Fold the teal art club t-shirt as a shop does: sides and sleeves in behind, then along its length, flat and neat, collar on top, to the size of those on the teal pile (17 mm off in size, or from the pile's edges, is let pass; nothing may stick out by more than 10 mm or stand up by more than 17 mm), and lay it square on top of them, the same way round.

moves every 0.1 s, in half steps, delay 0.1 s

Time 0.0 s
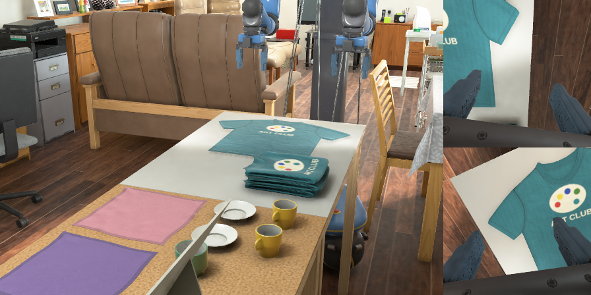C519 R530592744500600500585500447094e551557817 L608586674500600500585500447094e635550746

hold
L494494494498500501500
L482484481497500503500
L472474469495500504500
L466468462493500504500
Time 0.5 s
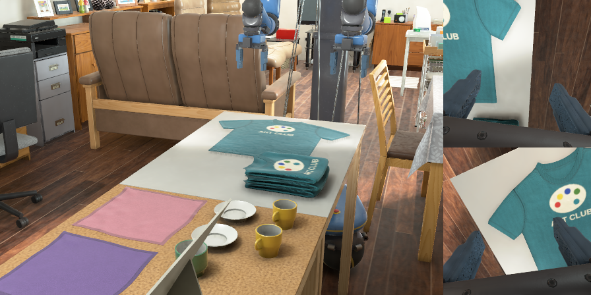C519 R530592744500600500585500447094e551557817 L605584671499600498585500447094e634549744

L460466458491500505500
L457462455491500505500
L454460453492500507500
L454458451490500507500
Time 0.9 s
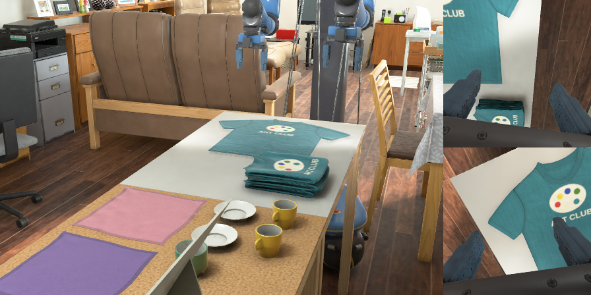C519 R529592744500600500585500447094e551557817 L596576662495600492585500447094e629543737

L454458451489500505500
L454460451489500505500
L456462453492500507500
L460464458492500507500
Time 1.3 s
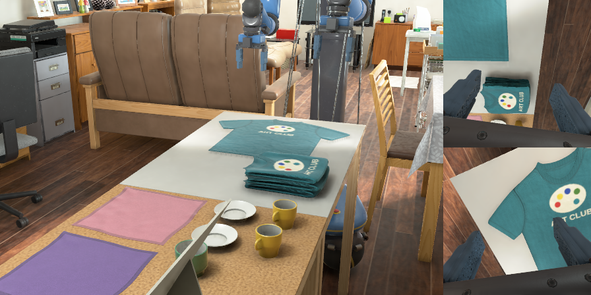C519 R530592744500600500585500447094e551557817 L586567651491598485585500447094e624535729

L466468462491500505500
L472472469493500504500
L481480479
hold
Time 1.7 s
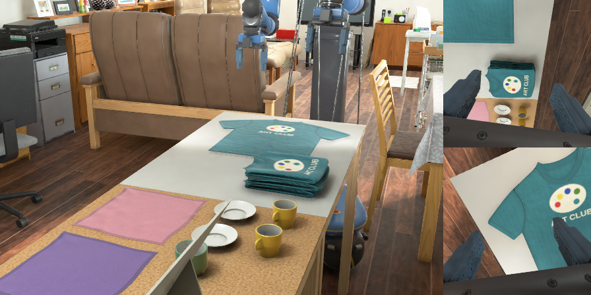C519 R529592744500600500585500447094e551557817 L579561643487597480585500447094e620528724

L500498500498500501500
hold
R501498502500500500462 L501500502500500500462
R500498494 L502504514
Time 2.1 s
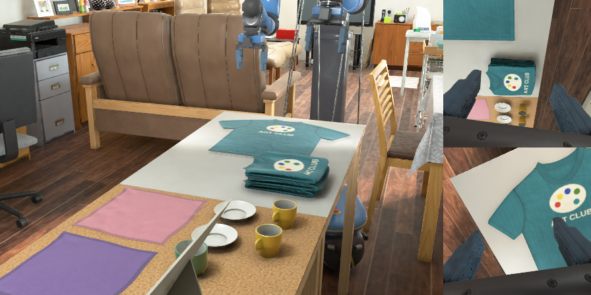C519 R530592744500600500585500447094e551557817 L578561642487597479585500447094e619527723

R500496479498498501500 L509510535500498500500
R498494467496496501500 L512518555500496500500
R499494461496494501500 L514522567502496499500
R500494458497494503500 L517524576502496499500
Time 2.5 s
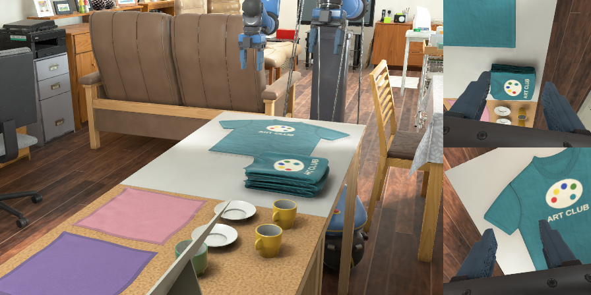C519 R529592739500600498586500449056e551556814 L580563651488597479586500449063e621533729

R498492452497494503500 L521526583502494499500
R497490449496494501500 L521528590502494499500
R498490446494494502500 L520530594502494499500
R498492444494494502500 L521530598502494499500
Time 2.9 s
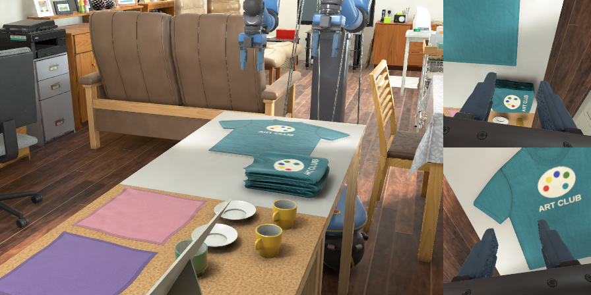C519 R529590728498600496588500453056e549553806 L584569670489597479588500452056e625546742

R497492442495494504500 L522532600502494499500
R497490442495494504500 L524532599502492499500
R498490444494494502500 L523532597502492499500
R498490446494494502500 L522530594502494499500
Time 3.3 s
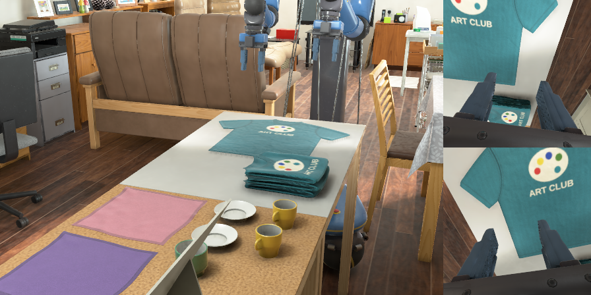C519 R528588715496600492590500457056e548547797 L589576691490597479590500457056e633556760

R499490448494494502500 L519528590502494499500
R498492451497494503500 L517526585502494499500
R499492454497494503500 L518526578502496499500
R499492461496494501500 L517522568502496499500
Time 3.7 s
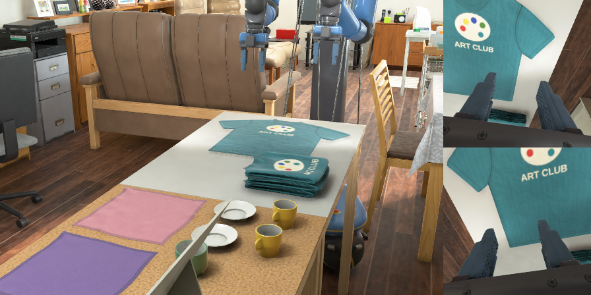C519 R528587704495599490592500461056e547541788 L594582711491597480592500461056e642561777

R498494467496496501500 L514518559502496499500
R499496477 L510512539
L503506516
R499500498
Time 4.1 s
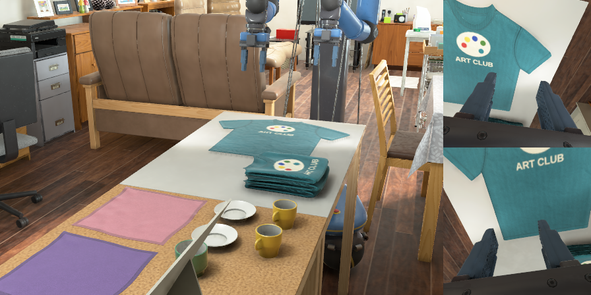C519 R528586698495599488593500463056e547536783 L596586721492598480593500463056e650562786

hold
hold
R499498502
B500500501
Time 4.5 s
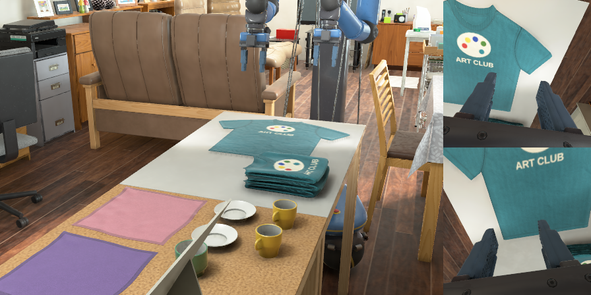C519 R528586698495599487593500463056e547536783 L596586721492598480593500463056e650562786

R497500503 L496498501 B500500502
R493500504 L494500502 B500500503
R492500507500502500500 L494500502500502500500 B500499504
R492500507 L492500502 B500499506
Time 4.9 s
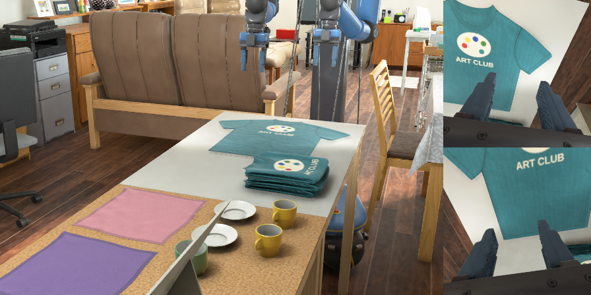C519 R527586698495599487593500464056e547537783 L596586721492598480593500464056e650562786

R490500507500502500500 L490498501500504500500 B500499507
R486500510500504500500 L490498501 B500500508
R486500510500504500500 L490500503500504500500 B501499508
R485498511500504500500 L489500503500504500500 B501499509
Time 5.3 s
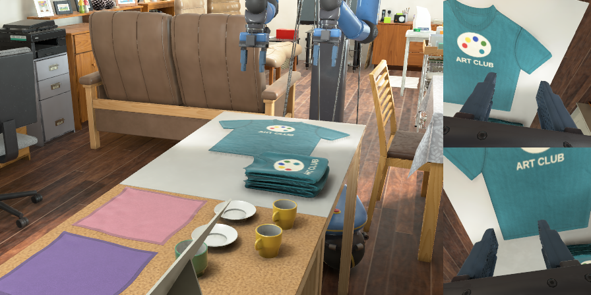C519 R527586698495599487593500463056e546538783 L596585721492598480593500464056e649562786

R481498512500504500500 L484500503500504500500 B500499510
R479500515500504500500 L482500503500504500500 B500499512
R480500517500506500500 L485500505500506500500 B500499513
R478498517500506500500 L483498505500506500500 B501499513
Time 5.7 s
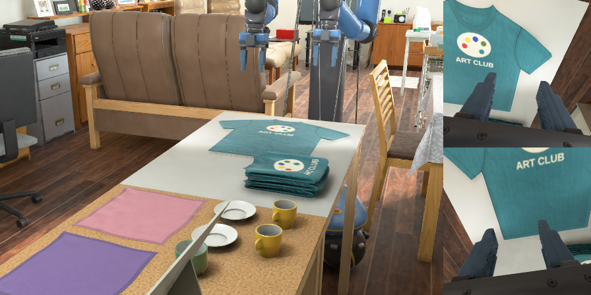C519 R527586698495599487593500464056e546539783 L596586721492598480593500463056e649562787

R476500518500506500500 L480498504500506500500 B501499514
R476500518500506500500 L480500502500506500500 B500498515
R475500520500506500500 L478500503500506500500 B500498516
R471498521500506500500 L476500505500506500500 B501498517
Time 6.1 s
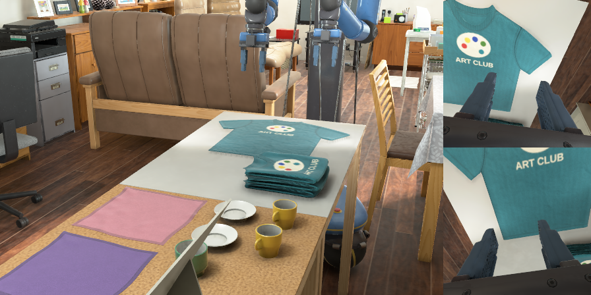C519 R528586698495599487593500463056e546541783 L596586721492598480593500463056e649562787

R469498522500508500500 L477498507500506500500 B501499518
R469500522500508500500 L475500506500508500500 B500499518
R470502524500508500500 L474500504500508500500 B500498518
R468500524501508502500 L475500506501508502500 B501498519
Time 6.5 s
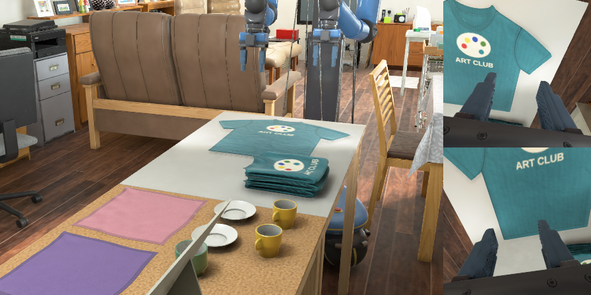C519 R527586698495599487593500463056e545543782 L596586721493598480593500463056e649561787

R464498526501508502500 L473498506501508502500 B501498521
R464500526500508500500 L470498505500508500500 B501498521
R464500526500508500500 L470500505500510500500 B500498521
R464500528500508500500 L471500507500510500500 B501498522
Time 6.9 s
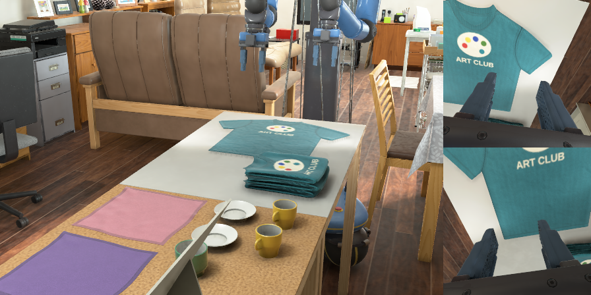C519 R527586698495599487593500463056e545546782 L595586721492598480593500463056e648561787

R463500530500510500500 L471500507500508500500 B501498523
R463498528500510500500 L469498507500508500500 B501498523
R461500529500510500500 L469498507500510500500 B500498523
R461500529500510500500 L469500507500510500500 B501498524
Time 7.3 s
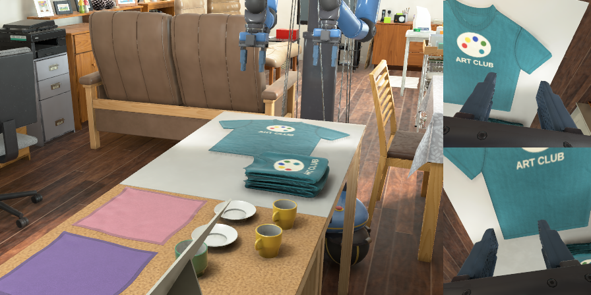C519 R527586698495599487593500463056e545548782 L596586721492598480593500463056e648561788

R461500531502510499500 L467500508500510500500 B501497524
R461500531502508499500 L466498506500510500500 B501497524
R459500529500508500500 L466500506500510500500 B500498524
R457498530501510502500 L466500506501510502500 B501498525
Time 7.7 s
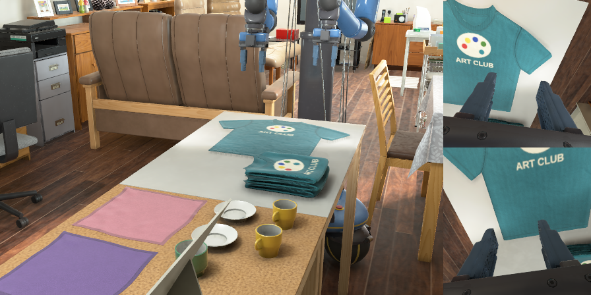C519 R527586698495599487593499464056e545550781 L595586721493598480593500463056e647560789

R459498531501510502500 L469498507501510502500 B501498525
R461500531500510500500 L467498508500510500500 B501498525
R459500531500510500500 L466500506500510500500 B500498524
R457500532500510500500 L466500506500510500500 B501497525
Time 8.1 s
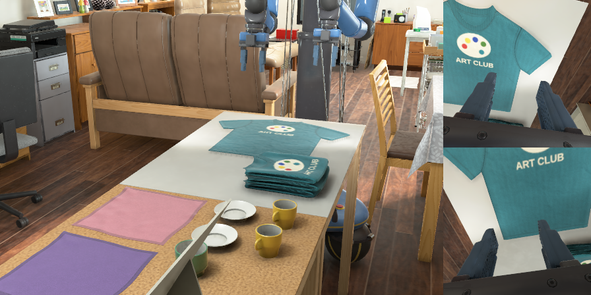C519 R528586698495599487593500463056e545552780 L596586721492598480593500463056e647559790

R457500530500510500500 L465500509500510500500 B501497525
R459500531500510500500 L465500509500510500500 B501498525
R459500531500510500500 L466500506500510500500 B500498524
R461498529501510502500 L468498505500510500500 B501498524
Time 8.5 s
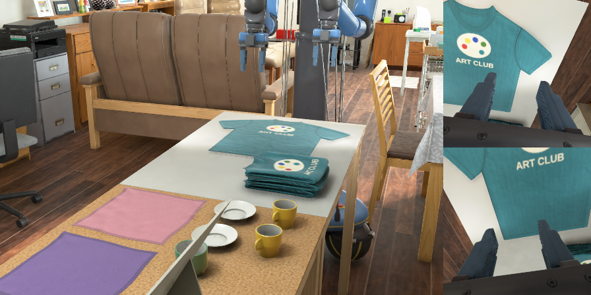C519 R527586698495599487593499463056e546554780 L595586721493598480593500463056e646558791

R461500531501510502500 L469498507501510502500 B501497524
R461500529500510500500 L469500507501510502500 B501498524
R461500529500510500500 L466500506500508500500 B500498523
R461498529500510500500 L466498506500508500500 B501498523
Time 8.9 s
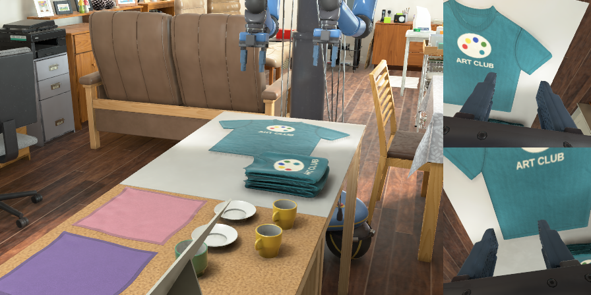C519 R527586698495599487593500463056e547555779 L596586721492598481593500463056e645558792

R463498528500508500500 L469498507500510500500 B501497523
R463500528500508500500 L471500507500510500500 B501498522
R464502528502510501500 L472500504500508500500 B500498521
R466500525501508502500 L473498506500508500500 B500498521
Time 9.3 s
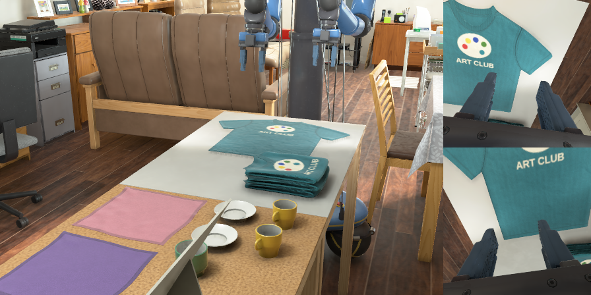C519 R527586698495599487593500463056e548557778 L595586721493598481593500463056e644557793

R466498525500508500500 L473498506500508500500 B501498521
R466500525500508500500 L473500506500508500500 B501498520
R470500524500508500500 L475500506500508500500 B501498519
R469500522500508500500 L475500506501508502500 B500498519
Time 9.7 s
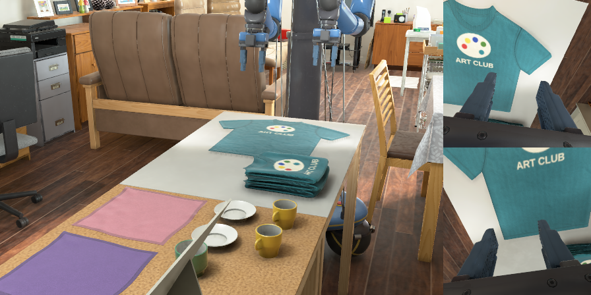C519 R527586698495599487593500463056e549558777 L596586721493598481593500463056e643556794

R469498522500508500500 L475500506501508502500 B501499518
R473498521500506500500 L478500504500506500500 B501499517
R475500520500506500500 L480498504500506500500 B500498516
R474500518501506502500 L480498504500506500500 B500498515
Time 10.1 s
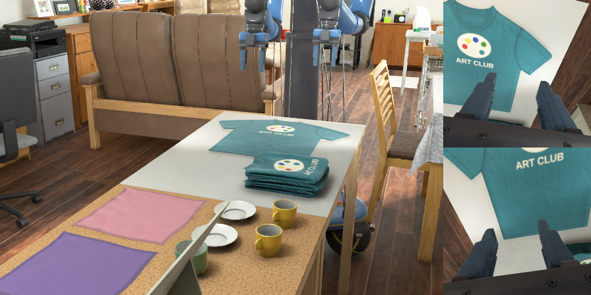C519 R527586698495599487593500463056e550558777 L596586721492598481593500463056e642555795

R474500518501506502500 L478498504498506501500 B500499514
R476500518500506500500 L480500504498506501500 B501499514
R480500517500506500500 L484500503500504500500 B500499513
R481498514500504500500 L484500503500504500500 B500499512
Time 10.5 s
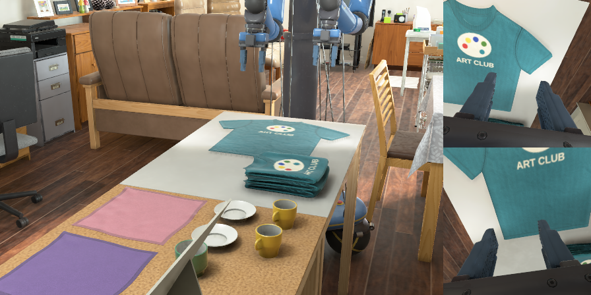C519 R527586698495599487593500463056e551559776 L596586722492598480593500463056e642554796

R483498512500504500500 L486500502500504500500 B500499511
R485500511500504500500 L487498504500504500500 B501499510
R485500511500504500500 L489498503500504500500 B501499509
R486500510 L490500503 B500499508
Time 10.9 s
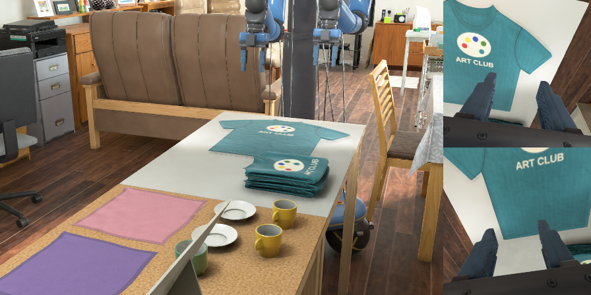C519 R527586698495599487593500463056e552559776 L596585721492598480593500463056e641554797

R490500507500502500500 L490500503500502500500 B500499507
R490498507 L492500502500504500500 B500499505
R492498507500502500500 L494500502 B500500504
R495500506 L496500499 B500500504
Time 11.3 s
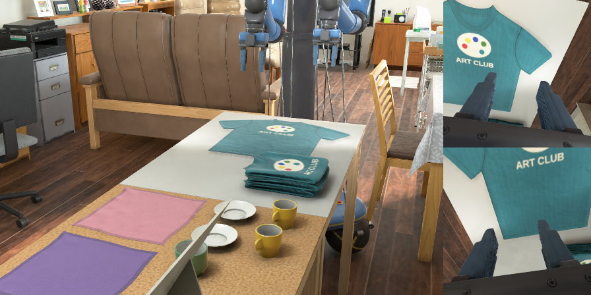C519 R527586698495599487593500464056e552559775 L596586722492598480593500463056e641554797

R497500503 L496498501
L498498501 B500500501
R498500501500502500500
hold
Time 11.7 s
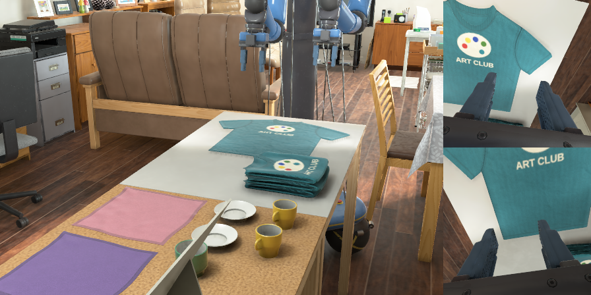C519 R527586698495599487593500464056e553560775 L596586722492598480593500464056e641553797

hold
hold
R507498483 L497498503502500499500
R514498464502500499500 L495498504504500499500
R517498453504500499500 L493498504504500499500
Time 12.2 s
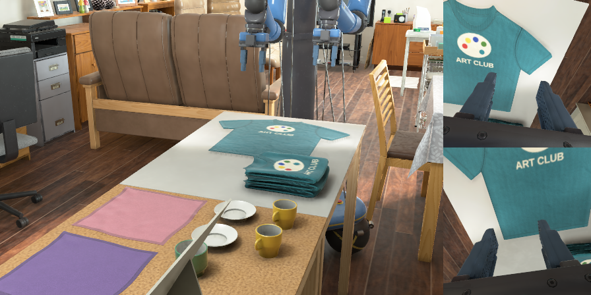C519 R528586697495599487593500463056e553559774 L595585722493598481593500464056e640553797

R519498446504500499500 L492498507506500498500
R521496439504500499500 L490498509506500498500
R524494434504500499500 L488496510505500496500
R527494431503500497500 L488496510507500496500
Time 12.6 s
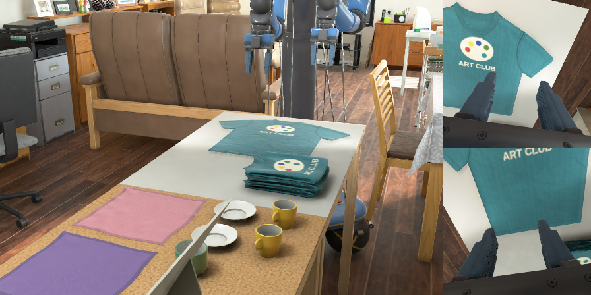C519 R532585685496599490593500463056e552556763 L594585723494599484593500464056e639552796

R528496429503500497500 L488496510508500498500
R528496427504500499500 L488496510508500498500
R527494425504500499500 L488496510508500498500
R527494425504500499500 L488496510508500498500
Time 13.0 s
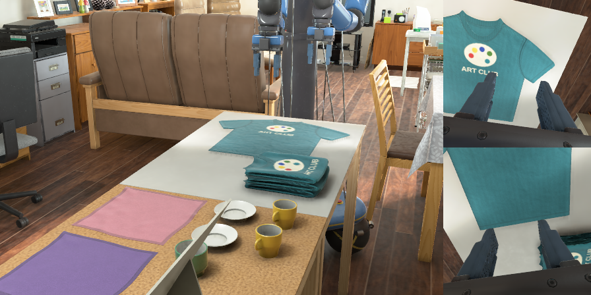C519 R538584669497600493593500463056e552549749 L591584725496599490593500464056e636551794

R528494427503500497500 L488496510508500498500
R525494432503500497500 L488496510506500498500
R524496434504498499500 L488496510506500498500
R523496439 L490496507506500498500
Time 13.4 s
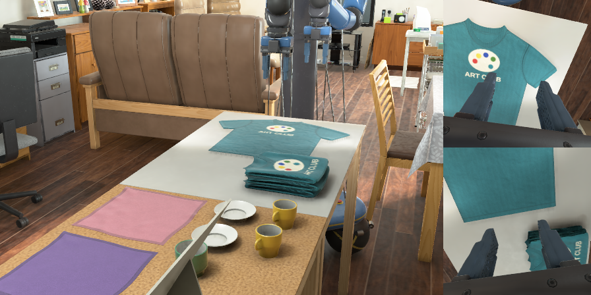C519 R544584653499600497593500463056e553537733 L588583727498600495593500464056e634549792

R520496444501500498500 L492496507506500498500
R518496451 L494498506506500498500
R515496460502500499500 L494498506
R508498479
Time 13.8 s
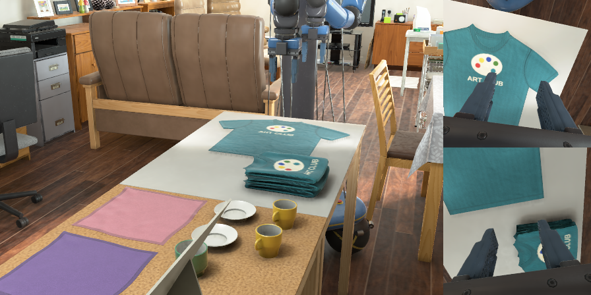C519 R549583640500600499593500463056e554523721 L586583729499600499593500464056e632548790

R503498495 L499498502
hold
hold
hold
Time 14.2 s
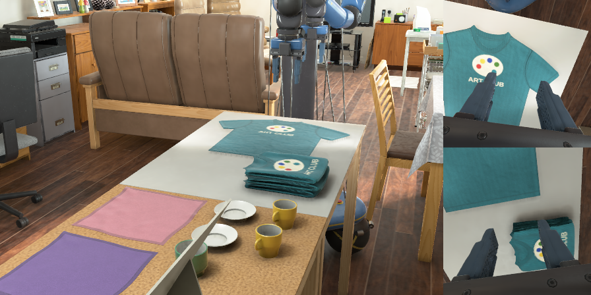C519 R550583637500600500593500463056e554518717 L586583729499600500593500464056e632548790

hold
R500504500 L500504500
R500514500e500514500 L500514500e498514499
R500524500e500528500 L500524500e498526499
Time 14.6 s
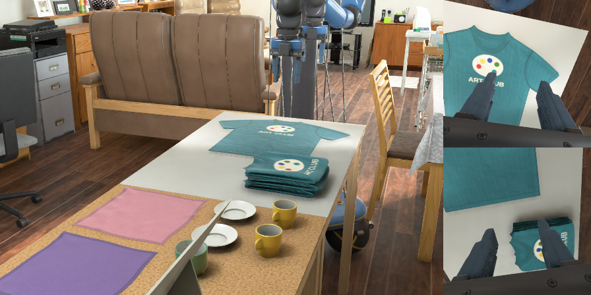C519 R550583638500600500593500463056e554518717 L586583729499600500593500464056e632548791

R500534500e500538500 L500534500e498536499
R500540500e500540500 L500540500e499540498
R500550500e499540498 L500550500e500542500
R500550500e499538498 L500550500e500542500
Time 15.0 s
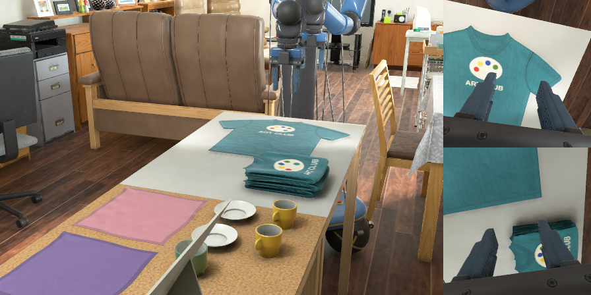C519 R550591638500600500593500463056e554525717 L586591729499600500593500464056e632555790

R500544500e500540500 L501544502e500540500
R501540502e500540500 L501540502e500540500
R501536502e500540500 L501536502e498538499
R500536500e500540500 L500538500e498538499
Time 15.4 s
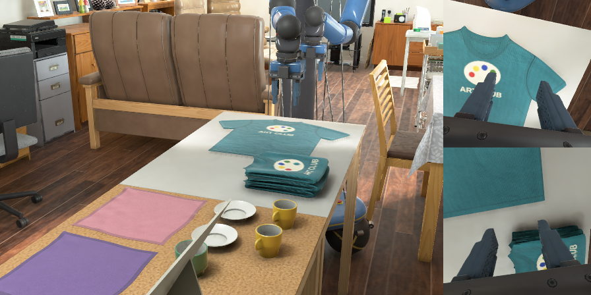C519 R550601638500600500593500463056e554534717 L586601729499600500593500464056e632564791

R500538500e500540500 L500538500e498538499
R500536500e500540500 L500536500e498538499
R500538500e500540500 L500538500e498538499
R501538502e500540500 L501538502e498540499
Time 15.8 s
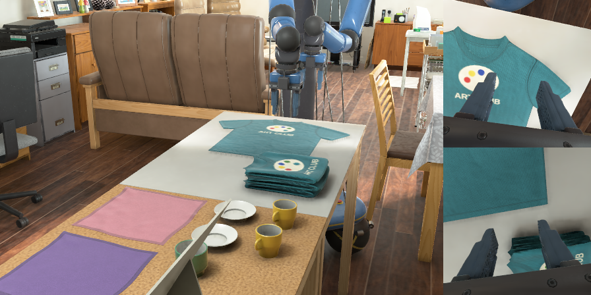C519 R550609637500600500593500463056e554542717 L586609729499600500593500464056e632573791

R501540502e500540500 L501540502e500540500
R500538500e500538500 L500538500e498538499
R500538500e500538500 L500538500e498538499
R500538500e500538500 L500538500e498538499
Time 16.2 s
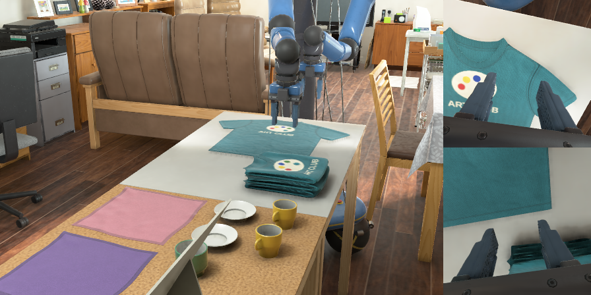C519 R550618638500600500593500463056e554551717 L586618729499600500593500464056e632582791

R500538500e500538500 L501538502e499538498
R500536500e500538500 L501536502e498538499
R500536500e500540500 L500536500e498538499
R501538502e500540500 L500538500e498538499
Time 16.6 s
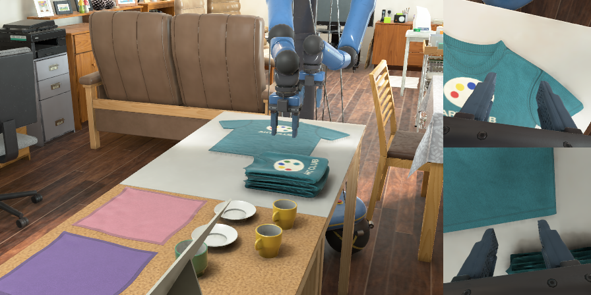C519 R550627637500600500593500463056e554559717 L586627729499600500593500464056e632590791

R501538502e500540500 L500538500e498538499
R500536500e500540500 L501536502e498538499
R500530500e500540500 L501530502e497538497
R500520500e500536500 L500522500e497532497
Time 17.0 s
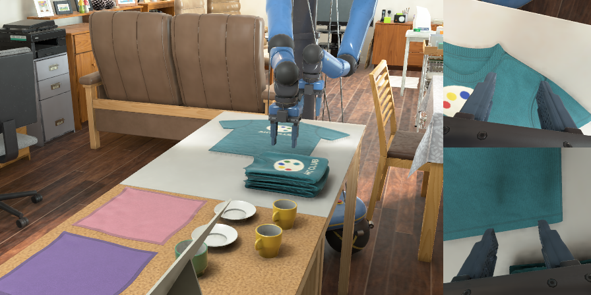C519 R550635638500600500593500463056e554568717 L586635729499600500593500464056e632599791

R500510500e500520500 L500510500500500500500e497516497
hold
hold
R501500502
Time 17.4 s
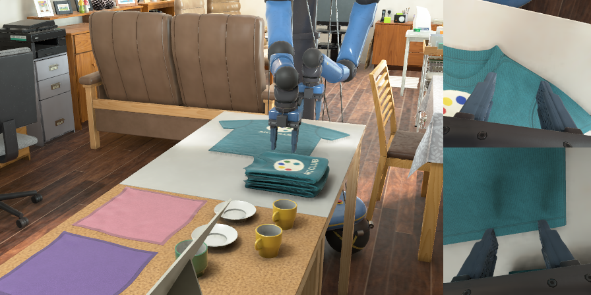C519 R550638637500600500593500463056e554573717 L586638729500600500593500464056e632603790

L500502500
hold
R500504500 L500504500
R500508500 L500508500
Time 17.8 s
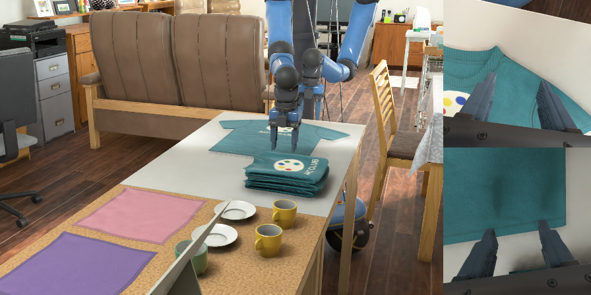C519 R550638638500600500593500463056e554573717 L586638729500600500593500464056e632603790

R500512500 L500512500
R500514500 L500516500
R500518500 L500518500
R500518500 L498518501499502498500
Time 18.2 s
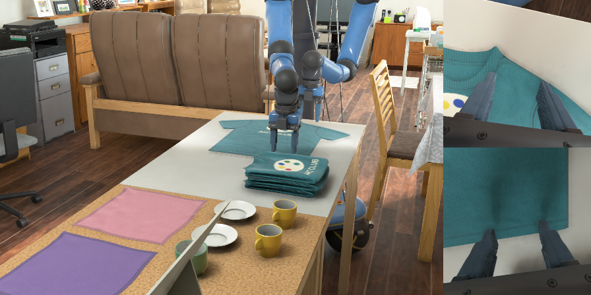C519 R550641637500600500593500463056e554572717 L586641729500600500593500464056e632603791

R500516500 L498516501
R500514500 L500514500500500500500
R500510500499500498500 L502510499
hold
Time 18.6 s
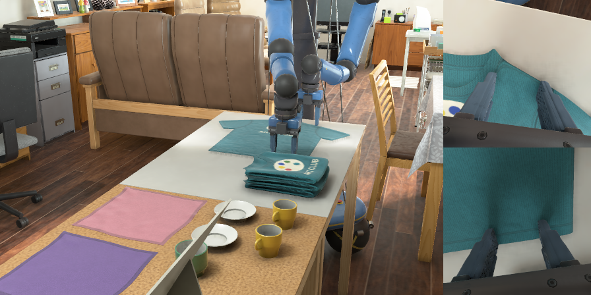C519 R550644637500600500593500463056e554571716 L585644729500600500593500463056e632604791

hold
R500502500 L500502500
R500504500 L500504500
R500506500 L500504500
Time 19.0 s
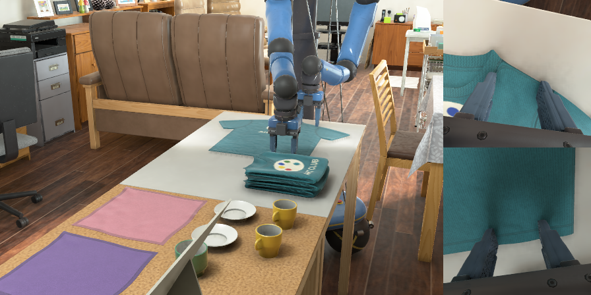C519 R550645637501600500593499463056e554570716 L586645729500600500593500463056e632604791

L500506500
R500506500
hold
hold
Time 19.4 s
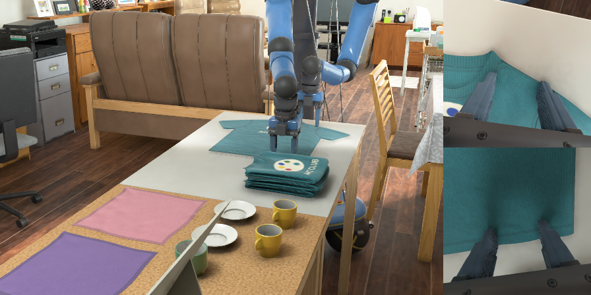C519 R550645637500600500593500463056e554569715 L586645729500600500593500463056e632604791

R501506502502500499492 L500504500501500498492
hold
L500504500500500500500
R500506500500500500500
L500504500500500500503
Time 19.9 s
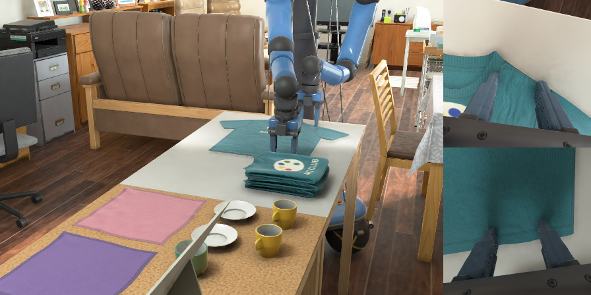C519 R550645637500600500593500463049e554569715 L585645729500600500593500463048e632604791

R501506502500500500503
R501506502500500500497 L502504499501500498497
hold
hold
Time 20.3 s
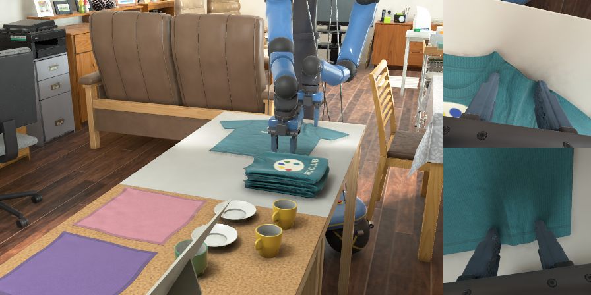C519 R550645637500600500593500463051e554570715 L585645729500600500593500463051e632604791

L500504500500500500500
hold
hold
R500506500502500499493 L500504500500500500493
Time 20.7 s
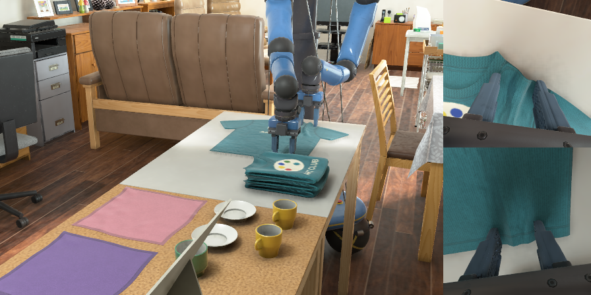C519 R550645637500600500593500463045e554570716 L585645729500600500593500463045e632604791

hold
hold
L502504499501500498503
R501506502500500500496 L502504499501500498496
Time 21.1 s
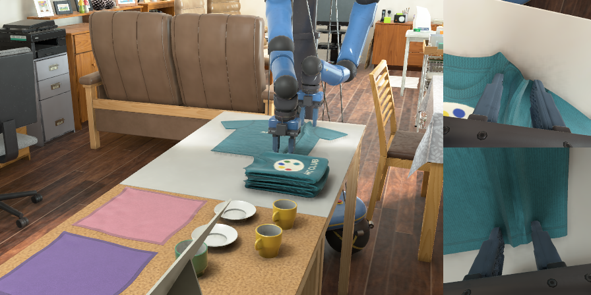C519 R550645637500600500593500463039e554569715 L585645729500600500593500463038e632604791

hold
L500504500500500500500
hold
hold
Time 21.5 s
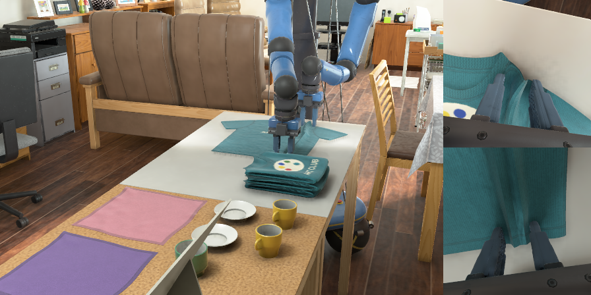C519 R550645637500600500593500463035e554570715 L585645729500600500593500463035e632604791

hold
R501506502502500499494 L502504499499500498495
hold
hold
hold
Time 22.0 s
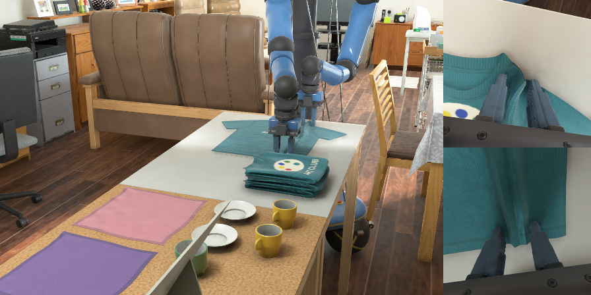C519 R550645637500600500593500463032e554569715 L585645729500600500593500463030e632604791

R501506502500500500496 L500506500502500499494
hold
hold
hold
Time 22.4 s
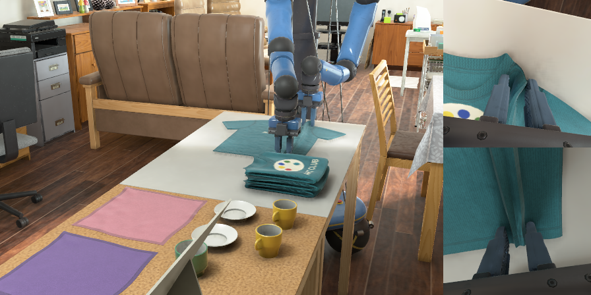C519 R550645637500600500593500463025e554570715 L585645729500600500593500463024e632604791

R501506502502500499493 L502504499500500500496
hold
hold
hold
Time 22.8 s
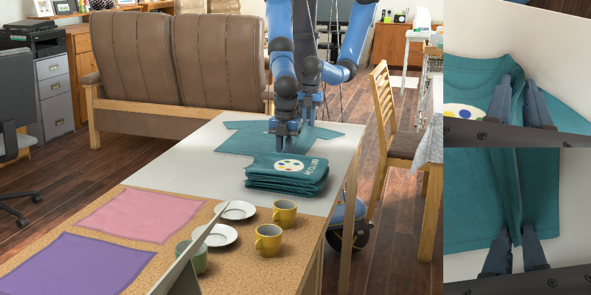C519 R550645637500600500593500463019e554569715 L585645729500600500593500463020e632604791

R500506500500500500496 L502504499499500498494
hold
hold
hold
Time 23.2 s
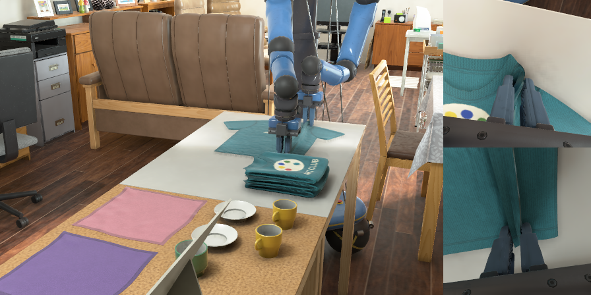C519 R550645637500600500593500463015e554569715 L585645729500600499593500463014e632604791

R501506502502500499495 L501506502502500499495
hold
hold
hold
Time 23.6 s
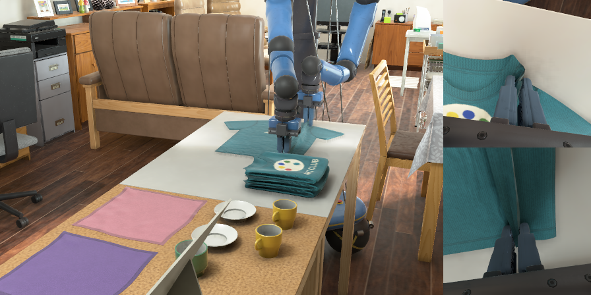C519 R550645637500600500593500463010e554569715 L585645729500600500593500463009e632604791

R501506502500500500496 L502504499500500500497
hold
hold
hold
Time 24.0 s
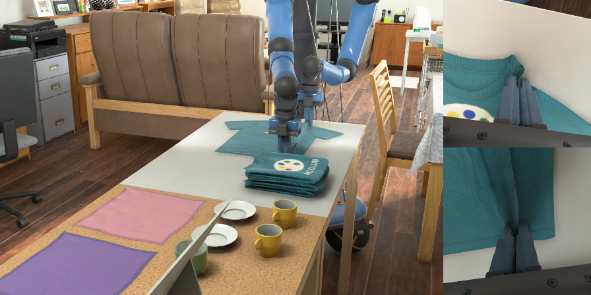C519 R550645637500600500593500463007e554569715 L585645729500600500593500463005e632604791

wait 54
R499504502 L501502502
R499498502e499490498 L501496502e500492500
R500488500e499478498 L500486500e500480500
R500474500e499468498 L500474500e499470498
R501462502e500464500 L501464502e499462498
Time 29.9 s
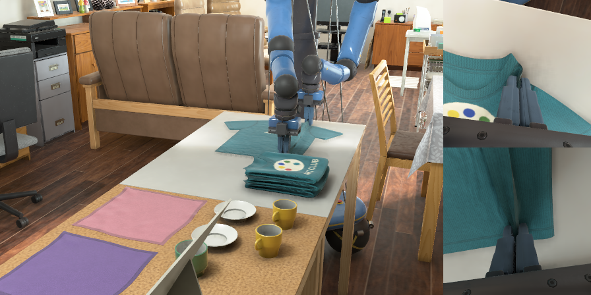C519 R550644637500600500593500463007e554567715 L586644729500600500593500463005e632602791

R501452502e501462502 L501454502e498458499
R501448502e499466504 L501448502e498456499
R500452500e499464502 L500450500e498456499
R500454500e500460500 L500454500e498458499
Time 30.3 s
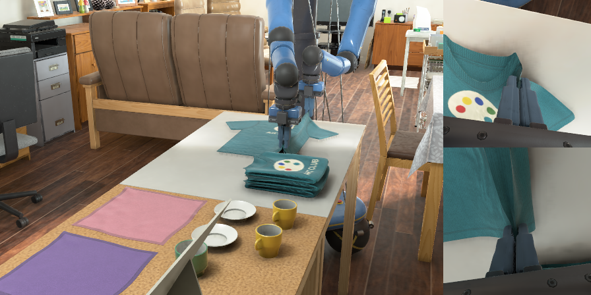C519 R550634637500600500593500463007e554560716 L586634729500600500593500463005e632593791

R500456500e500460500 L500458500e498458499
R500460500e500458500 L500462500e499458498
R501460502e500458500 L500462500e500458500
R500458500e500458500 L500458500e500458500
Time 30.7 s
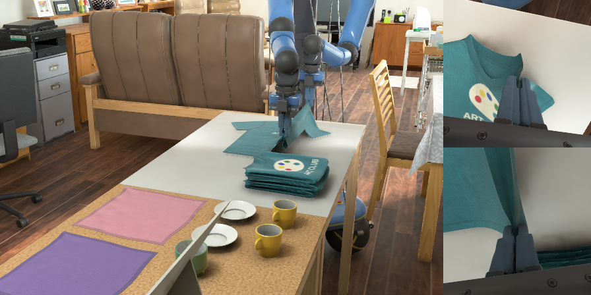C519 R550625637500600500593500463007e554551716 L585624729500600500593500463005e632584791

R500460500e500458500 L501460502e500460500
R500458500e500460500 L501458502e500460500
R501460502e500460500 L500460500e499458498
R501458502e500458500 L500458500e498458499
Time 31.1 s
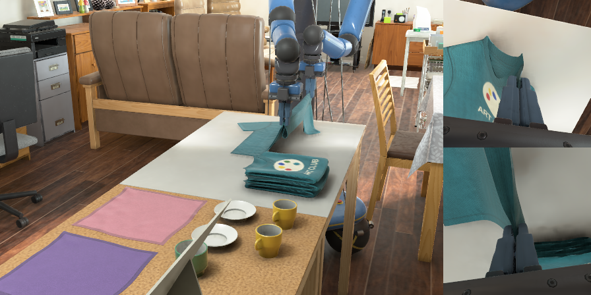C519 R550615637500600500593500463007e554542716 L586615729500600500593500463005e632575791

R500456500e500458500 L500458500e499458498
R500456500e500460500 L500456500e498458499
R500460500e500458500 L501460502e500460500
R500462500e499458498 L501460502e500460500
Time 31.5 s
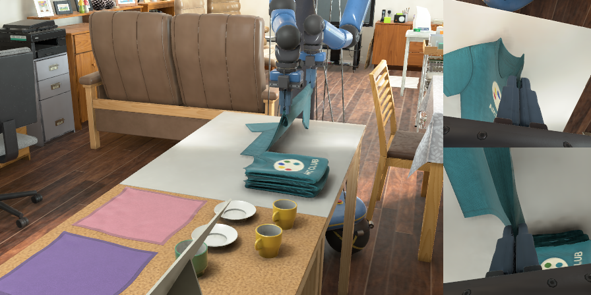C519 R550606637500600500593500463007e554533716 L586606729500600500593500463005e632566791

R500460500e500460500 L500462500e500460500
R501458502e500462500 L500460500e498458499
R501458502e500458500 L501458502e500458500
R500456500e500458500 L501456502e498456501
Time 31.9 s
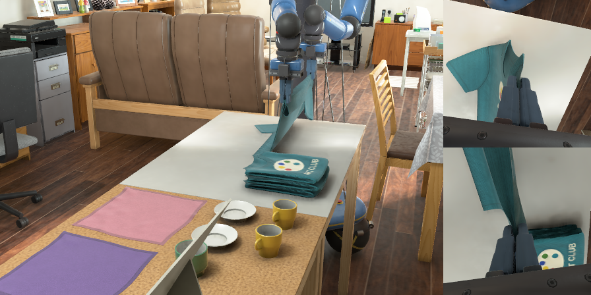C519 R550597637500600500593500463007e554524716 L586598729500600500593500463005e632557791

R500456500e500458500 L500456500e498458499
R501460502e500458500 L500460500e498458499
R500466500e499452498 L501466502e500458500
R500474500e499454496 L501476502e501464502
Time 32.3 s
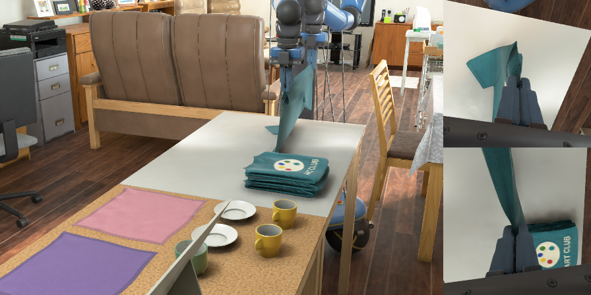C519 R550588637500600500593500463007e554514716 L586588729500600500593500463005e632548791

R500484500e499474498 L500486500e500478500
L500494500
L500496500
hold
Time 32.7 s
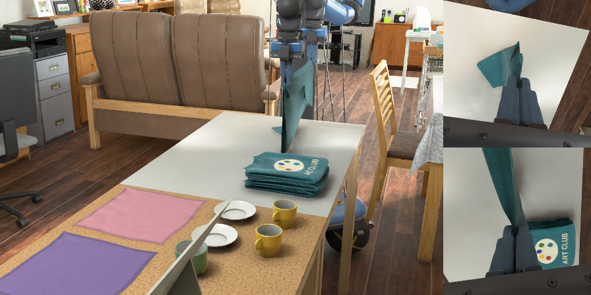C519 R550585637500600500593500463007e554508715 L586585729500600500593500463005e632543791

hold
hold
hold
hold
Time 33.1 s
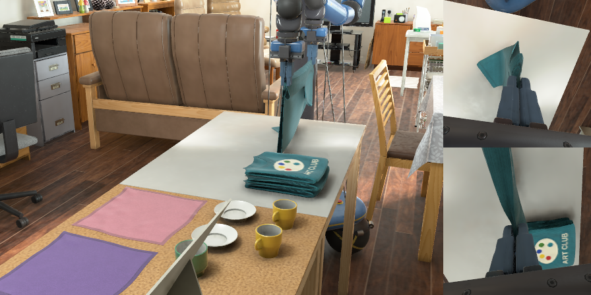C519 R550585637500600500593500463007e554508715 L585585729500600500593500463005e632543791

hold
hold
hold
hold
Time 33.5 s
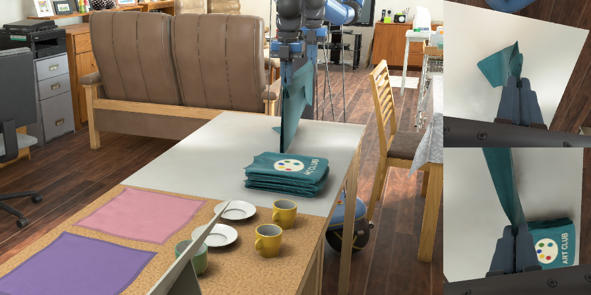C519 R550585637500600500593500463007e554508715 L585585729500600500593500463005e632543791

hold
hold
hold
hold
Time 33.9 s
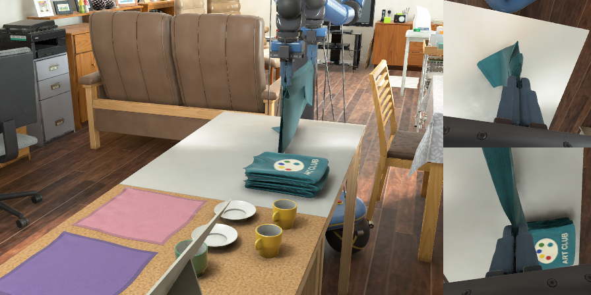C519 R550585637500600500593500463007e554508715 L585585729500600500593500463005e632543791

R492492502499504496500 L511492497495506497500
R483486507496510495500 L522486491491512497500
R480484508496514495500 L526484488491514497500
R480482510496514495500 L526484488491514497500
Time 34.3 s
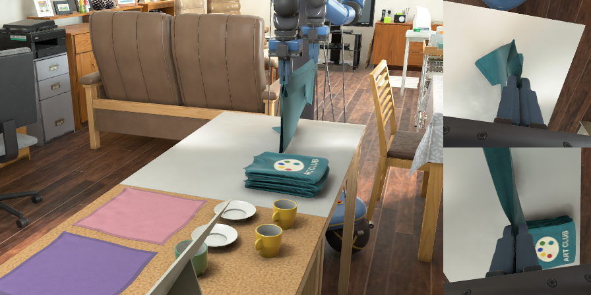C519 R548583638502600499592498460007e553512717 L588583728501600496591497459005e633543792

R480480510496514493500 L525482486491514497500
R480484510498514492500 L523484487491514497500
R480484510498514492500 L523484485491514497500
R482484510496516493500 L523484485491514497500
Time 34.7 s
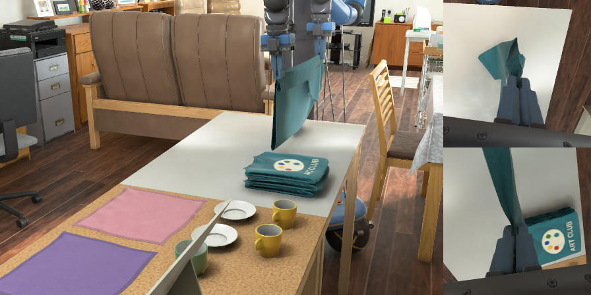C519 R544580640507600496587492450007e550518721 L593580725503599489586492450005e636545793

R481484512496516493500 L521482485491514497500
R481482512496514493500 L520482483492516494500
R479482513494514495500 L520482483492516494500
R481484512494514494500 L520482483492514494500
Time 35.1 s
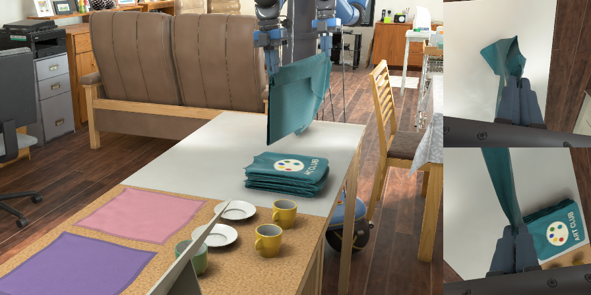C519 R539576642511599492580486441007e547523726 L598576721504598482579486441005e637546794

R481484514494514494500 L520484483492514494500
R481482514494514494500 L518484482492514494500
R482482516494514494500 L517484480494514494500
R480484517494516494500 L515482481494514494500
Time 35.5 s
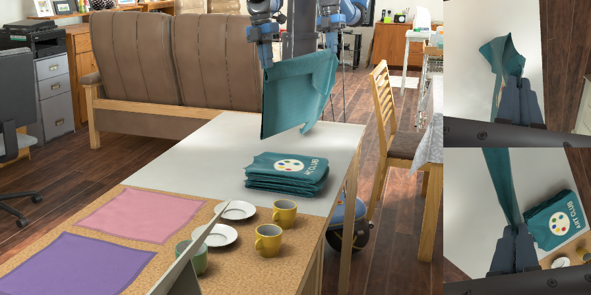C519 R535572645515598486572479434007e544527731 L602573717506597476572479434005e638546794

R480484517494516494500 L515482481494514494500
R480484517494514494500 L513482481492516494500
R478482517491514492500 L511482480491516492500
R479482519491514492500 L509482481491514492500
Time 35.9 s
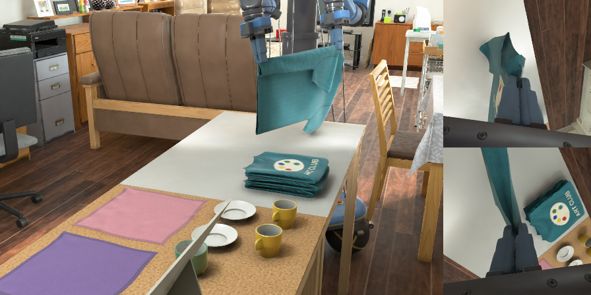C519 R531569649518596479563473427006e542532736 L605569713507595470563473427005e639545793

R477482522492516494500 L507482481491514492500
R475482522492516494500 L506482479491514492500
R475482522492514494500 L504482480491514492500
R475482522492514494500 L502482480491514492500
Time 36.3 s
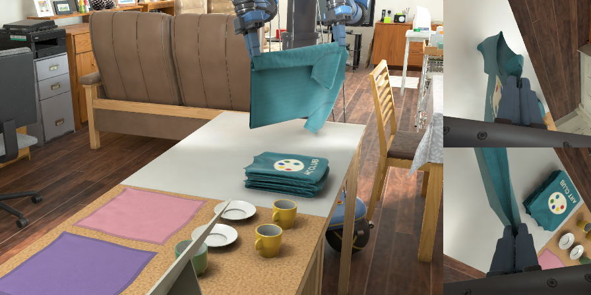C519 R526565653519594471553465423006e540536742 L607565708509593464553464423005e639545792

R475484522490516495500 L500482479491514492500
R475484522490514495500 L498482480491514492500
R474484525490514495500 L498482480491512492500
R474482525489516493500 L498482480491512492500
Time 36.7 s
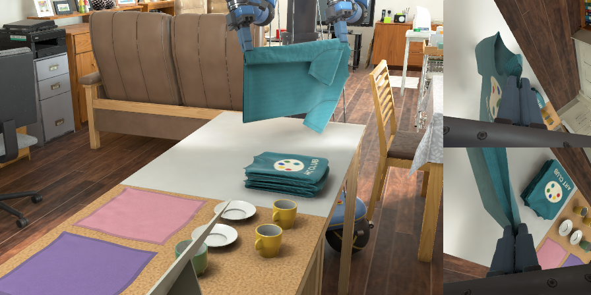C519 R520562658520590462542457420006e538540748 L607561704511590457542457420005e638544791

R472482525488516495500 L494482479489514493500
R474482525488514495500 L492482480489514493500
R475482527488514495500 L492482480489512491500
R473482527488516495500 L491482478489512491500
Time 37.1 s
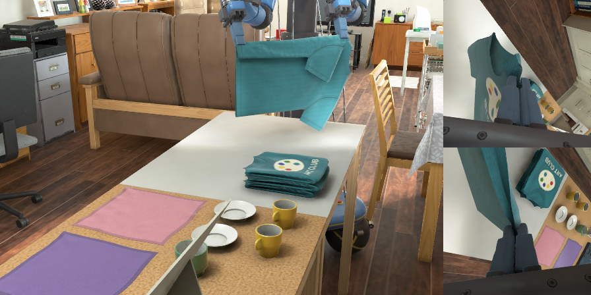C519 R514558663518586452531449420006e537543754 L606558699511586449531449420005e637543790

R473482527488516495500 L489482478489512491500
R473482527488514495500 L489482478489512491500
R473482527487514498500 L487482479487510491500
R477484526487514498500 L487482479488510493500
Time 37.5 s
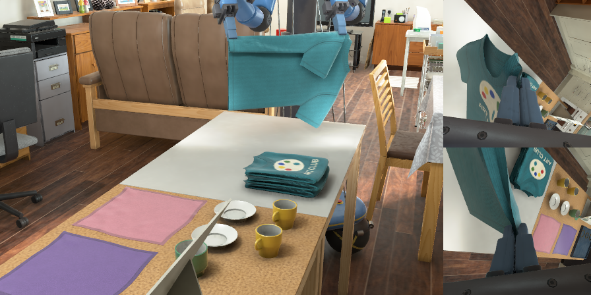C519 R508554669515580442520440422006e537547761 L604554694512580442520440422005e635542789

R486490517493510498500 L492488488493506496500
hold
hold
L500500500
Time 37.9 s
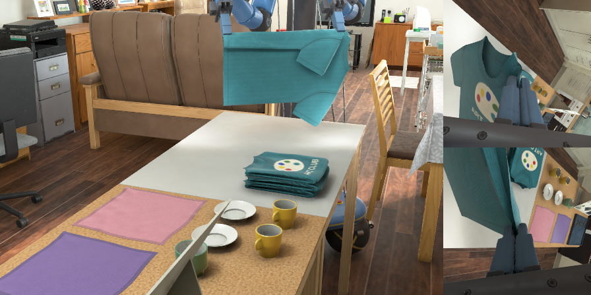C519 R505551673512577437514436425006e537548765 L602552691512576436514435425005e634542788

hold
hold
hold
R502498499498500501500 L502500501
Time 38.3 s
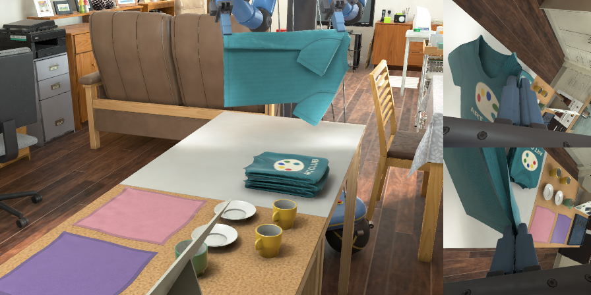C519 R505552673512577437514436425006e537548765 L602552691512576437514435425005e634542788

R506498498 L506500500 B500500498
R510500497500498500500 L511500501500498500500 B500499496
R513500494 L513498500 B500499495
R514500492500498500500 L513498500500498500500 B500499495
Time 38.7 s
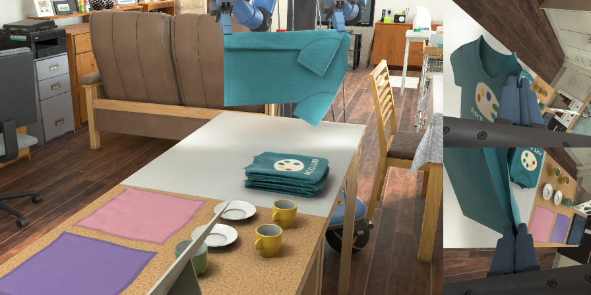C519 R505552673512576437515436425006e537548766 L602552691512576437514435425005e634542788

R518498490500498500500 L515500502500496500500 B500499493
R522498491500496500500 L521500502 B500498491
R526498490500496500500 L525498501500496500500 B500498490
R529500487500496500500 L525498501500496500500 B499498489
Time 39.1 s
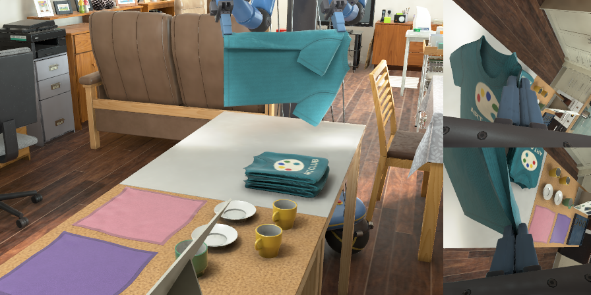C519 R505551672512577437515436425006e537548766 L602552691512576437514435425005e634543788

R533500484500494500500 L528500502499494498500 B499497488
R533500484499494498500 L532500503499494498500 B500497487
R537498483499494498500 L534498502500494500500 B500497486
R540498481500494500500 L536500502500494500500 B500497485
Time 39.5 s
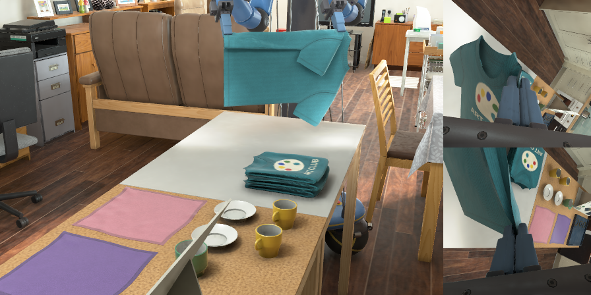C519 R505552672512577437515436425006e535548767 L602552691512576436514435425005e634544787

R544498480498494501500 L539500503500494500500 B500497484
R546498480498494501500 L542498502500492500500 B500497482
R547500477500494500500 L544498501500492500500 B499496481
R549498477500492500500 L545498503500492500500 B499496481
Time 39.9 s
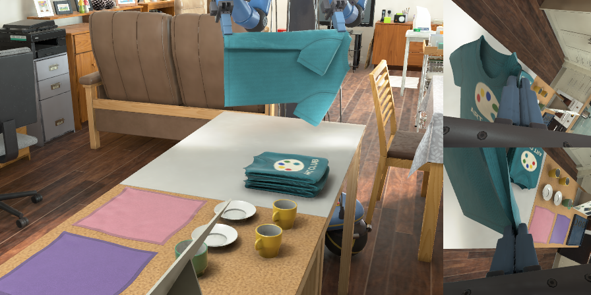C519 R505552672512576437515435425006e533548768 L602552691512576437515435425005e634545786

R551498476500492500500 L545500503499492498500 B499496481
R553500475500492500500 L547500503499492498500 B500496479
R557500474500492500500 L551500503500492500500 B500496478
R558498472499490498500 L553500503500490500500 B500496478
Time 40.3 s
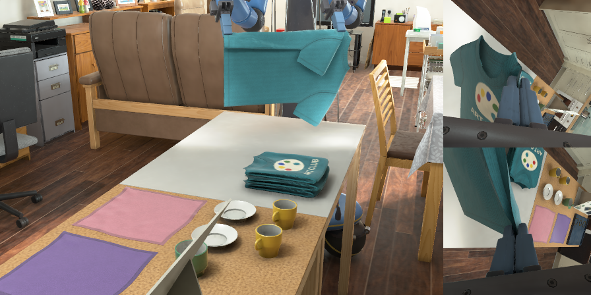C519 R505552673511577437515436425006e531548770 L602552691512576436514435425005e633547786

R558498472499490498500 L555500502500490500500 B499495478
R561498473500492500500 L555498502500490500500 B499495477
R561498473498490501500 L554500505500490500500 B499495476
R561498473498490501500 L554498505499490498500 B500495476
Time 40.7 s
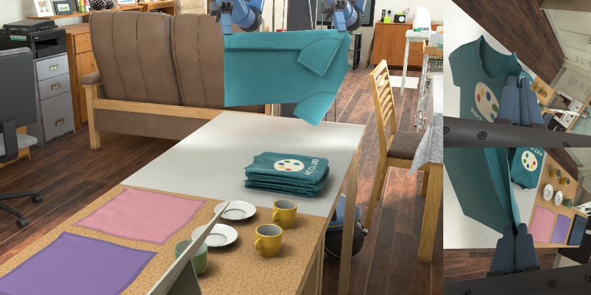C519 R505552672512577437514436425006e528548771 L602552691512576437515435425005e632549785

R562500471500490500500 L556498504499490498500 B500495476
R564500470500490500500 L559500501500490500500 B499496476
R566500470499490498500 L559500501500490500500 B499496476
R566498470499490498500 L558500505500490500500 B500495476
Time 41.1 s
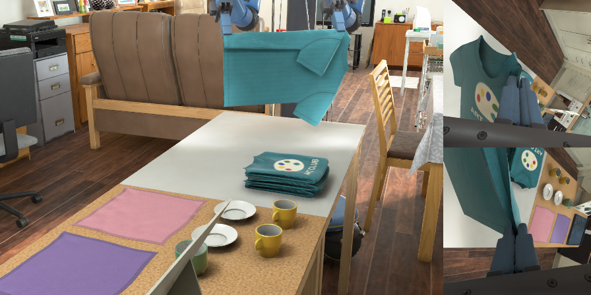C519 R505552672512577437515436425006e525547773 L602552691512576436515435425005e631550784

R565498472500490500500 L558498505500490500500 B500495475
R562498471500490500500 L557498502500490500500 B499495475
R562498471500490500500 L555500502499490498500 B499495475
R563498473500492500500 L556500504499490498500 B499495476
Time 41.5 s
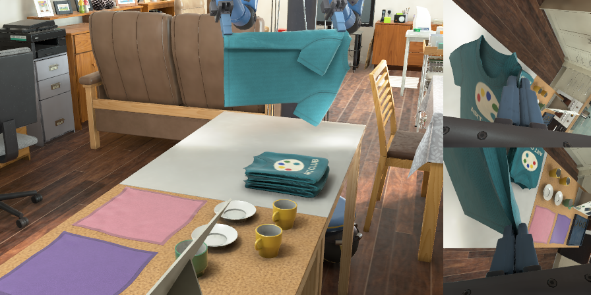C519 R505552672512577437515436425006e522546775 L602552691512576437515435425005e630552784

R563498473500492500500 L557500503500490500500 B500495476
R560498471500490500500 L556498504500490500500 B500495477
R560500471499490498500 L555498502500490500500 B500495477
R558500472498492499500 L552500501500492500500 B499496478
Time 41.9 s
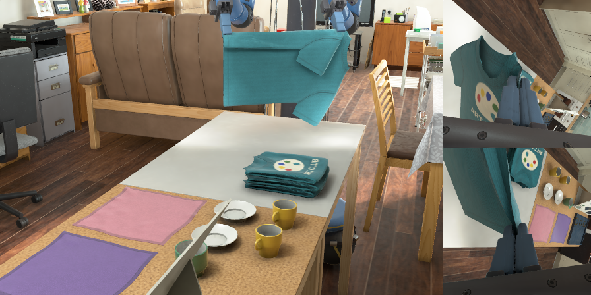C519 R505551673511577437515436425006e520544776 L602552691512576436514435425005e629553784

R557498474498492501500 L551500503499492498500 B499496478
R556498477500492500500 L549498504499492498500 B499496479
R554498477500492500500 L549498504500492500500 B500496480
R551500476500492500500 L547498503500492500500 B500496480
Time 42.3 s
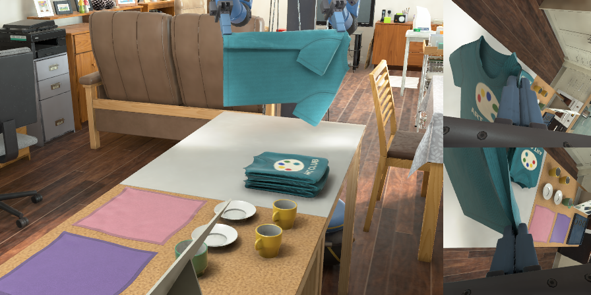C519 R505551673511577437514436425006e518543778 L602552691512576436514435425005e627554784

R549498475500492500500 L544500501500492500500 B500496481
R546500478500492500500 L542502502500492500500 B499496482
R544500480499494498500 L540500502500492500500 B499497483
R542498481499494498500 L537498504500492500500 B500497484
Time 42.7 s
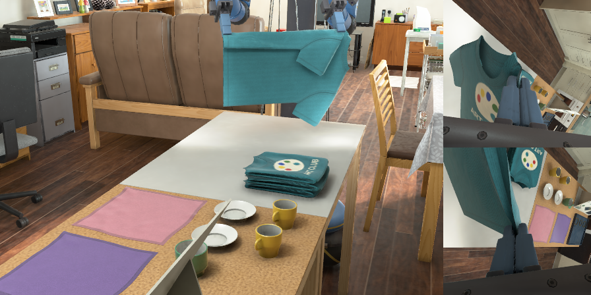C519 R504552672511577437515436425006e517541779 L602552691512576437514435425005e626555784

R539496484498494501500 L537498504499494498500 B500497485
R537498483498494501500 L534500500499494498500 B500497486
R533502484500494500500 L529500500500494500500 B499497487
R531500484 L527498500500496500500 B500498488
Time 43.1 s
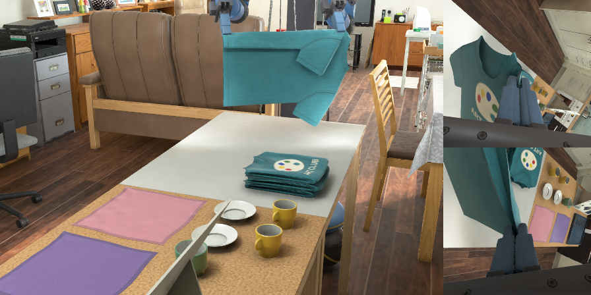C519 R504551673512576436514435425006e515540781 L602552691512576436514435425005e624555785

R528498487500496500500 L526498503500496500500 B500498489
R524498491500496500500 L522498504500496500500 B500498490
R520498490500496500500 L519500501 B500498492
R517498493 L515500502500498500500 B500499494
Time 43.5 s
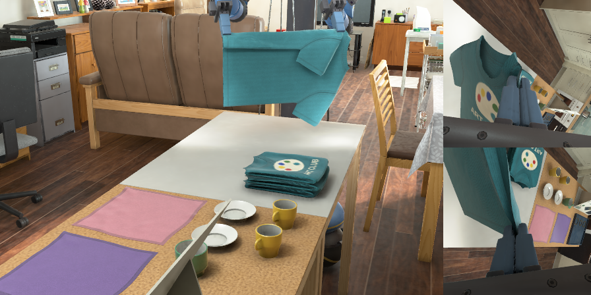C519 R504552673512577437514436425006e515539781 L601552691512576437514435425005e623555785

R515500493 L513500500 B500499495
R511500495500498500500 L511500501500498500500 B500499495
R508498498 L508498500
R504500499 L504498501 B500500499
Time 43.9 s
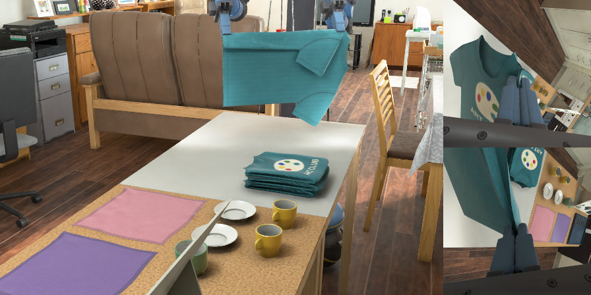C519 R504552673512577437514436425006e514538781 L601552691511576437514436425005e622555785

R502500499
hold
hold
hold
hold
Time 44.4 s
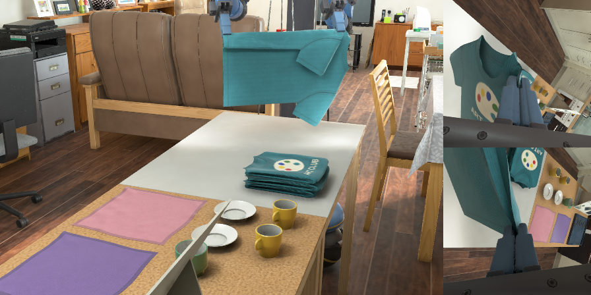C519 R504552673512577437514436425006e514538781 L601552691512576437514436425005e622555785

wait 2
R485500498498506501500 L489500476500506500500
R468500497498514499500 L475500453498512499500
R463500495498516499500 L469498445498514499500
R462498493498514499500 L467498445498514499500
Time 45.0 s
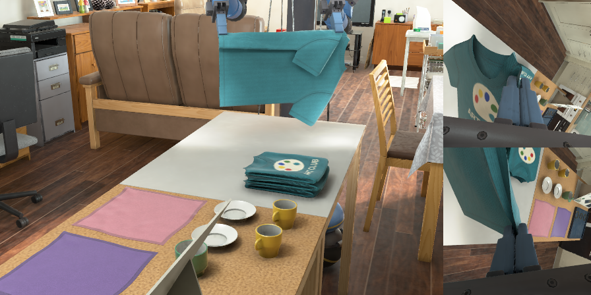C519 R500552672508576435509435425006e514538782 L598552684508576435509435425005e621555781

R463498495498514501500 L469498447496514501500
R465498496498514501500 L467498447496514501500
R467498495496514501500 L468498449498514501500
R467498495496514501500 L468498449498514501500
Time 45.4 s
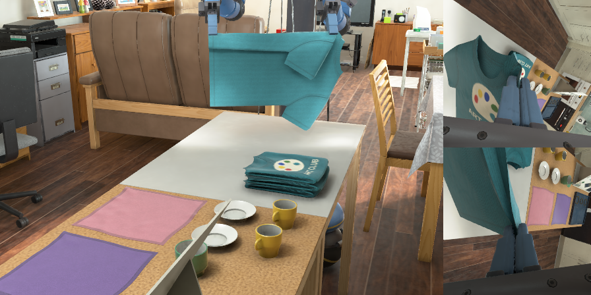C519 R492552671501575434501434425006e512538781 L591552672501575434501434425005e617553773

R469498493498514499500 L466498450496514501500
R468498491498514499500 L466498450496514499500
R467500493498514501500 L466498450498512499500
R469500493498512501500 L464498450498512501500
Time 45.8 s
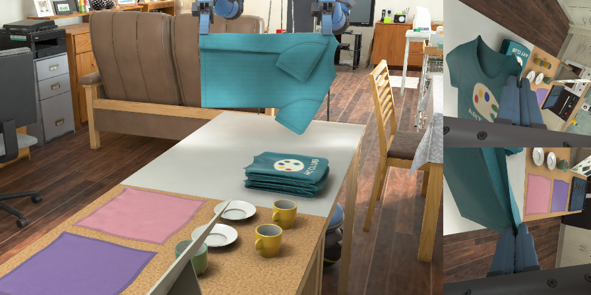C519 R485551669494573432494432427006e510537780 L583552661495573432493432427005e614550765

R469500493498512501500 L464498450498512501500
R470500490498512501500 L465500452498512501500
R470498490498512501500 L463500455498512501500
R470500490498512501500 L463500455498512501500
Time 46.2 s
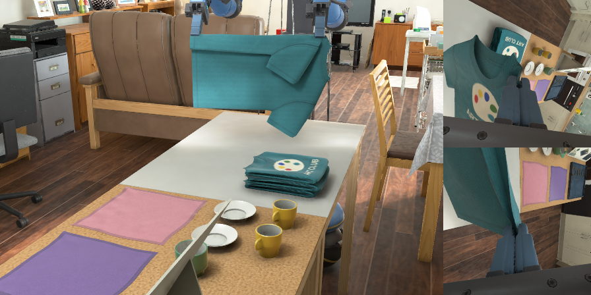C519 R478552667488573432487431429006e509535779 L575552649488573432487431428005e610545756

R472500490498512501500 L463500453498512501500
R472500490498512501500 L463500453498512501500
R472500490498510501490 L463500455496510501500
R472502490498510501500 L463500455496510501500
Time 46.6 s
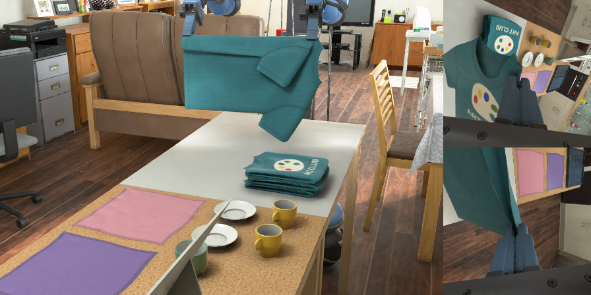C519 R472552664482572433481430431006e507533777 L567552639482572433481431431005e607540748

R471502488498510501500 L461502455498510501500
R473502487498510501500 L461502455498510501500
R473502487498510501500 L462502457498510501500
R474502489498510501500 L465500460498510501500
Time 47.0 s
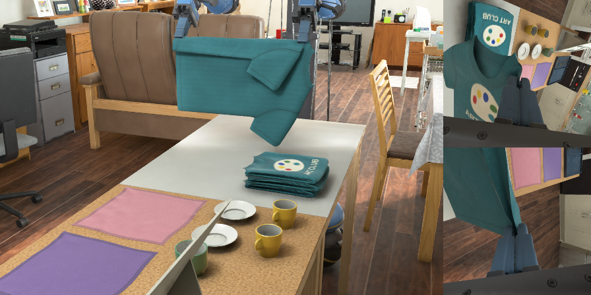C519 R465553662477571434477430433005e506530774 L559553629477571433476429433005e603533740

R485500492 L478498475
R496500499500502500500
R501496502
L501498504
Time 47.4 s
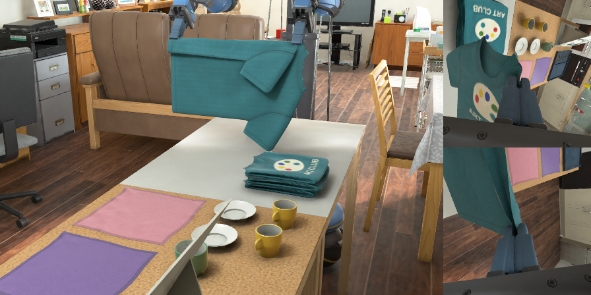C519 R462553660474571434474429434005e504528773 L554553624475571434474429434005e601528735

hold
hold
hold
hold
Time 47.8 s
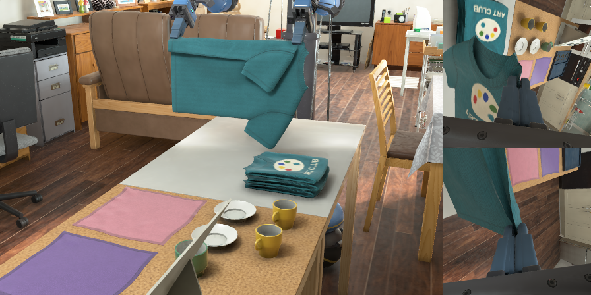C519 R463553660474571434475429434005e504528773 L555553624475570434474429435005e601528735

hold
hold
hold
hold
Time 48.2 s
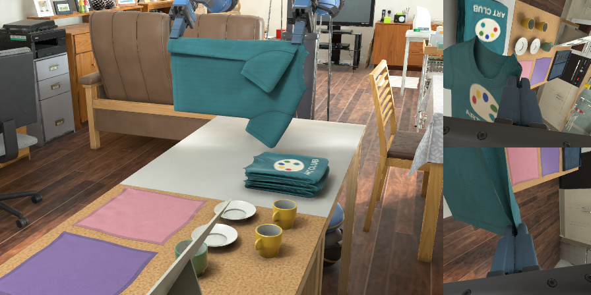C519 R463553660474571434475429434005e504528773 L554553624475570434474429434005e601528735

R504510513 L506510513
R510522526 L512522526
R512528534 L514528531
R514526533 L512526534
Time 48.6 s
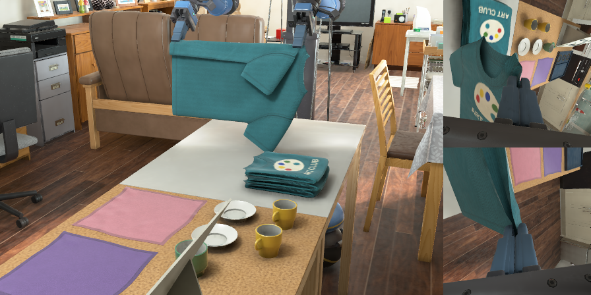C519 R464556664474571434475429434005e505531775 L556556628475570434474429434005e602531738

R514528533 L513528536
R514530533 L515530535
R513532536 L515532535
R514534538 L515534535
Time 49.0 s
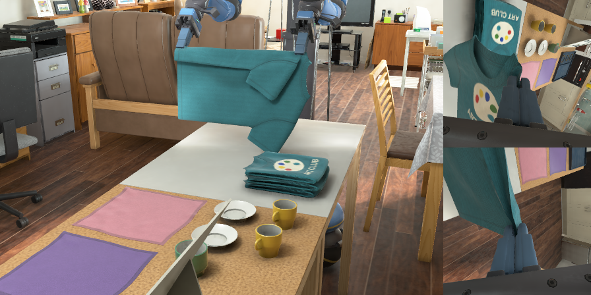C519 R467563671474571434475429434005e508538782 L559563635475570434474429435005e605538745

R516536539 L514536540
R517536541 L517536541
R518538545 L517536543
R518540547 L518538545
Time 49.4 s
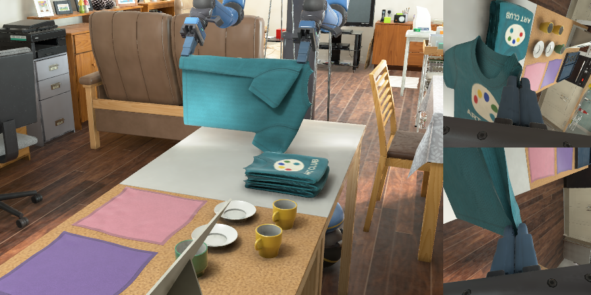C519 R470571680474570434475429434005e511544791 L562571644475570434474429435005e609544753

R518540547 L518542547
R518542547 L518544547
R518544547 L519544549
R519544549 L519544549
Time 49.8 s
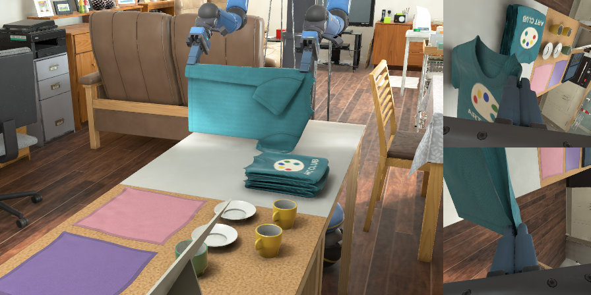C519 R474580690474571434475429434005e515550802 L566580654475570434474429435005e613549764

R520544551 L519544549
R520546551 L520544551
R520546551 L520546552502500499500
R520546551 L521546550
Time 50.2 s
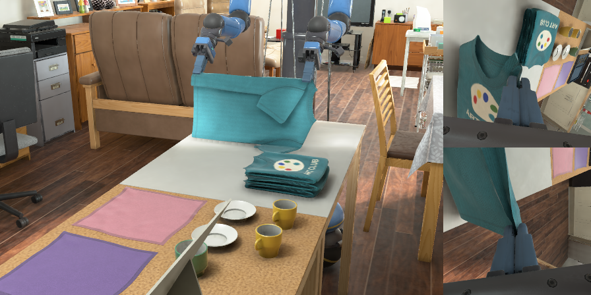C519 R479590701474570434475429434005e520553814 L571590665475571434474429434005e618553775

R520546552 L521548550
R520546552 L520548552
R520546551502500499500 L520546552
R520546551 L521546550
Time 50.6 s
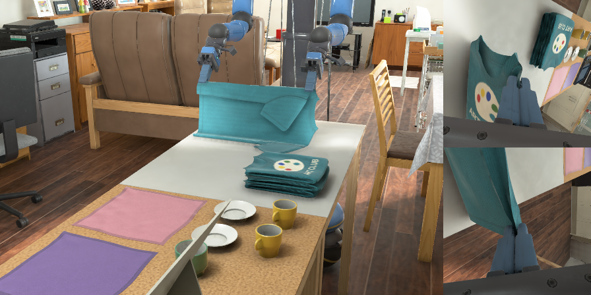C519 R483601712474571434475429434005e524556825 L575601676475571434474430434005e623556786

R520546551 L521546550
R520546551 L520544551
R520544551 L520542551
R520542551 L520544551
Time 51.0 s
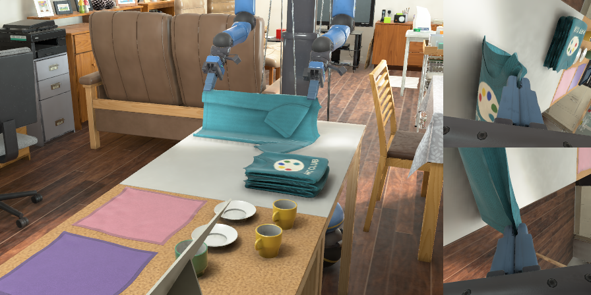C519 R487611723474571435475430434005e527556836 L579611687475571434474430434005e628556796

R519542549 L519542549
R518542547 L518540547
R518538547 L518540547502500499500
R518536545 L518538545
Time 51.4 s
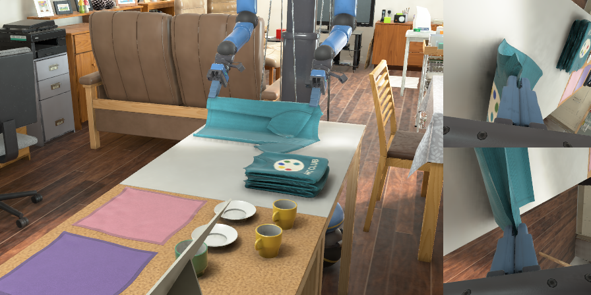C519 R492620734474571434475430434005e530556844 L584620698475571434474430434005e632556804

R517536543502502499500 L517536543
R517534543 L517534543
R516530539 L516530539
R514530540499500498500 L516528539
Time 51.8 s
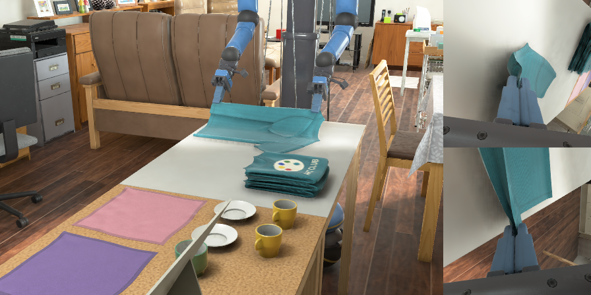C519 R495628744474572435474430433005e532554851 L587628708475572435474430433005e635554811

R514528538 L515526535
R512524534 L514526533
R514522531502500499500 L512522532502500499500
R512522532 L512520532
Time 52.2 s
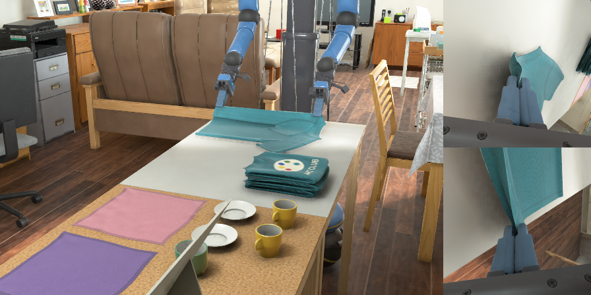C519 R498634751475572435474430433005e533553856 L590634715475572435474430433005e638553815

R511518530 L511520530
R511518528 L511520530502500499500
R511518528502500499500 L513518528
R510516526 L509514524502500499500
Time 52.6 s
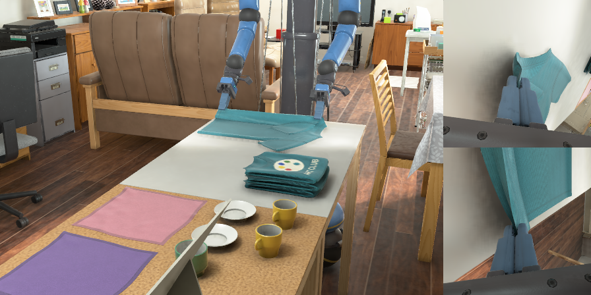C519 R501638758475572436474431433005e534552860 L593638722475573436474431432005e640552818

R509514524502500499500 L509514524
R509514524504500499500 L510514526502500499500
R509514524 L509514524502502499500
R509512522 L508512520502502499500
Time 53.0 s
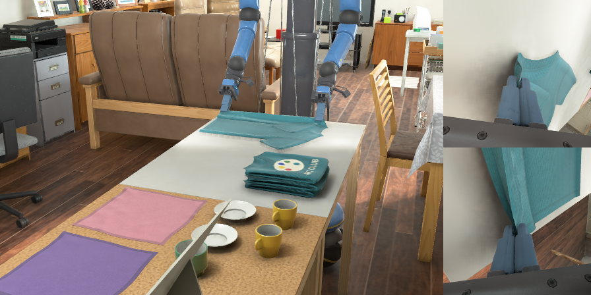C519 R503641763475574437474433431005e534551863 L595641727475573437473432432005e642551820

L506506513502500499500
R501500504
R500500500501502498500
hold
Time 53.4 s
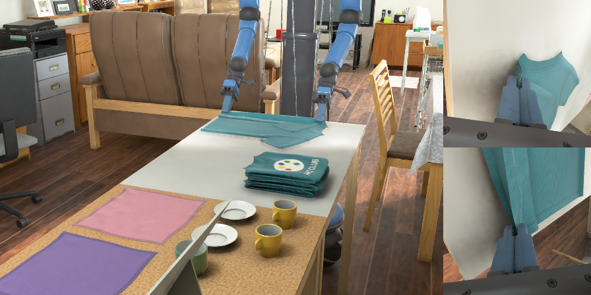C519 R504642766475574437473433431005e535551864 L596642730475574438473433431005e643551822

R499500498500500500500 L500500500
R500498500
hold
hold
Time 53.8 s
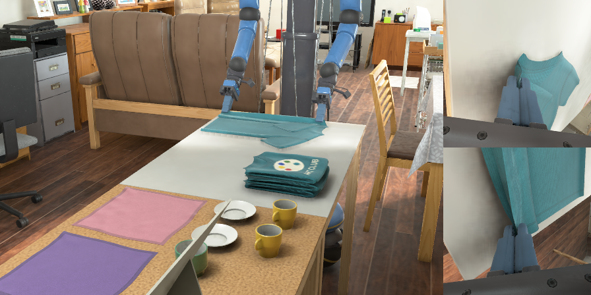C519 R504642766476574438473433431005e535551864 L596642730475574438473433431005e643551822

hold
R499498496500500500510 L499496496500500500510
R498494494500500500519 L498494492500500500519
R496492493 L498492492
R496494493 L498492494
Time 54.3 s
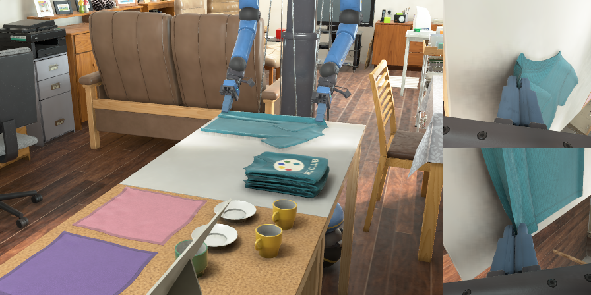C519 R504642765476574438473433431005e535551864 L596642729475574438473433431010e642551821

L499496496
R500498500
R502498508 L502500508
R507498515 L505500515
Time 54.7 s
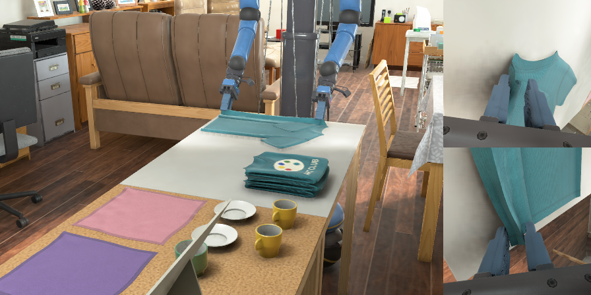C519 R503641764476574438473433431024e535551864 L595641728475574438473433431024e642551821

R508498519 L508498519
R508500520 L508498520
R509500522 L509498522
R509498524 L509498524
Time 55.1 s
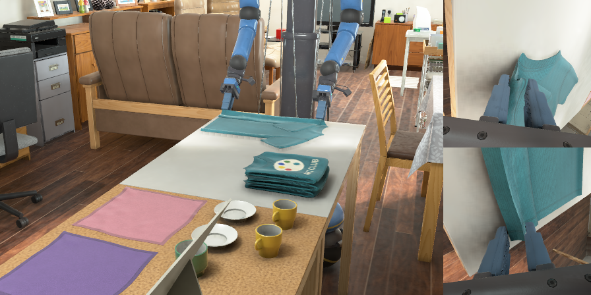C519 R505641768476574438473433431024e535550867 L597641732475574438473433431024e644550824

R509492524 L509494524
R510488526 L510488526
R509478522 L509478522
R507468517 L508468519
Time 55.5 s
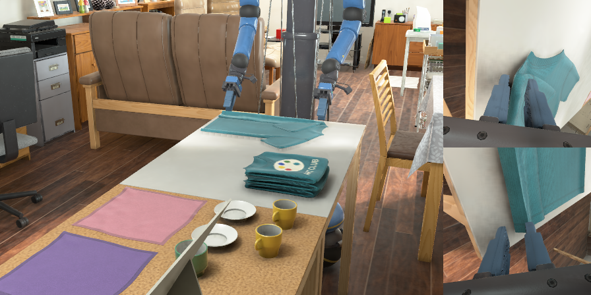C519 R507639773476574438473433431024e535548872 L599639737475574438473433431024e648548827

R503458510 L503458510
R501454504 L501454504
R500470500 L500470500
R499490498 L499490498
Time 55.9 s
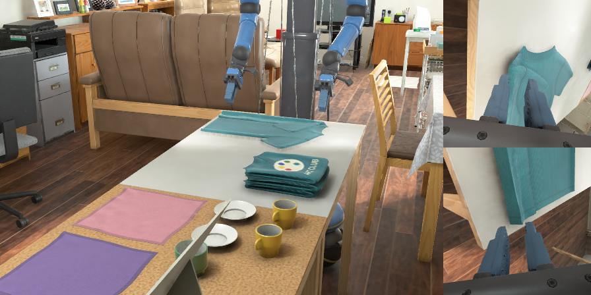C519 R508631776476574438473433431024e536544879 L600631740475574438473433431024e653544832

hold
hold
R497492489504500499520 L492492486503500497522
R491484478506500498500 L482484474507500496500
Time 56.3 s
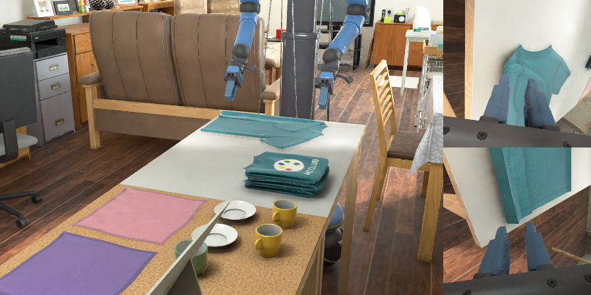C519 R508630776476574438473433431024e536544879 L600630740475574438473433431024e653544833

R489480470507500496500 L474480464510500497500
R488480466509500495500 L473480460511500497500
R486478462511500497500 L470474455513500496500
R485474458511500497500 L467472454513500494500
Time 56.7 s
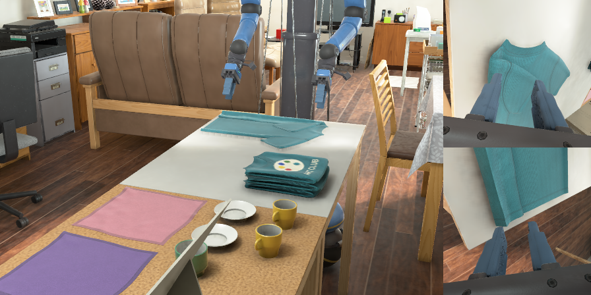C519 R506626770477578442471438427038e537546874 L595626733477579443471438427046e648548828

R483472457511500495500 L464470450513500494500
R483470457513500494500 L463468448515500493500
R484468455513500496500 L462466445515500493500
R483468451513500496500 L459466441517500495500
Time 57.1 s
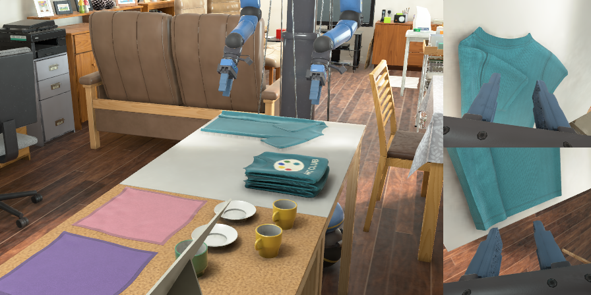C519 R502620761480584449469446422044e536551865 L588619722481585451468448421046e641553816

R480468449515500493500 L459466439517500495500
R480466448515500493500 L459464439517500493500
R480464449515500495500 L459464439517500493500
R480466449515500495500 L457462440517500493500
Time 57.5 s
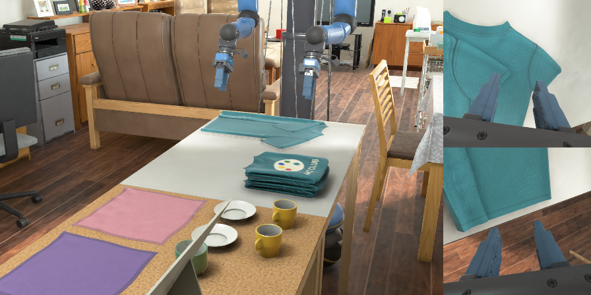C519 R498612749484590458467455417044e532555850 L579612709485591462466459415046e629556799

R480466449515500493500 L457462440517500493500
R482464449515500493500 L457462440517500493500
R483466451515500493500 L459462441517500493500
R483466451513500496500 L462464443517500495500
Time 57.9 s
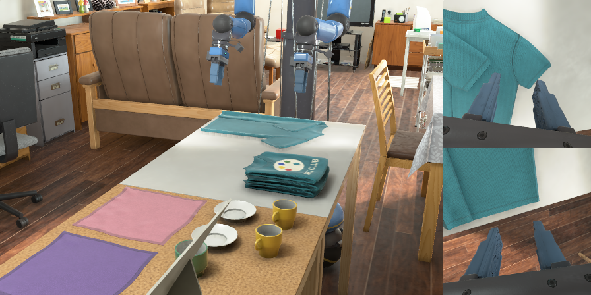C519 R494605738488594469466467412044e526556832 L569603695490596474465473411046e617554778

R482466453513500496500 L462464445515500495500
R482468455513500494500 L463466446515500493500
R485470458511500495500 L464468450515500493500
R486470460511500497500 L467468454513500496500
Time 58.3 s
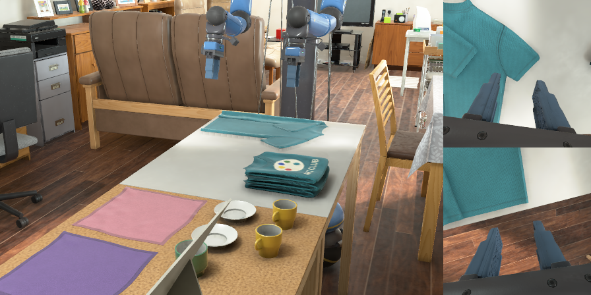C519 R490598728492597479465478409044e520554815 L561596683495599487464486408046e605545759

R487474464511500497500 L470472457511500497500
R488476468509500495500 L473474460509500495500
R489478472507500496500 L477476467509500495500
R491480476506500498500 L479478473508500498500
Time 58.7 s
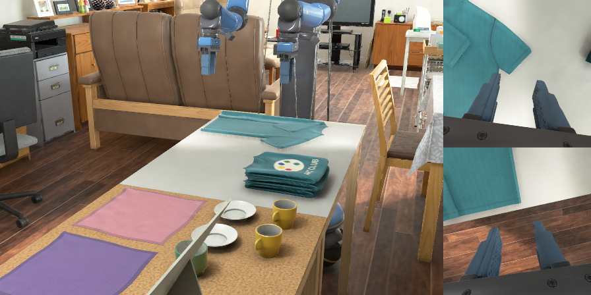C519 R487592720495599487464486408044e516549802 L554590673499600496463496407046e596533744

R494488487504500499500 L488488483504500499500
R499496496 L496496495
hold
hold
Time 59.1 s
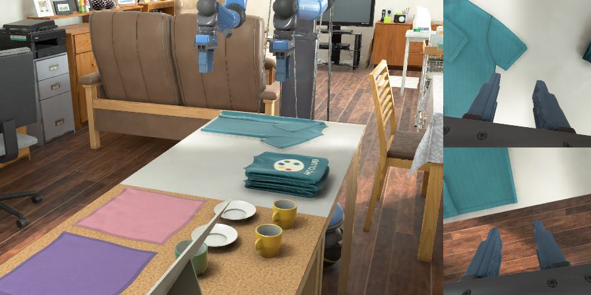C519 R486590716496599490464490407044e514547796 L551587669500600500463500407046e592526737

hold
hold
R500502500 L500502500
R500510500e500510500 L500510500e500510500
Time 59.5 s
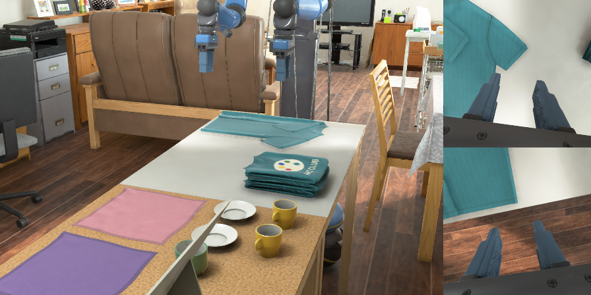C519 R486589716496599490464489407044e514547796 L551587669500600500463500407046e592526738

R500522500e500522500 L500520500e500522500
R501532502e500534500 L501530502e500534500
R500538500e500540500 L500540500e500538500
R500548500e500542500 L500550500e499540498
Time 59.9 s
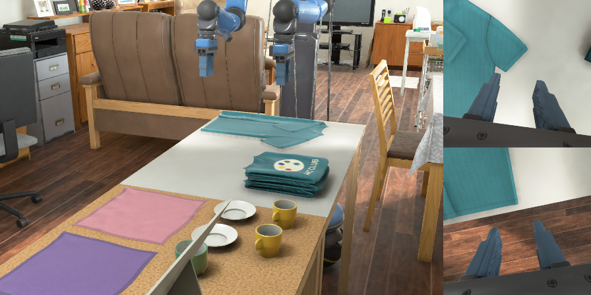C519 R486594716496599490464489407044e514551796 L551591669500600500463500407046e592531738

R500550500e501542502 L500550500e499540498
R500544500e501540502 L500544500e500540500
R500536500e500540500 L500536500e500540500
R501536502e500540500 L501536502e500540500
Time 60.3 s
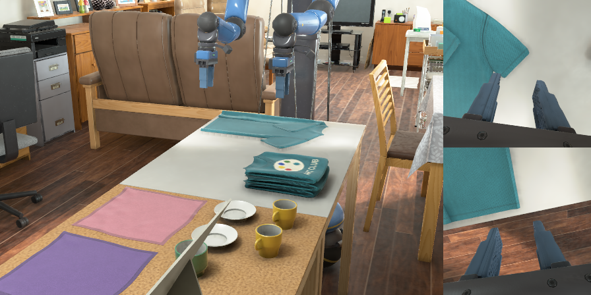C519 R486605716496599490464490407044e514560797 L551602669500600500463500407046e592539738

R501538502e500540500 L501538502e500540500
R500538500e500540500 L500538500e500540500
R500540500e499540498 L500538500e500540500
R500540500e500540500 L500540500e500540500
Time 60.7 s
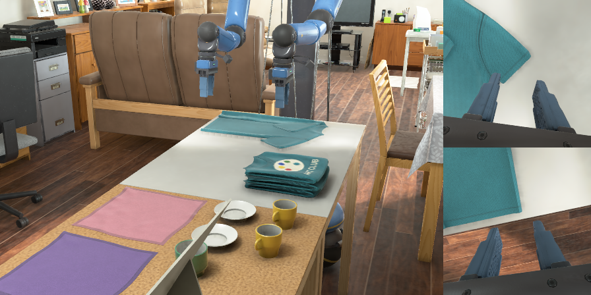C519 R486613716496599490464489407044e514569797 L551611669500600500463500407046e592548738

R500538500e500540500 L500538500e500540500
R500538500e500540500 L500538500e500540500
R500538500e500540500 L500538500e500540500
R500540500e500540500 L500540500e500540500
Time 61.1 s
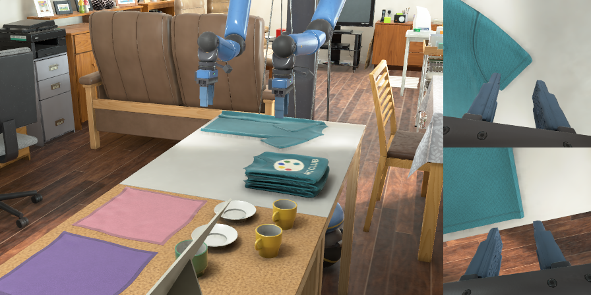C519 R486622716496599490464489407044e514578796 L551620669500600500463500407046e592557738

R500540500e500540500 L500540500e500540500
R501538502e500540500 L501538502e500540500
R501538502e500540500 L501538502e500540500
R500536500e500540500 L500538500e500540500
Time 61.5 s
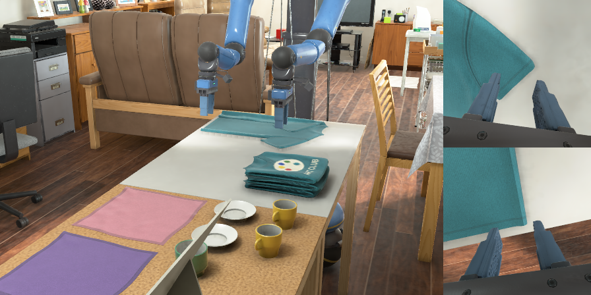C519 R486631716496599490464489407044e514587797 L551629669500600500463500407046e592566738

R500530500e499540498 L500532500e500540500
R500520500e499534498 L500520500e500534500
R500510500e499518498 L502510499e500518500
hold
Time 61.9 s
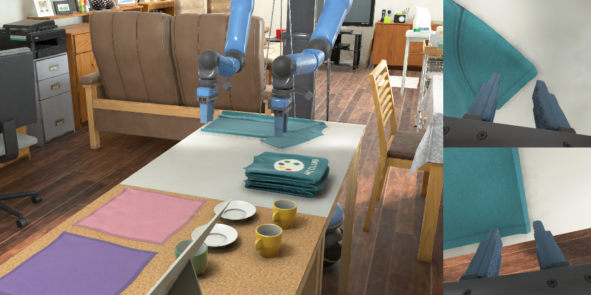C519 R486638716496599490464489407044e514595796 L551635669500600500463500407046e592575738

L501500502
hold
hold
R501506502502500499500 L500506500
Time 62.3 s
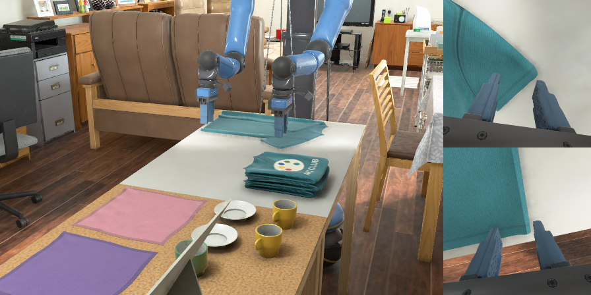C519 R486638716496599490464489407044e514595796 L551636669500600500463500407046e592575738

R501512504506500498500 L502514499
R501516504508500498500 L502520501
R501516504508500498500 L502522501
R501516504508500498500 L502524501
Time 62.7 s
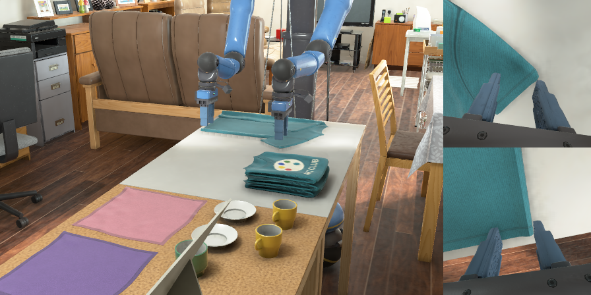C519 R486640717497600494464493407044e513595795 L551638669500600500463500407046e592575738

R501518504508502498500 L502522499
R501516504506502498500 L502520499
R499512504504500499500 L502516499500498500500
R499508502 L501512502
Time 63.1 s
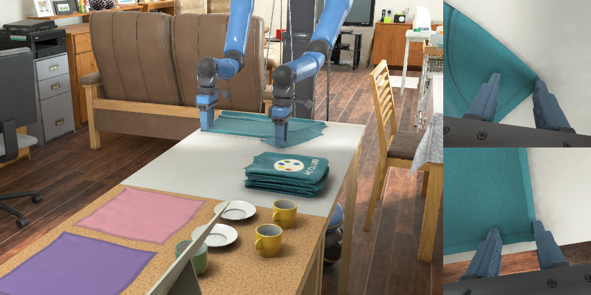C519 R486644717499600499463499407044e513594793 L552643669500600500463500407046e592575737

R500506500502500499500 L500506500
L500504500
R501506502 L500504500
L500504500
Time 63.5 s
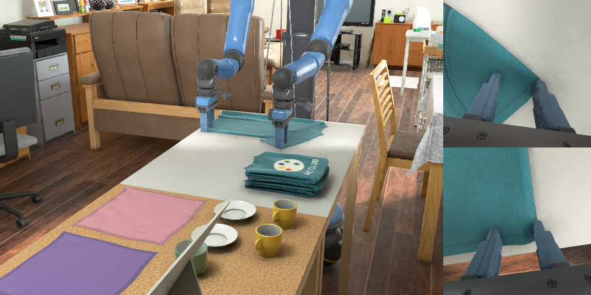C519 R486645718499600501463500407044e512593793 L552645669500600500464500407046e592574737

hold
R500506500
hold
R501506502499500498495 L500504500502500499495
L501504502
R501506504500500500490 L501504504500500500490
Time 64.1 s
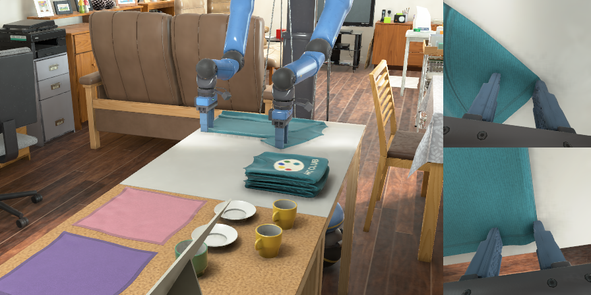C519 R486645718500600500463500407044e512593793 L552645669500600500464500407046e592574737

R502506506500500500490 L502504506500500500490
hold
R501506504 L501504504
R504506505500500500495 L504504505500500500494
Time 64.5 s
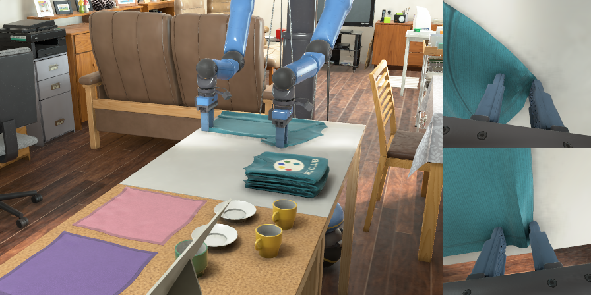C519 R487645718500600500463500407034e513594793 L552645670500600500464500407036e593575738

R504506505
R502506506 L502504508
R502506506500500500497 L502504508502500499490
R502506506500500500493 L502504506502500499493
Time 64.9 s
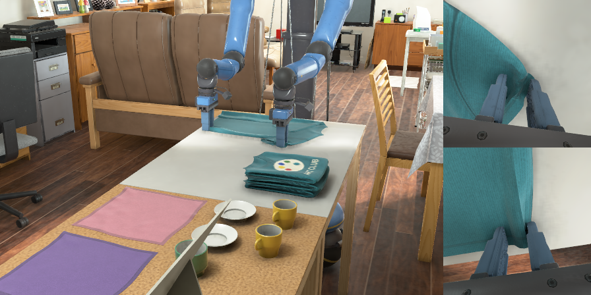C519 R487645719500600500463500407027e513594794 L553645671500600500464500407026e593577739

R502506506
R501506504500500500497 L501504504500500500497
R502506506 L502504506
R502506506500500500497 L502504506500500500497
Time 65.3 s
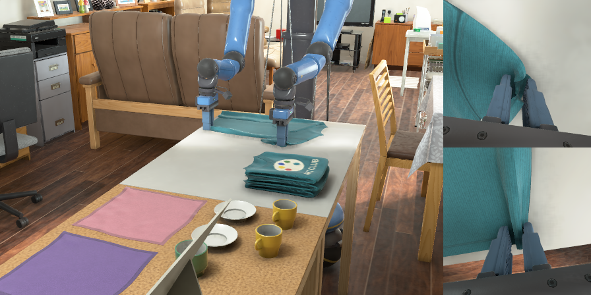C519 R487645720500600500463500407019e513595795 L553645671500600500464500407020e594577739

L504504505
R501506504502500499497 L504504505502500499496
R502506506 L502504506
R502506506500500500497 L501504504502500499497
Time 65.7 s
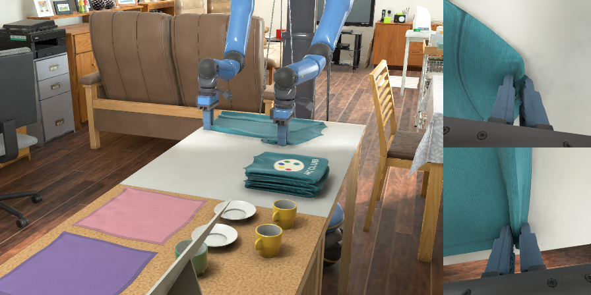C519 R487645721500600501463500407013e513595795 L553645672500600500464500407013e594579740

L502504506
R501506504500500500495 L502504506500500500495
R502506506500500500495 L502504506500500500495
R502506506
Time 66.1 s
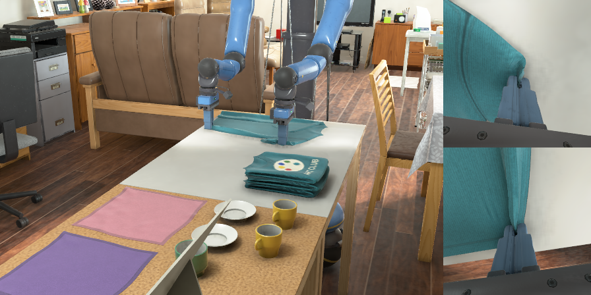C519 R488645721499600500463500407004e514595796 L553645673499600500464500407004e595579741

R502506506 L502504506
R502506506
L501504504
hold
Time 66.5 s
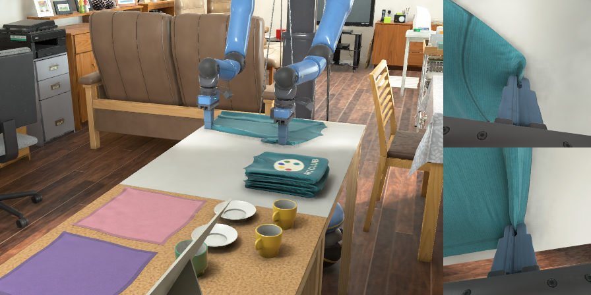C519 R488645722499600500463499407004e514596797 L554645673499600500464500407004e595580742

hold
R501502504500500500500 L504492507498500501500
R501496504496500501500 L505478511496500501500
R501492504494500502500 L504470513494500502500
R501490504494500502500 L504468513494500502500
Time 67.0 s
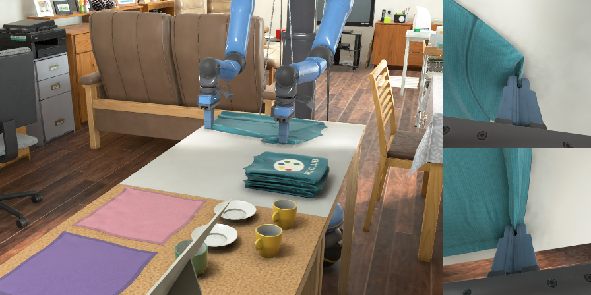C519 R488645722499600499463498407004e514596798 L554643675499600499464498407004e596583744

R501490504492500502500 L507472515494500502500
R503490503492500502500 L507472515492500502500
R503490503492500502500 L505474517492500502500
R501490502493500504500 L505474517492500502500
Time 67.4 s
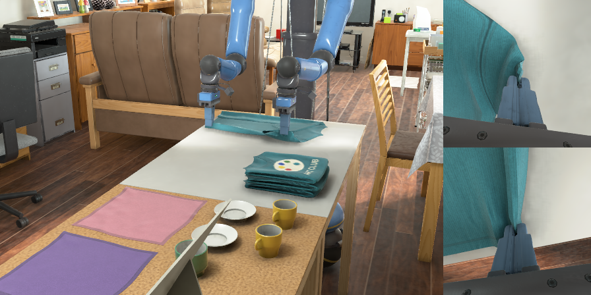C519 R488643723497600494463493407004e516598801 L555637678497600493464493407004e599587749

R501492504493500504500 L507476517492500502500
R501492504492500502500 L508478519493500504500
R501492504492500502500 L508478519493500504500
R502492506491500505500 L508478520492500502500
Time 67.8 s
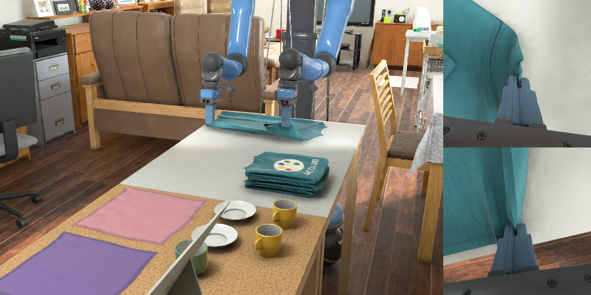C519 R489641724495599488464487408004e517599805 L557631682495599487464486408004e602591755

R502492506491500505500 L509476522492500502500
R502492506490500503500 L509476524490500503500
R502492506489500503500 L510478526490500503500
R502492506489500505500 L510478526491500505500
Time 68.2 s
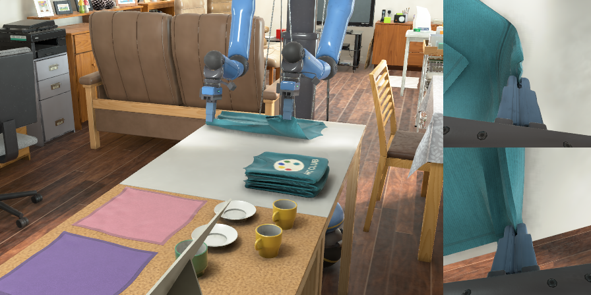C519 R489639725492598481464480409004e518601809 L559626686492598481465479409004e604595761

R504494505491500505500 L510480526489500505500
R504496505489500503500 L511484528489500503500
R502496506489500503500 L513490528489500503500
R502498506489500505500 L512494526489500505500
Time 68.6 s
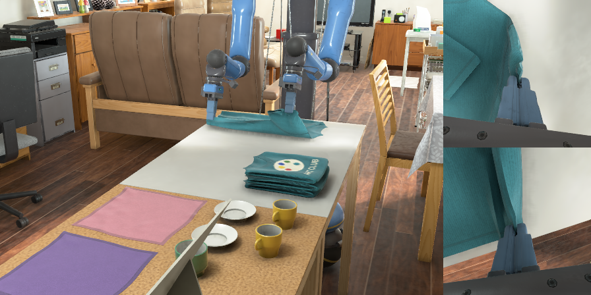C519 R490638726489596473465471411004e520603815 L561622692489596473465471411004e608599768

R502500506489500505500 L510498526489500505500
R502500506489500503500 L511502528489500503500
R501500504489500503500 L511506528489500503500
R502502506487500506500 L511508528489500505500
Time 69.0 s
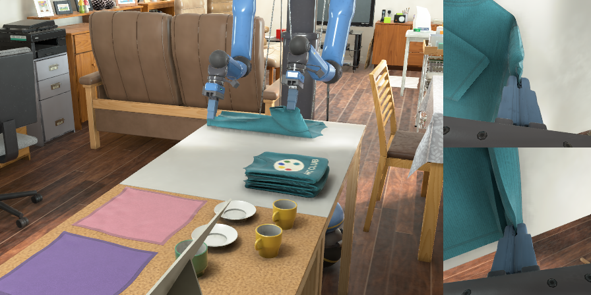C519 R490638727486593465466462414004e522604821 L563621698486592465467462414004e614602777

R504504505487500506500 L511510528489500505500
R504504505487500504500 L511512528487500504500
R502502506487500504500 L513514528487500504500
R502502506489500505500 L513514528489500505500
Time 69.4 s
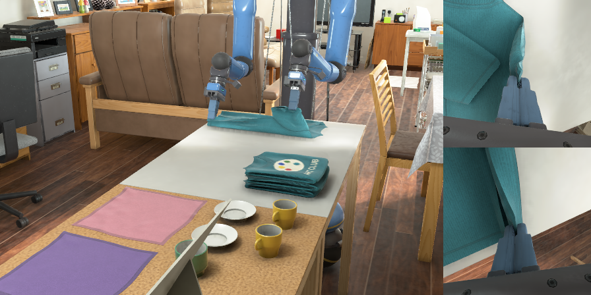C519 R490638728483588456468453418004e525605828 L566623704483588456468453418004e621604787

R501502504489500505500 L511514528489500505500
R501504504489500503500 L510518526489500503500
R502506506489500503500 L510522526489500503500
R502506506487500506500 L511526528489500505500
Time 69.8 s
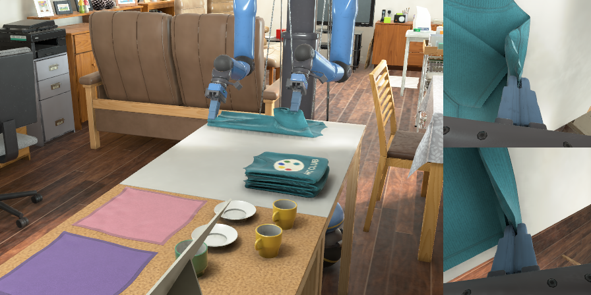C519 R491639729480584449469445422004e527605834 L568627710480584449470445422004e629605797

R503504503487500506500 L513528528487500506500
R503504503489500505500 L510532526489500505500
R501506504490500503500 L509532524490500503500
R501508504492500502500 L508528520492500502500
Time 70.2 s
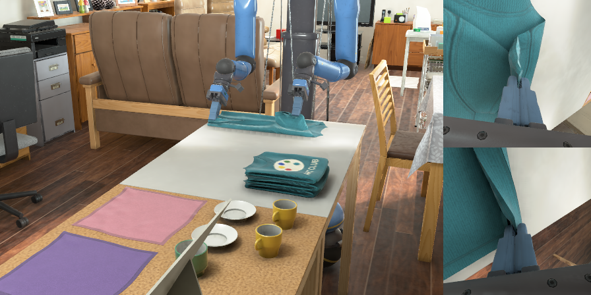C519 R491640730476578442472437428004e529605840 L571633716477578442472437427004e638603807

R499506502494500502500 L507522517494502502500
R501504502 L504518513496502501500
R501504502498500501500 L503514511
R501504502 L502510508
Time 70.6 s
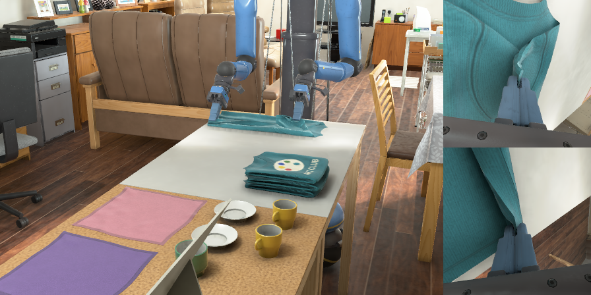C519 R491641731476575438472434430004e529604843 L572638720476575438472434430004e644602811

L504506505498498501500
hold
L500500500500500500500
hold
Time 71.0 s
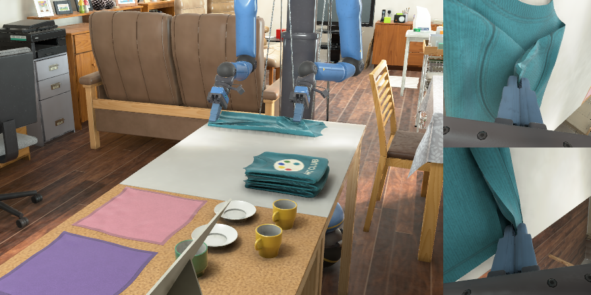C519 R491642731476575438473433431004e530604843 L573640721476574437473433431004e646601812

hold
hold
R499496498500500500508 L499496498500500500508
R498494494500500500516 L498494494500500500516
R498494492 L498494492
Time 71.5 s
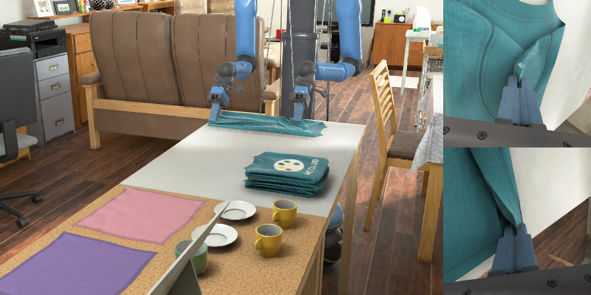C519 R491642731476575438473433431004e530604843 L572640721476574438473433431004e645602812

R498494494500500500524 L498494494500500500524
R498494494 L498492494
R498494494500500500511 L498492494500500500521
R496494495 L498494494
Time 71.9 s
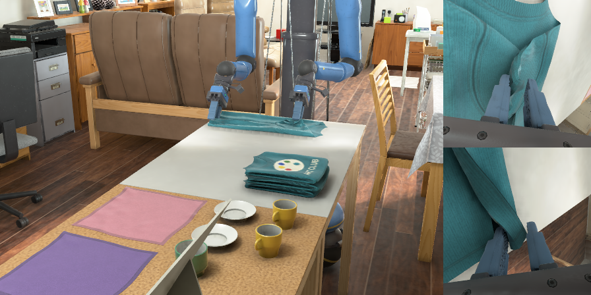C519 R491640729476574438473433431028e529605842 L572638720476574438473433431028e644602811

R496492495500500500508 L496494493500500500508
R498492494 L496492493
R498494494 L498494494
R499496496
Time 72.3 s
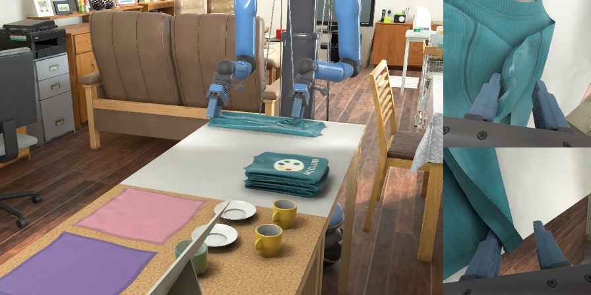C519 R490639728476575438472433431044e529605840 L571637718476574438473433431044e643602810

L500498500
hold
hold
R501502502511500497500 L500502500511500497500
R501504502522500491500 L501506502522500491500
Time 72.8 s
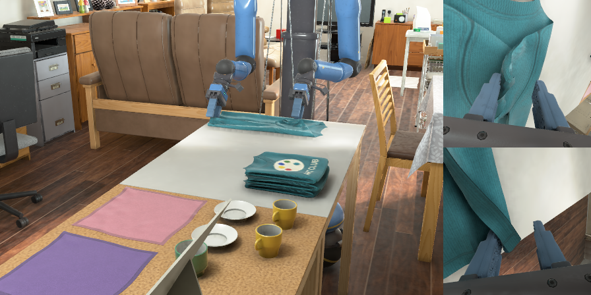C519 R490638727476575438473433431044e528605840 L571636718476574438473433431044e642602810

R501504502526500490500 L500506500526500490500
R499506502528500489500 L501506502528500489500
R501504502526500490500 L501504502526500490500
R501502504524500491500 L501504504524500491500
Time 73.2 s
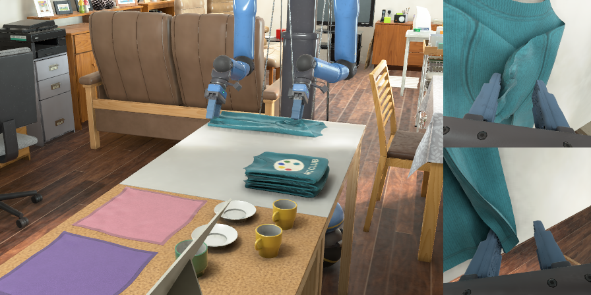C519 R490640728481586453468449420044e526605830 L571638718481586453469449420044e635604804

R501502504524500491500 L501504504524500491500
R501502502524500491500 L501504502524500489500
R501502502524500491500 L500504500524500489500
R501504502524500491500 L500504500524500491500
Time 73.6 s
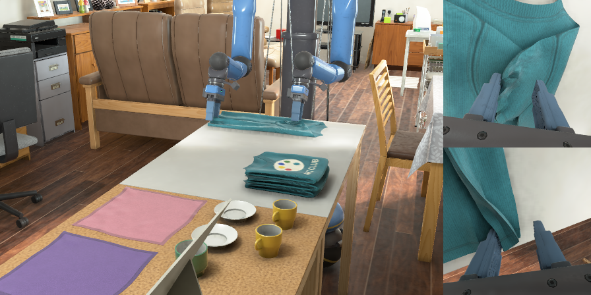C519 R490640729488594470466467412044e522604820 L571639719488594470466467412044e628605796

R500504500522500491500 L501504502522500491500
R500502500522500491500 L501504502522500491500
R501500502520500492500 L501502502522500491500
R501502502520500492500 L502502501520500492500
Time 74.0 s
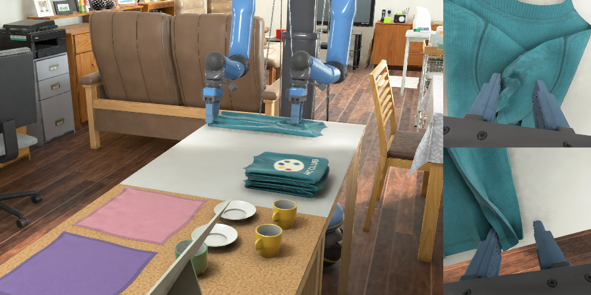C519 R491641729494599487464486408044e519601810 L571640719495599487464486408044e621604788

R501502502520500492500 L501502502519500492500
R500502500519500492500 L500502500519500492500
R500500500511500495500
L500500500504500499500
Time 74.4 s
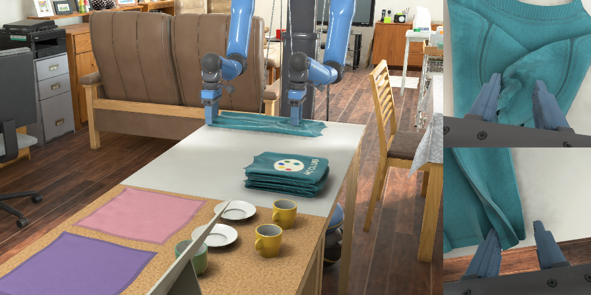C519 R491642729500600502464502407044e516598802 L572640719501600502464502407044e617603781

hold
hold
hold
hold
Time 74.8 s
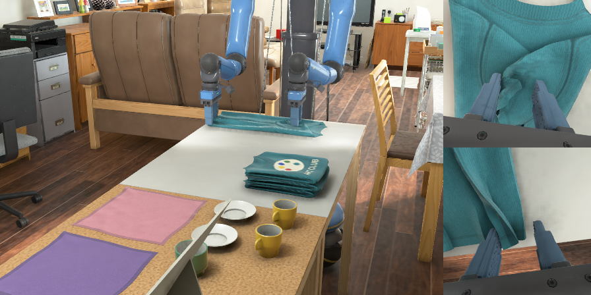C519 R491641729501600503464504407044e515598801 L572640719501600504464504407044e616603780

R501500504 L501502502
R503500510 L502504506
R503500511 L503502510
R506498513 L505500509
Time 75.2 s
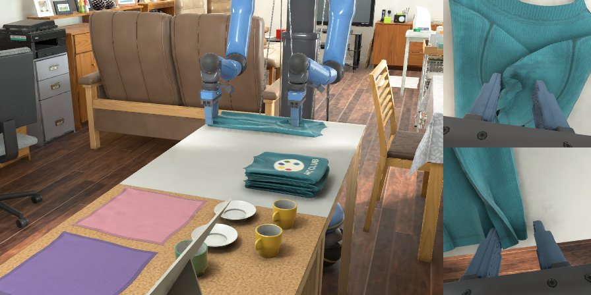C519 R491642730501600503464504407044e516598802 L572641720501600504464504407044e616603780

R506498513 L505500511
R506500513 L505500511
R506500513 L504500513
R507500515 L505500515
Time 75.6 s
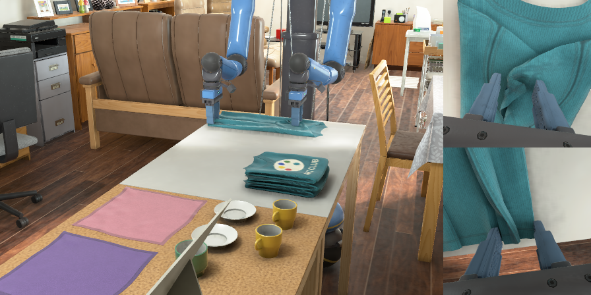C519 R492641733501600503464503407044e517599805 L573641722501600503464504407044e618603782

R505500517 L507500517498500501500
R505498517 L507498517
R507500517 L507498517
R507500517 L508498519
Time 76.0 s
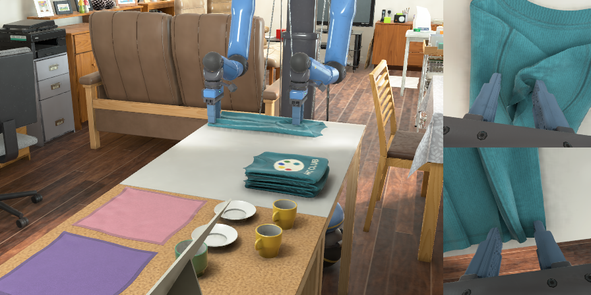C519 R493641736501600503464503407044e518600808 L574641725501600502464503407044e620604785

R507500517 L508500519
R507500517 L505500517498500501500
R507500517 L505500517
R505498515 L507498517
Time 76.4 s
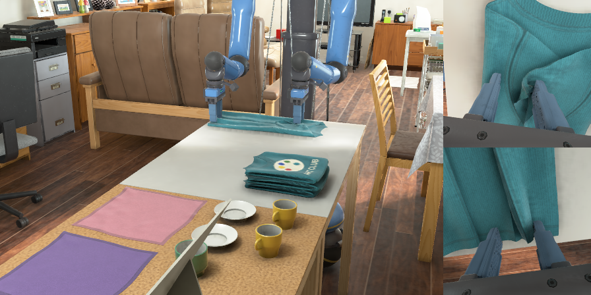C519 R495642740501600503464503407044e519602811 L576641729501600502464502407044e622604789

R505498515 L507496517
R507500517 L507498517498500501500
R507500517 L507498517
R507500517 L508498519
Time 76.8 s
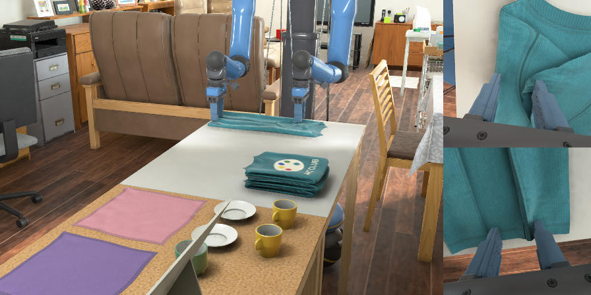C519 R496641743501600503464503407044e520602815 L577640733501600501464501407044e625605792

R507500517 L508496519
R507498515 L507496517
L503498510
R501500502 L501500504
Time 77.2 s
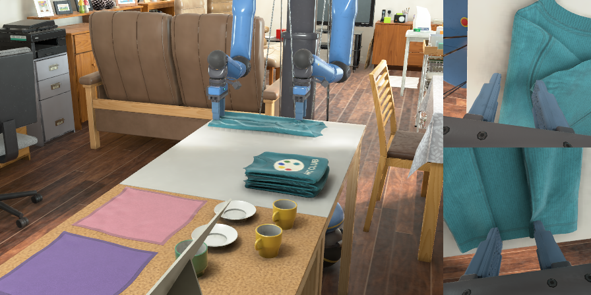C519 R498641747501600503464503407044e521603818 L579640737500600500464501407044e627605795

L500500500
hold
R500498500 L500498500499500502500
R502490501499500502500 L500492500497500503500
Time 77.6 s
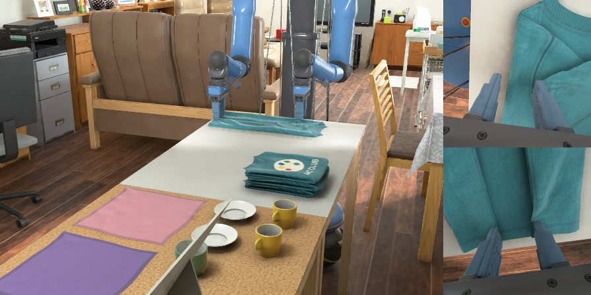C519 R498641747501600503464504407044e521603818 L579640737500600501464501407044e627605795

R504482501497500503500 L500484500494500502500
R506484500496500501500 L500480500492500502500
R510490499496500501509 L500480500492500502500
R516496497 L499480498490500503500
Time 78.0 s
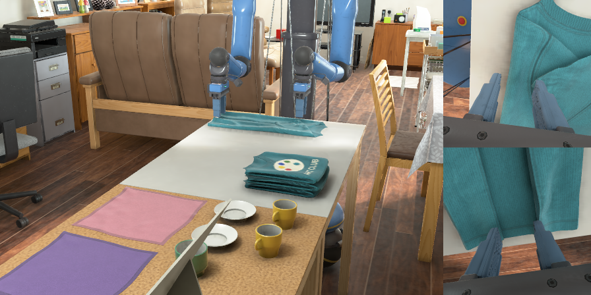C519 R498639747500600501463501407044e522603819 L579637737498600497464496407044e628605797

R521498494500500500518 L499480498489500505500
R525498492 L499478498489500505500
R525500492500500500508 L499478498487500506500
R518506497 L498478499487500504500
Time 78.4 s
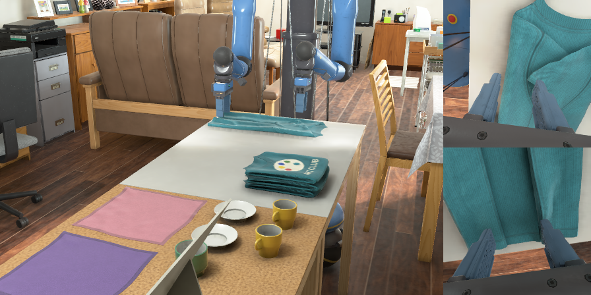C519 R503638746500600501463500407062e523603819 L579632737495599489464488408044e630605799

R510512499 L497478497485500505500
R504518499 L497476497483500507500
R504522499 L497476497481500508500
R502518501 L497476497481500508500
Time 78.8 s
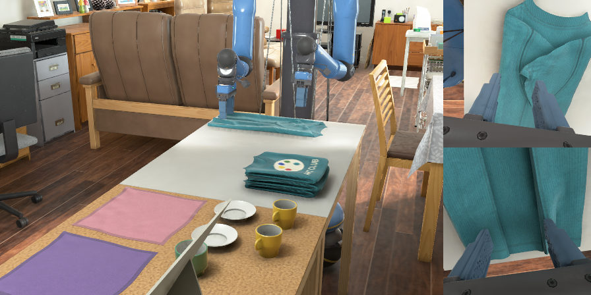C519 R505641745499600500463500407070e523604820 L578627736491597477465476410044e633604802

R500512500 L497476497480500508500
R500510500 L494476495478500509500
R501508502 L494476495478500509500
R500506500 L494474495476500509500
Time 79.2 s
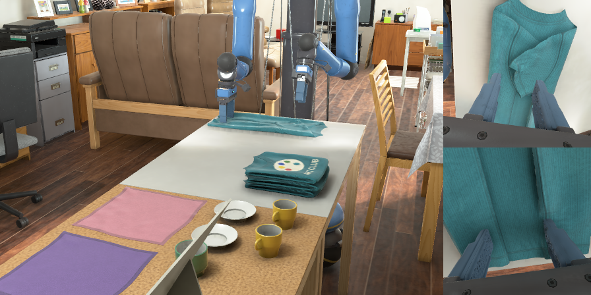C519 R506644745500600501463500407070e524604820 L577622735485592463467460415044e639604806

R500506500 L494474495474500510500
L494474495474500510500
R500504500 L494476495474500510500
R500506500 L496484495483500507500
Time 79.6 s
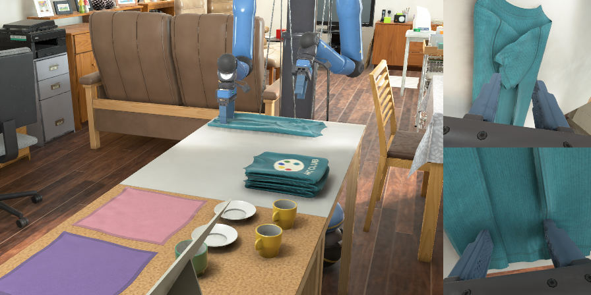C519 R506645745499600500463500407071e524604821 L576616734479581446470442424044e646602810

hold
hold
hold
R494506502
R489506505
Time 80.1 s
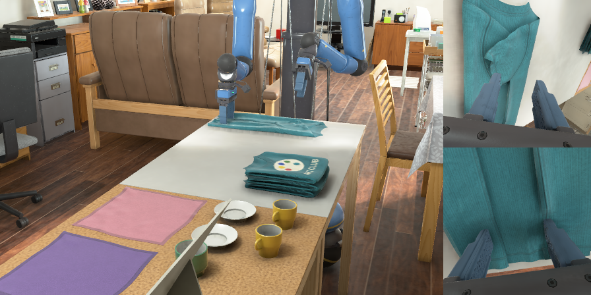C519 R506645745499600500463500407070e524604821 L576614734476577440472436429044e650601811

R487506506
R485506507
R485506507 L498500501
R485506507
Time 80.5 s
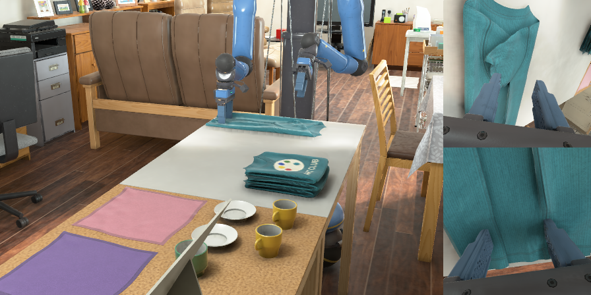C519 R504645746500600500464500407070e523604821 L576614734476577440472436429044e650601811

R485506507
R485506507
R485506507
R485506507
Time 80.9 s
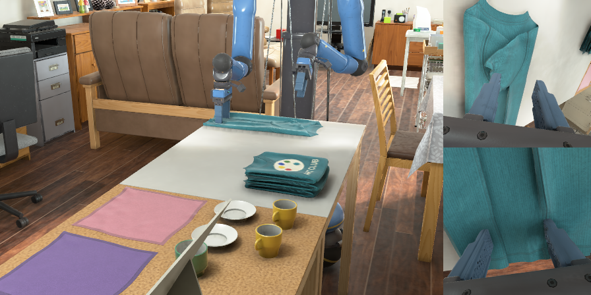C519 R501645747500600500463500407070e523604821 L576614734476577440472436429044e650601811

R485506507
R485506507
R485506507
R486506508
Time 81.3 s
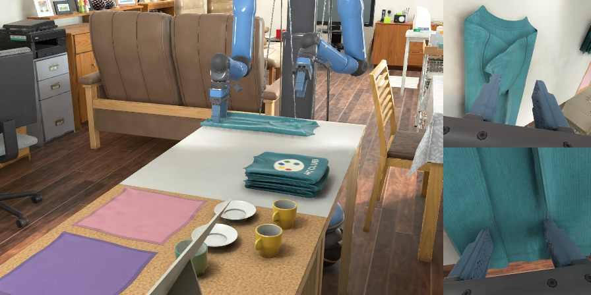C519 R498645748500600500463500407070e523604822 L576614734476577440472436429044e650601811

R486506508
R485506507
hold
hold
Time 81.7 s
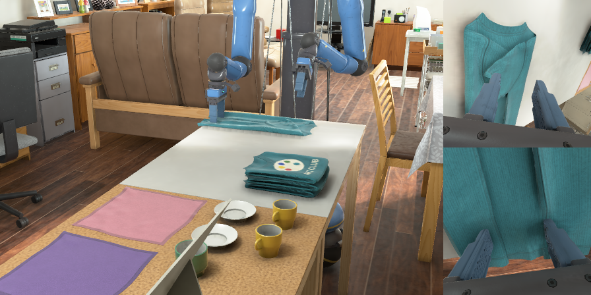C519 R496645749500600500463500407070e522604822 L576614734476577440472436429044e650601811

hold
hold
R497498503
R497490503
R498484501
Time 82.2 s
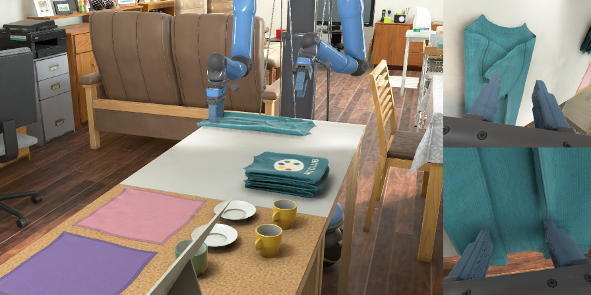C519 R495644749500600500463500407070e522604822 L576614734476577440472436429044e650601811

R500478500
R502472501496500501500
R503468503492500502500
R504462505487500506500
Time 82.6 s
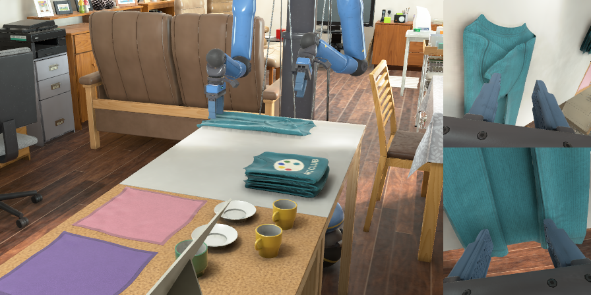C519 R495640749499600499463499407070e522604822 L575614734476577440472436429044e650601811

R504460507481500508500
R505460509480500508500
R505460509478500509500
R506464505478500509500
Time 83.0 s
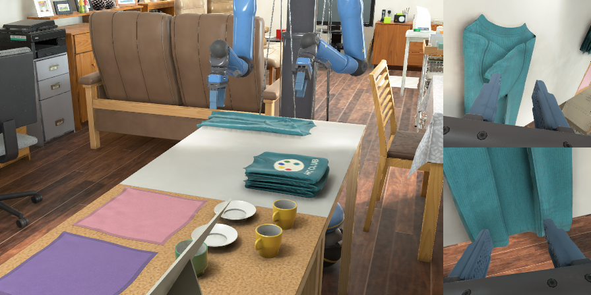C519 R496631751494599487464486408070e524605828 L575614734476577440472436429044e650601811

R507468504478500509500
R511468503474500510500
R513468500472500511500
R515470500470500511500
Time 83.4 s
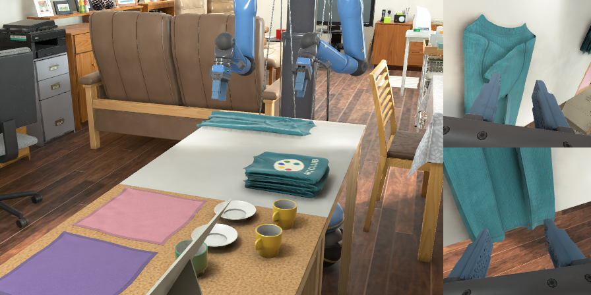C519 R498624752487594469466466412070e528605838 L575615734476577440472436429044e650601811

R518470499468500512500
R520470498466500512500
R520472498468500512500
R512482498480500508500
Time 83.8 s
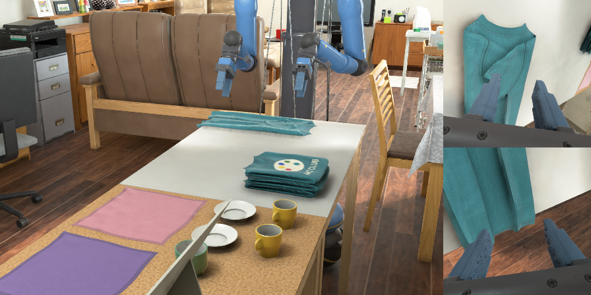C519 R502617752479582447470443423070e531603852 L576614734476577440472436429044e650601811

hold
hold
hold
hold
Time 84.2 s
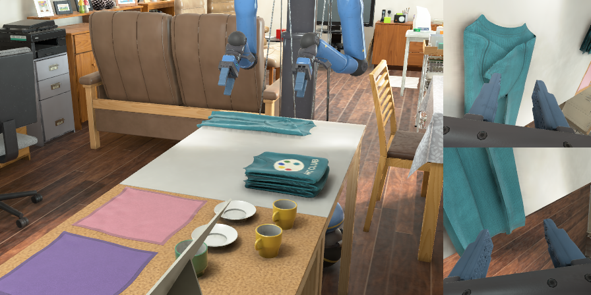C519 R503615751476576440472436429070e532602858 L575614734476577440472436429044e650601811

R501500502
hold
R501502502
hold
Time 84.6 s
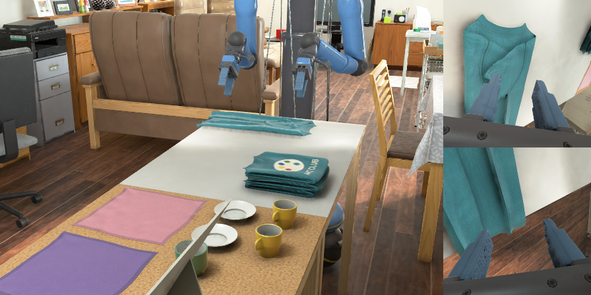C519 R503615752476577440472436429070e532602858 L576614734476577440472436429044e650601811

hold
hold
R500496500 L500496500
R500484500e500486500 L500484500e500486500
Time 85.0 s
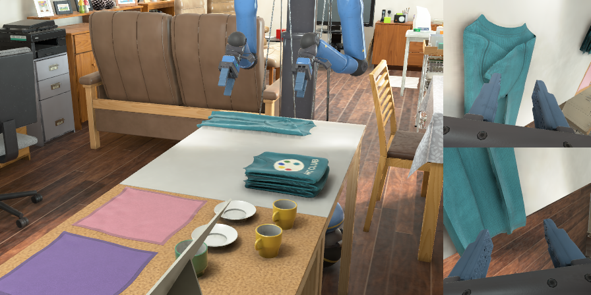C519 R503615752476577440472436429070e532601859 L576614734476577440472436429044e650601811

R500468500e500468500 L500470500e500468500
R500456500e500458500 L500458500e500458500
R501448502e499458496 L500448500e495460497
R500450500e499460496 L500448500e495460497
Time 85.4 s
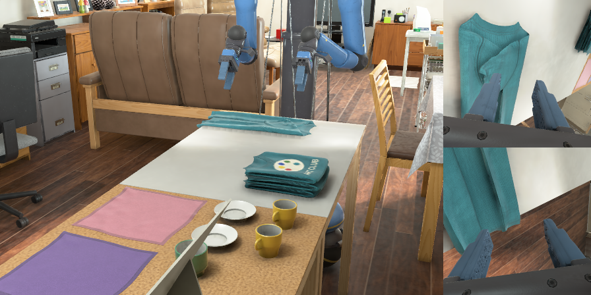C519 R503607752476577440472436429070e532596858 L575607734476577440472436429044e649595811

R500458500e499460498 L500458500e500460500
R500460500e500460500 L500460500e500460500
R500460500e500460500 L500460500e500460500
R500460500e500460500 L500460500e500460500
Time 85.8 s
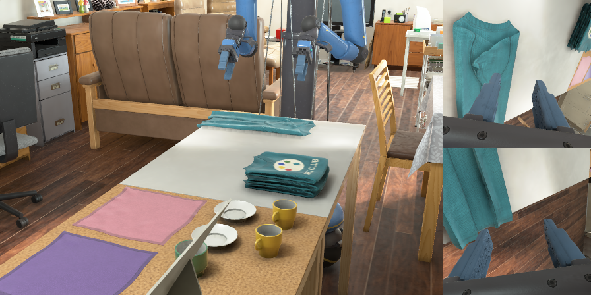C519 R503597752476577440472436429070e532587858 L576597734476577440472436429044e649586810

R500460500e500460500 L500462500e500460500
R500466500e501460502 L500466500e503458503
R500478500e502462506 L500478500e506462505
hold
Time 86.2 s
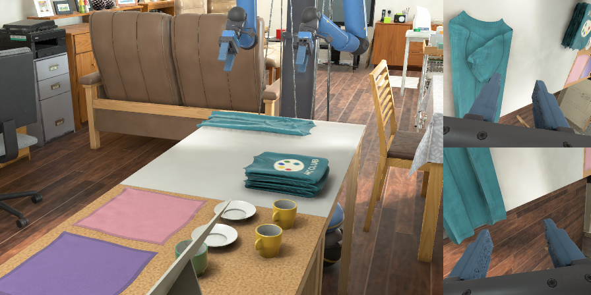C519 R503589752476577440472436429070e532578858 L575589734476577440472436429044e649577810

hold
hold
hold
hold
hold
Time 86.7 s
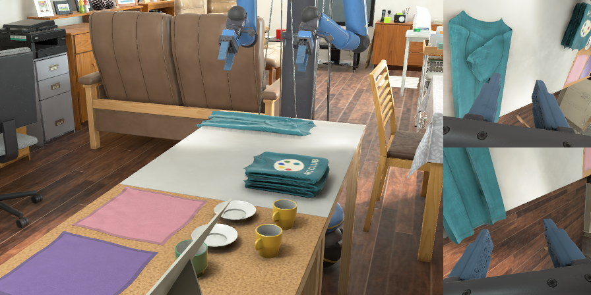C519 R503589752476577440472436429070e532576859 L575589734476577440472436429044e650575811

B499497502
B497492504
B494486506
B493482508
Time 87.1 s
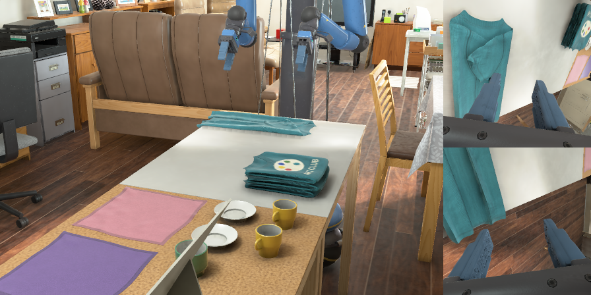C519 R503589752477577440472436428070e530576859 L575589735477577440473436428044e649575812

B491478510
R497500503 B490474512
B488470513
B487466515
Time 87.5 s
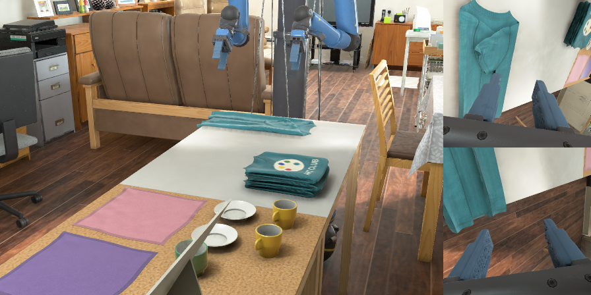C519 R497589757479577439475436428070e522576865 L570589742479577439475436428044e642575821

B486463517
B485461519
B484458519
B483456520
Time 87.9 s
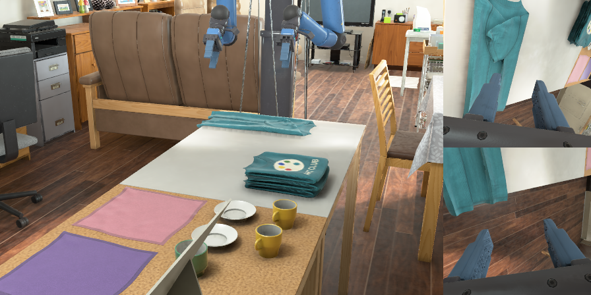C519 R488589765482577438479436426070e508576873 L561589754482577438479436426044e630575835

B483454521
B482453522
B482452522
B481452522
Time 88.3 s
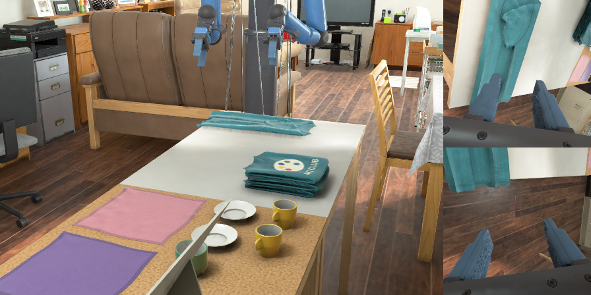C519 R476589773486577437483436425070e490576882 L550589767486577437484436425044e613575852

B482452522
B482453522
B483454521
B483455520
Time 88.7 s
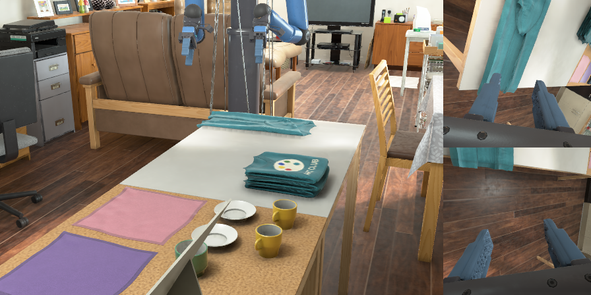C519 R463589781490577436488436424070e469576891 L538589780491577436489436424044e595575869

B484457520
B484460519
B485463517
B487466515
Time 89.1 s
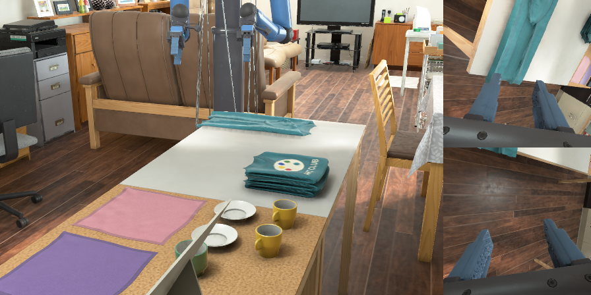C519 R451589787494577436493436424070e451576897 L526589790494577436493436424044e577575883

B489470514
B490474513
B491478511
B493482508
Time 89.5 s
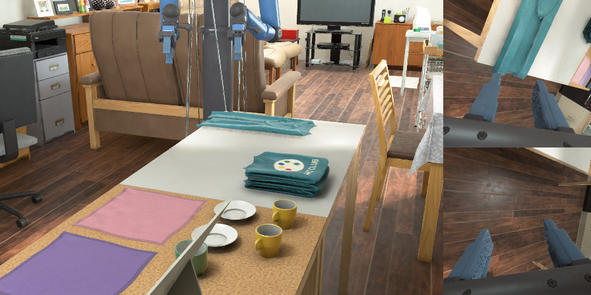C519 R443589791497577436496436423070e437576901 L518589797497577436497436423044e564575893

B495486506
B496491504
B498496502
B500497503
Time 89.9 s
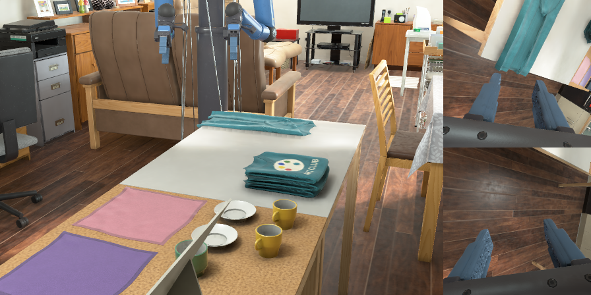C519 R440589792498577436497436423070e431576902 L514589800498577436498436423044e558575897

B502493509
B504485517
B507478525
B509471533
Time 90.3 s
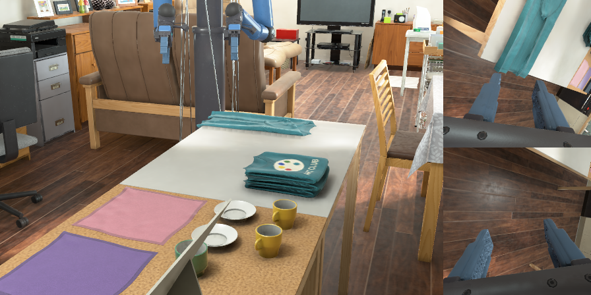C519 R441589789500577436501436423070e428576900 L515589800500577436501436423044e555575898

B511465541
B513459548
B515454554
B517450560
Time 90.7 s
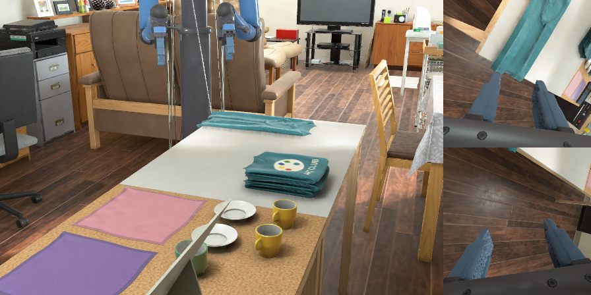C519 R438589779509577436510436424070e413576888 L510589799509577436511436424044e539575902

B519446566
B520443571
B521439574
B522437576
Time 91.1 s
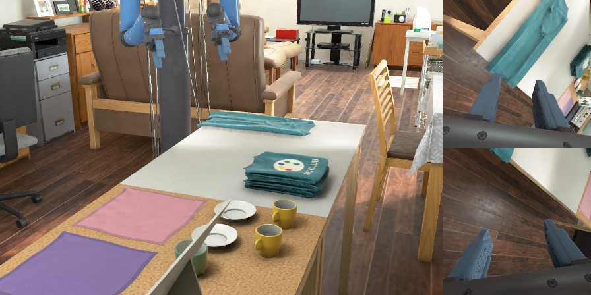C519 R439589762522577439526436428070e392576865 L505589797522577439526436428044e514575903

B524435579
B524434581
B524433581
B524433580
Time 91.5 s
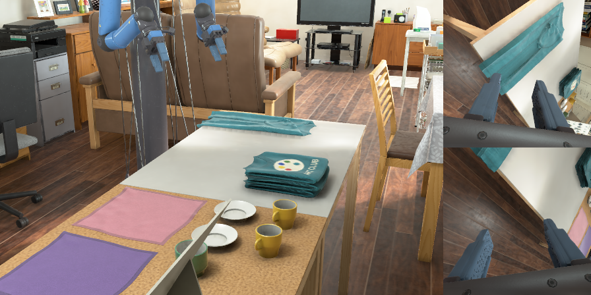C519 R444589743536577447542436436070e374576832 L500589793536577447543436437044e483575898

B524434579
B523436578
B522439575
B520442571
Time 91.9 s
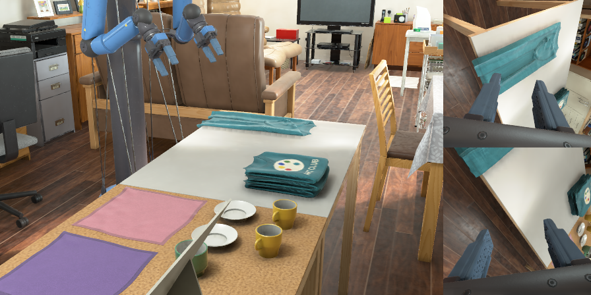C519 R454589726548577457556436448070e365576795 L496589787548577457557436449044e454575886

B519445566
B517449562
B515454556
B513459550
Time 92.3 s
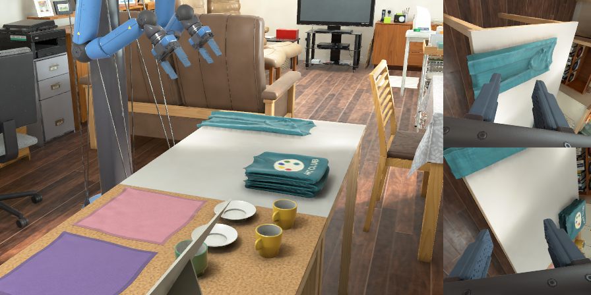C519 R465589714555577467566436461070e364576763 L494589782555577467566436461044e432575870

B511464543
B509470535
B507477527
B505484520
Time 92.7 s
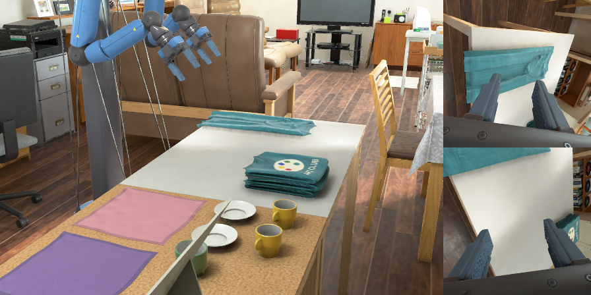C519 R473589707559577474570436469070e367576742 L494589779559577474570436469044e420575857

B503491512
hold
hold
hold
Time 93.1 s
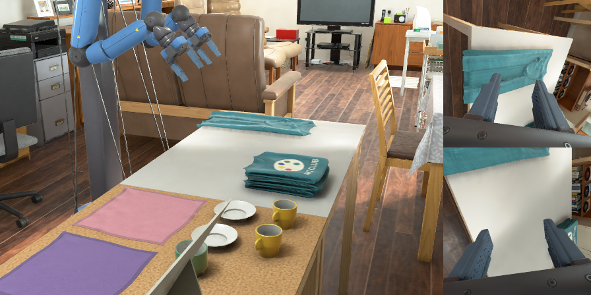C519 R475589706559577476571436471070e368576736 L494589779560577476571436471044e417575853

hold
hold
hold
hold
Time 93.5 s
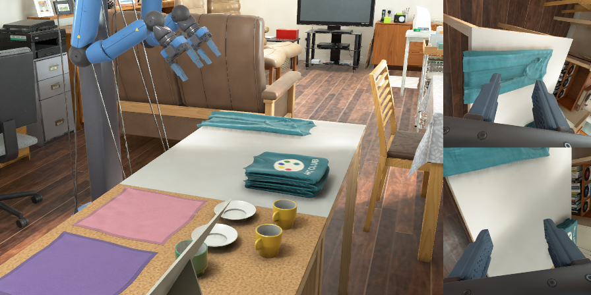C519 R475589707559577476571436471070e368576736 L494589779560577476571436472044e417575854

hold
hold
R499504504490488503490 L498504501500500500516
R500510506483478505500 L498510499499500498500
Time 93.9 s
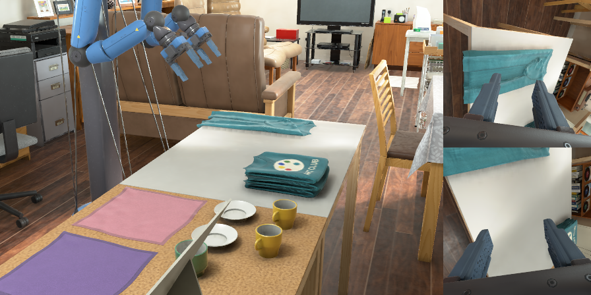C519 R475589707560577476571436473070e368576736 L494589779560577476571436472044e417575854

R498512507479474506500 L498512499
R498512507479474506500 L498512499499500498500
R498514509479474506500 L498514499
R498514509479474506500 L498516499499500498500
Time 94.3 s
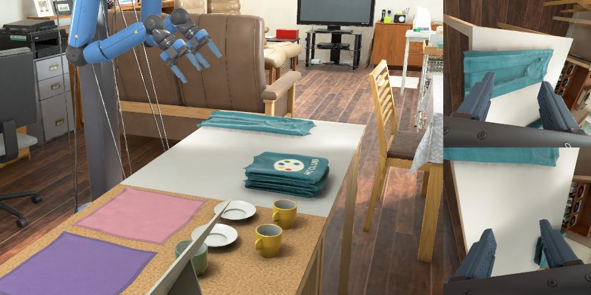C519 R475592708561576475578437497060e365575736 L493592778561576476570435472060e417574856

R499516511479474506500 L498516499
R499518511479474506500 L495518497499500498500
R497518511476474505500 L495518497499500496500
R497518511476476505500 L497518497
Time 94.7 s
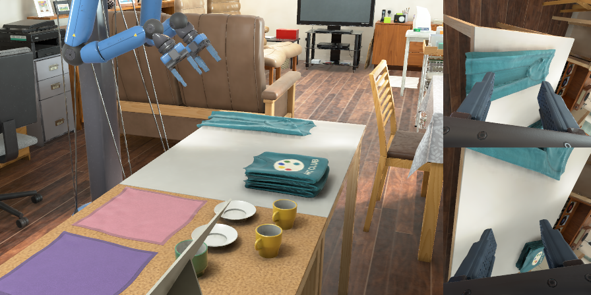C519 R474596710562575475579443523060e362574735 L492596778562575475569434472060e416574858

R497518511479476506500 L496520499498500499500
R497520511479474506500 L496520499498500499500
R498522513476474505500 L495520497499500496500
R498522513476476505500 L495522497499500496500
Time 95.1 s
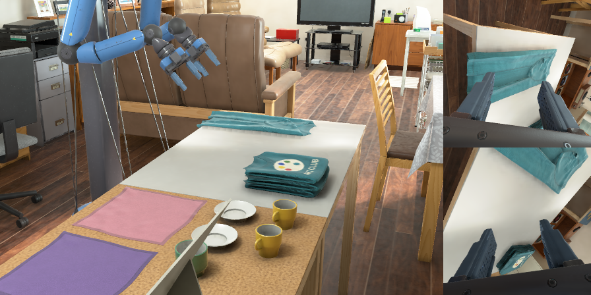C519 R474600713563573475574452547060e359573734 L492600778563573474568432473060e416573860

R498520513479476506500 L495522497
R498522513477476507500 L496522499499500496500
R498524513476476505500 L496524499
R498524515476476505500 L495524497499500498500
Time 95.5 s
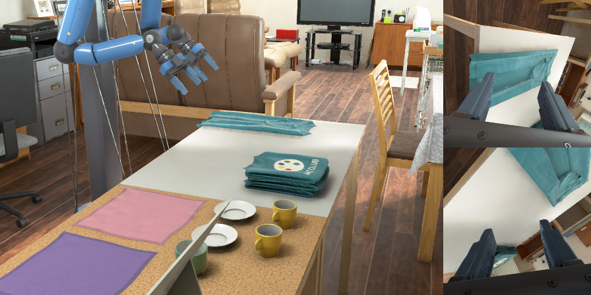C519 R473605716565571473565466568060e356572731 L491605777565571474566430474060e416572863

R498522515477476507500 L495522497499500496500
R496524516477476507500 L495524497499500496500
R496524514476476505500 L495524497497500497500
R498524513476476505500 L495524497
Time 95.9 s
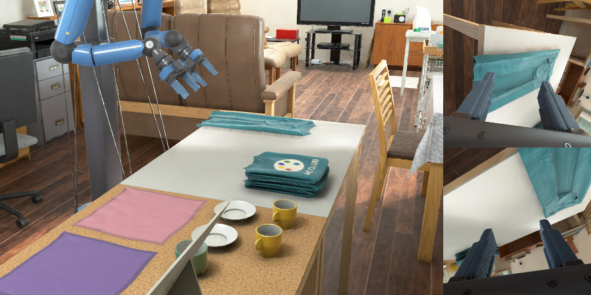C519 R473611719567569473552482583060e354571728 L490610777567569473565428474060e417571865

R498524515476476505500 L495526497499500498500
R496526516477476507500 L495524497499500496500
R496526516475476508500 L495524497499500496500
R498524515475478506500 L495526497499500496500
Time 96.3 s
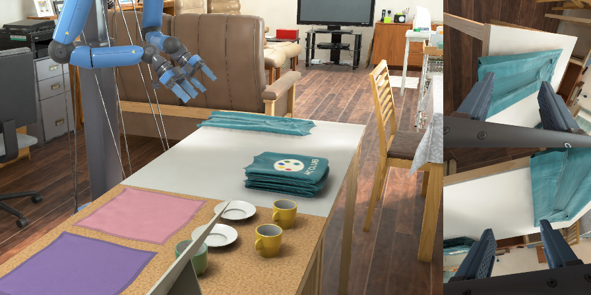C519 R472616723569568473536501593060e354570724 L489616776569567473563426475060e418571866

R498524515476478505500 L495524497
R498524515476478505500 L495524497499500496500
R498524515475478506500 L495524497
R498524515475478508500 L495524497499500496500
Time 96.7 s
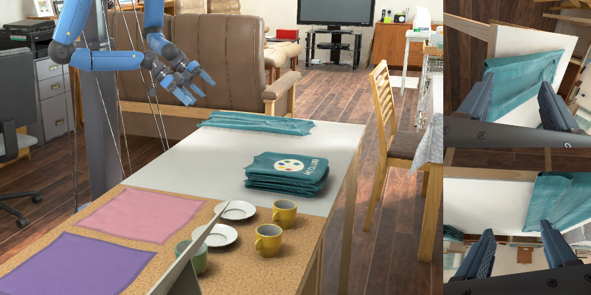C519 R472622726571565472519520596060e354570720 L487622775570565472561424476060e420571866

R496524514475478508500 L495524497
R496522514475478506500 L495524497499500498500
R498522513475478506500 L495524497497500497500
R498524513475478508500 L495522497
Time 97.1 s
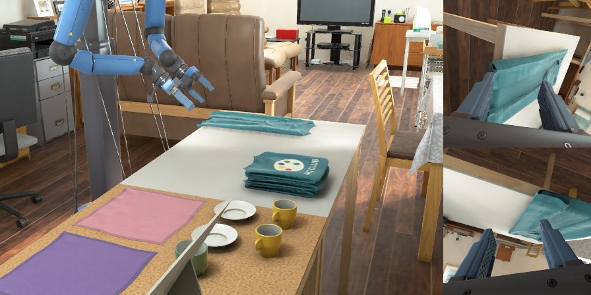C519 R471627729572563471502539592060e357571717 L486627775572563472559423477060e422572866

R498522513475478508500 L495522497499500498500
R498520513475478508500 L495522497499500498500
R498522513475480508500 L495520497499500496500
R498522513473480508500 L496520499
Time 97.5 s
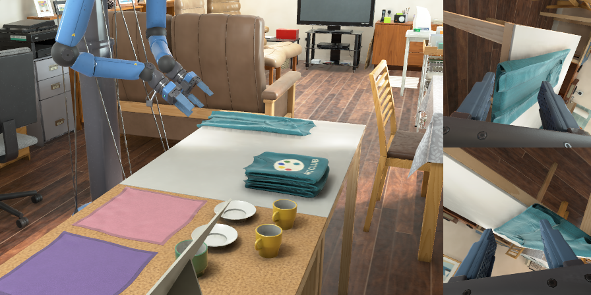C519 R471632732574561472485556581060e359571715 L485632774573562471557421478060e424572865

R498520513473480508500 L498520499499500498500
R497518511475480508500 L497520497499500498500
R497518509475478508500 L495518497499500498500
R499516511473478508500 L496518499499500498500
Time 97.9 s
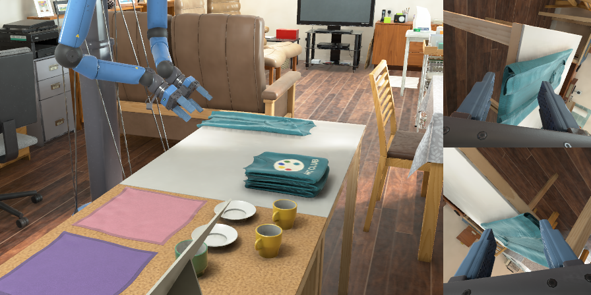C519 R470636735575560471469570565060e362572713 L485636774574560471556420478060e426573864

R499516511473480508500 L498516499499500498500
R499516511473480508500 L498516499499500498500
R498514509473480508500 L498514499499500498500
R498514507475480508500 L496514499499500498500
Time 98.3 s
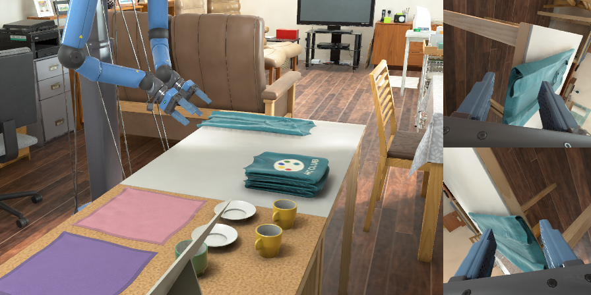C519 R470640737576558471456579543060e365573712 L484640773576559471554419478060e427573863

R498512507475480508500 L498512499
R498510507475482508500 L498510499499500498500
R499506504485490505500
L500502500
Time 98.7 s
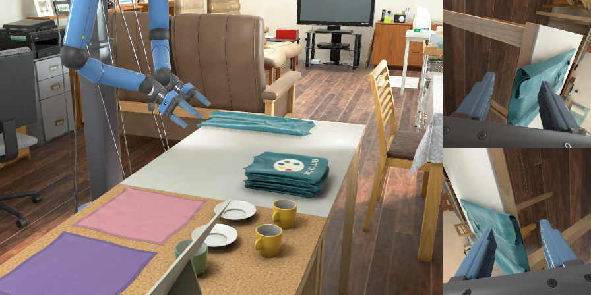C519 R470642738577557470447582522060e367574712 L483643773576557470553418479060e428574862

hold
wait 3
R500498500
R502498499
hold
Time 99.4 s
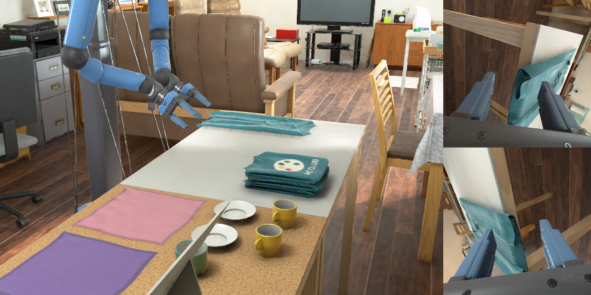C519 R470643738576557470447582521060e368574712 L483643773576557470553418479060e428574862

hold
hold
R507504496499500496500 L508504498496500495503
R514508492495500491500 L515508493495500491500
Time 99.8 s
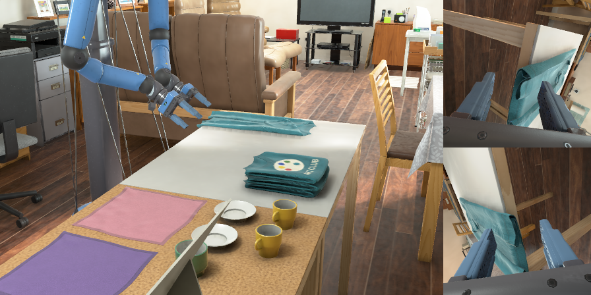C519 R470643738577557470447582521060e368574712 L484643773577557470553418479060e428574862

R518508490495500489500 L519508492497500489500
R519508492497500489500 L519508492497500489500
R517506495497500489500 L517506493495500489500
R515504495495500489500 L515504493495500489500
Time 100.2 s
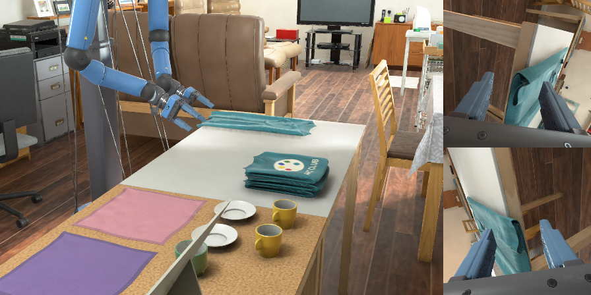C519 R474645736581549468454587518060e370575715 L488645771581549468546413482063e428575858

R515504493495500489500 L515504495497500489500
R515502493497500489500 L515502495497500489500
R513502494496500487500 L513502496494500487500
R511502495494500487500 L511502495494500487500
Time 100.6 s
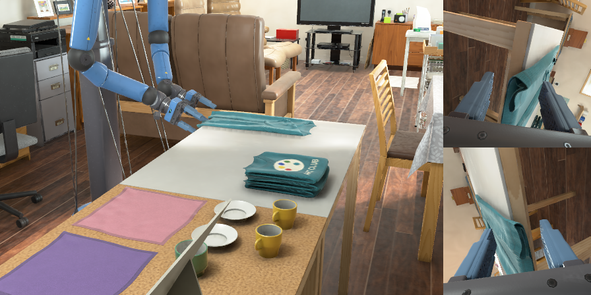C519 R477645735585541467462591515060e372576717 L491645770585541467538409485063e428576855

R511500497495500489500 L511500495497500489500
R511500497497500490500 L511500497497500490500
R510500497498500492500 L510500497496500493500
R510498497498500492500 L509498495496500493500
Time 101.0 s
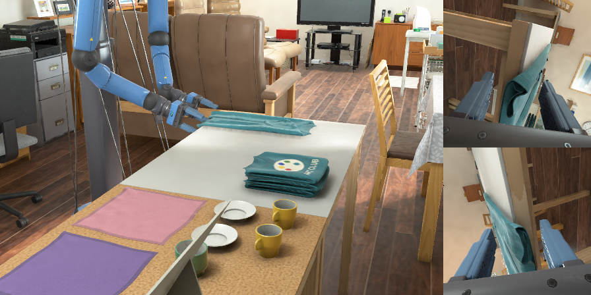C519 R480646734588533466470595512060e375577720 L493646769588532465530405488063e428577851

R509498495496500493500 L509498495498500492500
R509500495496500495500 L509500495498500494500
R508500498499500496500 L508500498499500496500
R506498498499500496500 L506498498499500496500
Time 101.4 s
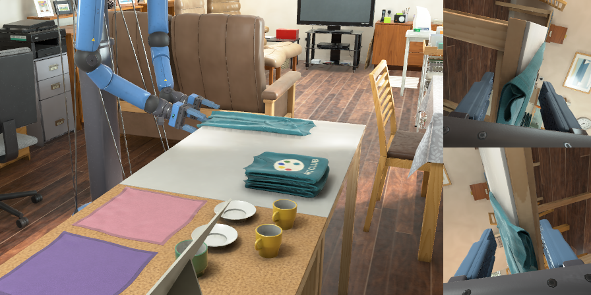C519 R482645733590528465474596510060e377577722 L495646768590527465526404490063e428577848

R504498499 L504498499
hold
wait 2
R498500499500500500494 L500500500500500500491
L498498501
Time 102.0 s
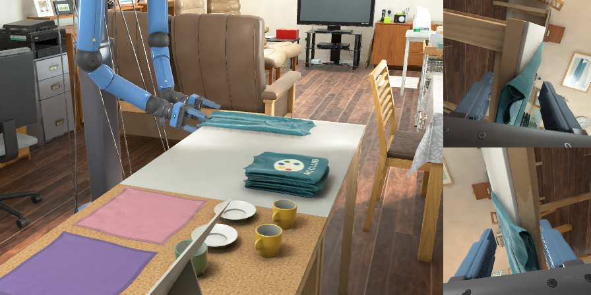C519 R483645733590526465476597509060e378578722 L496645768590526465524403490063e428578847

hold
hold
hold
hold
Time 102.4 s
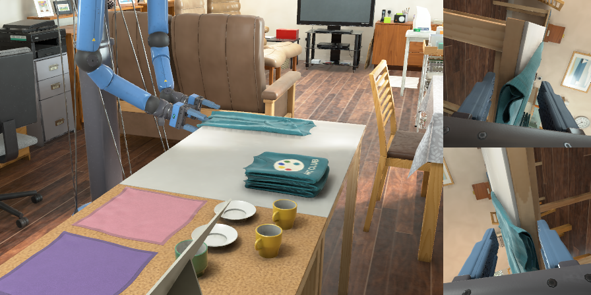C519 R482645733590526465476597509054e378578722 L496645768590526465524403490054e428578848

R500498500500500500492 L500500500500500500492
hold
R498500501
hold
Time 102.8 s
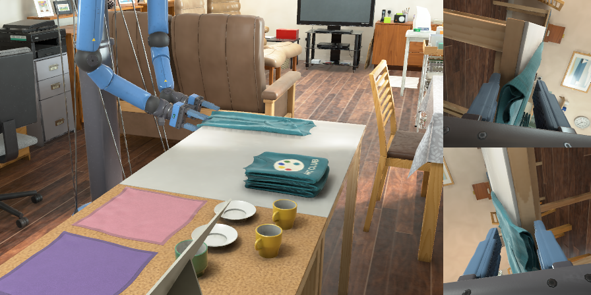C519 R482645733590526465476597509046e378577722 L496645768590526465524403490046e428578848

R498500501500500500492 L498498501500500500492
hold
R500498500
hold
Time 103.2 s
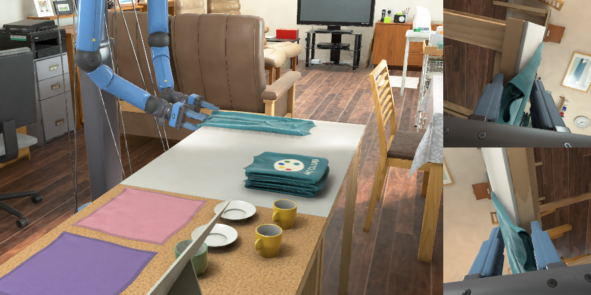C519 R482645733590526465476597509038e378577722 L496645768590526465524403490038e428578848

R498498501500500500492 L500500500500500500492
L498498501
hold
hold
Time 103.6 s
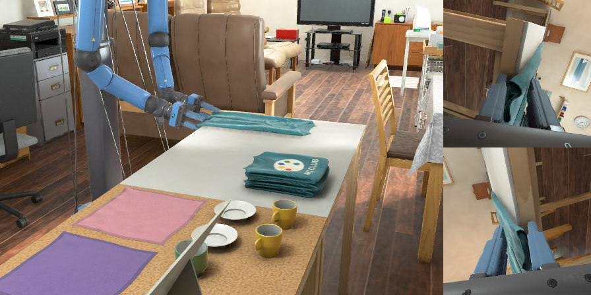C519 R482645733590526465476597509030e377577722 L496645768590526465524403490030e428578848

hold
R500500500500500500492 L500500500500500500490
L500500500500500500490
R498498501
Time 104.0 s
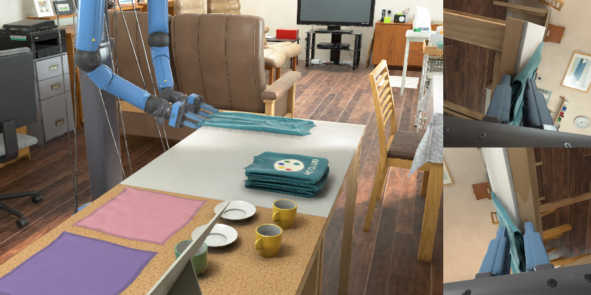C519 R482645733590526465476597509022e377577722 L495645769590526465524403490020e428577848

hold
R498500501500500500492 L498498501500500500490
L498498501500500500490
L498500501500500500504
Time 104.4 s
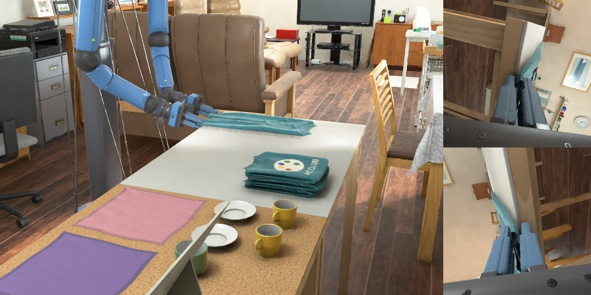C519 R481645733590526465476597509015e377577721 L495645769590526465524403490010e429577848

R500498500
hold
L500498500
hold
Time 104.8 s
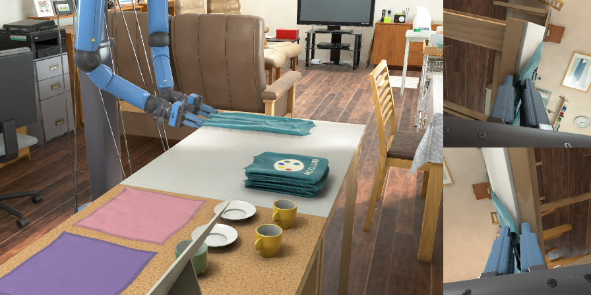C519 R481645733590526465476597509015e377577721 L495645769590526465524403490014e429577848

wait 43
R500500500500500500493 L500500500500500500493
R498500501500500500493 L500500500500500500493
R498498501500500500493 L500498500500500500493
hold
R500500500500500500494
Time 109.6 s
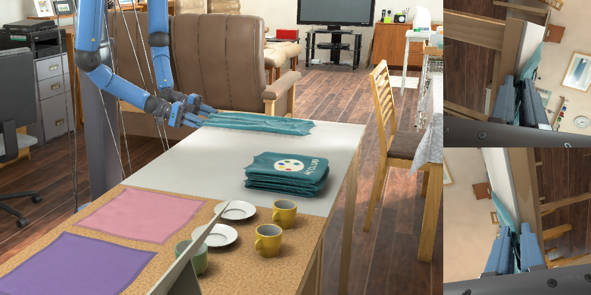C519 R481645733590526465476597509012e377577721 L495645769590526465524403490006e428577848

hold
hold
hold
L498500501
hold
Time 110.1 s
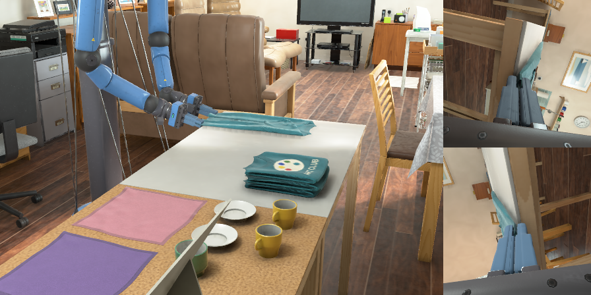C519 R481645733590526465476597509005e377577721 L495645769590526465524403490006e428577849

hold
hold
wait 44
R496484501502500508500 L497484503502500508500
R490470503507500517500 L491470505507500517500
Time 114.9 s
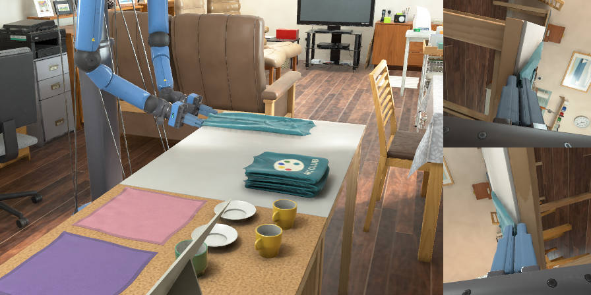C519 R481644733590527465475596510005e377577721 L495644769590527465525404490006e429577849

R487464504508500520500 L487464506508500520500
R487462506508500519500 L487464506508500519500
R487464506507500517500 L489464505507500517500
R489466505507500517500 L489466505505500517500
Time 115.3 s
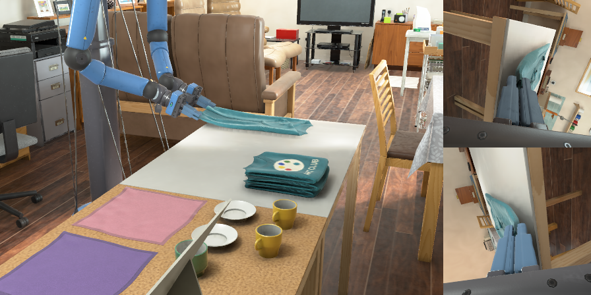C519 R479636734585542467461591515005e369575717 L492637770585542467539409485006e426575857

R489466505507500517500 L489466505505500517500
R487466506505500515500 L487466506507500515500
R485466507505500515500 L485466505507500515500
R485466507507500515500 L485466505507500515500
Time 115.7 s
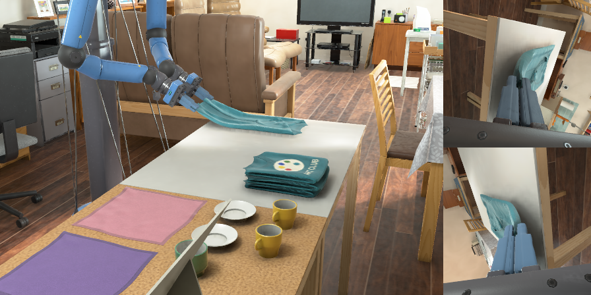C519 R476629736579553469450585519005e365573714 L490629771579553469550415481006e424573863

R485468507506500513500 L485468507506500513500
R485468507504500513500 L485468507504500513500
R485468507504500513500 L485468507504500513500
R485468507505500511500 L486468508505500511500
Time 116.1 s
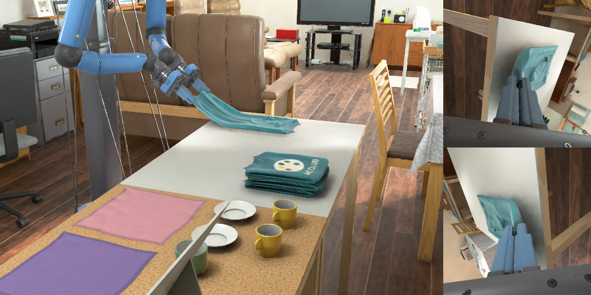C519 R472622737573563472442578523005e362572713 L486622772572563471558422477006e424572865

R485468507505500511500 L486468508505500511500
R485468507503500511500 L483468507503500511500
R485470507503500510500 L485470507503500510500
R485470507503500510500 L485470507505500509500
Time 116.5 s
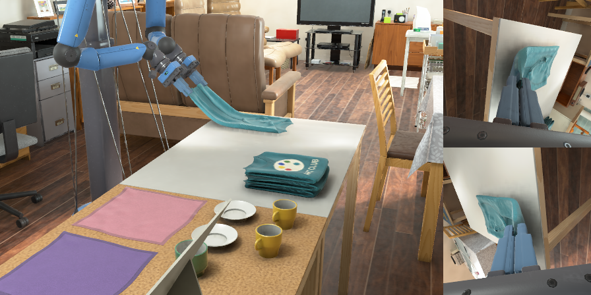C519 R469615739567569474435572525005e361572712 L483615774567569473565428475006e423571867

R485470507503500510500 L487470506505500509500
R487470506504500507500 L487470506502500508500
R487472506504500507500 L487472506502498508500
R487472506502500508500 L487472506504498507500
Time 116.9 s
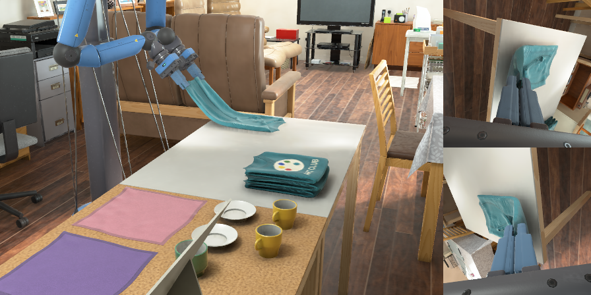C519 R466608740563574476431567527005e362571712 L480608776562574475569433473006e423571867

R489472505502500508500 L487472506504500507500
R489472505502502508500 L489472505502500508500
R489474505502502508500 L489474505502500508500
R487474506502500508500 L489474505502500506500
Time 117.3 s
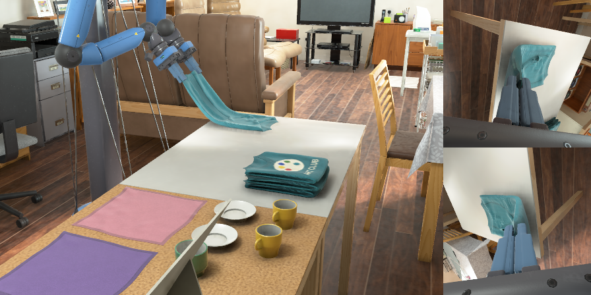C519 R463602741558578477427562529005e363572712 L477602777558578477573438472006e424571867

R489474505502500506500 L489474503502500506500
R491476505501500504500 L489476503504500505500
R494486502 L493486504
R498494501
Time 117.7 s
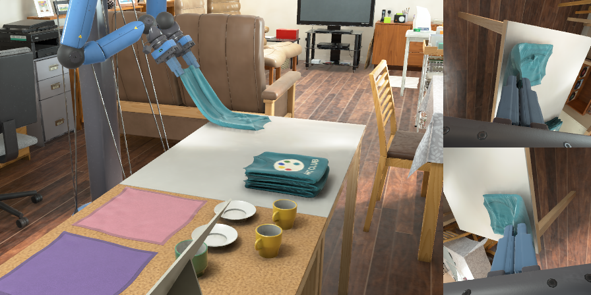C519 R461597742555581478425559529005e365573713 L474597778555581478575441470006e424572865

L500500500
hold
hold
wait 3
R492498502504500505500 L495498504501500504500
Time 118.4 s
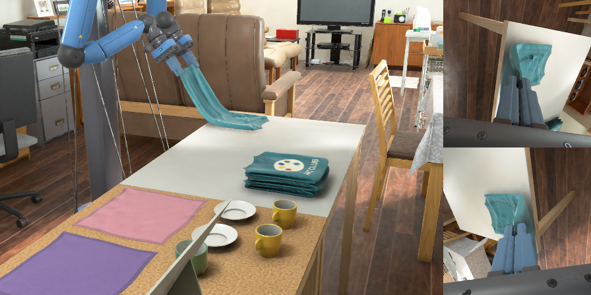C519 R461597742555581478425559529005e365573713 L474597778555581479575441470006e424572865

R487498506505500509500 L489496505502500508500
R488496508503500510500 L487496506503500510500
R488496508503500510500 L487496506503500510500
R487496506505500509500 L487496506505500511500
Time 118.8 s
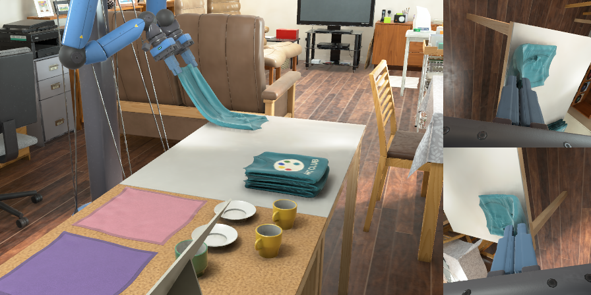C519 R458596744550584481421554531005e366573713 L472597779550584480578446469006e424572864

R487496506505500511500 L487496506505500511500
R487496506503500511500 L487496506503500510500
R489496505503500510500 L488496508503500510500
R493498504
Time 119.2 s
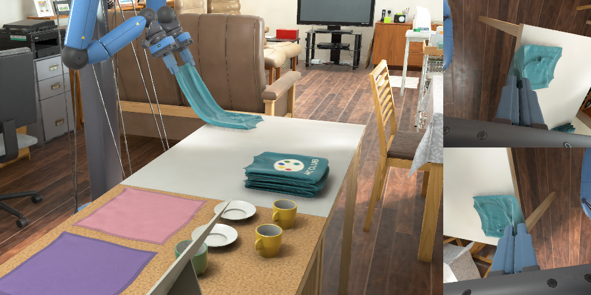C519 R456595745543588483418547532005e368574715 L469596780544588482582453468006e424573862

hold
hold
hold
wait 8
R517498493501500502500 L515496493
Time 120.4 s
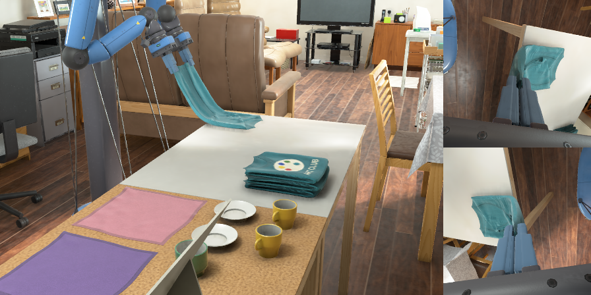C519 R455595745542589484417545532005e368574716 L469596781542589483583455467006e424573862

R532496488 L532496488501500502500
R539496484501500504500 L540496486503500503500
R539496484501500504500 L540496486503500503500
R539496484501500504500 L539498484501500504500
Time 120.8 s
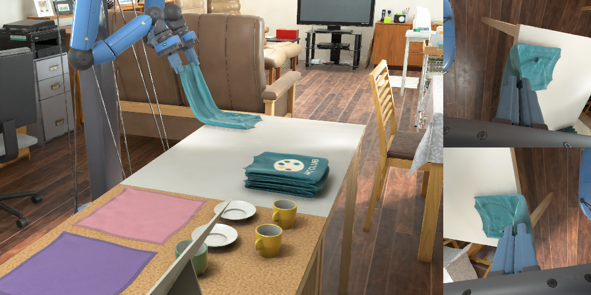C519 R462595743540590484416543533005e372576721 L476595778541590484584456467006e422575855

R538498486501500504500 L537498485501500504500
R536498487501500504500 L538496486501500504500
R538498486502500506500 L538498486502500506500
R539500484502500506500 L538500486504500505500
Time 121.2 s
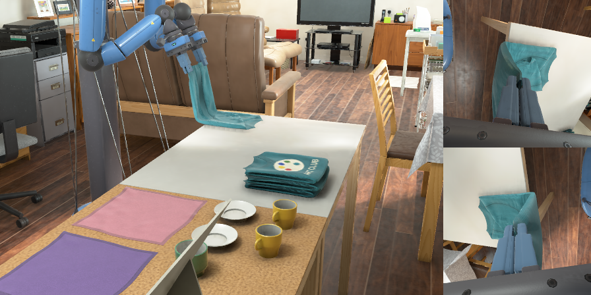C519 R470594740538591486415540533005e379578727 L484594775538591485585459466006e424578845

R537500485502500506500 L539500484504500505500
R538502486502502506500 L539502484502498506500
R540506486504502505500 L537506485502498506500
R540512486504500505500 L538512486502500506500
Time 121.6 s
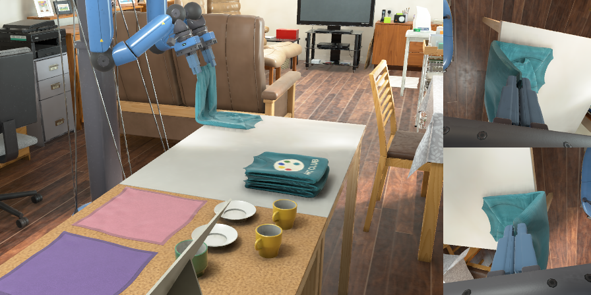C519 R479595736533593487413536534005e390579730 L493595772533593487587464466006e429579836

R537516485502500508500 L540516486502500508500
R537522485503500510500 L540520486504500507500
R540526486503500510500 L539524484505500509500
R540526486502500508500 L537528485503500510500
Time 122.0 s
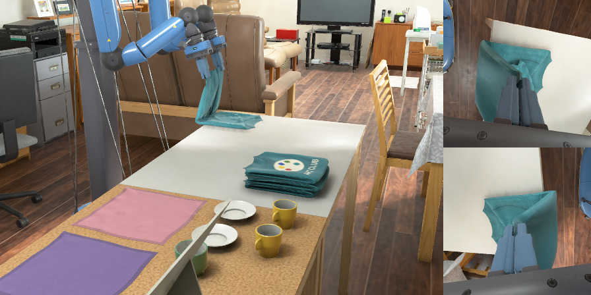C519 R487599733527596489411529535005e399579732 L501599769528595489589470465006e435579828

R537528485504500507500 L538528486503500510500
R536528487505500509500 L536528487505500509500
R534528488503500510500 L534528488504500507500
R534528488503500510500 L534530488503500510500
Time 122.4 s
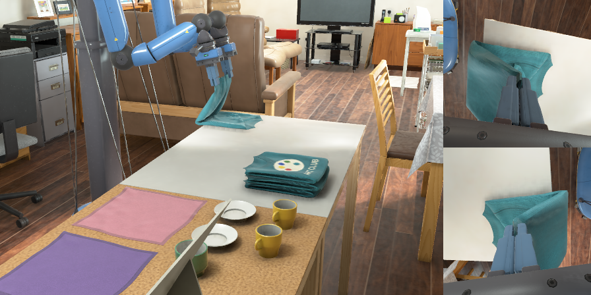C519 R496605730521598492409522536005e408578732 L509606765521598492591478464006e443578822

R532530488505500509500 L531530486503500510500
R532532488505500509500 L532532488503500510500
R531534486503500511500 L530534489503500510500
R530534489503500511500 L530534489505500511500
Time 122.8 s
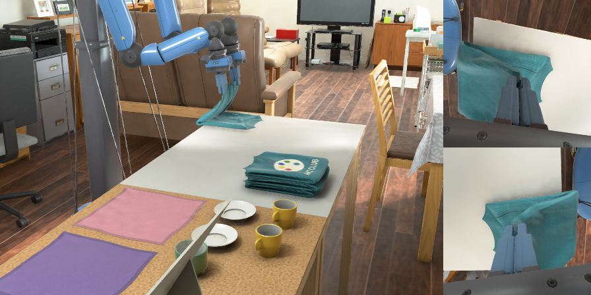C519 R503613727513599495408514536005e417576731 L517613763513599495592486464006e449576816

R526534490505500509500 L528534489505500511500
R524534491505500509500 L526532490503500510500
R524532491503500510500 L522532491503500510500
R522528491503500510500 L520528492503500510500
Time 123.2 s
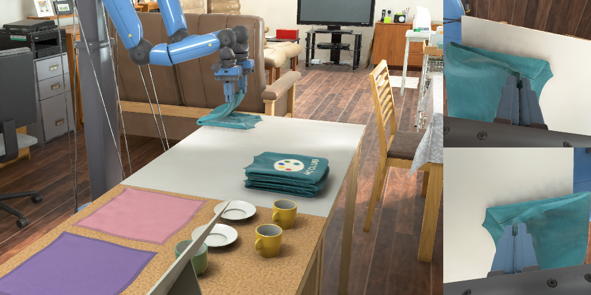C519 R509620725505600498407505537005e426573730 L523621760505600498593495464006e457574811

R520526492505500509500 L520526492505500509500
R519526492505500511500 L520526492505500509500
R517526493503500511500 L519526492503500511500
R517526495503500510500 L517526493503500511500
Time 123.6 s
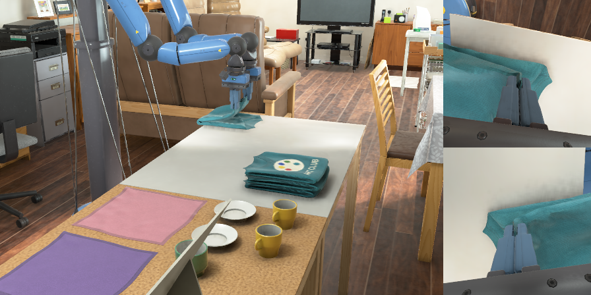C519 R513627723497600502407496537005e434569728 L527627759497600501593503464006e464570807

R517524495505500509500 L517524493503500510500
R517522493505500509500 L515522495504500507500
R513520494503500510500 L513520496504500507500
R511518497502500508500 L511518495502500508500
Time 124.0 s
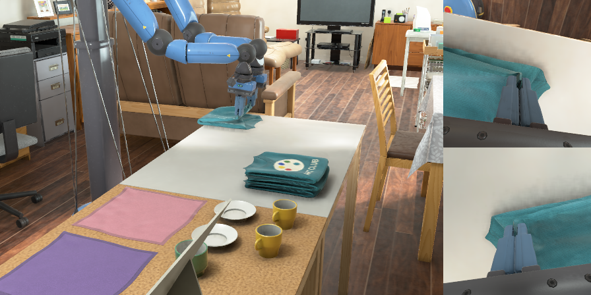C519 R517632722489599505408488536005e443563726 L531633757490599504593511464006e472565802

R510516497502500506500 L509516495502500508500
R508514498502500506500 L508514498502500506500
R506512498504500505500 L508512498502500506500
R505510496503500503500 L506510498
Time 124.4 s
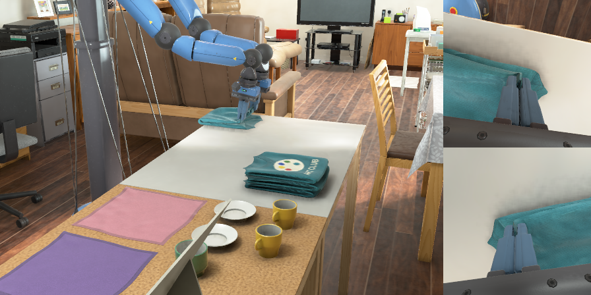C519 R519636721484599506408483536005e451558725 L533636757484599506592517464006e478560798

R505508496501500504500 L505508496501500504500
R504506499501500504500 L502508499501500504500
R504504499 L504504499501500502500
R500504500501500502500 L500504500501500502500
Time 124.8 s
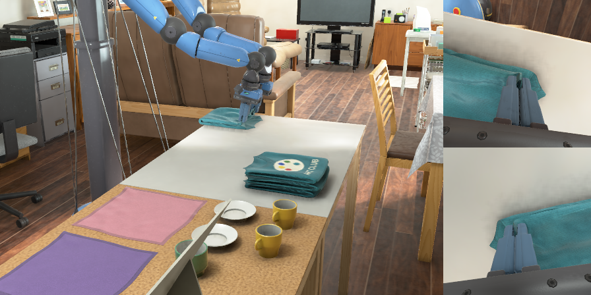C519 R520638720481598508409480536005e456553724 L534638756481598507591520464006e483555796

hold
R500498500
hold
hold
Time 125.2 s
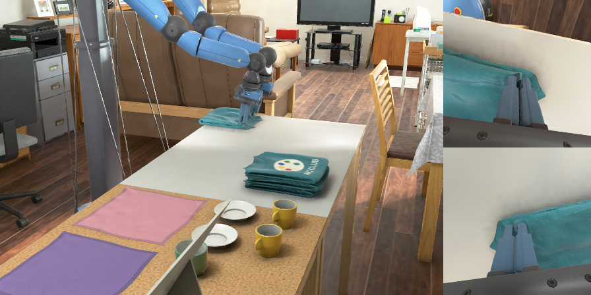C519 R520638720481598508409479536005e458551724 L534639756481598507591521464006e484554795

hold
hold
hold
hold
hold
hold
hold
hold
hold
hold
L500498500
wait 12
R504500499500500500508 L504500499500500500507
R506500498500500500515 L506500498500500500514
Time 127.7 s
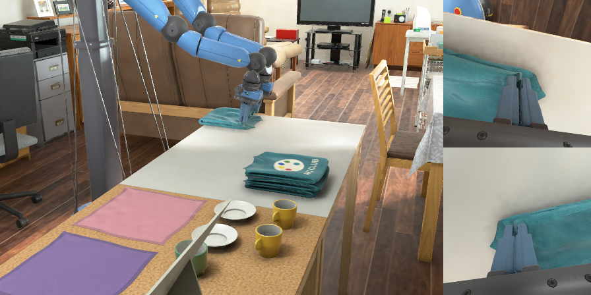C519 R520638720481598508409479536005e458551724 L534638756481598507591521464006e484554795

R508498498 L508498498
R508498498500500500516 L508498498500500500521
R507498496 L508498498
R507498496500500500507 L508498498500500500519
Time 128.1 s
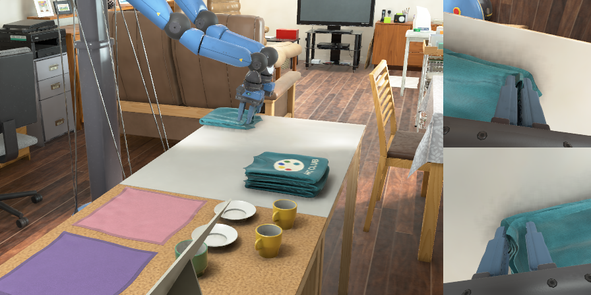C519 R522638720481598508409479536028e461548723 L536638755481598507591521464016e486552794

R508498498 L507498496
R510498497500500500507 L507498496500500500507
R508500498 L508498498
R506496498e532454495 L508498498
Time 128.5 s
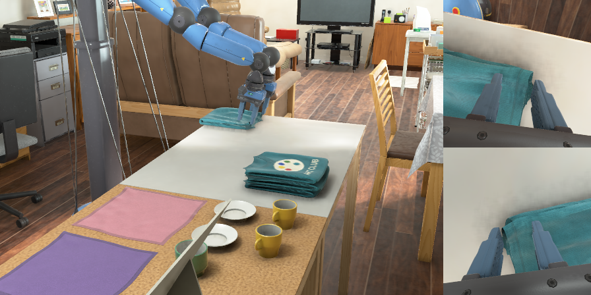C519 R524638719480598508409479536042e466542723 L537638755480598507591521464042e489548792

Re520468496 L504498499
hold
L500498500
hold
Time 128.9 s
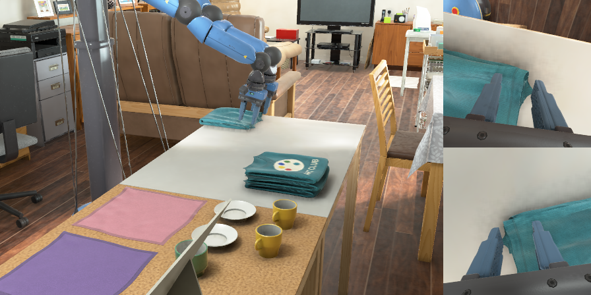C519 R524638719480598508409479536042e470535722 L538638754480598507591521464042e490546791

R499498498e498498501
R500488500e500486500 L500490500e503484497
R500472500e500472500 L500472500e501468498
R500458500e504452499 L498458501e498462501
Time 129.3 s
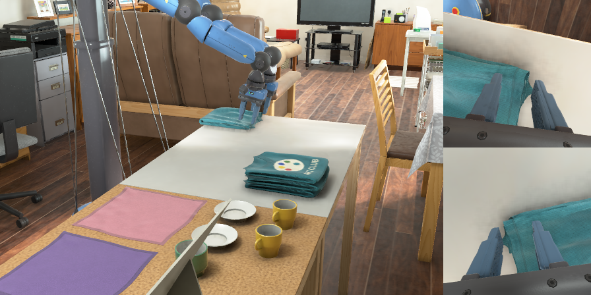C519 R524637719480598508409479536042e470534722 L538637754480598507591521464042e490545791

R496454501e510438499 L496454501e496462501
R496458501e502456499 L498458501e500456500
R498470501e490482501 L500468500e505458496
R500486500e492496500 L500484500e503478497
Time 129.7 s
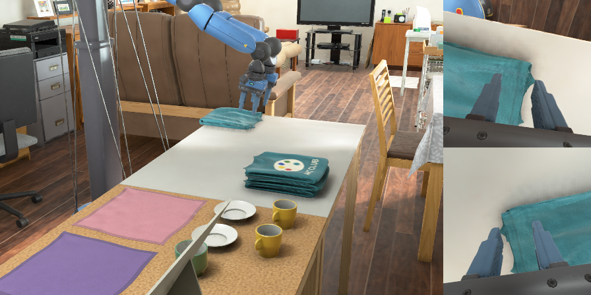C519 R524627719481598508409479536042e471524722 L538628754481598507591521464042e490536791

hold
R502500499
hold
hold
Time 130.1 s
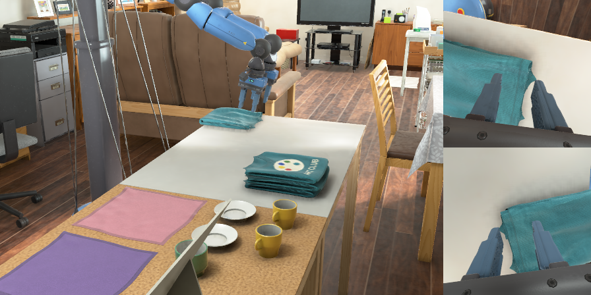C519 R524626719481598508409479536042e470523722 L538626754480598507591521464042e490534791

hold
hold
R501502502499500498500 L500500500
R502504501e495508504
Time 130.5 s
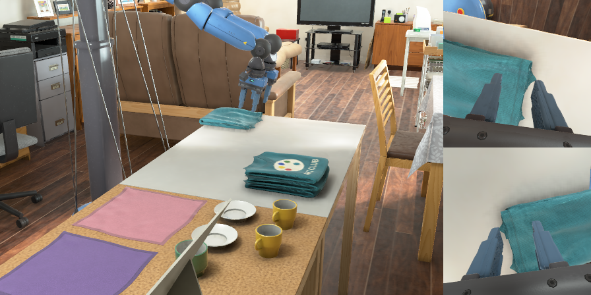C519 R524626719481598508409479536042e470524722 L538626754481598507591521464042e490534791

R505506503499500496500e487522504
R503510503496498495500e485528507
R504510505496498495500e481530508
R504510507496500493500e476536509
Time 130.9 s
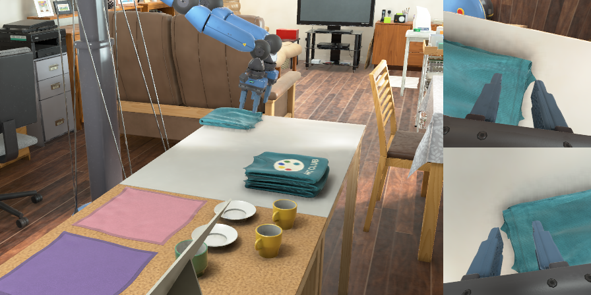C519 R525627719483598507408482535042e468527723 L538626754481598507591521464042e490534791

R504512507496500493500e472536511
R500512508495498491500e467544510
R498510509495498491500e460548512
R497508509495498489500
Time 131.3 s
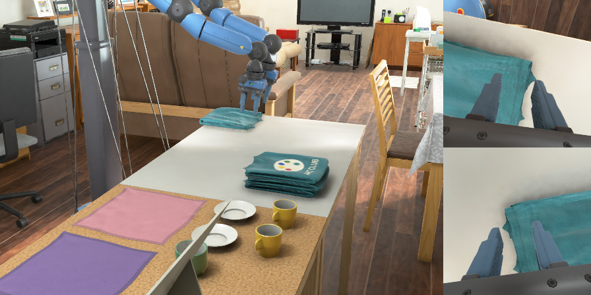C519 R526630721488599503407488535042e462535725 L538626754480598507591521464042e490534791

R495506510495498489500
R489504512497500489500
R485500511497500489500
R480496510494500487500
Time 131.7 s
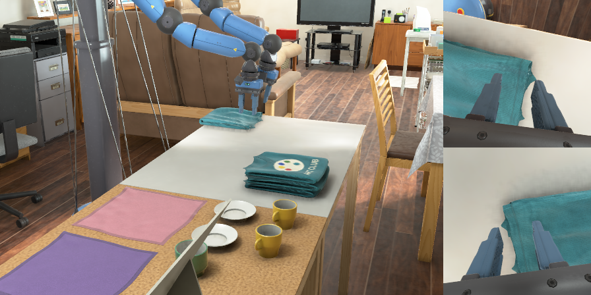C519 R525631723497600500406497535042e451546728 L538626754481598507591521464042e490534791

R478492511494500487500
R472488511494500487500
R470484511496500487500
R466480510496500487500
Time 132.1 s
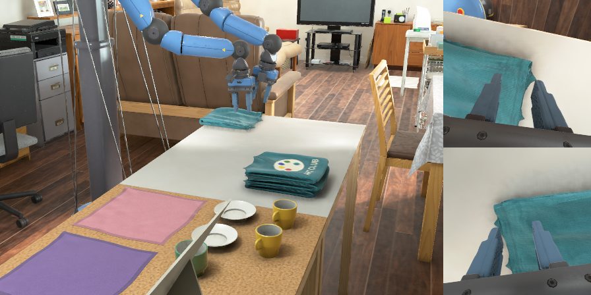C519 R520629725506600495406508535042e437555730 L538626754480598507591521464042e490534791

R465476509497500489500
R463474509497500489500
R462472507497500489500
R462472505497502490500
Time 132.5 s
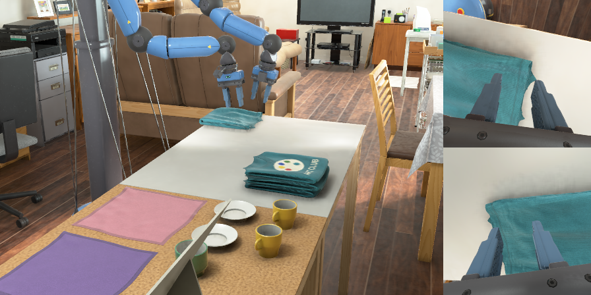C519 R512624727516598493408518534042e423562731 L538626754480598507591521464042e490534791

R464472505497502490500
R464472505497500490500
R468472504498500492500
R471474502498502494500
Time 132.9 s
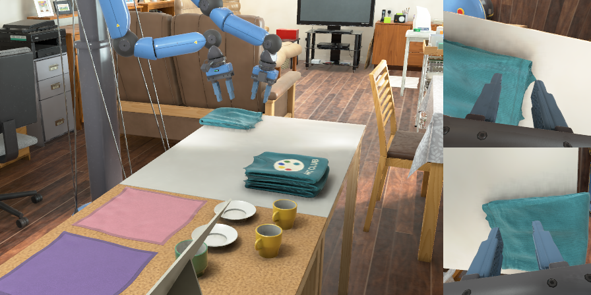C519 R504618729524597490410526534042e410566732 L538626754480598507591521464042e490534791

R475478501498502494500
R480484502499500496500
R484488503499500498500
R490490501499500498500
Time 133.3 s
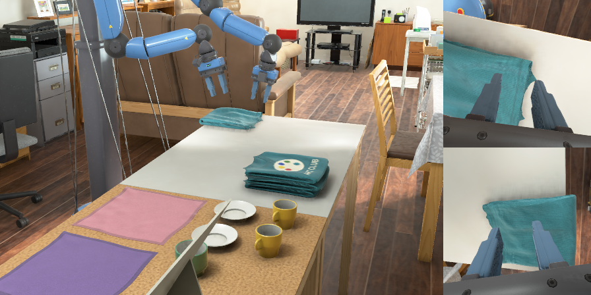C519 R498613729528595489411530535042e403567732 L538626754481598507591521464042e490534791

hold
hold
hold
R498500501499500498524 L494494502499500496524
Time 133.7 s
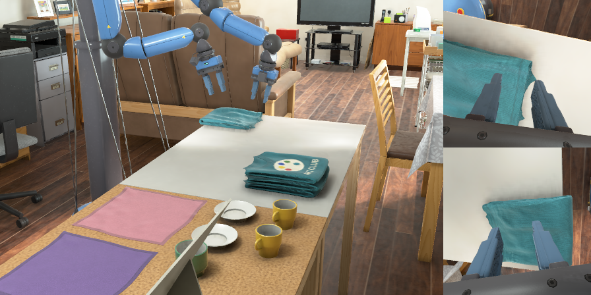C519 R497612729529595489411531535042e401567731 L538626754481598507591521464042e490534791

R495498504499500496500 L485488507497500490500
R491498505499500496500 L478484509497500489500
R489498505498500494500 L472480511496500487500
R489500503498500494500 L468478512495500483500
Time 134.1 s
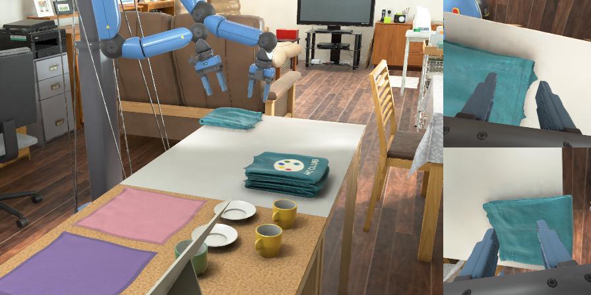C519 R496612730530595488412533534060e399567731 L536624755486599506592515464062e481545797

R487500504498500492500 L464478513492500481500
R487500506498500492500 L462478514492500481500
R485500507495500491500 L461480516492500481500
R485498507495500491500 L461482516492500480500
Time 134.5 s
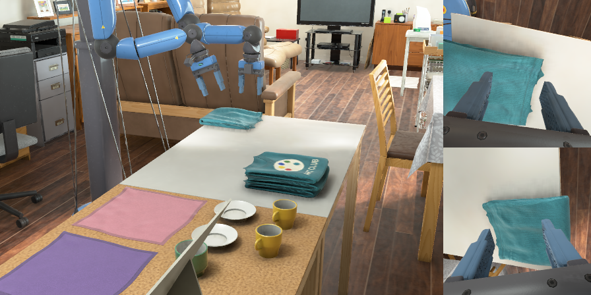C519 R493612731535593487414538534066e393567731 L529619758500600500593500464066e465557806

R483500507497500490500 L461486516491500478500
R483500507497500489500 L461492516492500480500
R481500506495500489500 L458496515492500480500
R481502506495500489500 L458498515491500478500
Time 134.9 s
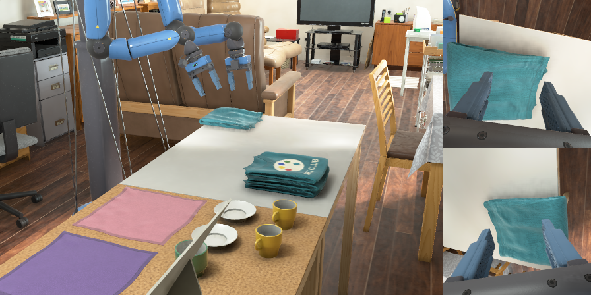C519 R490612732542589484417546533066e386567730 L520616762516599494592483464066e450564816

R480502508497500489500 L457500517491500476500
R480504508496500487500 L455500518491500476500
R478506509493500485500 L453500518491500476500
R476508509493500483500 L453500518491500476500
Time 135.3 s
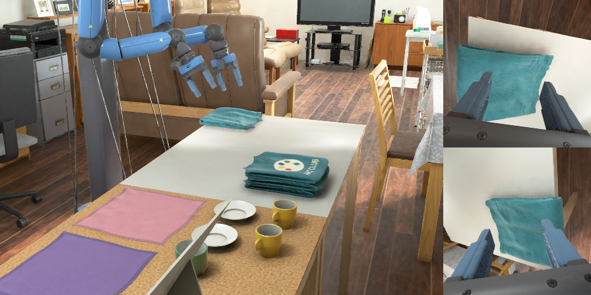C519 R486613734550584480422554531066e378566728 L511616765533594487587465466066e435567829

R476508509495500483500 L454500520491500476500
R478510509495500485500 L457500517491500476500
R480510508493500485500 L461500516491500476500
R481510508493500485500 L465500515491502478500
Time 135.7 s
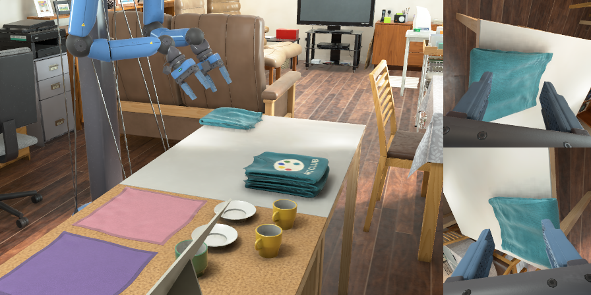C519 R480615736560576477429564528066e370564723 L500616769550585481579447469066e423566844

R481512508494500487500 L467502514492502480500
R483512505494500487500 L470504511492500480500
R485512505497500489500 L474508510492500481500
R485516507497500489500 L476514509493500483500
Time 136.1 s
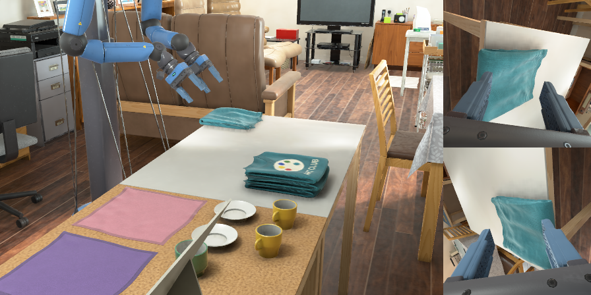C519 R476617737568568473436573525066e366562718 L493616772563574476569432473066e419563857

R487518506495500489500 L478518509493500483500
R487518504495500489500 L480520508493500483500
R489518503497500489500 L482524510493500483500
R489518505497500489500 L483526507493500485500
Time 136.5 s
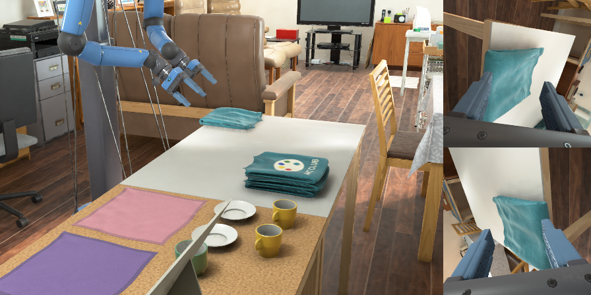C519 R473621738573561471443579522066e366562714 L488619774572563472559423477066e422561864

R491514505497500490500 L487520504495500489500
R496508501 L494510502498500494500
hold
L500500500500500500500
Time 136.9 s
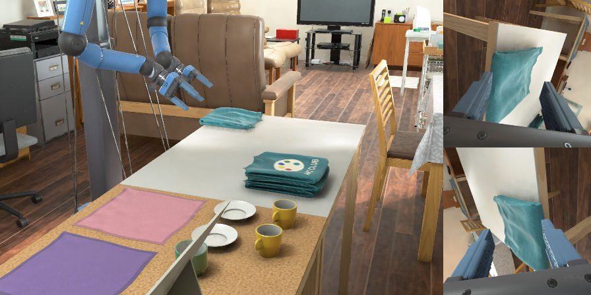C519 R471624739577556470448583521066e367561711 L486624775577556470552417480066e426560865

hold
hold
R500502500 L500502500
R500514500e500514500 L500514500e500514500
R500532500e500532500 L500532500e500532500
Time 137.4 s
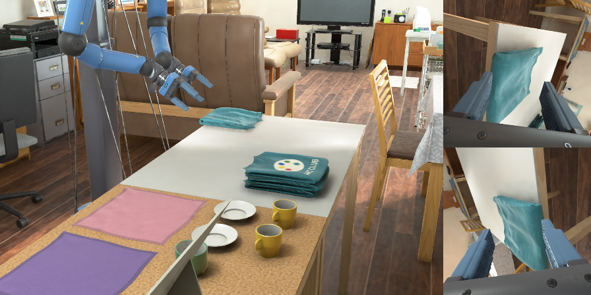C519 R471624739577556470448583521066e367561712 L486624775577556470552417480066e426560865

R500544500e500542500 L500544500e500542500
R501550502e502542501 L500550500e501544496
R501546502e502542501 L500546500e499542498
R500540500e500540500 L500540500e500542500
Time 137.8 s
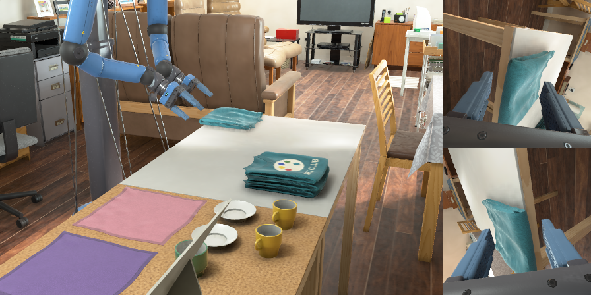C519 R472635739577556470448583521066e368570712 L485635775577556470552417480066e426568865

R499538498e498540499 L500536500e500540500
R498532499e497538497 L500530500e499540502
R498516501e497526497 L500516500e499526504
hold
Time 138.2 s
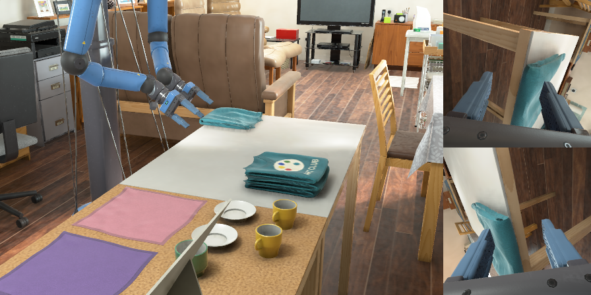C519 R471642739577556470448583521066e367578712 L486642775577556470552417479066e426577865

hold
L500500500
hold
R502500499
R506502498497498497500 L503504497499500496500
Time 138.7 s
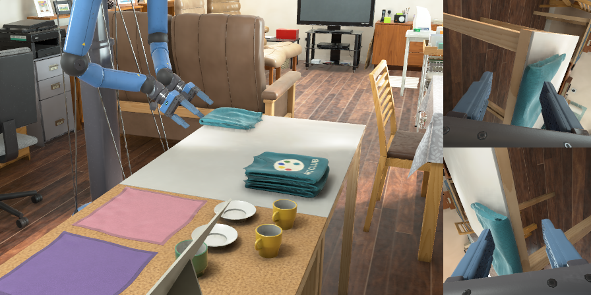C519 R471642739577556470448583521066e367580711 L486642775577556470552417480066e426578865

R512504498496498493500 L511506495496500493500
R515506495497500490500 L515506493495500491500
R515506493497500490500 L515506493497500490500
R513506494495500491500 L513506494497500490500
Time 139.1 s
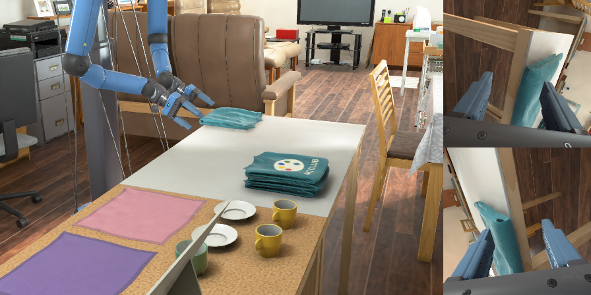C519 R474643738580551469453586518066e368580713 L488643774580551468547414482066e426579864

R513504494495500491500 L513504496495500491500
R513502494497500489500 L513502496495500489500
R513502494497500489500 L513502496497500489500
R513502496495500489500 L513502494497500489500
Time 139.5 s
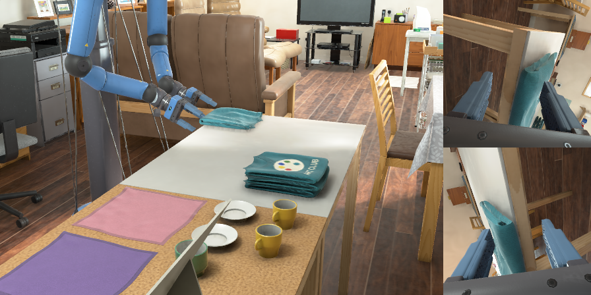C519 R477644737584543467460590516066e370581715 L491644773584543467540410484066e426580861

R513502496495500489500 L513502494495500491500
R511500497497500490500 L513502494495500491500
R511500495498500492500 L511500497497500490500
R511500495498500492500 L510500497498500492500
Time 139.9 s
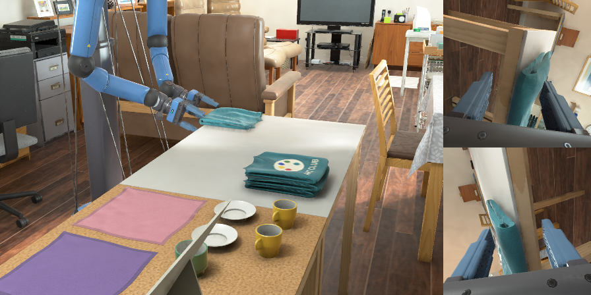C519 R480644736587536466467593513066e372582717 L494644772587536466533407487066e426581858

R509500495498500492500 L510500497498500494500
R510500497496500495500 L511498495498500494500
R511500497497500497500 L511500495498500494500
R510500497499500496500 L510500497
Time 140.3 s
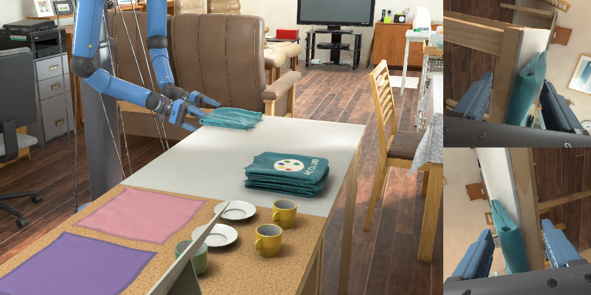C519 R482644735589531466471595511066e374582719 L496644771588531465529405489066e426582856

R507500496 L508500498499500498500
R505498496499500498500 L506500498
R502500499
hold
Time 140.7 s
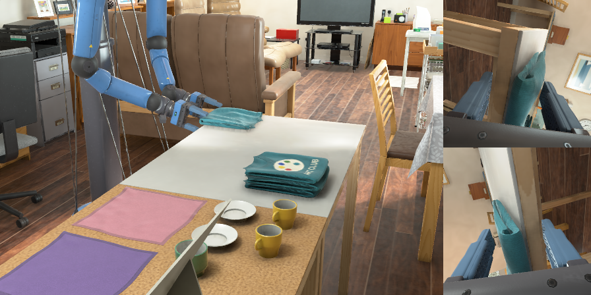C519 R484644734589529465473596510066e374583720 L498644770589530465527404489066e425582854

hold
R500500500500500500492 L500498500500500500492
hold
R498498501 L498500501
hold
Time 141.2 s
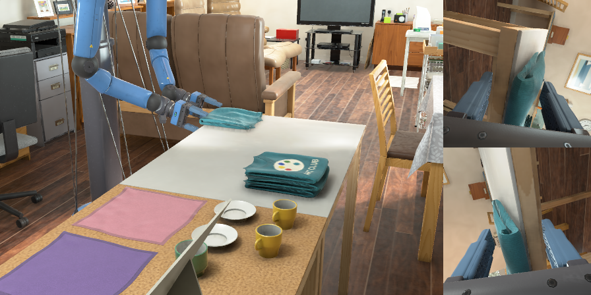C519 R484644735589529465473596510066e375583720 L498644770589530465527404489066e425582854

hold
hold
R500500500500500500492 L500500500500500500492
hold
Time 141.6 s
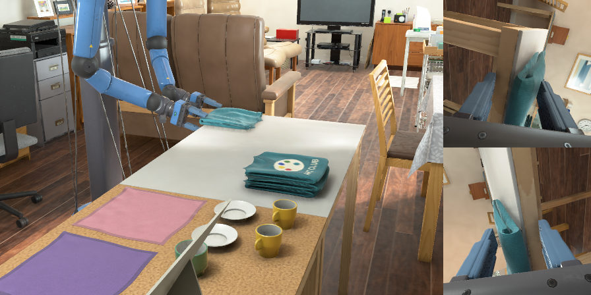C519 R483644735589529465473596510058e374583720 L497644770589530465527404489058e425582854

R498500501500500500492 L498500501498500501492
hold
R498500501 L498498501
R498500501500500500492 L498498501502500499492
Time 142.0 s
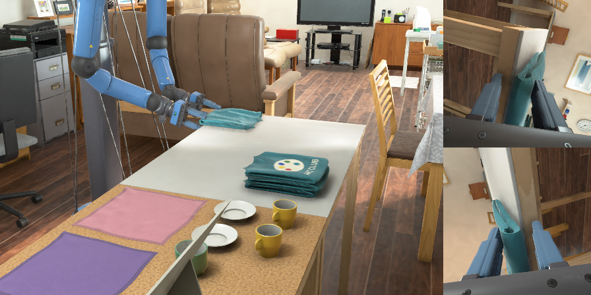C519 R483644735589529465473596510042e374583720 L497644770589529465528404490042e425582854

L498500501
R498500501 L498500501
L498500501
hold
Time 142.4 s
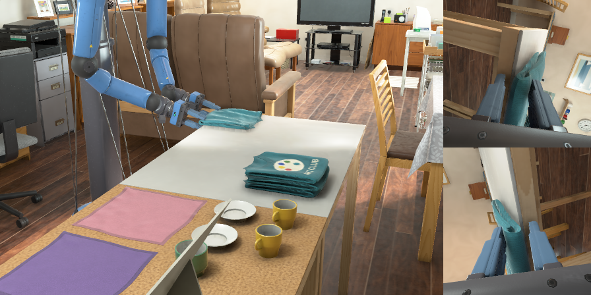C519 R483644735589529465473596510034e374583719 L497644771589530465527404489034e426582854

hold
R500500500500500500492 L500500500500500500492
R498500501
L498500501
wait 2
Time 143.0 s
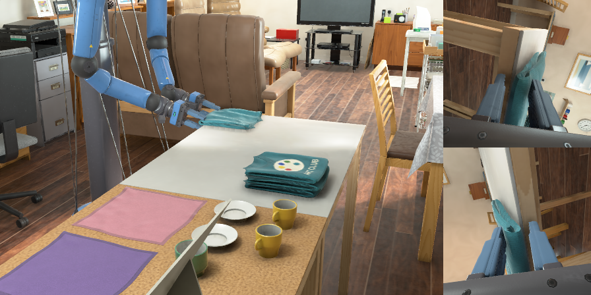C519 R483644735589529465473596510027e374583719 L497644771589530465527404489027e426582855

hold
R500500500500500500492 L500498500500500500492
hold
R498498501500500500491 L498500501500500500491
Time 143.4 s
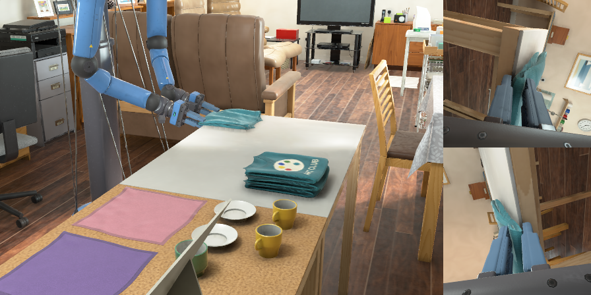C519 R483644735589529465473596510018e374583719 L497644771589530465527404489018e426582855

R496498501500500500491 L496500501500500500491
R496500501500500500495 L498500501500500500495
R500500500500500500495 L500500500500500500495
hold
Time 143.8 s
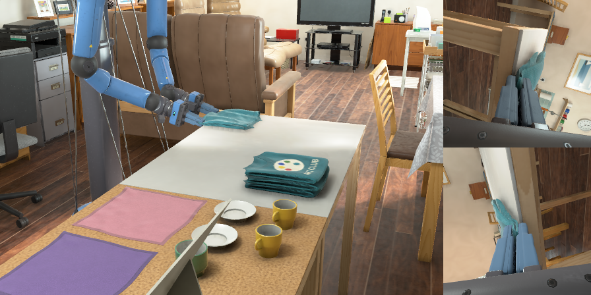C519 R482644735589529465473596510007e374583719 L496644771589529465527404489008e426582855

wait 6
R498486501502500506500 L498486501501500504500
R498470501503500510500 L498470501503500510500
R498464501505500509500 L498464501503500511500
R498464501505500509500 L498462501503500510500
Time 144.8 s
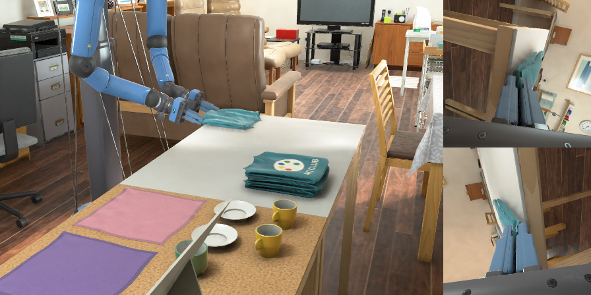C519 R482641735588533466469595511007e372582718 L496641771588533465531406488008e425581857

R498462501503500510500 L498462501503500510500
R498462501503500510500 L498462501505500509500
R498462501502500508500 L498462501504500507500
R498460501504500507500 L498462501502500508500
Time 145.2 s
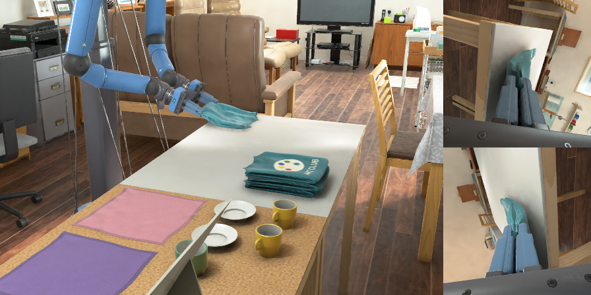C519 R481633735585540467462592514007e368581716 L495633771585541466538409485008e423580862

R498460501504500507500 L499462502502500508500
R496460501502500508500 L497460503502500508500
R496460501502500508500 L496458501502500508500
R497458503502502508500 L494456502504500505500
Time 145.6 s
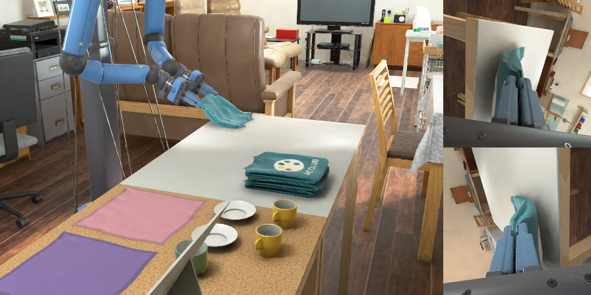C519 R481624735583546468457589516007e365579715 L495625771582546467543411483008e421578864

R494456502502502506500 L494458502504498505500
R492456502502500506500 L494458502502498508500
R492458502504500507500 L494458502502500508500
R495460504504500507500 L493458504502500506500
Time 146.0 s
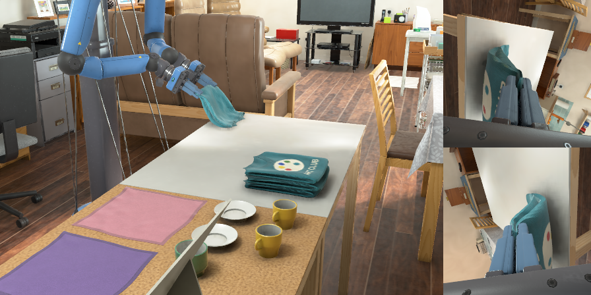C519 R480615736580551469452586518007e364579714 L494615772580551469548414482007e421578865

R494462502502500506500 L493460504502500506500
R492462502502500506500 L495462504504500505500
R493464504502500506500 L494466502504500505500
R495466504502500506500 L492466502502500506500
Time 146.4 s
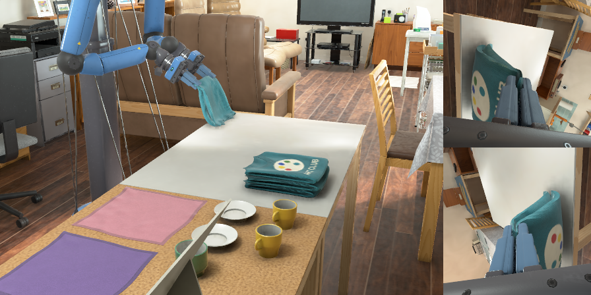C519 R478606737578556470448583520007e363579714 L492606773577556470552417480007e421578866

R494468502502500506500 L492468502502500506500
R492470502502500506500 L492468502502500506500
R490470503502500506500 L492468502502500506500
R491470505504500505500 L493470504502500506500
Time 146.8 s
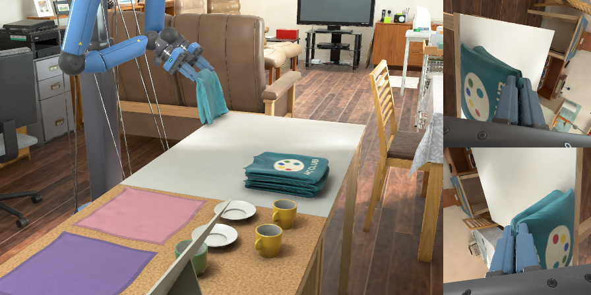C519 R477599737575559471444581521007e365579715 L490599773575559470555420478007e421578865

R493472504503502503500 L492474502
R492474502501502504500 L490474503503498503500
R490474503502500506500 L491474505504500505500
R490478503 L493478504502500506500
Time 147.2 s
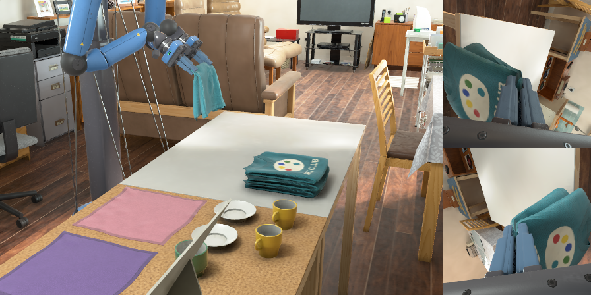C519 R475593738573562471442578522007e366580715 L488593774573562472558422477007e422579864

R494486502501500502500 L494488502
R498496501501500502500
hold
hold
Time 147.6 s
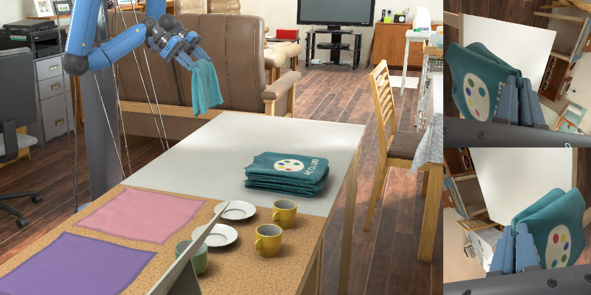C519 R473590739572564472440577523007e367580716 L487590774571564472560423477007e423579863

hold
hold
L500498500
hold
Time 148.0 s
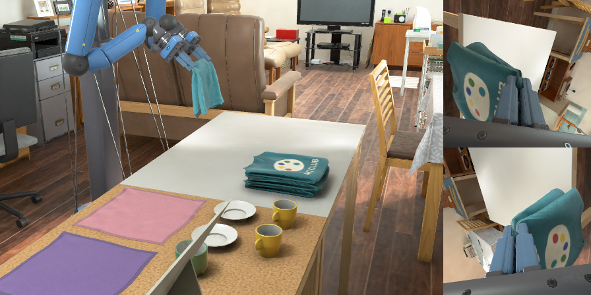C519 R473590739572564472440577523007e367580716 L487590774571564472560423477007e423579863

hold
hold
hold
hold
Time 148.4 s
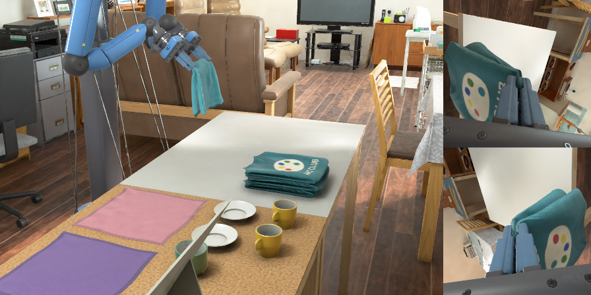C519 R473590739572564472440577523007e367580716 L487590774571564472560423477007e423579862

hold
hold
hold
hold
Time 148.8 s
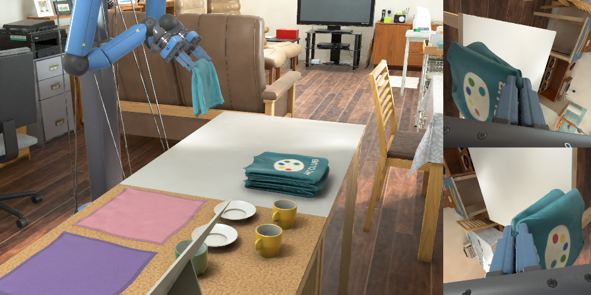C519 R473590739572564472440577523007e367580716 L487590774571564472560423477007e423579862

hold
hold
hold
R487502506502500508500 L487502506502500508500
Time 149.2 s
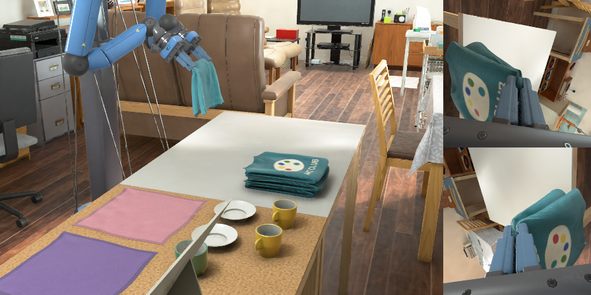C519 R473590739572564472440577523007e367580716 L487590774571564472560423477007e423579862

R476504509507500515500 L476504509507500515500
R472506511507500517500 L472508511508500519500
R474510510507500517500 L474510510507500517500
R478512509507500517500 L478512509507500515500
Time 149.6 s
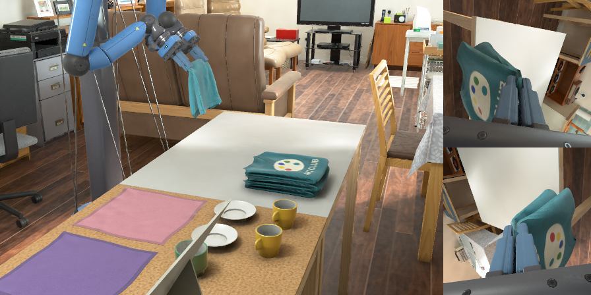C519 R469591740566571475434571525007e368581716 L483591776565571474566430474007e423580862

R481512508505500515500 L481512508507500515500
R487514506504500513500 L487514506505500515500
R490518503506500513500 L490516503504500513500
R496522501505500511500 L494522502505500511500
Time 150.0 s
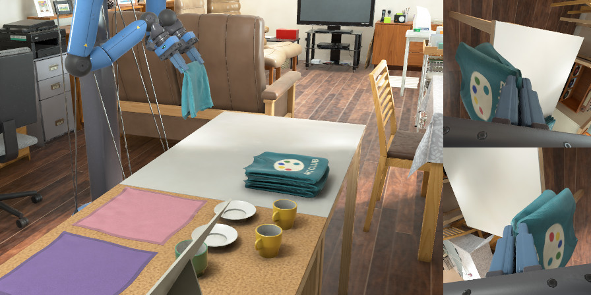C519 R465594742558579478427562528007e370581717 L479594778557579478574439471007e423580860

R500524500503500510500 L498526501505500509500
R500530500503500510500 L500530500502500508500
R500534500502500508500 L500534500502500508500
R498536501502500508500 L501536502502500508500
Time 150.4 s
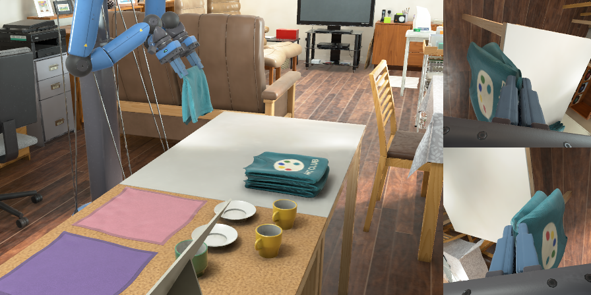C519 R465600742551584480422555530007e370582719 L478599778551583480578445470007e422580859

R498534499504500507500 L500534500502500508500
R500530500504500507500 L498530501504500507500
R500522500502500506500 L500524500502500508500
R500512500501500504500 L500512500
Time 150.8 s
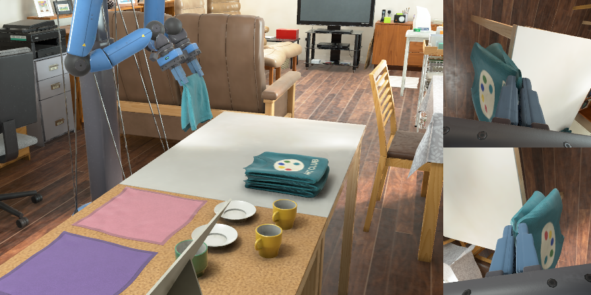C519 R465607742547586482419550531007e369581720 L478607778547587482581450469007e421580858

hold
hold
hold
L500500500
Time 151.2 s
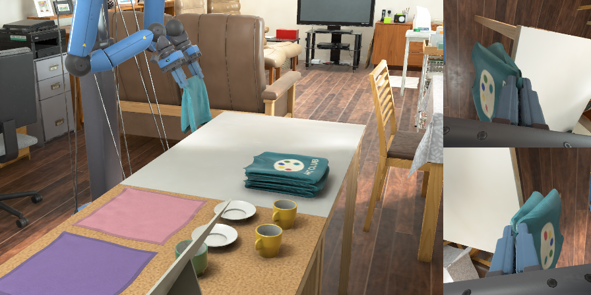C519 R465609742546587483419549531007e369581720 L478609778545587482582452469007e420580858

hold
hold
hold
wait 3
R504504499501500504500 L504504499503500503500
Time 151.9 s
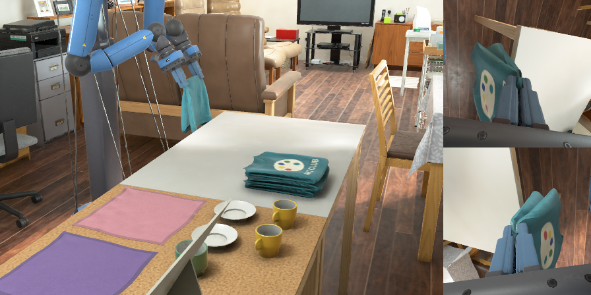C519 R465609742546587483419549531007e369581720 L479609778545587482582452469007e420580858

R510508497502500508500 L510508497504500505500
R515510493502500508500 L517508493502500508500
R520508492502500508500 L522508491502500508500
R528506489504500507500 L526506490502500508500
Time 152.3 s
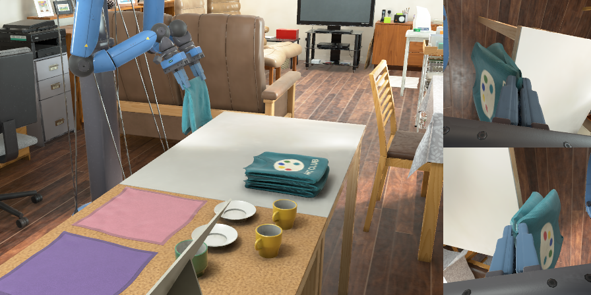C519 R467610741542589484416545532007e371582722 L481610777541590484584456468007e420582854

R529506487504500507500 L528504487502500508500
R529506487502500508500 L529504487504500507500
R530506489503500510500 L532506488505500509500
R532504488503500511500 L534506488503500510500
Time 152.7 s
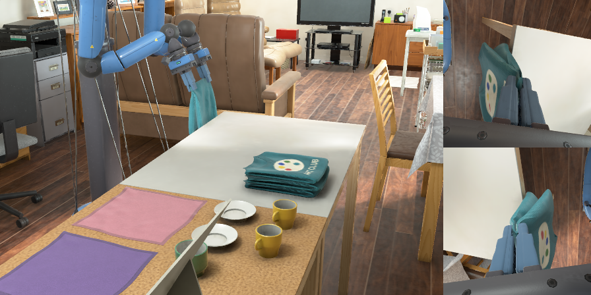C519 R474612738537592486414539533007e378584727 L487612774536592486586461466007e423584846

R534504488505500511500 L534504488503500511500
R535504485505502511500 L534504488506500513500
R535504485504502513500 L535504485506500513500
R535504485504500513500 L535504485506500513500
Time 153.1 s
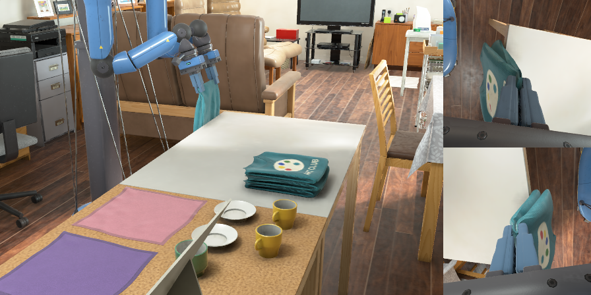C519 R481613735528595489411530535007e389585730 L495613771528595489589470465007e429585836

R533504486506500513500 L536504487506500513500
R532506488506500513500 L532506488504500513500
R530508489503500511500 L528508489503500511500
R526510490503500511500 L526508488505500511500
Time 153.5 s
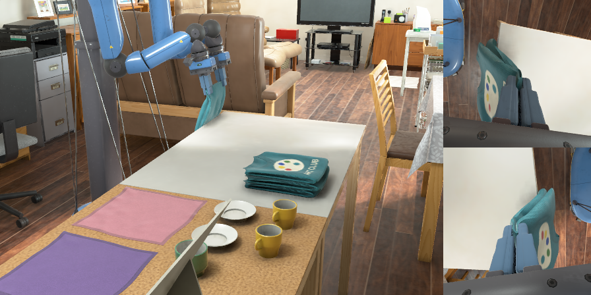C519 R489614732519598493409520536007e401585732 L503614768518598492591480464007e438585826

R524510491503500511500 L524510489505500511500
R524510491505500511500 L524512491503500510500
R524512491505500509500 L524512491503500510500
R526514490503500510500 L526514490505500511500
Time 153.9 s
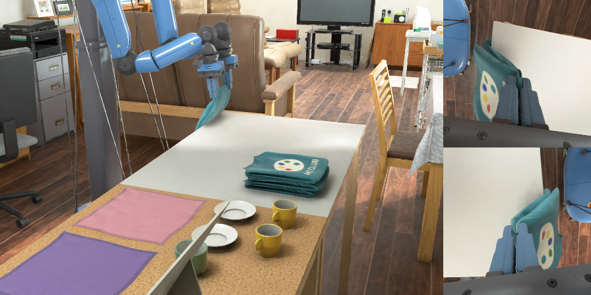C519 R494617730511599496407511536007e411583731 L508617766510599496593489464007e445584820

R526514490503500511500 L526514490505500511500
R526516490505500511500 L526516490503500511500
R528520489505500511500 L528520489503500511500
R529522487503500511500 L530522489505500509500
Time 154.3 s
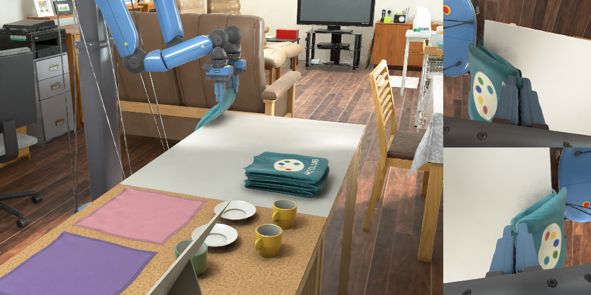C519 R500621728502600499407502536007e420581731 L514621764502600499593498464007e452582815

R529524487503500511500 L529524487505500511500
R528526489505500511500 L528524487503500511500
R528524489505500511500 L528524489503500511500
R526522490503500510500 L526524490505500509500
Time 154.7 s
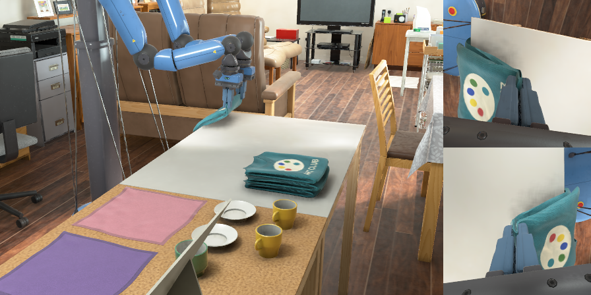C519 R507626725493600503407493536007e430577729 L521626761493600502593507464007e461578809

R524522491502500508500 L524522491504500507500
R520520492504500507500 L520520492502500508500
R519518492504500507500 L519518492502500508500
R519518492502500506500 L519518492502500506500
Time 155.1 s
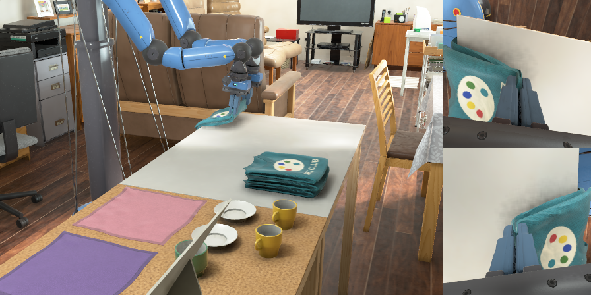C519 R512631723487599506408486536007e439573727 L526631759487599505592514464007e468574804

R519518492502500506500 L519516492502500506500
R517516493502500506500 L517516495502500506500
R515514495501500504500 L515514495501500504500
R513512496501500504500 L513514494501500504500
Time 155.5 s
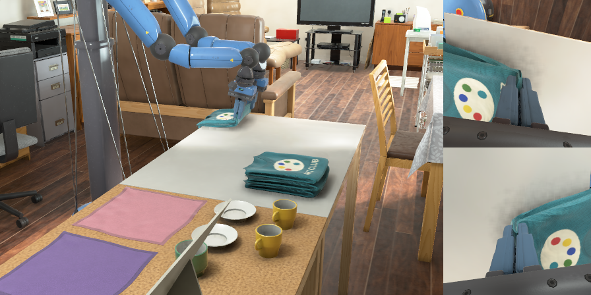C519 R516635722483598507408481535007e446568726 L530635758482598507591519464007e475569800

R511510495501500504500 L511512495501500504500
R507510496 L508510498
R506510498502500501500 L506508498502500501500
R506508498 L506508498
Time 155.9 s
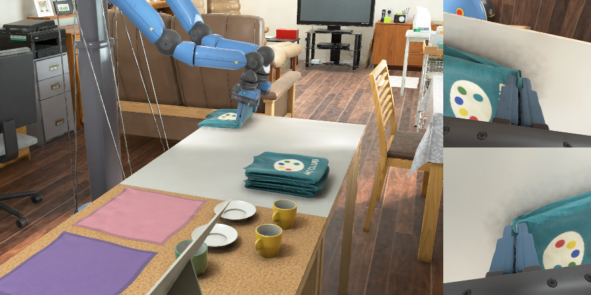C519 R518638721480598508409479535007e451563725 L532638757480598508591521464007e479565798

R506506498501500502500 L505506496501500502500
R502504499
hold
hold
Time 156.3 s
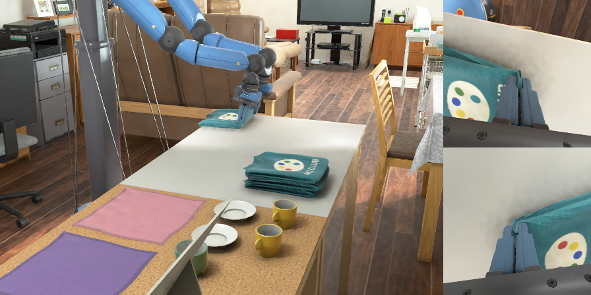C519 R519639721479598508409478535007e454561724 L533639756479597508591522464007e482563796

hold
hold
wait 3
R502500499500500500507 L504500499500500500507
R505498496500500500514 L506498498500500500514
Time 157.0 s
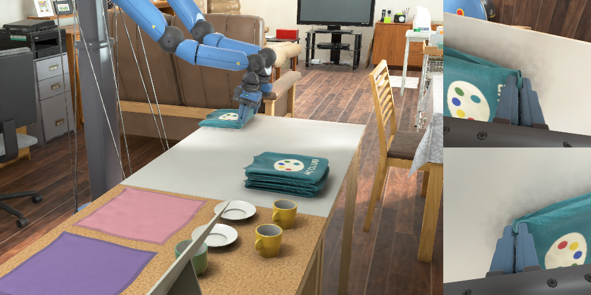C519 R519639721480598508409478535007e454561724 L533639756479598508591522464007e482563796

R507498496 L508498498
R508498498501500502521 L508500498501500502521
R508498498 L508498498
R508498498500500500515 L508498498500500500507
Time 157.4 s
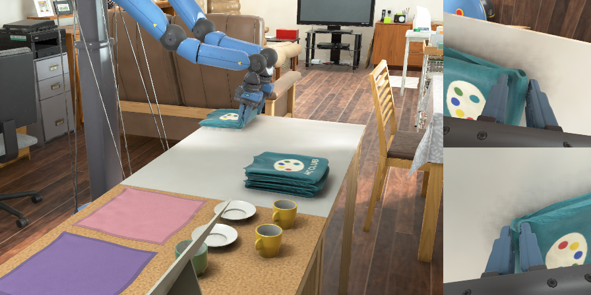C519 R520639720479597508409477535021e457559724 L534639756479597508591523464028e484560795

R505500496 L506498498
R507498496500500500507 L505496496500500500507
R508496498 L507498496
R506498498 L508500498
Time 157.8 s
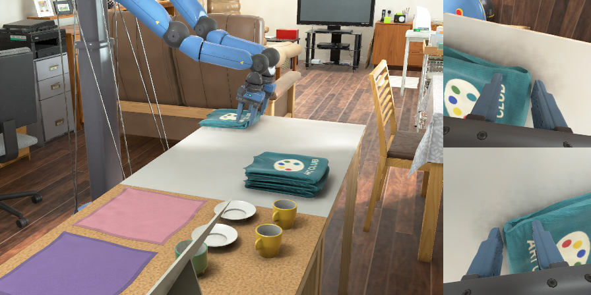C519 R522639719479597508409477535043e459556723 L536639755479597508591523464042e486558794

hold
R502498499
hold
hold
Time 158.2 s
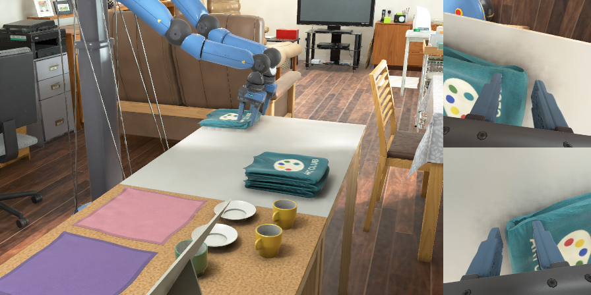C519 R523639719479597508409477535043e461554723 L537639755479597508591523464042e487557793

hold
hold
R498484501499500496500 L500482500499500496500
R496466501498500492500 L498464501498500492500
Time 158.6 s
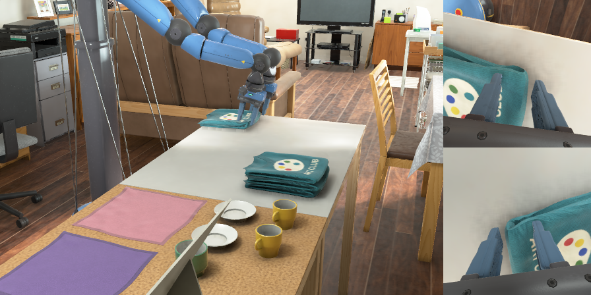C519 R523638719479597508409478535043e461554723 L537638755479597508591523464042e487557793

R492460502497500489500 L492460502495500489500
R490460503494500487524 L489462503495500489524
R489466505494500487500 L487466504496500487500
R489470505494500487500 L487470504496500487500
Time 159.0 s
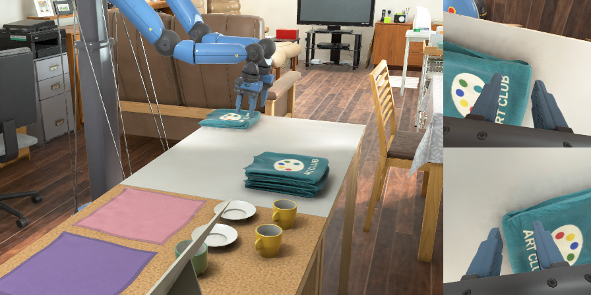C519 R522630719488599505407487536043e451564725 L536630755487599505592514464045e479565798

R483474507493500485500 L481474508493500485500
R476474509493500483500 L476474509493500483500
R464474513492500481500 L465476515492500481500
R455474518492500480500 L455476518491500478500
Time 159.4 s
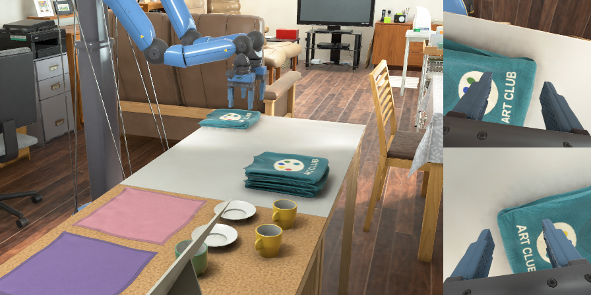C519 R517624721500600500407500536067e440572727 L531624757500600500593500463066e469573804

R448478522491500476500 L449478520491500476500
R444480523491500476500 L446478521491500476500
R444482521491500476500 L444482521491500476500
R446486521491500476500 L444486521491500476500
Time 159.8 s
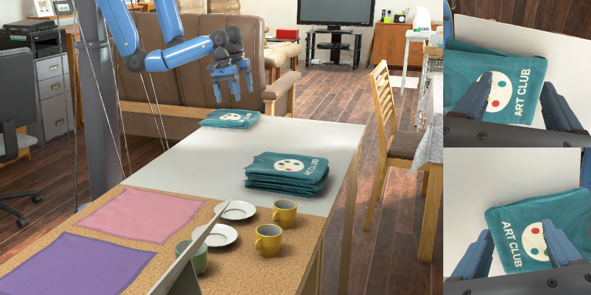C519 R506619726518598493408519535067e421581730 L520619761518598493591480464066e453581814

R448490520491500476500 L448490522491500476500
R449494520491500476500 L450494521491500478500
R453498518491500478500 L453498518492500480500
R459500517492500480500 L458500515492500480500
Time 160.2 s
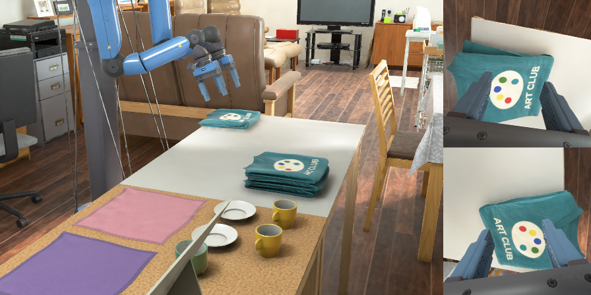C519 R494617730536592486414539533067e399585732 L508617766535592486586462466066e436585828

R461504516492500480500 L460504514492500480500
R461506516492500480500 L461506516492500480500
R461506516494500481500 L463506515492500480500
R463508515494500481500 L463506515492500480500
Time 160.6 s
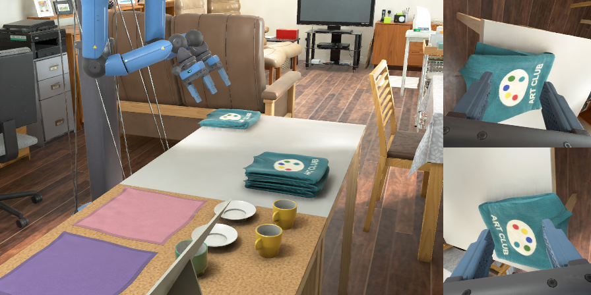C519 R486618734550584480421554530067e382585729 L500618769550585481579447469066e424584842

R462510514492500480500 L463510515492500480500
R464512513492500480500 L462512514492500481500
R465514515492500481500 L464516513492500481500
R467518514492500481500 L467518514492500481500
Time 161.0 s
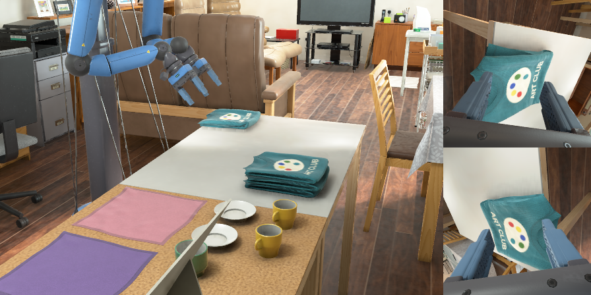C519 R477620737562575476431567527067e368582722 L491620773562575476570434473066e419581856

R466522512492500481500 L467522514492500481500
R470522511493498483500 L470522511493500483500
R481514508497498490500 L481514508
L494504502499500496500
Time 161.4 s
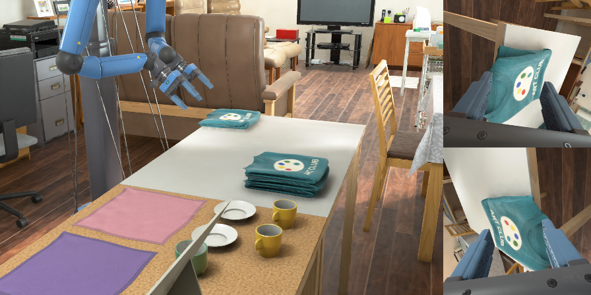C519 R471624740571564472440576523067e363578712 L484624775571565472560424477066e422577868

L500500500
hold
R500502500 L500502500
R498512499499500498500 L501512502
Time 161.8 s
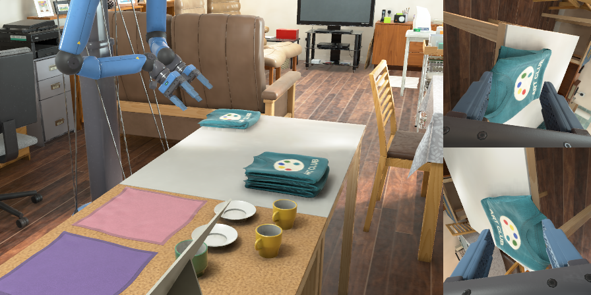C519 R470625740572564473440577523067e363578711 L484625775572564472560423477066e423577869

R498522499 L499522504499500498500
R498526499499500498500 L499526504
R498526499499500496500 L499528504499500498500
R496528499 L499528504498500499500
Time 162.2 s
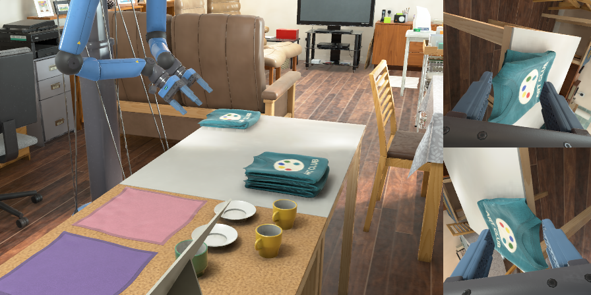C519 R470629739573563472441578523067e363578710 L484629776572563472559422477066e423577869

R496528499499500498500 L499528504499500496500
R498528499499500498500 L499526504
R498528499499500498500 L499526504499500498500
R496528499499500498500 L499528504498500499500
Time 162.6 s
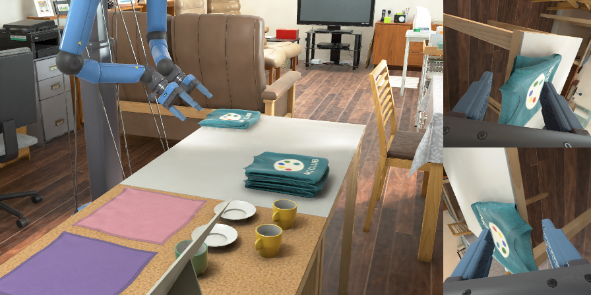C519 R469636739574561472443579522067e364578710 L484636777574561472557421478066e424577869

R497524497 L499526504
R498514499499500498500 L499516502499500498500
hold
R500500500
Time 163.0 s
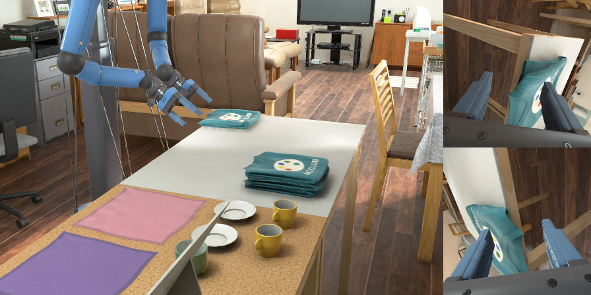C519 R469640739575560471444580522067e365578710 L484640778574560471556420479066e425577868

R500500500
R500498500501500502460 L501496502501500502474
R504486499502500508460 L505488503504500507500
R509474495504500513460 L509478503507500515500
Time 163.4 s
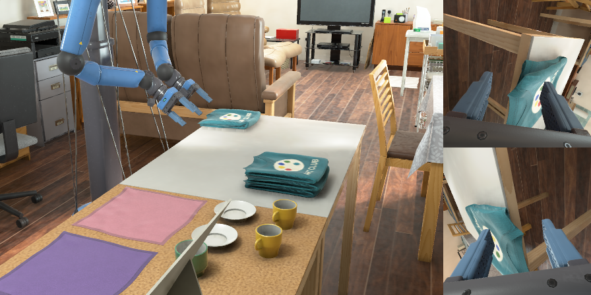C519 R469639739574561472443579522067e365578710 L484639778574561471557421478066e424577868

R511470495507500517500 L513474502507500517500
R513472494508500519461 L515476502507498517500
R513476494508500519500 L516480499506498519500
R515480495508500519500 L517484501508498520500
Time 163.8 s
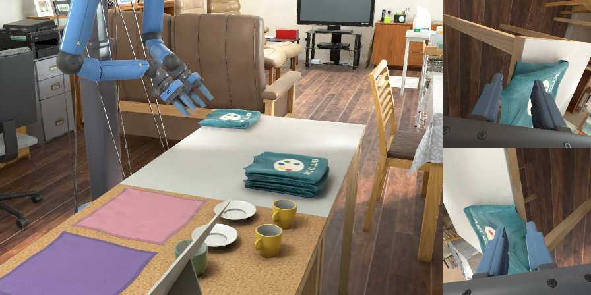C519 R471633737565572475433570526027e363579715 L487634779565572475567430475040e419577866

R515486495508500520500 L519486501508500520500
R517492493508500520500 L521492500508500520500
R519496492507500523500 L523498499509498522500
R520500492508502525500 L525500501509496524500
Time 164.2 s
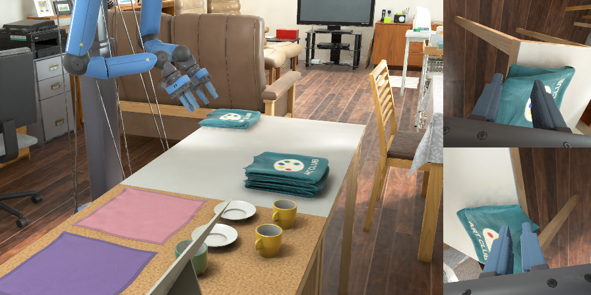C519 R475631736553582480423557530016e366581722 L491632779553583480577444471040e415580858

R522502491510502526500 L529502500510496526500
R524504491511500528500 L533502498511496528500
R524504491511500528500 L533504498511496528500
R524504491511500528500 L535504500511496528500
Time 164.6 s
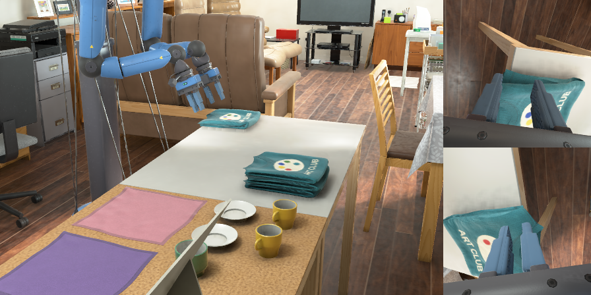C519 R480631734535593486414538533016e379584728 L498633778535593488588463470040e420584844

R524504491511500528500 L533504498508498527500
R522504491510500526500 L530504497508498525500
R517504493508500520500 L525506499509498522500
R513506494507500517500 L521506500508498519500
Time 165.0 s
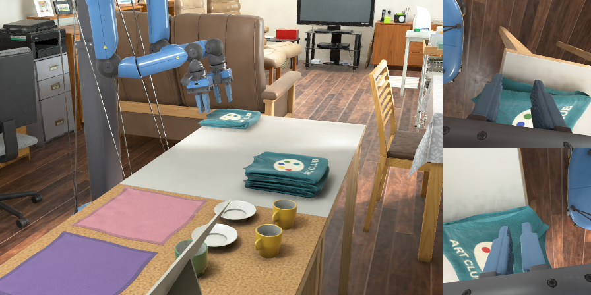C519 R485632732516599494408517535016e395585731 L505634778516599494594483470040e432585832

R510512497507500515500 L515510500505498515500
R507514496504500513500 L510516499504500513500
R506518498503500511500 L508522500503500511500
R506522498505500509500 L508524500503500510500
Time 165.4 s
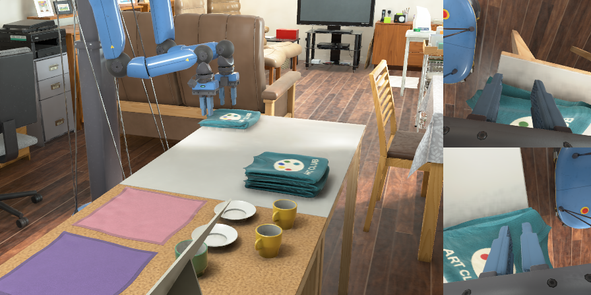C519 R487635731505600498407505536016e404585731 L508637778504600498595495470040e440585826

R503522497502500508500 L506524500502500506500
R504520499501500504500 L504522499501500504500
R500518500 L502518499
R498514501 L500514500
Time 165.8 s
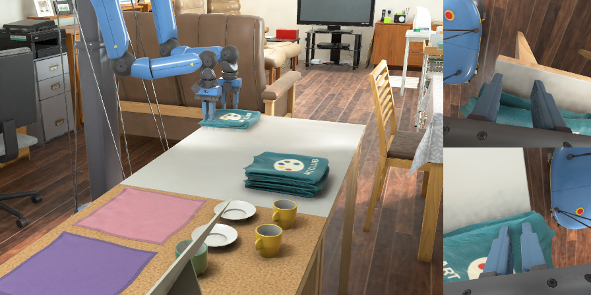C519 R488640731500600500407500536016e408584731 L509642778500600500595500470040e443584824

R498512501 L500510500
R500510500 L500510500
R500510500 L500508500
R500508500 L500506500
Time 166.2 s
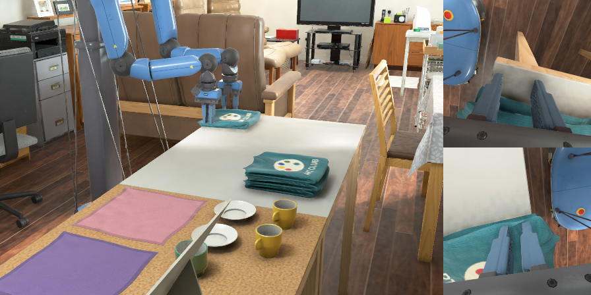C519 R488643731500600500407500536016e407584731 L509645778500600500595500470040e444584823

hold
R500502500
L500500500
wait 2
L499500498
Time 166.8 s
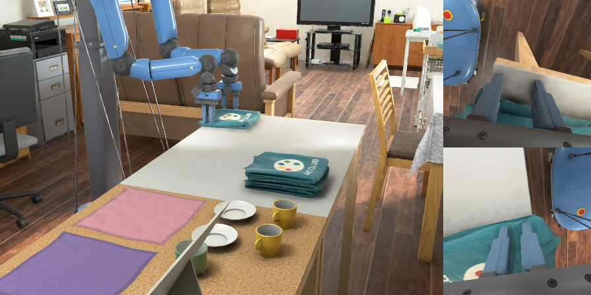C519 R488643731500600500407500536016e407584731 L509645778500600500595500470040e444584823

L499500496
L499500496
L499500496
L498500494
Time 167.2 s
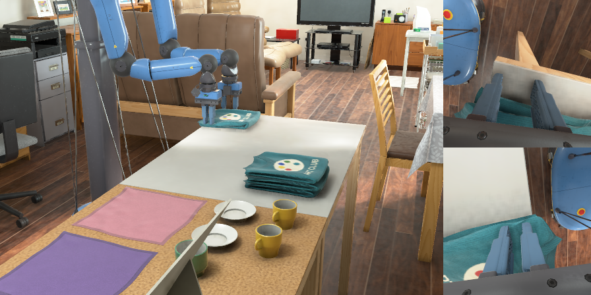C519 R488643731500600500407500536016e407584731 L509646777500600500595500470040e444584823

L498500494
L498500494
hold
L496500495
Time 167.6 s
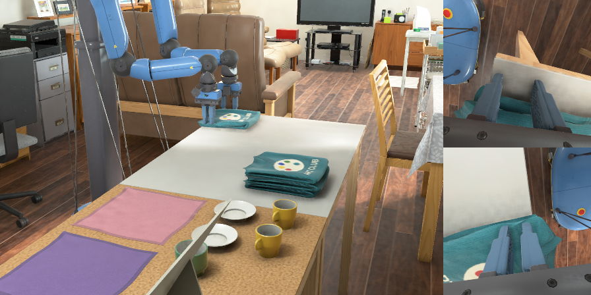C519 R488643731500600500407500536016e407584731 L509646776500600500595500470040e444584823

L496500495
L498500494
L498498494
L498498494
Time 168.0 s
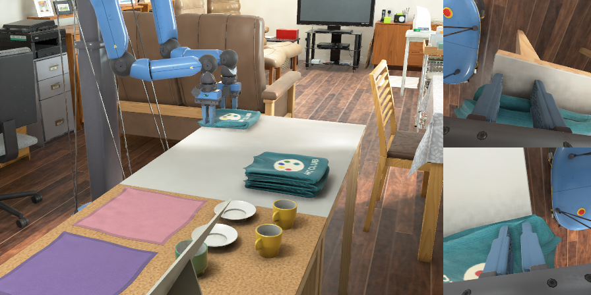C519 R488643731500600500407500536016e407584731 L508646775500600500595500470040e444584823

L498500494
L498500494
L498500494
L498500494
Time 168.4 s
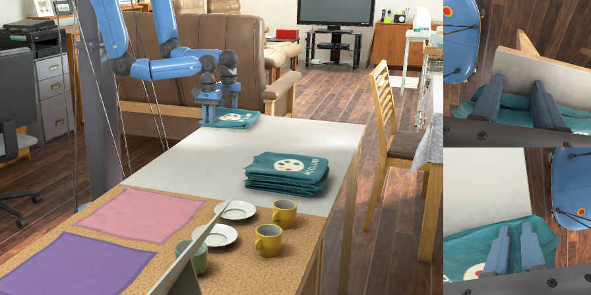C519 R488643731500600500407500536016e407584731 L508645774500600500595500470040e444584822

L498500494
L498500494
L498500494
L499500496
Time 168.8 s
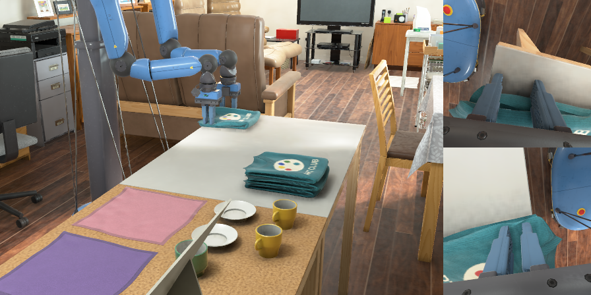C519 R488643731500600500407500536016e407584731 L508646772500600500595500470040e445584822

hold
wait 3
L499500496
hold
L499498496
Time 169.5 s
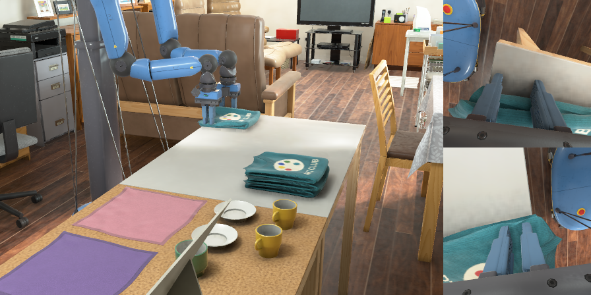C519 R488643731500600500407500536016e407584731 L507646772500600500595500470040e445584821

hold
L500500500
L501500504
L502498508
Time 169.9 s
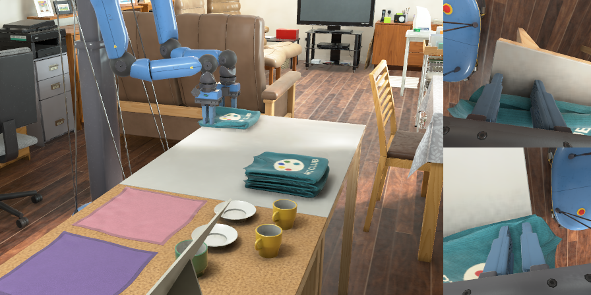C519 R488643731500600500407500536016e407584731 L507646771500600500595500470040e445584821

L503496510
L501496510
L501496510
L502494508
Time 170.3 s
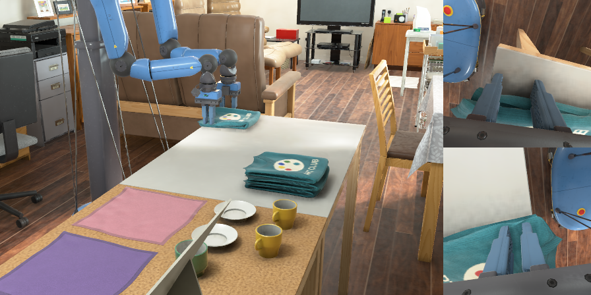C519 R488643731500600500407500536016e407584731 L508645774500600500595500470040e444584822

L502488506
L500482506
L498476509
L498472507
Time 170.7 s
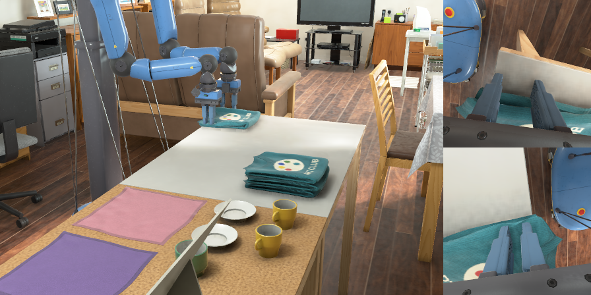C519 R488643731500600500407500536016e407584731 L508642775500600500595500470040e444584823

L498472507
L499482504
hold
hold
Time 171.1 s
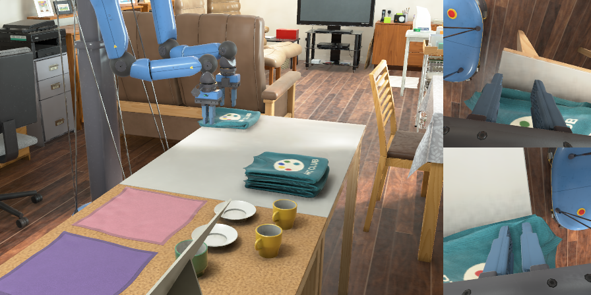C519 R488643731500600500407500536016e407584731 L507637776500600500595500470040e443584823

L493490485500502500476
L486482473498504501500
L482482470498504501500
L482490470498504501500
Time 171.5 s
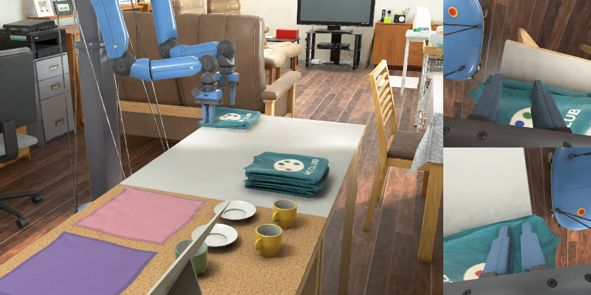C519 R488643731500600500407500536016e407584731 L505635773500600499595500468040e443584823

L482498468498506501500
L481506466497506503500
L484510469
L489514476498502501500
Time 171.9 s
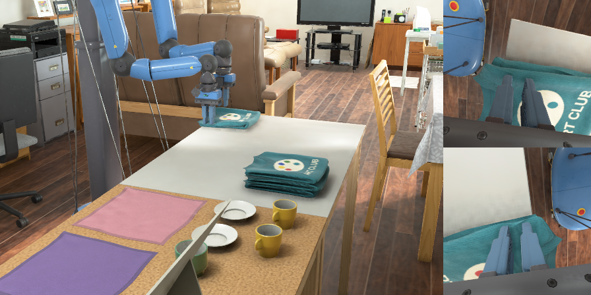C519 R488643731500600500407500536016e407584731 L501635766499600497594500465016e444584821

L492516486
L496516495
L498518499
L500520500
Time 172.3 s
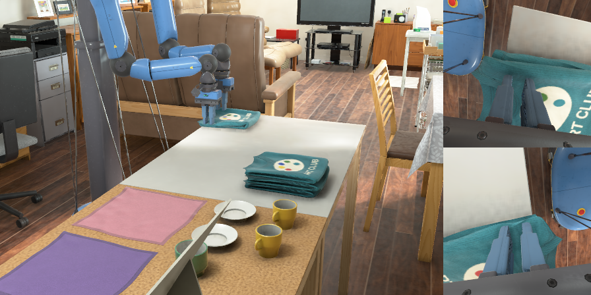C519 R488643731500600500407500536016e407584731 L500638763499600497593500464016e444584820

L500518500
L500514500
L500510500
L500508500
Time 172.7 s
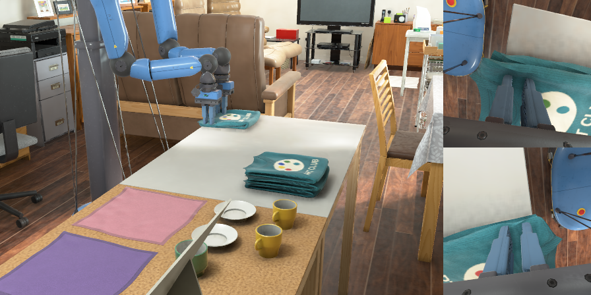C519 R488643731500600500407500536016e407584731 L500642763499600497593500464016e444584820

L500508500
L500508500
hold
L500504500
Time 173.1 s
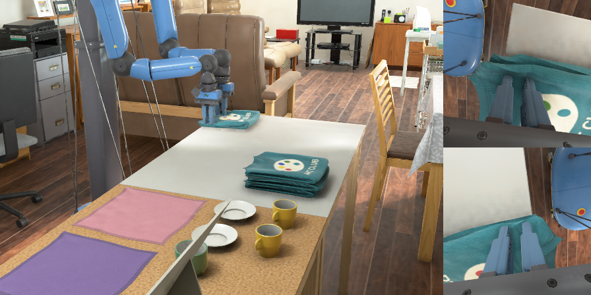C519 R488643731501600500407500536016e407584731 L500643763499600497593500464016e444584820

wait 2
R497502503500502500500 L498504501500502500500
R495502504 L496504501
R495502504500502500500 L497502503500502500500
R495502504 L495502504
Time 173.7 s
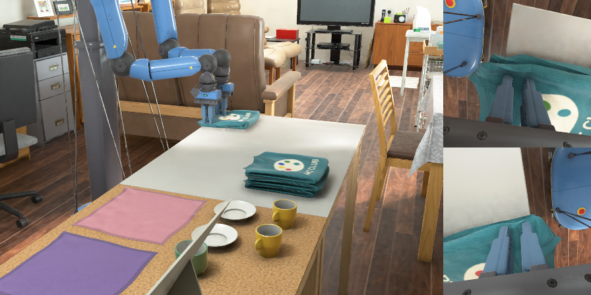C519 R487643731501600500407501537016e407584731 L500643763499600497593500463016e443584821

R493502504501502502500 L495504504500502500500
R493502504 L495504504
R493502504500502500500 L497504503500502500500
R493502504 L497504503
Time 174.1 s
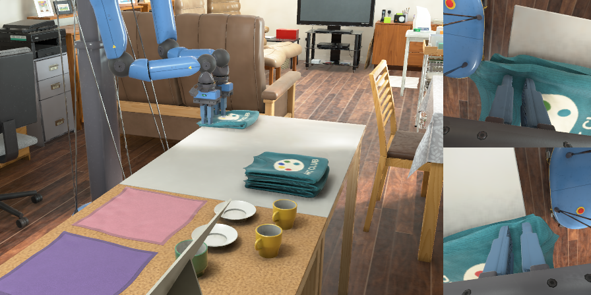C519 R486643732500600500407500538016e406584731 L499643764499600497593500462016e443584821

R495502504500502500500 L495502506501502502500
R495502506 L495502506501504502500
R494502506500502500500 L495504504
R493502504
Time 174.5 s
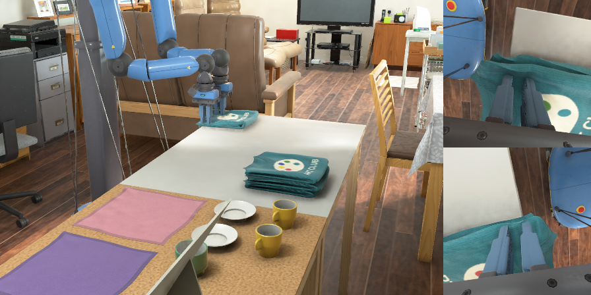C519 R485643733501600500408501539016e405585731 L498643764499600497592500460016e442584822

R495502504501502502500 L497502503
hold
hold
hold
R498488501499498498500 L499490502500500500500
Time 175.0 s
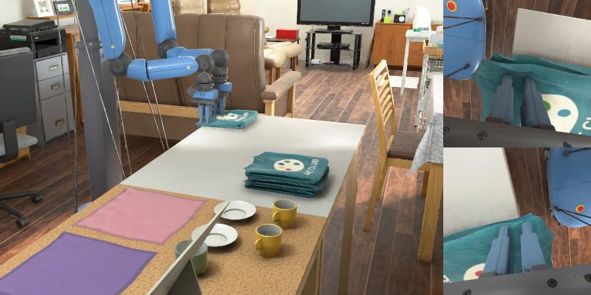C519 R484643734500600500409500540016e404585731 L498643764499600497592500460016e442584822

R498476501 L499478502498500499500
R498472501499498496500 L499474502497500497500
R498474501498500494514 L499474502498498494514
R496476501496500493500 L497476503497498490500
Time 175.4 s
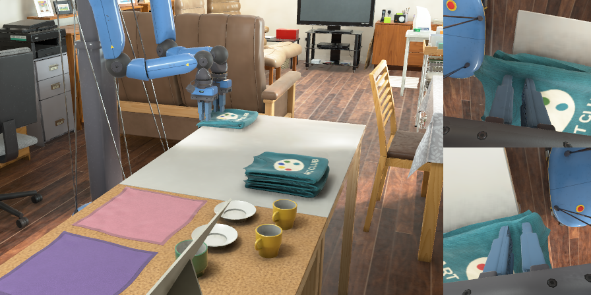C519 R484639734502600500408502539016e403585731 L498640765500600496592498460016e441585823

R494478502495498489534 L493478504496498487534
R489480503493498483500 L488478508495498485500
R485480507492498480540 L485478511494498481540
R483480507491498478500 L481482514492498475527
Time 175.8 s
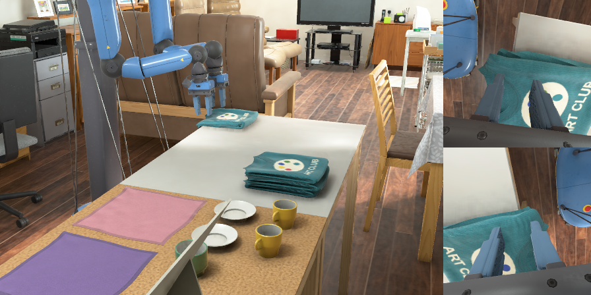C519 R483635734511599496408512538045e397585731 L496635766509599493592489462043e436585827

R481482508491498476521 L477484515492498473522
R479486506488498474500 L477486515492498473500
R477488507488498474500 L477488515492496473500
R479492506490498474500 L479492515490498474500
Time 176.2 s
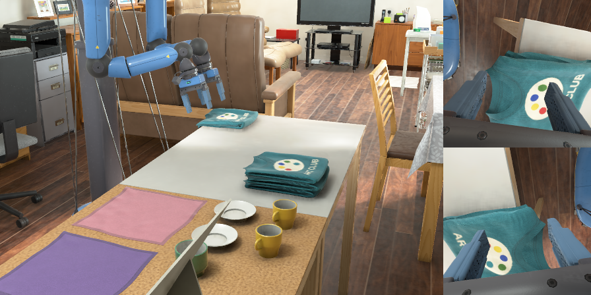C519 R478631736529595488412531535080e383585729 L492631769528595488588469464080e427585839

R481494506491498476500 L481494512491500476500
R483500507491498478500 L483498512491500478500
R483504507493500477500 L485504511491500478500
R483510505491500478500 L485512511491500478500
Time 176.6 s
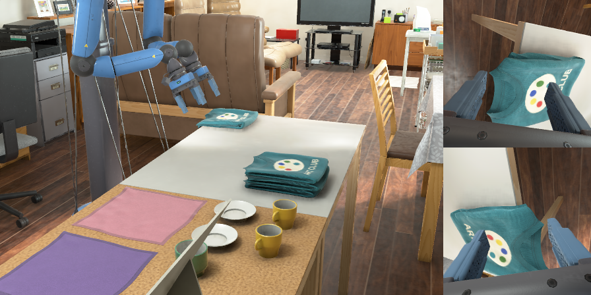C519 R474629737546587482419549531080e371582724 L487629772546587482581451468080e421582852

R483514505492500480500 L484516509492500480500
R483520505492500480500 L484518509492500480500
R485522505492500480500 L486522510492500480500
R483526505492500480500 L486528510492500480500
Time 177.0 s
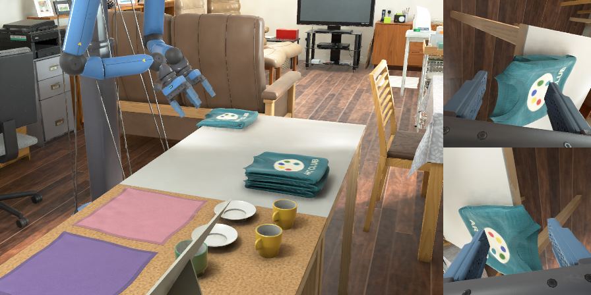C519 R470632738560577477428564528080e364580717 L484632774560577477572436472080e421579862

R483528505492500480500 L486528508492500481500
R490518503496500487500 L491518505495500489500
hold
hold
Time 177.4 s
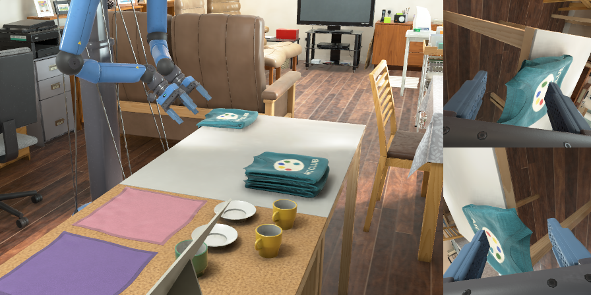C519 R467638739570567473438575524080e364578710 L481638776569567473563426476080e425577867

hold
R502512501499500498500 L501510498499500496500
R507524504498500494500 L503522495498500492500
R509524503498500492500 L505526494498500492500
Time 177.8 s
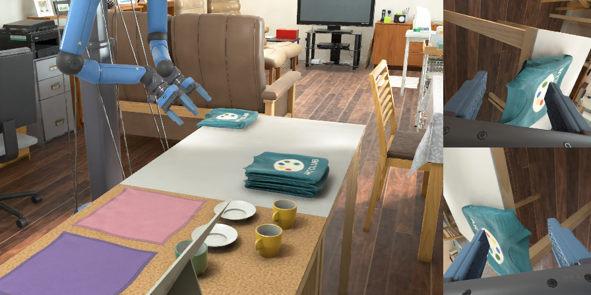C519 R468639740570566473439575524080e364578710 L482639776570566472561425476080e425578867

R511520501495500491500 L506522494498500492500
R511516501495500491500 L506516494495500491500
R509512502497500490500 L508510493495500491500
R511506501497500490500 L508506493497500490500
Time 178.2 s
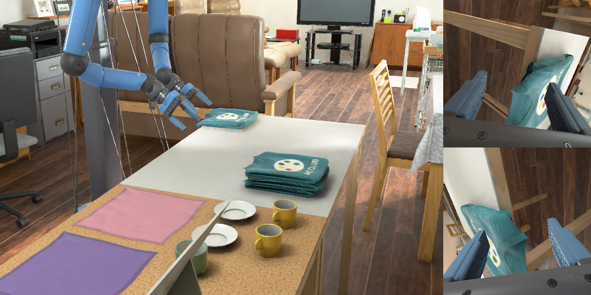C519 R470644740575560471444580522080e367579711 L483644774574560471556420478080e427579865

R512502498497500490500 L511502495497500490500
R513500496497500490500 L513500494495500489500
R515500495495500489500 L515500493495500489500
R517500495495500489500 L515500493497500489500
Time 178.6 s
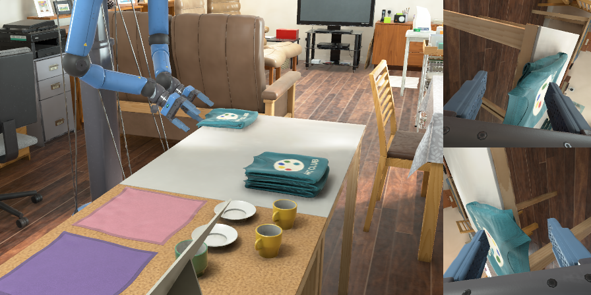C519 R473644739579553469450585519080e369580712 L486644773579553469549415481080e427580863

R517500495494500487500 L517500493497500489500
R519500492494500487500 L519500492494500487500
R517500493497500489500 L517500493494500487500
R510500497498500492500 L509500495
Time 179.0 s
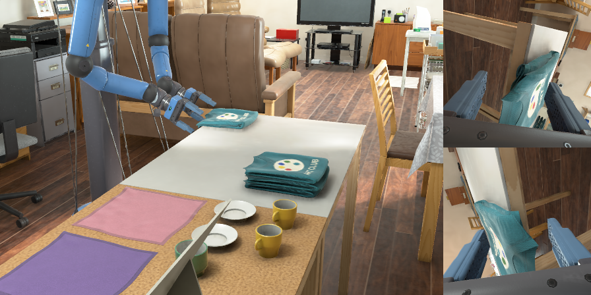C519 R477644738584544467459590516080e371581715 L490645771583544467541410484080e427581860

hold
hold
hold
R500498500500500500490 L500498500500500500490
R500498500500500500480 L500498500500500500480
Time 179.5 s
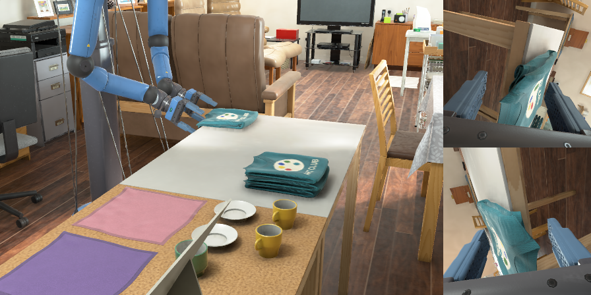C519 R478644738585542467461591515080e372582715 L490645771584543467540409485080e427581859

R499496498 L500498500
R499496498500500500470 L500496500500500500477
R500498500
R500498500500500500477 L500498500500500500490
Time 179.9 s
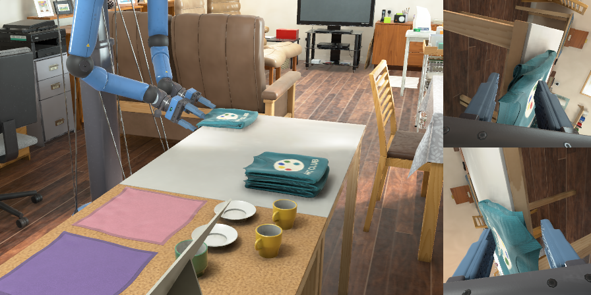C519 R478644738585542467461591515056e371581715 L490644771584543467540410485050e427581859

L500496500
R500498500500500500490 L500496500500500500490
hold
R498496501500500500490 L500498500500500500490
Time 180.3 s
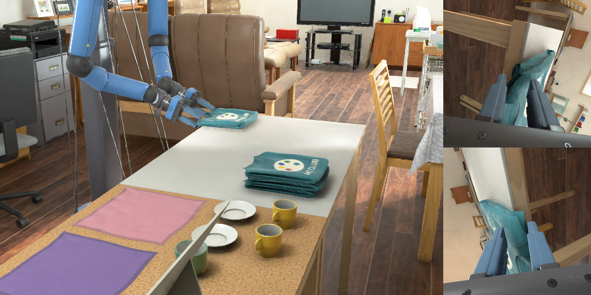C519 R478643738585542467461591515030e371581715 L490643771584543467540410485030e427581859

hold
R500498500500500500490 L498498501500500500490
R500498500500500500490 L498496501500500500490
R500496500500500500495 L500496500500500500495
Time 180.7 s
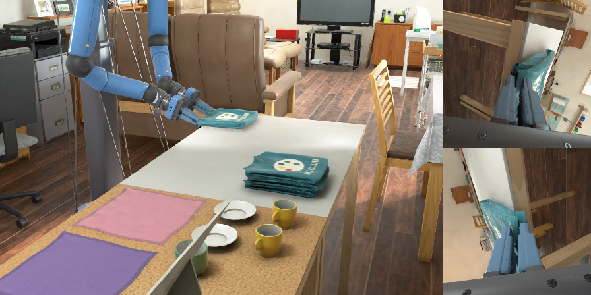C519 R478643738585542467461591515010e371581715 L490643771584543467540410485009e427581859

R500496500500500500495 L500498500500500500495
hold
hold
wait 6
R502494499 L502494499499500498500
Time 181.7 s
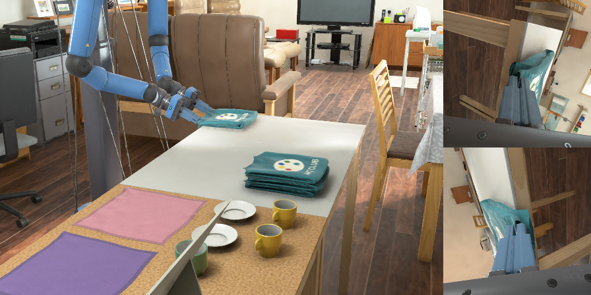C519 R478642738585542467461591515003e371581715 L490643771584542467540409485003e427581860

R504490499499500498500 L504490499
R504490499 L504490499499500498500
R504492499499500498500 L504492499499500498500
R504494499499500498500 L506494498499500498500
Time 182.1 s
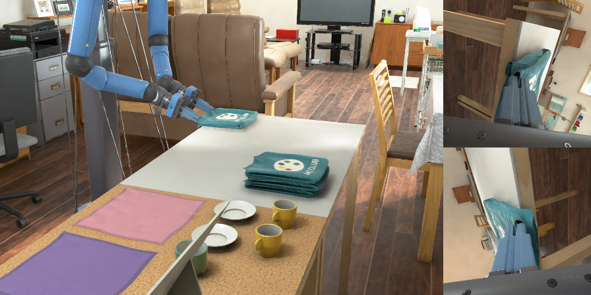C519 R478641738585541467462591515003e370581715 L491641771585541467538409485003e427580860

R506498498499500498500 L506496498499500498500
R506498498499500498500 L506498498499500498500
R506498498499500498500 L506498498499500498500
R506498498499500498500 L506498498499500498500
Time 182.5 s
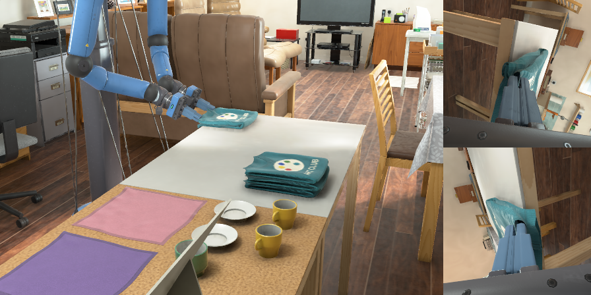C519 R479640737586540467463592514003e370581715 L492640770585540466537408485003e426581860

R506498498 L505498496499500498500
R505500496499500498500 L505500496
R505500496 L506500498499500498500
R506498498 L508498498
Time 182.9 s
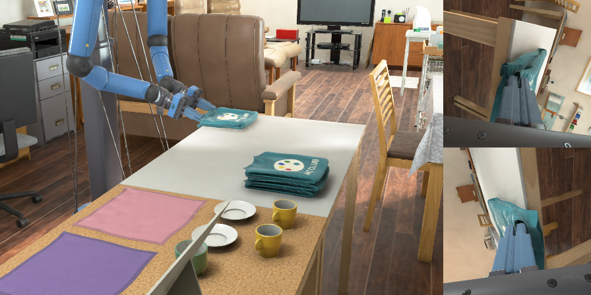C519 R480640737586539467464592514003e371581716 L493640770586539466536408486003e426581859

R508498500499500498500 L508498498
R508500498 L506500498499500498500
R505500496 L506500498
R503500497 L504500499
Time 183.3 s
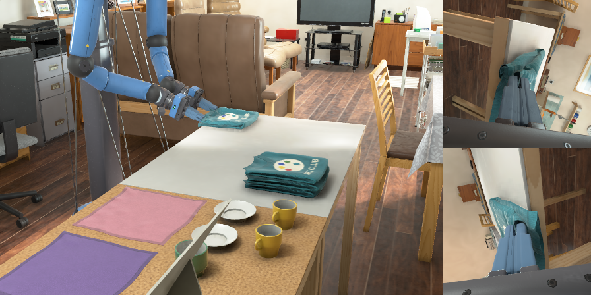C519 R482640736586538467465593514003e371582717 L495640769586538466535407486003e425581858

hold
hold
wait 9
R500500500503500511500 L500500500504498513500
R500500500509500524500 L500502500509498524500
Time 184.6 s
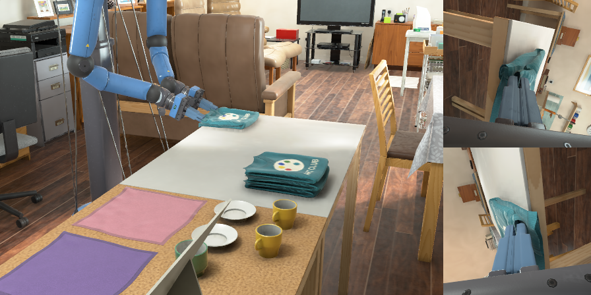C519 R482640736586539467464592514003e371582718 L495640769586539466536408486003e425581857

R500500500511500528500 L500502500511500528500
R500500500511500528500 L500500500511500528500
R500500500511500530500 L500500500511500530500
R501502502511500530500 L500502500513500529500
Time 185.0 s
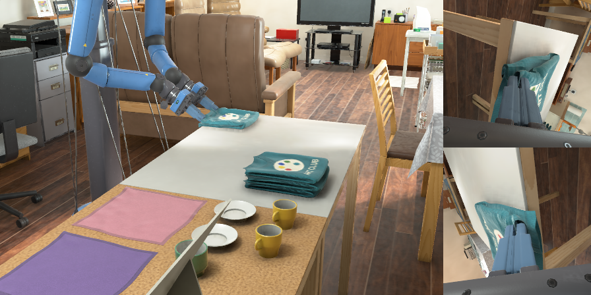C519 R482640736575559470445581521003e369582719 L495640769576559471555419479003e423581857

R500502500511500530500 L500502500513500529500
R500502500511500530500 L500502500511500530500
R500502500513500528500 L500502500511500528500
R500502500513500528500 L500502500511500528500
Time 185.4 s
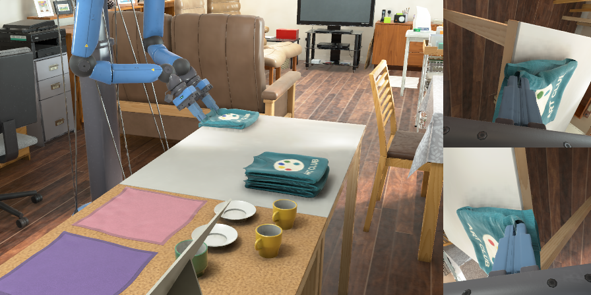C519 R482641736560576476429565527003e372583723 L495641769560576477571435473003e421582852

R500500500511500530500 L500502500511500530500
R500500500511500530500 L500502500513502529500
R500502500511500528500 L500502500513502529500
R500502500511500528500 L500502500513500529500
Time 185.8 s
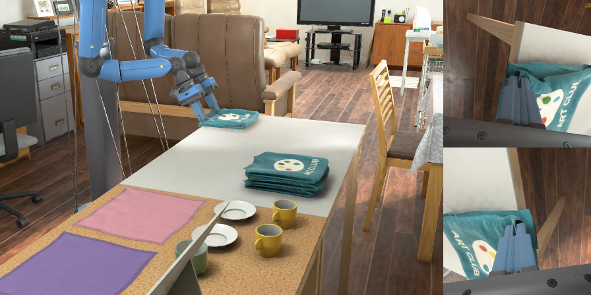C519 R482641736542589484417545532003e378584728 L495641769542589483583455467003e423584845

R500502500511500530500 L498502501511498530500
R500502500511500530500 L498502501511500530500
R500502500511500530500 L500502500513500529500
R500502500511500530500 L500502500513500529500
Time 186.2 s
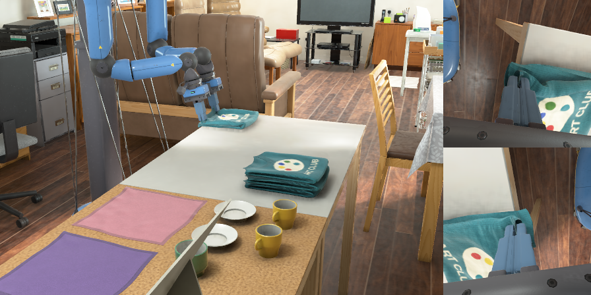C519 R482641736522597492409523535003e389585730 L495641769521597491591477464003e429585836

R500502500511500530500 L500502500513500529500
R500500500510502526500 L500502500511500528500
R500500500507500517500 L500502500507500517500
hold
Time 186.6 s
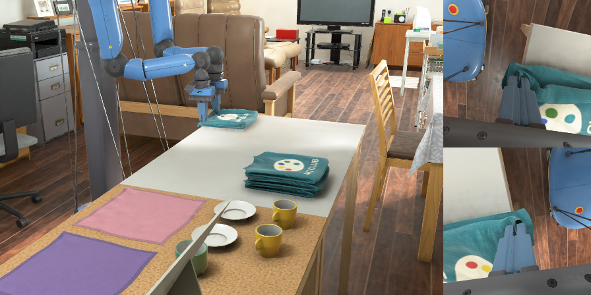C519 R482641736502600500407501536003e401585732 L495641769501600499593499464003e437585826

L498500501
L498500501500500500500
hold
hold
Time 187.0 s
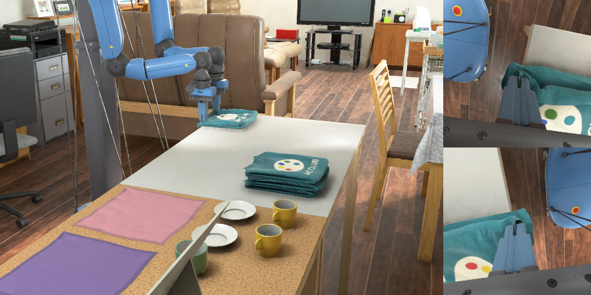C519 R482641736500600501407500536003e402585732 L495641769500600500593500463003e438585825

hold
hold
hold
hold
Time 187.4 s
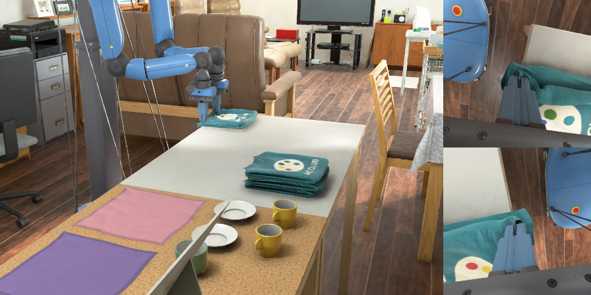C519 R482641736500600501407500536003e402585732 L495641769500600500593500463003e438585825

R500502500
R502502499500500500507 L502500499500500500507
R504500499 L504500499
R506500498500500500512 L506500498500500500512
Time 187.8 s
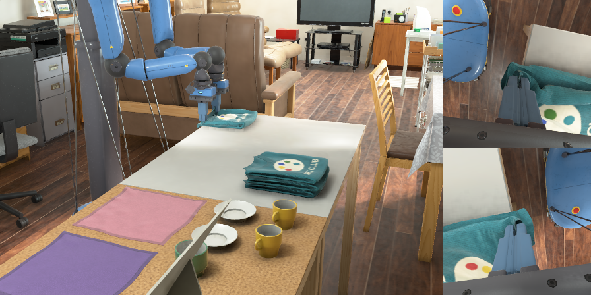C519 R482641736500600500407500536003e402585732 L495641769500600500593500464003e438585825

R508500498 L506502498
L506502498
R504500499
hold
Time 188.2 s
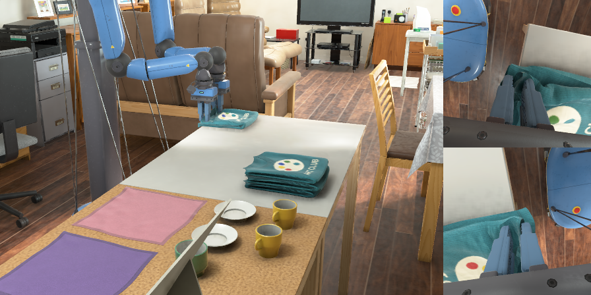C519 R484642736500600501407500536015e403585732 L496641769500600500593500463015e439585825

R500504500 L500504500
R500508500 L500508500
R500510500 L499508498
R500506500 L499508498
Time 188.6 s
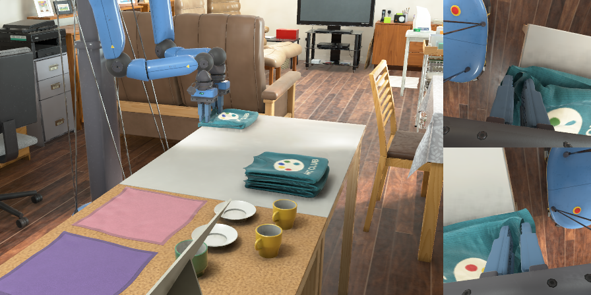C519 R484643736500600500407500536015e404585732 L496643769500600500593500464015e439585825

R500504500 L500506500
R500504500 L500506500
R500504500
hold
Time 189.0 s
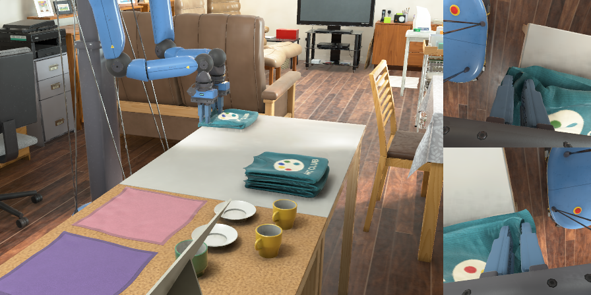C519 R484644736501600500407500536015e404585732 L496643768500600500593500464015e439585825

hold
R498502501500500500504 L498504501501500502504
R496502501500500500508 L496504501501500502508
R494502502 L494504502
R494502502501500502512 L495504504500500500512
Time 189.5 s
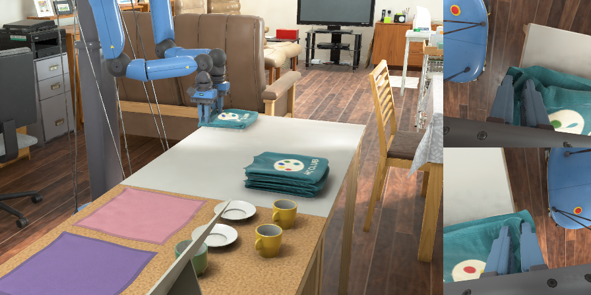C519 R483644736501600500407501536018e403585732 L496643769500600500593500464015e439585825

R496502501 L495502504
R496502501500500500504 L496502501500500500504
R494502502 L496504501
R496502501500500500504 L496502501500500500504
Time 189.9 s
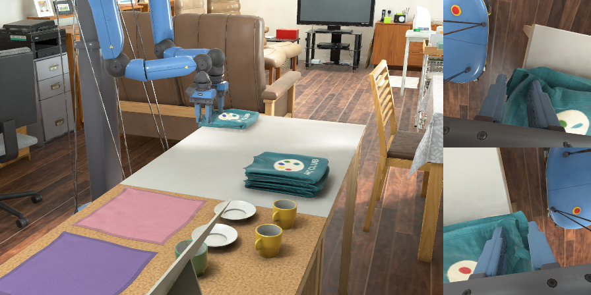C519 R482643736501600500407501536031e402585732 L495643769500600500593500464031e438585825

R494504502 L494502502
R494502502501500502504 L495504504501500502505
R494502502 L495504504
R496502501500500500504 L496502501501500502504
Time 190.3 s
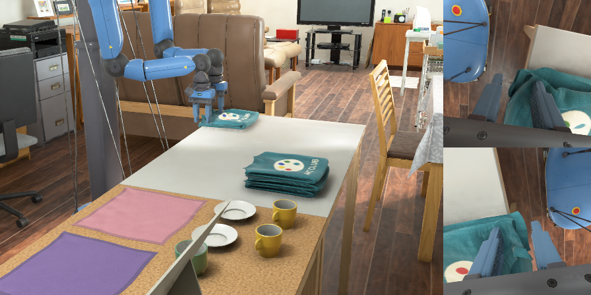C519 R481644736501600501407500536039e401585732 L494643769500600500593500464040e438585826

R494502502 L494502502
R494502502501502502504 L495504504500500500504
R494502502 L495504504
R496502501500500500504 L496502501500500500504
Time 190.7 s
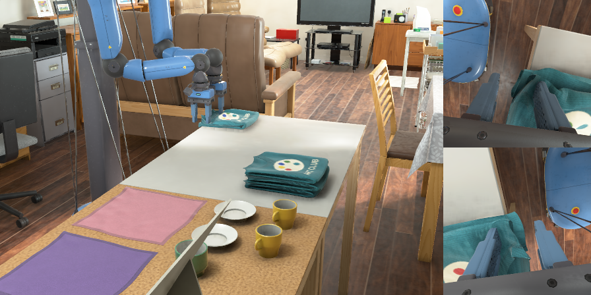C519 R480644737501600501407500536047e400585732 L493643770500600500593499464047e437585827

R494502502 L494502502
R494502502499500502504 L495502504501500502504
R494502502 L495504504
R496502501500500500504 L496504501501500502504
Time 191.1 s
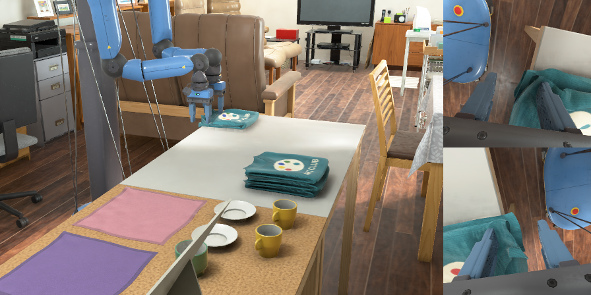C519 R479644737500600500407500536055e399585732 L492643770500600500593500464055e436585827

R494502502 L494502502
R494502502501500502504 L495502504500500500504
R494502502501500502500
R496502501 L496504501
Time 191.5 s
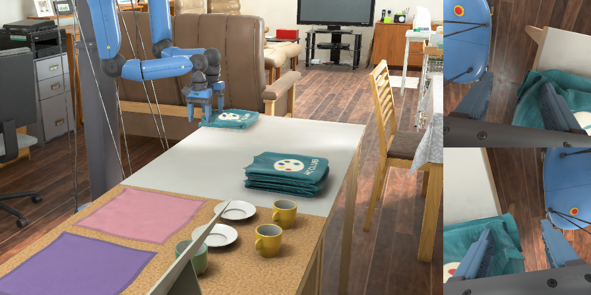C519 R478644738500600500407500536063e399585731 L491643771501600500593499464063e435585828

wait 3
R498502501
hold
hold
R498498501 L497498503
R498492501500500500500 L497492503
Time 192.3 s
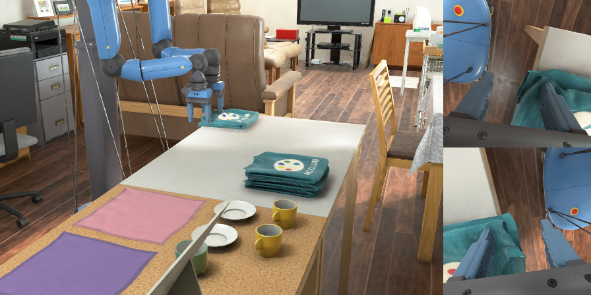C519 R478644738501600500407501536063e398585731 L491643770501600499593499464063e435585828

R498490501 L498490501500500500500
R498490501499500498500 L500490500499500498500
R500488500499500496500 L498490501499500496500
R500488500498500494500 L498490501498500494500
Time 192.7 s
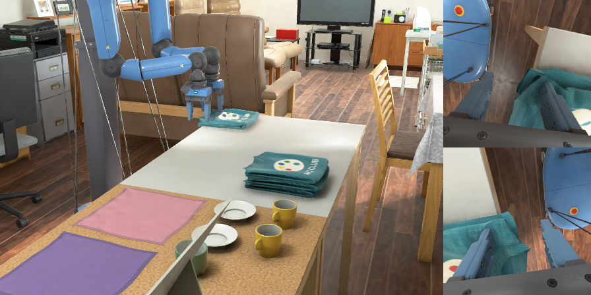C519 R478642738501600500407501536063e397585731 L491642771501600499593499464063e435585829

R498490501498500492500 L500490500498500492500
R498492501495500489504 L498490501495500489503
R496492501493500483500 L496492501493502483500
R497494503491500478507 L496494501491500478506
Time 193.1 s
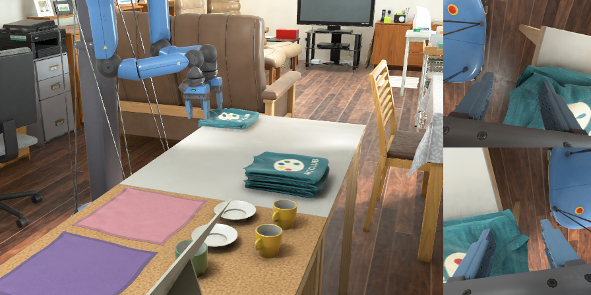C519 R478640738507600497407508536063e394585731 L490639771507600497593492464063e432585832

R494498502490500474500 L494496502490500474500
R494498502489500472500 L495498504489500472509
R496500501489500472500 L497502503489500472500
R498502501489500472504 L498504501489500472500
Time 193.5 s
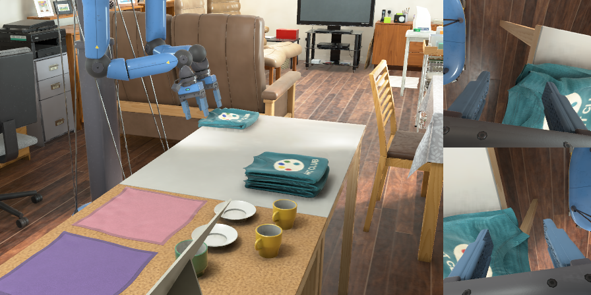C519 R477639738526596490410528535070e383585729 L489639771526596490589472465072e425585840

R498504501489500472500 L498504501487500472500
R498506501489500472500 L498504501487500472504
R498506501487500472500 L498506501489500472500
R498506501487500471504 L498508501489500472500
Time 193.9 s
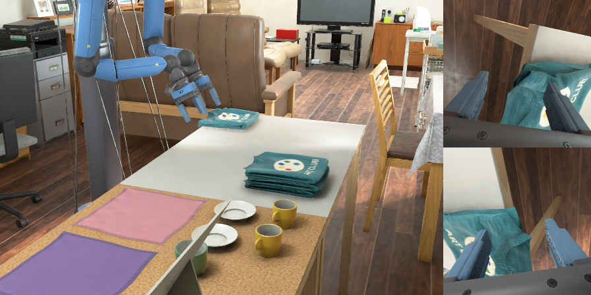C519 R476640738546587482419549532074e373583725 L489639771546587482581451469076e421583850

R500508500489500470500 L500508500489500470500
R502508499489500470500 L500508500489500470504
R501508498488500468500 L502508499486500469500
R502508499489500470500 L502506499487500471500
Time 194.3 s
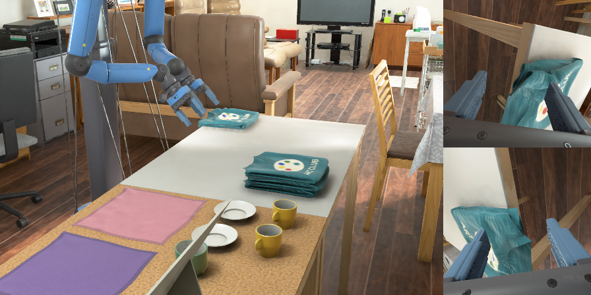C519 R476641738564573475432569526078e368581719 L489641771564573476568432473080e422581858

R500506500492500481500 L500504500492500481500
R500500500498500494503
hold
R500500500500500500500
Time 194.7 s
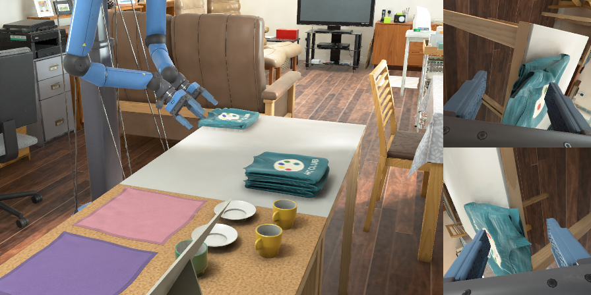C519 R476642738574561471443579522078e368581716 L489642771574561471557421478080e424580860

hold
hold
hold
hold
R508496493499500496500 L510496499499502496500
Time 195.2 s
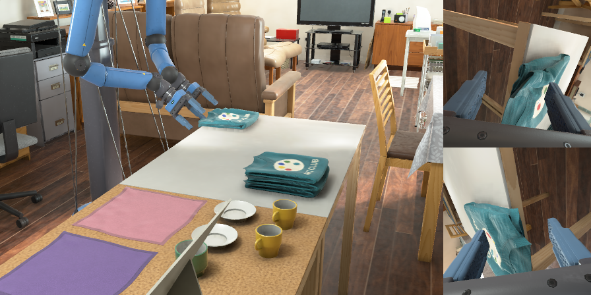C519 R476642738574561471443579522081e368581716 L489642771573562472557421478080e424580860

R517492487498500492500 L520494498498502492500
R519494488498500492500 L524494497498500492500
R520498490496500493500 L521496494496500493500
R520500492496500493500 L520502492496500493500
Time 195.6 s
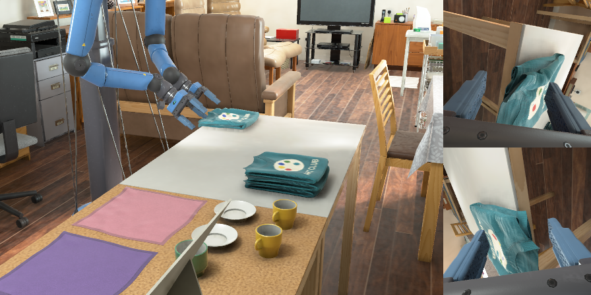C519 R479641736576558471446582521081e368581718 L493641771576558470554419478080e422580859

R520504492498500492500 L520504492498500492500
R517506493498500492500 L517506493498500492500
R511508497498500494500 L511508495498500494500
R506508498498500494500 L506510498498500494500
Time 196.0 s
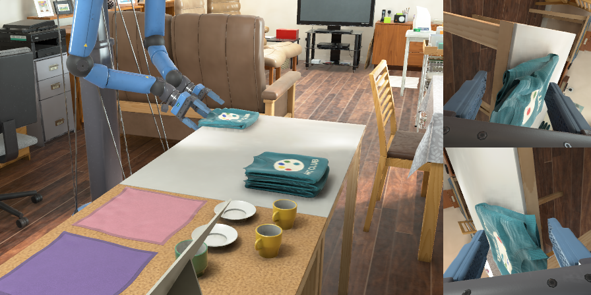C519 R484642735579553469451585519081e370582720 L497642769579553469549415480080e422581856

R502510499 L502508499
R498512501499500496500 L498510501499500496500
R496512501499500496500 L496512501497500497500
R494514502497500497500 L494514502497500497500
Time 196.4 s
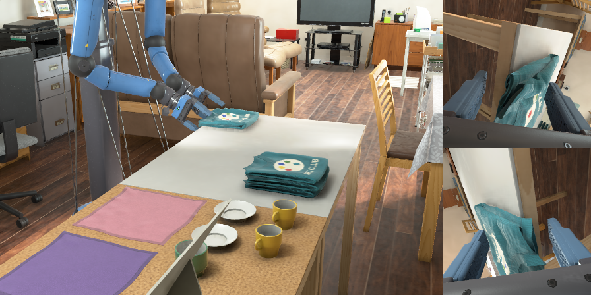C519 R484644734581550469454587518081e371582721 L497644769581550468546413481080e423582855

R494514502 L494514502
R494514502499500498500 L494514502499500498500
R497512503499500496500 L494514502499500496500
R497512503 L496512501
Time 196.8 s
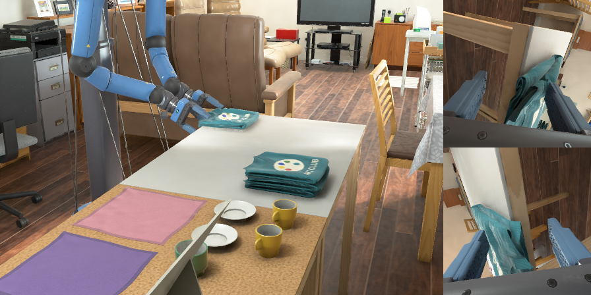C519 R483648735582548468456588517081e372582720 L496647769582548467545412483080e424582855

R496510501499500498500 L497510503499500498500
R494510500499500496500 L497510503499500496500
R494510502 L496510501
R496510501499500496500 L496510501499500496500
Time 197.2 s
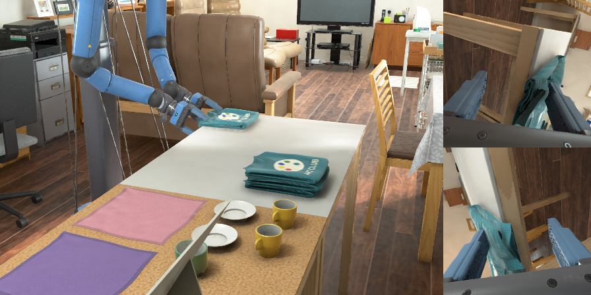C519 R482650735583545468458589516081e373583720 L495650770583545467542411483080e425582854

R496508501 L496510501
R496510501499500498500 L496510501499500498500
R497508503499500496500 L496508501499500498500
L496504501499500498500
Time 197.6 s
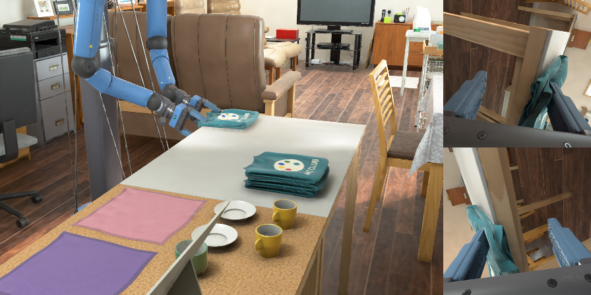C519 R481652735584543467460590516081e375583720 L495652770584543467540410484080e426582853

R500502500 L498502501
hold
hold
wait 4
L500498500
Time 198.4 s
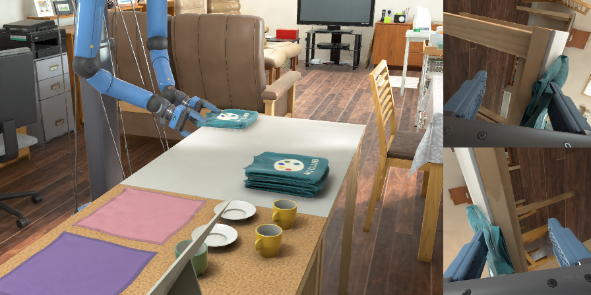C519 R481653736585542467461591515081e375583720 L494652770584542467539409484080e426583853

L500494500
L501494502
L501494502
L501494502
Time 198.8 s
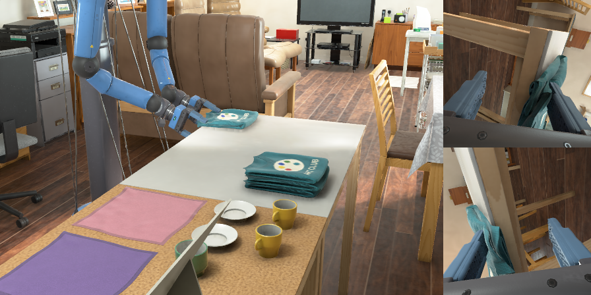C519 R481653736585542467461591515081e375583720 L494652770584542467539409484080e426582853

L501496504
L502500506
L504500507
L504500507
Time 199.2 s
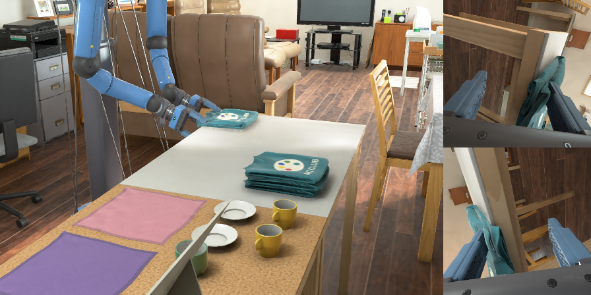C519 R481653736585542467461591515081e375583720 L495651771584542467539409484080e425582854

L502500506
L501500504
L501500504
hold
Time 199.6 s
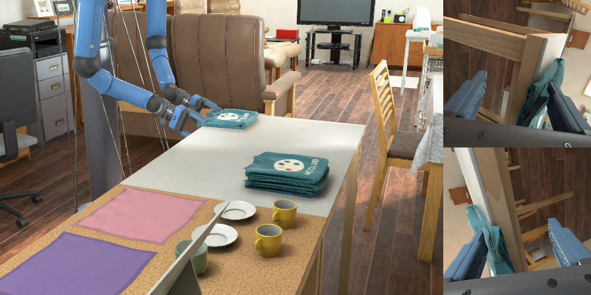C519 R481653736585542467461591515081e375583720 L495651772584542467539409484080e425582855

hold
hold
L501492502
L503484503
L504484507
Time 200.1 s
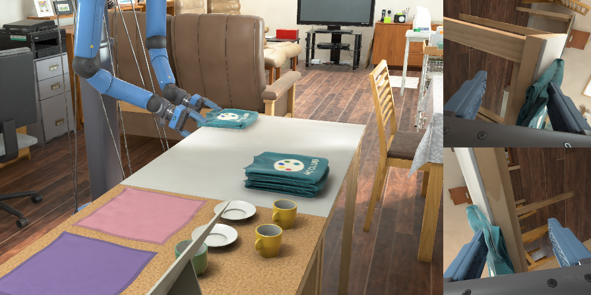C519 R481653736585542467461591515081e375583720 L495650773584542467539409484080e424582855

L505488511
L510496520
L516500524
L518502524
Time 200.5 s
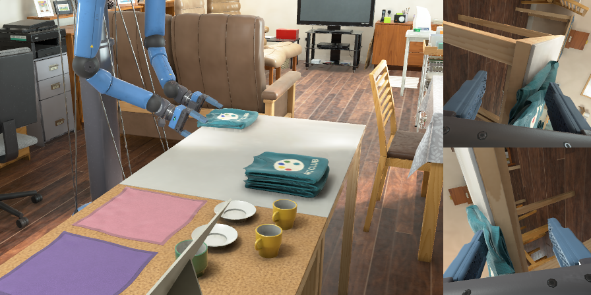C519 R481653736585542467461591515081e375583720 L497648775584543467540410484080e422581858

L515502523
L509508516
L504512507
L502516501
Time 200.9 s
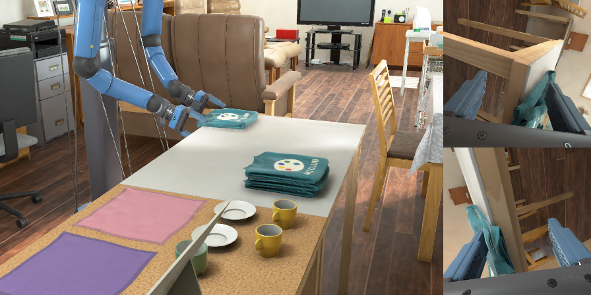C519 R481653736585542467461591515081e375583720 L500649780584543467540410484080e418580858

L501520502
L501518502
L502514499
L501510498
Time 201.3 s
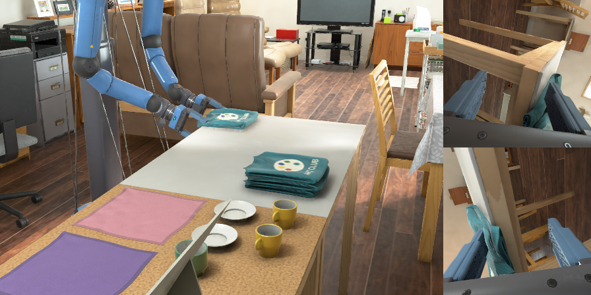C519 R481653736585542467461591515081e375583720 L500653780584542467539409484080e418581856

L499506496
L496502495
hold
L499500496
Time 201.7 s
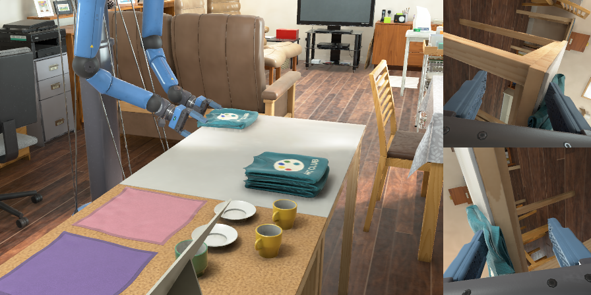C519 R481653736585542467461591515081e375583720 L500654780584542467539409484080e419581855

L498500494
L498500494
L498500494
L498500492
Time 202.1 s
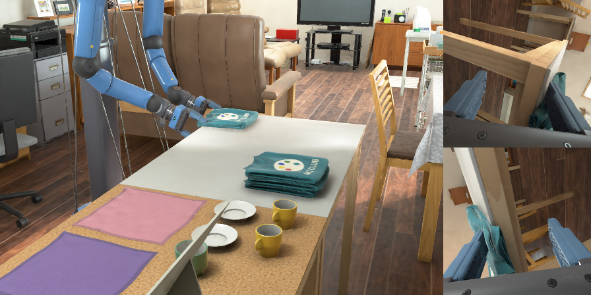C519 R481653736585542467461591515081e375583720 L500655779584542467539409484080e420581854

L498500492
L498498494
L496498495
L496500493
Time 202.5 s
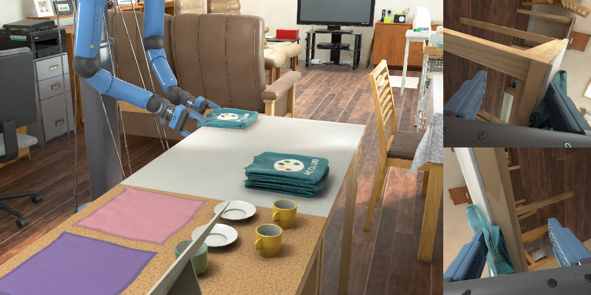C519 R481653736585542467461591515081e375583720 L499655777584542467539409484080e421582854

L498500492
L498500492
L498500492
hold
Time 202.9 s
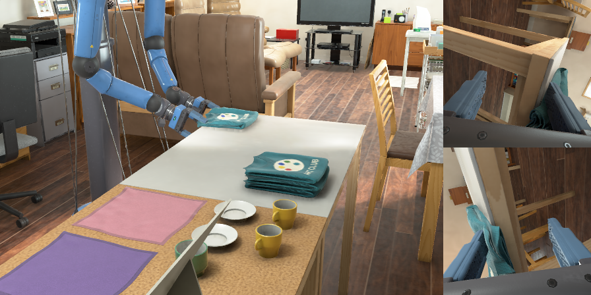C519 R481653736585542467461591515081e375583720 L498654776584542467539409484080e422582854

hold
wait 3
L501498504
L502498508
L502498508
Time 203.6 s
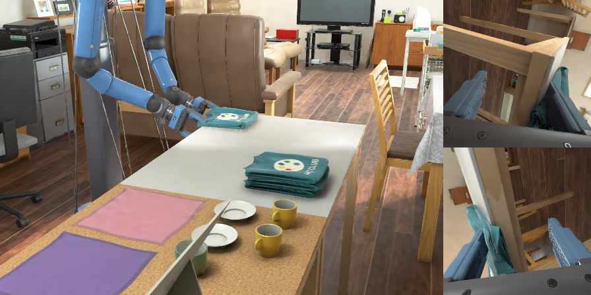C519 R481653736585542467461591515081e375583720 L498654775584542467539409484080e422582854

L502496506
L501490504
L501484502
L498476501
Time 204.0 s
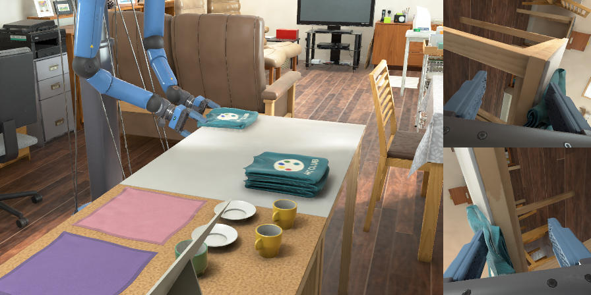C519 R481653736585542467461591515081e375583720 L499653777584542467539409484080e421582855

L498472501
L498474501
L498480501
L496488499
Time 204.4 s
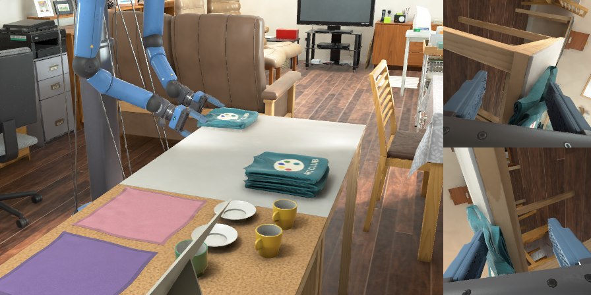C519 R481653736585542467461591515081e375583720 L498648777584543467540410484080e420580858

L494494494
L493496485
L490496480
L487498477
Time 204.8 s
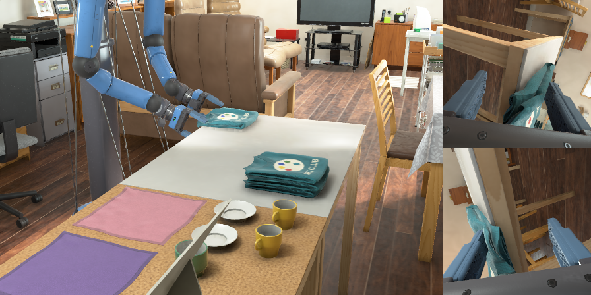C519 R481653736585542467461591515081e375583720 L497646775584542467539409484080e421580858

L487498477
L493500483
L498500494
hold
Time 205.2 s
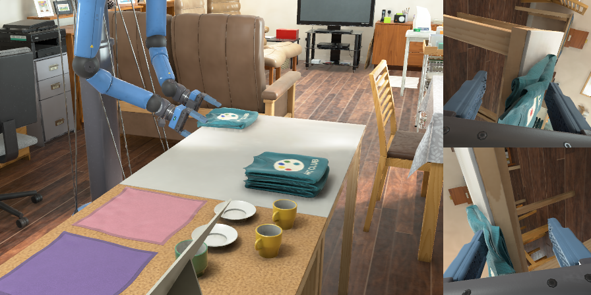C519 R481653736585542467461591515081e375583720 L495646771584542467539409484080e425581857

hold
L500502494
L501502489
L501504489
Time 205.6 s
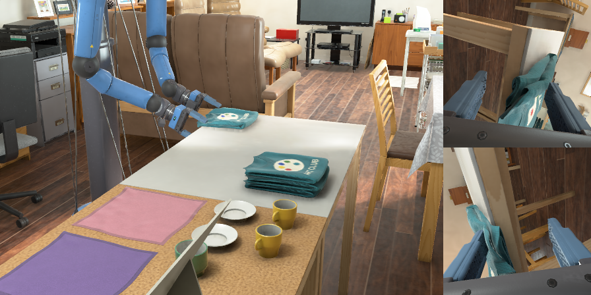C519 R481653736585542467461591515081e375583720 L495646770584542467539409484080e425581856

L502506491
L501508496
L498512501
L497514503
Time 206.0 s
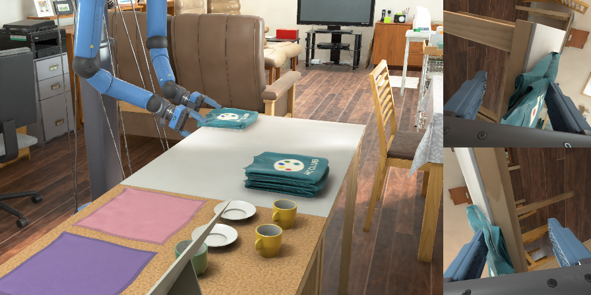C519 R481653736585542467461591515081e375583720 L495648769584542467539409484080e426582854

L499512502
L499512502
L499510502
L498508501
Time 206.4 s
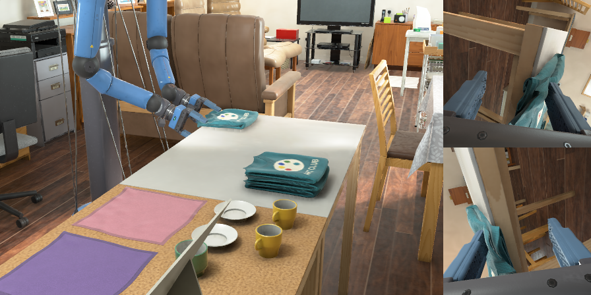C519 R481653736585542467461591515081e375583720 L494650769584542467539409484080e426582853

L499508502
L499508502
L501508502
hold
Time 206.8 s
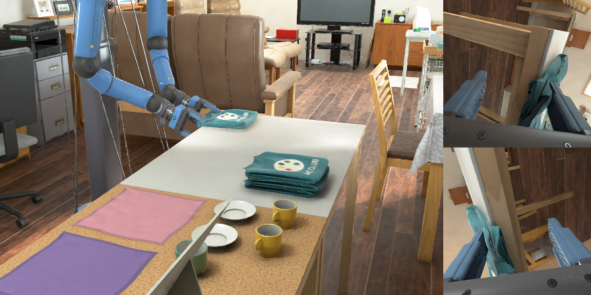C519 R481653736585542467461591515081e375583720 L494652770584542467539409484080e426582853

hold
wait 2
R502496499501500502491 L500498500500500500492
R502492499501500502483 L502494499500500500484
R504490499 L504492499
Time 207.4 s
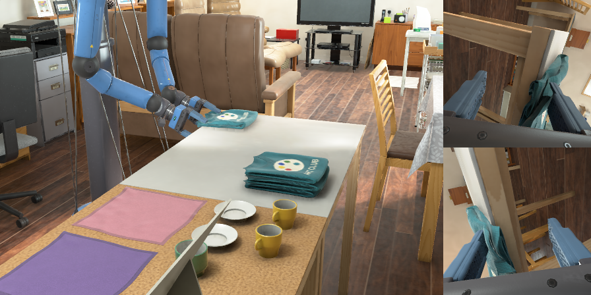C519 R481652736585542467461591515081e375583720 L494652770584542467539409485080e426583853

R503492497500500500475 L504492499501500502476
R503492497 L504494499
R501496498498500501492 L502498501501500502492
R504496499 L504496499
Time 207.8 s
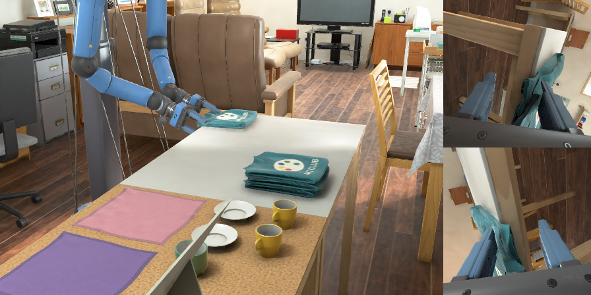C519 R482650735585542467461591515056e374583720 L495650769584542466539409485057e426582853

R501498498501500502492 L502498501501500502492
R503496497 L502496501
R501498498501500502493 L502498501502500501493
R502496499 L502498499
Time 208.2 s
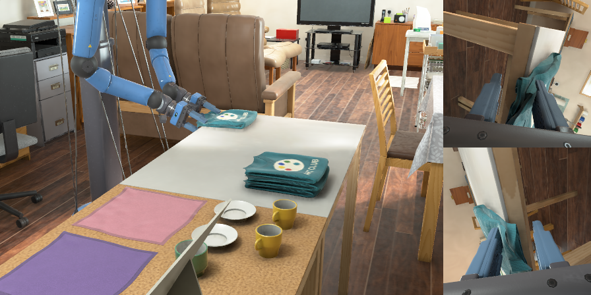C519 R483649735585542467461591515042e374583720 L496648769584542466539409485043e425582854

R501498498501500502495 L502500499501500502494
R501496498 L502498499
R499498498501500502494 L501498502501500502494
R498498501 L501498502
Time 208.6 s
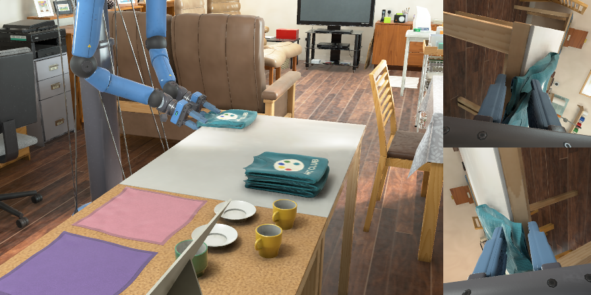C519 R483647735585542467461591515032e373583720 L496647769585542466539409485031e425582854

R498498501500500500492 L499500502501500502492
R498496499 L496498501
R496500499499500502495 L497500503502500501495
R496498501 L497498503
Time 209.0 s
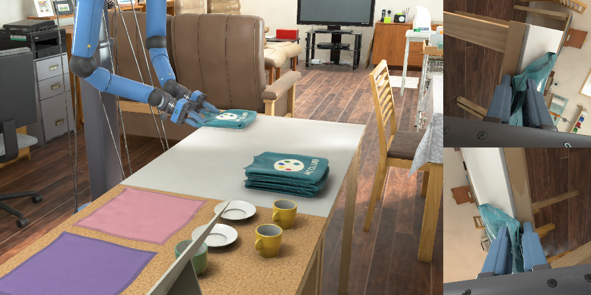C519 R483646735585541467462591515019e373582720 L496646769585541466539409485019e425582855

R496498499501500502496 L497500503501500502494
R498498499 L499500502
R498500501501500502494 L499500502501500502494
R498498501500500500494 L499498502501500502494
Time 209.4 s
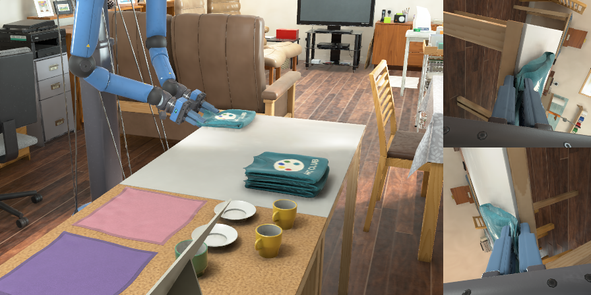C519 R483645735585542467461591515012e372582719 L496645769585542466539409485012e425582855

R498500501 L497500503501500502495
R498500501 L498500501502500501495
R498500501 L498500501502500501495
hold
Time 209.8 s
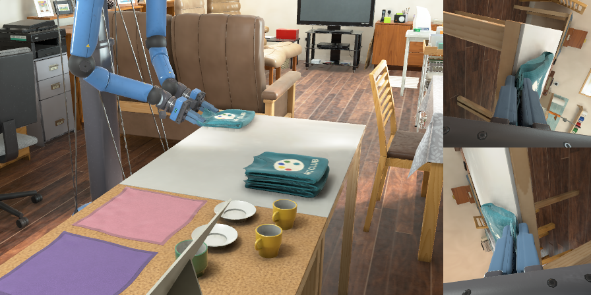C519 R483644735585541467462591515008e372582719 L496644769584542467539409485009e425582856

hold
hold
R500486500501500502500 L501488502
R500472500501500504500 L501474502501500502500
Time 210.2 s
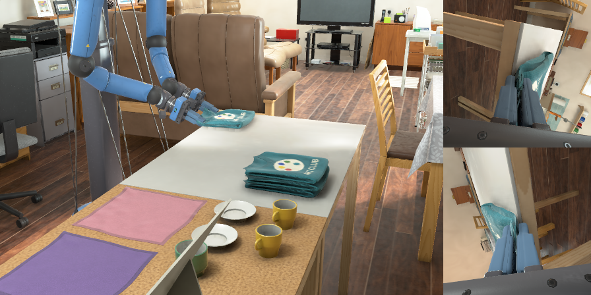C519 R482644735585542467461591515008e372582719 L495643769584542467539409484009e425582856

R500464500501500504500 L500466500501500504500
R500464500501500504500 L500464500501500504500
R502462499 L502462499
R501462498501500502500 L502462499501500502500
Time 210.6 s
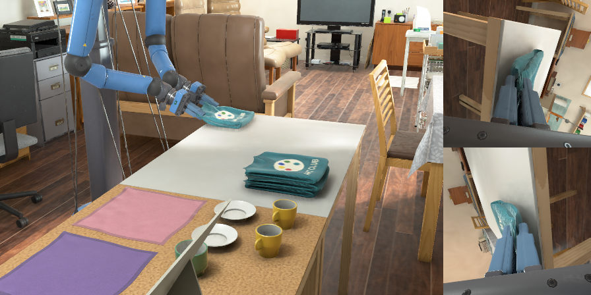C519 R482636735583545468458589516008e369581718 L496636769583545467542411483009e423581859

R501462498501500504500 L502462499
R502462499 L502462499501498502500
R502462499501500502500 L502460499501498504500
R504460499501500504500 L504460499501500504500
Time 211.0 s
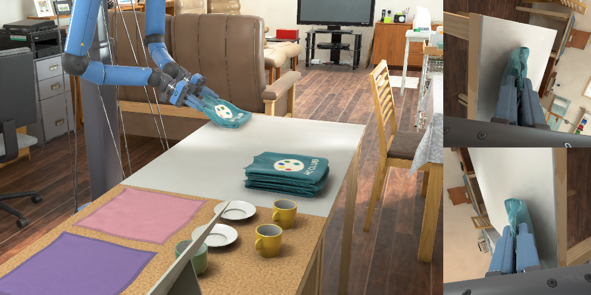C519 R483628735582547468456588517008e366580717 L496628769582547468544412483009e422580861

R506458498501500504500 L506458498501500504500
R508458498501500504500 L508458498501500504500
R508456498501500504500 L507456496501500504500
R510456497501500504500 L510456497503500503500
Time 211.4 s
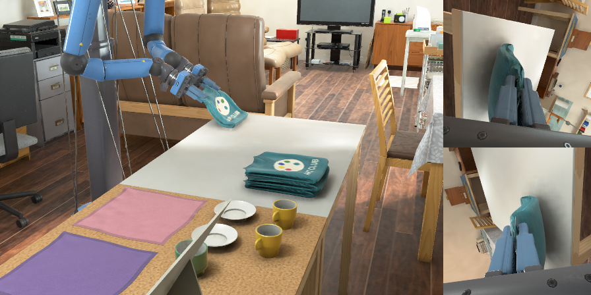C519 R484619734581550469453587517008e365580717 L497619769581550468547413482009e421579861

R511456495501500504500 L511456497503500503500
R513454494 L513456494
R513454496501502502500 L513456494501500502500
R515456493 L515456493
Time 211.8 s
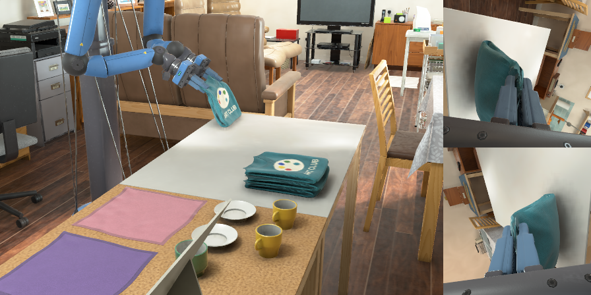C519 R487609733580552469451585518008e366581719 L500609768579552469549415481009e420580859

R517456493 L517454495
R520454492 L520452492
R526452490 L526452490
R530452489 L530452489
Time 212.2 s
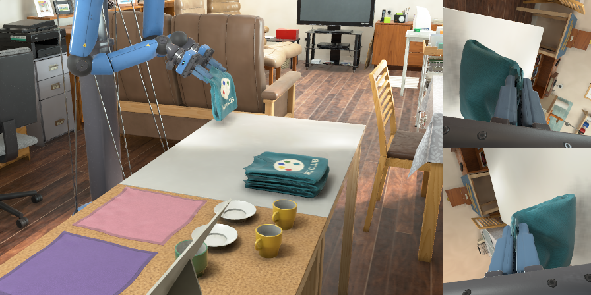C519 R491599732579553469451585519008e370582722 L504599766579553469549415481009e420581855

R534452488 L534454488
R535456485 L535456485
R537462485 L537462485
R537466485 L538466486
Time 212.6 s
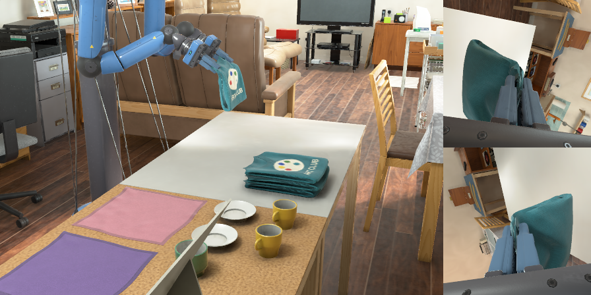C519 R498589729579553469451585519008e378584727 L511589763579553469549415481009e423584846

R537472485 L538472486
R538478486 L537478485
R539480484499500498500 L539480484
R539480484 L539482484499500498500
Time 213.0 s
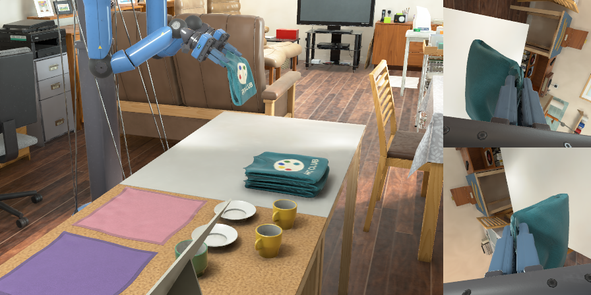C519 R507583726579552469451585519008e387585730 L520583760579553469549415481009e428585837

R541484483499500498500 L541484483499500496500
R543486483499500496500 L543486483
R543490483 L545488482499500496500
R541494483499500496500 L541492483
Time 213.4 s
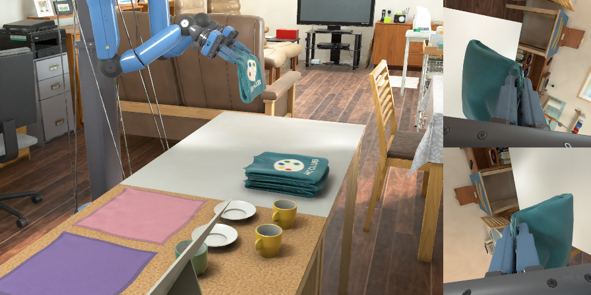C519 R516580722580551469453586518008e396585732 L529580756580551469548414481009e434585829

R526496490 L524496491
L508498498
hold
hold
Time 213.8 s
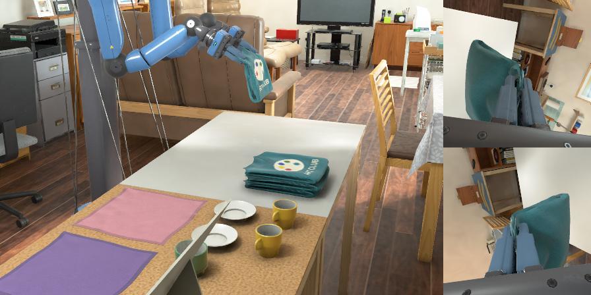C519 R521580720581550468454587518008e401585732 L534580754580550468547414481009e438585825

hold
hold
hold
hold
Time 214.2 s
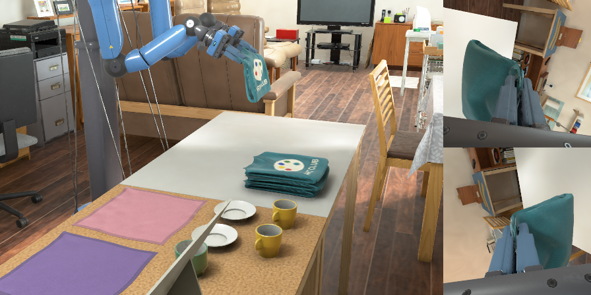C519 R520580720581550468454587518008e401585732 L534579754580550468547414481009e438585826

R498498501
hold
hold
hold
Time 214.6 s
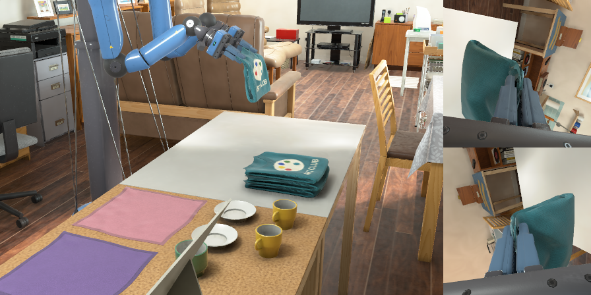C519 R520579720581550468454587518008e401585732 L534579754580550468547414481009e438585826

hold
hold
hold
hold
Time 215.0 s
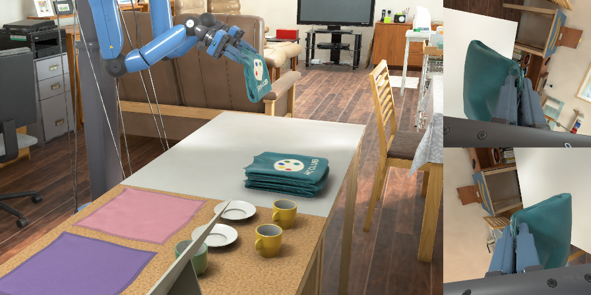C519 R520579720581550468454587518008e401585732 L534579754580550468547414481009e438585826

hold
hold
hold
B501498500
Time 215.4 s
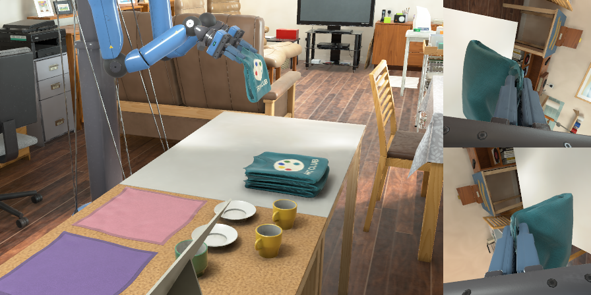C519 R520579720581550468454587518008e401585732 L534579754580550468547414481009e438585826

B502492500
B504484500
B505476500
B507468500
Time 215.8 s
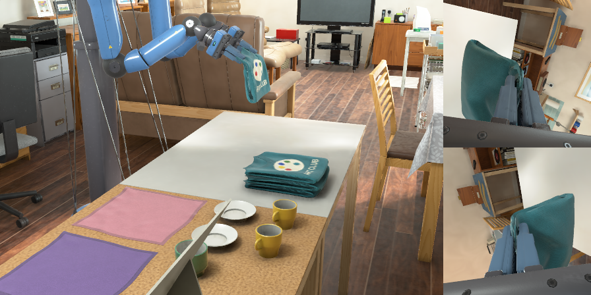C519 R520579716581550468454587518008e401585728 L533579751580550468547414482009e437585822

B509462501
R499500496 B511456501
B512451501
B513446500
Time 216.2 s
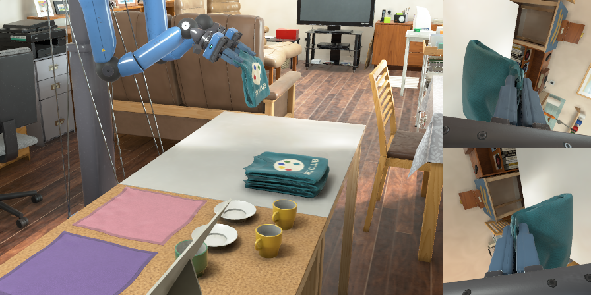C519 R517579698581550468454587518008e398585712 L530579732581550469547414481009e435585806

B513442500
B514438501
B515435501
B516433501
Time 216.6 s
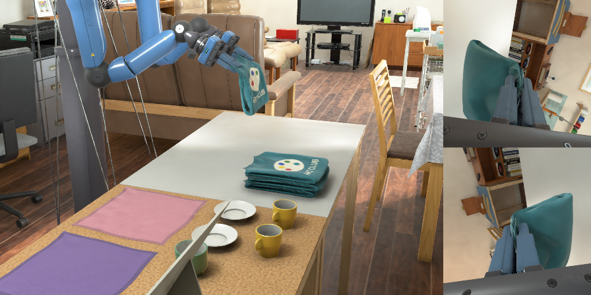C519 R513579672581550469454587518008e395585686 L527579706581550469547414482009e431585780

B516432501
B517431501
B516432500
B516433500
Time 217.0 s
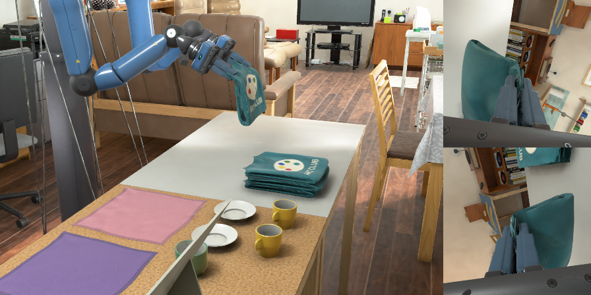C519 R509579641581550469454587518008e390585656 L522579675581550469547414482009e426585750

B515436501
B515438501
B514442501
B513447501
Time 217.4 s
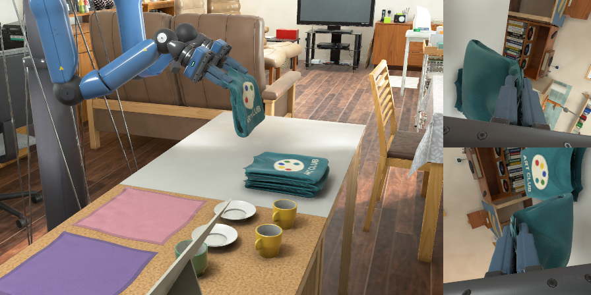C519 R505579612581550469454587518008e386585627 L518579646581550469547414482009e422585720

B511452501
B509458500
B508464500
B507471500
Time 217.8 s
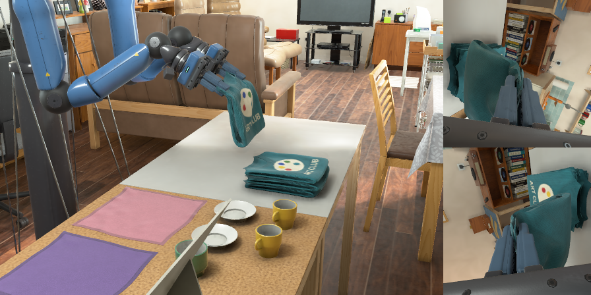C519 R502580591581550469454587518008e383585605 L515580626581550469547414482009e419585699

B506477500
B504485500
B502493500
hold
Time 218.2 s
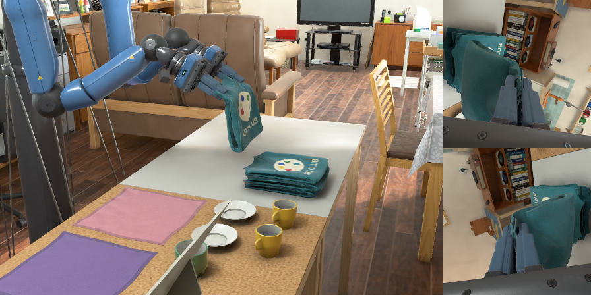C519 R501580582581550469454587518008e382585594 L514580617581550469547414482009e417585688

hold
hold
hold
hold
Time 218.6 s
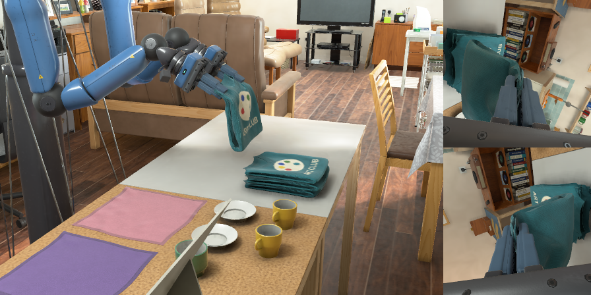C519 R501579584581550469454587517008e382585594 L514579618581550469547414482009e417585688

hold
hold
hold
hold
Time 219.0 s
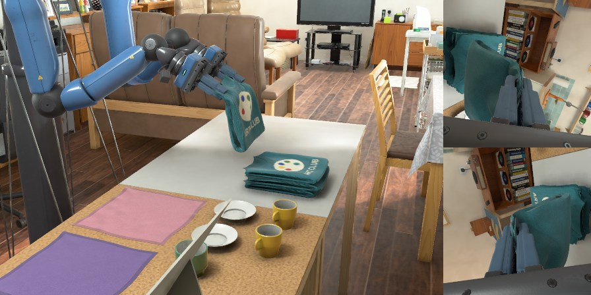C519 R501579583581550469454587518008e382585593 L514579617581550469547414482009e417585687

hold
hold
hold
R517498493 L519498492
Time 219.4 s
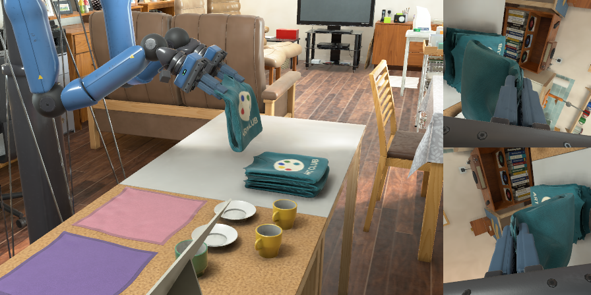C519 R501579583581550469454587517008e382585593 L514579617581550469547414482009e417585687

R538496486500502500500 L542496485498502499500
R562498477 L564498478
R579500470 L581500471
R590500464 L590500466
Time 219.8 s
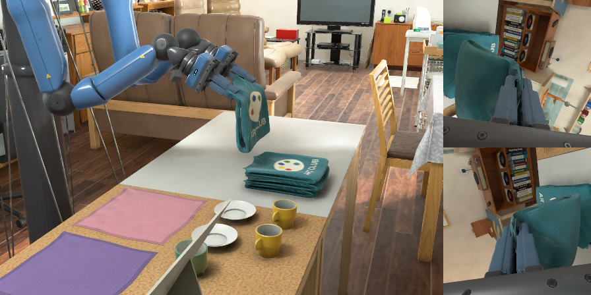C519 R511579579581550468454587518008e389584594 L525579614581550468546413482009e423584683

R593500463 L594500465
R593500463 L594498465500500500500
R592500466 L592500466
R591502468 L588502467
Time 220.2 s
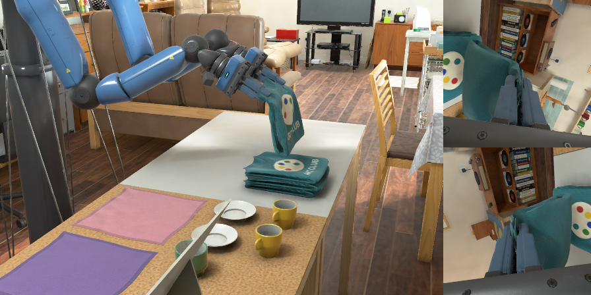C519 R532579571581550468454587518008e407579592 L546579606581550468547413482009e438579672

R585504470 L582504469
R575508471 L575508471
R563512474 L563512474
R547512482 L547512482
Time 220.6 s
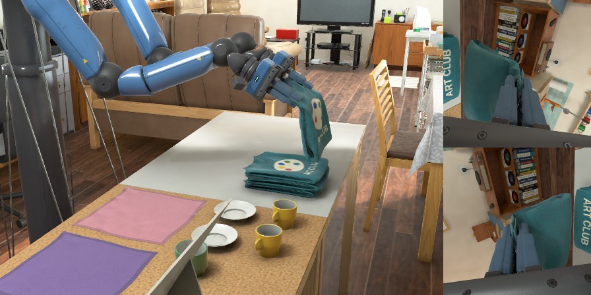C519 R550581565581550468454587518008e423570589 L563581599581550468547413482009e452571664

R532510488 L531510486
R515506493 L515506493
R504500499
hold
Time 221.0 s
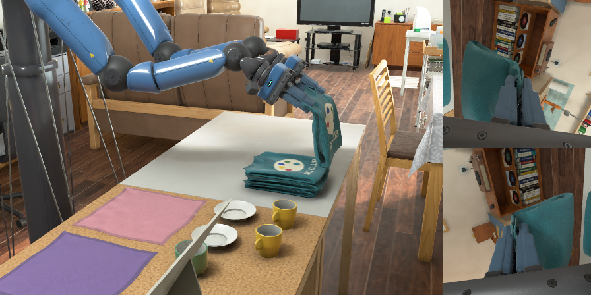C519 R556583562581550468454587518008e430566588 L570583597581550468547413482009e458566661

L498498499
hold
hold
hold
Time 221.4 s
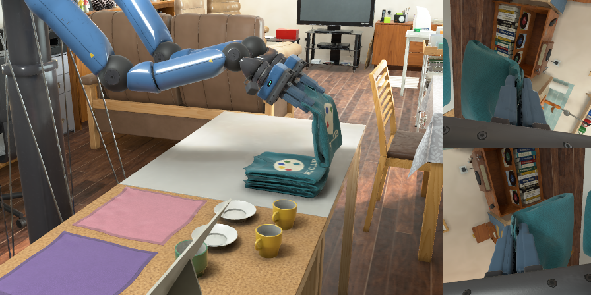C519 R556583562581550468454587518008e430566588 L569583597581550468547413482009e457566661

hold
hold
hold
R500508500 L500508500
R498520501 L500518500
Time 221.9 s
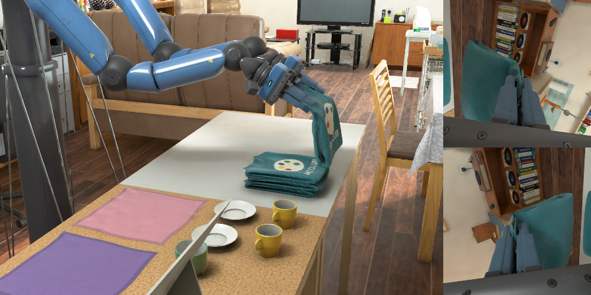C519 R556583562581550468454587518008e430566588 L569583597581550468546413482009e458566661

R496526501 L496526501
R492528502 L493528504
R487530506 L487530506
R481532508 L480532508
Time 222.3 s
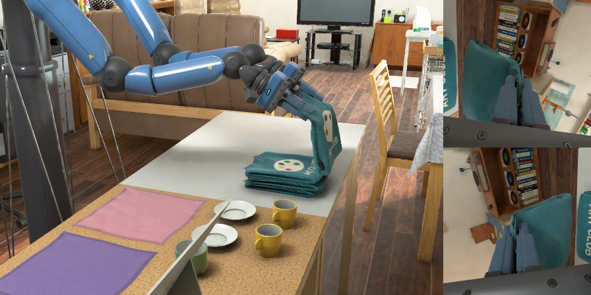C519 R555589563581550468454587518008e428567588 L569589597581550468546413482009e456567662

R476530509 L474532510
R472530511 L472530511
R470530511 L472530511
R470530511 L471532513499500498500
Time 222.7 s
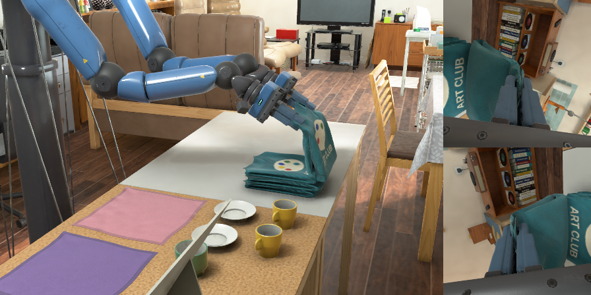C519 R550596565581550468454587518008e423570589 L563596599581550468547413482009e452571664

R470530511498500499500 L471530513
R471532513499500496500 L470530511499500498500
R471532513499500496500 L470532511499500496500
R470532511499500496500 L470532511498500494500
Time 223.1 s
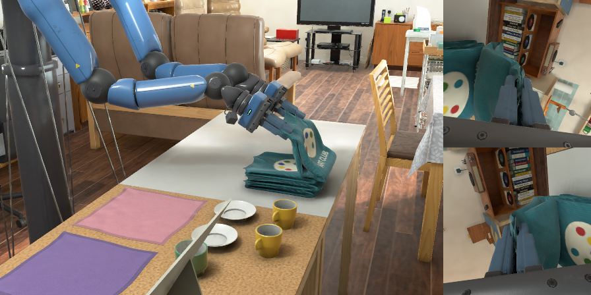C519 R543603567582548468455588517008e416575590 L557603602581548468545413482009e446575668

R470534511499500496500 L472534511
R472536511498500494500 L472536511497500497500
R474536510 L474536512498500494500
R474536510497500497500 L474536512498500494500
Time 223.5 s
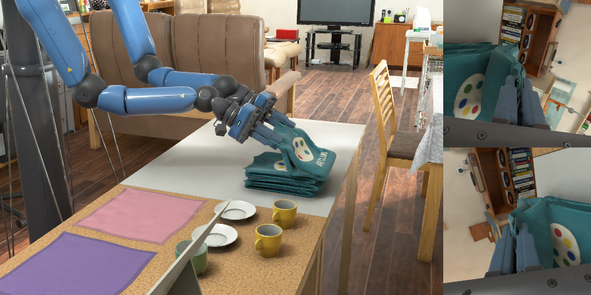C519 R537611570583545468458589516008e409578591 L550611604583545467542411484009e439579672

R478534509496500495500 L476534509498500494500
R478534509498500494500 L478534509498500494500
R480530508498500492500 L479530506496500495500
R480530508498500492500 L481530508496500495500
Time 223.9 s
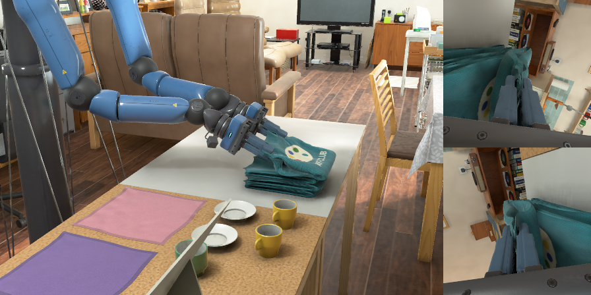C519 R532619572585541467461591515008e404580592 L545619606585541467539409485009e435581675

R483526507498500494500 L483526507498500494500
R485522507499500496500 L485522507498500494500
R487518504499500496500 L487518506498500494500
R490514503497500497500 L491514505498500494500
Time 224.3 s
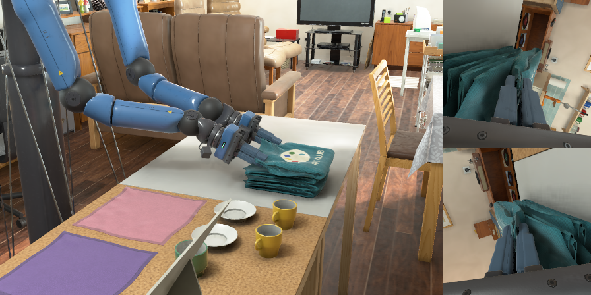C519 R528624573586537466465593514008e401581593 L542624608586537466535407487009e432582677

hold
R498500501499500498500
R500498500
hold
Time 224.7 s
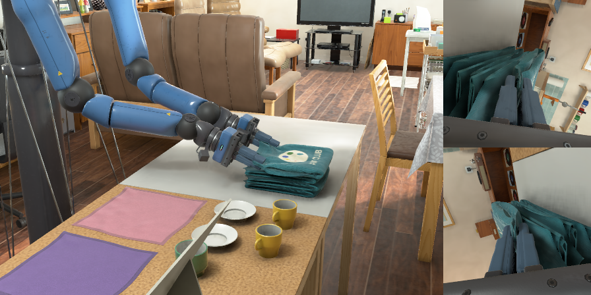C519 R527626574587536466466593513008e400581593 L541626608587536466533407487009e431582677

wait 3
R499498498 L500498500
hold
hold
R500500500
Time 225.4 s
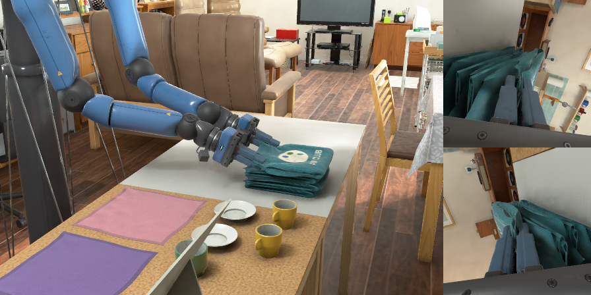C519 R527626573587536466466593513008e400581593 L541626608587536466533407487009e431582677

hold
R502494499 L500494500
R504486499501500502500 L502486499501500502500
R505474496502500506500 L506474498502500506500
R507462496502500508500 L510462497502500508500
R511452497504500507500 L511452495502500508500
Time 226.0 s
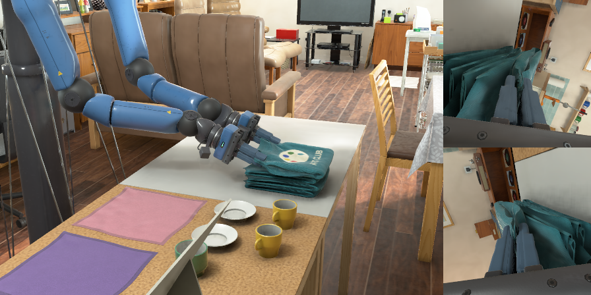C519 R528623573586538466465593513008e400581593 L542623608586538466535407487009e431582677

R513444496504500507500 L513444494504500507500
R517438493502500508500 L517438493504500507500
R519436492503500510500 L519436492503500510500
R519436492502500508500 L517436493502500508500
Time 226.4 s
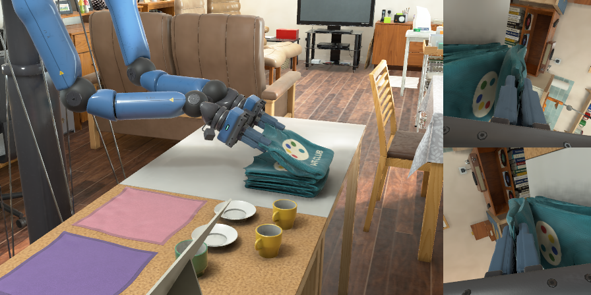C519 R531611572584544467459590516008e402581592 L545611606584544467541410484009e433581676

R517436493502500506500 L517436493502500506500
R511440495501500504500 L513440496501500504500
R510440497501500504500 L510440497501500504500
R504444499 L502444499
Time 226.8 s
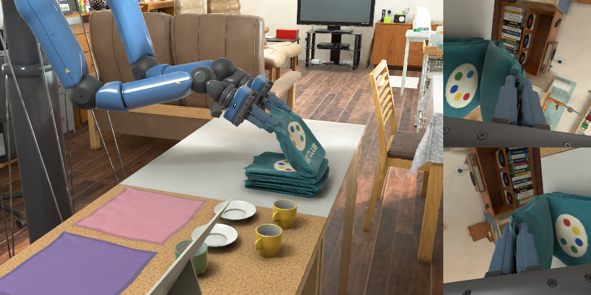C519 R535597570582548468455588517008e407579592 L548597605581548467545413483009e438579673

R496446501 L496446501
R487452506 L489452505
R480456508 L480456508
R472464511 L472464511
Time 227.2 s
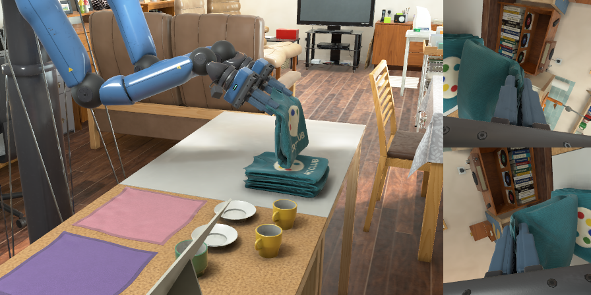C519 R534586571581550468454587517008e409578592 L548586605581549468546413482009e439578672

R466472512 L467472514
R466482512 L467480514
R470490511 L470490511
R480494508 L480496508
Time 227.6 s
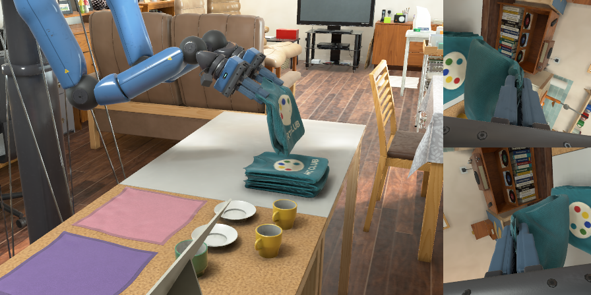C519 R527580573581550468454587517008e405580592 L541580608581549468546413482009e436580674

hold
hold
hold
hold
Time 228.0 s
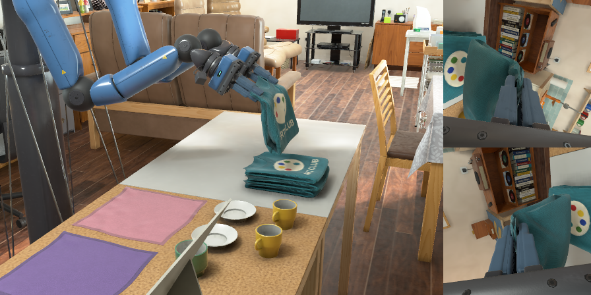C519 R525579574581549468454587517008e403580593 L538579609581549468546413482009e434581675

L498498501
hold
hold
hold
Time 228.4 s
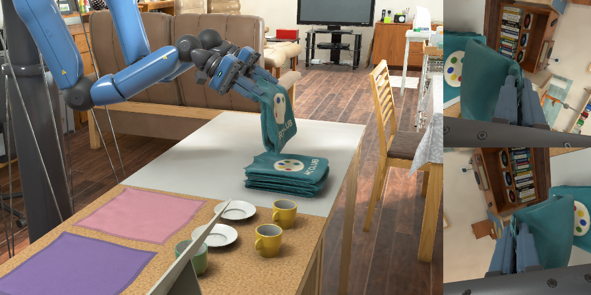C519 R525579574581550468454587517008e403580593 L538579609581549468546413482009e434581675

hold
hold
hold
B499503500
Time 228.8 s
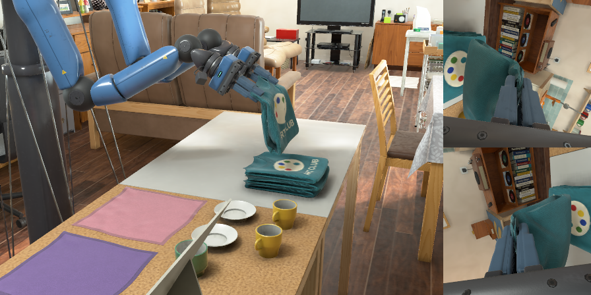C519 R525579574581550468454587517008e403580593 L538579609581549468546413482009e434581675

B496509500
B493517500
L500498506500500500500 B491523500
B489529500
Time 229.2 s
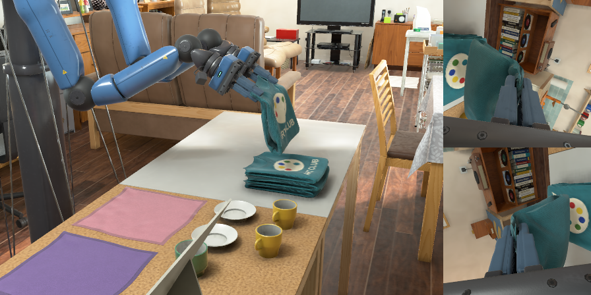C519 R525580577581550469454587518008e403580597 L538579612581550468546413482009e434581679

B487534499
B485539499
B484542499
B483545500
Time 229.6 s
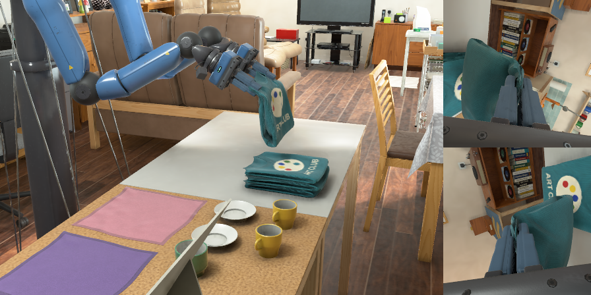C519 R525579594581550468454587518008e403580612 L538579628581550468546413482009e434581694

B482547500
B481549500
B480550499
B480550499
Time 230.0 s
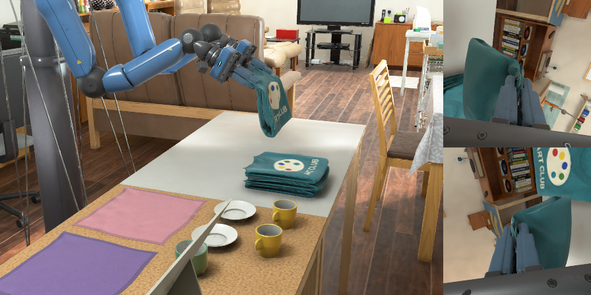C519 R525579616581550468454587518008e403580634 L538579650581550468546413482009e434581717

B481549499
B482547500
B483544500
B484540499
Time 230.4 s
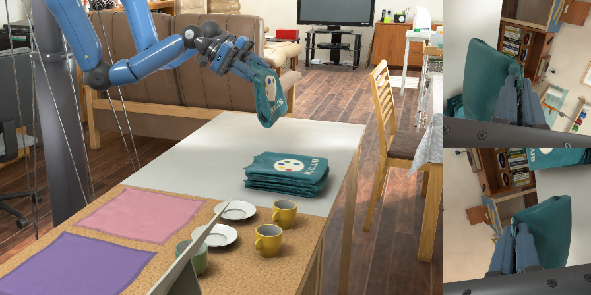C519 R524579639581549468454587518008e403580658 L538579674581549467546413482009e434581740

B486536499
B488531500
B490526500
B492521500
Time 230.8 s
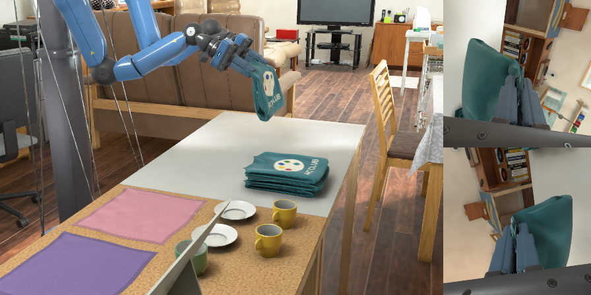C519 R524579656581549468454587517008e403580675 L538579691581549467546413482009e434581757

B495515500
B497508500
hold
hold
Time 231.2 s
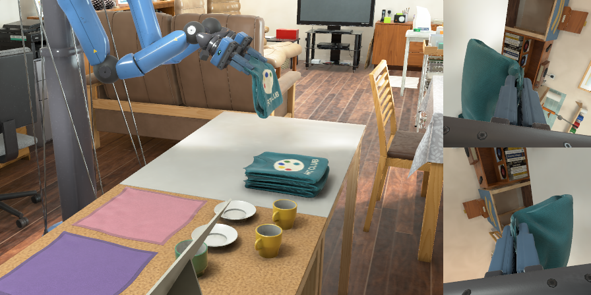C519 R525579664581549468454587517008e403580682 L538579699580549467546413482009e434581765

hold
hold
hold
hold
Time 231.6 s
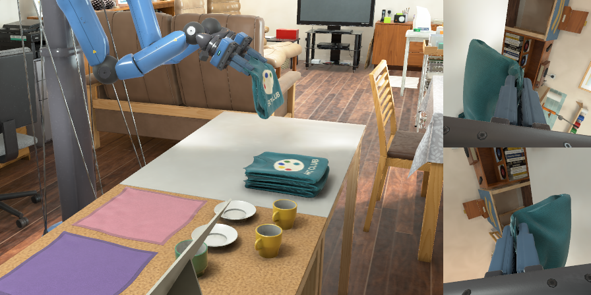C519 R524579663581550468454587518008e403580682 L538579697581550467546413482009e434581764

hold
hold
R483508499 L481508499
R466518504 L465520502500498500500
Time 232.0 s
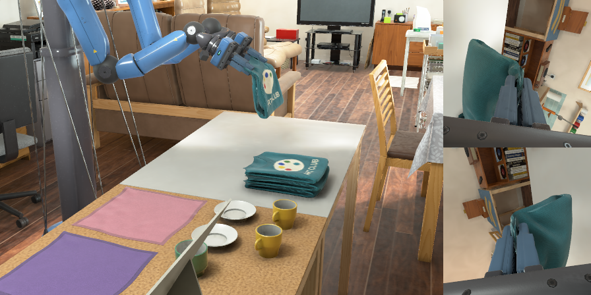C519 R525579663581550468454587518008e403580682 L538579698580550467546413482009e434581764

R457526511 L457526509
R455528516 L455528516
R453532518500500500500 L454534520
R453538518 L453538518
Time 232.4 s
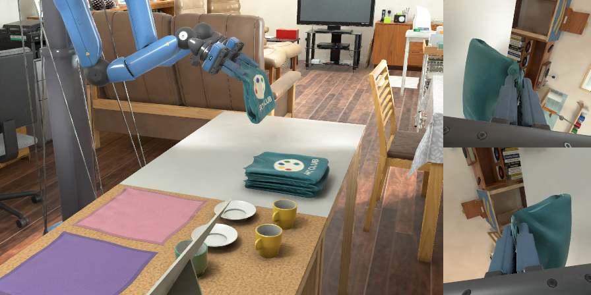C519 R516584665581549468454587518008e394583683 L530585700581550468546413482009e427583769

R449546520 L449546520
R446554521 L446554521
R442558524 L442558522
R442560524 L441560524
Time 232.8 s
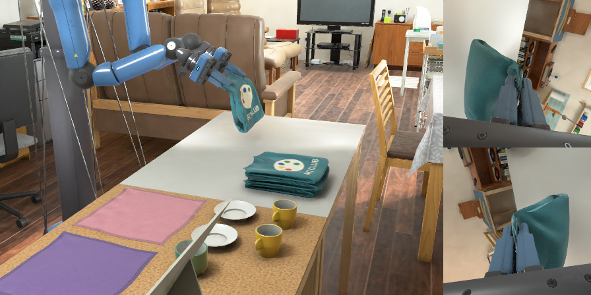C519 R505595670581550468454587518008e380585683 L519595704581550468546413482009e417585778

R446558521 L444560523
R449556520499500498500 L449556520499500498500
R451554519499498496500 L453554518499500496500
R453554518498498494500 L455554518499500496500
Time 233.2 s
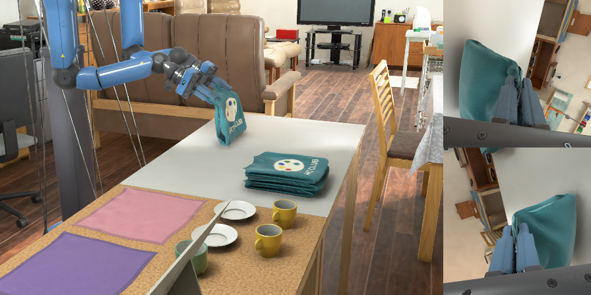C519 R493607674581549468454587518008e367585681 L506608709581549468546413483009e408585789

R453556518498500494500 L453554518498500494500
R451556519498500492500 L451554519498500492500
R451556519497500490500 L451556519495500491500
R453556518497500490500 L453556518495500491500
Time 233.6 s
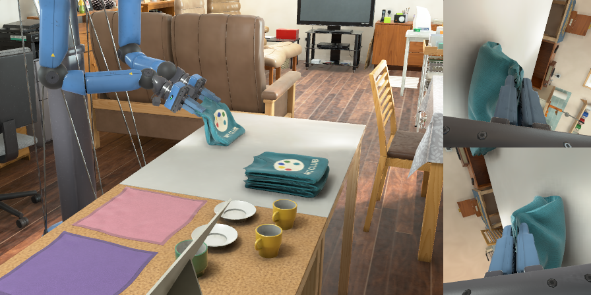C519 R482620678583545467458590516008e356584678 L496620713583545468542411484009e403583798

R457554517495500491500 L457554517495500491500
R459550517495500489500 L459552517495500489500
R463546515497500489500 L463546515497500489500
R468540512497500490500 L469540514497500490500
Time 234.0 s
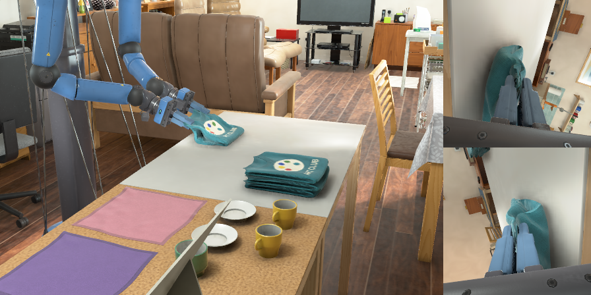C519 R473632682587537466465593513008e352583674 L486632717586537466535407487009e402582804

R474530510498500492500 L474530510496500493500
R480524508498500494500 L480524508496500493500
R483520507498500494500 L483520507498500494500
R485516507498500494500 L485516507498500494500
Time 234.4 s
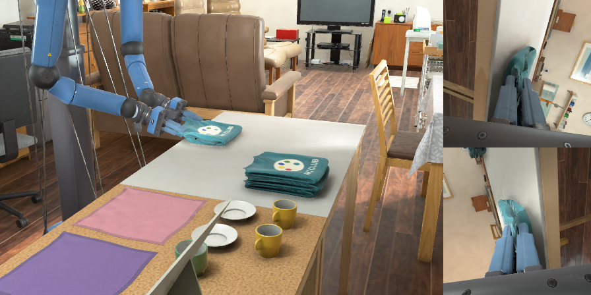C519 R466639685589531465471595511008e353582671 L480639719589531465529405489009e405582805

R489512503 L489512503
R492508502499500498500 L492506502
R496502501 L496502501499500498500
hold
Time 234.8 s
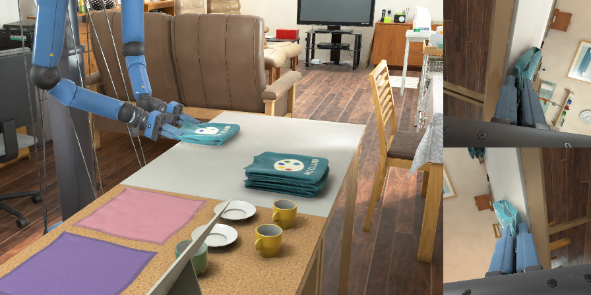C519 R464642686589528465474596510008e354583671 L477642720589528465526404490009e406582805

hold
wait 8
R498500501500500500514 L498500501500500500513
R498500501500500500528 L496500501500500500527
R496500501 L496500501501500502500
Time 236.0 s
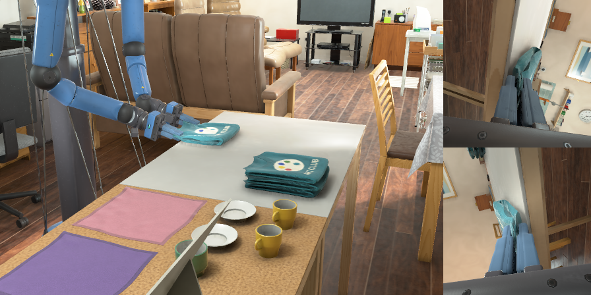C519 R464642686589528465474596510008e354583670 L477642720589528465526404490009e406582805

R496500501501500502536 L496500501501500504535
R494502502502500506500 L494502502502500506500
R493502504503500510519 L492502502502500508510
R490500507506500513500 L487502506505500511500
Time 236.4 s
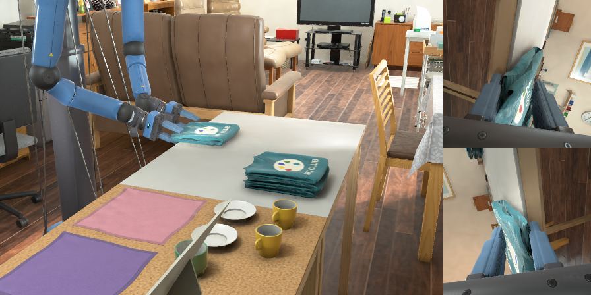C519 R463642686589530465472595511042e353582670 L476642721589530465528405489044e406582806

R485500511507500515500 L481502506507500515500
R479502513505500515500 L478502504505500515500
R479504515504500513500 L476502505504500513500
R483502513505500511500 L478502504505500511500
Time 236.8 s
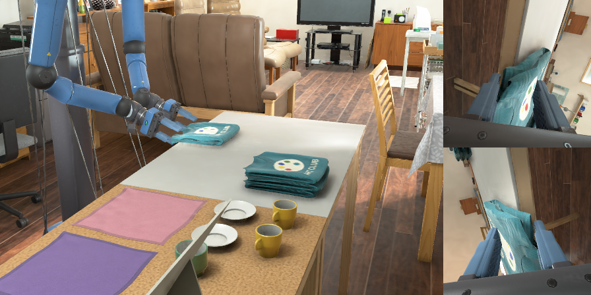C519 R459643688585541467462591514046e351581667 L473643722585540467538409486046e406581810

R486502510505500509500 L484502503505500509500
R491502505 L490502501
L496500501
hold
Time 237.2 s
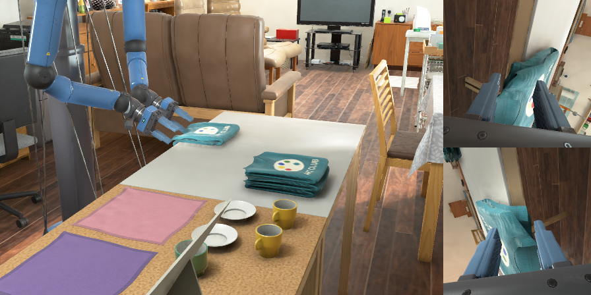C519 R456643691582547468456588517046e351581665 L469643722582547468544412483046e407580812

hold
hold
hold
hold
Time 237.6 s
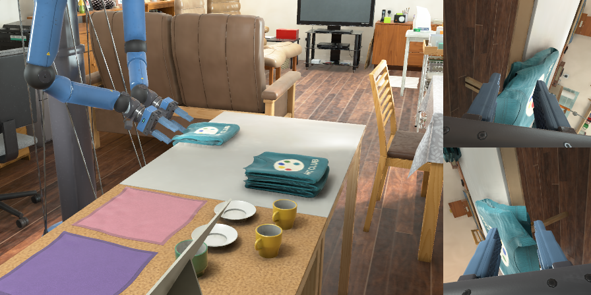C519 R456643691582547468456588517046e351581665 L469643722582547468544412483046e407580812

hold
hold
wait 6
R502500499500500500490 L502500499500500500490
R502498499500500500480 L501500498500500500480
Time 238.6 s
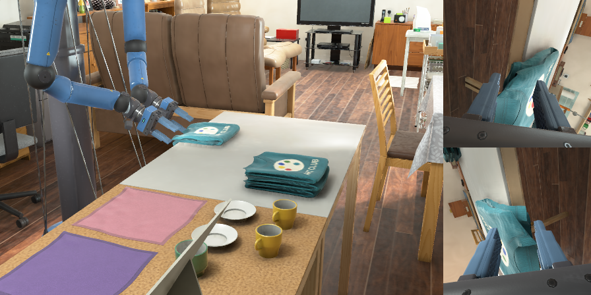C519 R456643691582547468456588517046e351581665 L469643722582547468544412483046e407580812

R504498499 L501498498
R504498499500500500470 L504498499500500500472
R504498499 L504498499
R502496499500500500481 L504498499500500500492
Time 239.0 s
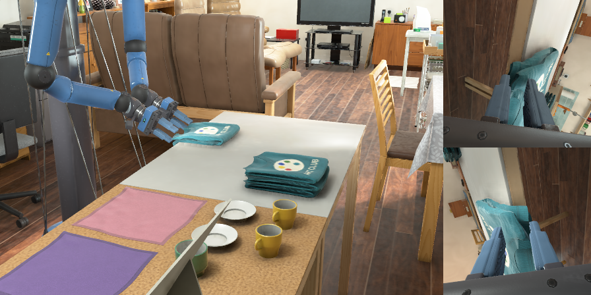C519 R457643690582547468456588517028e351581666 L469643722582547468544412483016e407580811

R502498499
R501500498 L501498498500500500503
hold
hold
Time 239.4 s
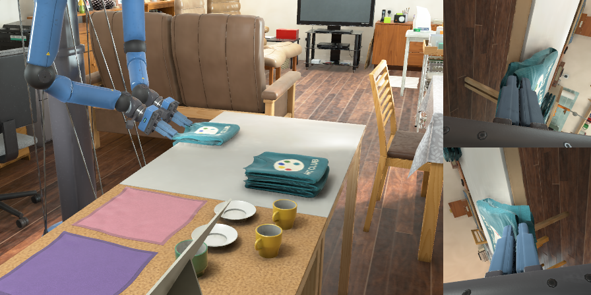C519 R458643690582547468456588517008e351581666 L470643722582547468544412483006e407581811

R500500500500500500495 L500500500500500500495
hold
hold
hold
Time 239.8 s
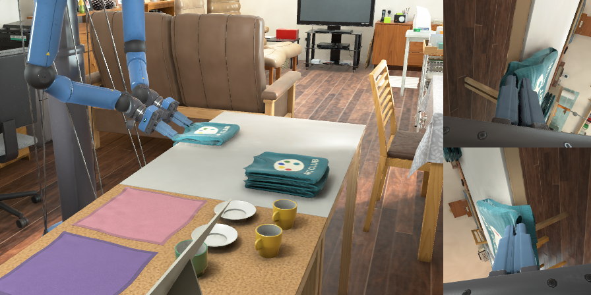C519 R458643690582547468456588517003e351581666 L470643722582547468544412483007e407581811

hold
hold
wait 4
R500498500 L500498500
R500492500501500502500 L500492500501500502500
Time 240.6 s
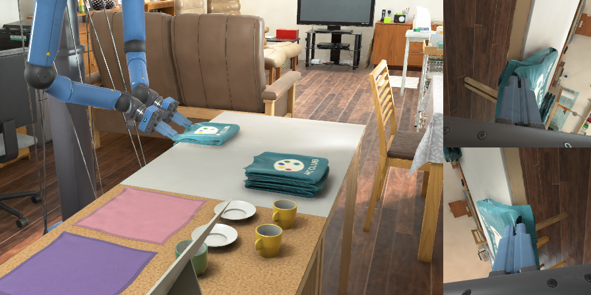C519 R458643690582547468456588517003e351581666 L470643722582547468544412483002e407581811

R502484499501500504500 L502484499501500504500
R506472498502500506500 L506474498502500506500
R508464498502500508500 L508464498502500508500
R511458495503500510500 L510456497503500511500
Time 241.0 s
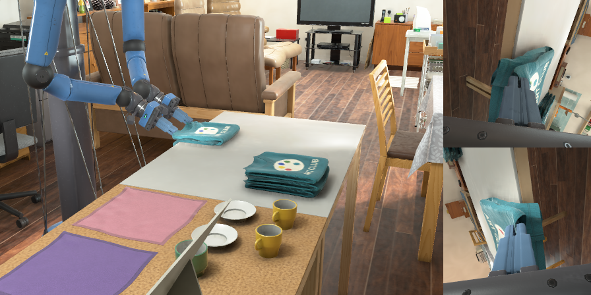C519 R458638690581550469453586518003e350581666 L471638721581550468547413482002e406580812

R513454494503500511500 L513454496505500511500
R515454495503500511500 L515456493505500511500
R515460495504500507500 L515462493505500509500
R509478495503500503500 L509476495
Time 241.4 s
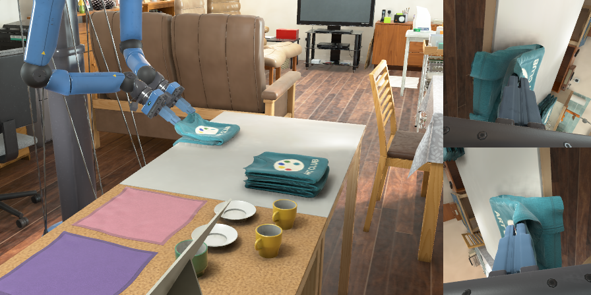C519 R461629689576558470446582521002e348581668 L474629720576558470554418479002e402580812

R504492499501500502500
R500498500
hold
hold
hold
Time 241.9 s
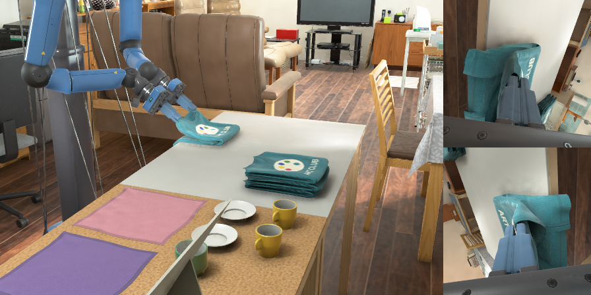C519 R462627688575559471445581521002e348581669 L474627720576559470554419479002e402580811

R500502500
L500502500
hold
hold
hold
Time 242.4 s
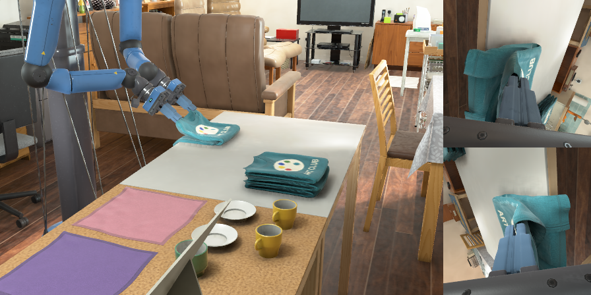C519 R462627688575559471445581521002e348581669 L474627720576559470554419479002e402580811

R509482495501500504500 L510482497501500504500
R517466493502500506500 L519466494502500508500
R522460491502500508500 L522460491502500508500
R524462491503500510500 L524460491502500508500
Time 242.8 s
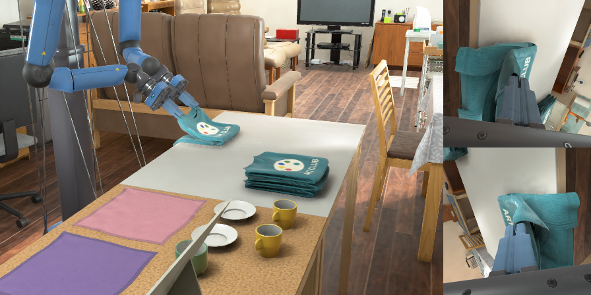C519 R464622687574561471443579522002e348581671 L477623719573562471557421478002e401581809

R526462490503500510500 L526462490505500509500
R528464489505500509500 L528464489505500509500
R531464486505502511500 L531464486503500511500
R533466486503502511500 L535464485503500511500
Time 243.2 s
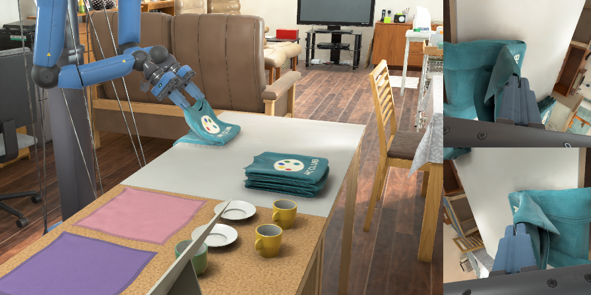C519 R470614685569567473437574524002e353583676 L483614717569567473562426476002e401582802

R538468486504500513500 L537468485506500513500
R539472484504500513500 L537474485506500513500
R537478485506500513500 L538478486506498513500
R538484486506500513500 L538484486506498513500
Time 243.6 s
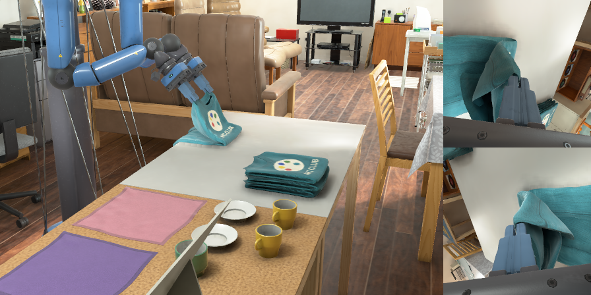C519 R479608682562574475431567527002e365585681 L491608713562574475569433473002e407585791

R538488486504500513500 L537488485506500513500
R533490486503500511500 L534490488506500513500
R520494492504500507500 L520494492502500508500
hold
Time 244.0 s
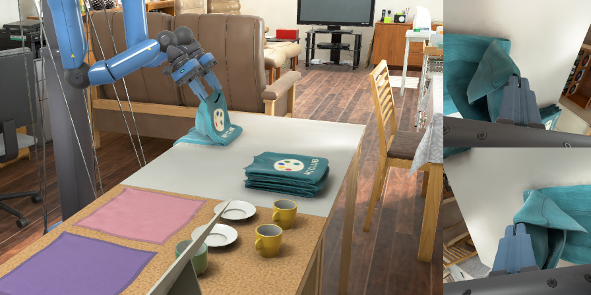C519 R486605679555581478425559529002e378585683 L499605711555581479575441471002e415585780

L498498501
hold
hold
hold
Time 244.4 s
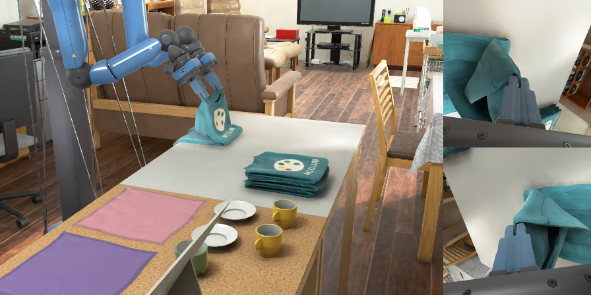C519 R486605679555581479425559529002e380585683 L499605711555581478575441471002e416585779

L502500499
hold
B501499500
B505499500
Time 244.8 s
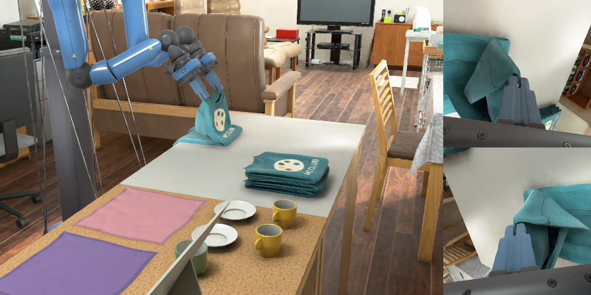C519 R487605679555581479425559529002e380585683 L499605710555581478575441471002e416585779

B512500500
B520501500
R506504498 B526501500
B531501500
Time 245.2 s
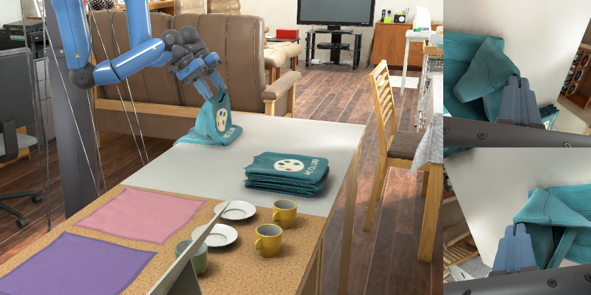C519 R491605677555581479425559529002e384585681 L504605708555581478575441471002e421585777

B534501500
B536501499
B536501499
B535501500
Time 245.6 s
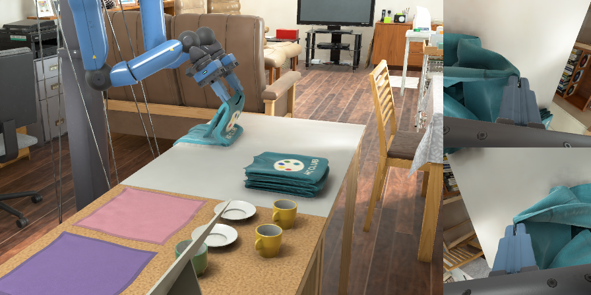C519 R507605671555581479425559529002e398585676 L519605703555581478575441471002e435585772

B533500500
B529500500
B524501500
B519501500
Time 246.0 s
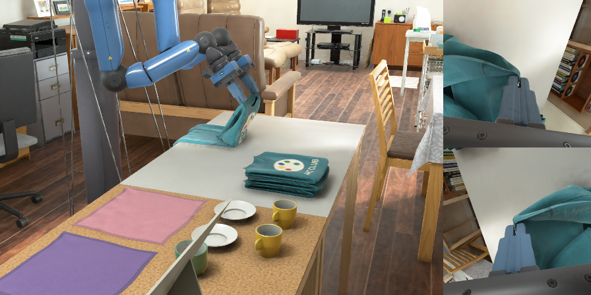C519 R520606666555581479425559530002e411585671 L532606698555581478576441471002e448585767

B512500500
B505500500
hold
hold
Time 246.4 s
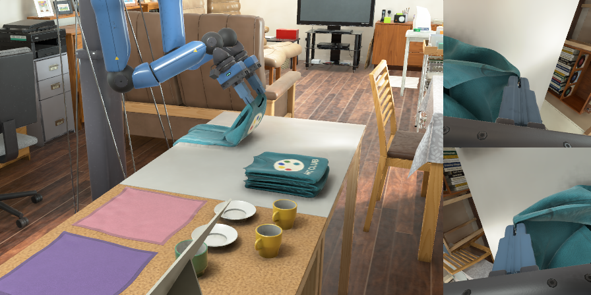C519 R524606665555581479425559530002e417585669 L537606696555581478576441471002e454585765

hold
hold
hold
hold
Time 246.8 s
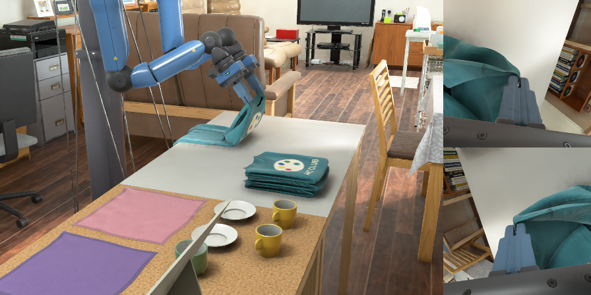C519 R523605665555581479425559529002e417585669 L536605696555581478575441471002e453585765

hold
hold
hold
R500508500e500508500 L500508500e500508500
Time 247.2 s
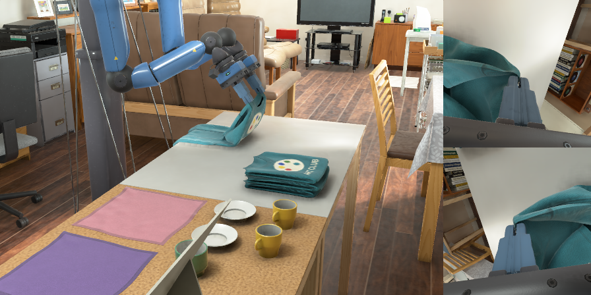C519 R524605665555581479425559529002e417585669 L536605696555581478575441471002e454585765

R500524500e500524500 L500524500e500524500
R500540500e498538501 L500540500e498538501
R500548500e498542501 L500548500e499542502
R500550500e498542499 L500550500e499542502
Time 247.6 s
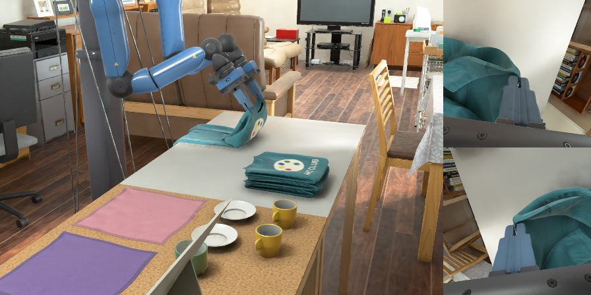C519 R524612665555581479425559529002e416590669 L536612696555581478575441471002e453590765

R500544500e498542501 L500544500e500542500
R500530500e504542501 L500530500e501542498
R500512500e504528501 L500514500e503528497
L500502500
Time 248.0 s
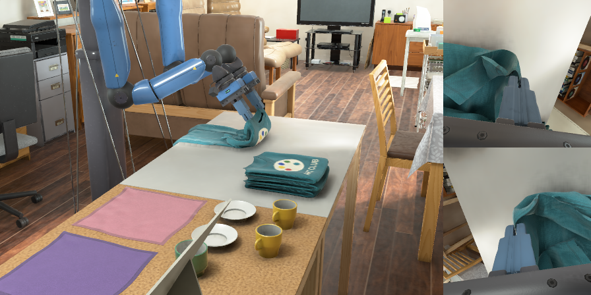C519 R524620665555581479425559529002e416599669 L536620696555581478575441471002e453599765

hold
hold
hold
R517504493503500511500 L517504493505500511500
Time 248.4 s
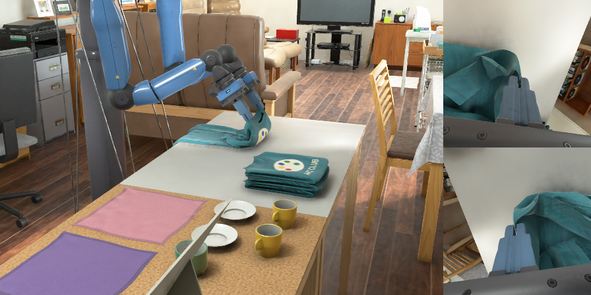C519 R524620665555581479425559529002e417600669 L536620696555581478575441471002e454600765

R537506485509500522500 L535506485511500522500
R547508482510500526500 L547508482511500528500
R546512480510500526500 L546510480510500526500
R544514480510500526500 L544514480509500524500
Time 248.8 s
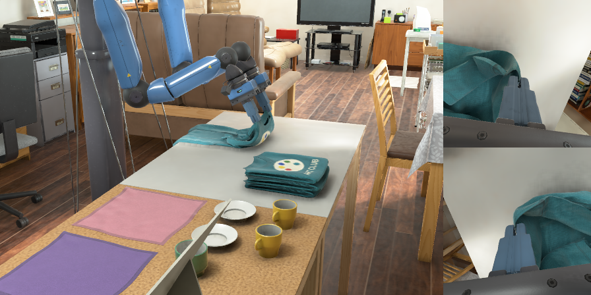C519 R531622662542589484417545532002e430598669 L544622693541590484583456467002e463598756

R543518483509500524500 L543520483509500524500
R543524483509500522500 L543526483509500524500
R542532481509500522500 L543530483509500522500
R542534481508500520500 L541534483508500520500
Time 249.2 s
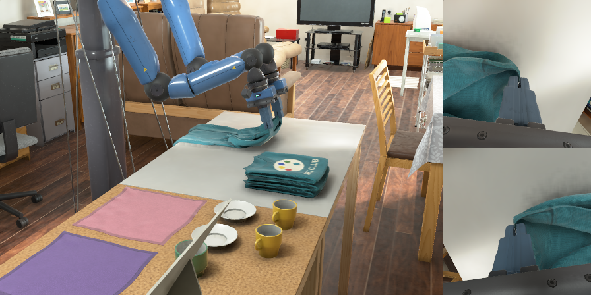C519 R541627657524597490410526535002e448592667 L553627689524597491590474465002e478592745

R539534484508500519500 L538536482508500519500
R534534488507500517500 L533534484507500517500
R528530487507500515500 L529530487505500515500
R522524489505500511500 L522524491503500511500
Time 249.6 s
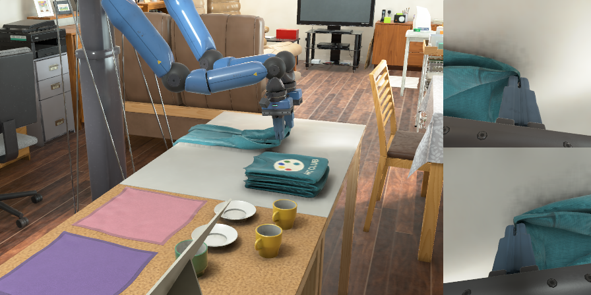C519 R549635654510599496407510536002e463584664 L562635686510599497593490464002e491584737

R518520490503500510500 L517520493503500510500
R517518493502500508500 L515518493504500507500
R513514494502500508500 L515514493504500507500
R509512495502500506500 L509510495502500506500
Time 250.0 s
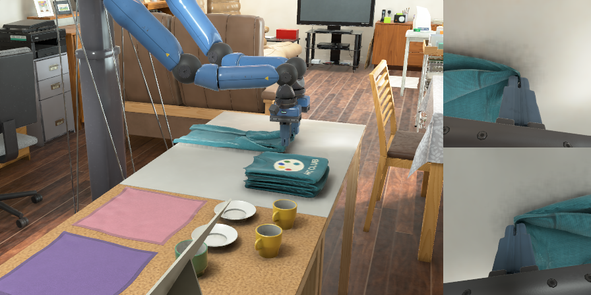C519 R553639652502600499407503536002e472576662 L566639684503600499593497463002e499577732

R505508496501500504500 L505508496501500504500
hold
R500500500
hold
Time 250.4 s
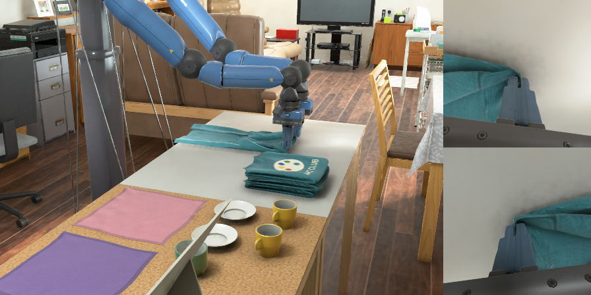C519 R555641651500600500407500536002e476572661 L567641683500600500593500463002e503573730

L500500500
hold
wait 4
R501498502 L501498502
hold
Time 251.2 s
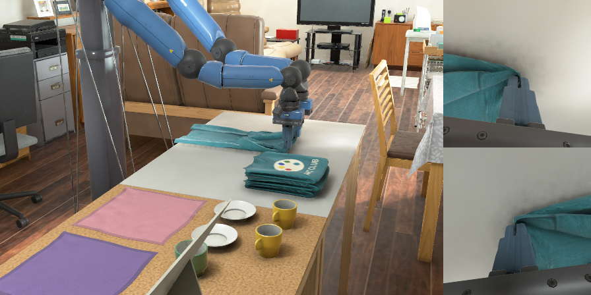C519 R554641651500600500407500536002e476572661 L567641683500600500593500463002e503573730

hold
hold
hold
R501500498500500500512 L501500498500500500512
R505500496500500500526 L503500497500500500526
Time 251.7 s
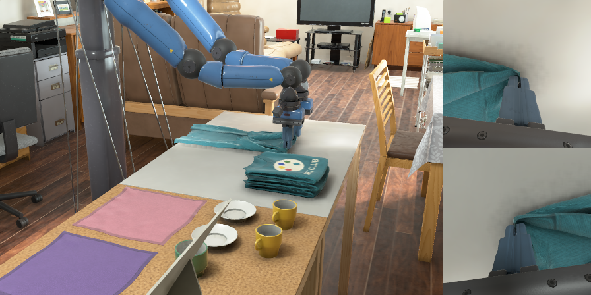C519 R555641652500600500407500536002e476572661 L567641683500600500593500463002e503573730

R510498497 L510498497
R511498497500500500534 L513498496500500500527
R513496494 L513494496
R513490494 L513490494
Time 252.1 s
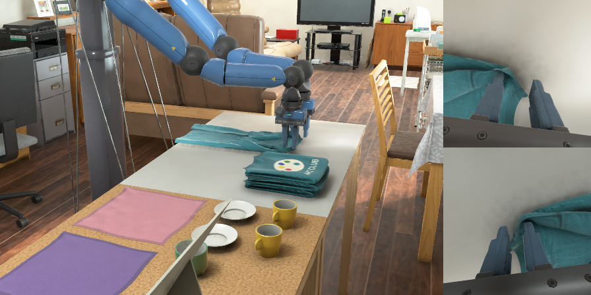C519 R557641651500600500407500536028e478570660 L569641682500600500593500463036e505570729

R513478494499500498500 L513478496499500498500
R510466491499500496494 L513466500499500496494
R497456482498500492500 L510454512496500493500
R481450472497500489488 L502448527495500489488
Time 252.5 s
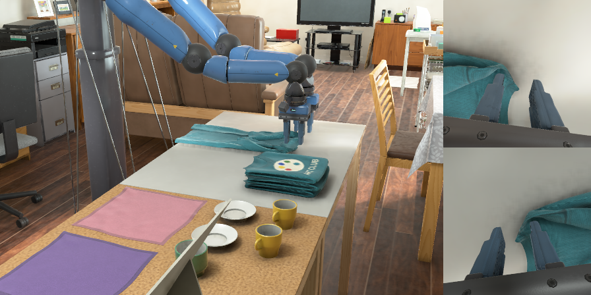C519 R559635649502600499407502536036e480568660 L572635682502600499593498463034e506568728

R459454469493500485500 L486456544493500485500
R438466467493500483492 L474466558495500483496
R417480469493500483500 L458482567495500483500
R406492474493500483500 L446492569493500483500
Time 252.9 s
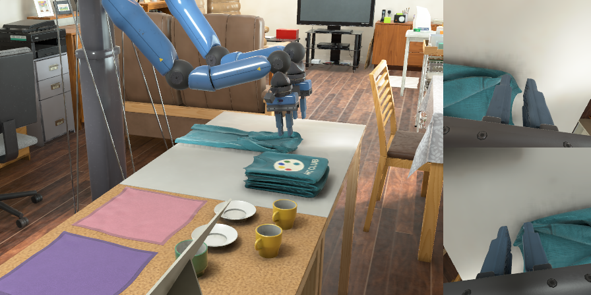C519 R549626642514599495408515536020e466580659 L569626692514599495592485464020e497581737

R401504482493500485500 L435502570493500485500
R399510491495500489500 L428510566497500489500
R410512500 L431514556498500494500
R429512507499500498500 L442512543499500498500
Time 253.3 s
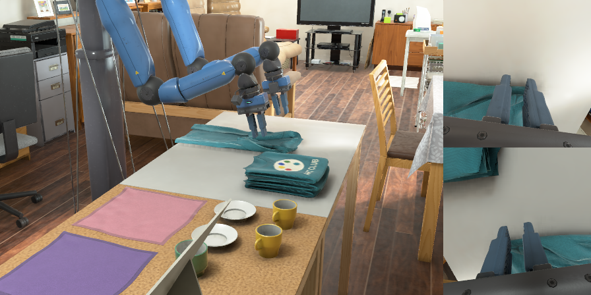C519 R528627638524597491410526535020e443594661 L555627707524597491590474465020e479594751

R460508506 L467508523
L490504507
hold
hold
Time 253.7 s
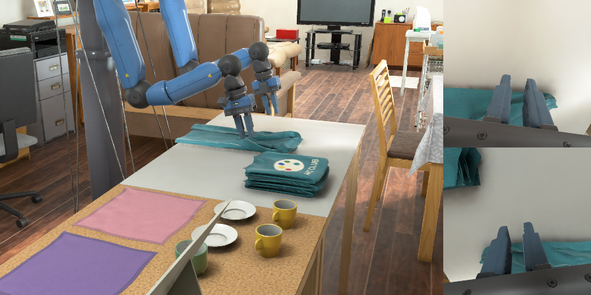C519 R521628639525596491410526535020e433597663 L549628711524597490590474465020e470597756

hold
hold
R496498501
hold
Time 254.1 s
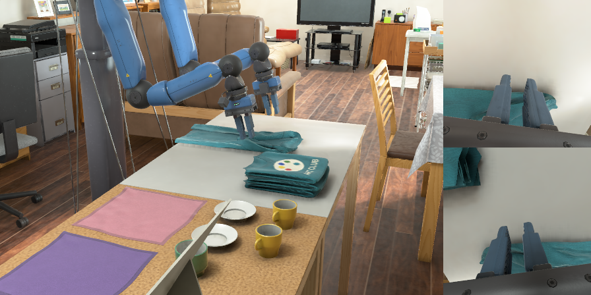C519 R521628639524597491410526535020e433597663 L549628711524597491590474465020e470597756

hold
hold
R481500508501500502503 L488500487500514500508
R464500513501500502506 L475500474500528500516
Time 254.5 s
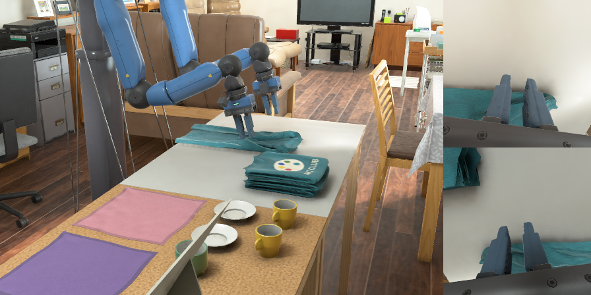C519 R520628640524597491410526535020e433597663 L549628711524597490589474463020e470597756

R457498515501500502500 L470500469500534500500
R455498516501500504508 L472500469500536500517
R457500515 L474502470500534500500
R459502517501500502503 L477504472500534500506
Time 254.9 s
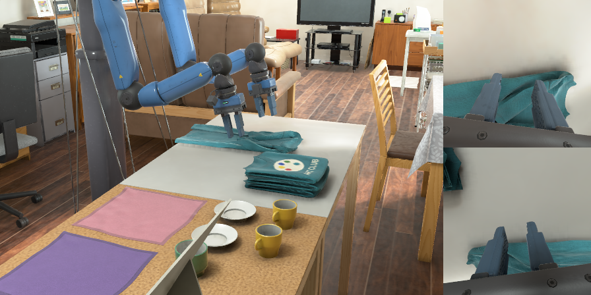C519 R511628643522597491410524535028e426599665 L542629704521597485577474442043e468598756

R459500517501500504500 L478504475500534500500
R457498515501500504503 L478504477500534500505
R457500515 L480504477500534500500
R457500515503500503500 L483504478500534500503
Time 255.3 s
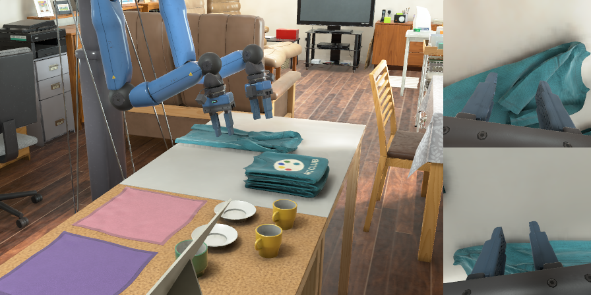C519 R501628646520598492409522535034e418600667 L538630698516597480559475424054e467598756

R458500515 L485504479498534501500
R458500515501500504505 L486506481498534501500
R457500517 L487506483500534500500
R457500517501500504503 L488506487500534500503
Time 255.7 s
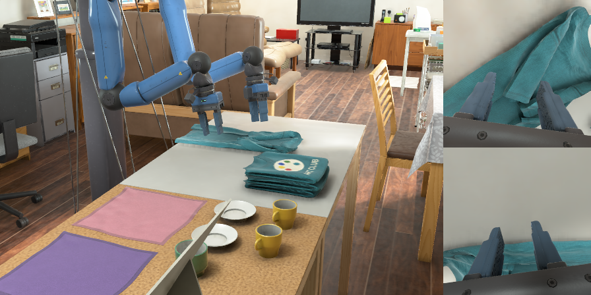C519 R492628650518598493409519536039e410600669 L534631694510597476538474411057e468598755

R457500515 L490508488500534500500
R458500515501500504503 L493510490500530500500
R458500515 L493510492500518500500
R458500515501500502500 L496514493500506500500
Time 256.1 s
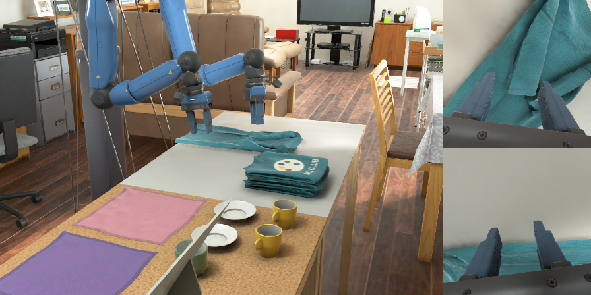C519 R483628653516599494408517536045e401600670 L532633691504597475516474405060e469597754

R457500515501500504500 L498520492
R457498515501500504505 L500524494
R457498515 L504528493
R460500514503500503500 L505526494
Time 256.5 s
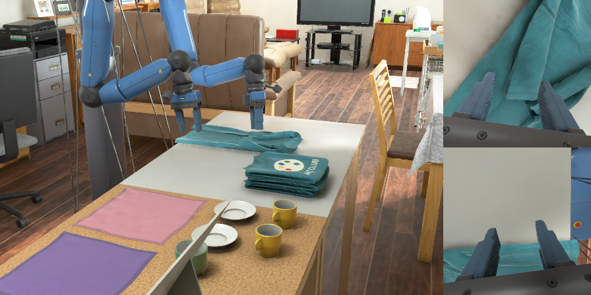C519 R473628656514599494408515536050e392599671 L532638690504597475515474404060e469597754

R476500509 L501516498
hold
L500500500
hold
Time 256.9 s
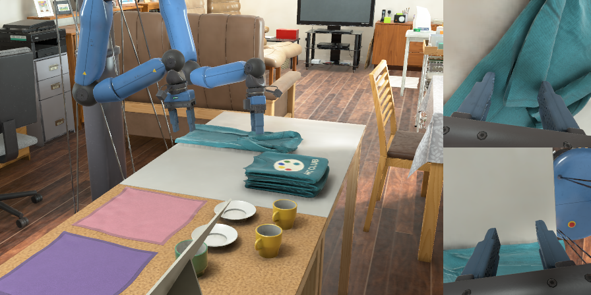C519 R469628658513599495408514536050e387597672 L533641689504597475515474404060e469597753

hold
R500500500
R500502500
hold
hold
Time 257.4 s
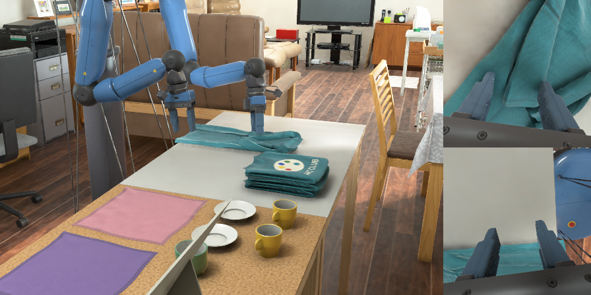C519 R469628658513599495408514536050e387597672 L533641689504597475515474404060e469597753

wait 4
L501502496
L502504491
L502504487
L502502485
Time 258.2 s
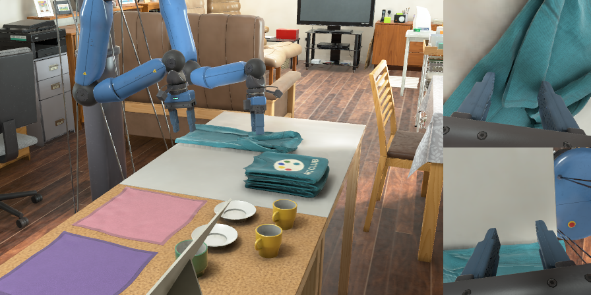C519 R469628658513599495408514536050e387597672 L533641688504597475515474404060e469597753

L502500485
L503500482
L503498482
L503498482
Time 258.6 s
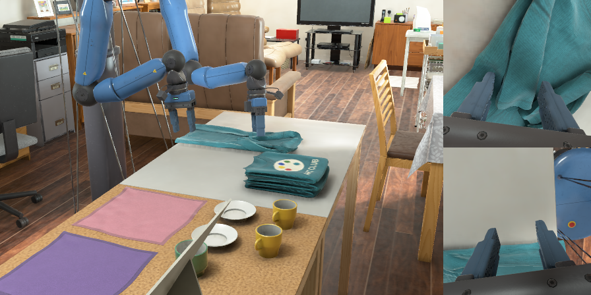C519 R469628658513599495408514536050e387597672 L533641685504597475515474404060e471596751

L502496480
L502494479
L502492480
L502490480
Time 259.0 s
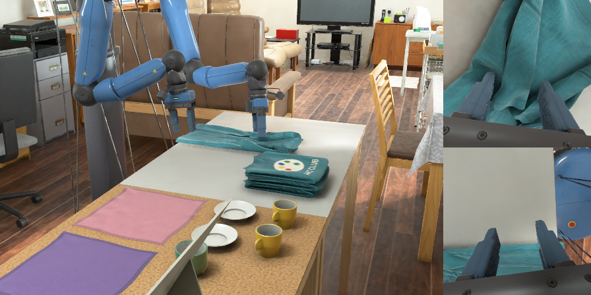C519 R469628658513599495408514536050e387597672 L534641680504597475515474404060e473595748

L502490480
L502492480
L503494489
hold
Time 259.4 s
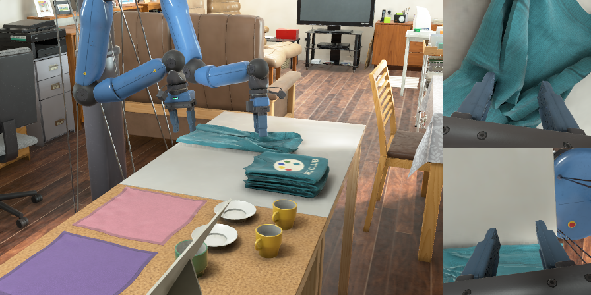C519 R469628658513599495408514536050e387597672 L534639676504597475515474404060e475594745

hold
hold
L499496498
L500492494
L501490489
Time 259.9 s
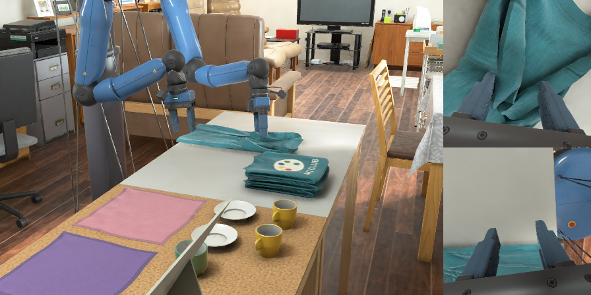C519 R469628658513599495408514536050e387597672 L535638676504597475515474404060e475594745

L502490487
L503490482
L502490480
L502492479
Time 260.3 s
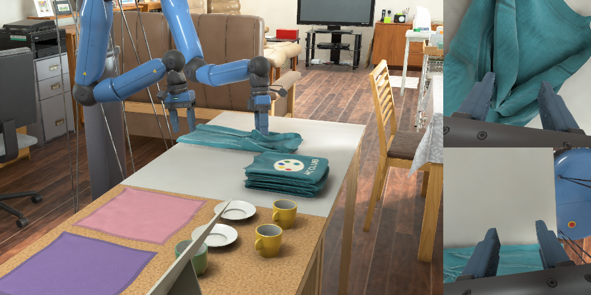C519 R469628658513599495408514536050e387597672 L535636673504597475515474404060e476592743

L503492476
L505492474
L505496474
L505494474
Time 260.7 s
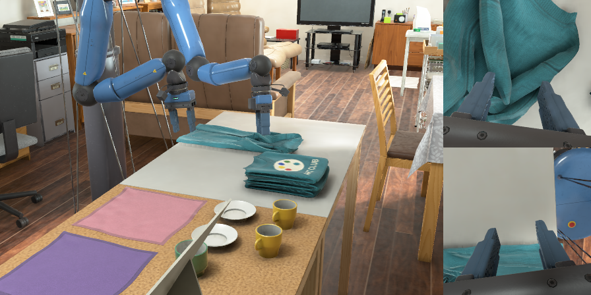C519 R469628658513599495408514536050e387597672 L536635667504597475515474404060e479590739

L503494474
L503496474
L505498474
L505496475
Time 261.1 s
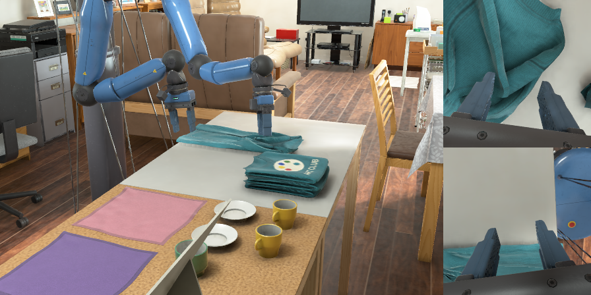C519 R469628658513599495408514536050e387597672 L537634661504597475515474404060e481588735

L502496479
L500498487
hold
hold
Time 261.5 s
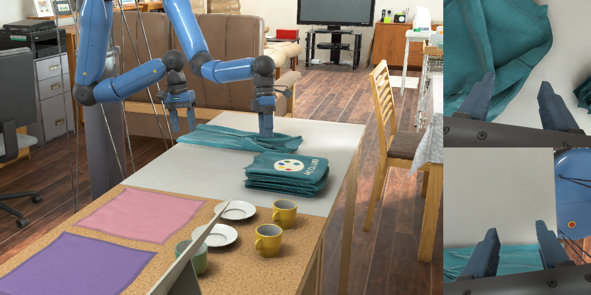C519 R469628658513599495408514536050e387597672 L537633657504597475515474404060e483586731

L500486500500500500495
L500472500500500500490
L499470498
L500476500500498500492
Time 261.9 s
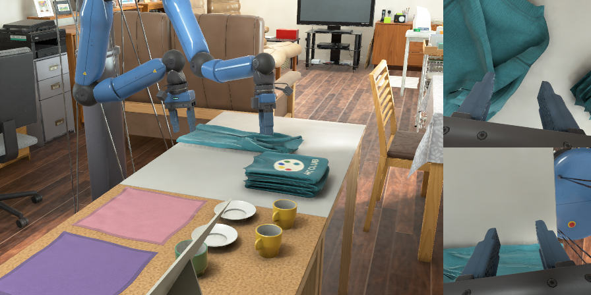C519 R469628658513599495408514536050e387597672 L537630657504597475515474404054e483586731

L499480511502486501500
L497484526505472503497
L491488545507468504500
L488490562507466504500
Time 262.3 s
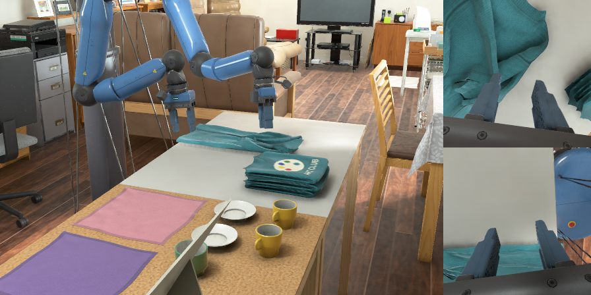C519 R469628658513599495408514536050e387597672 L537626659506597477525476406043e482586732

L486490571507466504500
L485492576509466503497
L487494575509466503500
L490496572507466504500
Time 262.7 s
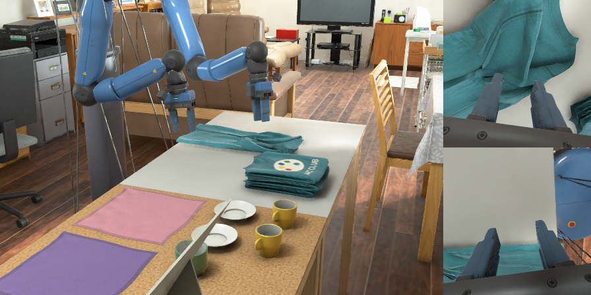C519 R469628658513599495408514536050e387597672 L534624674508598484549482415040e478591739

L492500563505470503500
L492502557502472501500
L493504554500472500500
L495504554500472500500
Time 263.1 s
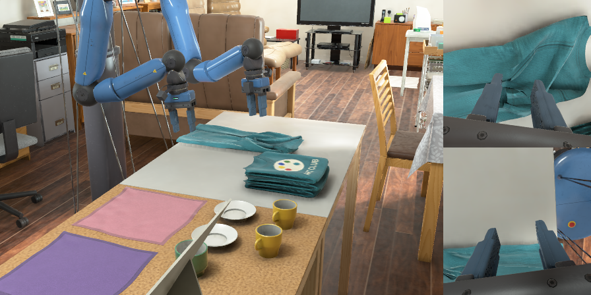C519 R469628658513599495408514536050e387597672 L532623689509599490568486428040e473594746

L495506554502474499500
L495508554502474499500
L497510553500472500500
L499512551500472500500
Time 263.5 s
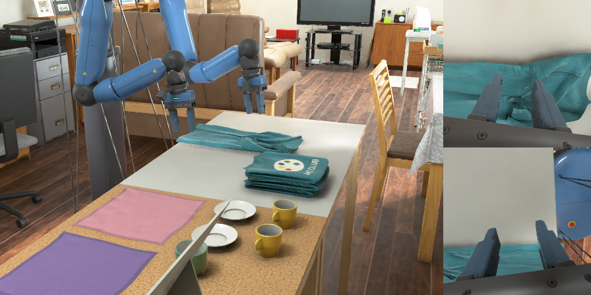C519 R469628658513599495408514536050e387597672 L531625701512599492582486444040e468597753

L499514551500474500500
L497516547500476500500
L498510528500484500500
L500502508
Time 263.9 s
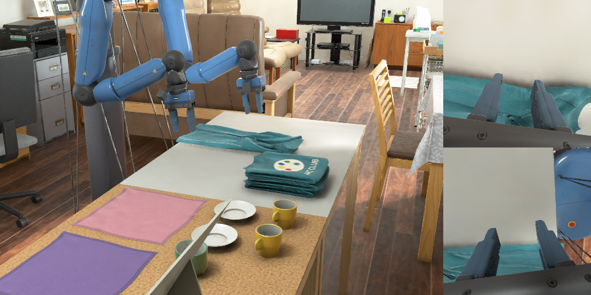C519 R469628658513599495408514536050e387597672 L531628711513599494591486462040e463599759

hold
hold
L500510466504500505500
L501518435505500511500
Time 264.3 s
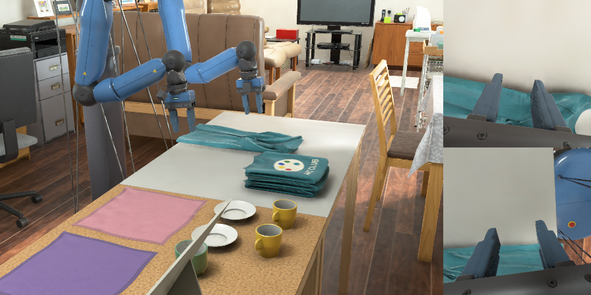C519 R469628658513599495408514536050e387597672 L531628713513599495592486464040e463599760

R502500499 L503522428503500511500
L502522437503500511500
L498522452503500511500
L498520467503500510500
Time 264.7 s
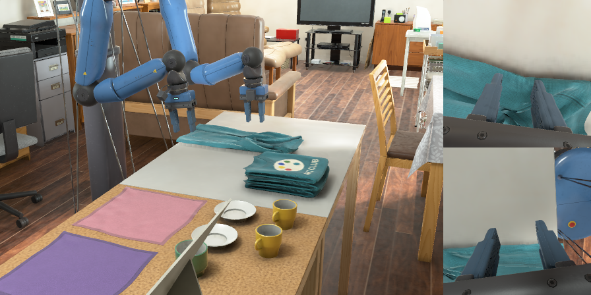C519 R469628658513599495408514536050e387597672 L531633699505600498593495464040e471596750

L501522483502500506500
L502522491
L500524494
L500524494
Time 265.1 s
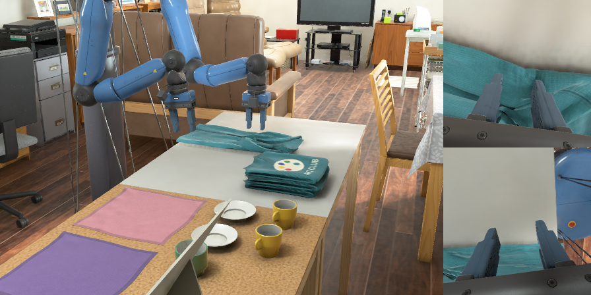C519 R469628658513599495408514536050e387597672 L531638694500600500593500464040e474594747

L501524498
L502522499
L501512502
L499504504
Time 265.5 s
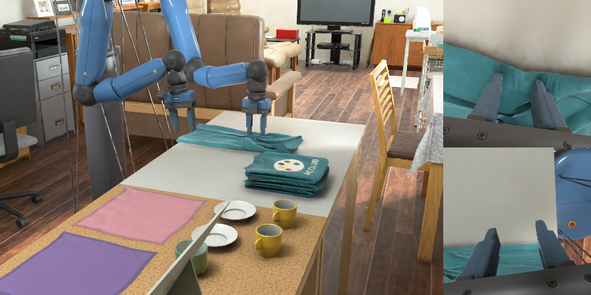C519 R469628658513599495408514536050e387597672 L531643693500600500593500464040e473595747

L500500506
L498500509
L499500511
L500500513
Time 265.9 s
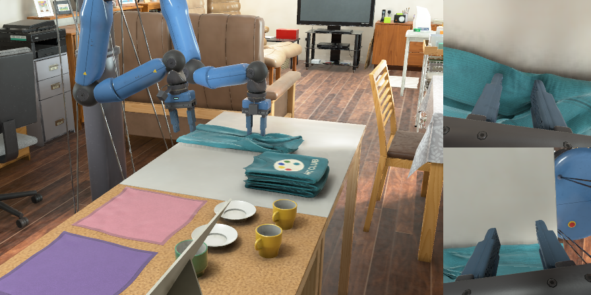C519 R469628658513599495408514536050e387597672 L531644694500600500593500464040e473595748

L500498513
L500498513
L501500510
L500500508
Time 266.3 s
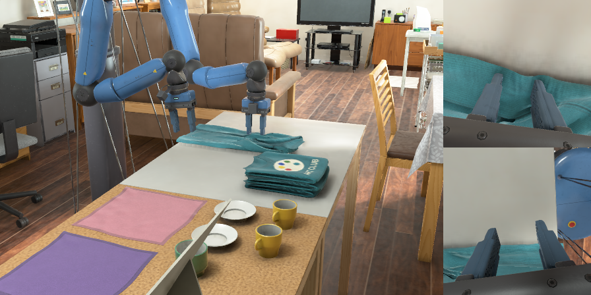C519 R469628658513599495408514536050e387597672 L531644697500600500593500464040e472596749

L500500506
L499498504
L501486502499500498500
L500474500499500496500
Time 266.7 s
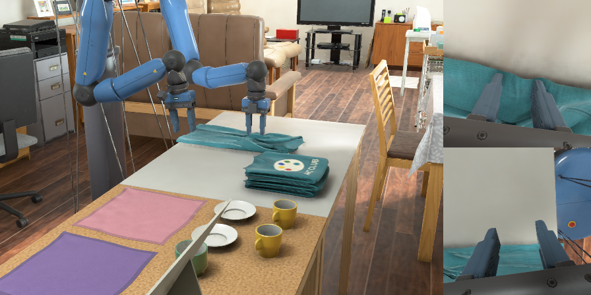C519 R469628658513599495408514536050e387597672 L531644698500600500593500464040e471596750

L498470501499500496500
L499470504499500496500
L499470511498500494500
L496470520498500492500
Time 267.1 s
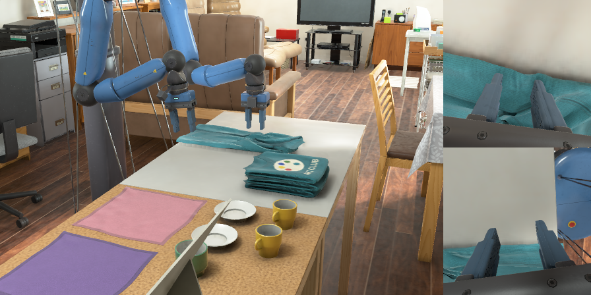C519 R469628658513599495408514536050e387597672 L531638699503600499593497464040e471596751

L493472533497500490500
L491474545495500491500
L488476556496500493500
L488478558498500492500
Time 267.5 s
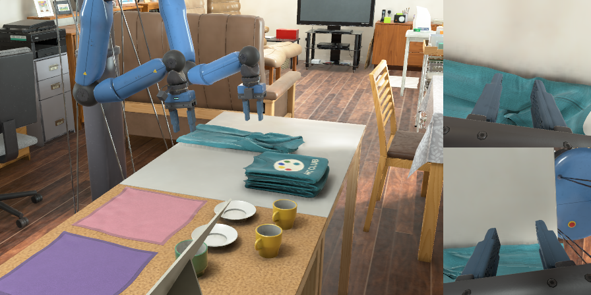C519 R469628658513599495408514536050e387597672 L530631705510599496593490464040e466598756

L493486538
hold
hold
hold
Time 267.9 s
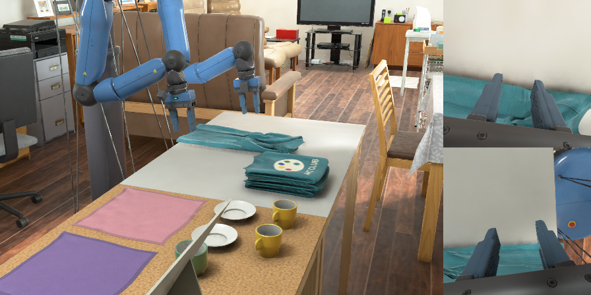C519 R469628658513599495408514536050e387597672 L528628714513599495592486464040e461599761

hold
L497500489498486501500
L493500477494472500503
L491500471492468500500
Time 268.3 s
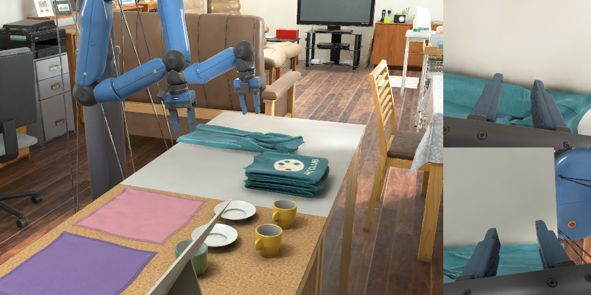C519 R469628658513599495408514536050e387597672 L528628712513599495594486468040e461599760

L489500472492466500505
L489500472492466500500
L490500474494466502500
L492500473494466502500
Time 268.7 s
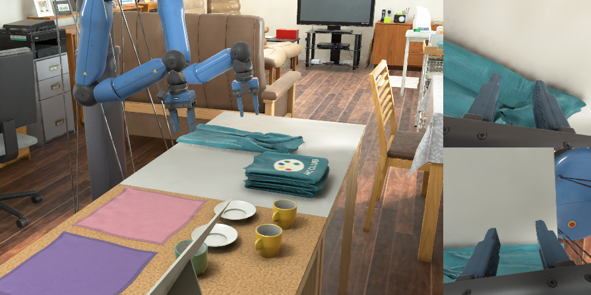C519 R469628658513599495408514536050e387597672 L526628706515599493599485494045e461599759

L491502471492468500503
L491502471492468500500
L490500474492466500500
L490500474492466500500
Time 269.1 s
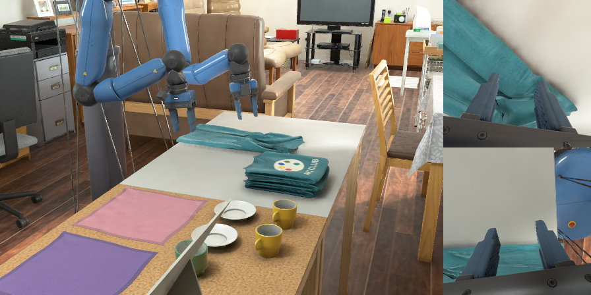C519 R469628658513599495408514536050e387597672 L524629700516598492597486519048e461599758

L491500471492468500504
L491500471494468500500
L492500473494466502500
L492500473492466502500
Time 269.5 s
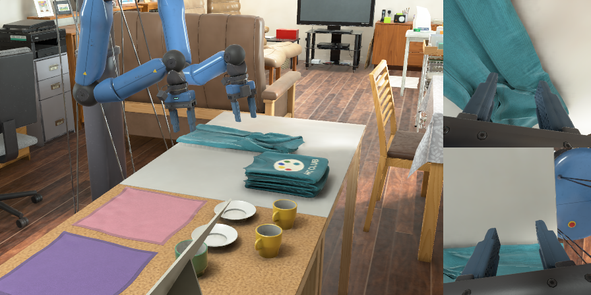C519 R469628658513599495408514536050e387597672 L522629694518598491589488544052e462599756

L492500473492468500503
L490500474492468500500
L490500474492466500500
L491500471494466500500
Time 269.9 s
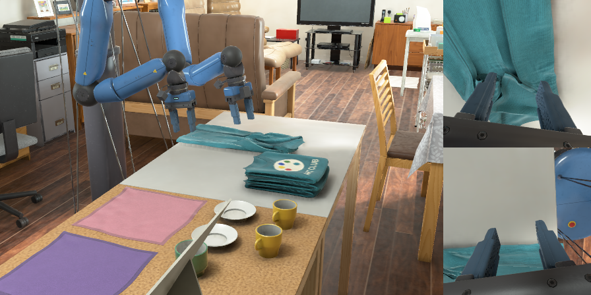C519 R469628658513599495408514536050e387597672 L520629688520597490575492566055e462598753

L491500471494468500503
L492502473492468500500
L492502473492466502500
L490500474492466502500
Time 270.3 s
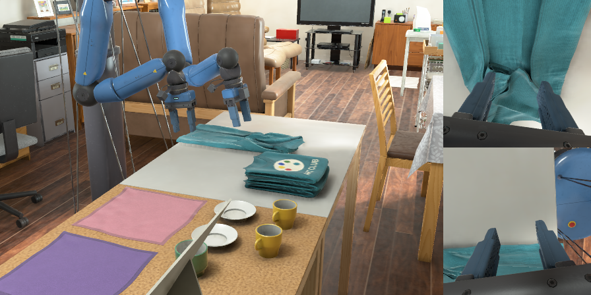C519 R469628658513599495408514536050e387597672 L518630682523597490555495583058e462598750

L491500476494470500500
L495500485496482499500
hold
hold
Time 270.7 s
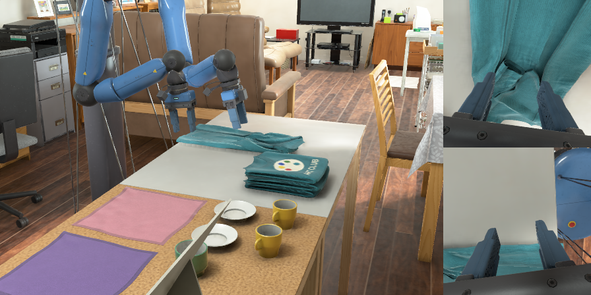C519 R469628658513599495408514536050e387597672 L517630677524597491537500593058e463597747

hold
R501500518500516500497 L502500499501504502496
R505500536502530499500 L504500499503508503492
R506500542504536501500 L506500498504510505500
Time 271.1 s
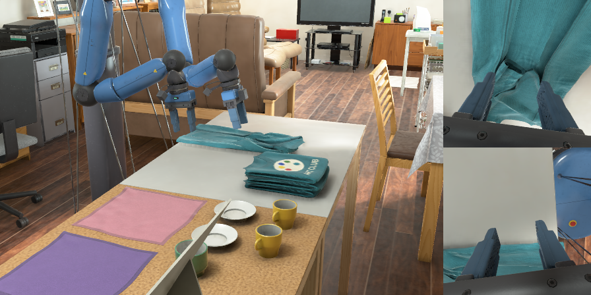C519 R469628660513599495410514541050e387597671 L517630677524597490538500593058e463597747

R506500540504536501500 L506500498502510506488
R505502538504536501495 L506500498501508504500
R505502538504536501493 L504500499503508503496
R505502536504536501500 L504500499503510503500
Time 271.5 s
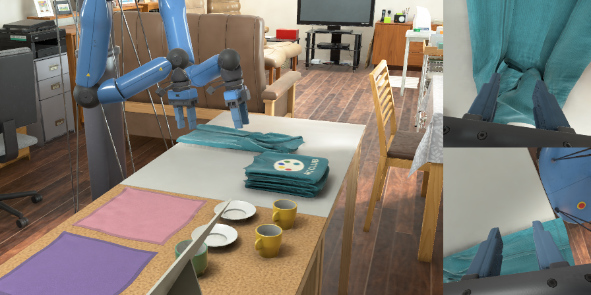C519 R471629668511599494424512564042e389598667 L518630676519598491544500590045e465596746

R506502534504536501500 L504502499503510503496
R505504532504536501500 L504502499504508505500
R505504530504536501497 L503502497504508505497
R504504528504536499500 L503502497501510504500
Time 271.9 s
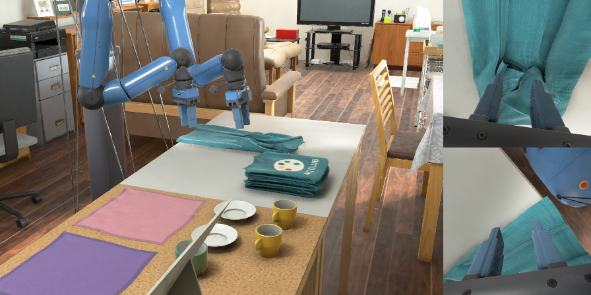C519 R472629676509599494444510583040e393599665 L519630676516598492550499586037e467595744

R504504526504536499500 L504500499501510504500
R503504524504536501500 L502500499503508503500
R503506524504536501497 L502502499504508505495
R504506522504536501500 L502504499504510505500
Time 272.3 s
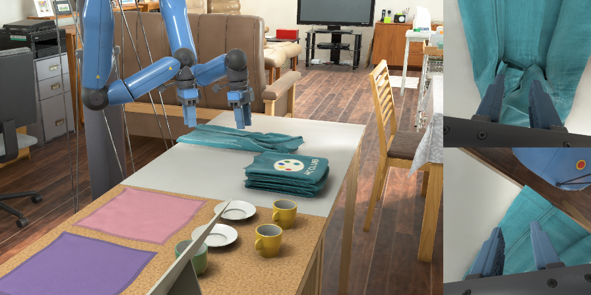C519 R473630682507600494469508595037e396599664 L520630676512599493556499583034e468595743

R504506520504536501500 L504504499503510503500
R501506518504538501500 L504504499503508503500
R501506516504536501500 L502502499501508504500
R502506512504536499500 L500502500501508504500
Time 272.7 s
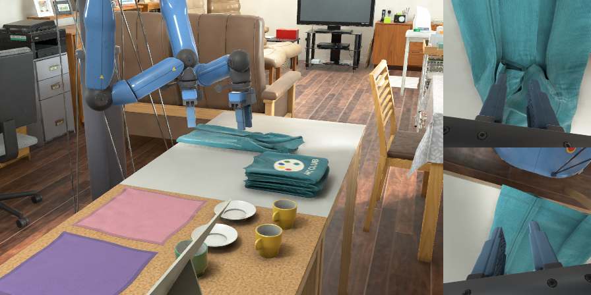C519 R473632686505600495497505600034e399600665 L520632675509599495562499579029e470594741

R502508512504536499500 L500504500504510505497
R501508510504536501500 L499506498504510505497
R502508508502536501497 L501506498503508503500
R501510504502536501500 L502510499503504503500
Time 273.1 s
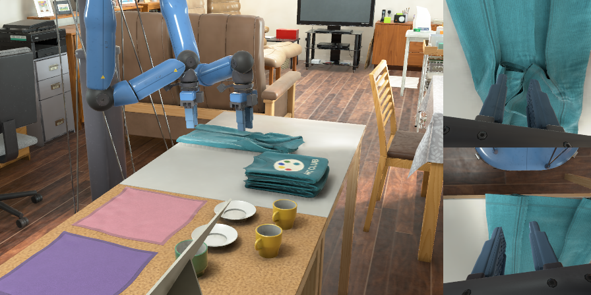C519 R474634689504600497524502597034e400600665 L521632675505600496567500574029e471593740

R499510502504534501500 L500516500504502505500
R499512502504520501500 L498522501504500505500
R500516500503506503500 L498522501504500505500
R500520500 L500520500503500503500
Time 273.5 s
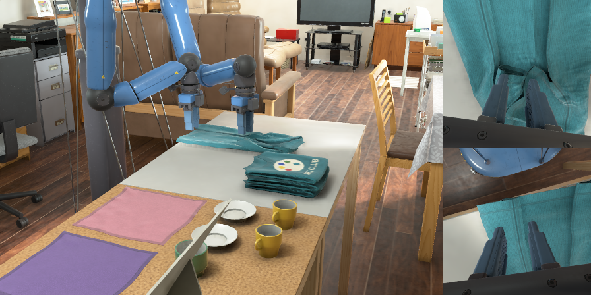C519 R474636690503600499546500589031e400600665 L521636675501600499569500573026e473592739

R500522500501500504500 L502516499
R500522500 L500514500
R500518500 L498512501
R498516501 L500510500
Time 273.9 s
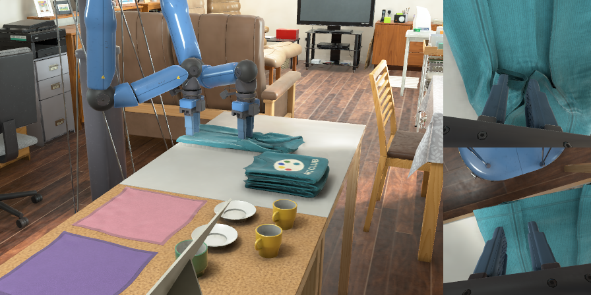C519 R474641690500600500546500589031e400600665 L521640675500600500569500573026e473592738

R498516501 L500508500
R500510500
hold
hold
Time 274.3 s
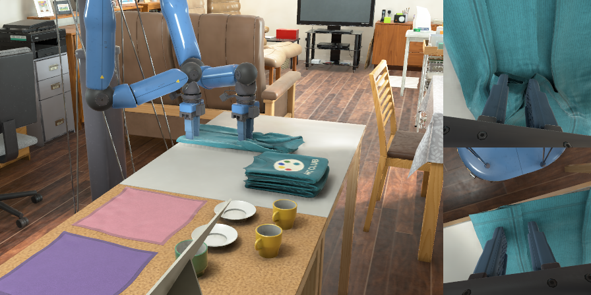C519 R474644690500600500546500589031e399600665 L521642675500600500569500573026e473592738

R500498500500500500494 L501500502500500500495
R499500498500500500490 L501500502500500500490
R499500496 L502498501500500500490
R496500495500500500490 L503498503500500500493
R496498495500500500494 L503500503
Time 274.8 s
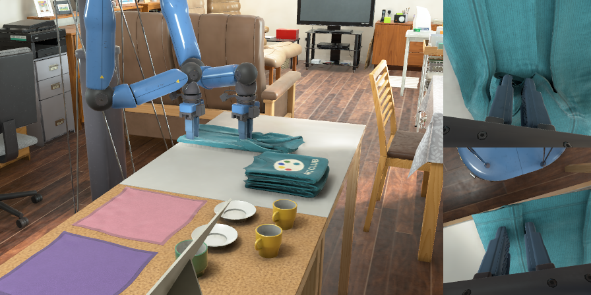C519 R474644689500600500546500589021e399600665 L521642675500600500569500573016e473592739

R499500496500500500490 L503500503500500500493
R499500496 L503500503
R496500495500500500495 L503500503500500500495
R496500495500500500495 L504500505
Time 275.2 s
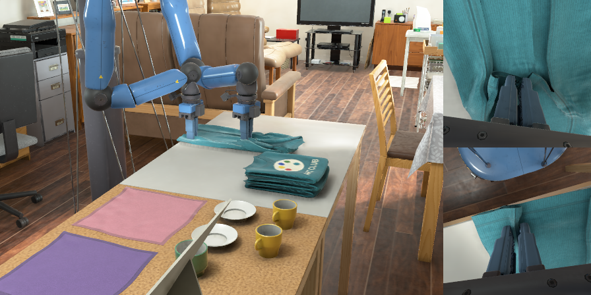C519 R473644688500600500546500589011e398599665 L522642676500600500569500573009e473592739

R496500495 L504498505
R496500495500500500495 L503498503
L502500501
R499502498
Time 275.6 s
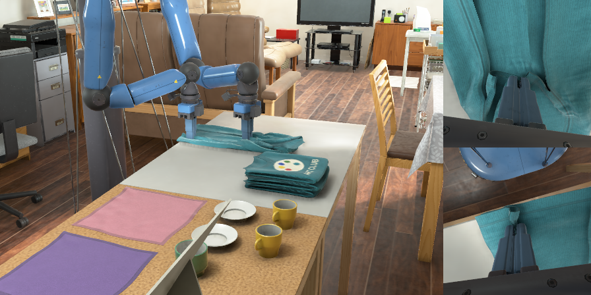C519 R472644687500600500546500589003e397599665 L522642677500600500569500573003e473592739

R499500498
R500498500 L501494502
R501494502 L501490502
R501492502 L501484504
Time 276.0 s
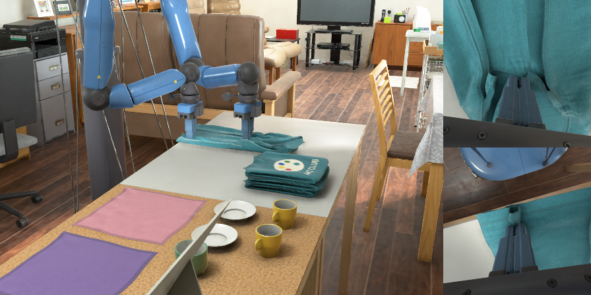C519 R472644687500600500546500589002e397599665 L523641677500600500569500573003e473592739

R501490504 L501480504
R501488504 L501480504
R501490502 L501482504
R501494502 L501490502
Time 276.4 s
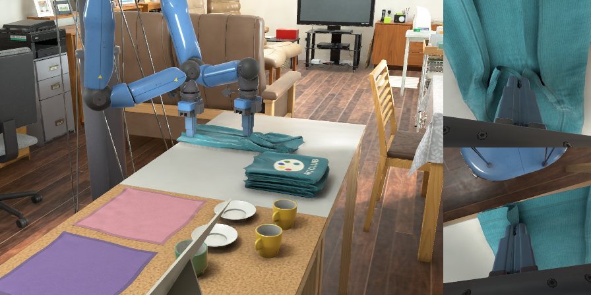C519 R473642687500600500546500589002e398599665 L523638678500600500569500573003e474592739

hold
hold
hold
hold
L499488496497500497500
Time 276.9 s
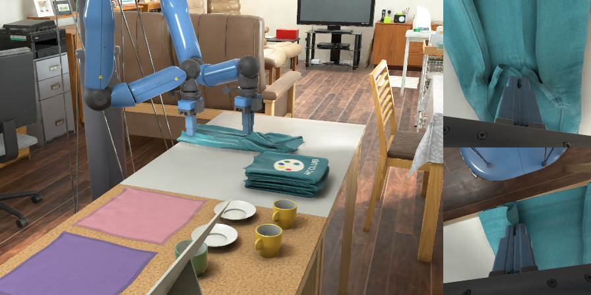C519 R473641688500600500546500589002e398599665 L523636678500600500569500573003e474592739

L498476492496500495500
R501498502 L497474490496500495500
L497474489494500495500
L497476490494500495500
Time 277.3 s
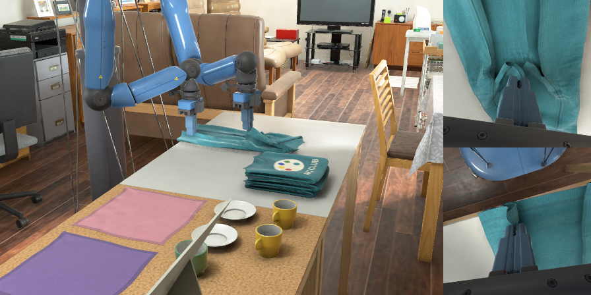C519 R473641688500600500546500589002e398599665 L523632676503600497569500573003e473592739

R500498500 L499478490494500494500
R501496502 L499480490494500494500
L497480490494500495500
L497480490494500495500
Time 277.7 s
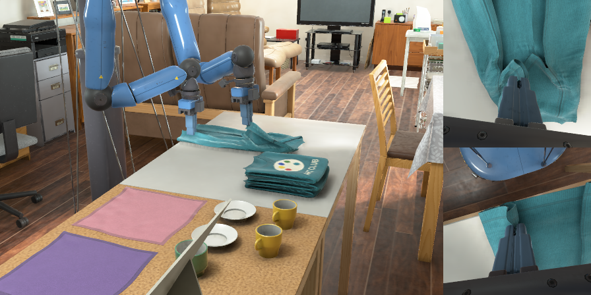C519 R473640688500600500546500589002e398599665 L522627674508599493569500573003e472593739

L498482488496500495500
R501498502 L498482488496500495500
L499484490494500495500
L498492494
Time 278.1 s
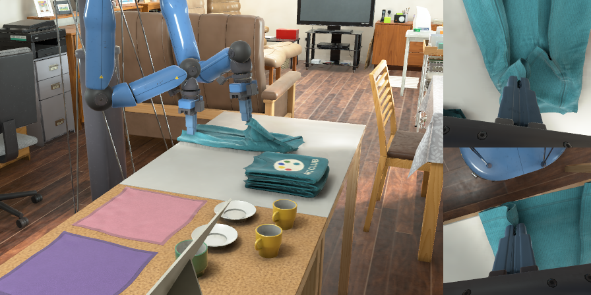C519 R473640688500600500546500589002e399600665 L522623672511599489569500573003e472593739

hold
L500498500499500498500
hold
hold
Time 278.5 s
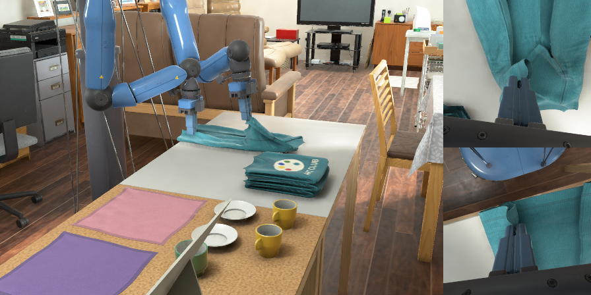C519 R473640688500600500546500589002e399600665 L522622671513598488569500573003e471593739

hold
hold
R502498506 L509502508501506502500
R503496511 L517506516502514501500
R504498513 L520508519502516501500
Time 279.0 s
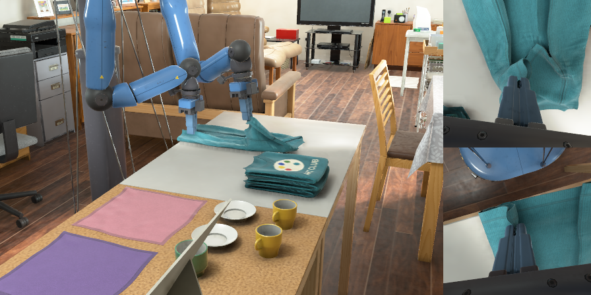C519 R473640689500600500546500589002e399600665 L523623672512599488571500570003e471593739

R506498513 L520508517502514501500
R505498511 L520510517503514503500
R503498511 L517510516503516503500
R503500511 L515510516502514501500
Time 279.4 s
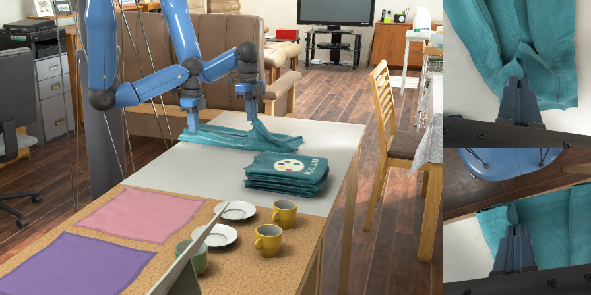C519 R474640692500600500546500589002e401600665 L527625676509599489579500562003e473593740

R503500510 L513512515502510501500
R503500510 L513514517505508503500
R503502510 L513516515505510503500
R503504510 L513516515505510503500
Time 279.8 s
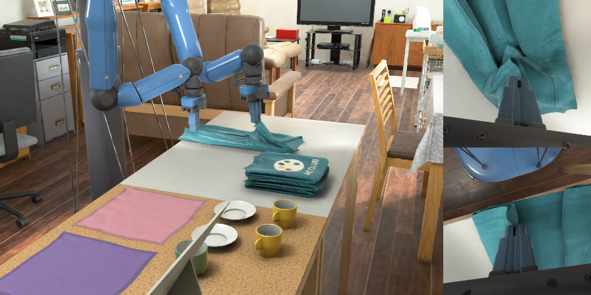C519 R475640694500600500546500589002e403600666 L530628680506599491583500555003e475592741

R503504510 L513518515505508503500
R504502507 L512518513505508503500
R504502507 L510518512505508503500
R502502506 L506510506502506501500
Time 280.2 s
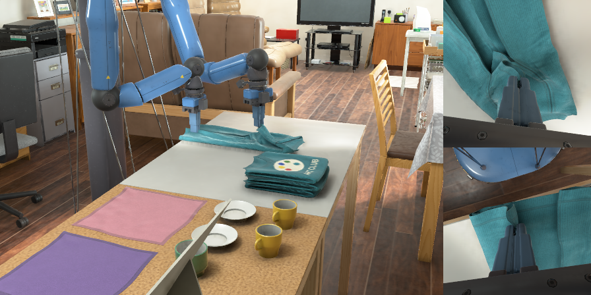C519 R476640696500600500546500589002e404600666 L533632683503600495587500549003e477592741

hold
hold
hold
hold
R501502502 L504506507502502501500
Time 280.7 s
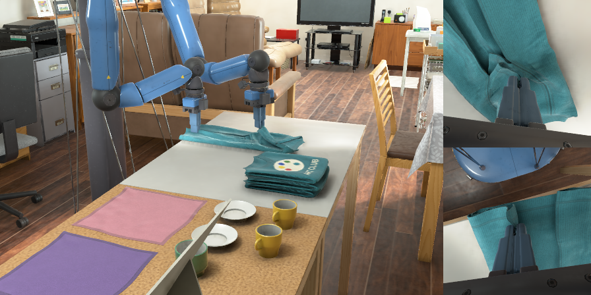C519 R476641696500600500546500589002e404600666 L534633683503600495588500548003e477592741

R501504504 L508514512505502503500
R501506504 L508516512505502503500
R501506504 L507514510
R501504504 L507512508502502501500
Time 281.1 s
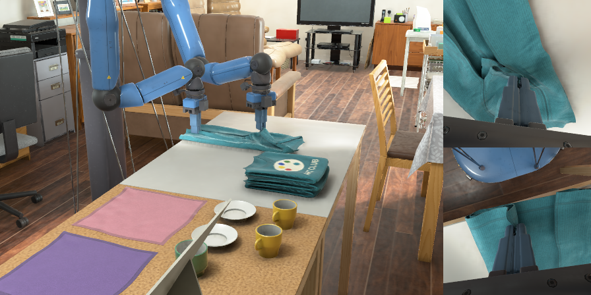C519 R476642697500600500546500589002e404600666 L535636685501600498588500547003e478591741

R501504502 L504512507
R500504500 L504510505
R500504500 L502510506502502501500
R500504500 L502508506
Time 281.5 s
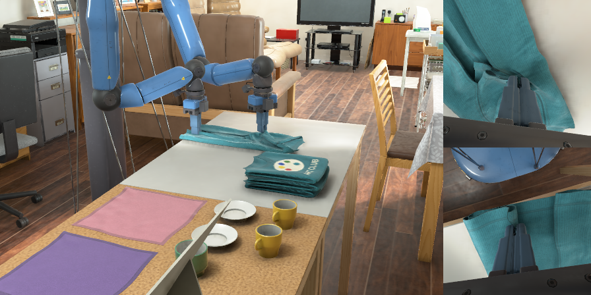C519 R476643697500600500546500589002e405600666 L536638687500600499589500546003e479591741

R500504500 L503504503500502500500
L501502502500502500500
hold
L500500500
hold
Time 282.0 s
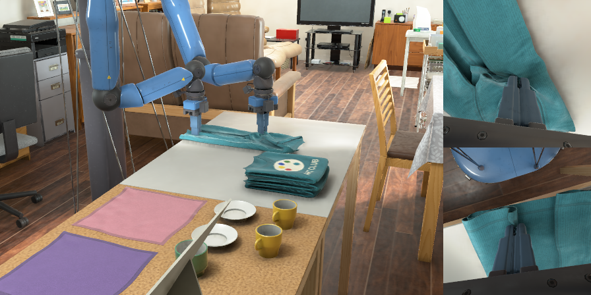C519 R476643697500600500546500589002e404600666 L537639687500600500590500545003e479591741

R501500502500500500516 L500500500500500500517
R501500504 L503500503
R502500508500500500524 L507500504500500500531
R505500509 L510498505
R505498509 L512498505
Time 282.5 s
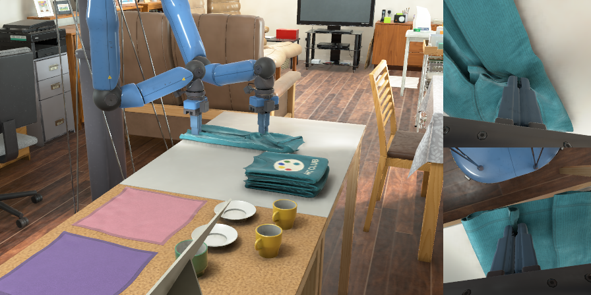C519 R477643698500600500546500589012e405600666 L538639688500600500589500545008e479591742

R505498509 L512500507
R504496507 L514500506
R501492504 L515498508
R500486500 L515498508
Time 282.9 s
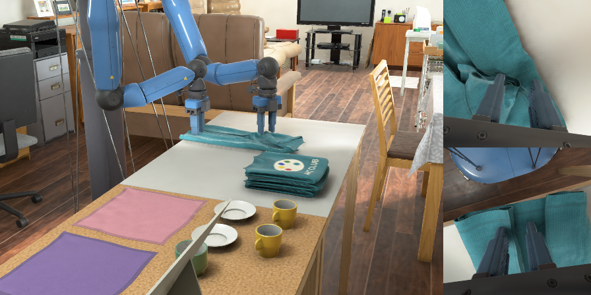C519 R478643700500600500546500589026e407600667 L541639689500600500589500545034e481591741

R500482500 L515498508
R500476500 L517498507
R500474500 L517498509
R499474498500498500505 L517496509
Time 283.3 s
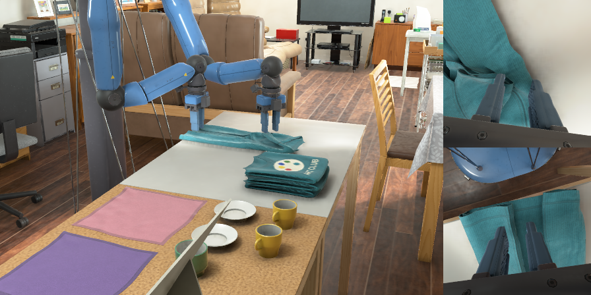C519 R478638700500600500546500589026e408600667 L544639691500600500589500545034e483590741

R497480489497488497500 L517492509
R491488478494478495510 L517488507
R490492474494472494500 L512480507
R492492473495472491506 L509470508499502498505
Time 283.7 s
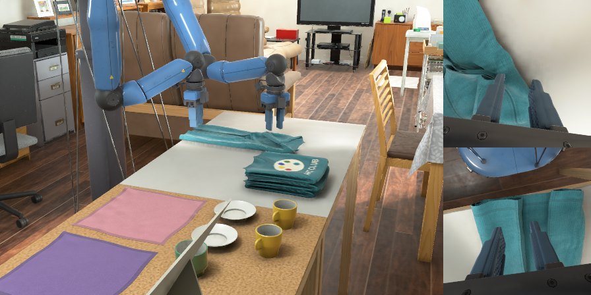C519 R477635697503600498536501593036e406600667 L548637693500600500589500545034e485589741

R491492471493472492500 L497470518498512494500
R494492473494472494504 L484476530499522490511
R494492475494472494500 L478480536498526488500
R492492475493472492504 L476480537498526488512
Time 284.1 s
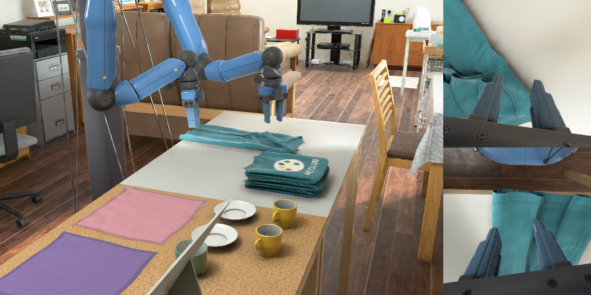C519 R475633691509599495515503599046e401600664 L547631698505600499594495534045e483591744

R492494475493472492500 L474486533497528489500
R492496473494472494504 L471490530497528490504
R492496473494470495500 L466496527500522492500
R492496473493470498504 L464498526502516493504
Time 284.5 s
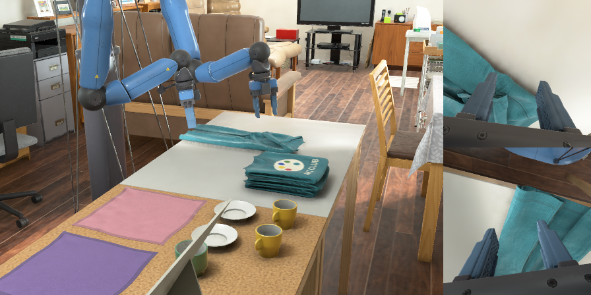C519 R474632685516598493493508599054e394599662 L541628705513599495598488515054e473596752

R492496475491470498500 L462500526502514493500
R492496475489468499504 L462500526503514495504
R492496475490468501500 L460500527503514495500
R492498475492468500503 L458500525501514496504
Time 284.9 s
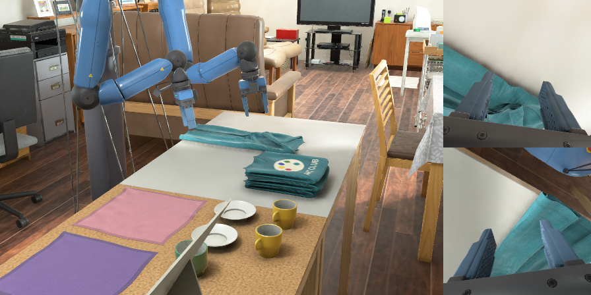C519 R472631679519598491469514594062e389597662 L532628711517598495599483503062e464599758

R494496475491468498500 L458502527500516494500
R492496475489468499504 L456502528502516493503
R492496475490470501500 L454500529503514495500
R494498475492468500503 L456500528501514496503
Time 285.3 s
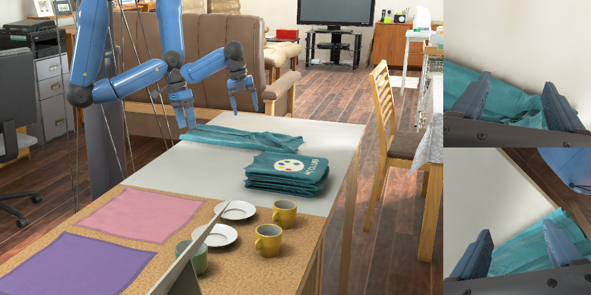C519 R470630674521597489447520583069e384596662 L522628717521598493597478492069e453600766

R494498475491468498500 L457502530501514496500
R492498475491468498503 L453502531503514495503
R492498475491468498500 L450502530502514493500
R493498477491470498503 L451502532500516494500
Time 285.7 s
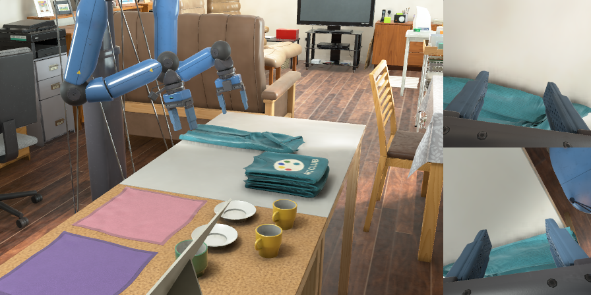C519 R469630668524596489429525566075e379595664 L512628723524597492595475481075e443600775

R493498477490470501500 L451502532501516496500
R495498476490468501500 L449502532503514495505
R495498476491468498500 L447504533502514493500
R496498478491470498500 L451504532501514496500
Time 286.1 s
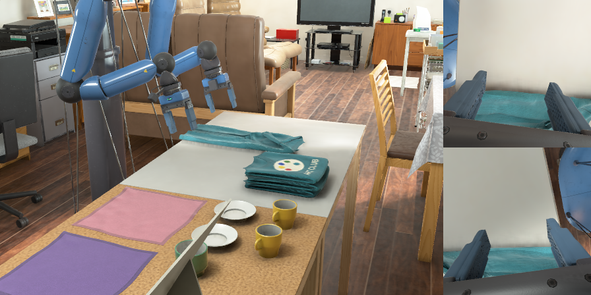C519 R468630663527596489416529545078e375593667 L501629730528596490591471470080e431596787

R496498487494482500500 L470502519501508498500
R498500494498494501503
L500500500
hold
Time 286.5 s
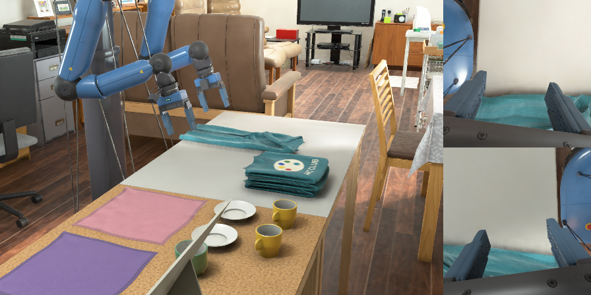C519 R467630661529595489411531534078e373592670 L496629734529595489588469465080e424593795

hold
L500500500
hold
hold
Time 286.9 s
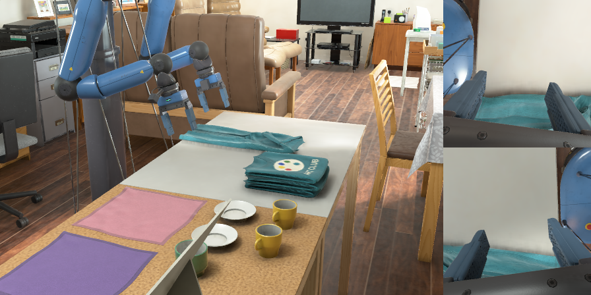C519 R467630660528595489411531535081e373592670 L496629734529595489589469465080e424593795

hold
L528498468497490505494
L554494438496478507488
R502500499 L563494426497472509500
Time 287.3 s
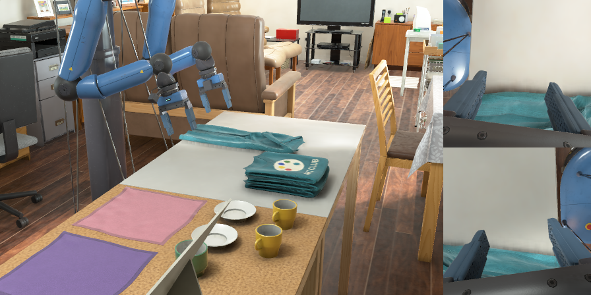C519 R467629661529595489411531535081e373592670 L500629729528596489591470471080e427594792

L562496429497474509484
L559496432497474509500
L555496433497472509497
L553496434496474507500
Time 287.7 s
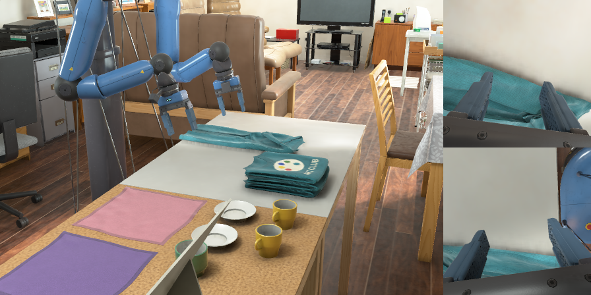C519 R467630660528595489411531535081e373592670 L513628714522597493597477491061e446600773

L554498436496474507500
L552500436497474509500
L550500437497474509500
L550500437499476504500
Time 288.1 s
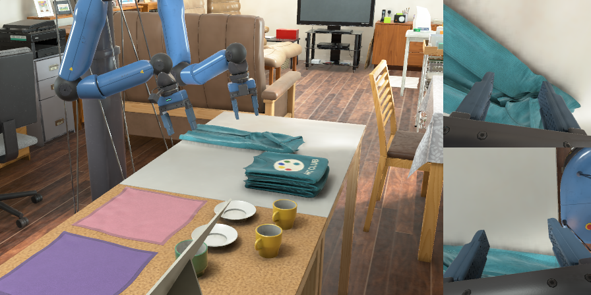C519 R467630661528595489411531535081e373592670 L525628699517598494598484511061e461599758

L551502434502478501500
L550504430505480503500
L550508430505480503500
L547510435504480501500
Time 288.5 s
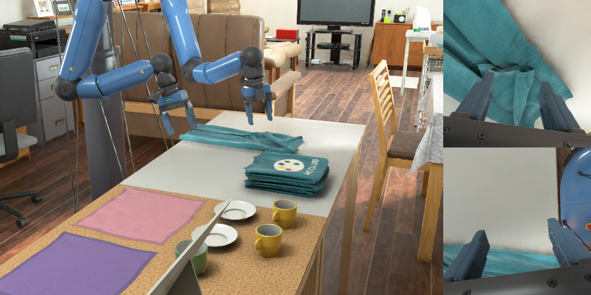C519 R467630661528595489411531535081e373592670 L536629685515599500595486527061e474593743

L542510445502480501500
L531512459502480501500
L519512473504480501500
L510514486502488501500
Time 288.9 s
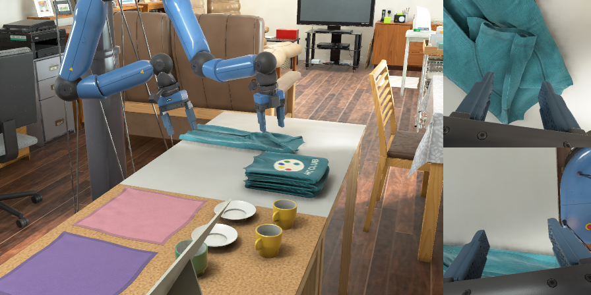C519 R467630660528595489411531535081e373592670 L545632674513599505590486541061e484585731

L505516496
L502518501
L502522501
L505524503
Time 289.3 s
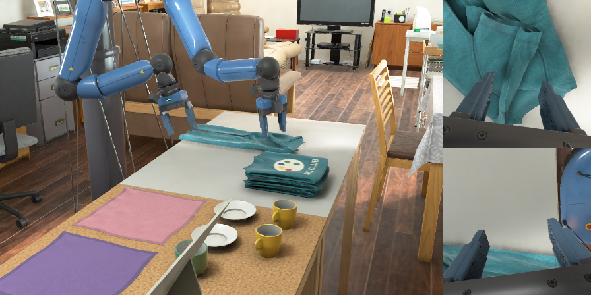C519 R467630661528595489411531535081e373592670 L546636673512599506589486544061e486583729

L504522505
L506514505
L508506506
L512500507
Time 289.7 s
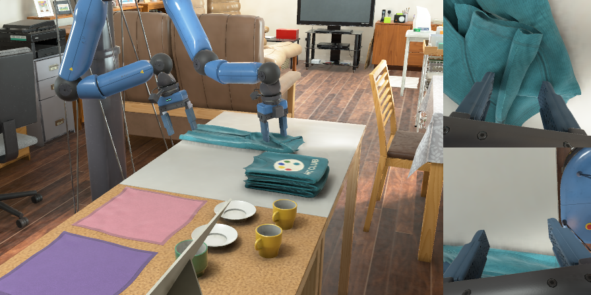C519 R467630661528595489411531535081e373592670 L547640674512599506589486544061e486583729

L514498506
L514496506
L515496508
L515496508
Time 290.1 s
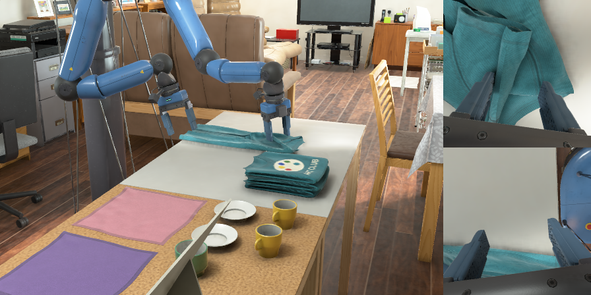C519 R467630661528595489411531535081e373592670 L550640675512599506589486544061e487582729

L515494508
L516492510
L517492509
L519494509
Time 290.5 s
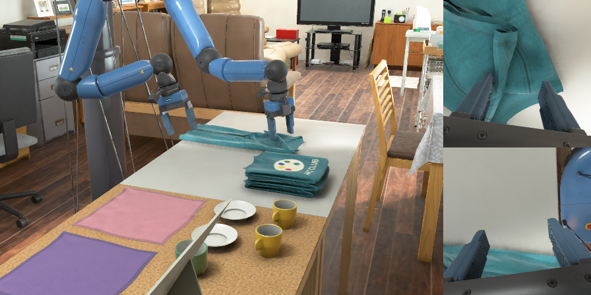C519 R467630661528595489411531535081e373592670 L553638677512599506589486544061e489582729

L519496509
L519498509
L517498509
L511498507
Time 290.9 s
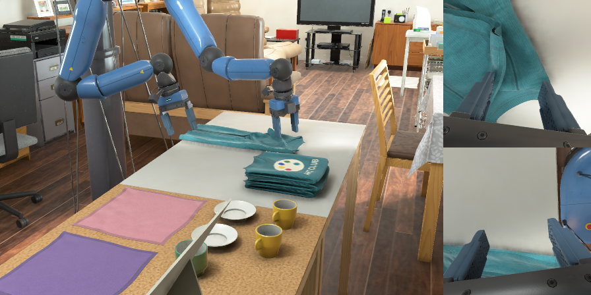C519 R467630661528595489411531535081e373592670 L558638679512599506589486544061e492580730

hold
hold
hold
L493500504
L484502509
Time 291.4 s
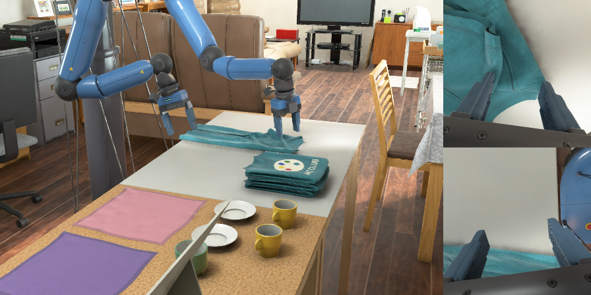C519 R467630661528595489411531535081e373592670 L559638680512599506589486544061e492580730

L480502517
L479502521
L483502526
L483502528
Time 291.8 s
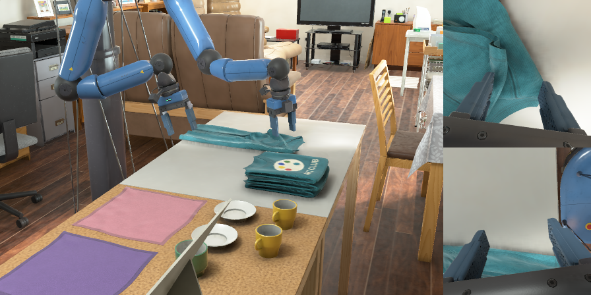C519 R467630661528595489411531535081e373592670 L555638683512599506589486544061e489584733

L488500529
L494500527
L501500525
L507500523
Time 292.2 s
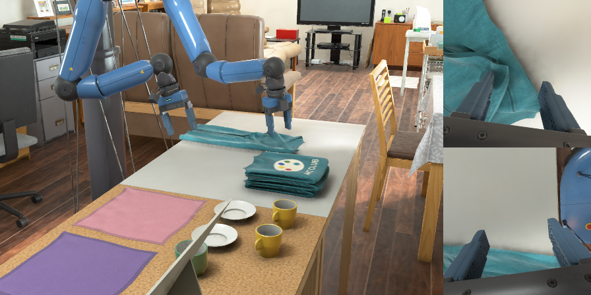C519 R467630661528595489411531535081e373592670 L552638689512599506589486544061e485587738

L515498521
L520496519
L522496516
L521492513
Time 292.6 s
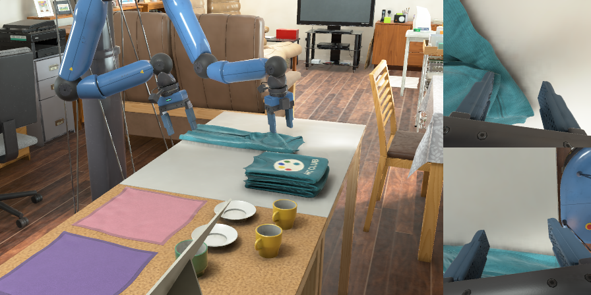C519 R467630661528595489411531535081e373592670 L555638694512599506589486544061e486588740

L520480511
L514470510
L494472521499508498500
L476480530498518499503
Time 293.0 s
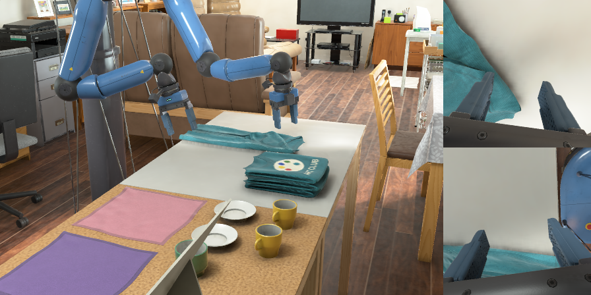C519 R467630661528595489411531535081e373592670 L559634696512599506589486544061e488587740

L463486536498522499500
L460486535497522497505
L460488533498520499500
L460488533498520499500
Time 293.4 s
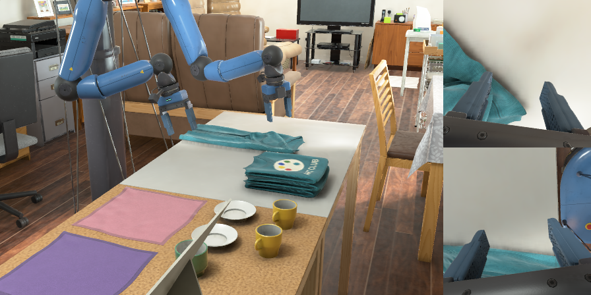C519 R467630661528595489411531535081e373592670 L552630703515599502594485531066e481592747

L457490532498522499500
L455494532496522499504
L454496533496520499500
L451496532498520499500
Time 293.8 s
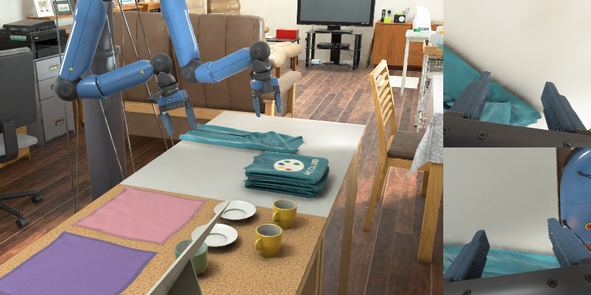C519 R467630660528595489411531535081e373592670 L543628710516599497598485515070e471597754

L450498530501520496500
L449500530502518493503
L447500531502518493500
L445500531502518493500
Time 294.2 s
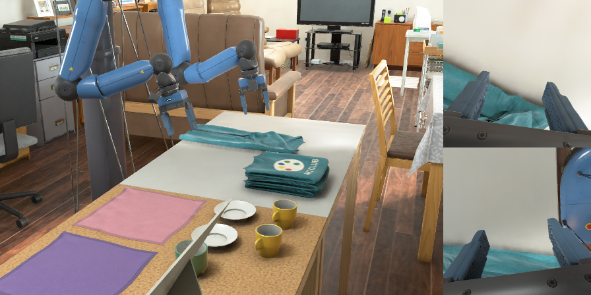C519 R467630661528595489411531535081e373592670 L532628717518598494598482501073e459600762

L442502530502518493500
L442502530502518493504
L440502529502518493500
L437502527502518493500
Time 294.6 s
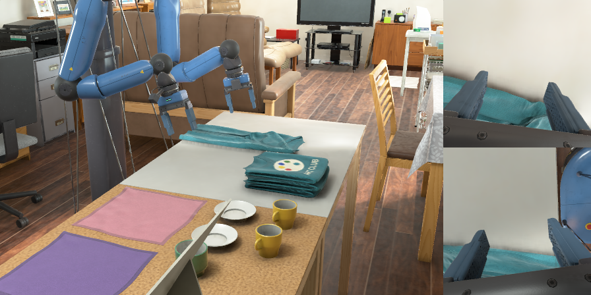C519 R467630661528595489411531535081e373592670 L519628724523597492596476487077e446600772

L435504528503518495500
L433506529502520493503
L431506527502518493500
L435506526502516493500
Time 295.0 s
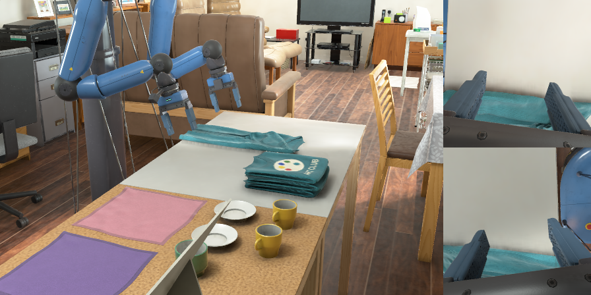C519 R467630661528595489411531535081e373592670 L505629730527596490592471473080e431597785

L459504517501510496500
L487502504500504500500
hold
L502500499
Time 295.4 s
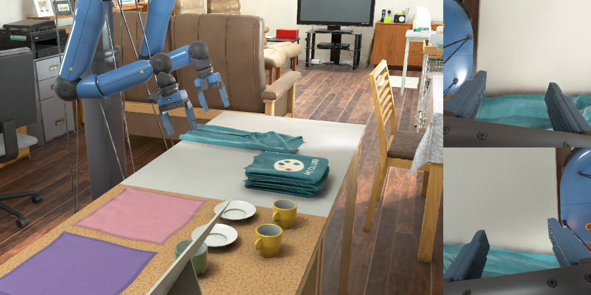C519 R467629661529595489411531535081e373592670 L496629734529595489588469465080e424592795

L501500498500498500492
L501500481499486502500
L502500464497472505484
L504500457496468507500
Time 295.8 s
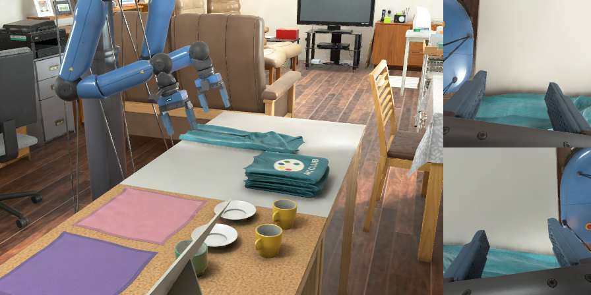C519 R467630661528595489411531535081e373592670 L496629732529595490590469469076e426593794

L504502457496466507494
L505502461496466507500
L504502463496468507494
L502502466496468507500
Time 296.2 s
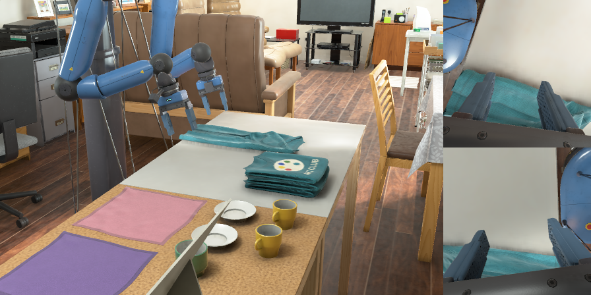C519 R467630660528595489411531535081e373592670 L497630723526596494596474494058e436597787

L500502466496466507494
L503502468496466507500
L503502470496468507496
L502504472496468507500
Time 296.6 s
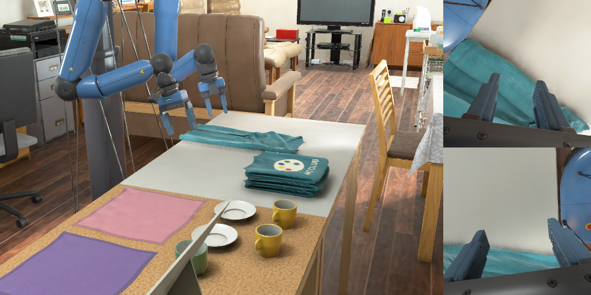C519 R467630661528595489411531535081e373592670 L498630715522598497596479520046e443599780

L503504474496466507496
L501504477496466507500
L499504477494468508497
L500504479494468508500
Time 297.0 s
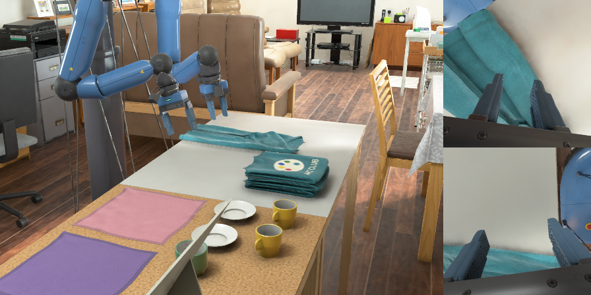C519 R467630661528595489411531535081e373592670 L498631709517599499589485544038e447600773

L503504482496466507497
L502506485496466507500
L500506485495468506500
L500506487495468506500
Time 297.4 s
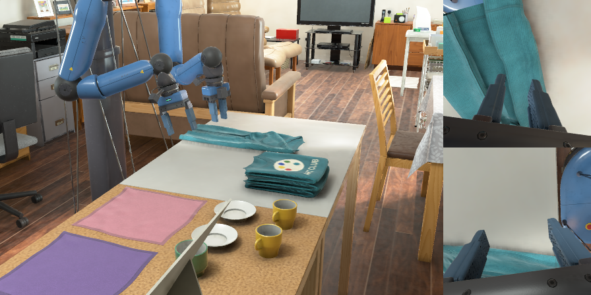C519 R467630661528595489411531535081e373592670 L498633705511599499575492566032e450600769

L502506491496466507500
L502508493496466507500
L501508496496470507500
L499512498500482506500
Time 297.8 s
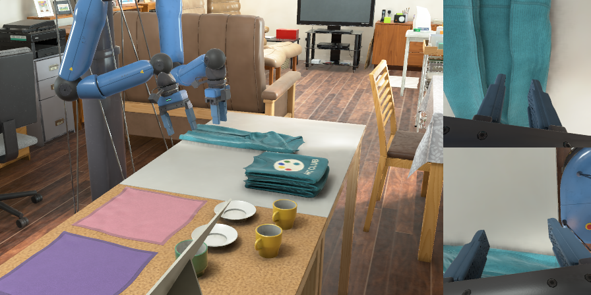C519 R467630661528595489411531535081e373592670 L499634703506600499556498583032e452600766

L500518500502494506500
L500522500502500506500
L500524500502500506500
L500522500501500504500
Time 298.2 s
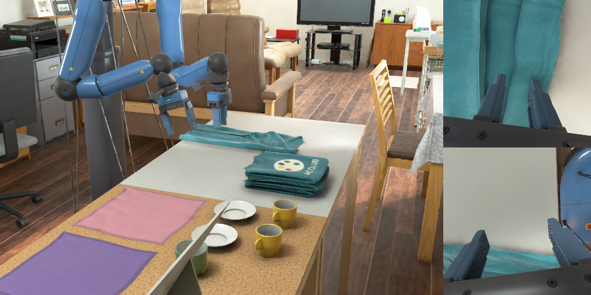C519 R467630661528595489411531535081e373592670 L499638703502600499549500587032e452600766

L500520500
L500518500
L498516501
hold
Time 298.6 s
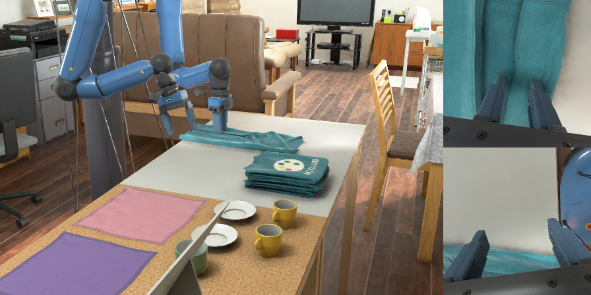C519 R467630661528595489411531535081e373592670 L499643703500600500549500587032e452600766

L500502500
L500500500500500500497
hold
hold
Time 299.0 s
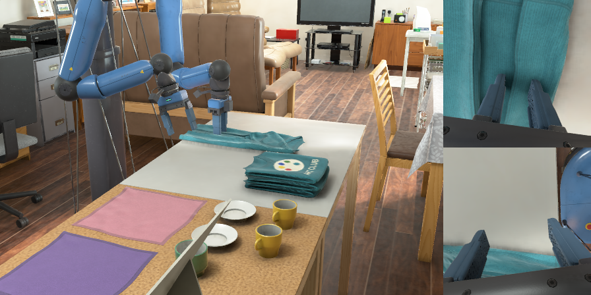C519 R467630661528595489411531535081e373592670 L499644703500600500549500587032e452600766

hold
hold
L501500502500500500497
L501500502500500500491
L503500503
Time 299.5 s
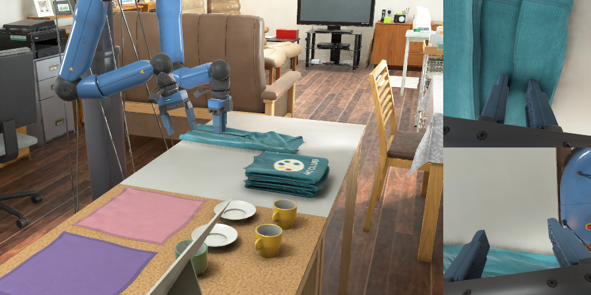C519 R467630661528595489411531535081e373592670 L499644703500600500549500587027e452600766

L503498503500500500493
L504498505
L502500506500500500496
L502500506
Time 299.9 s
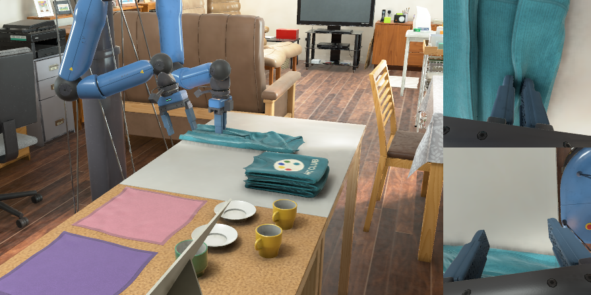C519 R467630661528595489411531535081e373592670 L499644704500600500549500587014e452600766

L504500505500500500495
L504500505500500500495
L504500505
hold
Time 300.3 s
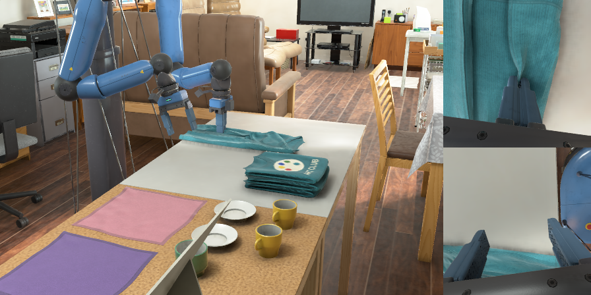C519 R467630661528595489411531535081e373592670 L500644705500600500549500587003e452600767

L501500504
hold
L501498502
L500496500
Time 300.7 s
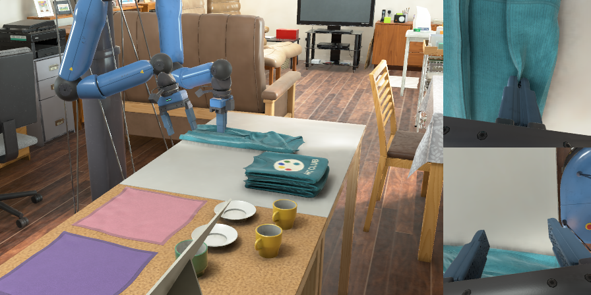C519 R467630661528595489411531535081e373592670 L500644706500600500549500587003e451600767

L499492498
L498488494
L498486492
L498488492
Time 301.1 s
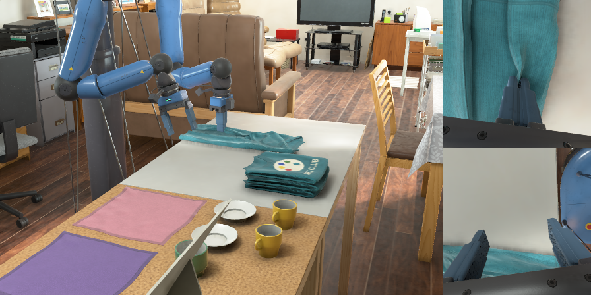C519 R467630661528595489411531535081e373592670 L500642705500600500549500587003e452600767

L495492491
L495494489
L497498489
L498500492
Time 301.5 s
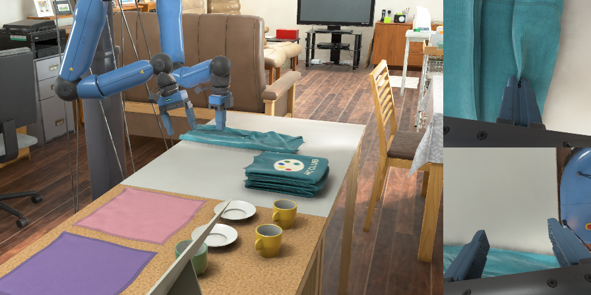C519 R467630661528595489411531535081e373592670 L499640703500600500549500587003e453600765

hold
hold
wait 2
L499502496
L495504491
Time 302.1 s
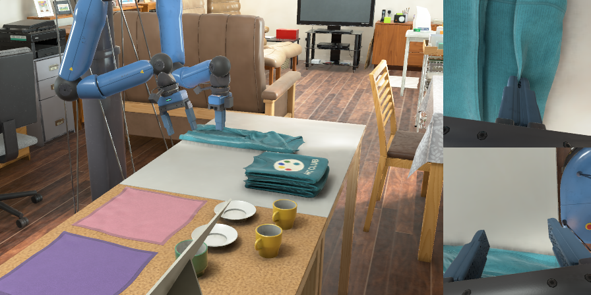C519 R467630661528595489411531535081e373592670 L499640702500600500549500587003e453600765

L495508491
L498510492
L499510496
L499510498500500500517
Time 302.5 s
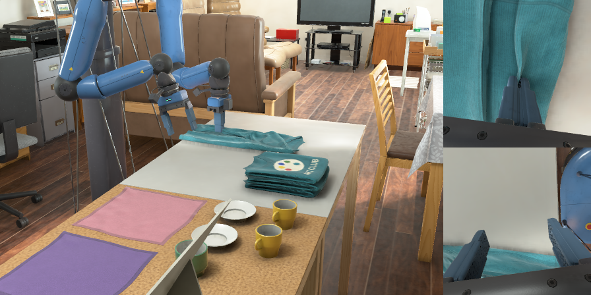C519 R467630661528595489411531535081e373592670 L498642700500600500549500587003e453600764

L497506497
L496500495500500500525
L495498491
L495498489
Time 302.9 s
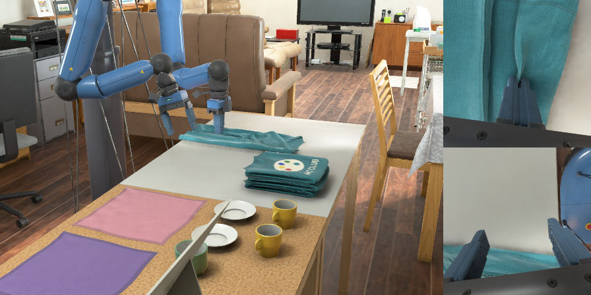C519 R467630661528595489411531535081e373592670 L498643700500600500549500587004e453600764

L495498491
L496496493
L497490497
L500484500
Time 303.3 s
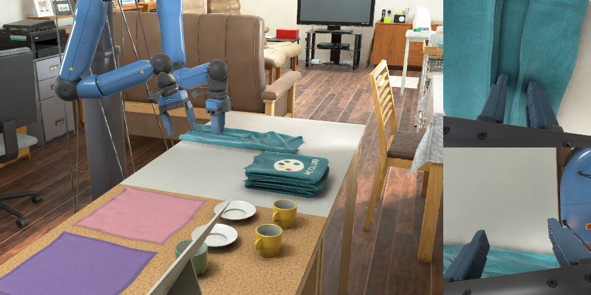C519 R467630661528595489411531535081e373592670 L497643698500600500549500587028e454600763

L500474500
L499468502500502500508
R509500502499500498500 L497470511498514494500
R516500506499500496500 L498476520499526490516
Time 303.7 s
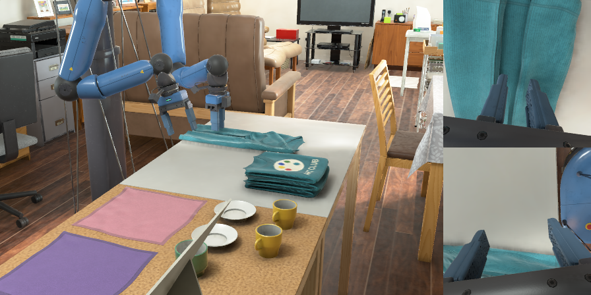C519 R467630661528595489411531535081e373592670 L496638698500600500550500587028e454600762

R519498509498500494500 L497482524498532488500
R521498508 L499484523498534488506
R521500506499500496500 L502486520498534488500
R521500506498500494503 L505490515498534488506
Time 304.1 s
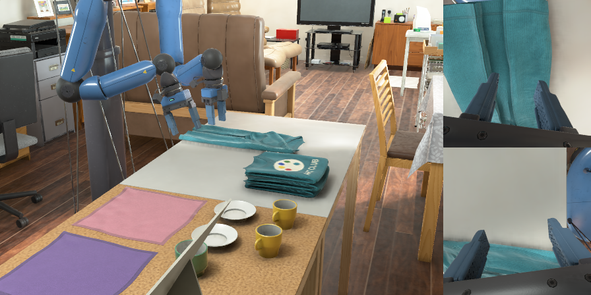C519 R471629662531594488412534534081e375593668 L496633702508600498568496573050e451600768

R521500506498500494500 L508494514500532487500
R519500507499500496500 L510496514505530488505
R519500507499500496500 L510496514507528488500
R519498507499500496500 L512496511506528486505
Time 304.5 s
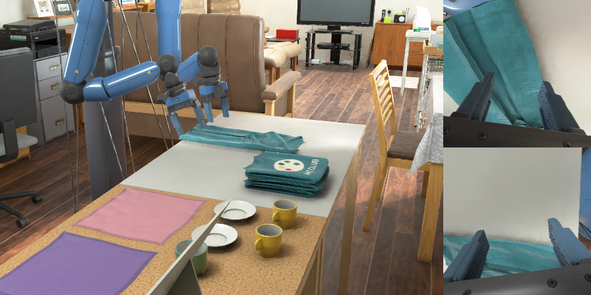C519 R476630663535593487414537534084e378594667 L498632706516599495583489555061e448600772

R521498506499500496500 L512496511504528486500
R521500506498500494500 L510498512505528488505
R519500507 L512498511507528488500
R519500507497500497500 L511496509506528486505
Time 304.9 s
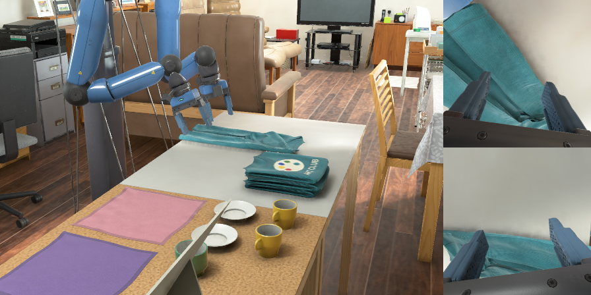C519 R480630665538591486415540534084e381595666 L500631708525597495591478535071e446600776

R521498506496500495500 L512496507504528486500
R519500507498500494503 L512498507505528488504
R519500507 L513498509507528488500
R519498507499500496500 L512496507506530486503
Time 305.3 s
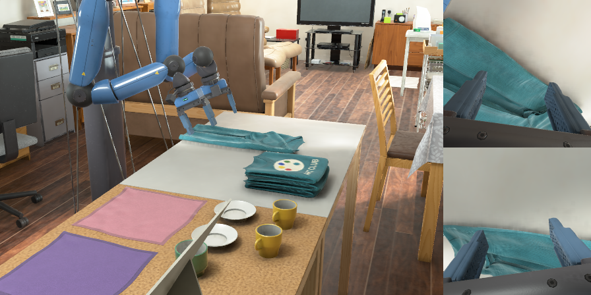C519 R485630666541590484416544533084e384596665 L503630710533594492594468513080e444599779

R521498508498500494500 L514496504504530486500
R519500507 L516498504504528486503
R519500507499500496500 L516498504507528488500
R521500506498500494500 L515498502507528488500
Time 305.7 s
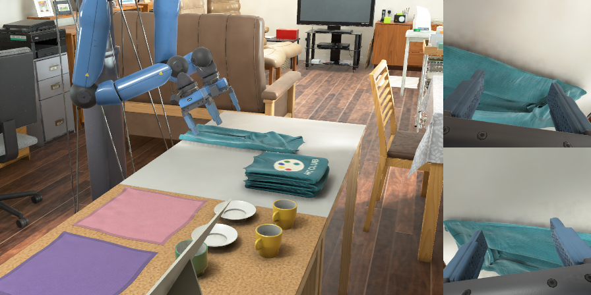C519 R489630668543589483418546532087e387597664 L506630711541591488590458491086e441599783

R521500506 L516498499504528486500
R517500507499500496500 L516498499504526486500
R510498505 L511498501504516493500
R504498501 L504500501501506498503
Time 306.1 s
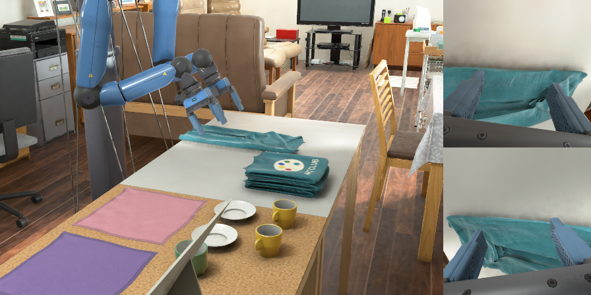C519 R493630669546587482419549532087e390598664 L509629711546587483582451471086e439598785

hold
hold
hold
hold
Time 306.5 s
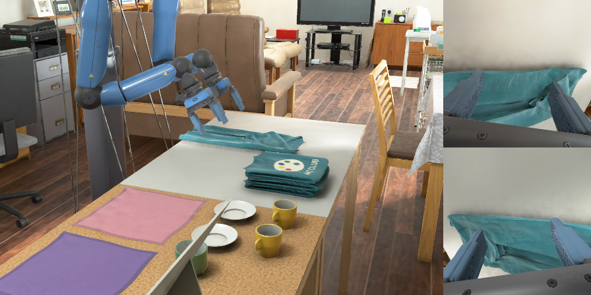C519 R494630669547587482419550532087e390598664 L510630711547587482581450468089e438598786

hold
B496500500
B485500500
B470500501
L492494502 B456500501
B447500502
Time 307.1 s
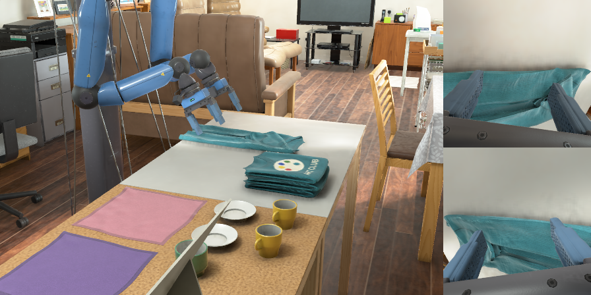C519 R489630671546587482419549532087e385598667 L506630713546587482581451468089e433598788

B444500502
B447499501
B455499501
B468500501
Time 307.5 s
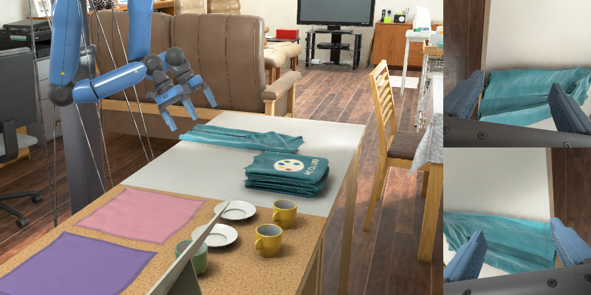C519 R465629681547586482419550531087e363598675 L481629723547586482581450469089e410598797

B484500501
hold
hold
hold
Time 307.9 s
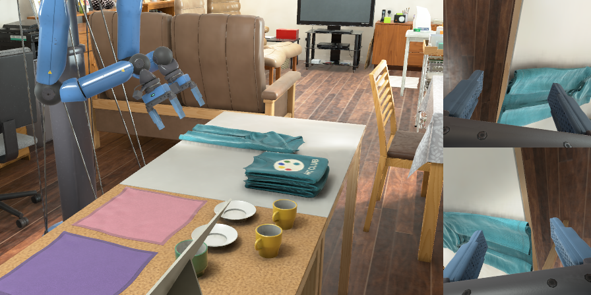C519 R457629685547586482419550531087e354598678 L473629727547586482581450469089e401598800

hold
hold
hold
hold
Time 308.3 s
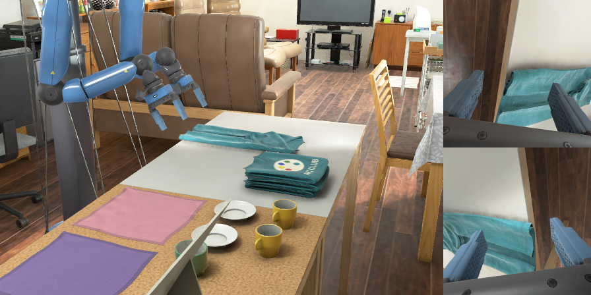C519 R458630684547587483419550531087e355598678 L474629726547587482581450469089e402598800

hold
hold
hold
R502516508498500492500 L500516492498500492497
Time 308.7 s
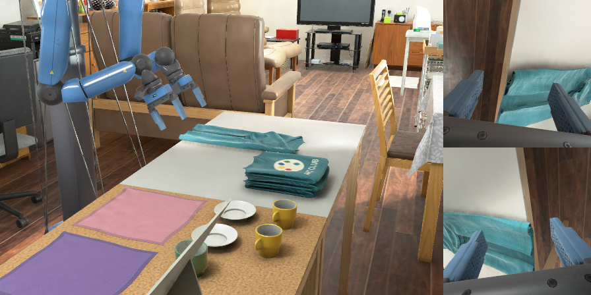C519 R458630684547587482419550531087e355598678 L474629726547587482581450469089e402598800

R505532517493500483500 L502534485493500483500
R506540519492500480500 L502540485492500480500
R507538517492500481497 L502538487492502481500
R508536512492500481500 L504534486492502481500
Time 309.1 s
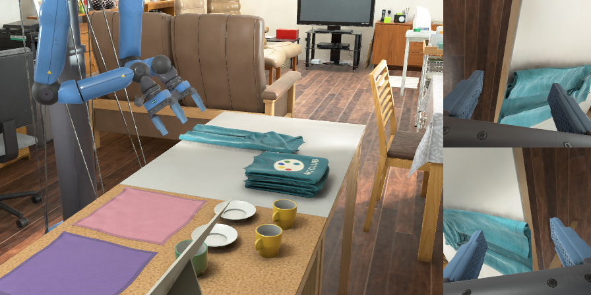C519 R459635687555581479425559529087e351597675 L474635724555581479575441471089e401597804

R507532510492500481500 L505532488492500481500
R506530506494500481500 L505530490492500481500
R506528505494500481500 L504528493492500481500
R503528503493500485500 L503528495493502483500
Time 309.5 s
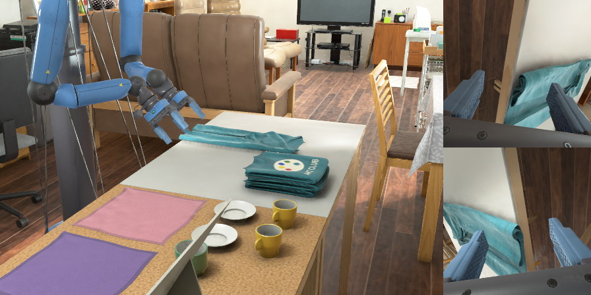C519 R461643689566571474434571526084e349596671 L475643721566571475566430474086e402596807

R502526501495500489500 L503528497495502489500
R503526497497500489500 L506526498495500491500
R503524497497500489500 L506524498495500491500
R503522497495500491500 L504522499497500490500
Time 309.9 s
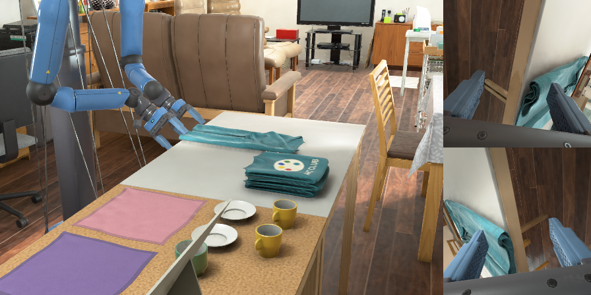C519 R462649689573563472442578523084e350596669 L476649720572563471558422477086e402596808

R506518498498500492500 L502518499497500490500
R502512499498500494500 L500510500
R498504501 L497504503499500498500
R494500502 L491502505
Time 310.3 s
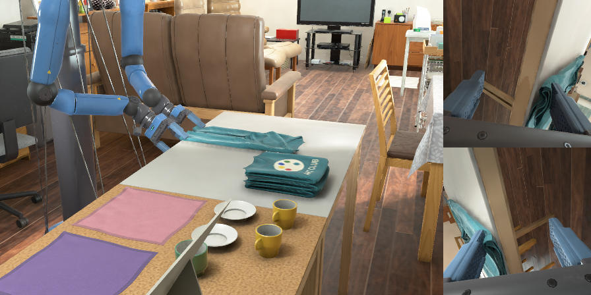C519 R462653689576557470447582521084e350596669 L477653720576558470554418479086e403596808

R492498502 L487500506
R490500503 L487498506
R491500505 L487500504
R491500505 L487500504
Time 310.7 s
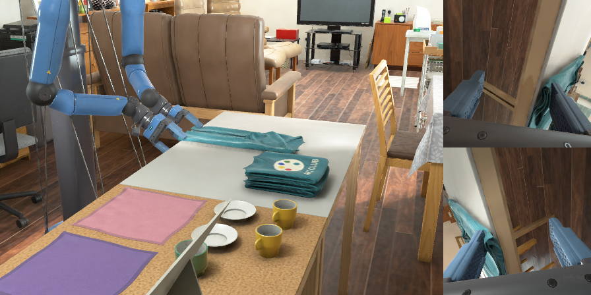C519 R461653689576557470447582521084e350596668 L475653721576557470553418479086e404596810

R492500502 L487500506
R494500502 L491500505
L494500502
hold
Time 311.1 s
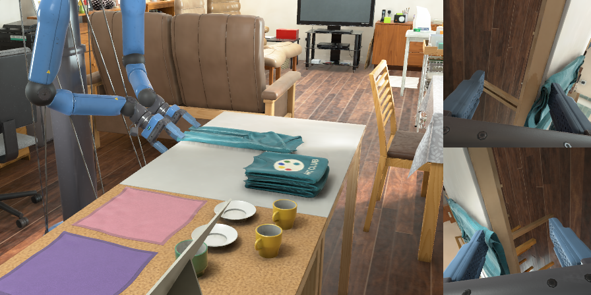C519 R459653690576557470447582521084e350596667 L472653722576557470553418479086e404595812

L498500501
hold
hold
hold
R504496499498500494482 L504496499498500494480
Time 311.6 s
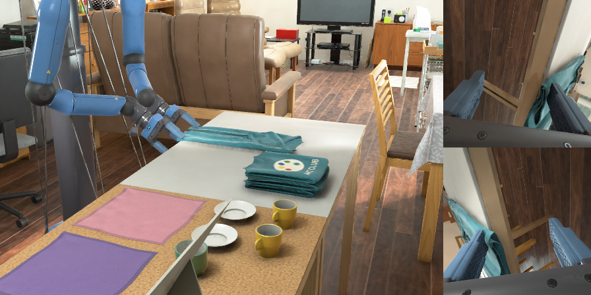C519 R459653690576557470447582521084e350596667 L472653722576557470553418479086e405595812

R508492498497500489464 L510492497495500489462
R511488495495500489500 L511488495494500487500
R513486494495500489460 L513486494494500487460
R511484497494500487465 L513484494494500487460
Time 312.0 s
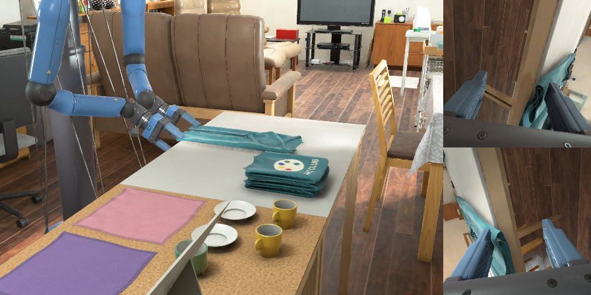C519 R461651689580551469453586518059e350596667 L474651721580550468547413482073e405595812

R510484497496500487466 L511484497497500489460
R507488496497500490500 L508484498498500492467
R505492494497500497476 L508486498498500494463
R509490495 L508488498
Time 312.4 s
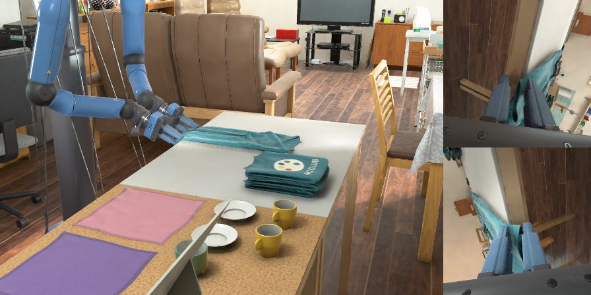C519 R463647689585542467461591515012e350596667 L476647720584543467540410485016e405595812

R509492495 L506494500
R510490497 L504500501
R511490497 L506498500
hold
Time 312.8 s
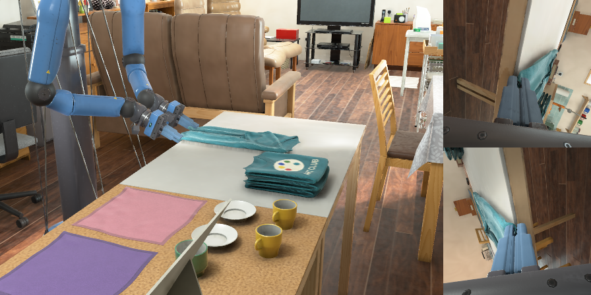C519 R463645688584543467460590515004e350596667 L477645720584542466539409485004e404595812

L502500499
hold
hold
hold
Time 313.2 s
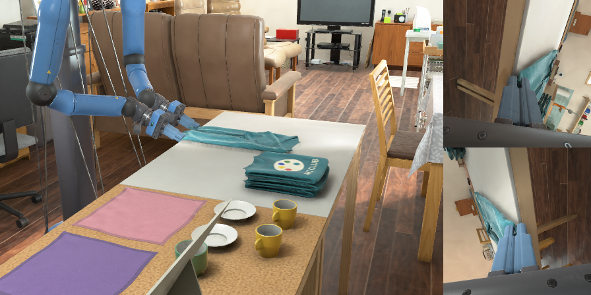C519 R465645688584542467460591515004e350596667 L477645720584542467539409484004e404595812

R500498500
hold
hold
hold
R498488501 L498488501
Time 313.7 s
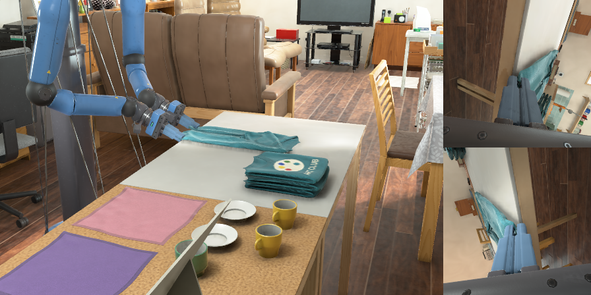C519 R465644688584542467460591515004e350596668 L477645720584542467539409484004e404595812

R498476501501500502500 L498476501
R500466500 L500466500501500502500
R500460500502500501500 L500460500
R500454500 L500452500501500504500
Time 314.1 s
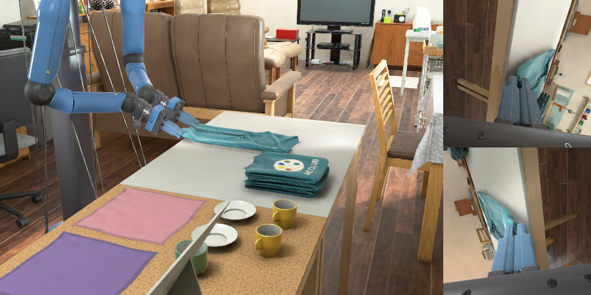C519 R465640688584543467460590515004e349595667 L477640720584543467540410484004e404595813

R500446500501500504500 L502446499
R502438499 L502438499501500504500
R502432499501500504500 L500432500501498504500
R502430499501500504500 L500432500501498504500
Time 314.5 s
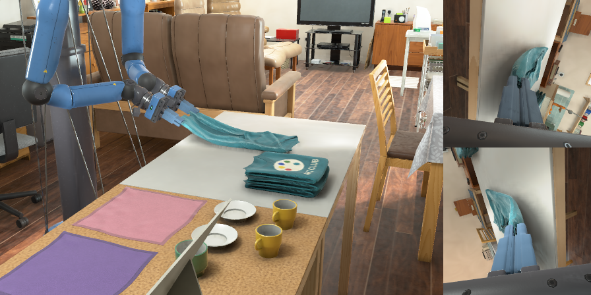C519 R465628688583546468457589517004e347595666 L477628720583546467543411483004e403594814

R502432499501500504500 L502434499501500504500
R502438499501502504500 L502436499503500503500
R502442499501502504500 L502440499503500503500
R502444499501500504500 L502444499501500504500
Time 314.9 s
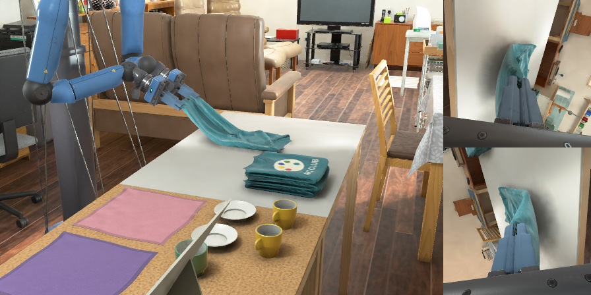C519 R465614688581549468455587518004e348595668 L477614720581549468546413482004e403595813

R502444499501500504500 L502444499501500504500
R500446500501500504500 L502446499501500504500
R499452498501500504500 L502452499501500504500
R502472499 L502472499
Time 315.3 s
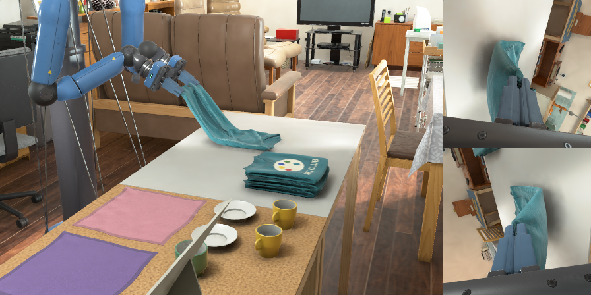C519 R465601688580552469452586518004e352597670 L477602720580552469548414481004e403596809

R502490499 L500490500
hold
hold
R500500500502500501500
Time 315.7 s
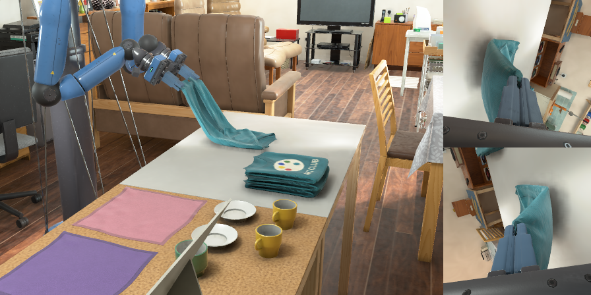C519 R465598688579552469451585519004e353597671 L478598720579553469549415481004e404597807

hold
R500494500500500500500 L500496500
R498480501e500482500 L500482500e501482498
R498464501e500464500 L500464500e501466498
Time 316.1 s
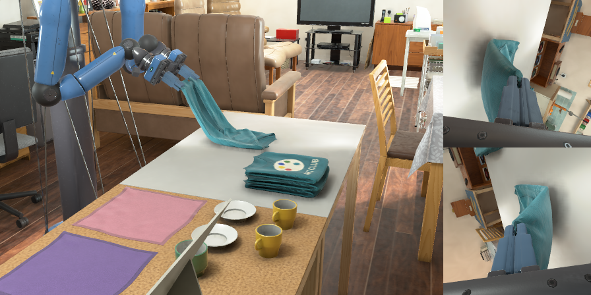C519 R465597688579553469451585519004e354597672 L478598720579553469549415481004e404597807

R500454500e502458501 L500452500501500502500e501458496
R500452500e503460503 L500452500e501460496
R500454500e502460501 L500454500500500500500e501460498
R500462500e500460500 L500464500e499458502
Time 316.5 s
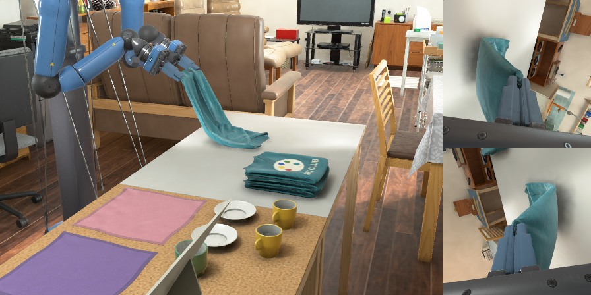C519 R465588688579553469451585519004e354589672 L478588720579553469550415481004e404589806

R500478500e495462497 L500480500e498462507
hold
L498498501
hold
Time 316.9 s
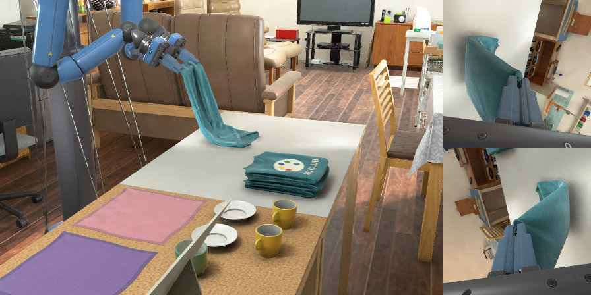C519 R465583688579553469451585519004e353582671 L478583720579553469549415481004e404581807

hold
hold
hold
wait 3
B504500500
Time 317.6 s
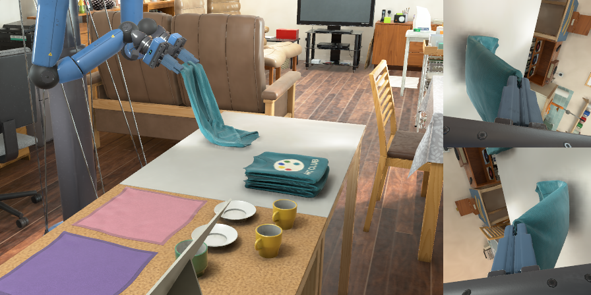C519 R465583688579553469451585519004e353582671 L478583720579553469549415481004e404582807

B512500499
B522501499
B530501499
B535501498
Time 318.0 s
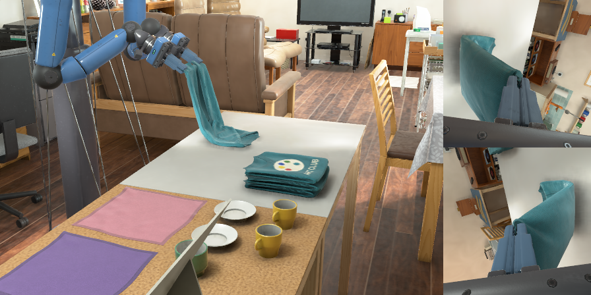C519 R470582686579552469451585519004e358582670 L483582718579552469549415481004e409582805

B534501498
B530501499
B522500499
B512500499
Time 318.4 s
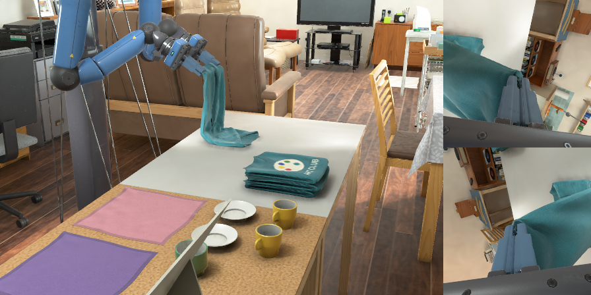C519 R486583680579553469450585520004e371582665 L498583712578553468550415480004e423582800

L492496502
hold
hold
hold
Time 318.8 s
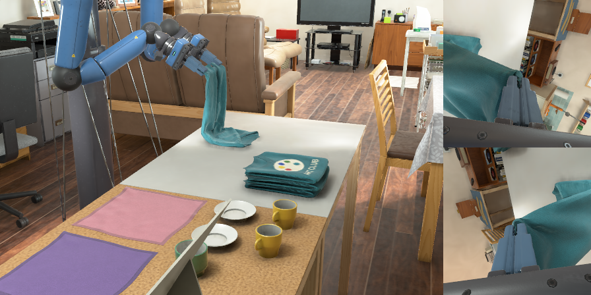C519 R486583679579553469451585520004e374582664 L498583711579553468549415480004e426582799

hold
hold
hold
hold
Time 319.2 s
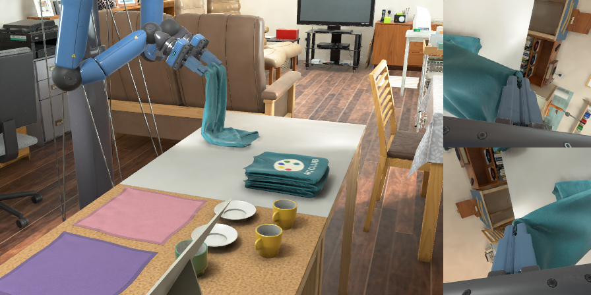C519 R486583679579553469451585520004e374582664 L499583711579553468549415480004e426582799

hold
hold
hold
hold
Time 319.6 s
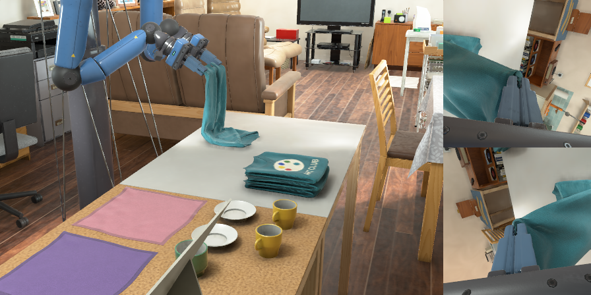C519 R486583679579553469451585520004e374582664 L498583711579553468549415480004e426582799

R500508500e500508500 L500508500e500508500
R500522500e500522500 L500522500e500522500
R500538500e500534500 L500538500e500534500
R500546500e498540499 L500546500e499540502
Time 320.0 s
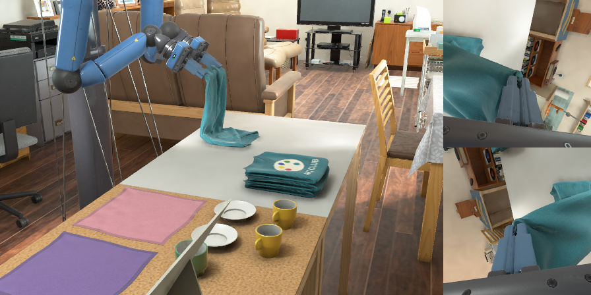C519 R486586679579553469451585520004e374584664 L499587711579553468549415480004e426584799

R500550500e495540497 L500550500e499540504
R500544500e498540499 L500544500e499540502
R500532500e502542501 L500532500e501542498
R500516500e507534502 L500516500e502534493
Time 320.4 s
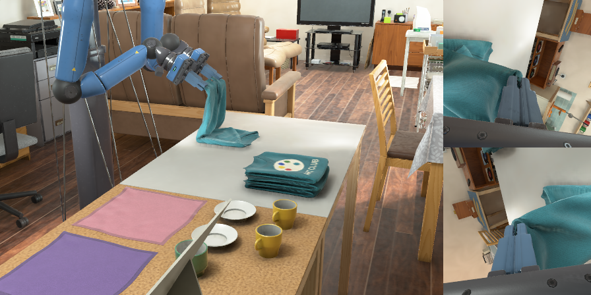C519 R486597679579553469451585520004e373593663 L499597711579553468549415480004e425592800

hold
hold
hold
R498500501
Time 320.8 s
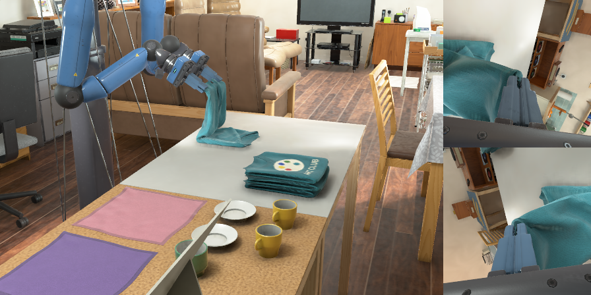C519 R486598679579553469451585520004e374597664 L499598711579553468549415480004e426597799

hold
hold
R513516494506500513500 L511516495506498513500
R524532489510500526500 L522530491512498526500
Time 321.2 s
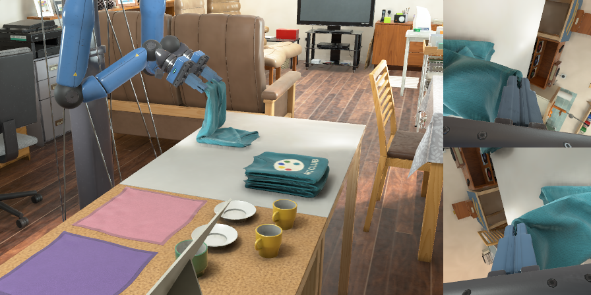C519 R486598679578554469450584520004e374597664 L499598711578554469550416480004e426597799

R529538487512500532500 L528536487514498531500
R529538487512498532500 L528538487512500532500
R528538487514498531500 L528540487512500532500
R526538488514500531500 L526538488512500532500
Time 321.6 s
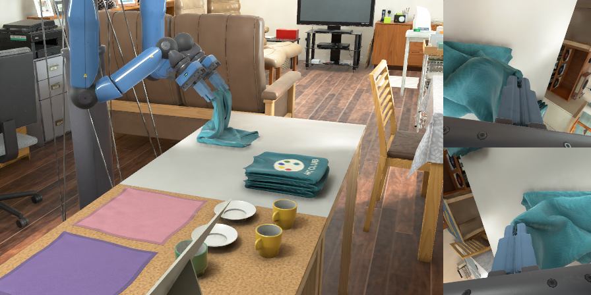C519 R492607676564573475432568526004e384600672 L505607708564573475568432473004e429600785

R528540487512500534500 L528538487514500533500
R529540487513500536500 L529540487515500535500
R529542487515500535500 L531542486513500536500
R529542487515500535500 L531544486513500536500
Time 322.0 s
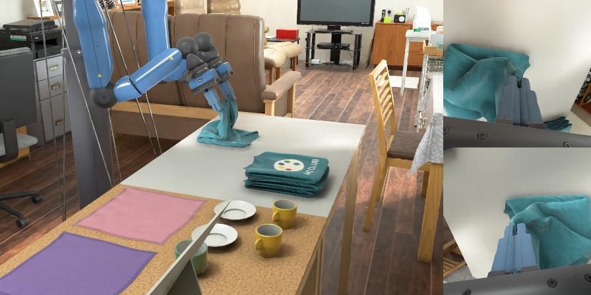C519 R499615674543589483417546532004e401600676 L511615706543589483583454468004e438600771

R528542487512500534500 L528542487514500533500
R526540488512500534500 L526538488514500531500
R524536489512500532500 L522536489512500532500
R522534491512500532500 L520534490512500532500
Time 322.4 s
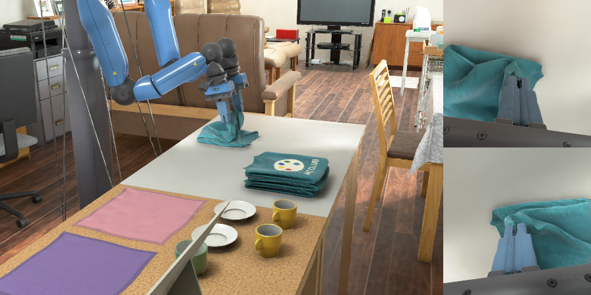C519 R505625671518598493409520535004e418598675 L517625703519598493591480464004e451598759

R520532492514502531500 L520532492514500531500
R519530492513502529500 L520530492513500529500
R517526493510500526500 L517528493510500526500
R513524494509500522500 L513524494509500524500
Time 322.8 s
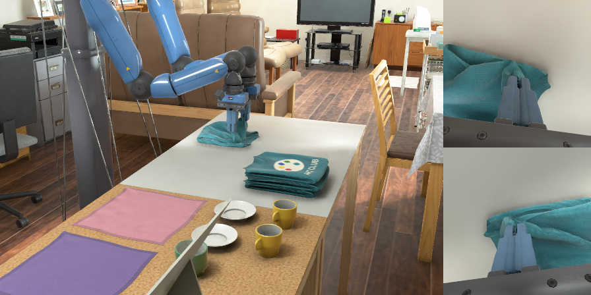C519 R509632669495600502407494537004e433592673 L522632701495600502593505463004e464592750

R510520497508500519500 L511518497508500520500
R510516497507500517500 L510514497505500515500
R507512496504500513500 L506514498503500511500
R506508498503500510500 L504510499503500510500
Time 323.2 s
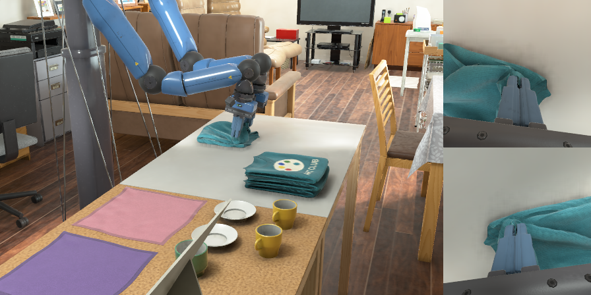C519 R512636668481598508409479536004e443587671 L524636700481598507591520464004e472587745

R502504499 L504504499502500506500
R500502500501500502500
hold
R500498500
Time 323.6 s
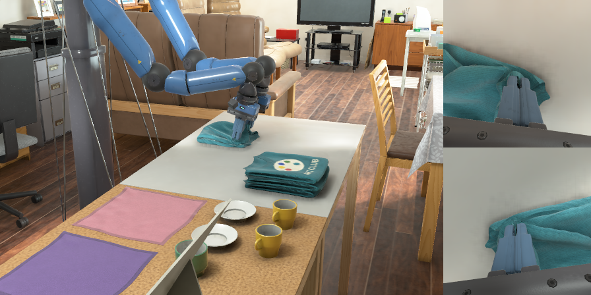C519 R512637668477597509410476536004e446585670 L525637700478597508590524464004e475585744

hold
hold
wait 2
L500498500501500502500
hold
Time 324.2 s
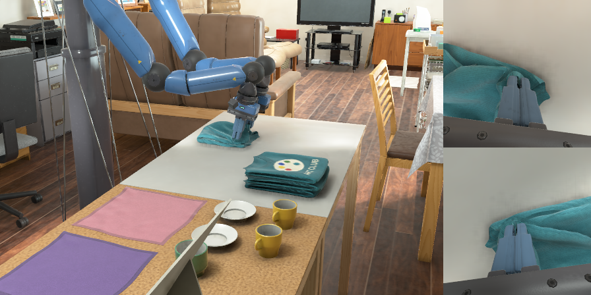C519 R512637668477597509410476536004e446585670 L525637700478597508590524464004e475585744

hold
hold
hold
R498496501 L500496500
R498484501e500484500 L500484500e500484500
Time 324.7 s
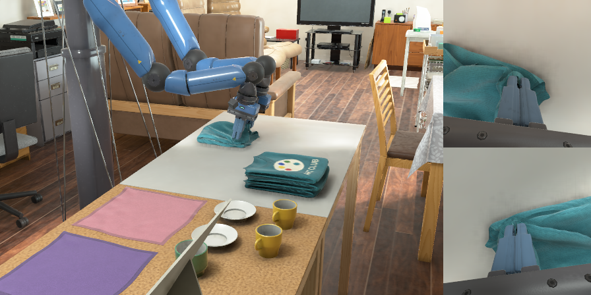C519 R512637668477597509410476536004e446585670 L525637700477597509590524464004e475585744

R500466500e500466500 L500466500e500466500
R500452500e502456499 L498454501e500458500
R500450500e502458499 L498450501e499458498
R500454500e502460499 L498454501e499460498
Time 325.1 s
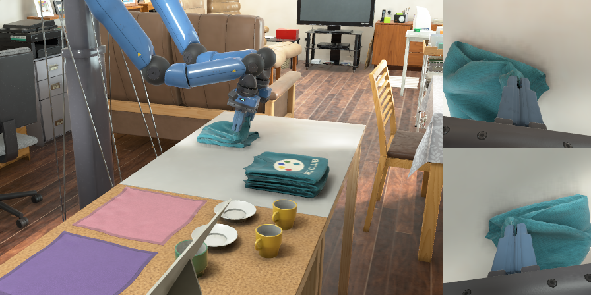C519 R512629668478597509410476536004e446579670 L525629700477597509590524464004e475579744

R500458500e500460500 L500458500e499460498
R498462501e500460500 L500462500e500460500
R498468501e500460500 L500468500e500460500
R498482501e500468500 L500482500e500470500
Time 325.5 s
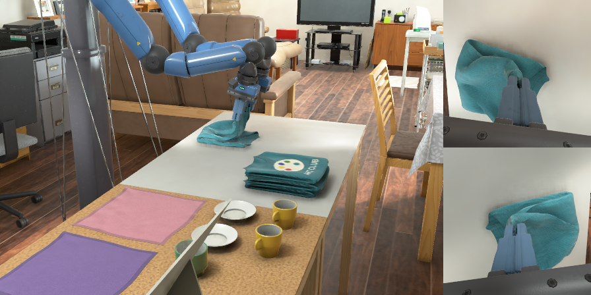C519 R512620668478597509410476536004e446570670 L525620700477597509590524464004e475570744

hold
R500500500
hold
hold
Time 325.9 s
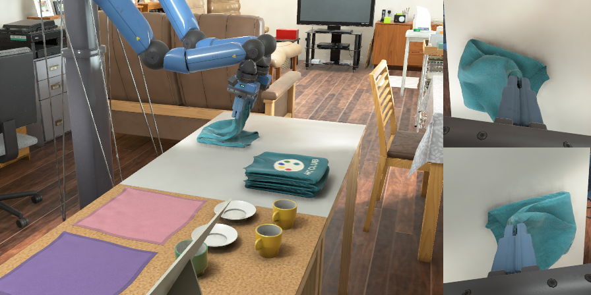C519 R512619668477597509410476536004e446566670 L525619700477597509590524464004e475566744

hold
hold
hold
R491482505497500489500 L489480503497500489500
R480464508494500479500 L477464507493500477500
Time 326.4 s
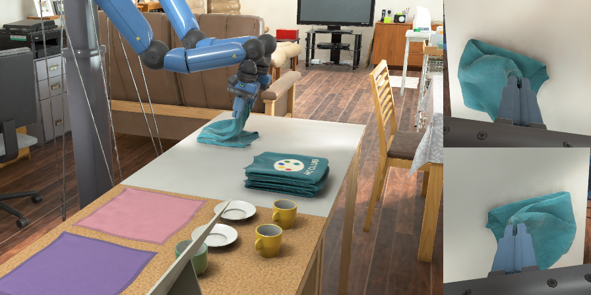C519 R512619668477597509410476536004e446566670 L525619700477597509590524464004e475566744

R468458512491500476500 L464460513490500474500
R463462515491500476500 L459462517491500476500
R457470517491500478500 L459468517491500478500
R457476517491500478500 L459476517491500478500
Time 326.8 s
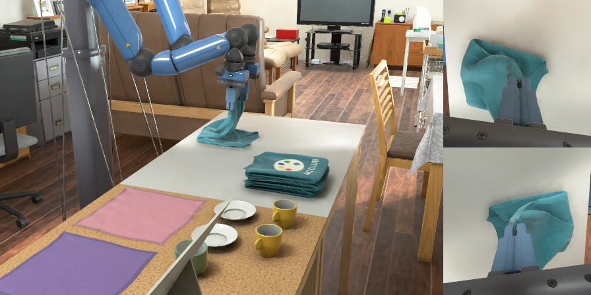C519 R507611670495600502407495537004e433574673 L519611702495600502593505463004e463574751

R457484517492500480500 L455484518492500480500
R453490518492500480500 L451490519492500481500
R444496521492500480500 L444496521492500480500
R435500526492500480500 L437500526492500480500
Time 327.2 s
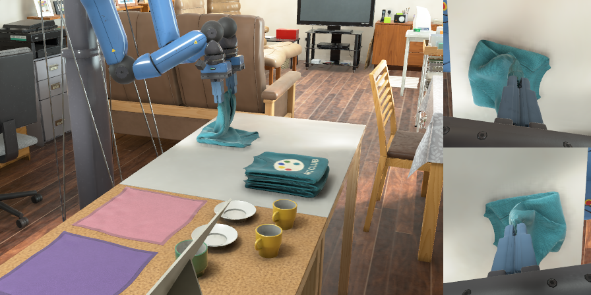C519 R497607674512599496408512536004e416580675 L509607706511599496592488464004e450580760

R430502530492500481500 L429502528492500481500
R425504529492500481500 L425504529492500481500
R427508528493500485500 L427508528493500483500
R431510527494500487500 L431510527496500487500
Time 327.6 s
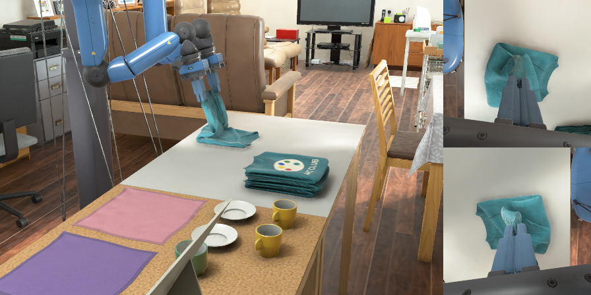C519 R481607680526596490411528535004e393582675 L494607712526596490589472465004e434582777

R438510523497500490500 L439512525497500490500
R446514521498500492500 L446514523496500495500
R450520521498500494500 L449518520496500495500
R451524519498498494500 L451524519498500494500
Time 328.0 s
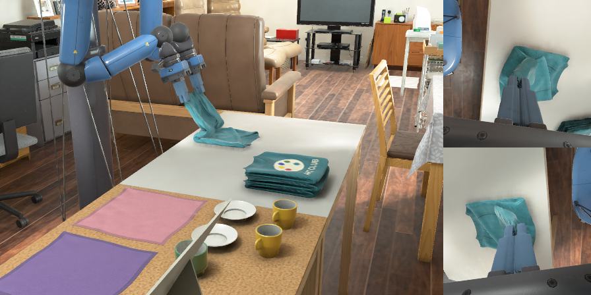C519 R467610685534593487413536534004e376580668 L480610717534593487587464466004e426580793

R455528518 L455528518499500496500
R457530517499500496500 L457530517499500496500
R460534514 L461534516
R466534512 L467534514
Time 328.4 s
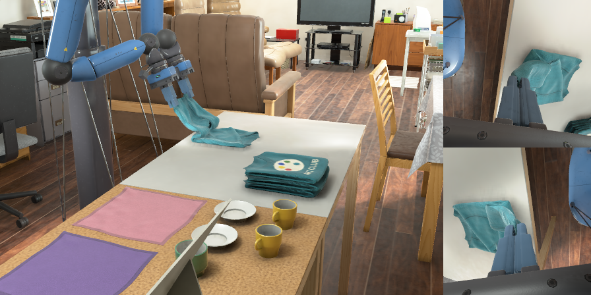C519 R457616689537592486415540533004e367576659 L470616721538592486585460467004e427576805

R481522508 L481522508
L494506502
hold
R500498500
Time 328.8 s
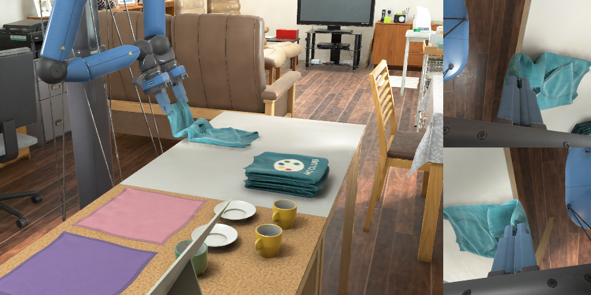C519 R453621691537592486415540533004e365574654 L465620723538592486585460467004e429575810

R500498500499500498500 L500500500499500498500
hold
hold
hold
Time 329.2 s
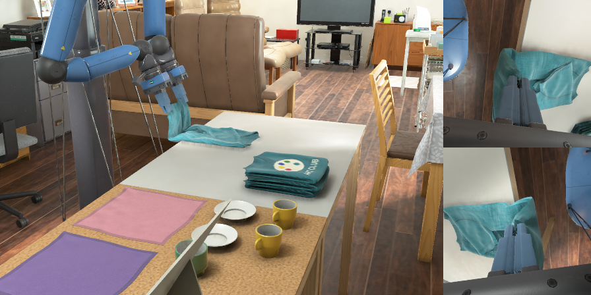C519 R453621691538591485415541533004e365574654 L465621723538591486585459467004e429575810

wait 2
R502476499498500494500 L504476499496500495500
R506452498495500489500 L506452498495500489500
R510446497494500487500 L509444495494500487500
R513450496494500487500 L513448494496500487500
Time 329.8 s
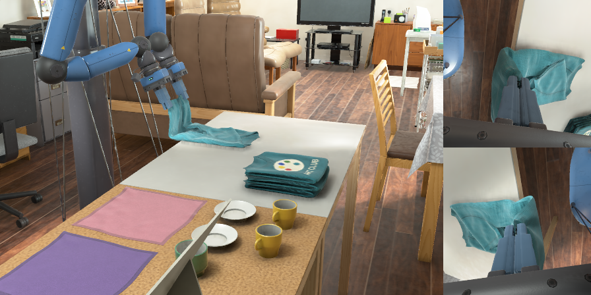C519 R453615691541590484416544532004e366574653 L466615723542590484583455468004e430574811

R517454493495500489500 L517454493497500489500
R519456492497500490500 L519458492497500490500
R520458492497500490500 L520458492497500490500
R524460491495500491500 L524460491495500491500
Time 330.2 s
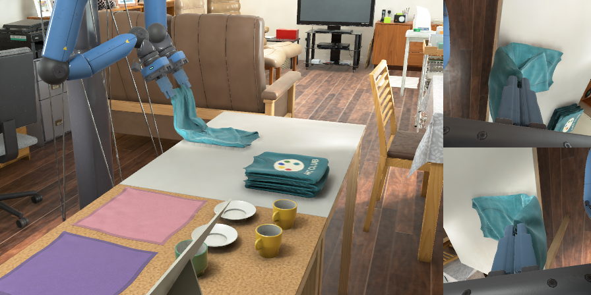C519 R457605690549585481420552531004e367575653 L469605721549585481579448469004e431575809

R530462489496500493500 L530462489495500491500
R533466486498500492500 L534466488498500492500
R537474485498500494500 L537474485498500494500
R539482484499500496500 L539482484
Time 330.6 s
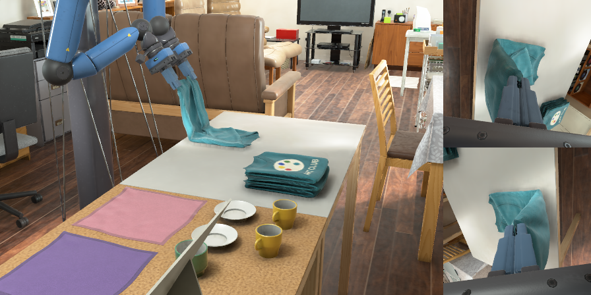C519 R463597687553582480423557530004e369576657 L475597719554582479576443470004e429577805

R541492483 L541492483
R545498482500500500500 L545498482500500500500
R549502481501502502500 L549500481501500504500
R551504480502502506500 L551502480504500505500
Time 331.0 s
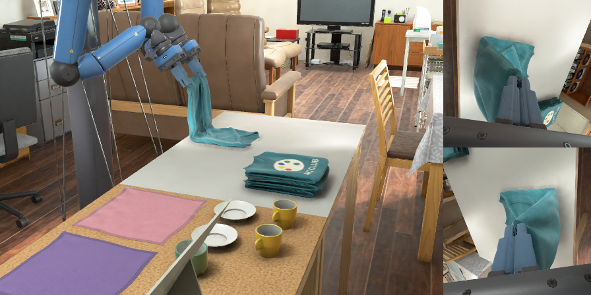C519 R472595684554582479424558529004e374579665 L484595715554581479576442470004e427579797

R551504480502500508500 L550504479504500505500
R551504480502500508500 L550504479502500508500
R549508481503500510500 L549508481503500511500
R545514482506500513500 L545514482506500513500
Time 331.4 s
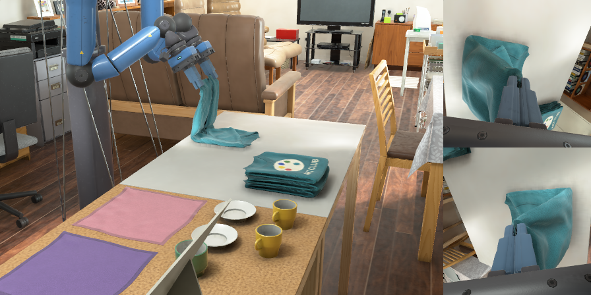C519 R483596679549585481421553531004e385581672 L495596711550585481579447469004e430581784

R543520483507500517500 L543522483507500517500
R543526483508500520500 L543526483508500520500
R541530483509500522500 L541530483508500520500
R539532484509500522500 L537532485508500520500
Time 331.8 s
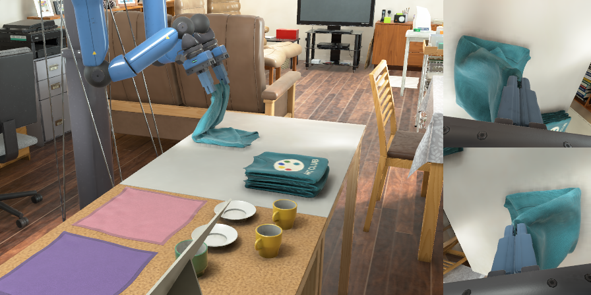C519 R493600675538591485415541533004e399582675 L505600707538591485585459467004e438582771

R536532487508500520500 L536532487508500520500
R532530488508500520500 L534530488508500520500
R530530489508500520500 L530530489508500520500
R528534489508500519500 L528532489508498520500
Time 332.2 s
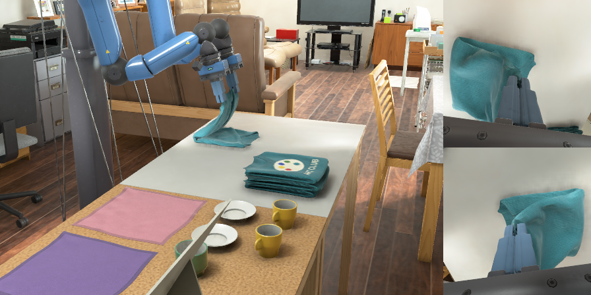C519 R501607672523597491410524535004e414580675 L514607704523597491590475464004e448580762

R526536488508500519500 L526536488508498519500
R524534491508500519500 L524534491505500517500
R515520493503500511500 L513520494503500511500
L504506499
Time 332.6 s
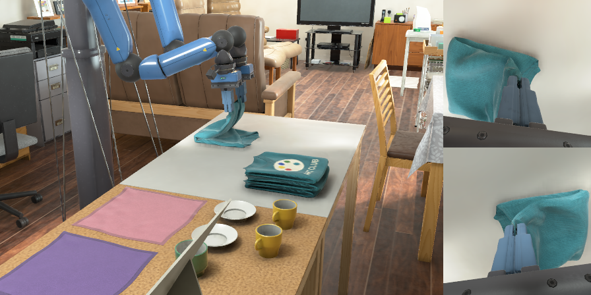C519 R507615670508600497407508536004e425577674 L520615702509600497593491464004e457577755

hold
hold
hold
hold
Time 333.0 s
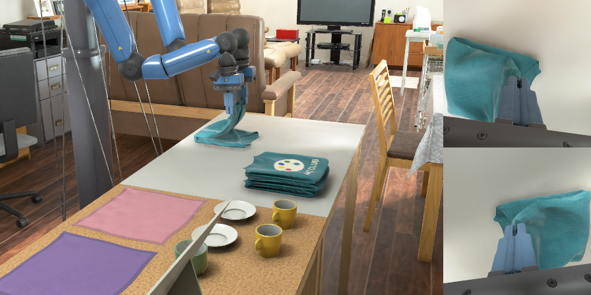C519 R508616670507600497407507536004e426576674 L520616702507600498593492464004e458577755

R502502499 L502500499501500502500
hold
hold
R500498500
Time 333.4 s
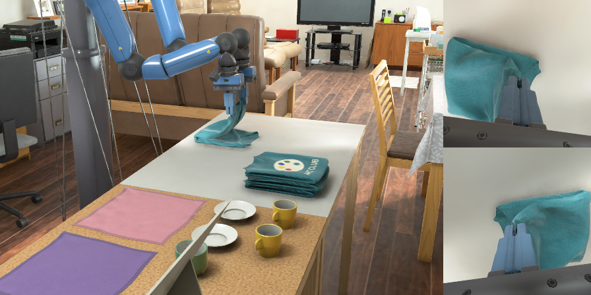C519 R508616669507600497407507536004e426577674 L520616701507600498593493464004e458576754

hold
R500500500501500502500
hold
hold
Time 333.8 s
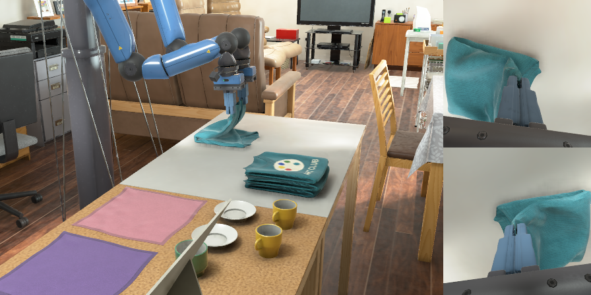C519 R508616669506600498407507536004e426576674 L520616701507600498593493464004e458576754

hold
hold
hold
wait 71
R478494509498500494500 L478496509498500494500
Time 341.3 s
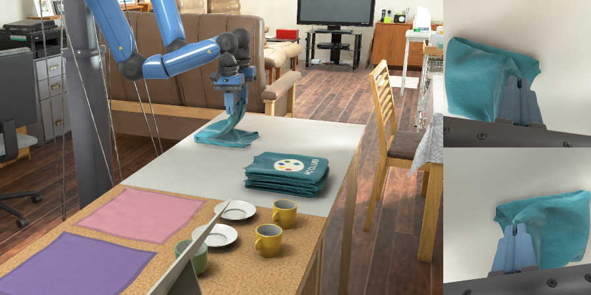C519 R508616669506600498407507536004e427576674 L520616701507600498593493464004e458576754

R455490518497500489500 L455490518497502489500
R446490523494500487500 L446490521494502487500
R446492523495500489500 L446492521495500489500
R448496520497500490500 L448496522497498490500
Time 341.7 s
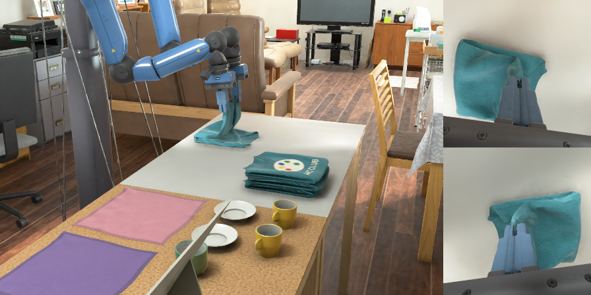C519 R501615672513599495408514536004e416579675 L513615704514599495592485464004e450580761

R451500519497500490500 L450500521498500492500
R449504520498500492500 L449506520496500493500
R446508521498500492500 L446508521496500493500
R442512524498500492500 L442512522498500492500
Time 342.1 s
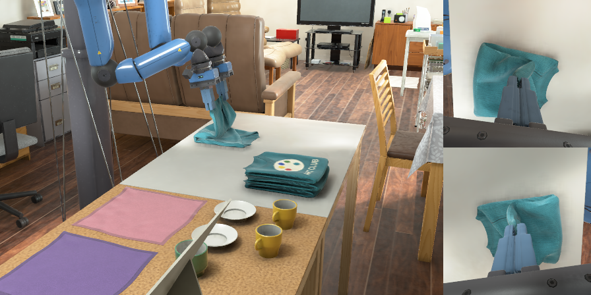C519 R489615677520598492409522536004e401582675 L501615709521598492591478465004e439582771

R442516524496500495500 L444516521498500494500
R453518518497500497500 L453518518499500496500
R464520513499500498500 L465520515499500498500
R476522509 L476522509
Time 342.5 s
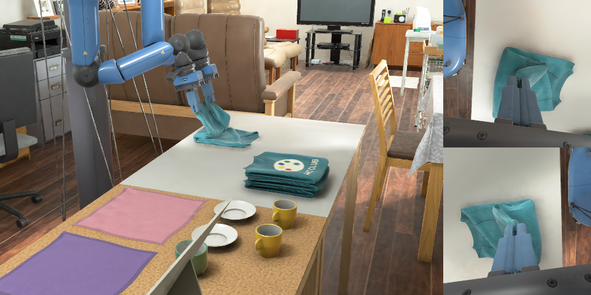C519 R477618682525596490410527535004e387582673 L489618713525596491590473465004e430582782

R483522507502500501500 L483522507501500502500
R489522505503500503500 L489522505501500504500
R494522502502500506500 L492522502502500506500
R501520498502500508500 L502520499502500508500
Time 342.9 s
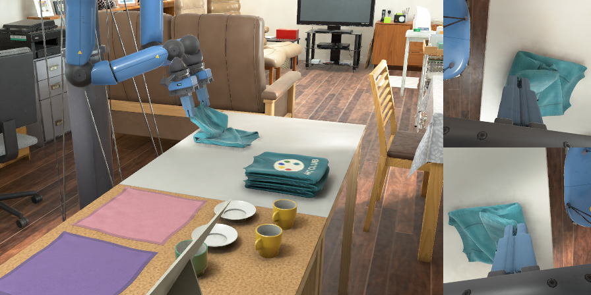C519 R473623683524597491410526535004e382581672 L485623715524597491590474465004e428581786

R513516494503500510500 L515516493503500510500
R526514490503500511500 L528514489503500511500
R536512487505500511500 L536512487506500513500
R539510484506500513500 L539510484506500513500
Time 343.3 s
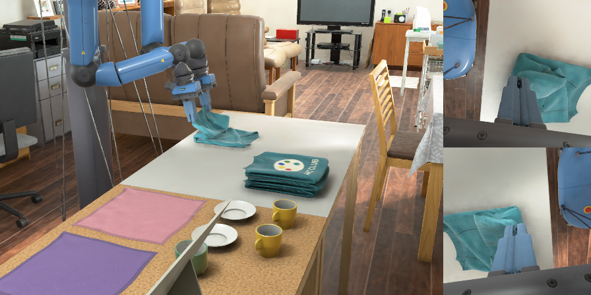C519 R476627682517598493408519536004e388582674 L488627714518598493592481465004e430582781

R541510483504500513500 L541508483505500511500
R543508483503500511500 L541508483505500509500
R543504483503500510500 L543506483503500510500
R545504482504500507500 L545504482503500510500
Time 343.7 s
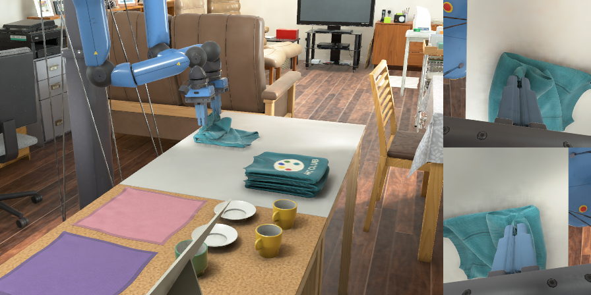C519 R485629679508600497407509536004e401582675 L497629710509600497593491464004e439582771

R549504481504500507500 L549502481502500508500
R549502481502500508500 L547502482504500507500
R545502482502500508500 L543504483505500509500
R538502486503500510500 L539502484503500510500
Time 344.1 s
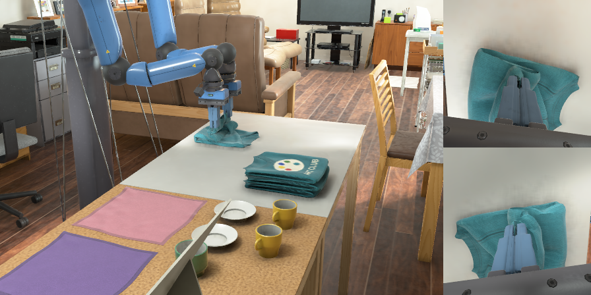C519 R495630675502600499407502536004e414580675 L507630707502600499593498464004e449580762

R534502488503500510500 L536502487502500508500
R531502486502500508500 L532502488502500508500
R526500490504500507500 L526500490502500508500
R515498495 L515498493
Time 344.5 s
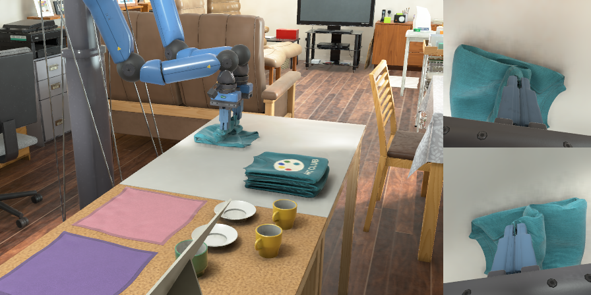C519 R503631671495600502407495536004e426577674 L515631703496600502593505464004e458577755

hold
R500500500
hold
L500500500
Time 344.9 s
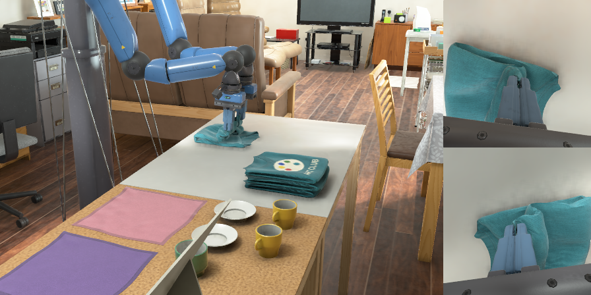C519 R505631671494600503407493536004e429575673 L517630703494600502593506464004e460576753

hold
hold
hold
hold
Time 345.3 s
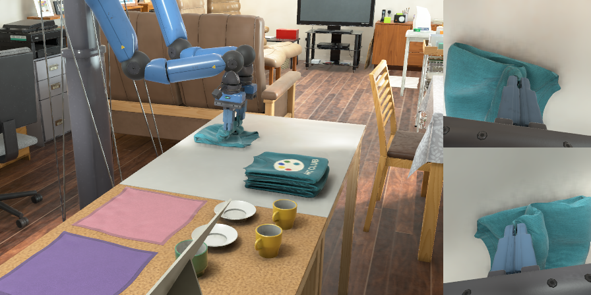C519 R505631671494600503407493536004e429575673 L517631703494600502593506464004e460576753

hold
hold
hold
R511486495 L511486495
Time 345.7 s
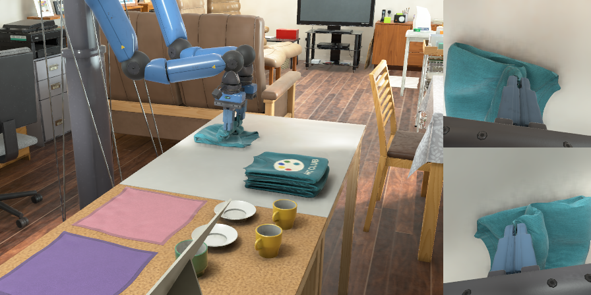C519 R505631671494600503407493536004e429575673 L517630703494600502593506464004e460576753

R522472491 L522472491
R526468490 L526468490502500501500
R526472490 L526472490
R526476490501500502500 L526478490
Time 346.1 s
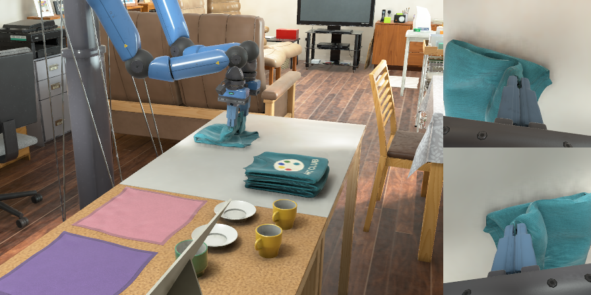C519 R509626669494600503407493536004e433574672 L521626701494600503593507464004e464574751

R524480491 L524480491501500502500
R524482491501500502500 L524482491
R522486491 L522486491501500502500
R515492493501500502500 L515492493
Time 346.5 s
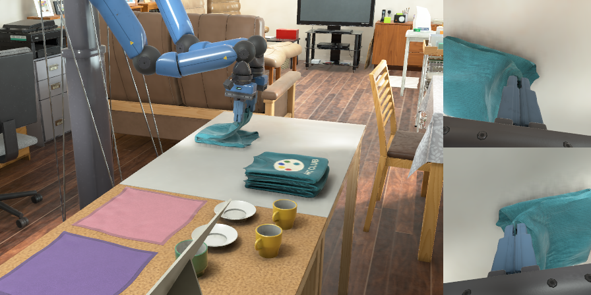C519 R515622667493600503407492536004e440570671 L527621699493600503593508464004e469570747

hold
hold
hold
hold
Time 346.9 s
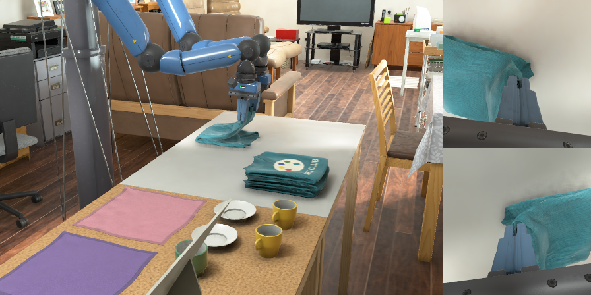C519 R517621666492600504407491536004e442569671 L529621698492600503593508464004e471569746

hold
hold
R498500501
R498498501
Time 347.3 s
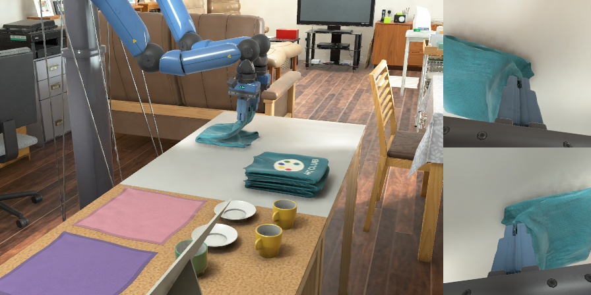C519 R517621666492600503407491536004e442569671 L529621698493600503593508464004e471569746

hold
hold
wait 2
R500502500 L500502500
R500512500e500512500 L500512500e502512499
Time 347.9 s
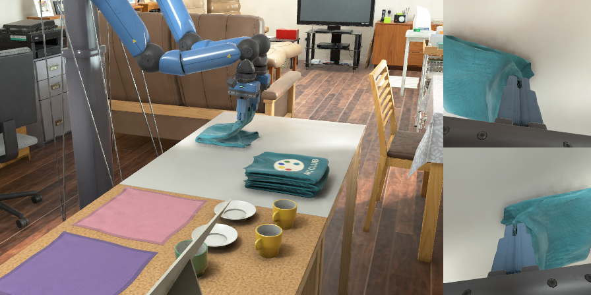C519 R516620666492600503407491536004e442569671 L529621698493600503593508464004e471569746

R498528501e500530500 L500528500e502530499
R498544501e500542500 L498542501e500542500
R500550500e500542500 L500548500e500542500
R500548500e500540500 L500548500e500540500
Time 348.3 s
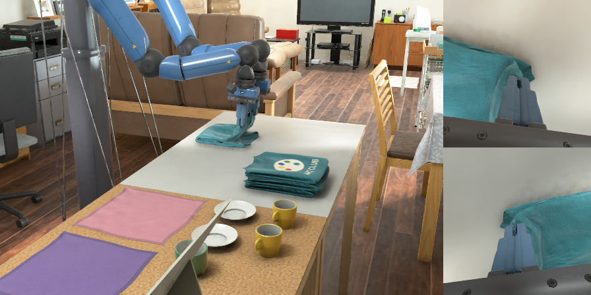C519 R516627666492600503407491536004e442575671 L529627698493600503593508464004e471575746

R500538500e500540500 L500540500e502538499
R500526500e502538499 L498526501e502540499
hold
hold
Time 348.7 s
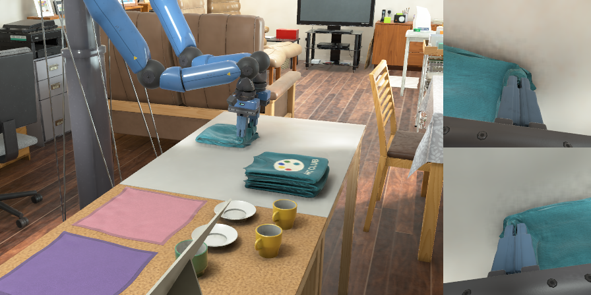C519 R517636666492600503407491536004e442583671 L529636698493600503593508464004e471584746

hold
hold
hold
hold
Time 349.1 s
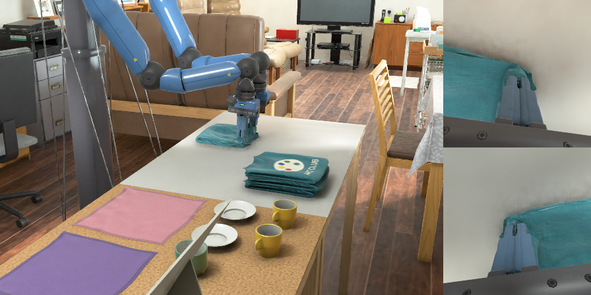C519 R517635666492600503407491536004e442584671 L529635698493600503593508464004e471584746

R508502498502500508500 L510502497503500510500
R515504493504502513500 L519506494505502515500
R517506493505502515500 L519506494505500517500
R511508497507500515500 L511508497505500515500
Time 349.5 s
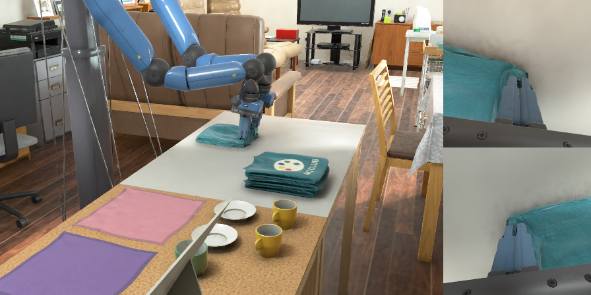C519 R518636665486599505408485537004e446581670 L531636697485599506592516464004e476581743

R502506499507500515500 L502506499507500515500
R494504502505500515500 L494504502506500513500
R489504503504500513500 L489502503504500513500
R489504505505500511500 L487504506503500511500
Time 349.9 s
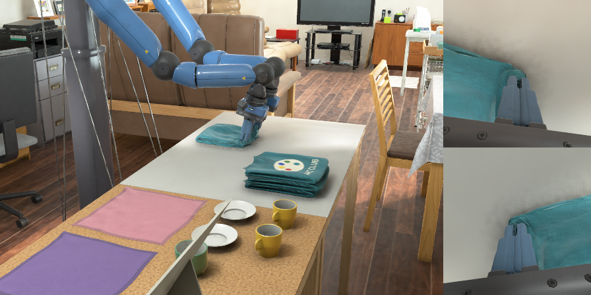C519 R519638665474596509411473536004e454575668 L531638697475596510590527465004e482575739

R491506505504500507500 L491506505502500508500
R490508503502500506500 L493508504502500506500
R490508503501500504500 L490508503504500505500
R490506503501500504500 L490508503
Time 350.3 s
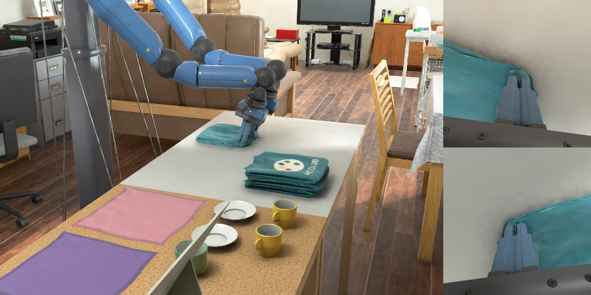C519 R517639666470595512412467535004e456573668 L530639698469594512588533465004e484573739

R489508503 L490508503501500502500
R491508505501500502500 L491508505
R495506504 L495506504
hold
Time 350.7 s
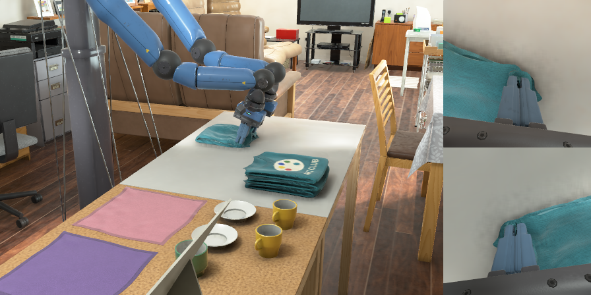C519 R515641667468594512413466535004e455574668 L528641699468594512587534466004e483574739

hold
hold
L498500501
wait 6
R494484502498500492500 L494486502498500492500
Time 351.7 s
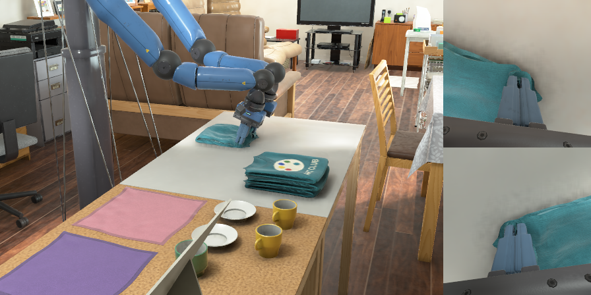C519 R515641667468594512413466535004e455574668 L528641699468594512587534466004e483574739

R489470503493500483500 L489470503493500483500
R481462508491500478500 L481462508491500478500
R478460511491500478500 L478460509491500478500
R474460510491500478500 L474460510491500478500
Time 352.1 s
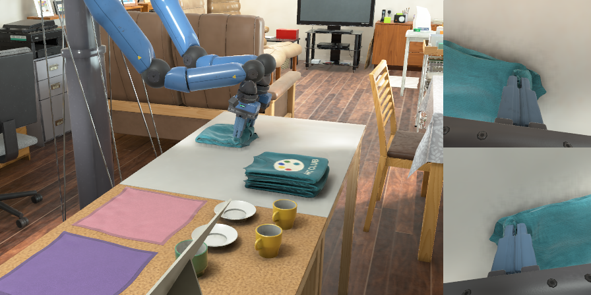C519 R512635668481598507409479536004e446581670 L525635700481598507591521464004e475581744

R474458510491500478500 L474458510491500478500
R470452511491500476500 L471454513491500476500
R465448515490500474500 L465448515490500474500
R457446517490500474500 L457444517490500474500
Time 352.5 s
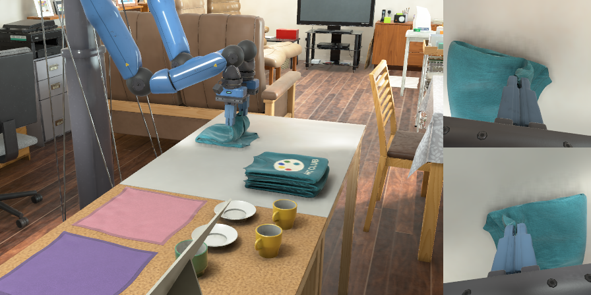C519 R506625670499600500407499537004e432589673 L519625702499600500593501463004e463589751

R451444519490500474500 L451444519490500474500
R449450520488500474500 L450452521491500476500
R448460520489500476500 L448462520491500476500
R448472520491500478500 L448472520491500478500
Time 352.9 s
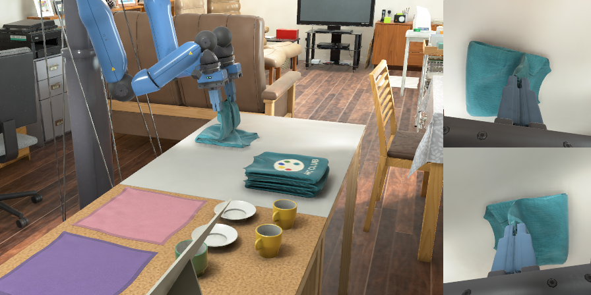C519 R495614674519598492409520536004e417594676 L508614706518598492591480464004e450594760

R446480523492500480500 L446480521491500478500
R444486523492500480500 L444484521492500480500
R444488523492500480500 L442488524492500481500
R444492521495500485500 L444492523495500485500
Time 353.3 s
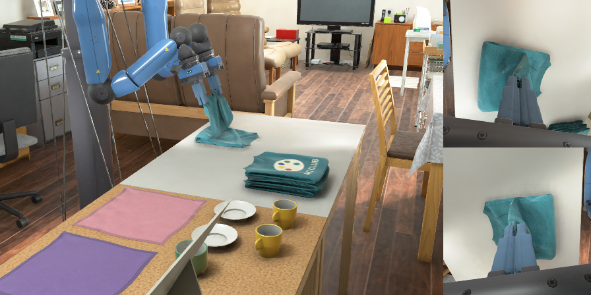C519 R483609679534593486414537534004e399597675 L496609711534593486587463466004e437597772

R444496521497500490500 L444496521497500489500
R446500523 L446500521
R446504523499500498500 L446504521
R448510520 L448510520
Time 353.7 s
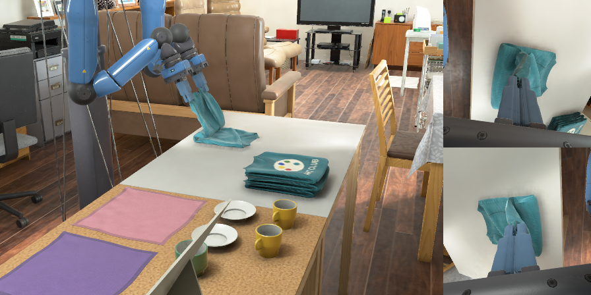C519 R471609684540590484416543533004e384596671 L484609716541590484584457467004e429596786

R448514520 L448514520
R448516520 L448516522
R451518519 L452518521
R472512513 L471514513
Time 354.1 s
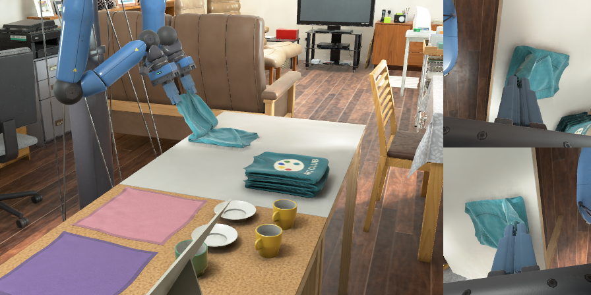C519 R459612688541590484416544533004e374594663 L472612721540590484584457467004e428594797

R491504505
hold
hold
hold
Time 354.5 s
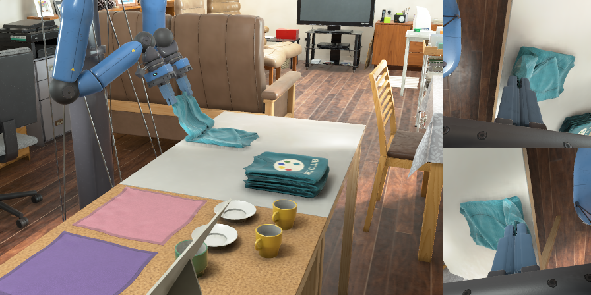C519 R457613690540590484416543533004e372592660 L470613722540590484584457467004e428593802

hold
hold
hold
hold
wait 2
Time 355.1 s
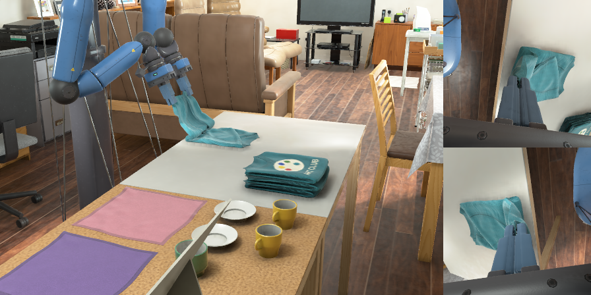C519 R457613690540590484416543533004e372592660 L470613722540590484584457467004e428593801

hold
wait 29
R526494490 L526492490
R551488480 L551486480
R560490478 L560490478499500498500
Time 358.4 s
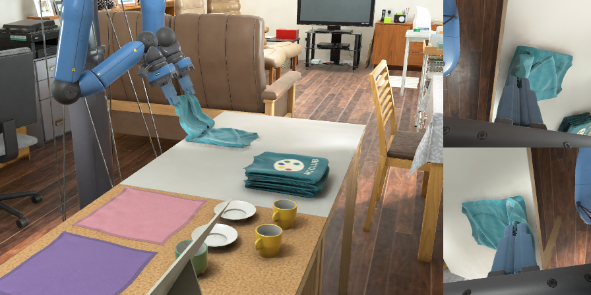C519 R461612688540590484416543533004e373593662 L473612720540590484584457467004e428593799

R560496478 L560496478
R558502478501500502500 L556504479501500502500
R554510479502500508500 L552512478502500508500
R552520480504500513500 L552520478506500513500
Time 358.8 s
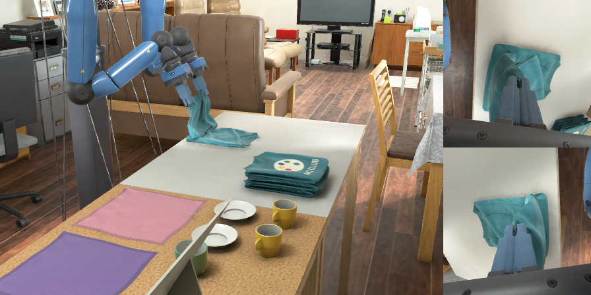C519 R474612683538591485415541534004e382596670 L486612715538591485585459467004e428596787

R552528478507500517500 L554526479508500519500
R554534477508500520500 L554534479509500522500
R556538479509500524500 L556538477509500524500
R556542479510500526500 L556542477510500526500
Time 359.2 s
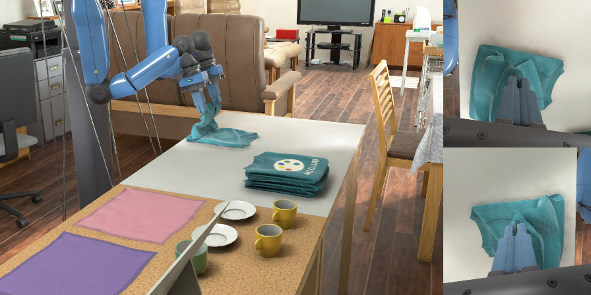C519 R485619679525596490410527536004e397597675 L498619711524597490590474465004e436597773

R554544479511500528500 L554542479511500528500
R551540480511500528500 L552540480511500528500
R549536481511500528500 L549536481513500528500
R547532482513500528500 L545532482513500528500
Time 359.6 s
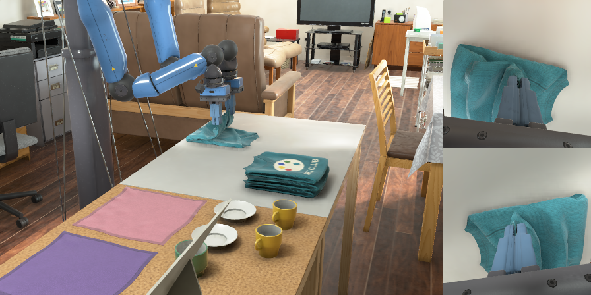C519 R497628674503600498407504537004e417594675 L510628706503600498593497463004e451594760

R543528483512500526500 L543530483510500526500
R539524484509500524500 L541526483509500524500
R536520487509500522500 L535520485509500522500
R531516486508500519500 L532514488508500519500
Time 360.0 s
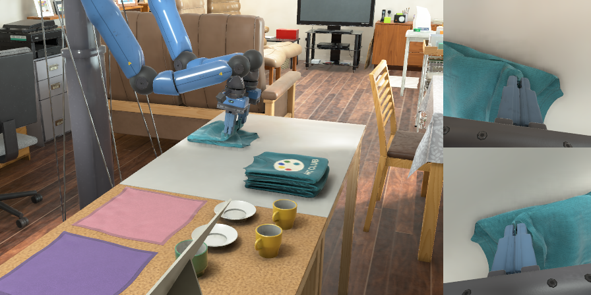C519 R507634670483598506408482536004e435588672 L520634702483598507591518464004e466587749

R526512490505500515500 L526512490505500515500
R520508492503500511500 L520508492503500511500
R517506493502500508500 L515506493504500507500
R513506494502500506500 L513504494504500505500
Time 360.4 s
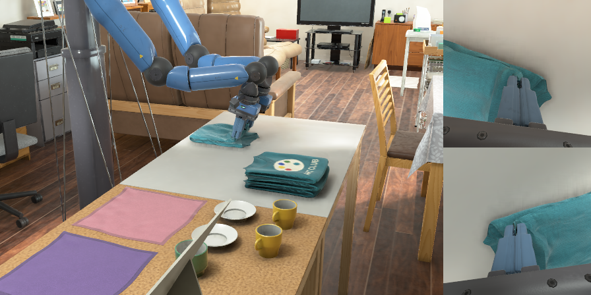C519 R512637668473596510411471535004e448580670 L525637700472596511589530465004e477580743

R510504497501500504500 L511504495501500504500
R508502498503500503500 L508502498
R506502498 L504502499501500502500
hold
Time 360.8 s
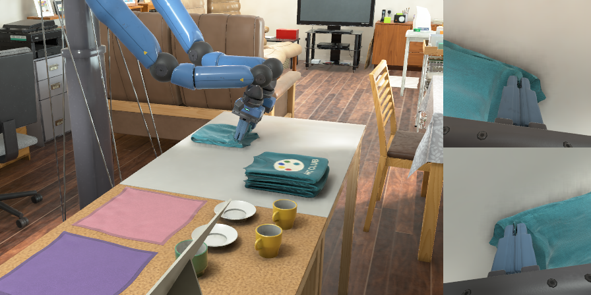C519 R515638667470595512412468535004e452576669 L527638699470595512588532465004e481576740

L500498500501500502500
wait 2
L500500500
hold
R500498500501500502500
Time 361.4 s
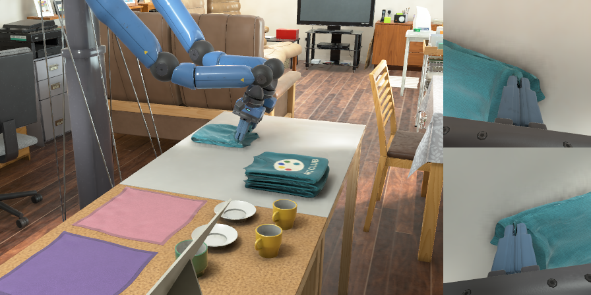C519 R515638667470595512412468535004e453576669 L527638699469594512588533465004e482576740

hold
hold
hold
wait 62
R500506500501500502500 L500504500501500502500
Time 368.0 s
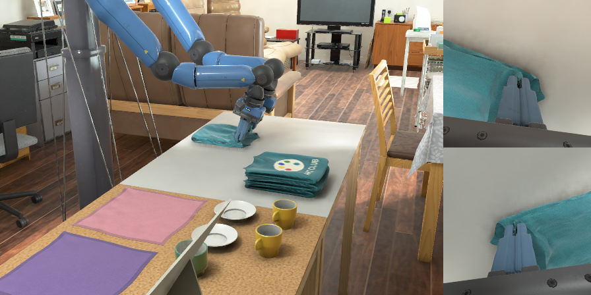C519 R515638667469594512412467535004e454575669 L527638699469594512588533465004e482576740

R502510499501500504500 L502510499501500504500
R504512499 L504512499
R503510497500500500516 L504510499501500502516
R503508497 L504506499
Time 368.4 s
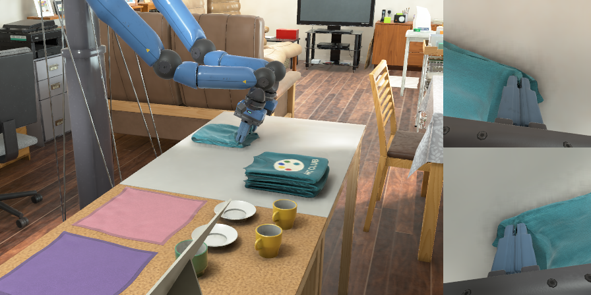C519 R515640667468594512413465534004e455574668 L528640699468594512587535465004e483574739

R506504498500500500530 L506504498500500500530
R510502497 L510504497
R513504494500500500538 L513504494500500500515
R513504494 L515504493
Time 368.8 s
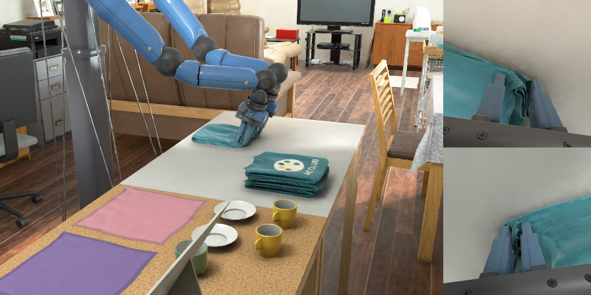C519 R517641666468594512413466534023e457572668 L530641698467594513587535465041e485572738

R511504495 L511504497
R510504497 L510504497
R504504499 L504504499
R502504499 L501504498
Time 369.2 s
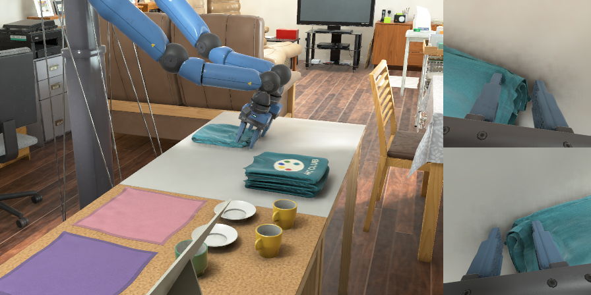C519 R519642665468594512413465534042e461568667 L532642697467594513587535465042e488568736

R500504500 L499504498
R500504500 L500504500
R500504500 L500504500
hold
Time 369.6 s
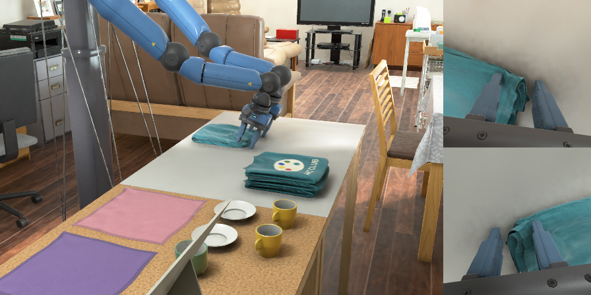C519 R520643665468594512413466534042e462568667 L532643697467594513587535465042e489567735

R500504500
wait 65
R498504501500500500495 L498504501500500500496
R498506501500500500490 L498506501500500500492
R496506501500500500490 L496506501
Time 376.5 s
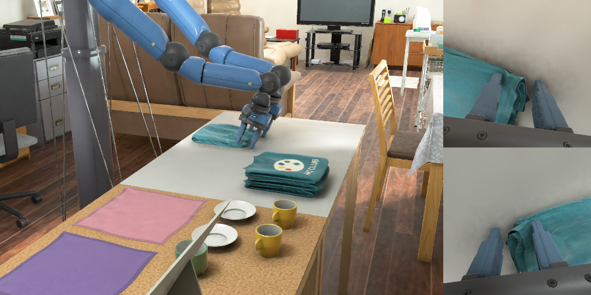C519 R520643665468594512412466534042e461568667 L532643697468594513587535465042e489567735

R494506502501500502490 L495506504500500500488
hold
R494504502500500500492 L494504502501500502494
R493506504
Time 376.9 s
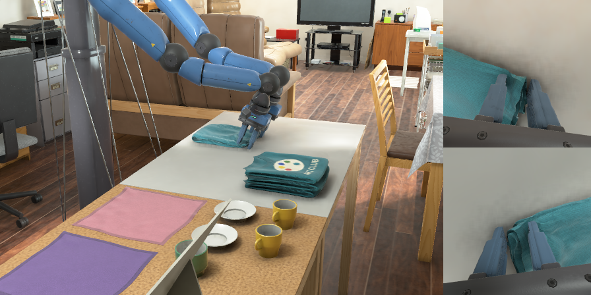C519 R519643665468594512413466534031e461568667 L532644697468594513587534465030e488569736

R495504504501500502497 L494504502500500500497
R493504504501500502500 L492504502
R492504502 L493504504
R492504502
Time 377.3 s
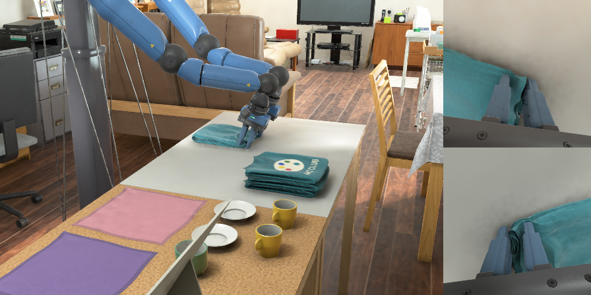C519 R518644666468594512412466535021e460569667 L531644698468594513587534465022e487570736

L495504504
hold
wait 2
R492504502501500502494 L493504504501500502493
R490506503501500502490 L493506504501500502490
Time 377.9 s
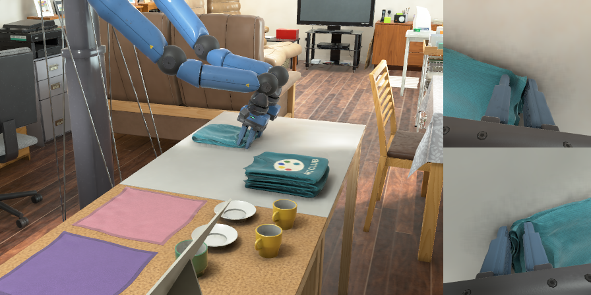C519 R518644666469594512412467535021e459570668 L531644698469594512588534465022e487570737

R490506503501500502490 L491506505
R489506503501500502490 L489504505
R493502504501500502494 L491504505501498502490
R495502504501500502494 L494502502501498502494
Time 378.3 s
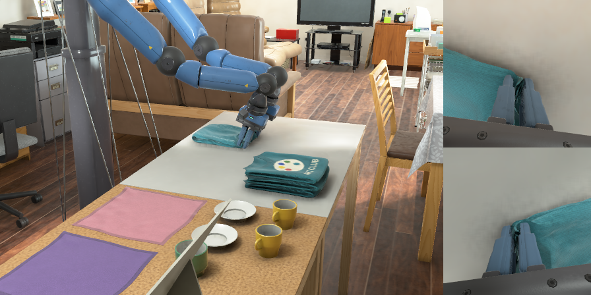C519 R517644666469594512412466534012e458571668 L530644698468594513587534465013e486571737

R496502501500500500494
R496502501 L498504501
hold
R500502500 L498502501499500498500
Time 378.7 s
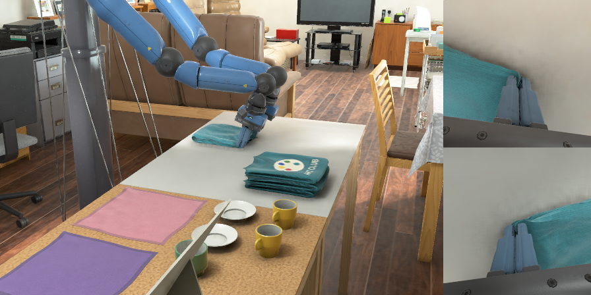C519 R516644667468594513412466534005e457572668 L529644698467594513587535466006e485572737

R500496500496500495500 L498496501498500494490
R498488501495500489500 L497488503495500489500
R494476502492500481500 L495476504492500481500
R493466504491500476500 L492466502491500476500
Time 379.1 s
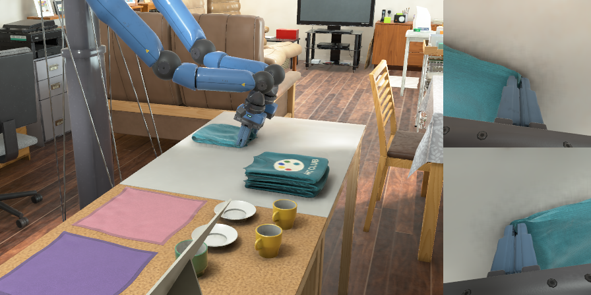C519 R516643667472595511411470535005e454575669 L529643699472595511589530465004e482575740

R489460505490500474500 L489460503489500472500
R485458507489500472500 L485458505489500472500
R485462505489500472500 L487462506489500472500
R489468503491500476500 L489468505491500476500
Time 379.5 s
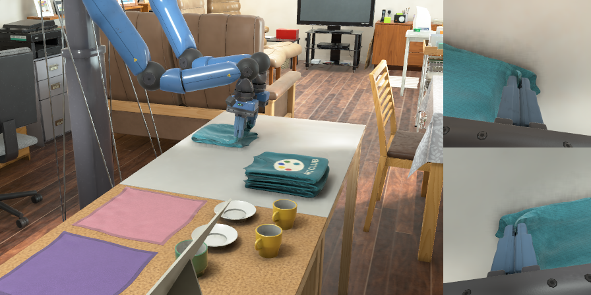C519 R514635668491600503407490536005e440585672 L526635699491600503593510464004e470585747

R494482502493500485500 L492480502493500485500
R499494502
hold
hold
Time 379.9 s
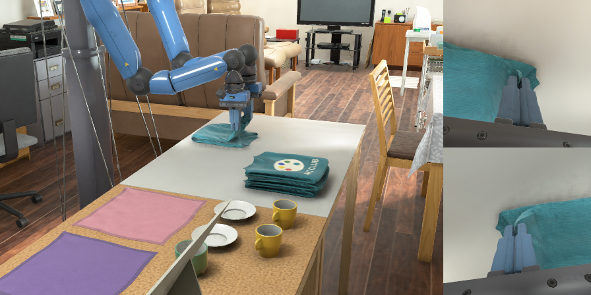C519 R512630668503600499407504536005e432589673 L524630700503600498593497464004e463589751

hold
hold
R473474508498500492500 L476474509498500492500
R451450517493500485500 L451450519495500485500
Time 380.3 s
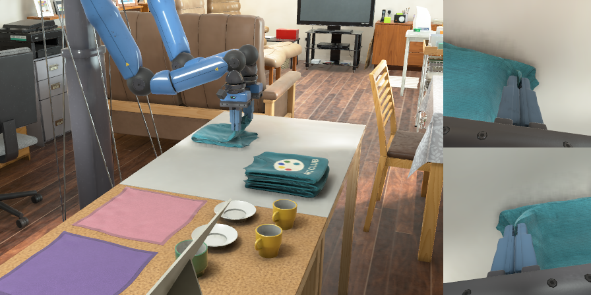C519 R512630668503600499407503536005e433589673 L525630700502600498593497464004e463589751

R440444522492500481500 L440444522492500481500
R439448525492500481500 L438448523492500481500
R440456522493500483500 L441456524495500483500
R444464521493500485500 L444464521493500485500
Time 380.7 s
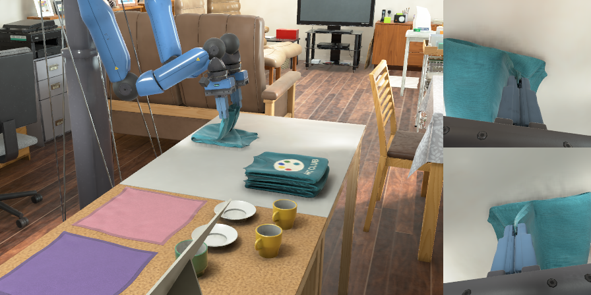C519 R500619673516599494408517536005e418594675 L513619704515599494592483464004e452594759

R446472523493500483500 L446472521493500483500
R444476523493500483500 L444476523492500481500
R442476522494500481500 L442476524492500481500
R440480522495500483500 L440480522495500483500
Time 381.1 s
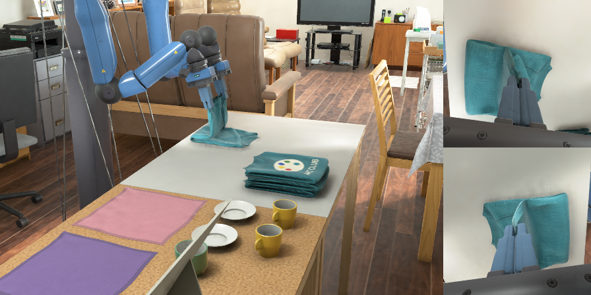C519 R488612677528595488411530535004e403597676 L501612709528595488589470465004e440597769

R444486523494500487500 L444486521495500485500
R448492522495500489500 L446492521495500489500
R448500520 L448500520
R444506521499500498500 L446506523499500498500
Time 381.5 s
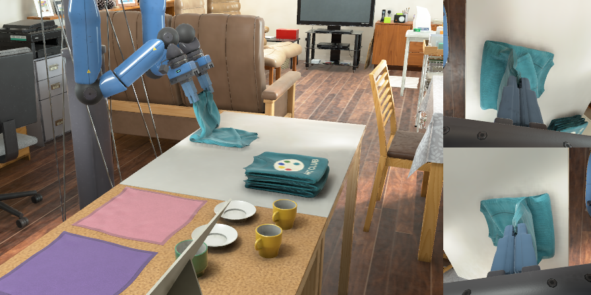C519 R476609682539591484415542533004e387596672 L488609714539591485585458467004e431596783

R446510523499500498500 L446510523499500498500
R449512520 L448512520
R459512517 L458512515
R474510510 L476508509
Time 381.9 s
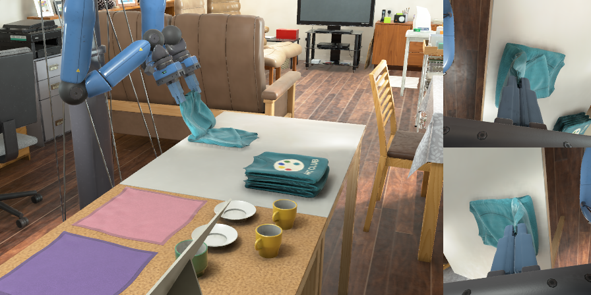C519 R464611687540590484416544533004e376594666 L476611719540590484584457467004e428594795

R502506499 L502506499
R526502490 L526502490
R543500483501500502500 L545500482
R554500479501500504500 L554500477501500502500
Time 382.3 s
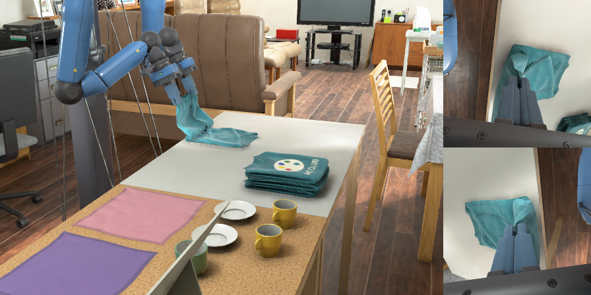C519 R463612687540590484416543533004e375594665 L476612719540590484584457467004e427594796

R556506479502500506500 L556506479504500505500
R554512479504500507500 L554512479504500507500
R552520478505500511500 L552520478503500511500
R552526478507500515500 L552526480505500515500
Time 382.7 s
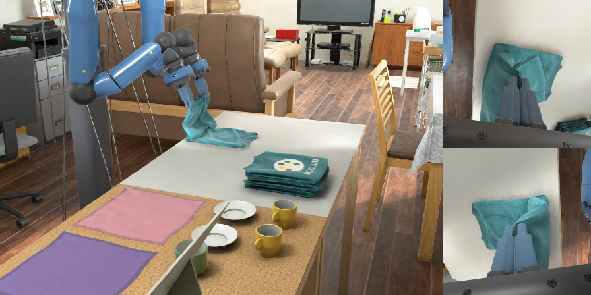C519 R475614683536592486414539534004e385596672 L488614714536592486586461466004e430596784

R552532480508500519500 L552532480508500519500
R554536479508500520500 L554536479508500520500
R554538479509500524500 L554538477509500524500
R551538480510500526500 L550540479510500526500
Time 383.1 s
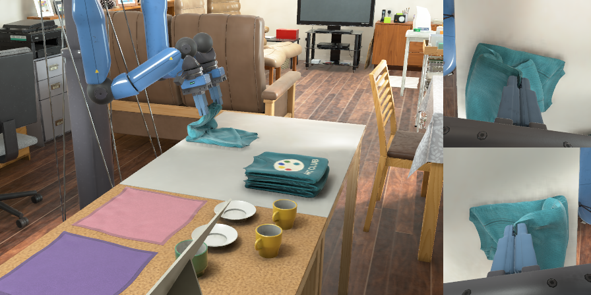C519 R487621678523597491410525536004e401597675 L499621710523597491590475465004e439597771

R549536481510500526500 L547538482511500528500
R545534482510500526500 L545534482510500526500
R541532483510500526500 L543530483509500524500
R539528484509500524500 L539526484509500524500
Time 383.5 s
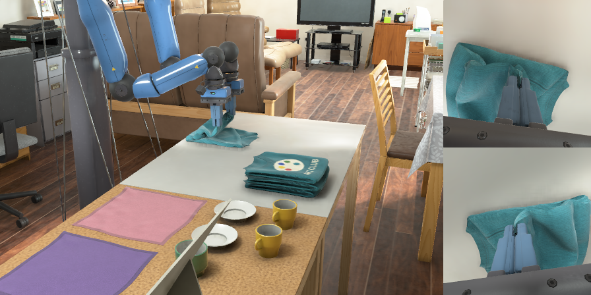C519 R497629674503600499407503537004e419594675 L510629706502600498593497464004e453594759

R536522487508500520500 L534522488508500520500
R530518489507500517500 L530518489508500519500
R526514490505500515500 L526514490507500515500
R522512491503500511500 L522512491505500511500
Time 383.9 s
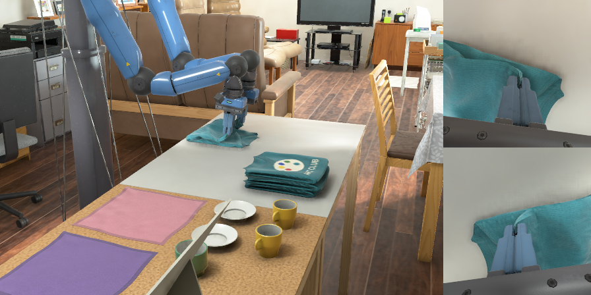C519 R505635671486599506408485536004e435588672 L518635703485599505592515464004e465588750

R517510493502500508500 L517510493502500508500
R513508494502500506500 L515508493502500506500
R511506497503500503500 L511506495502500506500
R510504497 L510504497
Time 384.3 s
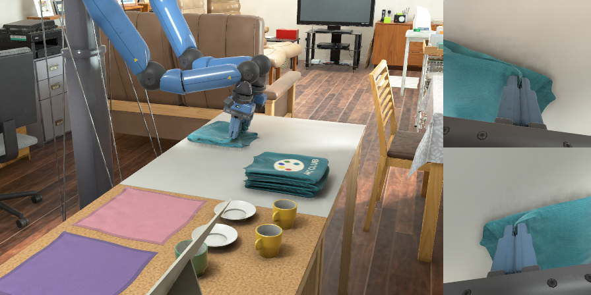C519 R510637669478597508409477536004e443583671 L522637701479597508591523464004e472584746

R506502498501500502500
hold
hold
hold
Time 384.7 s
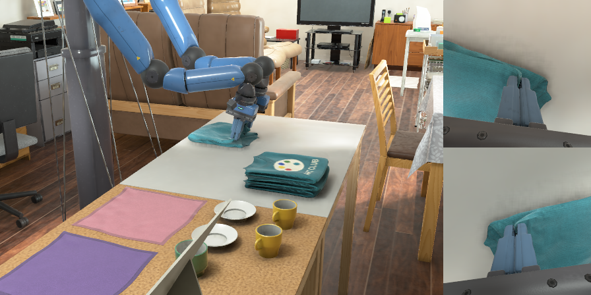C519 R511638668477597509410475535004e445582670 L524638700477597508590524465004e474582745

hold
R500508500498500494500 L498508501499500496500
R498516501495500489500 L499516502497500490500
R497516503493500483500 L499516502495500483500
R497512503492500480500 L496514501492500480500
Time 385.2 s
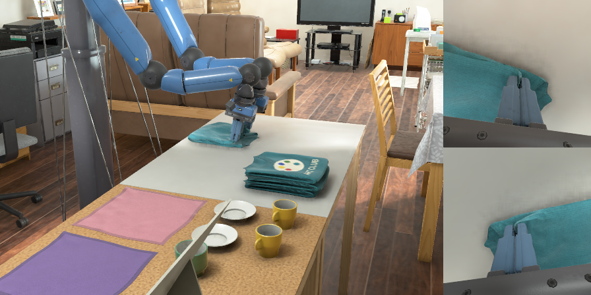C519 R511640668481598507409480536004e442584671 L524640701481598507591521464004e472584746

R498512501491500478500 L496514501491500478500
R500512500491500476518 L500512500491500476518
R500508500492500480500 L501508498492500480500
R502504499495500485538 L502506499493500485538
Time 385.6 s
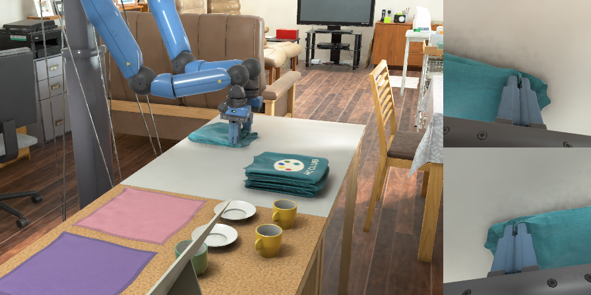C519 R511643669498600500407498537004e432589673 L523642701498600501593503464004e463589751

R510502497497500490500 L510502497495500491500
R515500493498500494540 L515500493498500494534
R519498492500500500500 L519498492500500500500
R520500492501500504500 L519500492501500504500
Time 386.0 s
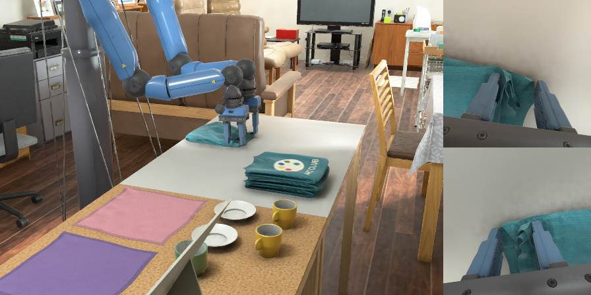C519 R512643668506600498407507537049e429590673 L525643700506600497593494464055e461590753

R519502492502500508500 L519502494504500507500
R517502493503500511500 L519502494505500511500
R511504495507500515500 L511504495505500515500
R506506498508500519500 L505506496506500519500
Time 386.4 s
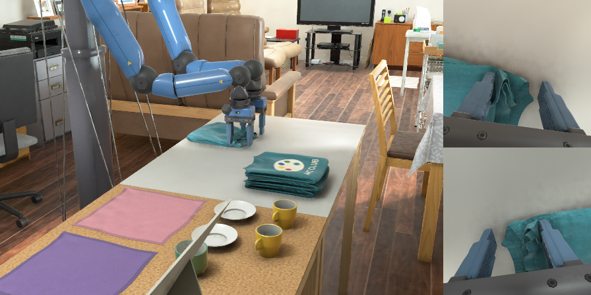C519 R516643666500600499407501537060e436587672 L529643699500600500593500464060e467587749

R502506499508500520500 L502506499508500520500
R500504500508500519500 L500504500508500519500
hold
R500502500501500504500
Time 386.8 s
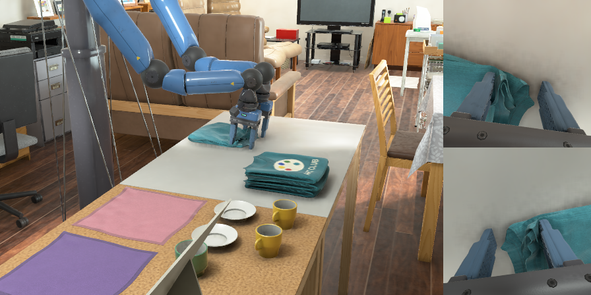C519 R517644666486599505408485536060e446581670 L530644698485599505592516464060e475581744

hold
R498502501
L500502500501500502500
hold
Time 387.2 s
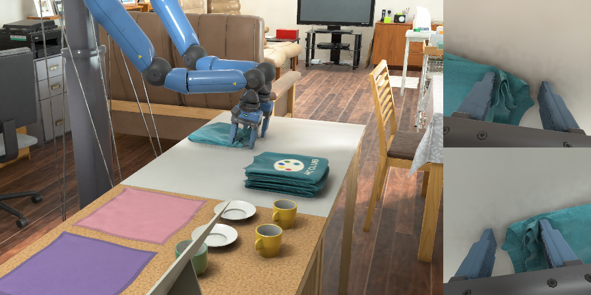C519 R517644666484599506408483536060e447581670 L530644698485599505592516464060e476581744

hold
hold
R498504501499500498494 L498502501499502498494
R498504501499500498488 L498504501499502498488
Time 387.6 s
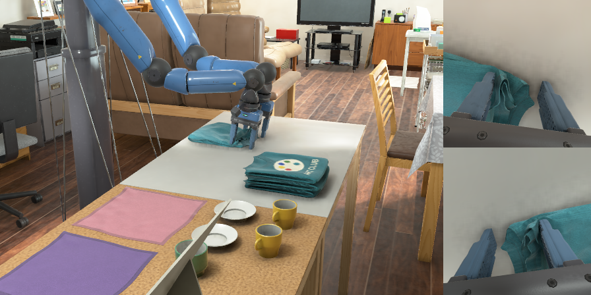C519 R517644666485599506408484536060e447581670 L530644698484599506592517464060e476581743

R494504502 L496504501500500500500
R492502502501500504488 L492502502501500504482
R495502504502500506500 L492502502502500506500
R495500504502500506490 L495502504502500506490
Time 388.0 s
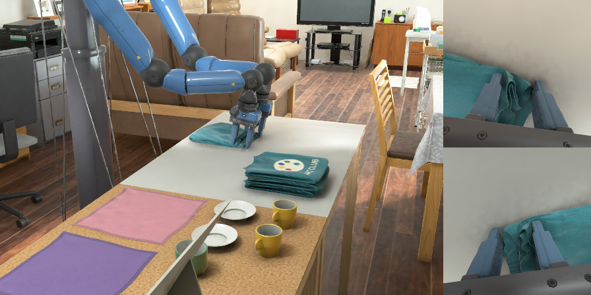C519 R516644667484599506408483536042e445582670 L528644699483598506591518464042e475581744

R493502504502500506490 L495502504502500506490
R494500502502500508497 L494500502502500506496
R494500502503500510500 L492500502504500507500
R492502502505500509500 L493502504505500509500
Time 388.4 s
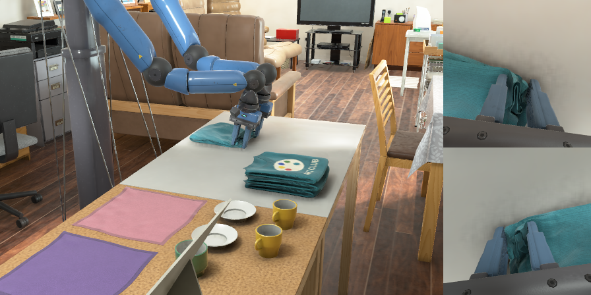C519 R515644667479597508409478536029e447580670 L527644699479597508591522464029e476580743

R492502502505500509500 L494502502503500510500
R492502502503500510500 L492502502503500510500
hold
hold
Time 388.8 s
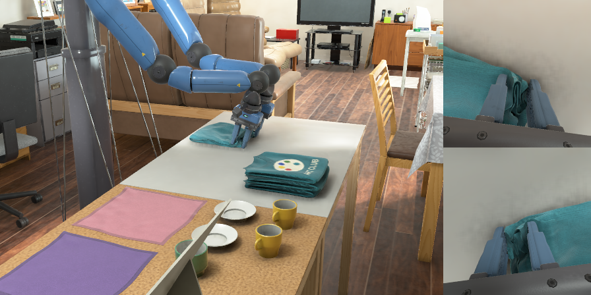C519 R514644667474596510411472535030e450578669 L527644699473596510589529465029e479578741

hold
R494506502502500506490 L494504502502500506492
R494506502502500508490 L494504502502500508490
R494506502502498508490 L496506501502500508500
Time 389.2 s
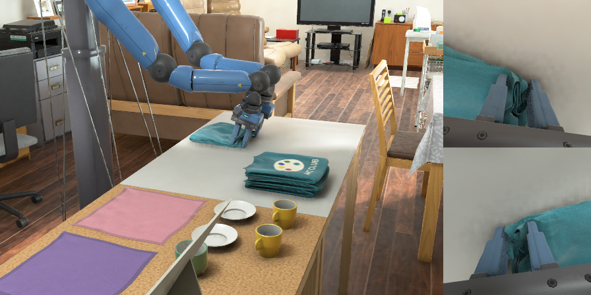C519 R514644667472595511411470536027e451577669 L527644699472595511589530465029e480577741

R496504501501498504497
R496504501501500502500 L496504501501500502497
hold
R496504501501500502500
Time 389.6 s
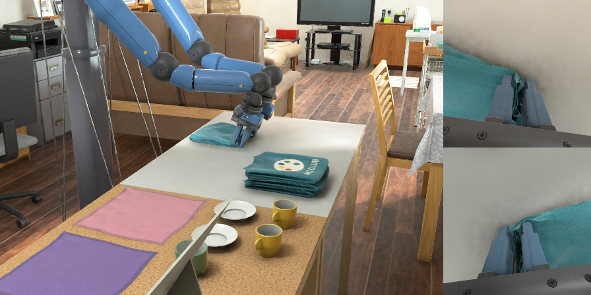C519 R514644667470595511412468535018e453576669 L526644699469594512588533465017e481576740

R496504501501500502491 L498504501500500500493
R496504501501500502491
R498502501500500500497 L498502501500498500494
L498504501500498500494
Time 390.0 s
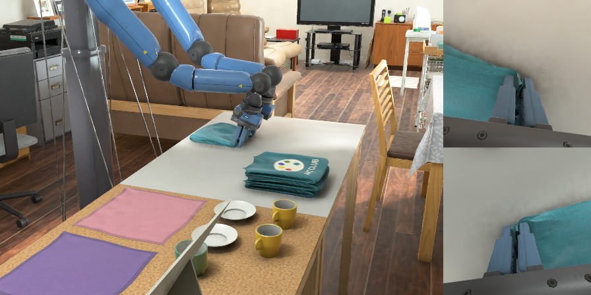C519 R513644668469594512412467535010e453576669 L526644700469594512588533465009e481576740

R498504501500500500497 L501506502
hold
L500504500
R500502500
hold
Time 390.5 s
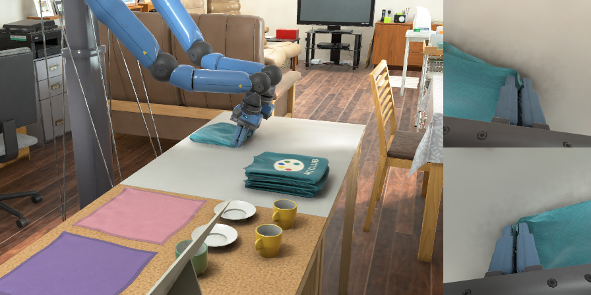C519 R513644668469594512412467535008e452576669 L525644700469594511588533465008e481576740

hold
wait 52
R502498499496500495500 L500500500498500494500
R500492500495500491500 L500494500497500489500
R498486501494500487500 L498488501496500487500
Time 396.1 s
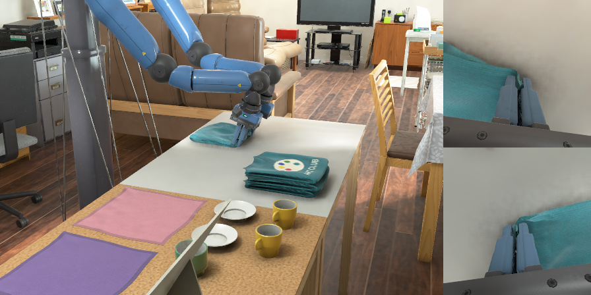C519 R513643668472595511411470535008e451577669 L525643700471595511589531465008e480577741

R496482501493500485500 L496482501495500485500
R496478501493500483500 L494478502495500483500
R494474502493500483500 L494474502493500483500
R492470502492500481500 L495470504492500481500
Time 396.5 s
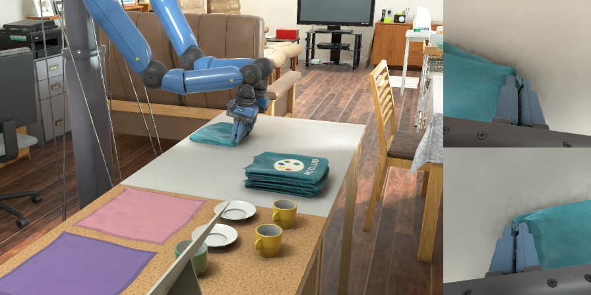C519 R512639668483598506409481536007e444583671 L525639700482598507591519464008e473583745

R492468502492500480500 L491468505492500480500
R489462505491500476500 L489464503491500476500
R487458506490500474500 L487460504490500474500
R485458505491500476500 L485456507491500476500
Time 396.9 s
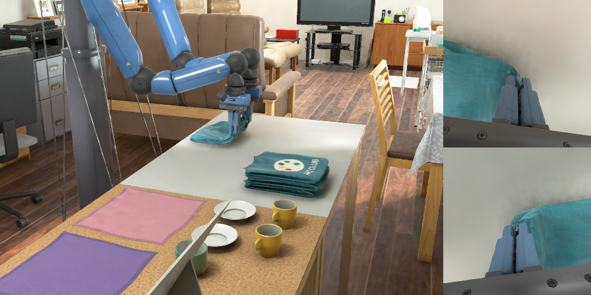C519 R510631669500600500407500537007e434588673 L523632701499600500593501463007e464588750

R485458505491500476500 L485456507491500476500
R485456507491500478500 L485456507491500478500
R483454507492500480500 L483456507492500480500
R481454508492500480500 L481456508492500480500
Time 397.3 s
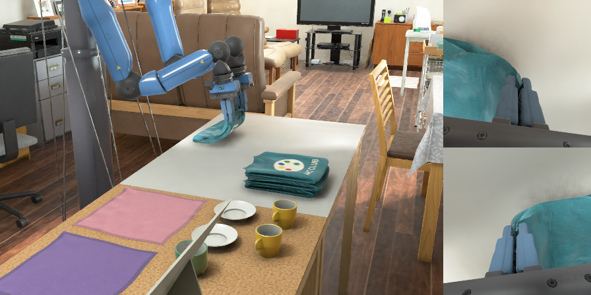C519 R507621670517598493409519536007e423593675 L519622702517598493591482464007e455593756

R480456508492500480500 L480454508492500480500
R480456508492500481500 L480454508492500481500
R481456508493500483500 L481456506492500481500
R483458505493500483500 L483458507495500483500
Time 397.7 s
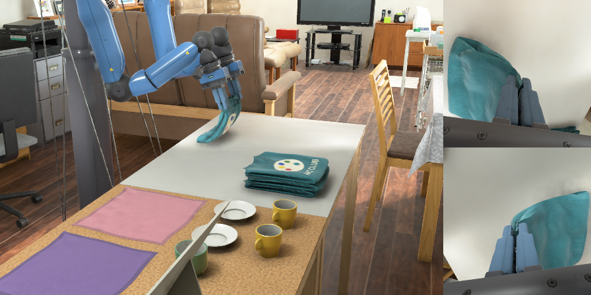C519 R502612672532594487413534535007e414595676 L515611704532594487587466466007e448595761

R483458507495500483500 L483460507495500483500
R483458507495500483500 L483460507493500485500
R483460507493500485500 L483460505493500485500
R485464507494500487500 L485462505494500487500
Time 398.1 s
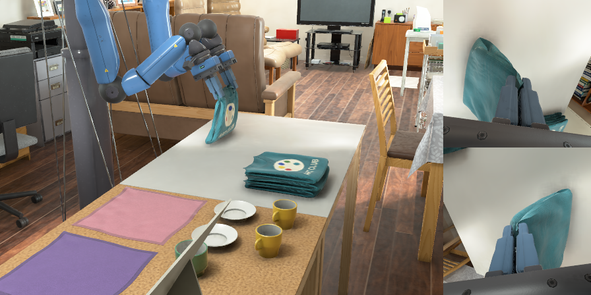C519 R498602674544588483418547533007e408596676 L511602706543589483582454467007e444596765

R487470504495500489500 L487468506497500489500
R490474503497500490500 L491474505497500490500
R492478502498500492500 L492480502497500490500
R494484502496500493500 L494484502498500492500
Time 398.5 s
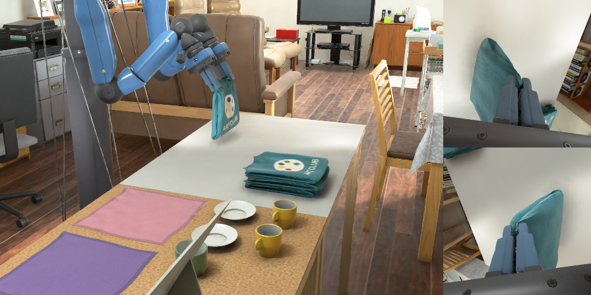C519 R496596675551584480422554531007e405596676 L509596707550584480578446469007e441596767

R494486502496500495500 L495486504498500494500
L496492501
hold
hold
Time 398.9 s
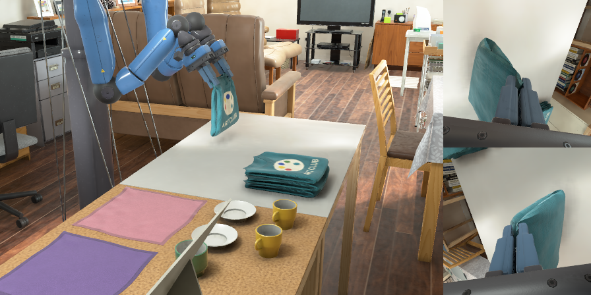C519 R495593675553582479424557530007e403596676 L507593707553582479576443470007e440596768

hold
hold
hold
hold
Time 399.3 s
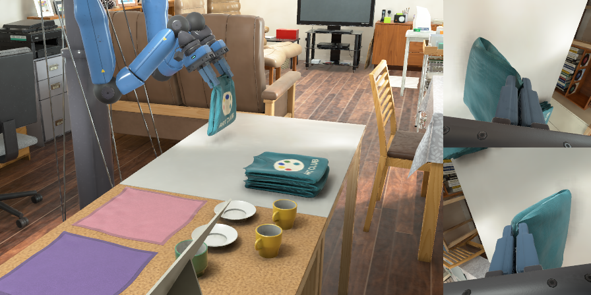C519 R495594675553582479424557530007e403596676 L508594707553582479576443470007e440596768

hold
hold
hold
hold
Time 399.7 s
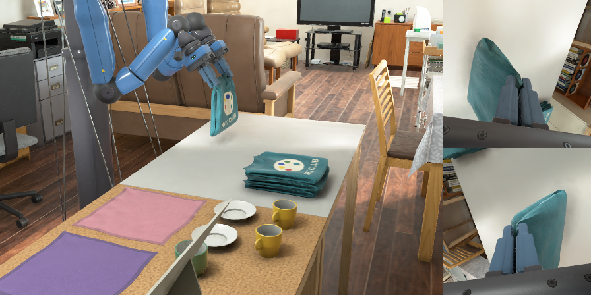C519 R495594675553582479424557530007e403596676 L508594707553582479576443470007e440596768

hold
hold
hold
hold
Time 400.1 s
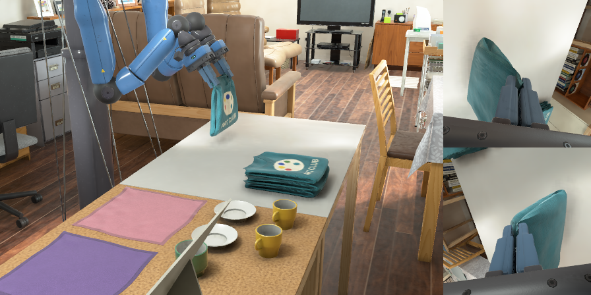C519 R495594675553582479424557530007e403596676 L508594707553582479576443470007e440596768

hold
hold
hold
R500498500 L500498500
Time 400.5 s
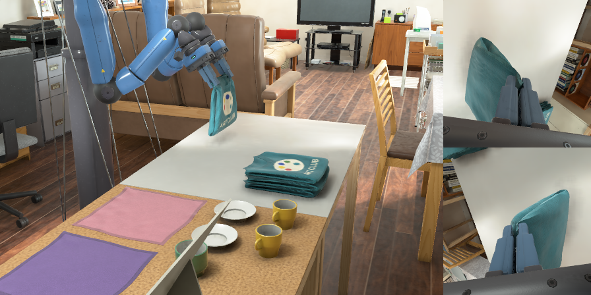C519 R495594675553582479424557530007e403596676 L508594707553582479576443470007e440596768

R500490500e500492500 L500490500e500492500
R500476500e498476501 L500476500e500476500
R500462500e498462501 L500462500e500462500
R498454501e500458500 L500454500e500458500
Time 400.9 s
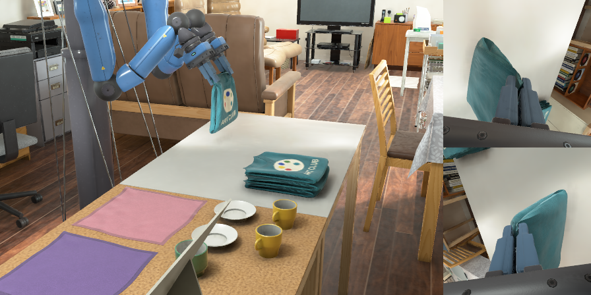C519 R495590675553582479424557530007e404594676 L508590707553582479576443470007e440594768

R498456501e498458501 L500458500e499458502
R500470500e496466499 L500470500e497466505
R500488500 L498486501
hold
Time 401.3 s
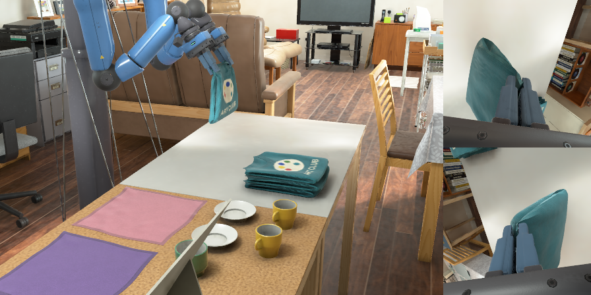C519 R495582675553582479424557530007e404585676 L508582707553582479576443470007e440585768

hold
L502498499
hold
hold
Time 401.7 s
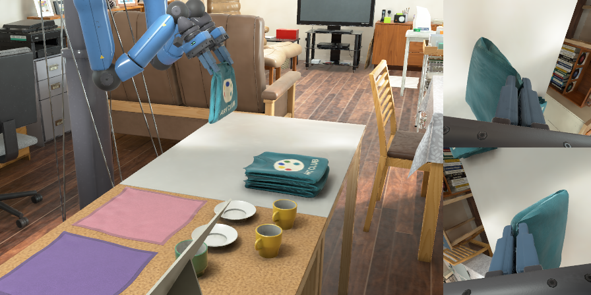C519 R495582675553582479424557530007e403585676 L508582707553582479576443470007e440585768

hold
R500498500 B500497500
B501490500
B503480500
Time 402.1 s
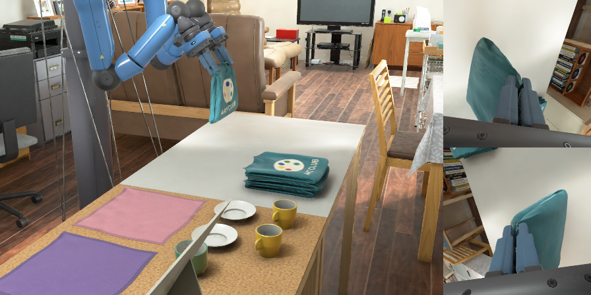C519 R495582674553582478424557530007e403585676 L508582706553582479576443470007e440585768

B504470500
B504462500
B505454501
R497500497501500498500 B506448501
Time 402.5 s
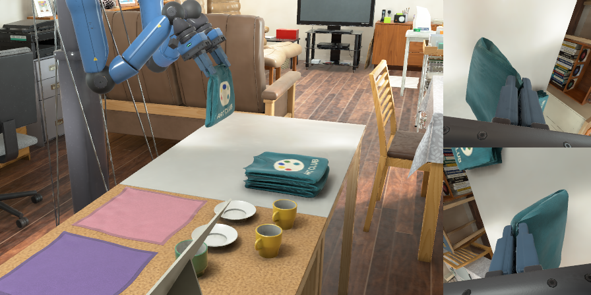C519 R491582661553582478423557530007e400585665 L504582693553582479576443470007e437585756

B506444501
B506441500
B507440500
B507440500
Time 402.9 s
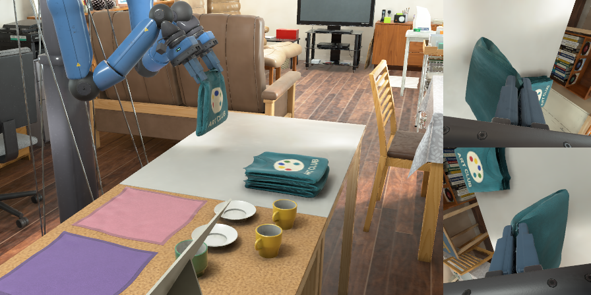C519 R484582636553582479424557530007e393585641 L497582668553582479576443470007e430585733

B507442501
B506445501
R501498502 B506450500
B505456500
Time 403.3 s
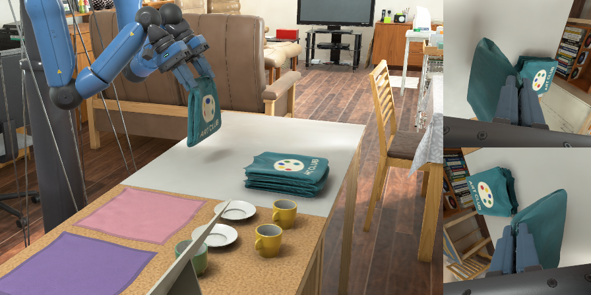C519 R478582611554582479424557530007e387585616 L491582643553582480577443470007e424585707

B504463500
B503472500
B502482500
B501492501
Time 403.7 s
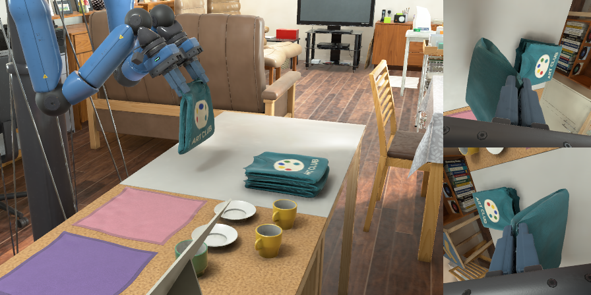C519 R474582596554582479424557530007e382585599 L486582628553582480576443470007e419585691

hold
hold
hold
hold
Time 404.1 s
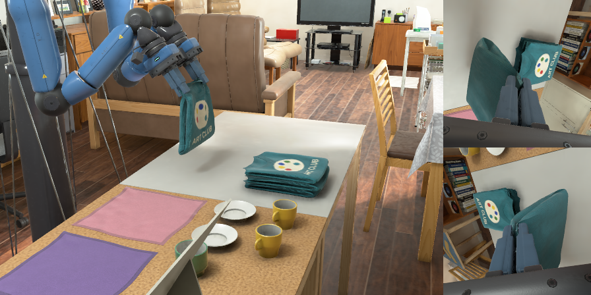C519 R474582597554582479424558530007e382585597 L487582629553582479577443470007e419585689

R499500496500500500500
hold
hold
hold
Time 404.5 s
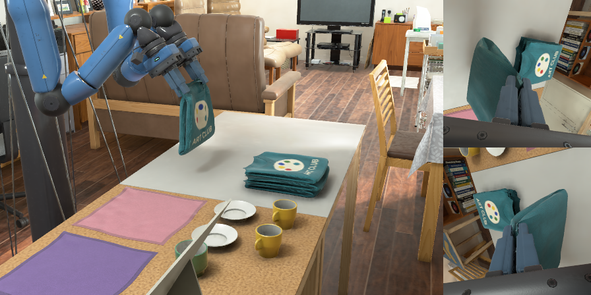C519 R474582596553582479424557530007e382585597 L486582628553582480577443470007e419585689

hold
hold
hold
R509498495499500498500 L509498495499500498500
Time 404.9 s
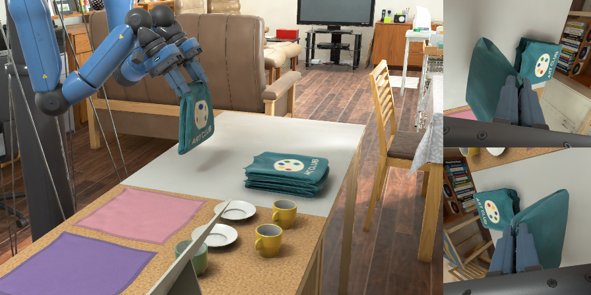C519 R474582597553582479424557530007e382585597 L487582628553582479577443470007e419585689

R520498492 L520498492499500496500
R526498490499500496500 L526498490498500494500
R530500489498500494500 L530498489496500495500
R532498488498500494500 L532498488496500495500
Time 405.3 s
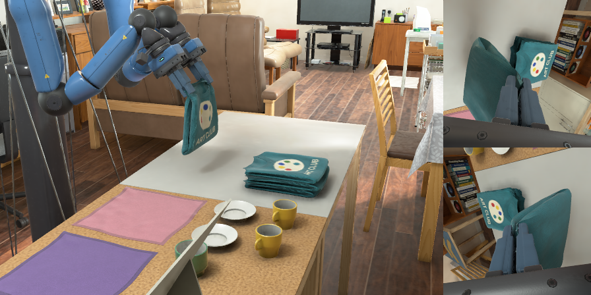C519 R478582595555581478425559529007e385585598 L491582626555581479575441470007e420585688

R534496488498500494500 L534498488498500494500
R537496485498500492500 L538496486498500492500
R541496483495500491500 L541496483497500490500
R547496482495500491500 L547496482495500489500
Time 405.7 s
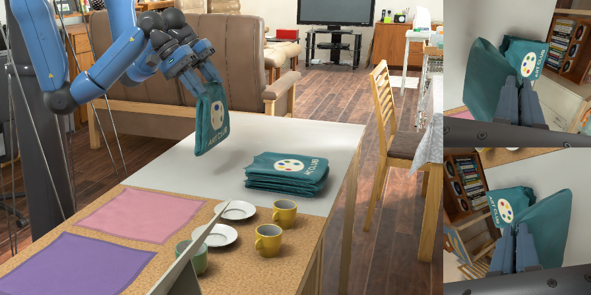C519 R487581592559578477428563528007e388584598 L499581624559578477572437472007e423584685

R551496480497500489500 L551496482495500489500
R554496479496500487500 L554496479497500489500
R554498479494500487500 L556496477496500487500
R556498477494500487500 L556496479494500487500
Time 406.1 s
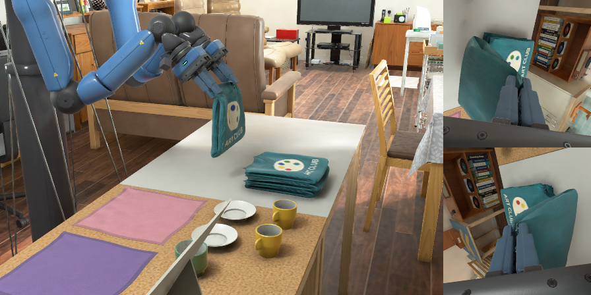C519 R498581587565572475433570526007e393583597 L511581619565572475567431474007e426583682

R558496478497500489500 L556498479495500489500
R560498478497500489500 L558498476497500489500
R559498476497500489500 L561498475497500489500
R563498474495500489500 L563498474495500489500
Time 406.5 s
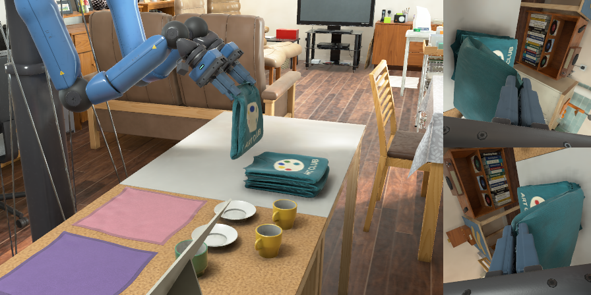C519 R511581582571565472439576524007e399582597 L524581614571565473561424476007e431582679

R565500474495500491500 L565500474495500489500
R565500474497500490500 L566500476495500491500
R563500474497500490500 L565498474497500490500
R559500476497500490500 L561498475497500490500
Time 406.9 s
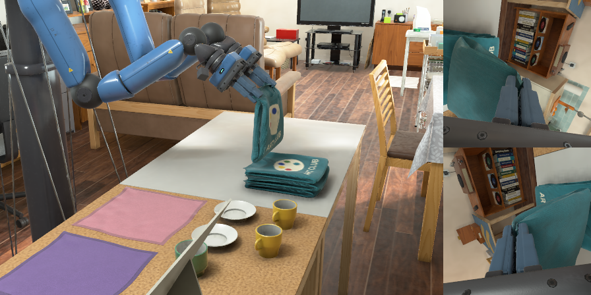C519 R526581576575559471445580522007e408579595 L538581608575559471555420479007e438579674

R558498478498500492500 L556500479498500492500
R552498480498500494500 L552500480496502495500
R549500481496500495500 L551500480496502495500
R547502482496500495500 L547500482498500494500
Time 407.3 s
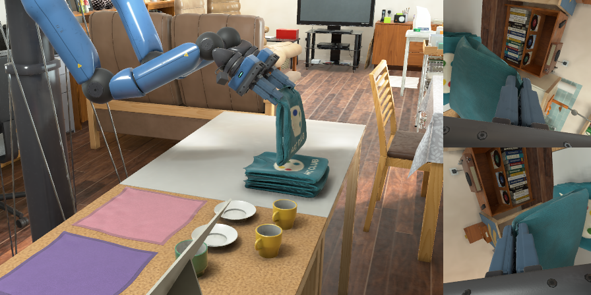C519 R538581571578555470449583520007e416575594 L551581603578555469551417480007e446575670

R547500482498500494500 L545500482498500494500
R543500483498500494500 L543500483498500494500
R539502484499500496500 L541502483
R536502487499500496500 L535500485499500496500
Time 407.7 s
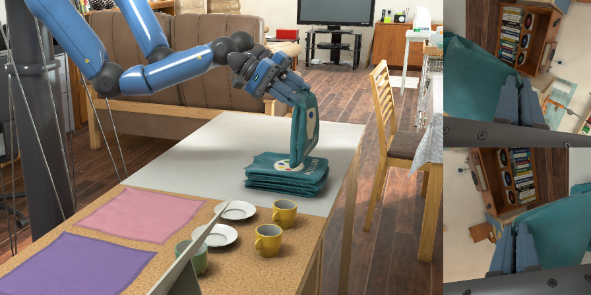C519 R549581568580552469452586519007e424571592 L561582599580552469548415481007e452571666

R530500489 L528500489
R522500491 L522500491
R520498492499500498500 L520500492498500499500
R519500492 L517500493
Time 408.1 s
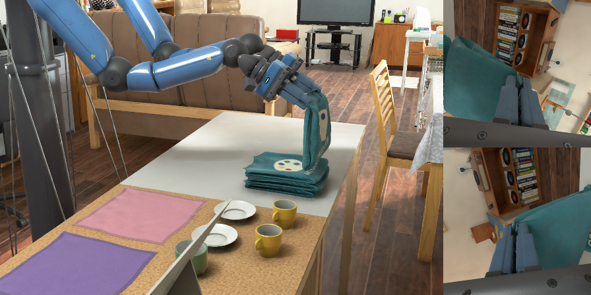C519 R555582565580551468453586519007e429567591 L568582597580551468547414481007e457567663

R515500493 L515500493499500498500
R511500497 L513500494
R510500497 L510500497
hold
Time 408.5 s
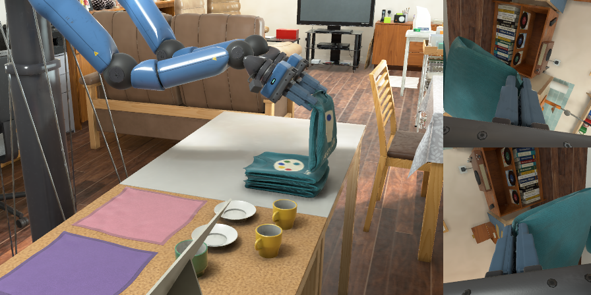C519 R558582564580550468453586518007e432564590 L571582595581550468546413482007e460565661

hold
hold
hold
hold
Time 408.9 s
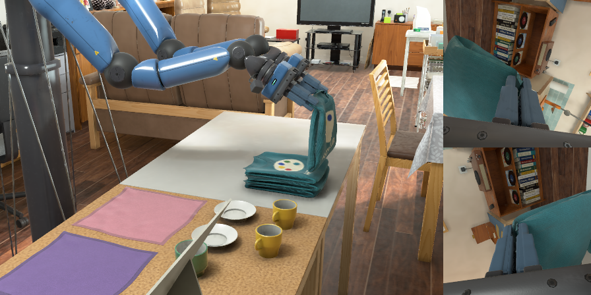C519 R559582564580550468453586518007e433564590 L571582596581550468546413482007e460564661

R498498499
L498498499
hold
hold
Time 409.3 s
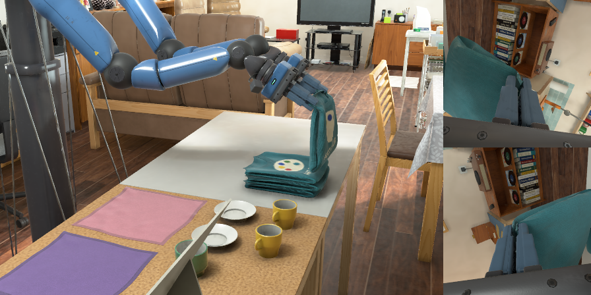C519 R559582563580550468453586518007e432564590 L571582595581550468546413482007e460564661

hold
hold
hold
hold
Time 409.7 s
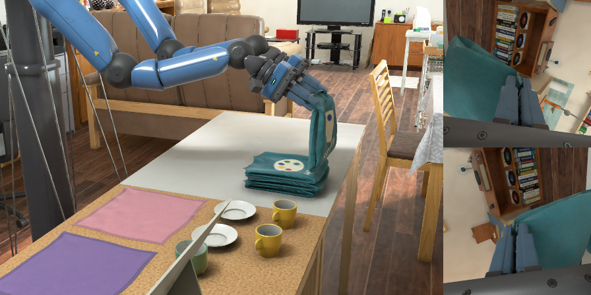C519 R558582563580550468453586518007e432564590 L571582595581550468546413482007e460564661

hold
hold
hold
hold
hold
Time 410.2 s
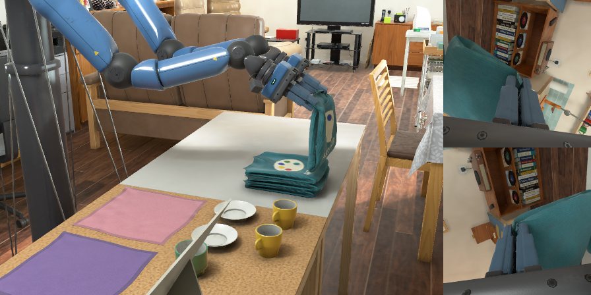C519 R558582563580550468453586518007e432564590 L571582595581550468546413482007e460564661

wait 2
R502502499 L502504499
R504506499 L504508499
R504512499 L504512499
R500518500 L500516500
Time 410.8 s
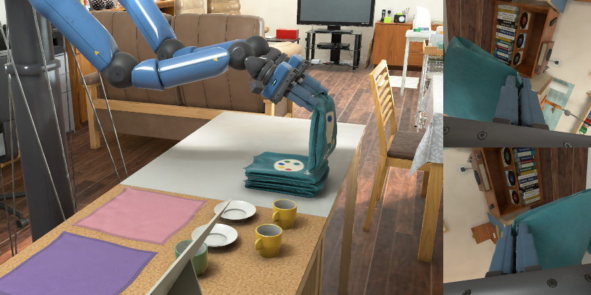C519 R559583563580550468453586518007e433564590 L571583595581550468546413482007e460564661

R496522501 L497522503
R491526505 L491528505
R485530507 L485530507
R480530508 L480528508
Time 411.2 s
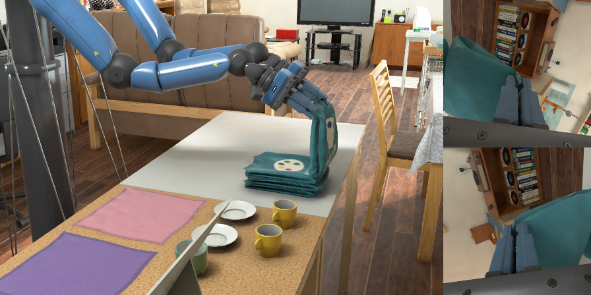C519 R558588563580550468453586518007e432565590 L571588596581550468546413482007e460565662

R476526509 L476528509
R472528511 L472528511
R470528511499500498500 L470528511
R471532513 L470530511499500498500
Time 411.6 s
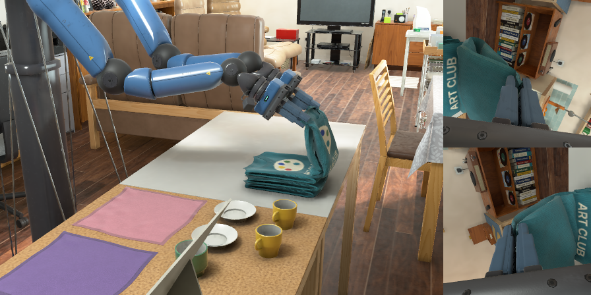C519 R553595565580550468453586518007e426569591 L566595597581550468546413482007e455569665

R469532514499500498500 L468532512499500496500
R466532512499500496500 L467534514
R466534512499500496500 L467532514499500496500
R466534512499500496500 L468534512498500494500
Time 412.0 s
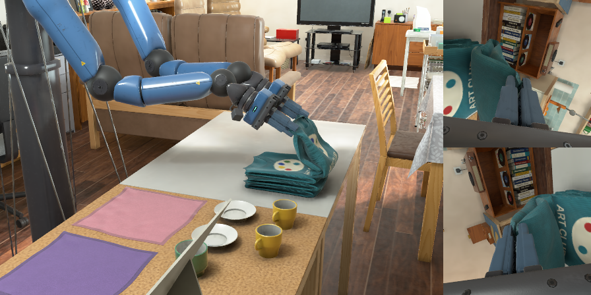C519 R546602568581549468455587518007e419574593 L559602600581549468545413482007e448574668

R469534514498500494500 L468536512498500494500
R469536514496500495500 L466536512
R466538512497500497500 L467536514499500496500
R466536512499500496500 L469536514496500495500
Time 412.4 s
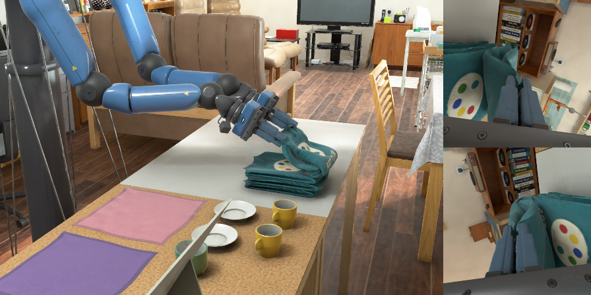C519 R539610571583546467458589517007e411578594 L552610603583546467542411483007e442578673

R468534512498500494500 L470534511496500495500
R472532511498500494500 L470532511499500496500
R474528510499500496500 L474528510499500496500
R478524509499500496500 L478524509498500494500
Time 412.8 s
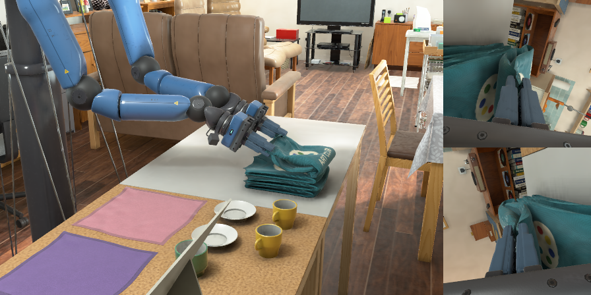C519 R532618574584542467461591516007e404580595 L545618606584543467540410484007e436581677

R480520508498500494500 L480520508498500494500
R481518508498500494500 L481518508498500494500
R483516507499500496500 L483516507
R485512507497500497500 L483512507499500496500
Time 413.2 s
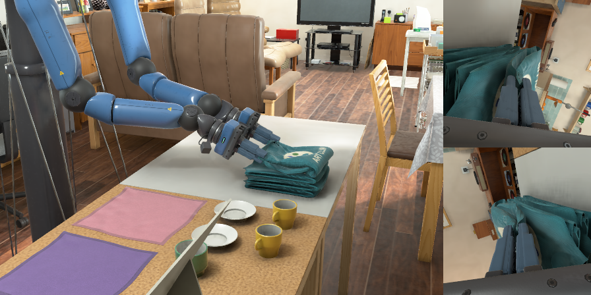C519 R528622576586539466464592515007e399582596 L540622607586539466536408485007e432582679

R487510506497500497500 L487508504
R487510506499500496500 L487508504499500496500
R487508504 L489508505
R489506503499500498500 L489508505499500498500
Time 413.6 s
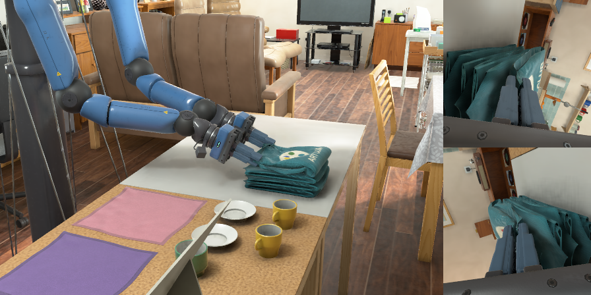C519 R525625577587536466466593513007e397583596 L537625608587537466534407486007e430583681

R490502503 L491504505499500498500
R492502502499500498500 L493502504498500499500
hold
L498500501
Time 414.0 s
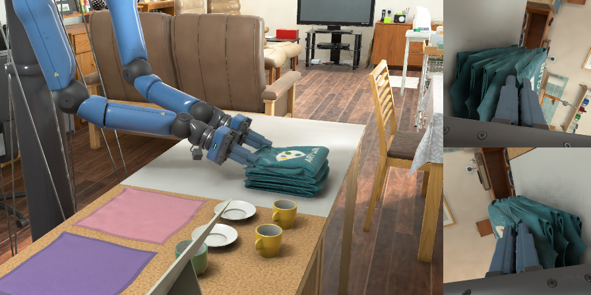C519 R523626578587535466467594513007e395583596 L535626609587535466533406487007e428583682

hold
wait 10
R496500501 L498500501
R494500500 L494500502
R494502500 L492500500499500498500
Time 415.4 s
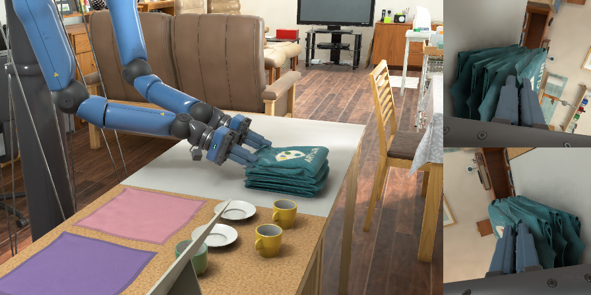C519 R523626578587535466467594513007e395583596 L535626609587535466533406487007e428583682

R494500500499500498500 L494500500
R492500502 L494502502
R494500502 L494502502
R494502502 L494500500
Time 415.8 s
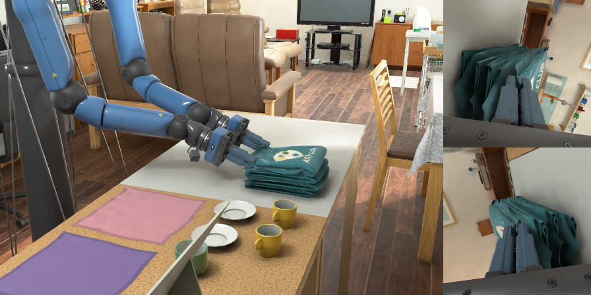C519 R521627578587534466468594513007e393583596 L534627610587534466532406488007e427583683

R494502500 L494500500
hold
L498500501
R498500501
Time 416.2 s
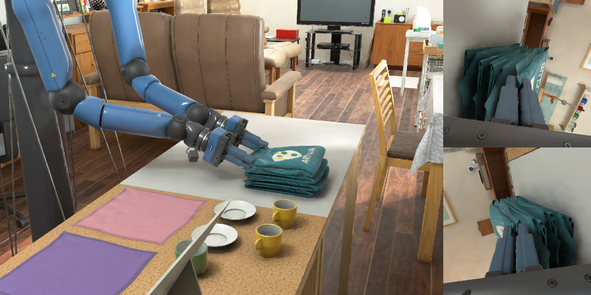C519 R520627578587534466468594513007e392584596 L533627610587534466532406488007e427584683

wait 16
R500500500500500500509 L500500500500500500509
hold
hold
hold
hold
hold
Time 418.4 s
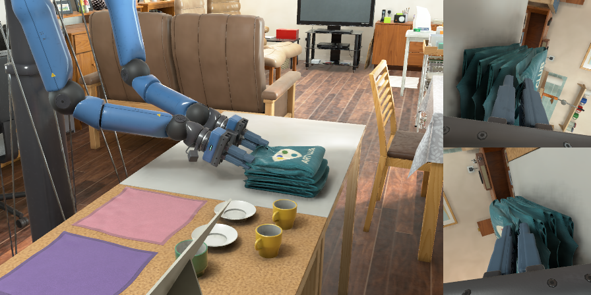C519 R520626578587534466468594513015e392584596 L533626610587534466532406488016e427584683

L500502500
hold
R500500500500500500510 L500500500500500500510
R500498500 L500498500
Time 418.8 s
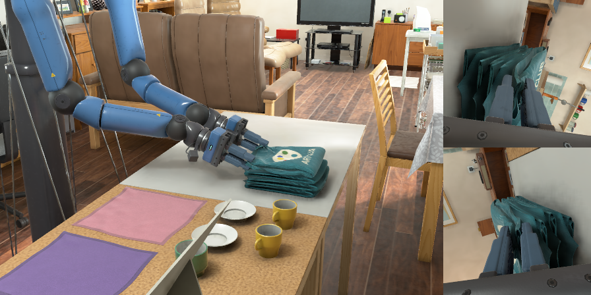C519 R520627578587534466468594513016e392584596 L533627610587534465532406488016e426584683

R500500500501500502503 L500500500500500500503
R502496499 L502496499
R502496499 L502496499
R500494500 L502494499
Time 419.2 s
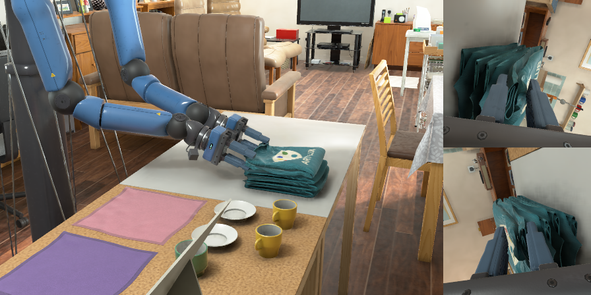C519 R520626578587534465468594513028e392584596 L533626610588533465531406488028e426584684

R498494501 L498494501
R492496502 L492496502
R487498504 L487498504
R483500507 L483500507
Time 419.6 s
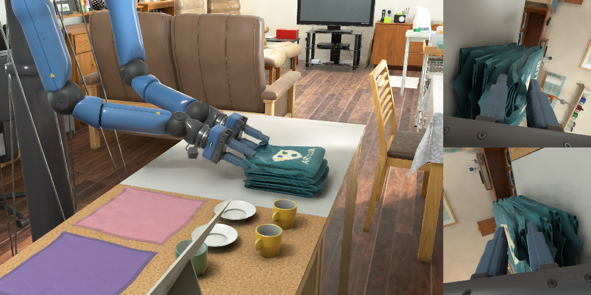C519 R520625578587534465468594513028e391584596 L532625610588534466531406488028e426584684

R481500508 L481500508
R480502508 L478500509
R476502509 L476502509
R472502511 L474502510
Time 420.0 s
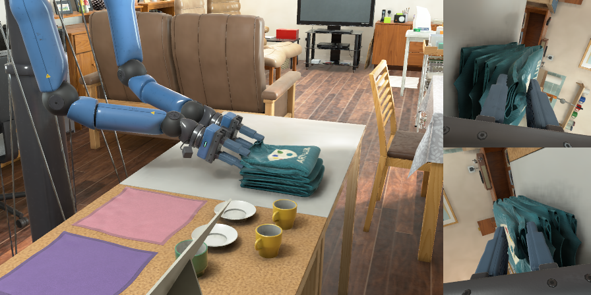C519 R516625579587534466468594512028e387585596 L528625611588534465531406488028e423585687

R470502511500500500500 L470502511
R469502514 L469502514
R467502514 L467500514
R466500512 L466500512
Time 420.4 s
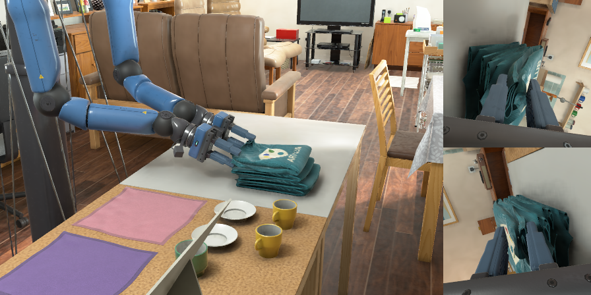C519 R509625582587534465468594512028e381585596 L522625614588534465531406488028e418585691

R468500512 L468500512
R472500513 L472500513
R478500509 L478500509
hold
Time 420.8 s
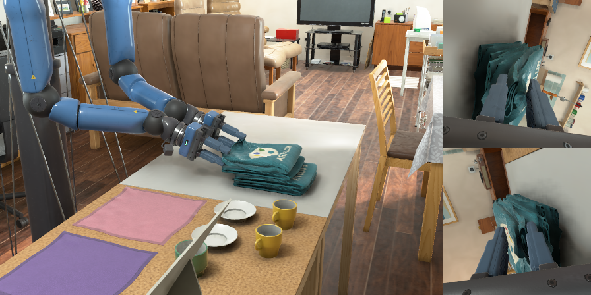C519 R502625585587534466468594512028e374585596 L515625617588534465531406488028e413585696

hold
R500502500
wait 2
L500500500
R500500500
R502496499 L500496500
R502494499 L500494500
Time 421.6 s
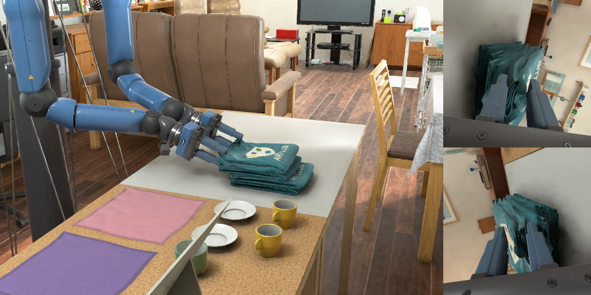C519 R501625585587534465468594512028e372585596 L513625617588534465531406488028e413585697

R500492500 L500494500
L500494500
R497496503 L496496501
R493496504 L493496504
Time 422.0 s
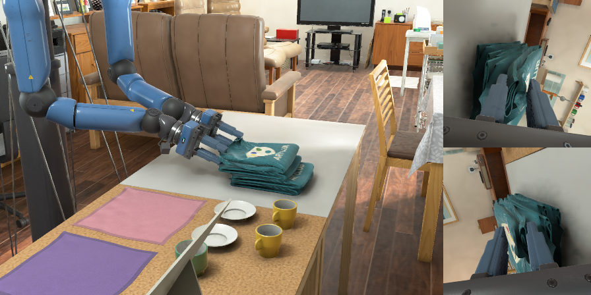C519 R501624585587534466468594512028e372585596 L513624617588534465531406488028e412585697

R487496506 L489498505
R485498505 L485498507
R485498505 L483498505
R483498507 L483498505
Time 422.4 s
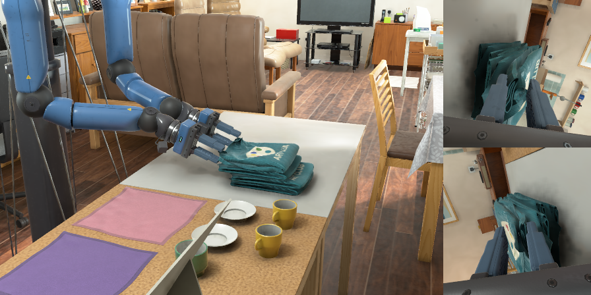C519 R499623586587534466468594513028e370585595 L511623618588534465531406488028e411585699

R483500507 L483500507
R487500506 L487500506
R494500502 L494500502
hold
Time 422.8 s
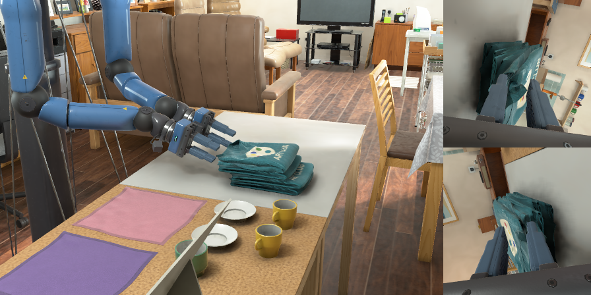C519 R495623588587534466468594512028e367585595 L508623620588534465531406488028e409585702

hold
hold
hold
R489498505 L489498505501500502500
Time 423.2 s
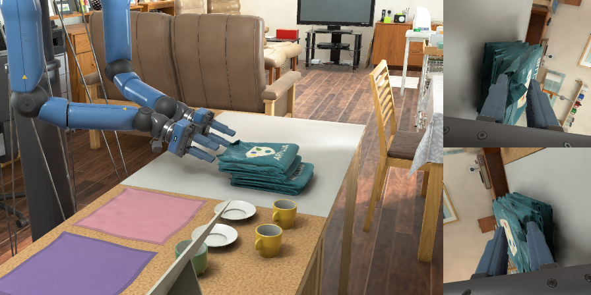C519 R495623588587534466468594513028e367585595 L508623620588534465531406488028e409585702

R478498509501500502500 L478498509501500504500
R474500510501500504500 L474500510503500503500
R478498511502500506497 L476498509504500505497
R480498508505500509500 L480498510503500510500
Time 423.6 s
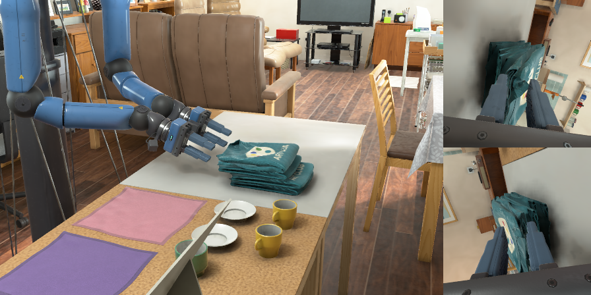C519 R491623589587536466467593513028e364585594 L504623621587536466533407487028e407585705

R481496506505500511500 L482496510503500511500
R481494506505500515494 L484496509507500515500
R483494507506500519489 L485496511508500519489
R485496507509500522500 L486494510508500520500
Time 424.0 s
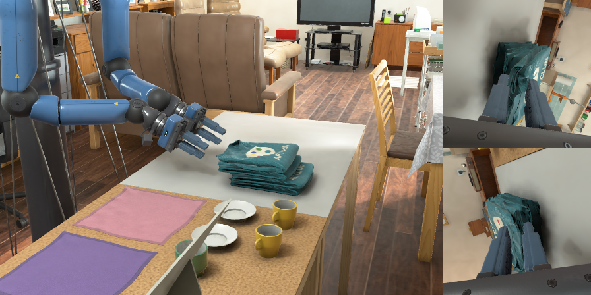C519 R487622591583544467459590516019e361584593 L500622623583544467541410483025e406584707

R489496503509500522495 L490494507509500522495
R492496502509500522500 L494496506509500524500
R494498502509500524500 L495498506509500524500
R496498501510500526500 L497498503510500526500
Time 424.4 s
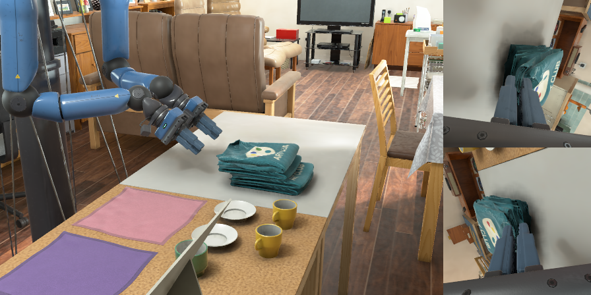C519 R484622592575560470444580522009e362585593 L497621625574560471556420478009e406585706

R496498501513500528491 L499498502511498528491
R498498499514500531500 L499500504513498529500
R498498501511500530500 L499498504513500529500
R500498500506500519500 L501498502508500519500
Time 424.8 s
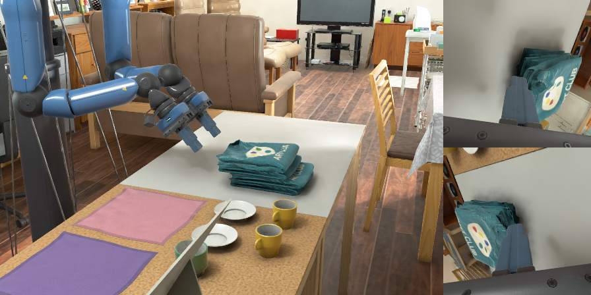C519 R483621592560577477429564528000e369585595 L497621626560576477571435472000e410585700

R500500500
hold
hold
R501510502504500505500 L500510500502500506500
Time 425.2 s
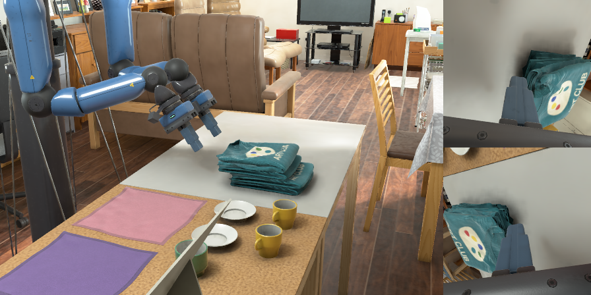C519 R483621592553582479423557530000e373585596 L497621626554582479576443470000e413585697

R502524501505500511500 L501524498504500513500
R504530499505500515500 L503528497505500515500
R502530501507500515500 L504528499507500515500
R502528501506500513500 L502528499507500515500
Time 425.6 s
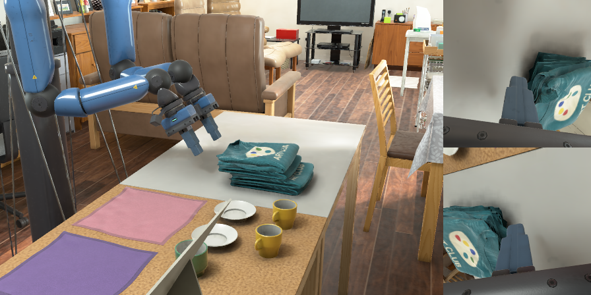C519 R484625592547586481420551531000e377585596 L497625626547586481580449469000e415585695

R502528501504500513500 L501528498504500513500
R504530501505500515500 L502532499506500513500
R504534501507500515500 L504534499507500515500
R508534500507500515500 L507534496507500515500
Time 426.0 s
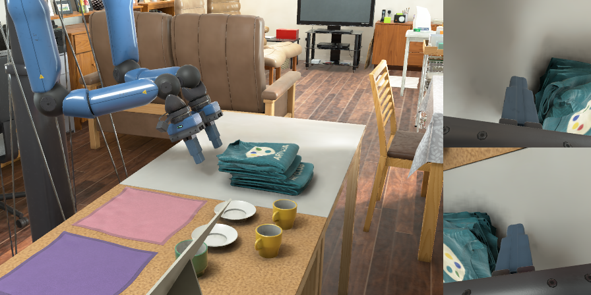C519 R484632592538591485415541533000e383585596 L497632626538591485585459467000e419585691

R508534498507500515500 L507534496505500515500
R510530497506500513500 L509530495503500511500
R510526497503500510500 L509526495503500510500
R510518497502500506500 L510518497502500506500
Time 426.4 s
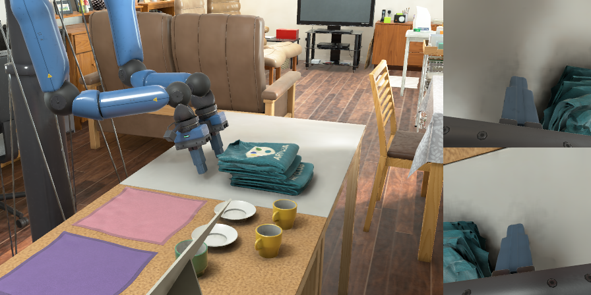C519 R486640592528596490411530535000e390584596 L499640625528595489589470465000e424584686

R511514497 L510514497501500504500
R511510495501500502500 L511510495
R513506494 L513506494
R513502494 L513502494
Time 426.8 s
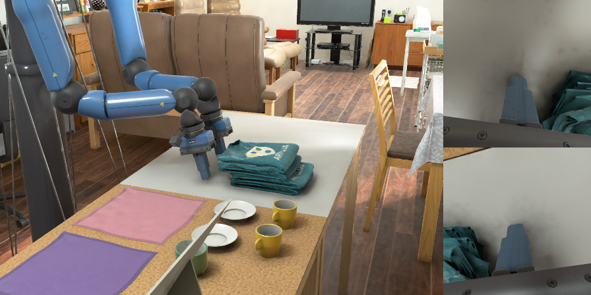C519 R489643591525596490410526535000e394583596 L501643624524596490590474465000e428583683

R513500496 L513500494
R513500496 L513500496
R511500497 L513500496
R511500495 L513498494
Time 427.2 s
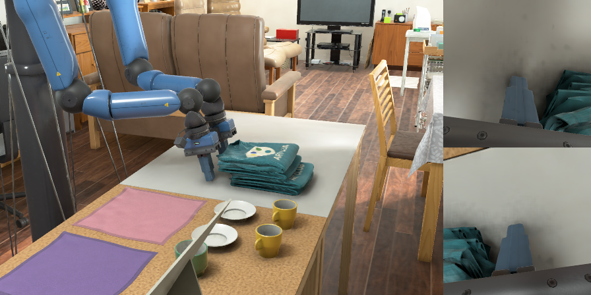C519 R492644590524597490410526535000e398582596 L504644623524596490590474465000e430583681

R513498494 L511498495
R513498496 L511500497
R513498496 L513500496
R511500495 L513500494
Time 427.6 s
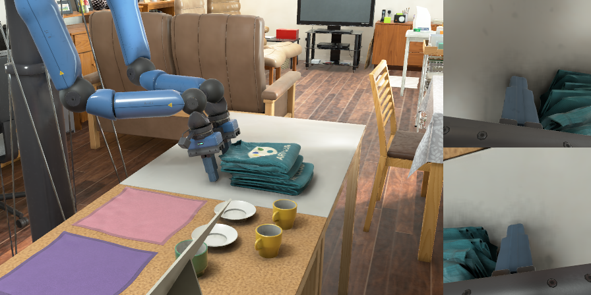C519 R494644589524596490410526535000e400582595 L507644622524596490590474465000e432582680

R513500494 L511500495
R513500494 L511498495
R513498496 L513498494
R511498497 L513500496
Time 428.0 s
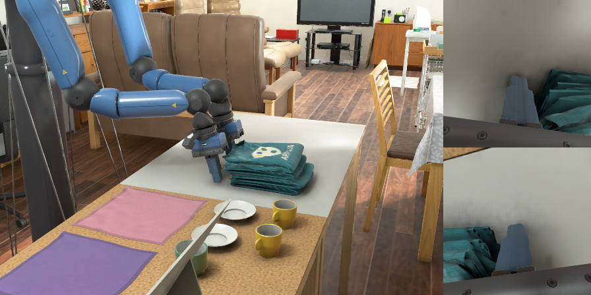C519 R497644588524597490410526535000e403581595 L510644620524596490590474465000e435581678

R511500495 L513500496
R513500494 L511500495
R513498496 L513498494
R513500496 L513498496
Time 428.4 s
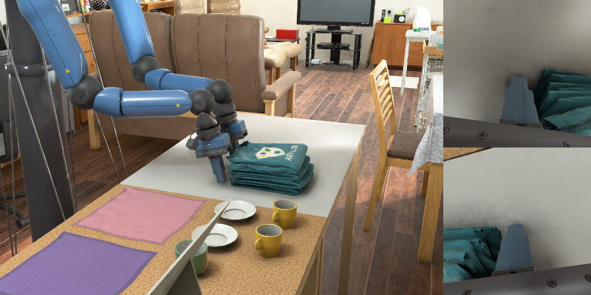C519 R500644587524597490410526535000e406580595 L513644619524596490590474465000e437580676

R511500495 L511500497
L508500498
R502500499
hold
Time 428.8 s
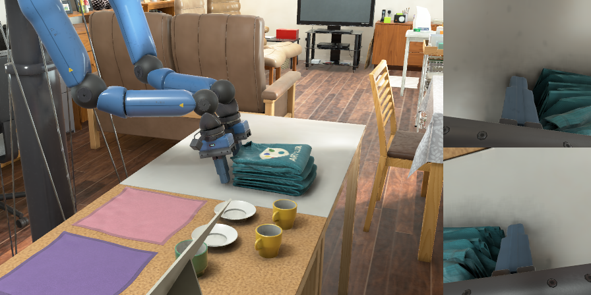C519 R502644586524596490410526535000e408579594 L515644618524596490590474465000e439579675

hold
R504498499 L503498497
R508498498 L507498496
R511500495 L511500495
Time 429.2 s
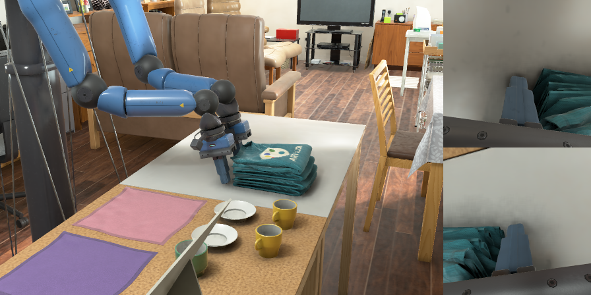C519 R503644586524597490410526535000e409579594 L515644618524596490590474465000e440579675

R511500495 L511500497
R511500495 L511500497
R511500497 L511500495
R511500497 L511500495
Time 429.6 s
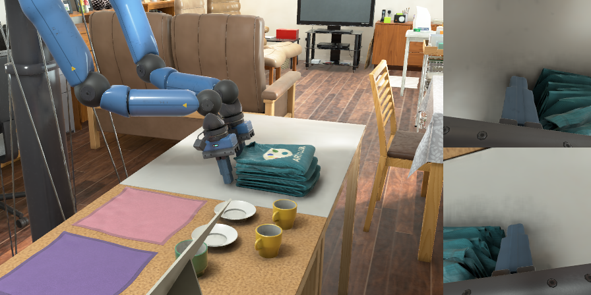C519 R505644585524597490410526535000e411578594 L518644617524596490590474465000e442578673

R511500495 L511500497
R511500495 L511500497
R511500497 L511500495
R510500497 L509500495
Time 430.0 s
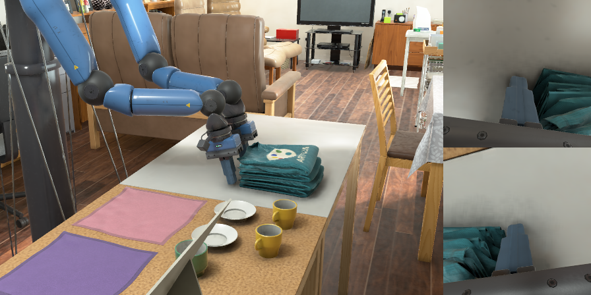C519 R507643584524597490410526535000e414576594 L520644616524596490590474465000e444577672

R511500497 L509500495
R511500495 L511498495
R511500495 L511498497
L508500498
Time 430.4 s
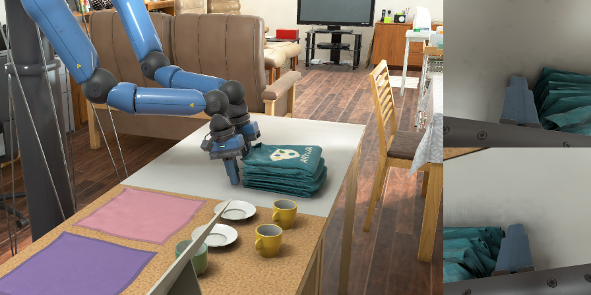C519 R510644583524597490410526535000e416575593 L522644615524596490590474465000e446576670

hold
hold
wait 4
L500500500
hold
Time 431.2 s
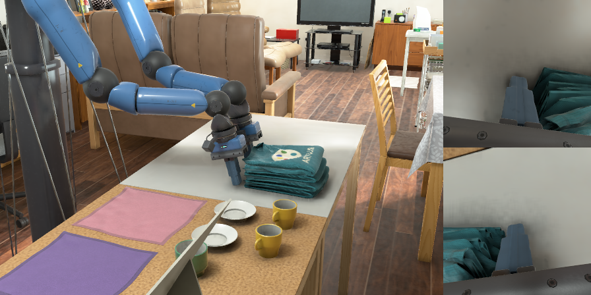C519 R510644582524597490410526535000e417575593 L523644615524596490590474465000e447575670

hold
R495498504 L494500502
R487498506 L487498506
R483498507 L483496507
R481494508 L481494508
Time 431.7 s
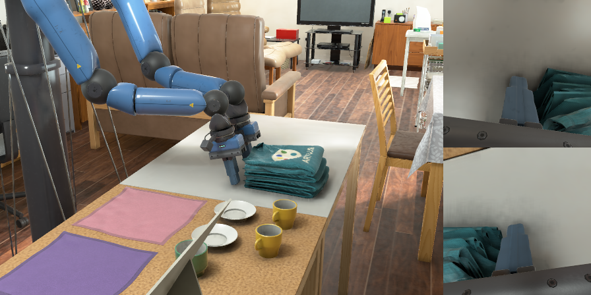C519 R509643583524597490410526535000e416575593 L521644616524596490590474465000e445576671

R480486508 L480488508
R477478507 L478478509
R479468506499502498500 L479466506499500498500
R481460508 L480460508
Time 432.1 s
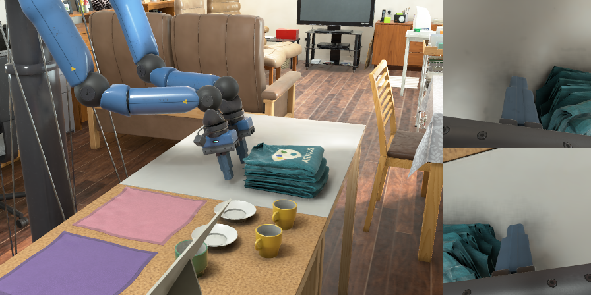C519 R504640585525596490410527535000e411578594 L517640618525596490590473465000e441578674

R483456507499500496500 L483456507499500498500
R485456507 L487456506499500496500
R489454505499500496500 L489454503499500496500
R490450503499500496500 L490450503499500496500
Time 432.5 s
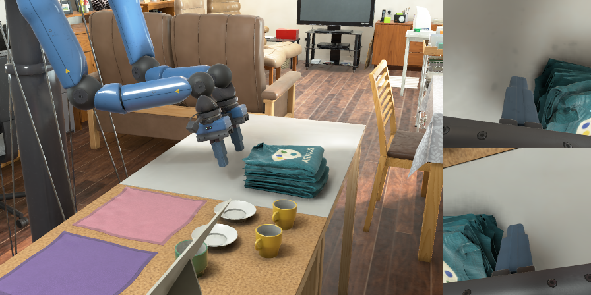C519 R501630586527596489411529535000e405580595 L513630619527596489589471465000e437580676

R492450502497500497500 L494448502499500496500
R496450501496500495500 L496450501499500496500
R500452500 L498452501498500494500
R502452499499500496500 L500454500
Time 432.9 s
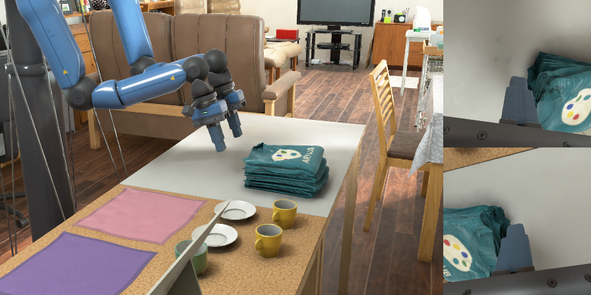C519 R499619587531594488412533535000e403581595 L512619619530594488588467466000e435581677

R502454499499500496500 L502454499499500496500
R504456499499500496500 L504454499499500496500
R506454498499500496500 L506456498499500496500
R508458498499500496500 L508458498499500496500
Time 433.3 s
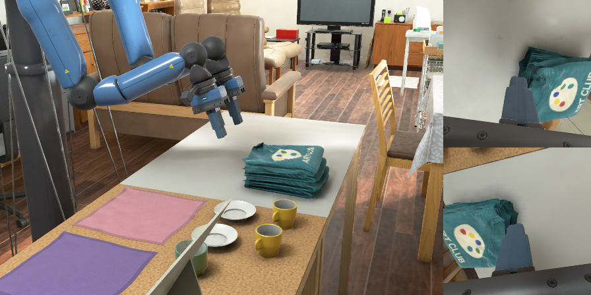C519 R500609587533593487413536534000e404580595 L513609619533593487587464466000e436580677

R504476499 L506474498
R502492499
hold
hold
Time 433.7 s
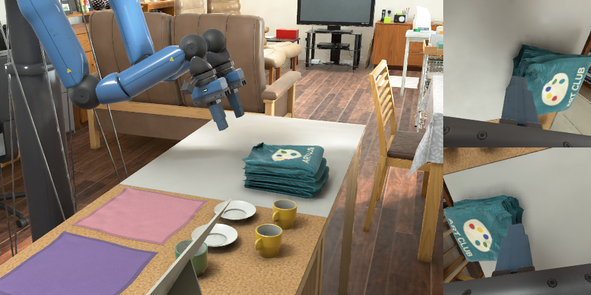C519 R501604586535593486414537534000e406580595 L514604619535593487586463466000e437580675

R488500495499500496500 L514502485501500504513
R477498492498500494500 L529506472502500508524
R475500493496500493500 L534508469503500510500
R479500492496500495500 L533510471505500511530
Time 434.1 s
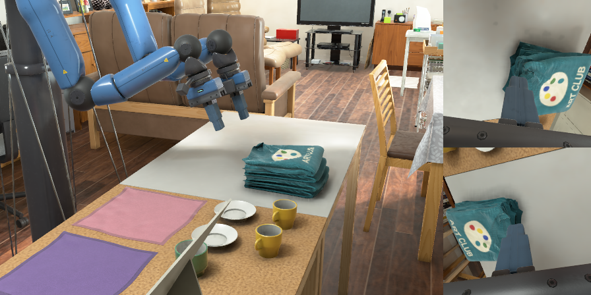C519 R498604585537592485415540534000e403581595 L518606615531594488588467466006e441578672

R479500494498500494500 L528512475505500509500
R480500496498500494500 L525512480502500508505
R483500499 L520514483502500508500
R483500499499500496500 L518516484502500508500
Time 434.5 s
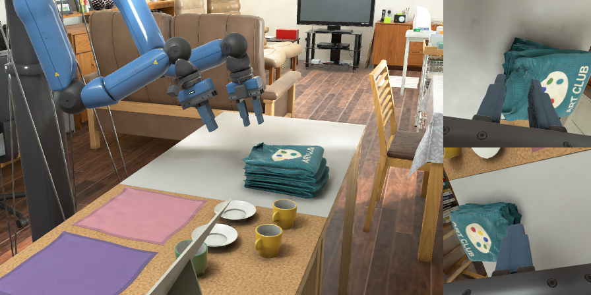C519 R493604584541590484416544533000e396583595 L524608610524597491590474465033e450572666

R485498498 L516520485502500508500
R487500498499500498500 L514522485502500508503
R489500499499500498500 L511526488502500506500
R489500499499500498500 L508526493502500506500
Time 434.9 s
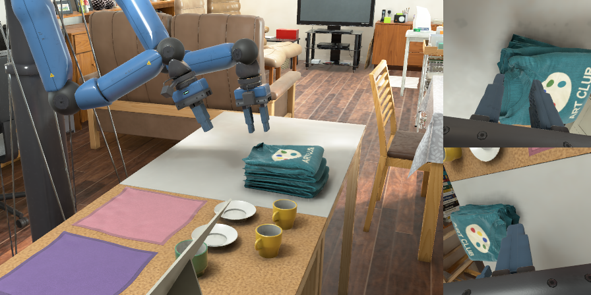C519 R490604584543589483417546533000e392584595 L528613607518598493591480464036e455567661

L505516496
hold
hold
hold
L500510500
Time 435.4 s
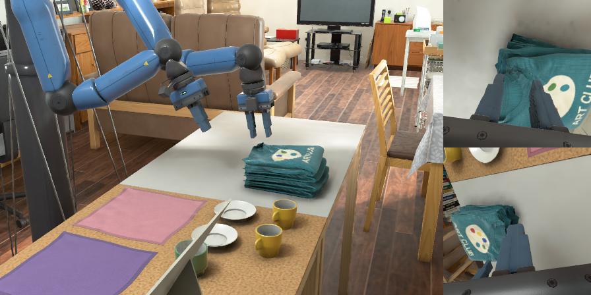C519 R489604584544588483418547532000e390584595 L529616606516598493592482464036e457566660

L502520499500500500497
L502522501
L502520501
L500518500
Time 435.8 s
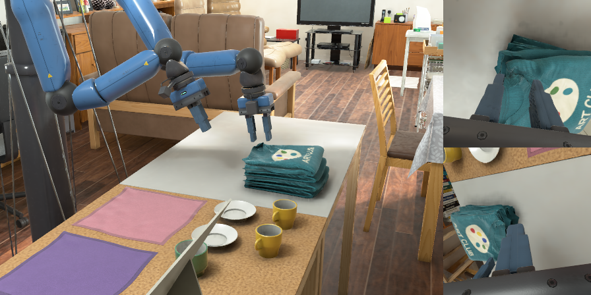C519 R489604584544588483418547532000e390584595 L529620606516598493592483464036e457566660

L500514500500500500497
L500512500
L500510500
L498506501
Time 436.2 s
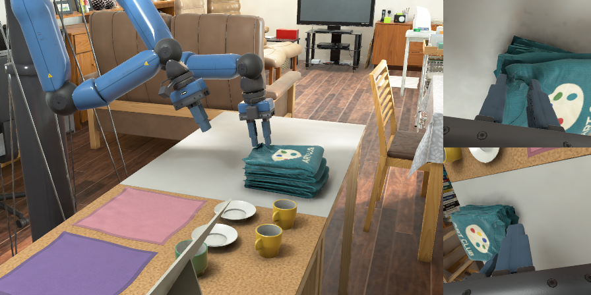C519 R489604584544588483418547532000e390584595 L529623606516598493592483464030e458565660

hold
hold
L500498500500500500492
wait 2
L500500500
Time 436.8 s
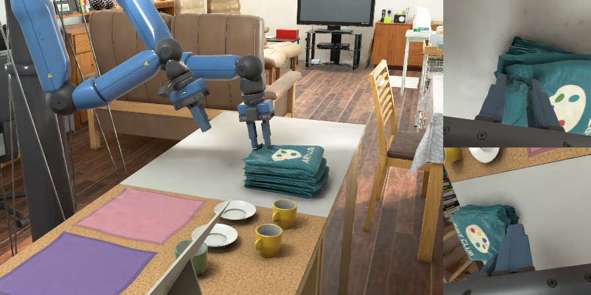C519 R489604584544588483418547532000e390584595 L529624606516598493592483464030e457566660

hold
hold
L500500500500500500492
hold
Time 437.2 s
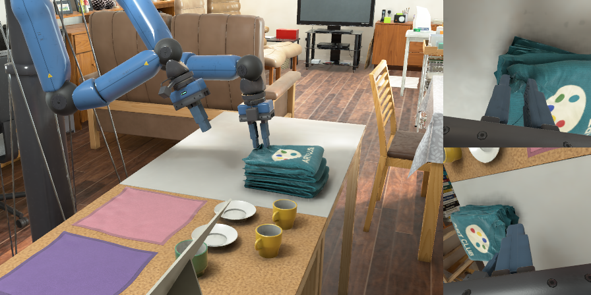C519 R489604584544588483418547532000e390584595 L529624606516598493592483464022e457566660

hold
hold
L500498500500500500493
hold
L500500500500500500504
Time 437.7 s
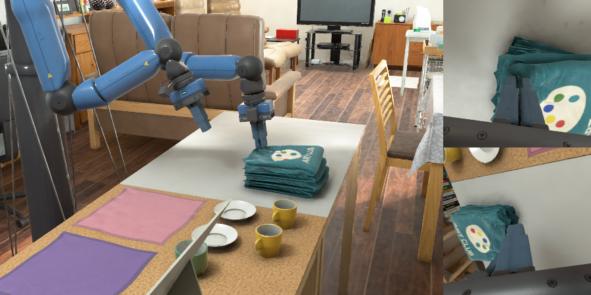C519 R489604584544588483418547532000e390584595 L529624606516598494592483464004e458565660

hold
hold
L498498501500500500495
hold
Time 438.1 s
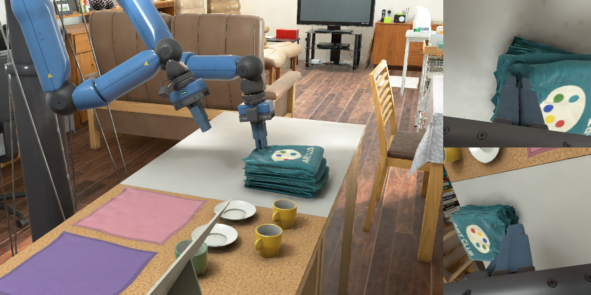C519 R489604584544588483418547532000e390584595 L529624606516598494592483464006e458565660

L500500500
hold
hold
hold
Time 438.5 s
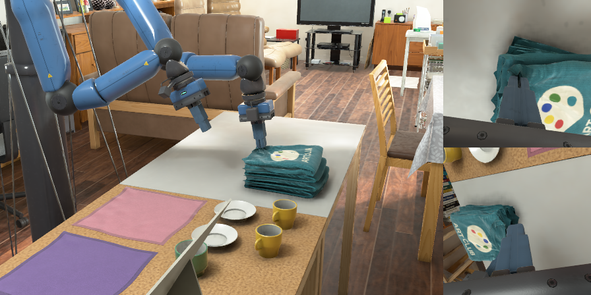C519 R489604584544588483418547532000e390584595 L529624606516598494592483464002e458565660

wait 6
L496496501497500490500
L492494502493500483500
L489496503492500480500
L490496503491500478500
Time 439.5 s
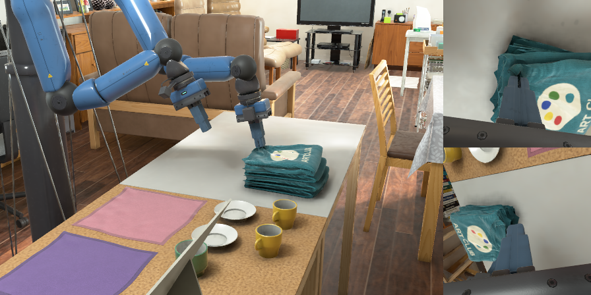C519 R490604584544588483418547532000e390584595 L528623606524597490590474465002e454569662

L488498502490500474500
L488498502489500472500
L489500503489500472500
L490500503489500472500
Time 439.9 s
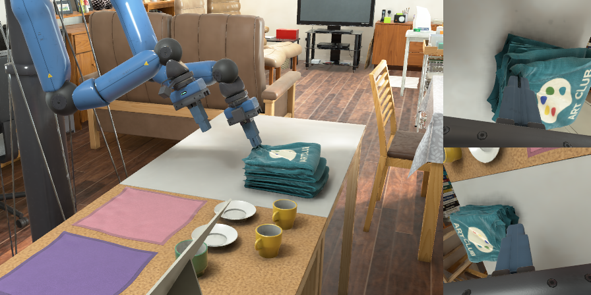C519 R489604584544588483418547532000e390584595 L526623607542589483583454468002e443576669

L490502503491502476500
L490502503491500478500
L492502502492500480500
L494502502493500483500
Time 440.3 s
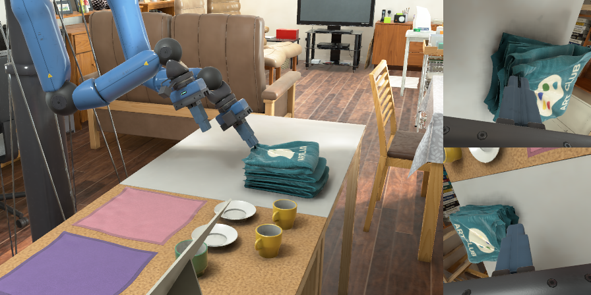C519 R489604584544588483418547532000e390584595 L524623607558578477573438471002e434581676

L496502501495500491500
hold
hold
hold
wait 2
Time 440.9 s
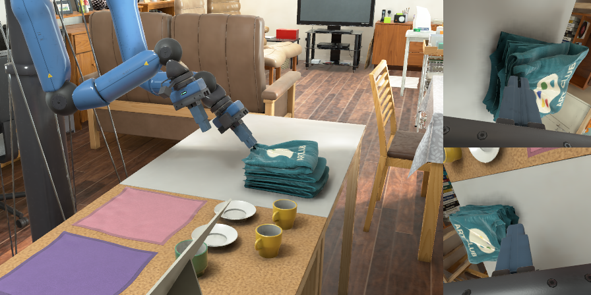C519 R489604584544588483418547532000e390584595 L523624607562574475569433473002e430582679

L504500499
L506500498
L506500498
L506500498500500500510
L506500498500500500507
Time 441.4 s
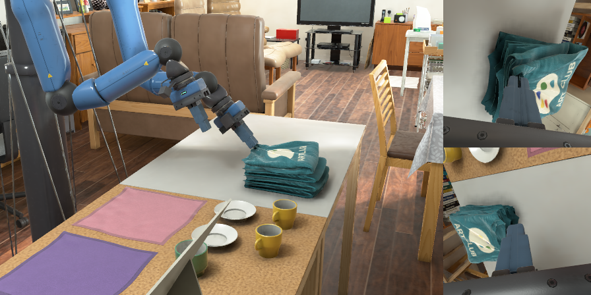C519 R489604584544588483418547532000e390584595 L524624607562574475569433473002e431582678

L504498499499500498513
L502496499
L502494499500500500516
L504496499
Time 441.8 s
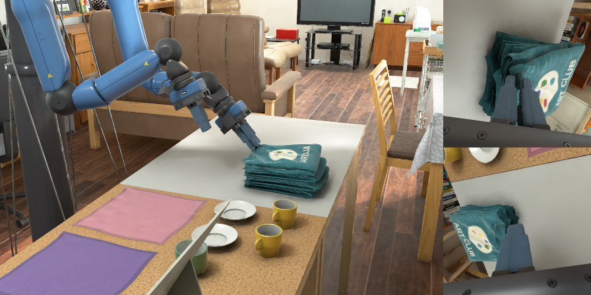C519 R489604584544588483418547532000e390584595 L525624607563574475569433473011e432582678

hold
L500498500
hold
hold
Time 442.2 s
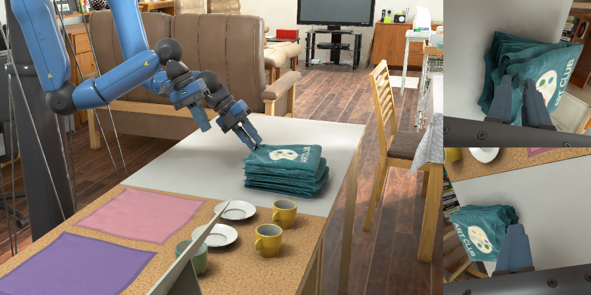C519 R489604584544588483418547532000e390584595 L526623607562574475569433473018e432582677

L500500500
hold
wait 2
L496494501501500502503
L492488502504500505506
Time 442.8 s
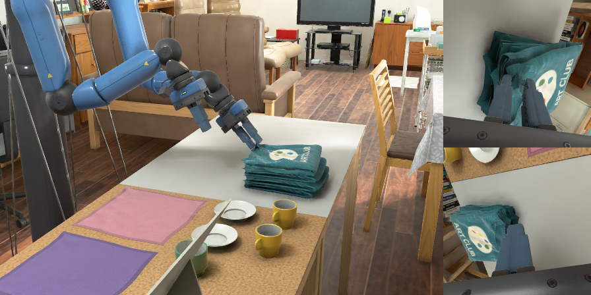C519 R489604584544588483418547532000e390584595 L525623607562574475569433473018e432582677

L492488502505500509500
L494488502503500511510
L498486501504500513500
L502486499507500517506
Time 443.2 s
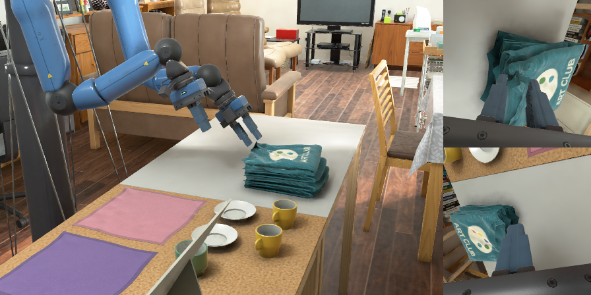C519 R489604584544588483418547532000e390584595 L524620607557579477574439471028e433581676

L504486499511500522500
L506486498509500524504
L506488498509500524500
L506490500509500524504
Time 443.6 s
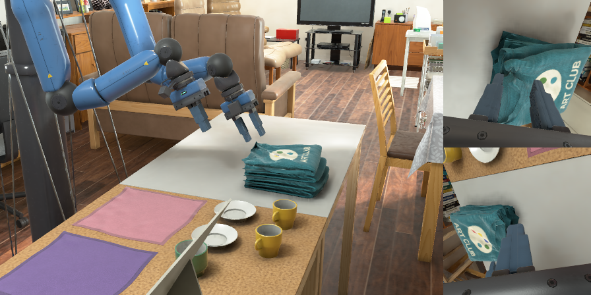C519 R489604584544588483418547532000e390584595 L525617607543589483583454468038e440578671

L506490500509500522500
L506492500508500519500
L506494498507500517500
L506496498507500515500
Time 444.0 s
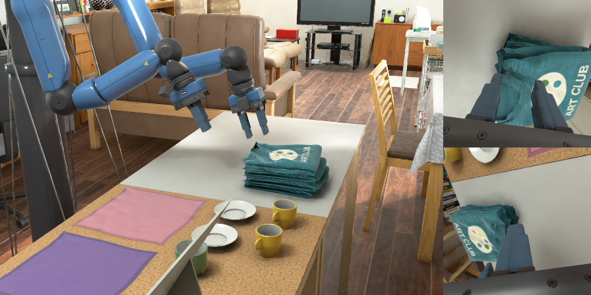C519 R489604584544588483418547532000e390584595 L526616607528595489589470465042e449572665

L504498499503500510500
L500498500501500504503
hold
hold
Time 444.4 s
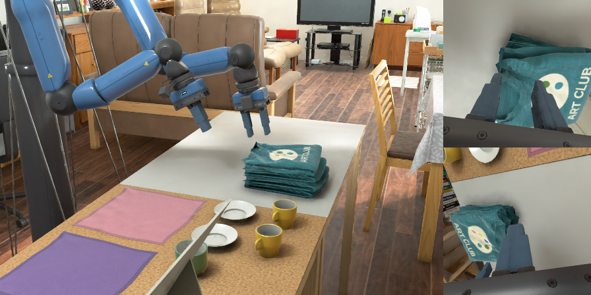C519 R489604584544588483418547532000e390584595 L527615606522597491590476464042e453569663

L500500500
hold
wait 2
L500498500
Re502508501 Le500508500
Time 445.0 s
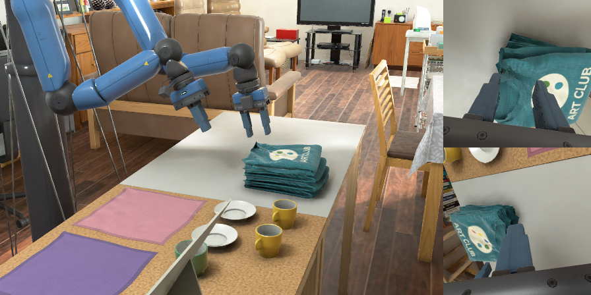C519 R489604584544588483418547532000e390584595 L527615606523597491590476464045e453569663

Re508518500 Le502518499
R500498500e513526500 L500498500e503526497
Re515530500 Le505528496
Re516532499 Le505530496
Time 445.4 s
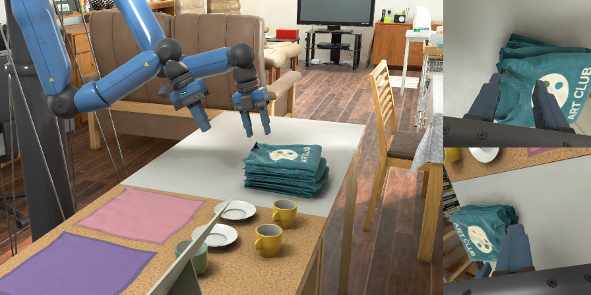C519 R489604584544588483418547532000e392587595 L527615606523597491590476464045e454572662

Re517530501 Le505530496
Re516528499 Le505528496
Re515524500 L500500500e505522496
R500500500e509518502 Le503516497
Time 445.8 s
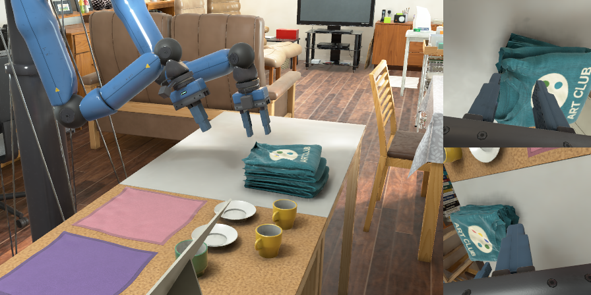C519 R489604584544588483418547532000e396594595 L527615606523597491590475464045e455579661

Re504508501
L498500501
hold
hold
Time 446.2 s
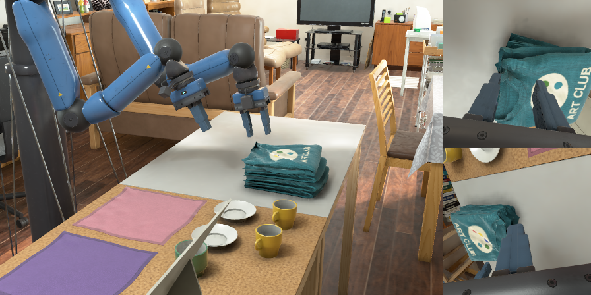C519 R490604584544588483418547532000e397596595 L527615606523597491590476464045e455581661

hold
L504500499499500498487
L522498497495500491500
L542498494493500483477
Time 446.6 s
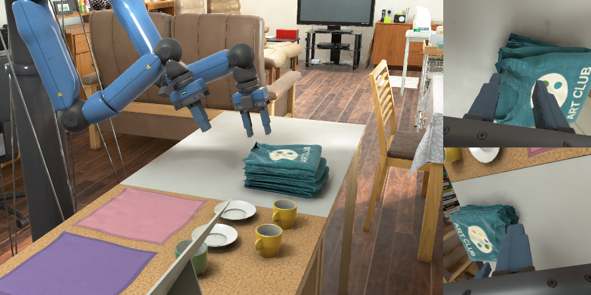C519 R489604584544588483418547532000e397596595 L528615606524597491590474464045e455581661

L551498491492500480500
L553496490492500480478
L551498491492500481500
L551498489492500481494
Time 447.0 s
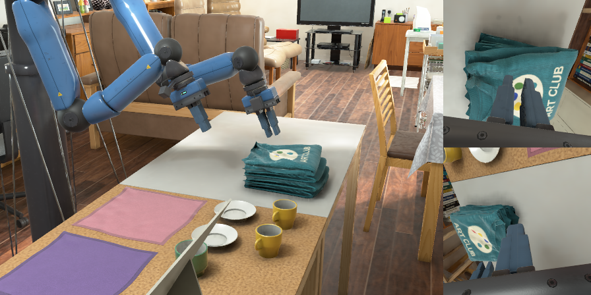C519 R489604584544588483418547532000e397596595 L539615604538591485585460466014e456581662

L553500488492500481500
L557502489492500481500
L557506489493500483500
L557508489493500483493
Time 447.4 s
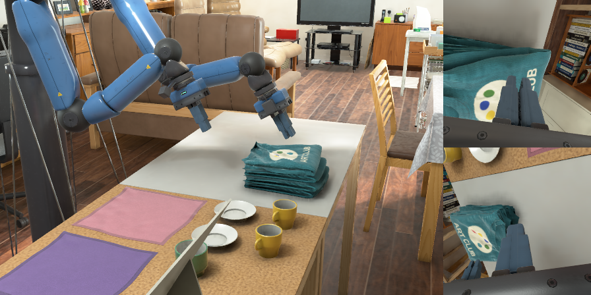C519 R489604584544588483418547532000e397596595 L551615602549585480579447469007e459579661

L549510489495500485500
L537512491497500489500
L527512492496500493500
L517514495496500495500
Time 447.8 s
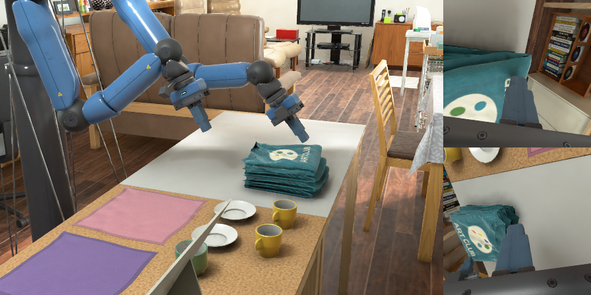C519 R489604584544588483418547532000e397596595 L561618599557579477573439471000e463575660

L511512497499500496500
L510514497499500496500
L510514497
L506514498
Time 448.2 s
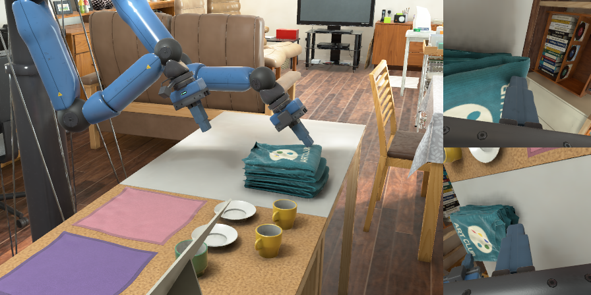C519 R489604584544588483418547532000e397596595 L564621599559577476572436472000e464574659

L504510499
L502510499
L500508500
L500508500
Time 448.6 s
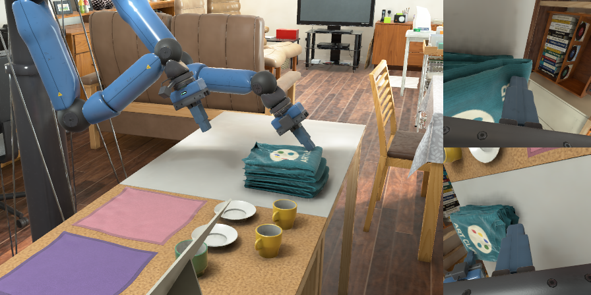C519 R489604584544588483418547532000e397596595 L565624598559577476572436472000e465573659

L500508500
L500506500
L502506499
hold
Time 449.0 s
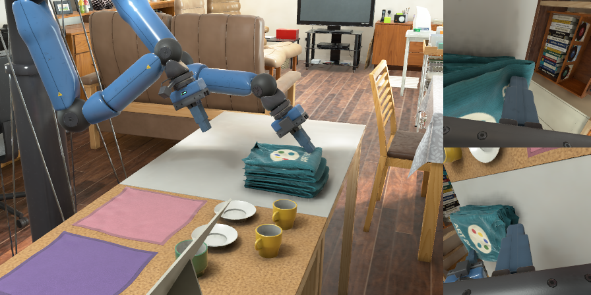C519 R489604584544588483418547532000e397596595 L565625598559577476571436472000e465573659

L500502500
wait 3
L500502500
L500504500
L500504500
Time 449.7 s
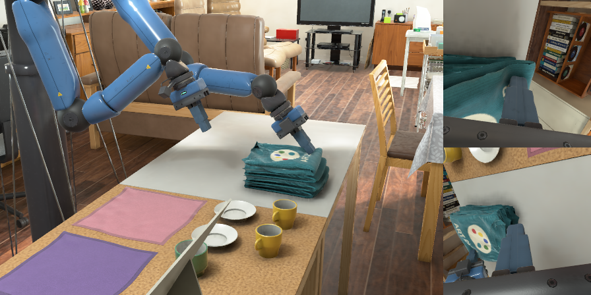C519 R489604584544588483418547532000e397596595 L565626598559577476571436472000e466572659

L500504500
L501504498
hold
L503502497
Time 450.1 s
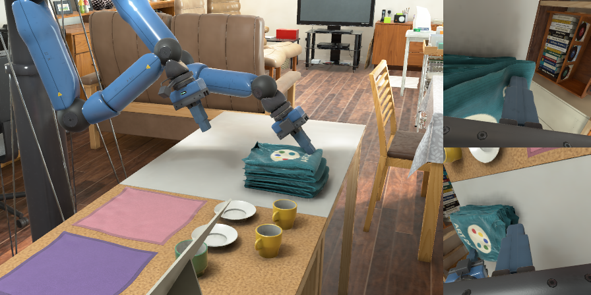C519 R489604584544588483418547532000e397596595 L565626598560577476571436472000e466572658

L505502494
L505504494
L505502494
L505502494
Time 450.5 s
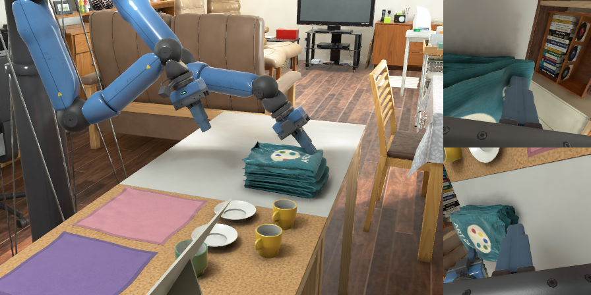C519 R489604584544588483418547532000e397596595 L566626597559577476571436472000e467571658

L505502494
L505502494
L505502494
hold
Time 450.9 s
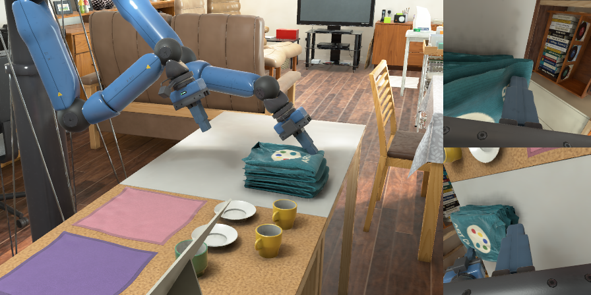C519 R489604584544588483418547532000e397596595 L567627596559577476571436472000e468569657

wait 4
L502502499
L502504499
hold
L502504499
L503506497
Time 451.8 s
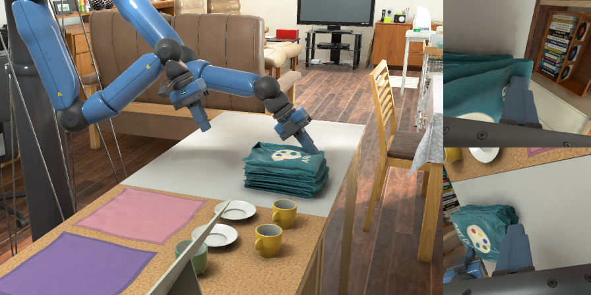C519 R489604584544588483418547532000e397596595 L567627596560577476571436472000e468569656

L505504496
L505504496
L505504496
L507504496
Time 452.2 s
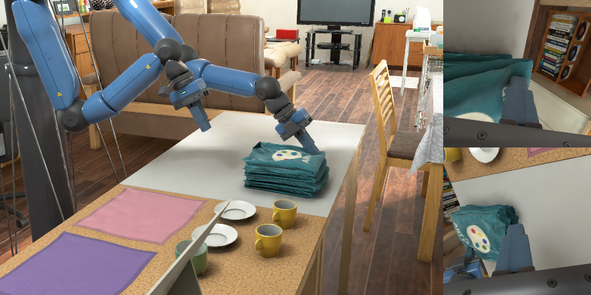C519 R489604584544588483418547532000e397596595 L568627595560577476571436472000e469568656

L507504496
L505504496
L505504496
L507504496
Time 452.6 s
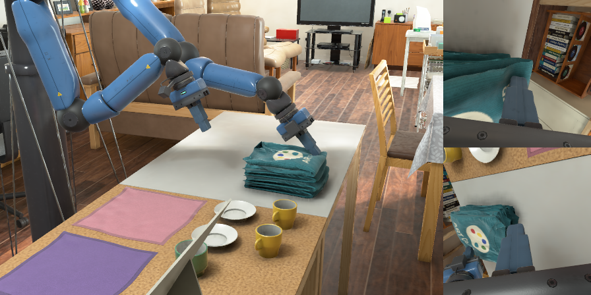C519 R489604584544588483418547532000e397596595 L569627595560577476571436472000e470566655

L507504496
hold
hold
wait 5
L502500499
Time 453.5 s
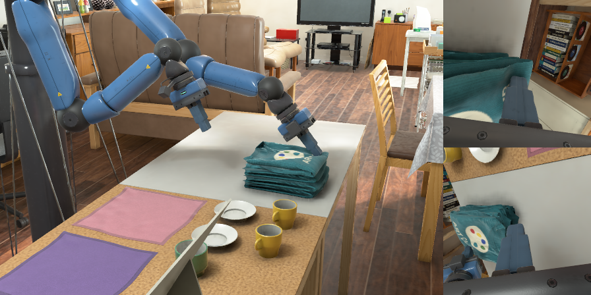C519 R489604584544588483418547532000e397596595 L569627594560577476571436472000e472564654

L502496499
L500492500
L498484501
L496474501
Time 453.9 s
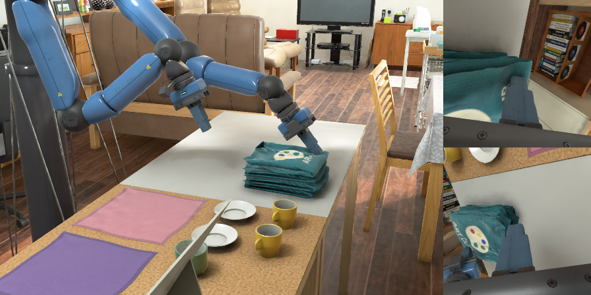C519 R489604584544588483418547532000e397596595 L569625594559577476572436472000e471564654

L495468504
L491468505501500502500
L487468506503500503500
L479472506504500505500
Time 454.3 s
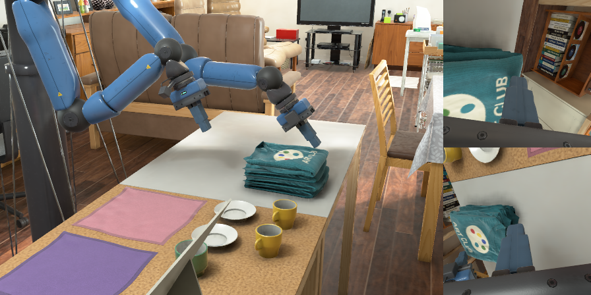C519 R489604584544588483418547532000e397596595 L568619595559577476572437472000e469567655

L469476509502500508500
L458480515503500510500
L449484518506500513500
L445486519507500515500
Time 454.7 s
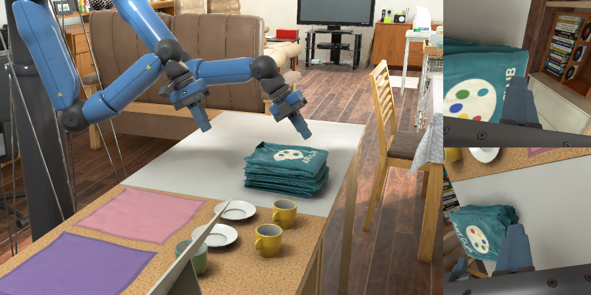C519 R490604584544588483418547532000e397596595 L560614597554582479576442470000e465572657

L441490520507500517500
L437498521508500519500
L435500520508500519500
L433502520508498519500
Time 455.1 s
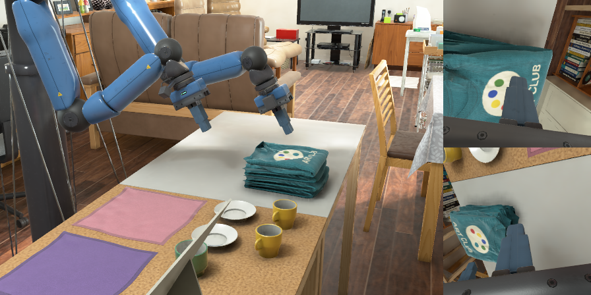C519 R489604584544588483418547532000e397596595 L547612602543589483582454467000e461577660

L432504523508498519500
L434504522506500519500
L439504519505500515500
L448504516505500511500
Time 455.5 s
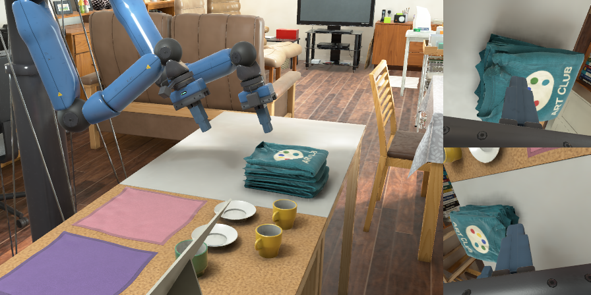C519 R489604584544588483418547532000e397596595 L533613607531594487588467466000e456581662

L454508514504500507500
L460508512502500506500
L468508512501500504500
L481506508
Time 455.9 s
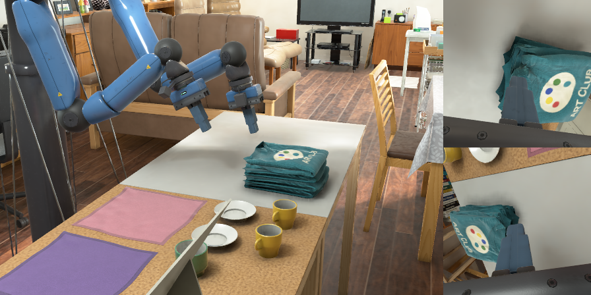C519 R489604584544588483418547532000e397596595 L523614609526596489589472465000e451585664

hold
hold
hold
hold
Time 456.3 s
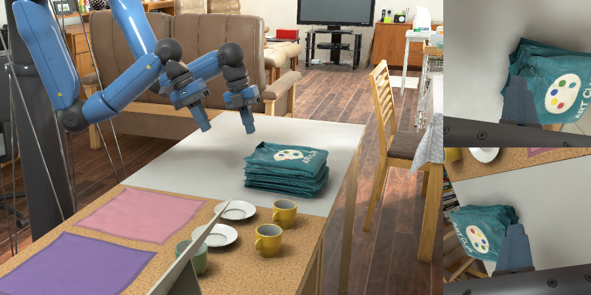C519 R489604584544588483418547532000e397596595 L521615610526596490589472465000e449586665

L508504493498500494500
L517510488494500487500
L518514490493500485500
L517514493495500485500
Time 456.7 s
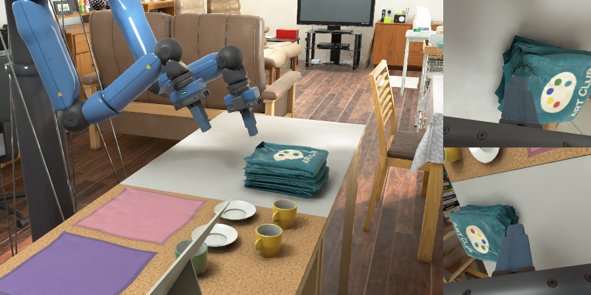C519 R489604584544588483418547532000e397596595 L524616609531594487588466466000e449586665

L514514492495500485500
L513516494494500487500
L510520497495500489500
L510520497495500489500
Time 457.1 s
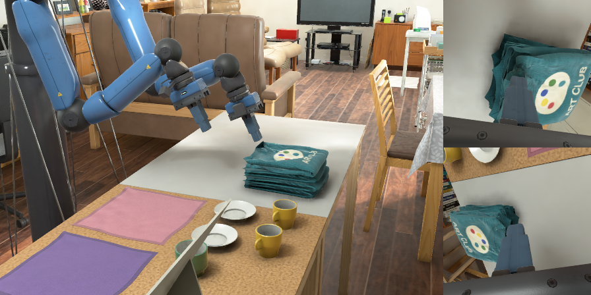C519 R489604584544588483418547532000e397596595 L527620607541590484584456467000e446588667

L505520496497500490500
L503520497498500492500
L502516499
L500512500
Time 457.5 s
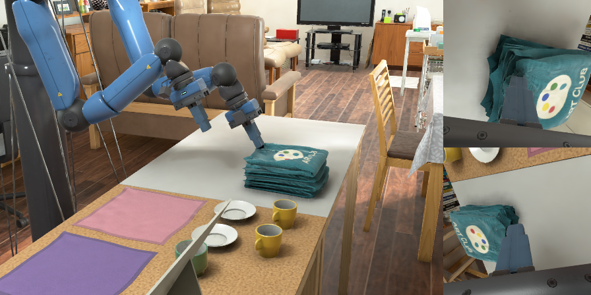C519 R489604584544588483418547532000e397596595 L528625606546587482581450468000e443590669

L500510500
L498508501
L497504503
L495500504
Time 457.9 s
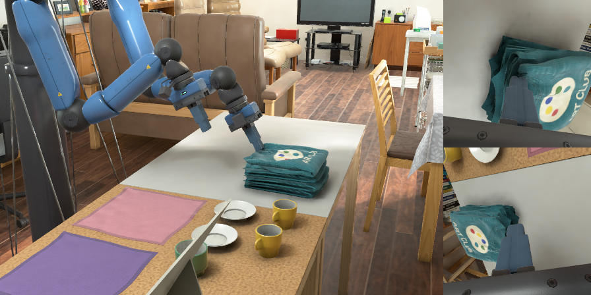C519 R489604584544588483418547532000e397596595 L528627607546587482581450468000e443590670

L495500504
L495500504
L495500504
L495498504
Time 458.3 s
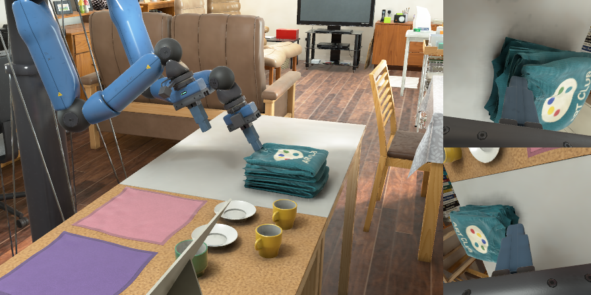C519 R489604584544588483418547532000e397596595 L527627607546587482581450468000e442591671

L495498504
L495500504
L495502504
L495500504
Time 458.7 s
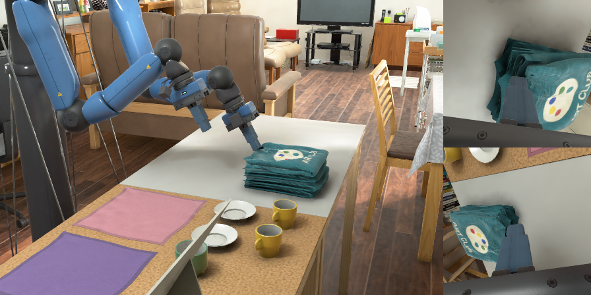C519 R489604584544588483418547532000e397596595 L526627608546587482581450468000e441591671

hold
hold
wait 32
L498496501
L498494501
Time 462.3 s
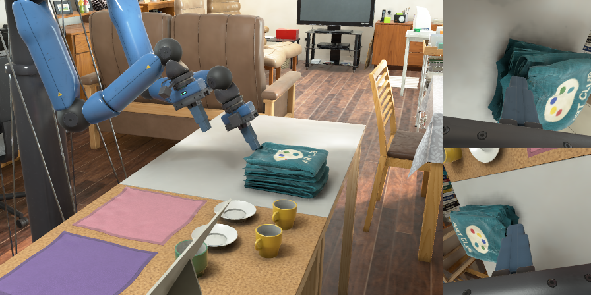C519 R489604584544588483418547532000e397596595 L526627609546587482581450468000e440592672

L498490501
L496488501
L493482504501500504500
L490478507502500508500
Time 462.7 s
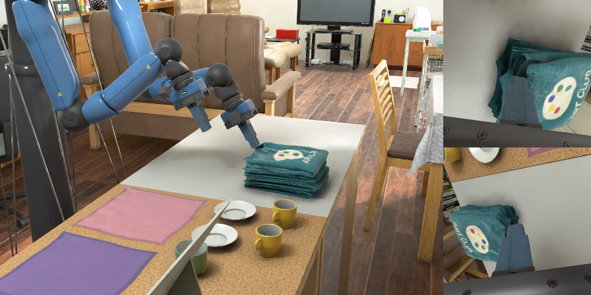C519 R489604584544588483418547532000e397596595 L525625609546587482581450468000e440592672

L487474512503500510500
L484474515505500511500
L484476515506500513500
L484478517505500511500
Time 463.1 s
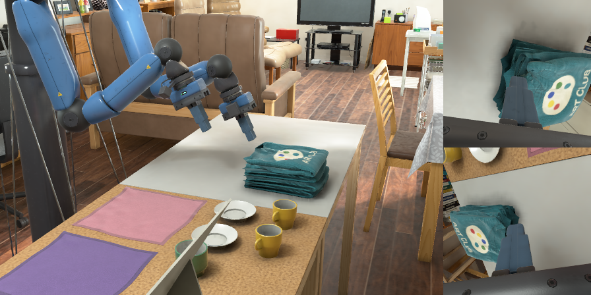C519 R489604584544588483418547532000e397596595 L522619611540590484584456467000e441591671

L484480517505500511500
L484482517503500511500
L489490512
hold
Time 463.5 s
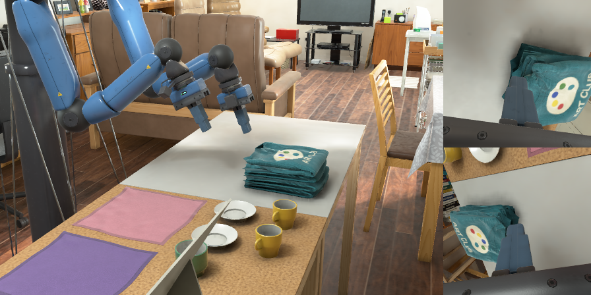C519 R489604584544588483418547532000e397596595 L519615615532594487587465466000e443590671

hold
hold
R531502493497500497500 L497500509499500496500
R562502485496500495500 L491500519498500492500
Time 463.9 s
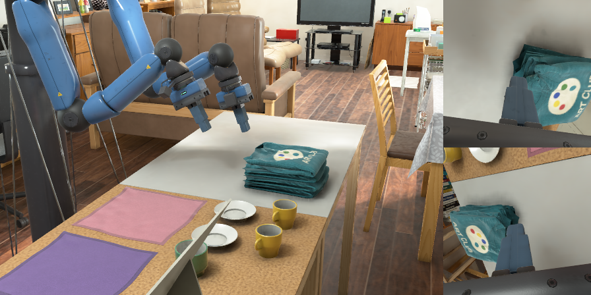C519 R490604583544588483418547532000e397596595 L518615615532594487587465466000e443590671

R573502484498500494500 L491502524498500492500
R571504485498500494500 L491502524498500492500
R570506483498500494500 L491502524495500491500
R570506483498500494500 L489502524495500491500
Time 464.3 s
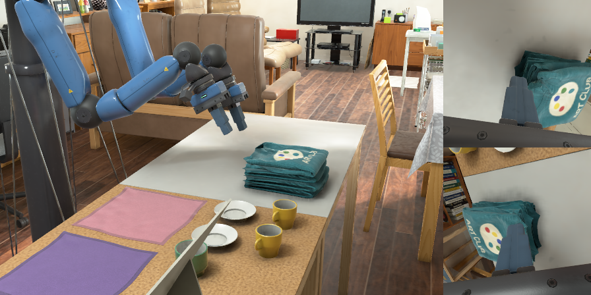C519 R506606580547586481420551531000e406593594 L516615621538591485585459466000e438593675

R569508485496500495500 L489502524497500490500
R567508486496500495500 L491502524498500492500
R567510488498500492500 L491502524498500492500
R572512489498500492500 L490502522498500492500
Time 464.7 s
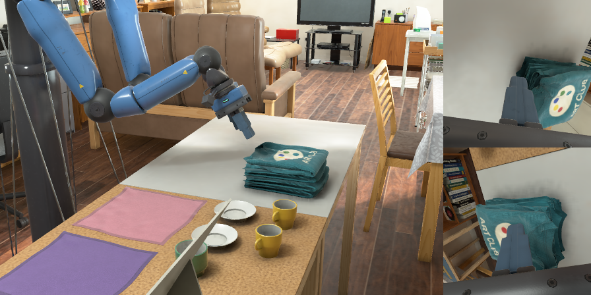C519 R521607577550584480422554530000e416589593 L514616626544588482582453468000e432596681

R574514488498500492500 L493500512498500494500
R572516489497500490500
R570520489497500490500 L500500500
R566520490498500492500
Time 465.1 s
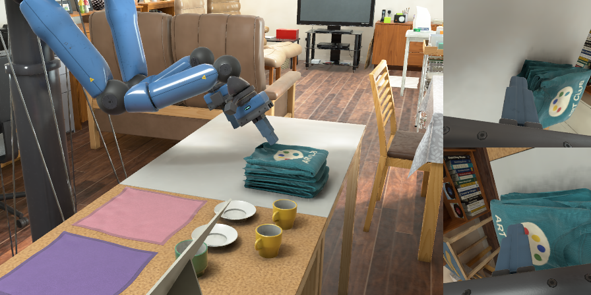C519 R537611574555580478425559529000e426583592 L512616628547587482580450468000e428597685

R554518492498500492500
R544518495
R534518496497500497500
R528518496499500496500
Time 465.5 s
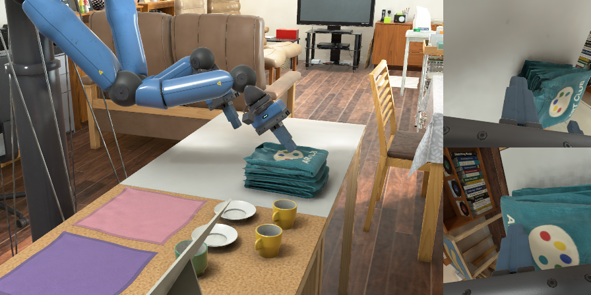C519 R549616573558578477427563529000e434577592 L512616628547587482580450468000e428597685

R522518496
R519516494499500498500
R513518496
R510516499499500498500
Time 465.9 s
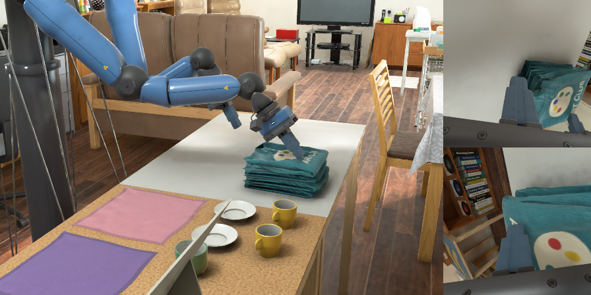C519 R553620572559577476428564528000e438573591 L512616628547587482581450468000e428597685

R506516498
R504514499
R502514499
R502514499
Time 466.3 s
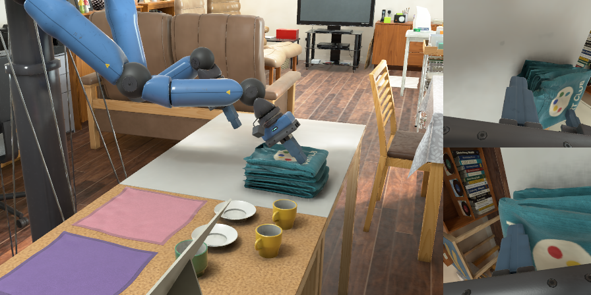C519 R555623571560576476429565528000e440571591 L512616628547587482581450468000e428597685

R502510499
R502508499
R502506499
R503504497
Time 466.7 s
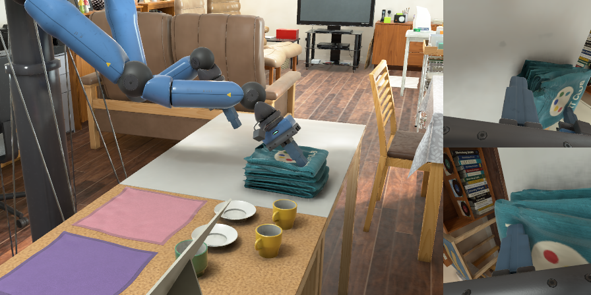C519 R555626571560576476429565528000e441570591 L512616628547587482580450468000e428597685

R505502496
R506500498
R508500498
R508500498
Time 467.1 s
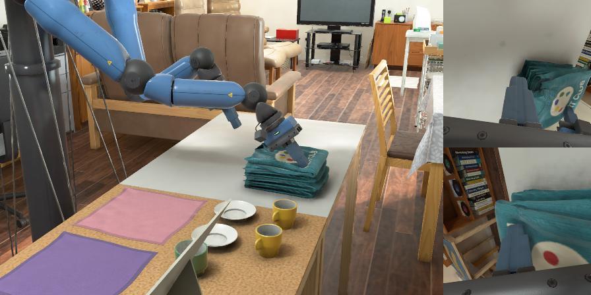C519 R556626571560576476429565528000e442569591 L512616628547587482580450468000e428597685

hold
hold
hold
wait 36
R500498500
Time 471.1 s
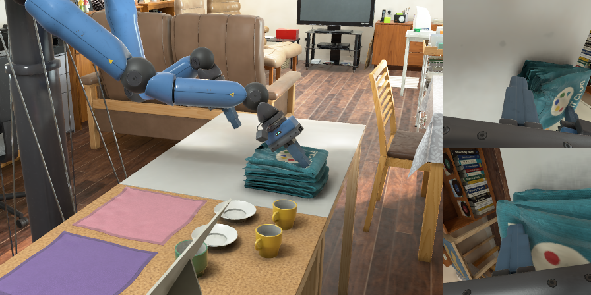C519 R557626570560576476429564528000e443567590 L512616628547587482580450468000e428597685

R500492500
R500488500
R498482501
R491474505501500502500
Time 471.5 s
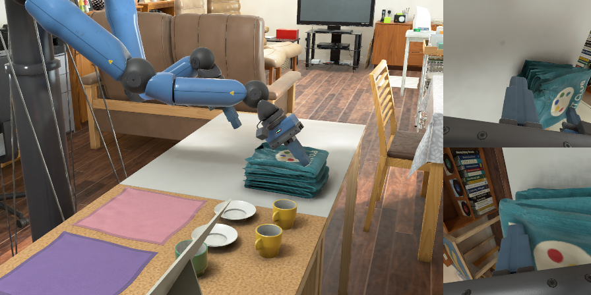C519 R557624570560576476429564528000e443568591 L512616628546587482581450468000e428597685

R484466509
R477462513501500504500
R470462518502500506500
R464468519502500506500
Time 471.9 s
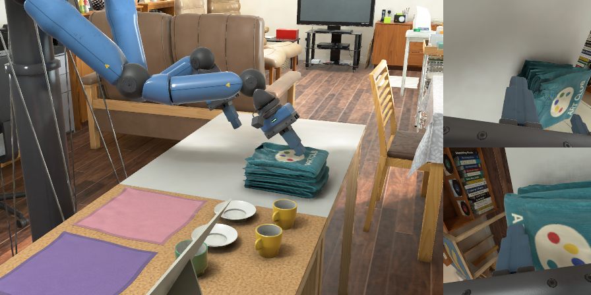C519 R553616573558578477427563529000e439571591 L512616628546587482581450468000e428597685

R460478519502500508500
R455482518503500510500
R453486518505500509500
R468494512
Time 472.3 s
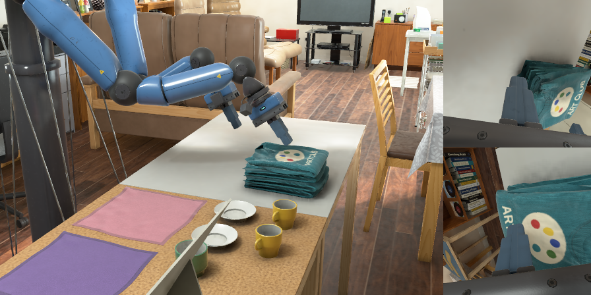C519 R544611577554582479424558530000e434577593 L512616628546587482581450468000e428597685

R489498503501500502500
hold
hold
hold
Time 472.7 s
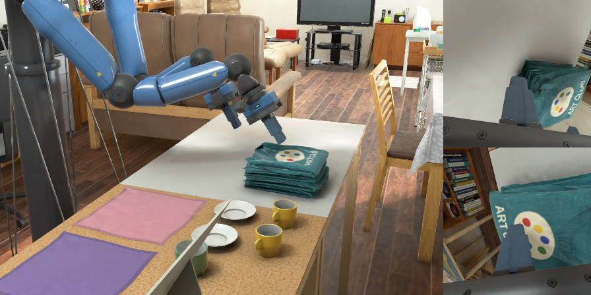C519 R541611578552583479423556530000e432579593 L512616628547587482581450468000e428597685

hold
R502498499
hold
hold
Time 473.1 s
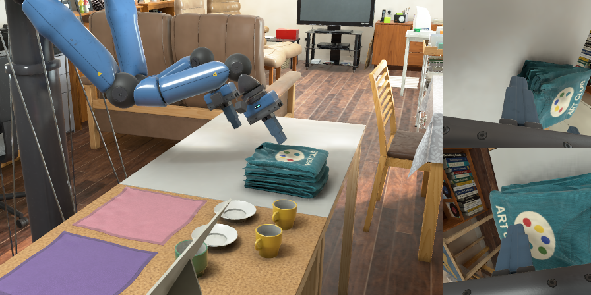C519 R541611578552583479423556530000e432578593 L512616628547587482580450468000e428597685

hold
R476490503501500504513 L498488499501500502513
R454480506502500506527 L493476498501500504527
R444476507502500508500 L491472497501500504500
R440476508502500508537 L491472497501500504540
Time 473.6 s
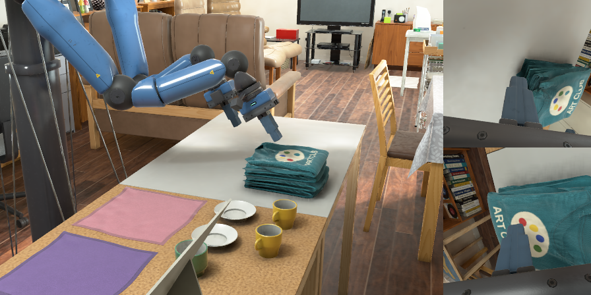C519 R536609578550584480422554531003e429580593 L512614628545587482581451468000e429597684

R440478510504500507500 L493474498501500504500
R438480510504500507522 L495474497502500506527
R434478510502500508500 L494472495502500506500
R430478509503500510515 L493470496504500505515
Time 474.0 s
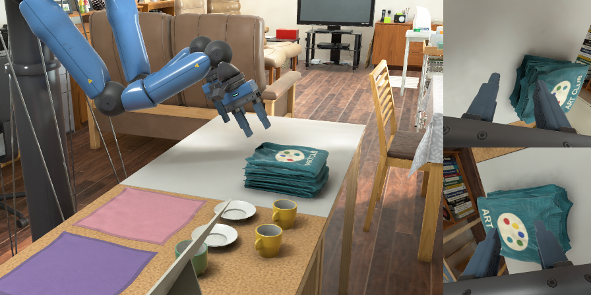C519 R523604580546587482419550532054e423585594 L510608627542589483583454467054e432596681

R426478510503500510500 L493470496504500505500
R426480512502500508512 L493472496502500506512
R431484513502500508500 L494474495502500506500
R439486512502500508508 L495476497502500506508
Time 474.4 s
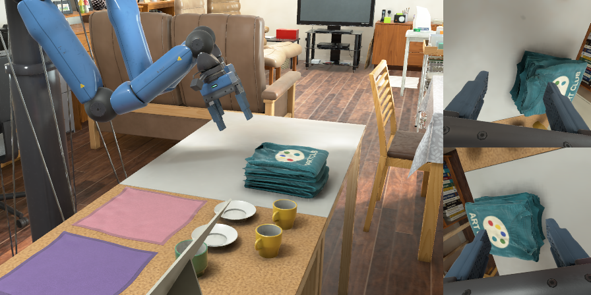C519 R507599582541590484417544533080e416589594 L509601626539591485585458466080e436594677

R449488511502500508500 L495480497501500504500
R457492509502500506506 L496486499501500504506
R465494509502500506500 L498488499
R473496508 L499490498
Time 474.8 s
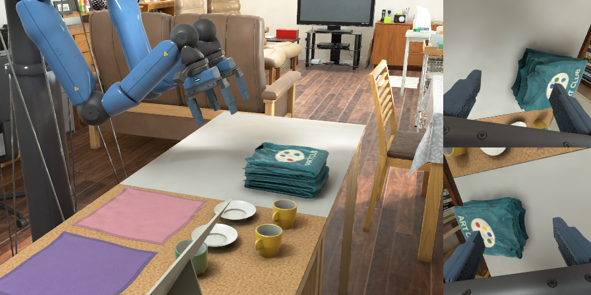C519 R496596585537592485415540533094e411591595 L508597626535592486586462466094e439593675

R485498505
R494500502501500502500 L498498501
hold
hold
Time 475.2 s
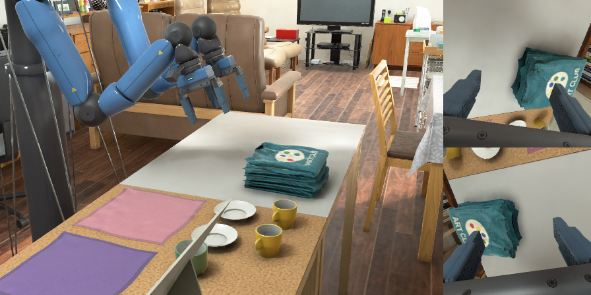C519 R492596586535593486414538533094e409592595 L507596626535593486586462466094e440592674

hold
hold
hold
L500500500
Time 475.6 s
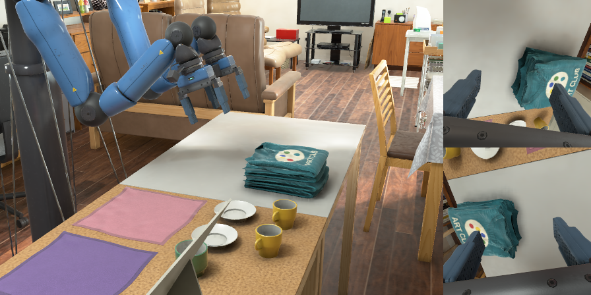C519 R492596586535593486414538533094e409592595 L507596626535593486586462466094e440592674

hold
hold
hold
hold
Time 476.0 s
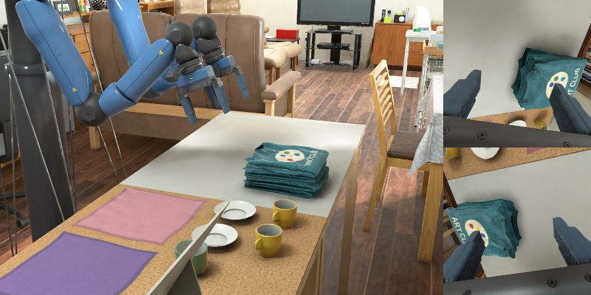C519 R492596586535593486414538533094e409592595 L507596626535593486586462466094e440592674

done
